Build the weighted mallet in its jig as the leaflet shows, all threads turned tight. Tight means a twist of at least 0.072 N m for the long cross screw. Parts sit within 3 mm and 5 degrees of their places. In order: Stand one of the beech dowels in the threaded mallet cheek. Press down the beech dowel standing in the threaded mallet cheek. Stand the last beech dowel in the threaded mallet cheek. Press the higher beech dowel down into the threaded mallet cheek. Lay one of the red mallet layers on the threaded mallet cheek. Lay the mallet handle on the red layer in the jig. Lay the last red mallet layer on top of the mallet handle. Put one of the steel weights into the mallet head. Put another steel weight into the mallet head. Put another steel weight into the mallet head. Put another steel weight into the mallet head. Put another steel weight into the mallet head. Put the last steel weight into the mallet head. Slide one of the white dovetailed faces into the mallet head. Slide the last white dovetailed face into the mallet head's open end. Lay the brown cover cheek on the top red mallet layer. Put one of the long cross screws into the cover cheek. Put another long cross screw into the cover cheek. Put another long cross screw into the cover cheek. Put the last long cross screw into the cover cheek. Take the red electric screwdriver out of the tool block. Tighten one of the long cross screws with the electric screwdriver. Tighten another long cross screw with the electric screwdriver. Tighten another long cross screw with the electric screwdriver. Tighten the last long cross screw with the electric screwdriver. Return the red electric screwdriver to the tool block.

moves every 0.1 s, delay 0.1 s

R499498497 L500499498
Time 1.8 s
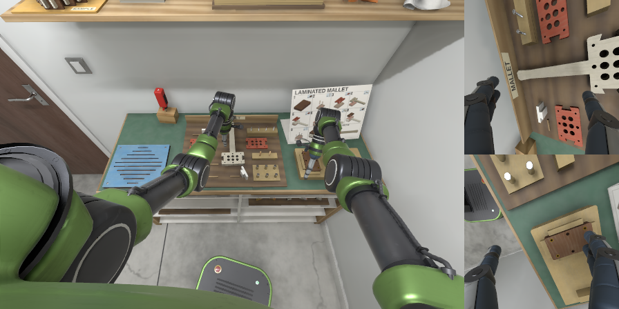C557 R587698369500600500527500596126t500425646i512574647m488574647e575612306 L495695413513588546476548415126t500575645i512426647m488426647e468632319 E516557

B503502503
B510508512
B520516523
B529523533
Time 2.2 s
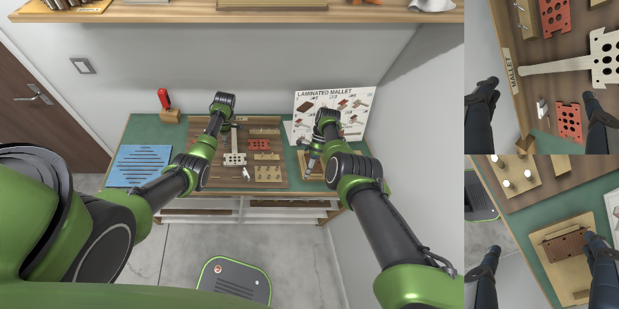C556 R587698370500600500527500596126t500425646i512574647m488574647e574611308 L494694414512588546476548416126t500575645i512426647m488426647e468633320 E516557

L495503505 B536529541
R496500502 B540533547
B541534549
B540533548
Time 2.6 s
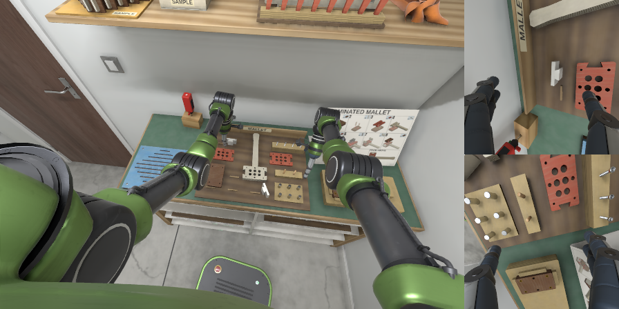C557 R587698369500600499527501596126t500425646i512574647m488574647e577610302 L494696413513588546476548415126t500575645i512426647m488426647e471632316 E516557

B536530544
B530525537
B523519528
B514511517
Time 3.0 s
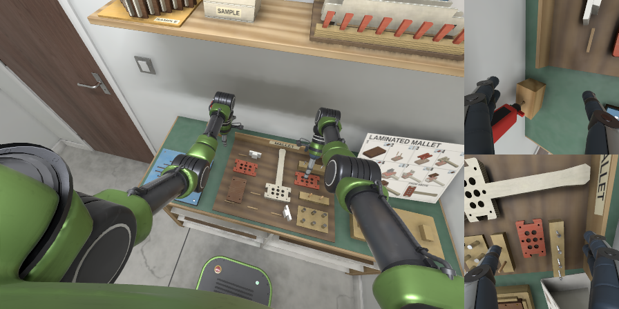C557 R588698368500600499527501596126t500425646i512574647m488574647e577612302 L495695412513588546476548415126t500575645i512426647m488426647e470633315 E516557

hold
hold
hold
hold
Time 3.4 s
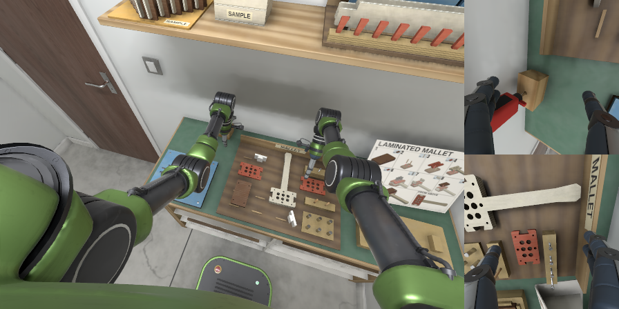C557 R588698368500600500527500596126t500425646i512574647m488574647e575612305 L495695412513588546476548415126t500575645i512426647m488426647e468633317 E516557

hold
hold
hold
hold
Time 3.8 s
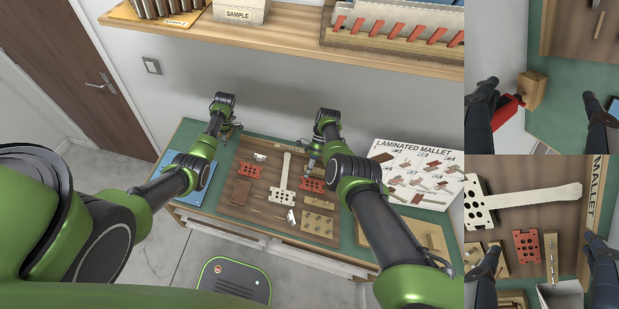C557 R587698369500600500527500596126t500425646i512574647m488574647e575611306 L495695413513588546476548415126t500575645i512426647m488426647e468632319 E516557

hold
hold
hold
hold
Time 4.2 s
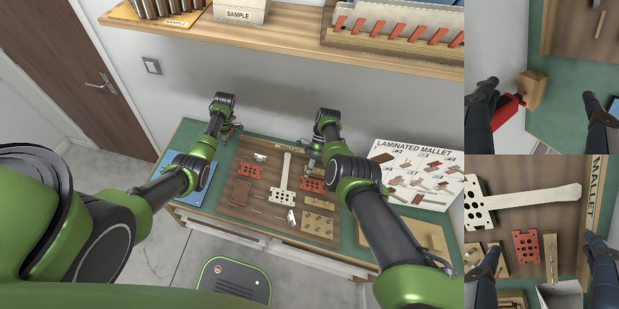C557 R587698369500600500527500596126t500425646i512574647m488574647e574612306 L495695413513588546476548415126t500575645i512426647m488426647e468633319 E516557

R506502498503508498500 L497507486503500500500
R514506497505517495500 L492514470506501500500
R522509493508528493500 L485522448508501500500
R526508488509537492500 L479522433509501500500
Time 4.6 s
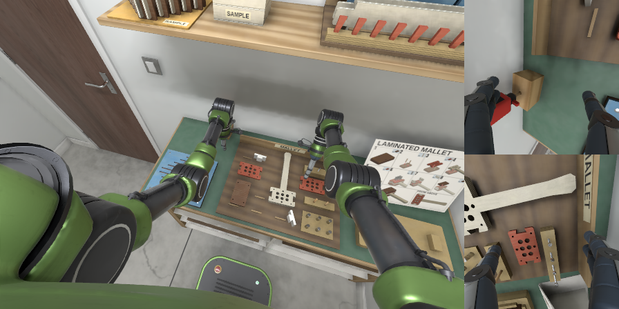C557 R591700369504600503539496592126t500425646i512574647m488574647e575616303 L493698406513586550476551418126t500575645i512426647m488426647e467638312 E516557

R526506481510543492500 L474522420508500501500
R524503476509547494500 L471520415506499501500
R518499468507549497500 L469516413
R512495462506549500500 L469513413501499500500
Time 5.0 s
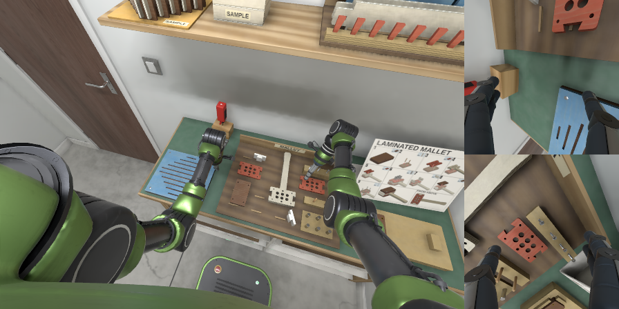C557 R600702364516598509580481557126t500425646i512574647m488574647e577632289 L484706379512581557475558423126t500575645i512426647m488426647e458654282 E516557

R504490455504549503500 L469508413
R497485449503549507500 L470504412499499500500
R489479445502547510500 L471499412497499500500
R482475444501543512500 L472496411496498500500
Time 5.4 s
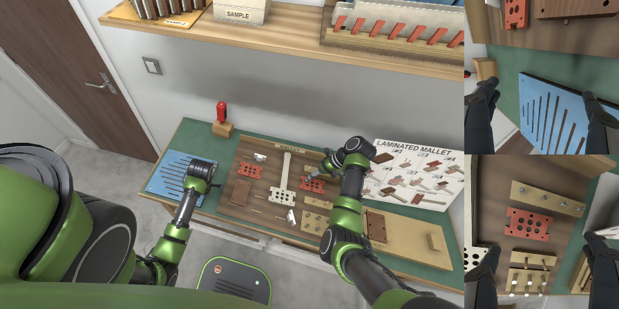C557 R602698347515599504599485499126t500425646i512574647m488574647e575646269 L473709347512581557476558422126t500575645i512426647m488426647e449657249 E516557

R479475452500536512500 L473492412495498500500
R480478462499527511500 L475489412494498500500
R487486478499516507500 L477485416494498500500
R494494490 L480483422493498500500
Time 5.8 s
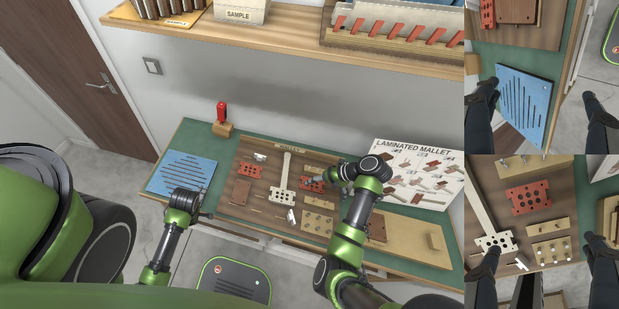C557 R595690331502600500591498458126t500425646i512574647m488574647e570654252 L464706316511585552478553418126t500575645i512426647m488426647e441649221 E516557

L484483435494499499500
R500500499500500501500 L488485450495499499500
L494491471497499500500
L497496487
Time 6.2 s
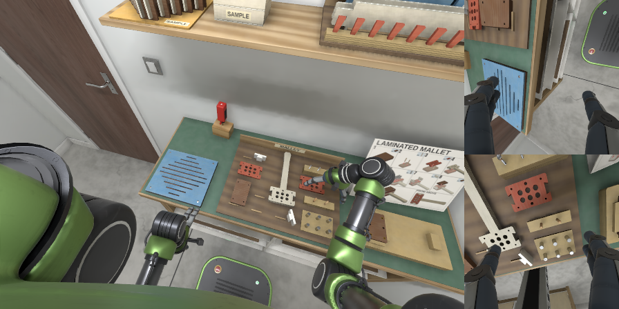C557 R594689330500600500589500455126t500425646i512574647m488574647e569654249 L459700293511588547480548415126t500575645i512426647m488426647e438635200 E516557

L499499497499500500500
hold
hold
R500505500t500504500i500496500m500496500
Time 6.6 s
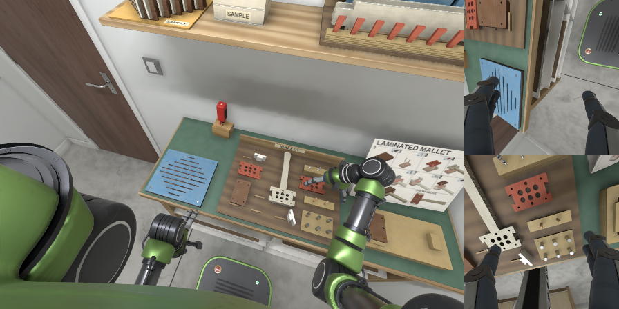C557 R594689330500600500589500455126t500425646i512574647m488574647e569654249 L459699291511588546480547414126t500575645i512426647m488426647e437633197 E516557

R499510500t500512500i500488500m500488500
R499514500500500499500
R499514500t500511499i500489499m500489499
R499514500t500511499i500490499m500490499
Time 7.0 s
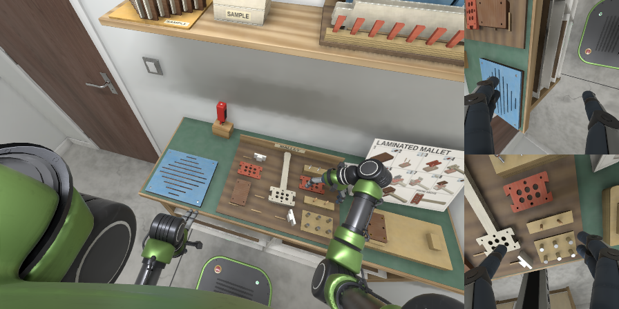C557 R594693330500600500589500455109t500436646i512562647m488562647e569654249 L459700291511588546480547414126t500575645i512426647m488426647e437633197 E516557

R499513500t500511500i500489500m500489500
R499513500t500512500i500488500m500488500
R499514499t500513500i500487500m500487500
R499514499t500512500i500488500m500488500
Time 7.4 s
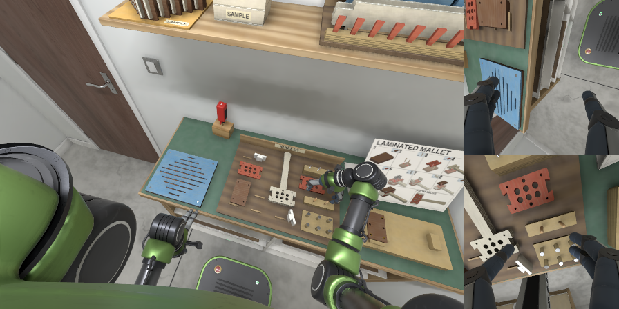C557 R594698330500600500589499455083t500449645i512550647m488550647e568655248 L459700291511588546480547414126t500575645i512426647m488426647e437633197 E516557

R499514499t500512500i500488500m500488500
R499514500t500512500i500488500m500488500
R500513500t500512500i500488500m500488500
R500509500t500512500i500488500m500488500
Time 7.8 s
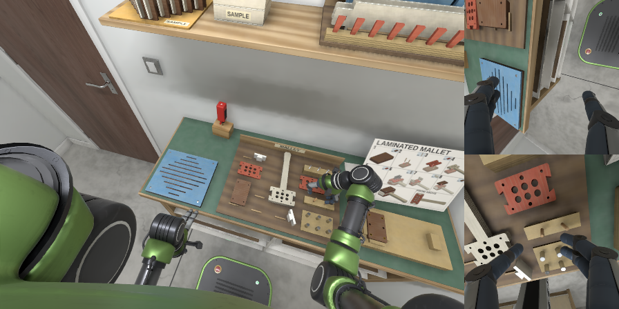C557 R594703331500600500589500455054t500464645i512535647m488535647e568655248 L459700291511588546480547414126t500575645i512426647m488426647e437633197 E516557

Rt500512500i500488500m500488500
Rt500512500i500488500m500488500
Rt500504499i500497499m500497499
Rt500517494i500487496m500487496
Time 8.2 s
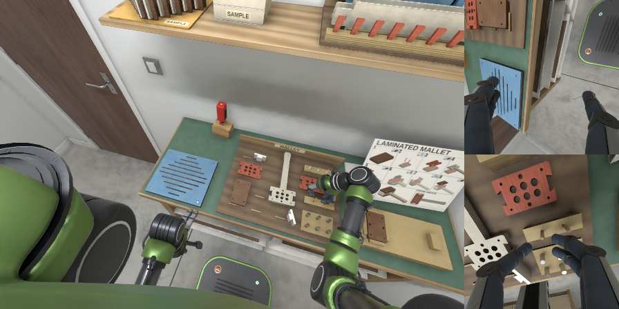C557 R594705331500600500589499455027t500478646i512522647m488522647e568655248 L459700291511588546480547414126t500575645i512426647m488426647e437633197 E516557

Rt500502500i500498500m500498500
Rt500515495i500488497m500488497
R499499499t500496503i500502502m500502502
Rt500507498i500494499m500494499
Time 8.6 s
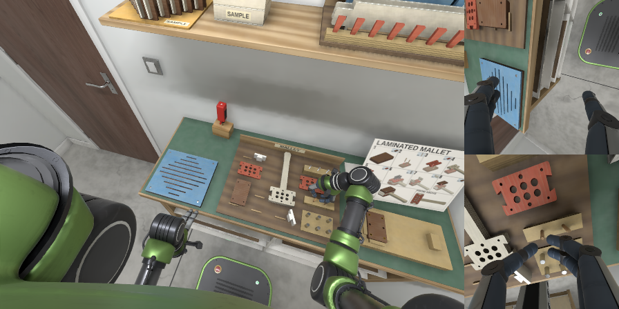C557 R594705331500600500589499455009t500488642i512514645m488514645e568655248 L459700291511588546480547414126t500575645i512426647m488426647e437633197 E516557

Rt500493503i500504502m500504502
hold
hold
hold
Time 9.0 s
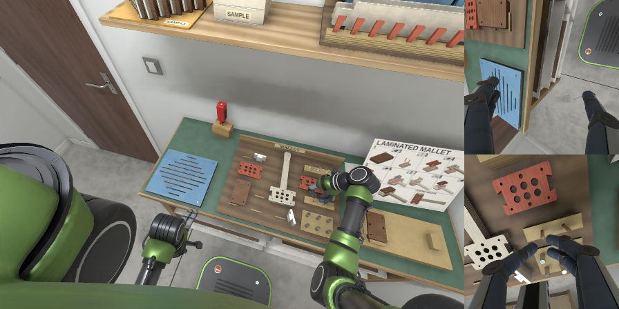C557 R594705331500600500589499455015t500484645i512516646m488516646e568655247 L459700291511588546480547414126t500575645i512426647m488426647e437633197 E516557

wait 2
R500506498
R500513497
R500517497
R500517498501499500500
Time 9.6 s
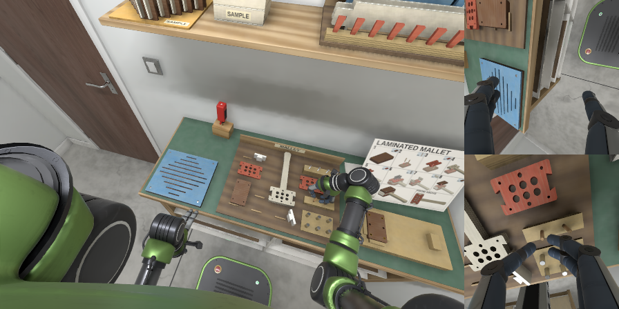C557 R594707330500600500589499455017t500482645i512517646m488517646e568655247 L459700291511588546480547414126t500575645i512426647m488426647e437633197 E516557

R500515499
R500512499
R500507499
R500503500
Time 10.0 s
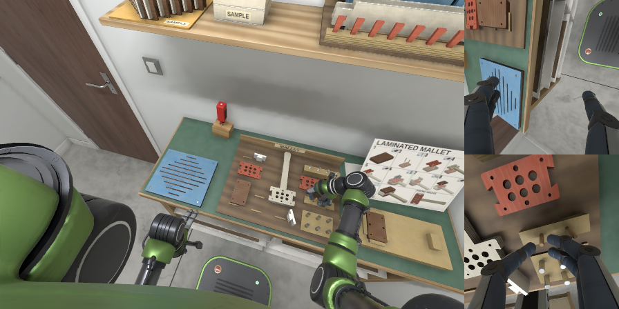C557 R594713330500600500590500456017t500482645i512517646m488517646e567655247 L459700291511588546480547414126t500575645i512426647m488426647e437633197 E516557

hold
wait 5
Rt500504500i500496500m500496500
hold
Rt500504500i500495500m500495500
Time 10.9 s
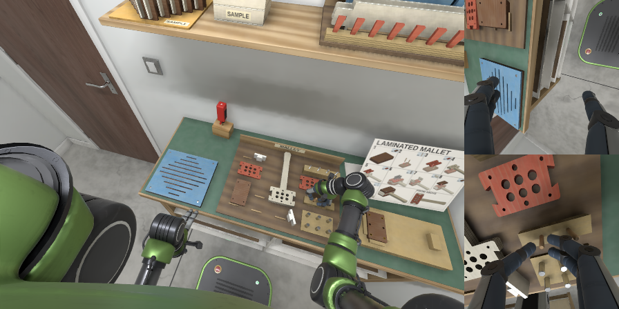C557 R594714330500600500590500456017t500483645i512517646m488517646e567655247 L459700291511588546480547414126t500575645i512426647m488426647e437633197 E516557

Rt500504500i500495500m500495500
Rt500504500i500495500m500495500
Rt500504500i500495500m500495500
Rt500504500i500495500m500495500
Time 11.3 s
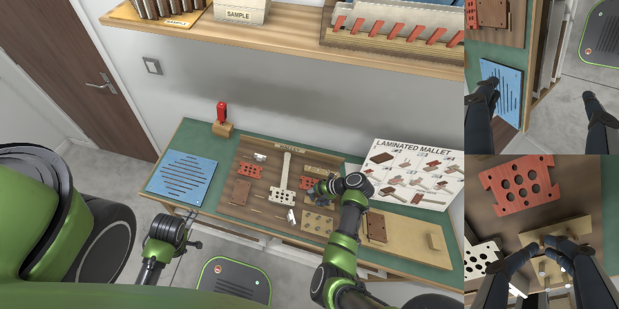C557 R594714330500600500590500456006t500488645i512511647m488511647e567655247 L459700291511588546480547414126t500575645i512426647m488426647e437633197 E516557

Rt500502500i500499500m500495500
Ri500498499m500499499
Rt500505498i500495498m500498499
Rt500508496i500492497m500496498
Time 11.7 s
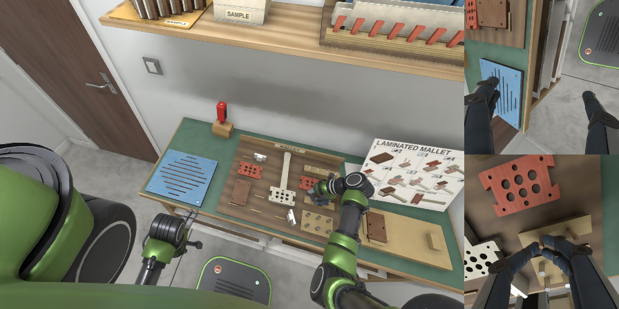C557 R594714330500600500590500456001t500490646i512509647m488506646e567655247 L459700291511588546480547414126t500575645i512426647m488426647e437633197 E516557

Rt500509496i500492497m500495498
Ri500491496m500495498
Ri500490496
hold
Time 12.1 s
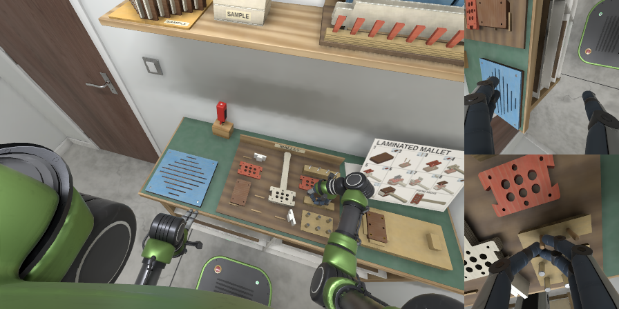C557 R594714330500600500590500456000t500492644i512509647m488503645e567655247 L459700291511588546480547414126t500575645i512426647m488426647e437633197 E516557

hold
R499495499
R499490499
R500484499
R501480499
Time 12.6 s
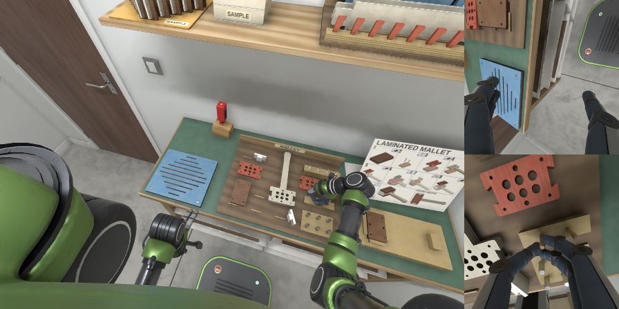C557 R594713330500600500590500456000t500492644i512509647m488502645e567655247 L459700291511588546480547414126t500575645i512426647m488426647e437633197 E516557

R508475495499502500500
R516470491499504500500
R527466485499506499500
R534465481500507499500 L500500499
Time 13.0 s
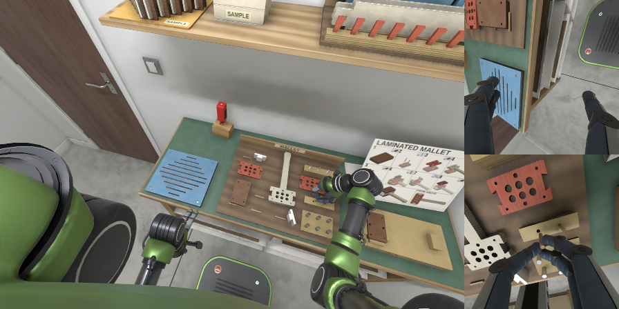C557 R597704329500600500589500454000t500492644i512509647m488502645e568655247 L459700291511588546480547414126t500575645i512426647m488426647e437633197 E516557

R541469477499509498500
R545475475499512497500
R549484474498513497500
R551493473499514497500
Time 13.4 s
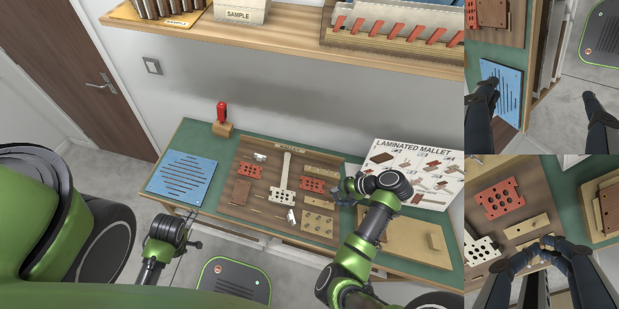C557 R611693321502600499583498444000t500492644i512509647m488502645e571655246 L459700291511588546480547414126t500575645i512426647m488426647e437633197 E516557

R551501473499514497500
R550508473499514497500
R548515474499512497500
R545521475499509497500
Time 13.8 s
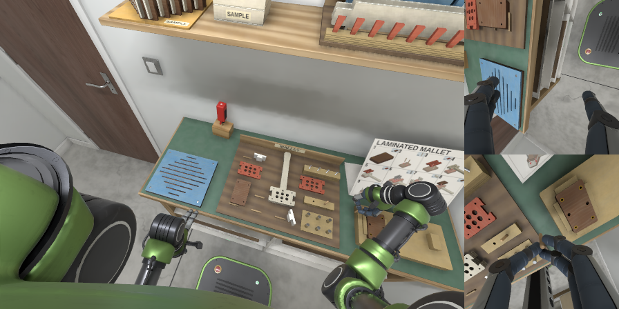C557 R629692312505600498572495430000t500492644i512509647m488502645e576654245 L459700291511588546480547414126t500575645i512426647m488426647e437633197 E516557

R537523479500507497500
R528522484500505498500
R516515490
hold
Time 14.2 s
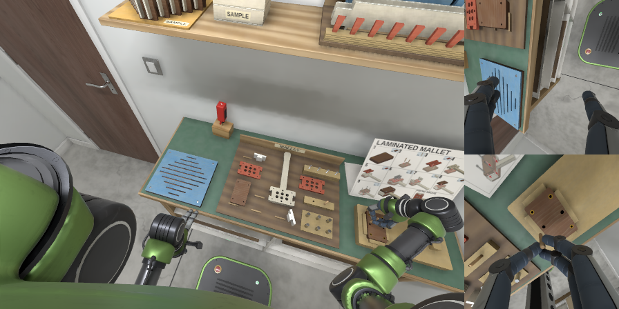C557 R643699305507600497565493424000t500492644i512509647m488502645e580653245 L459700291511588546480547414126t500575645i512426647m488426647e437633197 E516557

hold
hold
hold
R499499500
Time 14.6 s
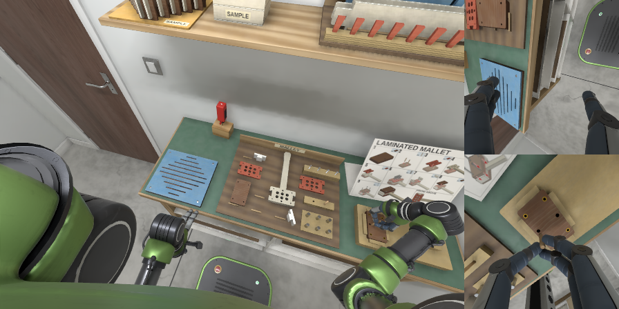C557 R646702303508600496563492423000t500492644i512509647m488502645e581653245 L459700291511588546480547414126t500575645i512426647m488426647e437633197 E516557

Rt500506498i500489495
hold
hold
hold
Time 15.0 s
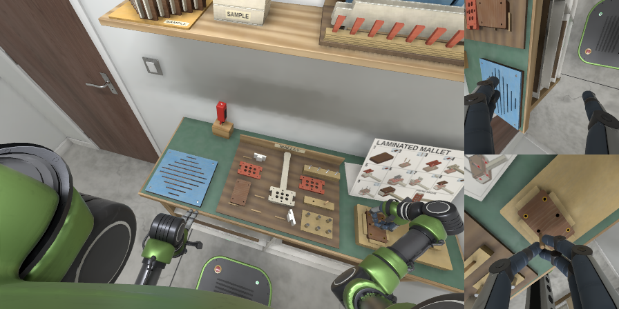C557 R646702303508600496563492423000t500492645i512509647m488502645e581653245 L459700291511588546480547414126t500575645i512426647m488426647e437633197 E516557

R499503502
R499507503
R499507503
hold
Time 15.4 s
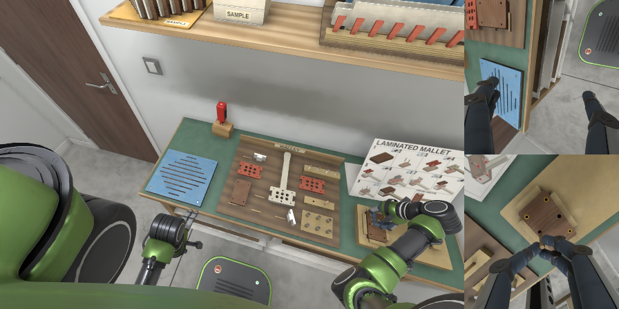C557 R646703304508600496563492423000t500492645i512509647m488502645e581653245 L459700291511588546480547414126t500575645i512426647m488426647e437633198 E516557

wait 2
R499500499
R499502499
R499503499
R499503499
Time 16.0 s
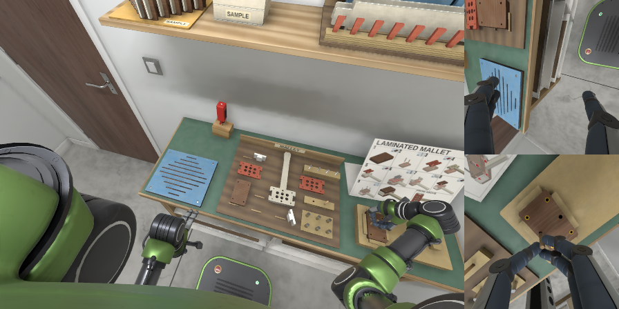C557 R646705305508600496563492423000t500492645i512509647m488502645e581653245 L459700291511588546480547414126t500575645i512426647m488426647e437633198 E516557

hold
hold
hold
R500502500
R500503500
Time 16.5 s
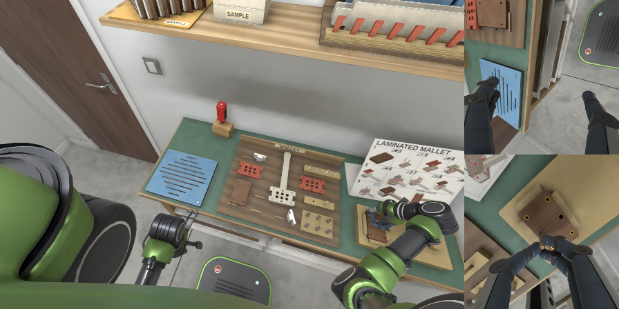C557 R646706304508600496563492423000t500492645i512509647m488502645e581653245 L459700291511588546480547414126t500575645i512426647m488426647e437633197 E516557

hold
R499503499
hold
R499502499
hold
Rt500505498i500492497
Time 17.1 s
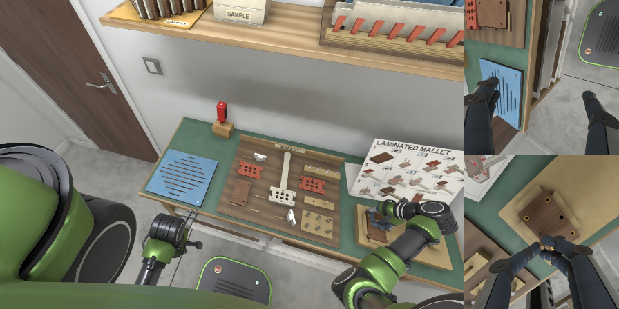C557 R646706305508600496563492423000t500492645i512508646m488502645e581653245 L459700291511588546480547414126t500575645i512426647m488426647e437633198 E516557

R499501499t500502499i500497499m500499500
R499500499t500499500i500501500m500501500
R499499499t500498500i500502500m500502500
R499497500t500497500i500503500m500504500
R499489500t500496500i500504500m500505500
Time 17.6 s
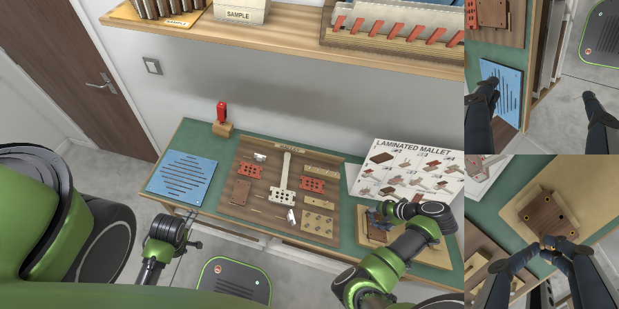C557 R646706304508600496563492423000t500490645i512511647m488503645e581653245 L459700291511588546480547414126t500575645i512426647m488426647e437633198 E516557

R500480499t500487500i500513499m500515501
R502477496501500501500t500480501i500519500m500523502
R505481493501500502500t500481500i500518500m500523501
R508489489501500503500m500516501
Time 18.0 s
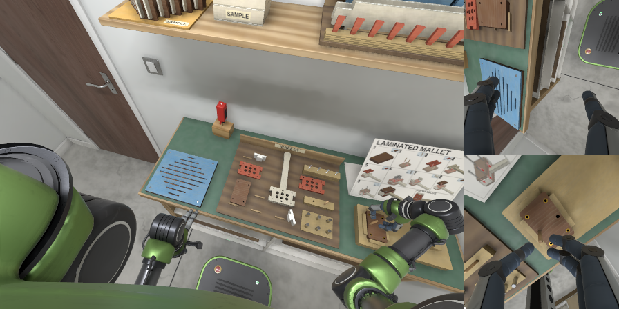C557 R647700304507600497563493423029t500476646i512524646m488520646e582653245 L459700291511588546480547414126t500575645i512426647m488426647e437633197 E516557

R511495487502500504500t500494500i500505500
R512499486502500505500m500504500
R511500487502501504500m500502500
R507500491501501503500
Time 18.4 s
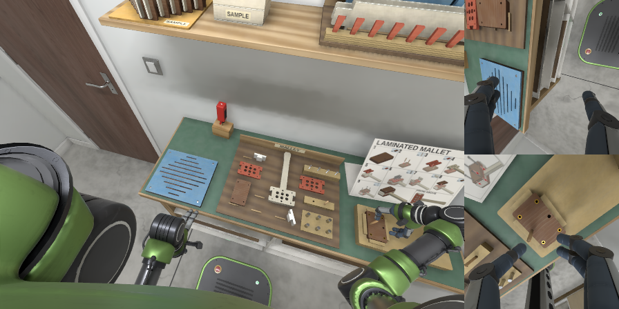C557 R651698300502600499564498423047t500467646i512532647m488531646e585652245 L459700291511588546480547414126t500575645i512426647m488426647e437633198 E516557

hold
hold
hold
hold
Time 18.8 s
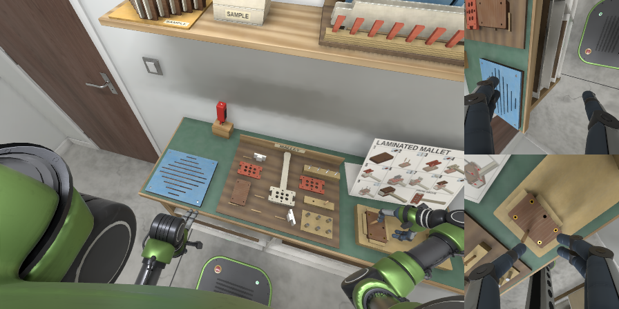C557 R652698298500600500563500422048t500467646i512532647m488532646e587651245 L459700291511588546480547414126t500575645i512426647m488426647e437633198 E516557

hold
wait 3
R500502501
R501505502501499500500
R502508502
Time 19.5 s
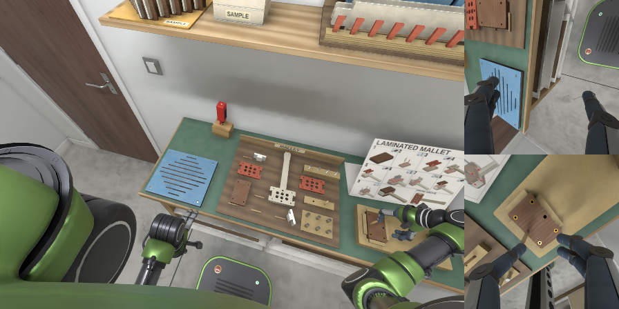C557 R652699298500600500563500422048t500467646i512532647m488532646e587651245 L459700291511588546480547414126t500575645i512426647m488426647e437633198 E516557

R501509501
R500510500
R499510499
R498512499
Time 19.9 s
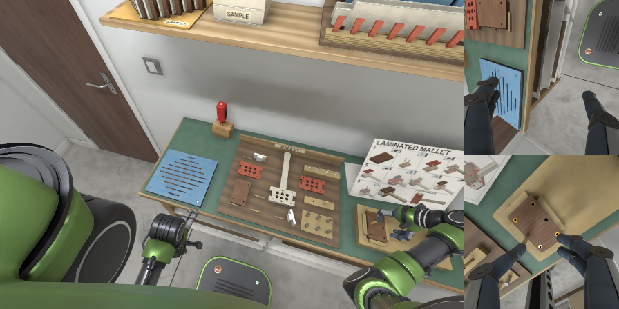C557 R653702299500600501564501423047t500467645i512532647m488532646e588651245 L459700291511588546480547414126t500575645i512426647m488426647e437633198 E516557

R498513499
R499515499
R499517499
R498518499t500498501
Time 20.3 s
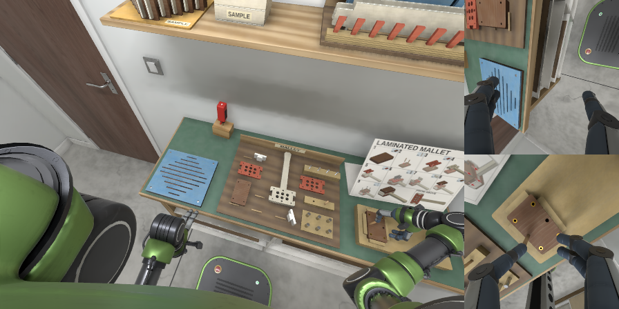C557 R653704299500600502564502423047t500468645i512532647m488532646e589651245 L459700291511588546480547414126t500575645i512426647m488426647e437633198 E516557

R498518498t500498502
R498518497t500497502
Rt500496503
hold
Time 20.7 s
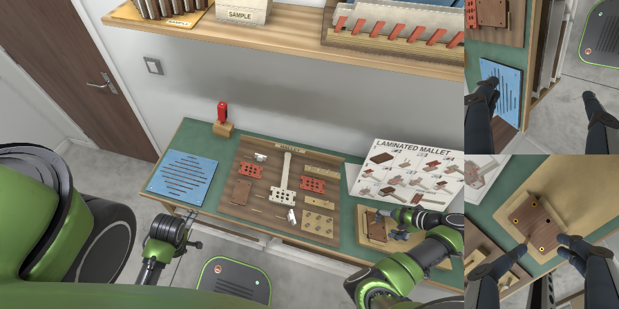C556 R654704300499600504564503423046t500469644i512532647m488532646e590651246 L460700292511588546480547414126t500575645i512426647m488426647e438633198 E516557

R499518498
Rt500495504
R499517498
R499513498t500494504
R499509498
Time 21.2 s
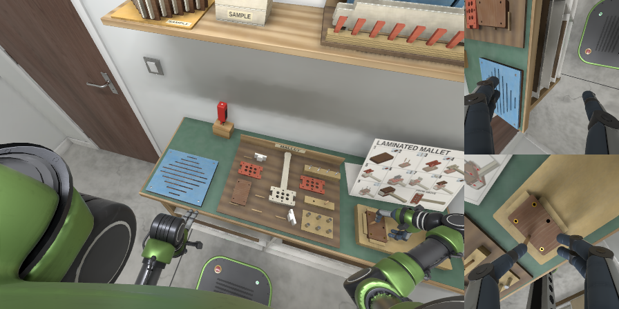C556 R654704300499600504564504423046t500468645i512532647m488532646e590651246 L460700292511588546480547414126t500575645i512426647m488426647e438633198 E516557

R499505499
R499503499
R499501499
R499500499
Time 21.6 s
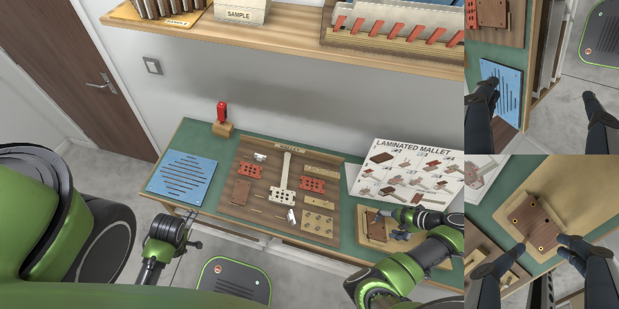C557 R653703299499600503564503423049t500465647i512532647m488532646e588651245 L459700291511588546480547414126t500575645i512426647m488426647e437633198 E516557

R499499500
R499499500t500499500
R499497500t500500499
R499495500
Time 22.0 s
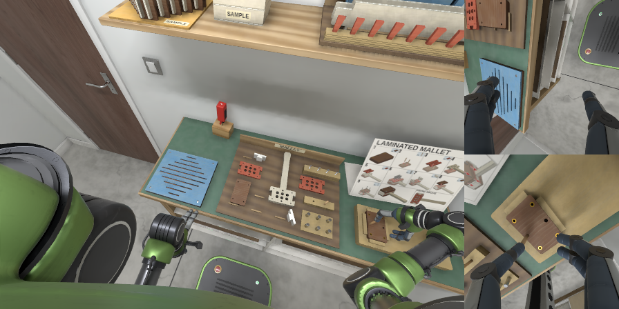C557 R653703299500600501564501423050t500464648i512532647m488532646e588651245 L459699291511588546480547414126t500575645i512426647m488426647e437633198 E516557

R499491500t500501499
R499489500t500502499
R498491499t500502499
R498495499t500502499
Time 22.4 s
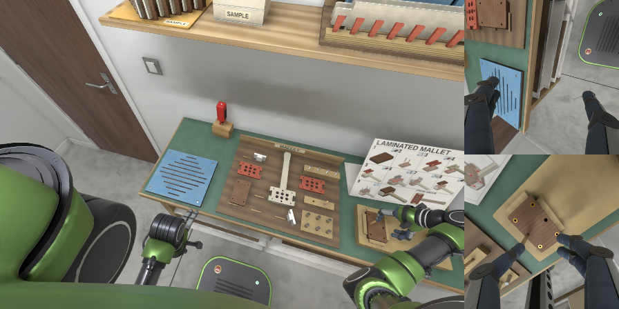C557 R653700299500600501564500423049t500465646i512532647m488532646e588651245 L459699291511588546480547414126t500575645i512426647m488426647e437633197 E516557

hold
hold
R487497507t500504500i500496500m500496500
R474495516t500512500i500488500m500488500
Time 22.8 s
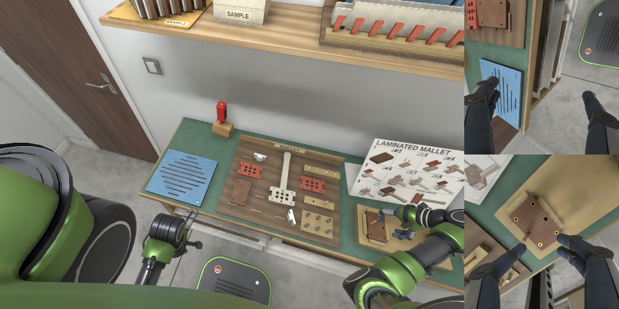C557 R653699299500600500564500423047t500467646i512532647m488532646e588651245 L459699291511588546480547414126t500575645i512426647m488426647e437633198 E516557

R460496524t500512500
R453499527t500511500i500489500m500489500
R450505529t500510497i500493498m500493498
R450510529t500503500i500497500m500498500
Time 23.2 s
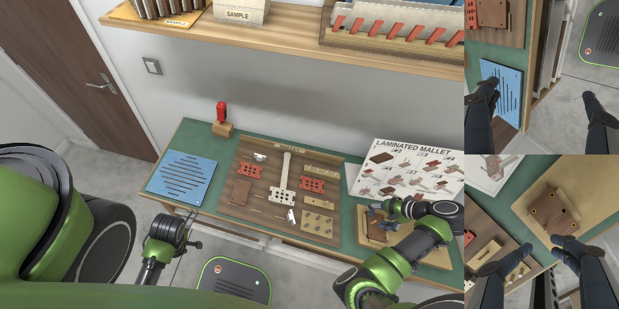C557 R641698306500600500564500423025t500479646i512521647m488521646e581653245 L459700291510588546480547414126t500575645i512426647m488426647e436633198 E516557

R450514529t500509497i500493498m500493498
R451514529t500519492i500484495m500485495
R451515528t500502500i500498500m500499500
R453515527t500492503i500504502m500504502
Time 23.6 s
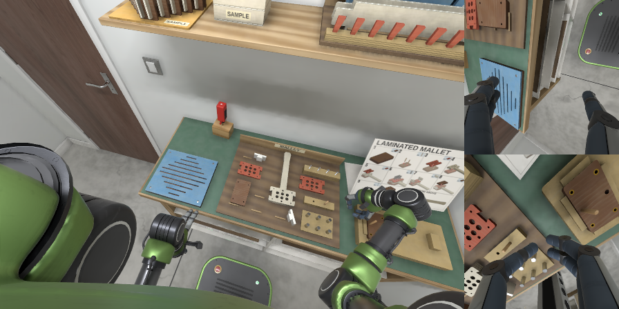C557 R623702317500600500564500423006t500490642i512513645m488513644e572655243 L459700291511588546480547414126t500575645i512426647m488426647e437633197 E516557

R458513524
R466512519i500505502
R479513511
R491515505
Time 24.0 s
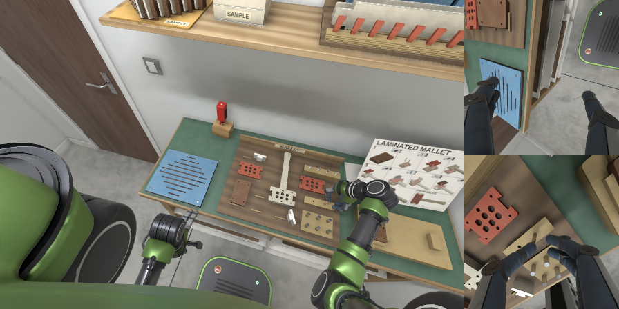C557 R607708326500600500564500423016t500483645i512516646m488516646e568656243 L459700291511588546480547414126t500575645i512426647m488426647e437633197 E516557

R498515501
R500513499
R501507499
R500503499
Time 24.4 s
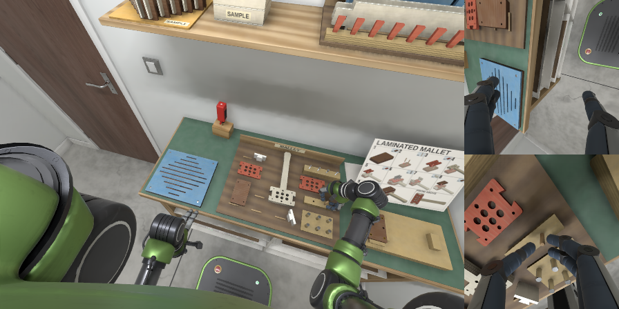C557 R605713327500600500564500423017t500482645i512516647m488517646e567656243 L459700291511588546480547414126t500575645i512426647m488426647e437633197 E516557

hold
hold
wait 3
Rt500505500i500495500m500496500
hold
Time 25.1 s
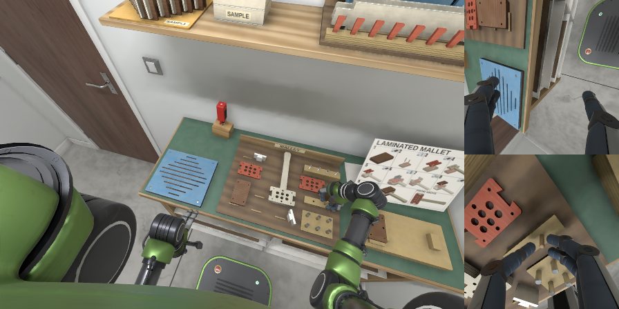C557 R605714327500600500564500423017t500482645i512516647m488517646e567656243 L459700291511588546480547414126t500575645i512426647m488426647e437633197 E516557

Ri500494500m500495500
Rt500505500i500494500m500495500
Rt500505500i500494500m500495500
Rt500505500i500494500m500495500
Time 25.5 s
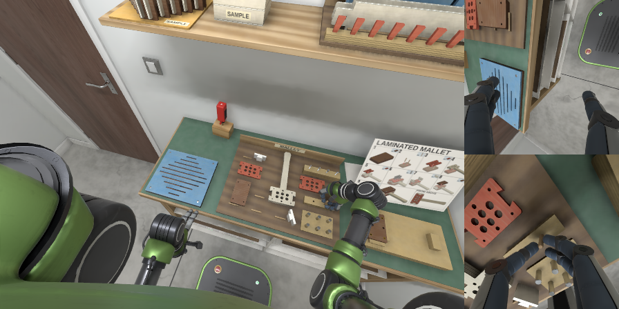C557 R605714327500600500564500423005t500488645i512510647m488511646e567656243 L459700291511588546480547414126t500575645i512426647m488426647e437633197 E516557

Rt500503500i500499499m500495500
Rt500499500m500495500
Rt500503498i500495498m500499499
Rt500507497i500492497m500498498
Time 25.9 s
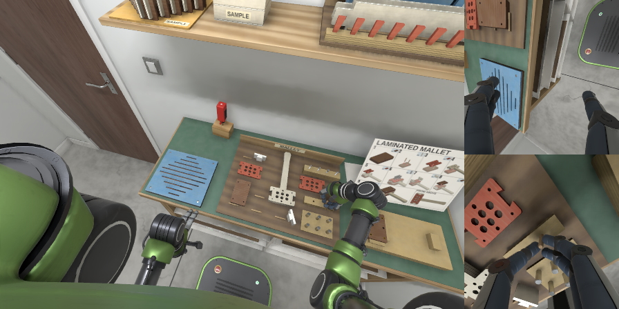C557 R605714327500600500564500423001t500489646i512509647m488506647e567656243 L459700291511588546480547414126t500575645i512426647m488426647e437633197 E516557

Rt500511495i500490496m500496497
Ri500490496
Rt500508497
Ri500489496
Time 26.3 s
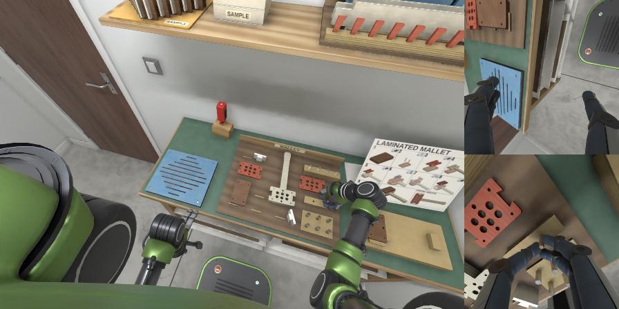C557 R605714327500600500564500423000t500492644i512509647m488503644e567656243 L459700291511588546480547414126t500575645i512426647m488426647e437633197 E516557

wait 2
R500495500
R500490500
R500484500
R501481498
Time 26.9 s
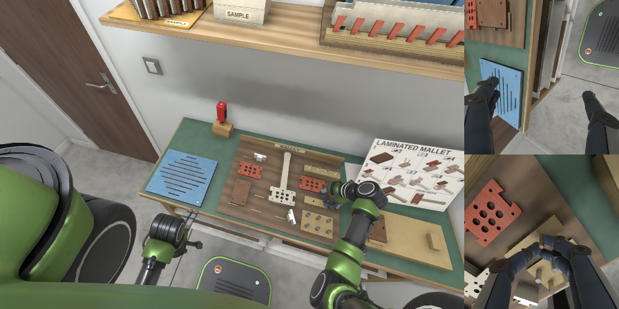C557 R605712327500600501564500423000t500492645i512509647m488503644e567656243 L459700291511588546480547414126t500575645i512426647m488426647e437633197 E516557

R508473495
R518465490499500500500
R530458485499500499500
R539457480
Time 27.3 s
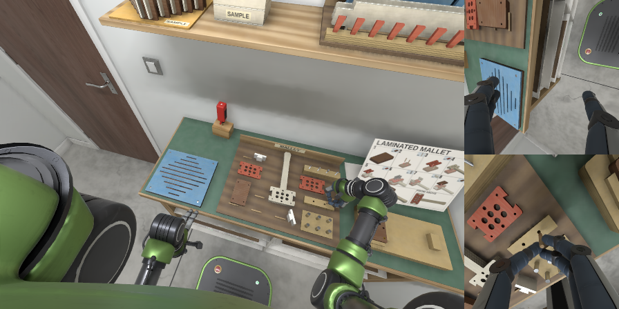C557 R608703326500600500564500423000t500493645i512509647m488503644e568655243 L459700291511588546480547414126t500575645i512426647m488426647e437633197 E516557

R546461476498500498500
R550466474
R553474472498500498500
R556482471498500498500
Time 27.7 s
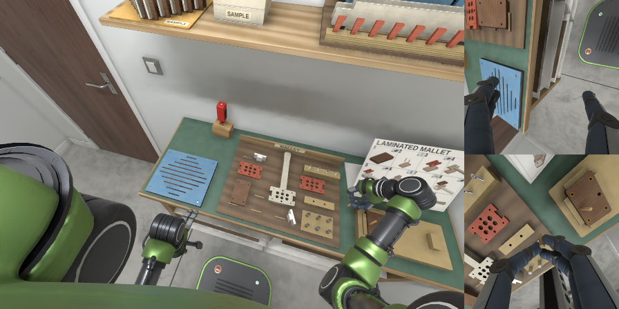C557 R624689318502600499564498423000t500493645i512509648m488503644e575654246 L459700291511588546480547414126t500575645i512426647m488426647e437633197 E516557

R557495471498500497500
R555508472498500497500
R549526475498500498500
R542538478498500498500
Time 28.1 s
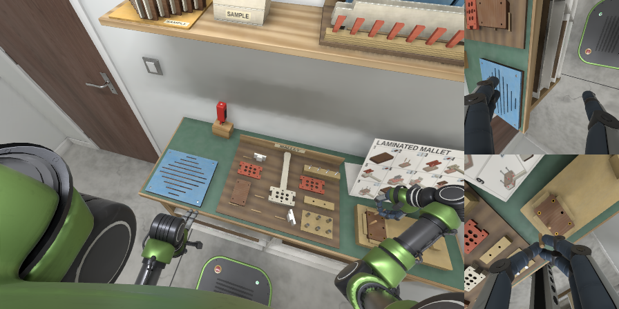C557 R642685309504600497564495423000t500493645i512509648m488503644e585651248 L459700291511588546480547414126t500575645i512426647m488426647e437633197 E516557

R532543483
R522538488499500498500t500506497i500488494
R511525493
hold
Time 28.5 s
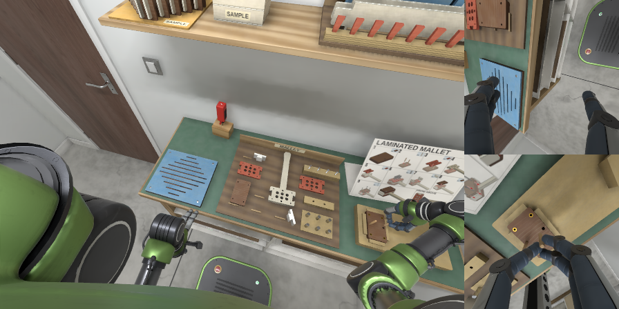C557 R658700302506600495563493423000t500493645i512509647m488503644e591649248 L459700291511588546480547414126t500575645i512426647m488426647e436633197 E516557

R500501499
hold
hold
hold
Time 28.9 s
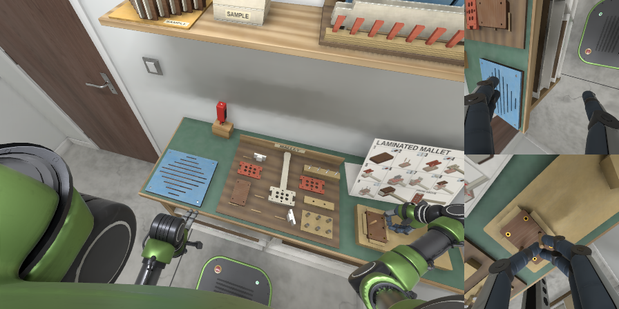C557 R660703301507600495563492423000t500492645i512508647m488503644e592649248 L459700291511588546480547414126t500575645i512426647m488426647e437633197 E516557

hold
hold
hold
hold
hold
R498499500
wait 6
R500500499
R500502499
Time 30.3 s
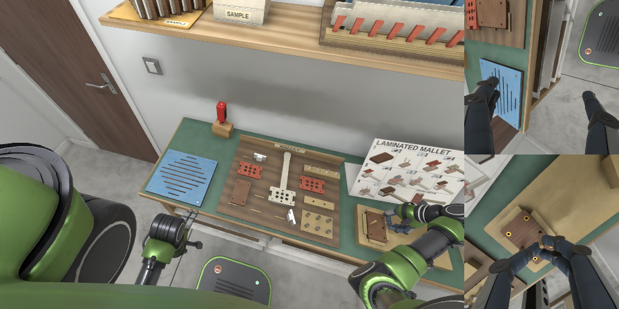C557 R659703301507600495563492423000t500492645i512508647m488503644e591649248 L459700291511588546480547414126t500575645i512426647m488426647e437633197 E516557

R500503499
R499504500
R499504500
R499503500
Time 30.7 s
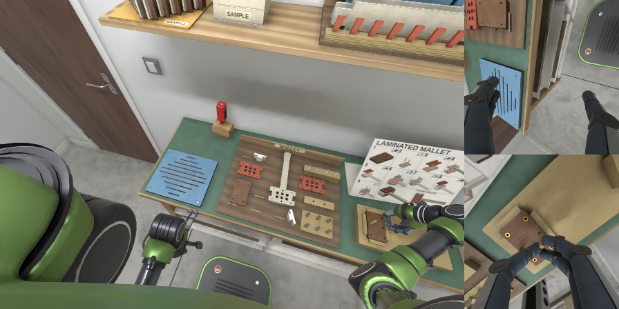C557 R659705301507600495563492423000t500492645i512508647m488503644e591649248 L459700291511588546480547414126t500575645i512426647m488426647e437633197 E516557

hold
hold
hold
R499501499
R498503499
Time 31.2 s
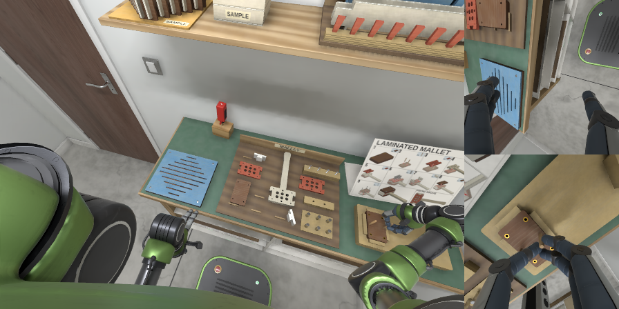C557 R659706301507600495563492423000t500492645i512508647m488503644e591649248 L459700291511588546480547414126t500575645i512426647m488426647e437633197 E516557

hold
hold
R499502499
hold
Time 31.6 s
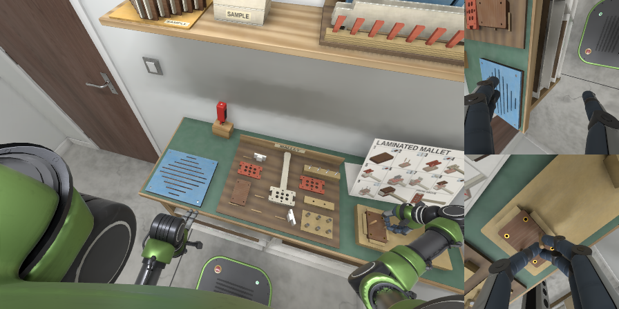C557 R660706301507600495563492423000t500493644i512508647m488503644e592649248 L459700291511588546480547414126t500575645i512426647m488426647e437633198 E516557

R499502499
Rt500504499i500491497
R499501499t500501500i500497499m500499500
R499500499t500499500i500501500m500501500
Rt500498500i500502500m500503500
R499497499t500497500i500503500m500504500
R499489499t500496500i500504500m500505501
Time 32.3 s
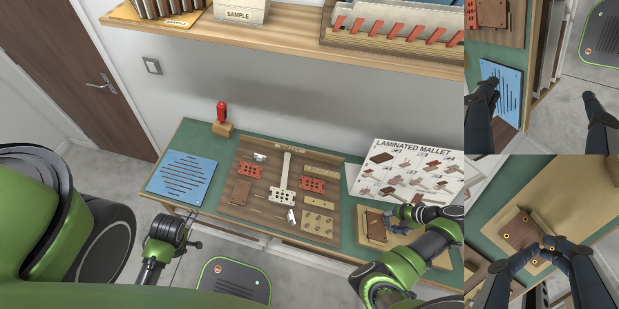C557 R659706301507600495563492423000t500491645i512511647m488504644e591649248 L459700291511588546480547414126t500575645i512426647m488426647e437633198 E516557

R499480499t500486500i500512499m500515501
R501478497501500501500t500479501i500519500m500523502
R504481493501500502500t500481501i500518500m500522502
R508489489502501503500i500512500m500515501
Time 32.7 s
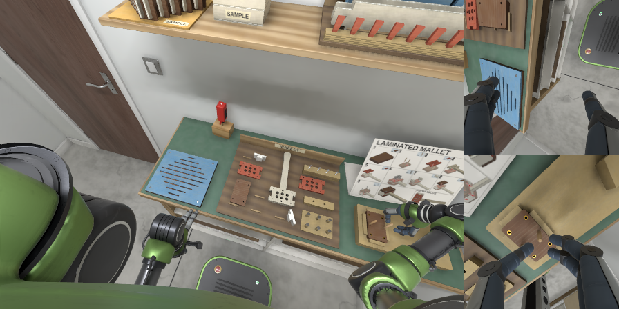C557 R660700300506600496563493423030t500475645i512524647m488520646e592649248 L459700291511588546480547414126t500575645i512426647m488426647e437633197 E516557

R510495487503501503500t500495500
R510499486503500504500m500504500
R509500486503500504500
R506499490
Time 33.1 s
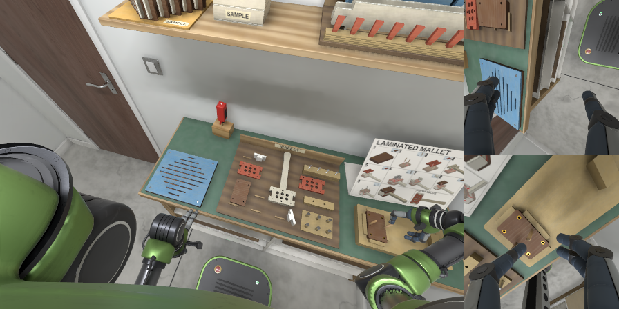C557 R663698296502600499563498423047t500467646i512532647m488531646e595647247 L459700291511588546480547414126t500575645i512426647m488426647e437633198 E516557

hold
hold
hold
hold
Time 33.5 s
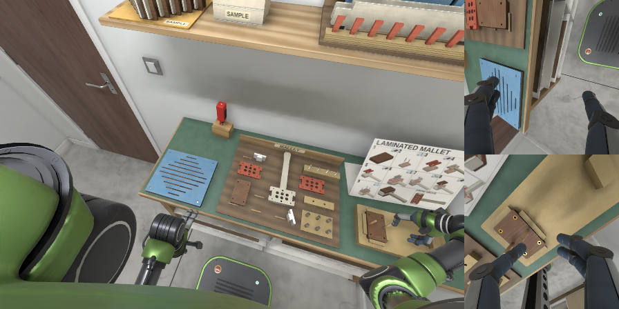C557 R665698294500600500563500422047t500467646i512532647m488532646e597647246 L459700291510588546480547414126t500575645i512426647m488426647e437633198 E516557

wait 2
R502502503
R505504505
R504507504
R501509501
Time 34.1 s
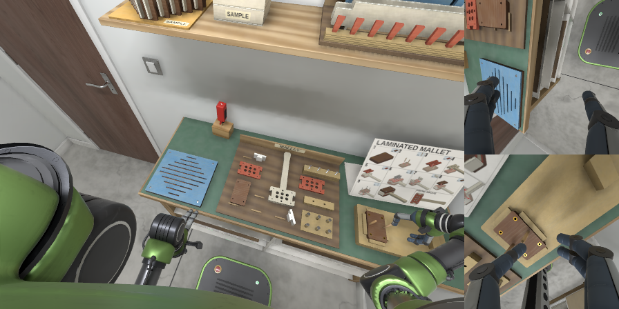C557 R666699295500600500563500422047t500467646i512532647m488532646e598646247 L459700291511588546480547414126t500575645i512426647m488426647e437633198 E516557

R499510500
R497510498
R497512498
R497514498
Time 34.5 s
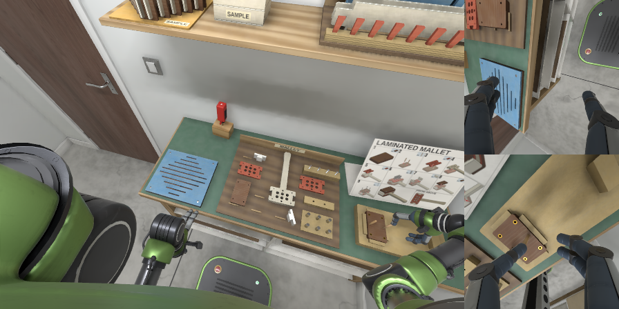C557 R666701296500600501563501423047t500468645i512532647m488532646e599646247 L459700291511588546480547414126t500575645i512426647m488426647e437633198 E516557

R498516498t500498501
R498517498
R498518498
R498518498t500497502
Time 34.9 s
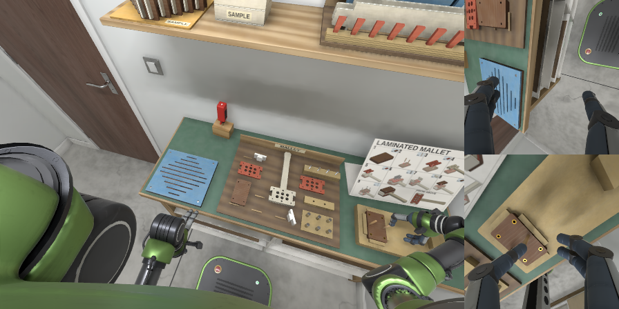C557 R666704296500600502563502423046t500468644i512532647m488532646e599646247 L459700291511588546480547414126t500575645i512426647m488426647e437633198 E516557

R498519497
hold
Rt500496503
hold
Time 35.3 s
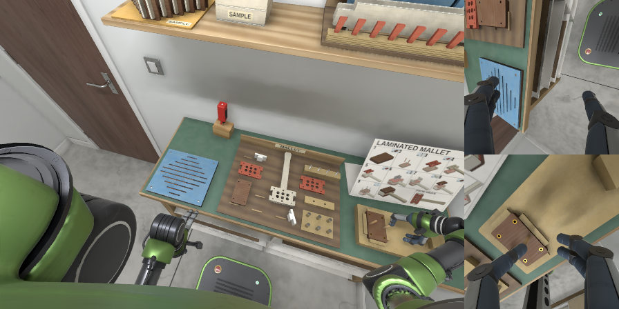C556 R667704296500600504563503423046t500469644i512532647m488532646e600646247 L460700292511588546480547414126t500575645i512426647m488426647e438633198 E516557

R498518498t500495503
R498517498t500495504
R499513498
R499509498t500494504
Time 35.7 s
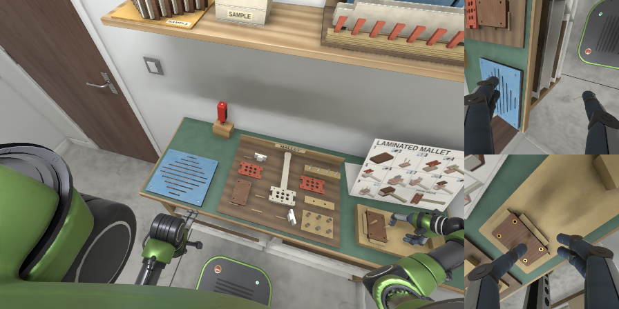C556 R667704296499600504563503423046t500468645i512532647m488532646e600646247 L459700292511588546480547414126t500575645i512426647m488426647e438633198 E516557

R500505499
R500503499496500499500
R500501500
R499501500
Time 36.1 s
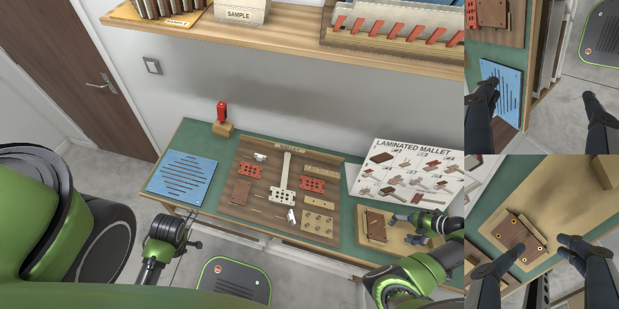C557 R666703295499600502563502423050t500465647i512532647m488532646e599646247 L459699291511588546480547414126t500575645i512426647m488426647e437633198 E516557

R499500500t500498500
R499499499t500499499
R499497499t500500499
R499495500t500501499
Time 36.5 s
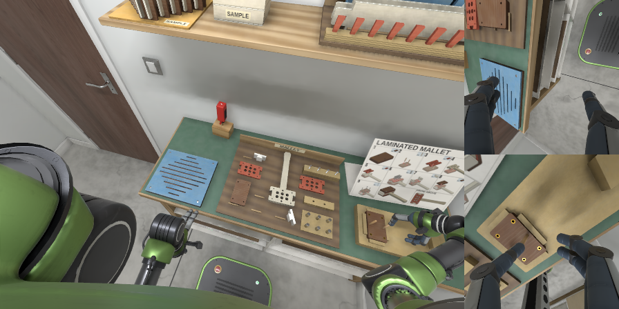C557 R666703295500600500563500423051t500464647i512532647m488532646e598646247 L459699291511588546480547414126t500575645i512426647m488426647e437633198 E516557

R499491500t500502499
R499488500t500502499
R499490499t500502499
hold
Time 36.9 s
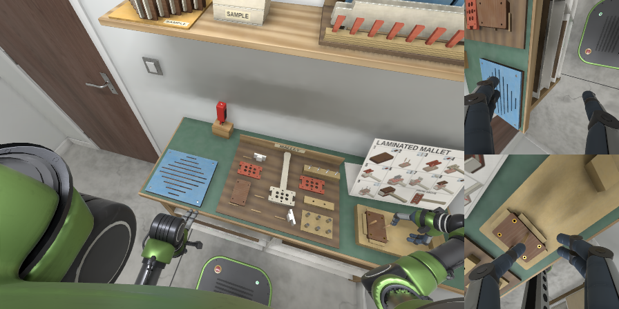C557 R666700295500600500563500423049t500466646i512532647m488532646e598646247 L459699291510588546480547414126t500575645i512426647m488426647e436633197 E516557

hold
R499499500
hold
R496499501t500496500i500504500m500504500
R484498508500498500500t500487500i500513500m500513500
R468496517500497500500t500480500i500520500m500520500
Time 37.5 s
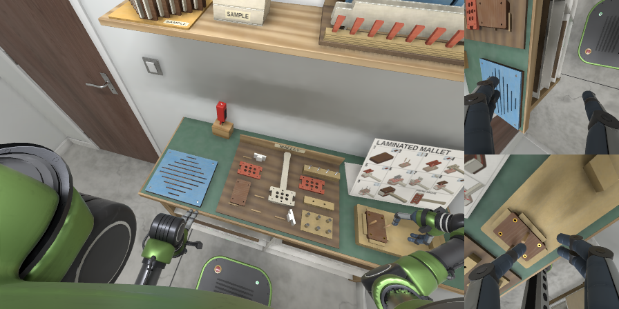C557 R666699295500600500563500423049t500466646i512532647m488532646e598646247 L459699291510588546480547414126t500575645i512426647m488426647e436633197 E516557

R453495525500496501500t500475500i500526500m500526500
R445495529500496501500t500473500i500527500m500527500
R442496531500495501500
R441498532501494501500i500511499
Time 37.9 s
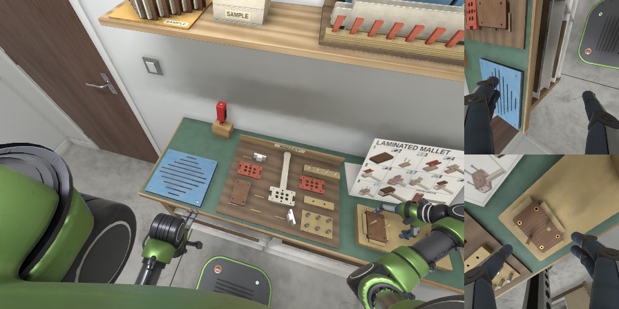C557 R651698303500600500567500425101t500440646i512559648m488559647e589650247 L459700291510588546480547414126t500575645i512426647m488426647e436633198 E516557

R441500532501493501500
R442502531501492502500
R442504531501491502500m500501500
R442506531501491502500
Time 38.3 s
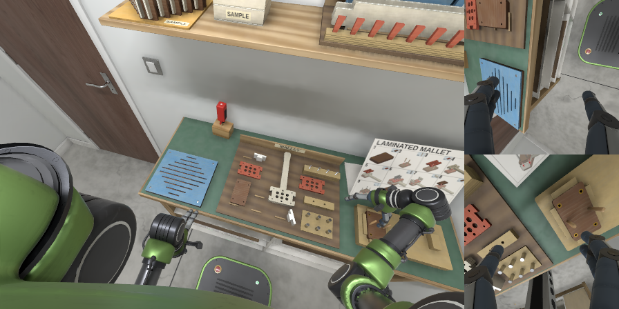C557 R630698314499600500573501431122t500429646i512569647m488569647e579653247 L459700291510588546480547414126t500575645i512426647m488426647e437633197 E516557

R442507531501491502500
R442507531501491502500
R443507531501490502500
R442508531501490502500
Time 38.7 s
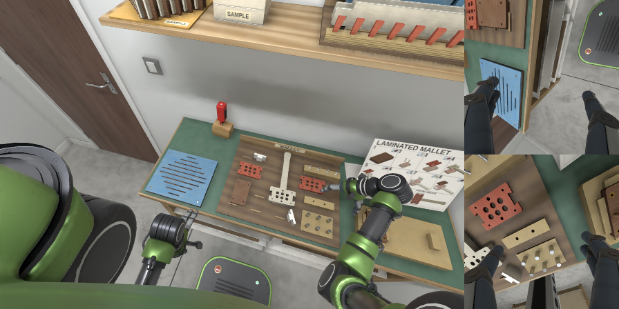C557 R609700326497600500580503440123t500429646i512569647m488570647e572654248 L459700291511588546480547414126t500575645i512426647m488426647e437633197 E516557

R443507531502491502500
R443507531502491502500
R443507531502491502500
R442507531501491502500
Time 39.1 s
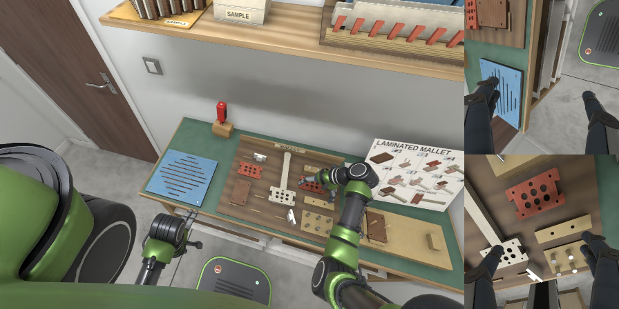C557 R588703337495600501587505450123t500429646i512569647m488570647e568654251 L459700291511588546480547414126t500575645i512426647m488426647e437633197 E516557

R442507531502491502500
R442507531502491502500
R443507531502491502500
R443507531502491502500
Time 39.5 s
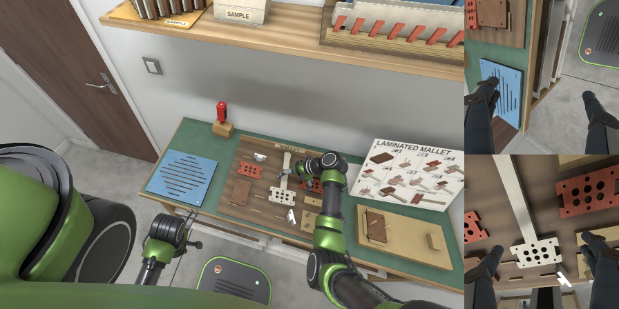C557 R567706349493600501592507461123t500429646i512569647m488570647e565652258 L459700291511588546480547414126t500575645i512426647m488426647e437633197 E516557

R443506531501492501500
R443506531501494501500
R443506531501495501500
R444506530502496501500
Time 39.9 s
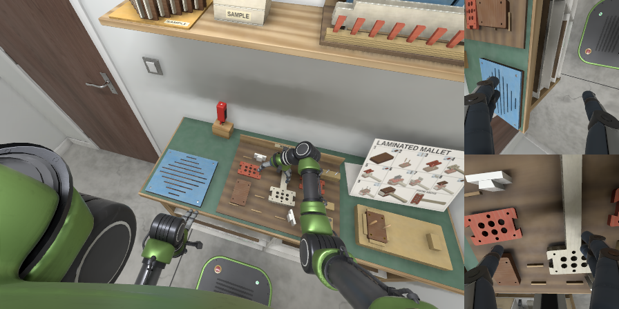C557 R546709360491600501595508470123t500429646i512569647m488570647e561648268 L459700291511588546480547414126t500575645i512426647m488426647e437633197 E516557

R450505526502496501500
R459504521501497501500
R475502513
R489500505
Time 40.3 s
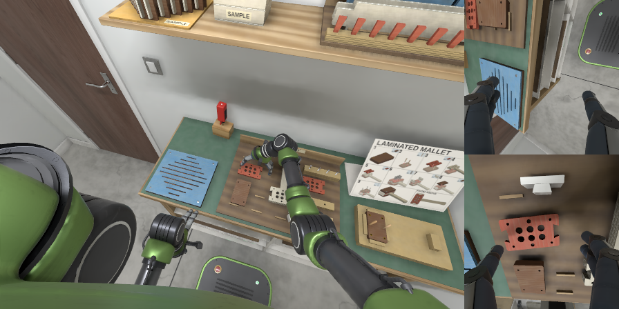C557 R527711370491600502596510475123t500429646i512569647m488570647e555642280 L459700291511588546480547414126t500575645i512426647m488426647e437633197 E516557

hold
hold
hold
hold
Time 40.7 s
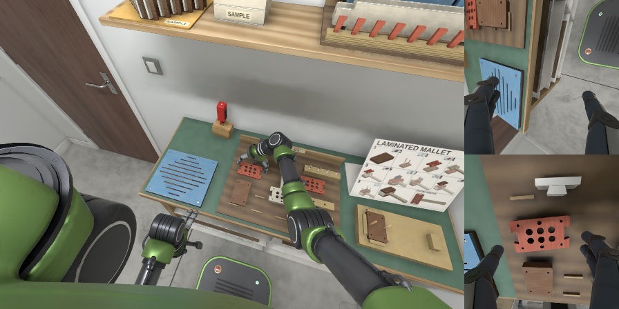C557 R524711372490599502596510476123t500429646i512570647m488570647e554641282 L459700291511588546480547414126t500575645i512426647m488426647e437633197 E516557

hold
R501500499
hold
hold
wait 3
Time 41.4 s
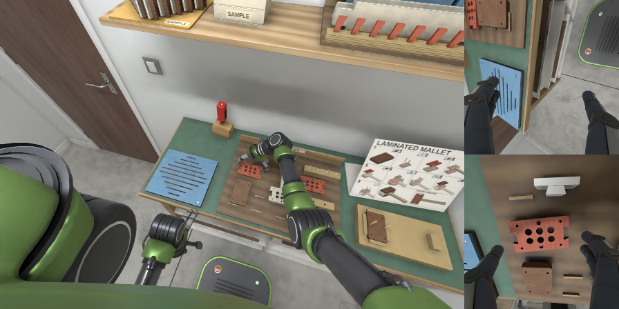C557 R525711372490599502596510476123t500429646i512570647m488570647e554641282 L459700291511588546480547414126t500575645i512426647m488426647e437633197 E516557

hold
R500514500501499500500
R500527501501499501500
R500530501
R500522501
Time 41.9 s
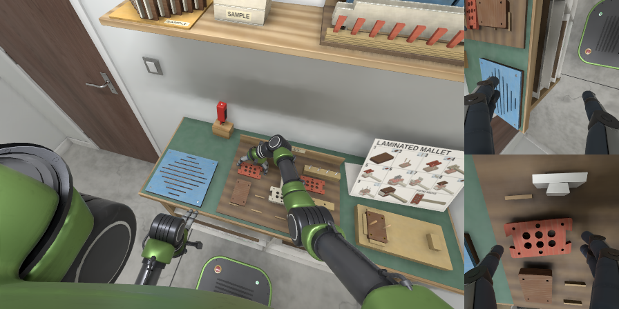C557 R525718372489599502597511477123t500429646i512570647m488570647e554640283 L459700291511588546480547414126t500575645i512426647m488426647e437633197 E516557

R500512499
hold
hold
hold
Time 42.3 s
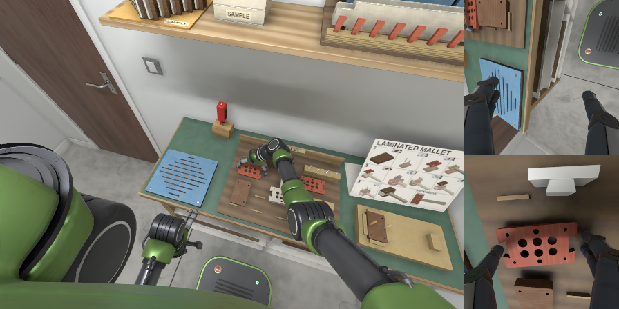C557 R525722372489599503597511477123t500429646i512570647m488570647e554637286 L459700291511588546480547414126t500575645i512426647m488426647e437633197 E516557

hold
Rt500503500i500496500m500496500
Rt500504500i500495500m500495500
R500500499t500504500i500495500
Rt500504499i500494500m500495500
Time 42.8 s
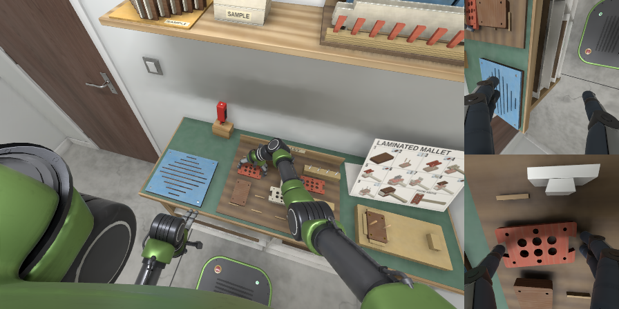C557 R525722372490599502597511477117t500432646i512567646m488567646e554637286 L459700291511588546480547414126t500575645i512426647m488426647e437633197 E516557

Rt500504499i500494500m500494500
Rt500504499i500494500
Rt500505500i500494500m500494500
Rt500506500i500494500m500494500
Rt500501501i500499501m500493501
Rt500504501i500496501m500497501
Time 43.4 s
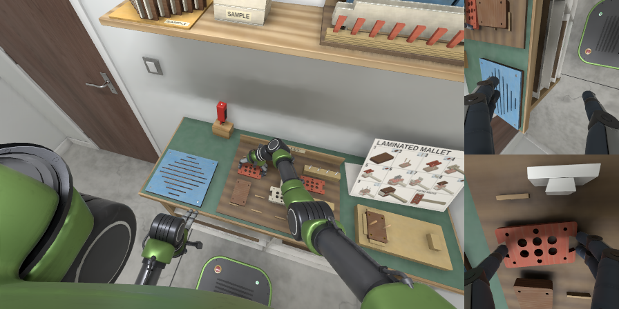C557 R525722372490599502597511477106t500437645i512561646m488560646e553637286 L459700291511588546480547414126t500575645i512426647m488426647e437633197 E516557

Rt500510502i500491502m500493502
Rt500517502i500487502m500490502
Rt500519502i500485502m500487502
hold
R500499499t500517501
R500494499m500486501
R502488498501501500500
R512480492500504500500
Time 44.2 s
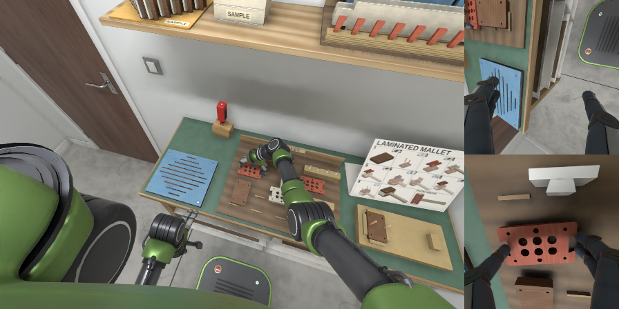C557 R524721372489599503597511476089t500448646i512554647m488554647e554638286 L459700291511588546480547414126t500575645i512426647m488426647e437633197 E516557

R524474485499508500500t500513499i500488499m500488500
R535468478499511500500t500501499i500501498m500499499
R534471478499511500500t500504499i500498498m500497499
R521482486t500505499i500496499m500496499
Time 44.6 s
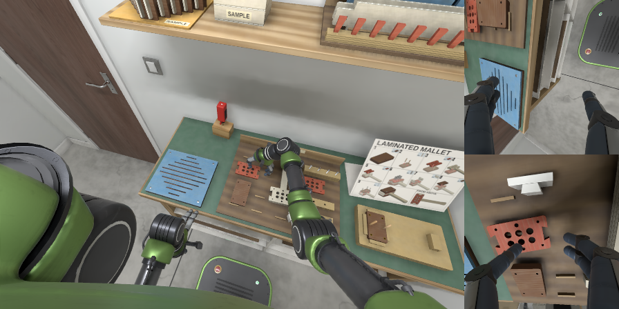C557 R533711367490599503594511467067t500460646i512543647m488544647e557644276 L459700291511588546480547414126t500575645i512426647m488426647e437633197 E516557

R509493494t500505500i500495500m500495500
Rt500505500i500495500m500495500
R500499500t500505500i500495500m500495500
Rt500505500i500495500m500495500
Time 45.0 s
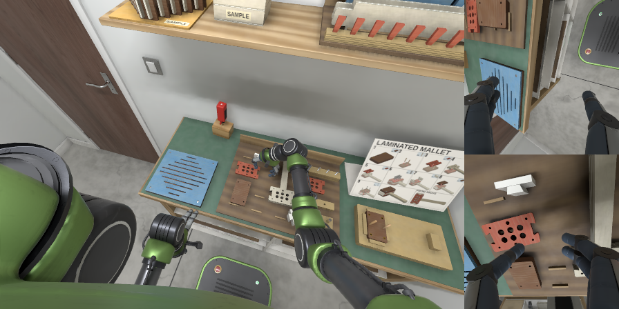C557 R537708365490599503592511463057t500465645i512539646m488539647e558647271 L459700291511588546480547414126t500575645i512426647m488426647e437633197 E516557

Rt500505500i500495500m500495500
Rt500505500i500495500m500495500
Rt500505500i500495500m500495500
Rt500505500i500495500m500495500
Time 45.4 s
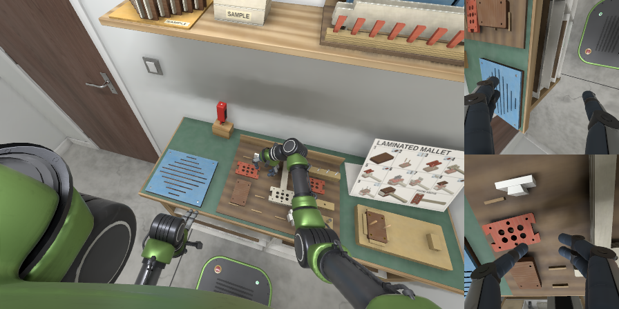C557 R537708365490599503592511463046t500471645i512534646m488534647e558647271 L459700291511588546480547414126t500575645i512426647m488426647e437633197 E516557

R500500499t500505500i500495500m500495500
Rt500505500i500495500m500495500
Rt500505500i500495500m500495500
Rt500505500i500495500m500495500
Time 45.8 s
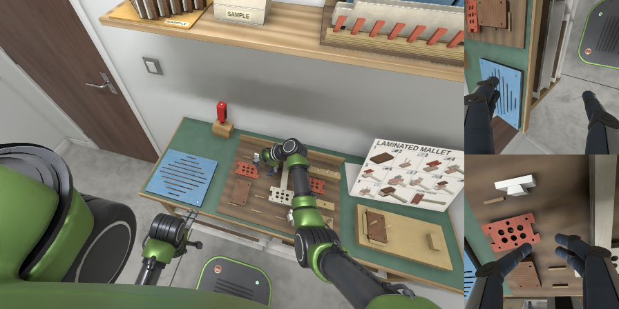C557 R537708365490599503592510463034t500476645i512528646m488528647e558647271 L459700291511588546480547414126t500575645i512426647m488426647e437633197 E516557

Rt500505500i500495500m500495500
Rt500505500i500495500m500495500
Rt500505500i500495500m500495500
Rt500505500i500495500m500495500
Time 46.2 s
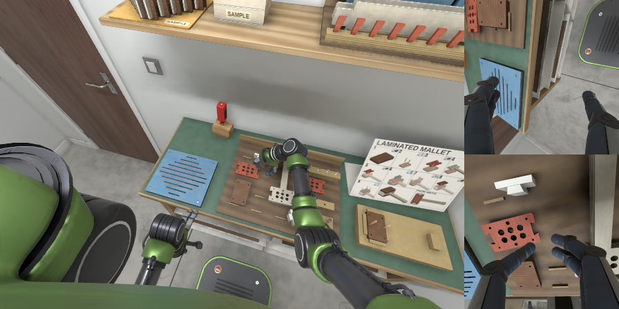C557 R537708365490599503592511463023t500482645i512522646m488522647e558647271 L459700291511588546480547414126t500575645i512426647m488426647e437633197 E516557

Rt500505500i500495500m500495500
Rt500505500i500495500m500495500
Rt500505500i500495500m500495500
Rt500505500i500495500m500495500
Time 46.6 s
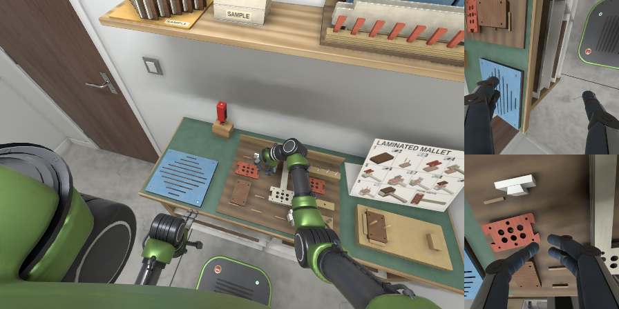C557 R537708365490599503592511463013t500487645i512518646m488518647e558647271 L459700291511588546480547414126t500575645i512426647m488426647e437633197 E516557

Rt500505500i500495500m500495500
Rt500505500i500495500m500495500
Rt500496500i500499500m500499500
R499496500501491500500t500484500i500510500m500510500
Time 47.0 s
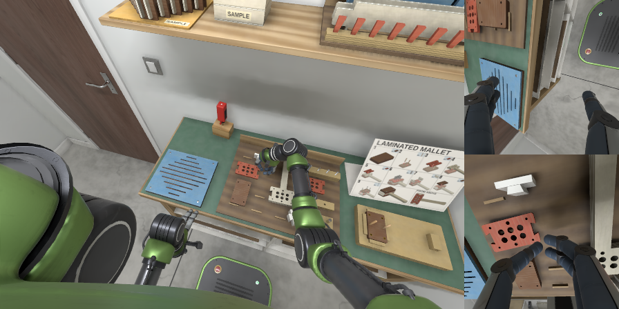C557 R537708365490599503592511463001t500494645i512511647m488511647e558647271 L459700291511588546480547414126t500575645i512426647m488426647e437633197 E516557

R497493500502480500500t500476500i500519500m500519500
R496490501503469499500t500472500i500525500m500525500
R494490501504462499500t500472500i500528500m500528500
R493489503504459499500t500476500i500524500m500524500
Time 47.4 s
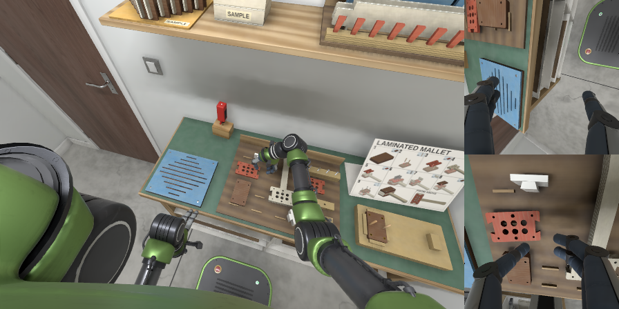C557 R536706365490599503599510489045t500468646i512531647m488531647e558645275 L459700291511588546480547414126t500575645i512426647m488426647e437633197 E516557

R492489503504458499500
R493491502506458499500
R493493501509459498500
R494495500512460497500
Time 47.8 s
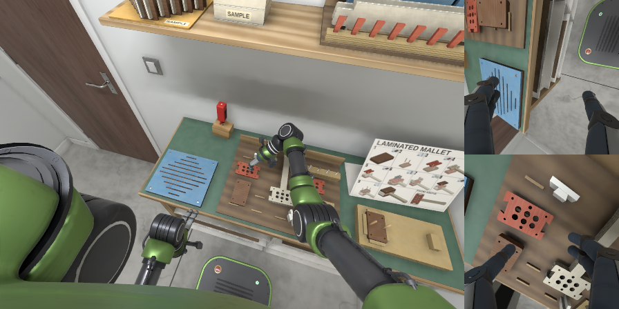C557 R533703366489599505591508541084t500449646i512550647m488550647e557639285 L459700291511588546480547414126t500575645i512426647m488426647e437633197 E516557

R495496500515461497500i500501500
R495497500516461496500
R496498500517462495500
R496498500518462493500
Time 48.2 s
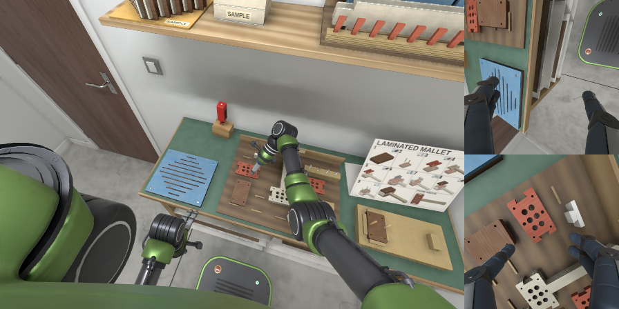C557 R531702367488598518560493580085t500448646i512551647m488550647e554638286 L459700291511588546480547414126t500575645i512426647m488426647e437633197 E516557

R495499500518462492500
R495499500517462491500
R495499501514462490500
R495499501511461489500
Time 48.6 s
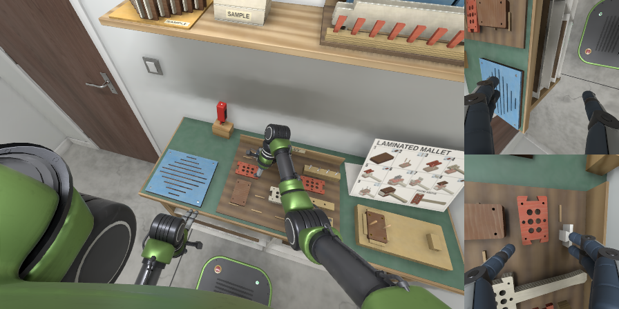C557 R530702368485593533515469594085t500448646i512551647m488550647e552641281 L459700291511588546480547414126t500575645i512426647m488426647e437633197 E516557

R494499502507460488500
R494499502503460487500
R494499502499460487500
R494500502497460487500
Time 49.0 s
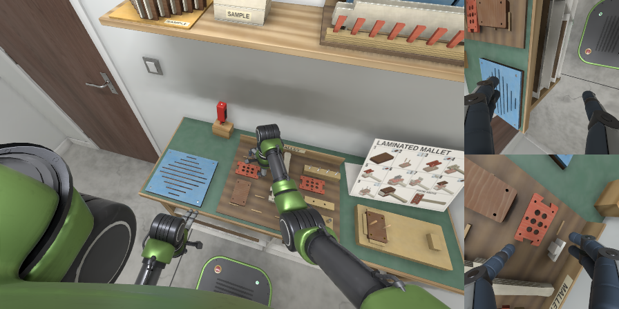C557 R528701369482593532464463586085t500448646i512551647m488550647e548641281 L459700291511588546480547414126t500575645i512426647m488426647e437633197 E516557

R494500502496460488500
R495500502495460488500
R495500502495459490500
R496501502495459491500
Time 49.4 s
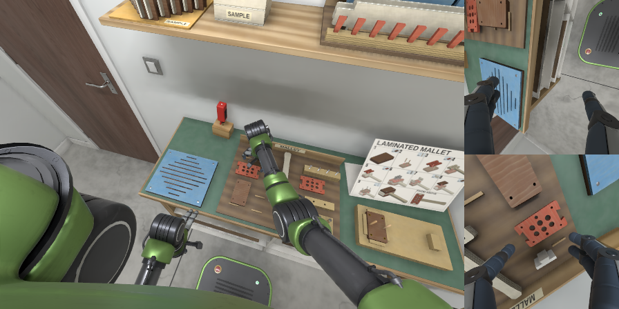C557 R526702370484597518422476557085t500448646i512551647m488550647e543636286 L459700291511588546480547414126t500575645i512426647m488426647e437633197 E516557

R496502502495459492500
R496503502496459493500
R495504502497458495500
R495505501500458497500
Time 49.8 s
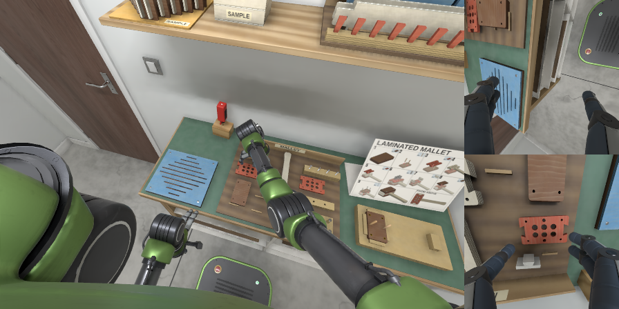C557 R524703371487599505401487511085t500448646i512551647m488550647e540633289 L459700291511588546480547414126t500575645i512426647m488426647e437633197 E516557

R495506501503459498500
R497504500504470499500
R499502499
R500500499501495500500
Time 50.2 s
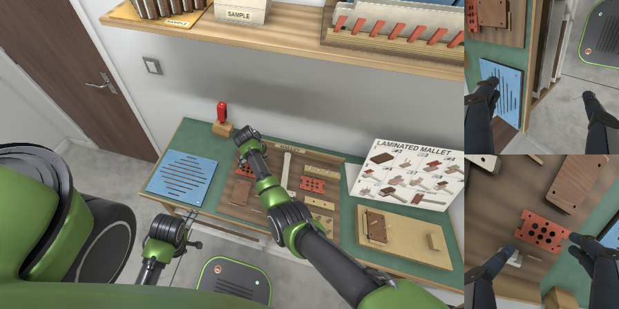C557 R522705372489599501406490466085t500448646i512551647m488550647e539637284 L459700291511588546480547414126t500575645i512426647m488426647e437633197 E516557

hold
hold
R499503499502486500500
R498506500504471500500
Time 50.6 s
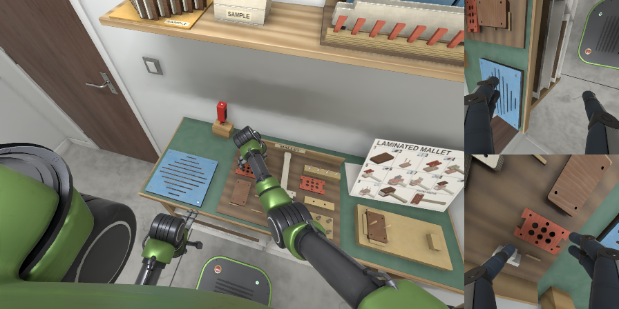C557 R522705372489599501407490463085t500448646i512551647m488550647e540637283 L459700291511588546480547414126t500575645i512426647m488426647e437633197 E516557

R497509500505460500500
R497509500505458500500
R498509500505458500500
R498509501505459499500
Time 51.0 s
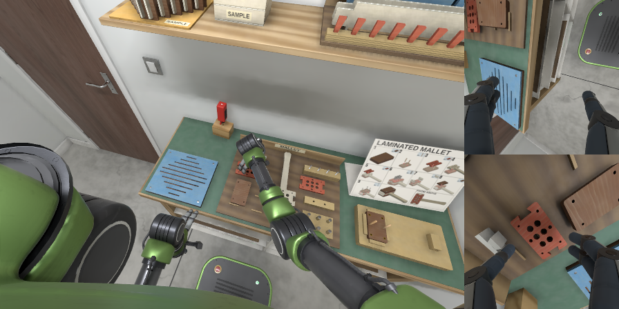C557 R521709372488599501435493424085t500448646i512551647m488550647e542642278 L459700291511588546480547414126t500575645i512426647m488426647e437633197 E516557

R498508501505463500500
R498507500505470500500
R499504500503482500500
R500502499502492500500
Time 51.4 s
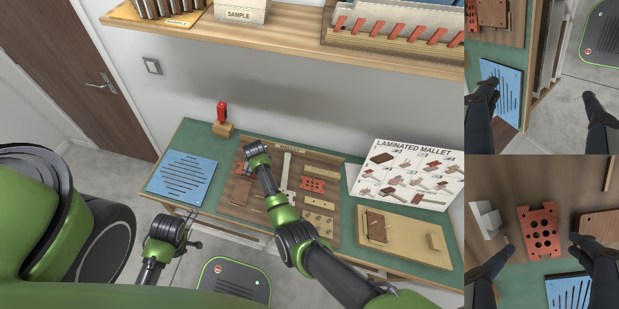C557 R520712373488599501474498404085t500448646i512551647m488550647e545645273 L459700291511588546480547414126t500575645i512426647m488426647e437633197 E516557

hold
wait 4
R501499498
hold
R500499498
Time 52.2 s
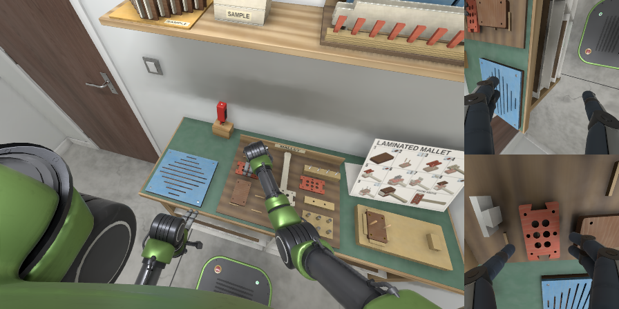C557 R520712373488599502477499403085t500448646i512551647m488550647e546646272 L459700291511588546480547414126t500575645i512426647m488426647e437633197 E516557

hold
hold
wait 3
R501513499
R501527499499500500500
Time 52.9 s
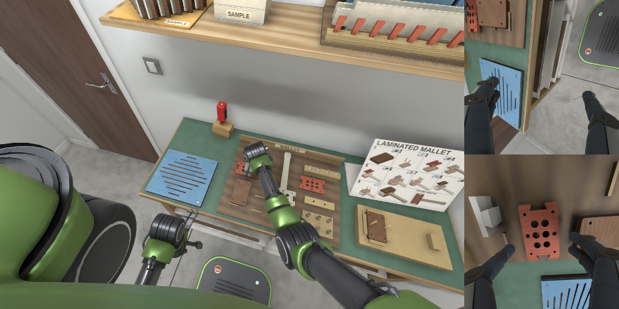C557 R520712373488599502477499403085t500448646i512551647m488550647e546646272 L459700291511588546480547414126t500575645i512426647m488426647e437633197 E516557

R501530498
R501522498
R501512499
hold
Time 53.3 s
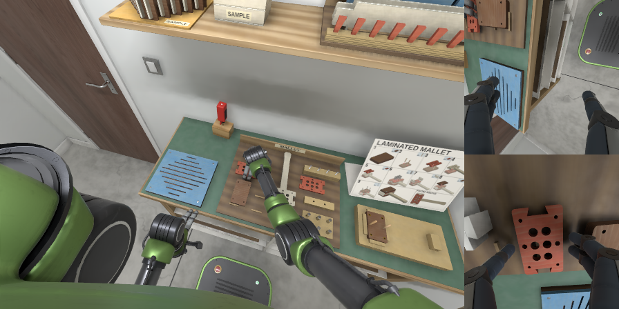C557 R520721372488599500477498403085t500448646i512551647m488550647e545644274 L459700291511588546480547414126t500575645i512426647m488426647e437633197 E516557

R500500499
R500499498
hold
Rt500503500i500496500m500497500
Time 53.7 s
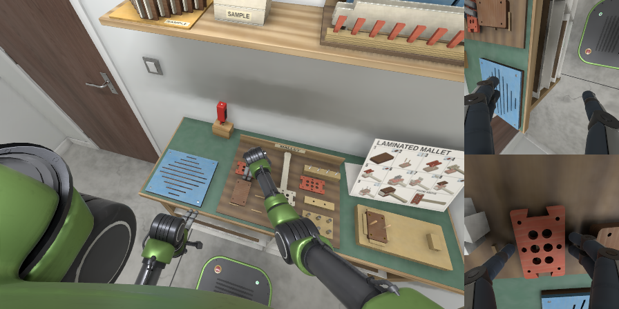C557 R520723373488599501477498403085t500448646i512551647m488550647e545644275 L459700291511588546480547414126t500575645i512426647m488426647e437633197 E516557

Rt500504500m500496500
Rt500504500i500496500
Rt500504500i500495500m500496500
Rt500504500i500495500m500496500
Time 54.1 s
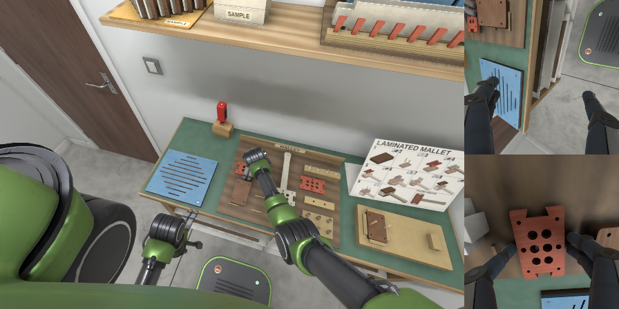C557 R520723372488599501477498403078t500452646i512547647m488547647e545644275 L459700291511588546480547414126t500575645i512426647m488426647e437633197 E516557

Rt500504500i500495500m500496500
Rt500505500i500495500m500495500
Ri500495500m500495500
Rt500499500i500500499m500495500
Rt500503500i500498500m500498500
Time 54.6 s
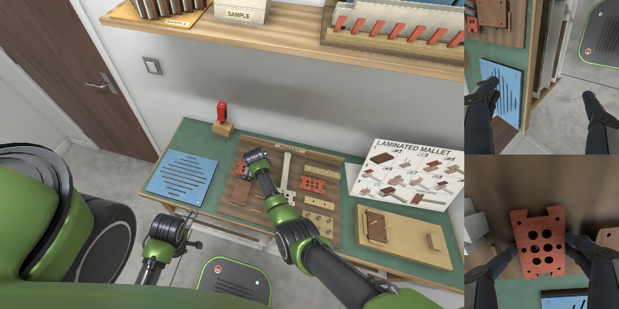C557 R520723372488599501477498403069t500456646i512542647m488542647e545644275 L459700291511588546480547414126t500575645i512426647m488426647e437633197 E516557

Rt500510499i500494499m500494499
Rt500516498i500489499m500491499
Rt500516498i500489499m500490499
Rt500516498i500487499m500488499
R500498499m500487499
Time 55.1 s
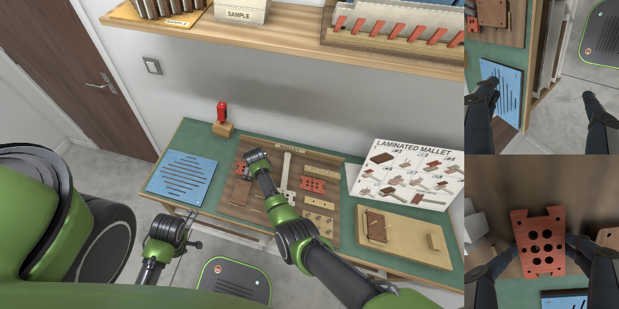C557 R520723372488599501477498403067t500458645i512542646m488542647e545644275 L459700291511588546480547414126t500575645i512426647m488426647e437633197 E516557

R500493499
R503488498
R516487493500503499500
R533488486499507499500
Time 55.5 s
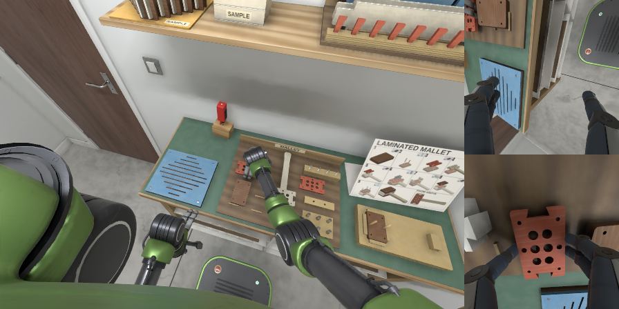C557 R521720372489599501477498403067t500458645i512541646m488542647e545645274 L459700291511588546480547414126t500575645i512426647m488426647e437633197 E516557

R548488480499511499500
R556487477499512500500
R559487475499514500500
R559487475498515499500
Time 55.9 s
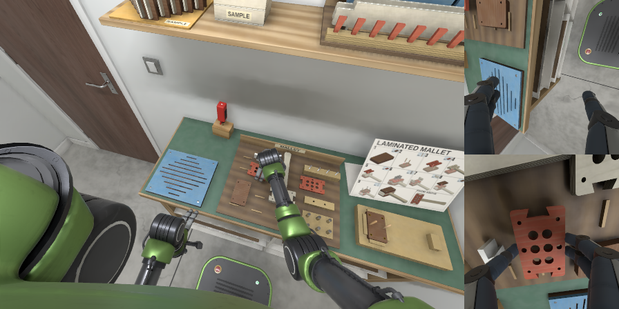C557 R538716366489599501464497407067t500458645i512541646m488542647e551649266 L459700291511588546480547414126t500575645i512426647m488426647e437633197 E516557

R558486476498518499500
R556486477497520498500
R554486478497522498500
R554486478497523498500
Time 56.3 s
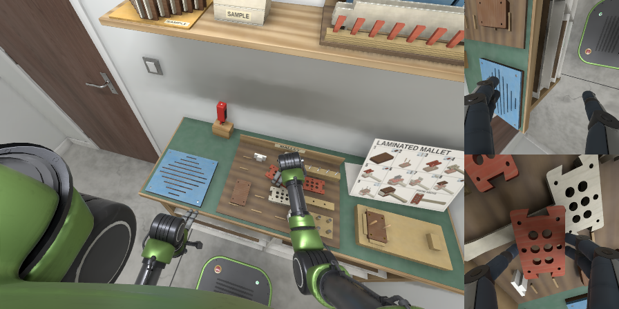C557 R559711358491600501444495417067t500458645i512541646m488542647e556653257 L459700291511588546480547414126t500575645i512426647m488426647e437633197 E516557

R554486478498523499500
R554486477498523499500
R554486478498522498500
R554486478498522498500
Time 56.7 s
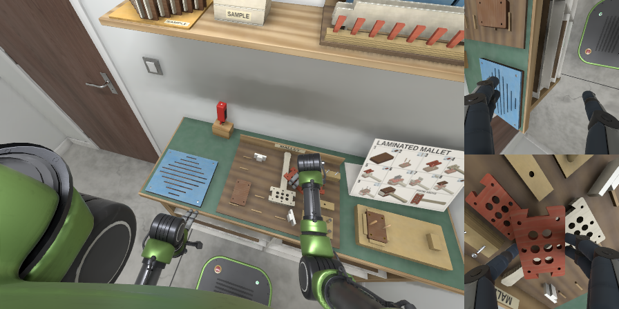C557 R579706350492600501422494437067t500458645i512541646m488542647e560654253 L459700291511588546480547414126t500575645i512426647m488426647e437633197 E516557

R554486478498522498500
R553486478498523498500
R553485478498523498500
R553486478498523498500
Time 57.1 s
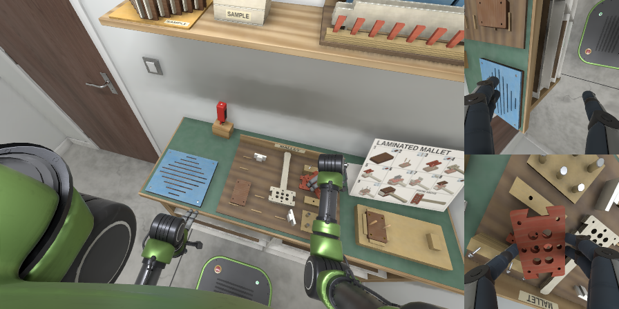C557 R599701343494600501408495462067t500458645i512541646m488542647e563654252 L459700291511588546480547414126t500575645i512426647m488426647e437633197 E516557

R554486478498523498500
R554486478498522498500
R553489477499522499500
R554492477499522499500
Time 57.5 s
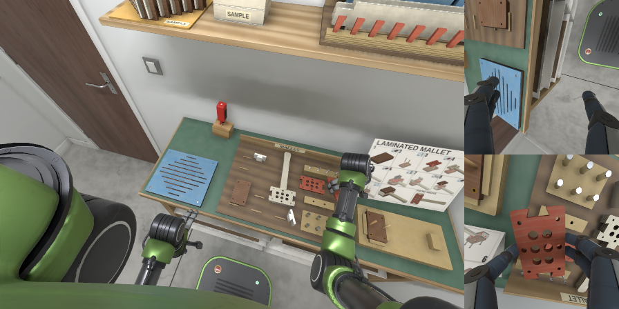C557 R619696335496600500401496490067t500458645i512541646m488542647e568653255 L459700291511588546480547414126t500575645i512426647m488426647e437633197 E516557

R556496477499520498500
R558500476499517498500
R559506475499514498500
R558510476499512499500
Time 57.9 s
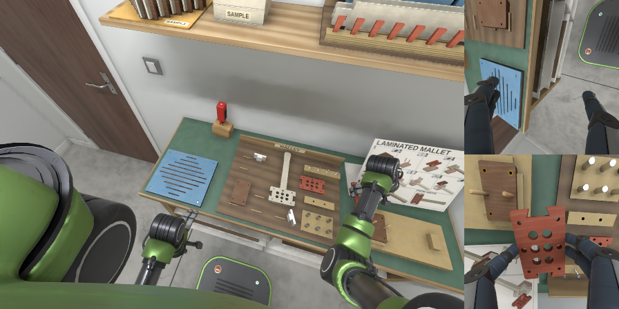C557 R639696327497600501401497514067t500458645i512541646m488542647e575651257 L459700291511588546480547414126t500575645i512426647m488426647e437633197 E516557

R551511478500510499500
R542509482500509499500
R526505488
hold
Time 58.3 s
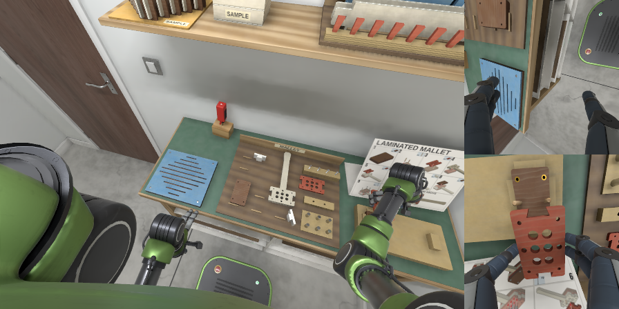C557 R657700320497600500404497527067t500458645i512541646m488542647e584648260 L459700291511588546480547414126t500575645i512426647m488426647e437633197 E516557

hold
hold
hold
hold
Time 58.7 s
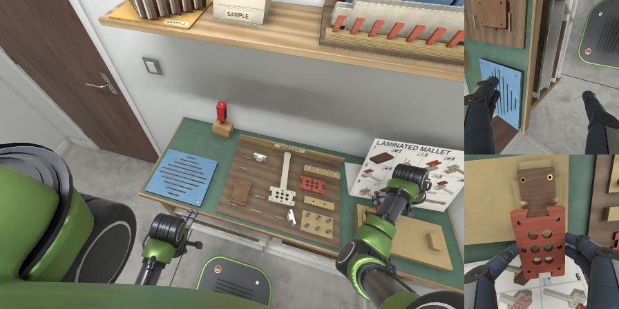C557 R659700319498600500404498527067t500458645i512541646m488542647e586647260 L459700291511588546480547414126t500575645i512426647m488426647e437633197 E516557

R498499500
R498499501
hold
hold
hold
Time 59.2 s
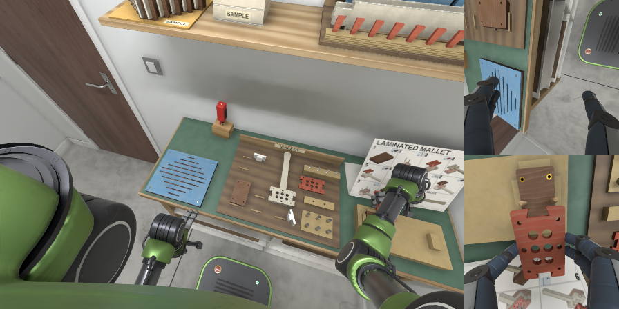C557 R659700320498600500404498527067t500458645i512541646m488542647e585647260 L459700291511588546480547414126t500575645i512426647m488426647e437633197 E516557

hold
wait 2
R494499483501500500500
R489500467
R485502456
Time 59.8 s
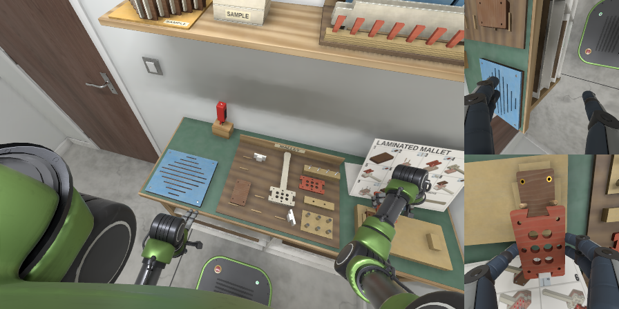C557 R658700317498600501404498527067t500458645i512541646m488542647e585648259 L459700291510588546480547414126t500575645i512426647m488426647e436633197 E516557

R485502458501500501500
R490506471
R495510485
R498511496
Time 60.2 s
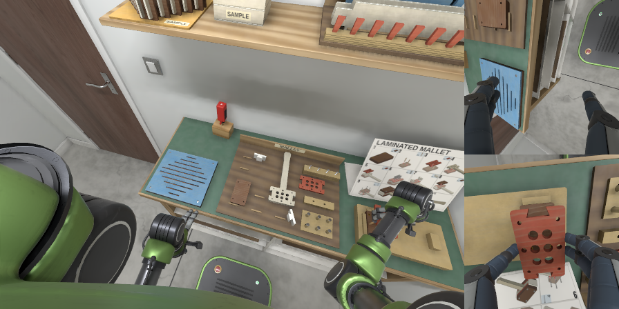C557 R654702304497600502404497527067t500458645i512541646m488542647e577653249 L459700291511588546480547414126t500575645i512426647m488426647e437633198 E516557

R499510500
R499506500
hold
hold
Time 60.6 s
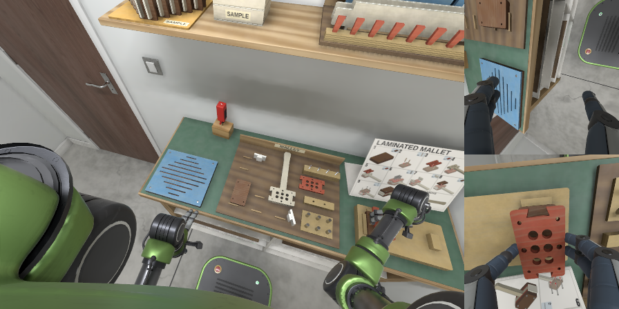C557 R654705303497600502404497527067t500458645i512541646m488542647e576653247 L459700291511588546480547414126t500575645i512426647m488426647e437633197 E516557

hold
hold
R500509500
R500518499
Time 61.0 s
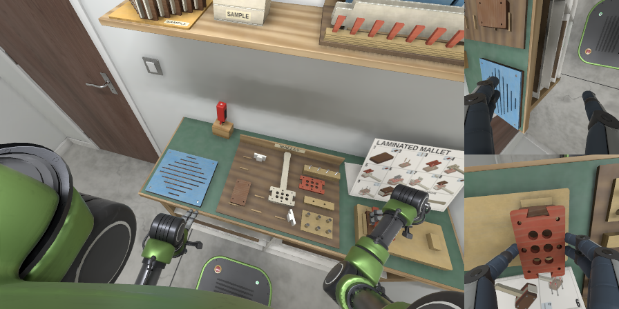C557 R654705303497600502404497527067t500458645i512541646m488542647e577653248 L459700291511588546480547414126t500575645i512426647m488426647e437633198 E516557

R500523499
R499522498500501500500
R499517499
R499511499
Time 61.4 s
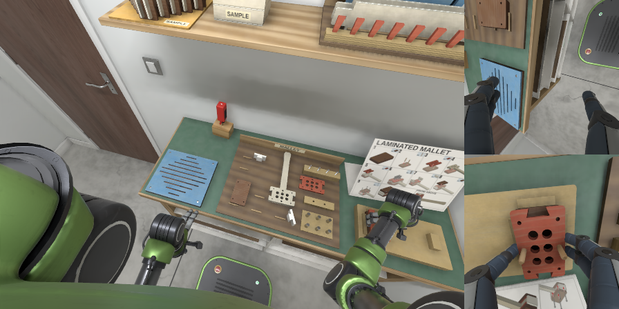C557 R654713303497600501404496528067t500458645i512541646m488542647e577653247 L459700291511588546480547414126t500575645i512426647m488426647e437633197 E516557

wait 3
Rt500512499i500490499m500491499
Rt500504500i500497500m500497500
Rt500499500i500501500m500501500
Rt500498500i500502500m500502500
Rt500497500i500503500m500503500
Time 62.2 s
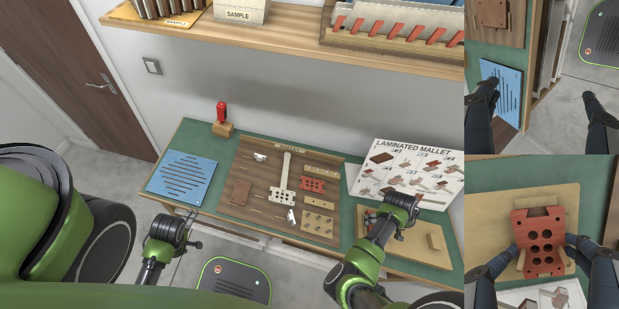C557 R654715303497600501404497528070t500456645i512543647m488543647e577653248 L459700291511588546480547414126t500575645i512426647m488426647e437633197 E516557

Rt500496500i500504500m500504500
Rt500492500i500508500m500507500
Rt500494500
hold
hold
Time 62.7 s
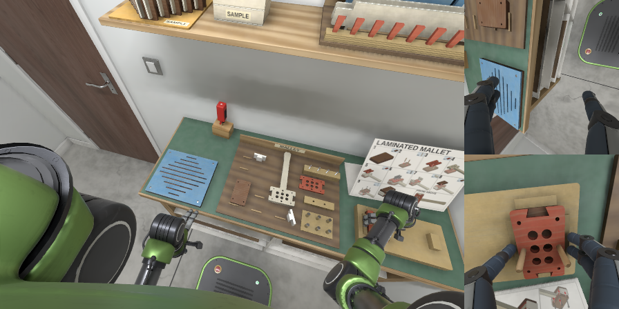C557 R654715303497600501404497528083t500449645i512549647m488549647e577653248 L459700291511588546480547414126t500575645i512426647m488426647e437633197 E516557

Rm500501500
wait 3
R500498500
R500495500
R500491499
R499487499
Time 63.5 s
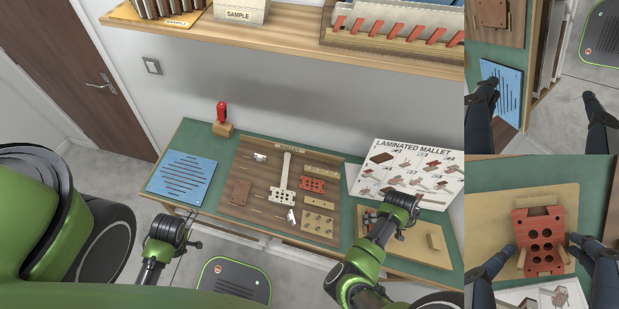C557 R654714303497600502404497528085t500448645i512551647m488550647e577653248 L459700291511588546480547414126t500575645i512426647m488426647e437633197 E516557

R498482499
R495471501
R489462503500498500500
R473462509500489499500
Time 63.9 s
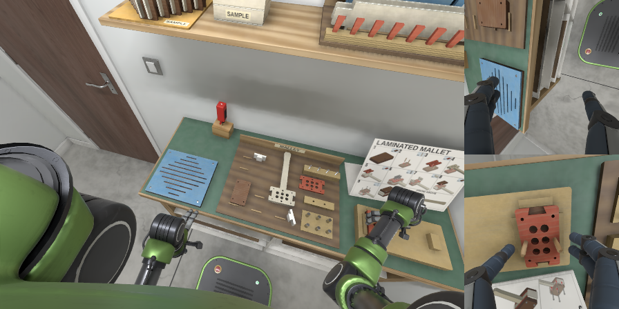C557 R653707303497600502404497528085t500448645i512551647m488550647e576653247 L459700291511588546480547414126t500575645i512426647m488426647e437633197 E516557

R457469515501479499500
R444481520501473499500
R439490521500472499500
R437496522500471500500
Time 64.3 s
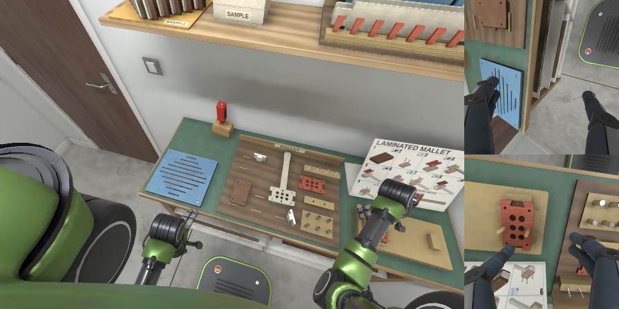C557 R638697309498600502400498503085t500448645i512551647m488550647e569655243 L459700291510588546480547414126t500575645i512426647m488426647e437633197 E516557

R437498522500471500500
R437498523501471500500
R437498523501472500500
R436498522501472500500
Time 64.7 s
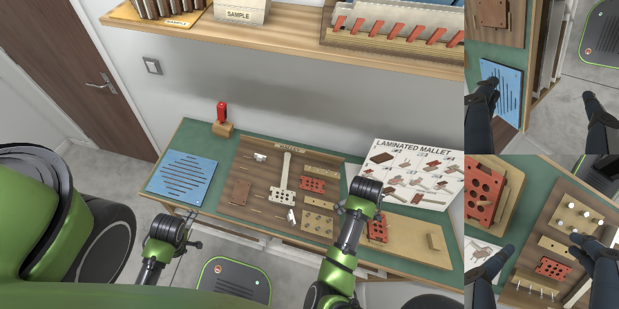C557 R615696317499600501406499467085t500448645i512551647m488550647e561657236 L459700291511588546480547414126t500575645i512426647m488426647e437633198 E516557

R437499522501472500500
R437499523500472500500
R437498523500472500500
R437498523500471501500
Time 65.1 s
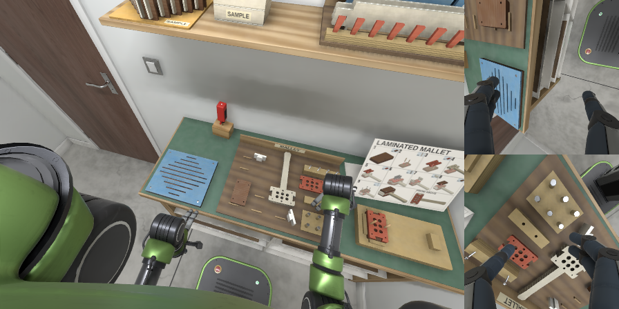C557 R595695324500600500420500440085t500448645i512551647m488550647e558657232 L459700291511588546480547414126t500575645i512426647m488426647e437633198 E516557

R437499523500471501500
R437500523500471501500
R438503522501471500500
R443515520501473500500
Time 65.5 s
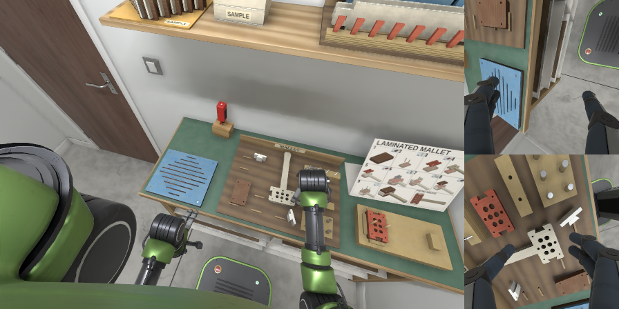C557 R569695333500600500451500413085t500448645i512551647m488550647e558657233 L459700291511588546480547414126t500575645i512426647m488426647e437633197 E516557

R451529518500477501500
R467539513500486501500
R482540507
R494528502
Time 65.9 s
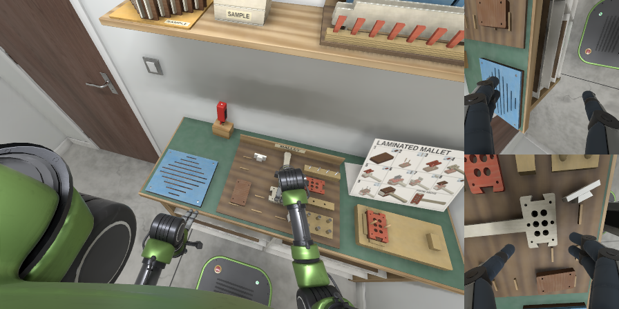C557 R553705339501600500475500403085t500448645i512551647m488550647e557657236 L459700291511588546480547414126t500575645i512426647m488426647e437633197 E516557

R499513500
hold
hold
hold
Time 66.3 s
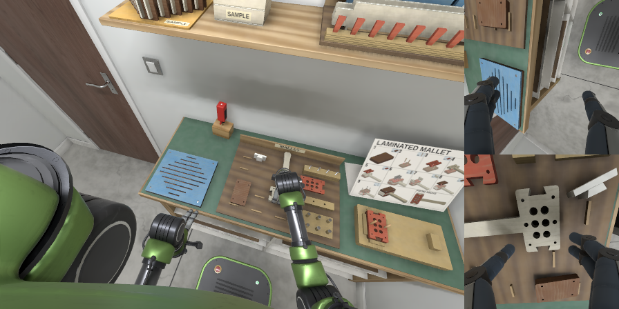C557 R552711339500600500475500403085t500448645i512551647m488550647e557657236 L459700291511588546480547414126t500575645i512426647m488426647e437633197 E516557

hold
hold
R501500500
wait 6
R501514499500499500500
R501527498500499499500
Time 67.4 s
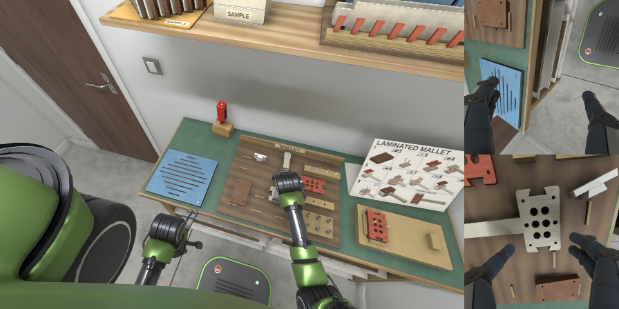C557 R552711339500600500475500403085t500448645i512551647m488550647e557657236 L459700291511588546480547414126t500575645i512426647m488426647e437633197 E516557

R501531498
R500523498
R500512499
hold
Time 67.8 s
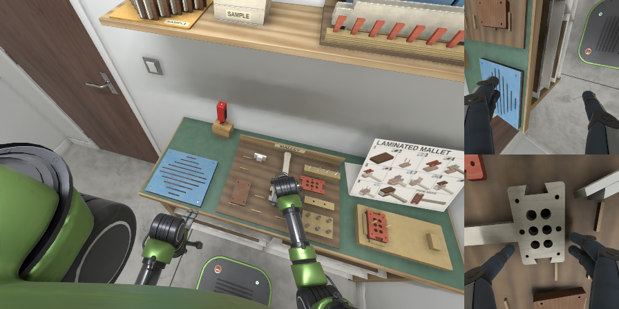C557 R552720339501600500476500403085t500448645i512551647m488550647e557657236 L459700291511588546480547414126t500575645i512426647m488426647e437633197 E516557

hold
hold
Rt500505500i500495500m500496500
hold
Rt500505500i500495500m500496500
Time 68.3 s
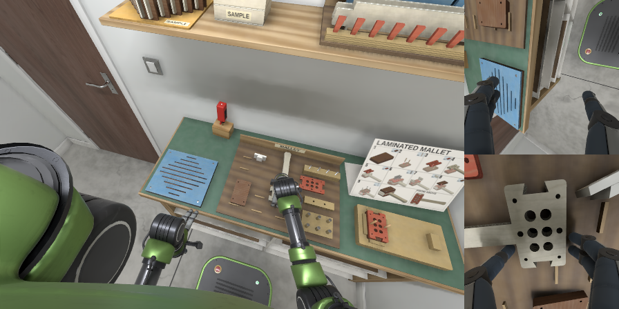C557 R552721339501600500476500403082t500450645i512549646m488549647e557657236 L459700291511588546480547414126t500575645i512426647m488426647e437633197 E516557

Rt500505500i500495500m500496500
Rt500505500i500495500m500496500
Rt500505500i500495500m500496500
Rt500505500i500495500m500495500
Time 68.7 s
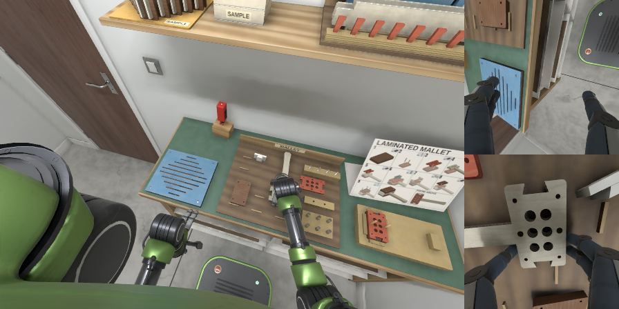C557 R552721339501600500476500403070t500456645i512543646m488544647e557657236 L459700291511588546480547414126t500575645i512426647m488426647e437633197 E516557

Rt500499500i500499500m500495500
Rt500506500i500495500
Rt500522496i500484498m500485498
Rt500536490i500473495m500475495
Rt500539487i500469493m500470493
R500496500t500539487i500467493m500468493
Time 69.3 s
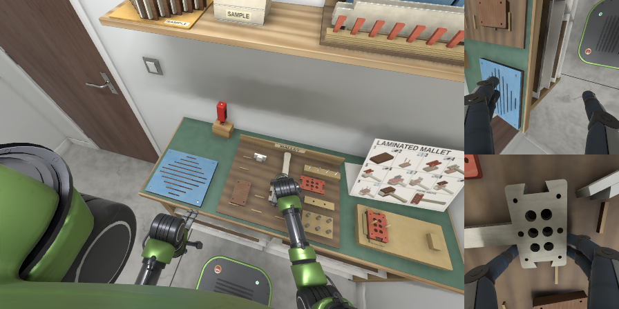C557 R552721339501600500476500403065t500459645i512542646m488542647e557657236 L459700291511588546480547414126t500575645i512426647m488426647e437633197 E516557

R500491500
R506482497501502500500t500538488
R516473492501506500500
R527464486500511500500
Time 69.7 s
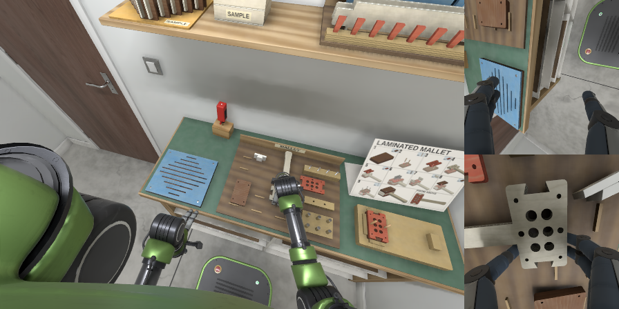C557 R554717338501600500474500403065t500460645i512542646m488542647e557657236 L459700291511588546480547414126t500575645i512426647m488426647e437633197 E516557

R535457483500514500500
R540453481500515500500
R543453481500516500500
R546456481500518499500
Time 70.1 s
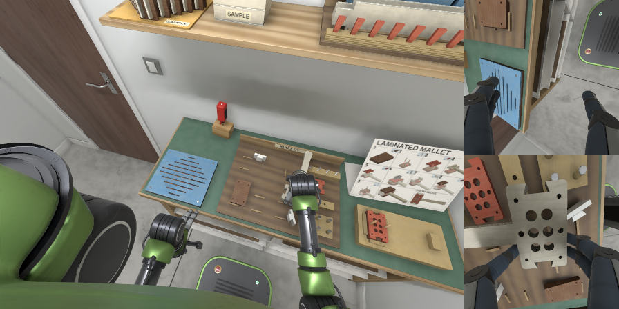C557 R566702332500600500458500409065t500460645i512542646m488542647e558657231 L459700291511588546480547414126t500575645i512426647m488426647e437633197 E516557

R550462483500520499500
R556471484500525499500
R561480486500530499500
R564488488500534499500
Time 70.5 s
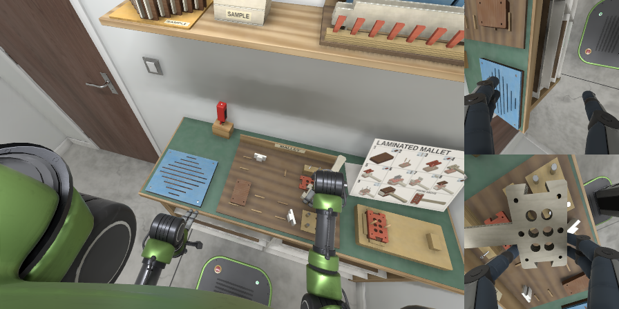C557 R585689327500600500435500424065t500460645i512542646m488542647e558657231 L459700291511588546480547414126t500575645i512426647m488426647e437633198 E516557

R565494490500535499500
R566498491500535499500
R566499492499534499500
R566501493499534499500
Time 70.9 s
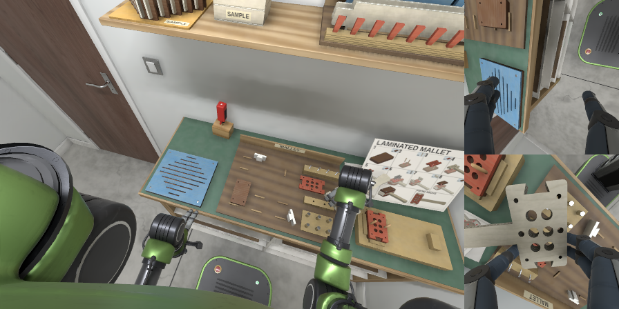C557 R608687323499600501409500458065t500460645i512542646m488542647e561657238 L459700291511588546480547414126t500575645i512426647m488426647e437633197 E516557

R566503495500535499500
R566507497500532499500
R565511500500527499500
R564515504499521499500
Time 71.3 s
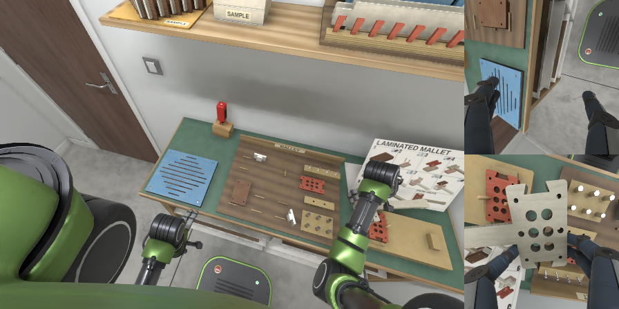C557 R632689322499600500400499499065t500460645i512542646m488542647e569654249 L459700291511588546480547414126t500575645i512426647m488426647e437633197 E516557

R563518507500518499500
R558519508500516498500
R549517508500514498500
R534512506500510499500
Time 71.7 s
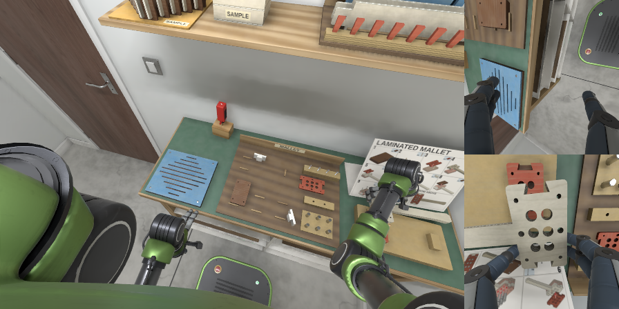C557 R654696325499600500402499522065t500460645i512542646m488542647e582648260 L459700291511588546480547414126t500575645i512426647m488426647e437633197 E516557

R518506503
hold
hold
hold
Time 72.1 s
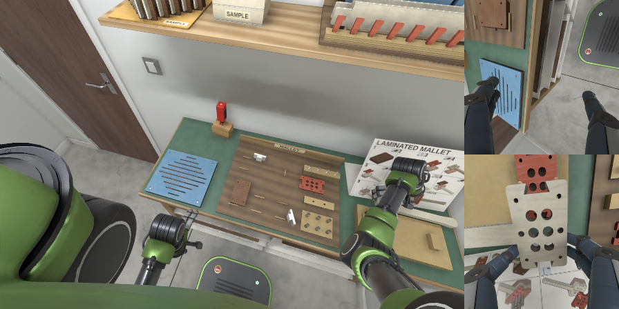C557 R661699326499600500404499528065t500460645i512542646m488542647e588644265 L459700291510588546480547414126t500575645i512426647m488426647e436633197 E516557

R499498500499500499500
hold
hold
R499499499500500499500
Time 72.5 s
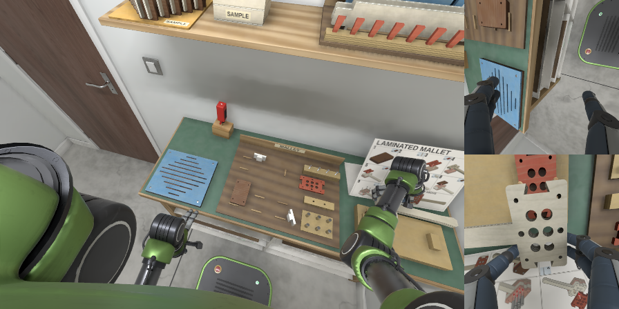C557 R661699326500600500404500528065t500460645i512542646m488542647e588644265 L459700291511588546480547414126t500575645i512426647m488426647e437633197 E516557

hold
hold
hold
hold
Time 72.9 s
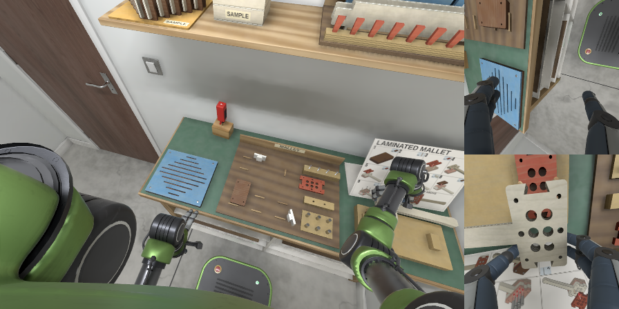C557 R661699326500600500404500528065t500460645i512542646m488542647e588644265 L459700291511588546480547414126t500575645i512426647m488426647e437633197 E516557

hold
hold
R498498499
R498497499
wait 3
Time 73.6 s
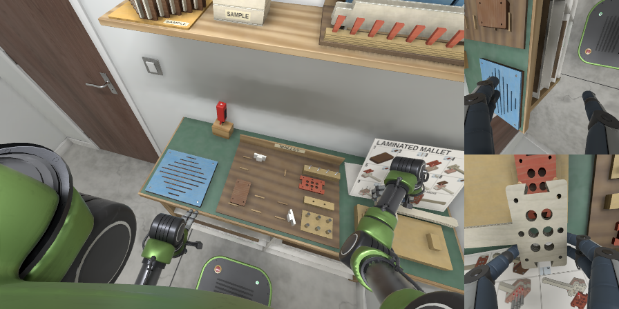C557 R661698326500600500404500528065t500460645i512542646m488542647e588644265 L459700291511588546480547414126t500575645i512426647m488426647e437633197 E516557

hold
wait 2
R494500483499500500500
R489501468
R485502458498499501500
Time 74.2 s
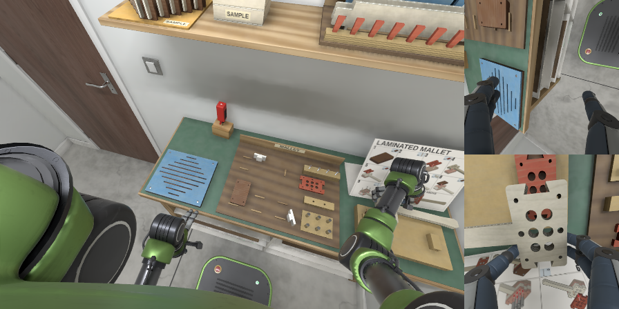C557 R660699323500600499404500528065t500460645i512542646m488542647e587645264 L459700291510588546480547414126t500575645i512426647m488426647e436633197 E516557

R485502459
R490505471
R494509485
R498510496
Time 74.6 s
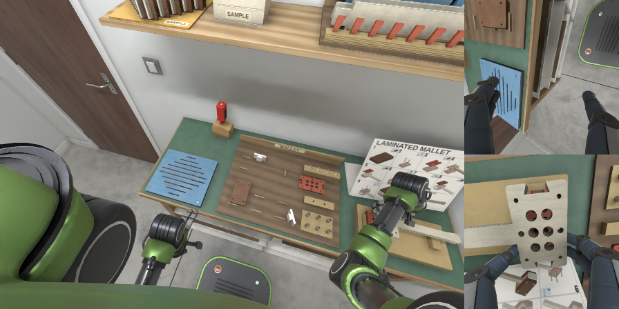C557 R656700311499600498404499527065t500460645i512542646m488542647e581651254 L459700291511588546480547414126t500575645i512426647m488426647e437633198 E516557

R499510500
hold
R499502499
R499499499
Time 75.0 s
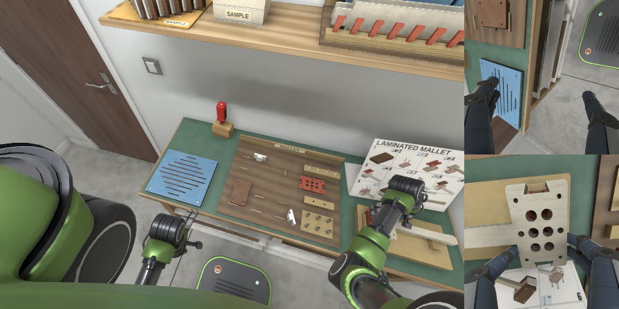C557 R656704310499600498404499527065t500460645i512542646m488542647e580651253 L459700291510588546480547414126t500575645i512426647m488426647e436633197 E516557

hold
hold
R499507499
R499514499
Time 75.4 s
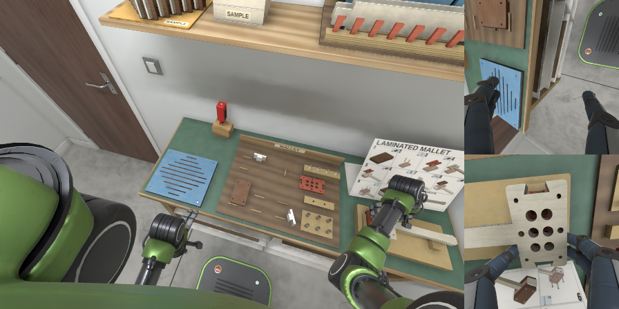C557 R656704310499600498404499527065t500460645i512542646m488542647e580651253 L459700291511588546480547414126t500575645i512426647m488426647e437633197 E516557

R499518499499501500500
R499516499
R499512499
R499507499
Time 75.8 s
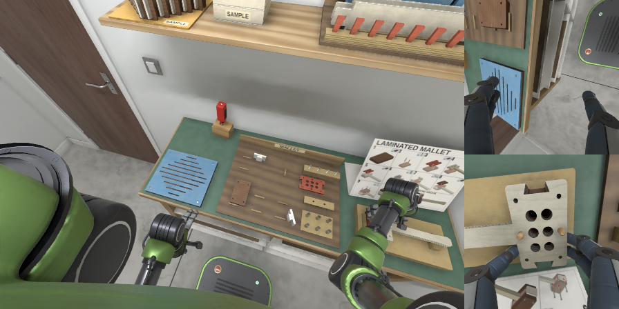C557 R656710310498600497404499528065t500460645i512542646m488542647e580651254 L459700291511588546480547414126t500575645i512426647m488426647e437633197 E516557

R499503499
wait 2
R499500499t500529493i500474495m500475495
Rt500510499i500491500m500491500
Rt500499500i500501500m500501500
Rt500498500i500502500m500502500
Rt500497500i500503500m500503500
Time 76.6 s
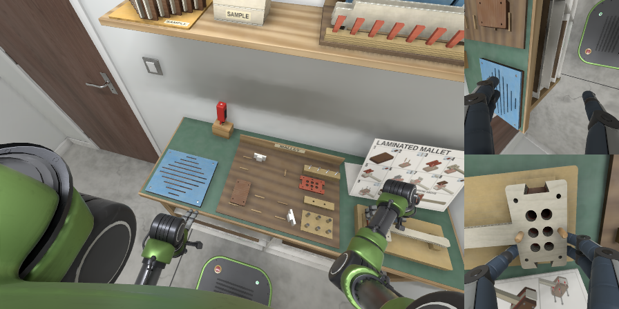C557 R656712310499600497404499528068t500458645i512544647m488544647e581651254 L459700291511588546480547414126t500575645i512426647m488426647e437633197 E516557

Rt500497500i500504500m500504500
R499499500t500486500i500512500m500512500
Rt500480501i500519500m500519500
Rt500477501i500522500m500522500
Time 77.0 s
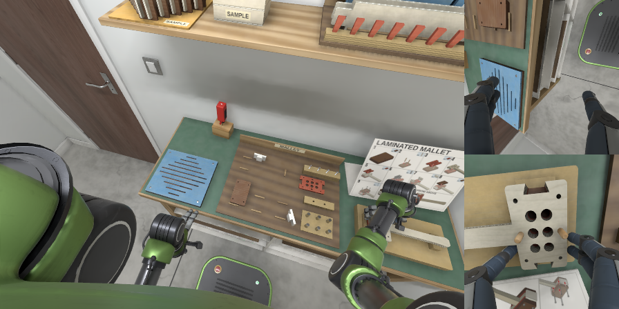C557 R656712310499600497404499528084t500450645i512551647m488551647e581651254 L459700291511588546480547414126t500575645i512426647m488426647e437633197 E516557

Rt500484500m500515499
Ri500507499
hold
hold
hold
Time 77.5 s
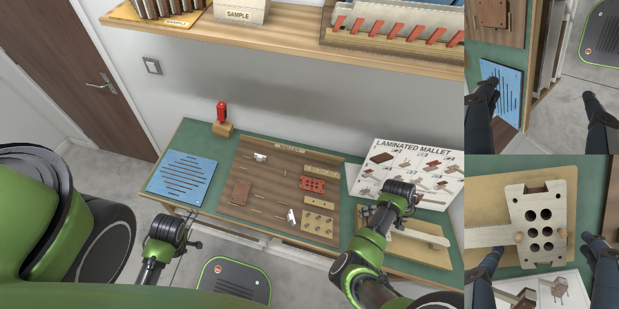C557 R656712310499600497404499528122t500430645i512569646m488570646e581651254 L459700291511588546480547414126t500575645i512426647m488426647e437633197 E516557

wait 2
R499498499
R499495499
R499491499
R500486499
R499484501501502500500
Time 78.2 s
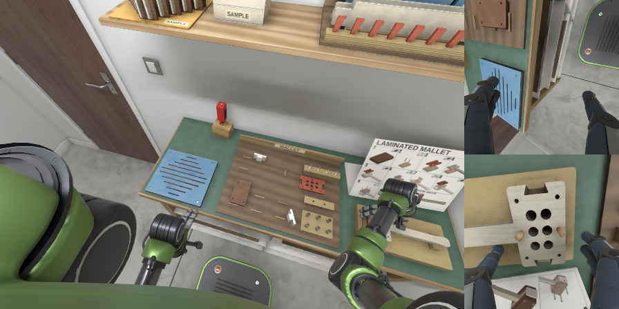C557 R656710310499600497404499528122t500430645i512569646m488570646e580651254 L459700291511588546480547414126t500575645i512426647m488426647e437633197 E516557

R493485512501511499500
R486489525501522499500
R479492536503532498500
R475493539505537497500
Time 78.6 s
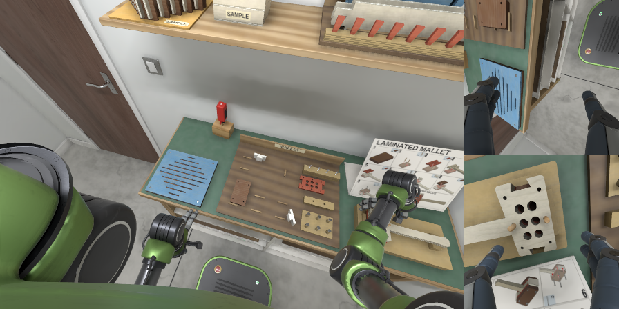C557 R653706316499600499410500544122t500430645i512569646m488570646e581650257 L459700291511588546480547414126t500575645i512426647m488426647e437633198 E516557

R474494535509539496500
R476495529512539495500
R479496522514540496500
R481497517515539498500
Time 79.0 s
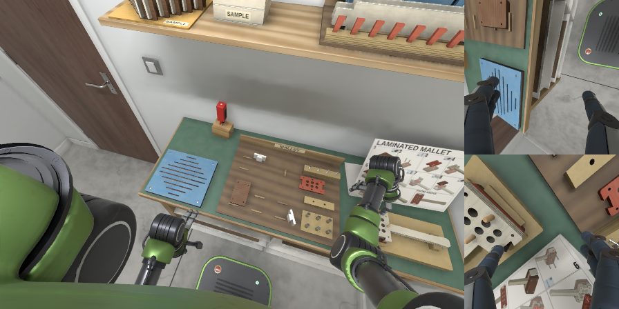C557 R644704328507599510441496581122t500430645i512569646m488570646e582646265 L459700291511588546480547414126t500575645i512426647m488426647e437633197 E516557

R481498516517539500500
R481499515517538501500
R481499515518538502500
R480499515518538504500
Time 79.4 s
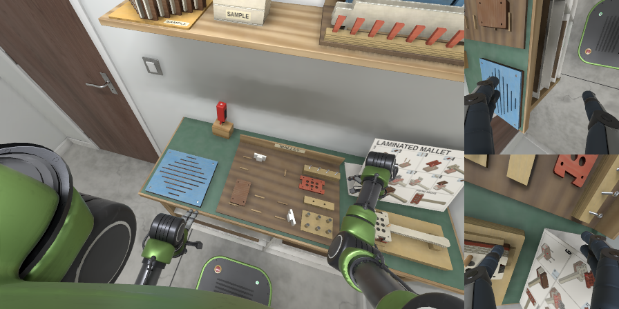C557 R637703335516596525486478596122t500430645i512569646m488570646e580647265 L459700291511588546480547414126t500575645i512426647m488426647e437633197 E516557

R480499514518538506500
R479499514516538509500
R479500513513538512500
R479501514511538514500
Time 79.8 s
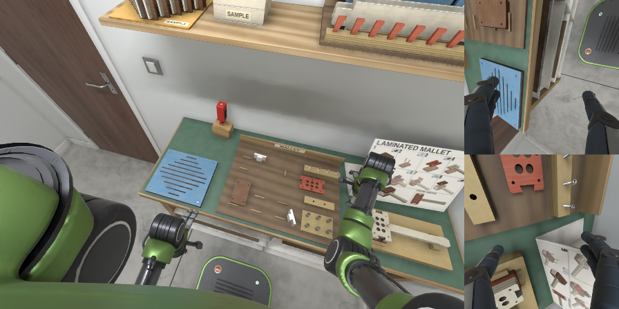C557 R630703340523591535533459585122t500430645i512569646m488570646e578648263 L459700291511588546480547414126t500575645i512426647m488426647e437633197 E516557

R479502514506538516500
R479502513502537518500
R478503513499537519500
R477504512497538518500
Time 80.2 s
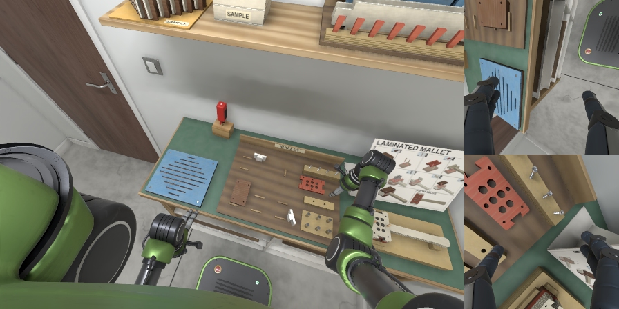C557 R622704346520593530576465556122t500430645i512569646m488570646e579647264 L459700291511588546480547414126t500575645i512426647m488426647e437633197 E516557

R472507513496538517500
R467510514495538516500
R462513513494539515500
R461515512492538514500
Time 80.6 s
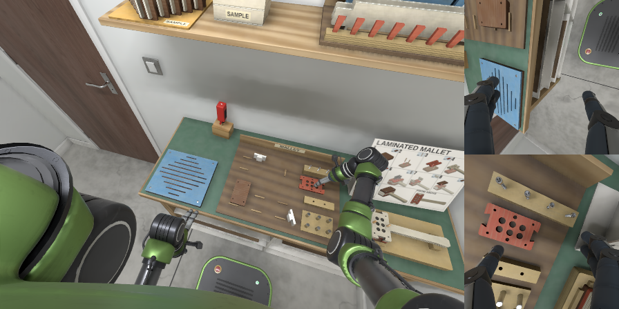C557 R612708350512598517598486514122t500430645i512569646m488570646e580645268 L459700291511588546480547414126t500575645i512426647m488426647e437633197 E516557

R467515509490533511500
R475512506489525509500
R486507503492515506500
hold
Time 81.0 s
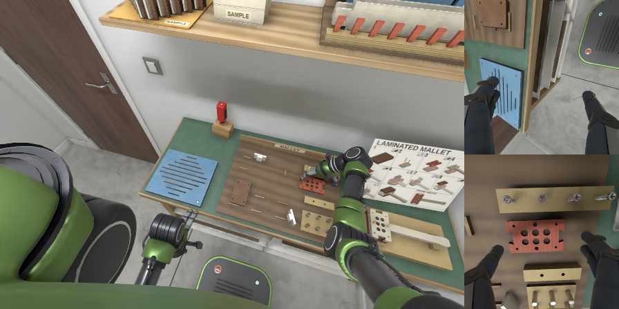C557 R601713353502600501597498476122t500430645i512569646m488570646e579644271 L459700291511588546480547414126t500575645i512426647m488426647e437633197 E516557

hold
hold
hold
R499499499
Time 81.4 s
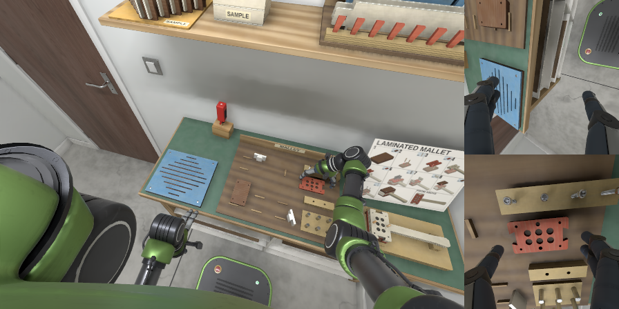C557 R600713354500600499596499473122t500430645i512569646m488570646e579644273 L459700291511588546480547414126t500575645i512426647m488426647e437633197 E516557

hold
hold
hold
hold
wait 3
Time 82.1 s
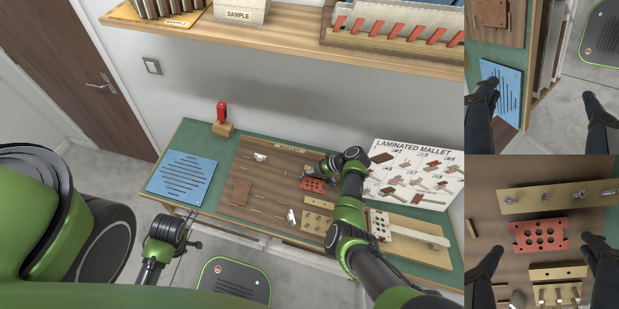C557 R600713354501600500596499473122t500430645i512569646m488570646e579644273 L459700291511588546480547414126t500575645i512426647m488426647e437633197 E516557

R500500498
hold
hold
R500499499
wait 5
R500514500
R500527500
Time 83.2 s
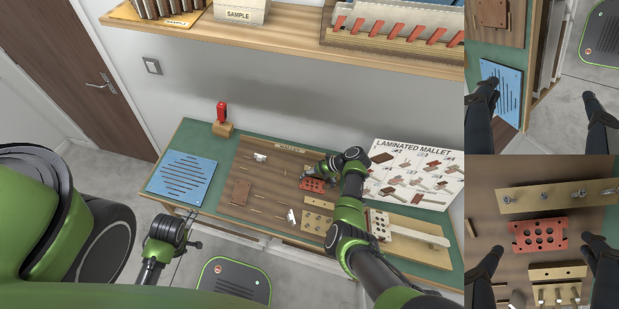C557 R600714353501600500596499473122t500430645i512569646m488570646e579644272 L459700291511588546480547414126t500575645i512426647m488426647e437633197 E516557

R500529500
R500521500
R500511499
R499504499
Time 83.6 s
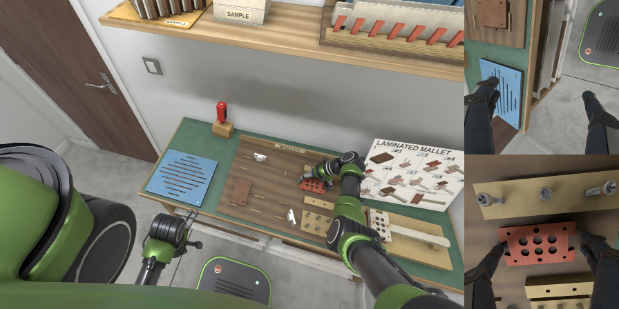C557 R600723353500600499596499473122t500430645i512569646m488570646e580642275 L459700291511588546480547414126t500575645i512426647m488426647e437633197 E516557

hold
hold
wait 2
Rt500499500
hold
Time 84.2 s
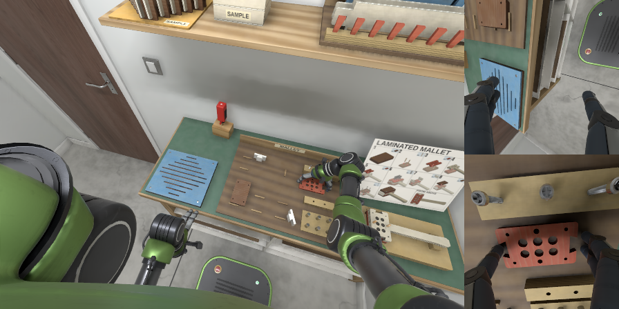C557 R600724354500600499596499473123t500430645i512569646m488570646e580642275 L459700291511588546480547414126t500575645i512426647m488426647e437633197 E516557

R500500500
hold
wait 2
Rt500506500i500494500m500494500
hold
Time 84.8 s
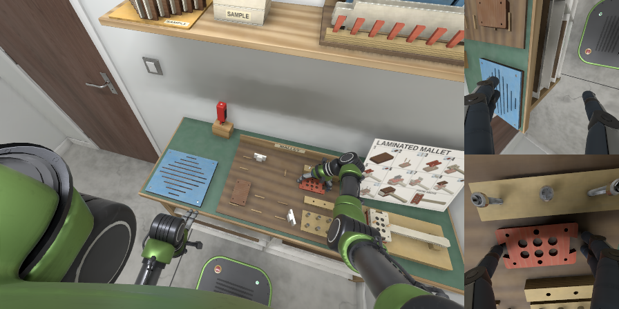C557 R600724354500600499596499473123t500429645i512569646m488570646e581641276 L459700291511588546480547414126t500575645i512426647m488426647e437633197 E516557

Ri500494500m500494500
Rt500506500i500494500m500494500
Rt500506500i500494500m500494500
Rt500506500i500494500m500494500
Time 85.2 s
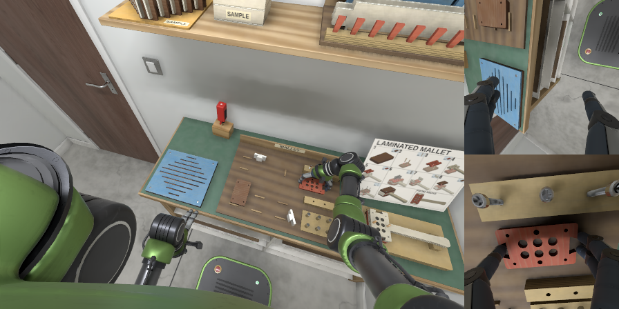C557 R600724354501600500596499473109t500436645i512562646m488562646e580641276 L459700291511588546480547414126t500575645i512426647m488426647e437633197 E516557

Rt500501500i500498500m500494500
Rt500505501i500496501m500496501
Rt500511502i500491502m500492502
R499499499501500500500t500518502i500487502m500489502
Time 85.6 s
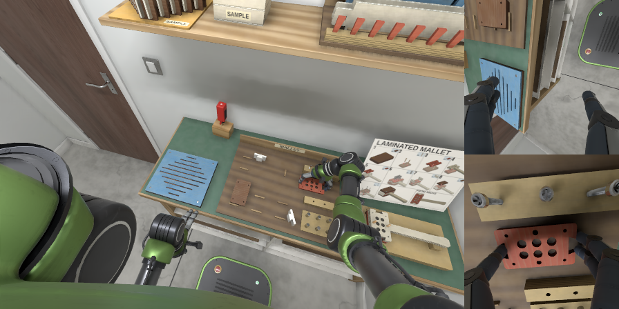C557 R600724354501600499596499473105t500437645i512560646m488560646e580641276 L459700291511588546480547414126t500575645i512426647m488426647e437633197 E516557

Rt500518502i500486502m500487502
Ri500485502m500486502
R500497499
R500491499m500486501
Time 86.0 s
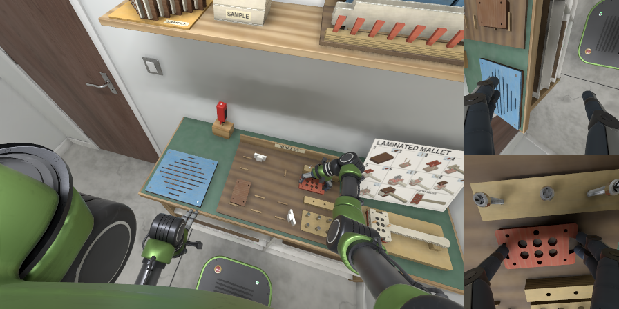C557 R600724354501600500596499473103t500439645i512560646m488559647e580642275 L459700291511588546480547414126t500575645i512426647m488426647e437633197 E516557

R504486494500506500500i500485501
R512484484500515500500
R520484472500526500500
R526483463500533500500t500516501i500481501m500498500
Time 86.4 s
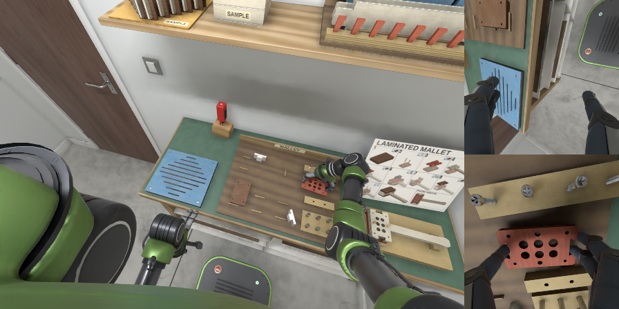C557 R603719350501600500593499463098t500441646i512562646m488551647e579644271 L459700291511588546480547414126t500575645i512426647m488426647e437633197 E516557

R529482459500537500500
R531481458500539500500
R531481459500540500500i500479502
R531481459500539500500
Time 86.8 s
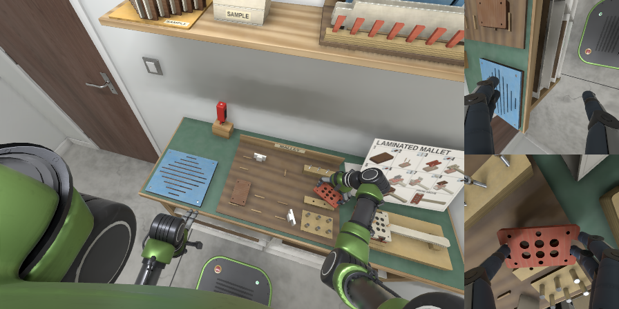C557 R614713337500600500566500425098t500442646i512563646m488552647e575652255 L459700291511588546480547414126t500575645i512426647m488426647e437633197 E516557

R531481459500539500500
R531481459499539500500
R531481458499539499500
R531481458499539499500
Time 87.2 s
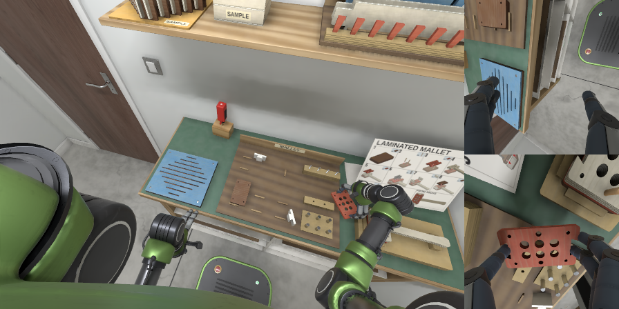C557 R625706322499600499522499402098t500442645i512562646m488552647e571655244 L459700291511588546480547414126t500575645i512426647m488426647e437633197 E516557

R528482461499536499500
R525484467500531500500
R517489477500522500500
R509494488499512500500
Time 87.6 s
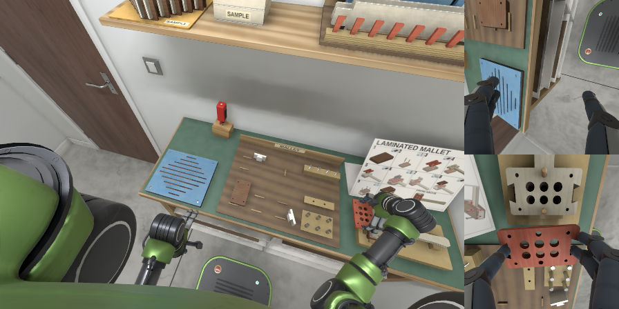C557 R636700309499600500478499402098t500442645i512562646m488552647e567656238 L459700291511588546480547414126t500575645i512426647m488426647e437633198 E516557

R502498496499504499500
hold
R499500500
hold
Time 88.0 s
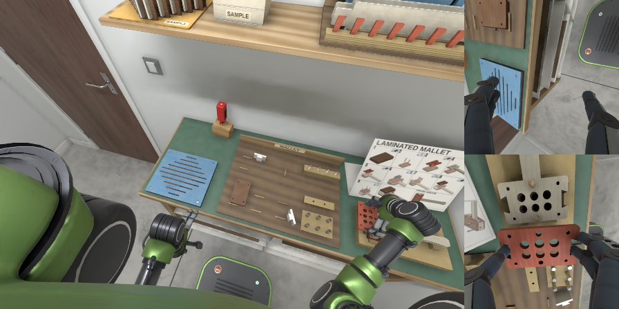C557 R637699307500600499472499404098t500442645i512562646m488552647e566656237 L459700291511588546480547414126t500575645i512426647m488426647e437633197 E516557

hold
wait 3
R516500495500499502500
R533501491501498503500
R545502488501497504500
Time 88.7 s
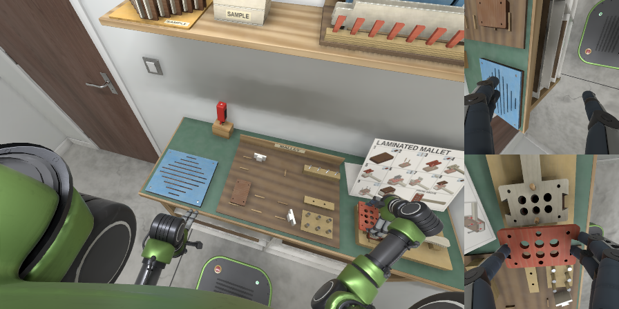C557 R639699307499600499472499404098t500442645i512562646m488552647e568656237 L459700291511588546480547414126t500575645i512426647m488426647e437633198 E516557

R544503488501497503500
R531506491500498502500
R515510495500499501500t500514501i500477502
R503511499
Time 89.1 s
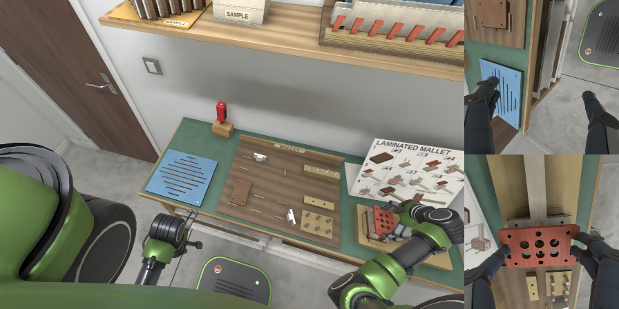C557 R654701303495600500476498403098t500442645i512562646m488552647e578654242 L459700291510588546480547414126t500575645i512426647m488426647e436633197 E516557

R499508500
R499504500
R499502499
hold
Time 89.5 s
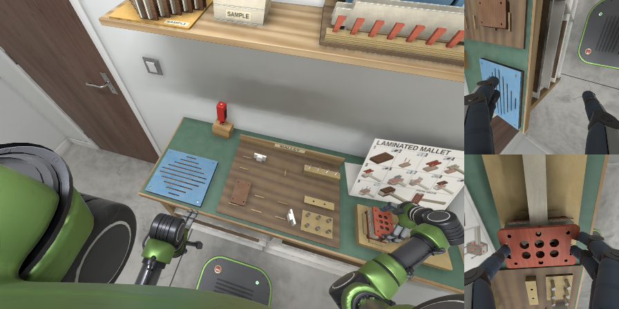C557 R655704303495600500476498403098t500442645i512562646m488552647e580654242 L459700291511588546480547414126t500575645i512426647m488426647e437633198 E516557

hold
hold
R499503500
R499508500
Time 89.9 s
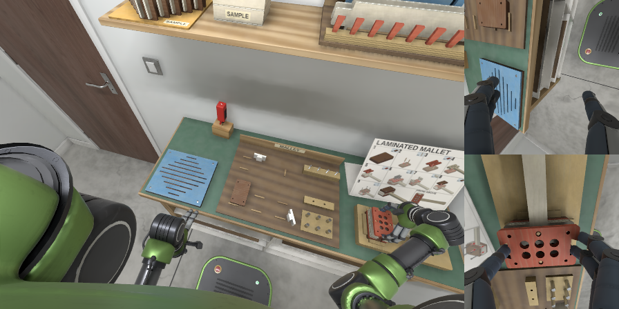C557 R655705303495600500476498403098t500442645i512562646m488552647e579654242 L459700291511588546480547414126t500575645i512426647m488426647e437633197 E516557

R499510499
R500508499
hold
hold
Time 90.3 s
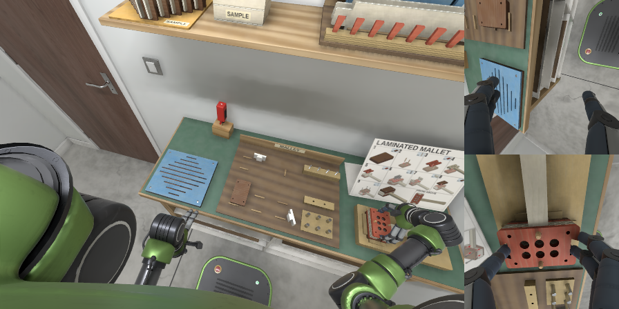C557 R655708303495600500476498403098t500442645i512562646m488552647e579654242 L459700291511588546480547414126t500575645i512426647m488426647e437633198 E516557

R499500500
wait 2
Rt500507501i500489502m500499500
Rt500499500i500500501m500499500
Rt500498500i500501500m500502500
Rt500497500i500502500m500503500
Rt500497500i500503500m500505500
Rt500493500i500507500m500513500
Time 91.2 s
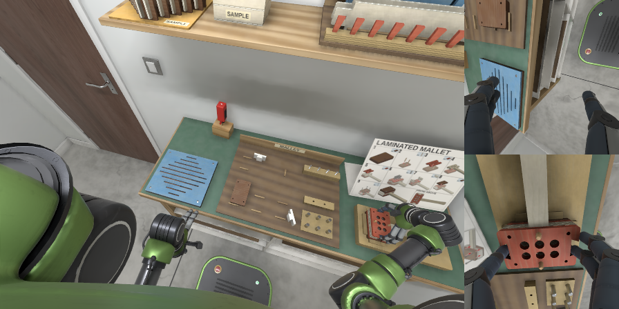C557 R655708303495600500476498403103t500439645i512565646m488553647e579654242 L459700291511588546480547414126t500575645i512426647m488426647e437633198 E516557

Rm500516499
Ri500501501m500515499
Ri500496501m500505499
Rm500499500
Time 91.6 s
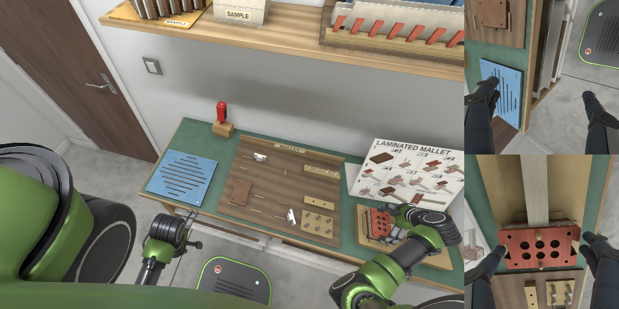C557 R655708303495600500476498403119t500433645i512571646m488568647e579654242 L459700291511588546480547414126t500575645i512426647m488426647e437633198 E516557

hold
Rm500498500
hold
R499498499
R499496499
R499493500
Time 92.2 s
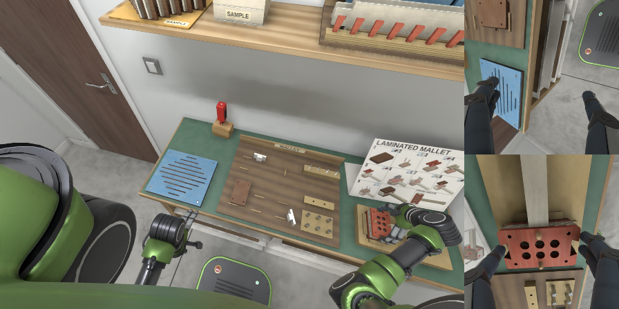C557 R655708303495600500476498403117t500433645i512567646m488566647e579654242 L459700291511588546480547414126t500575645i512426647m488426647e437633198 E516557

R499489500
R499485500
R499486499
R499491499
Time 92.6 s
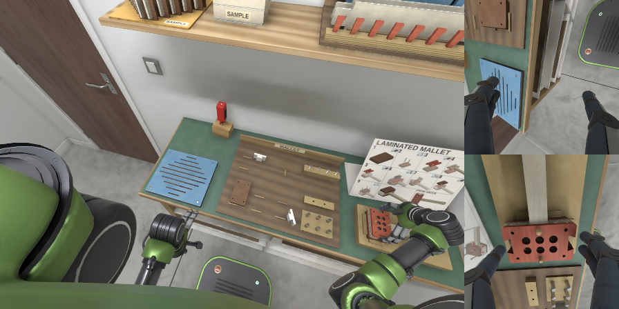C557 R655704303495600500476498403117t500433645i512567646m488567647e579654242 L459700291511588546480547414126t500575645i512426647m488426647e437633198 E516557

hold
hold
hold
R484493501500499500500t500505500i500495500m500496500
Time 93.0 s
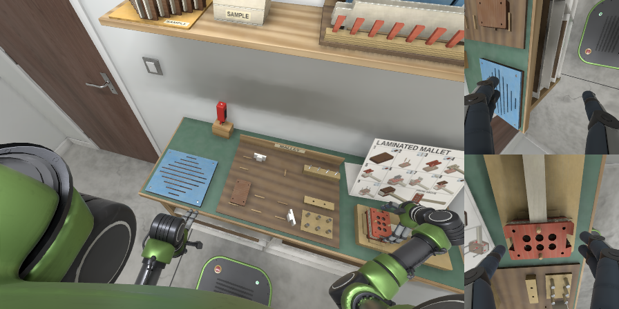C557 R655703303495600500476498403117t500433645i512567646m488567647e579654242 L459700291511588546480547414126t500575645i512426647m488426647e437633198 E516557

R467487501500498499500t500512500i500488500m500488500
R450484502500496499500t500512500i500488500m500488500
R442484502501494499500t500512500i500488500m500488500
R437488502501492499500t500512500i500488500m500488500
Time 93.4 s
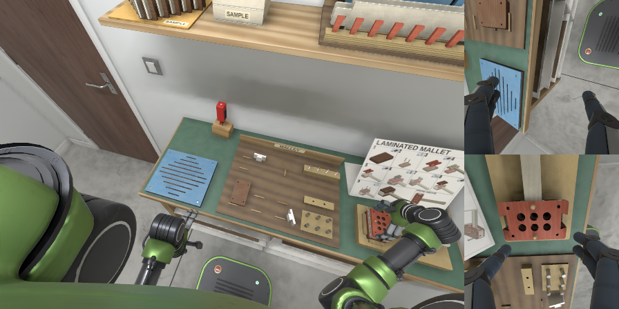C557 R643699303496600500479499402095t500444645i512556647m488556647e572655239 L459700291510588546480547414126t500575645i512426647m488426647e436633197 E516557

R436492502500491499500t500512500i500488500m500488500
R435496502500491499500t500512500i500488500m500488500
R436498503500491499500t500512500i500488500m500488500
R436500503501491499500t500512500i500488500m500488500
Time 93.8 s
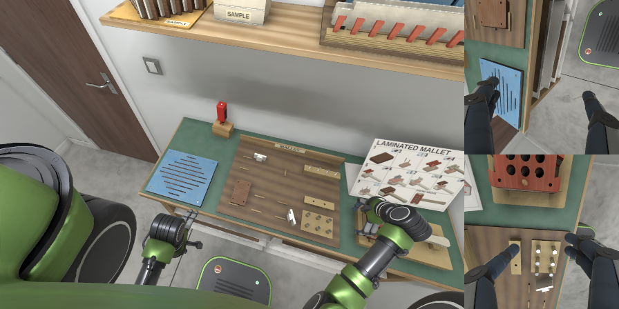C557 R620696304498600500490499401068t500457645i512542647m488542647e559657230 L459700291511588546480547414126t500575645i512426647m488426647e437633198 E516557

R436500503501490499500t500512500i500488500m500488500
R435500502500491500500t500512500i500488500m500488500
R437500502500493500500t500512500i500488500m500488500
R444500502500495500500t500507500i500492500m500492500
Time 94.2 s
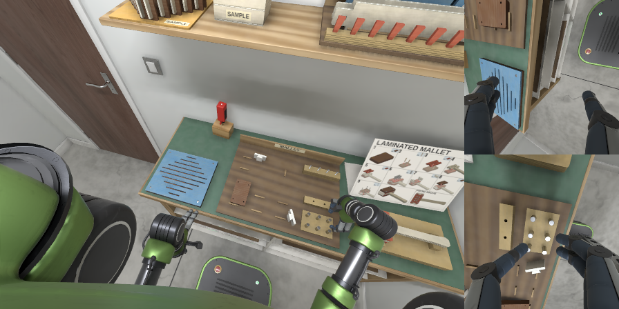C557 R596696305500600500502500400040t500472646i512529647m488529647e550656219 L459700291511588546480547414126t500575645i512426647m488426647e437633198 E516557

R455500501501496500500t500510497i500492498m500492498
R473500501t500503500i500497500m500497500
R488500500t500508497i500494498m500494498
Rt500520492i500484495m500484495
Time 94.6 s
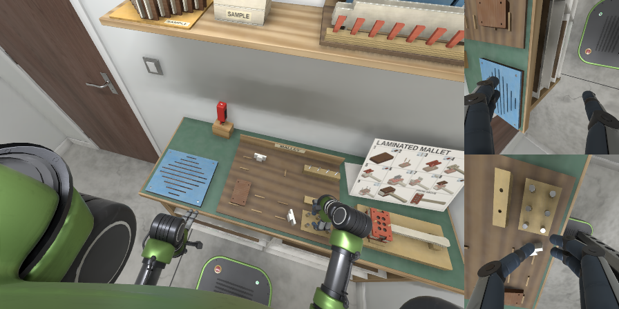C557 R582696305501600500506500400023t500480644i512521646m488521646e549655210 L459700291511588546480547414126t500575645i512426647m488426647e437633198 E516557

Rt500502500i500498500m500498500
Rt500509497i500492498m500492498
R500501500t500488505i500507503m500507503
R500505500e501505501 L500505500e500505500
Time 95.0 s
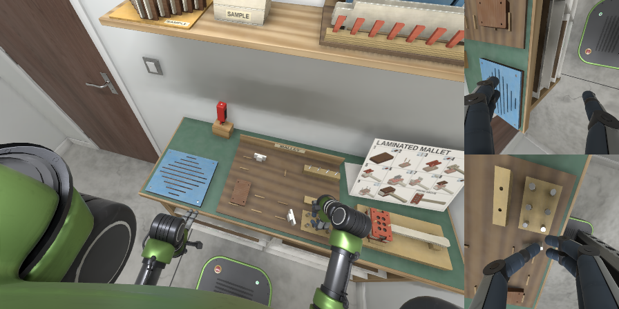C557 R581696305500600500506500400005t500490642i512513644m488512644e549655209 L459700291511588546480547414126t500575645i512426647m488426647e437633198 E516557

R500513500e501514501 L500513500e500513500
R500522500e500521501 L500522500e500521500
R500528500e500524500 L500528500e500525500
R500529500e500525500 L500529500e500525500
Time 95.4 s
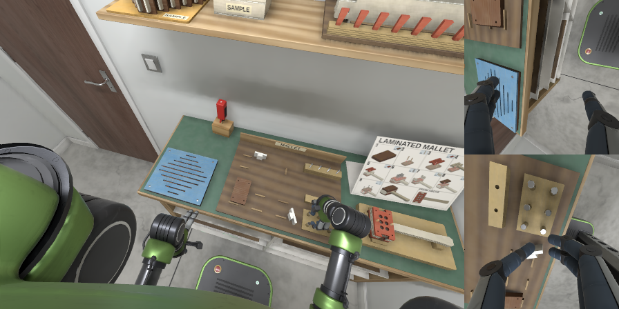C557 R581697305500600500506500400020t500481645i512518646m488518646e549653209 L459700291511588546480547414126t500575645i512426647m488426647e437632198 E516557

R500526500e500525500 L500526500e500525500
R500519500e501525501 L500519500e500524499
hold
hold
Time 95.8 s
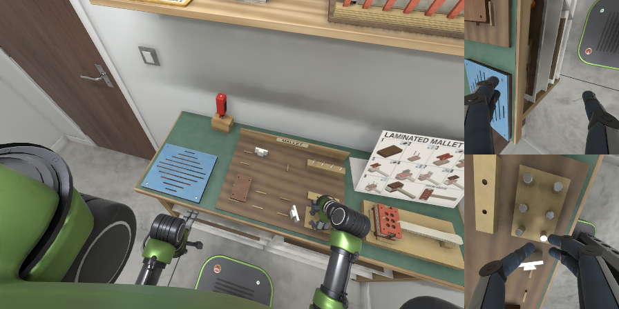C557 R581697305500600500506500400021t500480645i512518646m488518646e549654209 L459700291511588546480547414126t500575645i512426647m488426647e437632198 E516557

hold
hold
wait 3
R500501499499500500500
hold
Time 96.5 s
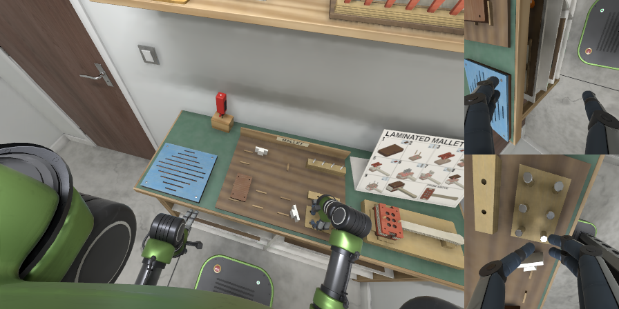C557 R581696305500600500506500400021t500480645i512518646m488518646e549655209 L459700291511588546480547414126t500575645i512426647m488426647e437633198 E516557

R500501500
hold
hold
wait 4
R501506499
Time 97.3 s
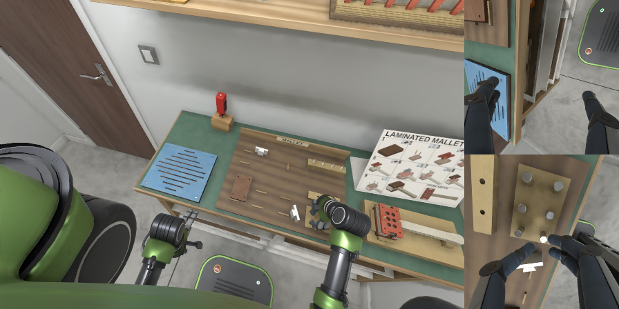C557 R581696305500600499506499400021t500480645i512518646m488518646e549655210 L459700291511588546480547414126t500575645i512426647m488426647e437633198 E516557

R501511499
R501515499
R500514500
R500512500
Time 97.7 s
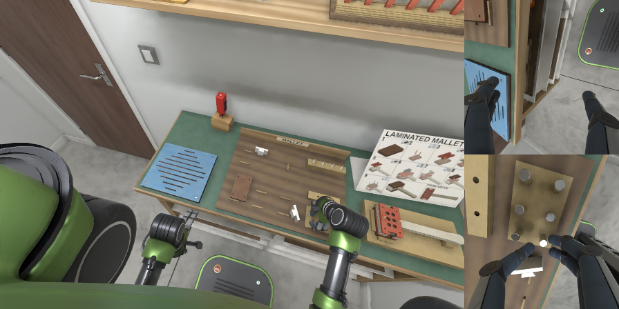C557 R582700305500600499506499400021t500480645i512518646m488518646e549655209 L459700291511588546480547414126t500575645i512426647m488426647e437633198 E516557

R500510500
hold
R500503500
hold
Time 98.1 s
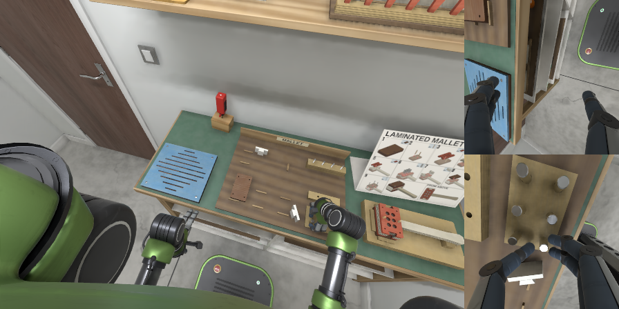C557 R582703305500600499506499400021t500480645i512518646m488518646e549654209 L459700291511588546480547414126t500575645i512426647m488426647e437633198 E516557

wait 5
Rt500504500i500496500m500496500
hold
Rt500504500
Rt500504500i500496500m500496500
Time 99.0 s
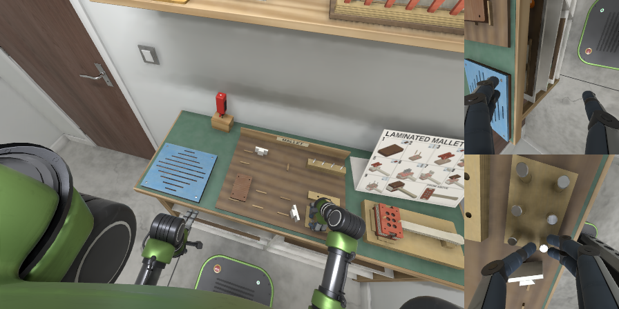C557 R582704305500600499506499400015t500484645i512516646m488515646e549654209 L459700291511588546480547414126t500575645i512426647m488426647e437633198 E516557

Rt500504500i500496500m500496500
Rt500504500i500496500m500496500
Rt500504500i500496500m500496500
Rt500504500i500496500m500496500
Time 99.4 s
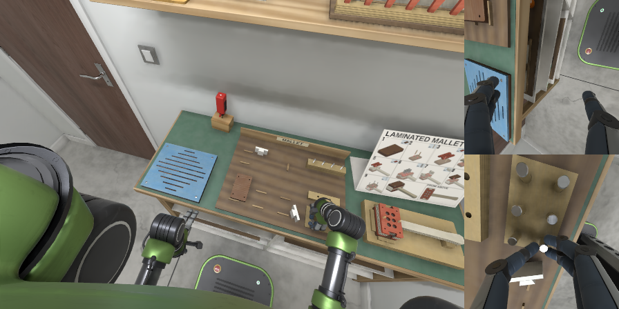C557 R582704305500600499506499400007t500488645i512512646m488512646e549654209 L459700291511588546480547414126t500575645i512426647m488426647e437633198 E516557

Rt500499500i500498500m500501500
Rt500503499m500498499
Rt500506497i500496498m500496498
Rt500508497m500495498
R500497499t500506497m500495498
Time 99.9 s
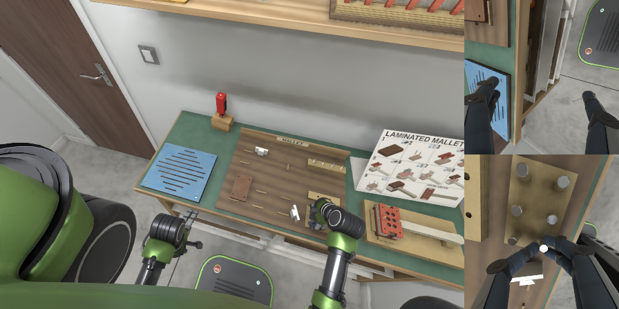C557 R582704305500600499506499400004t500489645i512510647m488511646e549654209 L459700291511588546480547414126t500575645i512426647m488426647e437633198 E516557

R500491499t500506498i500495498m500494498
R506482499
R516473499500501500500t500506498m500493498
R529466498500503500500
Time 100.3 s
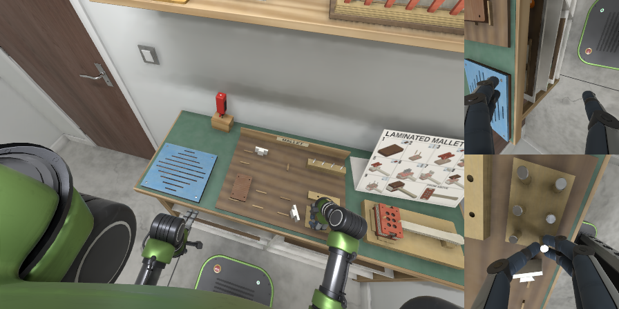C557 R582701305500600499506499400003t500490645i512510646m488510646e549655209 L459700291511588546480547414126t500575645i512426647m488426647e437633198 E516557

R540462497499504500500
R549465496499504500500t500507497i500494498
R556472495498505500500
R561481494498506500500
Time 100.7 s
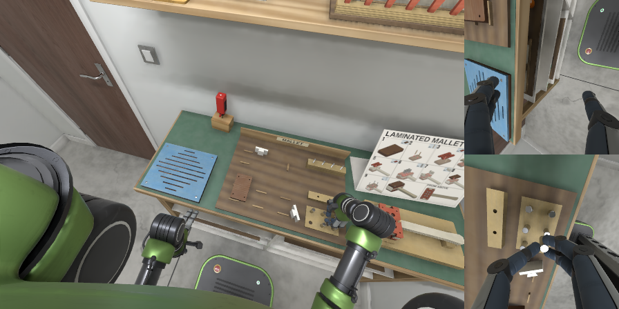C557 R595688304500600499502499400003t500490645i512510646m488510647e550656218 L459700291511588546480547414126t500575645i512426647m488426647e437633198 E516557

R563490494498507500500
R563495494498507500500
R564498494498507499500
R564499494498506499500
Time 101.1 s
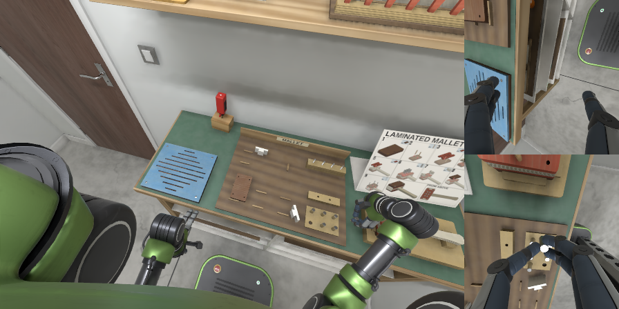C557 R618683302499600497494497400002t500490645i512510646m488510647e559657230 L459700291511588546480547414126t500575645i512426647m488426647e437633198 E516557

R563500494498505499500
R559499494498504499500
R551499495499503499500
R536499496
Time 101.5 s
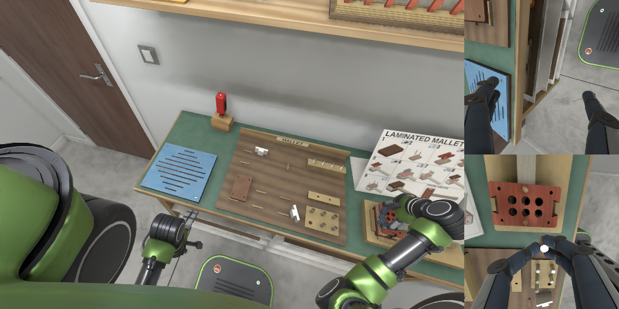C557 R641683300499600495487495401002t500490645i512510646m488510647e572655239 L459700291511588546480547414126t500575645i512426647m488426647e437633198 E516557

R518499498500501499500
hold
hold
hold
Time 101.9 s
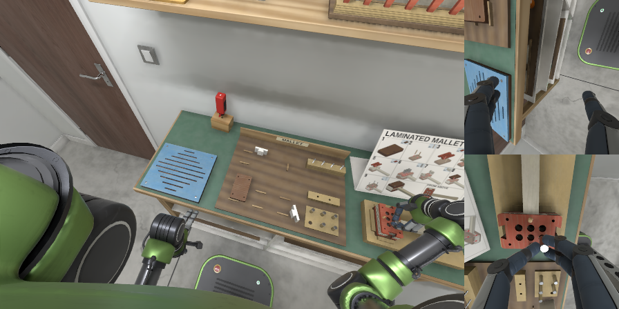C557 R650683299499600495485494401002t500490645i512510646m488510647e578654242 L459700291510588546480547414126t500575645i512426647m488426647e436633198 E516557

hold
hold
hold
hold
hold
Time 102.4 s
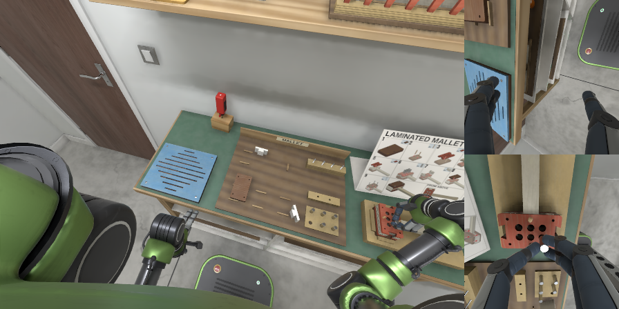C557 R650683300500600495485495401002t500490645i512510646m488510647e578654242 L459700291511588546480547414126t500575645i512426647m488426647e437633198 E516557

hold
hold
R498503500
R497507500
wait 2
Rt500506498m500493497
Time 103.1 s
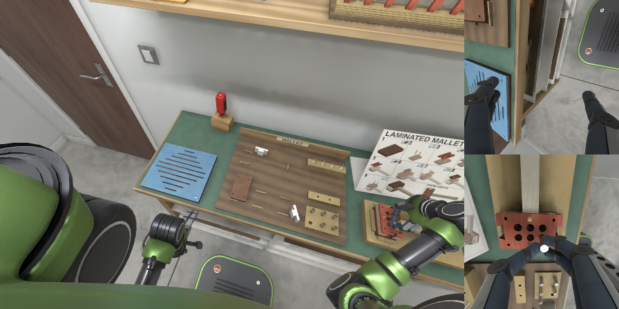C557 R650685300499600495485494401002t500490645i512510646m488510647e577654242 L459700291511588546480547414126t500575645i512426647m488426647e437633198 E516557

hold
hold
R500501500
R500502500
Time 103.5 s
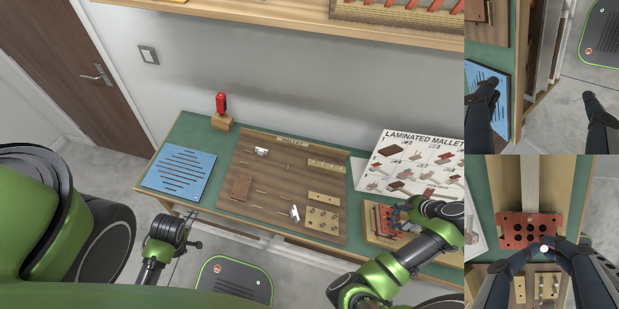C557 R650685300500600495485495401003t500490645i512509646m488510646e577654242 L459700291511588546480547414126t500575645i512426647m488426647e437633198 E516557

R500503500
R499503500
hold
R499501500
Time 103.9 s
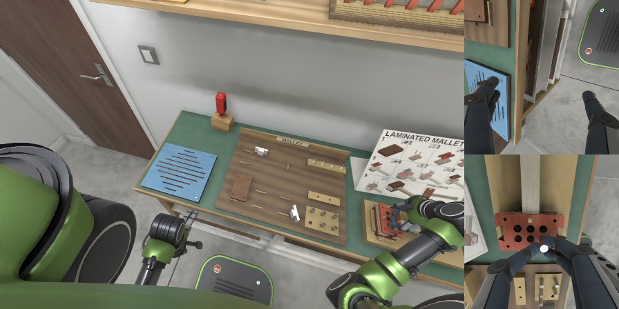C557 R650687300499600495485495401003t500490645i512509646m488510646e577654242 L459700291511588546480547414126t500575645i512426647m488426647e437633198 E516557

hold
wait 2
R499502500
R500506500
R499509499
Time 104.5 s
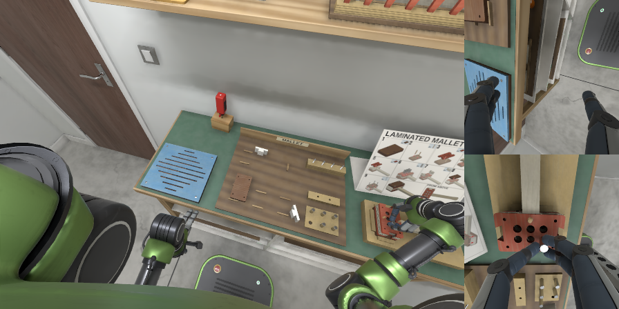C557 R650687300500600495485495401002t500490645i512509646m488510646e577654241 L459700291511588546480547414126t500575645i512426647m488426647e437633198 E516557

R499508499
R499505500
hold
hold
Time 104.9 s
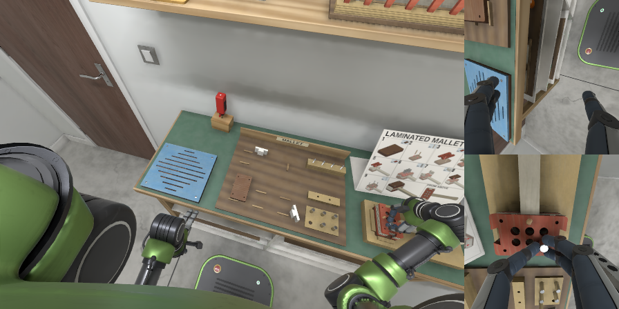C557 R650690300499600494485494401002t500490645i512509646m488510646e576654241 L459700291511588546480547414126t500575645i512426647m488426647e437633198 E516557

hold
Rt500505498i500496498m500495498
Rt500502499i500499499m500498499
Rt500499500i500501500m500501500
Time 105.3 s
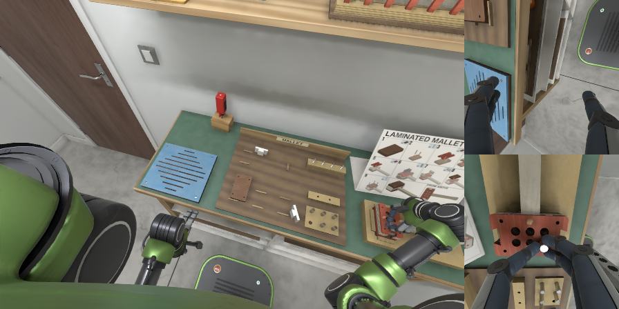C557 R650690300500600495485495401003t500490645i512509646m488510646e577654241 L459700291511588546480547414126t500575645i512426647m488426647e437633198 E516557

Rt500498500i500502500m500502500
Rt500497500i500503500m500503500
Rt500496500i500504500m500504500
Rt500493500i500508500m500508500
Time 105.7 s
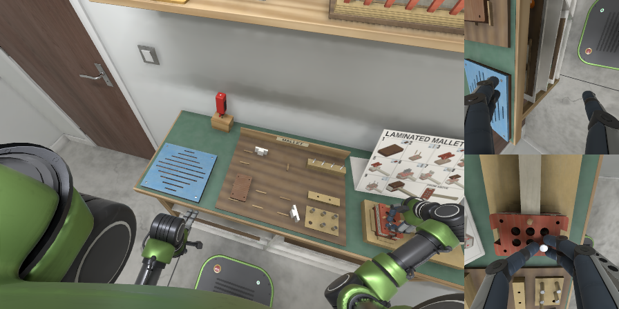C557 R650690300500600495485495401008t500487645i512512646m488513647e577654241 L459700291511588546480547414126t500575645i512426647m488426647e437633198 E516557

Rm500506500
Rt500495500
hold
hold
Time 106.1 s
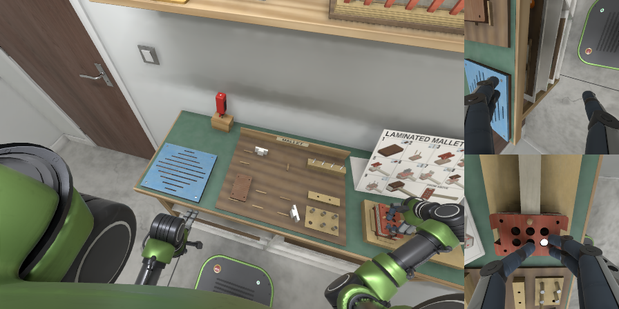C557 R650690300500600495485495401021t500481645i512519646m488519647e577654241 L459700291511588546480547414126t500575645i512426647m488426647e437633198 E516557

hold
R499499499
R499496499
R499493499
R500488500
R497486500
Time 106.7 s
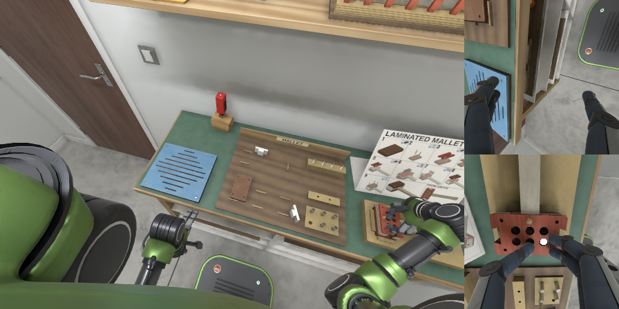C557 R650689300500600495485495401022t500480645i512519646m488519647e577654241 L459700291511588546480547414126t500575645i512426647m488426647e437633198 E516557

R484488500500498500500
R467492501501495500500
R452497502501492501500
R443503502501489501500
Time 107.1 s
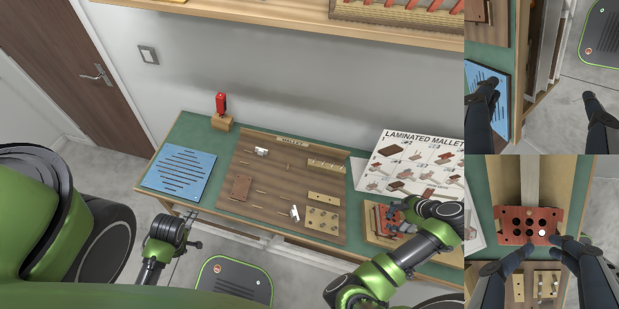C557 R645685300500600495487495401022t500480645i512519646m488519647e574655240 L459700291510588546480547414126t500575645i512426647m488426647e436633198 E516557

R440510501502487501500
R440516501502485500500
R442520502502485500500
R442521502502485501500
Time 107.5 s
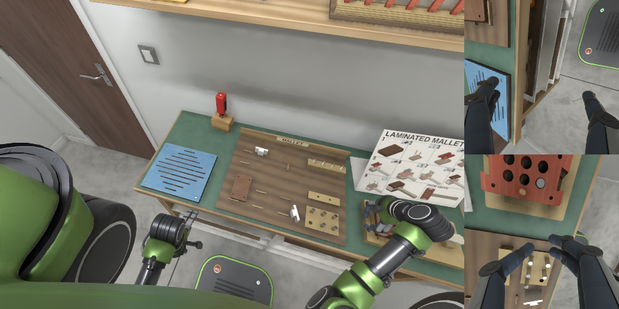C557 R624688301500600497503497400022t500480645i512519646m488519647e561657232 L459700291511588546480547414126t500575645i512426647m488426647e437633198 E516557

R442520502502486501500
R443519502502488501500
R449517502502491501500
R459514501501494501500
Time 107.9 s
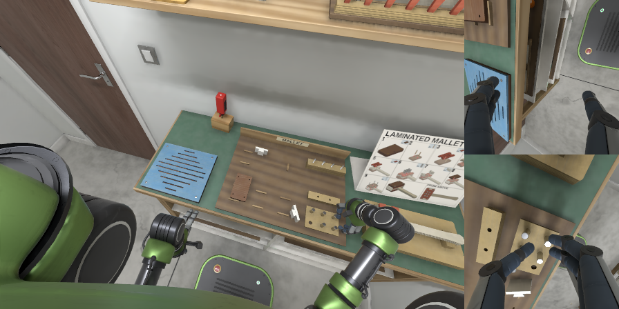C557 R603696302500600499521499402022t500480645i512519646m488519647e551657222 L459700291511588546480547414126t500575645i512426647m488426647e437633198 E516557

R475513500501496500500
R489513500
R497512500
R500510500
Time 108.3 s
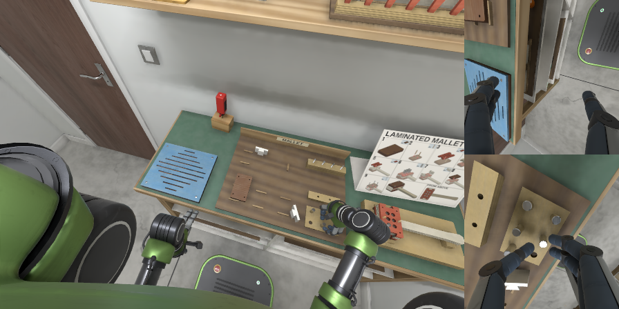C557 R592701302500600500527500404022t500480645i512519646m488519647e548655215 L459700291511588546480547414126t500575645i512426647m488426647e437633198 E516557

hold
hold
hold
R500500500
hold
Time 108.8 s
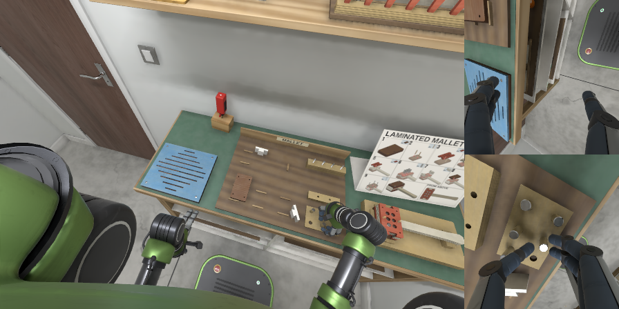C557 R592704302500600500527500404022t500480645i512519646m488519647e547655215 L459700291511588546480547414126t500575645i512426647m488426647e437633198 E516557

hold
R501500500
hold
hold
R500500500
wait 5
Rt500504500i500496500m500495500
hold
Rt500505500i500496500m500495500
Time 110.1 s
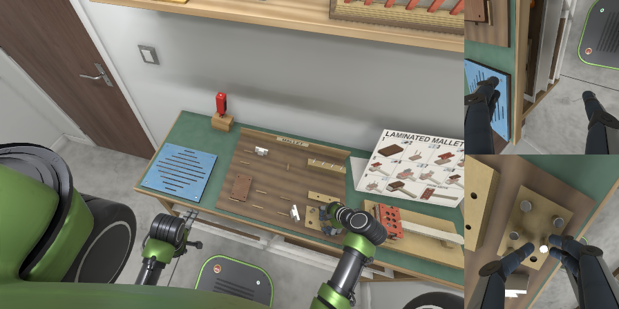C557 R593704302500600500527500404021t500480645i512519646m488518647e547655215 L459700291511588546480547414126t500575645i512426647m488426647e437633198 E516557

Rt500505500i500496500m500495500
Rt500505500i500496500m500495500
Rt500505500i500496500m500495500
Rt500505500i500496500m500495500
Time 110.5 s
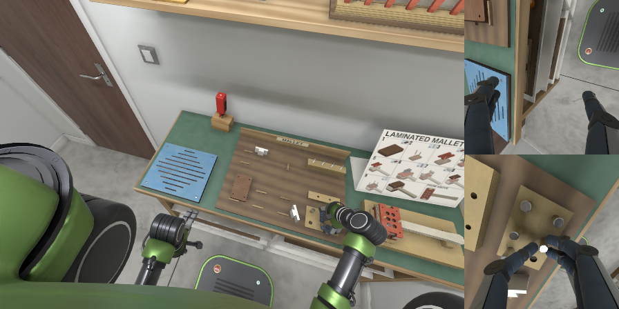C557 R593704302500600500527500404009t500486645i512514646m488512647e547655215 L459700291511588546480547414126t500575645i512426647m488426647e437633198 E516557

Rt500499500i500496500m500500499
Rt500499500i500496500m500500499
Ri500495500
Ri500495500
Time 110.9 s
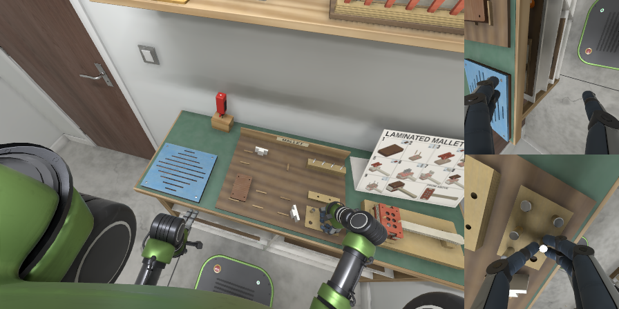C557 R593704302500600500527500404006t500487646i512510647m488511647e547655215 L459700291511588546480547414126t500575645i512426647m488426647e437633198 E516557

Rt500501500i500497500
Rt500505498i500499499m500497499
Rt500508497i500497498m500495498
R500497500t500509496i500496497m500494498
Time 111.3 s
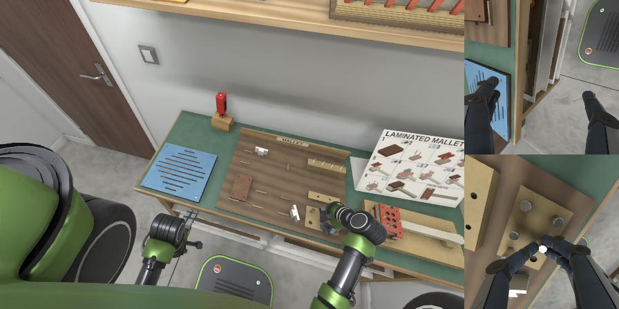C557 R593704302500600500527500404005t500487646i512508647m488511646e547655215 L459700291511588546480547414126t500575645i512426647m488426647e437633198 E516557

R500491500t500506498
R504482500t500504498i500496498
R512472499i500497499
R523464498499500500500
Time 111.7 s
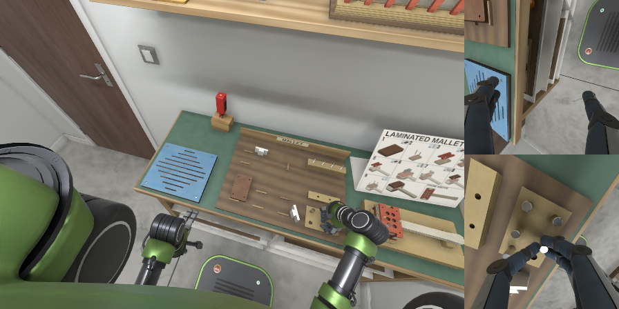C557 R593701302500600500527500404002t500489645i512507646m488511646e548656215 L459700291511588546480547414126t500575645i512426647m488426647e437633198 E516557

R533460498
R542461498498500500500
R549467497498500500500
R555476496497500500500
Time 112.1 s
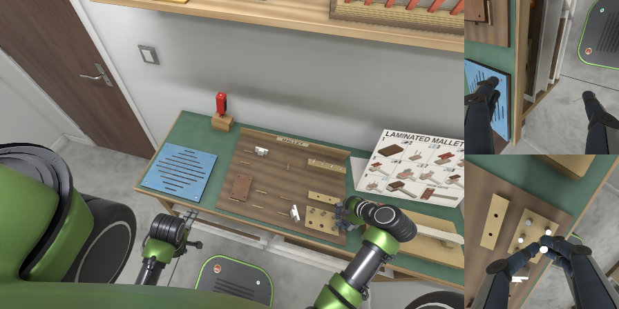C557 R604687301500600499527499404002t500489645i512507646m488511646e553657224 L459700291511588546480547414126t500575645i512426647m488426647e437633198 E516557

R558486496
R560493496497500499500
R560497496
R560501496498500499500
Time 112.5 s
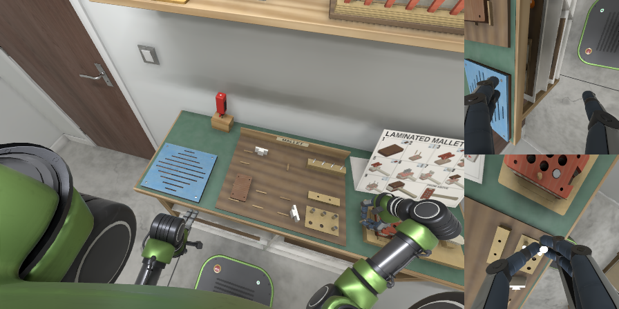C557 R624681300500600497527497404002t500489645i512507646m488511646e566657236 L459700291511588546480547414126t500575645i512426647m488426647e437633198 E516557

R560504495498500499500t500506498m500493497
R555507496t500507498i500496498
R547507496m500492497
R532506497499500499500
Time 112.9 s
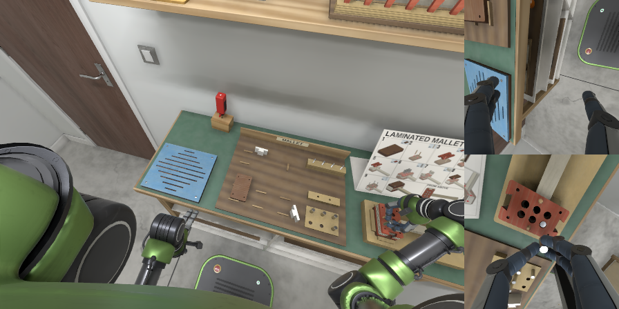C557 R646683299500600494527494404002t500489645i512507646m488511646e580653243 L459700291511588546480547414126t500575645i512426647m488426647e437633198 E516557

R516503498
Rt500505498i500497499m500493497
R499499500t500504499i500498500m500494498
hold
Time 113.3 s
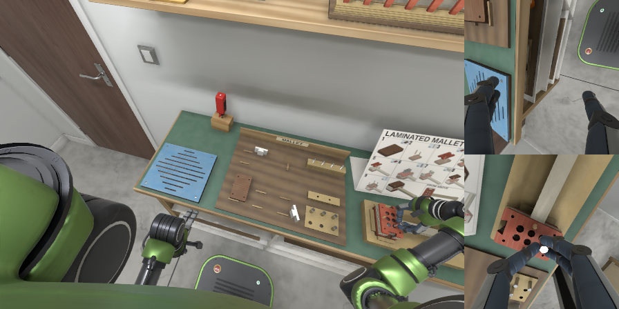C557 R654685298501600493527493404002t500490645i512506646m488511646e586651245 L459700291510588546480547414126t500575645i512426647m488426647e436633198 E516557

hold
Rt500504498
hold
R498498499
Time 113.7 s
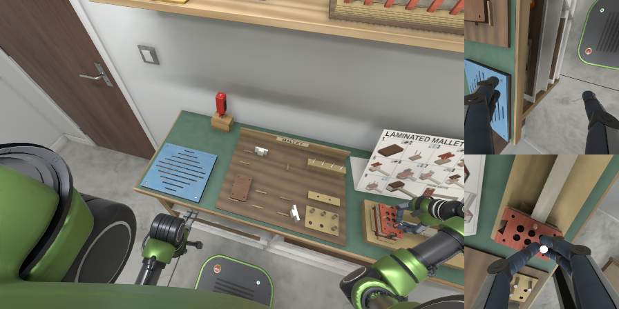C557 R655684298501600493527493404002t500489645i512507646m488511646e586651245 L459700291511588546480547414126t500575645i512426647m488426647e437633198 E516557

hold
hold
hold
hold
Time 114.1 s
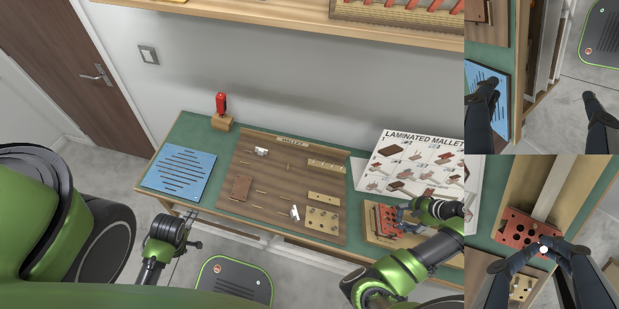C557 R654684298501600493527493404002t500489645i512506646m488511646e586651245 L459700291511588546480547414126t500575645i512426647m488426647e437633198 E516557

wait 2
R500502500
R500504500
hold
R499501500
hold
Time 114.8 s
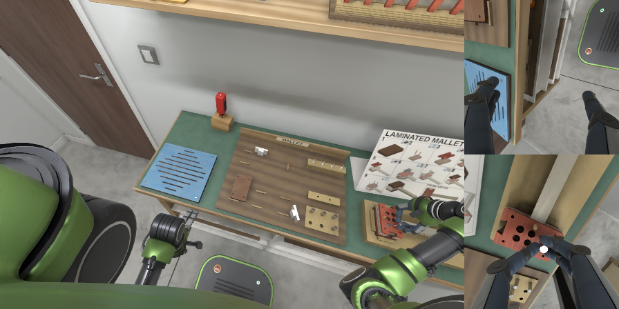C557 R655685298501600493527493404002t500489645i512506646m488511646e586651245 L459700291511588546480547414126t500575645i512426647m488426647e437633198 E516557

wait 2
R499500499
R499502499
R499503499
R499503499
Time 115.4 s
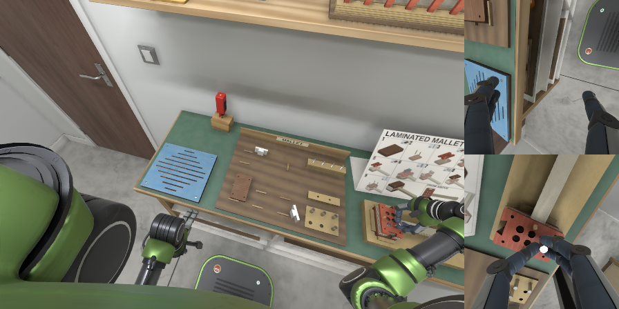C557 R654686298501600493527493404002t500489645i512506646m488511646e586651245 L459700291511588546480547414126t500575645i512426647m488426647e437633198 E516557

R499502500
hold
hold
hold
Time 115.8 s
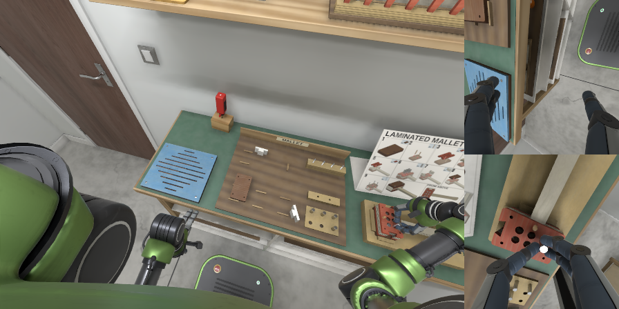C557 R654687298501600493527493404002t500489645i512506646m488511646e585651245 L459700291511588546480547414126t500575645i512426647m488426647e437633198 E516557

R499503499
R499506499
R499509499
R499508499
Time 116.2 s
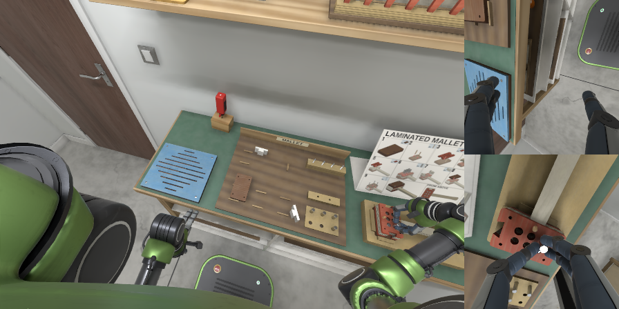C557 R654689298501600493527493404002t500489645i512506646m488511646e585652245 L459700291511588546480547414126t500575645i512426647m488426647e437633198 E516557

R499505499
hold
hold
Rt500503499i500499499m500495498
Rt500501500m500498500
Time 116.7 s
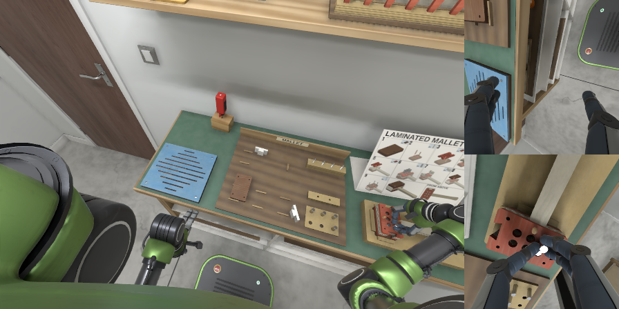C557 R654691298501600493527493404002t500489645i512506646m488511646e585652244 L459700291511588546480547414126t500575645i512426647m488426647e437633198 E516557

Rt500499500i500501500m500501500
Rt500498500i500502500m500502500
Rt500496500i500504500m500503499
Rt500495500i500505500m500504499
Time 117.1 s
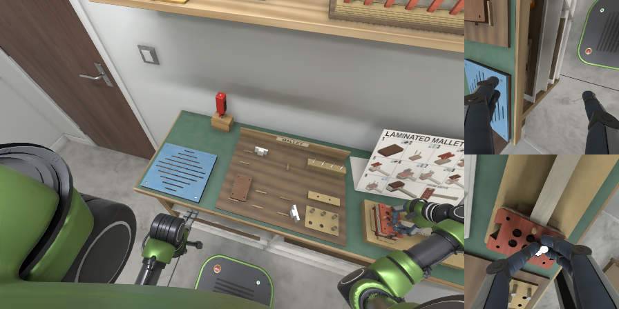C557 R655691298501600493527493404004t500488645i512507646m488512647e585652244 L459700291511588546480547414126t500575645i512426647m488426647e437633198 E516557

Rt500491500i500512500m500508499
Rt500490500m500506500
Rt500491501i500507501m500503501
Rt500493501
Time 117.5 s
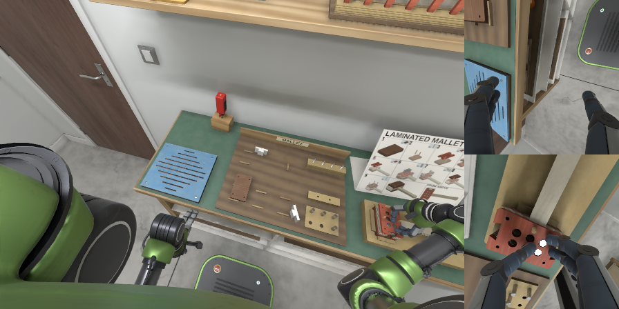C557 R654691298501600493527493404019t500481645i512517646m488518646e585652244 L459700291511588546480547414126t500575645i512426647m488426647e437633198 E516557

hold
hold
R499499500
R499496500t500498501
R499493500t500499501
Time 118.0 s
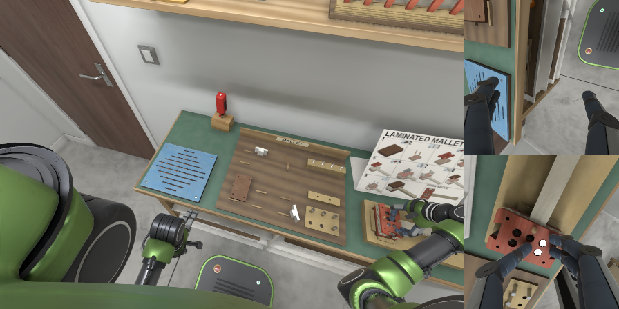C557 R654690298501600493527493404026t500476645i512519647m488519647e585652244 L459700291511588546480547414126t500575645i512426647m488426647e437633198 E516557

R500489500t500503501
R497487500t500505500
R485488500
R471491500501500501500
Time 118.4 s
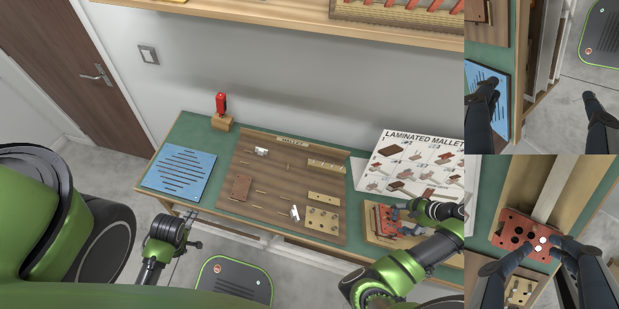C557 R654687298501600493527493404024t500478646i512519647m488519647e585652245 L459700291511588546480547414126t500575645i512426647m488426647e437633198 E516557

R457497500
R449503499502500501500
R445510500502500500500
R446516500503500500500
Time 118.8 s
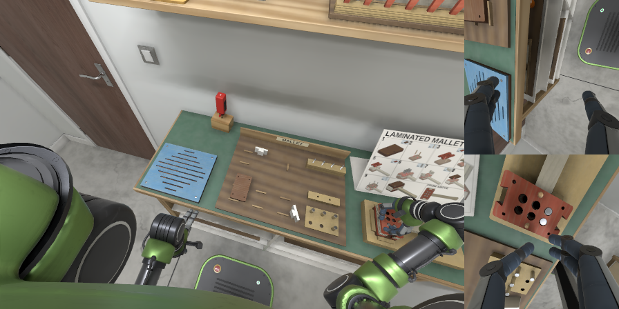C557 R639686298501600495527495404022t500479646i512519647m488519647e576655241 L459700291510588546480547414126t500575645i512426647m488426647e437633198 E516557

R447519500503500501500
R448521500503500501500
R448520500
R449519500502500500500
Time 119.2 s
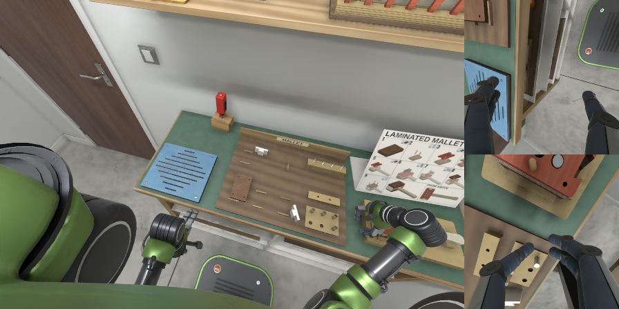C557 R620693299500600498527498404022t500479646i512519647m488519647e561657232 L459700291511588546480547414126t500575645i512426647m488426647e437633198 E516557

R455516500
R463514500502500501500
R478512500
R490513500
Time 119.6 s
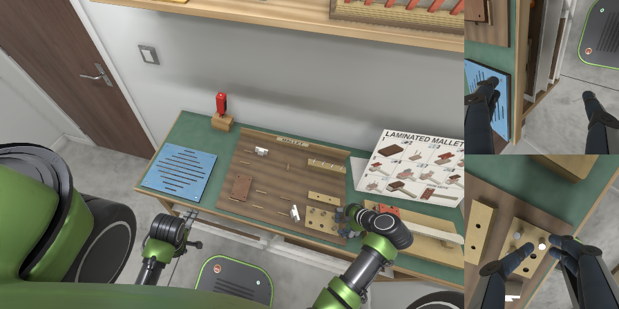C557 R604699299500600500527500404022t500480646i512519647m488519647e550657222 L459700291511588546480547414126t500575645i512426647m488426647e437633198 E516557

R498512500
R500510501
R501506500
hold
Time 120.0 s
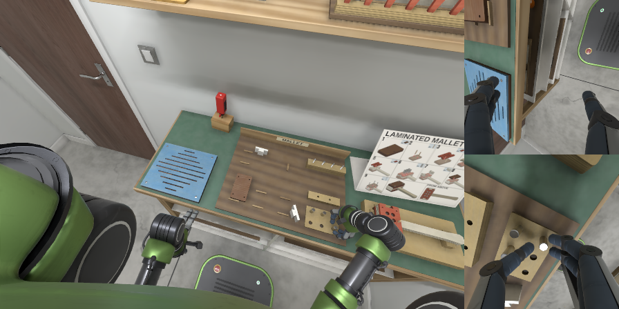C557 R603703299499600500527500404022t500480646i512519647m488519647e548656220 L459700291511588546480547414126t500575645i512426647m488426647e437633198 E516557

R500500500
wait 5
R501500500
hold
hold
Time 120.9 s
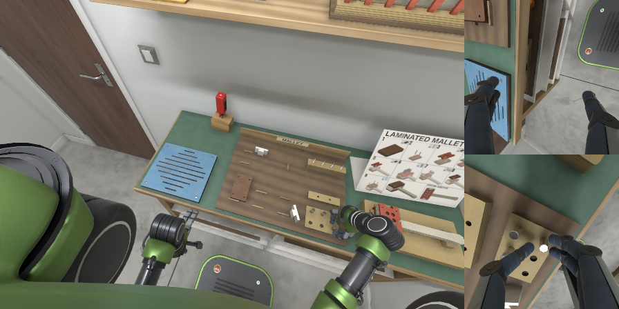C557 R603704299500600500527500404022t500480646i512519647m488519647e549656220 L459700291511588546480547414126t500575645i512426647m488426647e437633198 E516557

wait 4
Rt500506500i500494500m500495500
hold
Rt500506500i500494500m500494500
Rt500506500i500494500m500494500
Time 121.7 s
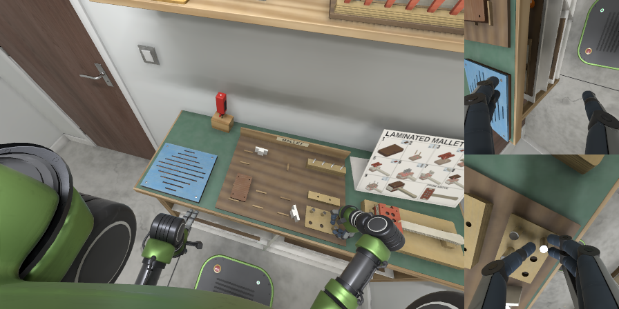C557 R603704299499600500527500404015t500483646i512516647m488516647e549656220 L459700291511588546480547414126t500575645i512426647m488426647e437633198 E516557

Rt500506500i500494500m500494500
Rt500506500i500494500m500494500
Rt500501499i500494499m500499499
Rt500503499i500498499m500497499
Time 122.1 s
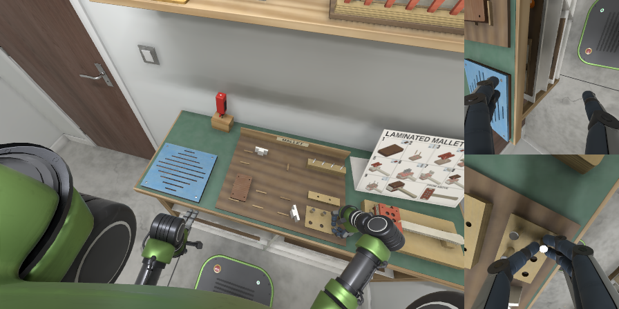C557 R603704299500600500527500404005t500489646i512510647m488511648e549656220 L459700291511588546480547414126t500575645i512426647m488426647e437633198 E516557

Rt500507497i500497498m500495498
Rt500510496i500495498m500492497
R500496499t500508496i500496498m500493497
R499491499t500507497
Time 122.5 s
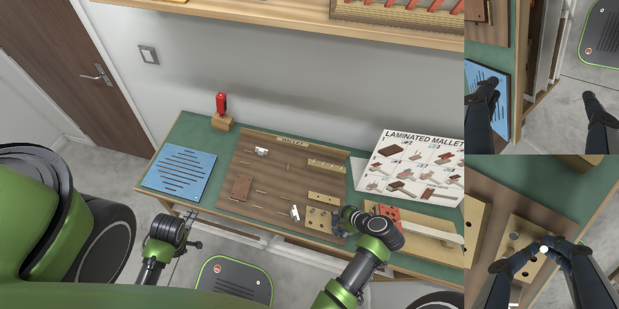C557 R603704299499600500527500404003t500490646i512509647m488511647e549656220 L459700291511588546480547414126t500575645i512426647m488426647e437633198 E516557

R506485501i500496498
R519482505t500506498
R533478508499500500500
R543475510498500499500
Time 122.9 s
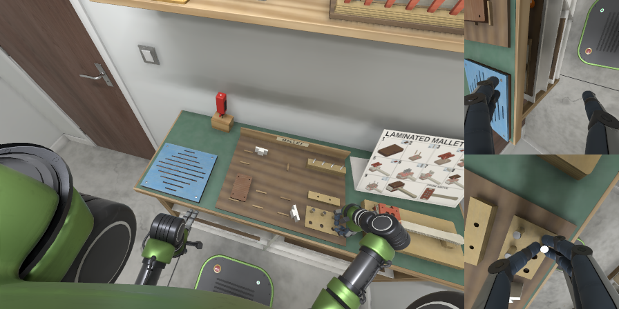C557 R606699299500600501527501404002t500490645i512508646m488511647e551657222 L459700291511588546480547414126t500575645i512426647m488426647e437633198 E516557

R548472511
R550470511498501499500
R550470511497501500500
R550471512497500499500
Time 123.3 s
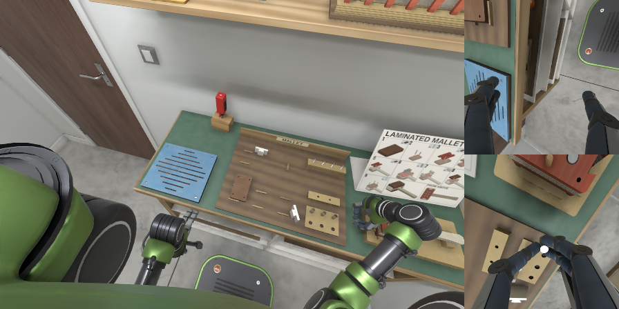C557 R622690303500600499526499404002t500490646i512508646m488511647e563657234 L459700291511588546480547414126t500575645i512426647m488426647e437633198 E516557

R551477512
R552486512498500499500
R549497511
R541506509499500499500
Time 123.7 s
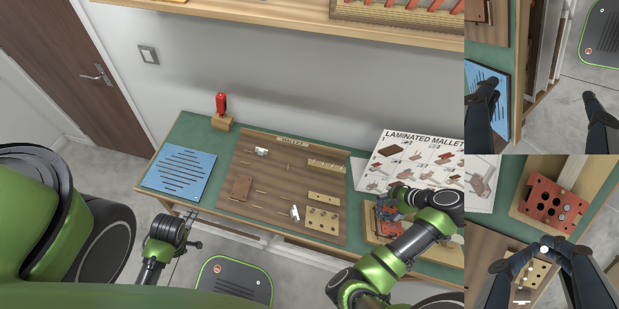C557 R641682308501600495526495404002t500490646i512508646m488511647e579653245 L459700291511588546480547414126t500575645i512426647m488426647e437633197 E516557

R528509506t500508497i500495498m500492497
R514506503t500509496m500491496
R504502501500500499500i500494498
hold
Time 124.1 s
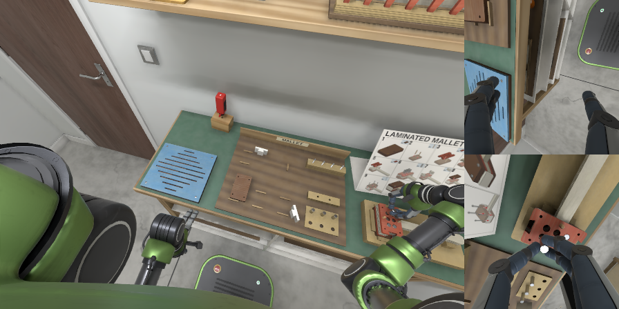C557 R653684311501600494526494404002t500490645i512508646m488511647e588650250 L459700291510588546480547414126t500575645i512426647m488426647e436633197 E516557

hold
hold
hold
R499499499
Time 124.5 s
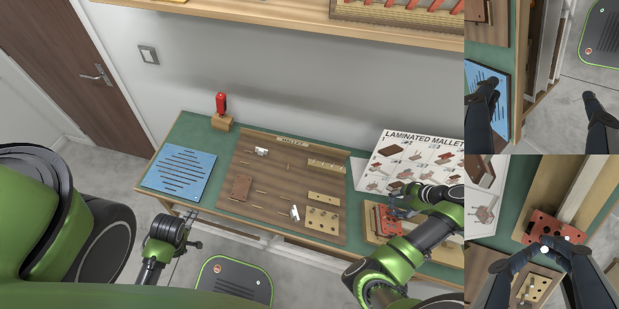C557 R653684311502600494526494404001t500491645i512508646m488511647e588649250 L459700291511588546480547414126t500575645i512426647m488426647e437633198 E516557

R498498499
hold
hold
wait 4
R499502500
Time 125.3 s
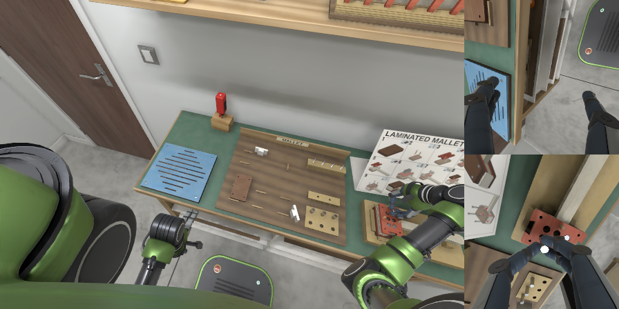C557 R653684311502600494526494404001t500491645i512507646m488511647e588650250 L459700291511588546480547414126t500575645i512426647m488426647e437633197 E516557

R498504500
R498504500
hold
hold
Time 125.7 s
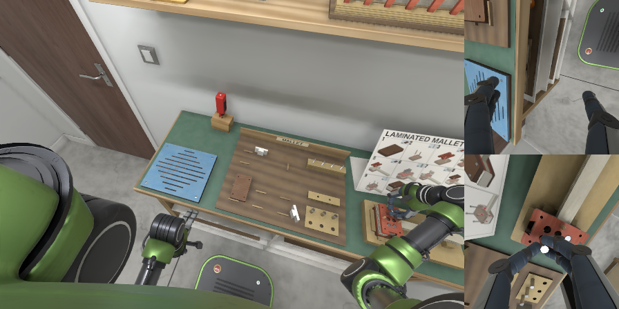C557 R653686311502600494526494404001t500491645i512507646m488511647e587650250 L459700291511588546480547414126t500575645i512426647m488426647e437633198 E516557

hold
R499500499t500508497i500496498m500490496
R499501499
R499503499
R499503500
R499502500
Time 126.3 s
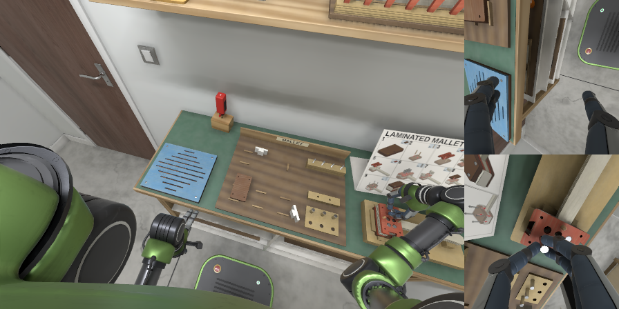C557 R653686311502600494526494404001t500491645i512507646m488511647e587650250 L459700291511588546480547414126t500575645i512426647m488426647e437633198 E516557

hold
hold
hold
R499503499
R499506499
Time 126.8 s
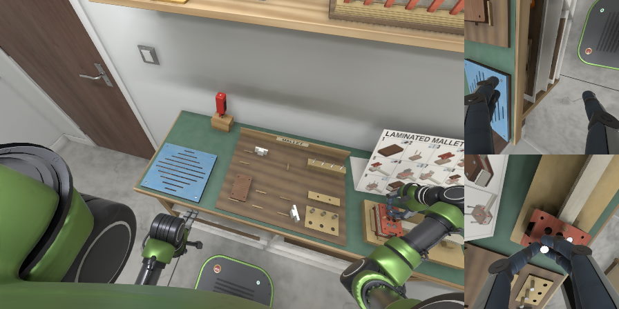C557 R653687311502600494526494404001t500491645i512507646m488511647e587650250 L459700291511588546480547414126t500575645i512426647m488426647e437633197 E516557

R499509499
R500508500
hold
R499502499
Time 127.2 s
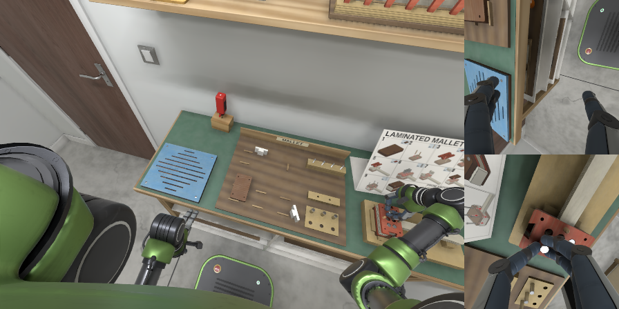C557 R653690311502600494526494404001t500491645i512507646m488511647e587650249 L459700291511588546480547414126t500575645i512426647m488426647e437633198 E516557

hold
R499500499
hold
Rt500506498i500497499m500492497
Rt500502499i500499500m500497499
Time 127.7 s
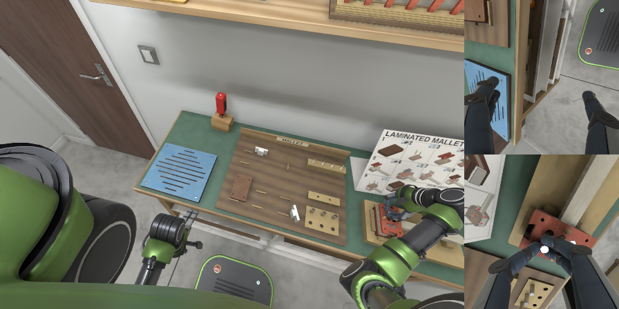C557 R653691311502600494526494404001t500491645i512508646m488511647e587650249 L459700291511588546480547414126t500575645i512426647m488426647e437633198 E516557

Rt500499500i500501500m500501500
Rt500498500i500502500m500502500
Rt500496500i500503500m500503500
Rt500495500i500504499m500504499
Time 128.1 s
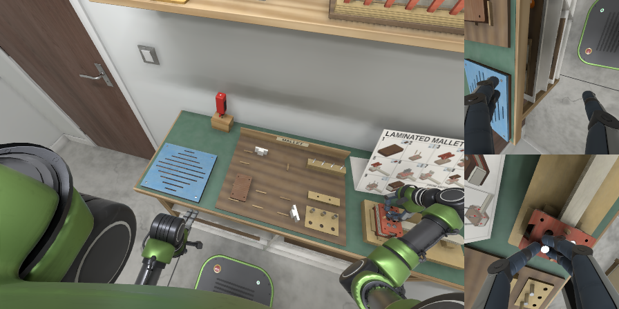C557 R653691311502600494526494404004t500490645i512509646m488513647e587650249 L459700291511588546480547414126t500575645i512426647m488426647e437633198 E516557

Rt500489500i500510500m500508499
Rt500488500i500510500
R499499500t500489501i500507501m500503500
Rt500492501
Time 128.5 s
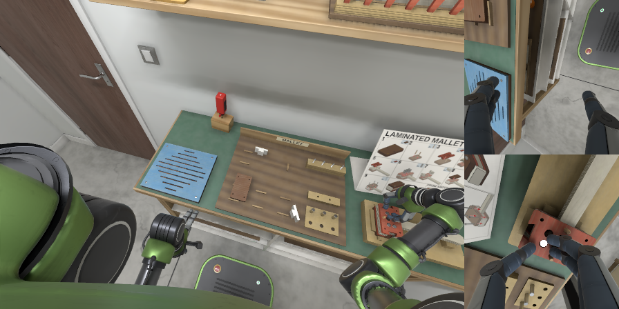C557 R653691311502600494526494404021t500481645i512518646m488520646e587650249 L459700291511588546480547414126t500575645i512426647m488426647e437633198 E516557

hold
hold
R499499500t500498501i500499500
R499497500t500499501
R499493500t500500501
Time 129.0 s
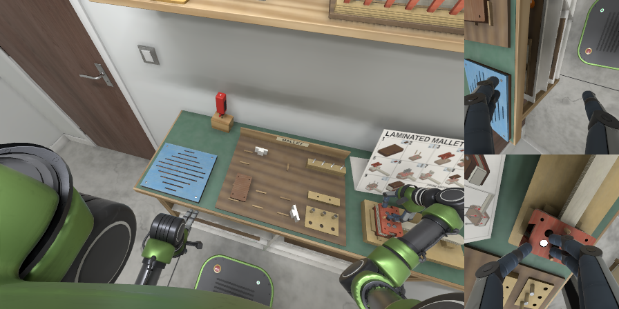C557 R653690311502600494526494404026t500476645i512519647m488519647e587650249 L459700291511588546480547414126t500575645i512426647m488426647e437633198 E516557

R499489499t500502500
R497486499t500504500
R484485501
R469485503
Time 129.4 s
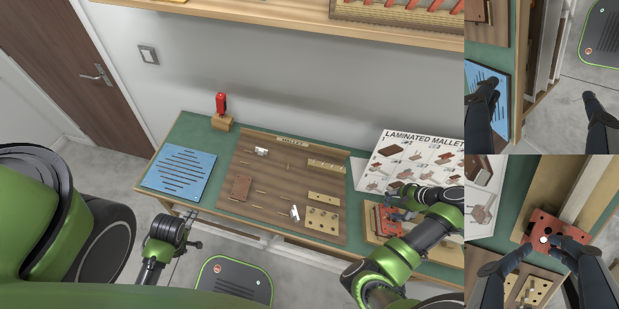C557 R652687311502600494526494404024t500478646i512519647m488519647e587650249 L459700291511588546480547414126t500575645i512426647m488426647e437633197 E516557

R453489504501500500500
R444493504
R439501504502500501500
R439507504
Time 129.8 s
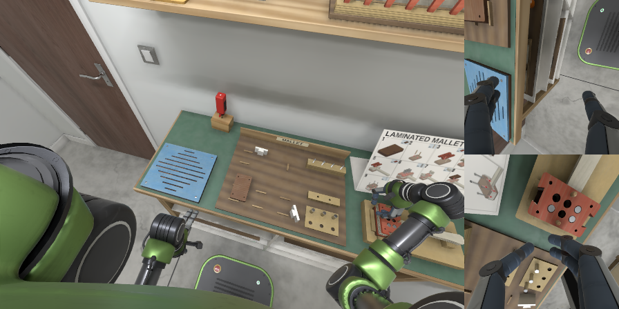C557 R635683312502600495526495404022t500479646i512519647m488519647e578653246 L459700291510588546480547414126t500575645i512426647m488426647e437633197 E516557

R440513504502500501500
R440515505502500501500
R441517505502500501500
R441519504502500501500
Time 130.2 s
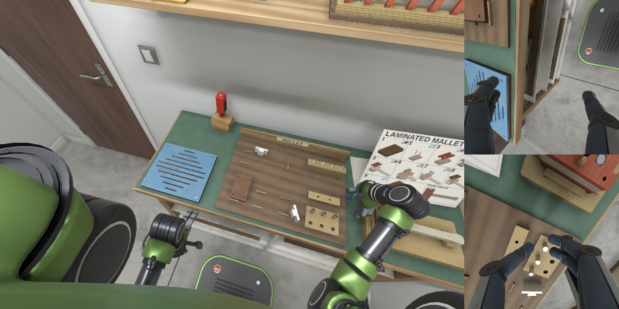C557 R614688314501600497526497403022t500479646i512519647m488519647e565656237 L459700291511588546480547414126t500575645i512426647m488426647e437633198 E516557

R442521504
R444522504
R451520504502500501500
R461518503
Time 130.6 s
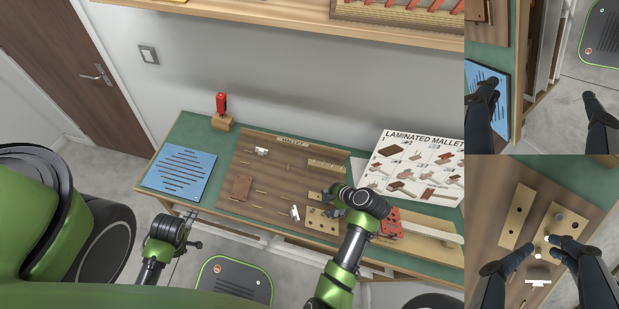C557 R593696316501600499526498403022t500479646i512519647m488519647e556657227 L459700291511588546480547414126t500575645i512426647m488426647e437633198 E516557

R476516502
R490515501
R498512500
R500510499
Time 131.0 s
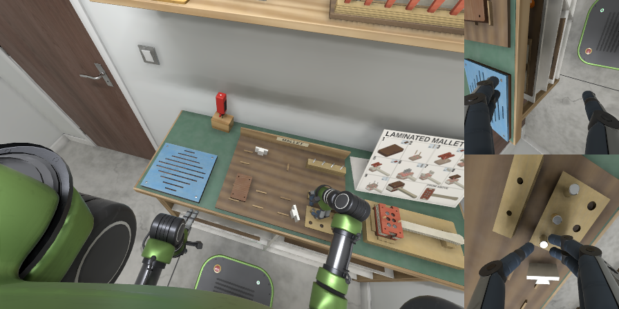C557 R585702316500600500526500403022t500479646i512519647m488519647e554657222 L459700291511588546480547414126t500575645i512426647m488426647e437633198 E516557

R500506499
hold
hold
hold
hold
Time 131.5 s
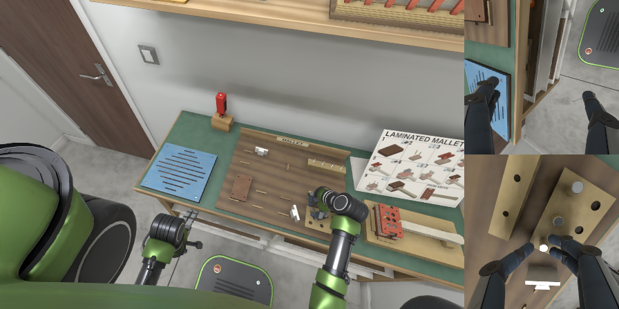C557 R585704316500600500526500403022t500479646i512519647m488519647e554657221 L459700291511588546480547414126t500575645i512426647m488426647e437633198 E516557

hold
R501500500
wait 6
Rt500506500i500495500m500495500
hold
Rt500506500i500495500m500495500
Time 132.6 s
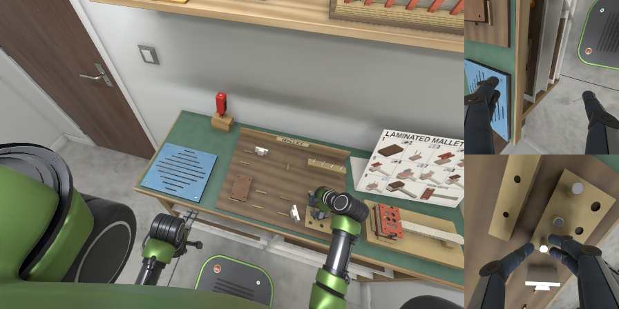C557 R585704316500600500526500403021t500480646i512518647m488519647e554657221 L459700291511588546480547414126t500575645i512426647m488426647e437633198 E516557

Rt500506500i500495500m500495500
Rt500506500i500495500m500495500
Rt500506500i500495500m500495500
Ri500494500m500498500
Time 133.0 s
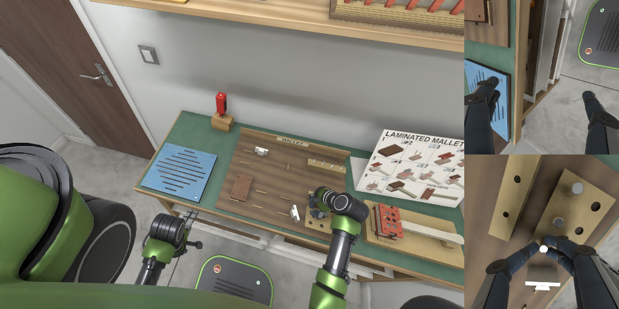C557 R585704316500600500526500403007t500488646i512512647m488513647e554657221 L459700291511588546480547414126t500575645i512426647m488426647e437633198 E516557

Rt500501499i500494499m500500499
Rt500503498i500498499m500498499
Rt500507497i500497498m500495498
Rt500510496i500496498m500492498
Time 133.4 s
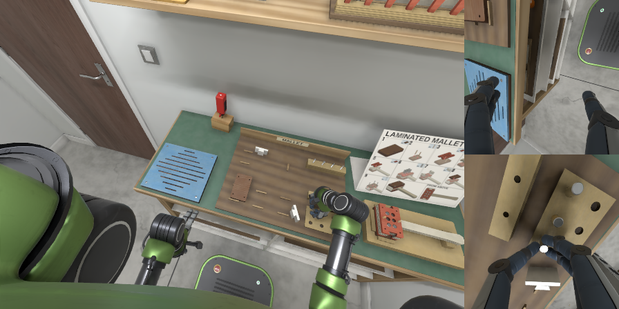C557 R585704316500600500526500403004t500489646i512508647m488512647e554657221 L459700291511588546480547414126t500575645i512426647m488426647e437633198 E516557

Rt500508497m500493498
R500497500
R500491500i500495498
R504481500m500492497
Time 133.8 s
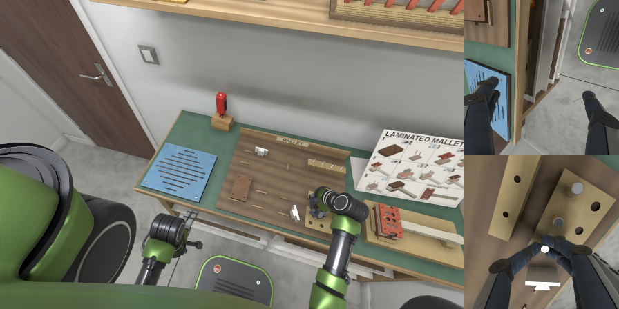C557 R585704316500600500526500403002t500491645i512509647m488512647e554657221 L459700291511588546480547414126t500575645i512426647m488426647e437633198 E516557

R513471498
R523462497499500500500t500507497
R532456497
R539456497t500508497
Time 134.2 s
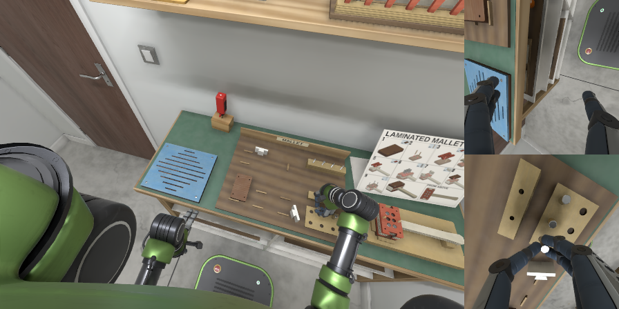C557 R589694316500600500526500403002t500491645i512508647m488512647e555657224 L459700291511588546480547414126t500575645i512426647m488426647e437633198 E516557

R546461495498500500500i500495498m500491497
R553470494t500509496i500494497
R558479494498500499500m500490496
R560489493498500499500
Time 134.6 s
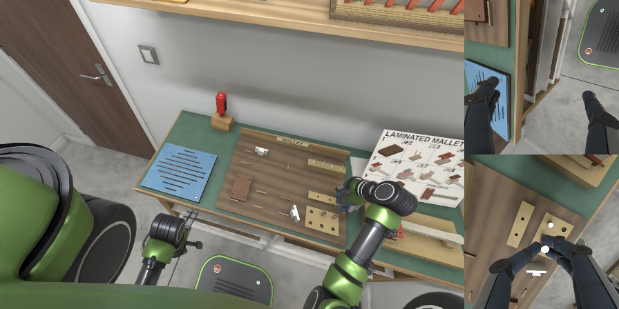C557 R605680315500600499526499403001t500491645i512508646m488512647e562657235 L459700291511588546480547414126t500575645i512426647m488426647e437633198 E516557

R561495493498500499500t500508497i500496499
R562499493498500499500
R562502493498500499500
R561506493
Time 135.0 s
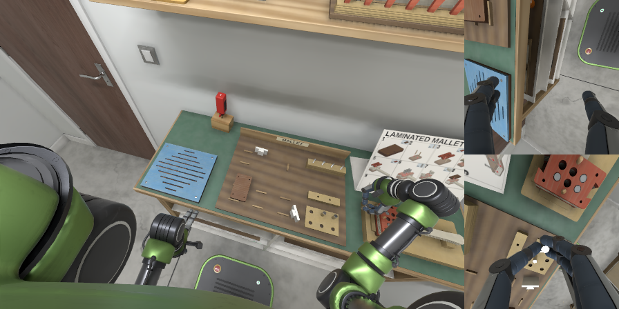C557 R627678312500600496526496404001t500492645i512507646m488512647e573655244 L459700291511588546480547414126t500575645i512426647m488426647e437633198 E516557

R560511493498500500500
R555514494
R546514495
R531511496
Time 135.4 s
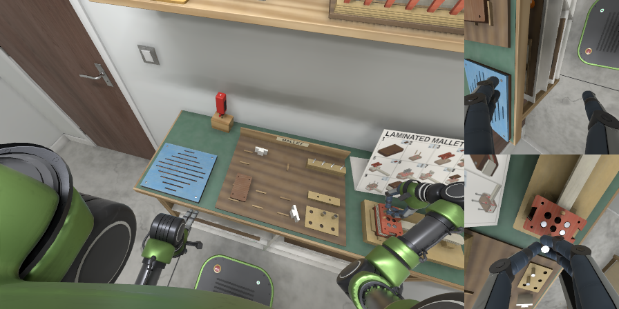C557 R649681310500600494526494404001t500492645i512507646m488512647e587650250 L459700291511588546480547414126t500575645i512426647m488426647e437633197 E516557

R516506497
hold
hold
R498498499500500499500
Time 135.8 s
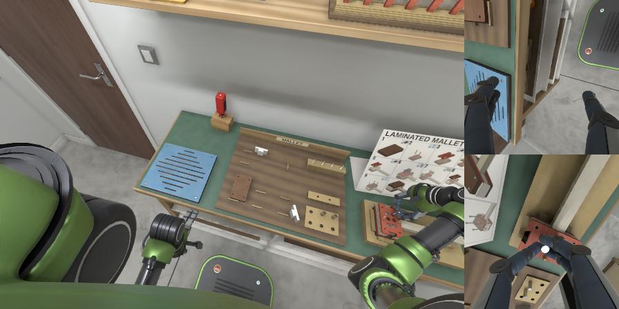C557 R658685310500600494526494404000t500492645i512506646m488512647e592648251 L459700291510588546480547414126t500575645i512426647m488426647e436633197 E516557

hold
hold
hold
hold
hold
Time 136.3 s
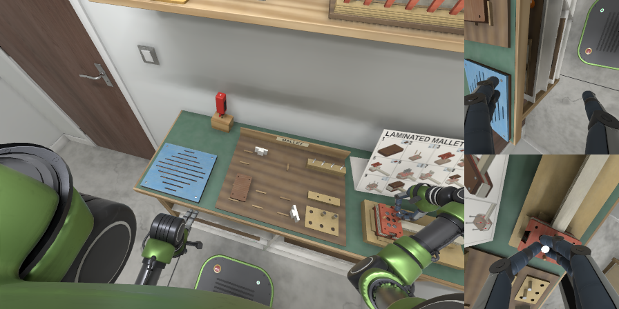C557 R658684309501600494526494404000t500492645i512506646m488512647e591648251 L459700291511588546480547414126t500575645i512426647m488426647e437633198 E516557

hold
hold
R498499500
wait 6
R498501499i500498499m500489495
R498502500
R498502500
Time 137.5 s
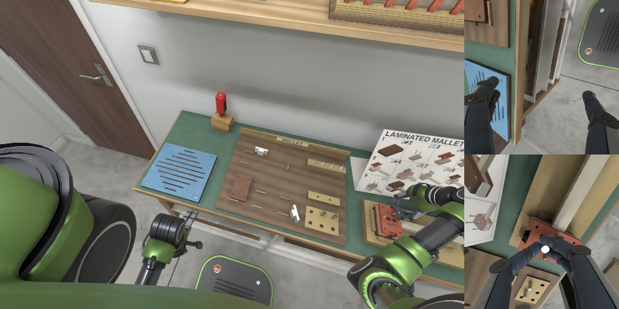C557 R658685310501600494526494404000t500492645i512506646m488512647e591648251 L459700291511588546480547414126t500575645i512426647m488426647e437633198 E516557

hold
hold
hold
R499500499
R500502499
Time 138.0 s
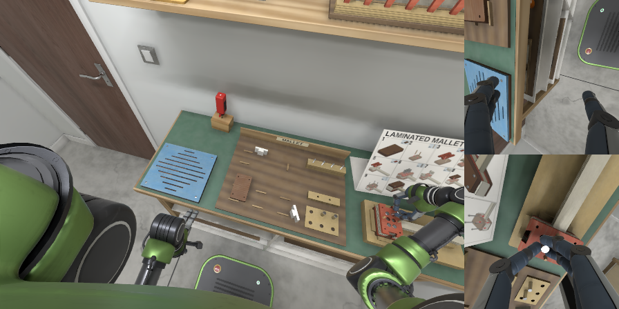C557 R657685310501600494526494404000t500492645i512506646m488512647e591648251 L459700291511588546480547414126t500575645i512426647m488426647e437633197 E516557

R500503499
R500503499
R499502500
hold
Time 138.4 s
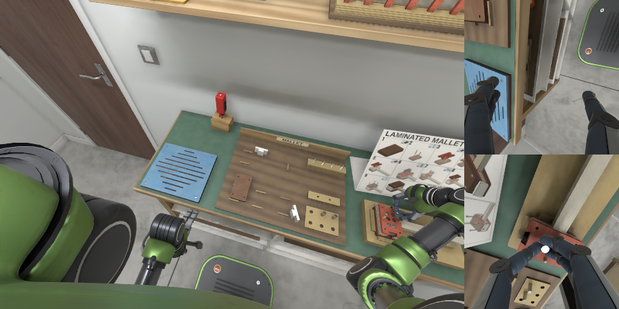C557 R658687310501600494526494404000t500492645i512506646m488512647e591648251 L459700291511588546480547414126t500575645i512426647m488426647e437633198 E516557

hold
hold
R499502499
R499506499
R499508499
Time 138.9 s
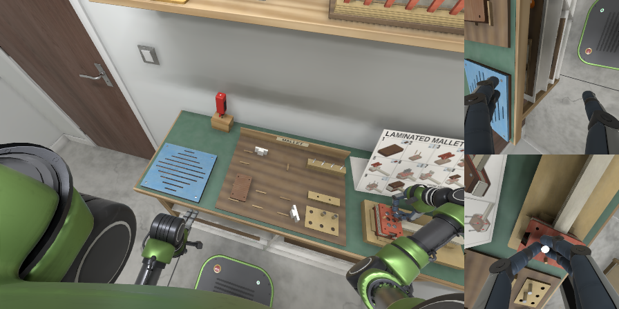C557 R657688310501600494526494404000t500492645i512506646m488512647e591648250 L459700291511588546480547414126t500575645i512426647m488426647e437633198 E516557

R499508500
R499505500
hold
hold
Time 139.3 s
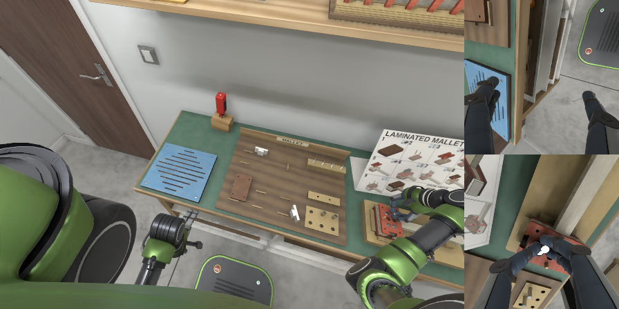C557 R657691310501600494526494404000t500492645i512506646m488512647e590649250 L459700291511588546480547414126t500575645i512426647m488426647e437633198 E516557

hold
Rt500504499i500499500m500494498
Rt500501500i500499500m500499500
Rt500498500i500502500m500501500
Rt500497500i500503500m500502500
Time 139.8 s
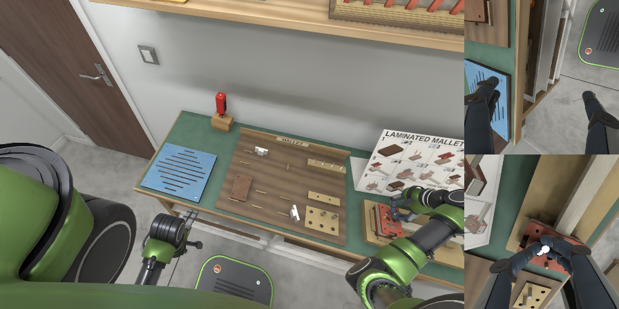C557 R658690310501600494526494404001t500491646i512507646m488513647e590649250 L459700291511588546480547414126t500575645i512426647m488426647e437633198 E516557

Rt500496500i500504500m500503500
Rt500490500i500510500m500507499
Rt500488500i500513501m500509499
Rt500488500i500512500m500506499
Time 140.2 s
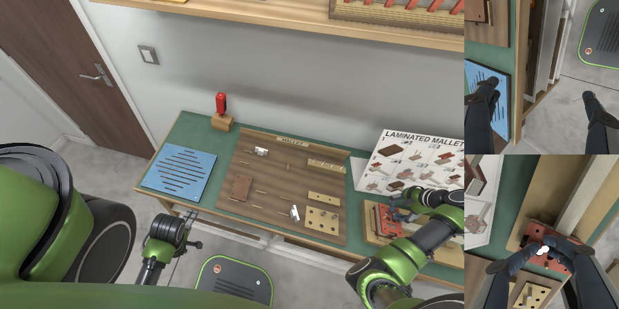C557 R657690310501600494526494404012t500486645i512512646m488518647e590649250 L459700291511588546480547414126t500575645i512426647m488426647e437633198 E516557

Rt500491500i500505501m500501500
Rt500494500m500497500
Ri500499500
hold
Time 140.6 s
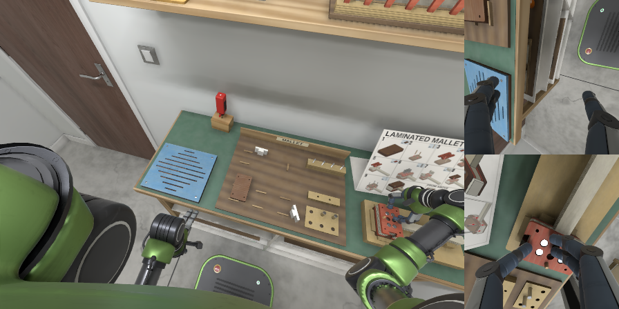C557 R657690310501600494526494404027t500476645i512520647m488520647e590649250 L459700291511588546480547414126t500575645i512426647m488426647e437633198 E516557

R499497500t500500501i500499500
R499494500t500501501
R499490500t500503500
R499487499t500504500
R490485500
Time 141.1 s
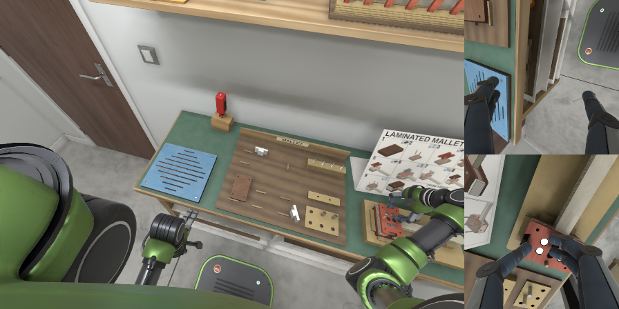C557 R657689310501600494526494404026t500476646i512519647m488519646e590648250 L459700291511588546480547414126t500575645i512426647m488426647e437633197 E516557

R474484501
R456487502501500500500t500501500
R443492502
R436501503502500500500
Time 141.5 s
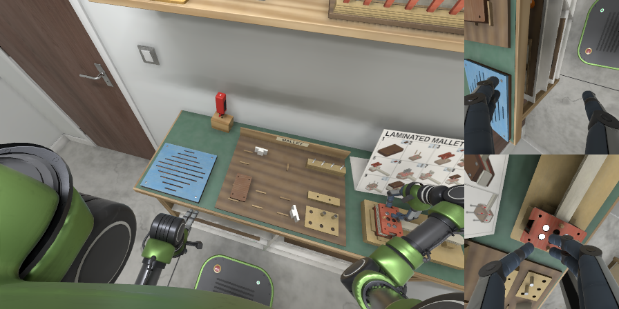C557 R650684310501600494526494404022t500479646i512519647m488519646e586650249 L459700291510588546480547414126t500575645i512426647m488426647e436633197 E516557

R434509503502499501500
R435516503502499501500
R436520503502500501500
R437522504503500501500
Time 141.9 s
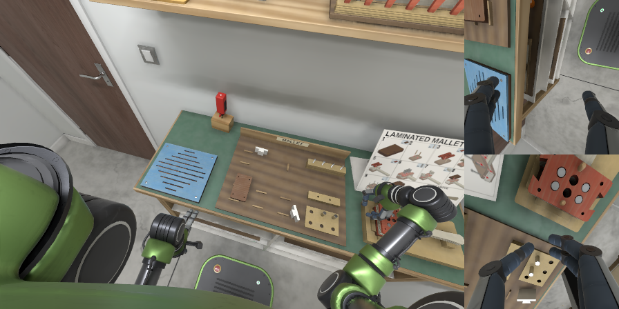C557 R627686311501600496527496404022t500479646i512519647m488519646e571655241 L459700291511588546480547414126t500575645i512426647m488426647e437633198 E516557

R438524504
R442524503
R451523502501500500500
R465520501
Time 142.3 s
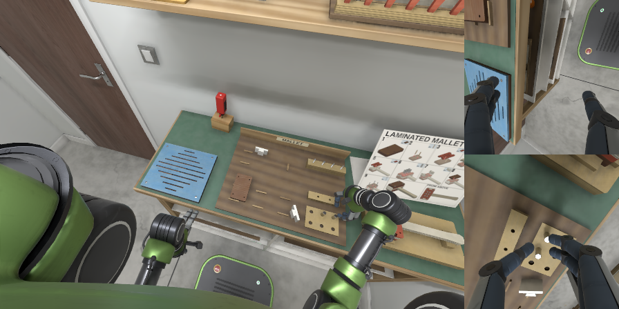C557 R604695313500600499527499404022t500479646i512519647m488519646e558657230 L459700291511588546480547414126t500575645i512426647m488426647e437633198 E516557

R482517501
R494514500501500501500
R499511500
R500508500
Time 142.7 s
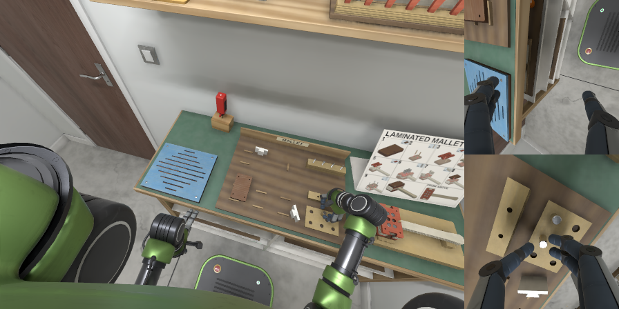C557 R596701313500600499527499404022t500479646i512519647m488519646e555657224 L459700291511588546480547414126t500575645i512426647m488426647e437633198 E516557

R500504500
hold
hold
hold
hold
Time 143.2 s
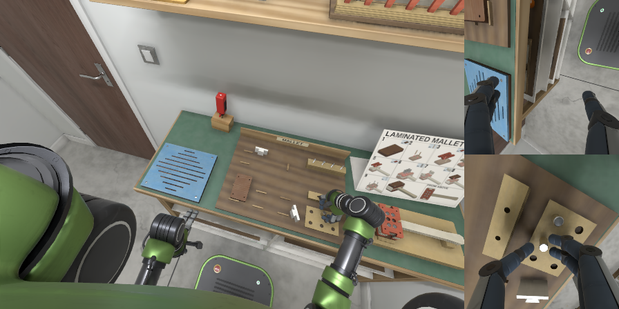C557 R595704313500600500527500404022t500479646i512519647m488519646e554657224 L459700291511588546480547414126t500575645i512426647m488426647e437633198 E516557

R501500500
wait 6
Rt500505500i500494500m500495500
hold
Rt500505500i500494500m500495500
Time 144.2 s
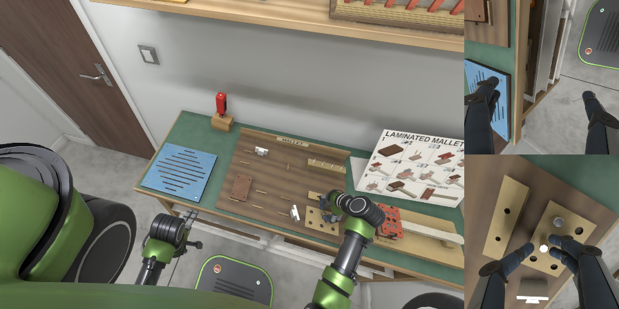C557 R596704313500600500527500404021t500480646i512518647m488518647e554657224 L459700291511588546480547414126t500575645i512426647m488426647e437633198 E516557

Rt500505500i500494500m500495500
Rt500505500i500494500m500495500
Rt500505500i500494500m500495500
Rt500505500i500494500m500495500
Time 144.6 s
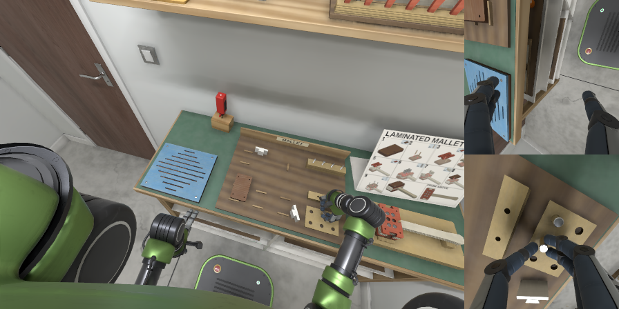C557 R596704313500600500527500404008t500487646i512511647m488512647e554657224 L459700291511588546480547414126t500575645i512426647m488426647e437633198 E516557

Rt500502499i500498499m500499499
Rt500505498i500497498m500496498
Rt500508496i500495497m500494497
R500497500i500494497m500493497
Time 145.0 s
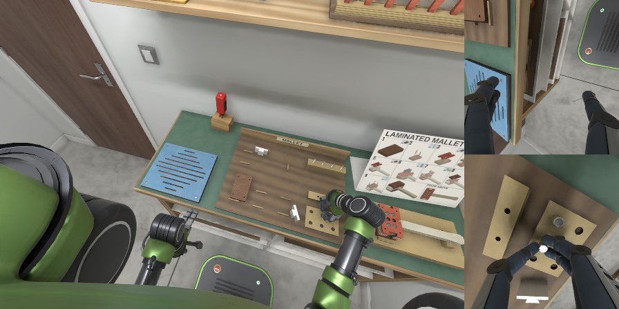C557 R596704313500600500527500404004t500488646i512509647m488511647e554657224 L459700291511588546480547414126t500575645i512426647m488426647e437633198 E516557

R500491499t500508496i500494497m500492497
R503482499i500494498
R509474498
R522471497499500500500t500507497
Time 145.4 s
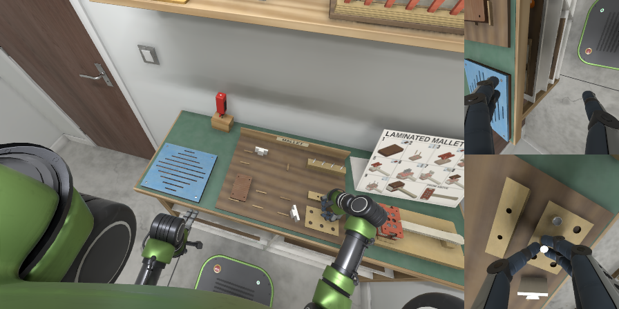C557 R596701313500600500527500404002t500490645i512507646m488511646e555657224 L459700291511588546480547414126t500575645i512426647m488426647e437633198 E516557

R537474495
R548478493498500500500
R553481492498500500500
R555482492497500500500
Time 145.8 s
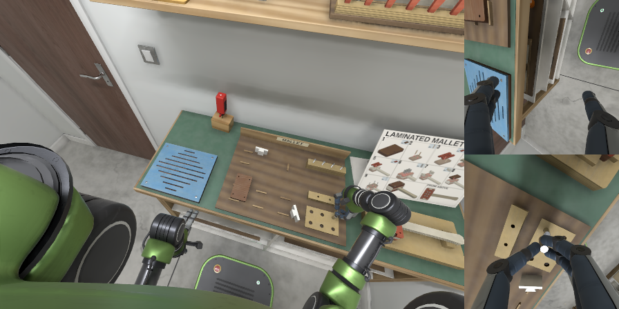C557 R608691312500600499527499404001t500490645i512507646m488511646e559657231 L459700291511588546480547414126t500575645i512426647m488426647e437633198 E516557

R555482492
R555482491497500499500
R554482491
R554483491498500499500
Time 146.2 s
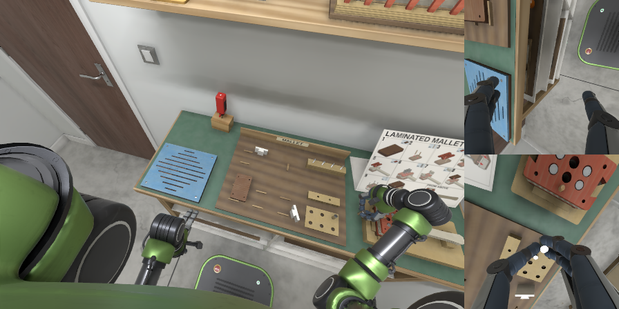C557 R628685309500600496527496404001t500490645i512507646m488511646e571655240 L459700291511588546480547414126t500575645i512426647m488426647e437633198 E516557

R554484492498500500500
R546493493498500500500
R532508495
R517516496499500499500
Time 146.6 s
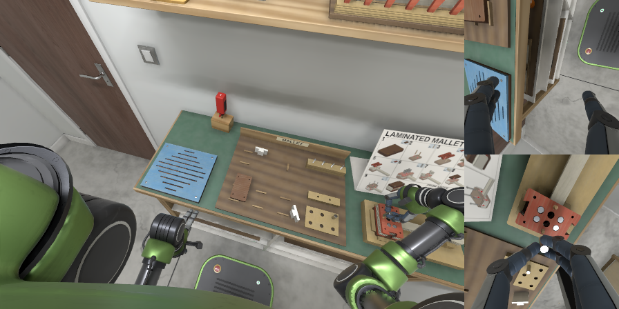C557 R647680306499600494527494404001t500490645i512507646m488511646e584651247 L459700291511588546480547414126t500575645i512426647m488426647e437633198 E516557

R506511498
hold
hold
Ri500496498m500491496
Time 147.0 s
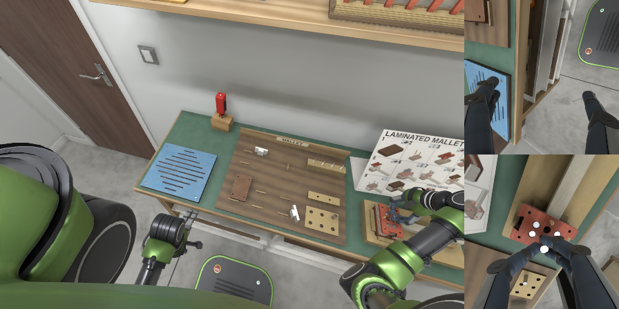C557 R652684305500600493527493404001t500490645i512507646m488511646e586651248 L459700291511588546480547414126t500575645i512426647m488426647e437633198 E516557

hold
hold
hold
hold
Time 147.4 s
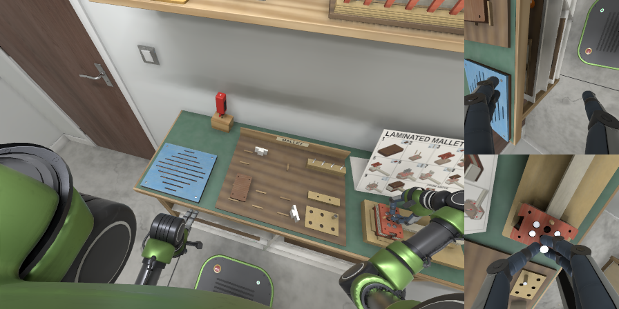C557 R651684306500600493527493404001t500490645i512507646m488510646e586651248 L459700291511588546480547414126t500575645i512426647m488426647e437633198 E516557

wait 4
R498501499
R498503498
hold
hold
hold
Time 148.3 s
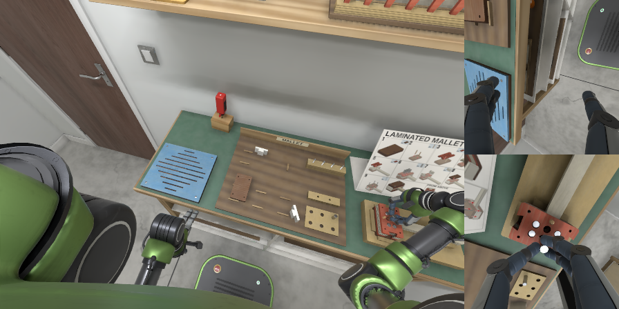C557 R651685305500600493527493404001t500490645i512507646m488510646e586651247 L459700291511588546480547414126t500575645i512426647m488426647e437633198 E516557

R500500499
R500502499
R500503500
R499503500
hold
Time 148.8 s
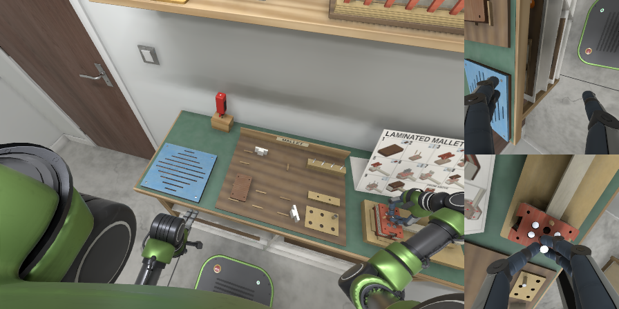C557 R651686305500600493527493404001t500490645i512507646m488510646e586651247 L459700291511588546480547414126t500575645i512426647m488426647e437633198 E516557

hold
hold
R499502499
R499504499
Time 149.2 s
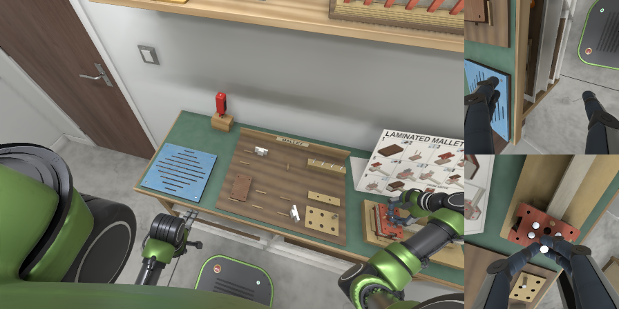C557 R651687305500600493527493404001t500490645i512507646m488510646e586651247 L459700291511588546480547414126t500575645i512426647m488426647e437633198 E516557

R499506500
R499506500
hold
hold
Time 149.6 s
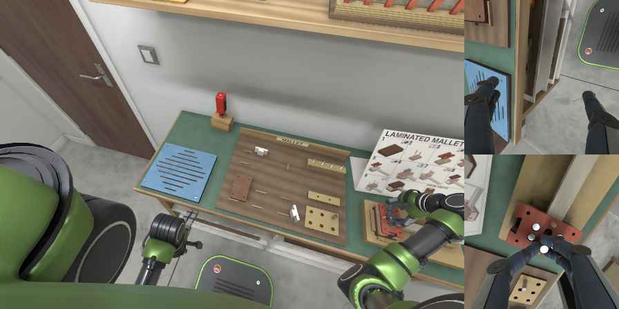C557 R651689305500600493527493404001t500490645i512507646m488510646e585651247 L459700291511588546480547414126t500575645i512426647m488426647e437633198 E516557

hold
Rt500505498i500497499m500493497
Rt500502500i500499500m500498499
Rt500499500i500501500m500501500
Rt500498500i500502500m500502500
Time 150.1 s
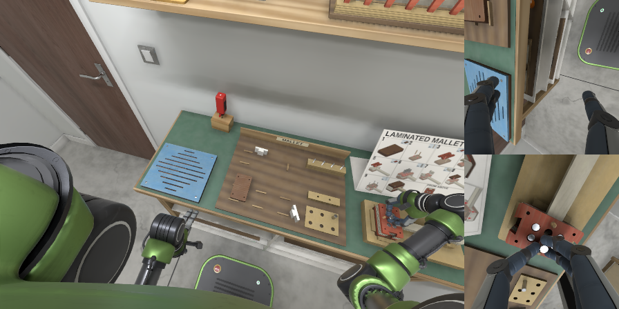C557 R651689305500600493527493404003t500489645i512507646m488511646e585651247 L459700291511588546480547414126t500575645i512426647m488426647e437633198 E516557

Rt500497500i500504500m500503500
Rt500496500i500505500m500504500
Rt500492500i500511500m500508500
Rt500494500i500509500m500505500
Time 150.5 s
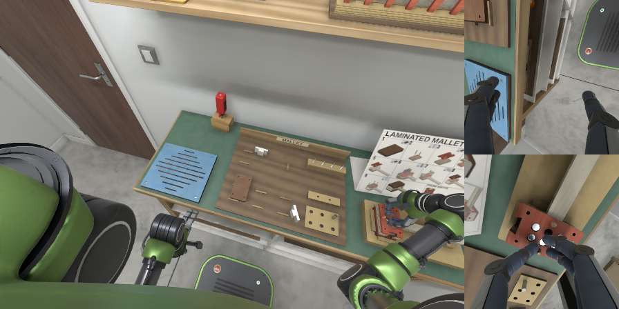C557 R651689305500600493527493404010t500486645i512511646m488515647e585651247 L459700291511588546480547414126t500575645i512426647m488426647e437633198 E516557

hold
hold
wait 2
R499498499
R499496499
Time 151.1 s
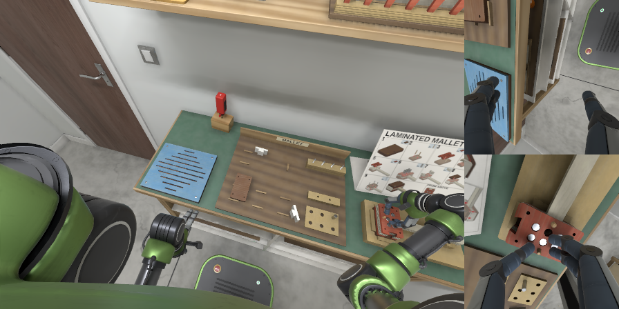C557 R651689305500600493527493404021t500480645i512519646m488519647e585651247 L459700291511588546480547414126t500575645i512426647m488426647e437633198 E516557

R499493499
R499489500
R497486500
R484484502501503500500
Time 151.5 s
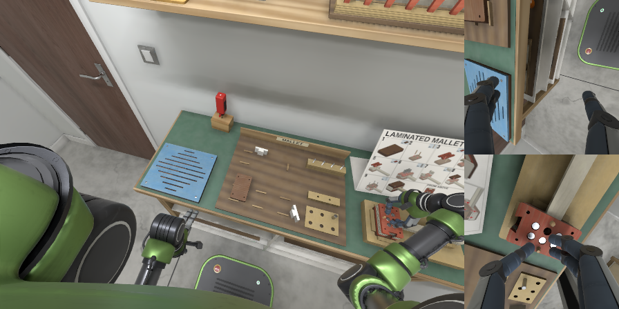C557 R651687305500600493527493404021t500480645i512519646m488519647e585651247 L459700291511588546480547414126t500575645i512426647m488426647e437633198 E516557

R469484503501506500500
R453493505502511499500
R444503505502515499500
R441515506503518499500
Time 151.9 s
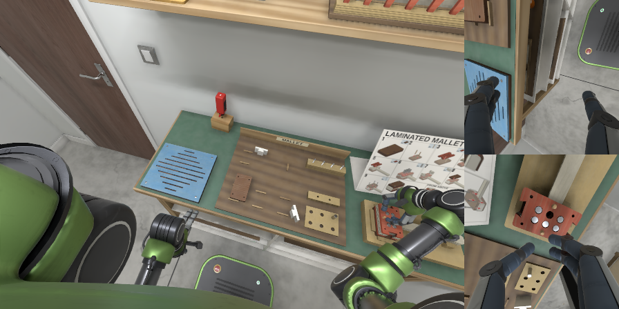C557 R642683306500600494520494402021t500480645i512519646m488519647e579653245 L459700291510588546480547414126t500575645i512426647m488426647e436633197 E516557

R442522506503519500500
R444528506504518500500
R446530505503516500500
R454529504503512500500
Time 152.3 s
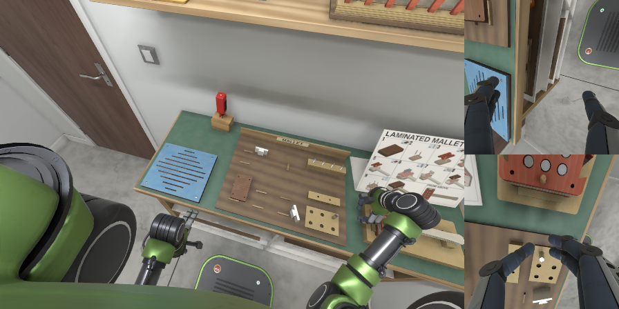C557 R621690309500600497497497400021t500480645i512519646m488519647e562657234 L459700291511588546480547414126t500575645i512426647m488426647e437633198 E516557

R463525503502508500500
R478520502
R490516501
R498513500
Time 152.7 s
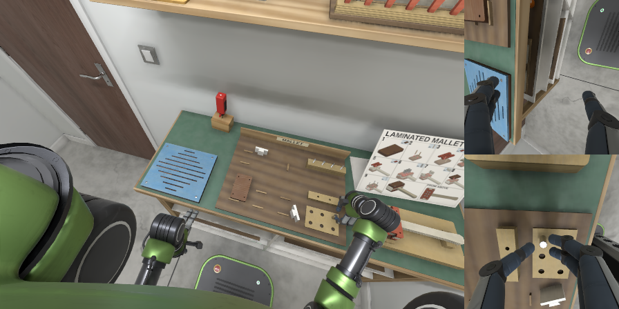C557 R607699310500600500485500401021t500480645i512519646m488519647e554657224 L459700291511588546480547414126t500575645i512426647m488426647e437633198 E516557

R500510500
R500506500
hold
hold
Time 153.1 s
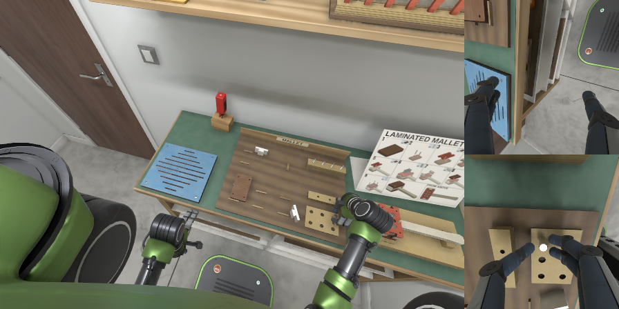C557 R607703310500600500485500401021t500480645i512519646m488519647e553657223 L459700291511588546480547414126t500575645i512426647m488426647e437633198 E516557

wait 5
Rt500503500i500496500m500496500
Rt500504500m500495500
Rt500504500i500496500m500495500
Rt500504500i500496500m500495500
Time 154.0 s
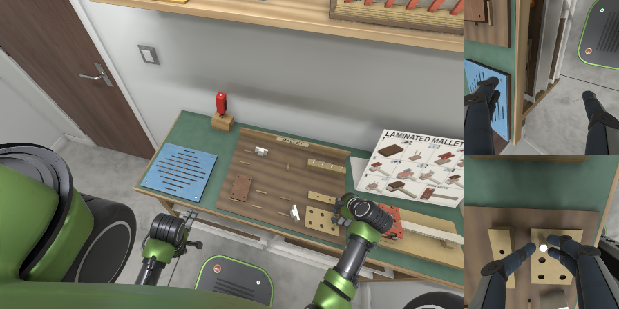C557 R607704310500600500485500401015t500483645i512516646m488516647e553657223 L459700291511588546480547414126t500575645i512426647m488426647e437633198 E516557

Rt500504500i500496500m500495500
Rt500504500i500496500m500495500
Rt500504500i500495500m500495500
Rt500504500i500495500m500495500
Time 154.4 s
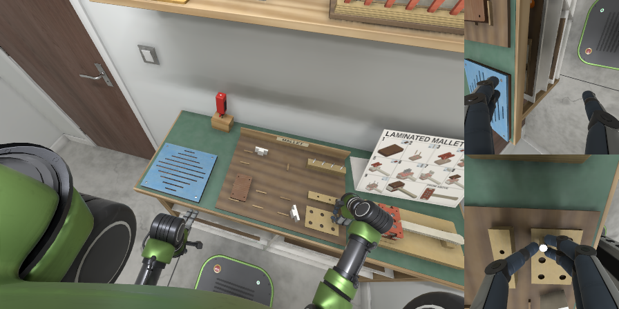C557 R607704310500600500485500401007t500487645i512512646m488511647e553657224 L459700291511588546480547414126t500575645i512426647m488426647e437633198 E516557

Rt500499500i500500501m500494500
Rt500502499i500499499m500498499
Rt500506498i500496498m500497498
Rt500509496i500494497m500496497
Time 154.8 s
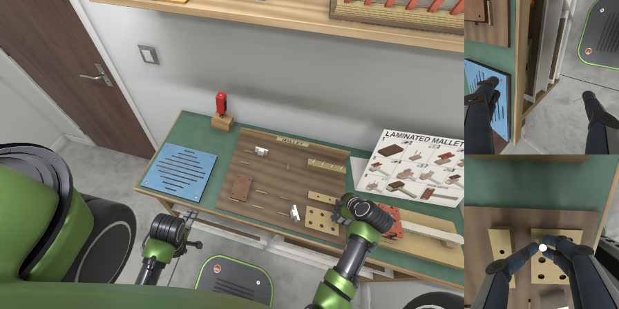C557 R607704310500600500485500401005t500487646i512511647m488508647e553657224 L459700291511588546480547414126t500575645i512426647m488426647e437633198 E516557

R500499500t500506497i500496498m500497498
R500494500i500495498m500496498
R502487500500501500500t500505498i500494498
R512480498
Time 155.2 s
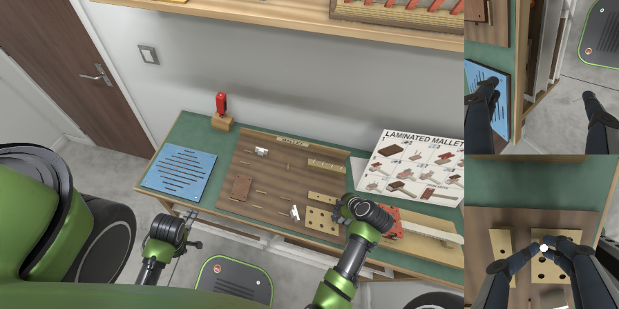C557 R607703310500600500485500401003t500489644i512511646m488508646e553657224 L459700291511588546480547414126t500575645i512426647m488426647e437633198 E516557

R524474496499502500500
R537469495499504501500
R544466494498505501500
R549465494498506501500t500506498m500495498
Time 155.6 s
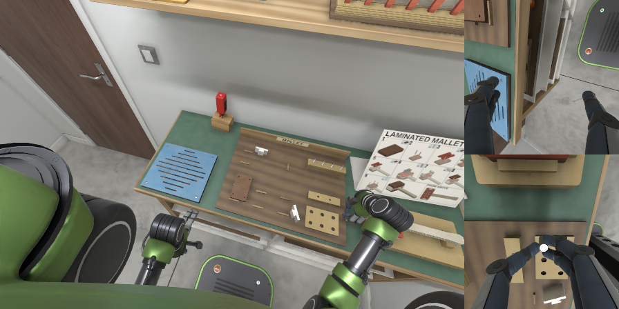C557 R614695309500600499483499402002t500489645i512511646m488508646e557657228 L459700291511588546480547414126t500575645i512426647m488426647e437633198 E516557

R551466493497507501500
R552468493497507501500i500493497
R553473493497508501500
R555485492497507501500
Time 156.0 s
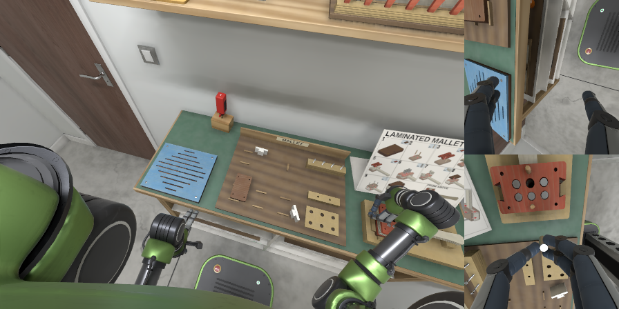C557 R635681307497600496474496404002t500489645i512510646m488507646e568656239 L459700291511588546480547414126t500575645i512426647m488426647e437633198 E516557

R555499492497507500500t500507497
R547512493498505500500
R535518495499504500500i500493497m500495498
R519514497
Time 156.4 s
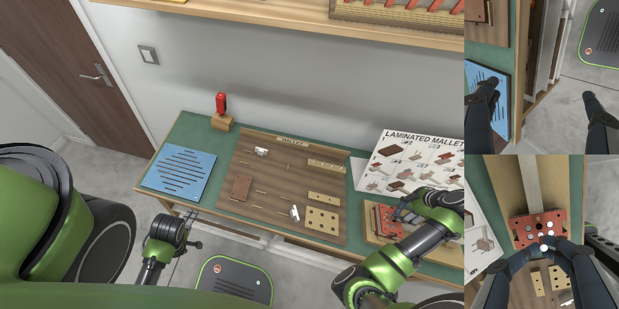C557 R653682304496600494466492406002t500490645i512510646m488507646e581653245 L459700291511588546480547414126t500575645i512426647m488426647e437633197 E516557

hold
hold
R498499500500500499500
hold
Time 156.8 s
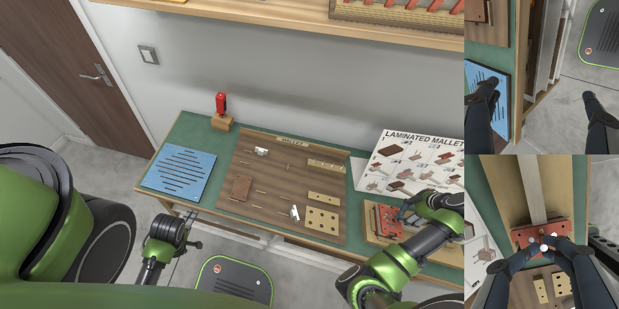C557 R657684304496600493465492407002t500490645i512510646m488507646e584652246 L459700291511588546480547414126t500575645i512426647m488426647e437633198 E516557

hold
R500499499
hold
hold
hold
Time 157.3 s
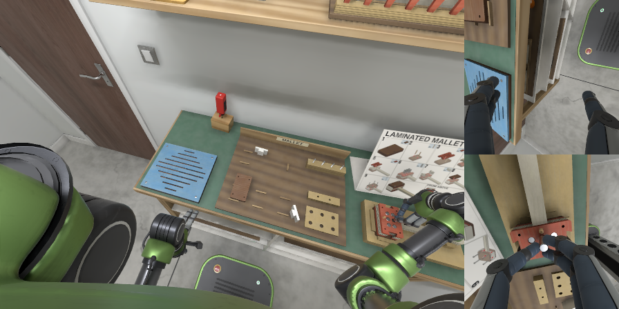C557 R657685304496600493465492407002t500490645i512510646m488507646e583652246 L459700291511588546480547414126t500575645i512426647m488426647e437633198 E516557

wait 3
R498501500
R497502500
hold
R498500499
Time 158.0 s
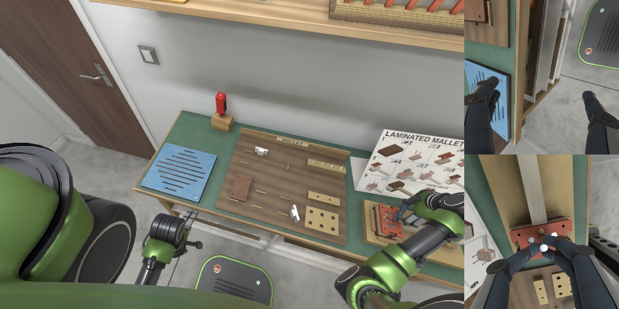C557 R657685304496600493465492407002t500490645i512510646m488507646e583652246 L459700291511588546480547414126t500575645i512426647m488426647e437633198 E516557

hold
hold
R499500499
R499502499
R499503499
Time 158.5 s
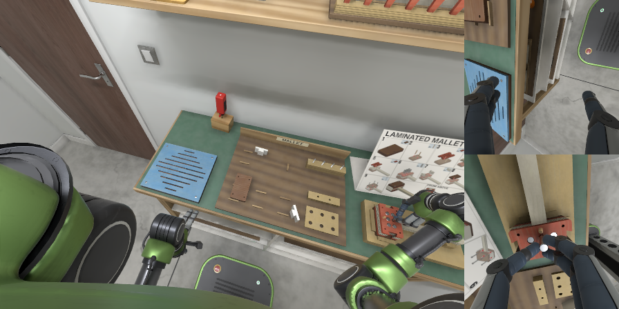C557 R656685304496600493465492407002t500490645i512510646m488507646e583652246 L459700291511588546480547414126t500575645i512426647m488426647e437633198 E516557

R499503499
R499502499
Ri500492497
hold
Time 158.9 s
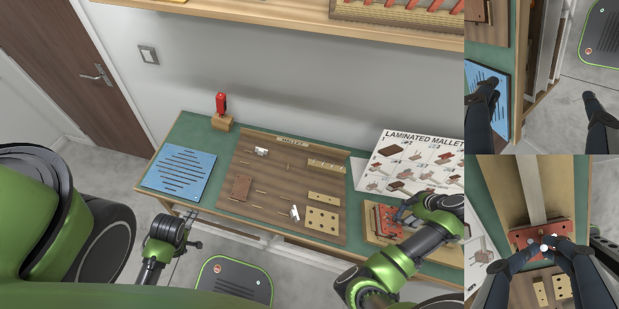C557 R656687304496600493465492407002t500490645i512510646m488507646e583652246 L459700291511588546480547414126t500575645i512426647m488426647e437633198 E516557

hold
R499502500
R499504500
R498506500
R498506499
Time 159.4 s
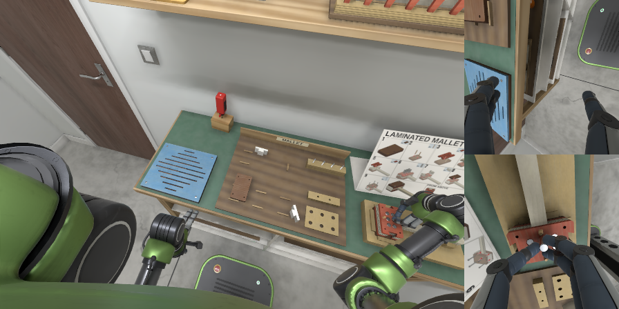C557 R656688304496600493465492407002t500490645i512510646m488507646e582652245 L459700291511588546480547414126t500575645i512426647m488426647e437633198 E516557

hold
hold
hold
R499499500t500505498i500494497m500497499
Rt500502499i500498499m500499499
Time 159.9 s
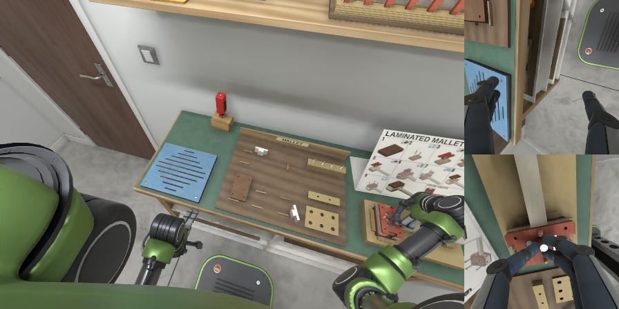C557 R656689304496600493465492407002t500490644i512510646m488507646e582652245 L459700291511588546480547414126t500575645i512426647m488426647e437633198 E516557

Rt500499500i500501500m500501500
Rt500498500i500502500m500502500
Rt500497500i500503500m500503500
Rt500496500i500504500m500505500
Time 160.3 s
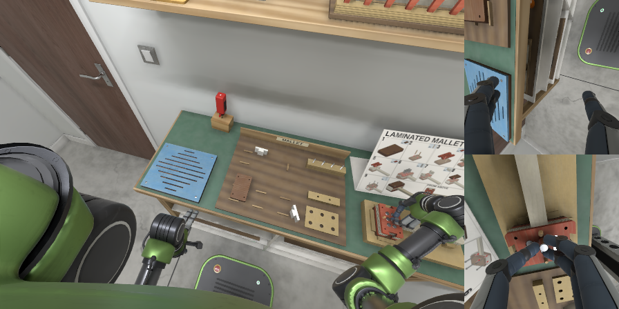C557 R656689304496600493465492407005t500488645i512512646m488508646e582652245 L459700291511588546480547414126t500575645i512426647m488426647e437633198 E516557

Rt500487500i500513500m500517500
Rt500480500i500519500m500523500
Rt500474500i500525500m500527500
Rt500476500i500524500m500525500
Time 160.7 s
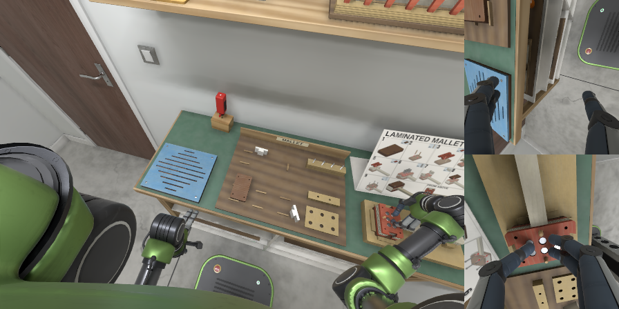C557 R656689304496600493465492407028t500477645i512522647m488521646e582652245 L459700291511588546480547414126t500575645i512426647m488426647e437633198 E516557

hold
Rt500492500i500509500m500509500
hold
hold
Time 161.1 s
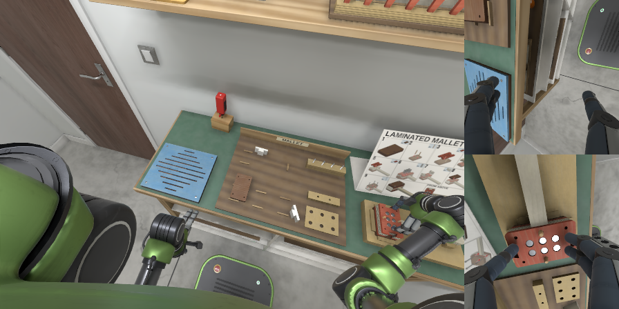C557 R656689304496600493465492407074t500454645i512545647m488545647e582652245 L459700291511588546480547414126t500575645i512426647m488426647e437633198 E516557

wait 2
R499498499
R499496499
R499492500
R500489500
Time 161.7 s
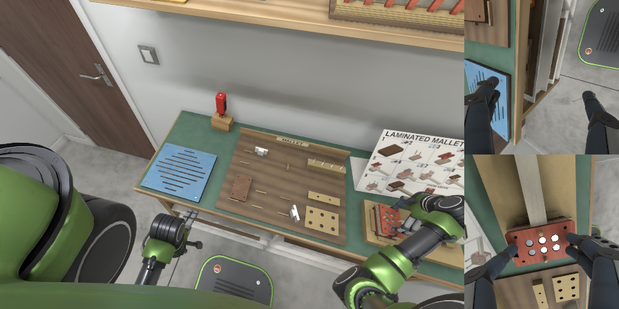C557 R656689304496600493465492407075t500453645i512546647m488545647e582652245 L459700291511588546480547414126t500575645i512426647m488426647e437633198 E516557

R497487502
R485489510500497500500
R471491520500494500500
R458493530501490500500
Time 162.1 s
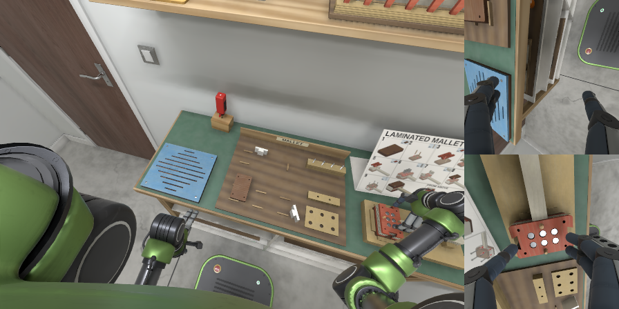C557 R653685306496600493467493406075t500453645i512546647m488545647e582652246 L459700291510588546480547414126t500575645i512426647m488426647e436633198 E516557

R450494535501488501500
R446496538501487501500
R446498539501486501500
R446501539502482501500
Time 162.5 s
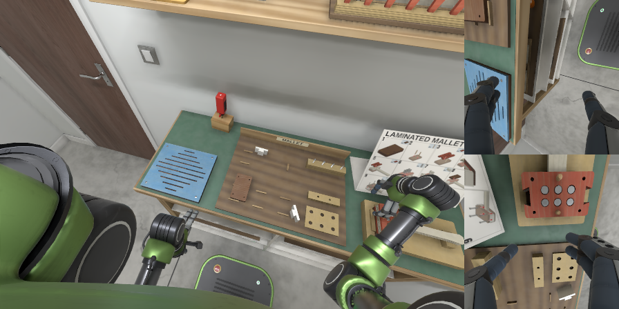C557 R636683319497600493481493402075t500453645i512546647m488545647e577653247 L459700291511588546480547414126t500575645i512426647m488426647e437633198 E516557

R447502538503479501500
R447505537502478501500
R447506538502478501500
R447507538502478501500
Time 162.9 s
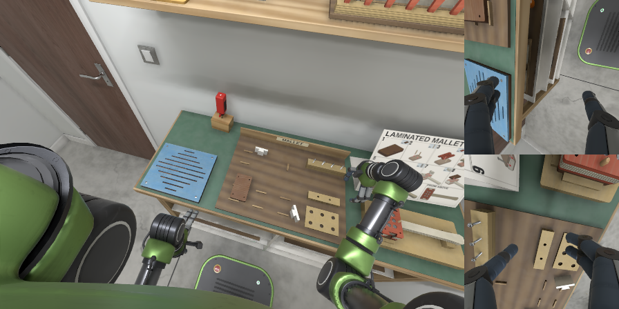C557 R616684333498600495507495400075t500453645i512546647m488545647e572654250 L459700291511588546480547414126t500575645i512426647m488426647e437633198 E516557

R447507538502477501500
R448507537502477501500
R448507538502477501500
R448506538502478501500
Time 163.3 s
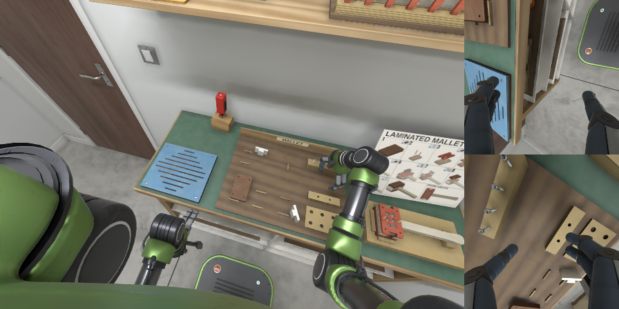C557 R597687346499600496535497406075t500453645i512546647m488545647e570653255 L459700291511588546480547414126t500575645i512426647m488426647e437633197 E516557

R447507537502478501500
R447506537502477500500
R447507537502477500500
R448506537502477500500
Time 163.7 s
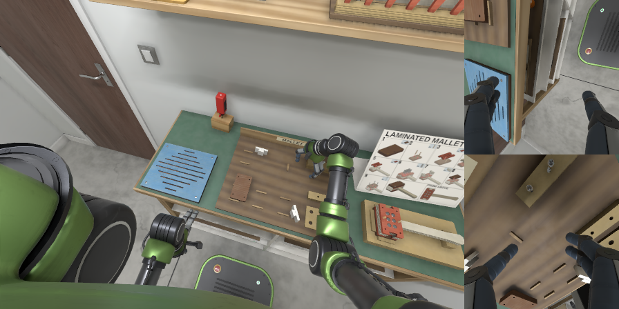C557 R578690360499600497560498420075t500453645i512546647m488545647e568650264 L459700291511588546480547414126t500575645i512426647m488426647e437633197 E516557

R448507537502478501500
R448506538502481501500
R447507538502484500500
R447506538502487500500
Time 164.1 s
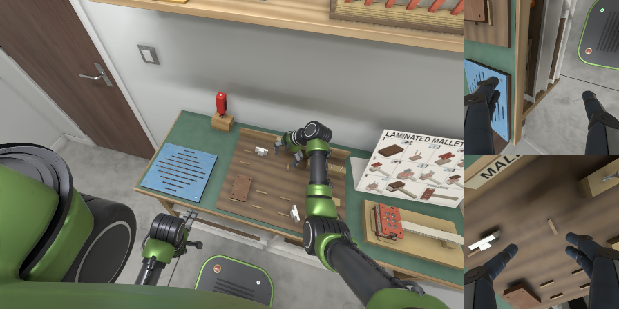C557 R559693374500600499579499439075t500453645i512546647m488545647e564644277 L459700291511588546480547414126t500575645i512426647m488426647e437633197 E516557

R448506536501489500500
R454505532501490500500
R462504526501492500500
R477502516
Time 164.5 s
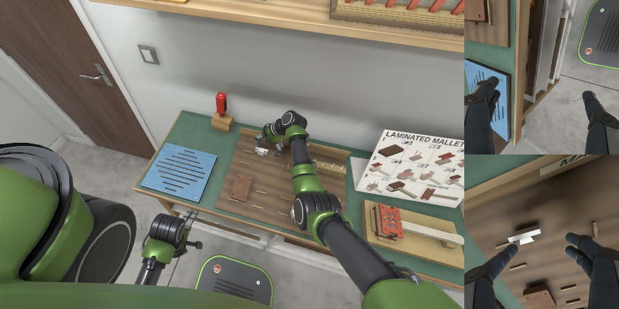C557 R541696387500600499587499451075t500453645i512546647m488545647e558633291 L459700291511588546480547414126t500575645i512426647m488426647e437633197 E516557

hold
hold
hold
hold
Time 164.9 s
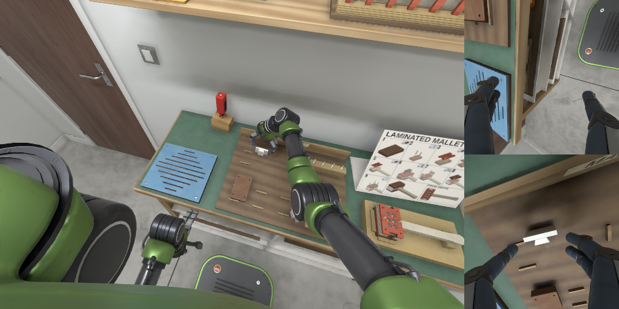C557 R536696390500600500588500453075t500453645i512546647m488545647e555628296 L459700291511588546480547414126t500575645i512426647m488426647e437633197 E516557

L500500499
hold
R501500499
hold
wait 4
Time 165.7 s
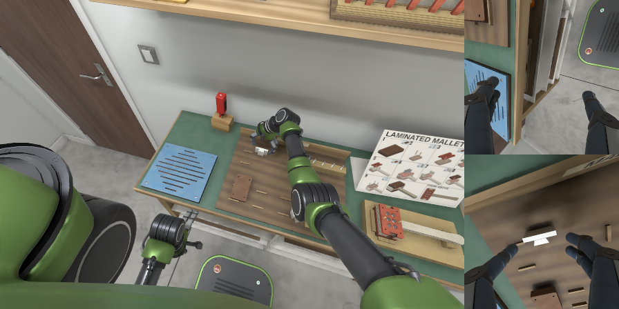C557 R537696390500600500588500453075t500453645i512546647m488545647e555629296 L459700291511588546480547414126t500575645i512426647m488426647e437633197 E516557

hold
R499510500
R499519500500499500500
R499522500
R500516500
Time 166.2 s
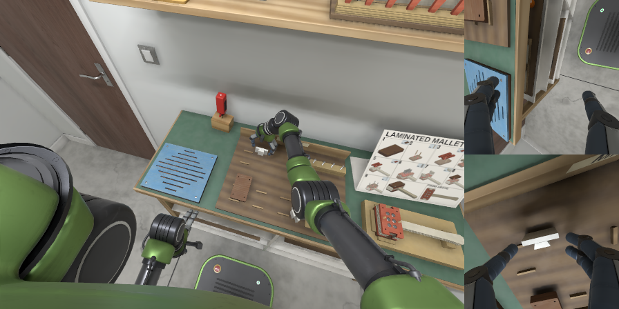C557 R536701390500600500588500453075t500453645i512546647m488545647e555627297 L459700291511588546480547414126t500575645i512426647m488426647e437633197 E516557

R500509499501500500500
hold
hold
hold
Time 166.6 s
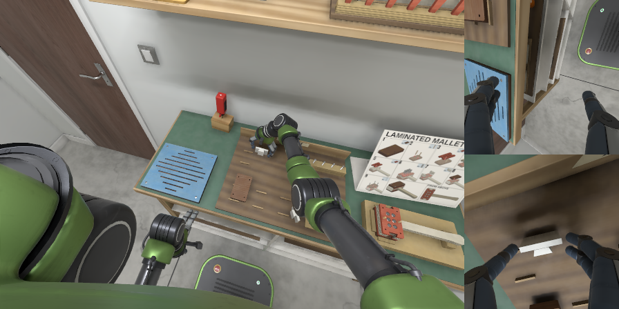C557 R536704390500600500588500453075t500453645i512546647m488545647e555626298 L459700291511588546480547414126t500575645i512426647m488426647e437633197 E516557

R500499499
Rt500505500i500496500m500496500
Rt500513500i500488500m500488500
Rm500488500
Rt500502500i500498500m500498500
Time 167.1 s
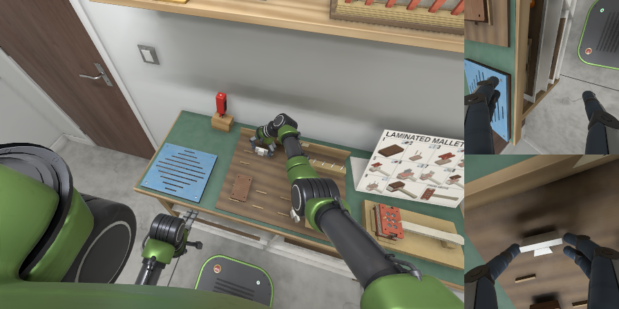C557 R536704390500600500588500453062t500460645i512540647m488539647e555626298 L459700291511588546480547414126t500575645i512426647m488426647e437633197 E516557

Rt500506499i500495499m500497499
Rt500512498i500489498m500493499
R500498499t500517497i500486498m500489498
R500492499t500514497
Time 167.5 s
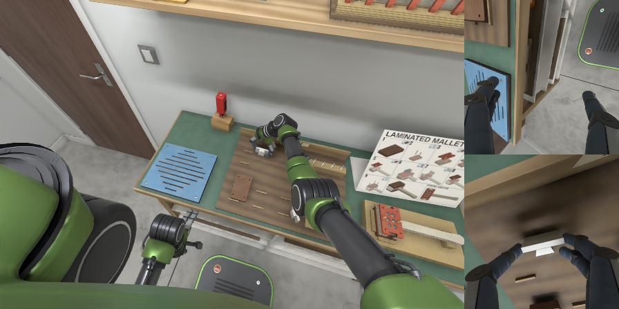C557 R536704390500600500589500453055t500464645i512540647m488533646e555626298 L459700291511588546480547414126t500575645i512426647m488426647e437633197 E516557

R500485499t500516497i500481497m500491499
R500481499i500478496
R500481498
R501486498
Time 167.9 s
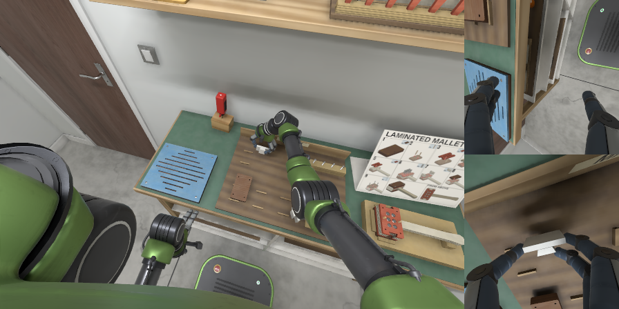C557 R536699391500600501589500453050t500466645i512541647m488526645e555627297 L459700291511588546480547414126t500575645i512426647m488426647e437633197 E516557

Ri500480497m500496499
Rt500513498i500482498m500497500
R500499499i500483498m500498499
Rt500512498i500481498
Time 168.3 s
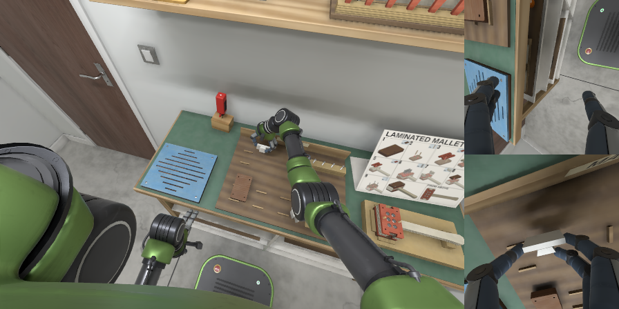C557 R536697390500600500588500453050t500466645i512541647m488526645e555628296 L459700291511588546480547414126t500575645i512426647m488426647e437633197 E516557

hold
R500499499
R500497499i500480497 L500498499
R500492499t500513498m500497500e500492501 L500492499e500494501
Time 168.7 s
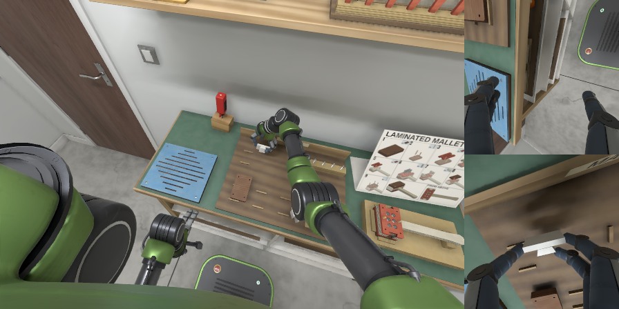C557 R536697390500600500589500453050t500466645i512541647m488526645e555628296 L459700291511588546480547414126t500575645i512426647m488426647e437633197 E516557

R500483499i500479497e500483501 L500484499e500485501
R500475499e500476501 L500475499e499477500
R500469499i500480497e500475500 L500469499e499475500
R500469498t500512498i500484498e500475500 L500469498e500475500
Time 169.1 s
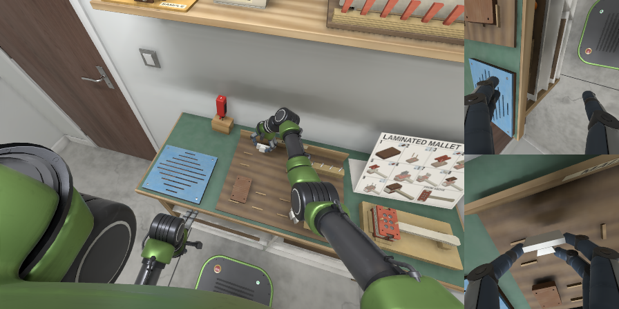C557 R536696390500600500589500453050t500466645i512541647m488526645e555629296 L459699291511588546480547414126t500575645i512426647m488426647e437634197 E516557

R500471498m500498500e500475500 L501472499e500475500
R501473499t500511498i500485498m500499500e500474501 L501474499e500475501
R501475499i500484498e500474501 L500476499e500476501
R501475499e500474501 L500476499e500476501
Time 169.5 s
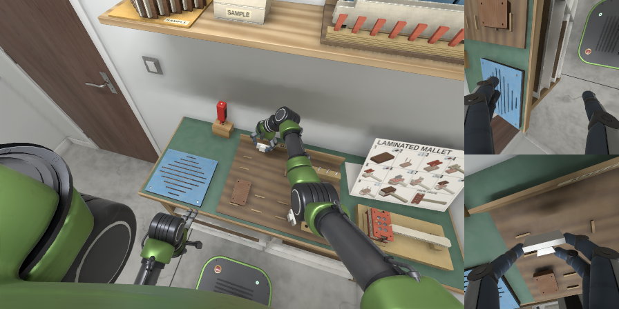C557 R536695390500600500589500453050t500466645i512541647m488526646e555630296 L459698291511588546480547414126t500575645i512426647m488426647e437634197 E516557

R500476499t500510498e500474501 L500477499e500476501
R500481499e500473502 L500481499e500476501
R500489499e500481502 L500489499
Ri500483497
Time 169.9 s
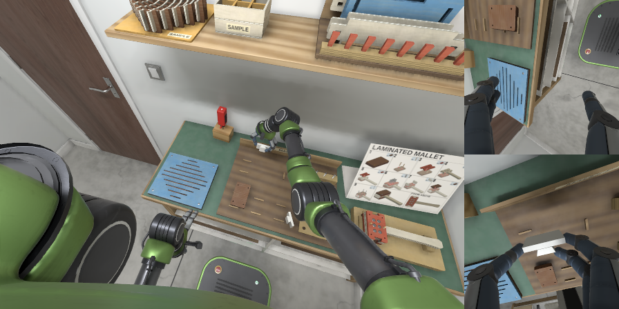C557 R536696391500600500588500453051t500466645i512541647m488526646e555629296 L459699291511588546480547414126t500575645i512426647m488426647e437634197 E516557

hold
hold
hold
hold
R514497489
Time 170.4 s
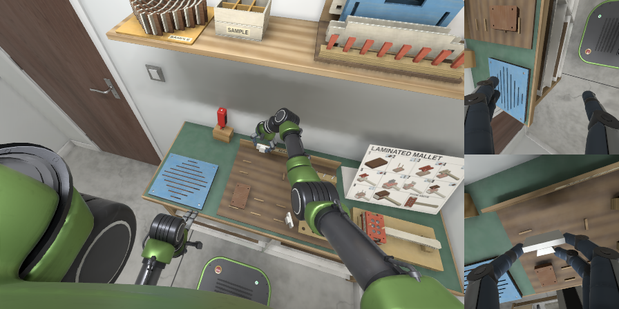C557 R536697391500600500588500453051t500465645i512540647m488526646e555628296 L459700291511588546480547414126t500575645i512426647m488426647e437633197 E516557

R529495480
R544495471
R551495468 L501499498
R554496466500499500500
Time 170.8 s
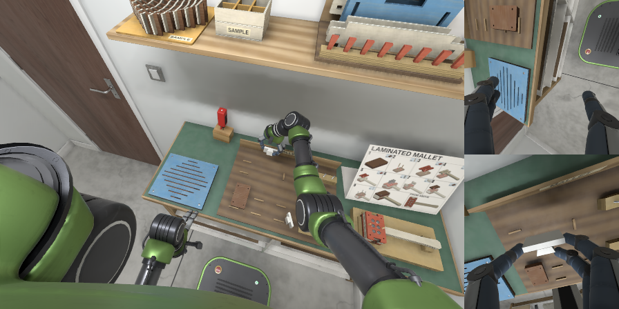C557 R547695384500600501588500453051t500465645i512540647m488526646e559634290 L459700291511588546480547414126t500575645i512426647m488426647e438633197 E516557

R554498466
R554501466499499500500
R553503466
R553505466
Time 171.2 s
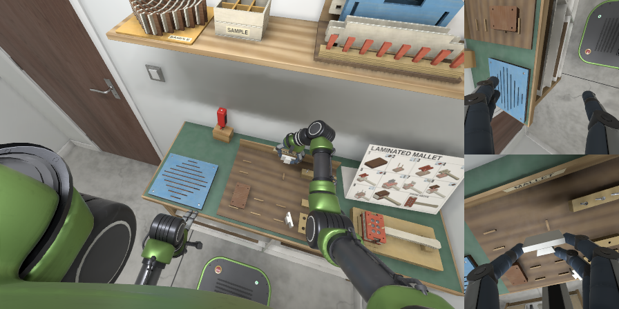C557 R567695372500600501589501454051t500465645i512540647m488526646e566642280 L459700291511588546480547414126t500575645i512426647m488426647e437633197 E516557

R553506466
R553507466500499500500
R553507466
R553508465
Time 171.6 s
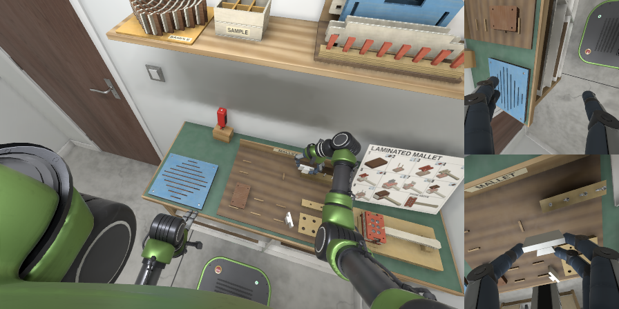C557 R586698360499600501589501455051t500465645i512540647m488526646e572645272 L459700291511588546480547414126t500575645i512426647m488426647e437633197 E516557

R553508466499499499500
R553508466
R553508466
R553507466500499500500
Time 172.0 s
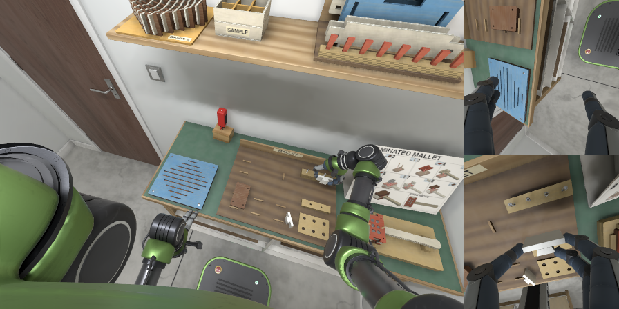C557 R606701349500600500590500456051t500465645i512540647m488526646e578647266 L459700291511588546480547414126t500575645i512426647m488426647e437633197 E516557

R553507466
R553506466
R552507466499499499500
R552507466
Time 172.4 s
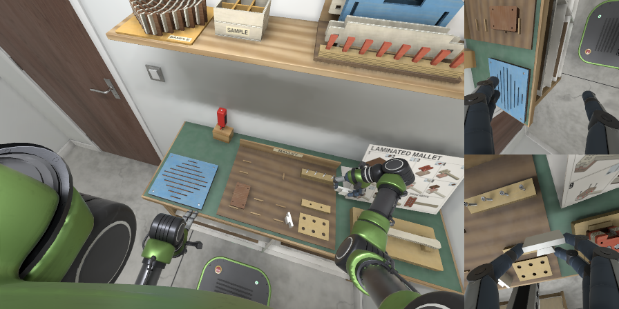C557 R626704337499600501590501457051t500465645i512540647m488526646e585646263 L459700291511588546480547414126t500575645i512426647m488426647e437633197 E516557

R552507467
R552507466
R552506467
R546505470500499500500
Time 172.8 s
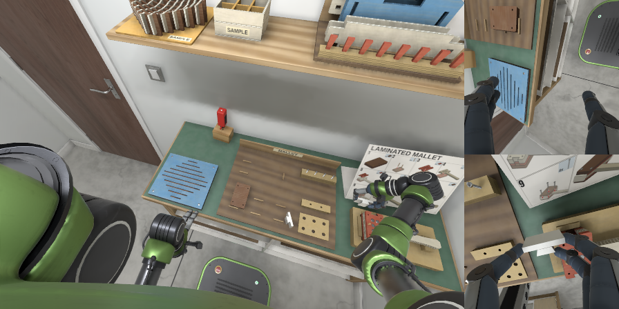C557 R645707325500600500591500458051t500465645i512540647m488526646e595643262 L459700291511588546480547414126t500575645i512426647m488426647e437633197 E516557

R537504476i500484498m500498499
R522502485
hold
R500498498t500511498i500483498
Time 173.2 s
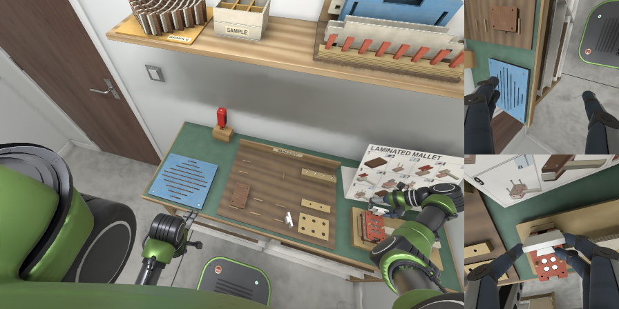C557 R658709317499600500591501458050t500465645i512540647m488526645e604638262 L458700291510588546480547414126t500575645i512426647m488426647e436633197 E516557

hold
Rt500512498i500482498m500497499
hold
hold
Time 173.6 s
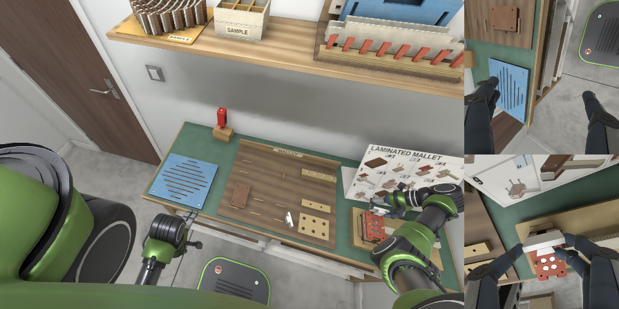C557 R658709317499600500591501458050t500466645i512540647m488526645e604638261 L459700291511588546480547414126t500575645i512426647m488426647e437633197 E516557

hold
R498499500
hold
hold
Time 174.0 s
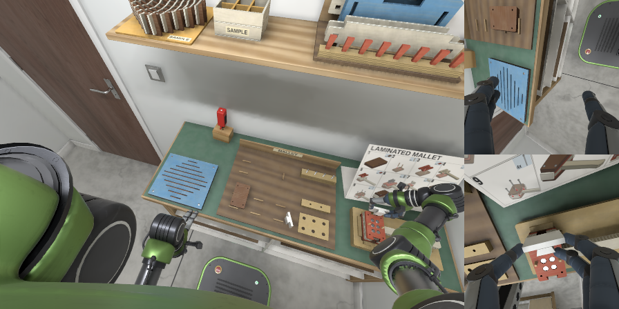C557 R658709317499600500591501458050t500465645i512540647m488526645e604638261 L459700291510588546480547414126t500575645i512426647m488426647e437633197 E516557

hold
L499500499
hold
R499498499
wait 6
R497502501500501499500
R495505502500501498500
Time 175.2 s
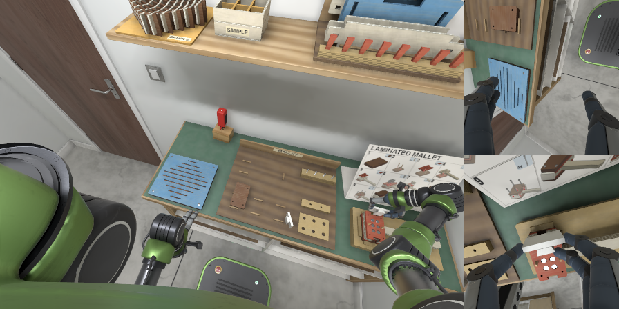C557 R658709317499600500591500458050t500465645i512540647m488526645e604638261 L459700291510588546480547414126t500575645i512426647m488426647e436633197 E516557

R495504501500501498500
R497501500
hold
hold
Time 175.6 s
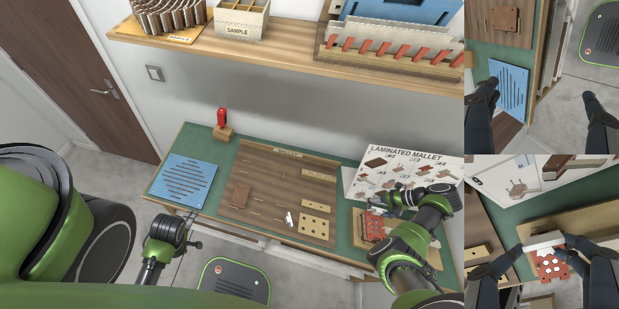C557 R657710318501600500590499457050t500465645i512540647m488526645e602639261 L459700291510588546480547414126t500575645i512426647m488426647e436633197 E516557

R499500499
R500502499
R500504499
R499505499
R498505499
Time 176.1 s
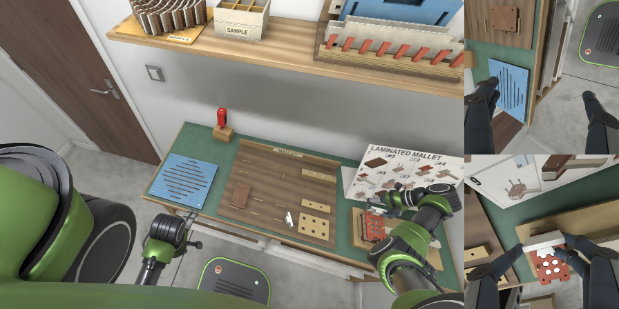C557 R657711318501600500590499457050t500465645i512540647m488526645e603639261 L459700291511588546480547414126t500575645i512426647m488426647e436633197 E516557

R499504500
R499504500
R499504499
R499505499
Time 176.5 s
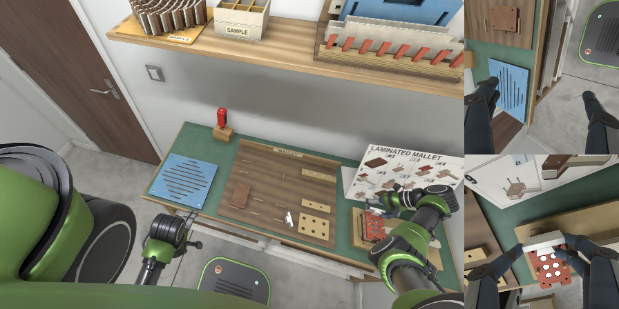C557 R657713318501600500590499457050t500466645i512540647m488526645e603638262 L459700291511588546480547414126t500575645i512426647m488426647e436633197 E516557

R499505499
hold
R499501500
hold
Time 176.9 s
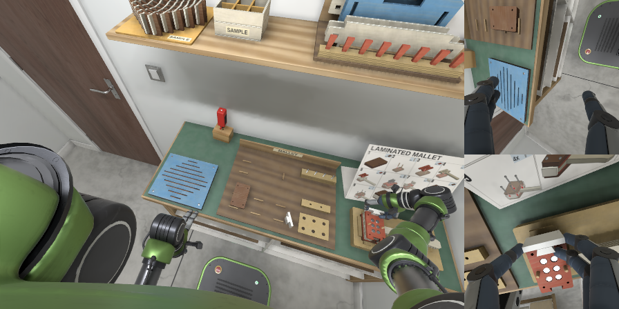C557 R657715318501600500590499457050t500465645i512540647m488526645e604638262 L459700291511588546480547414126t500575645i512426647m488426647e436633197 E516557

hold
hold
Rt500509498i500486498m500498499
Rt500503500i500495500m500499500
Rt500499500i500501500m500501500
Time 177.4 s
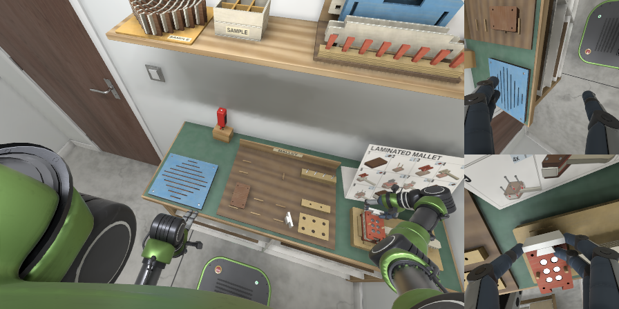C557 R657716318501600500590499457050t500465645i512540647m488526645e604638262 L459700291510588546480547414126t500575645i512426647m488426647e436633197 E516557

Rt500498500i500502500m500502500
Rt500497500i500503500m500504500
Rt500496500i500504500m500505500
Rt500492500i500508500m500514501
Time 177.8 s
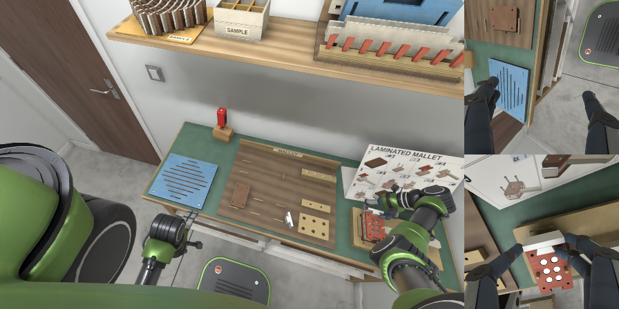C557 R657716318501600500590499457056t500463645i512543647m488528645e604638262 L459700291510588546480547414126t500575645i512426647m488426647e436633197 E516557

Ri500505499m500514501
Ri500501499
Ri500496500m500506501
Ri500496500
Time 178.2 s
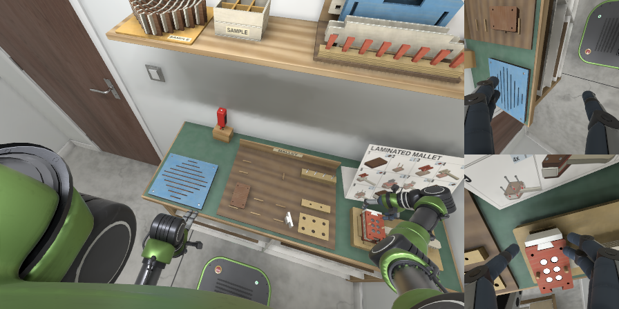C557 R657716318501600500590499457072t500456645i512548646m488542646e604638262 L459700291511588546480547414126t500575645i512426647m488426647e436633197 E516557

R499498499
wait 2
R499498499
R499495499
R499492499
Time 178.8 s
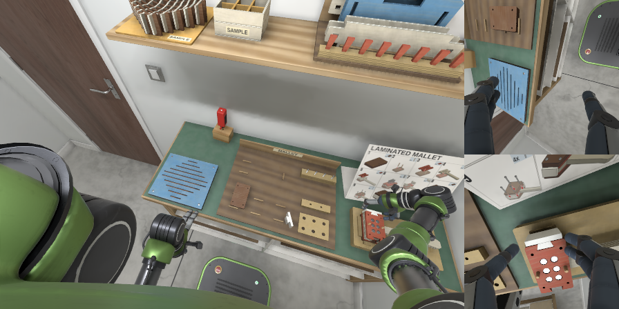C557 R657715318501600500590499457072t500455645i512544647m488544647e604638262 L459700291511588546480547414126t500575645i512426647m488426647e436633197 E516557

R499487499
R498486499
R498489499
R498494499
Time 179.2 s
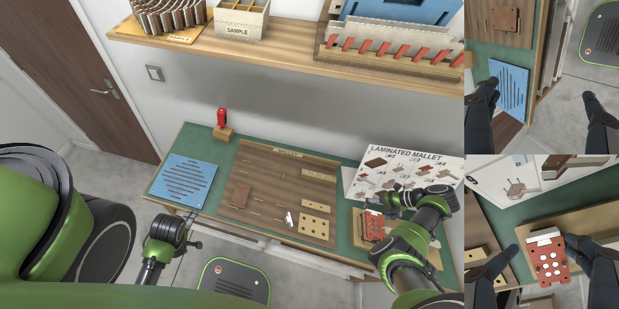C557 R657712318501600500590499457072t500455645i512544647m488544647e603639261 L459700291510588546480547414126t500575645i512426647m488426647e436633197 E516557

hold
hold
hold
R484497499500498500500t500509500i500492500m500492500
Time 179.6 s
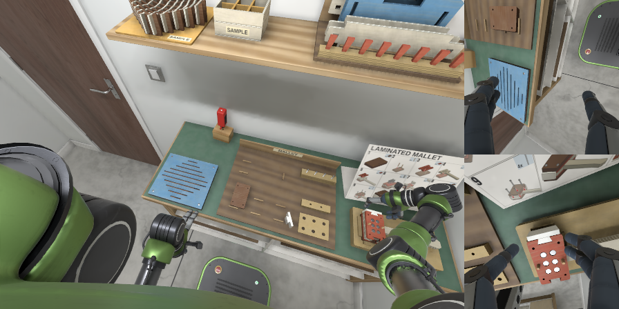C557 R657711318501600500590499457072t500455645i512544647m488544647e603639261 L459700291511588546480547414126t500575645i512426647m488426647e436633197 E516557

R467496498500496500500t500512500i500488500m500488500
R450496497500495500500t500512500i500488500m500488500
R442496496500493500500t500512500i500488500m500488500
R438499496500491500500t500504499i500497499m500497499
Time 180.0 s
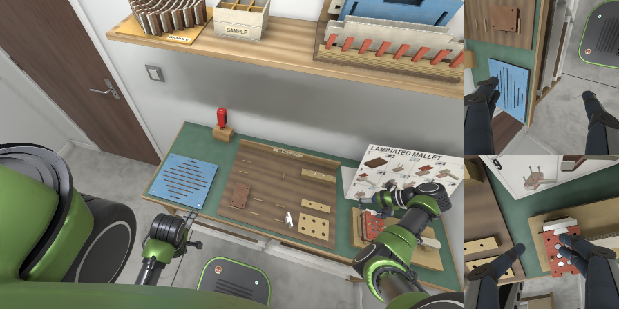C557 R645710317501600500592499462050t500467645i512534647m488533647e595644258 L459700291510588546480547414126t500575645i512426647m488426647e436633197 E516557

R438502496500489500500t500518495i500486497m500486497
R439506496500487501500t500501500i500498500m500498500
R440508496500487501500t500514496i500488498m500488497
R440510497500487501500t500495502i500501501m500502501
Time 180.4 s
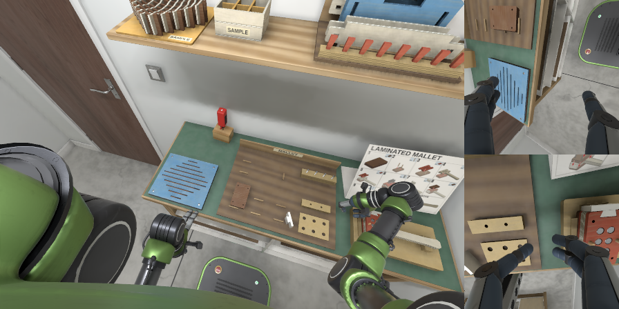C557 R623711316502600500597499475030t500477643i512525645m488524646e580652251 L459700291511588546480547414126t500575645i512426647m488426647e437633197 E516557

R440510496500487501500t500496502i500501501
R440511496500487501500
R440511496500487501500m500502501
R440511496500487501500
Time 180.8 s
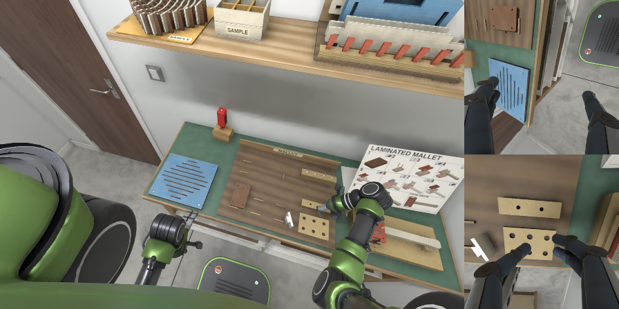C557 R601715315501600500600499491034t500474645i512525646m488525646e569655244 L459700291511588546480547414126t500575645i512426647m488426647e437633197 E516557

R440511496500488501500
R440511496500490501500
R442510497500492501500
R449509497500494501500
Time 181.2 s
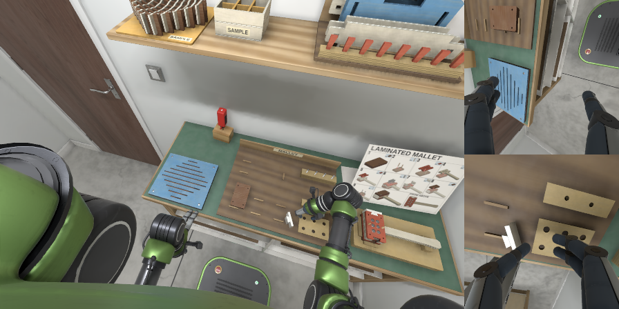C557 R579719313501600500600499506035t500474646i512525646m488526647e561657237 L459700291511588546480547414126t500575645i512426647m488426647e437633197 E516557

R459507497500496501500
R475505498
R489502499
hold
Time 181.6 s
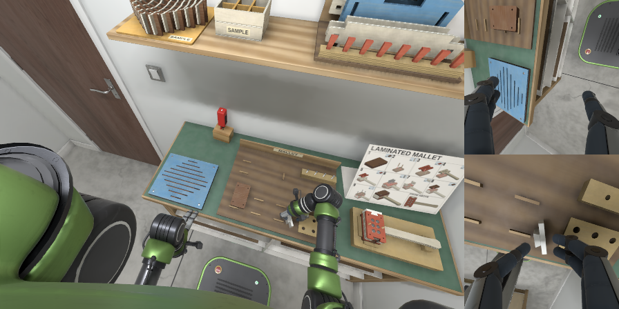C557 R566721313500600500599500511035t500474646i512525646m488526647e559657233 L459700291511588546480547414126t500575645i512426647m488426647e437633198 E516557

hold
hold
R500500500500499500500
hold
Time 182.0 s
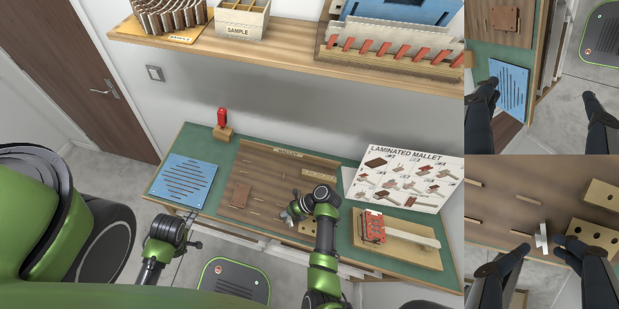C557 R566721312500600500599500511035t500474646i512525646m488526647e558657232 L459700291511588546480547414126t500575645i512426647m488426647e437633197 E516557

hold
hold
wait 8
R500510499
R500520499
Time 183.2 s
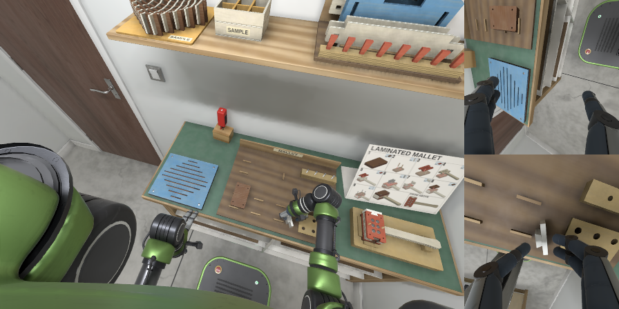C557 R566721312500600500599500512035t500474646i512525646m488526647e559657233 L459700291511588546480547414126t500575645i512426647m488426647e437633197 E516557

R500522499
R500516500
R500508500
hold
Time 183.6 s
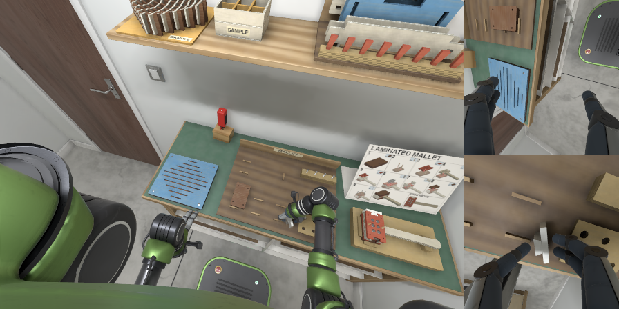C557 R566728312500600500599500512035t500474646i512525646m488526647e559657233 L459700291511588546480547414126t500575645i512426647m488426647e437633197 E516557

hold
hold
Rt500505500i500495500m500495500
hold
Rt500505500m500495500
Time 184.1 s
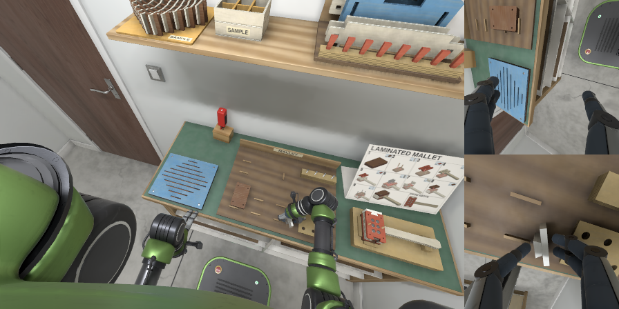C557 R566729312500600500599500512031t500476646i512523647m488524647e559657234 L459700291511588546480547414126t500575645i512426647m488426647e437633198 E516557

Rt500505500i500495500m500495500
Rt500505500i500495500m500495500
Rt500505500m500495500
Rt500505500i500495500m500495500
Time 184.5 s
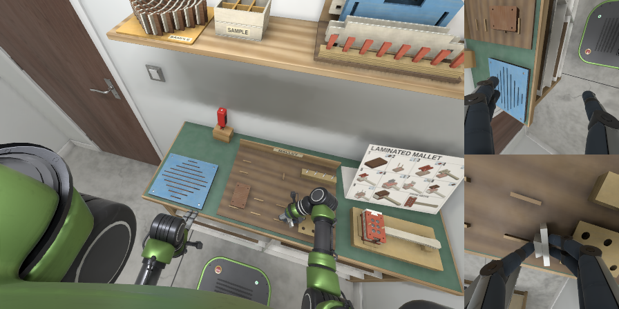C557 R566729312500600500599500512019t500481646i512518647m488518647e559657233 L459700291511588546480547414126t500575645i512426647m488426647e437633197 E516557

Rt500502499i500499499m500498499
Rt500507497i500495498m500495498
Rt500512495i500492497m500492497
R500497500t500513495i500490497m500490497
R500490500m500490496
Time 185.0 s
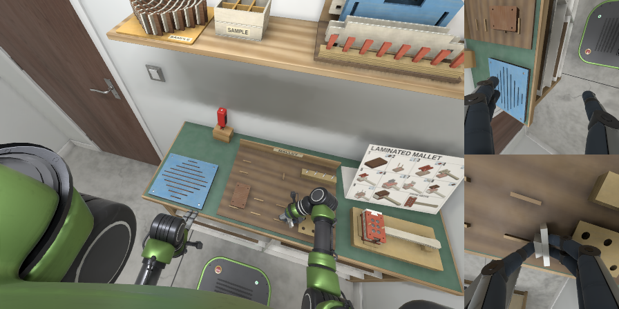C557 R566729312500600500599500512017t500483645i512517646m488517647e559657233 L459700291511588546480547414126t500575645i512426647m488426647e437633197 E516557

R509486497501504500500
R524486492500511500500
R540488487500519500500
R552488484500525500500
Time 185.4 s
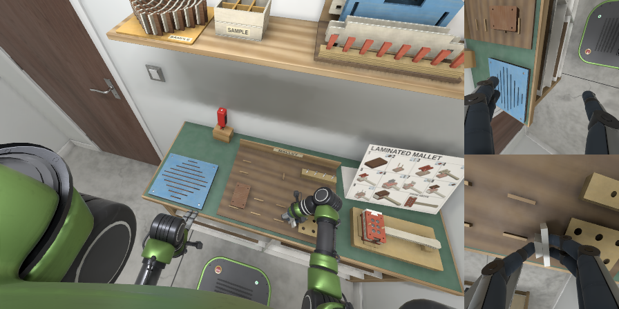C557 R569725312500600500600500506016t500484645i512517646m488517646e559657232 L459700291511588546480547414126t500575645i512426647m488426647e437633197 E516557

R556487483500531500500
R555485484500537500500
R552485484500541499500
R550484485499543499500
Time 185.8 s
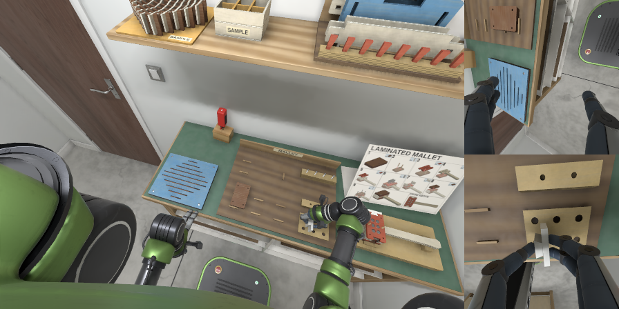C557 R588720306499600500595501470016t500484645i512517646m488517646e558657229 L459700291511588546480547414126t500575645i512426647m488426647e437633198 E516557

R550483485499543499500
R550482486500543499500
R550482485500543499500
R550483485500543499500
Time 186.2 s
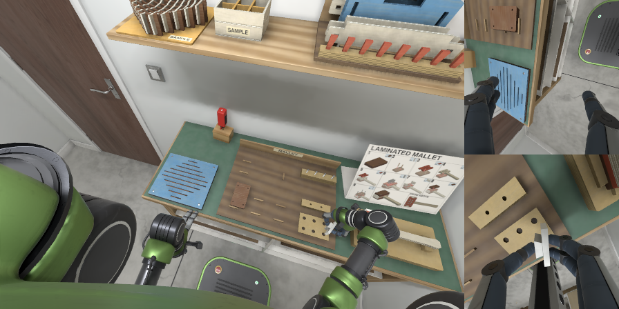C557 R607715301499600500566500425016t500484645i512517646m488517646e557657228 L459700291511588546480547414126t500575645i512426647m488426647e437633198 E516557

R551485485500543499500
R551487485500543499500
R553491485500540499500
R556495484499535499500
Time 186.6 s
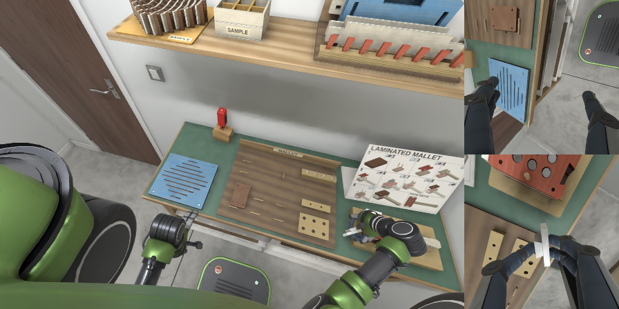C557 R625709296499600500517500402016t500484645i512517646m488517646e558657229 L459700291511588546480547414126t500575645i512426647m488426647e437633198 E516557

R555499484499528499500
R549503486499522499500
R535504490500515499500
R519502494
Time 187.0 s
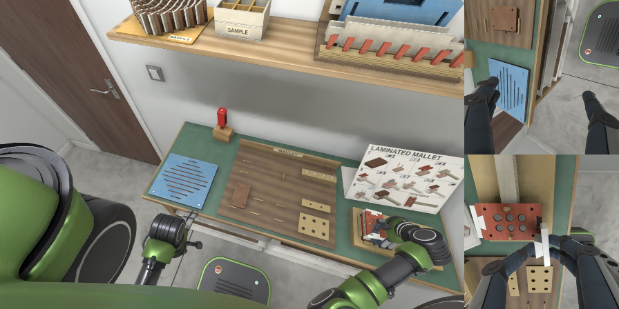C557 R645708291499600500479500402016t500484645i512517646m488517646e565657233 L459700291511588546480547414126t500575645i512426647m488426647e437633198 E516557

hold
Ri500489496
hold
hold
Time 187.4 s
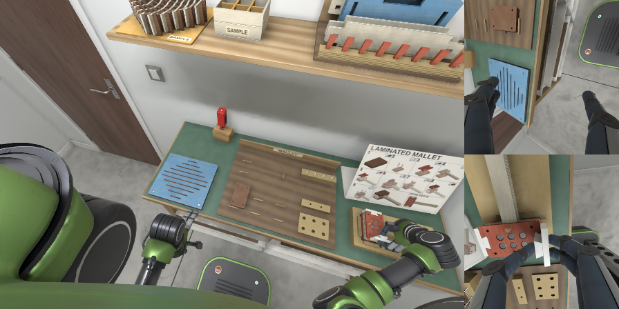C557 R650709289500600500472500404016t500484645i512517646m488517646e568656234 L459700291511588546480547414126t500575645i512426647m488426647e437633198 E516557

hold
hold
hold
hold
hold
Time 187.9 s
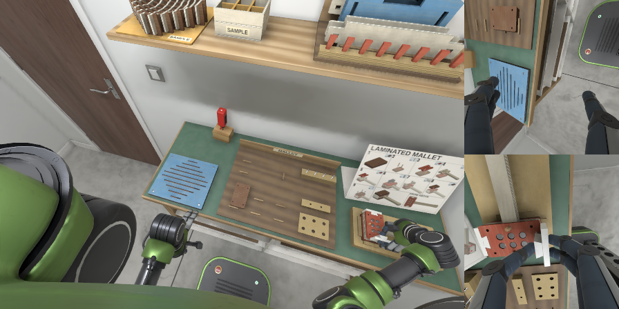C557 R650709289500600500472500404016t500484645i512517646m488517646e568656234 L459700291511588546480547414126t500575645i512426647m488426647e437633198 E516557

hold
R498499500
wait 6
R500502500498500501500
R501504501497500501500
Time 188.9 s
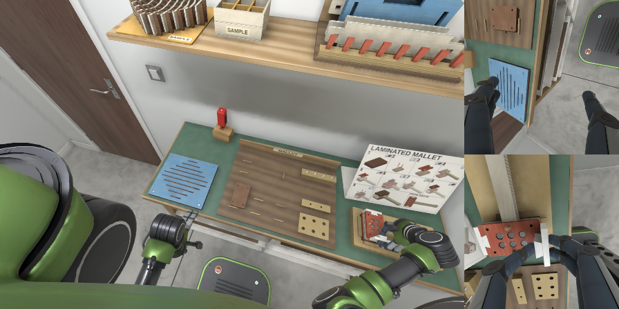C557 R650709289500600500472500404016t500484645i512517646m488517646e567656234 L459700291511588546480547414126t500575645i512426647m488426647e437633198 E516557

R501504501497500501500
hold
hold
hold
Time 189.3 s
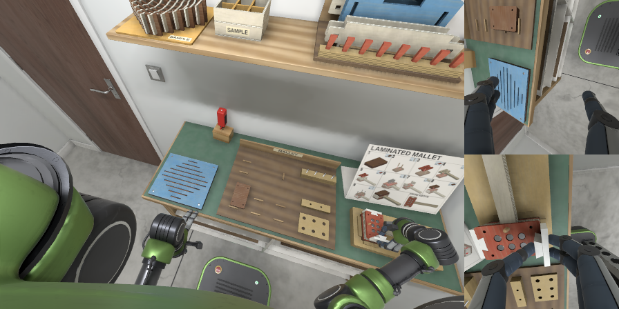C557 R650710289499600497472497404016t500484645i512517646m488517646e569656235 L459700291511588546480547414126t500575645i512426647m488426647e437633198 E516557

hold
R499501500
R499503500
R499504500
R499504500
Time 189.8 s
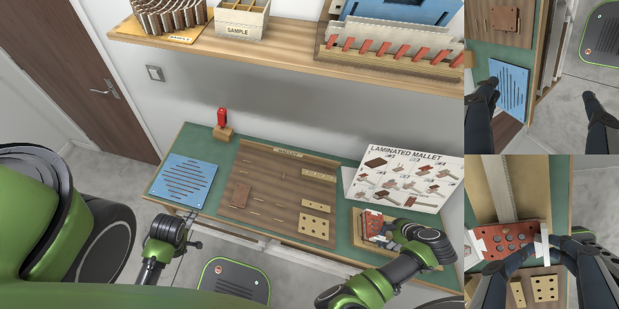C557 R650711290499600497472497404016t500484645i512517646m488517646e569656235 L459700291511588546480547414126t500575645i512426647m488426647e437633198 E516557

R499504499
R499505499
R500505499
R500504500
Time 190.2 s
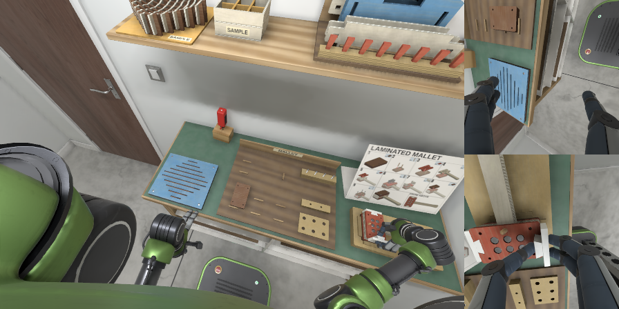C557 R650713289499600497472496404016t500484645i512517646m488517646e569656235 L459700291511588546480547414126t500575645i512426647m488426647e437633198 E516557

R500504500
R499504500
hold
hold
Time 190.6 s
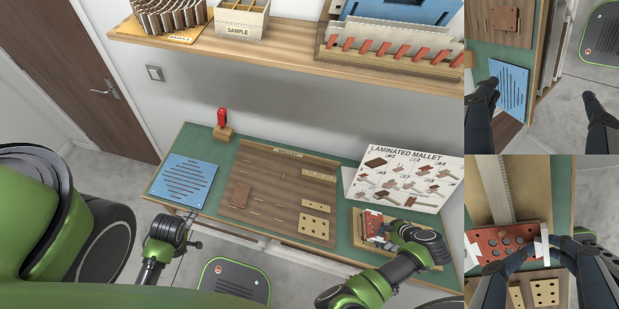C557 R650715289499600497472497404016t500484645i512517646m488517646e569656235 L459700291511588546480547414126t500575645i512426647m488426647e437633198 E516557

hold
Rt500508497i500492497m500492498
Rt500503499i500497499m500497499
Rt500499500i500501500m500501500
Rt500498500i500502500m500502500
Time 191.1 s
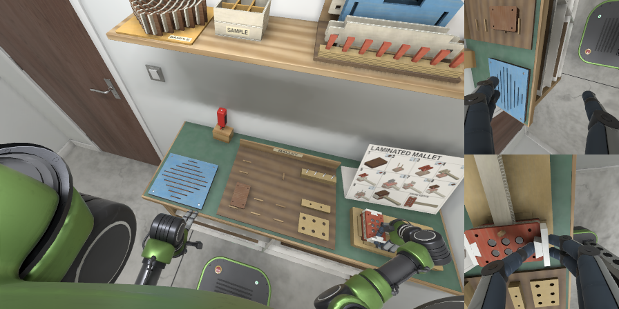C557 R650715289499600497472497404017t500483645i512517646m488517647e569656235 L459700291511588546480547414126t500575645i512426647m488426647e437633198 E516557

Rt500497500i500503500m500503500
Rt500496500i500504500m500504500
Rt500488500i500512500m500512500
Rt500480500i500519500m500519500
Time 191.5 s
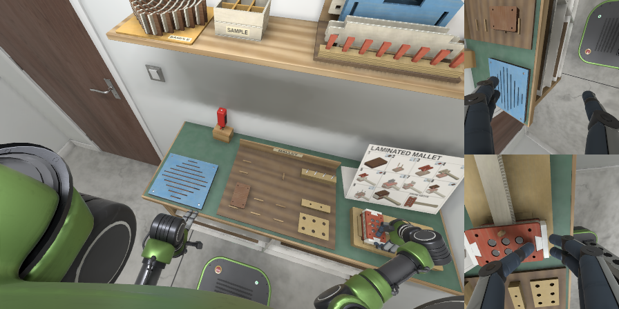C557 R650715289499600497472497404024t500479645i512521647m488521647e569656235 L459700291511588546480547414126t500575645i512426647m488426647e437633198 E516557

Rt500475500i500525500m500525500
Rt500477500i500523500m500523500
hold
hold
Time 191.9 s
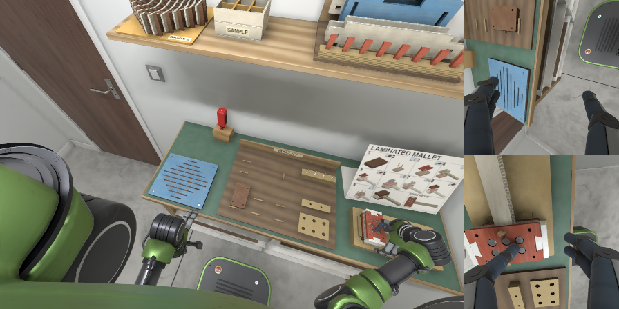C557 R650715289499600497472497404076t500453646i512546647m488546647e569656235 L459700291511588546480547414126t500575645i512426647m488426647e437633198 E516557

hold
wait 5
R500498500
R500495500
R499492500
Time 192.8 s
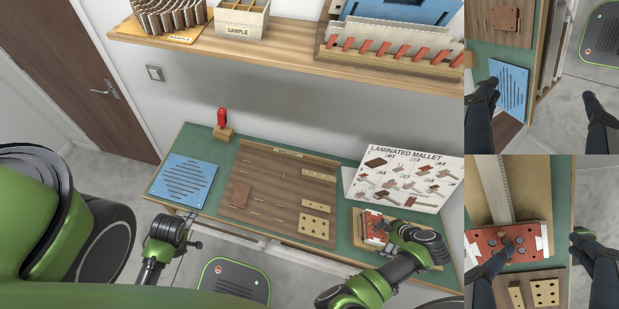C557 R650715289499600497472497404085t500448645i512551647m488551647e569656235 L459700291511588546480547414126t500575645i512426647m488426647e437633198 E516557

R499488499
R496486500
R484488506500497500500
R468492512501493500500
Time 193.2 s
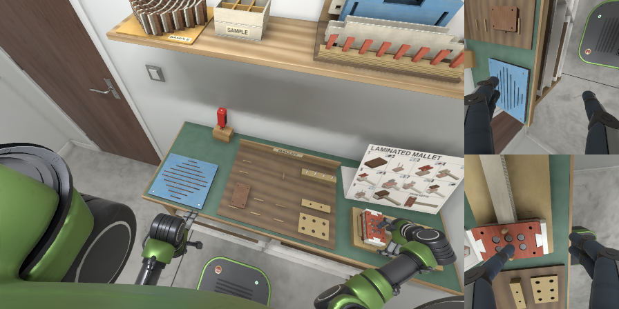C557 R650711289499600497472497404085t500448645i512551647m488551647e569656235 L459700291511588546480547414126t500575645i512426647m488426647e437633198 E516557

R453494517501490500500
R444494520501489500500
R440496522501487500500
R440498522502486500500
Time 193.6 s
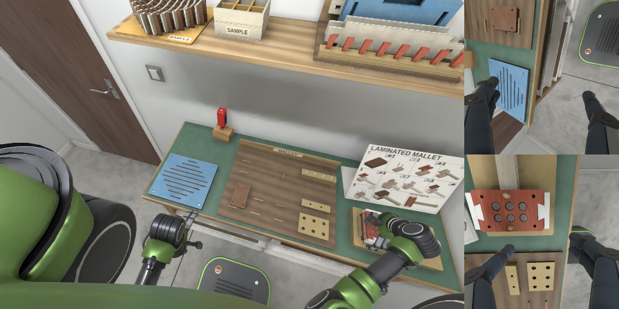C557 R635709295500600497483497402085t500448645i512551647m488551647e561657231 L459700291510588546480547414126t500575645i512426647m488426647e437633198 E516557

R442500522502483500500
R443502521503480501500
R444504521503478501500
R444506521503478501500
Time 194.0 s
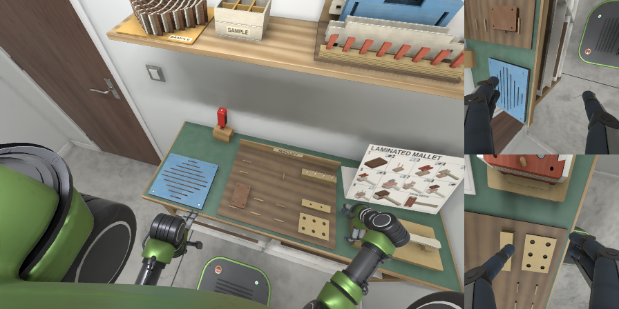C557 R614708303501600499503499400085t500448645i512551647m488551647e553657225 L459700291511588546480547414126t500575645i512426647m488426647e437633198 E516557

R444506521502478500500
R444507521502478500500
R445507521503478499500
R445507520503478500500
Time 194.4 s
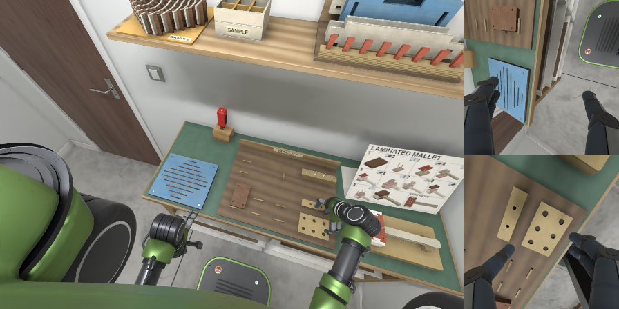C557 R593711310501600502531502405085t500448645i512551647m488551647e552657220 L459700291511588546480547414126t500575645i512426647m488426647e437633198 E516557

R444507520503478500500
R444507521502478500500
R444507521502478499500
R445507521502478499500
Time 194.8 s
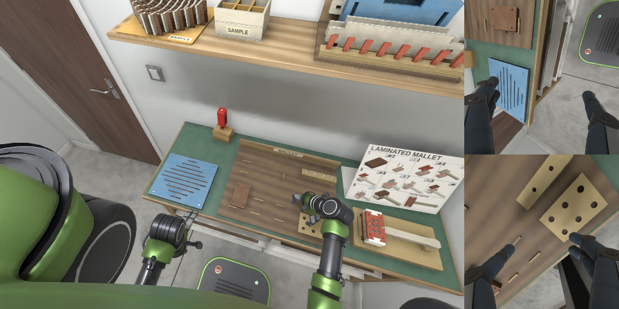C557 R573713318501600505556504417085t500448645i512551647m488551647e554656219 L459700291511588546480547414126t500575645i512426647m488426647e437633198 E516557

R445507522503478499500
R445507522503478499500
R444507522502478499500
R444506521502479499500
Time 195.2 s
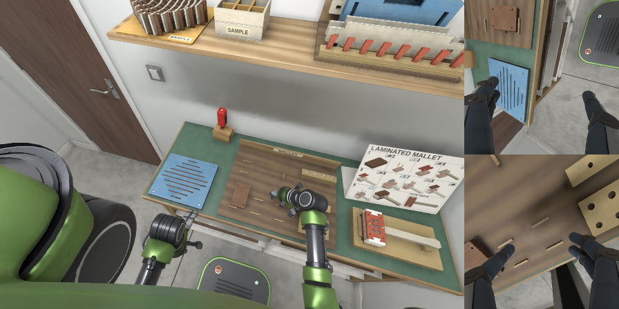C557 R553716325502600508577504436085t500448645i512551647m488551647e557657224 L459700291511588546480547414126t500575645i512426647m488426647e437633198 E516557

R442506522502482499500
R441507522502485499500
R441507523501487499500
R442507522501489499500
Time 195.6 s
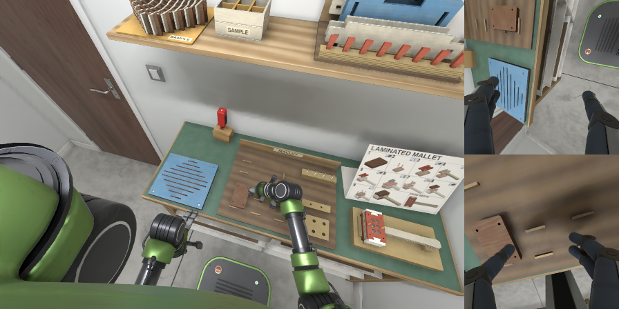C557 R532719333502599511590503456085t500448645i512551647m488551647e557657234 L459700291511588546480547414126t500575645i512426647m488426647e437633197 E516557

R448505520501490499500
R458504515501492500500
R474502509
hold
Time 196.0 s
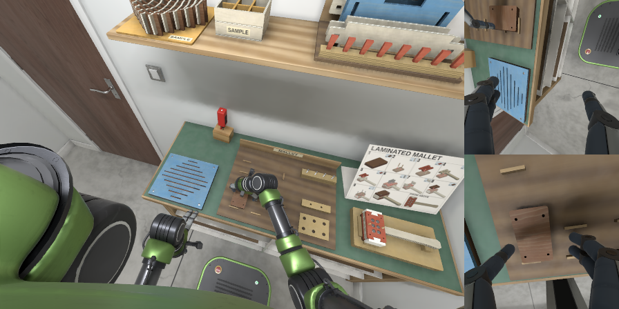C557 R513721340503599512595501468085t500448645i512551647m488551647e553655246 L459700291511588546480547414126t500575645i512426647m488426647e437633197 E516557

R498500500
hold
hold
hold
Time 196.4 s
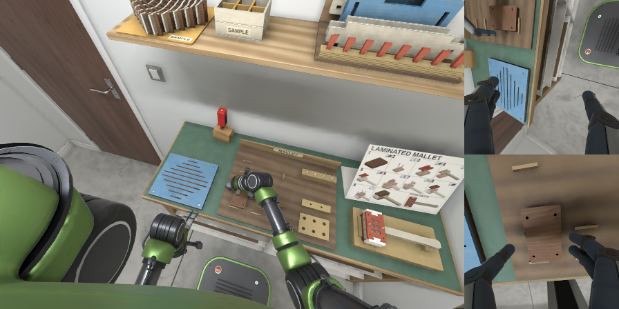C557 R510721341502599512595502469085t500448645i512551647m488551647e552655248 L459700291511588546480547414126t500575645i512426647m488426647e437633197 E516557

hold
R501500499
R502500499
hold
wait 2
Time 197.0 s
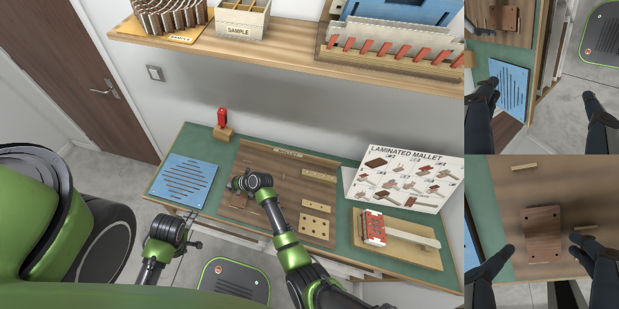C557 R510721341501599512595502469085t500448645i512551647m488551647e552655247 L459700291511588546480547414126t500575645i512426647m488426647e437633197 E516557

hold
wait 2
R501513501500499499500
R502526503500498498500
R502529503
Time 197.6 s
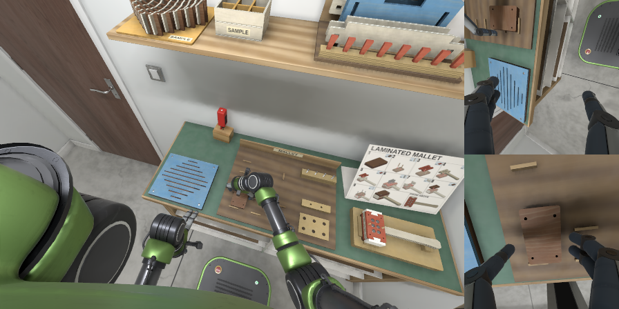C557 R510724341502599512595502470085t500448645i512551647m488551647e552655248 L459700291511588546480547414126t500575645i512426647m488426647e437633197 E516557

R502522501
hold
R501504499
hold
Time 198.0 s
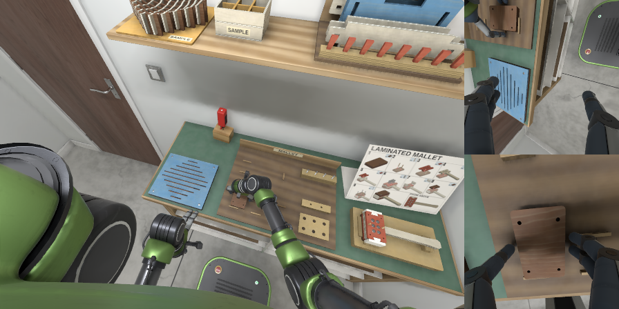C557 R511731342503599512596501471085t500448645i512551647m488551647e551654250 L459700291511588546480547414126t500575645i512426647m488426647e437633197 E516557

hold
hold
Rt500505500i500495500m500496500
hold
Rt500505500m500496500
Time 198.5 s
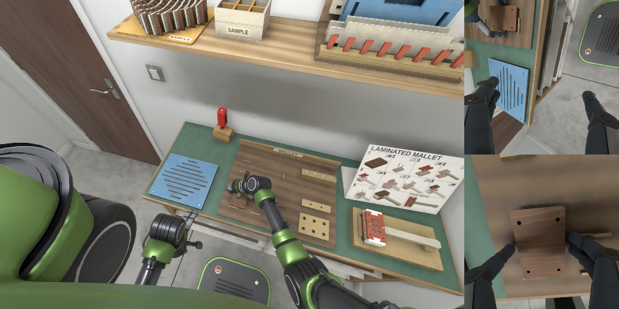C557 R511731342503599512596501471082t500450645i512549647m488550647e551654251 L459700291511588546480547414126t500575645i512426647m488426647e437633197 E516557

Rt500505500i500495500m500496500
Rt500505500i500495500m500496500
Rt500505500i500495500m500495500
Rt500505500i500495500m500495500
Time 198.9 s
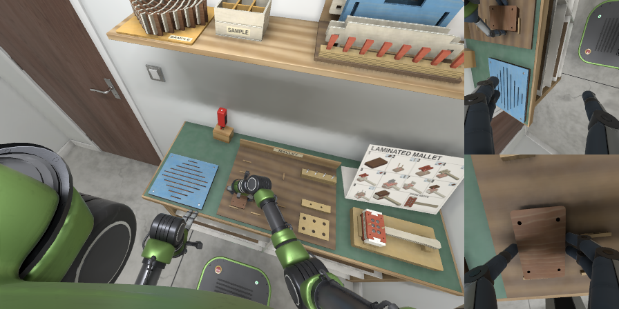C557 R511731342503599512596501471071t500456645i512544647m488545647e551654251 L459700291511588546480547414126t500575645i512426647m488426647e437633197 E516557

Rt500499500i500500499m500495500
Rt500504500i500497500m500497500
Rt500516498i500489499m500489499
Rt500527495i500481498m500482498
Rt500529493i500478497m500478497
R500496499t500529493i500476496m500476496
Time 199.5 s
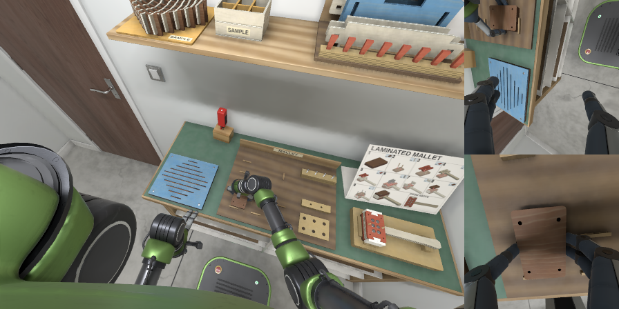C557 R511732342503599512596501471066t500459645i512542646m488542647e551654251 L459700291511588546480547414126t500575645i512426647m488426647e437633197 E516557

R500491499i500475496
R508488503500499500500
R524489509500497500500
R541490515500489499500
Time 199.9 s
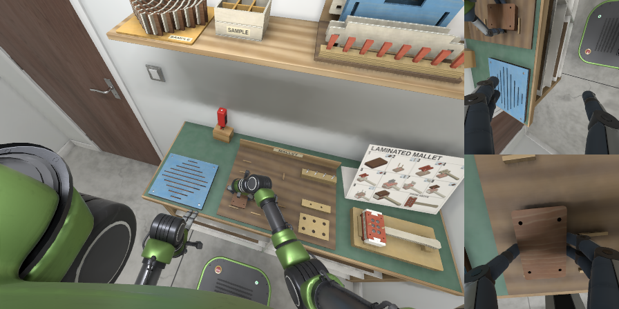C557 R511729342503599512596501471065t500460645i512542646m488542647e551654250 L459700291511588546480547414126t500575645i512426647m488426647e437633197 E516557

R554491518499476497500
R560491518498465496500
R563491517497459496500
R564491515497457496500
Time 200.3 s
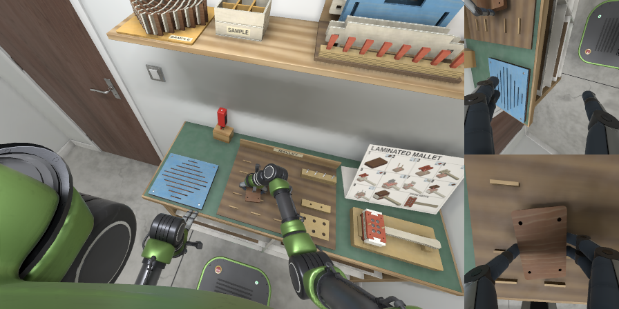C557 R529726349503599512600498496065t500460645i512542646m488542647e555653257 L459700291511588546480547414126t500575645i512426647m488426647e437633197 E516557

R564491513497457496500
R564491509496457496500
R565490507497458495500
R565490503499458495500
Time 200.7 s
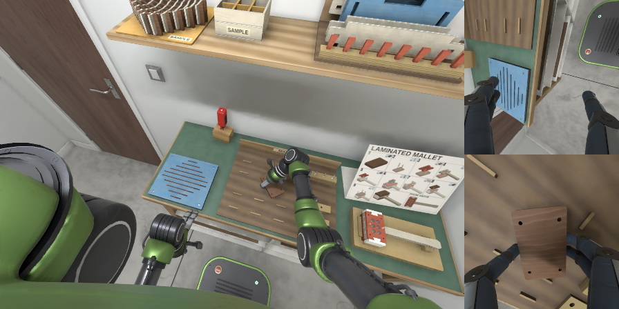C557 R552723354501599510587494548065t500460645i512542646m488542647e561646273 L459700291511588546480547414126t500575645i512426647m488426647e437633197 E516557

R565490499502458494500
R564491495504458492500
R564491492506459490500
R564491490505459490500
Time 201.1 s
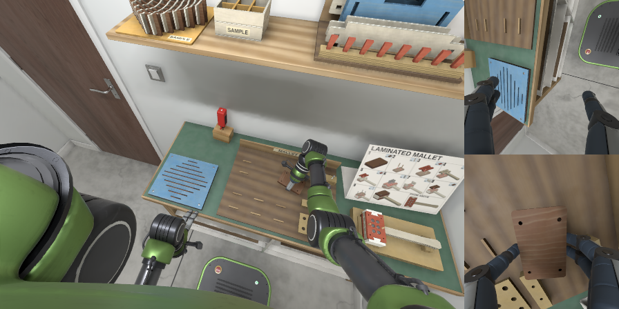C557 R575720355502599513551488585065t500460645i512542646m488542647e567641280 L459700291511588546480547414126t500575645i512426647m488426647e437633197 E516557

R564491487500459491500
R563491485494459493500
R563491484488459496500
R562492481487459497500
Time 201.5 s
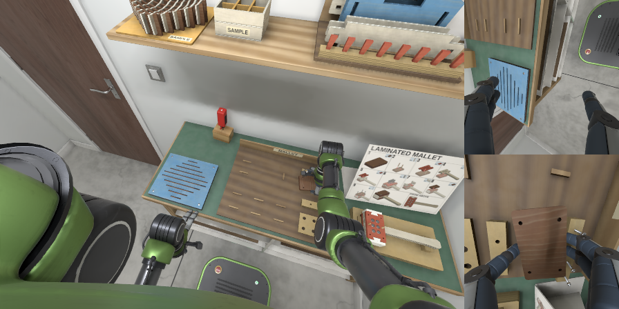C557 R599717351503599516501483599065t500460645i512542646m488542647e573641279 L459700291511588546480547414126t500575645i512426647m488426647e437633197 E516557

R561491478489459498500
R559491473493459498500
R558491470496459498500
R557491466498459497500
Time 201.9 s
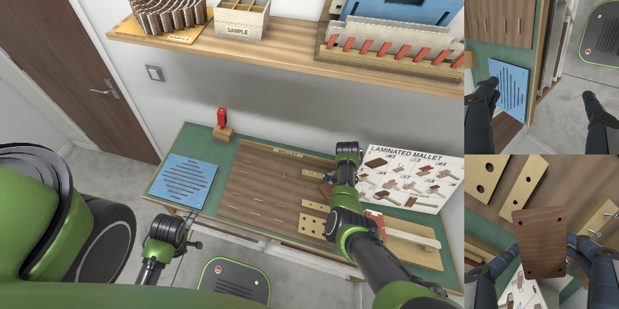C557 R621714344499600504452496588065t500460645i512542646m488542647e579639279 L459700291511588546480547414126t500575645i512426647m488426647e437633197 E516557

R557491465499459497500
R556491465499461498500
R555492464499463498500
R550492466499470498500
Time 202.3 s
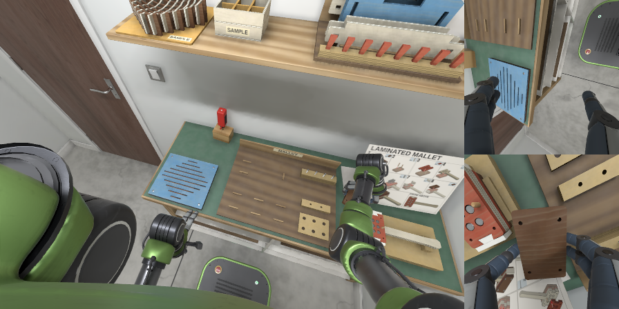C557 R642711332499600501416498554065t500460645i512542646m488542647e582645268 L459700291511588546480547414126t500575645i512426647m488426647e437633197 E516557

R542493468499481498500
R529494476500491499500
R515496486
hold
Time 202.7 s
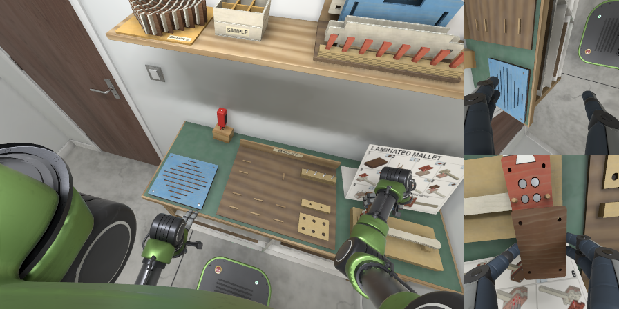C557 R658709321499600500404499528065t500460645i512542646m488542647e585647261 L459700291511588546480547414126t500575645i512426647m488426647e437633197 E516557

hold
R499499499500500499500
hold
R499499499
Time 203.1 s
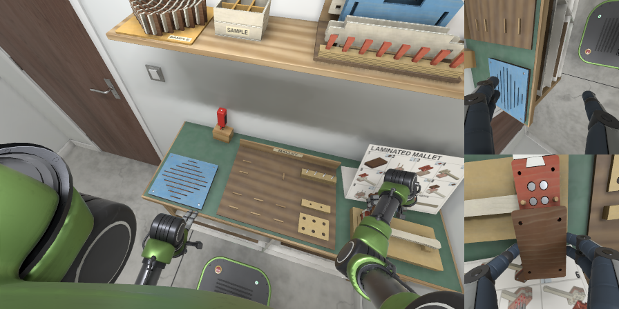C557 R659709320500600500404500528065t500460645i512542646m488542647e585647260 L459700291511588546480547414126t500575645i512426647m488426647e437633197 E516557

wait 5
R498498499
hold
R498498499
hold
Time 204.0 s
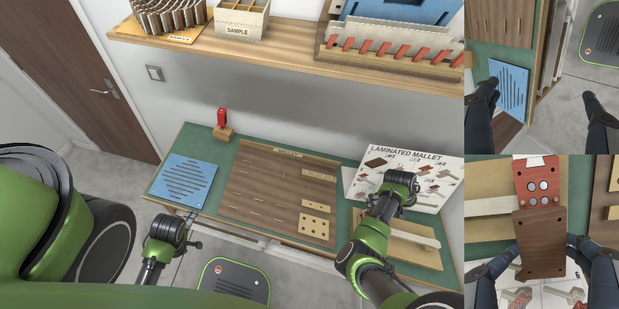C557 R659709320500600500404500528065t500460645i512542646m488542647e585647260 L459700291511588546480547414126t500575645i512426647m488426647e437633197 E516557

hold
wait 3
R494500483
R489501467501500501500
R485502456
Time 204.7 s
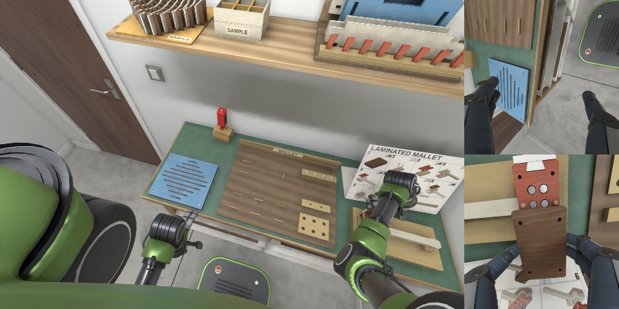C557 R658709317500600500404500528065t500460645i512542646m488542647e584648259 L459700291510588546480547414126t500575645i512426647m488426647e436633197 E516557

R486502458501499501500
R490506470500499501500
R495510485
R498511496
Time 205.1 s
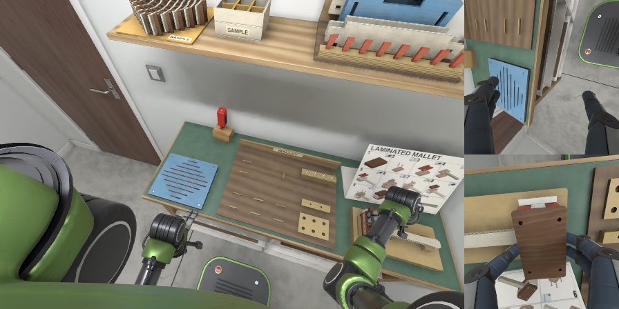C557 R654711304499600501404498527065t500460645i512542646m488542647e577653249 L459700291511588546480547414126t500575645i512426647m488426647e437633198 E516557

R499510500
R500506500
hold
R499500499
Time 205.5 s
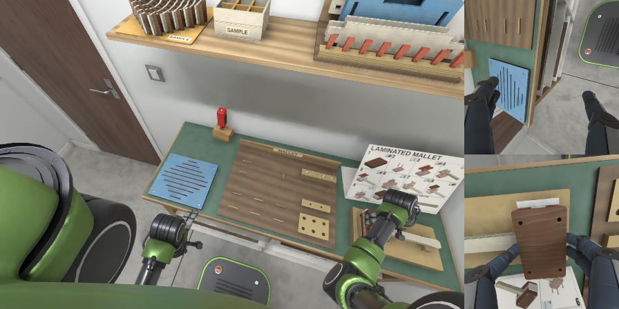C557 R654714303498600500404498527065t500460645i512542646m488542647e576653247 L459700291511588546480547414126t500575645i512426647m488426647e436633197 E516557

hold
hold
R499502499
R499504499
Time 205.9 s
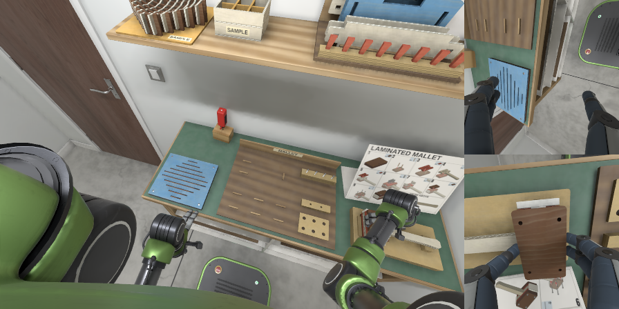C557 R654714303498600500404498527065t500460645i512542646m488542647e576653248 L459700291511588546480547414126t500575645i512426647m488426647e437633197 E516557

R499504499
hold
hold
Rt500521496i500481498m500482497
Rt500507500i500494500m500494500
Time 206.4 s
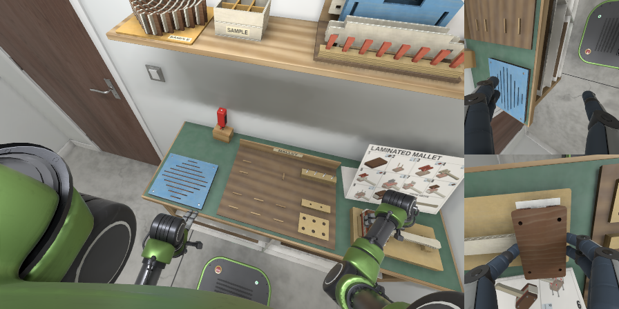C557 R654715303498600500404498527068t500458645i512543647m488543647e576653248 L459700291511588546480547414126t500575645i512426647m488426647e437633197 E516557

Rt500499500i500501500m500501500
Rt500498500i500502500m500502500
Rt500497500i500503500m500503500
Rt500497500i500504500m500504500
Rt500493500i500505500m500505500
Rt500495500i500502500m500502500
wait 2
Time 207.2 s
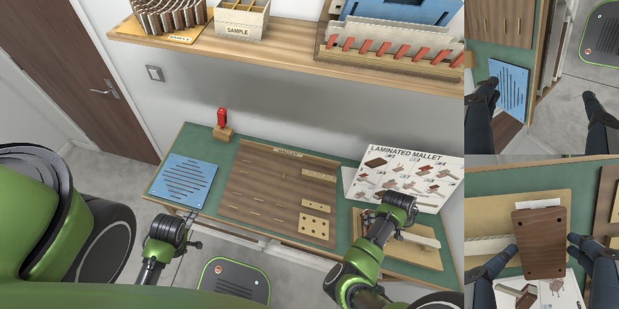C557 R654716303498600500404498527079t500452645i512548647m488548647e576653248 L459700291511588546480547414126t500575645i512426647m488426647e437633197 E516557

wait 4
R499497500
R499492499
R499487499
R499489499
hold
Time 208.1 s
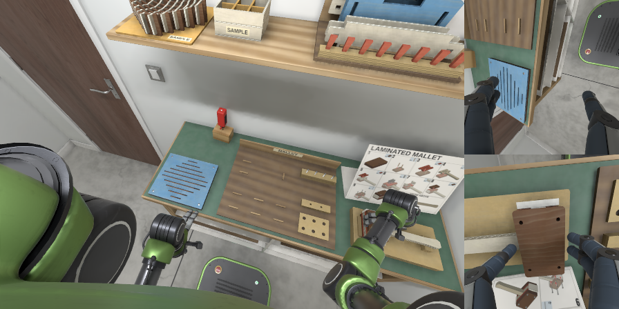C557 R654713303498600500404498527080t500451645i512548647m488548647e576653247 L459700291511588546480547414126t500575645i512426647m488426647e437633197 E516557

hold
hold
R490492512500498500500t500505501i500496500m500496500
R480485525500496500500t500513501i500488500m500489500
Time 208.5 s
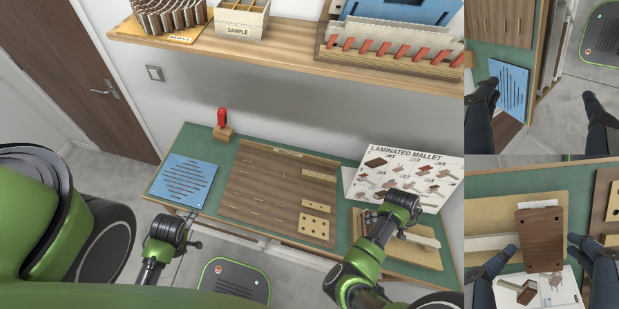C557 R654712303498600500404498527080t500451645i512548647m488548647e576653247 L459700291511588546480547414126t500575645i512426647m488426647e437633197 E516557

R470480537500493500500t500513500i500488500m500489500
R465481542500492500500t500512500i500488500m500488500
R462484545500490500500t500512500i500488500m500488500
R462487547500487500500t500512500i500488500m500488500
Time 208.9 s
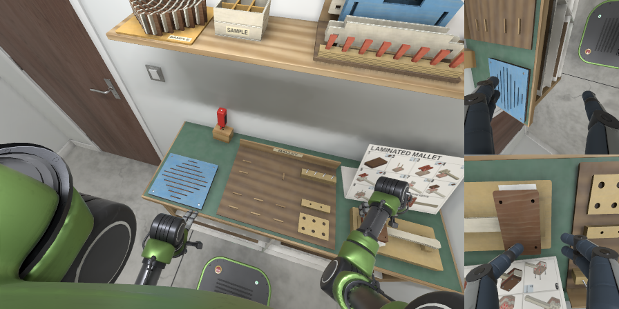C557 R645706314498600500402498520056t500464646i512537647m488537647e574653251 L459700291510588546480547414126t500575645i512426647m488426647e437633198 E516557

R462491548500485500500t500512500i500488500m500487500
R461495548501485500500t500513500i500488500m500487500
R461497547501485500500t500506500i500488500m500488500
R461498547501485500500t500506500i500495500m500494500
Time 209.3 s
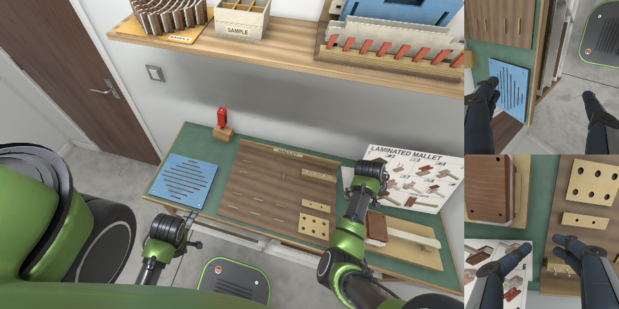C557 R631703332499600500400499503028t500478646i512523647m488523647e573652257 L459700291511588546480547414126t500575645i512426647m488426647e437633197 E516557

R461499547500485500500i500495500m500495500
R461501548501485500500t500509497i500495498m500494498
R461505547501485500500t500502500i500497500m500498500
R462510546501486500500i500499500m500499500
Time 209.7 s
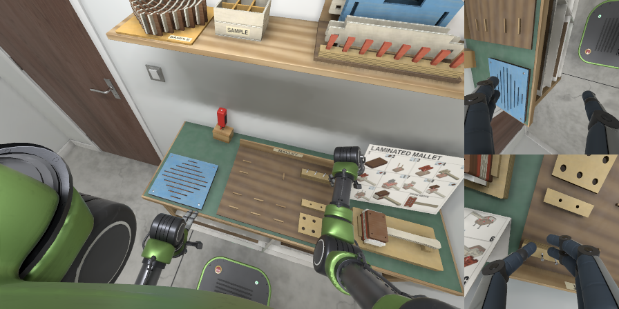C557 R617703349499600500401499484014t500484645i512516647m488515647e571649265 L459700291511588546480547414126t500575645i512426647m488426647e437633197 E516557

R463515545500488500500
R464519543501490500500
R468521538501492500500
R474520530501494500500
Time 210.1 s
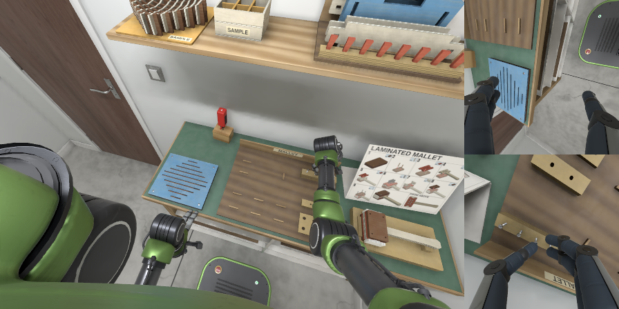C557 R603708366500600499405500468012t500485646i512514646m488514647e568643277 L459700291511588546480547414126t500575645i512426647m488426647e437633197 E516557

R485512518
R493505507
hold
hold
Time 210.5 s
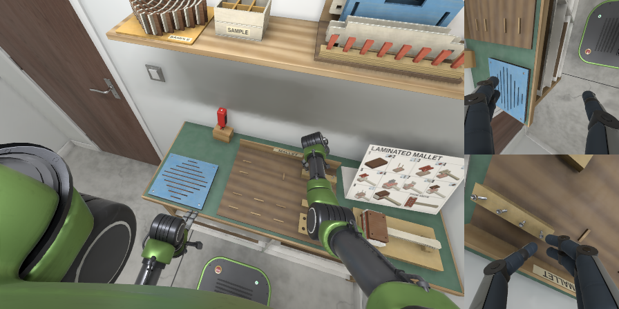C557 R596714374500600500407500463012t500485646i512514646m488514647e567638284 L459700291511588546480547414126t500575645i512426647m488426647e437633197 E516557

hold
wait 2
R501500499
hold
hold
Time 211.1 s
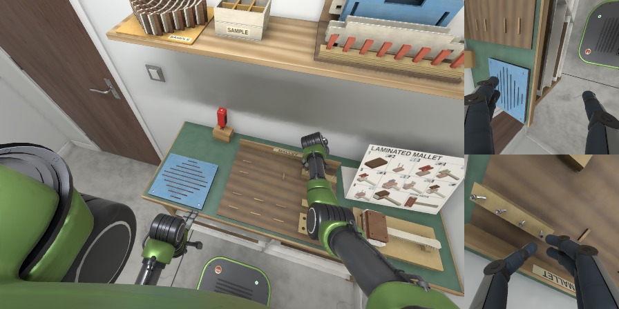C557 R596714374500600500407500463012t500485646i512514646m488514647e567638284 L459700291511588546480547414126t500575645i512426647m488426647e437633197 E516557

hold
hold
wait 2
R500505499
R500511498
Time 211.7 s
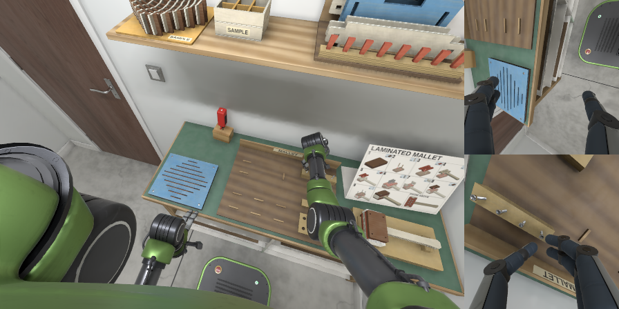C557 R596714374500600500407500463012t500485646i512514646m488514647e567638285 L459700291511588546480547414126t500575645i512426647m488426647e437633197 E516557

R500516498
R500516499
R500514499
R500511499
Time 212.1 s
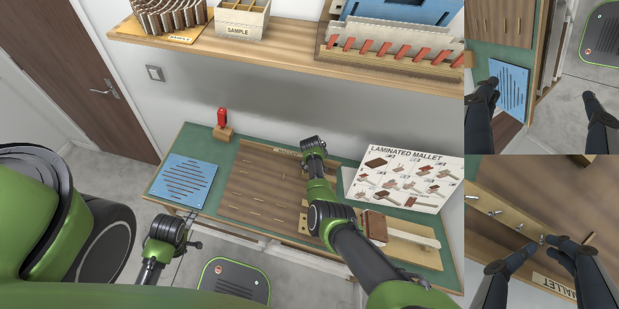C557 R596720374500600500407500463012t500485646i512514646m488514647e567637286 L459700291511588546480547414126t500575645i512426647m488426647e437633197 E516557

R500507499
hold
hold
hold
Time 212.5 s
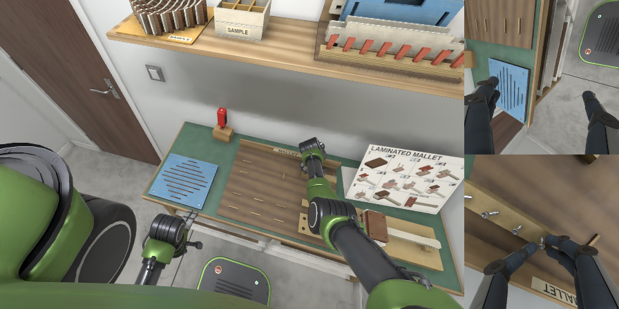C557 R596722374500600500407500463012t500485646i512514646m488514647e567636288 L459700291511588546480547414126t500575645i512426647m488426647e437633197 E516557

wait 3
Rt500505500i500495500m500495500
hold
Rt500506500i500495500m500494500
Rt500506500i500495500m500494500
Rt500505500i500495500m500494500
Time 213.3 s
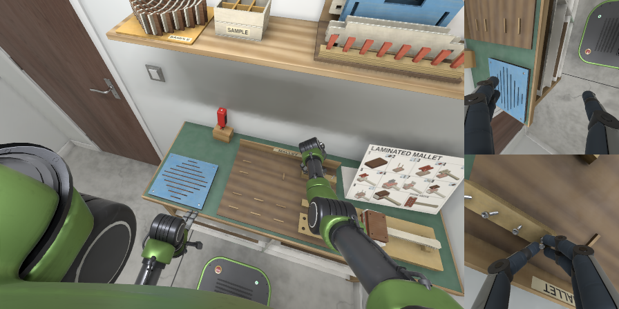C557 R596722374500600500407500463002t500490646i512510647m488509647e567636288 L459700291511588546480547414126t500575645i512426647m488426647e437633197 E516557

Ri500495500
Rt500503499i500498499m500498499
Rt500506497i500496498m500497498
Rt500506496i500496497
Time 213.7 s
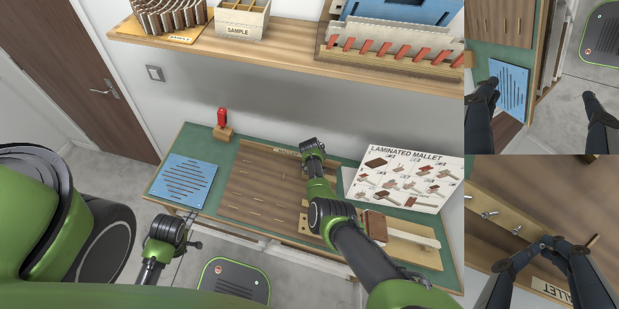C557 R596722374500600500407500463000t500493646i512508647m488505647e567636288 L459700291511588546480547414126t500575645i512426647m488426647e437633197 E516557

Rt500507497i500494497m500495498
Ri500493498
hold
R500495499
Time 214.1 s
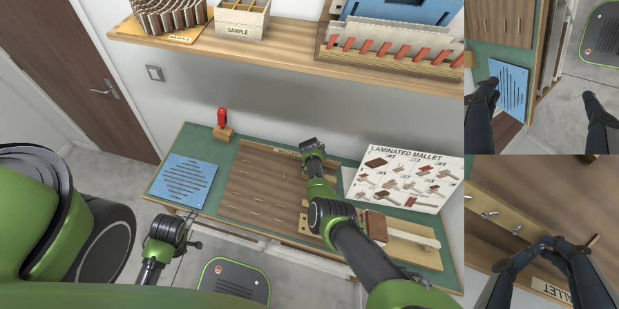C557 R596722374500600500407500463000t500495645i512507647m488503646e567636288 L459700291511588546480547414126t500575645i512426647m488426647e437633197 E516557

R500489499
R500480499
R500471499
R501463498
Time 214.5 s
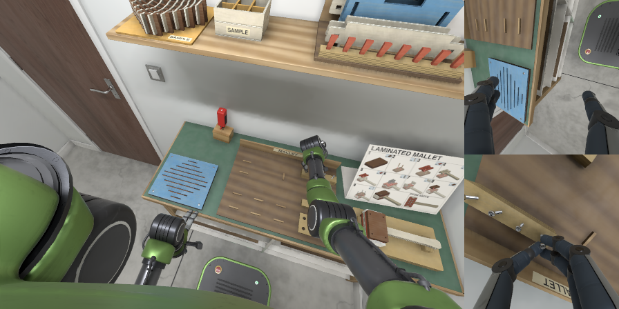C557 R596718374500600500407500463000t500495645i512507647m488503646e567637286 L459700291511588546480547414126t500575645i512426647m488426647e437633197 E516557

R503456496
R511454488
R522456477499500500500
R534466467498500501500
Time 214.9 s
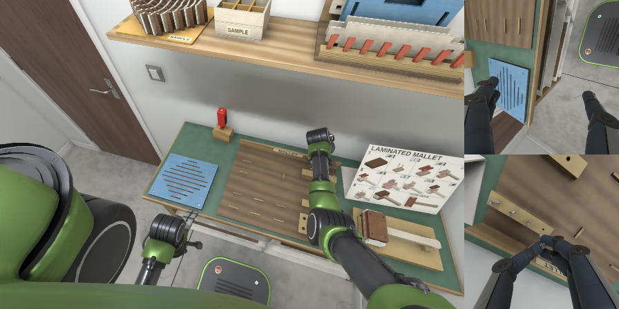C557 R599702372500600500407500463000t500495645i512507647m488503646e567641281 L459700291511588546480547414126t500575645i512426647m488426647e437633197 E516557

R543480459
R548492455498500501500
R549498453498500501500
R549499454
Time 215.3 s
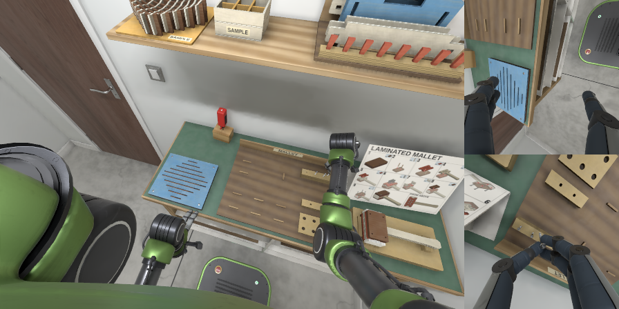C557 R614695358499600498407498463000t500495645i512507647m488503646e571646272 L459700291511588546480547414126t500575645i512426647m488426647e437633197 E516557

R549499454499500501500
R548499454499500501500
R548499453498500501500
R548499453498500501500
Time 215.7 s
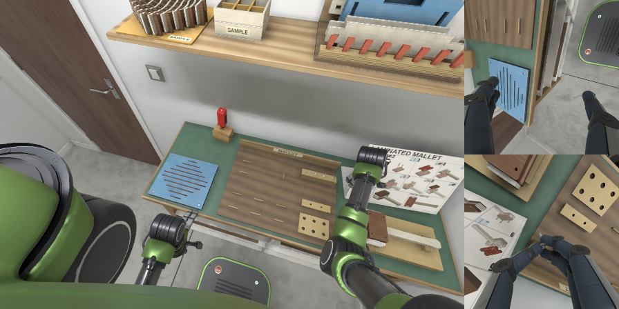C557 R632695341497600497407496463000t500495645i512507647m488503646e575649263 L459700291511588546480547414126t500575645i512426647m488426647e437633197 E516557

R549500453
R549499454499500501500
R548499454498500501500
R543503458
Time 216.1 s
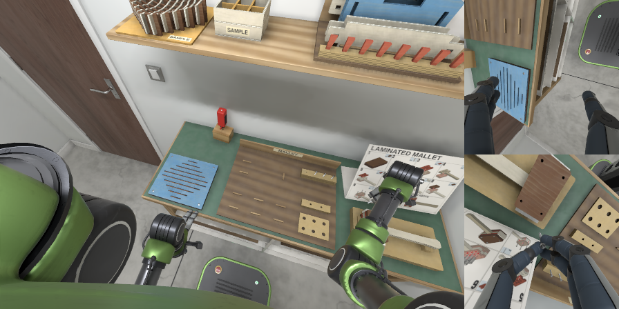C557 R651695325495600495407494463000t500495645i512507647m488503646e580650257 L459700291511588546480547414126t500575645i512426647m488426647e437633197 E516557

R534509466t500505498i500493497
R522511478
R510507489
hold
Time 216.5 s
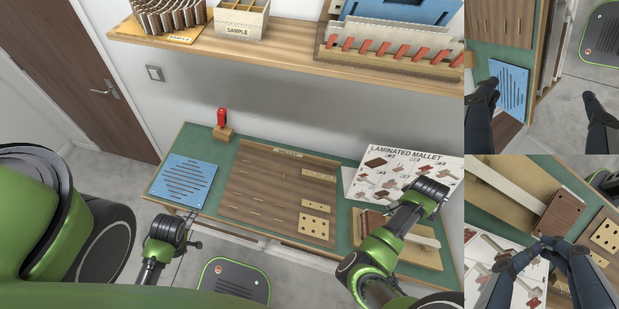C557 R662699314494600494407492463000t500495645i512507647m488503646e585650254 L459700291511588546480547414126t500575645i512426647m488426647e436633198 E516557

hold
hold
hold
hold
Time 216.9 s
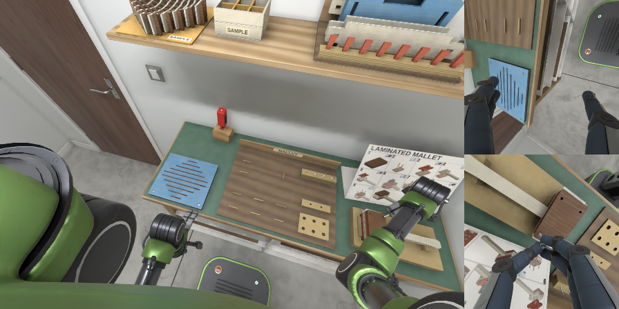C557 R663699313495600494407493463000t500495645i512507647m488503646e585650253 L459700291511588546480547414126t500575645i512426647m488426647e437633197 E516557

hold
R498499499
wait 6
R499502500
R499505500
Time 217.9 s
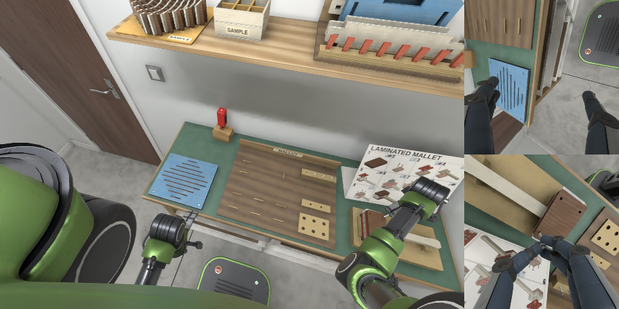C557 R663699313495600494407493463000t500495645i512507647m488503646e585650253 L459700291511588546480547414126t500575645i512426647m488426647e437633197 E516557

hold
hold
hold
hold
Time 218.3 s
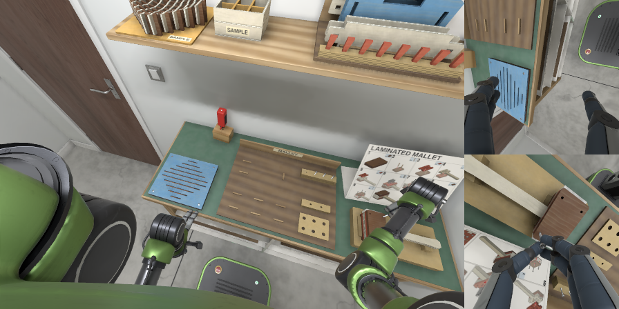C557 R663700314495600494407493463000t500495645i512507647m488503646e585650253 L459700291511588546480547414126t500575645i512426647m488426647e437633197 E516557

R499500500i500492496
R499502500
R499503500
R499503499
R499503499
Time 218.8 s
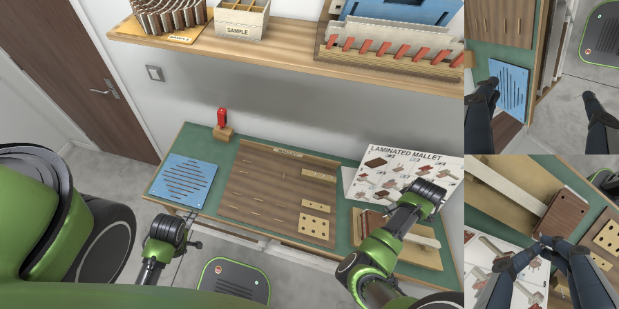C557 R663701314495600494407493463000t500494645i512506647m488503646e585650253 L459700291511588546480547414126t500575645i512426647m488426647e437633197 E516557

R499503499
R499502500
hold
hold
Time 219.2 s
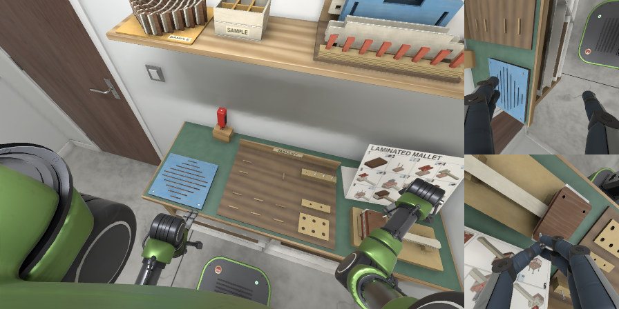C557 R662703314495600494407493463000t500494645i512506646m488503646e585650253 L459700291511588546480547414126t500575645i512426647m488426647e437633197 E516557

hold
R500506499
R500512500
R500517500
R499517500
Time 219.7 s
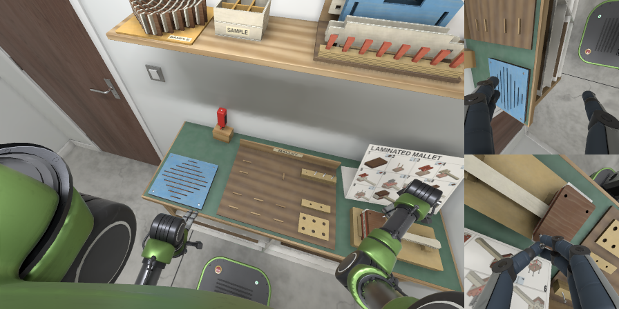C557 R663706314495600494407493464000t500494645i512506646m488503646e585650253 L459700291511588546480547414126t500575645i512426647m488426647e437633197 E516557

R499516499
R499513499
R499507499
hold
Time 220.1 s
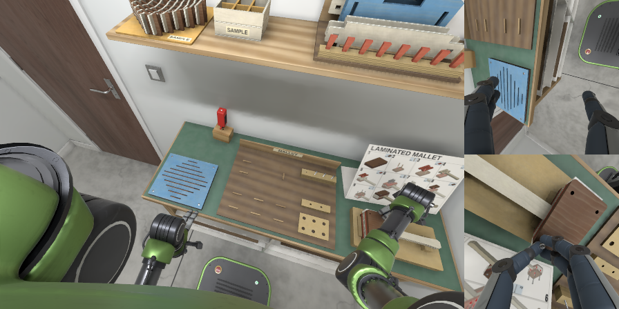C557 R663712314495600494407493463000t500495645i512506646m488503646e585650254 L459700291511588546480547414126t500575645i512426647m488426647e437633197 E516557

hold
Rt500503499i500495498m500498499
Rt500501499i500498499m500499499
Rt500499500i500501500m500501500
Rt500498500i500502500m500502500
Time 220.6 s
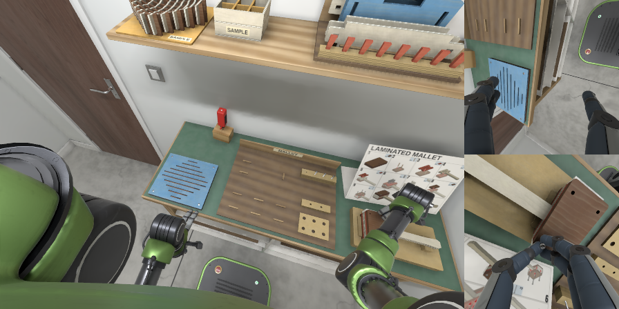C557 R663712314495600494407493463000t500494645i512507647m488503646e585650254 L459700291511588546480547414126t500575645i512426647m488426647e437633197 E516557

Rt500496500i500503500m500504500
Rt500495500i500504499m500505500
Rt500490500i500508499m500509500
Rt500489501i500506500m500507501
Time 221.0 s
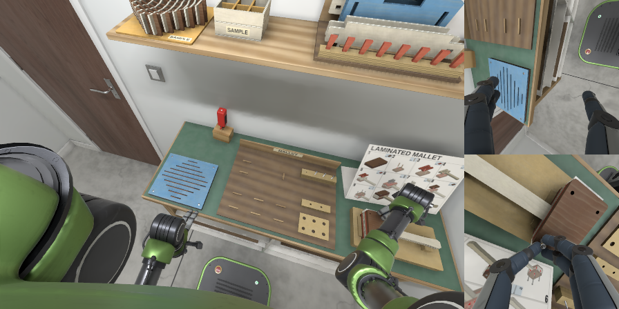C557 R663712314495600494407493463000t500492645i512510647m488507646e585650254 L459700291511588546480547414126t500575645i512426647m488426647e437633197 E516557

Rt500490501i500503501m500506501
Rt500492501
Ri500499500
Rt500496501
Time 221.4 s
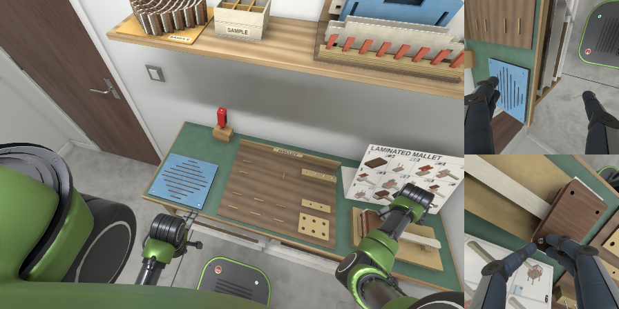C557 R663712314495600494407493463014t500483645i512515647m488514647e585650254 L459700291511588546480547414126t500575645i512426647m488426647e437633197 E516557

Rt500502501
Rt500502499i500498499m500498499
Rt500512496i500491497m500491497
Rt500519491i500485494m500485494
R499498499t500518492i500485494m500485494
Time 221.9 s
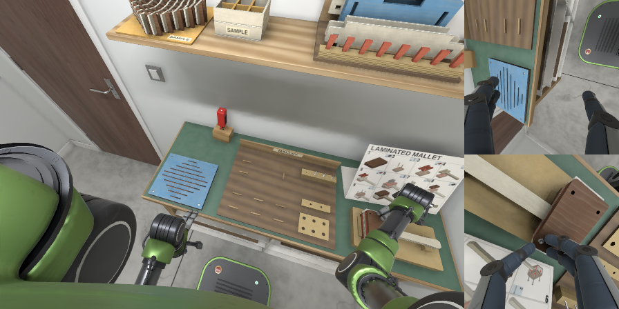C557 R663712314495600494407493463012t500483645i512512646m488512646e585650254 L459700291511588546480547414126t500575645i512426647m488426647e437633197 E516557

R498494499t500500501i500505501m500507502
R497491500i500507503
R497485500t500497503i500508503m500513505
R496483501t500498501i500504501
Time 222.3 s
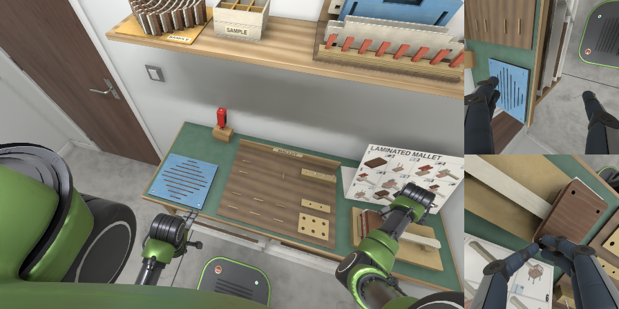C557 R663710314495600494407493464006t500487644i512511645m488509645e584650253 L459700291510588546480547414126t500575645i512426647m488426647e436633197 E516557

R488487511
R477494522i500499500
R467498534
R460499540501500499500
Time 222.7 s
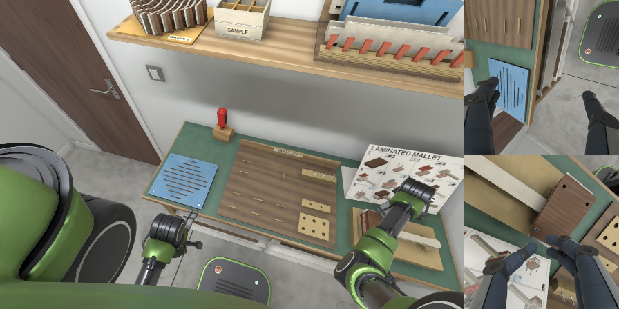C557 R659706318495600494407493463013t500485645i512515647m488514647e584650255 L459700291511588546480547414126t500575645i512426647m488426647e437633198 E516557

R457499543
R456499543502500499500
R456499544502500499500
R456499543502500499500
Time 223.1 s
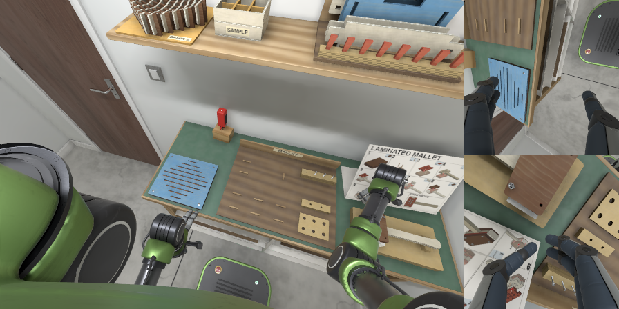C557 R644706332496600495407495463013t500485645i512515647m488514647e579649259 L459700291510588546480547414126t500575645i512426647m488426647e437633197 E516557

R456500543502500499500
R457501543502500499500
R457505543502500498500
R457509542
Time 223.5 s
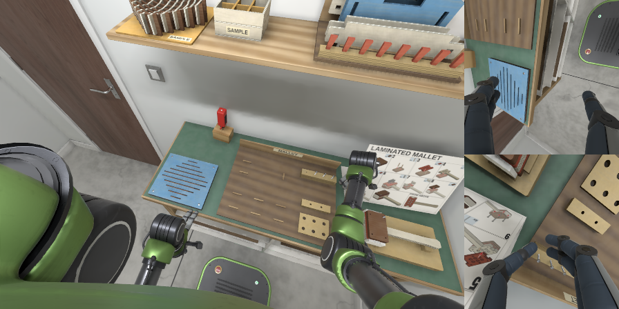C557 R628706349498600497407497463013t500485645i512514647m488514647e576647266 L459700291511588546480547414126t500575645i512426647m488426647e437633197 E516557

R458515541502500499500
R461519540
R466521534
R473520526501500500500
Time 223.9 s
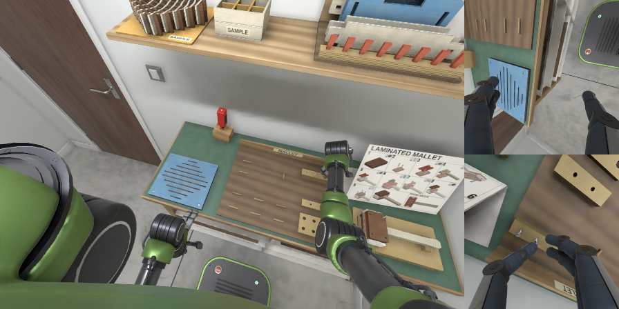C557 R613712364499600499407499463013t500485645i512514647m488514647e572643277 L459700291511588546480547414126t500575645i512426647m488426647e437633197 E516557

R484518515
R493516506
R499514500501500500500
R500512498
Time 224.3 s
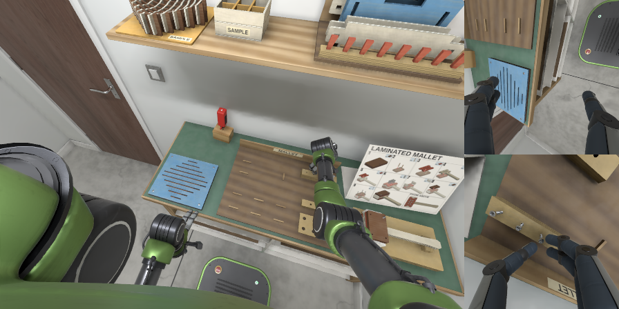C557 R606719371500600499407499463013t500485645i512514647m488514647e571637284 L459700291511588546480547414126t500575645i512426647m488426647e437633197 E516557

hold
hold
hold
hold
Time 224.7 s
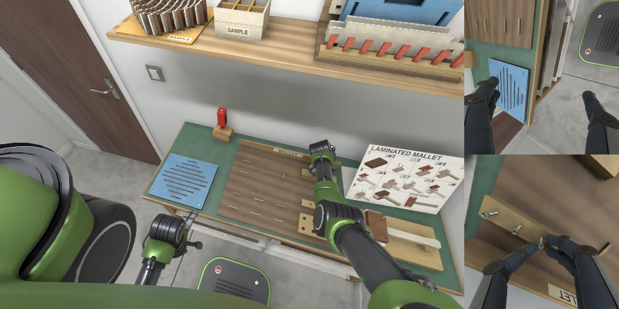C557 R606722371500600500407499463013t500485645i512514647m488514647e571637286 L459700291511588546480547414126t500575645i512426647m488426647e437633197 E516557

hold
hold
R501500499
hold
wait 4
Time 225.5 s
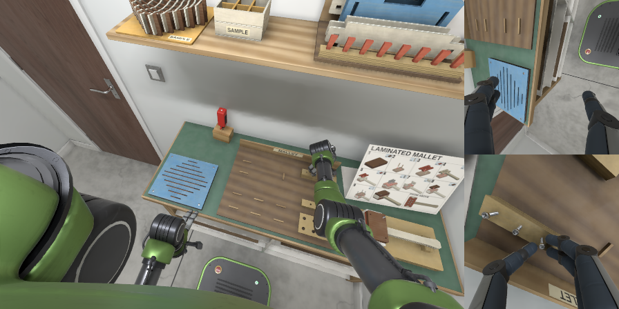C557 R606722371500600500407499463013t500485645i512514647m488514647e571637286 L459700291511588546480547414126t500575645i512426647m488426647e437633197 E516557

hold
Rt500504501i500494500m500495500
hold
Rt500505500i500494499m500495500
Rt500506500i500494500m500494500
Rt500506500i500495500m500495500
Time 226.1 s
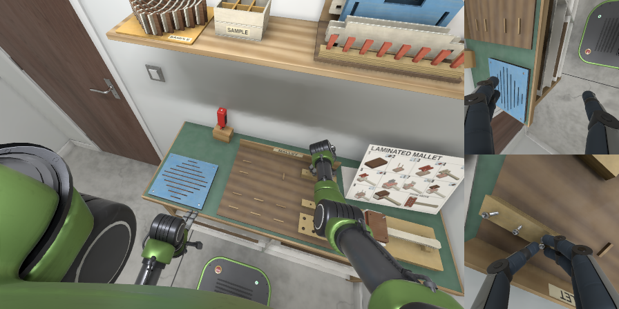C557 R606722371500600500407499463003t500489646i512509647m488510647e571637286 L459700291511588546480547414126t500575645i512426647m488426647e437633197 E516557

Rt500502499i500499499m500499499
Rt500504498i500497498m500497499
Ri500496498m500498499
Rt500504498m500497499
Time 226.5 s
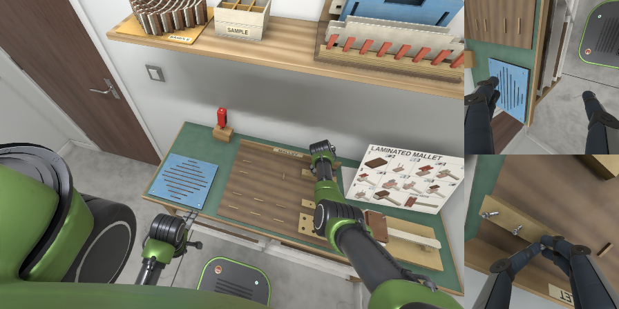C557 R606722371500600500407499463000t500493645i512507646m488506646e571637286 L459700291511588546480547414126t500575645i512426647m488426647e437633197 E516557

Ri500495499
hold
hold
R500492499t500504498i500496498m500498499
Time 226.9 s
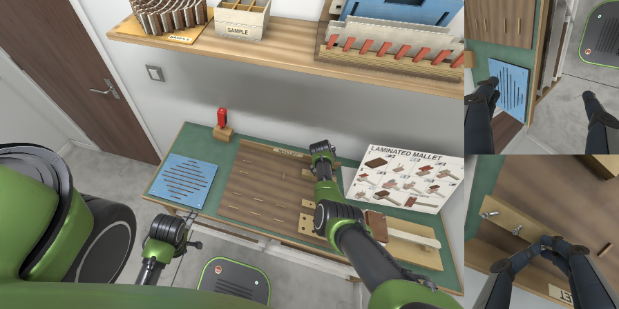C557 R606722371500600500407499463000t500494645i512506647m488505646e571637286 L459700291511588546480547414126t500575645i512426647m488426647e437633197 E516557

R500484499
R500474499
R501468497
R507464490
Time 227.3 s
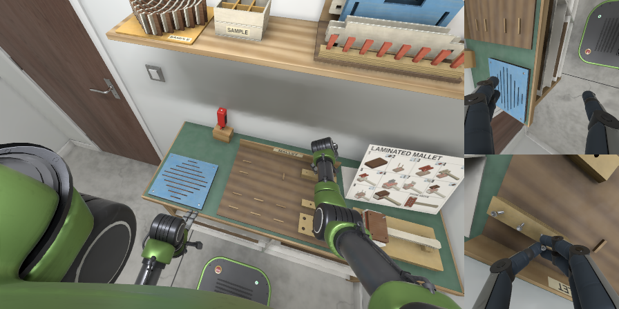C557 R607716371500600500407500463000t500494644i512506646m488504645e571638284 L459700291511588546480547414126t500575645i512426647m488426647e437633197 E516557

R514464480
R523464469499500501500t500504498i500495498m500498499
R529465462498500501500t500504499
R534471456498500501500
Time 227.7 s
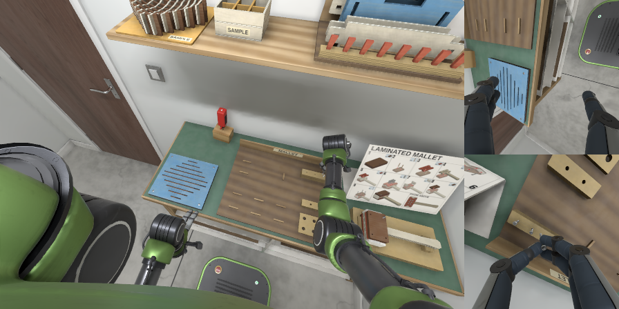C557 R613703363499600499407499463000t500494644i512506646m488504645e571643276 L459700291511588546480547414126t500575645i512426647m488426647e437633197 E516557

R537478453497500502500
R539488450
R540494450497500502500
R540498449497500502500
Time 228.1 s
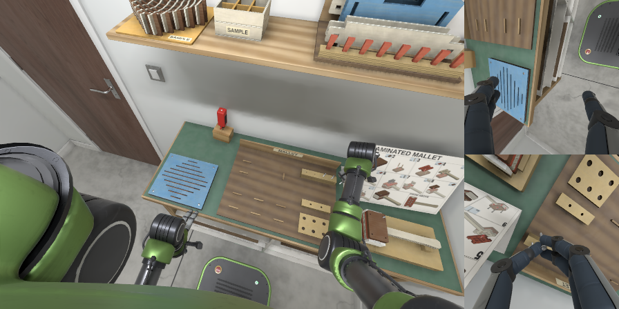C557 R626696347497600497407496464000t500495644i512506646m488504645e574648266 L459700291511588546480547414126t500575645i512426647m488426647e437633197 E516557

R540500449
R539503449498500501500
R538506450498500501500
R533508456
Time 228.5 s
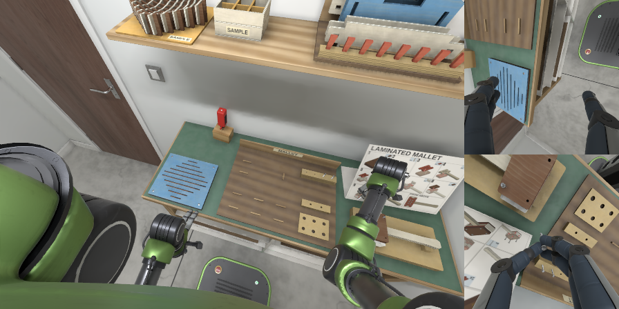C557 R641697329495600494407493464000t500495644i512506646m488504645e577651257 L459700291511588546480547414126t500575645i512426647m488426647e437633197 E516557

R527507464
R516505477499500500500
hold
hold
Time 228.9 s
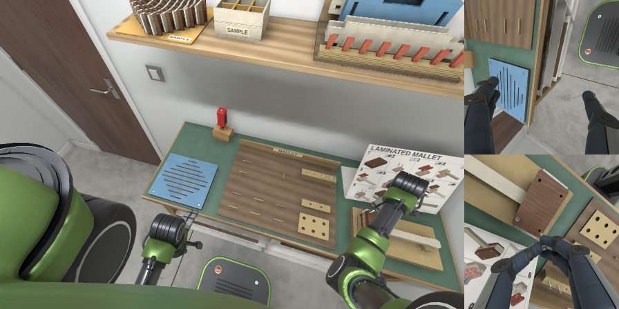C557 R650699317494600493407492464000t500495644i512506646m488504645e579652252 L459700291511588546480547414126t500575645i512426647m488426647e437633198 E516557

hold
R499499500
hold
hold
R499499500
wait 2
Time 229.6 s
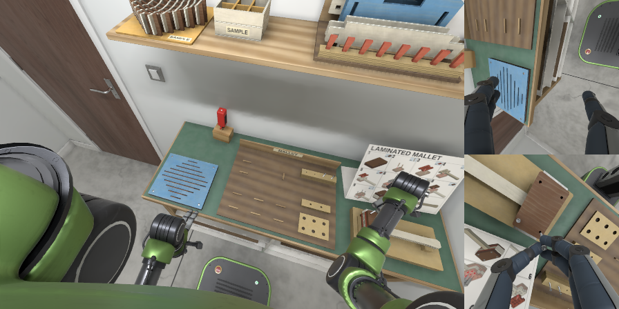C557 R650699317494600492407492464000t500495644i512506646m488504645e579652252 L459700291511588546480547414126t500575645i512426647m488426647e437633197 E516557

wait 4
R500501498
R501503497
R501504497
hold
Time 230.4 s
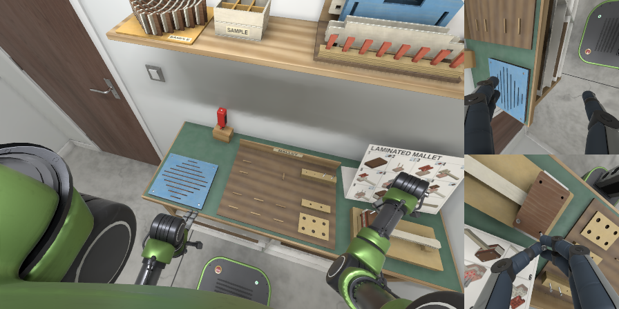C557 R651700317494600492407492464000t500495644i512506646m488504645e579652252 L459700291511588546480547414126t500575645i512426647m488426647e437633197 E516557

R500500499
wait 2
R499500500
R499501500
R500502500
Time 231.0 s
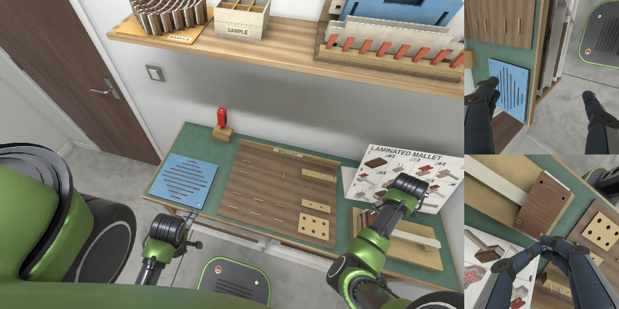C557 R651701317494600492407492464000t500495644i512506646m488504645e579652252 L459700291511588546480547414126t500575645i512426647m488426647e437633197 E516557

R500503499
R499504499
R499504498
hold
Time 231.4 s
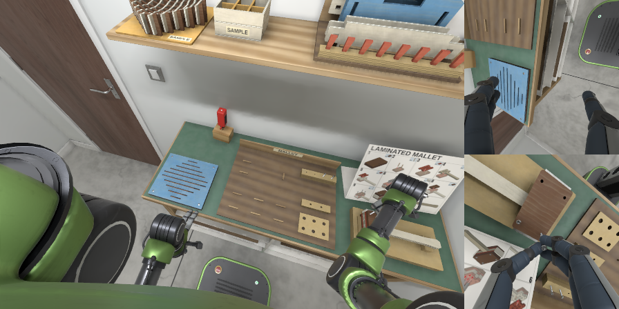C557 R651702317494600492407492464000t500495644i512506646m488504645e579652252 L459700291511588546480547414126t500575645i512426647m488426647e437633197 E516557

hold
hold
R499505499
R499511499
R499516499
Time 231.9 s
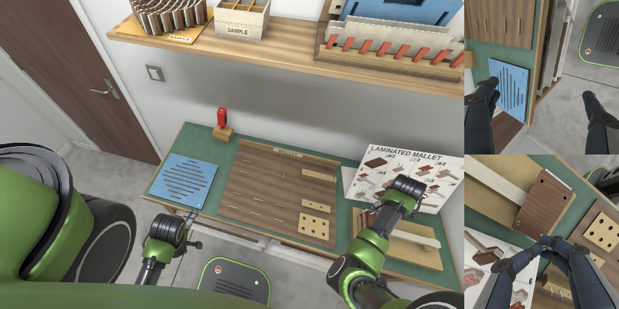C557 R651703317494600492407492464000t500495644i512506646m488504645e579652252 L459700291511588546480547414126t500575645i512426647m488426647e437633197 E516557

R499517499
R499515499m500497499
R499512499t500502500i500499500m500499500
Rt500501500
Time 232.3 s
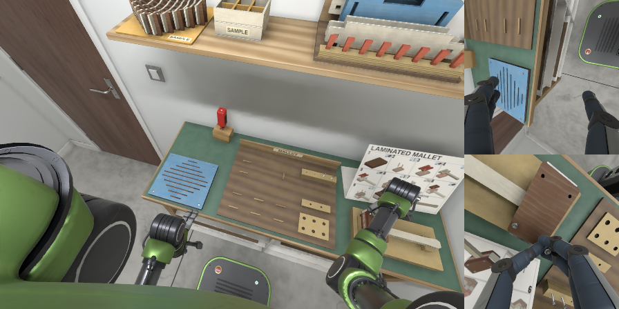C557 R651709316494600492407491464000t500495644i512503645m488504645e579652252 L459700291511588546480547414126t500575645i512426647m488426647e437633197 E516557

hold
hold
hold
Rt500500499i500501500m500499500
Rt500496500i500505500m500503500
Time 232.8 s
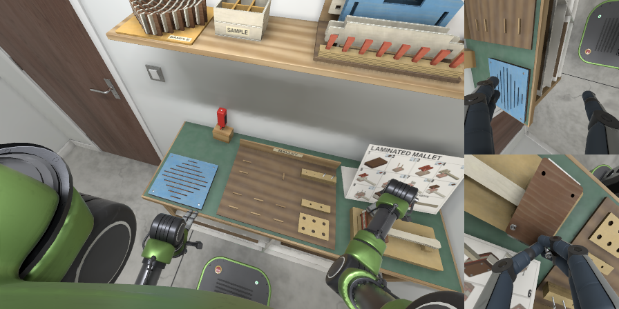C557 R651711316494600492407492464000t500495645i512503646m488505646e579652252 L459700291511588546480547414126t500575645i512426647m488426647e437633197 E516557

Rt500491501i500510501m500508501
Rt500490501i500511501m500509501
hold
Rm500504500
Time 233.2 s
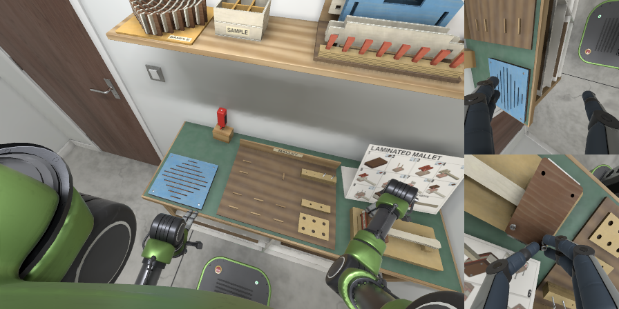C557 R651711316494600492407492464008t500487645i512512646m488512647e579652251 L459700291511588546480547414126t500575645i512426647m488426647e437633197 E516557

hold
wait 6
R500498500
R500496500
R499493499
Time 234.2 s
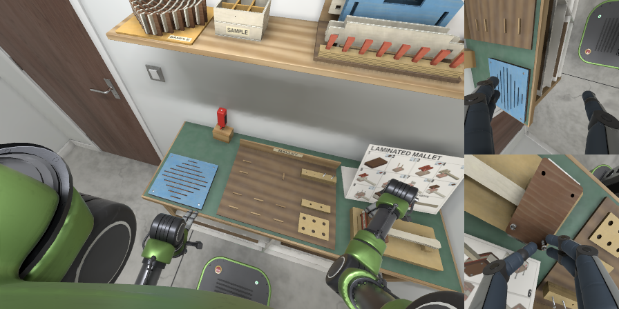C557 R651711317494600492407492464013t500484645i512515647m488514647e579652252 L459700291511588546480547414126t500575645i512426647m488426647e437633197 E516557

R499489499
R499485499
R494484507
R485487521
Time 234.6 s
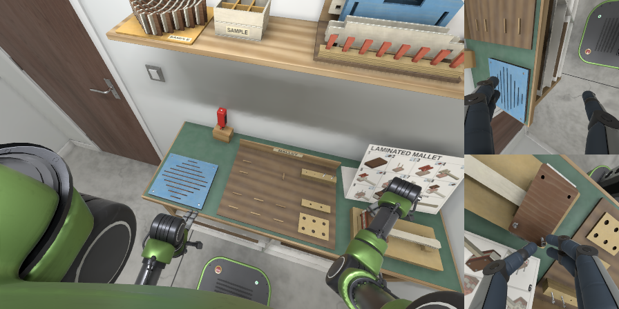C557 R651707317494600492407492464013t500484645i512515647m488514647e579652252 L459700291511588546480547414126t500575645i512426647m488426647e437633197 E516557

R476492536501500499500
R469498546502500498500
R465505551503500498500
R464511553503500498500
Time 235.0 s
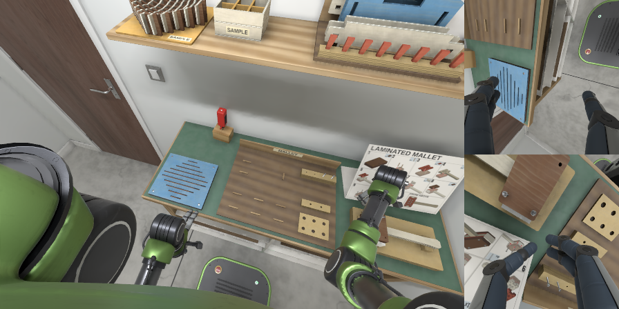C557 R642705330496600494407494464013t500484645i512515647m488514647e578651256 L459700291510588546480547414126t500575645i512426647m488426647e437633197 E516557

R464515552503500498500
R465516551503500498500
R465517551503500498500
R465517551503500498500
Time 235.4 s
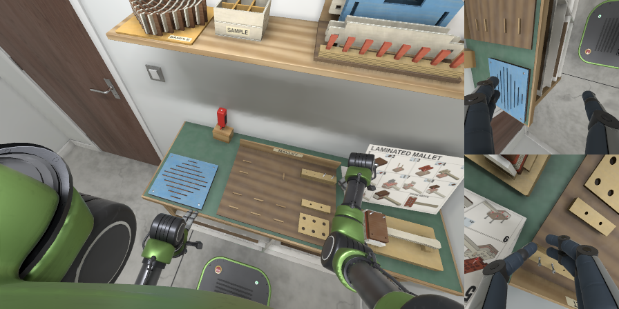C557 R629710349498600497407497464013t500484645i512515647m488514647e576648265 L459700291511588546480547414126t500575645i512426647m488426647e437633197 E516557

R467516548
R471513542502500499500
R479512529
R488513515
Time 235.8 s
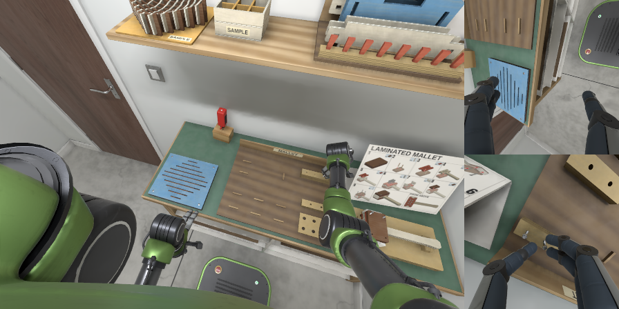C557 R618716366500600499407500464013t500484645i512515647m488514647e575641279 L459700291511588546480547414126t500575645i512426647m488426647e437633197 E516557

R496514504
R499513499
R500509498501500500500
hold
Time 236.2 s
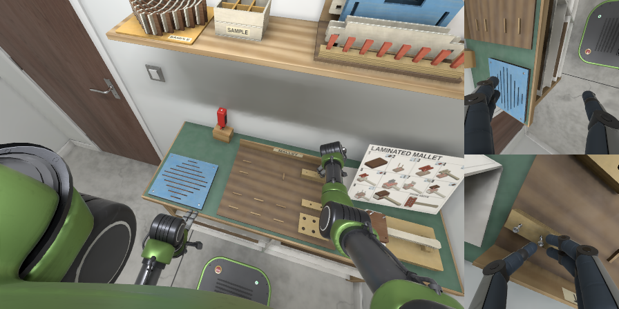C557 R616721368500600500407500464013t500484645i512515647m488514647e575637284 L459700291511588546480547414126t500575645i512426647m488426647e437633197 E516557

R500501499
hold
hold
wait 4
R500499499
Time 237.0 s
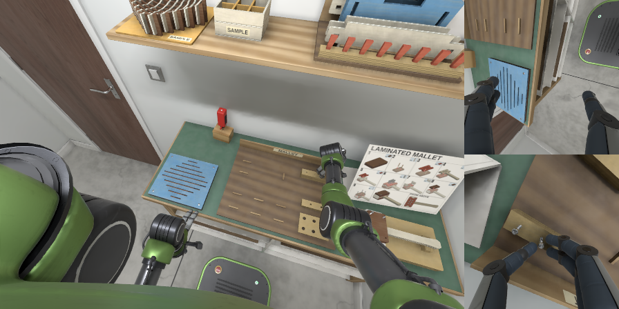C557 R616722368500600500407500464013t500484645i512515647m488514647e575637284 L459700291511588546480547414126t500575645i512426647m488426647e437633197 E516557

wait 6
Rt500505500i500495500m500495500
hold
Rt500505500i500495500m500495500
Rt500505500i500495500m500495500
Rt500505500i500495500m500495500
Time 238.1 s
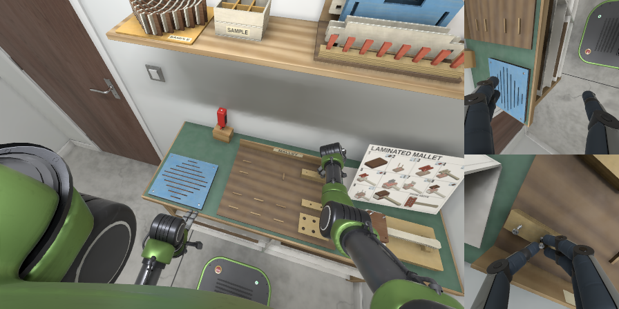C557 R616722368500600500407500464003t500489645i512510647m488510647e575637284 L459700291511588546480547414126t500575645i512426647m488426647e437633197 E516557

Rt500505500i500495500m500495500
Rt500502499i500498499m500498499
Rt500504497i500496497m500497498
Rt500505497i500495497
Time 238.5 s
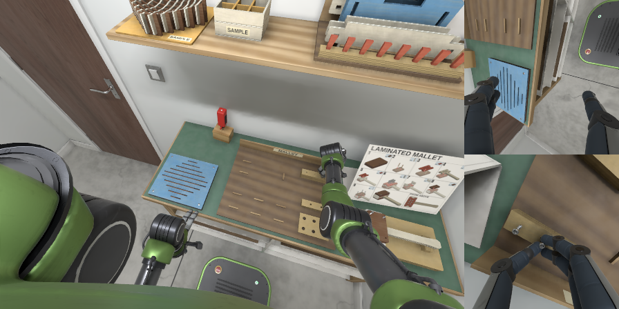C557 R616722368500600500407500464000t500493646i512508647m488505646e575637284 L459700291511588546480547414126t500575645i512426647m488426647e437633197 E516557

Rt500506498i500494498m500497499
hold
hold
R500492499i500494498
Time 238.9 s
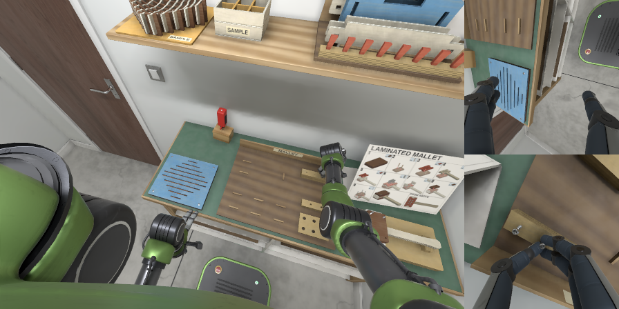C557 R616722368500600500407500464000t500494645i512507647m488504646e575637284 L459700291511588546480547414126t500575645i512426647m488426647e437633197 E516557

R500485499m500497499
R500475499
R500468497
R503464489
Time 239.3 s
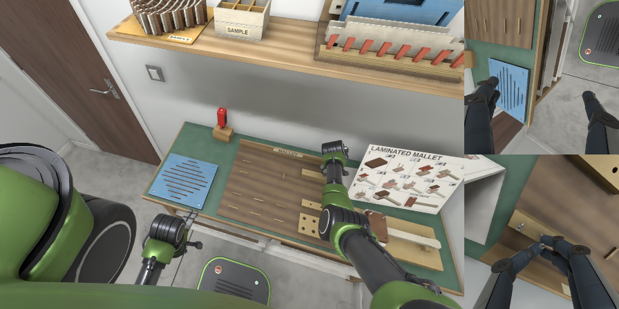C557 R616716368500600500407500464000t500494645i512507647m488503646e575638282 L459700291511588546480547414126t500575645i512426647m488426647e437633197 E516557

R508466477499500500500
R513466465499500501500
R517467456499500501500
R518471450499500501500
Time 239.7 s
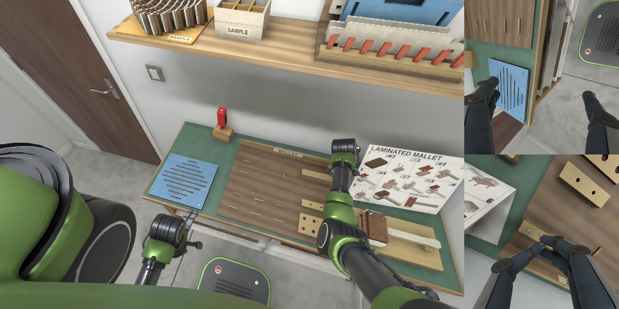C557 R620704360500600500407499464000t500494645i512507647m488503646e574644274 L459700291511588546480547414126t500575645i512426647m488426647e437633197 E516557

R520477446498500502500
R521485444
R521492443498500502500
R521497442497500502500
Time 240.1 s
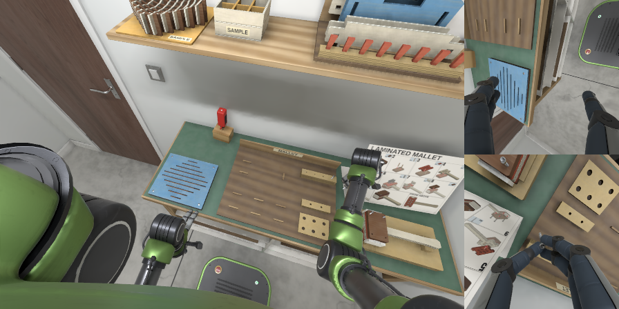C557 R627696341498600498407497464000t500494645i512507647m488503646e573650261 L459700291511588546480547414126t500575645i512426647m488426647e437633197 E516557

R521499441
R522500441498500501500
R522502442498500501500
R521504442498500501500
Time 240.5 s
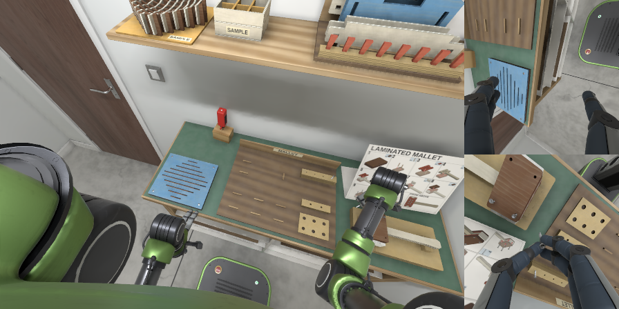C557 R636696319496600496407494464000t500494645i512507647m488503646e571654248 L459700291511588546480547414126t500575645i512426647m488426647e437633197 E516557

R520506444498500501500
R518507450
R515507460
R509504475
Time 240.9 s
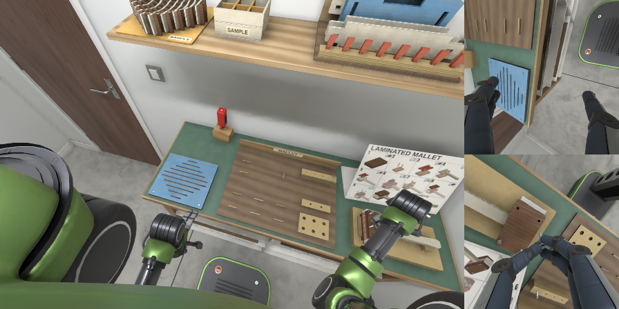C557 R643698300494600494407492464000t500494645i512507647m488503646e568656240 L459700291511588546480547414126t500575645i512426647m488426647e437633198 E516557

R503502489
hold
hold
hold
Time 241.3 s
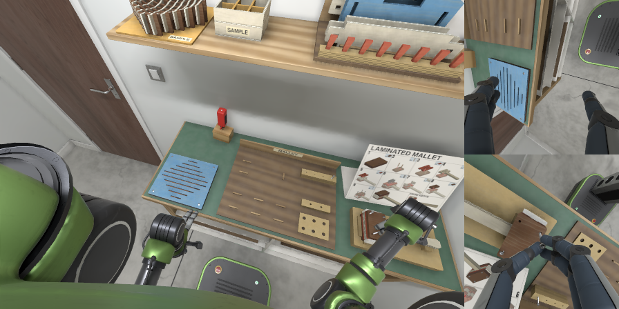C557 R645699296494600494407492464000t500494645i512507647m488503646e567656237 L459700291511588546480547414126t500575645i512426647m488426647e437633198 E516557

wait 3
R499501499
R499503499
hold
R499502500i500493497
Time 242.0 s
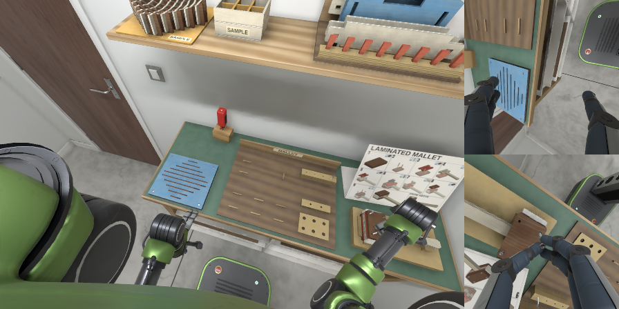C557 R645700296494600494407492464000t500494645i512507647m488503646e567656237 L459700291511588546480547414126t500575645i512426647m488426647e437633198 E516557

hold
hold
hold
R499500500
R499501500
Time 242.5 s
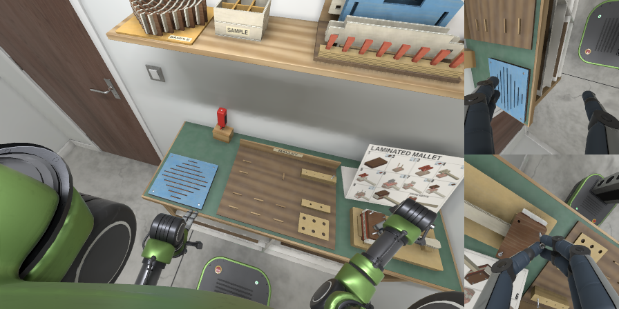C557 R645700296494600494407492464000t500494645i512507647m488503646e567656237 L459700291511588546480547414126t500575645i512426647m488426647e437633198 E516557

R499503500
R499503499
R499504499
R499504500
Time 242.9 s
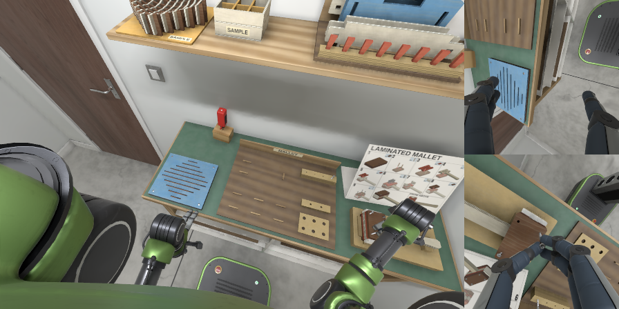C557 R645701296494600494407492464000t500494645i512507647m488503646e567656237 L459700291511588546480547414126t500575645i512426647m488426647e437633198 E516557

hold
hold
hold
R500505500
R500512500
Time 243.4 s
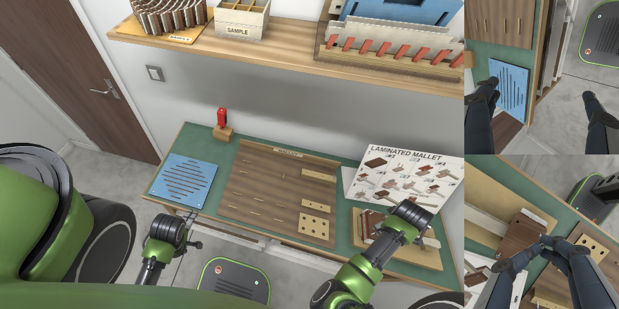C557 R644703296494600494407492464000t500494645i512507647m488503646e567656237 L459700291511588546480547414126t500575645i512426647m488426647e437633198 E516557

R500516500
R499516500
R499515500
R499512499
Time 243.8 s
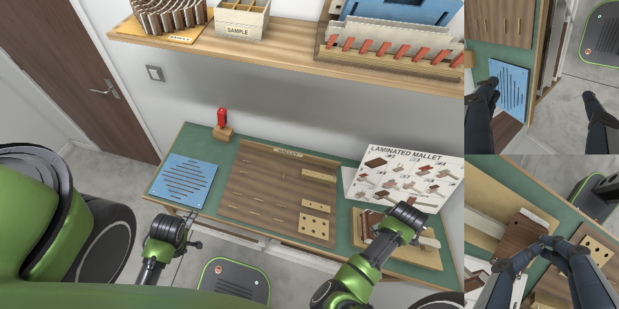C557 R645708296494600494407492464000t500494645i512507647m488503646e566656237 L459700291511588546480547414126t500575645i512426647m488426647e437633198 E516557

R499507499
hold
hold
hold
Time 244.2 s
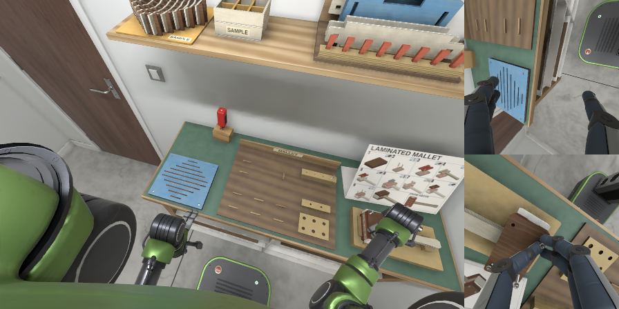C557 R644711296494600494407492464000t500494645i512507647m488503646e566656237 L459700291511588546480547414126t500575645i512426647m488426647e437633198 E516557

Rt500502499i500497499m500499500
Rt500499500i500499500m500499500
Rt500498500i500502500m500502500
Rt500497500i500503500m500503500
Rt500497500i500504500m500505500
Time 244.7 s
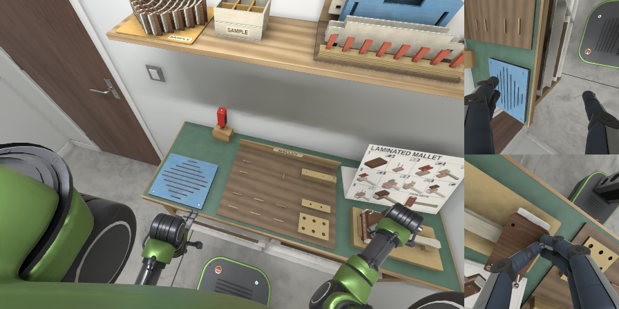C557 R644711296494600494407492464000t500493645i512507647m488504646e566656237 L459700291511588546480547414126t500575645i512426647m488426647e437633198 E516557

Rt500493500i500507500m500508500
Ri500505500m500508501
hold
hold
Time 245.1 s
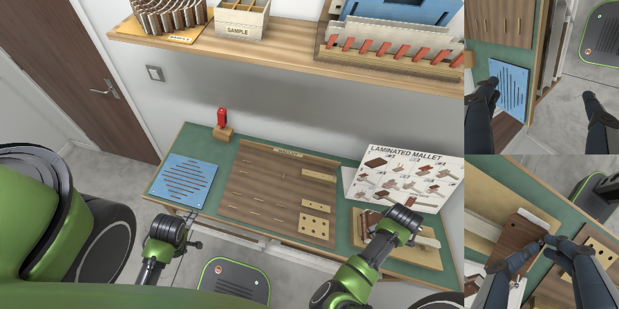C557 R644711296494600494407492464008t500487645i512513647m488511646e566656237 L459700291511588546480547414126t500575645i512426647m488426647e437633198 E516557

Rt500499500
Rm500501500
R500499500
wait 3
R499499500
R499497500
R499493499
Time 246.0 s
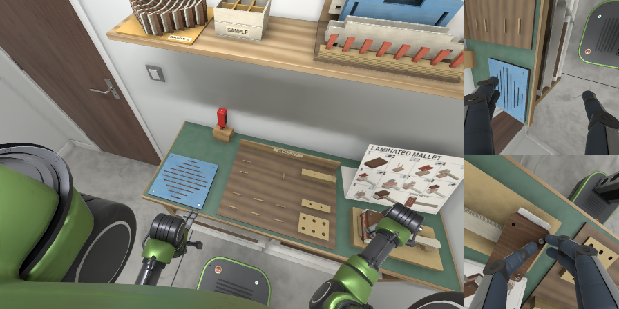C557 R645711296494600494407492464012t500485645i512514647m488514647e566656237 L459700291511588546480547414126t500575645i512426647m488426647e437633198 E516557

R499489499
R499484499
R497484508
R494487524
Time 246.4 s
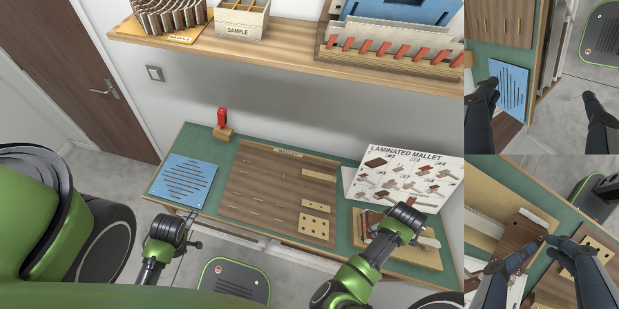C557 R644707296494600494407493464012t500485645i512514647m488514647e566656237 L459700291511588546480547414126t500575645i512426647m488426647e437633198 E516557

R490493540
R487497552501500499500
R485502558502500499500
R484506560502500498500
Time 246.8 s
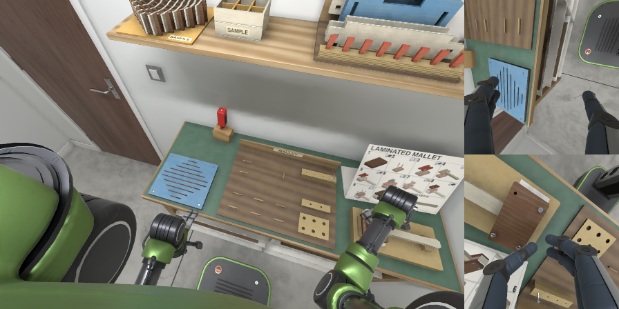C557 R641704311495600494407493464012t500485645i512514647m488514647e570655242 L459700291511588546480547414126t500575645i512426647m488426647e437633198 E516557

R484510559502500498500
R484513559502500498500
R484514558503500498500
R484514558
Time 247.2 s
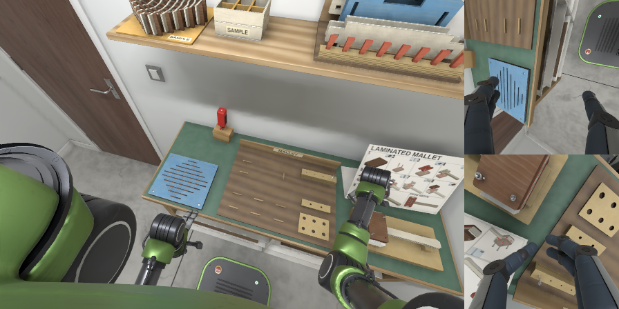C557 R635708333497600496407496464012t500485645i512514647m488514647e574652254 L459700291511588546480547414126t500575645i512426647m488426647e437633197 E516557

R484514558503500499500
R485514559
R485513554502500499500
R487511547
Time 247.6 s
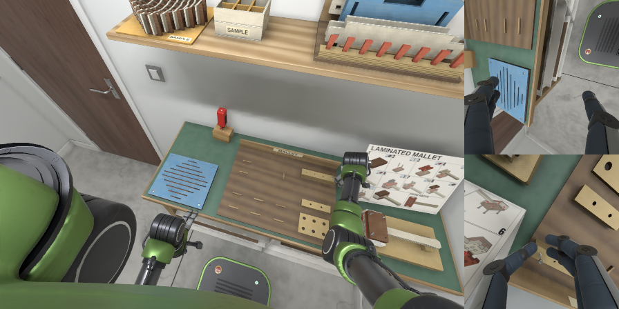C557 R629714354498600498407498464012t500485645i512514647m488514647e577646269 L459700291511588546480547414126t500575645i512426647m488426647e437633197 E516557

R490511532501500499500
R495512516501500499500
R498513504
R499512499
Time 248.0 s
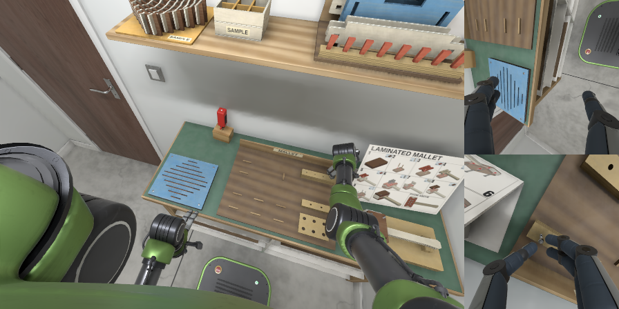C557 R626719365500600499407499464012t500485645i512514647m488514647e579637282 L459700291511588546480547414126t500575645i512426647m488426647e437633197 E516557

R500509498
R500505499
hold
hold
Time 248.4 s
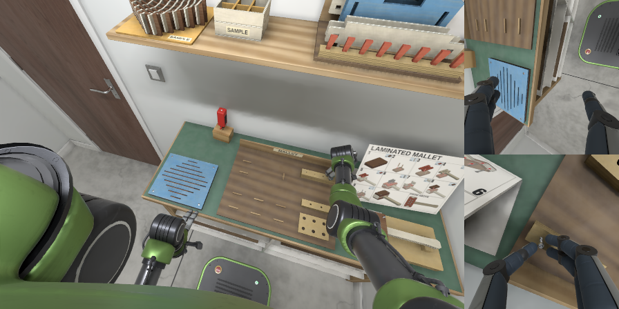C557 R626722365500600500407500464012t500485645i512514647m488514647e580636284 L459700291511588546480547414126t500575645i512426647m488426647e437633197 E516557

hold
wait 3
R500499498
hold
hold
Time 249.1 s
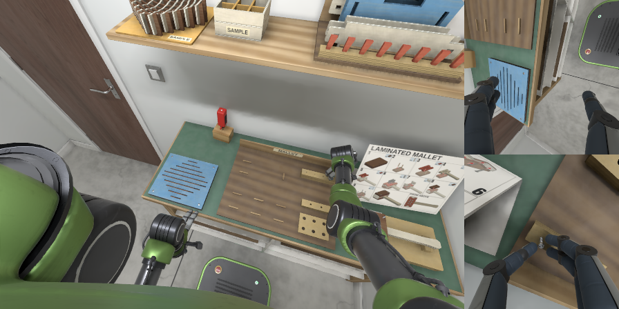C557 R626722365500600500407500464012t500485645i512514647m488514647e580636284 L459700291511588546480547414126t500575645i512426647m488426647e437633197 E516557

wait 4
Rt500505500i500494500m500495500
hold
Ri500494500m500495500
Rt500505500i500494499m500495500
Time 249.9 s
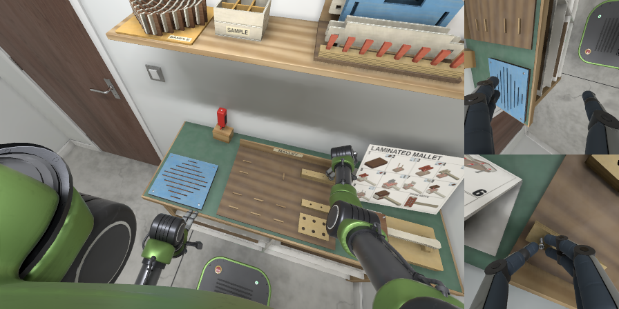C557 R626722365500600500407500464006t500488645i512511647m488511647e580636284 L459700291511588546480547414126t500575645i512426647m488426647e437633197 E516557

Rt500505500i500495500m500495500
Rm500495500
Rt500501499i500498499m500499499
Rt500503497i500495497m500498498
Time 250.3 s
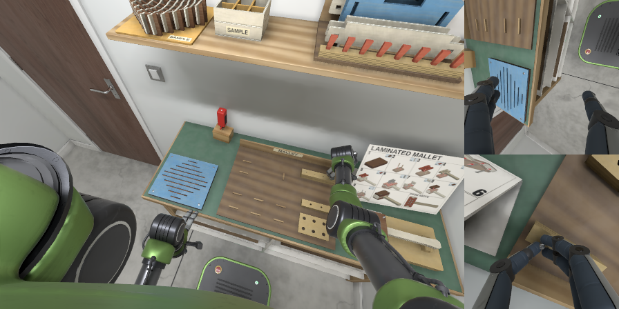C557 R626722365500600500407500464000t500492646i512507648m488506647e580636284 L459700291511588546480547414126t500575645i512426647m488426647e437633197 E516557

Rt500505497i500494497m500498498
Rm500497499
hold
hold
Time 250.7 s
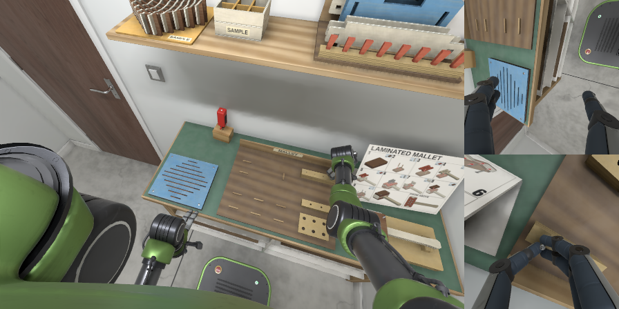C557 R626722365500600500407500464000t500493644i512506646m488504645e580636284 L459700291511588546480547414126t500575645i512426647m488426647e437633197 E516557

hold
R499492499
R499484499
R499474499
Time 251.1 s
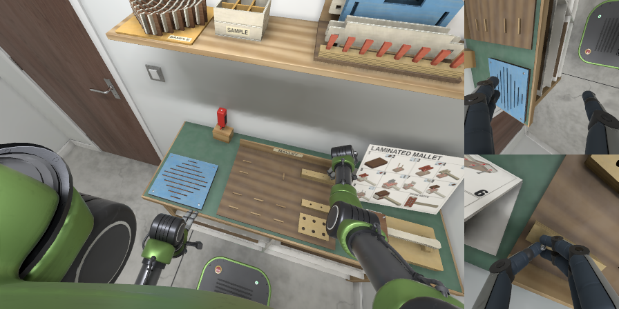C557 R626721365500600500407500464000t500494644i512505646m488504645e580636284 L459700291511588546480547414126t500575645i512426647m488426647e437633197 E516557

R500468497
R504465488500502500500
R509466477500505501500
R515466464500507501500
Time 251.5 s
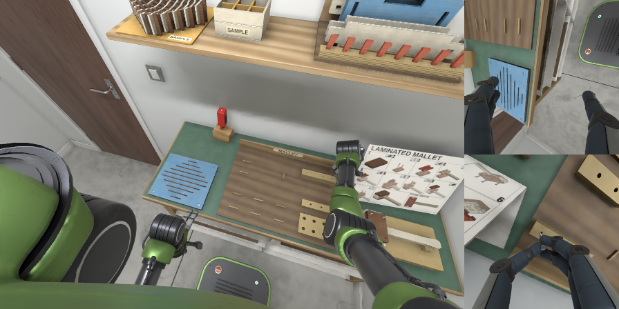C557 R627710363500600500406500465000t500494644i512505646m488504645e578640279 L459700291511588546480547414126t500575645i512426647m488426647e437633197 E516557

R518467456499509502500
R521471449499512502500
R522477446499514502500
R523486443498516502500
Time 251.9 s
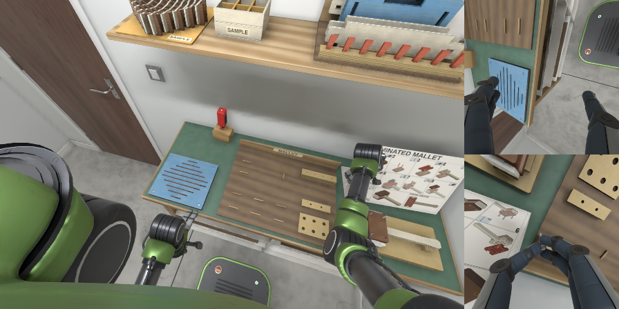C557 R634698347498600500403498477000t500494644i512505646m488504645e578646269 L459700291511588546480547414126t500575645i512426647m488426647e437633197 E516557

R523493442498517502500
R524497441498518502500
R524499441498517502500
R524500441498517502500
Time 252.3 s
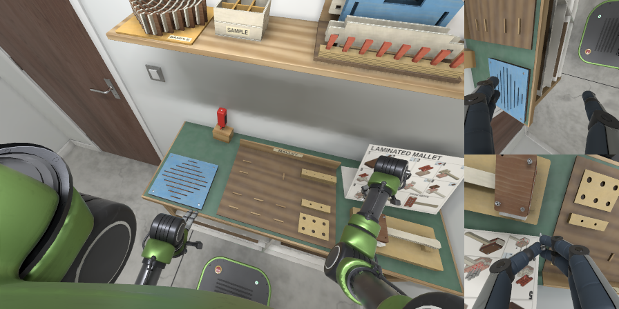C557 R643696326495600499400495499000t500494644i512505646m488504645e578650259 L459700291511588546480547414126t500575645i512426647m488426647e437633197 E516557

R524502441498517502500
R524504442498515502500
R523506443498511502500
R520507450498508501500
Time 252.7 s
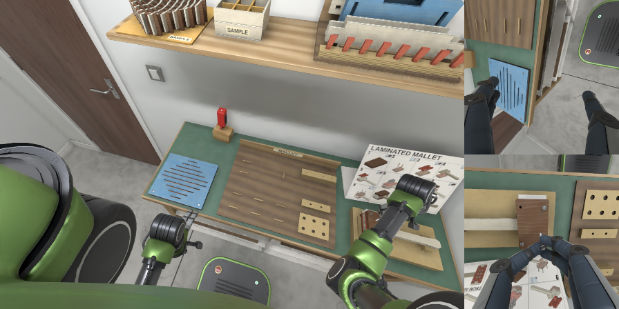C557 R652697306492600499402492519000t500494644i512505646m488504645e579652251 L459700291511588546480547414126t500575645i512426647m488426647e437633197 E516557

R516507459499506500500
R509504475
hold
hold
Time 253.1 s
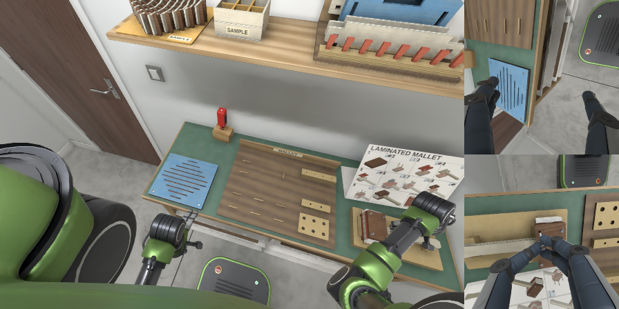C557 R658699292491600498404491525000t500494644i512505646m488504645e578653246 L459700291511588546480547414126t500575645i512426647m488426647e437633198 E516557

R499500500499500500500
hold
hold
hold
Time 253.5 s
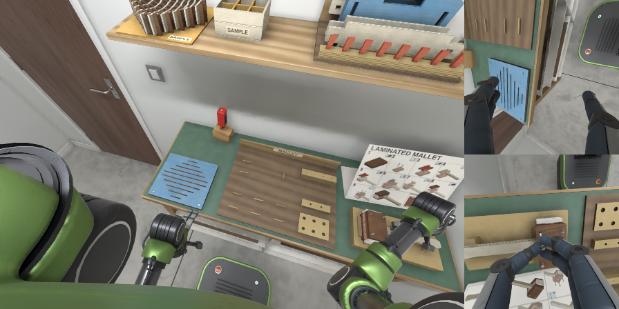C557 R658699292491600497404492525000t500494644i512505646m488504645e579653246 L459700291511588546480547414126t500575645i512426647m488426647e437633197 E516557

hold
hold
R499499500
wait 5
R499501499
R498503499
R498503499
hold
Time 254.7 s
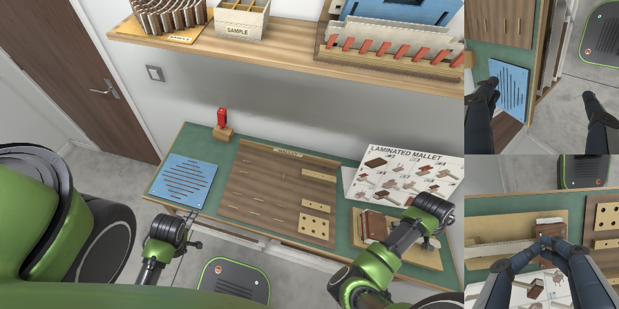C557 R658700292491600497404492525000t500494644i512505646m488504645e579653246 L459700291511588546480547414126t500575645i512426647m488426647e437633197 E516557

hold
hold
R499501499
R500502499
R500503499
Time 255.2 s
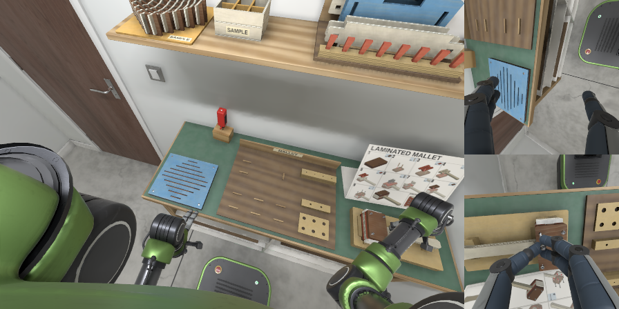C557 R658701292491600497404492525000t500494644i512505646m488504645e578653245 L459700291511588546480547414126t500575645i512426647m488426647e437633197 E516557

R500503500
R499503500
R499503499
R499502499
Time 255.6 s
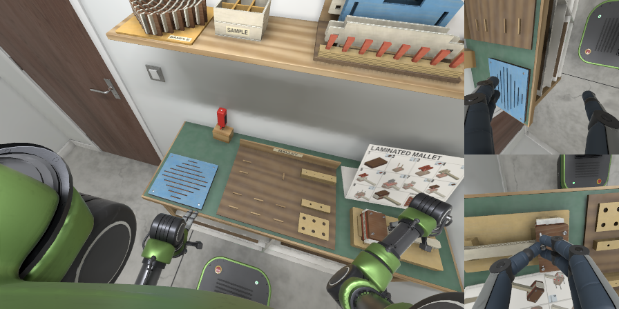C557 R658702292491600497404492525000t500494644i512505646m488504645e578653245 L459700291511588546480547414126t500575645i512426647m488426647e437633197 E516557

hold
hold
hold
R499506499
R499512499
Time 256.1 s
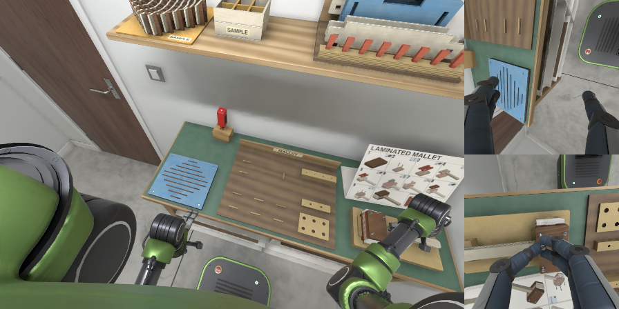C557 R658703292491600497404492525000t500494644i512505646m488504645e578653245 L459700291511588546480547414126t500575645i512426647m488426647e437633197 E516557

R499517499
R499517499
R499516499
R499513499
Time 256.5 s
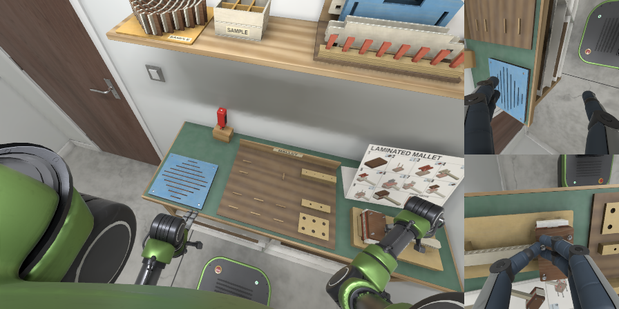C557 R658709292491600497404492525000t500494644i512505646m488504645e578653245 L459700291511588546480547414126t500575645i512426647m488426647e437633197 E516557

R499508500
hold
hold
hold
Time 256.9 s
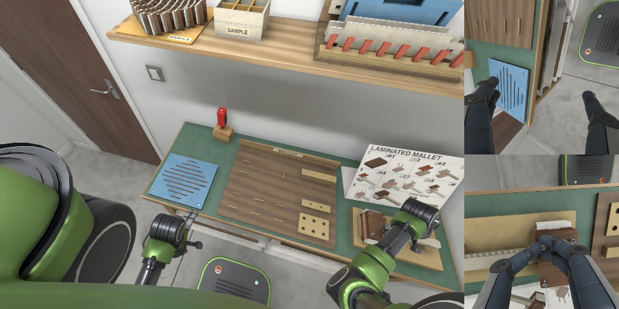C557 R658712292491600497404492525000t500494644i512505646m488504645e578653245 L459700291511588546480547414126t500575645i512426647m488426647e437633198 E516557

Rt500502499i500498499
Rt500501500i500499500m500499500
Rt500498500i500502500m500502500
Rt500497500i500503500m500503500
R500499499t500495500i500504500m500505500
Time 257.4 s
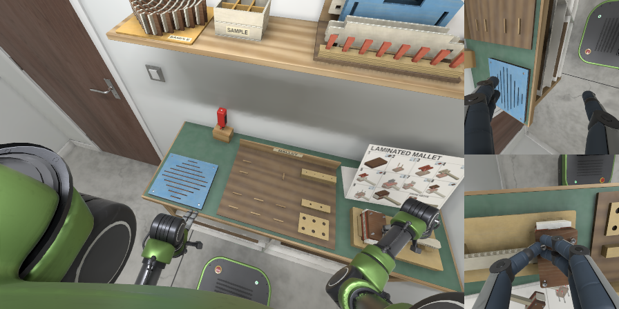C557 R658712292491600497404492525000t500493644i512506647m488504646e578653245 L459700291511588546480547414126t500575645i512426647m488426647e437633198 E516557

Rt500490501i500510500m500510501
Rt500479501i500517500m500518501
Rt500475501i500523500m500524501
R499499500t500478500i500523500m500524500
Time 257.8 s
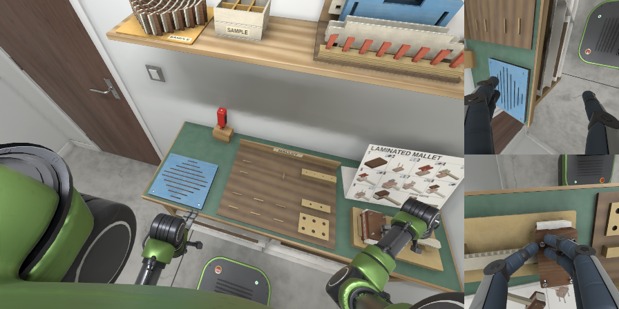C557 R658712292491600497404492525008t500486645i512512647m488511646e578653245 L459700291511588546480547414126t500575645i512426647m488426647e437633197 E516557

Rm500517500
Rt500494500
hold
Rm500502500
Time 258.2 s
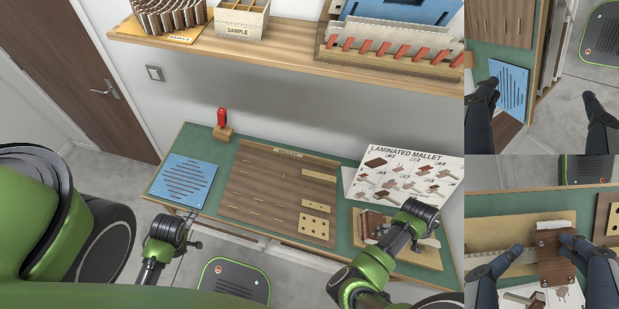C557 R658712292491600497404492525057t500462645i512537647m488536647e578653245 L459700291511588546480547414126t500575645i512426647m488426647e437633197 E516557

hold
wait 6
R499496499
R499493499
R499488499
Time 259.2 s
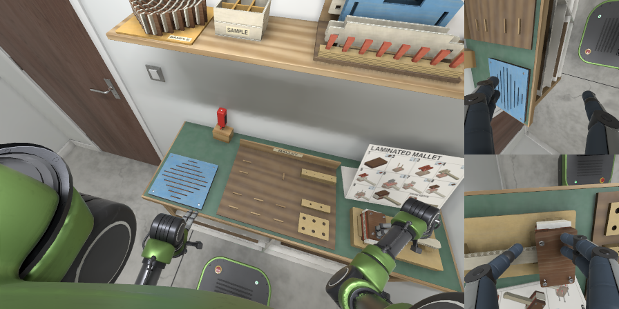C557 R658711292491600497404492525059t500461645i512538647m488538647e578653245 L459700291511588546480547414126t500575645i512426647m488426647e437633197 E516557

R499485500
R499477500
R500469500
R500459500
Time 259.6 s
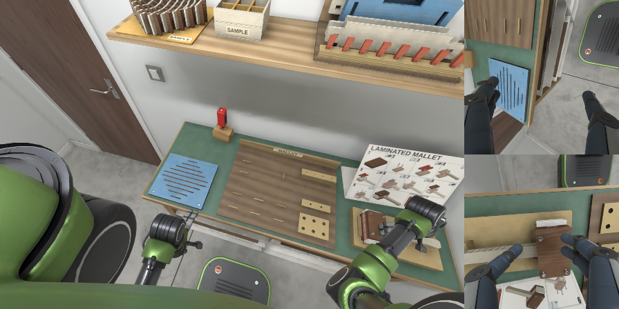C557 R658705292491600497404492525059t500461645i512538647m488538647e578653245 L459700291511588546480547414126t500575645i512426647m488426647e437633197 E516557

R499451499
R499445499
R499443499
R499442500
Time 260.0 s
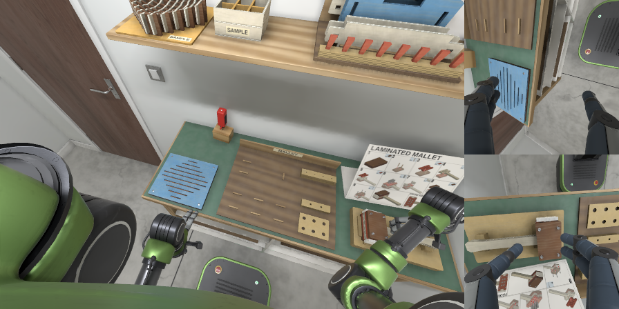C557 R658687292491600498404492525059t500461645i512538647m488538647e580653246 L459700291511588546480547414126t500575645i512426647m488426647e437633198 E516557

R499442500
R499447500
R499455499
R499468499
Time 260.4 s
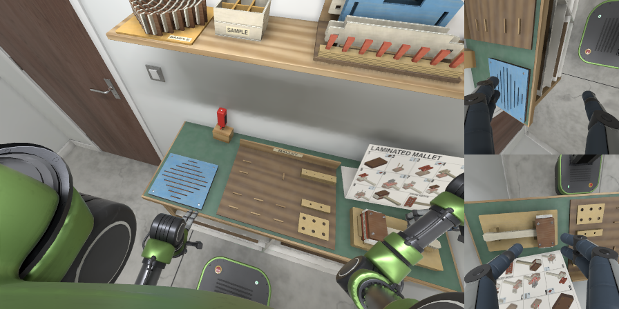C557 R658667292491600498404492525059t500461645i512538647m488538647e585650250 L459700291511588546480547414126t500575645i512426647m488426647e437633197 E516557

R499483499
R499494499
hold
hold
hold
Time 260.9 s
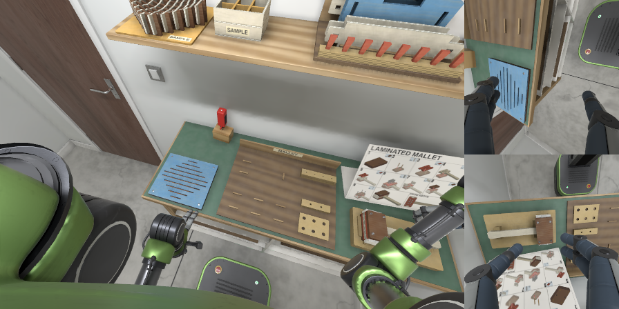C557 R658661292491600497404492525059t500461645i512538647m488538647e588649253 L459700291511588546480547414126t500575645i512426647m488426647e437633197 E516557

R499499500 B500504500
B500511500
B500519500
B500526500
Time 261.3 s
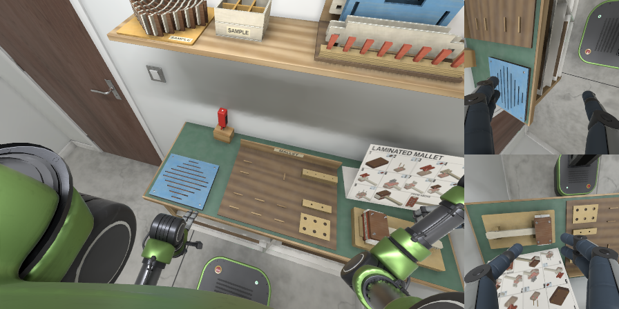C557 R657662292490599498404491525059t500461645i512538647m488538647e587649253 L458699291510588546480547414126t500575645i512426647m488426647e436633198 E516557

B500534499
B500541499
B500547500
B500551500
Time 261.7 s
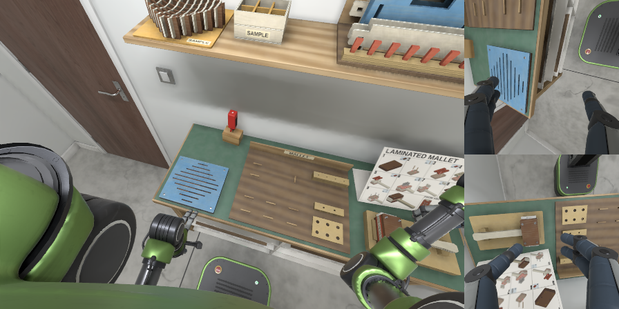C557 R657661292491600497404492525059t500461645i512538647m488538647e589649252 L458700291510588546480547414126t500575645i512426647m488426647e439633197 E516557

B500556499
B500561499
B500565499
B500567499
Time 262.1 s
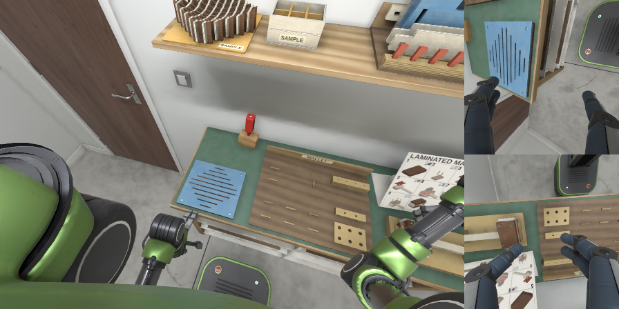C557 R657661292490600498404491525059t500461645i512538647m488538647e590649252 L458700291510588546480547414126t500575645i512426647m488426647e439633197 E516557

B500569499
B500570500
B500570500
B500569499
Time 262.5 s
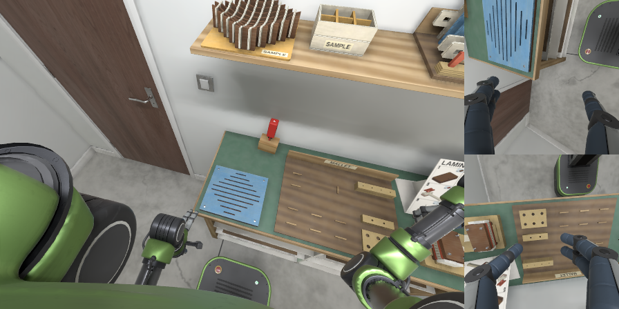C557 R658661292491600497404492525059t500461645i512538647m488538647e592649252 L459700291511588546480547414126t500575645i512426647m488426647e441633196 E516557

B500568499
B500565499
B500561499
B500557499
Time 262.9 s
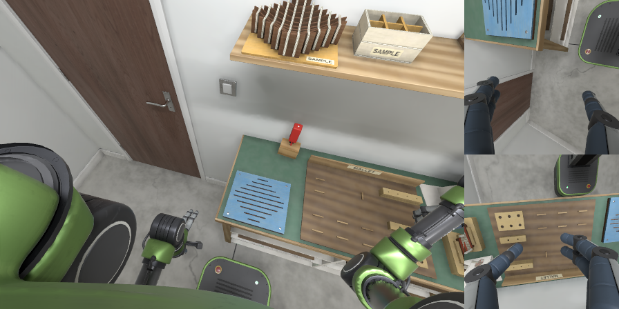C557 R658661292491600497404492525059t500461645i512538647m488538647e592649252 L459700291511588546480547414126t500575645i512426647m488426647e440633196 E516557

B500553500
B500548500
B500541499
B500534499
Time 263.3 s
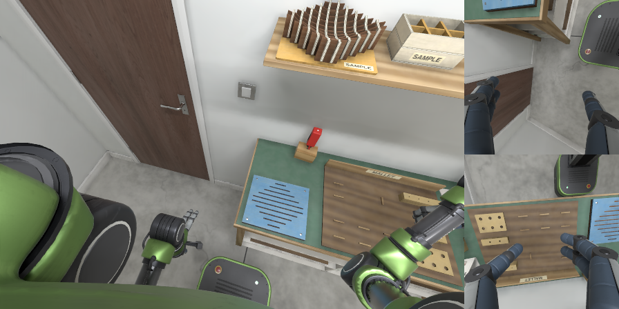C557 R658661292491600497404492525059t500461645i512538647m488538647e591649252 L459700291511588546480547414126t500575645i512426647m488426647e440633197 E516557

B500527500
B500520500
B500513500
hold
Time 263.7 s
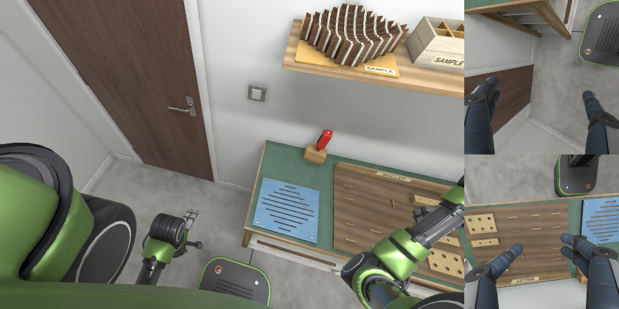C557 R658661292491600497404492525059t500461645i512538647m488538647e590649252 L459700291511588546480547414126t500575645i512426647m488426647e439633197 E516557

hold
hold
hold
hold
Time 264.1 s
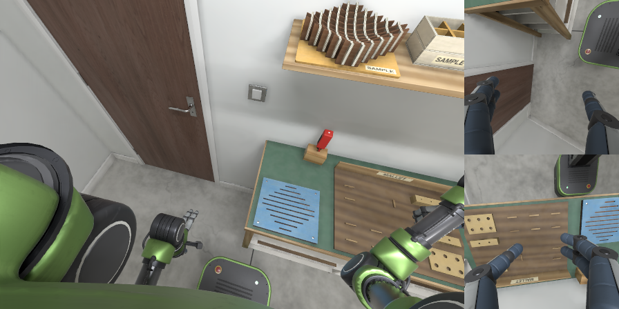C557 R658661292491600497404492525059t500461645i512538647m488538647e587649253 L459700291510588546480547414126t500575645i512426647m488426647e436633198 E516557

hold
hold
R498500500 L498501500
R499504499e500504500 L499504499e500504500
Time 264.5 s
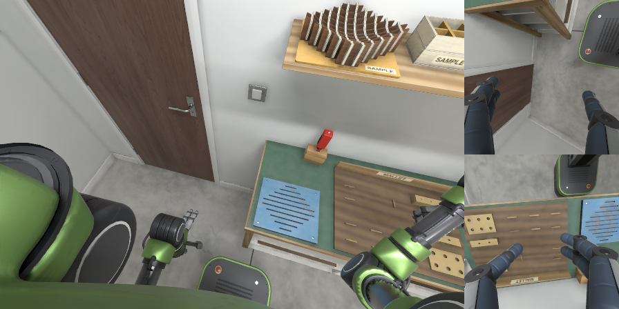C557 R658661292491600497404492525059t500461645i512538647m488538647e588649253 L459700291511588546480547414126t500575645i512426647m488426647e437633197 E516557

R500509499e500510500 L500509499e500510500
R500515499e500516500 L500515499e499516500
R499519499e500521500 L499520500e500521500
R499524499e499524499 L499525500e500524500
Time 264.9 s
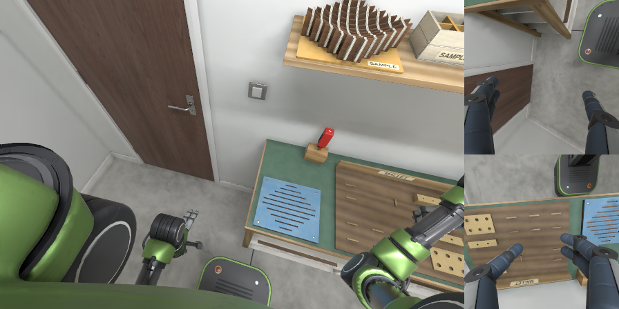C557 R658661292491600497404492525059t500461645i512538647m488538647e588648253 L459700291510588546480547414126t500575645i512426647m488426647e436632198 E516557

R498529499e498526498 L499530500e500525501
R499528500e498525499 L499529499e500525500
R499527500e499525499 L499527499e500524500
R499523500e500524500 L499523499e500524500
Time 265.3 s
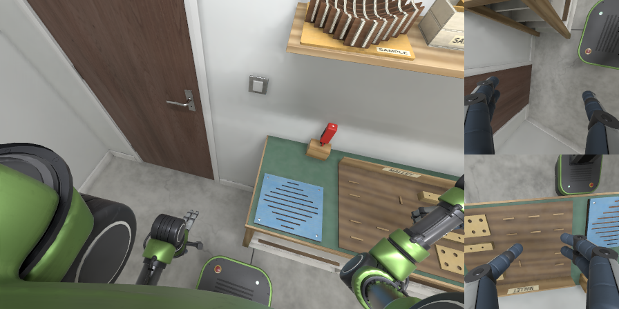C557 R658663292491600497404492525059t500461645i512538647m488538647e587648252 L459701291511588546480547414126t500575645i512426647m488426647e437632198 E516557

R499523499e500524500 L499523499e500524500
R499523499e500524500 L499524500e500524500
R499523499e500524500 L499524500e500524500
R499523499e500524500 L499524500e500524500
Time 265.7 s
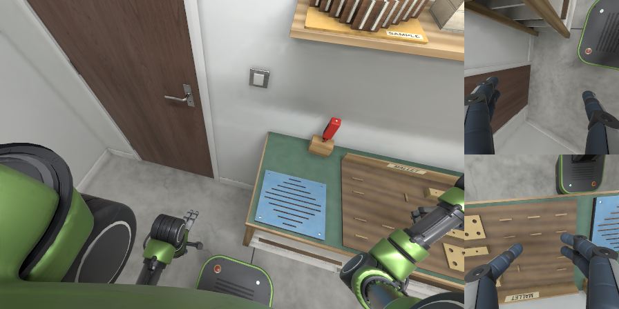C557 R658663292491600497404492525059t500461645i512538647m488538647e587648252 L459702291510588546480547414126t500575645i512426647m488426647e437632198 E516557

R499523499e500524500 L499524499e500524500
R499522499e500524500 L499523499e500524500
R499523500e500524500 L499524499e500524500
R499522500e500524500 L499523500e500524500
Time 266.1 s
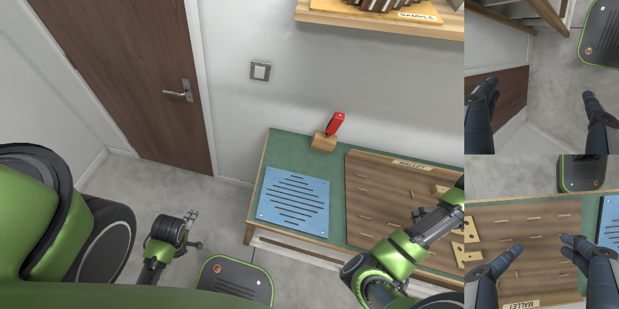C557 R658663292491600497404492525059t500461645i512538647m488538647e587648252 L459701291510588546480547414126t500575645i512426647m488426647e437632198 E516557

R499523500e500524500 L499524500e499524500
R499522499e500524500 L500523500e499524500
R499523499e500524500 L500523499e499524500
R499522499e500524500 L499523499e500524500
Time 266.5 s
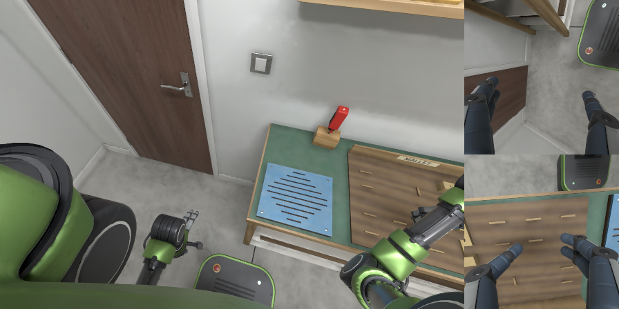C557 R658663292491600497404492525059t500461645i512538647m488538647e587648252 L459701291510588546480547414126t500575645i512426647m488426647e437632198 E516557

R499523499e500524500 L499524499e500524500
R499523500e500524500 L499524500e500524500
R499523500e500524500 L499523500e500524500
R499523500e500524500 L499524500e500524500
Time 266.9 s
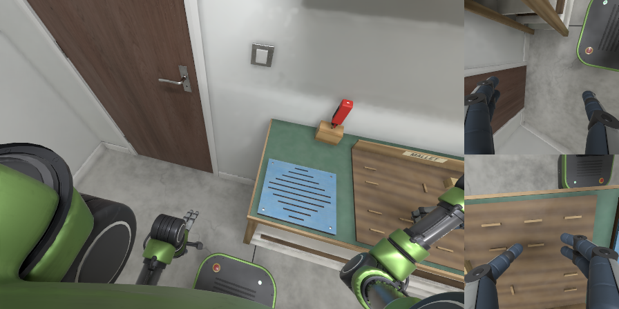C557 R658663292491600497404492525059t500461645i512538647m488538647e587648252 L459701291510588546480547414126t500575645i512426647m488426647e437632198 E516557

R499523499e500524500 L499524499e500524500
R499521499e501524501 L499522499e500524500
R499516499e503523502 L499517499e500523499
R499510500e502516502 L500511500e500517500
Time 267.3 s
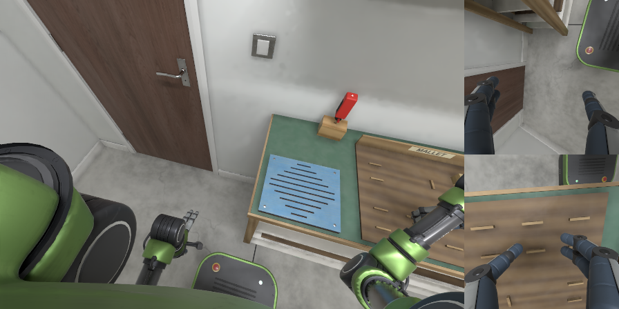C557 R658662292491600497404492525059t500461645i512538647m488538647e587648252 L459701291510588546480547414126t500575645i512426647m488426647e437632198 E516557

R499505500
hold
hold
R499500499
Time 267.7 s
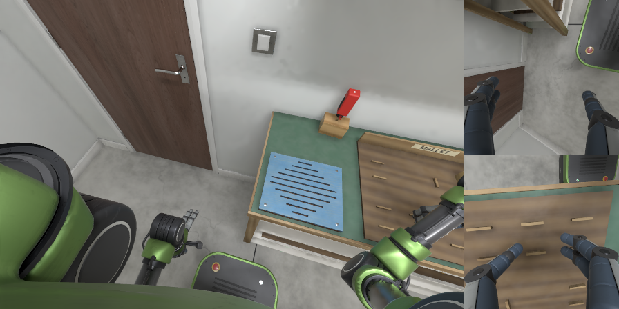C557 R658661292491600497404492525059t500461645i512538647m488538647e588649253 L459700291511588546480547414126t500575645i512426647m488426647e436633198 E516557

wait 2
R494497514
R488495531501501499500
R482491546502501498500
R479489553
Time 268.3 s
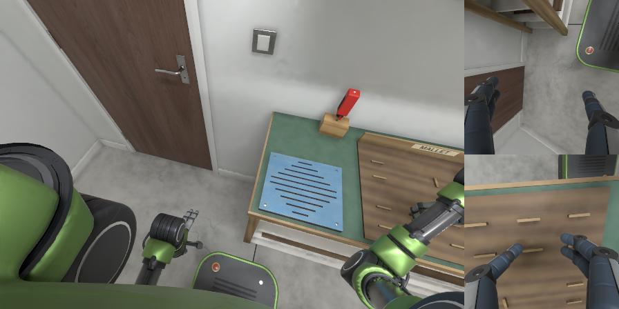C557 R656660297491600498404492526059t500461645i512538647m488538647e588648255 L459700291510588546480547414126t500575645i512426647m488426647e436633198 E516557

R478484555503501498500
R478480555503501498500
R479476553504502498500 L499500499
R479472552504502498500
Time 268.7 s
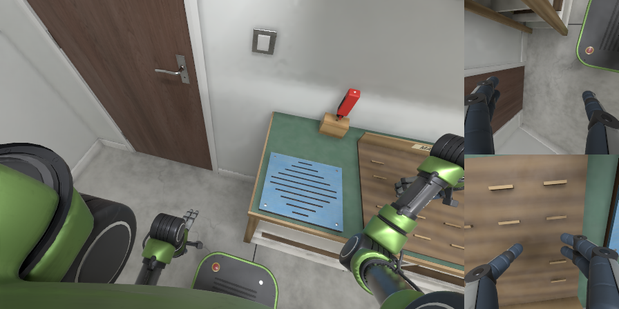C557 R649655316494600501404494527059t500461645i512538647m488538647e588644265 L459700291511588546480547414126t500575645i512426647m488426647e436633197 E516557

R480469550504502497500
R480468549505502497500
R480467549507502496500
R480467549508502495500
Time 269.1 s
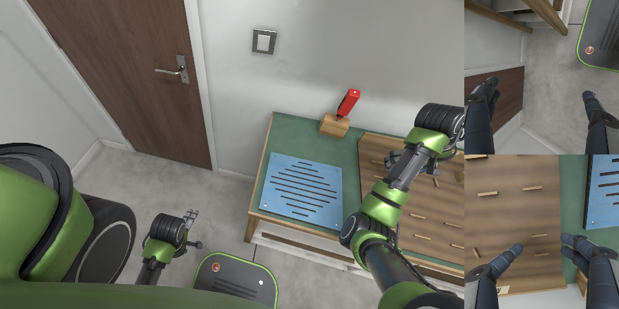C557 R641645335497600506404496529059t500461645i512538647m488538647e588638277 L459700291511588546480547414126t500575645i512426647m488426647e437633197 E516557

R480467548509502495500
R480468548508502496500
R480468548507502497500
R480468549506502498500
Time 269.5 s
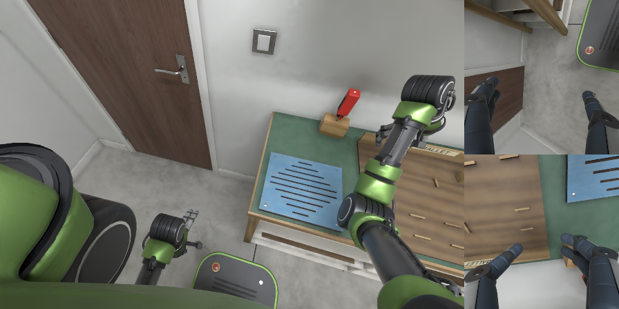C557 R634633353503599516405498531059t500461645i512538647m488538647e586630288 L459700291511588546480547414126t500575645i512426647m488426647e437633197 E516557

R480469550503502498500
R480471552501502499500
R479476553
R478482555500501500500
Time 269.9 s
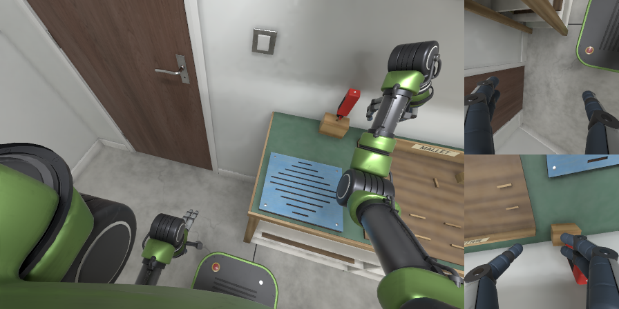C557 R627622372506598519406499534059t500461645i512538647m488538647e583617301 L459700291511588546480547414126t500575645i512426647m488426647e437633197 E516557

R478490556500501499500
R478496555501501499500
R481501549502501499500
R485503539
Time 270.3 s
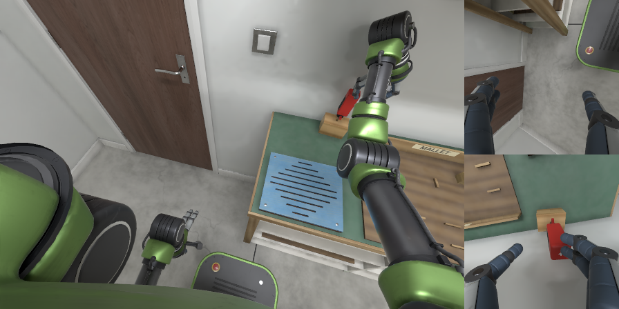C557 R619618393507598518406500535059t500461645i512538647m488538647e579599313 L459700291511588546480547414126t500575645i512426647m488426647e437633197 E516557

R490503524
hold
hold
hold
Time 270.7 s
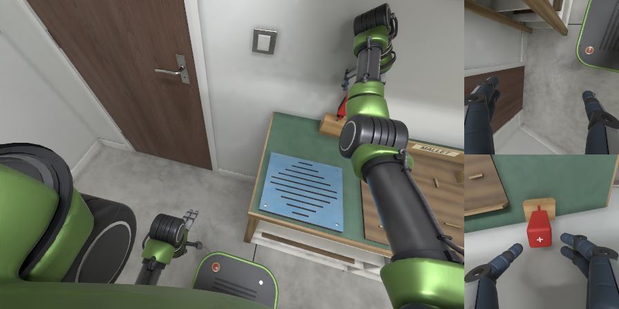C557 R615619403507598519407500536059t500461645i512538647m488538647e577588317 L459700291511588546480547414126t500575645i512426647m488426647e437633197 E516557

hold
hold
hold
R501499498
hold
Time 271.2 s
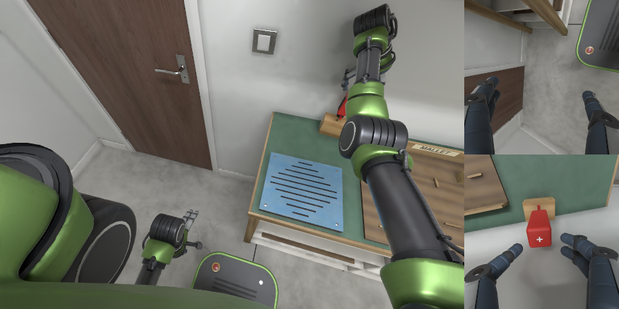C557 R615619404507598520406500535059t500461645i512538647m488538647e577588317 L459700291511588546480547414126t500575645i512426647m488426647e437633197 E516557

hold
hold
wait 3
R500514496500501499500
R500528495
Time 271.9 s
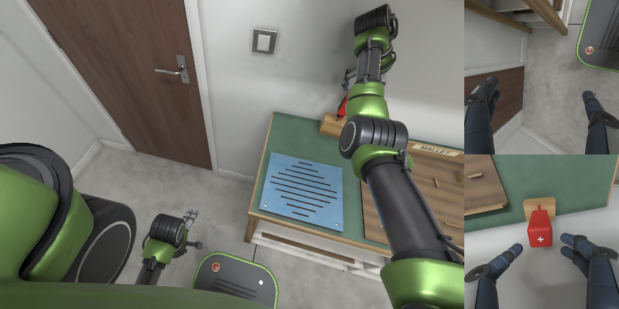C557 R615619403507598520406500535059t500461645i512538647m488538647e577588317 L459700291511588546480547414126t500575645i512426647m488426647e437633197 E516557

R499541495
R499543498
R499545498
R500543498
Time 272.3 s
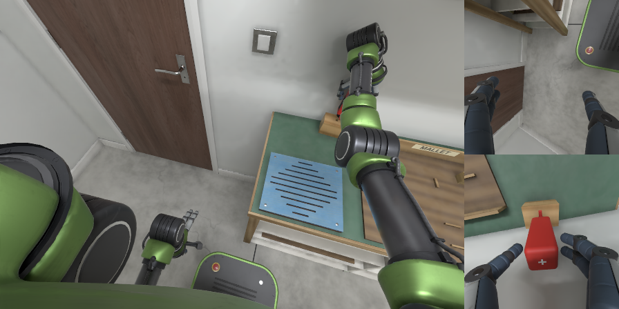C557 R615632402508598520407500536059t500461645i512538647m488538647e576595315 L459700291511588546480547414126t500575645i512426647m488426647e437633197 E516557

R500533499
R500523499
R500511499
hold
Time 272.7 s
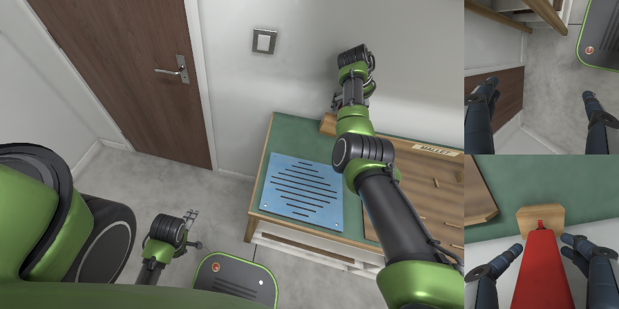C557 R615645402508598520407500536059t500461645i512538647m488538647e576599314 L459700291511588546480547414126t500575645i512426647m488426647e437633197 E516557

hold
hold
hold
Rt500505500i500495500m500495500
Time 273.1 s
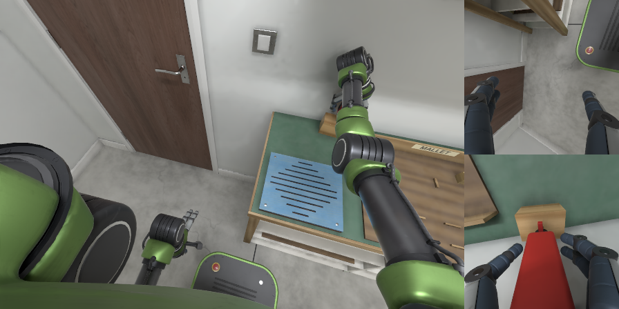C557 R616646403508598520407500536059t500461645i512538647m488538647e576599314 L459700291511588546480547414126t500575645i512426647m488426647e437633197 E516557

Rm500499500
Rt500505500i500495500m500501500
Rt500505500i500495500m500502500
Rt500505500i500495500
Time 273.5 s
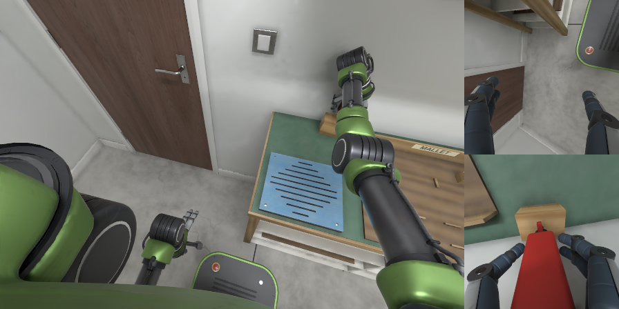C557 R616646403508598520407500536052t500466645i512534647m488536647e576599314 L459700291511588546480547414126t500575645i512426647m488426647e437633197 E516557

Rt500505500i500495500
Rt500505500i500495500
Rt500505500i500495500
Rt500505500i500498500
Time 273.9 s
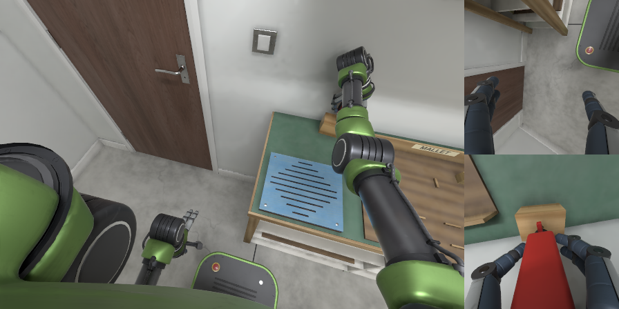C557 R616646403508598520407500536045t500471645i512529647m488537647e576599314 L459700291511588546480547414126t500575645i512426647m488426647e437633197 E516557

Rt500507498i500494498m500494499
Rt500522491i500481494m500481496
Rt500535482i500470488m500470492
R499496499t500538479i500466486m500473492
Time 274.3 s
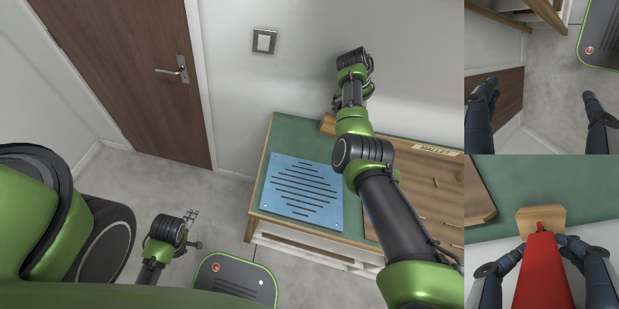C557 R616646403508598520407501536038t500474645i512528647m488531646e576599314 L459700291511588546480547414126t500575645i512426647m488426647e437633197 E516557

R499489499t500538479i500464485m500474492
R499479499
R499467499
R499459498
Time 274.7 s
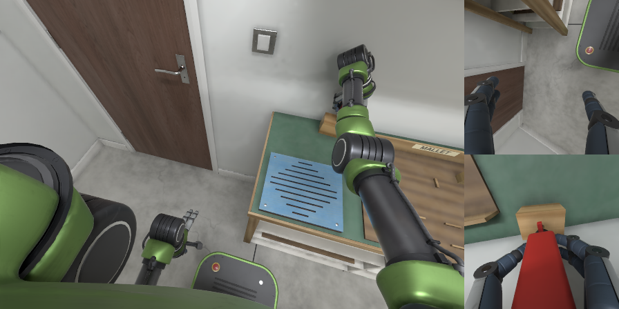C557 R615643402508598520407501536035t500476644i512527646m488529645e576599313 L459700291511588546480547414126t500575645i512426647m488426647e437633196 E516557

R499456498
R499461498
R500469499
R500478499
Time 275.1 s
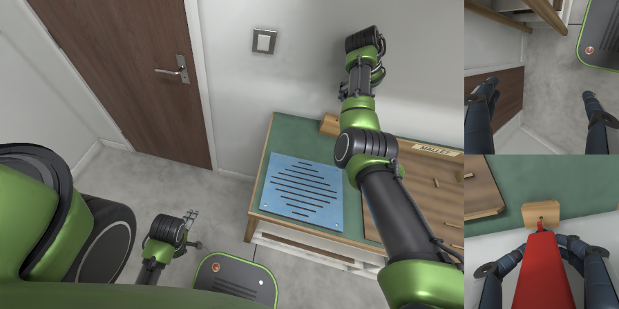C557 R615630402508598520407501536035t500476644i512527646m488529645e576595315 L459700291511588546480547414126t500575645i512426647m488426647e437633197 E516557

hold
hold
hold
hold
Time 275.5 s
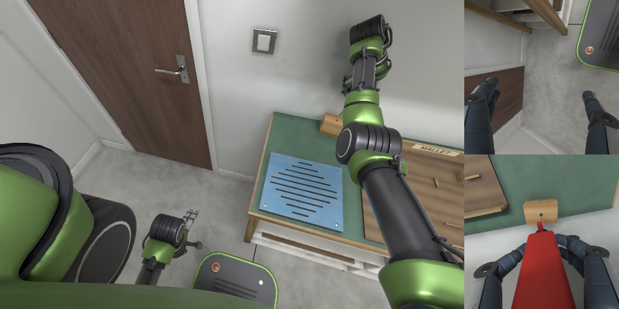C557 R615624402508598520407500536035t500476644i512527646m488529645e576593316 L459700291511588546480547414126t500575645i512426647m488426647e437633197 E516557

B500497500
B500489500
B500478500
B500466500
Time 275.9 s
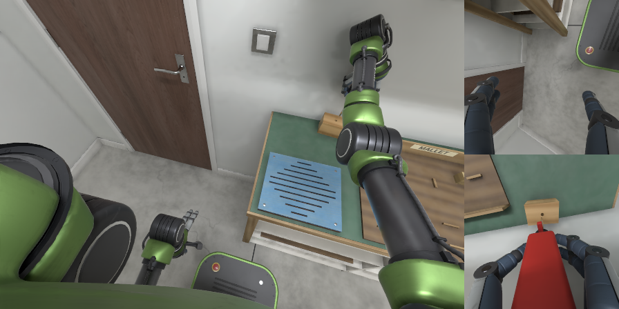C557 R616624402509598520407501536035t500476644i512527646m488529645e577592316 L460700290511588545481547414126t500575645i512426647m488426647e437633196 E516557

R506499497 B500456500
B500448500
B500442500
B500437500
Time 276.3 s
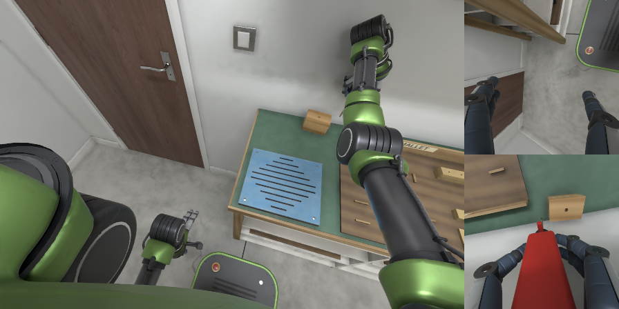C557 R616624402508598520407500536035t500476644i512527646m488529645e574592317 L459700291511588546480547414126t500575645i512426647m488426647e433633198 E516557

B501435500
B501436500
B500438500
B500442500
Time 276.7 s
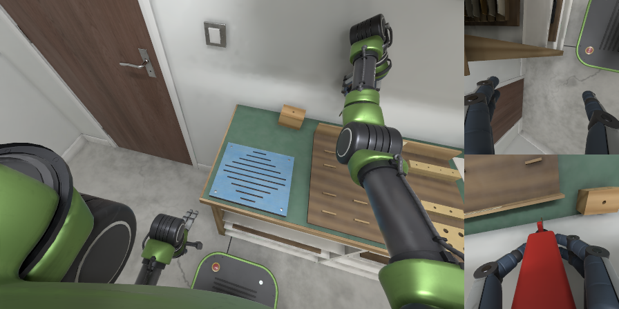C557 R615624402508598520407500536035t500476644i512527646m488529645e573592317 L458700291510588546480547414126t500575645i512426647m488426647e433633198 E516557

B500449500
B500457499
B500467499
B500478500
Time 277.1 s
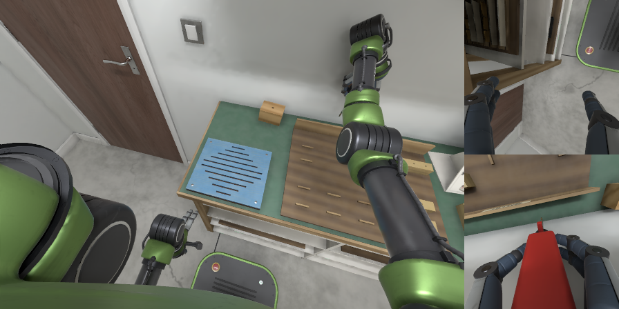C557 R615625402508598520407500536035t500476644i512527646m488529645e573592317 L458700291510588546480547414126t500575645i512426647m488426647e434633197 E516557

B500490500
hold
hold
hold
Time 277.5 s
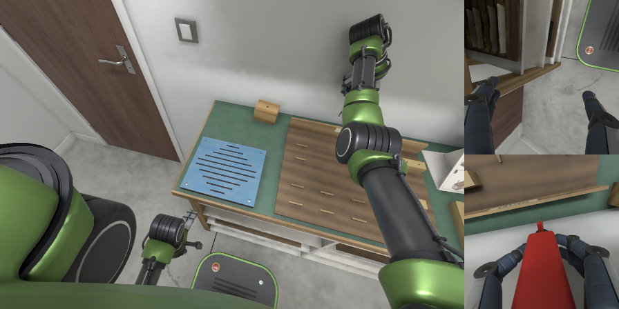C557 R615624403508598520407500536035t500476644i512527646m488529645e576592316 L458700291510588546480547414126t500575645i512426647m488426647e437633197 E516557

hold
hold
hold
hold
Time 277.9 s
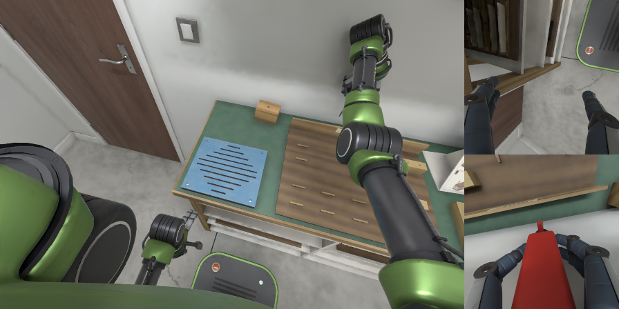C557 R615624402508598520407500536035t500476644i512527646m488529645e576592316 L459700291511588546480547414126t500575645i512426647m488426647e436633197 E516557

hold
R510496486500501500500
R524494472
R537493459500502500500
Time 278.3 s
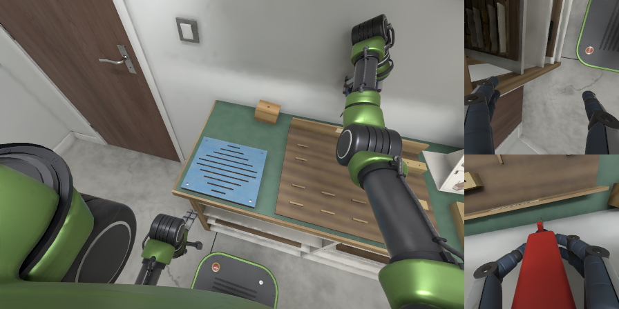C557 R618624400508598520407501537035t500476644i512527646m488529645e577593315 L459700291511588546480547414126t500575645i512426647m488426647e437633196 E516557

R542492453500503500500
R544492450500503500500
R544491450500504500500
R543491450500504500500
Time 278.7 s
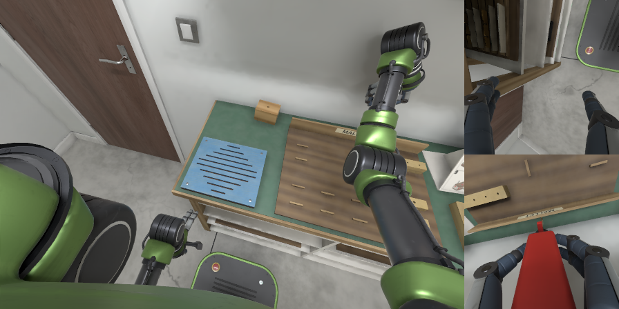C557 R633622384509598520408500540035t500476644i512527646m488529645e584605308 L459700291511588546480547414126t500575645i512426647m488426647e436633197 E516557

R543491451499505500500
R543492450499505500500
R544492450499505500500
R544491450500505500500
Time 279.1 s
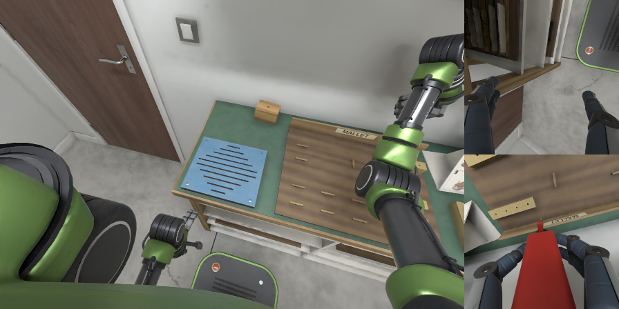C557 R649619366510598519411500545035t500476644i512527646m488529645e593612301 L459700291511588546480547414126t500575645i512426647m488426647e437633197 E516557

R543491451500505500500
R543491451500505500500
R543491451499505500500
R543491450499505500500
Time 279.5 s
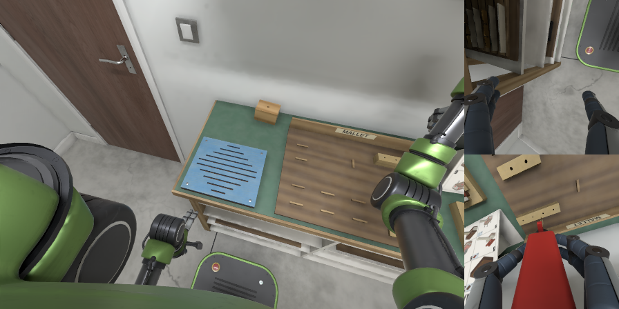C557 R666617349511598519414500551035t500476644i512527646m488529645e603614293 L459700291511588546480547414126t500575645i512426647m488426647e436633197 E516557

R543491450500505500500
R543492451500505499500
R543493451500505499500
R542495451500505499500
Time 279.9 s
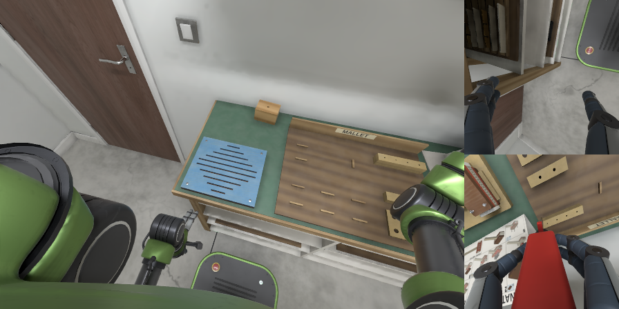C557 R682615331512598517417500556035t500476644i512527646m488529645e612614285 L459700291511588546480547414126t500575645i512426647m488426647e436633197 E516557

R542497450500504500500
R542500450500503500500i500464484m500475493
R542502452500503500500
R537503457
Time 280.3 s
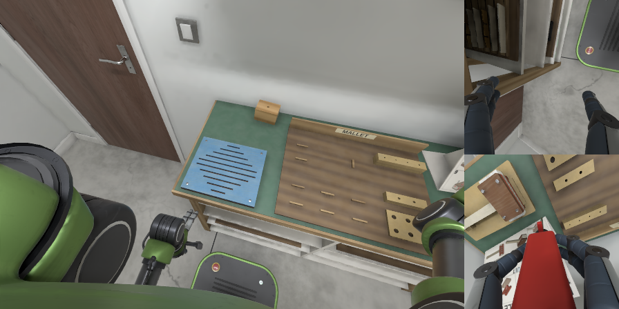C557 R698615314512598517420500560035t500476644i512527646m488529645e621613276 L459700291511588546480547414126t500575645i512426647m488426647e436633197 E516557

R530503464500502499500
R517501478
R507499490
hold
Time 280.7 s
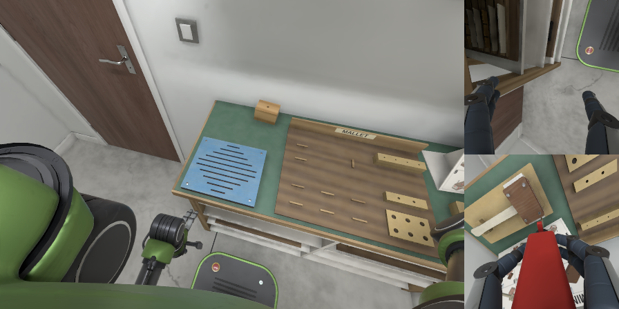C557 R709617303513598517421500561035t500476644i512527646m488529646e626612270 L458700291510588546480547414126t500575645i512426647m488426647e436633197 E516557

R498497499
hold
hold
hold
hold
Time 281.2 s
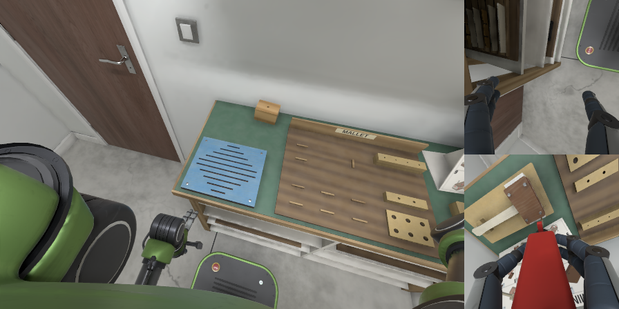C557 R709617303513598517421500561035t500476644i512527646m488529646e627612269 L458700291510588546480547414126t500575645i512426647m488426647e436633197 E516557

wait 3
R497497500
hold
hold
R498497499
hold
hold
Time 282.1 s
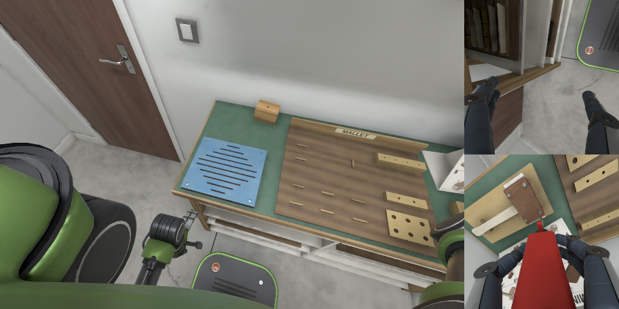C557 R709616303513598517421500561035t500476644i512527646m488529646e627612269 L458700291510588546480547414126t500575645i512426647m488426647e436633197 E516557

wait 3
R497502496
R497506493
R497509493
R498508495
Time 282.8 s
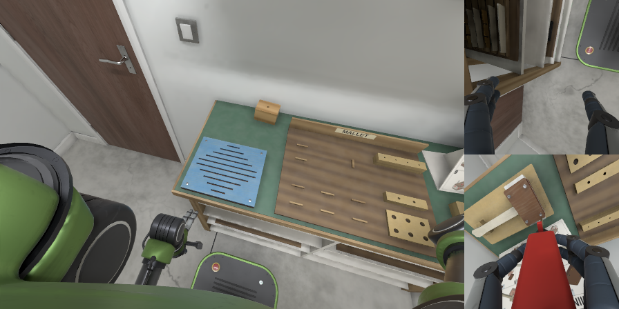C557 R708618301513598517421500561035t500476644i512527646m488529646e626613268 L459700291510588546480547414126t500575645i512426647m488426647e436633197 E516557

R498505498
R498503499
R498503499
R498504499
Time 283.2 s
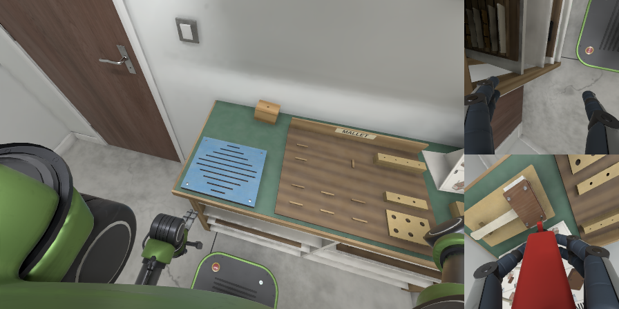C557 R708621301513598517421500561035t500476644i512527646m488529646e625615267 L458700291510588546480547414126t500575645i512426647m488426647e436633197 E516557

R498505499
R498505499
R498507499
R499508499
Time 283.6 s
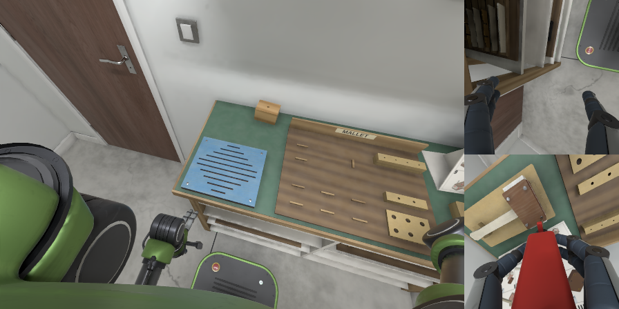C557 R708622301514598517421500561035t500476644i512527646m488529646e625616267 L459700291511588546480547414126t500575645i512426647m488426647e437633197 E516557

R499509500
hold
hold
hold
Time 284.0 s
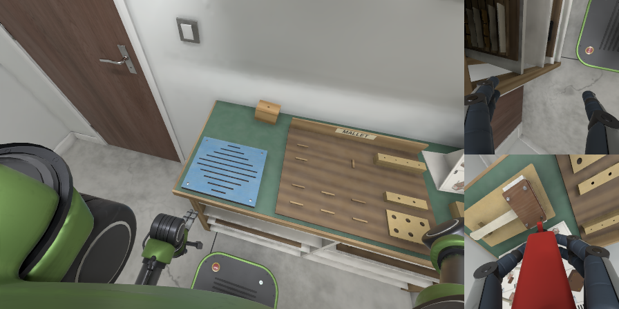C557 R709622301514597517421501561035t500476644i512527646m488529646e625617267 L459700291511588546480547414126t500575645i512426647m488426647e437633198 E516557

hold
hold
R500509500
hold
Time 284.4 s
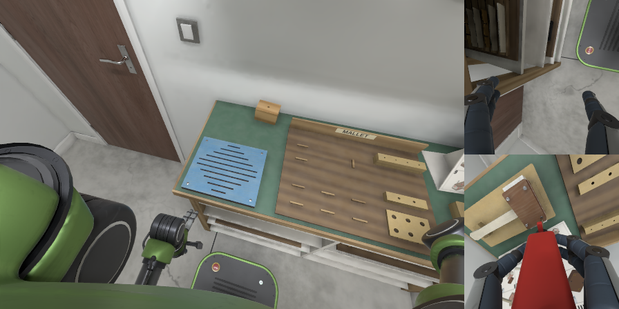C557 R709622301514598517421501561035t500476644i512527646m488529646e625617267 L459700291511588546480547414126t500575645i512426647m488426647e437633198 E516557

hold
hold
hold
R499509500
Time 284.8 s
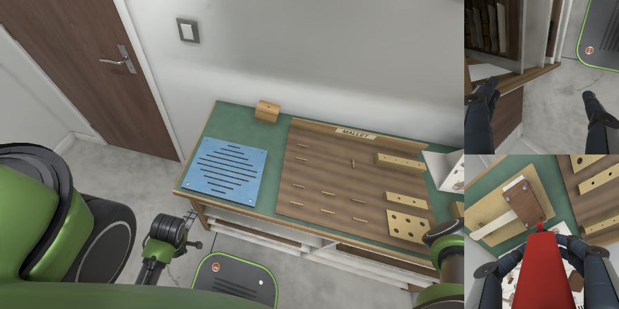C557 R709622301514598517421501561035t500476644i512527646m488529646e625616267 L459700291511588546480547414126t500575645i512426647m488426647e437633198 E516557

hold
hold
hold
hold
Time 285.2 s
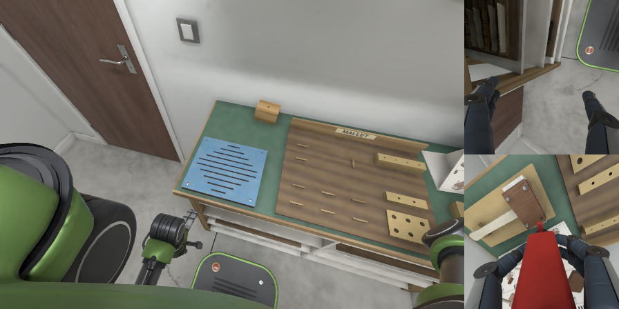C557 R709623301514598517421501561035t500476644i512527646m488529646e625617267 L459700291511588546480547414126t500575645i512426647m488426647e437633198 E516557

hold
hold
R499508500
hold
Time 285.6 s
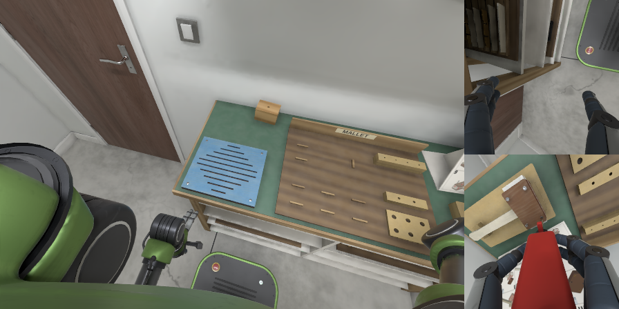C557 R709623301514598517421501561035t500476644i512527646m488529646e625617267 L459700291511588546480547414126t500575645i512426647m488426647e437633198 E516557

R499508500
hold
hold
R499508499t500537480i500463483
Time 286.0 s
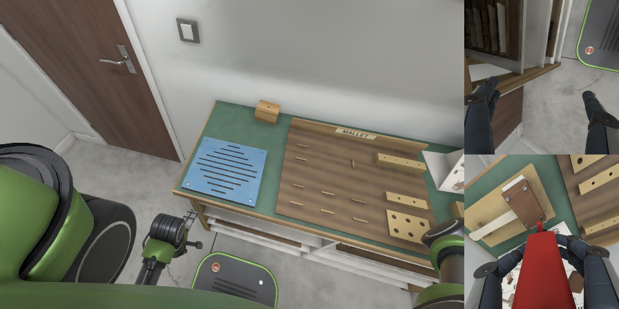C557 R709623301514598517421501561035t500476644i512527646m488529646e625617267 L459700291511588546480547414126t500575645i512426647m488426647e437633198 E516557

hold
R500509498
hold
R499509499
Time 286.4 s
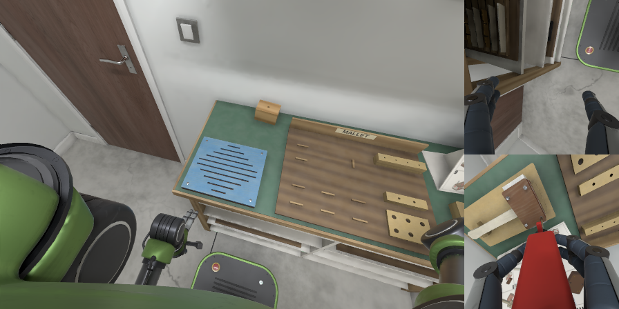C557 R709623301514598517420501560035t500476644i512527646m488529646e625617267 L459700291511588546480547414126t500575645i512426647m488426647e437633198 E516557

hold
hold
R500505499500499502500
R500502499499497502500
R500499499499496501500
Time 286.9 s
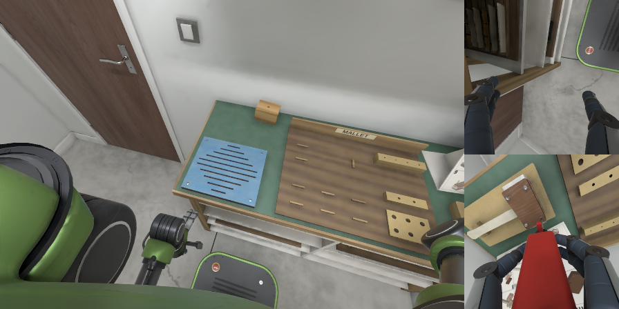C557 R709623301513598517419501559035t500475644i512527646m488529646e625617267 L459700291511588546480547414126t500575645i512426647m488426647e437633198 E516557

R499496499500497501500
R498493499500498501500
R498490499
R497488499
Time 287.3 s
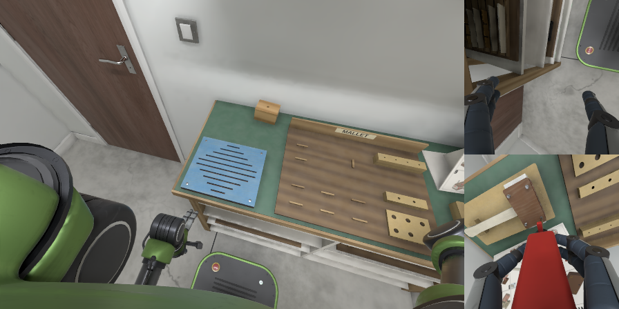C557 R708622301511598517417500556035t500475644i512527646m488529646e625616266 L458700291510588546480547414126t500575645i512426647m488426647e436633197 E516557

R497488499
hold
hold
hold
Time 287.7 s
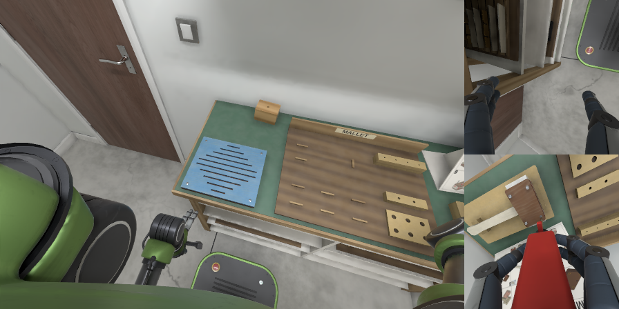C557 R708619301511598517417500556035t500475644i512527646m488529646e626615267 L459700291510588546480547414126t500575645i512426647m488426647e436633197 E516557

hold
R499497499
R506495498500502500500
R519492495500506500500
R529492493500507500500
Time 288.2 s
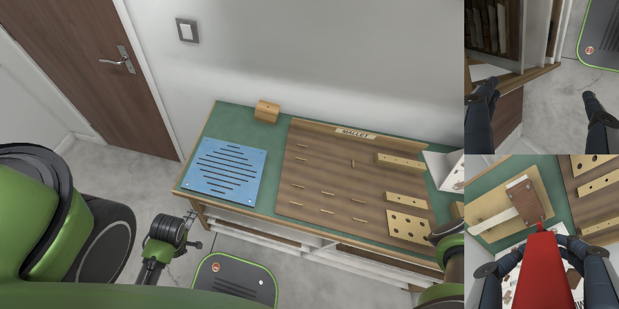C557 R710619301511598517418500557035t500475644i512527646m488529646e626614267 L459700291511588546480547414126t500575645i512426647m488426647e436633197 E516557

R532495491
R526498492
hold
hold
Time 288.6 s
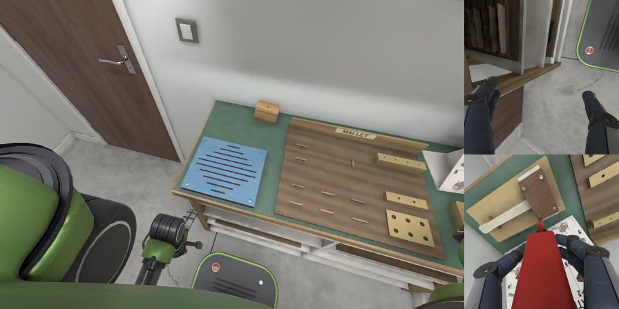C557 R720618298512598516421499561035t500475644i512527646m488529646e632606267 L458700291510588546480547414126t500575645i512426647m488426647e436633197 E516557

hold
hold
R499498499
hold
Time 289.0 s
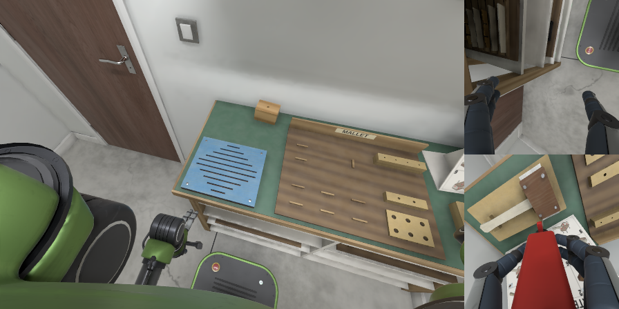C557 R721618298512598516421500561035t500475644i512527646m488529646e632605266 L458700291510588546480547414126t500575645i512426647m488426647e437633197 E516557

hold
hold
hold
R497501497
R497505495501500499500
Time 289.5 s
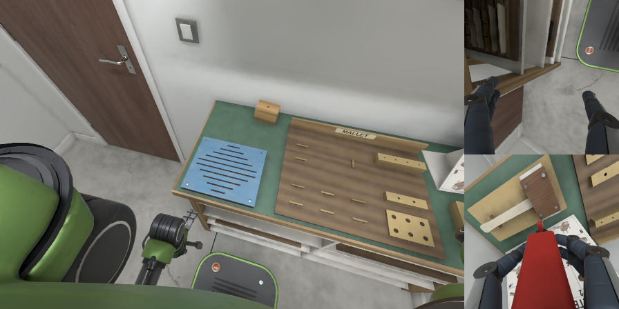C557 R721618298512598516421500561035t500475644i512527646m488529646e632605266 L458700291510588546480547414126t500575645i512426647m488426647e436633197 E516557

R498506495
R498504497
R498504499
R498504500
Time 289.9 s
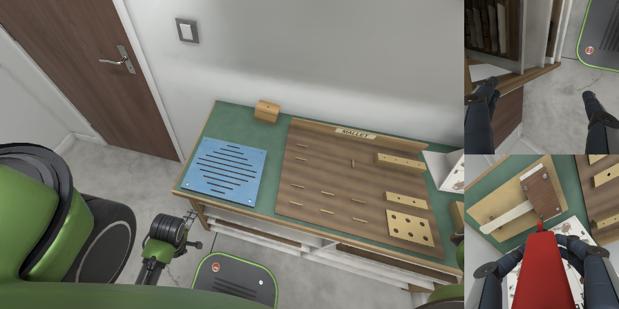C557 R721621297513598517421500561035t500475644i512527646m488529646e631608265 L458700291510588546480547414126t500575645i512426647m488426647e436633197 E516557

R498505500
R498506499
R499507499
R499509499
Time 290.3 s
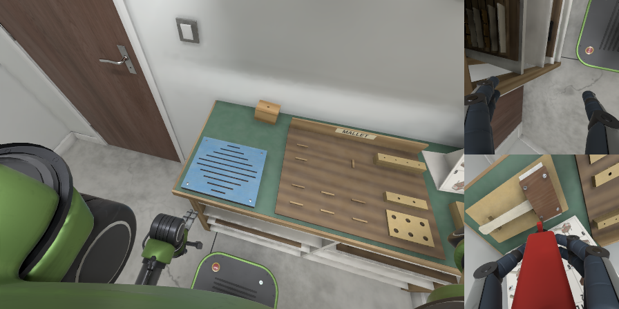C557 R721622297514598517421500561035t500476644i512527646m488529646e632608265 L459700291511588546480547414126t500575645i512426647m488426647e437633197 E516557

hold
R499509500
hold
R500509500
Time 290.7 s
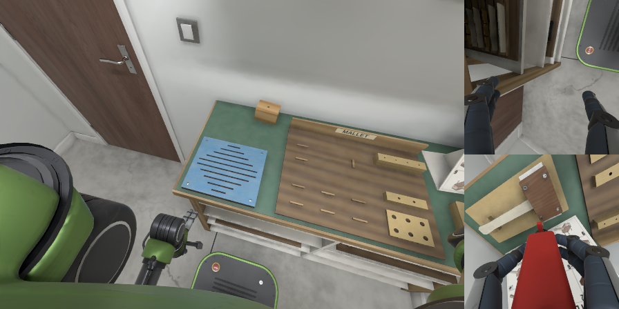C557 R722622297514597518421500561035t500476644i512527646m488529646e632609265 L459700291511588546480547414126t500575645i512426647m488426647e437633198 E516557

hold
hold
R499510500
hold
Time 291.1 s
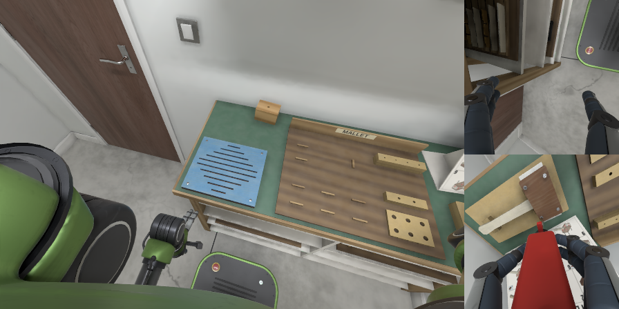C557 R722622297514597518421500561035t500476644i512527646m488529646e632609265 L459700291511588546480547414126t500575645i512426647m488426647e437633198 E516557

hold
hold
hold
hold
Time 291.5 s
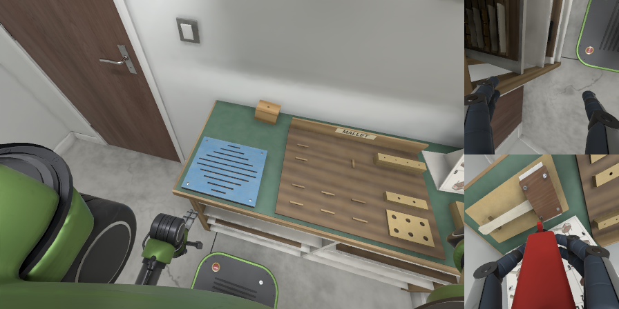C557 R722622297514597518421500561035t500476644i512527646m488529646e632609265 L459700291511588546480547414126t500575645i512426647m488426647e437633198 E516557

hold
R500509499
hold
hold
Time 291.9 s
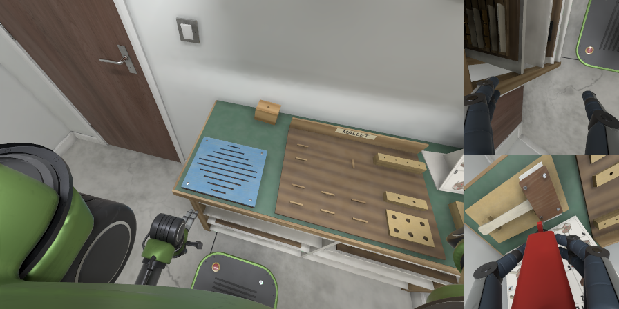C557 R722622297514597517421500561035t500476644i512527646m488529646e632609265 L459700291511588546480547414126t500575645i512426647m488426647e437633198 E516557

R499509500
hold
R499509500
hold
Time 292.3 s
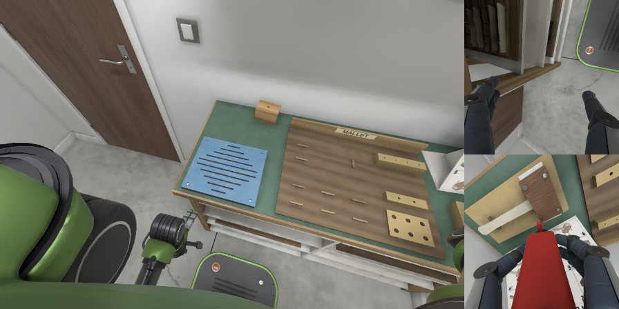C557 R722623297514597518421500561035t500476644i512527646m488529646e632609265 L459700291511588546480547414126t500575645i512426647m488426647e437633198 E516557

hold
hold
R500509500t500537481m500475492
hold
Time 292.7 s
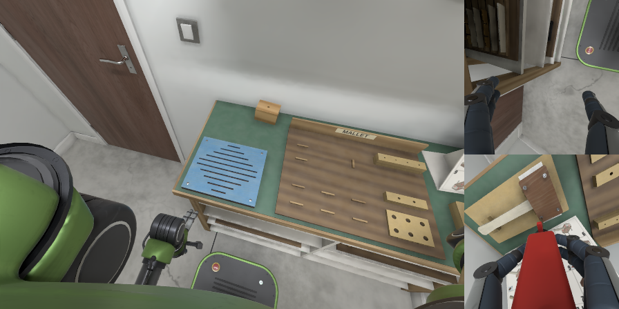C557 R722623297514597518421500561035t500476644i512527646m488529646e632609265 L459700291511588546480547414126t500575645i512426647m488426647e437633198 E516557

R499509499
Rt500538479i500466487m500472490
R499509499499501501500
hold
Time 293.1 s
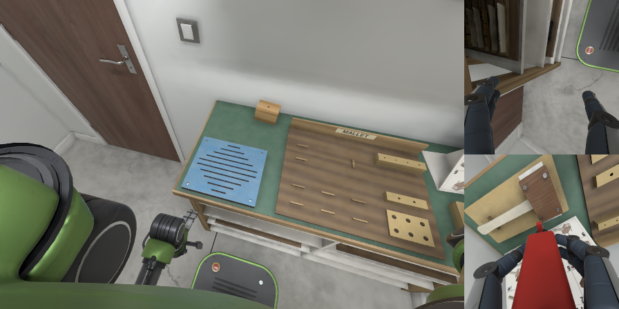C557 R722623297514598517420501560035t500476644i512527646m488529646e632609265 L459700291511588546480547414126t500575645i512426647m488426647e437633198 E516557

hold
hold
R500505498500500501500
R500502498500497501500
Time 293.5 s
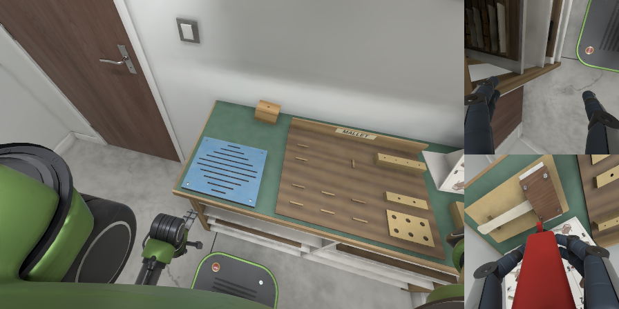C557 R721623297514598517420501560035t500476644i512527646m488529646e632609265 L459700291511588546480547414126t500575645i512426647m488426647e437633198 E516557

R500499499500496501500
R500496499500497501500
R499493499
R498490499
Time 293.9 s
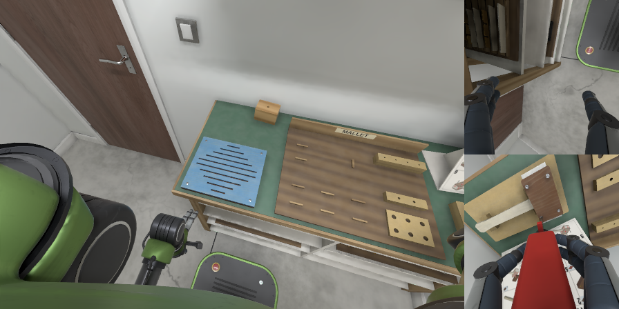C557 R721623297512598518417500556035t500476644i512527646m488529646e631609264 L459700291510588546480547414126t500575645i512426647m488426647e436633197 E516557

R497487499
R497488499
R498492499
hold
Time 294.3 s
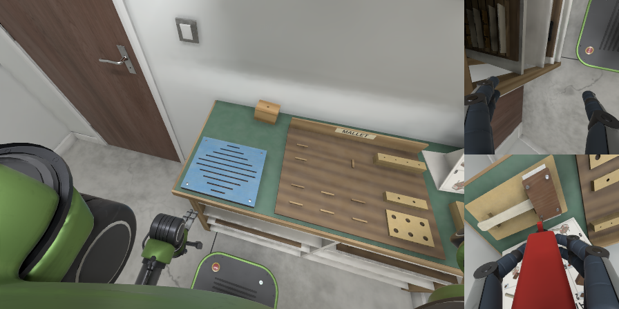C557 R721620297512598518417500556035t500476644i512527646m488529646e632608265 L458700291511588546480547414126t500575645i512426647m488426647e437633197 E516557

hold
hold
hold
R495494488500502500500
R491492475500504500500
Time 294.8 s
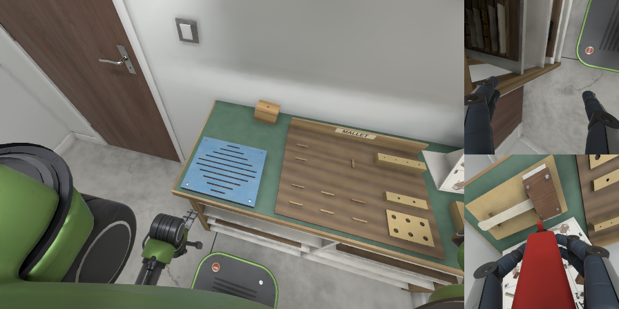C557 R721619297512598517417500556035t500476644i512527646m488529646e632607265 L458700291510588546480547414126t500575645i512426647m488426647e436633197 E516557

R487492462500505500500
R486495457500505500500
R487497460
R489499467
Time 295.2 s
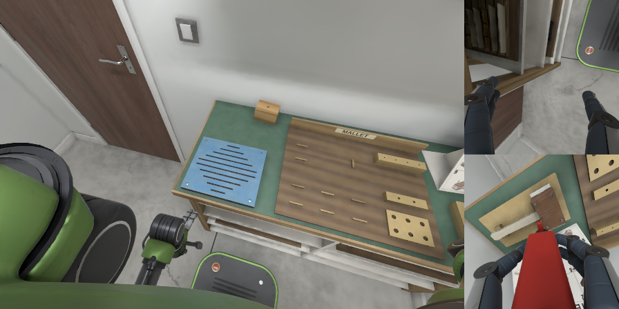C557 R717618284513598517421500561035t500476644i512527646m488529646e631612260 L458700291510588546480547414126t500575645i512426647m488426647e436633197 E516557

R493500480
R496499491
hold
hold
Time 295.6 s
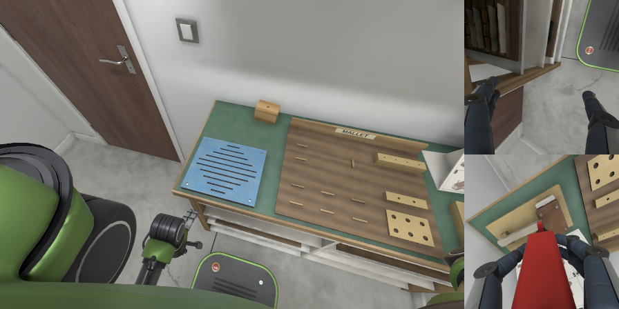C557 R715618278513598517421500561035t500476644i512527646m488529646e630616256 L458700291510588546480547414126t500575645i512426647m488426647e436633198 E516557

hold
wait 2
R498502497
R498505496
R498507496
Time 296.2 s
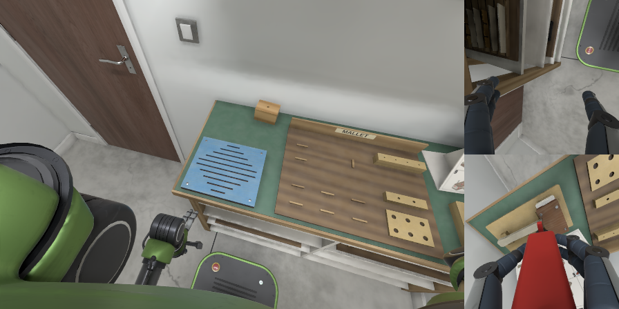C557 R715618277513598516421500561035t500476644i512527646m488529646e630616256 L458700291510588546480547414126t500575645i512426647m488426647e436633197 E516557

R498505498
R498504499
R498504499
R498504499
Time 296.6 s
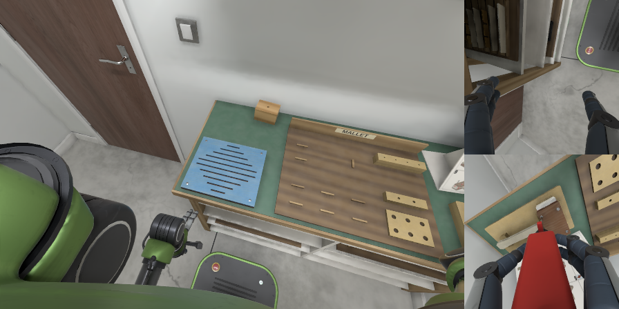C557 R715621277513598516421500561035t500476644i512527646m488529646e629618255 L458700291510588546480547414126t500575645i512426647m488426647e436633197 E516557

R499506499
R499508499
R499509499
R499510500
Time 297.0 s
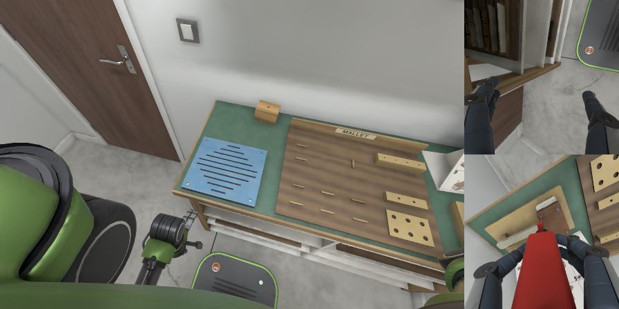C557 R716622277514598517421500561035t500476644i512527646m488529645e629619255 L459700291511588546480547414126t500575645i512426647m488426647e437633198 E516557

R500510500
hold
hold
hold
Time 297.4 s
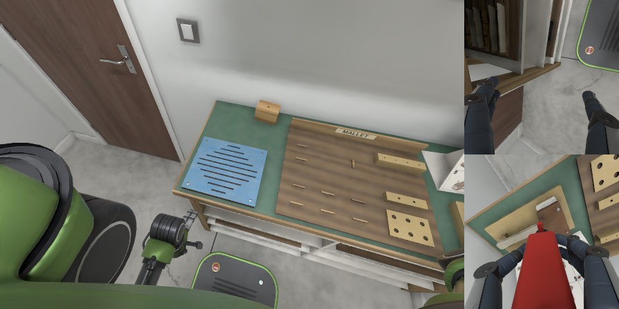C557 R716622277514598517421500561035t500476644i512527646m488529645e629619255 L459700291511588546480547414126t500575645i512426647m488426647e437633198 E516557

hold
hold
hold
R500510500
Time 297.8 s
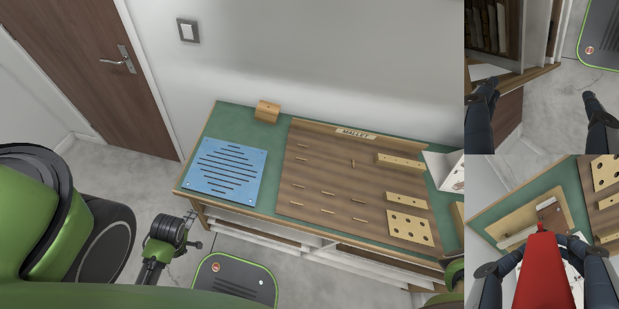C557 R716622277514598517421500561035t500476644i512527646m488529645e629619255 L459700291511588546480547414126t500575645i512426647m488426647e437633198 E516557

hold
hold
hold
hold
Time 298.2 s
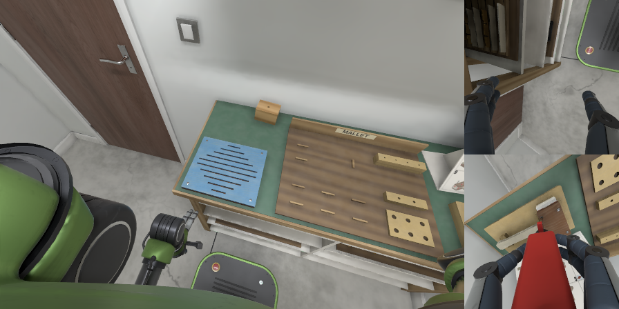C557 R716622277514598517421500561035t500476644i512527646m488529645e629619255 L459700291511588546480547414126t500575645i512426647m488426647e437633198 E516557

hold
Ri500465486m500472491
R499509500
hold
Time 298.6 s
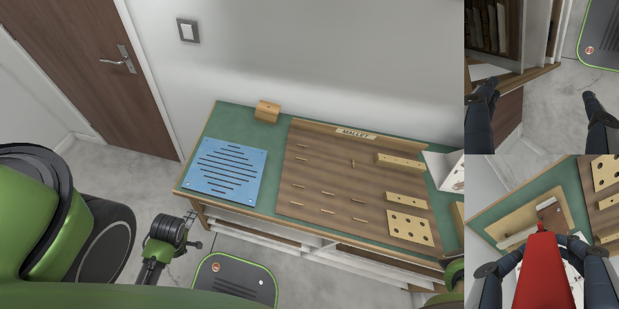C557 R716623277513598517421500561035t500476644i512527646m488529645e629619255 L459700291511588546480547414126t500575645i512426647m488426647e437633198 E516557

R499509500
R500509500
hold
R500509500
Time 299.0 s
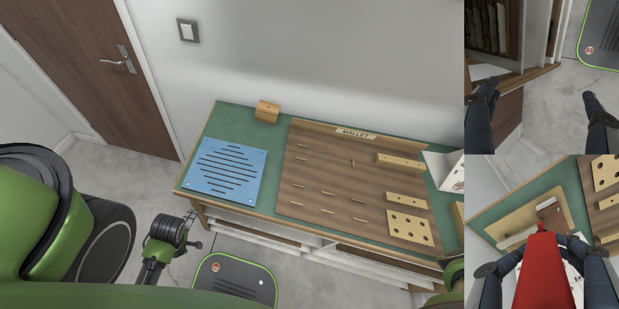C557 R716623277514598517421500561035t500476644i512527646m488529645e629619255 L459700291511588546480547414126t500575645i512426647m488426647e437633198 E516557

hold
hold
hold
R499509500
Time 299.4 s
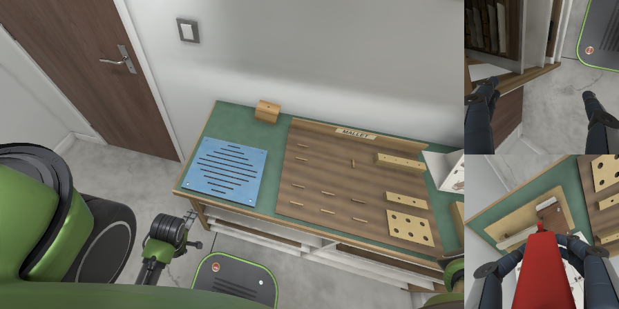C557 R716623277514598517421500561035t500476644i512527646m488529645e629619255 L459700291511588546480547414126t500575645i512426647m488426647e437633198 E516557

hold
hold
R500509499
hold
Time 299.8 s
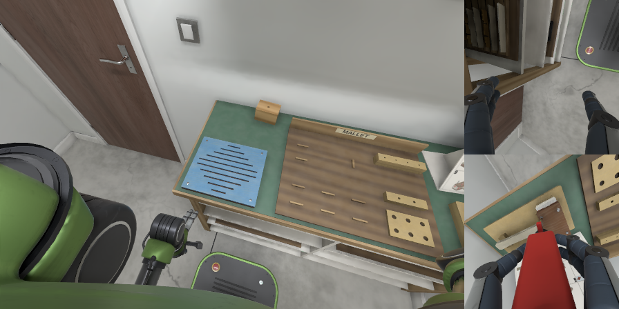C557 R716623277514598517420501560035t500476644i512527646m488530646e629619255 L459700291511588546480547414126t500575645i512426647m488426647e437633198 E516557

hold
R500506499500500501500
R500502499500497501500
R500499499500496501500
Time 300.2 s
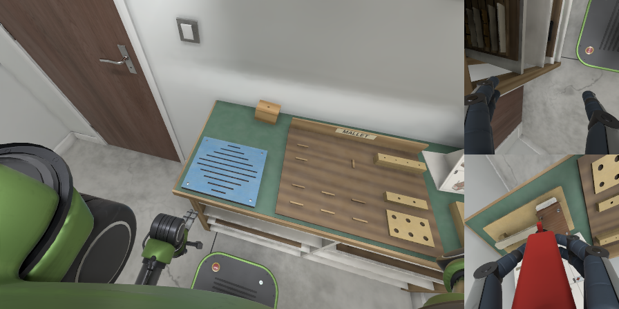C557 R716623277513598517419501559035t500476644i512527646m488529646e629619255 L459700291511588546480547414126t500575645i512426647m488426647e437633198 E516557

R500496499500497501500
R499493499
R498490499
R498488499
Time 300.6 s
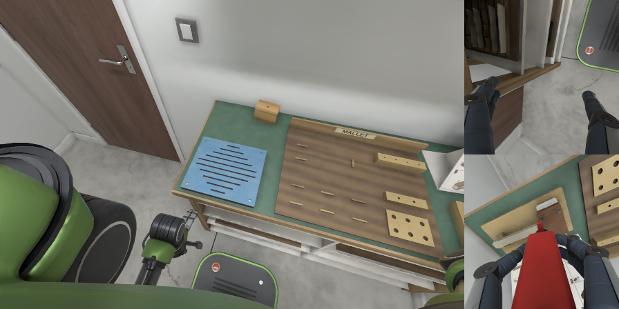C557 R715622277511598517417499556035t500476644i512527646m488529646e628619254 L458700291510588546480547414126t500575645i512426647m488426647e436633197 E516557

R498489499
hold
hold
R498497499
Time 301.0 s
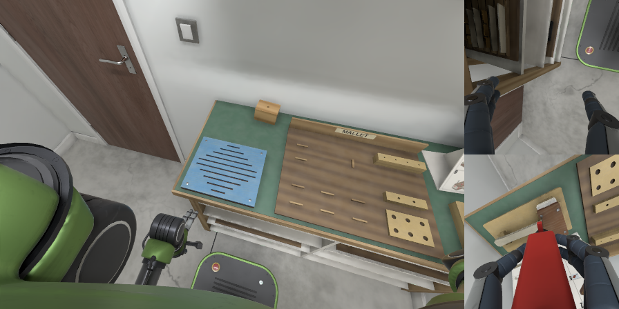C557 R715620277511598517417500556035t500476644i512527646m488529646e630617254 L458700291510588546480547414126t500575645i512426647m488426647e437633197 E516557

hold
R498497499
R496497500
R486494504500503500500
R475492508500507500500
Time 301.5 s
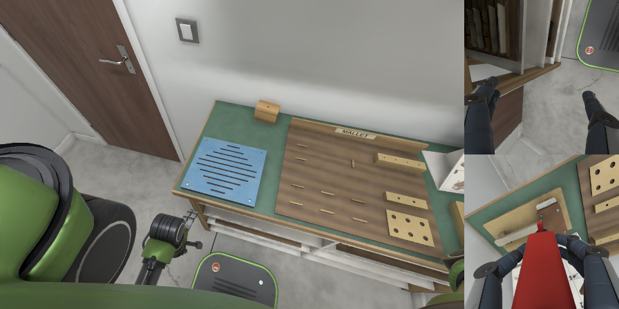C557 R715619277511598517417500556035t500476644i512527646m488529646e630617254 L458700291510588546480547414126t500575645i512426647m488426647e436633197 E516557

R468493511
R468497511
R478499507500501500500
hold
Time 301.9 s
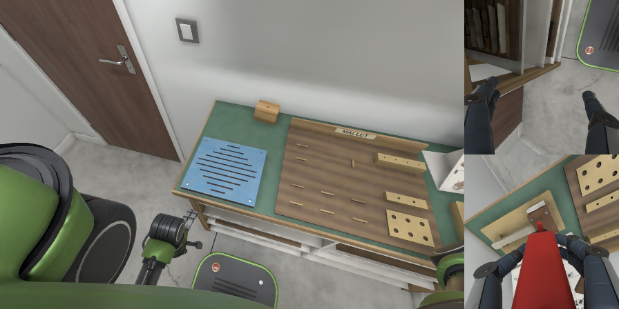C557 R706618280513598516421500561035t500476644i512527646m488529646e626621257 L458700291510588546480547414126t500575645i512426647m488426647e437633197 E516557

R497498499
hold
hold
hold
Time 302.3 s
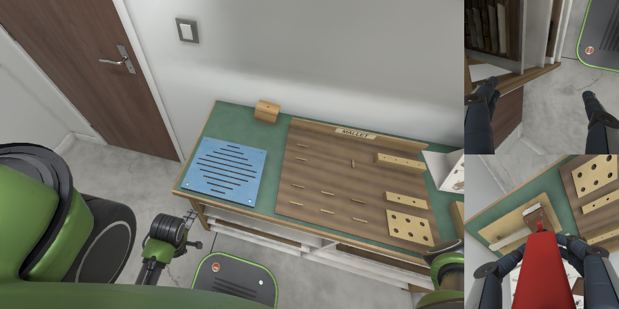C557 R703618281513598516421500562035t500476644i512527646m488529646e624622258 L458700291510588546480547414126t500575645i512426647m488426647e436633197 E516557

hold
hold
R497502498
R496505497
R496507497
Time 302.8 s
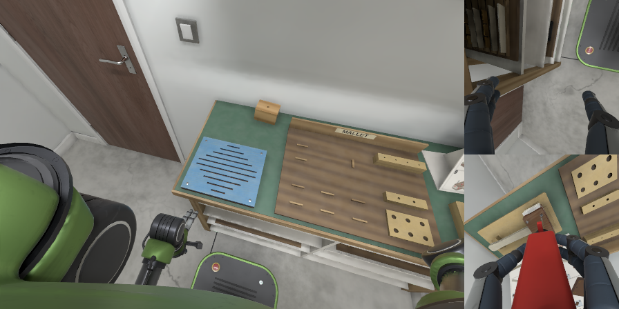C557 R703619281513598516421500562035t500476644i512527646m488529646e624622258 L459700291510588546480547414126t500575645i512426647m488426647e436633197 E516557

R497505498
R498504499
R498504499
R498505499
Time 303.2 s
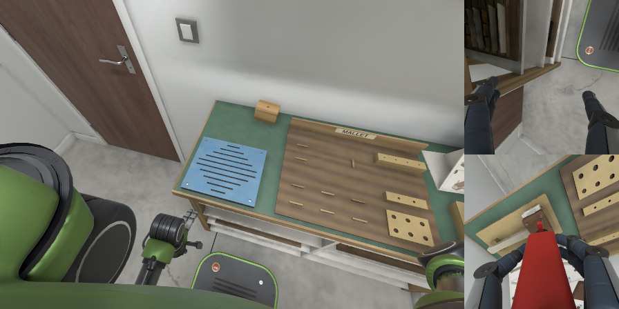C557 R703622280513598516421500562035t500476644i512527646m488529646e623624257 L459700291510588546480547414126t500575645i512426647m488426647e436633197 E516557

R498506499
R499508499
R499510500
Rt500537480i500465485m500473491
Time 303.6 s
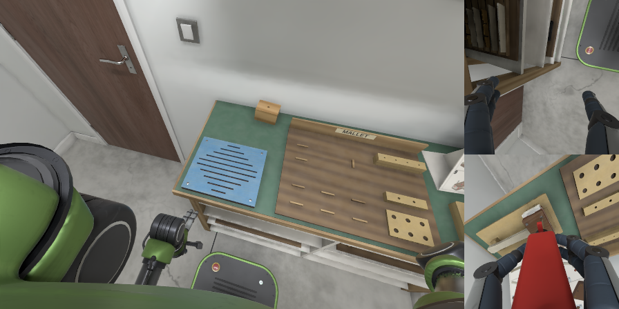C557 R703622280514598517421500562035t500476644i512527646m488529646e623625257 L459700291511588546480547414126t500575645i512426647m488426647e437633198 E516557

hold
R500510500
hold
hold
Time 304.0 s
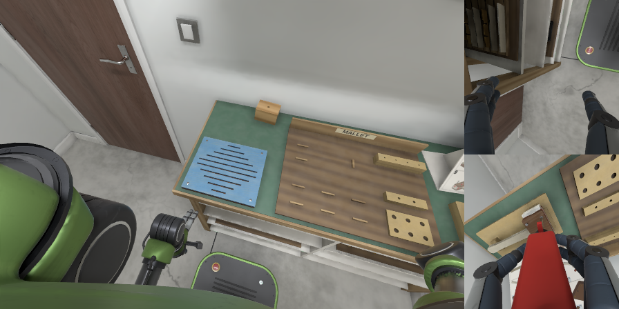C557 R703622280514598517421501562035t500476644i512527646m488529646e623625257 L459700291511588546480547414126t500575645i512426647m488426647e437633198 E516557

Rt500538479i500466486m500472490
R500510500
hold
hold
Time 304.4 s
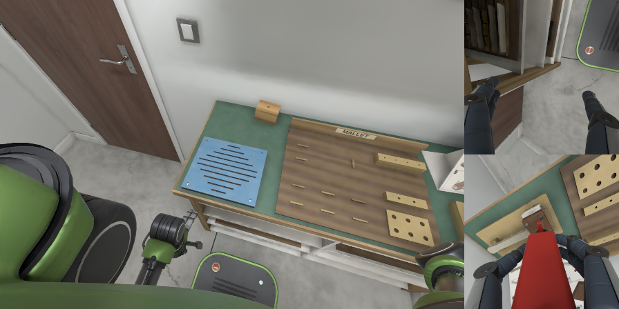C557 R703622280514598517421501562035t500476644i512527646m488529645e623625257 L459700291511588546480547414126t500575645i512426647m488426647e437633198 E516557

hold
R499509500
hold
hold
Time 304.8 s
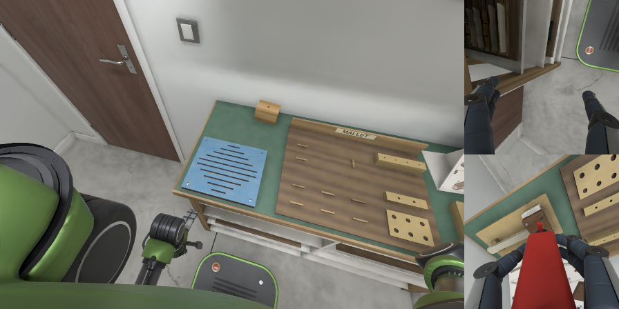C557 R703622280514598517421500562035t500476644i512527646m488529645e623625257 L459700291511588546480547414126t500575645i512426647m488426647e437633198 E516557

R500510500
hold
hold
hold
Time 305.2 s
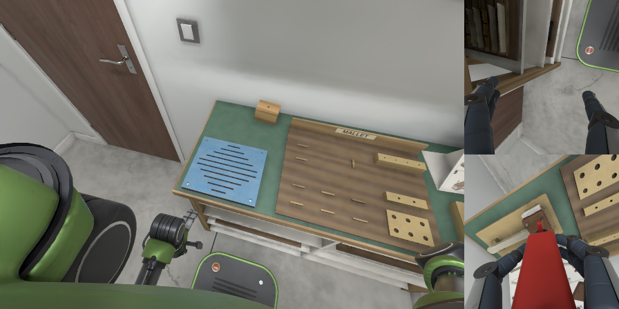C557 R703622280514598517421501562035t500476644i512527646m488529645e623625257 L459700291511588546480547414126t500575645i512426647m488426647e437633198 E516557

hold
hold
hold
hold
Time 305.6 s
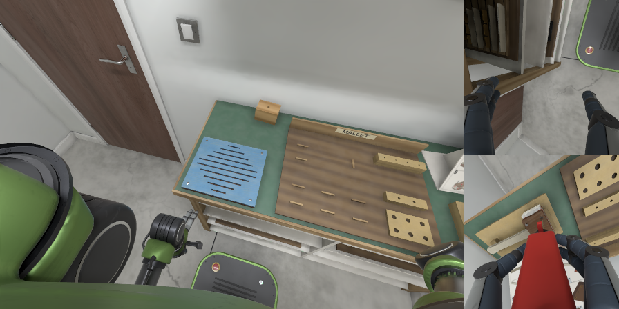C557 R703623280514598517421500562035t500476644i512527646m488529645e623625257 L459700291511588546480547414126t500575645i512426647m488426647e437633198 E516557

R499510500
hold
hold
hold
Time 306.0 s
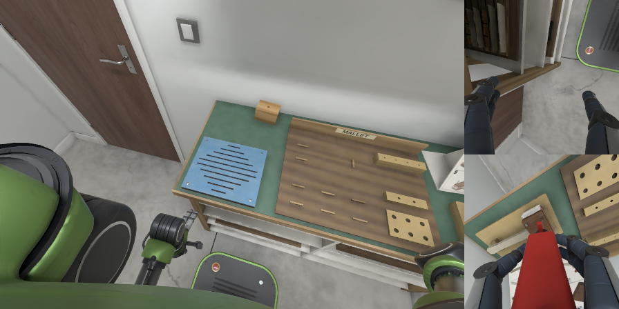C557 R703623280514598517421500562035t500476644i512527646m488529645e623626257 L459700291511588546480547414126t500575645i512426647m488426647e437633198 E516557

hold
hold
R500509500
hold
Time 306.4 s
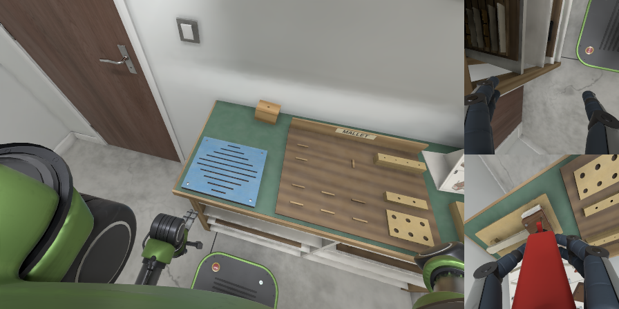C557 R703623280514598517421501561035t500476644i512527646m488529645e623626257 L459700291511588546480547414126t500575645i512426647m488426647e437633198 E516557

hold
R500506499500499501500
R500502499500497501500
R500499499500496501500
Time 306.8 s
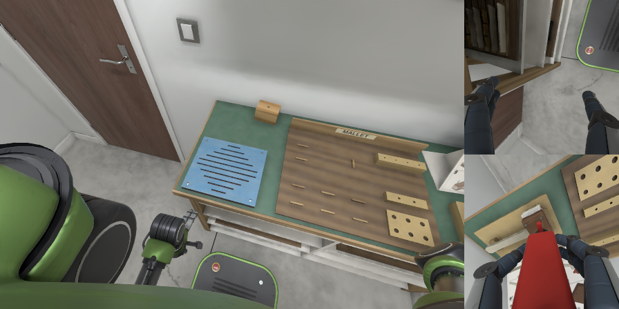C557 R703623281513598516419501559035t500476644i512527646m488529645e623626257 L459700291511588546480547414126t500575645i512426647m488426647e437633198 E516557

R500496499500497501500
R499493499500498501500
R498491499
R497488499
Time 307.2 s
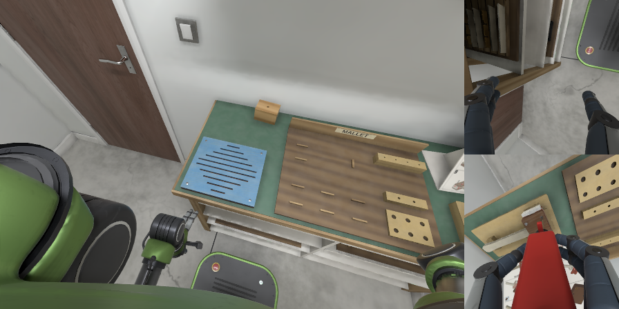C557 R703622280511598517417500556035t500476644i512527646m488529645e622625256 L458700291510588546480547414126t500575645i512426647m488426647e436633197 E516557

R497489499
hold
hold
R499497499
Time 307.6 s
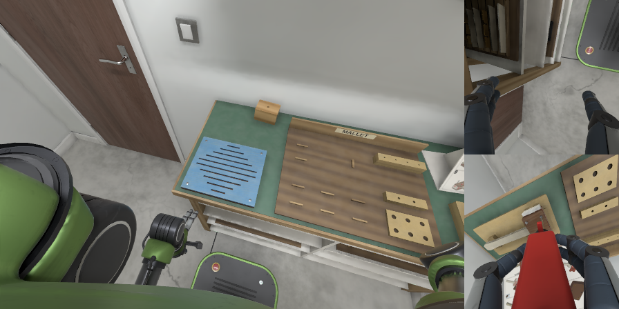C557 R703620280511598517417500556035t500476644i512527646m488529645e623624257 L459700291510588546480547414126t500575645i512426647m488426647e436633197 E516557

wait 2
R498493499
R498489499
R499489499
hold
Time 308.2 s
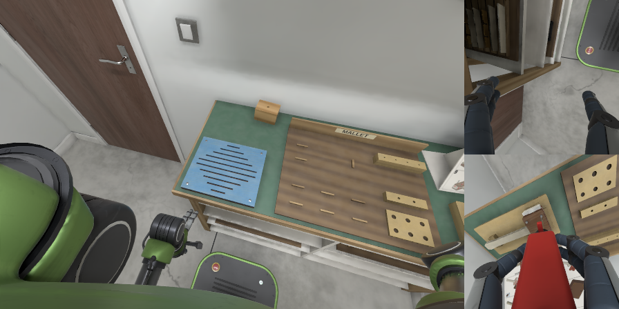C557 R703618280511598517417500556035t500476644i512527646m488529645e624623257 L459700291510588546480547414126t500575645i512426647m488426647e436633197 E516557

hold
hold
R498498500
hold
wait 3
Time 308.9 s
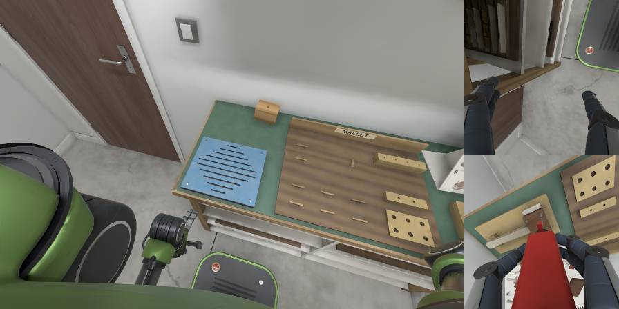C557 R703617280511598517417500556035t500476644i512527646m488529645e625622257 L459700291510588546480547414126t500575645i512426647m488426647e436633197 E516557

B500506500
B500516500
R496497500 B500527500
B499538500
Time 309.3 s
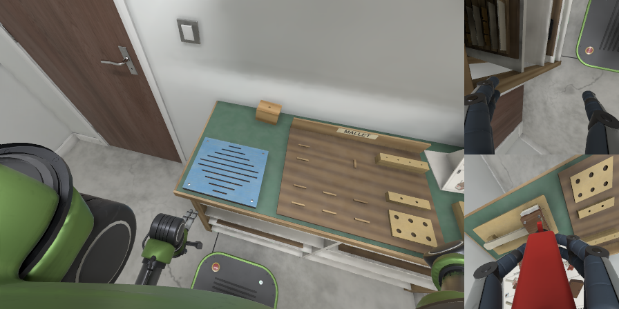C556 R702618281510598517417499556035t500476644i512527646m488529645e624622257 L457699292510588546480547414126t500575645i512426647m488426647e436633198 E516557

B499547500
B499555500
B499560500
B499564499
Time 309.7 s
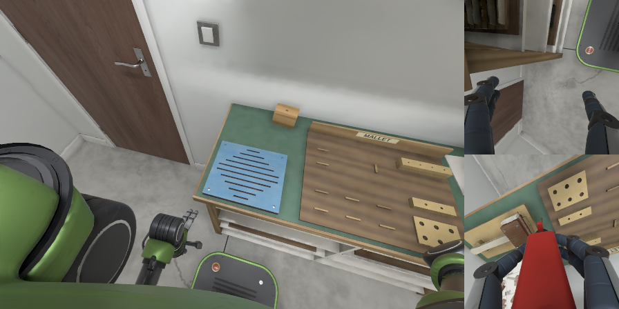C557 R702617281511598517417500556035t500476644i512527646m488529645e627622257 L458700291510588546480547414126t500575645i512426647m488426647e440633197 E516557

B499565499
B499565500
B499564500
B500560500
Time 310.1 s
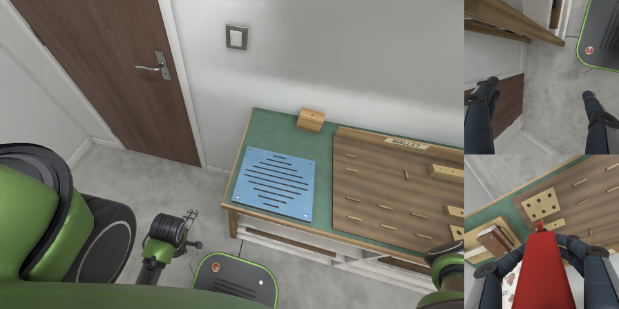C557 R703617280511598517417500556035t500476644i512527646m488529645e628622256 L459700291511588546480547414126t500575645i512426647m488426647e440633196 E516557

B500554500
B499546500
B499537500
B500526500
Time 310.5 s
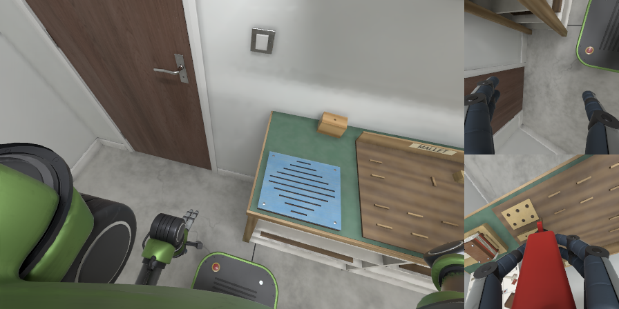C557 R703617280511598517417500556035t500476644i512527646m488529645e628622256 L459700291511588546480547414126t500575645i512426647m488426647e440633196 E516557

B500516500
hold
hold
hold
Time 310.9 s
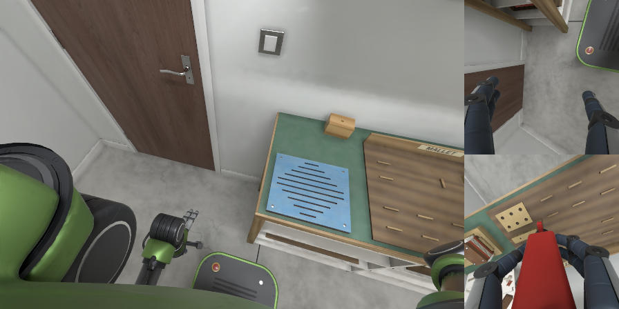C557 R703617280511598517417500556035t500476644i512527646m488529645e625622257 L459700291511588546480547414126t500575645i512426647m488426647e437633197 E516557

hold
hold
hold
hold
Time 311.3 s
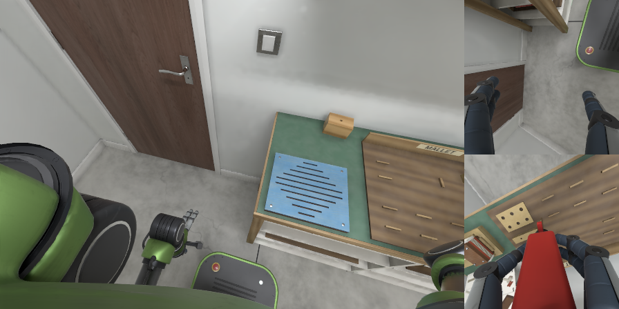C557 R703617281511598517417500556035t500476644i512527646m488529645e624622257 L458700291511588546480547414126t500575645i512426647m488426647e436633197 E516557

hold
hold
hold
hold
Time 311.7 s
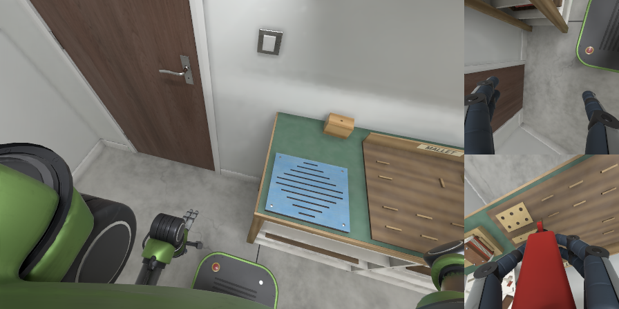C557 R703617280511598517417500556035t500476644i512527646m488529645e624622257 L458700291510588546480547414126t500575645i512426647m488426647e436633197 E516557

hold
R489496514
R479494529500499500500
R470493544
R465493550
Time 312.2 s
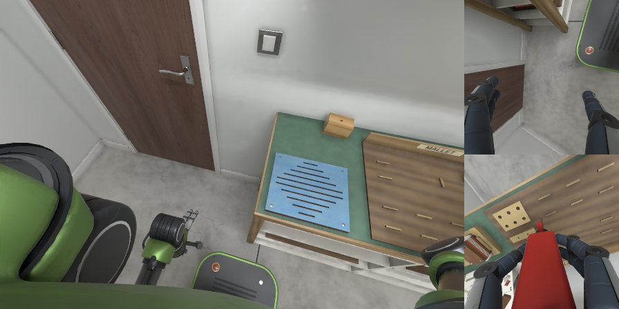C557 R700617285511598517417500556035t500476644i512527646m488529645e623622260 L458700291510588546480547414126t500575645i512426647m488426647e436633198 E516557

R463494554500499500500
R463495554500498500500
R464497554
R463499553501498499500
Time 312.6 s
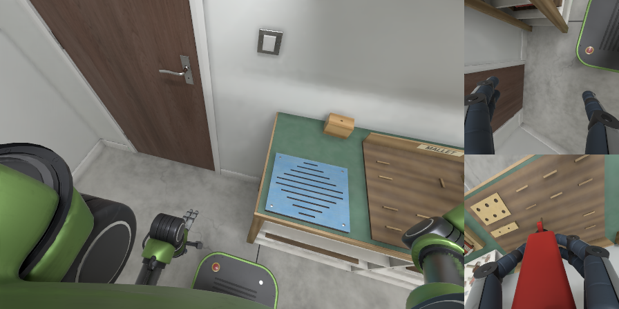C557 R687615304511598517416500554035t500476644i512527646m488529645e617623270 L459700291510588546480547414126t500575645i512426647m488426647e436633197 E516557

R463501553502498499500
R463502553503497499500
R463502553502497499500
R463502554502497499500
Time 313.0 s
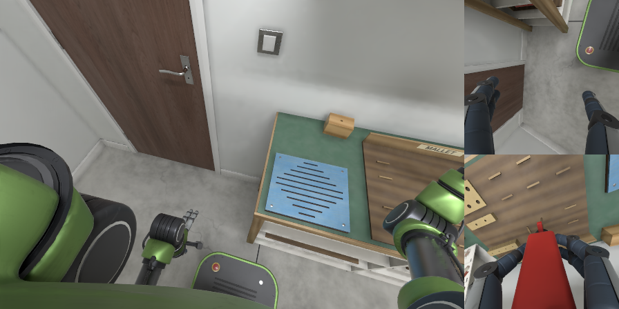C557 R674616323512598519415500552035t500476644i512527646m488529645e609623280 L459700291510588546480547414126t500575645i512426647m488426647e436633197 E516557

R463503554
R463503554501498500500
R463502554499498501500
R464502553498497502500
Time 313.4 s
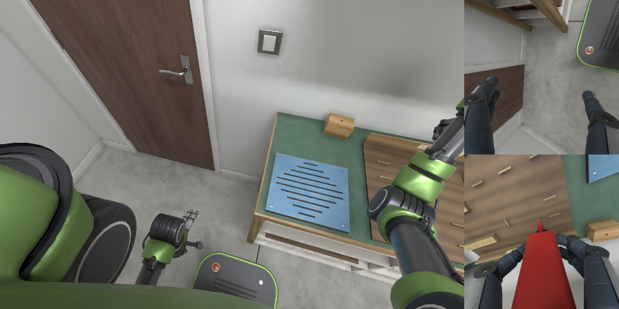C557 R661618343512597520413500549035t500476644i512527646m488529645e601621289 L459700291510588546480547414126t500575645i512426647m488426647e436633197 E516557

R464502553498497502500
R464502553
R463502554500498500500
R463503553500498500500
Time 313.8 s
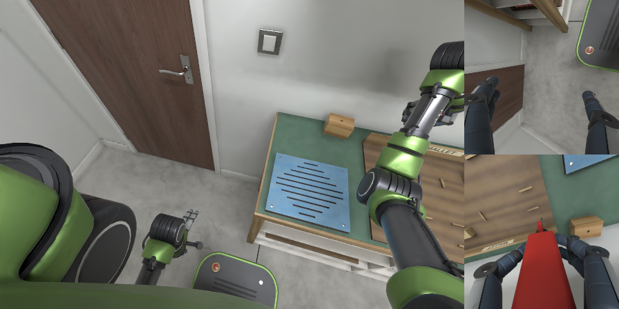C557 R648620363509598518412500547035t500476644i512527646m488529645e594614299 L459700291510588546480547414126t500575645i512426647m488426647e436633197 E516557

R463503553501498500500
R464504553501498500500
R464504553
R465504552501498500500
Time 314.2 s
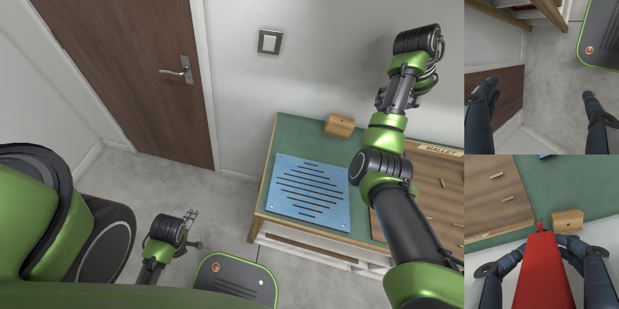C557 R635622383509598518411500545035t500476644i512527646m488529645e587604308 L459700291511588546480547414126t500575645i512426647m488426647e437633197 E516557

R469504546
R474503538
R484501522
R493498509
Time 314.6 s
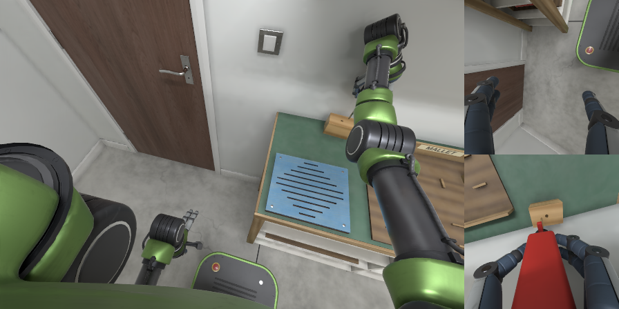C557 R624624399509598518410500543035t500476644i512527646m488529645e581588316 L459700291511588546480547414126t500575645i512426647m488426647e437633196 E516557

hold
hold
hold
hold
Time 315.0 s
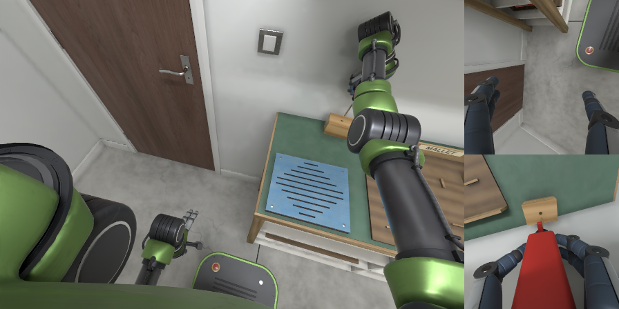C557 R621624403509598519410500543035t500476644i512527646m488529645e580584318 L459700291511588546480547414126t500575645i512426647m488426647e437633197 E516557

hold
R500498497
hold
R501498497
hold
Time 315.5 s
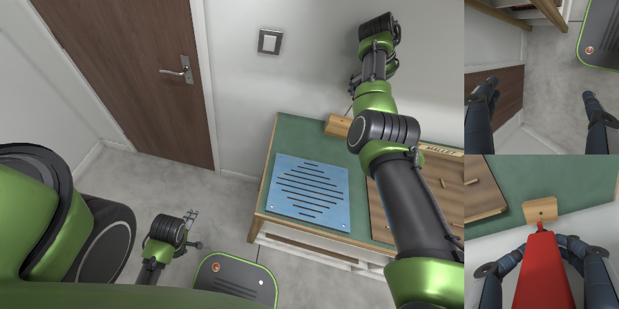C557 R622624403508598519410500543035t500476644i512527646m488529645e580585317 L459700291511588546480547414126t500575645i512426647m488426647e437633197 E516557

hold
R499497498
hold
hold
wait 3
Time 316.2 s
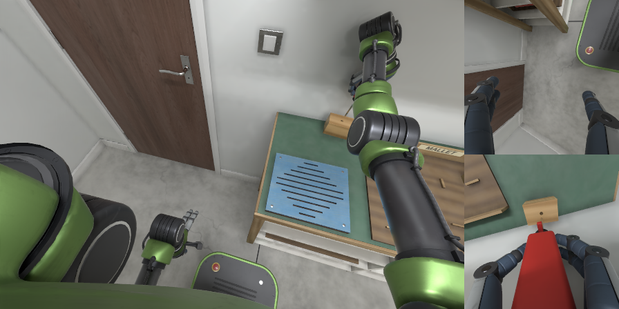C557 R622624403508598519410500543035t500476644i512527646m488529645e580585317 L459700291511588546480547414126t500575645i512426647m488426647e437633197 E516557

R498507496
R497515495
R497519495
R498516497
R499518498
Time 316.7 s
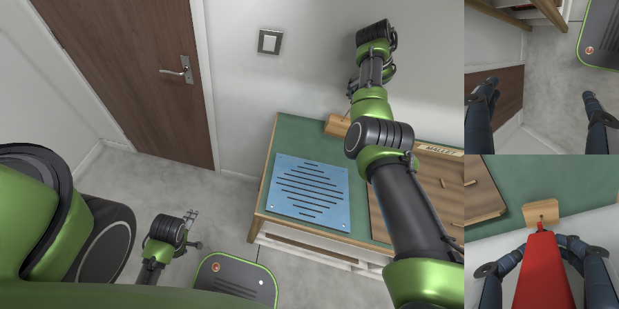C557 R621629402508598519410500543035t500476644i512527646m488529645e580589316 L459700291511588546480547414126t500575645i512426647m488426647e437633197 E516557

R499523498
R499528498
R499530498
R499525498
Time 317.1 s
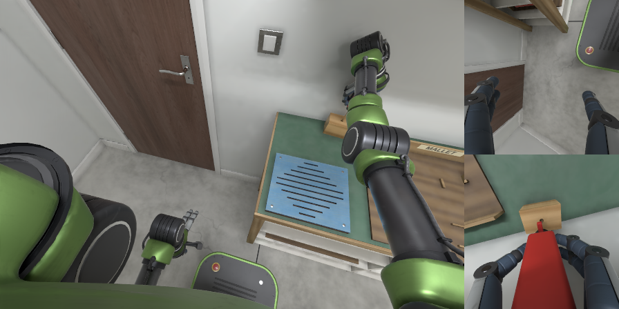C557 R621637402509598519410500543035t500476644i512527646m488529645e579592315 L459700291511588546480547414126t500575645i512426647m488426647e437633197 E516557

R500517498
R500508498
hold
hold
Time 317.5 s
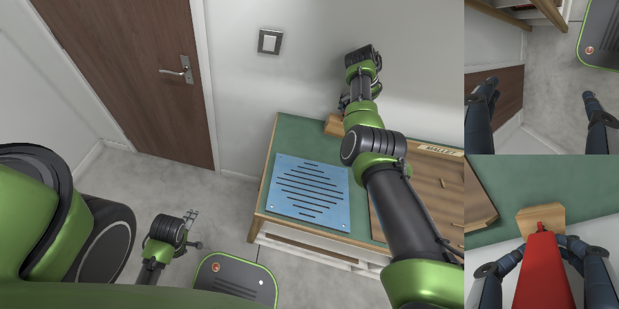C557 R621645402508598519410500543035t500476644i512527646m488529645e579594315 L459700291511588546480547414126t500575645i512426647m488426647e437633197 E516557

hold
R499499499t500530486i500474491m500478494
Rt500511497i500491498m500492499
Rt500499500i500501500m500501500
Rt500498500i500502500m500502500
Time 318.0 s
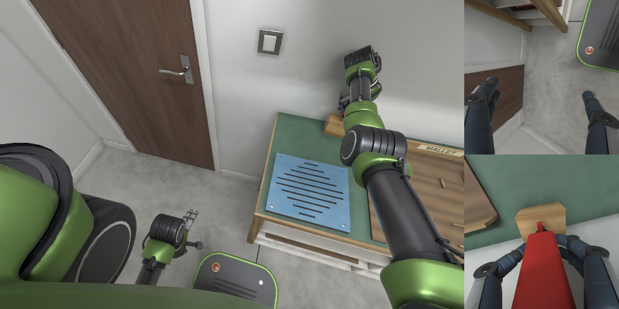C557 R621646402508598519410500543036t500475644i512527646m488529646e579593315 L459700291511588546480547414126t500575645i512426647m488426647e437633197 E516557

Rt500497500i500503500m500503500
Rt500497500i500504500m500504500
Rt500488500i500510500m500511500
Rm500513500
Ri500506500m500512500
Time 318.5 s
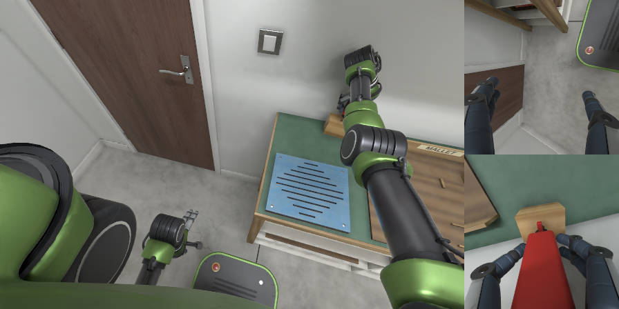C557 R621646402509598519410500543047t500469645i512533647m488535646e579593315 L459700291511588546480547414126t500575645i512426647m488426647e437633197 E516557

Rt500496501m500509500
R500498498
R500492498m500502501
R500484499m500499501
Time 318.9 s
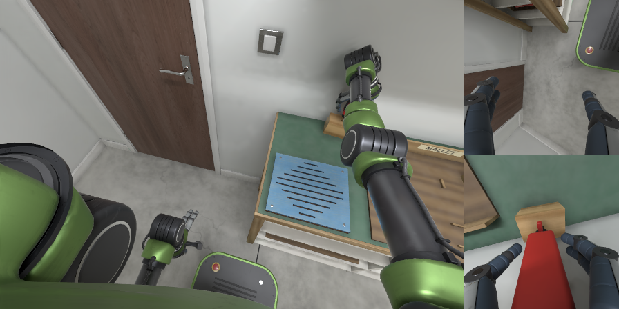C557 R621645402508598519410500543066t500460646i512538647m488547646e579593315 L459700291511588546480547414126t500575645i512426647m488426647e437633197 E516557

R500468499m500494501
R499454499m500491500
R499445498
R499444498499500500500
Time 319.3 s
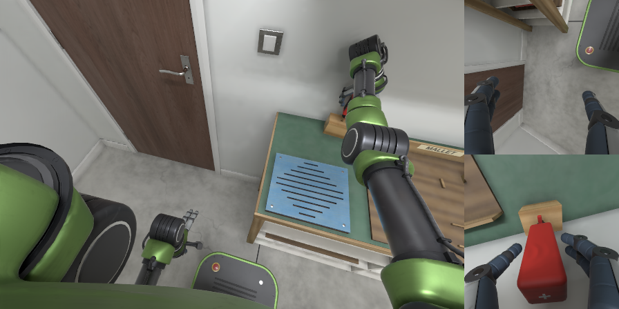C557 R621636402509598519410499543064t500460646i512538647m488544647e579592315 L459700291511588546480547414126t500575645i512426647m488426647e437633197 E516557

R499448496
R498454493500500500500
R496469484504500499500
R494482476508500498500
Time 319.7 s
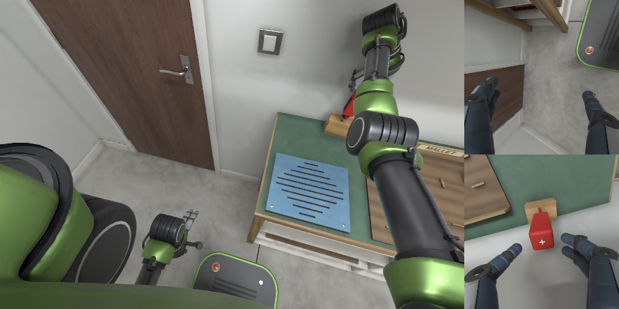C557 R621617401509598518410500543062t500460646i512538647m488539647e580585317 L459700291511588546480547414126t500575645i512426647m488426647e437633197 E516557

R492492469511500497500
R491495462514500496500
R488498454516500495500
R487501451516500496500
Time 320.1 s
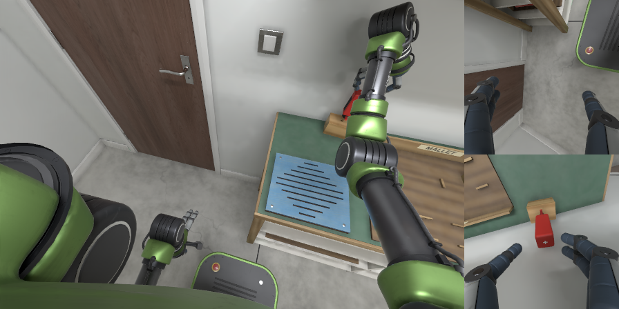C557 R619612392512594531410497543062t500460646i512538647m488539647e578604311 L459700291511588546480547414126t500575645i512426647m488426647e437633197 E516557

R488501455515500496500
R491501466511500497500
hold
R498500493
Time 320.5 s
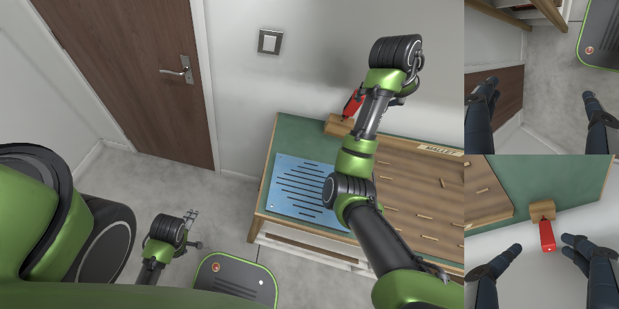C557 R615612376516586548409493542062t500460646i512538647m488539647e575624298 L459700291511588546480547414126t500575645i512426647m488426647e437633197 E516557

hold
hold
hold
hold
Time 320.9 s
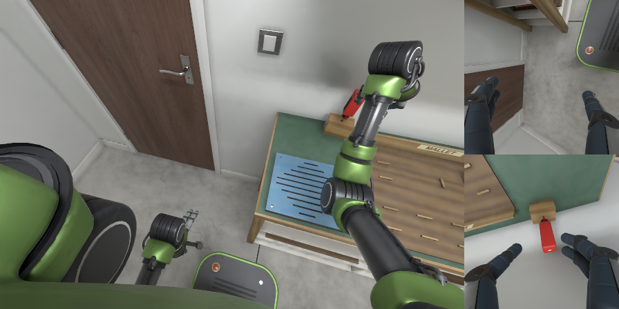C557 R614612375517585549409493542062t500460646i512538647m488539647e575625297 L459700291511588546480547414126t500575645i512426647m488426647e437633197 E516557

E498499
E482495
E453486
E419476
E390466
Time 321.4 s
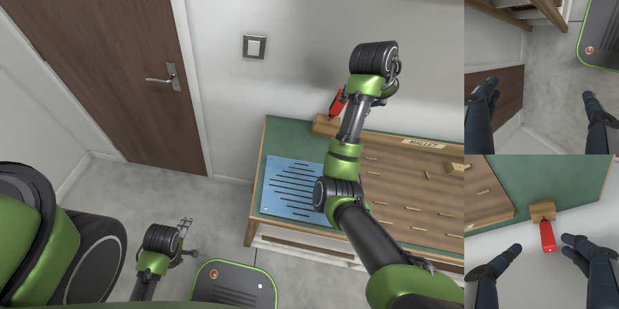C555 R598612386511585551405493532062t500460646i512538647m488539647e567626304 L453700285505588547490547412126t500575645i512426647m488426647e441633190 E510555

E374462
E374462
E390467
E421476
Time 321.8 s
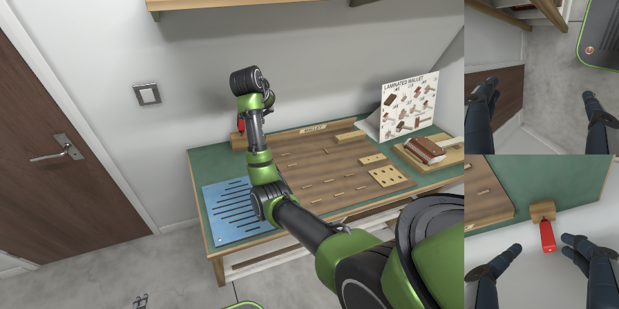C546 R508615412484585550402493480062t500460646i512538647m488539647e522629325 L432703252482588543535547419126t500575645i512426647m488426647e470636163 E480546

hold
hold
hold
hold
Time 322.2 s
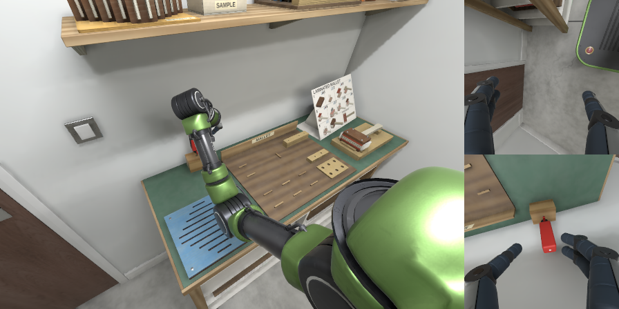C542 R471617409474585545408493460062t500460646i512538647m488539647e502630327 L429705237473588538551547428126t500575645i512426647m488426647e484638158 E468542

hold
hold
hold
hold
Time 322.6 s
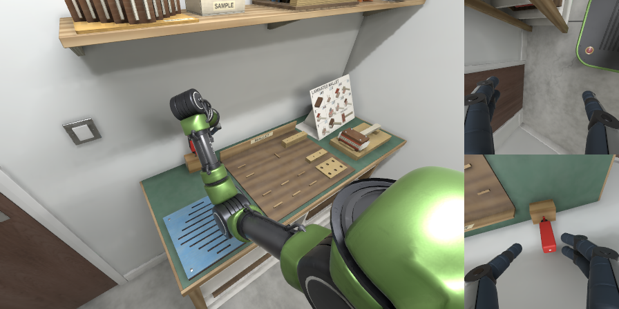C542 R470617408474585545409493460062t500460646i512538647m488539647e502630327 L429705236473588538551547428126t500575645i512426647m488426647e485638157 E468542

hold
hold
hold
hold
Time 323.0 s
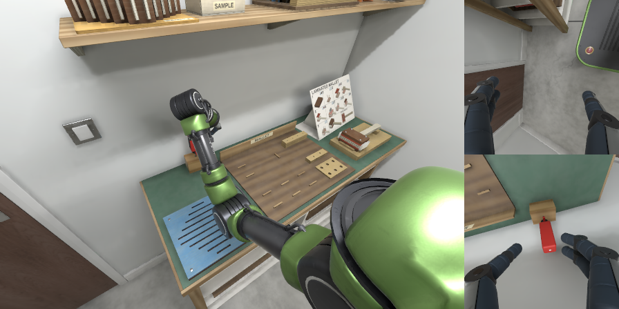C542 R470617408474585545409493460062t500460646i512538647m488539647e502630327 L429705236473588538551547428126t500575645i512426647m488426647e485638157 E468542

done
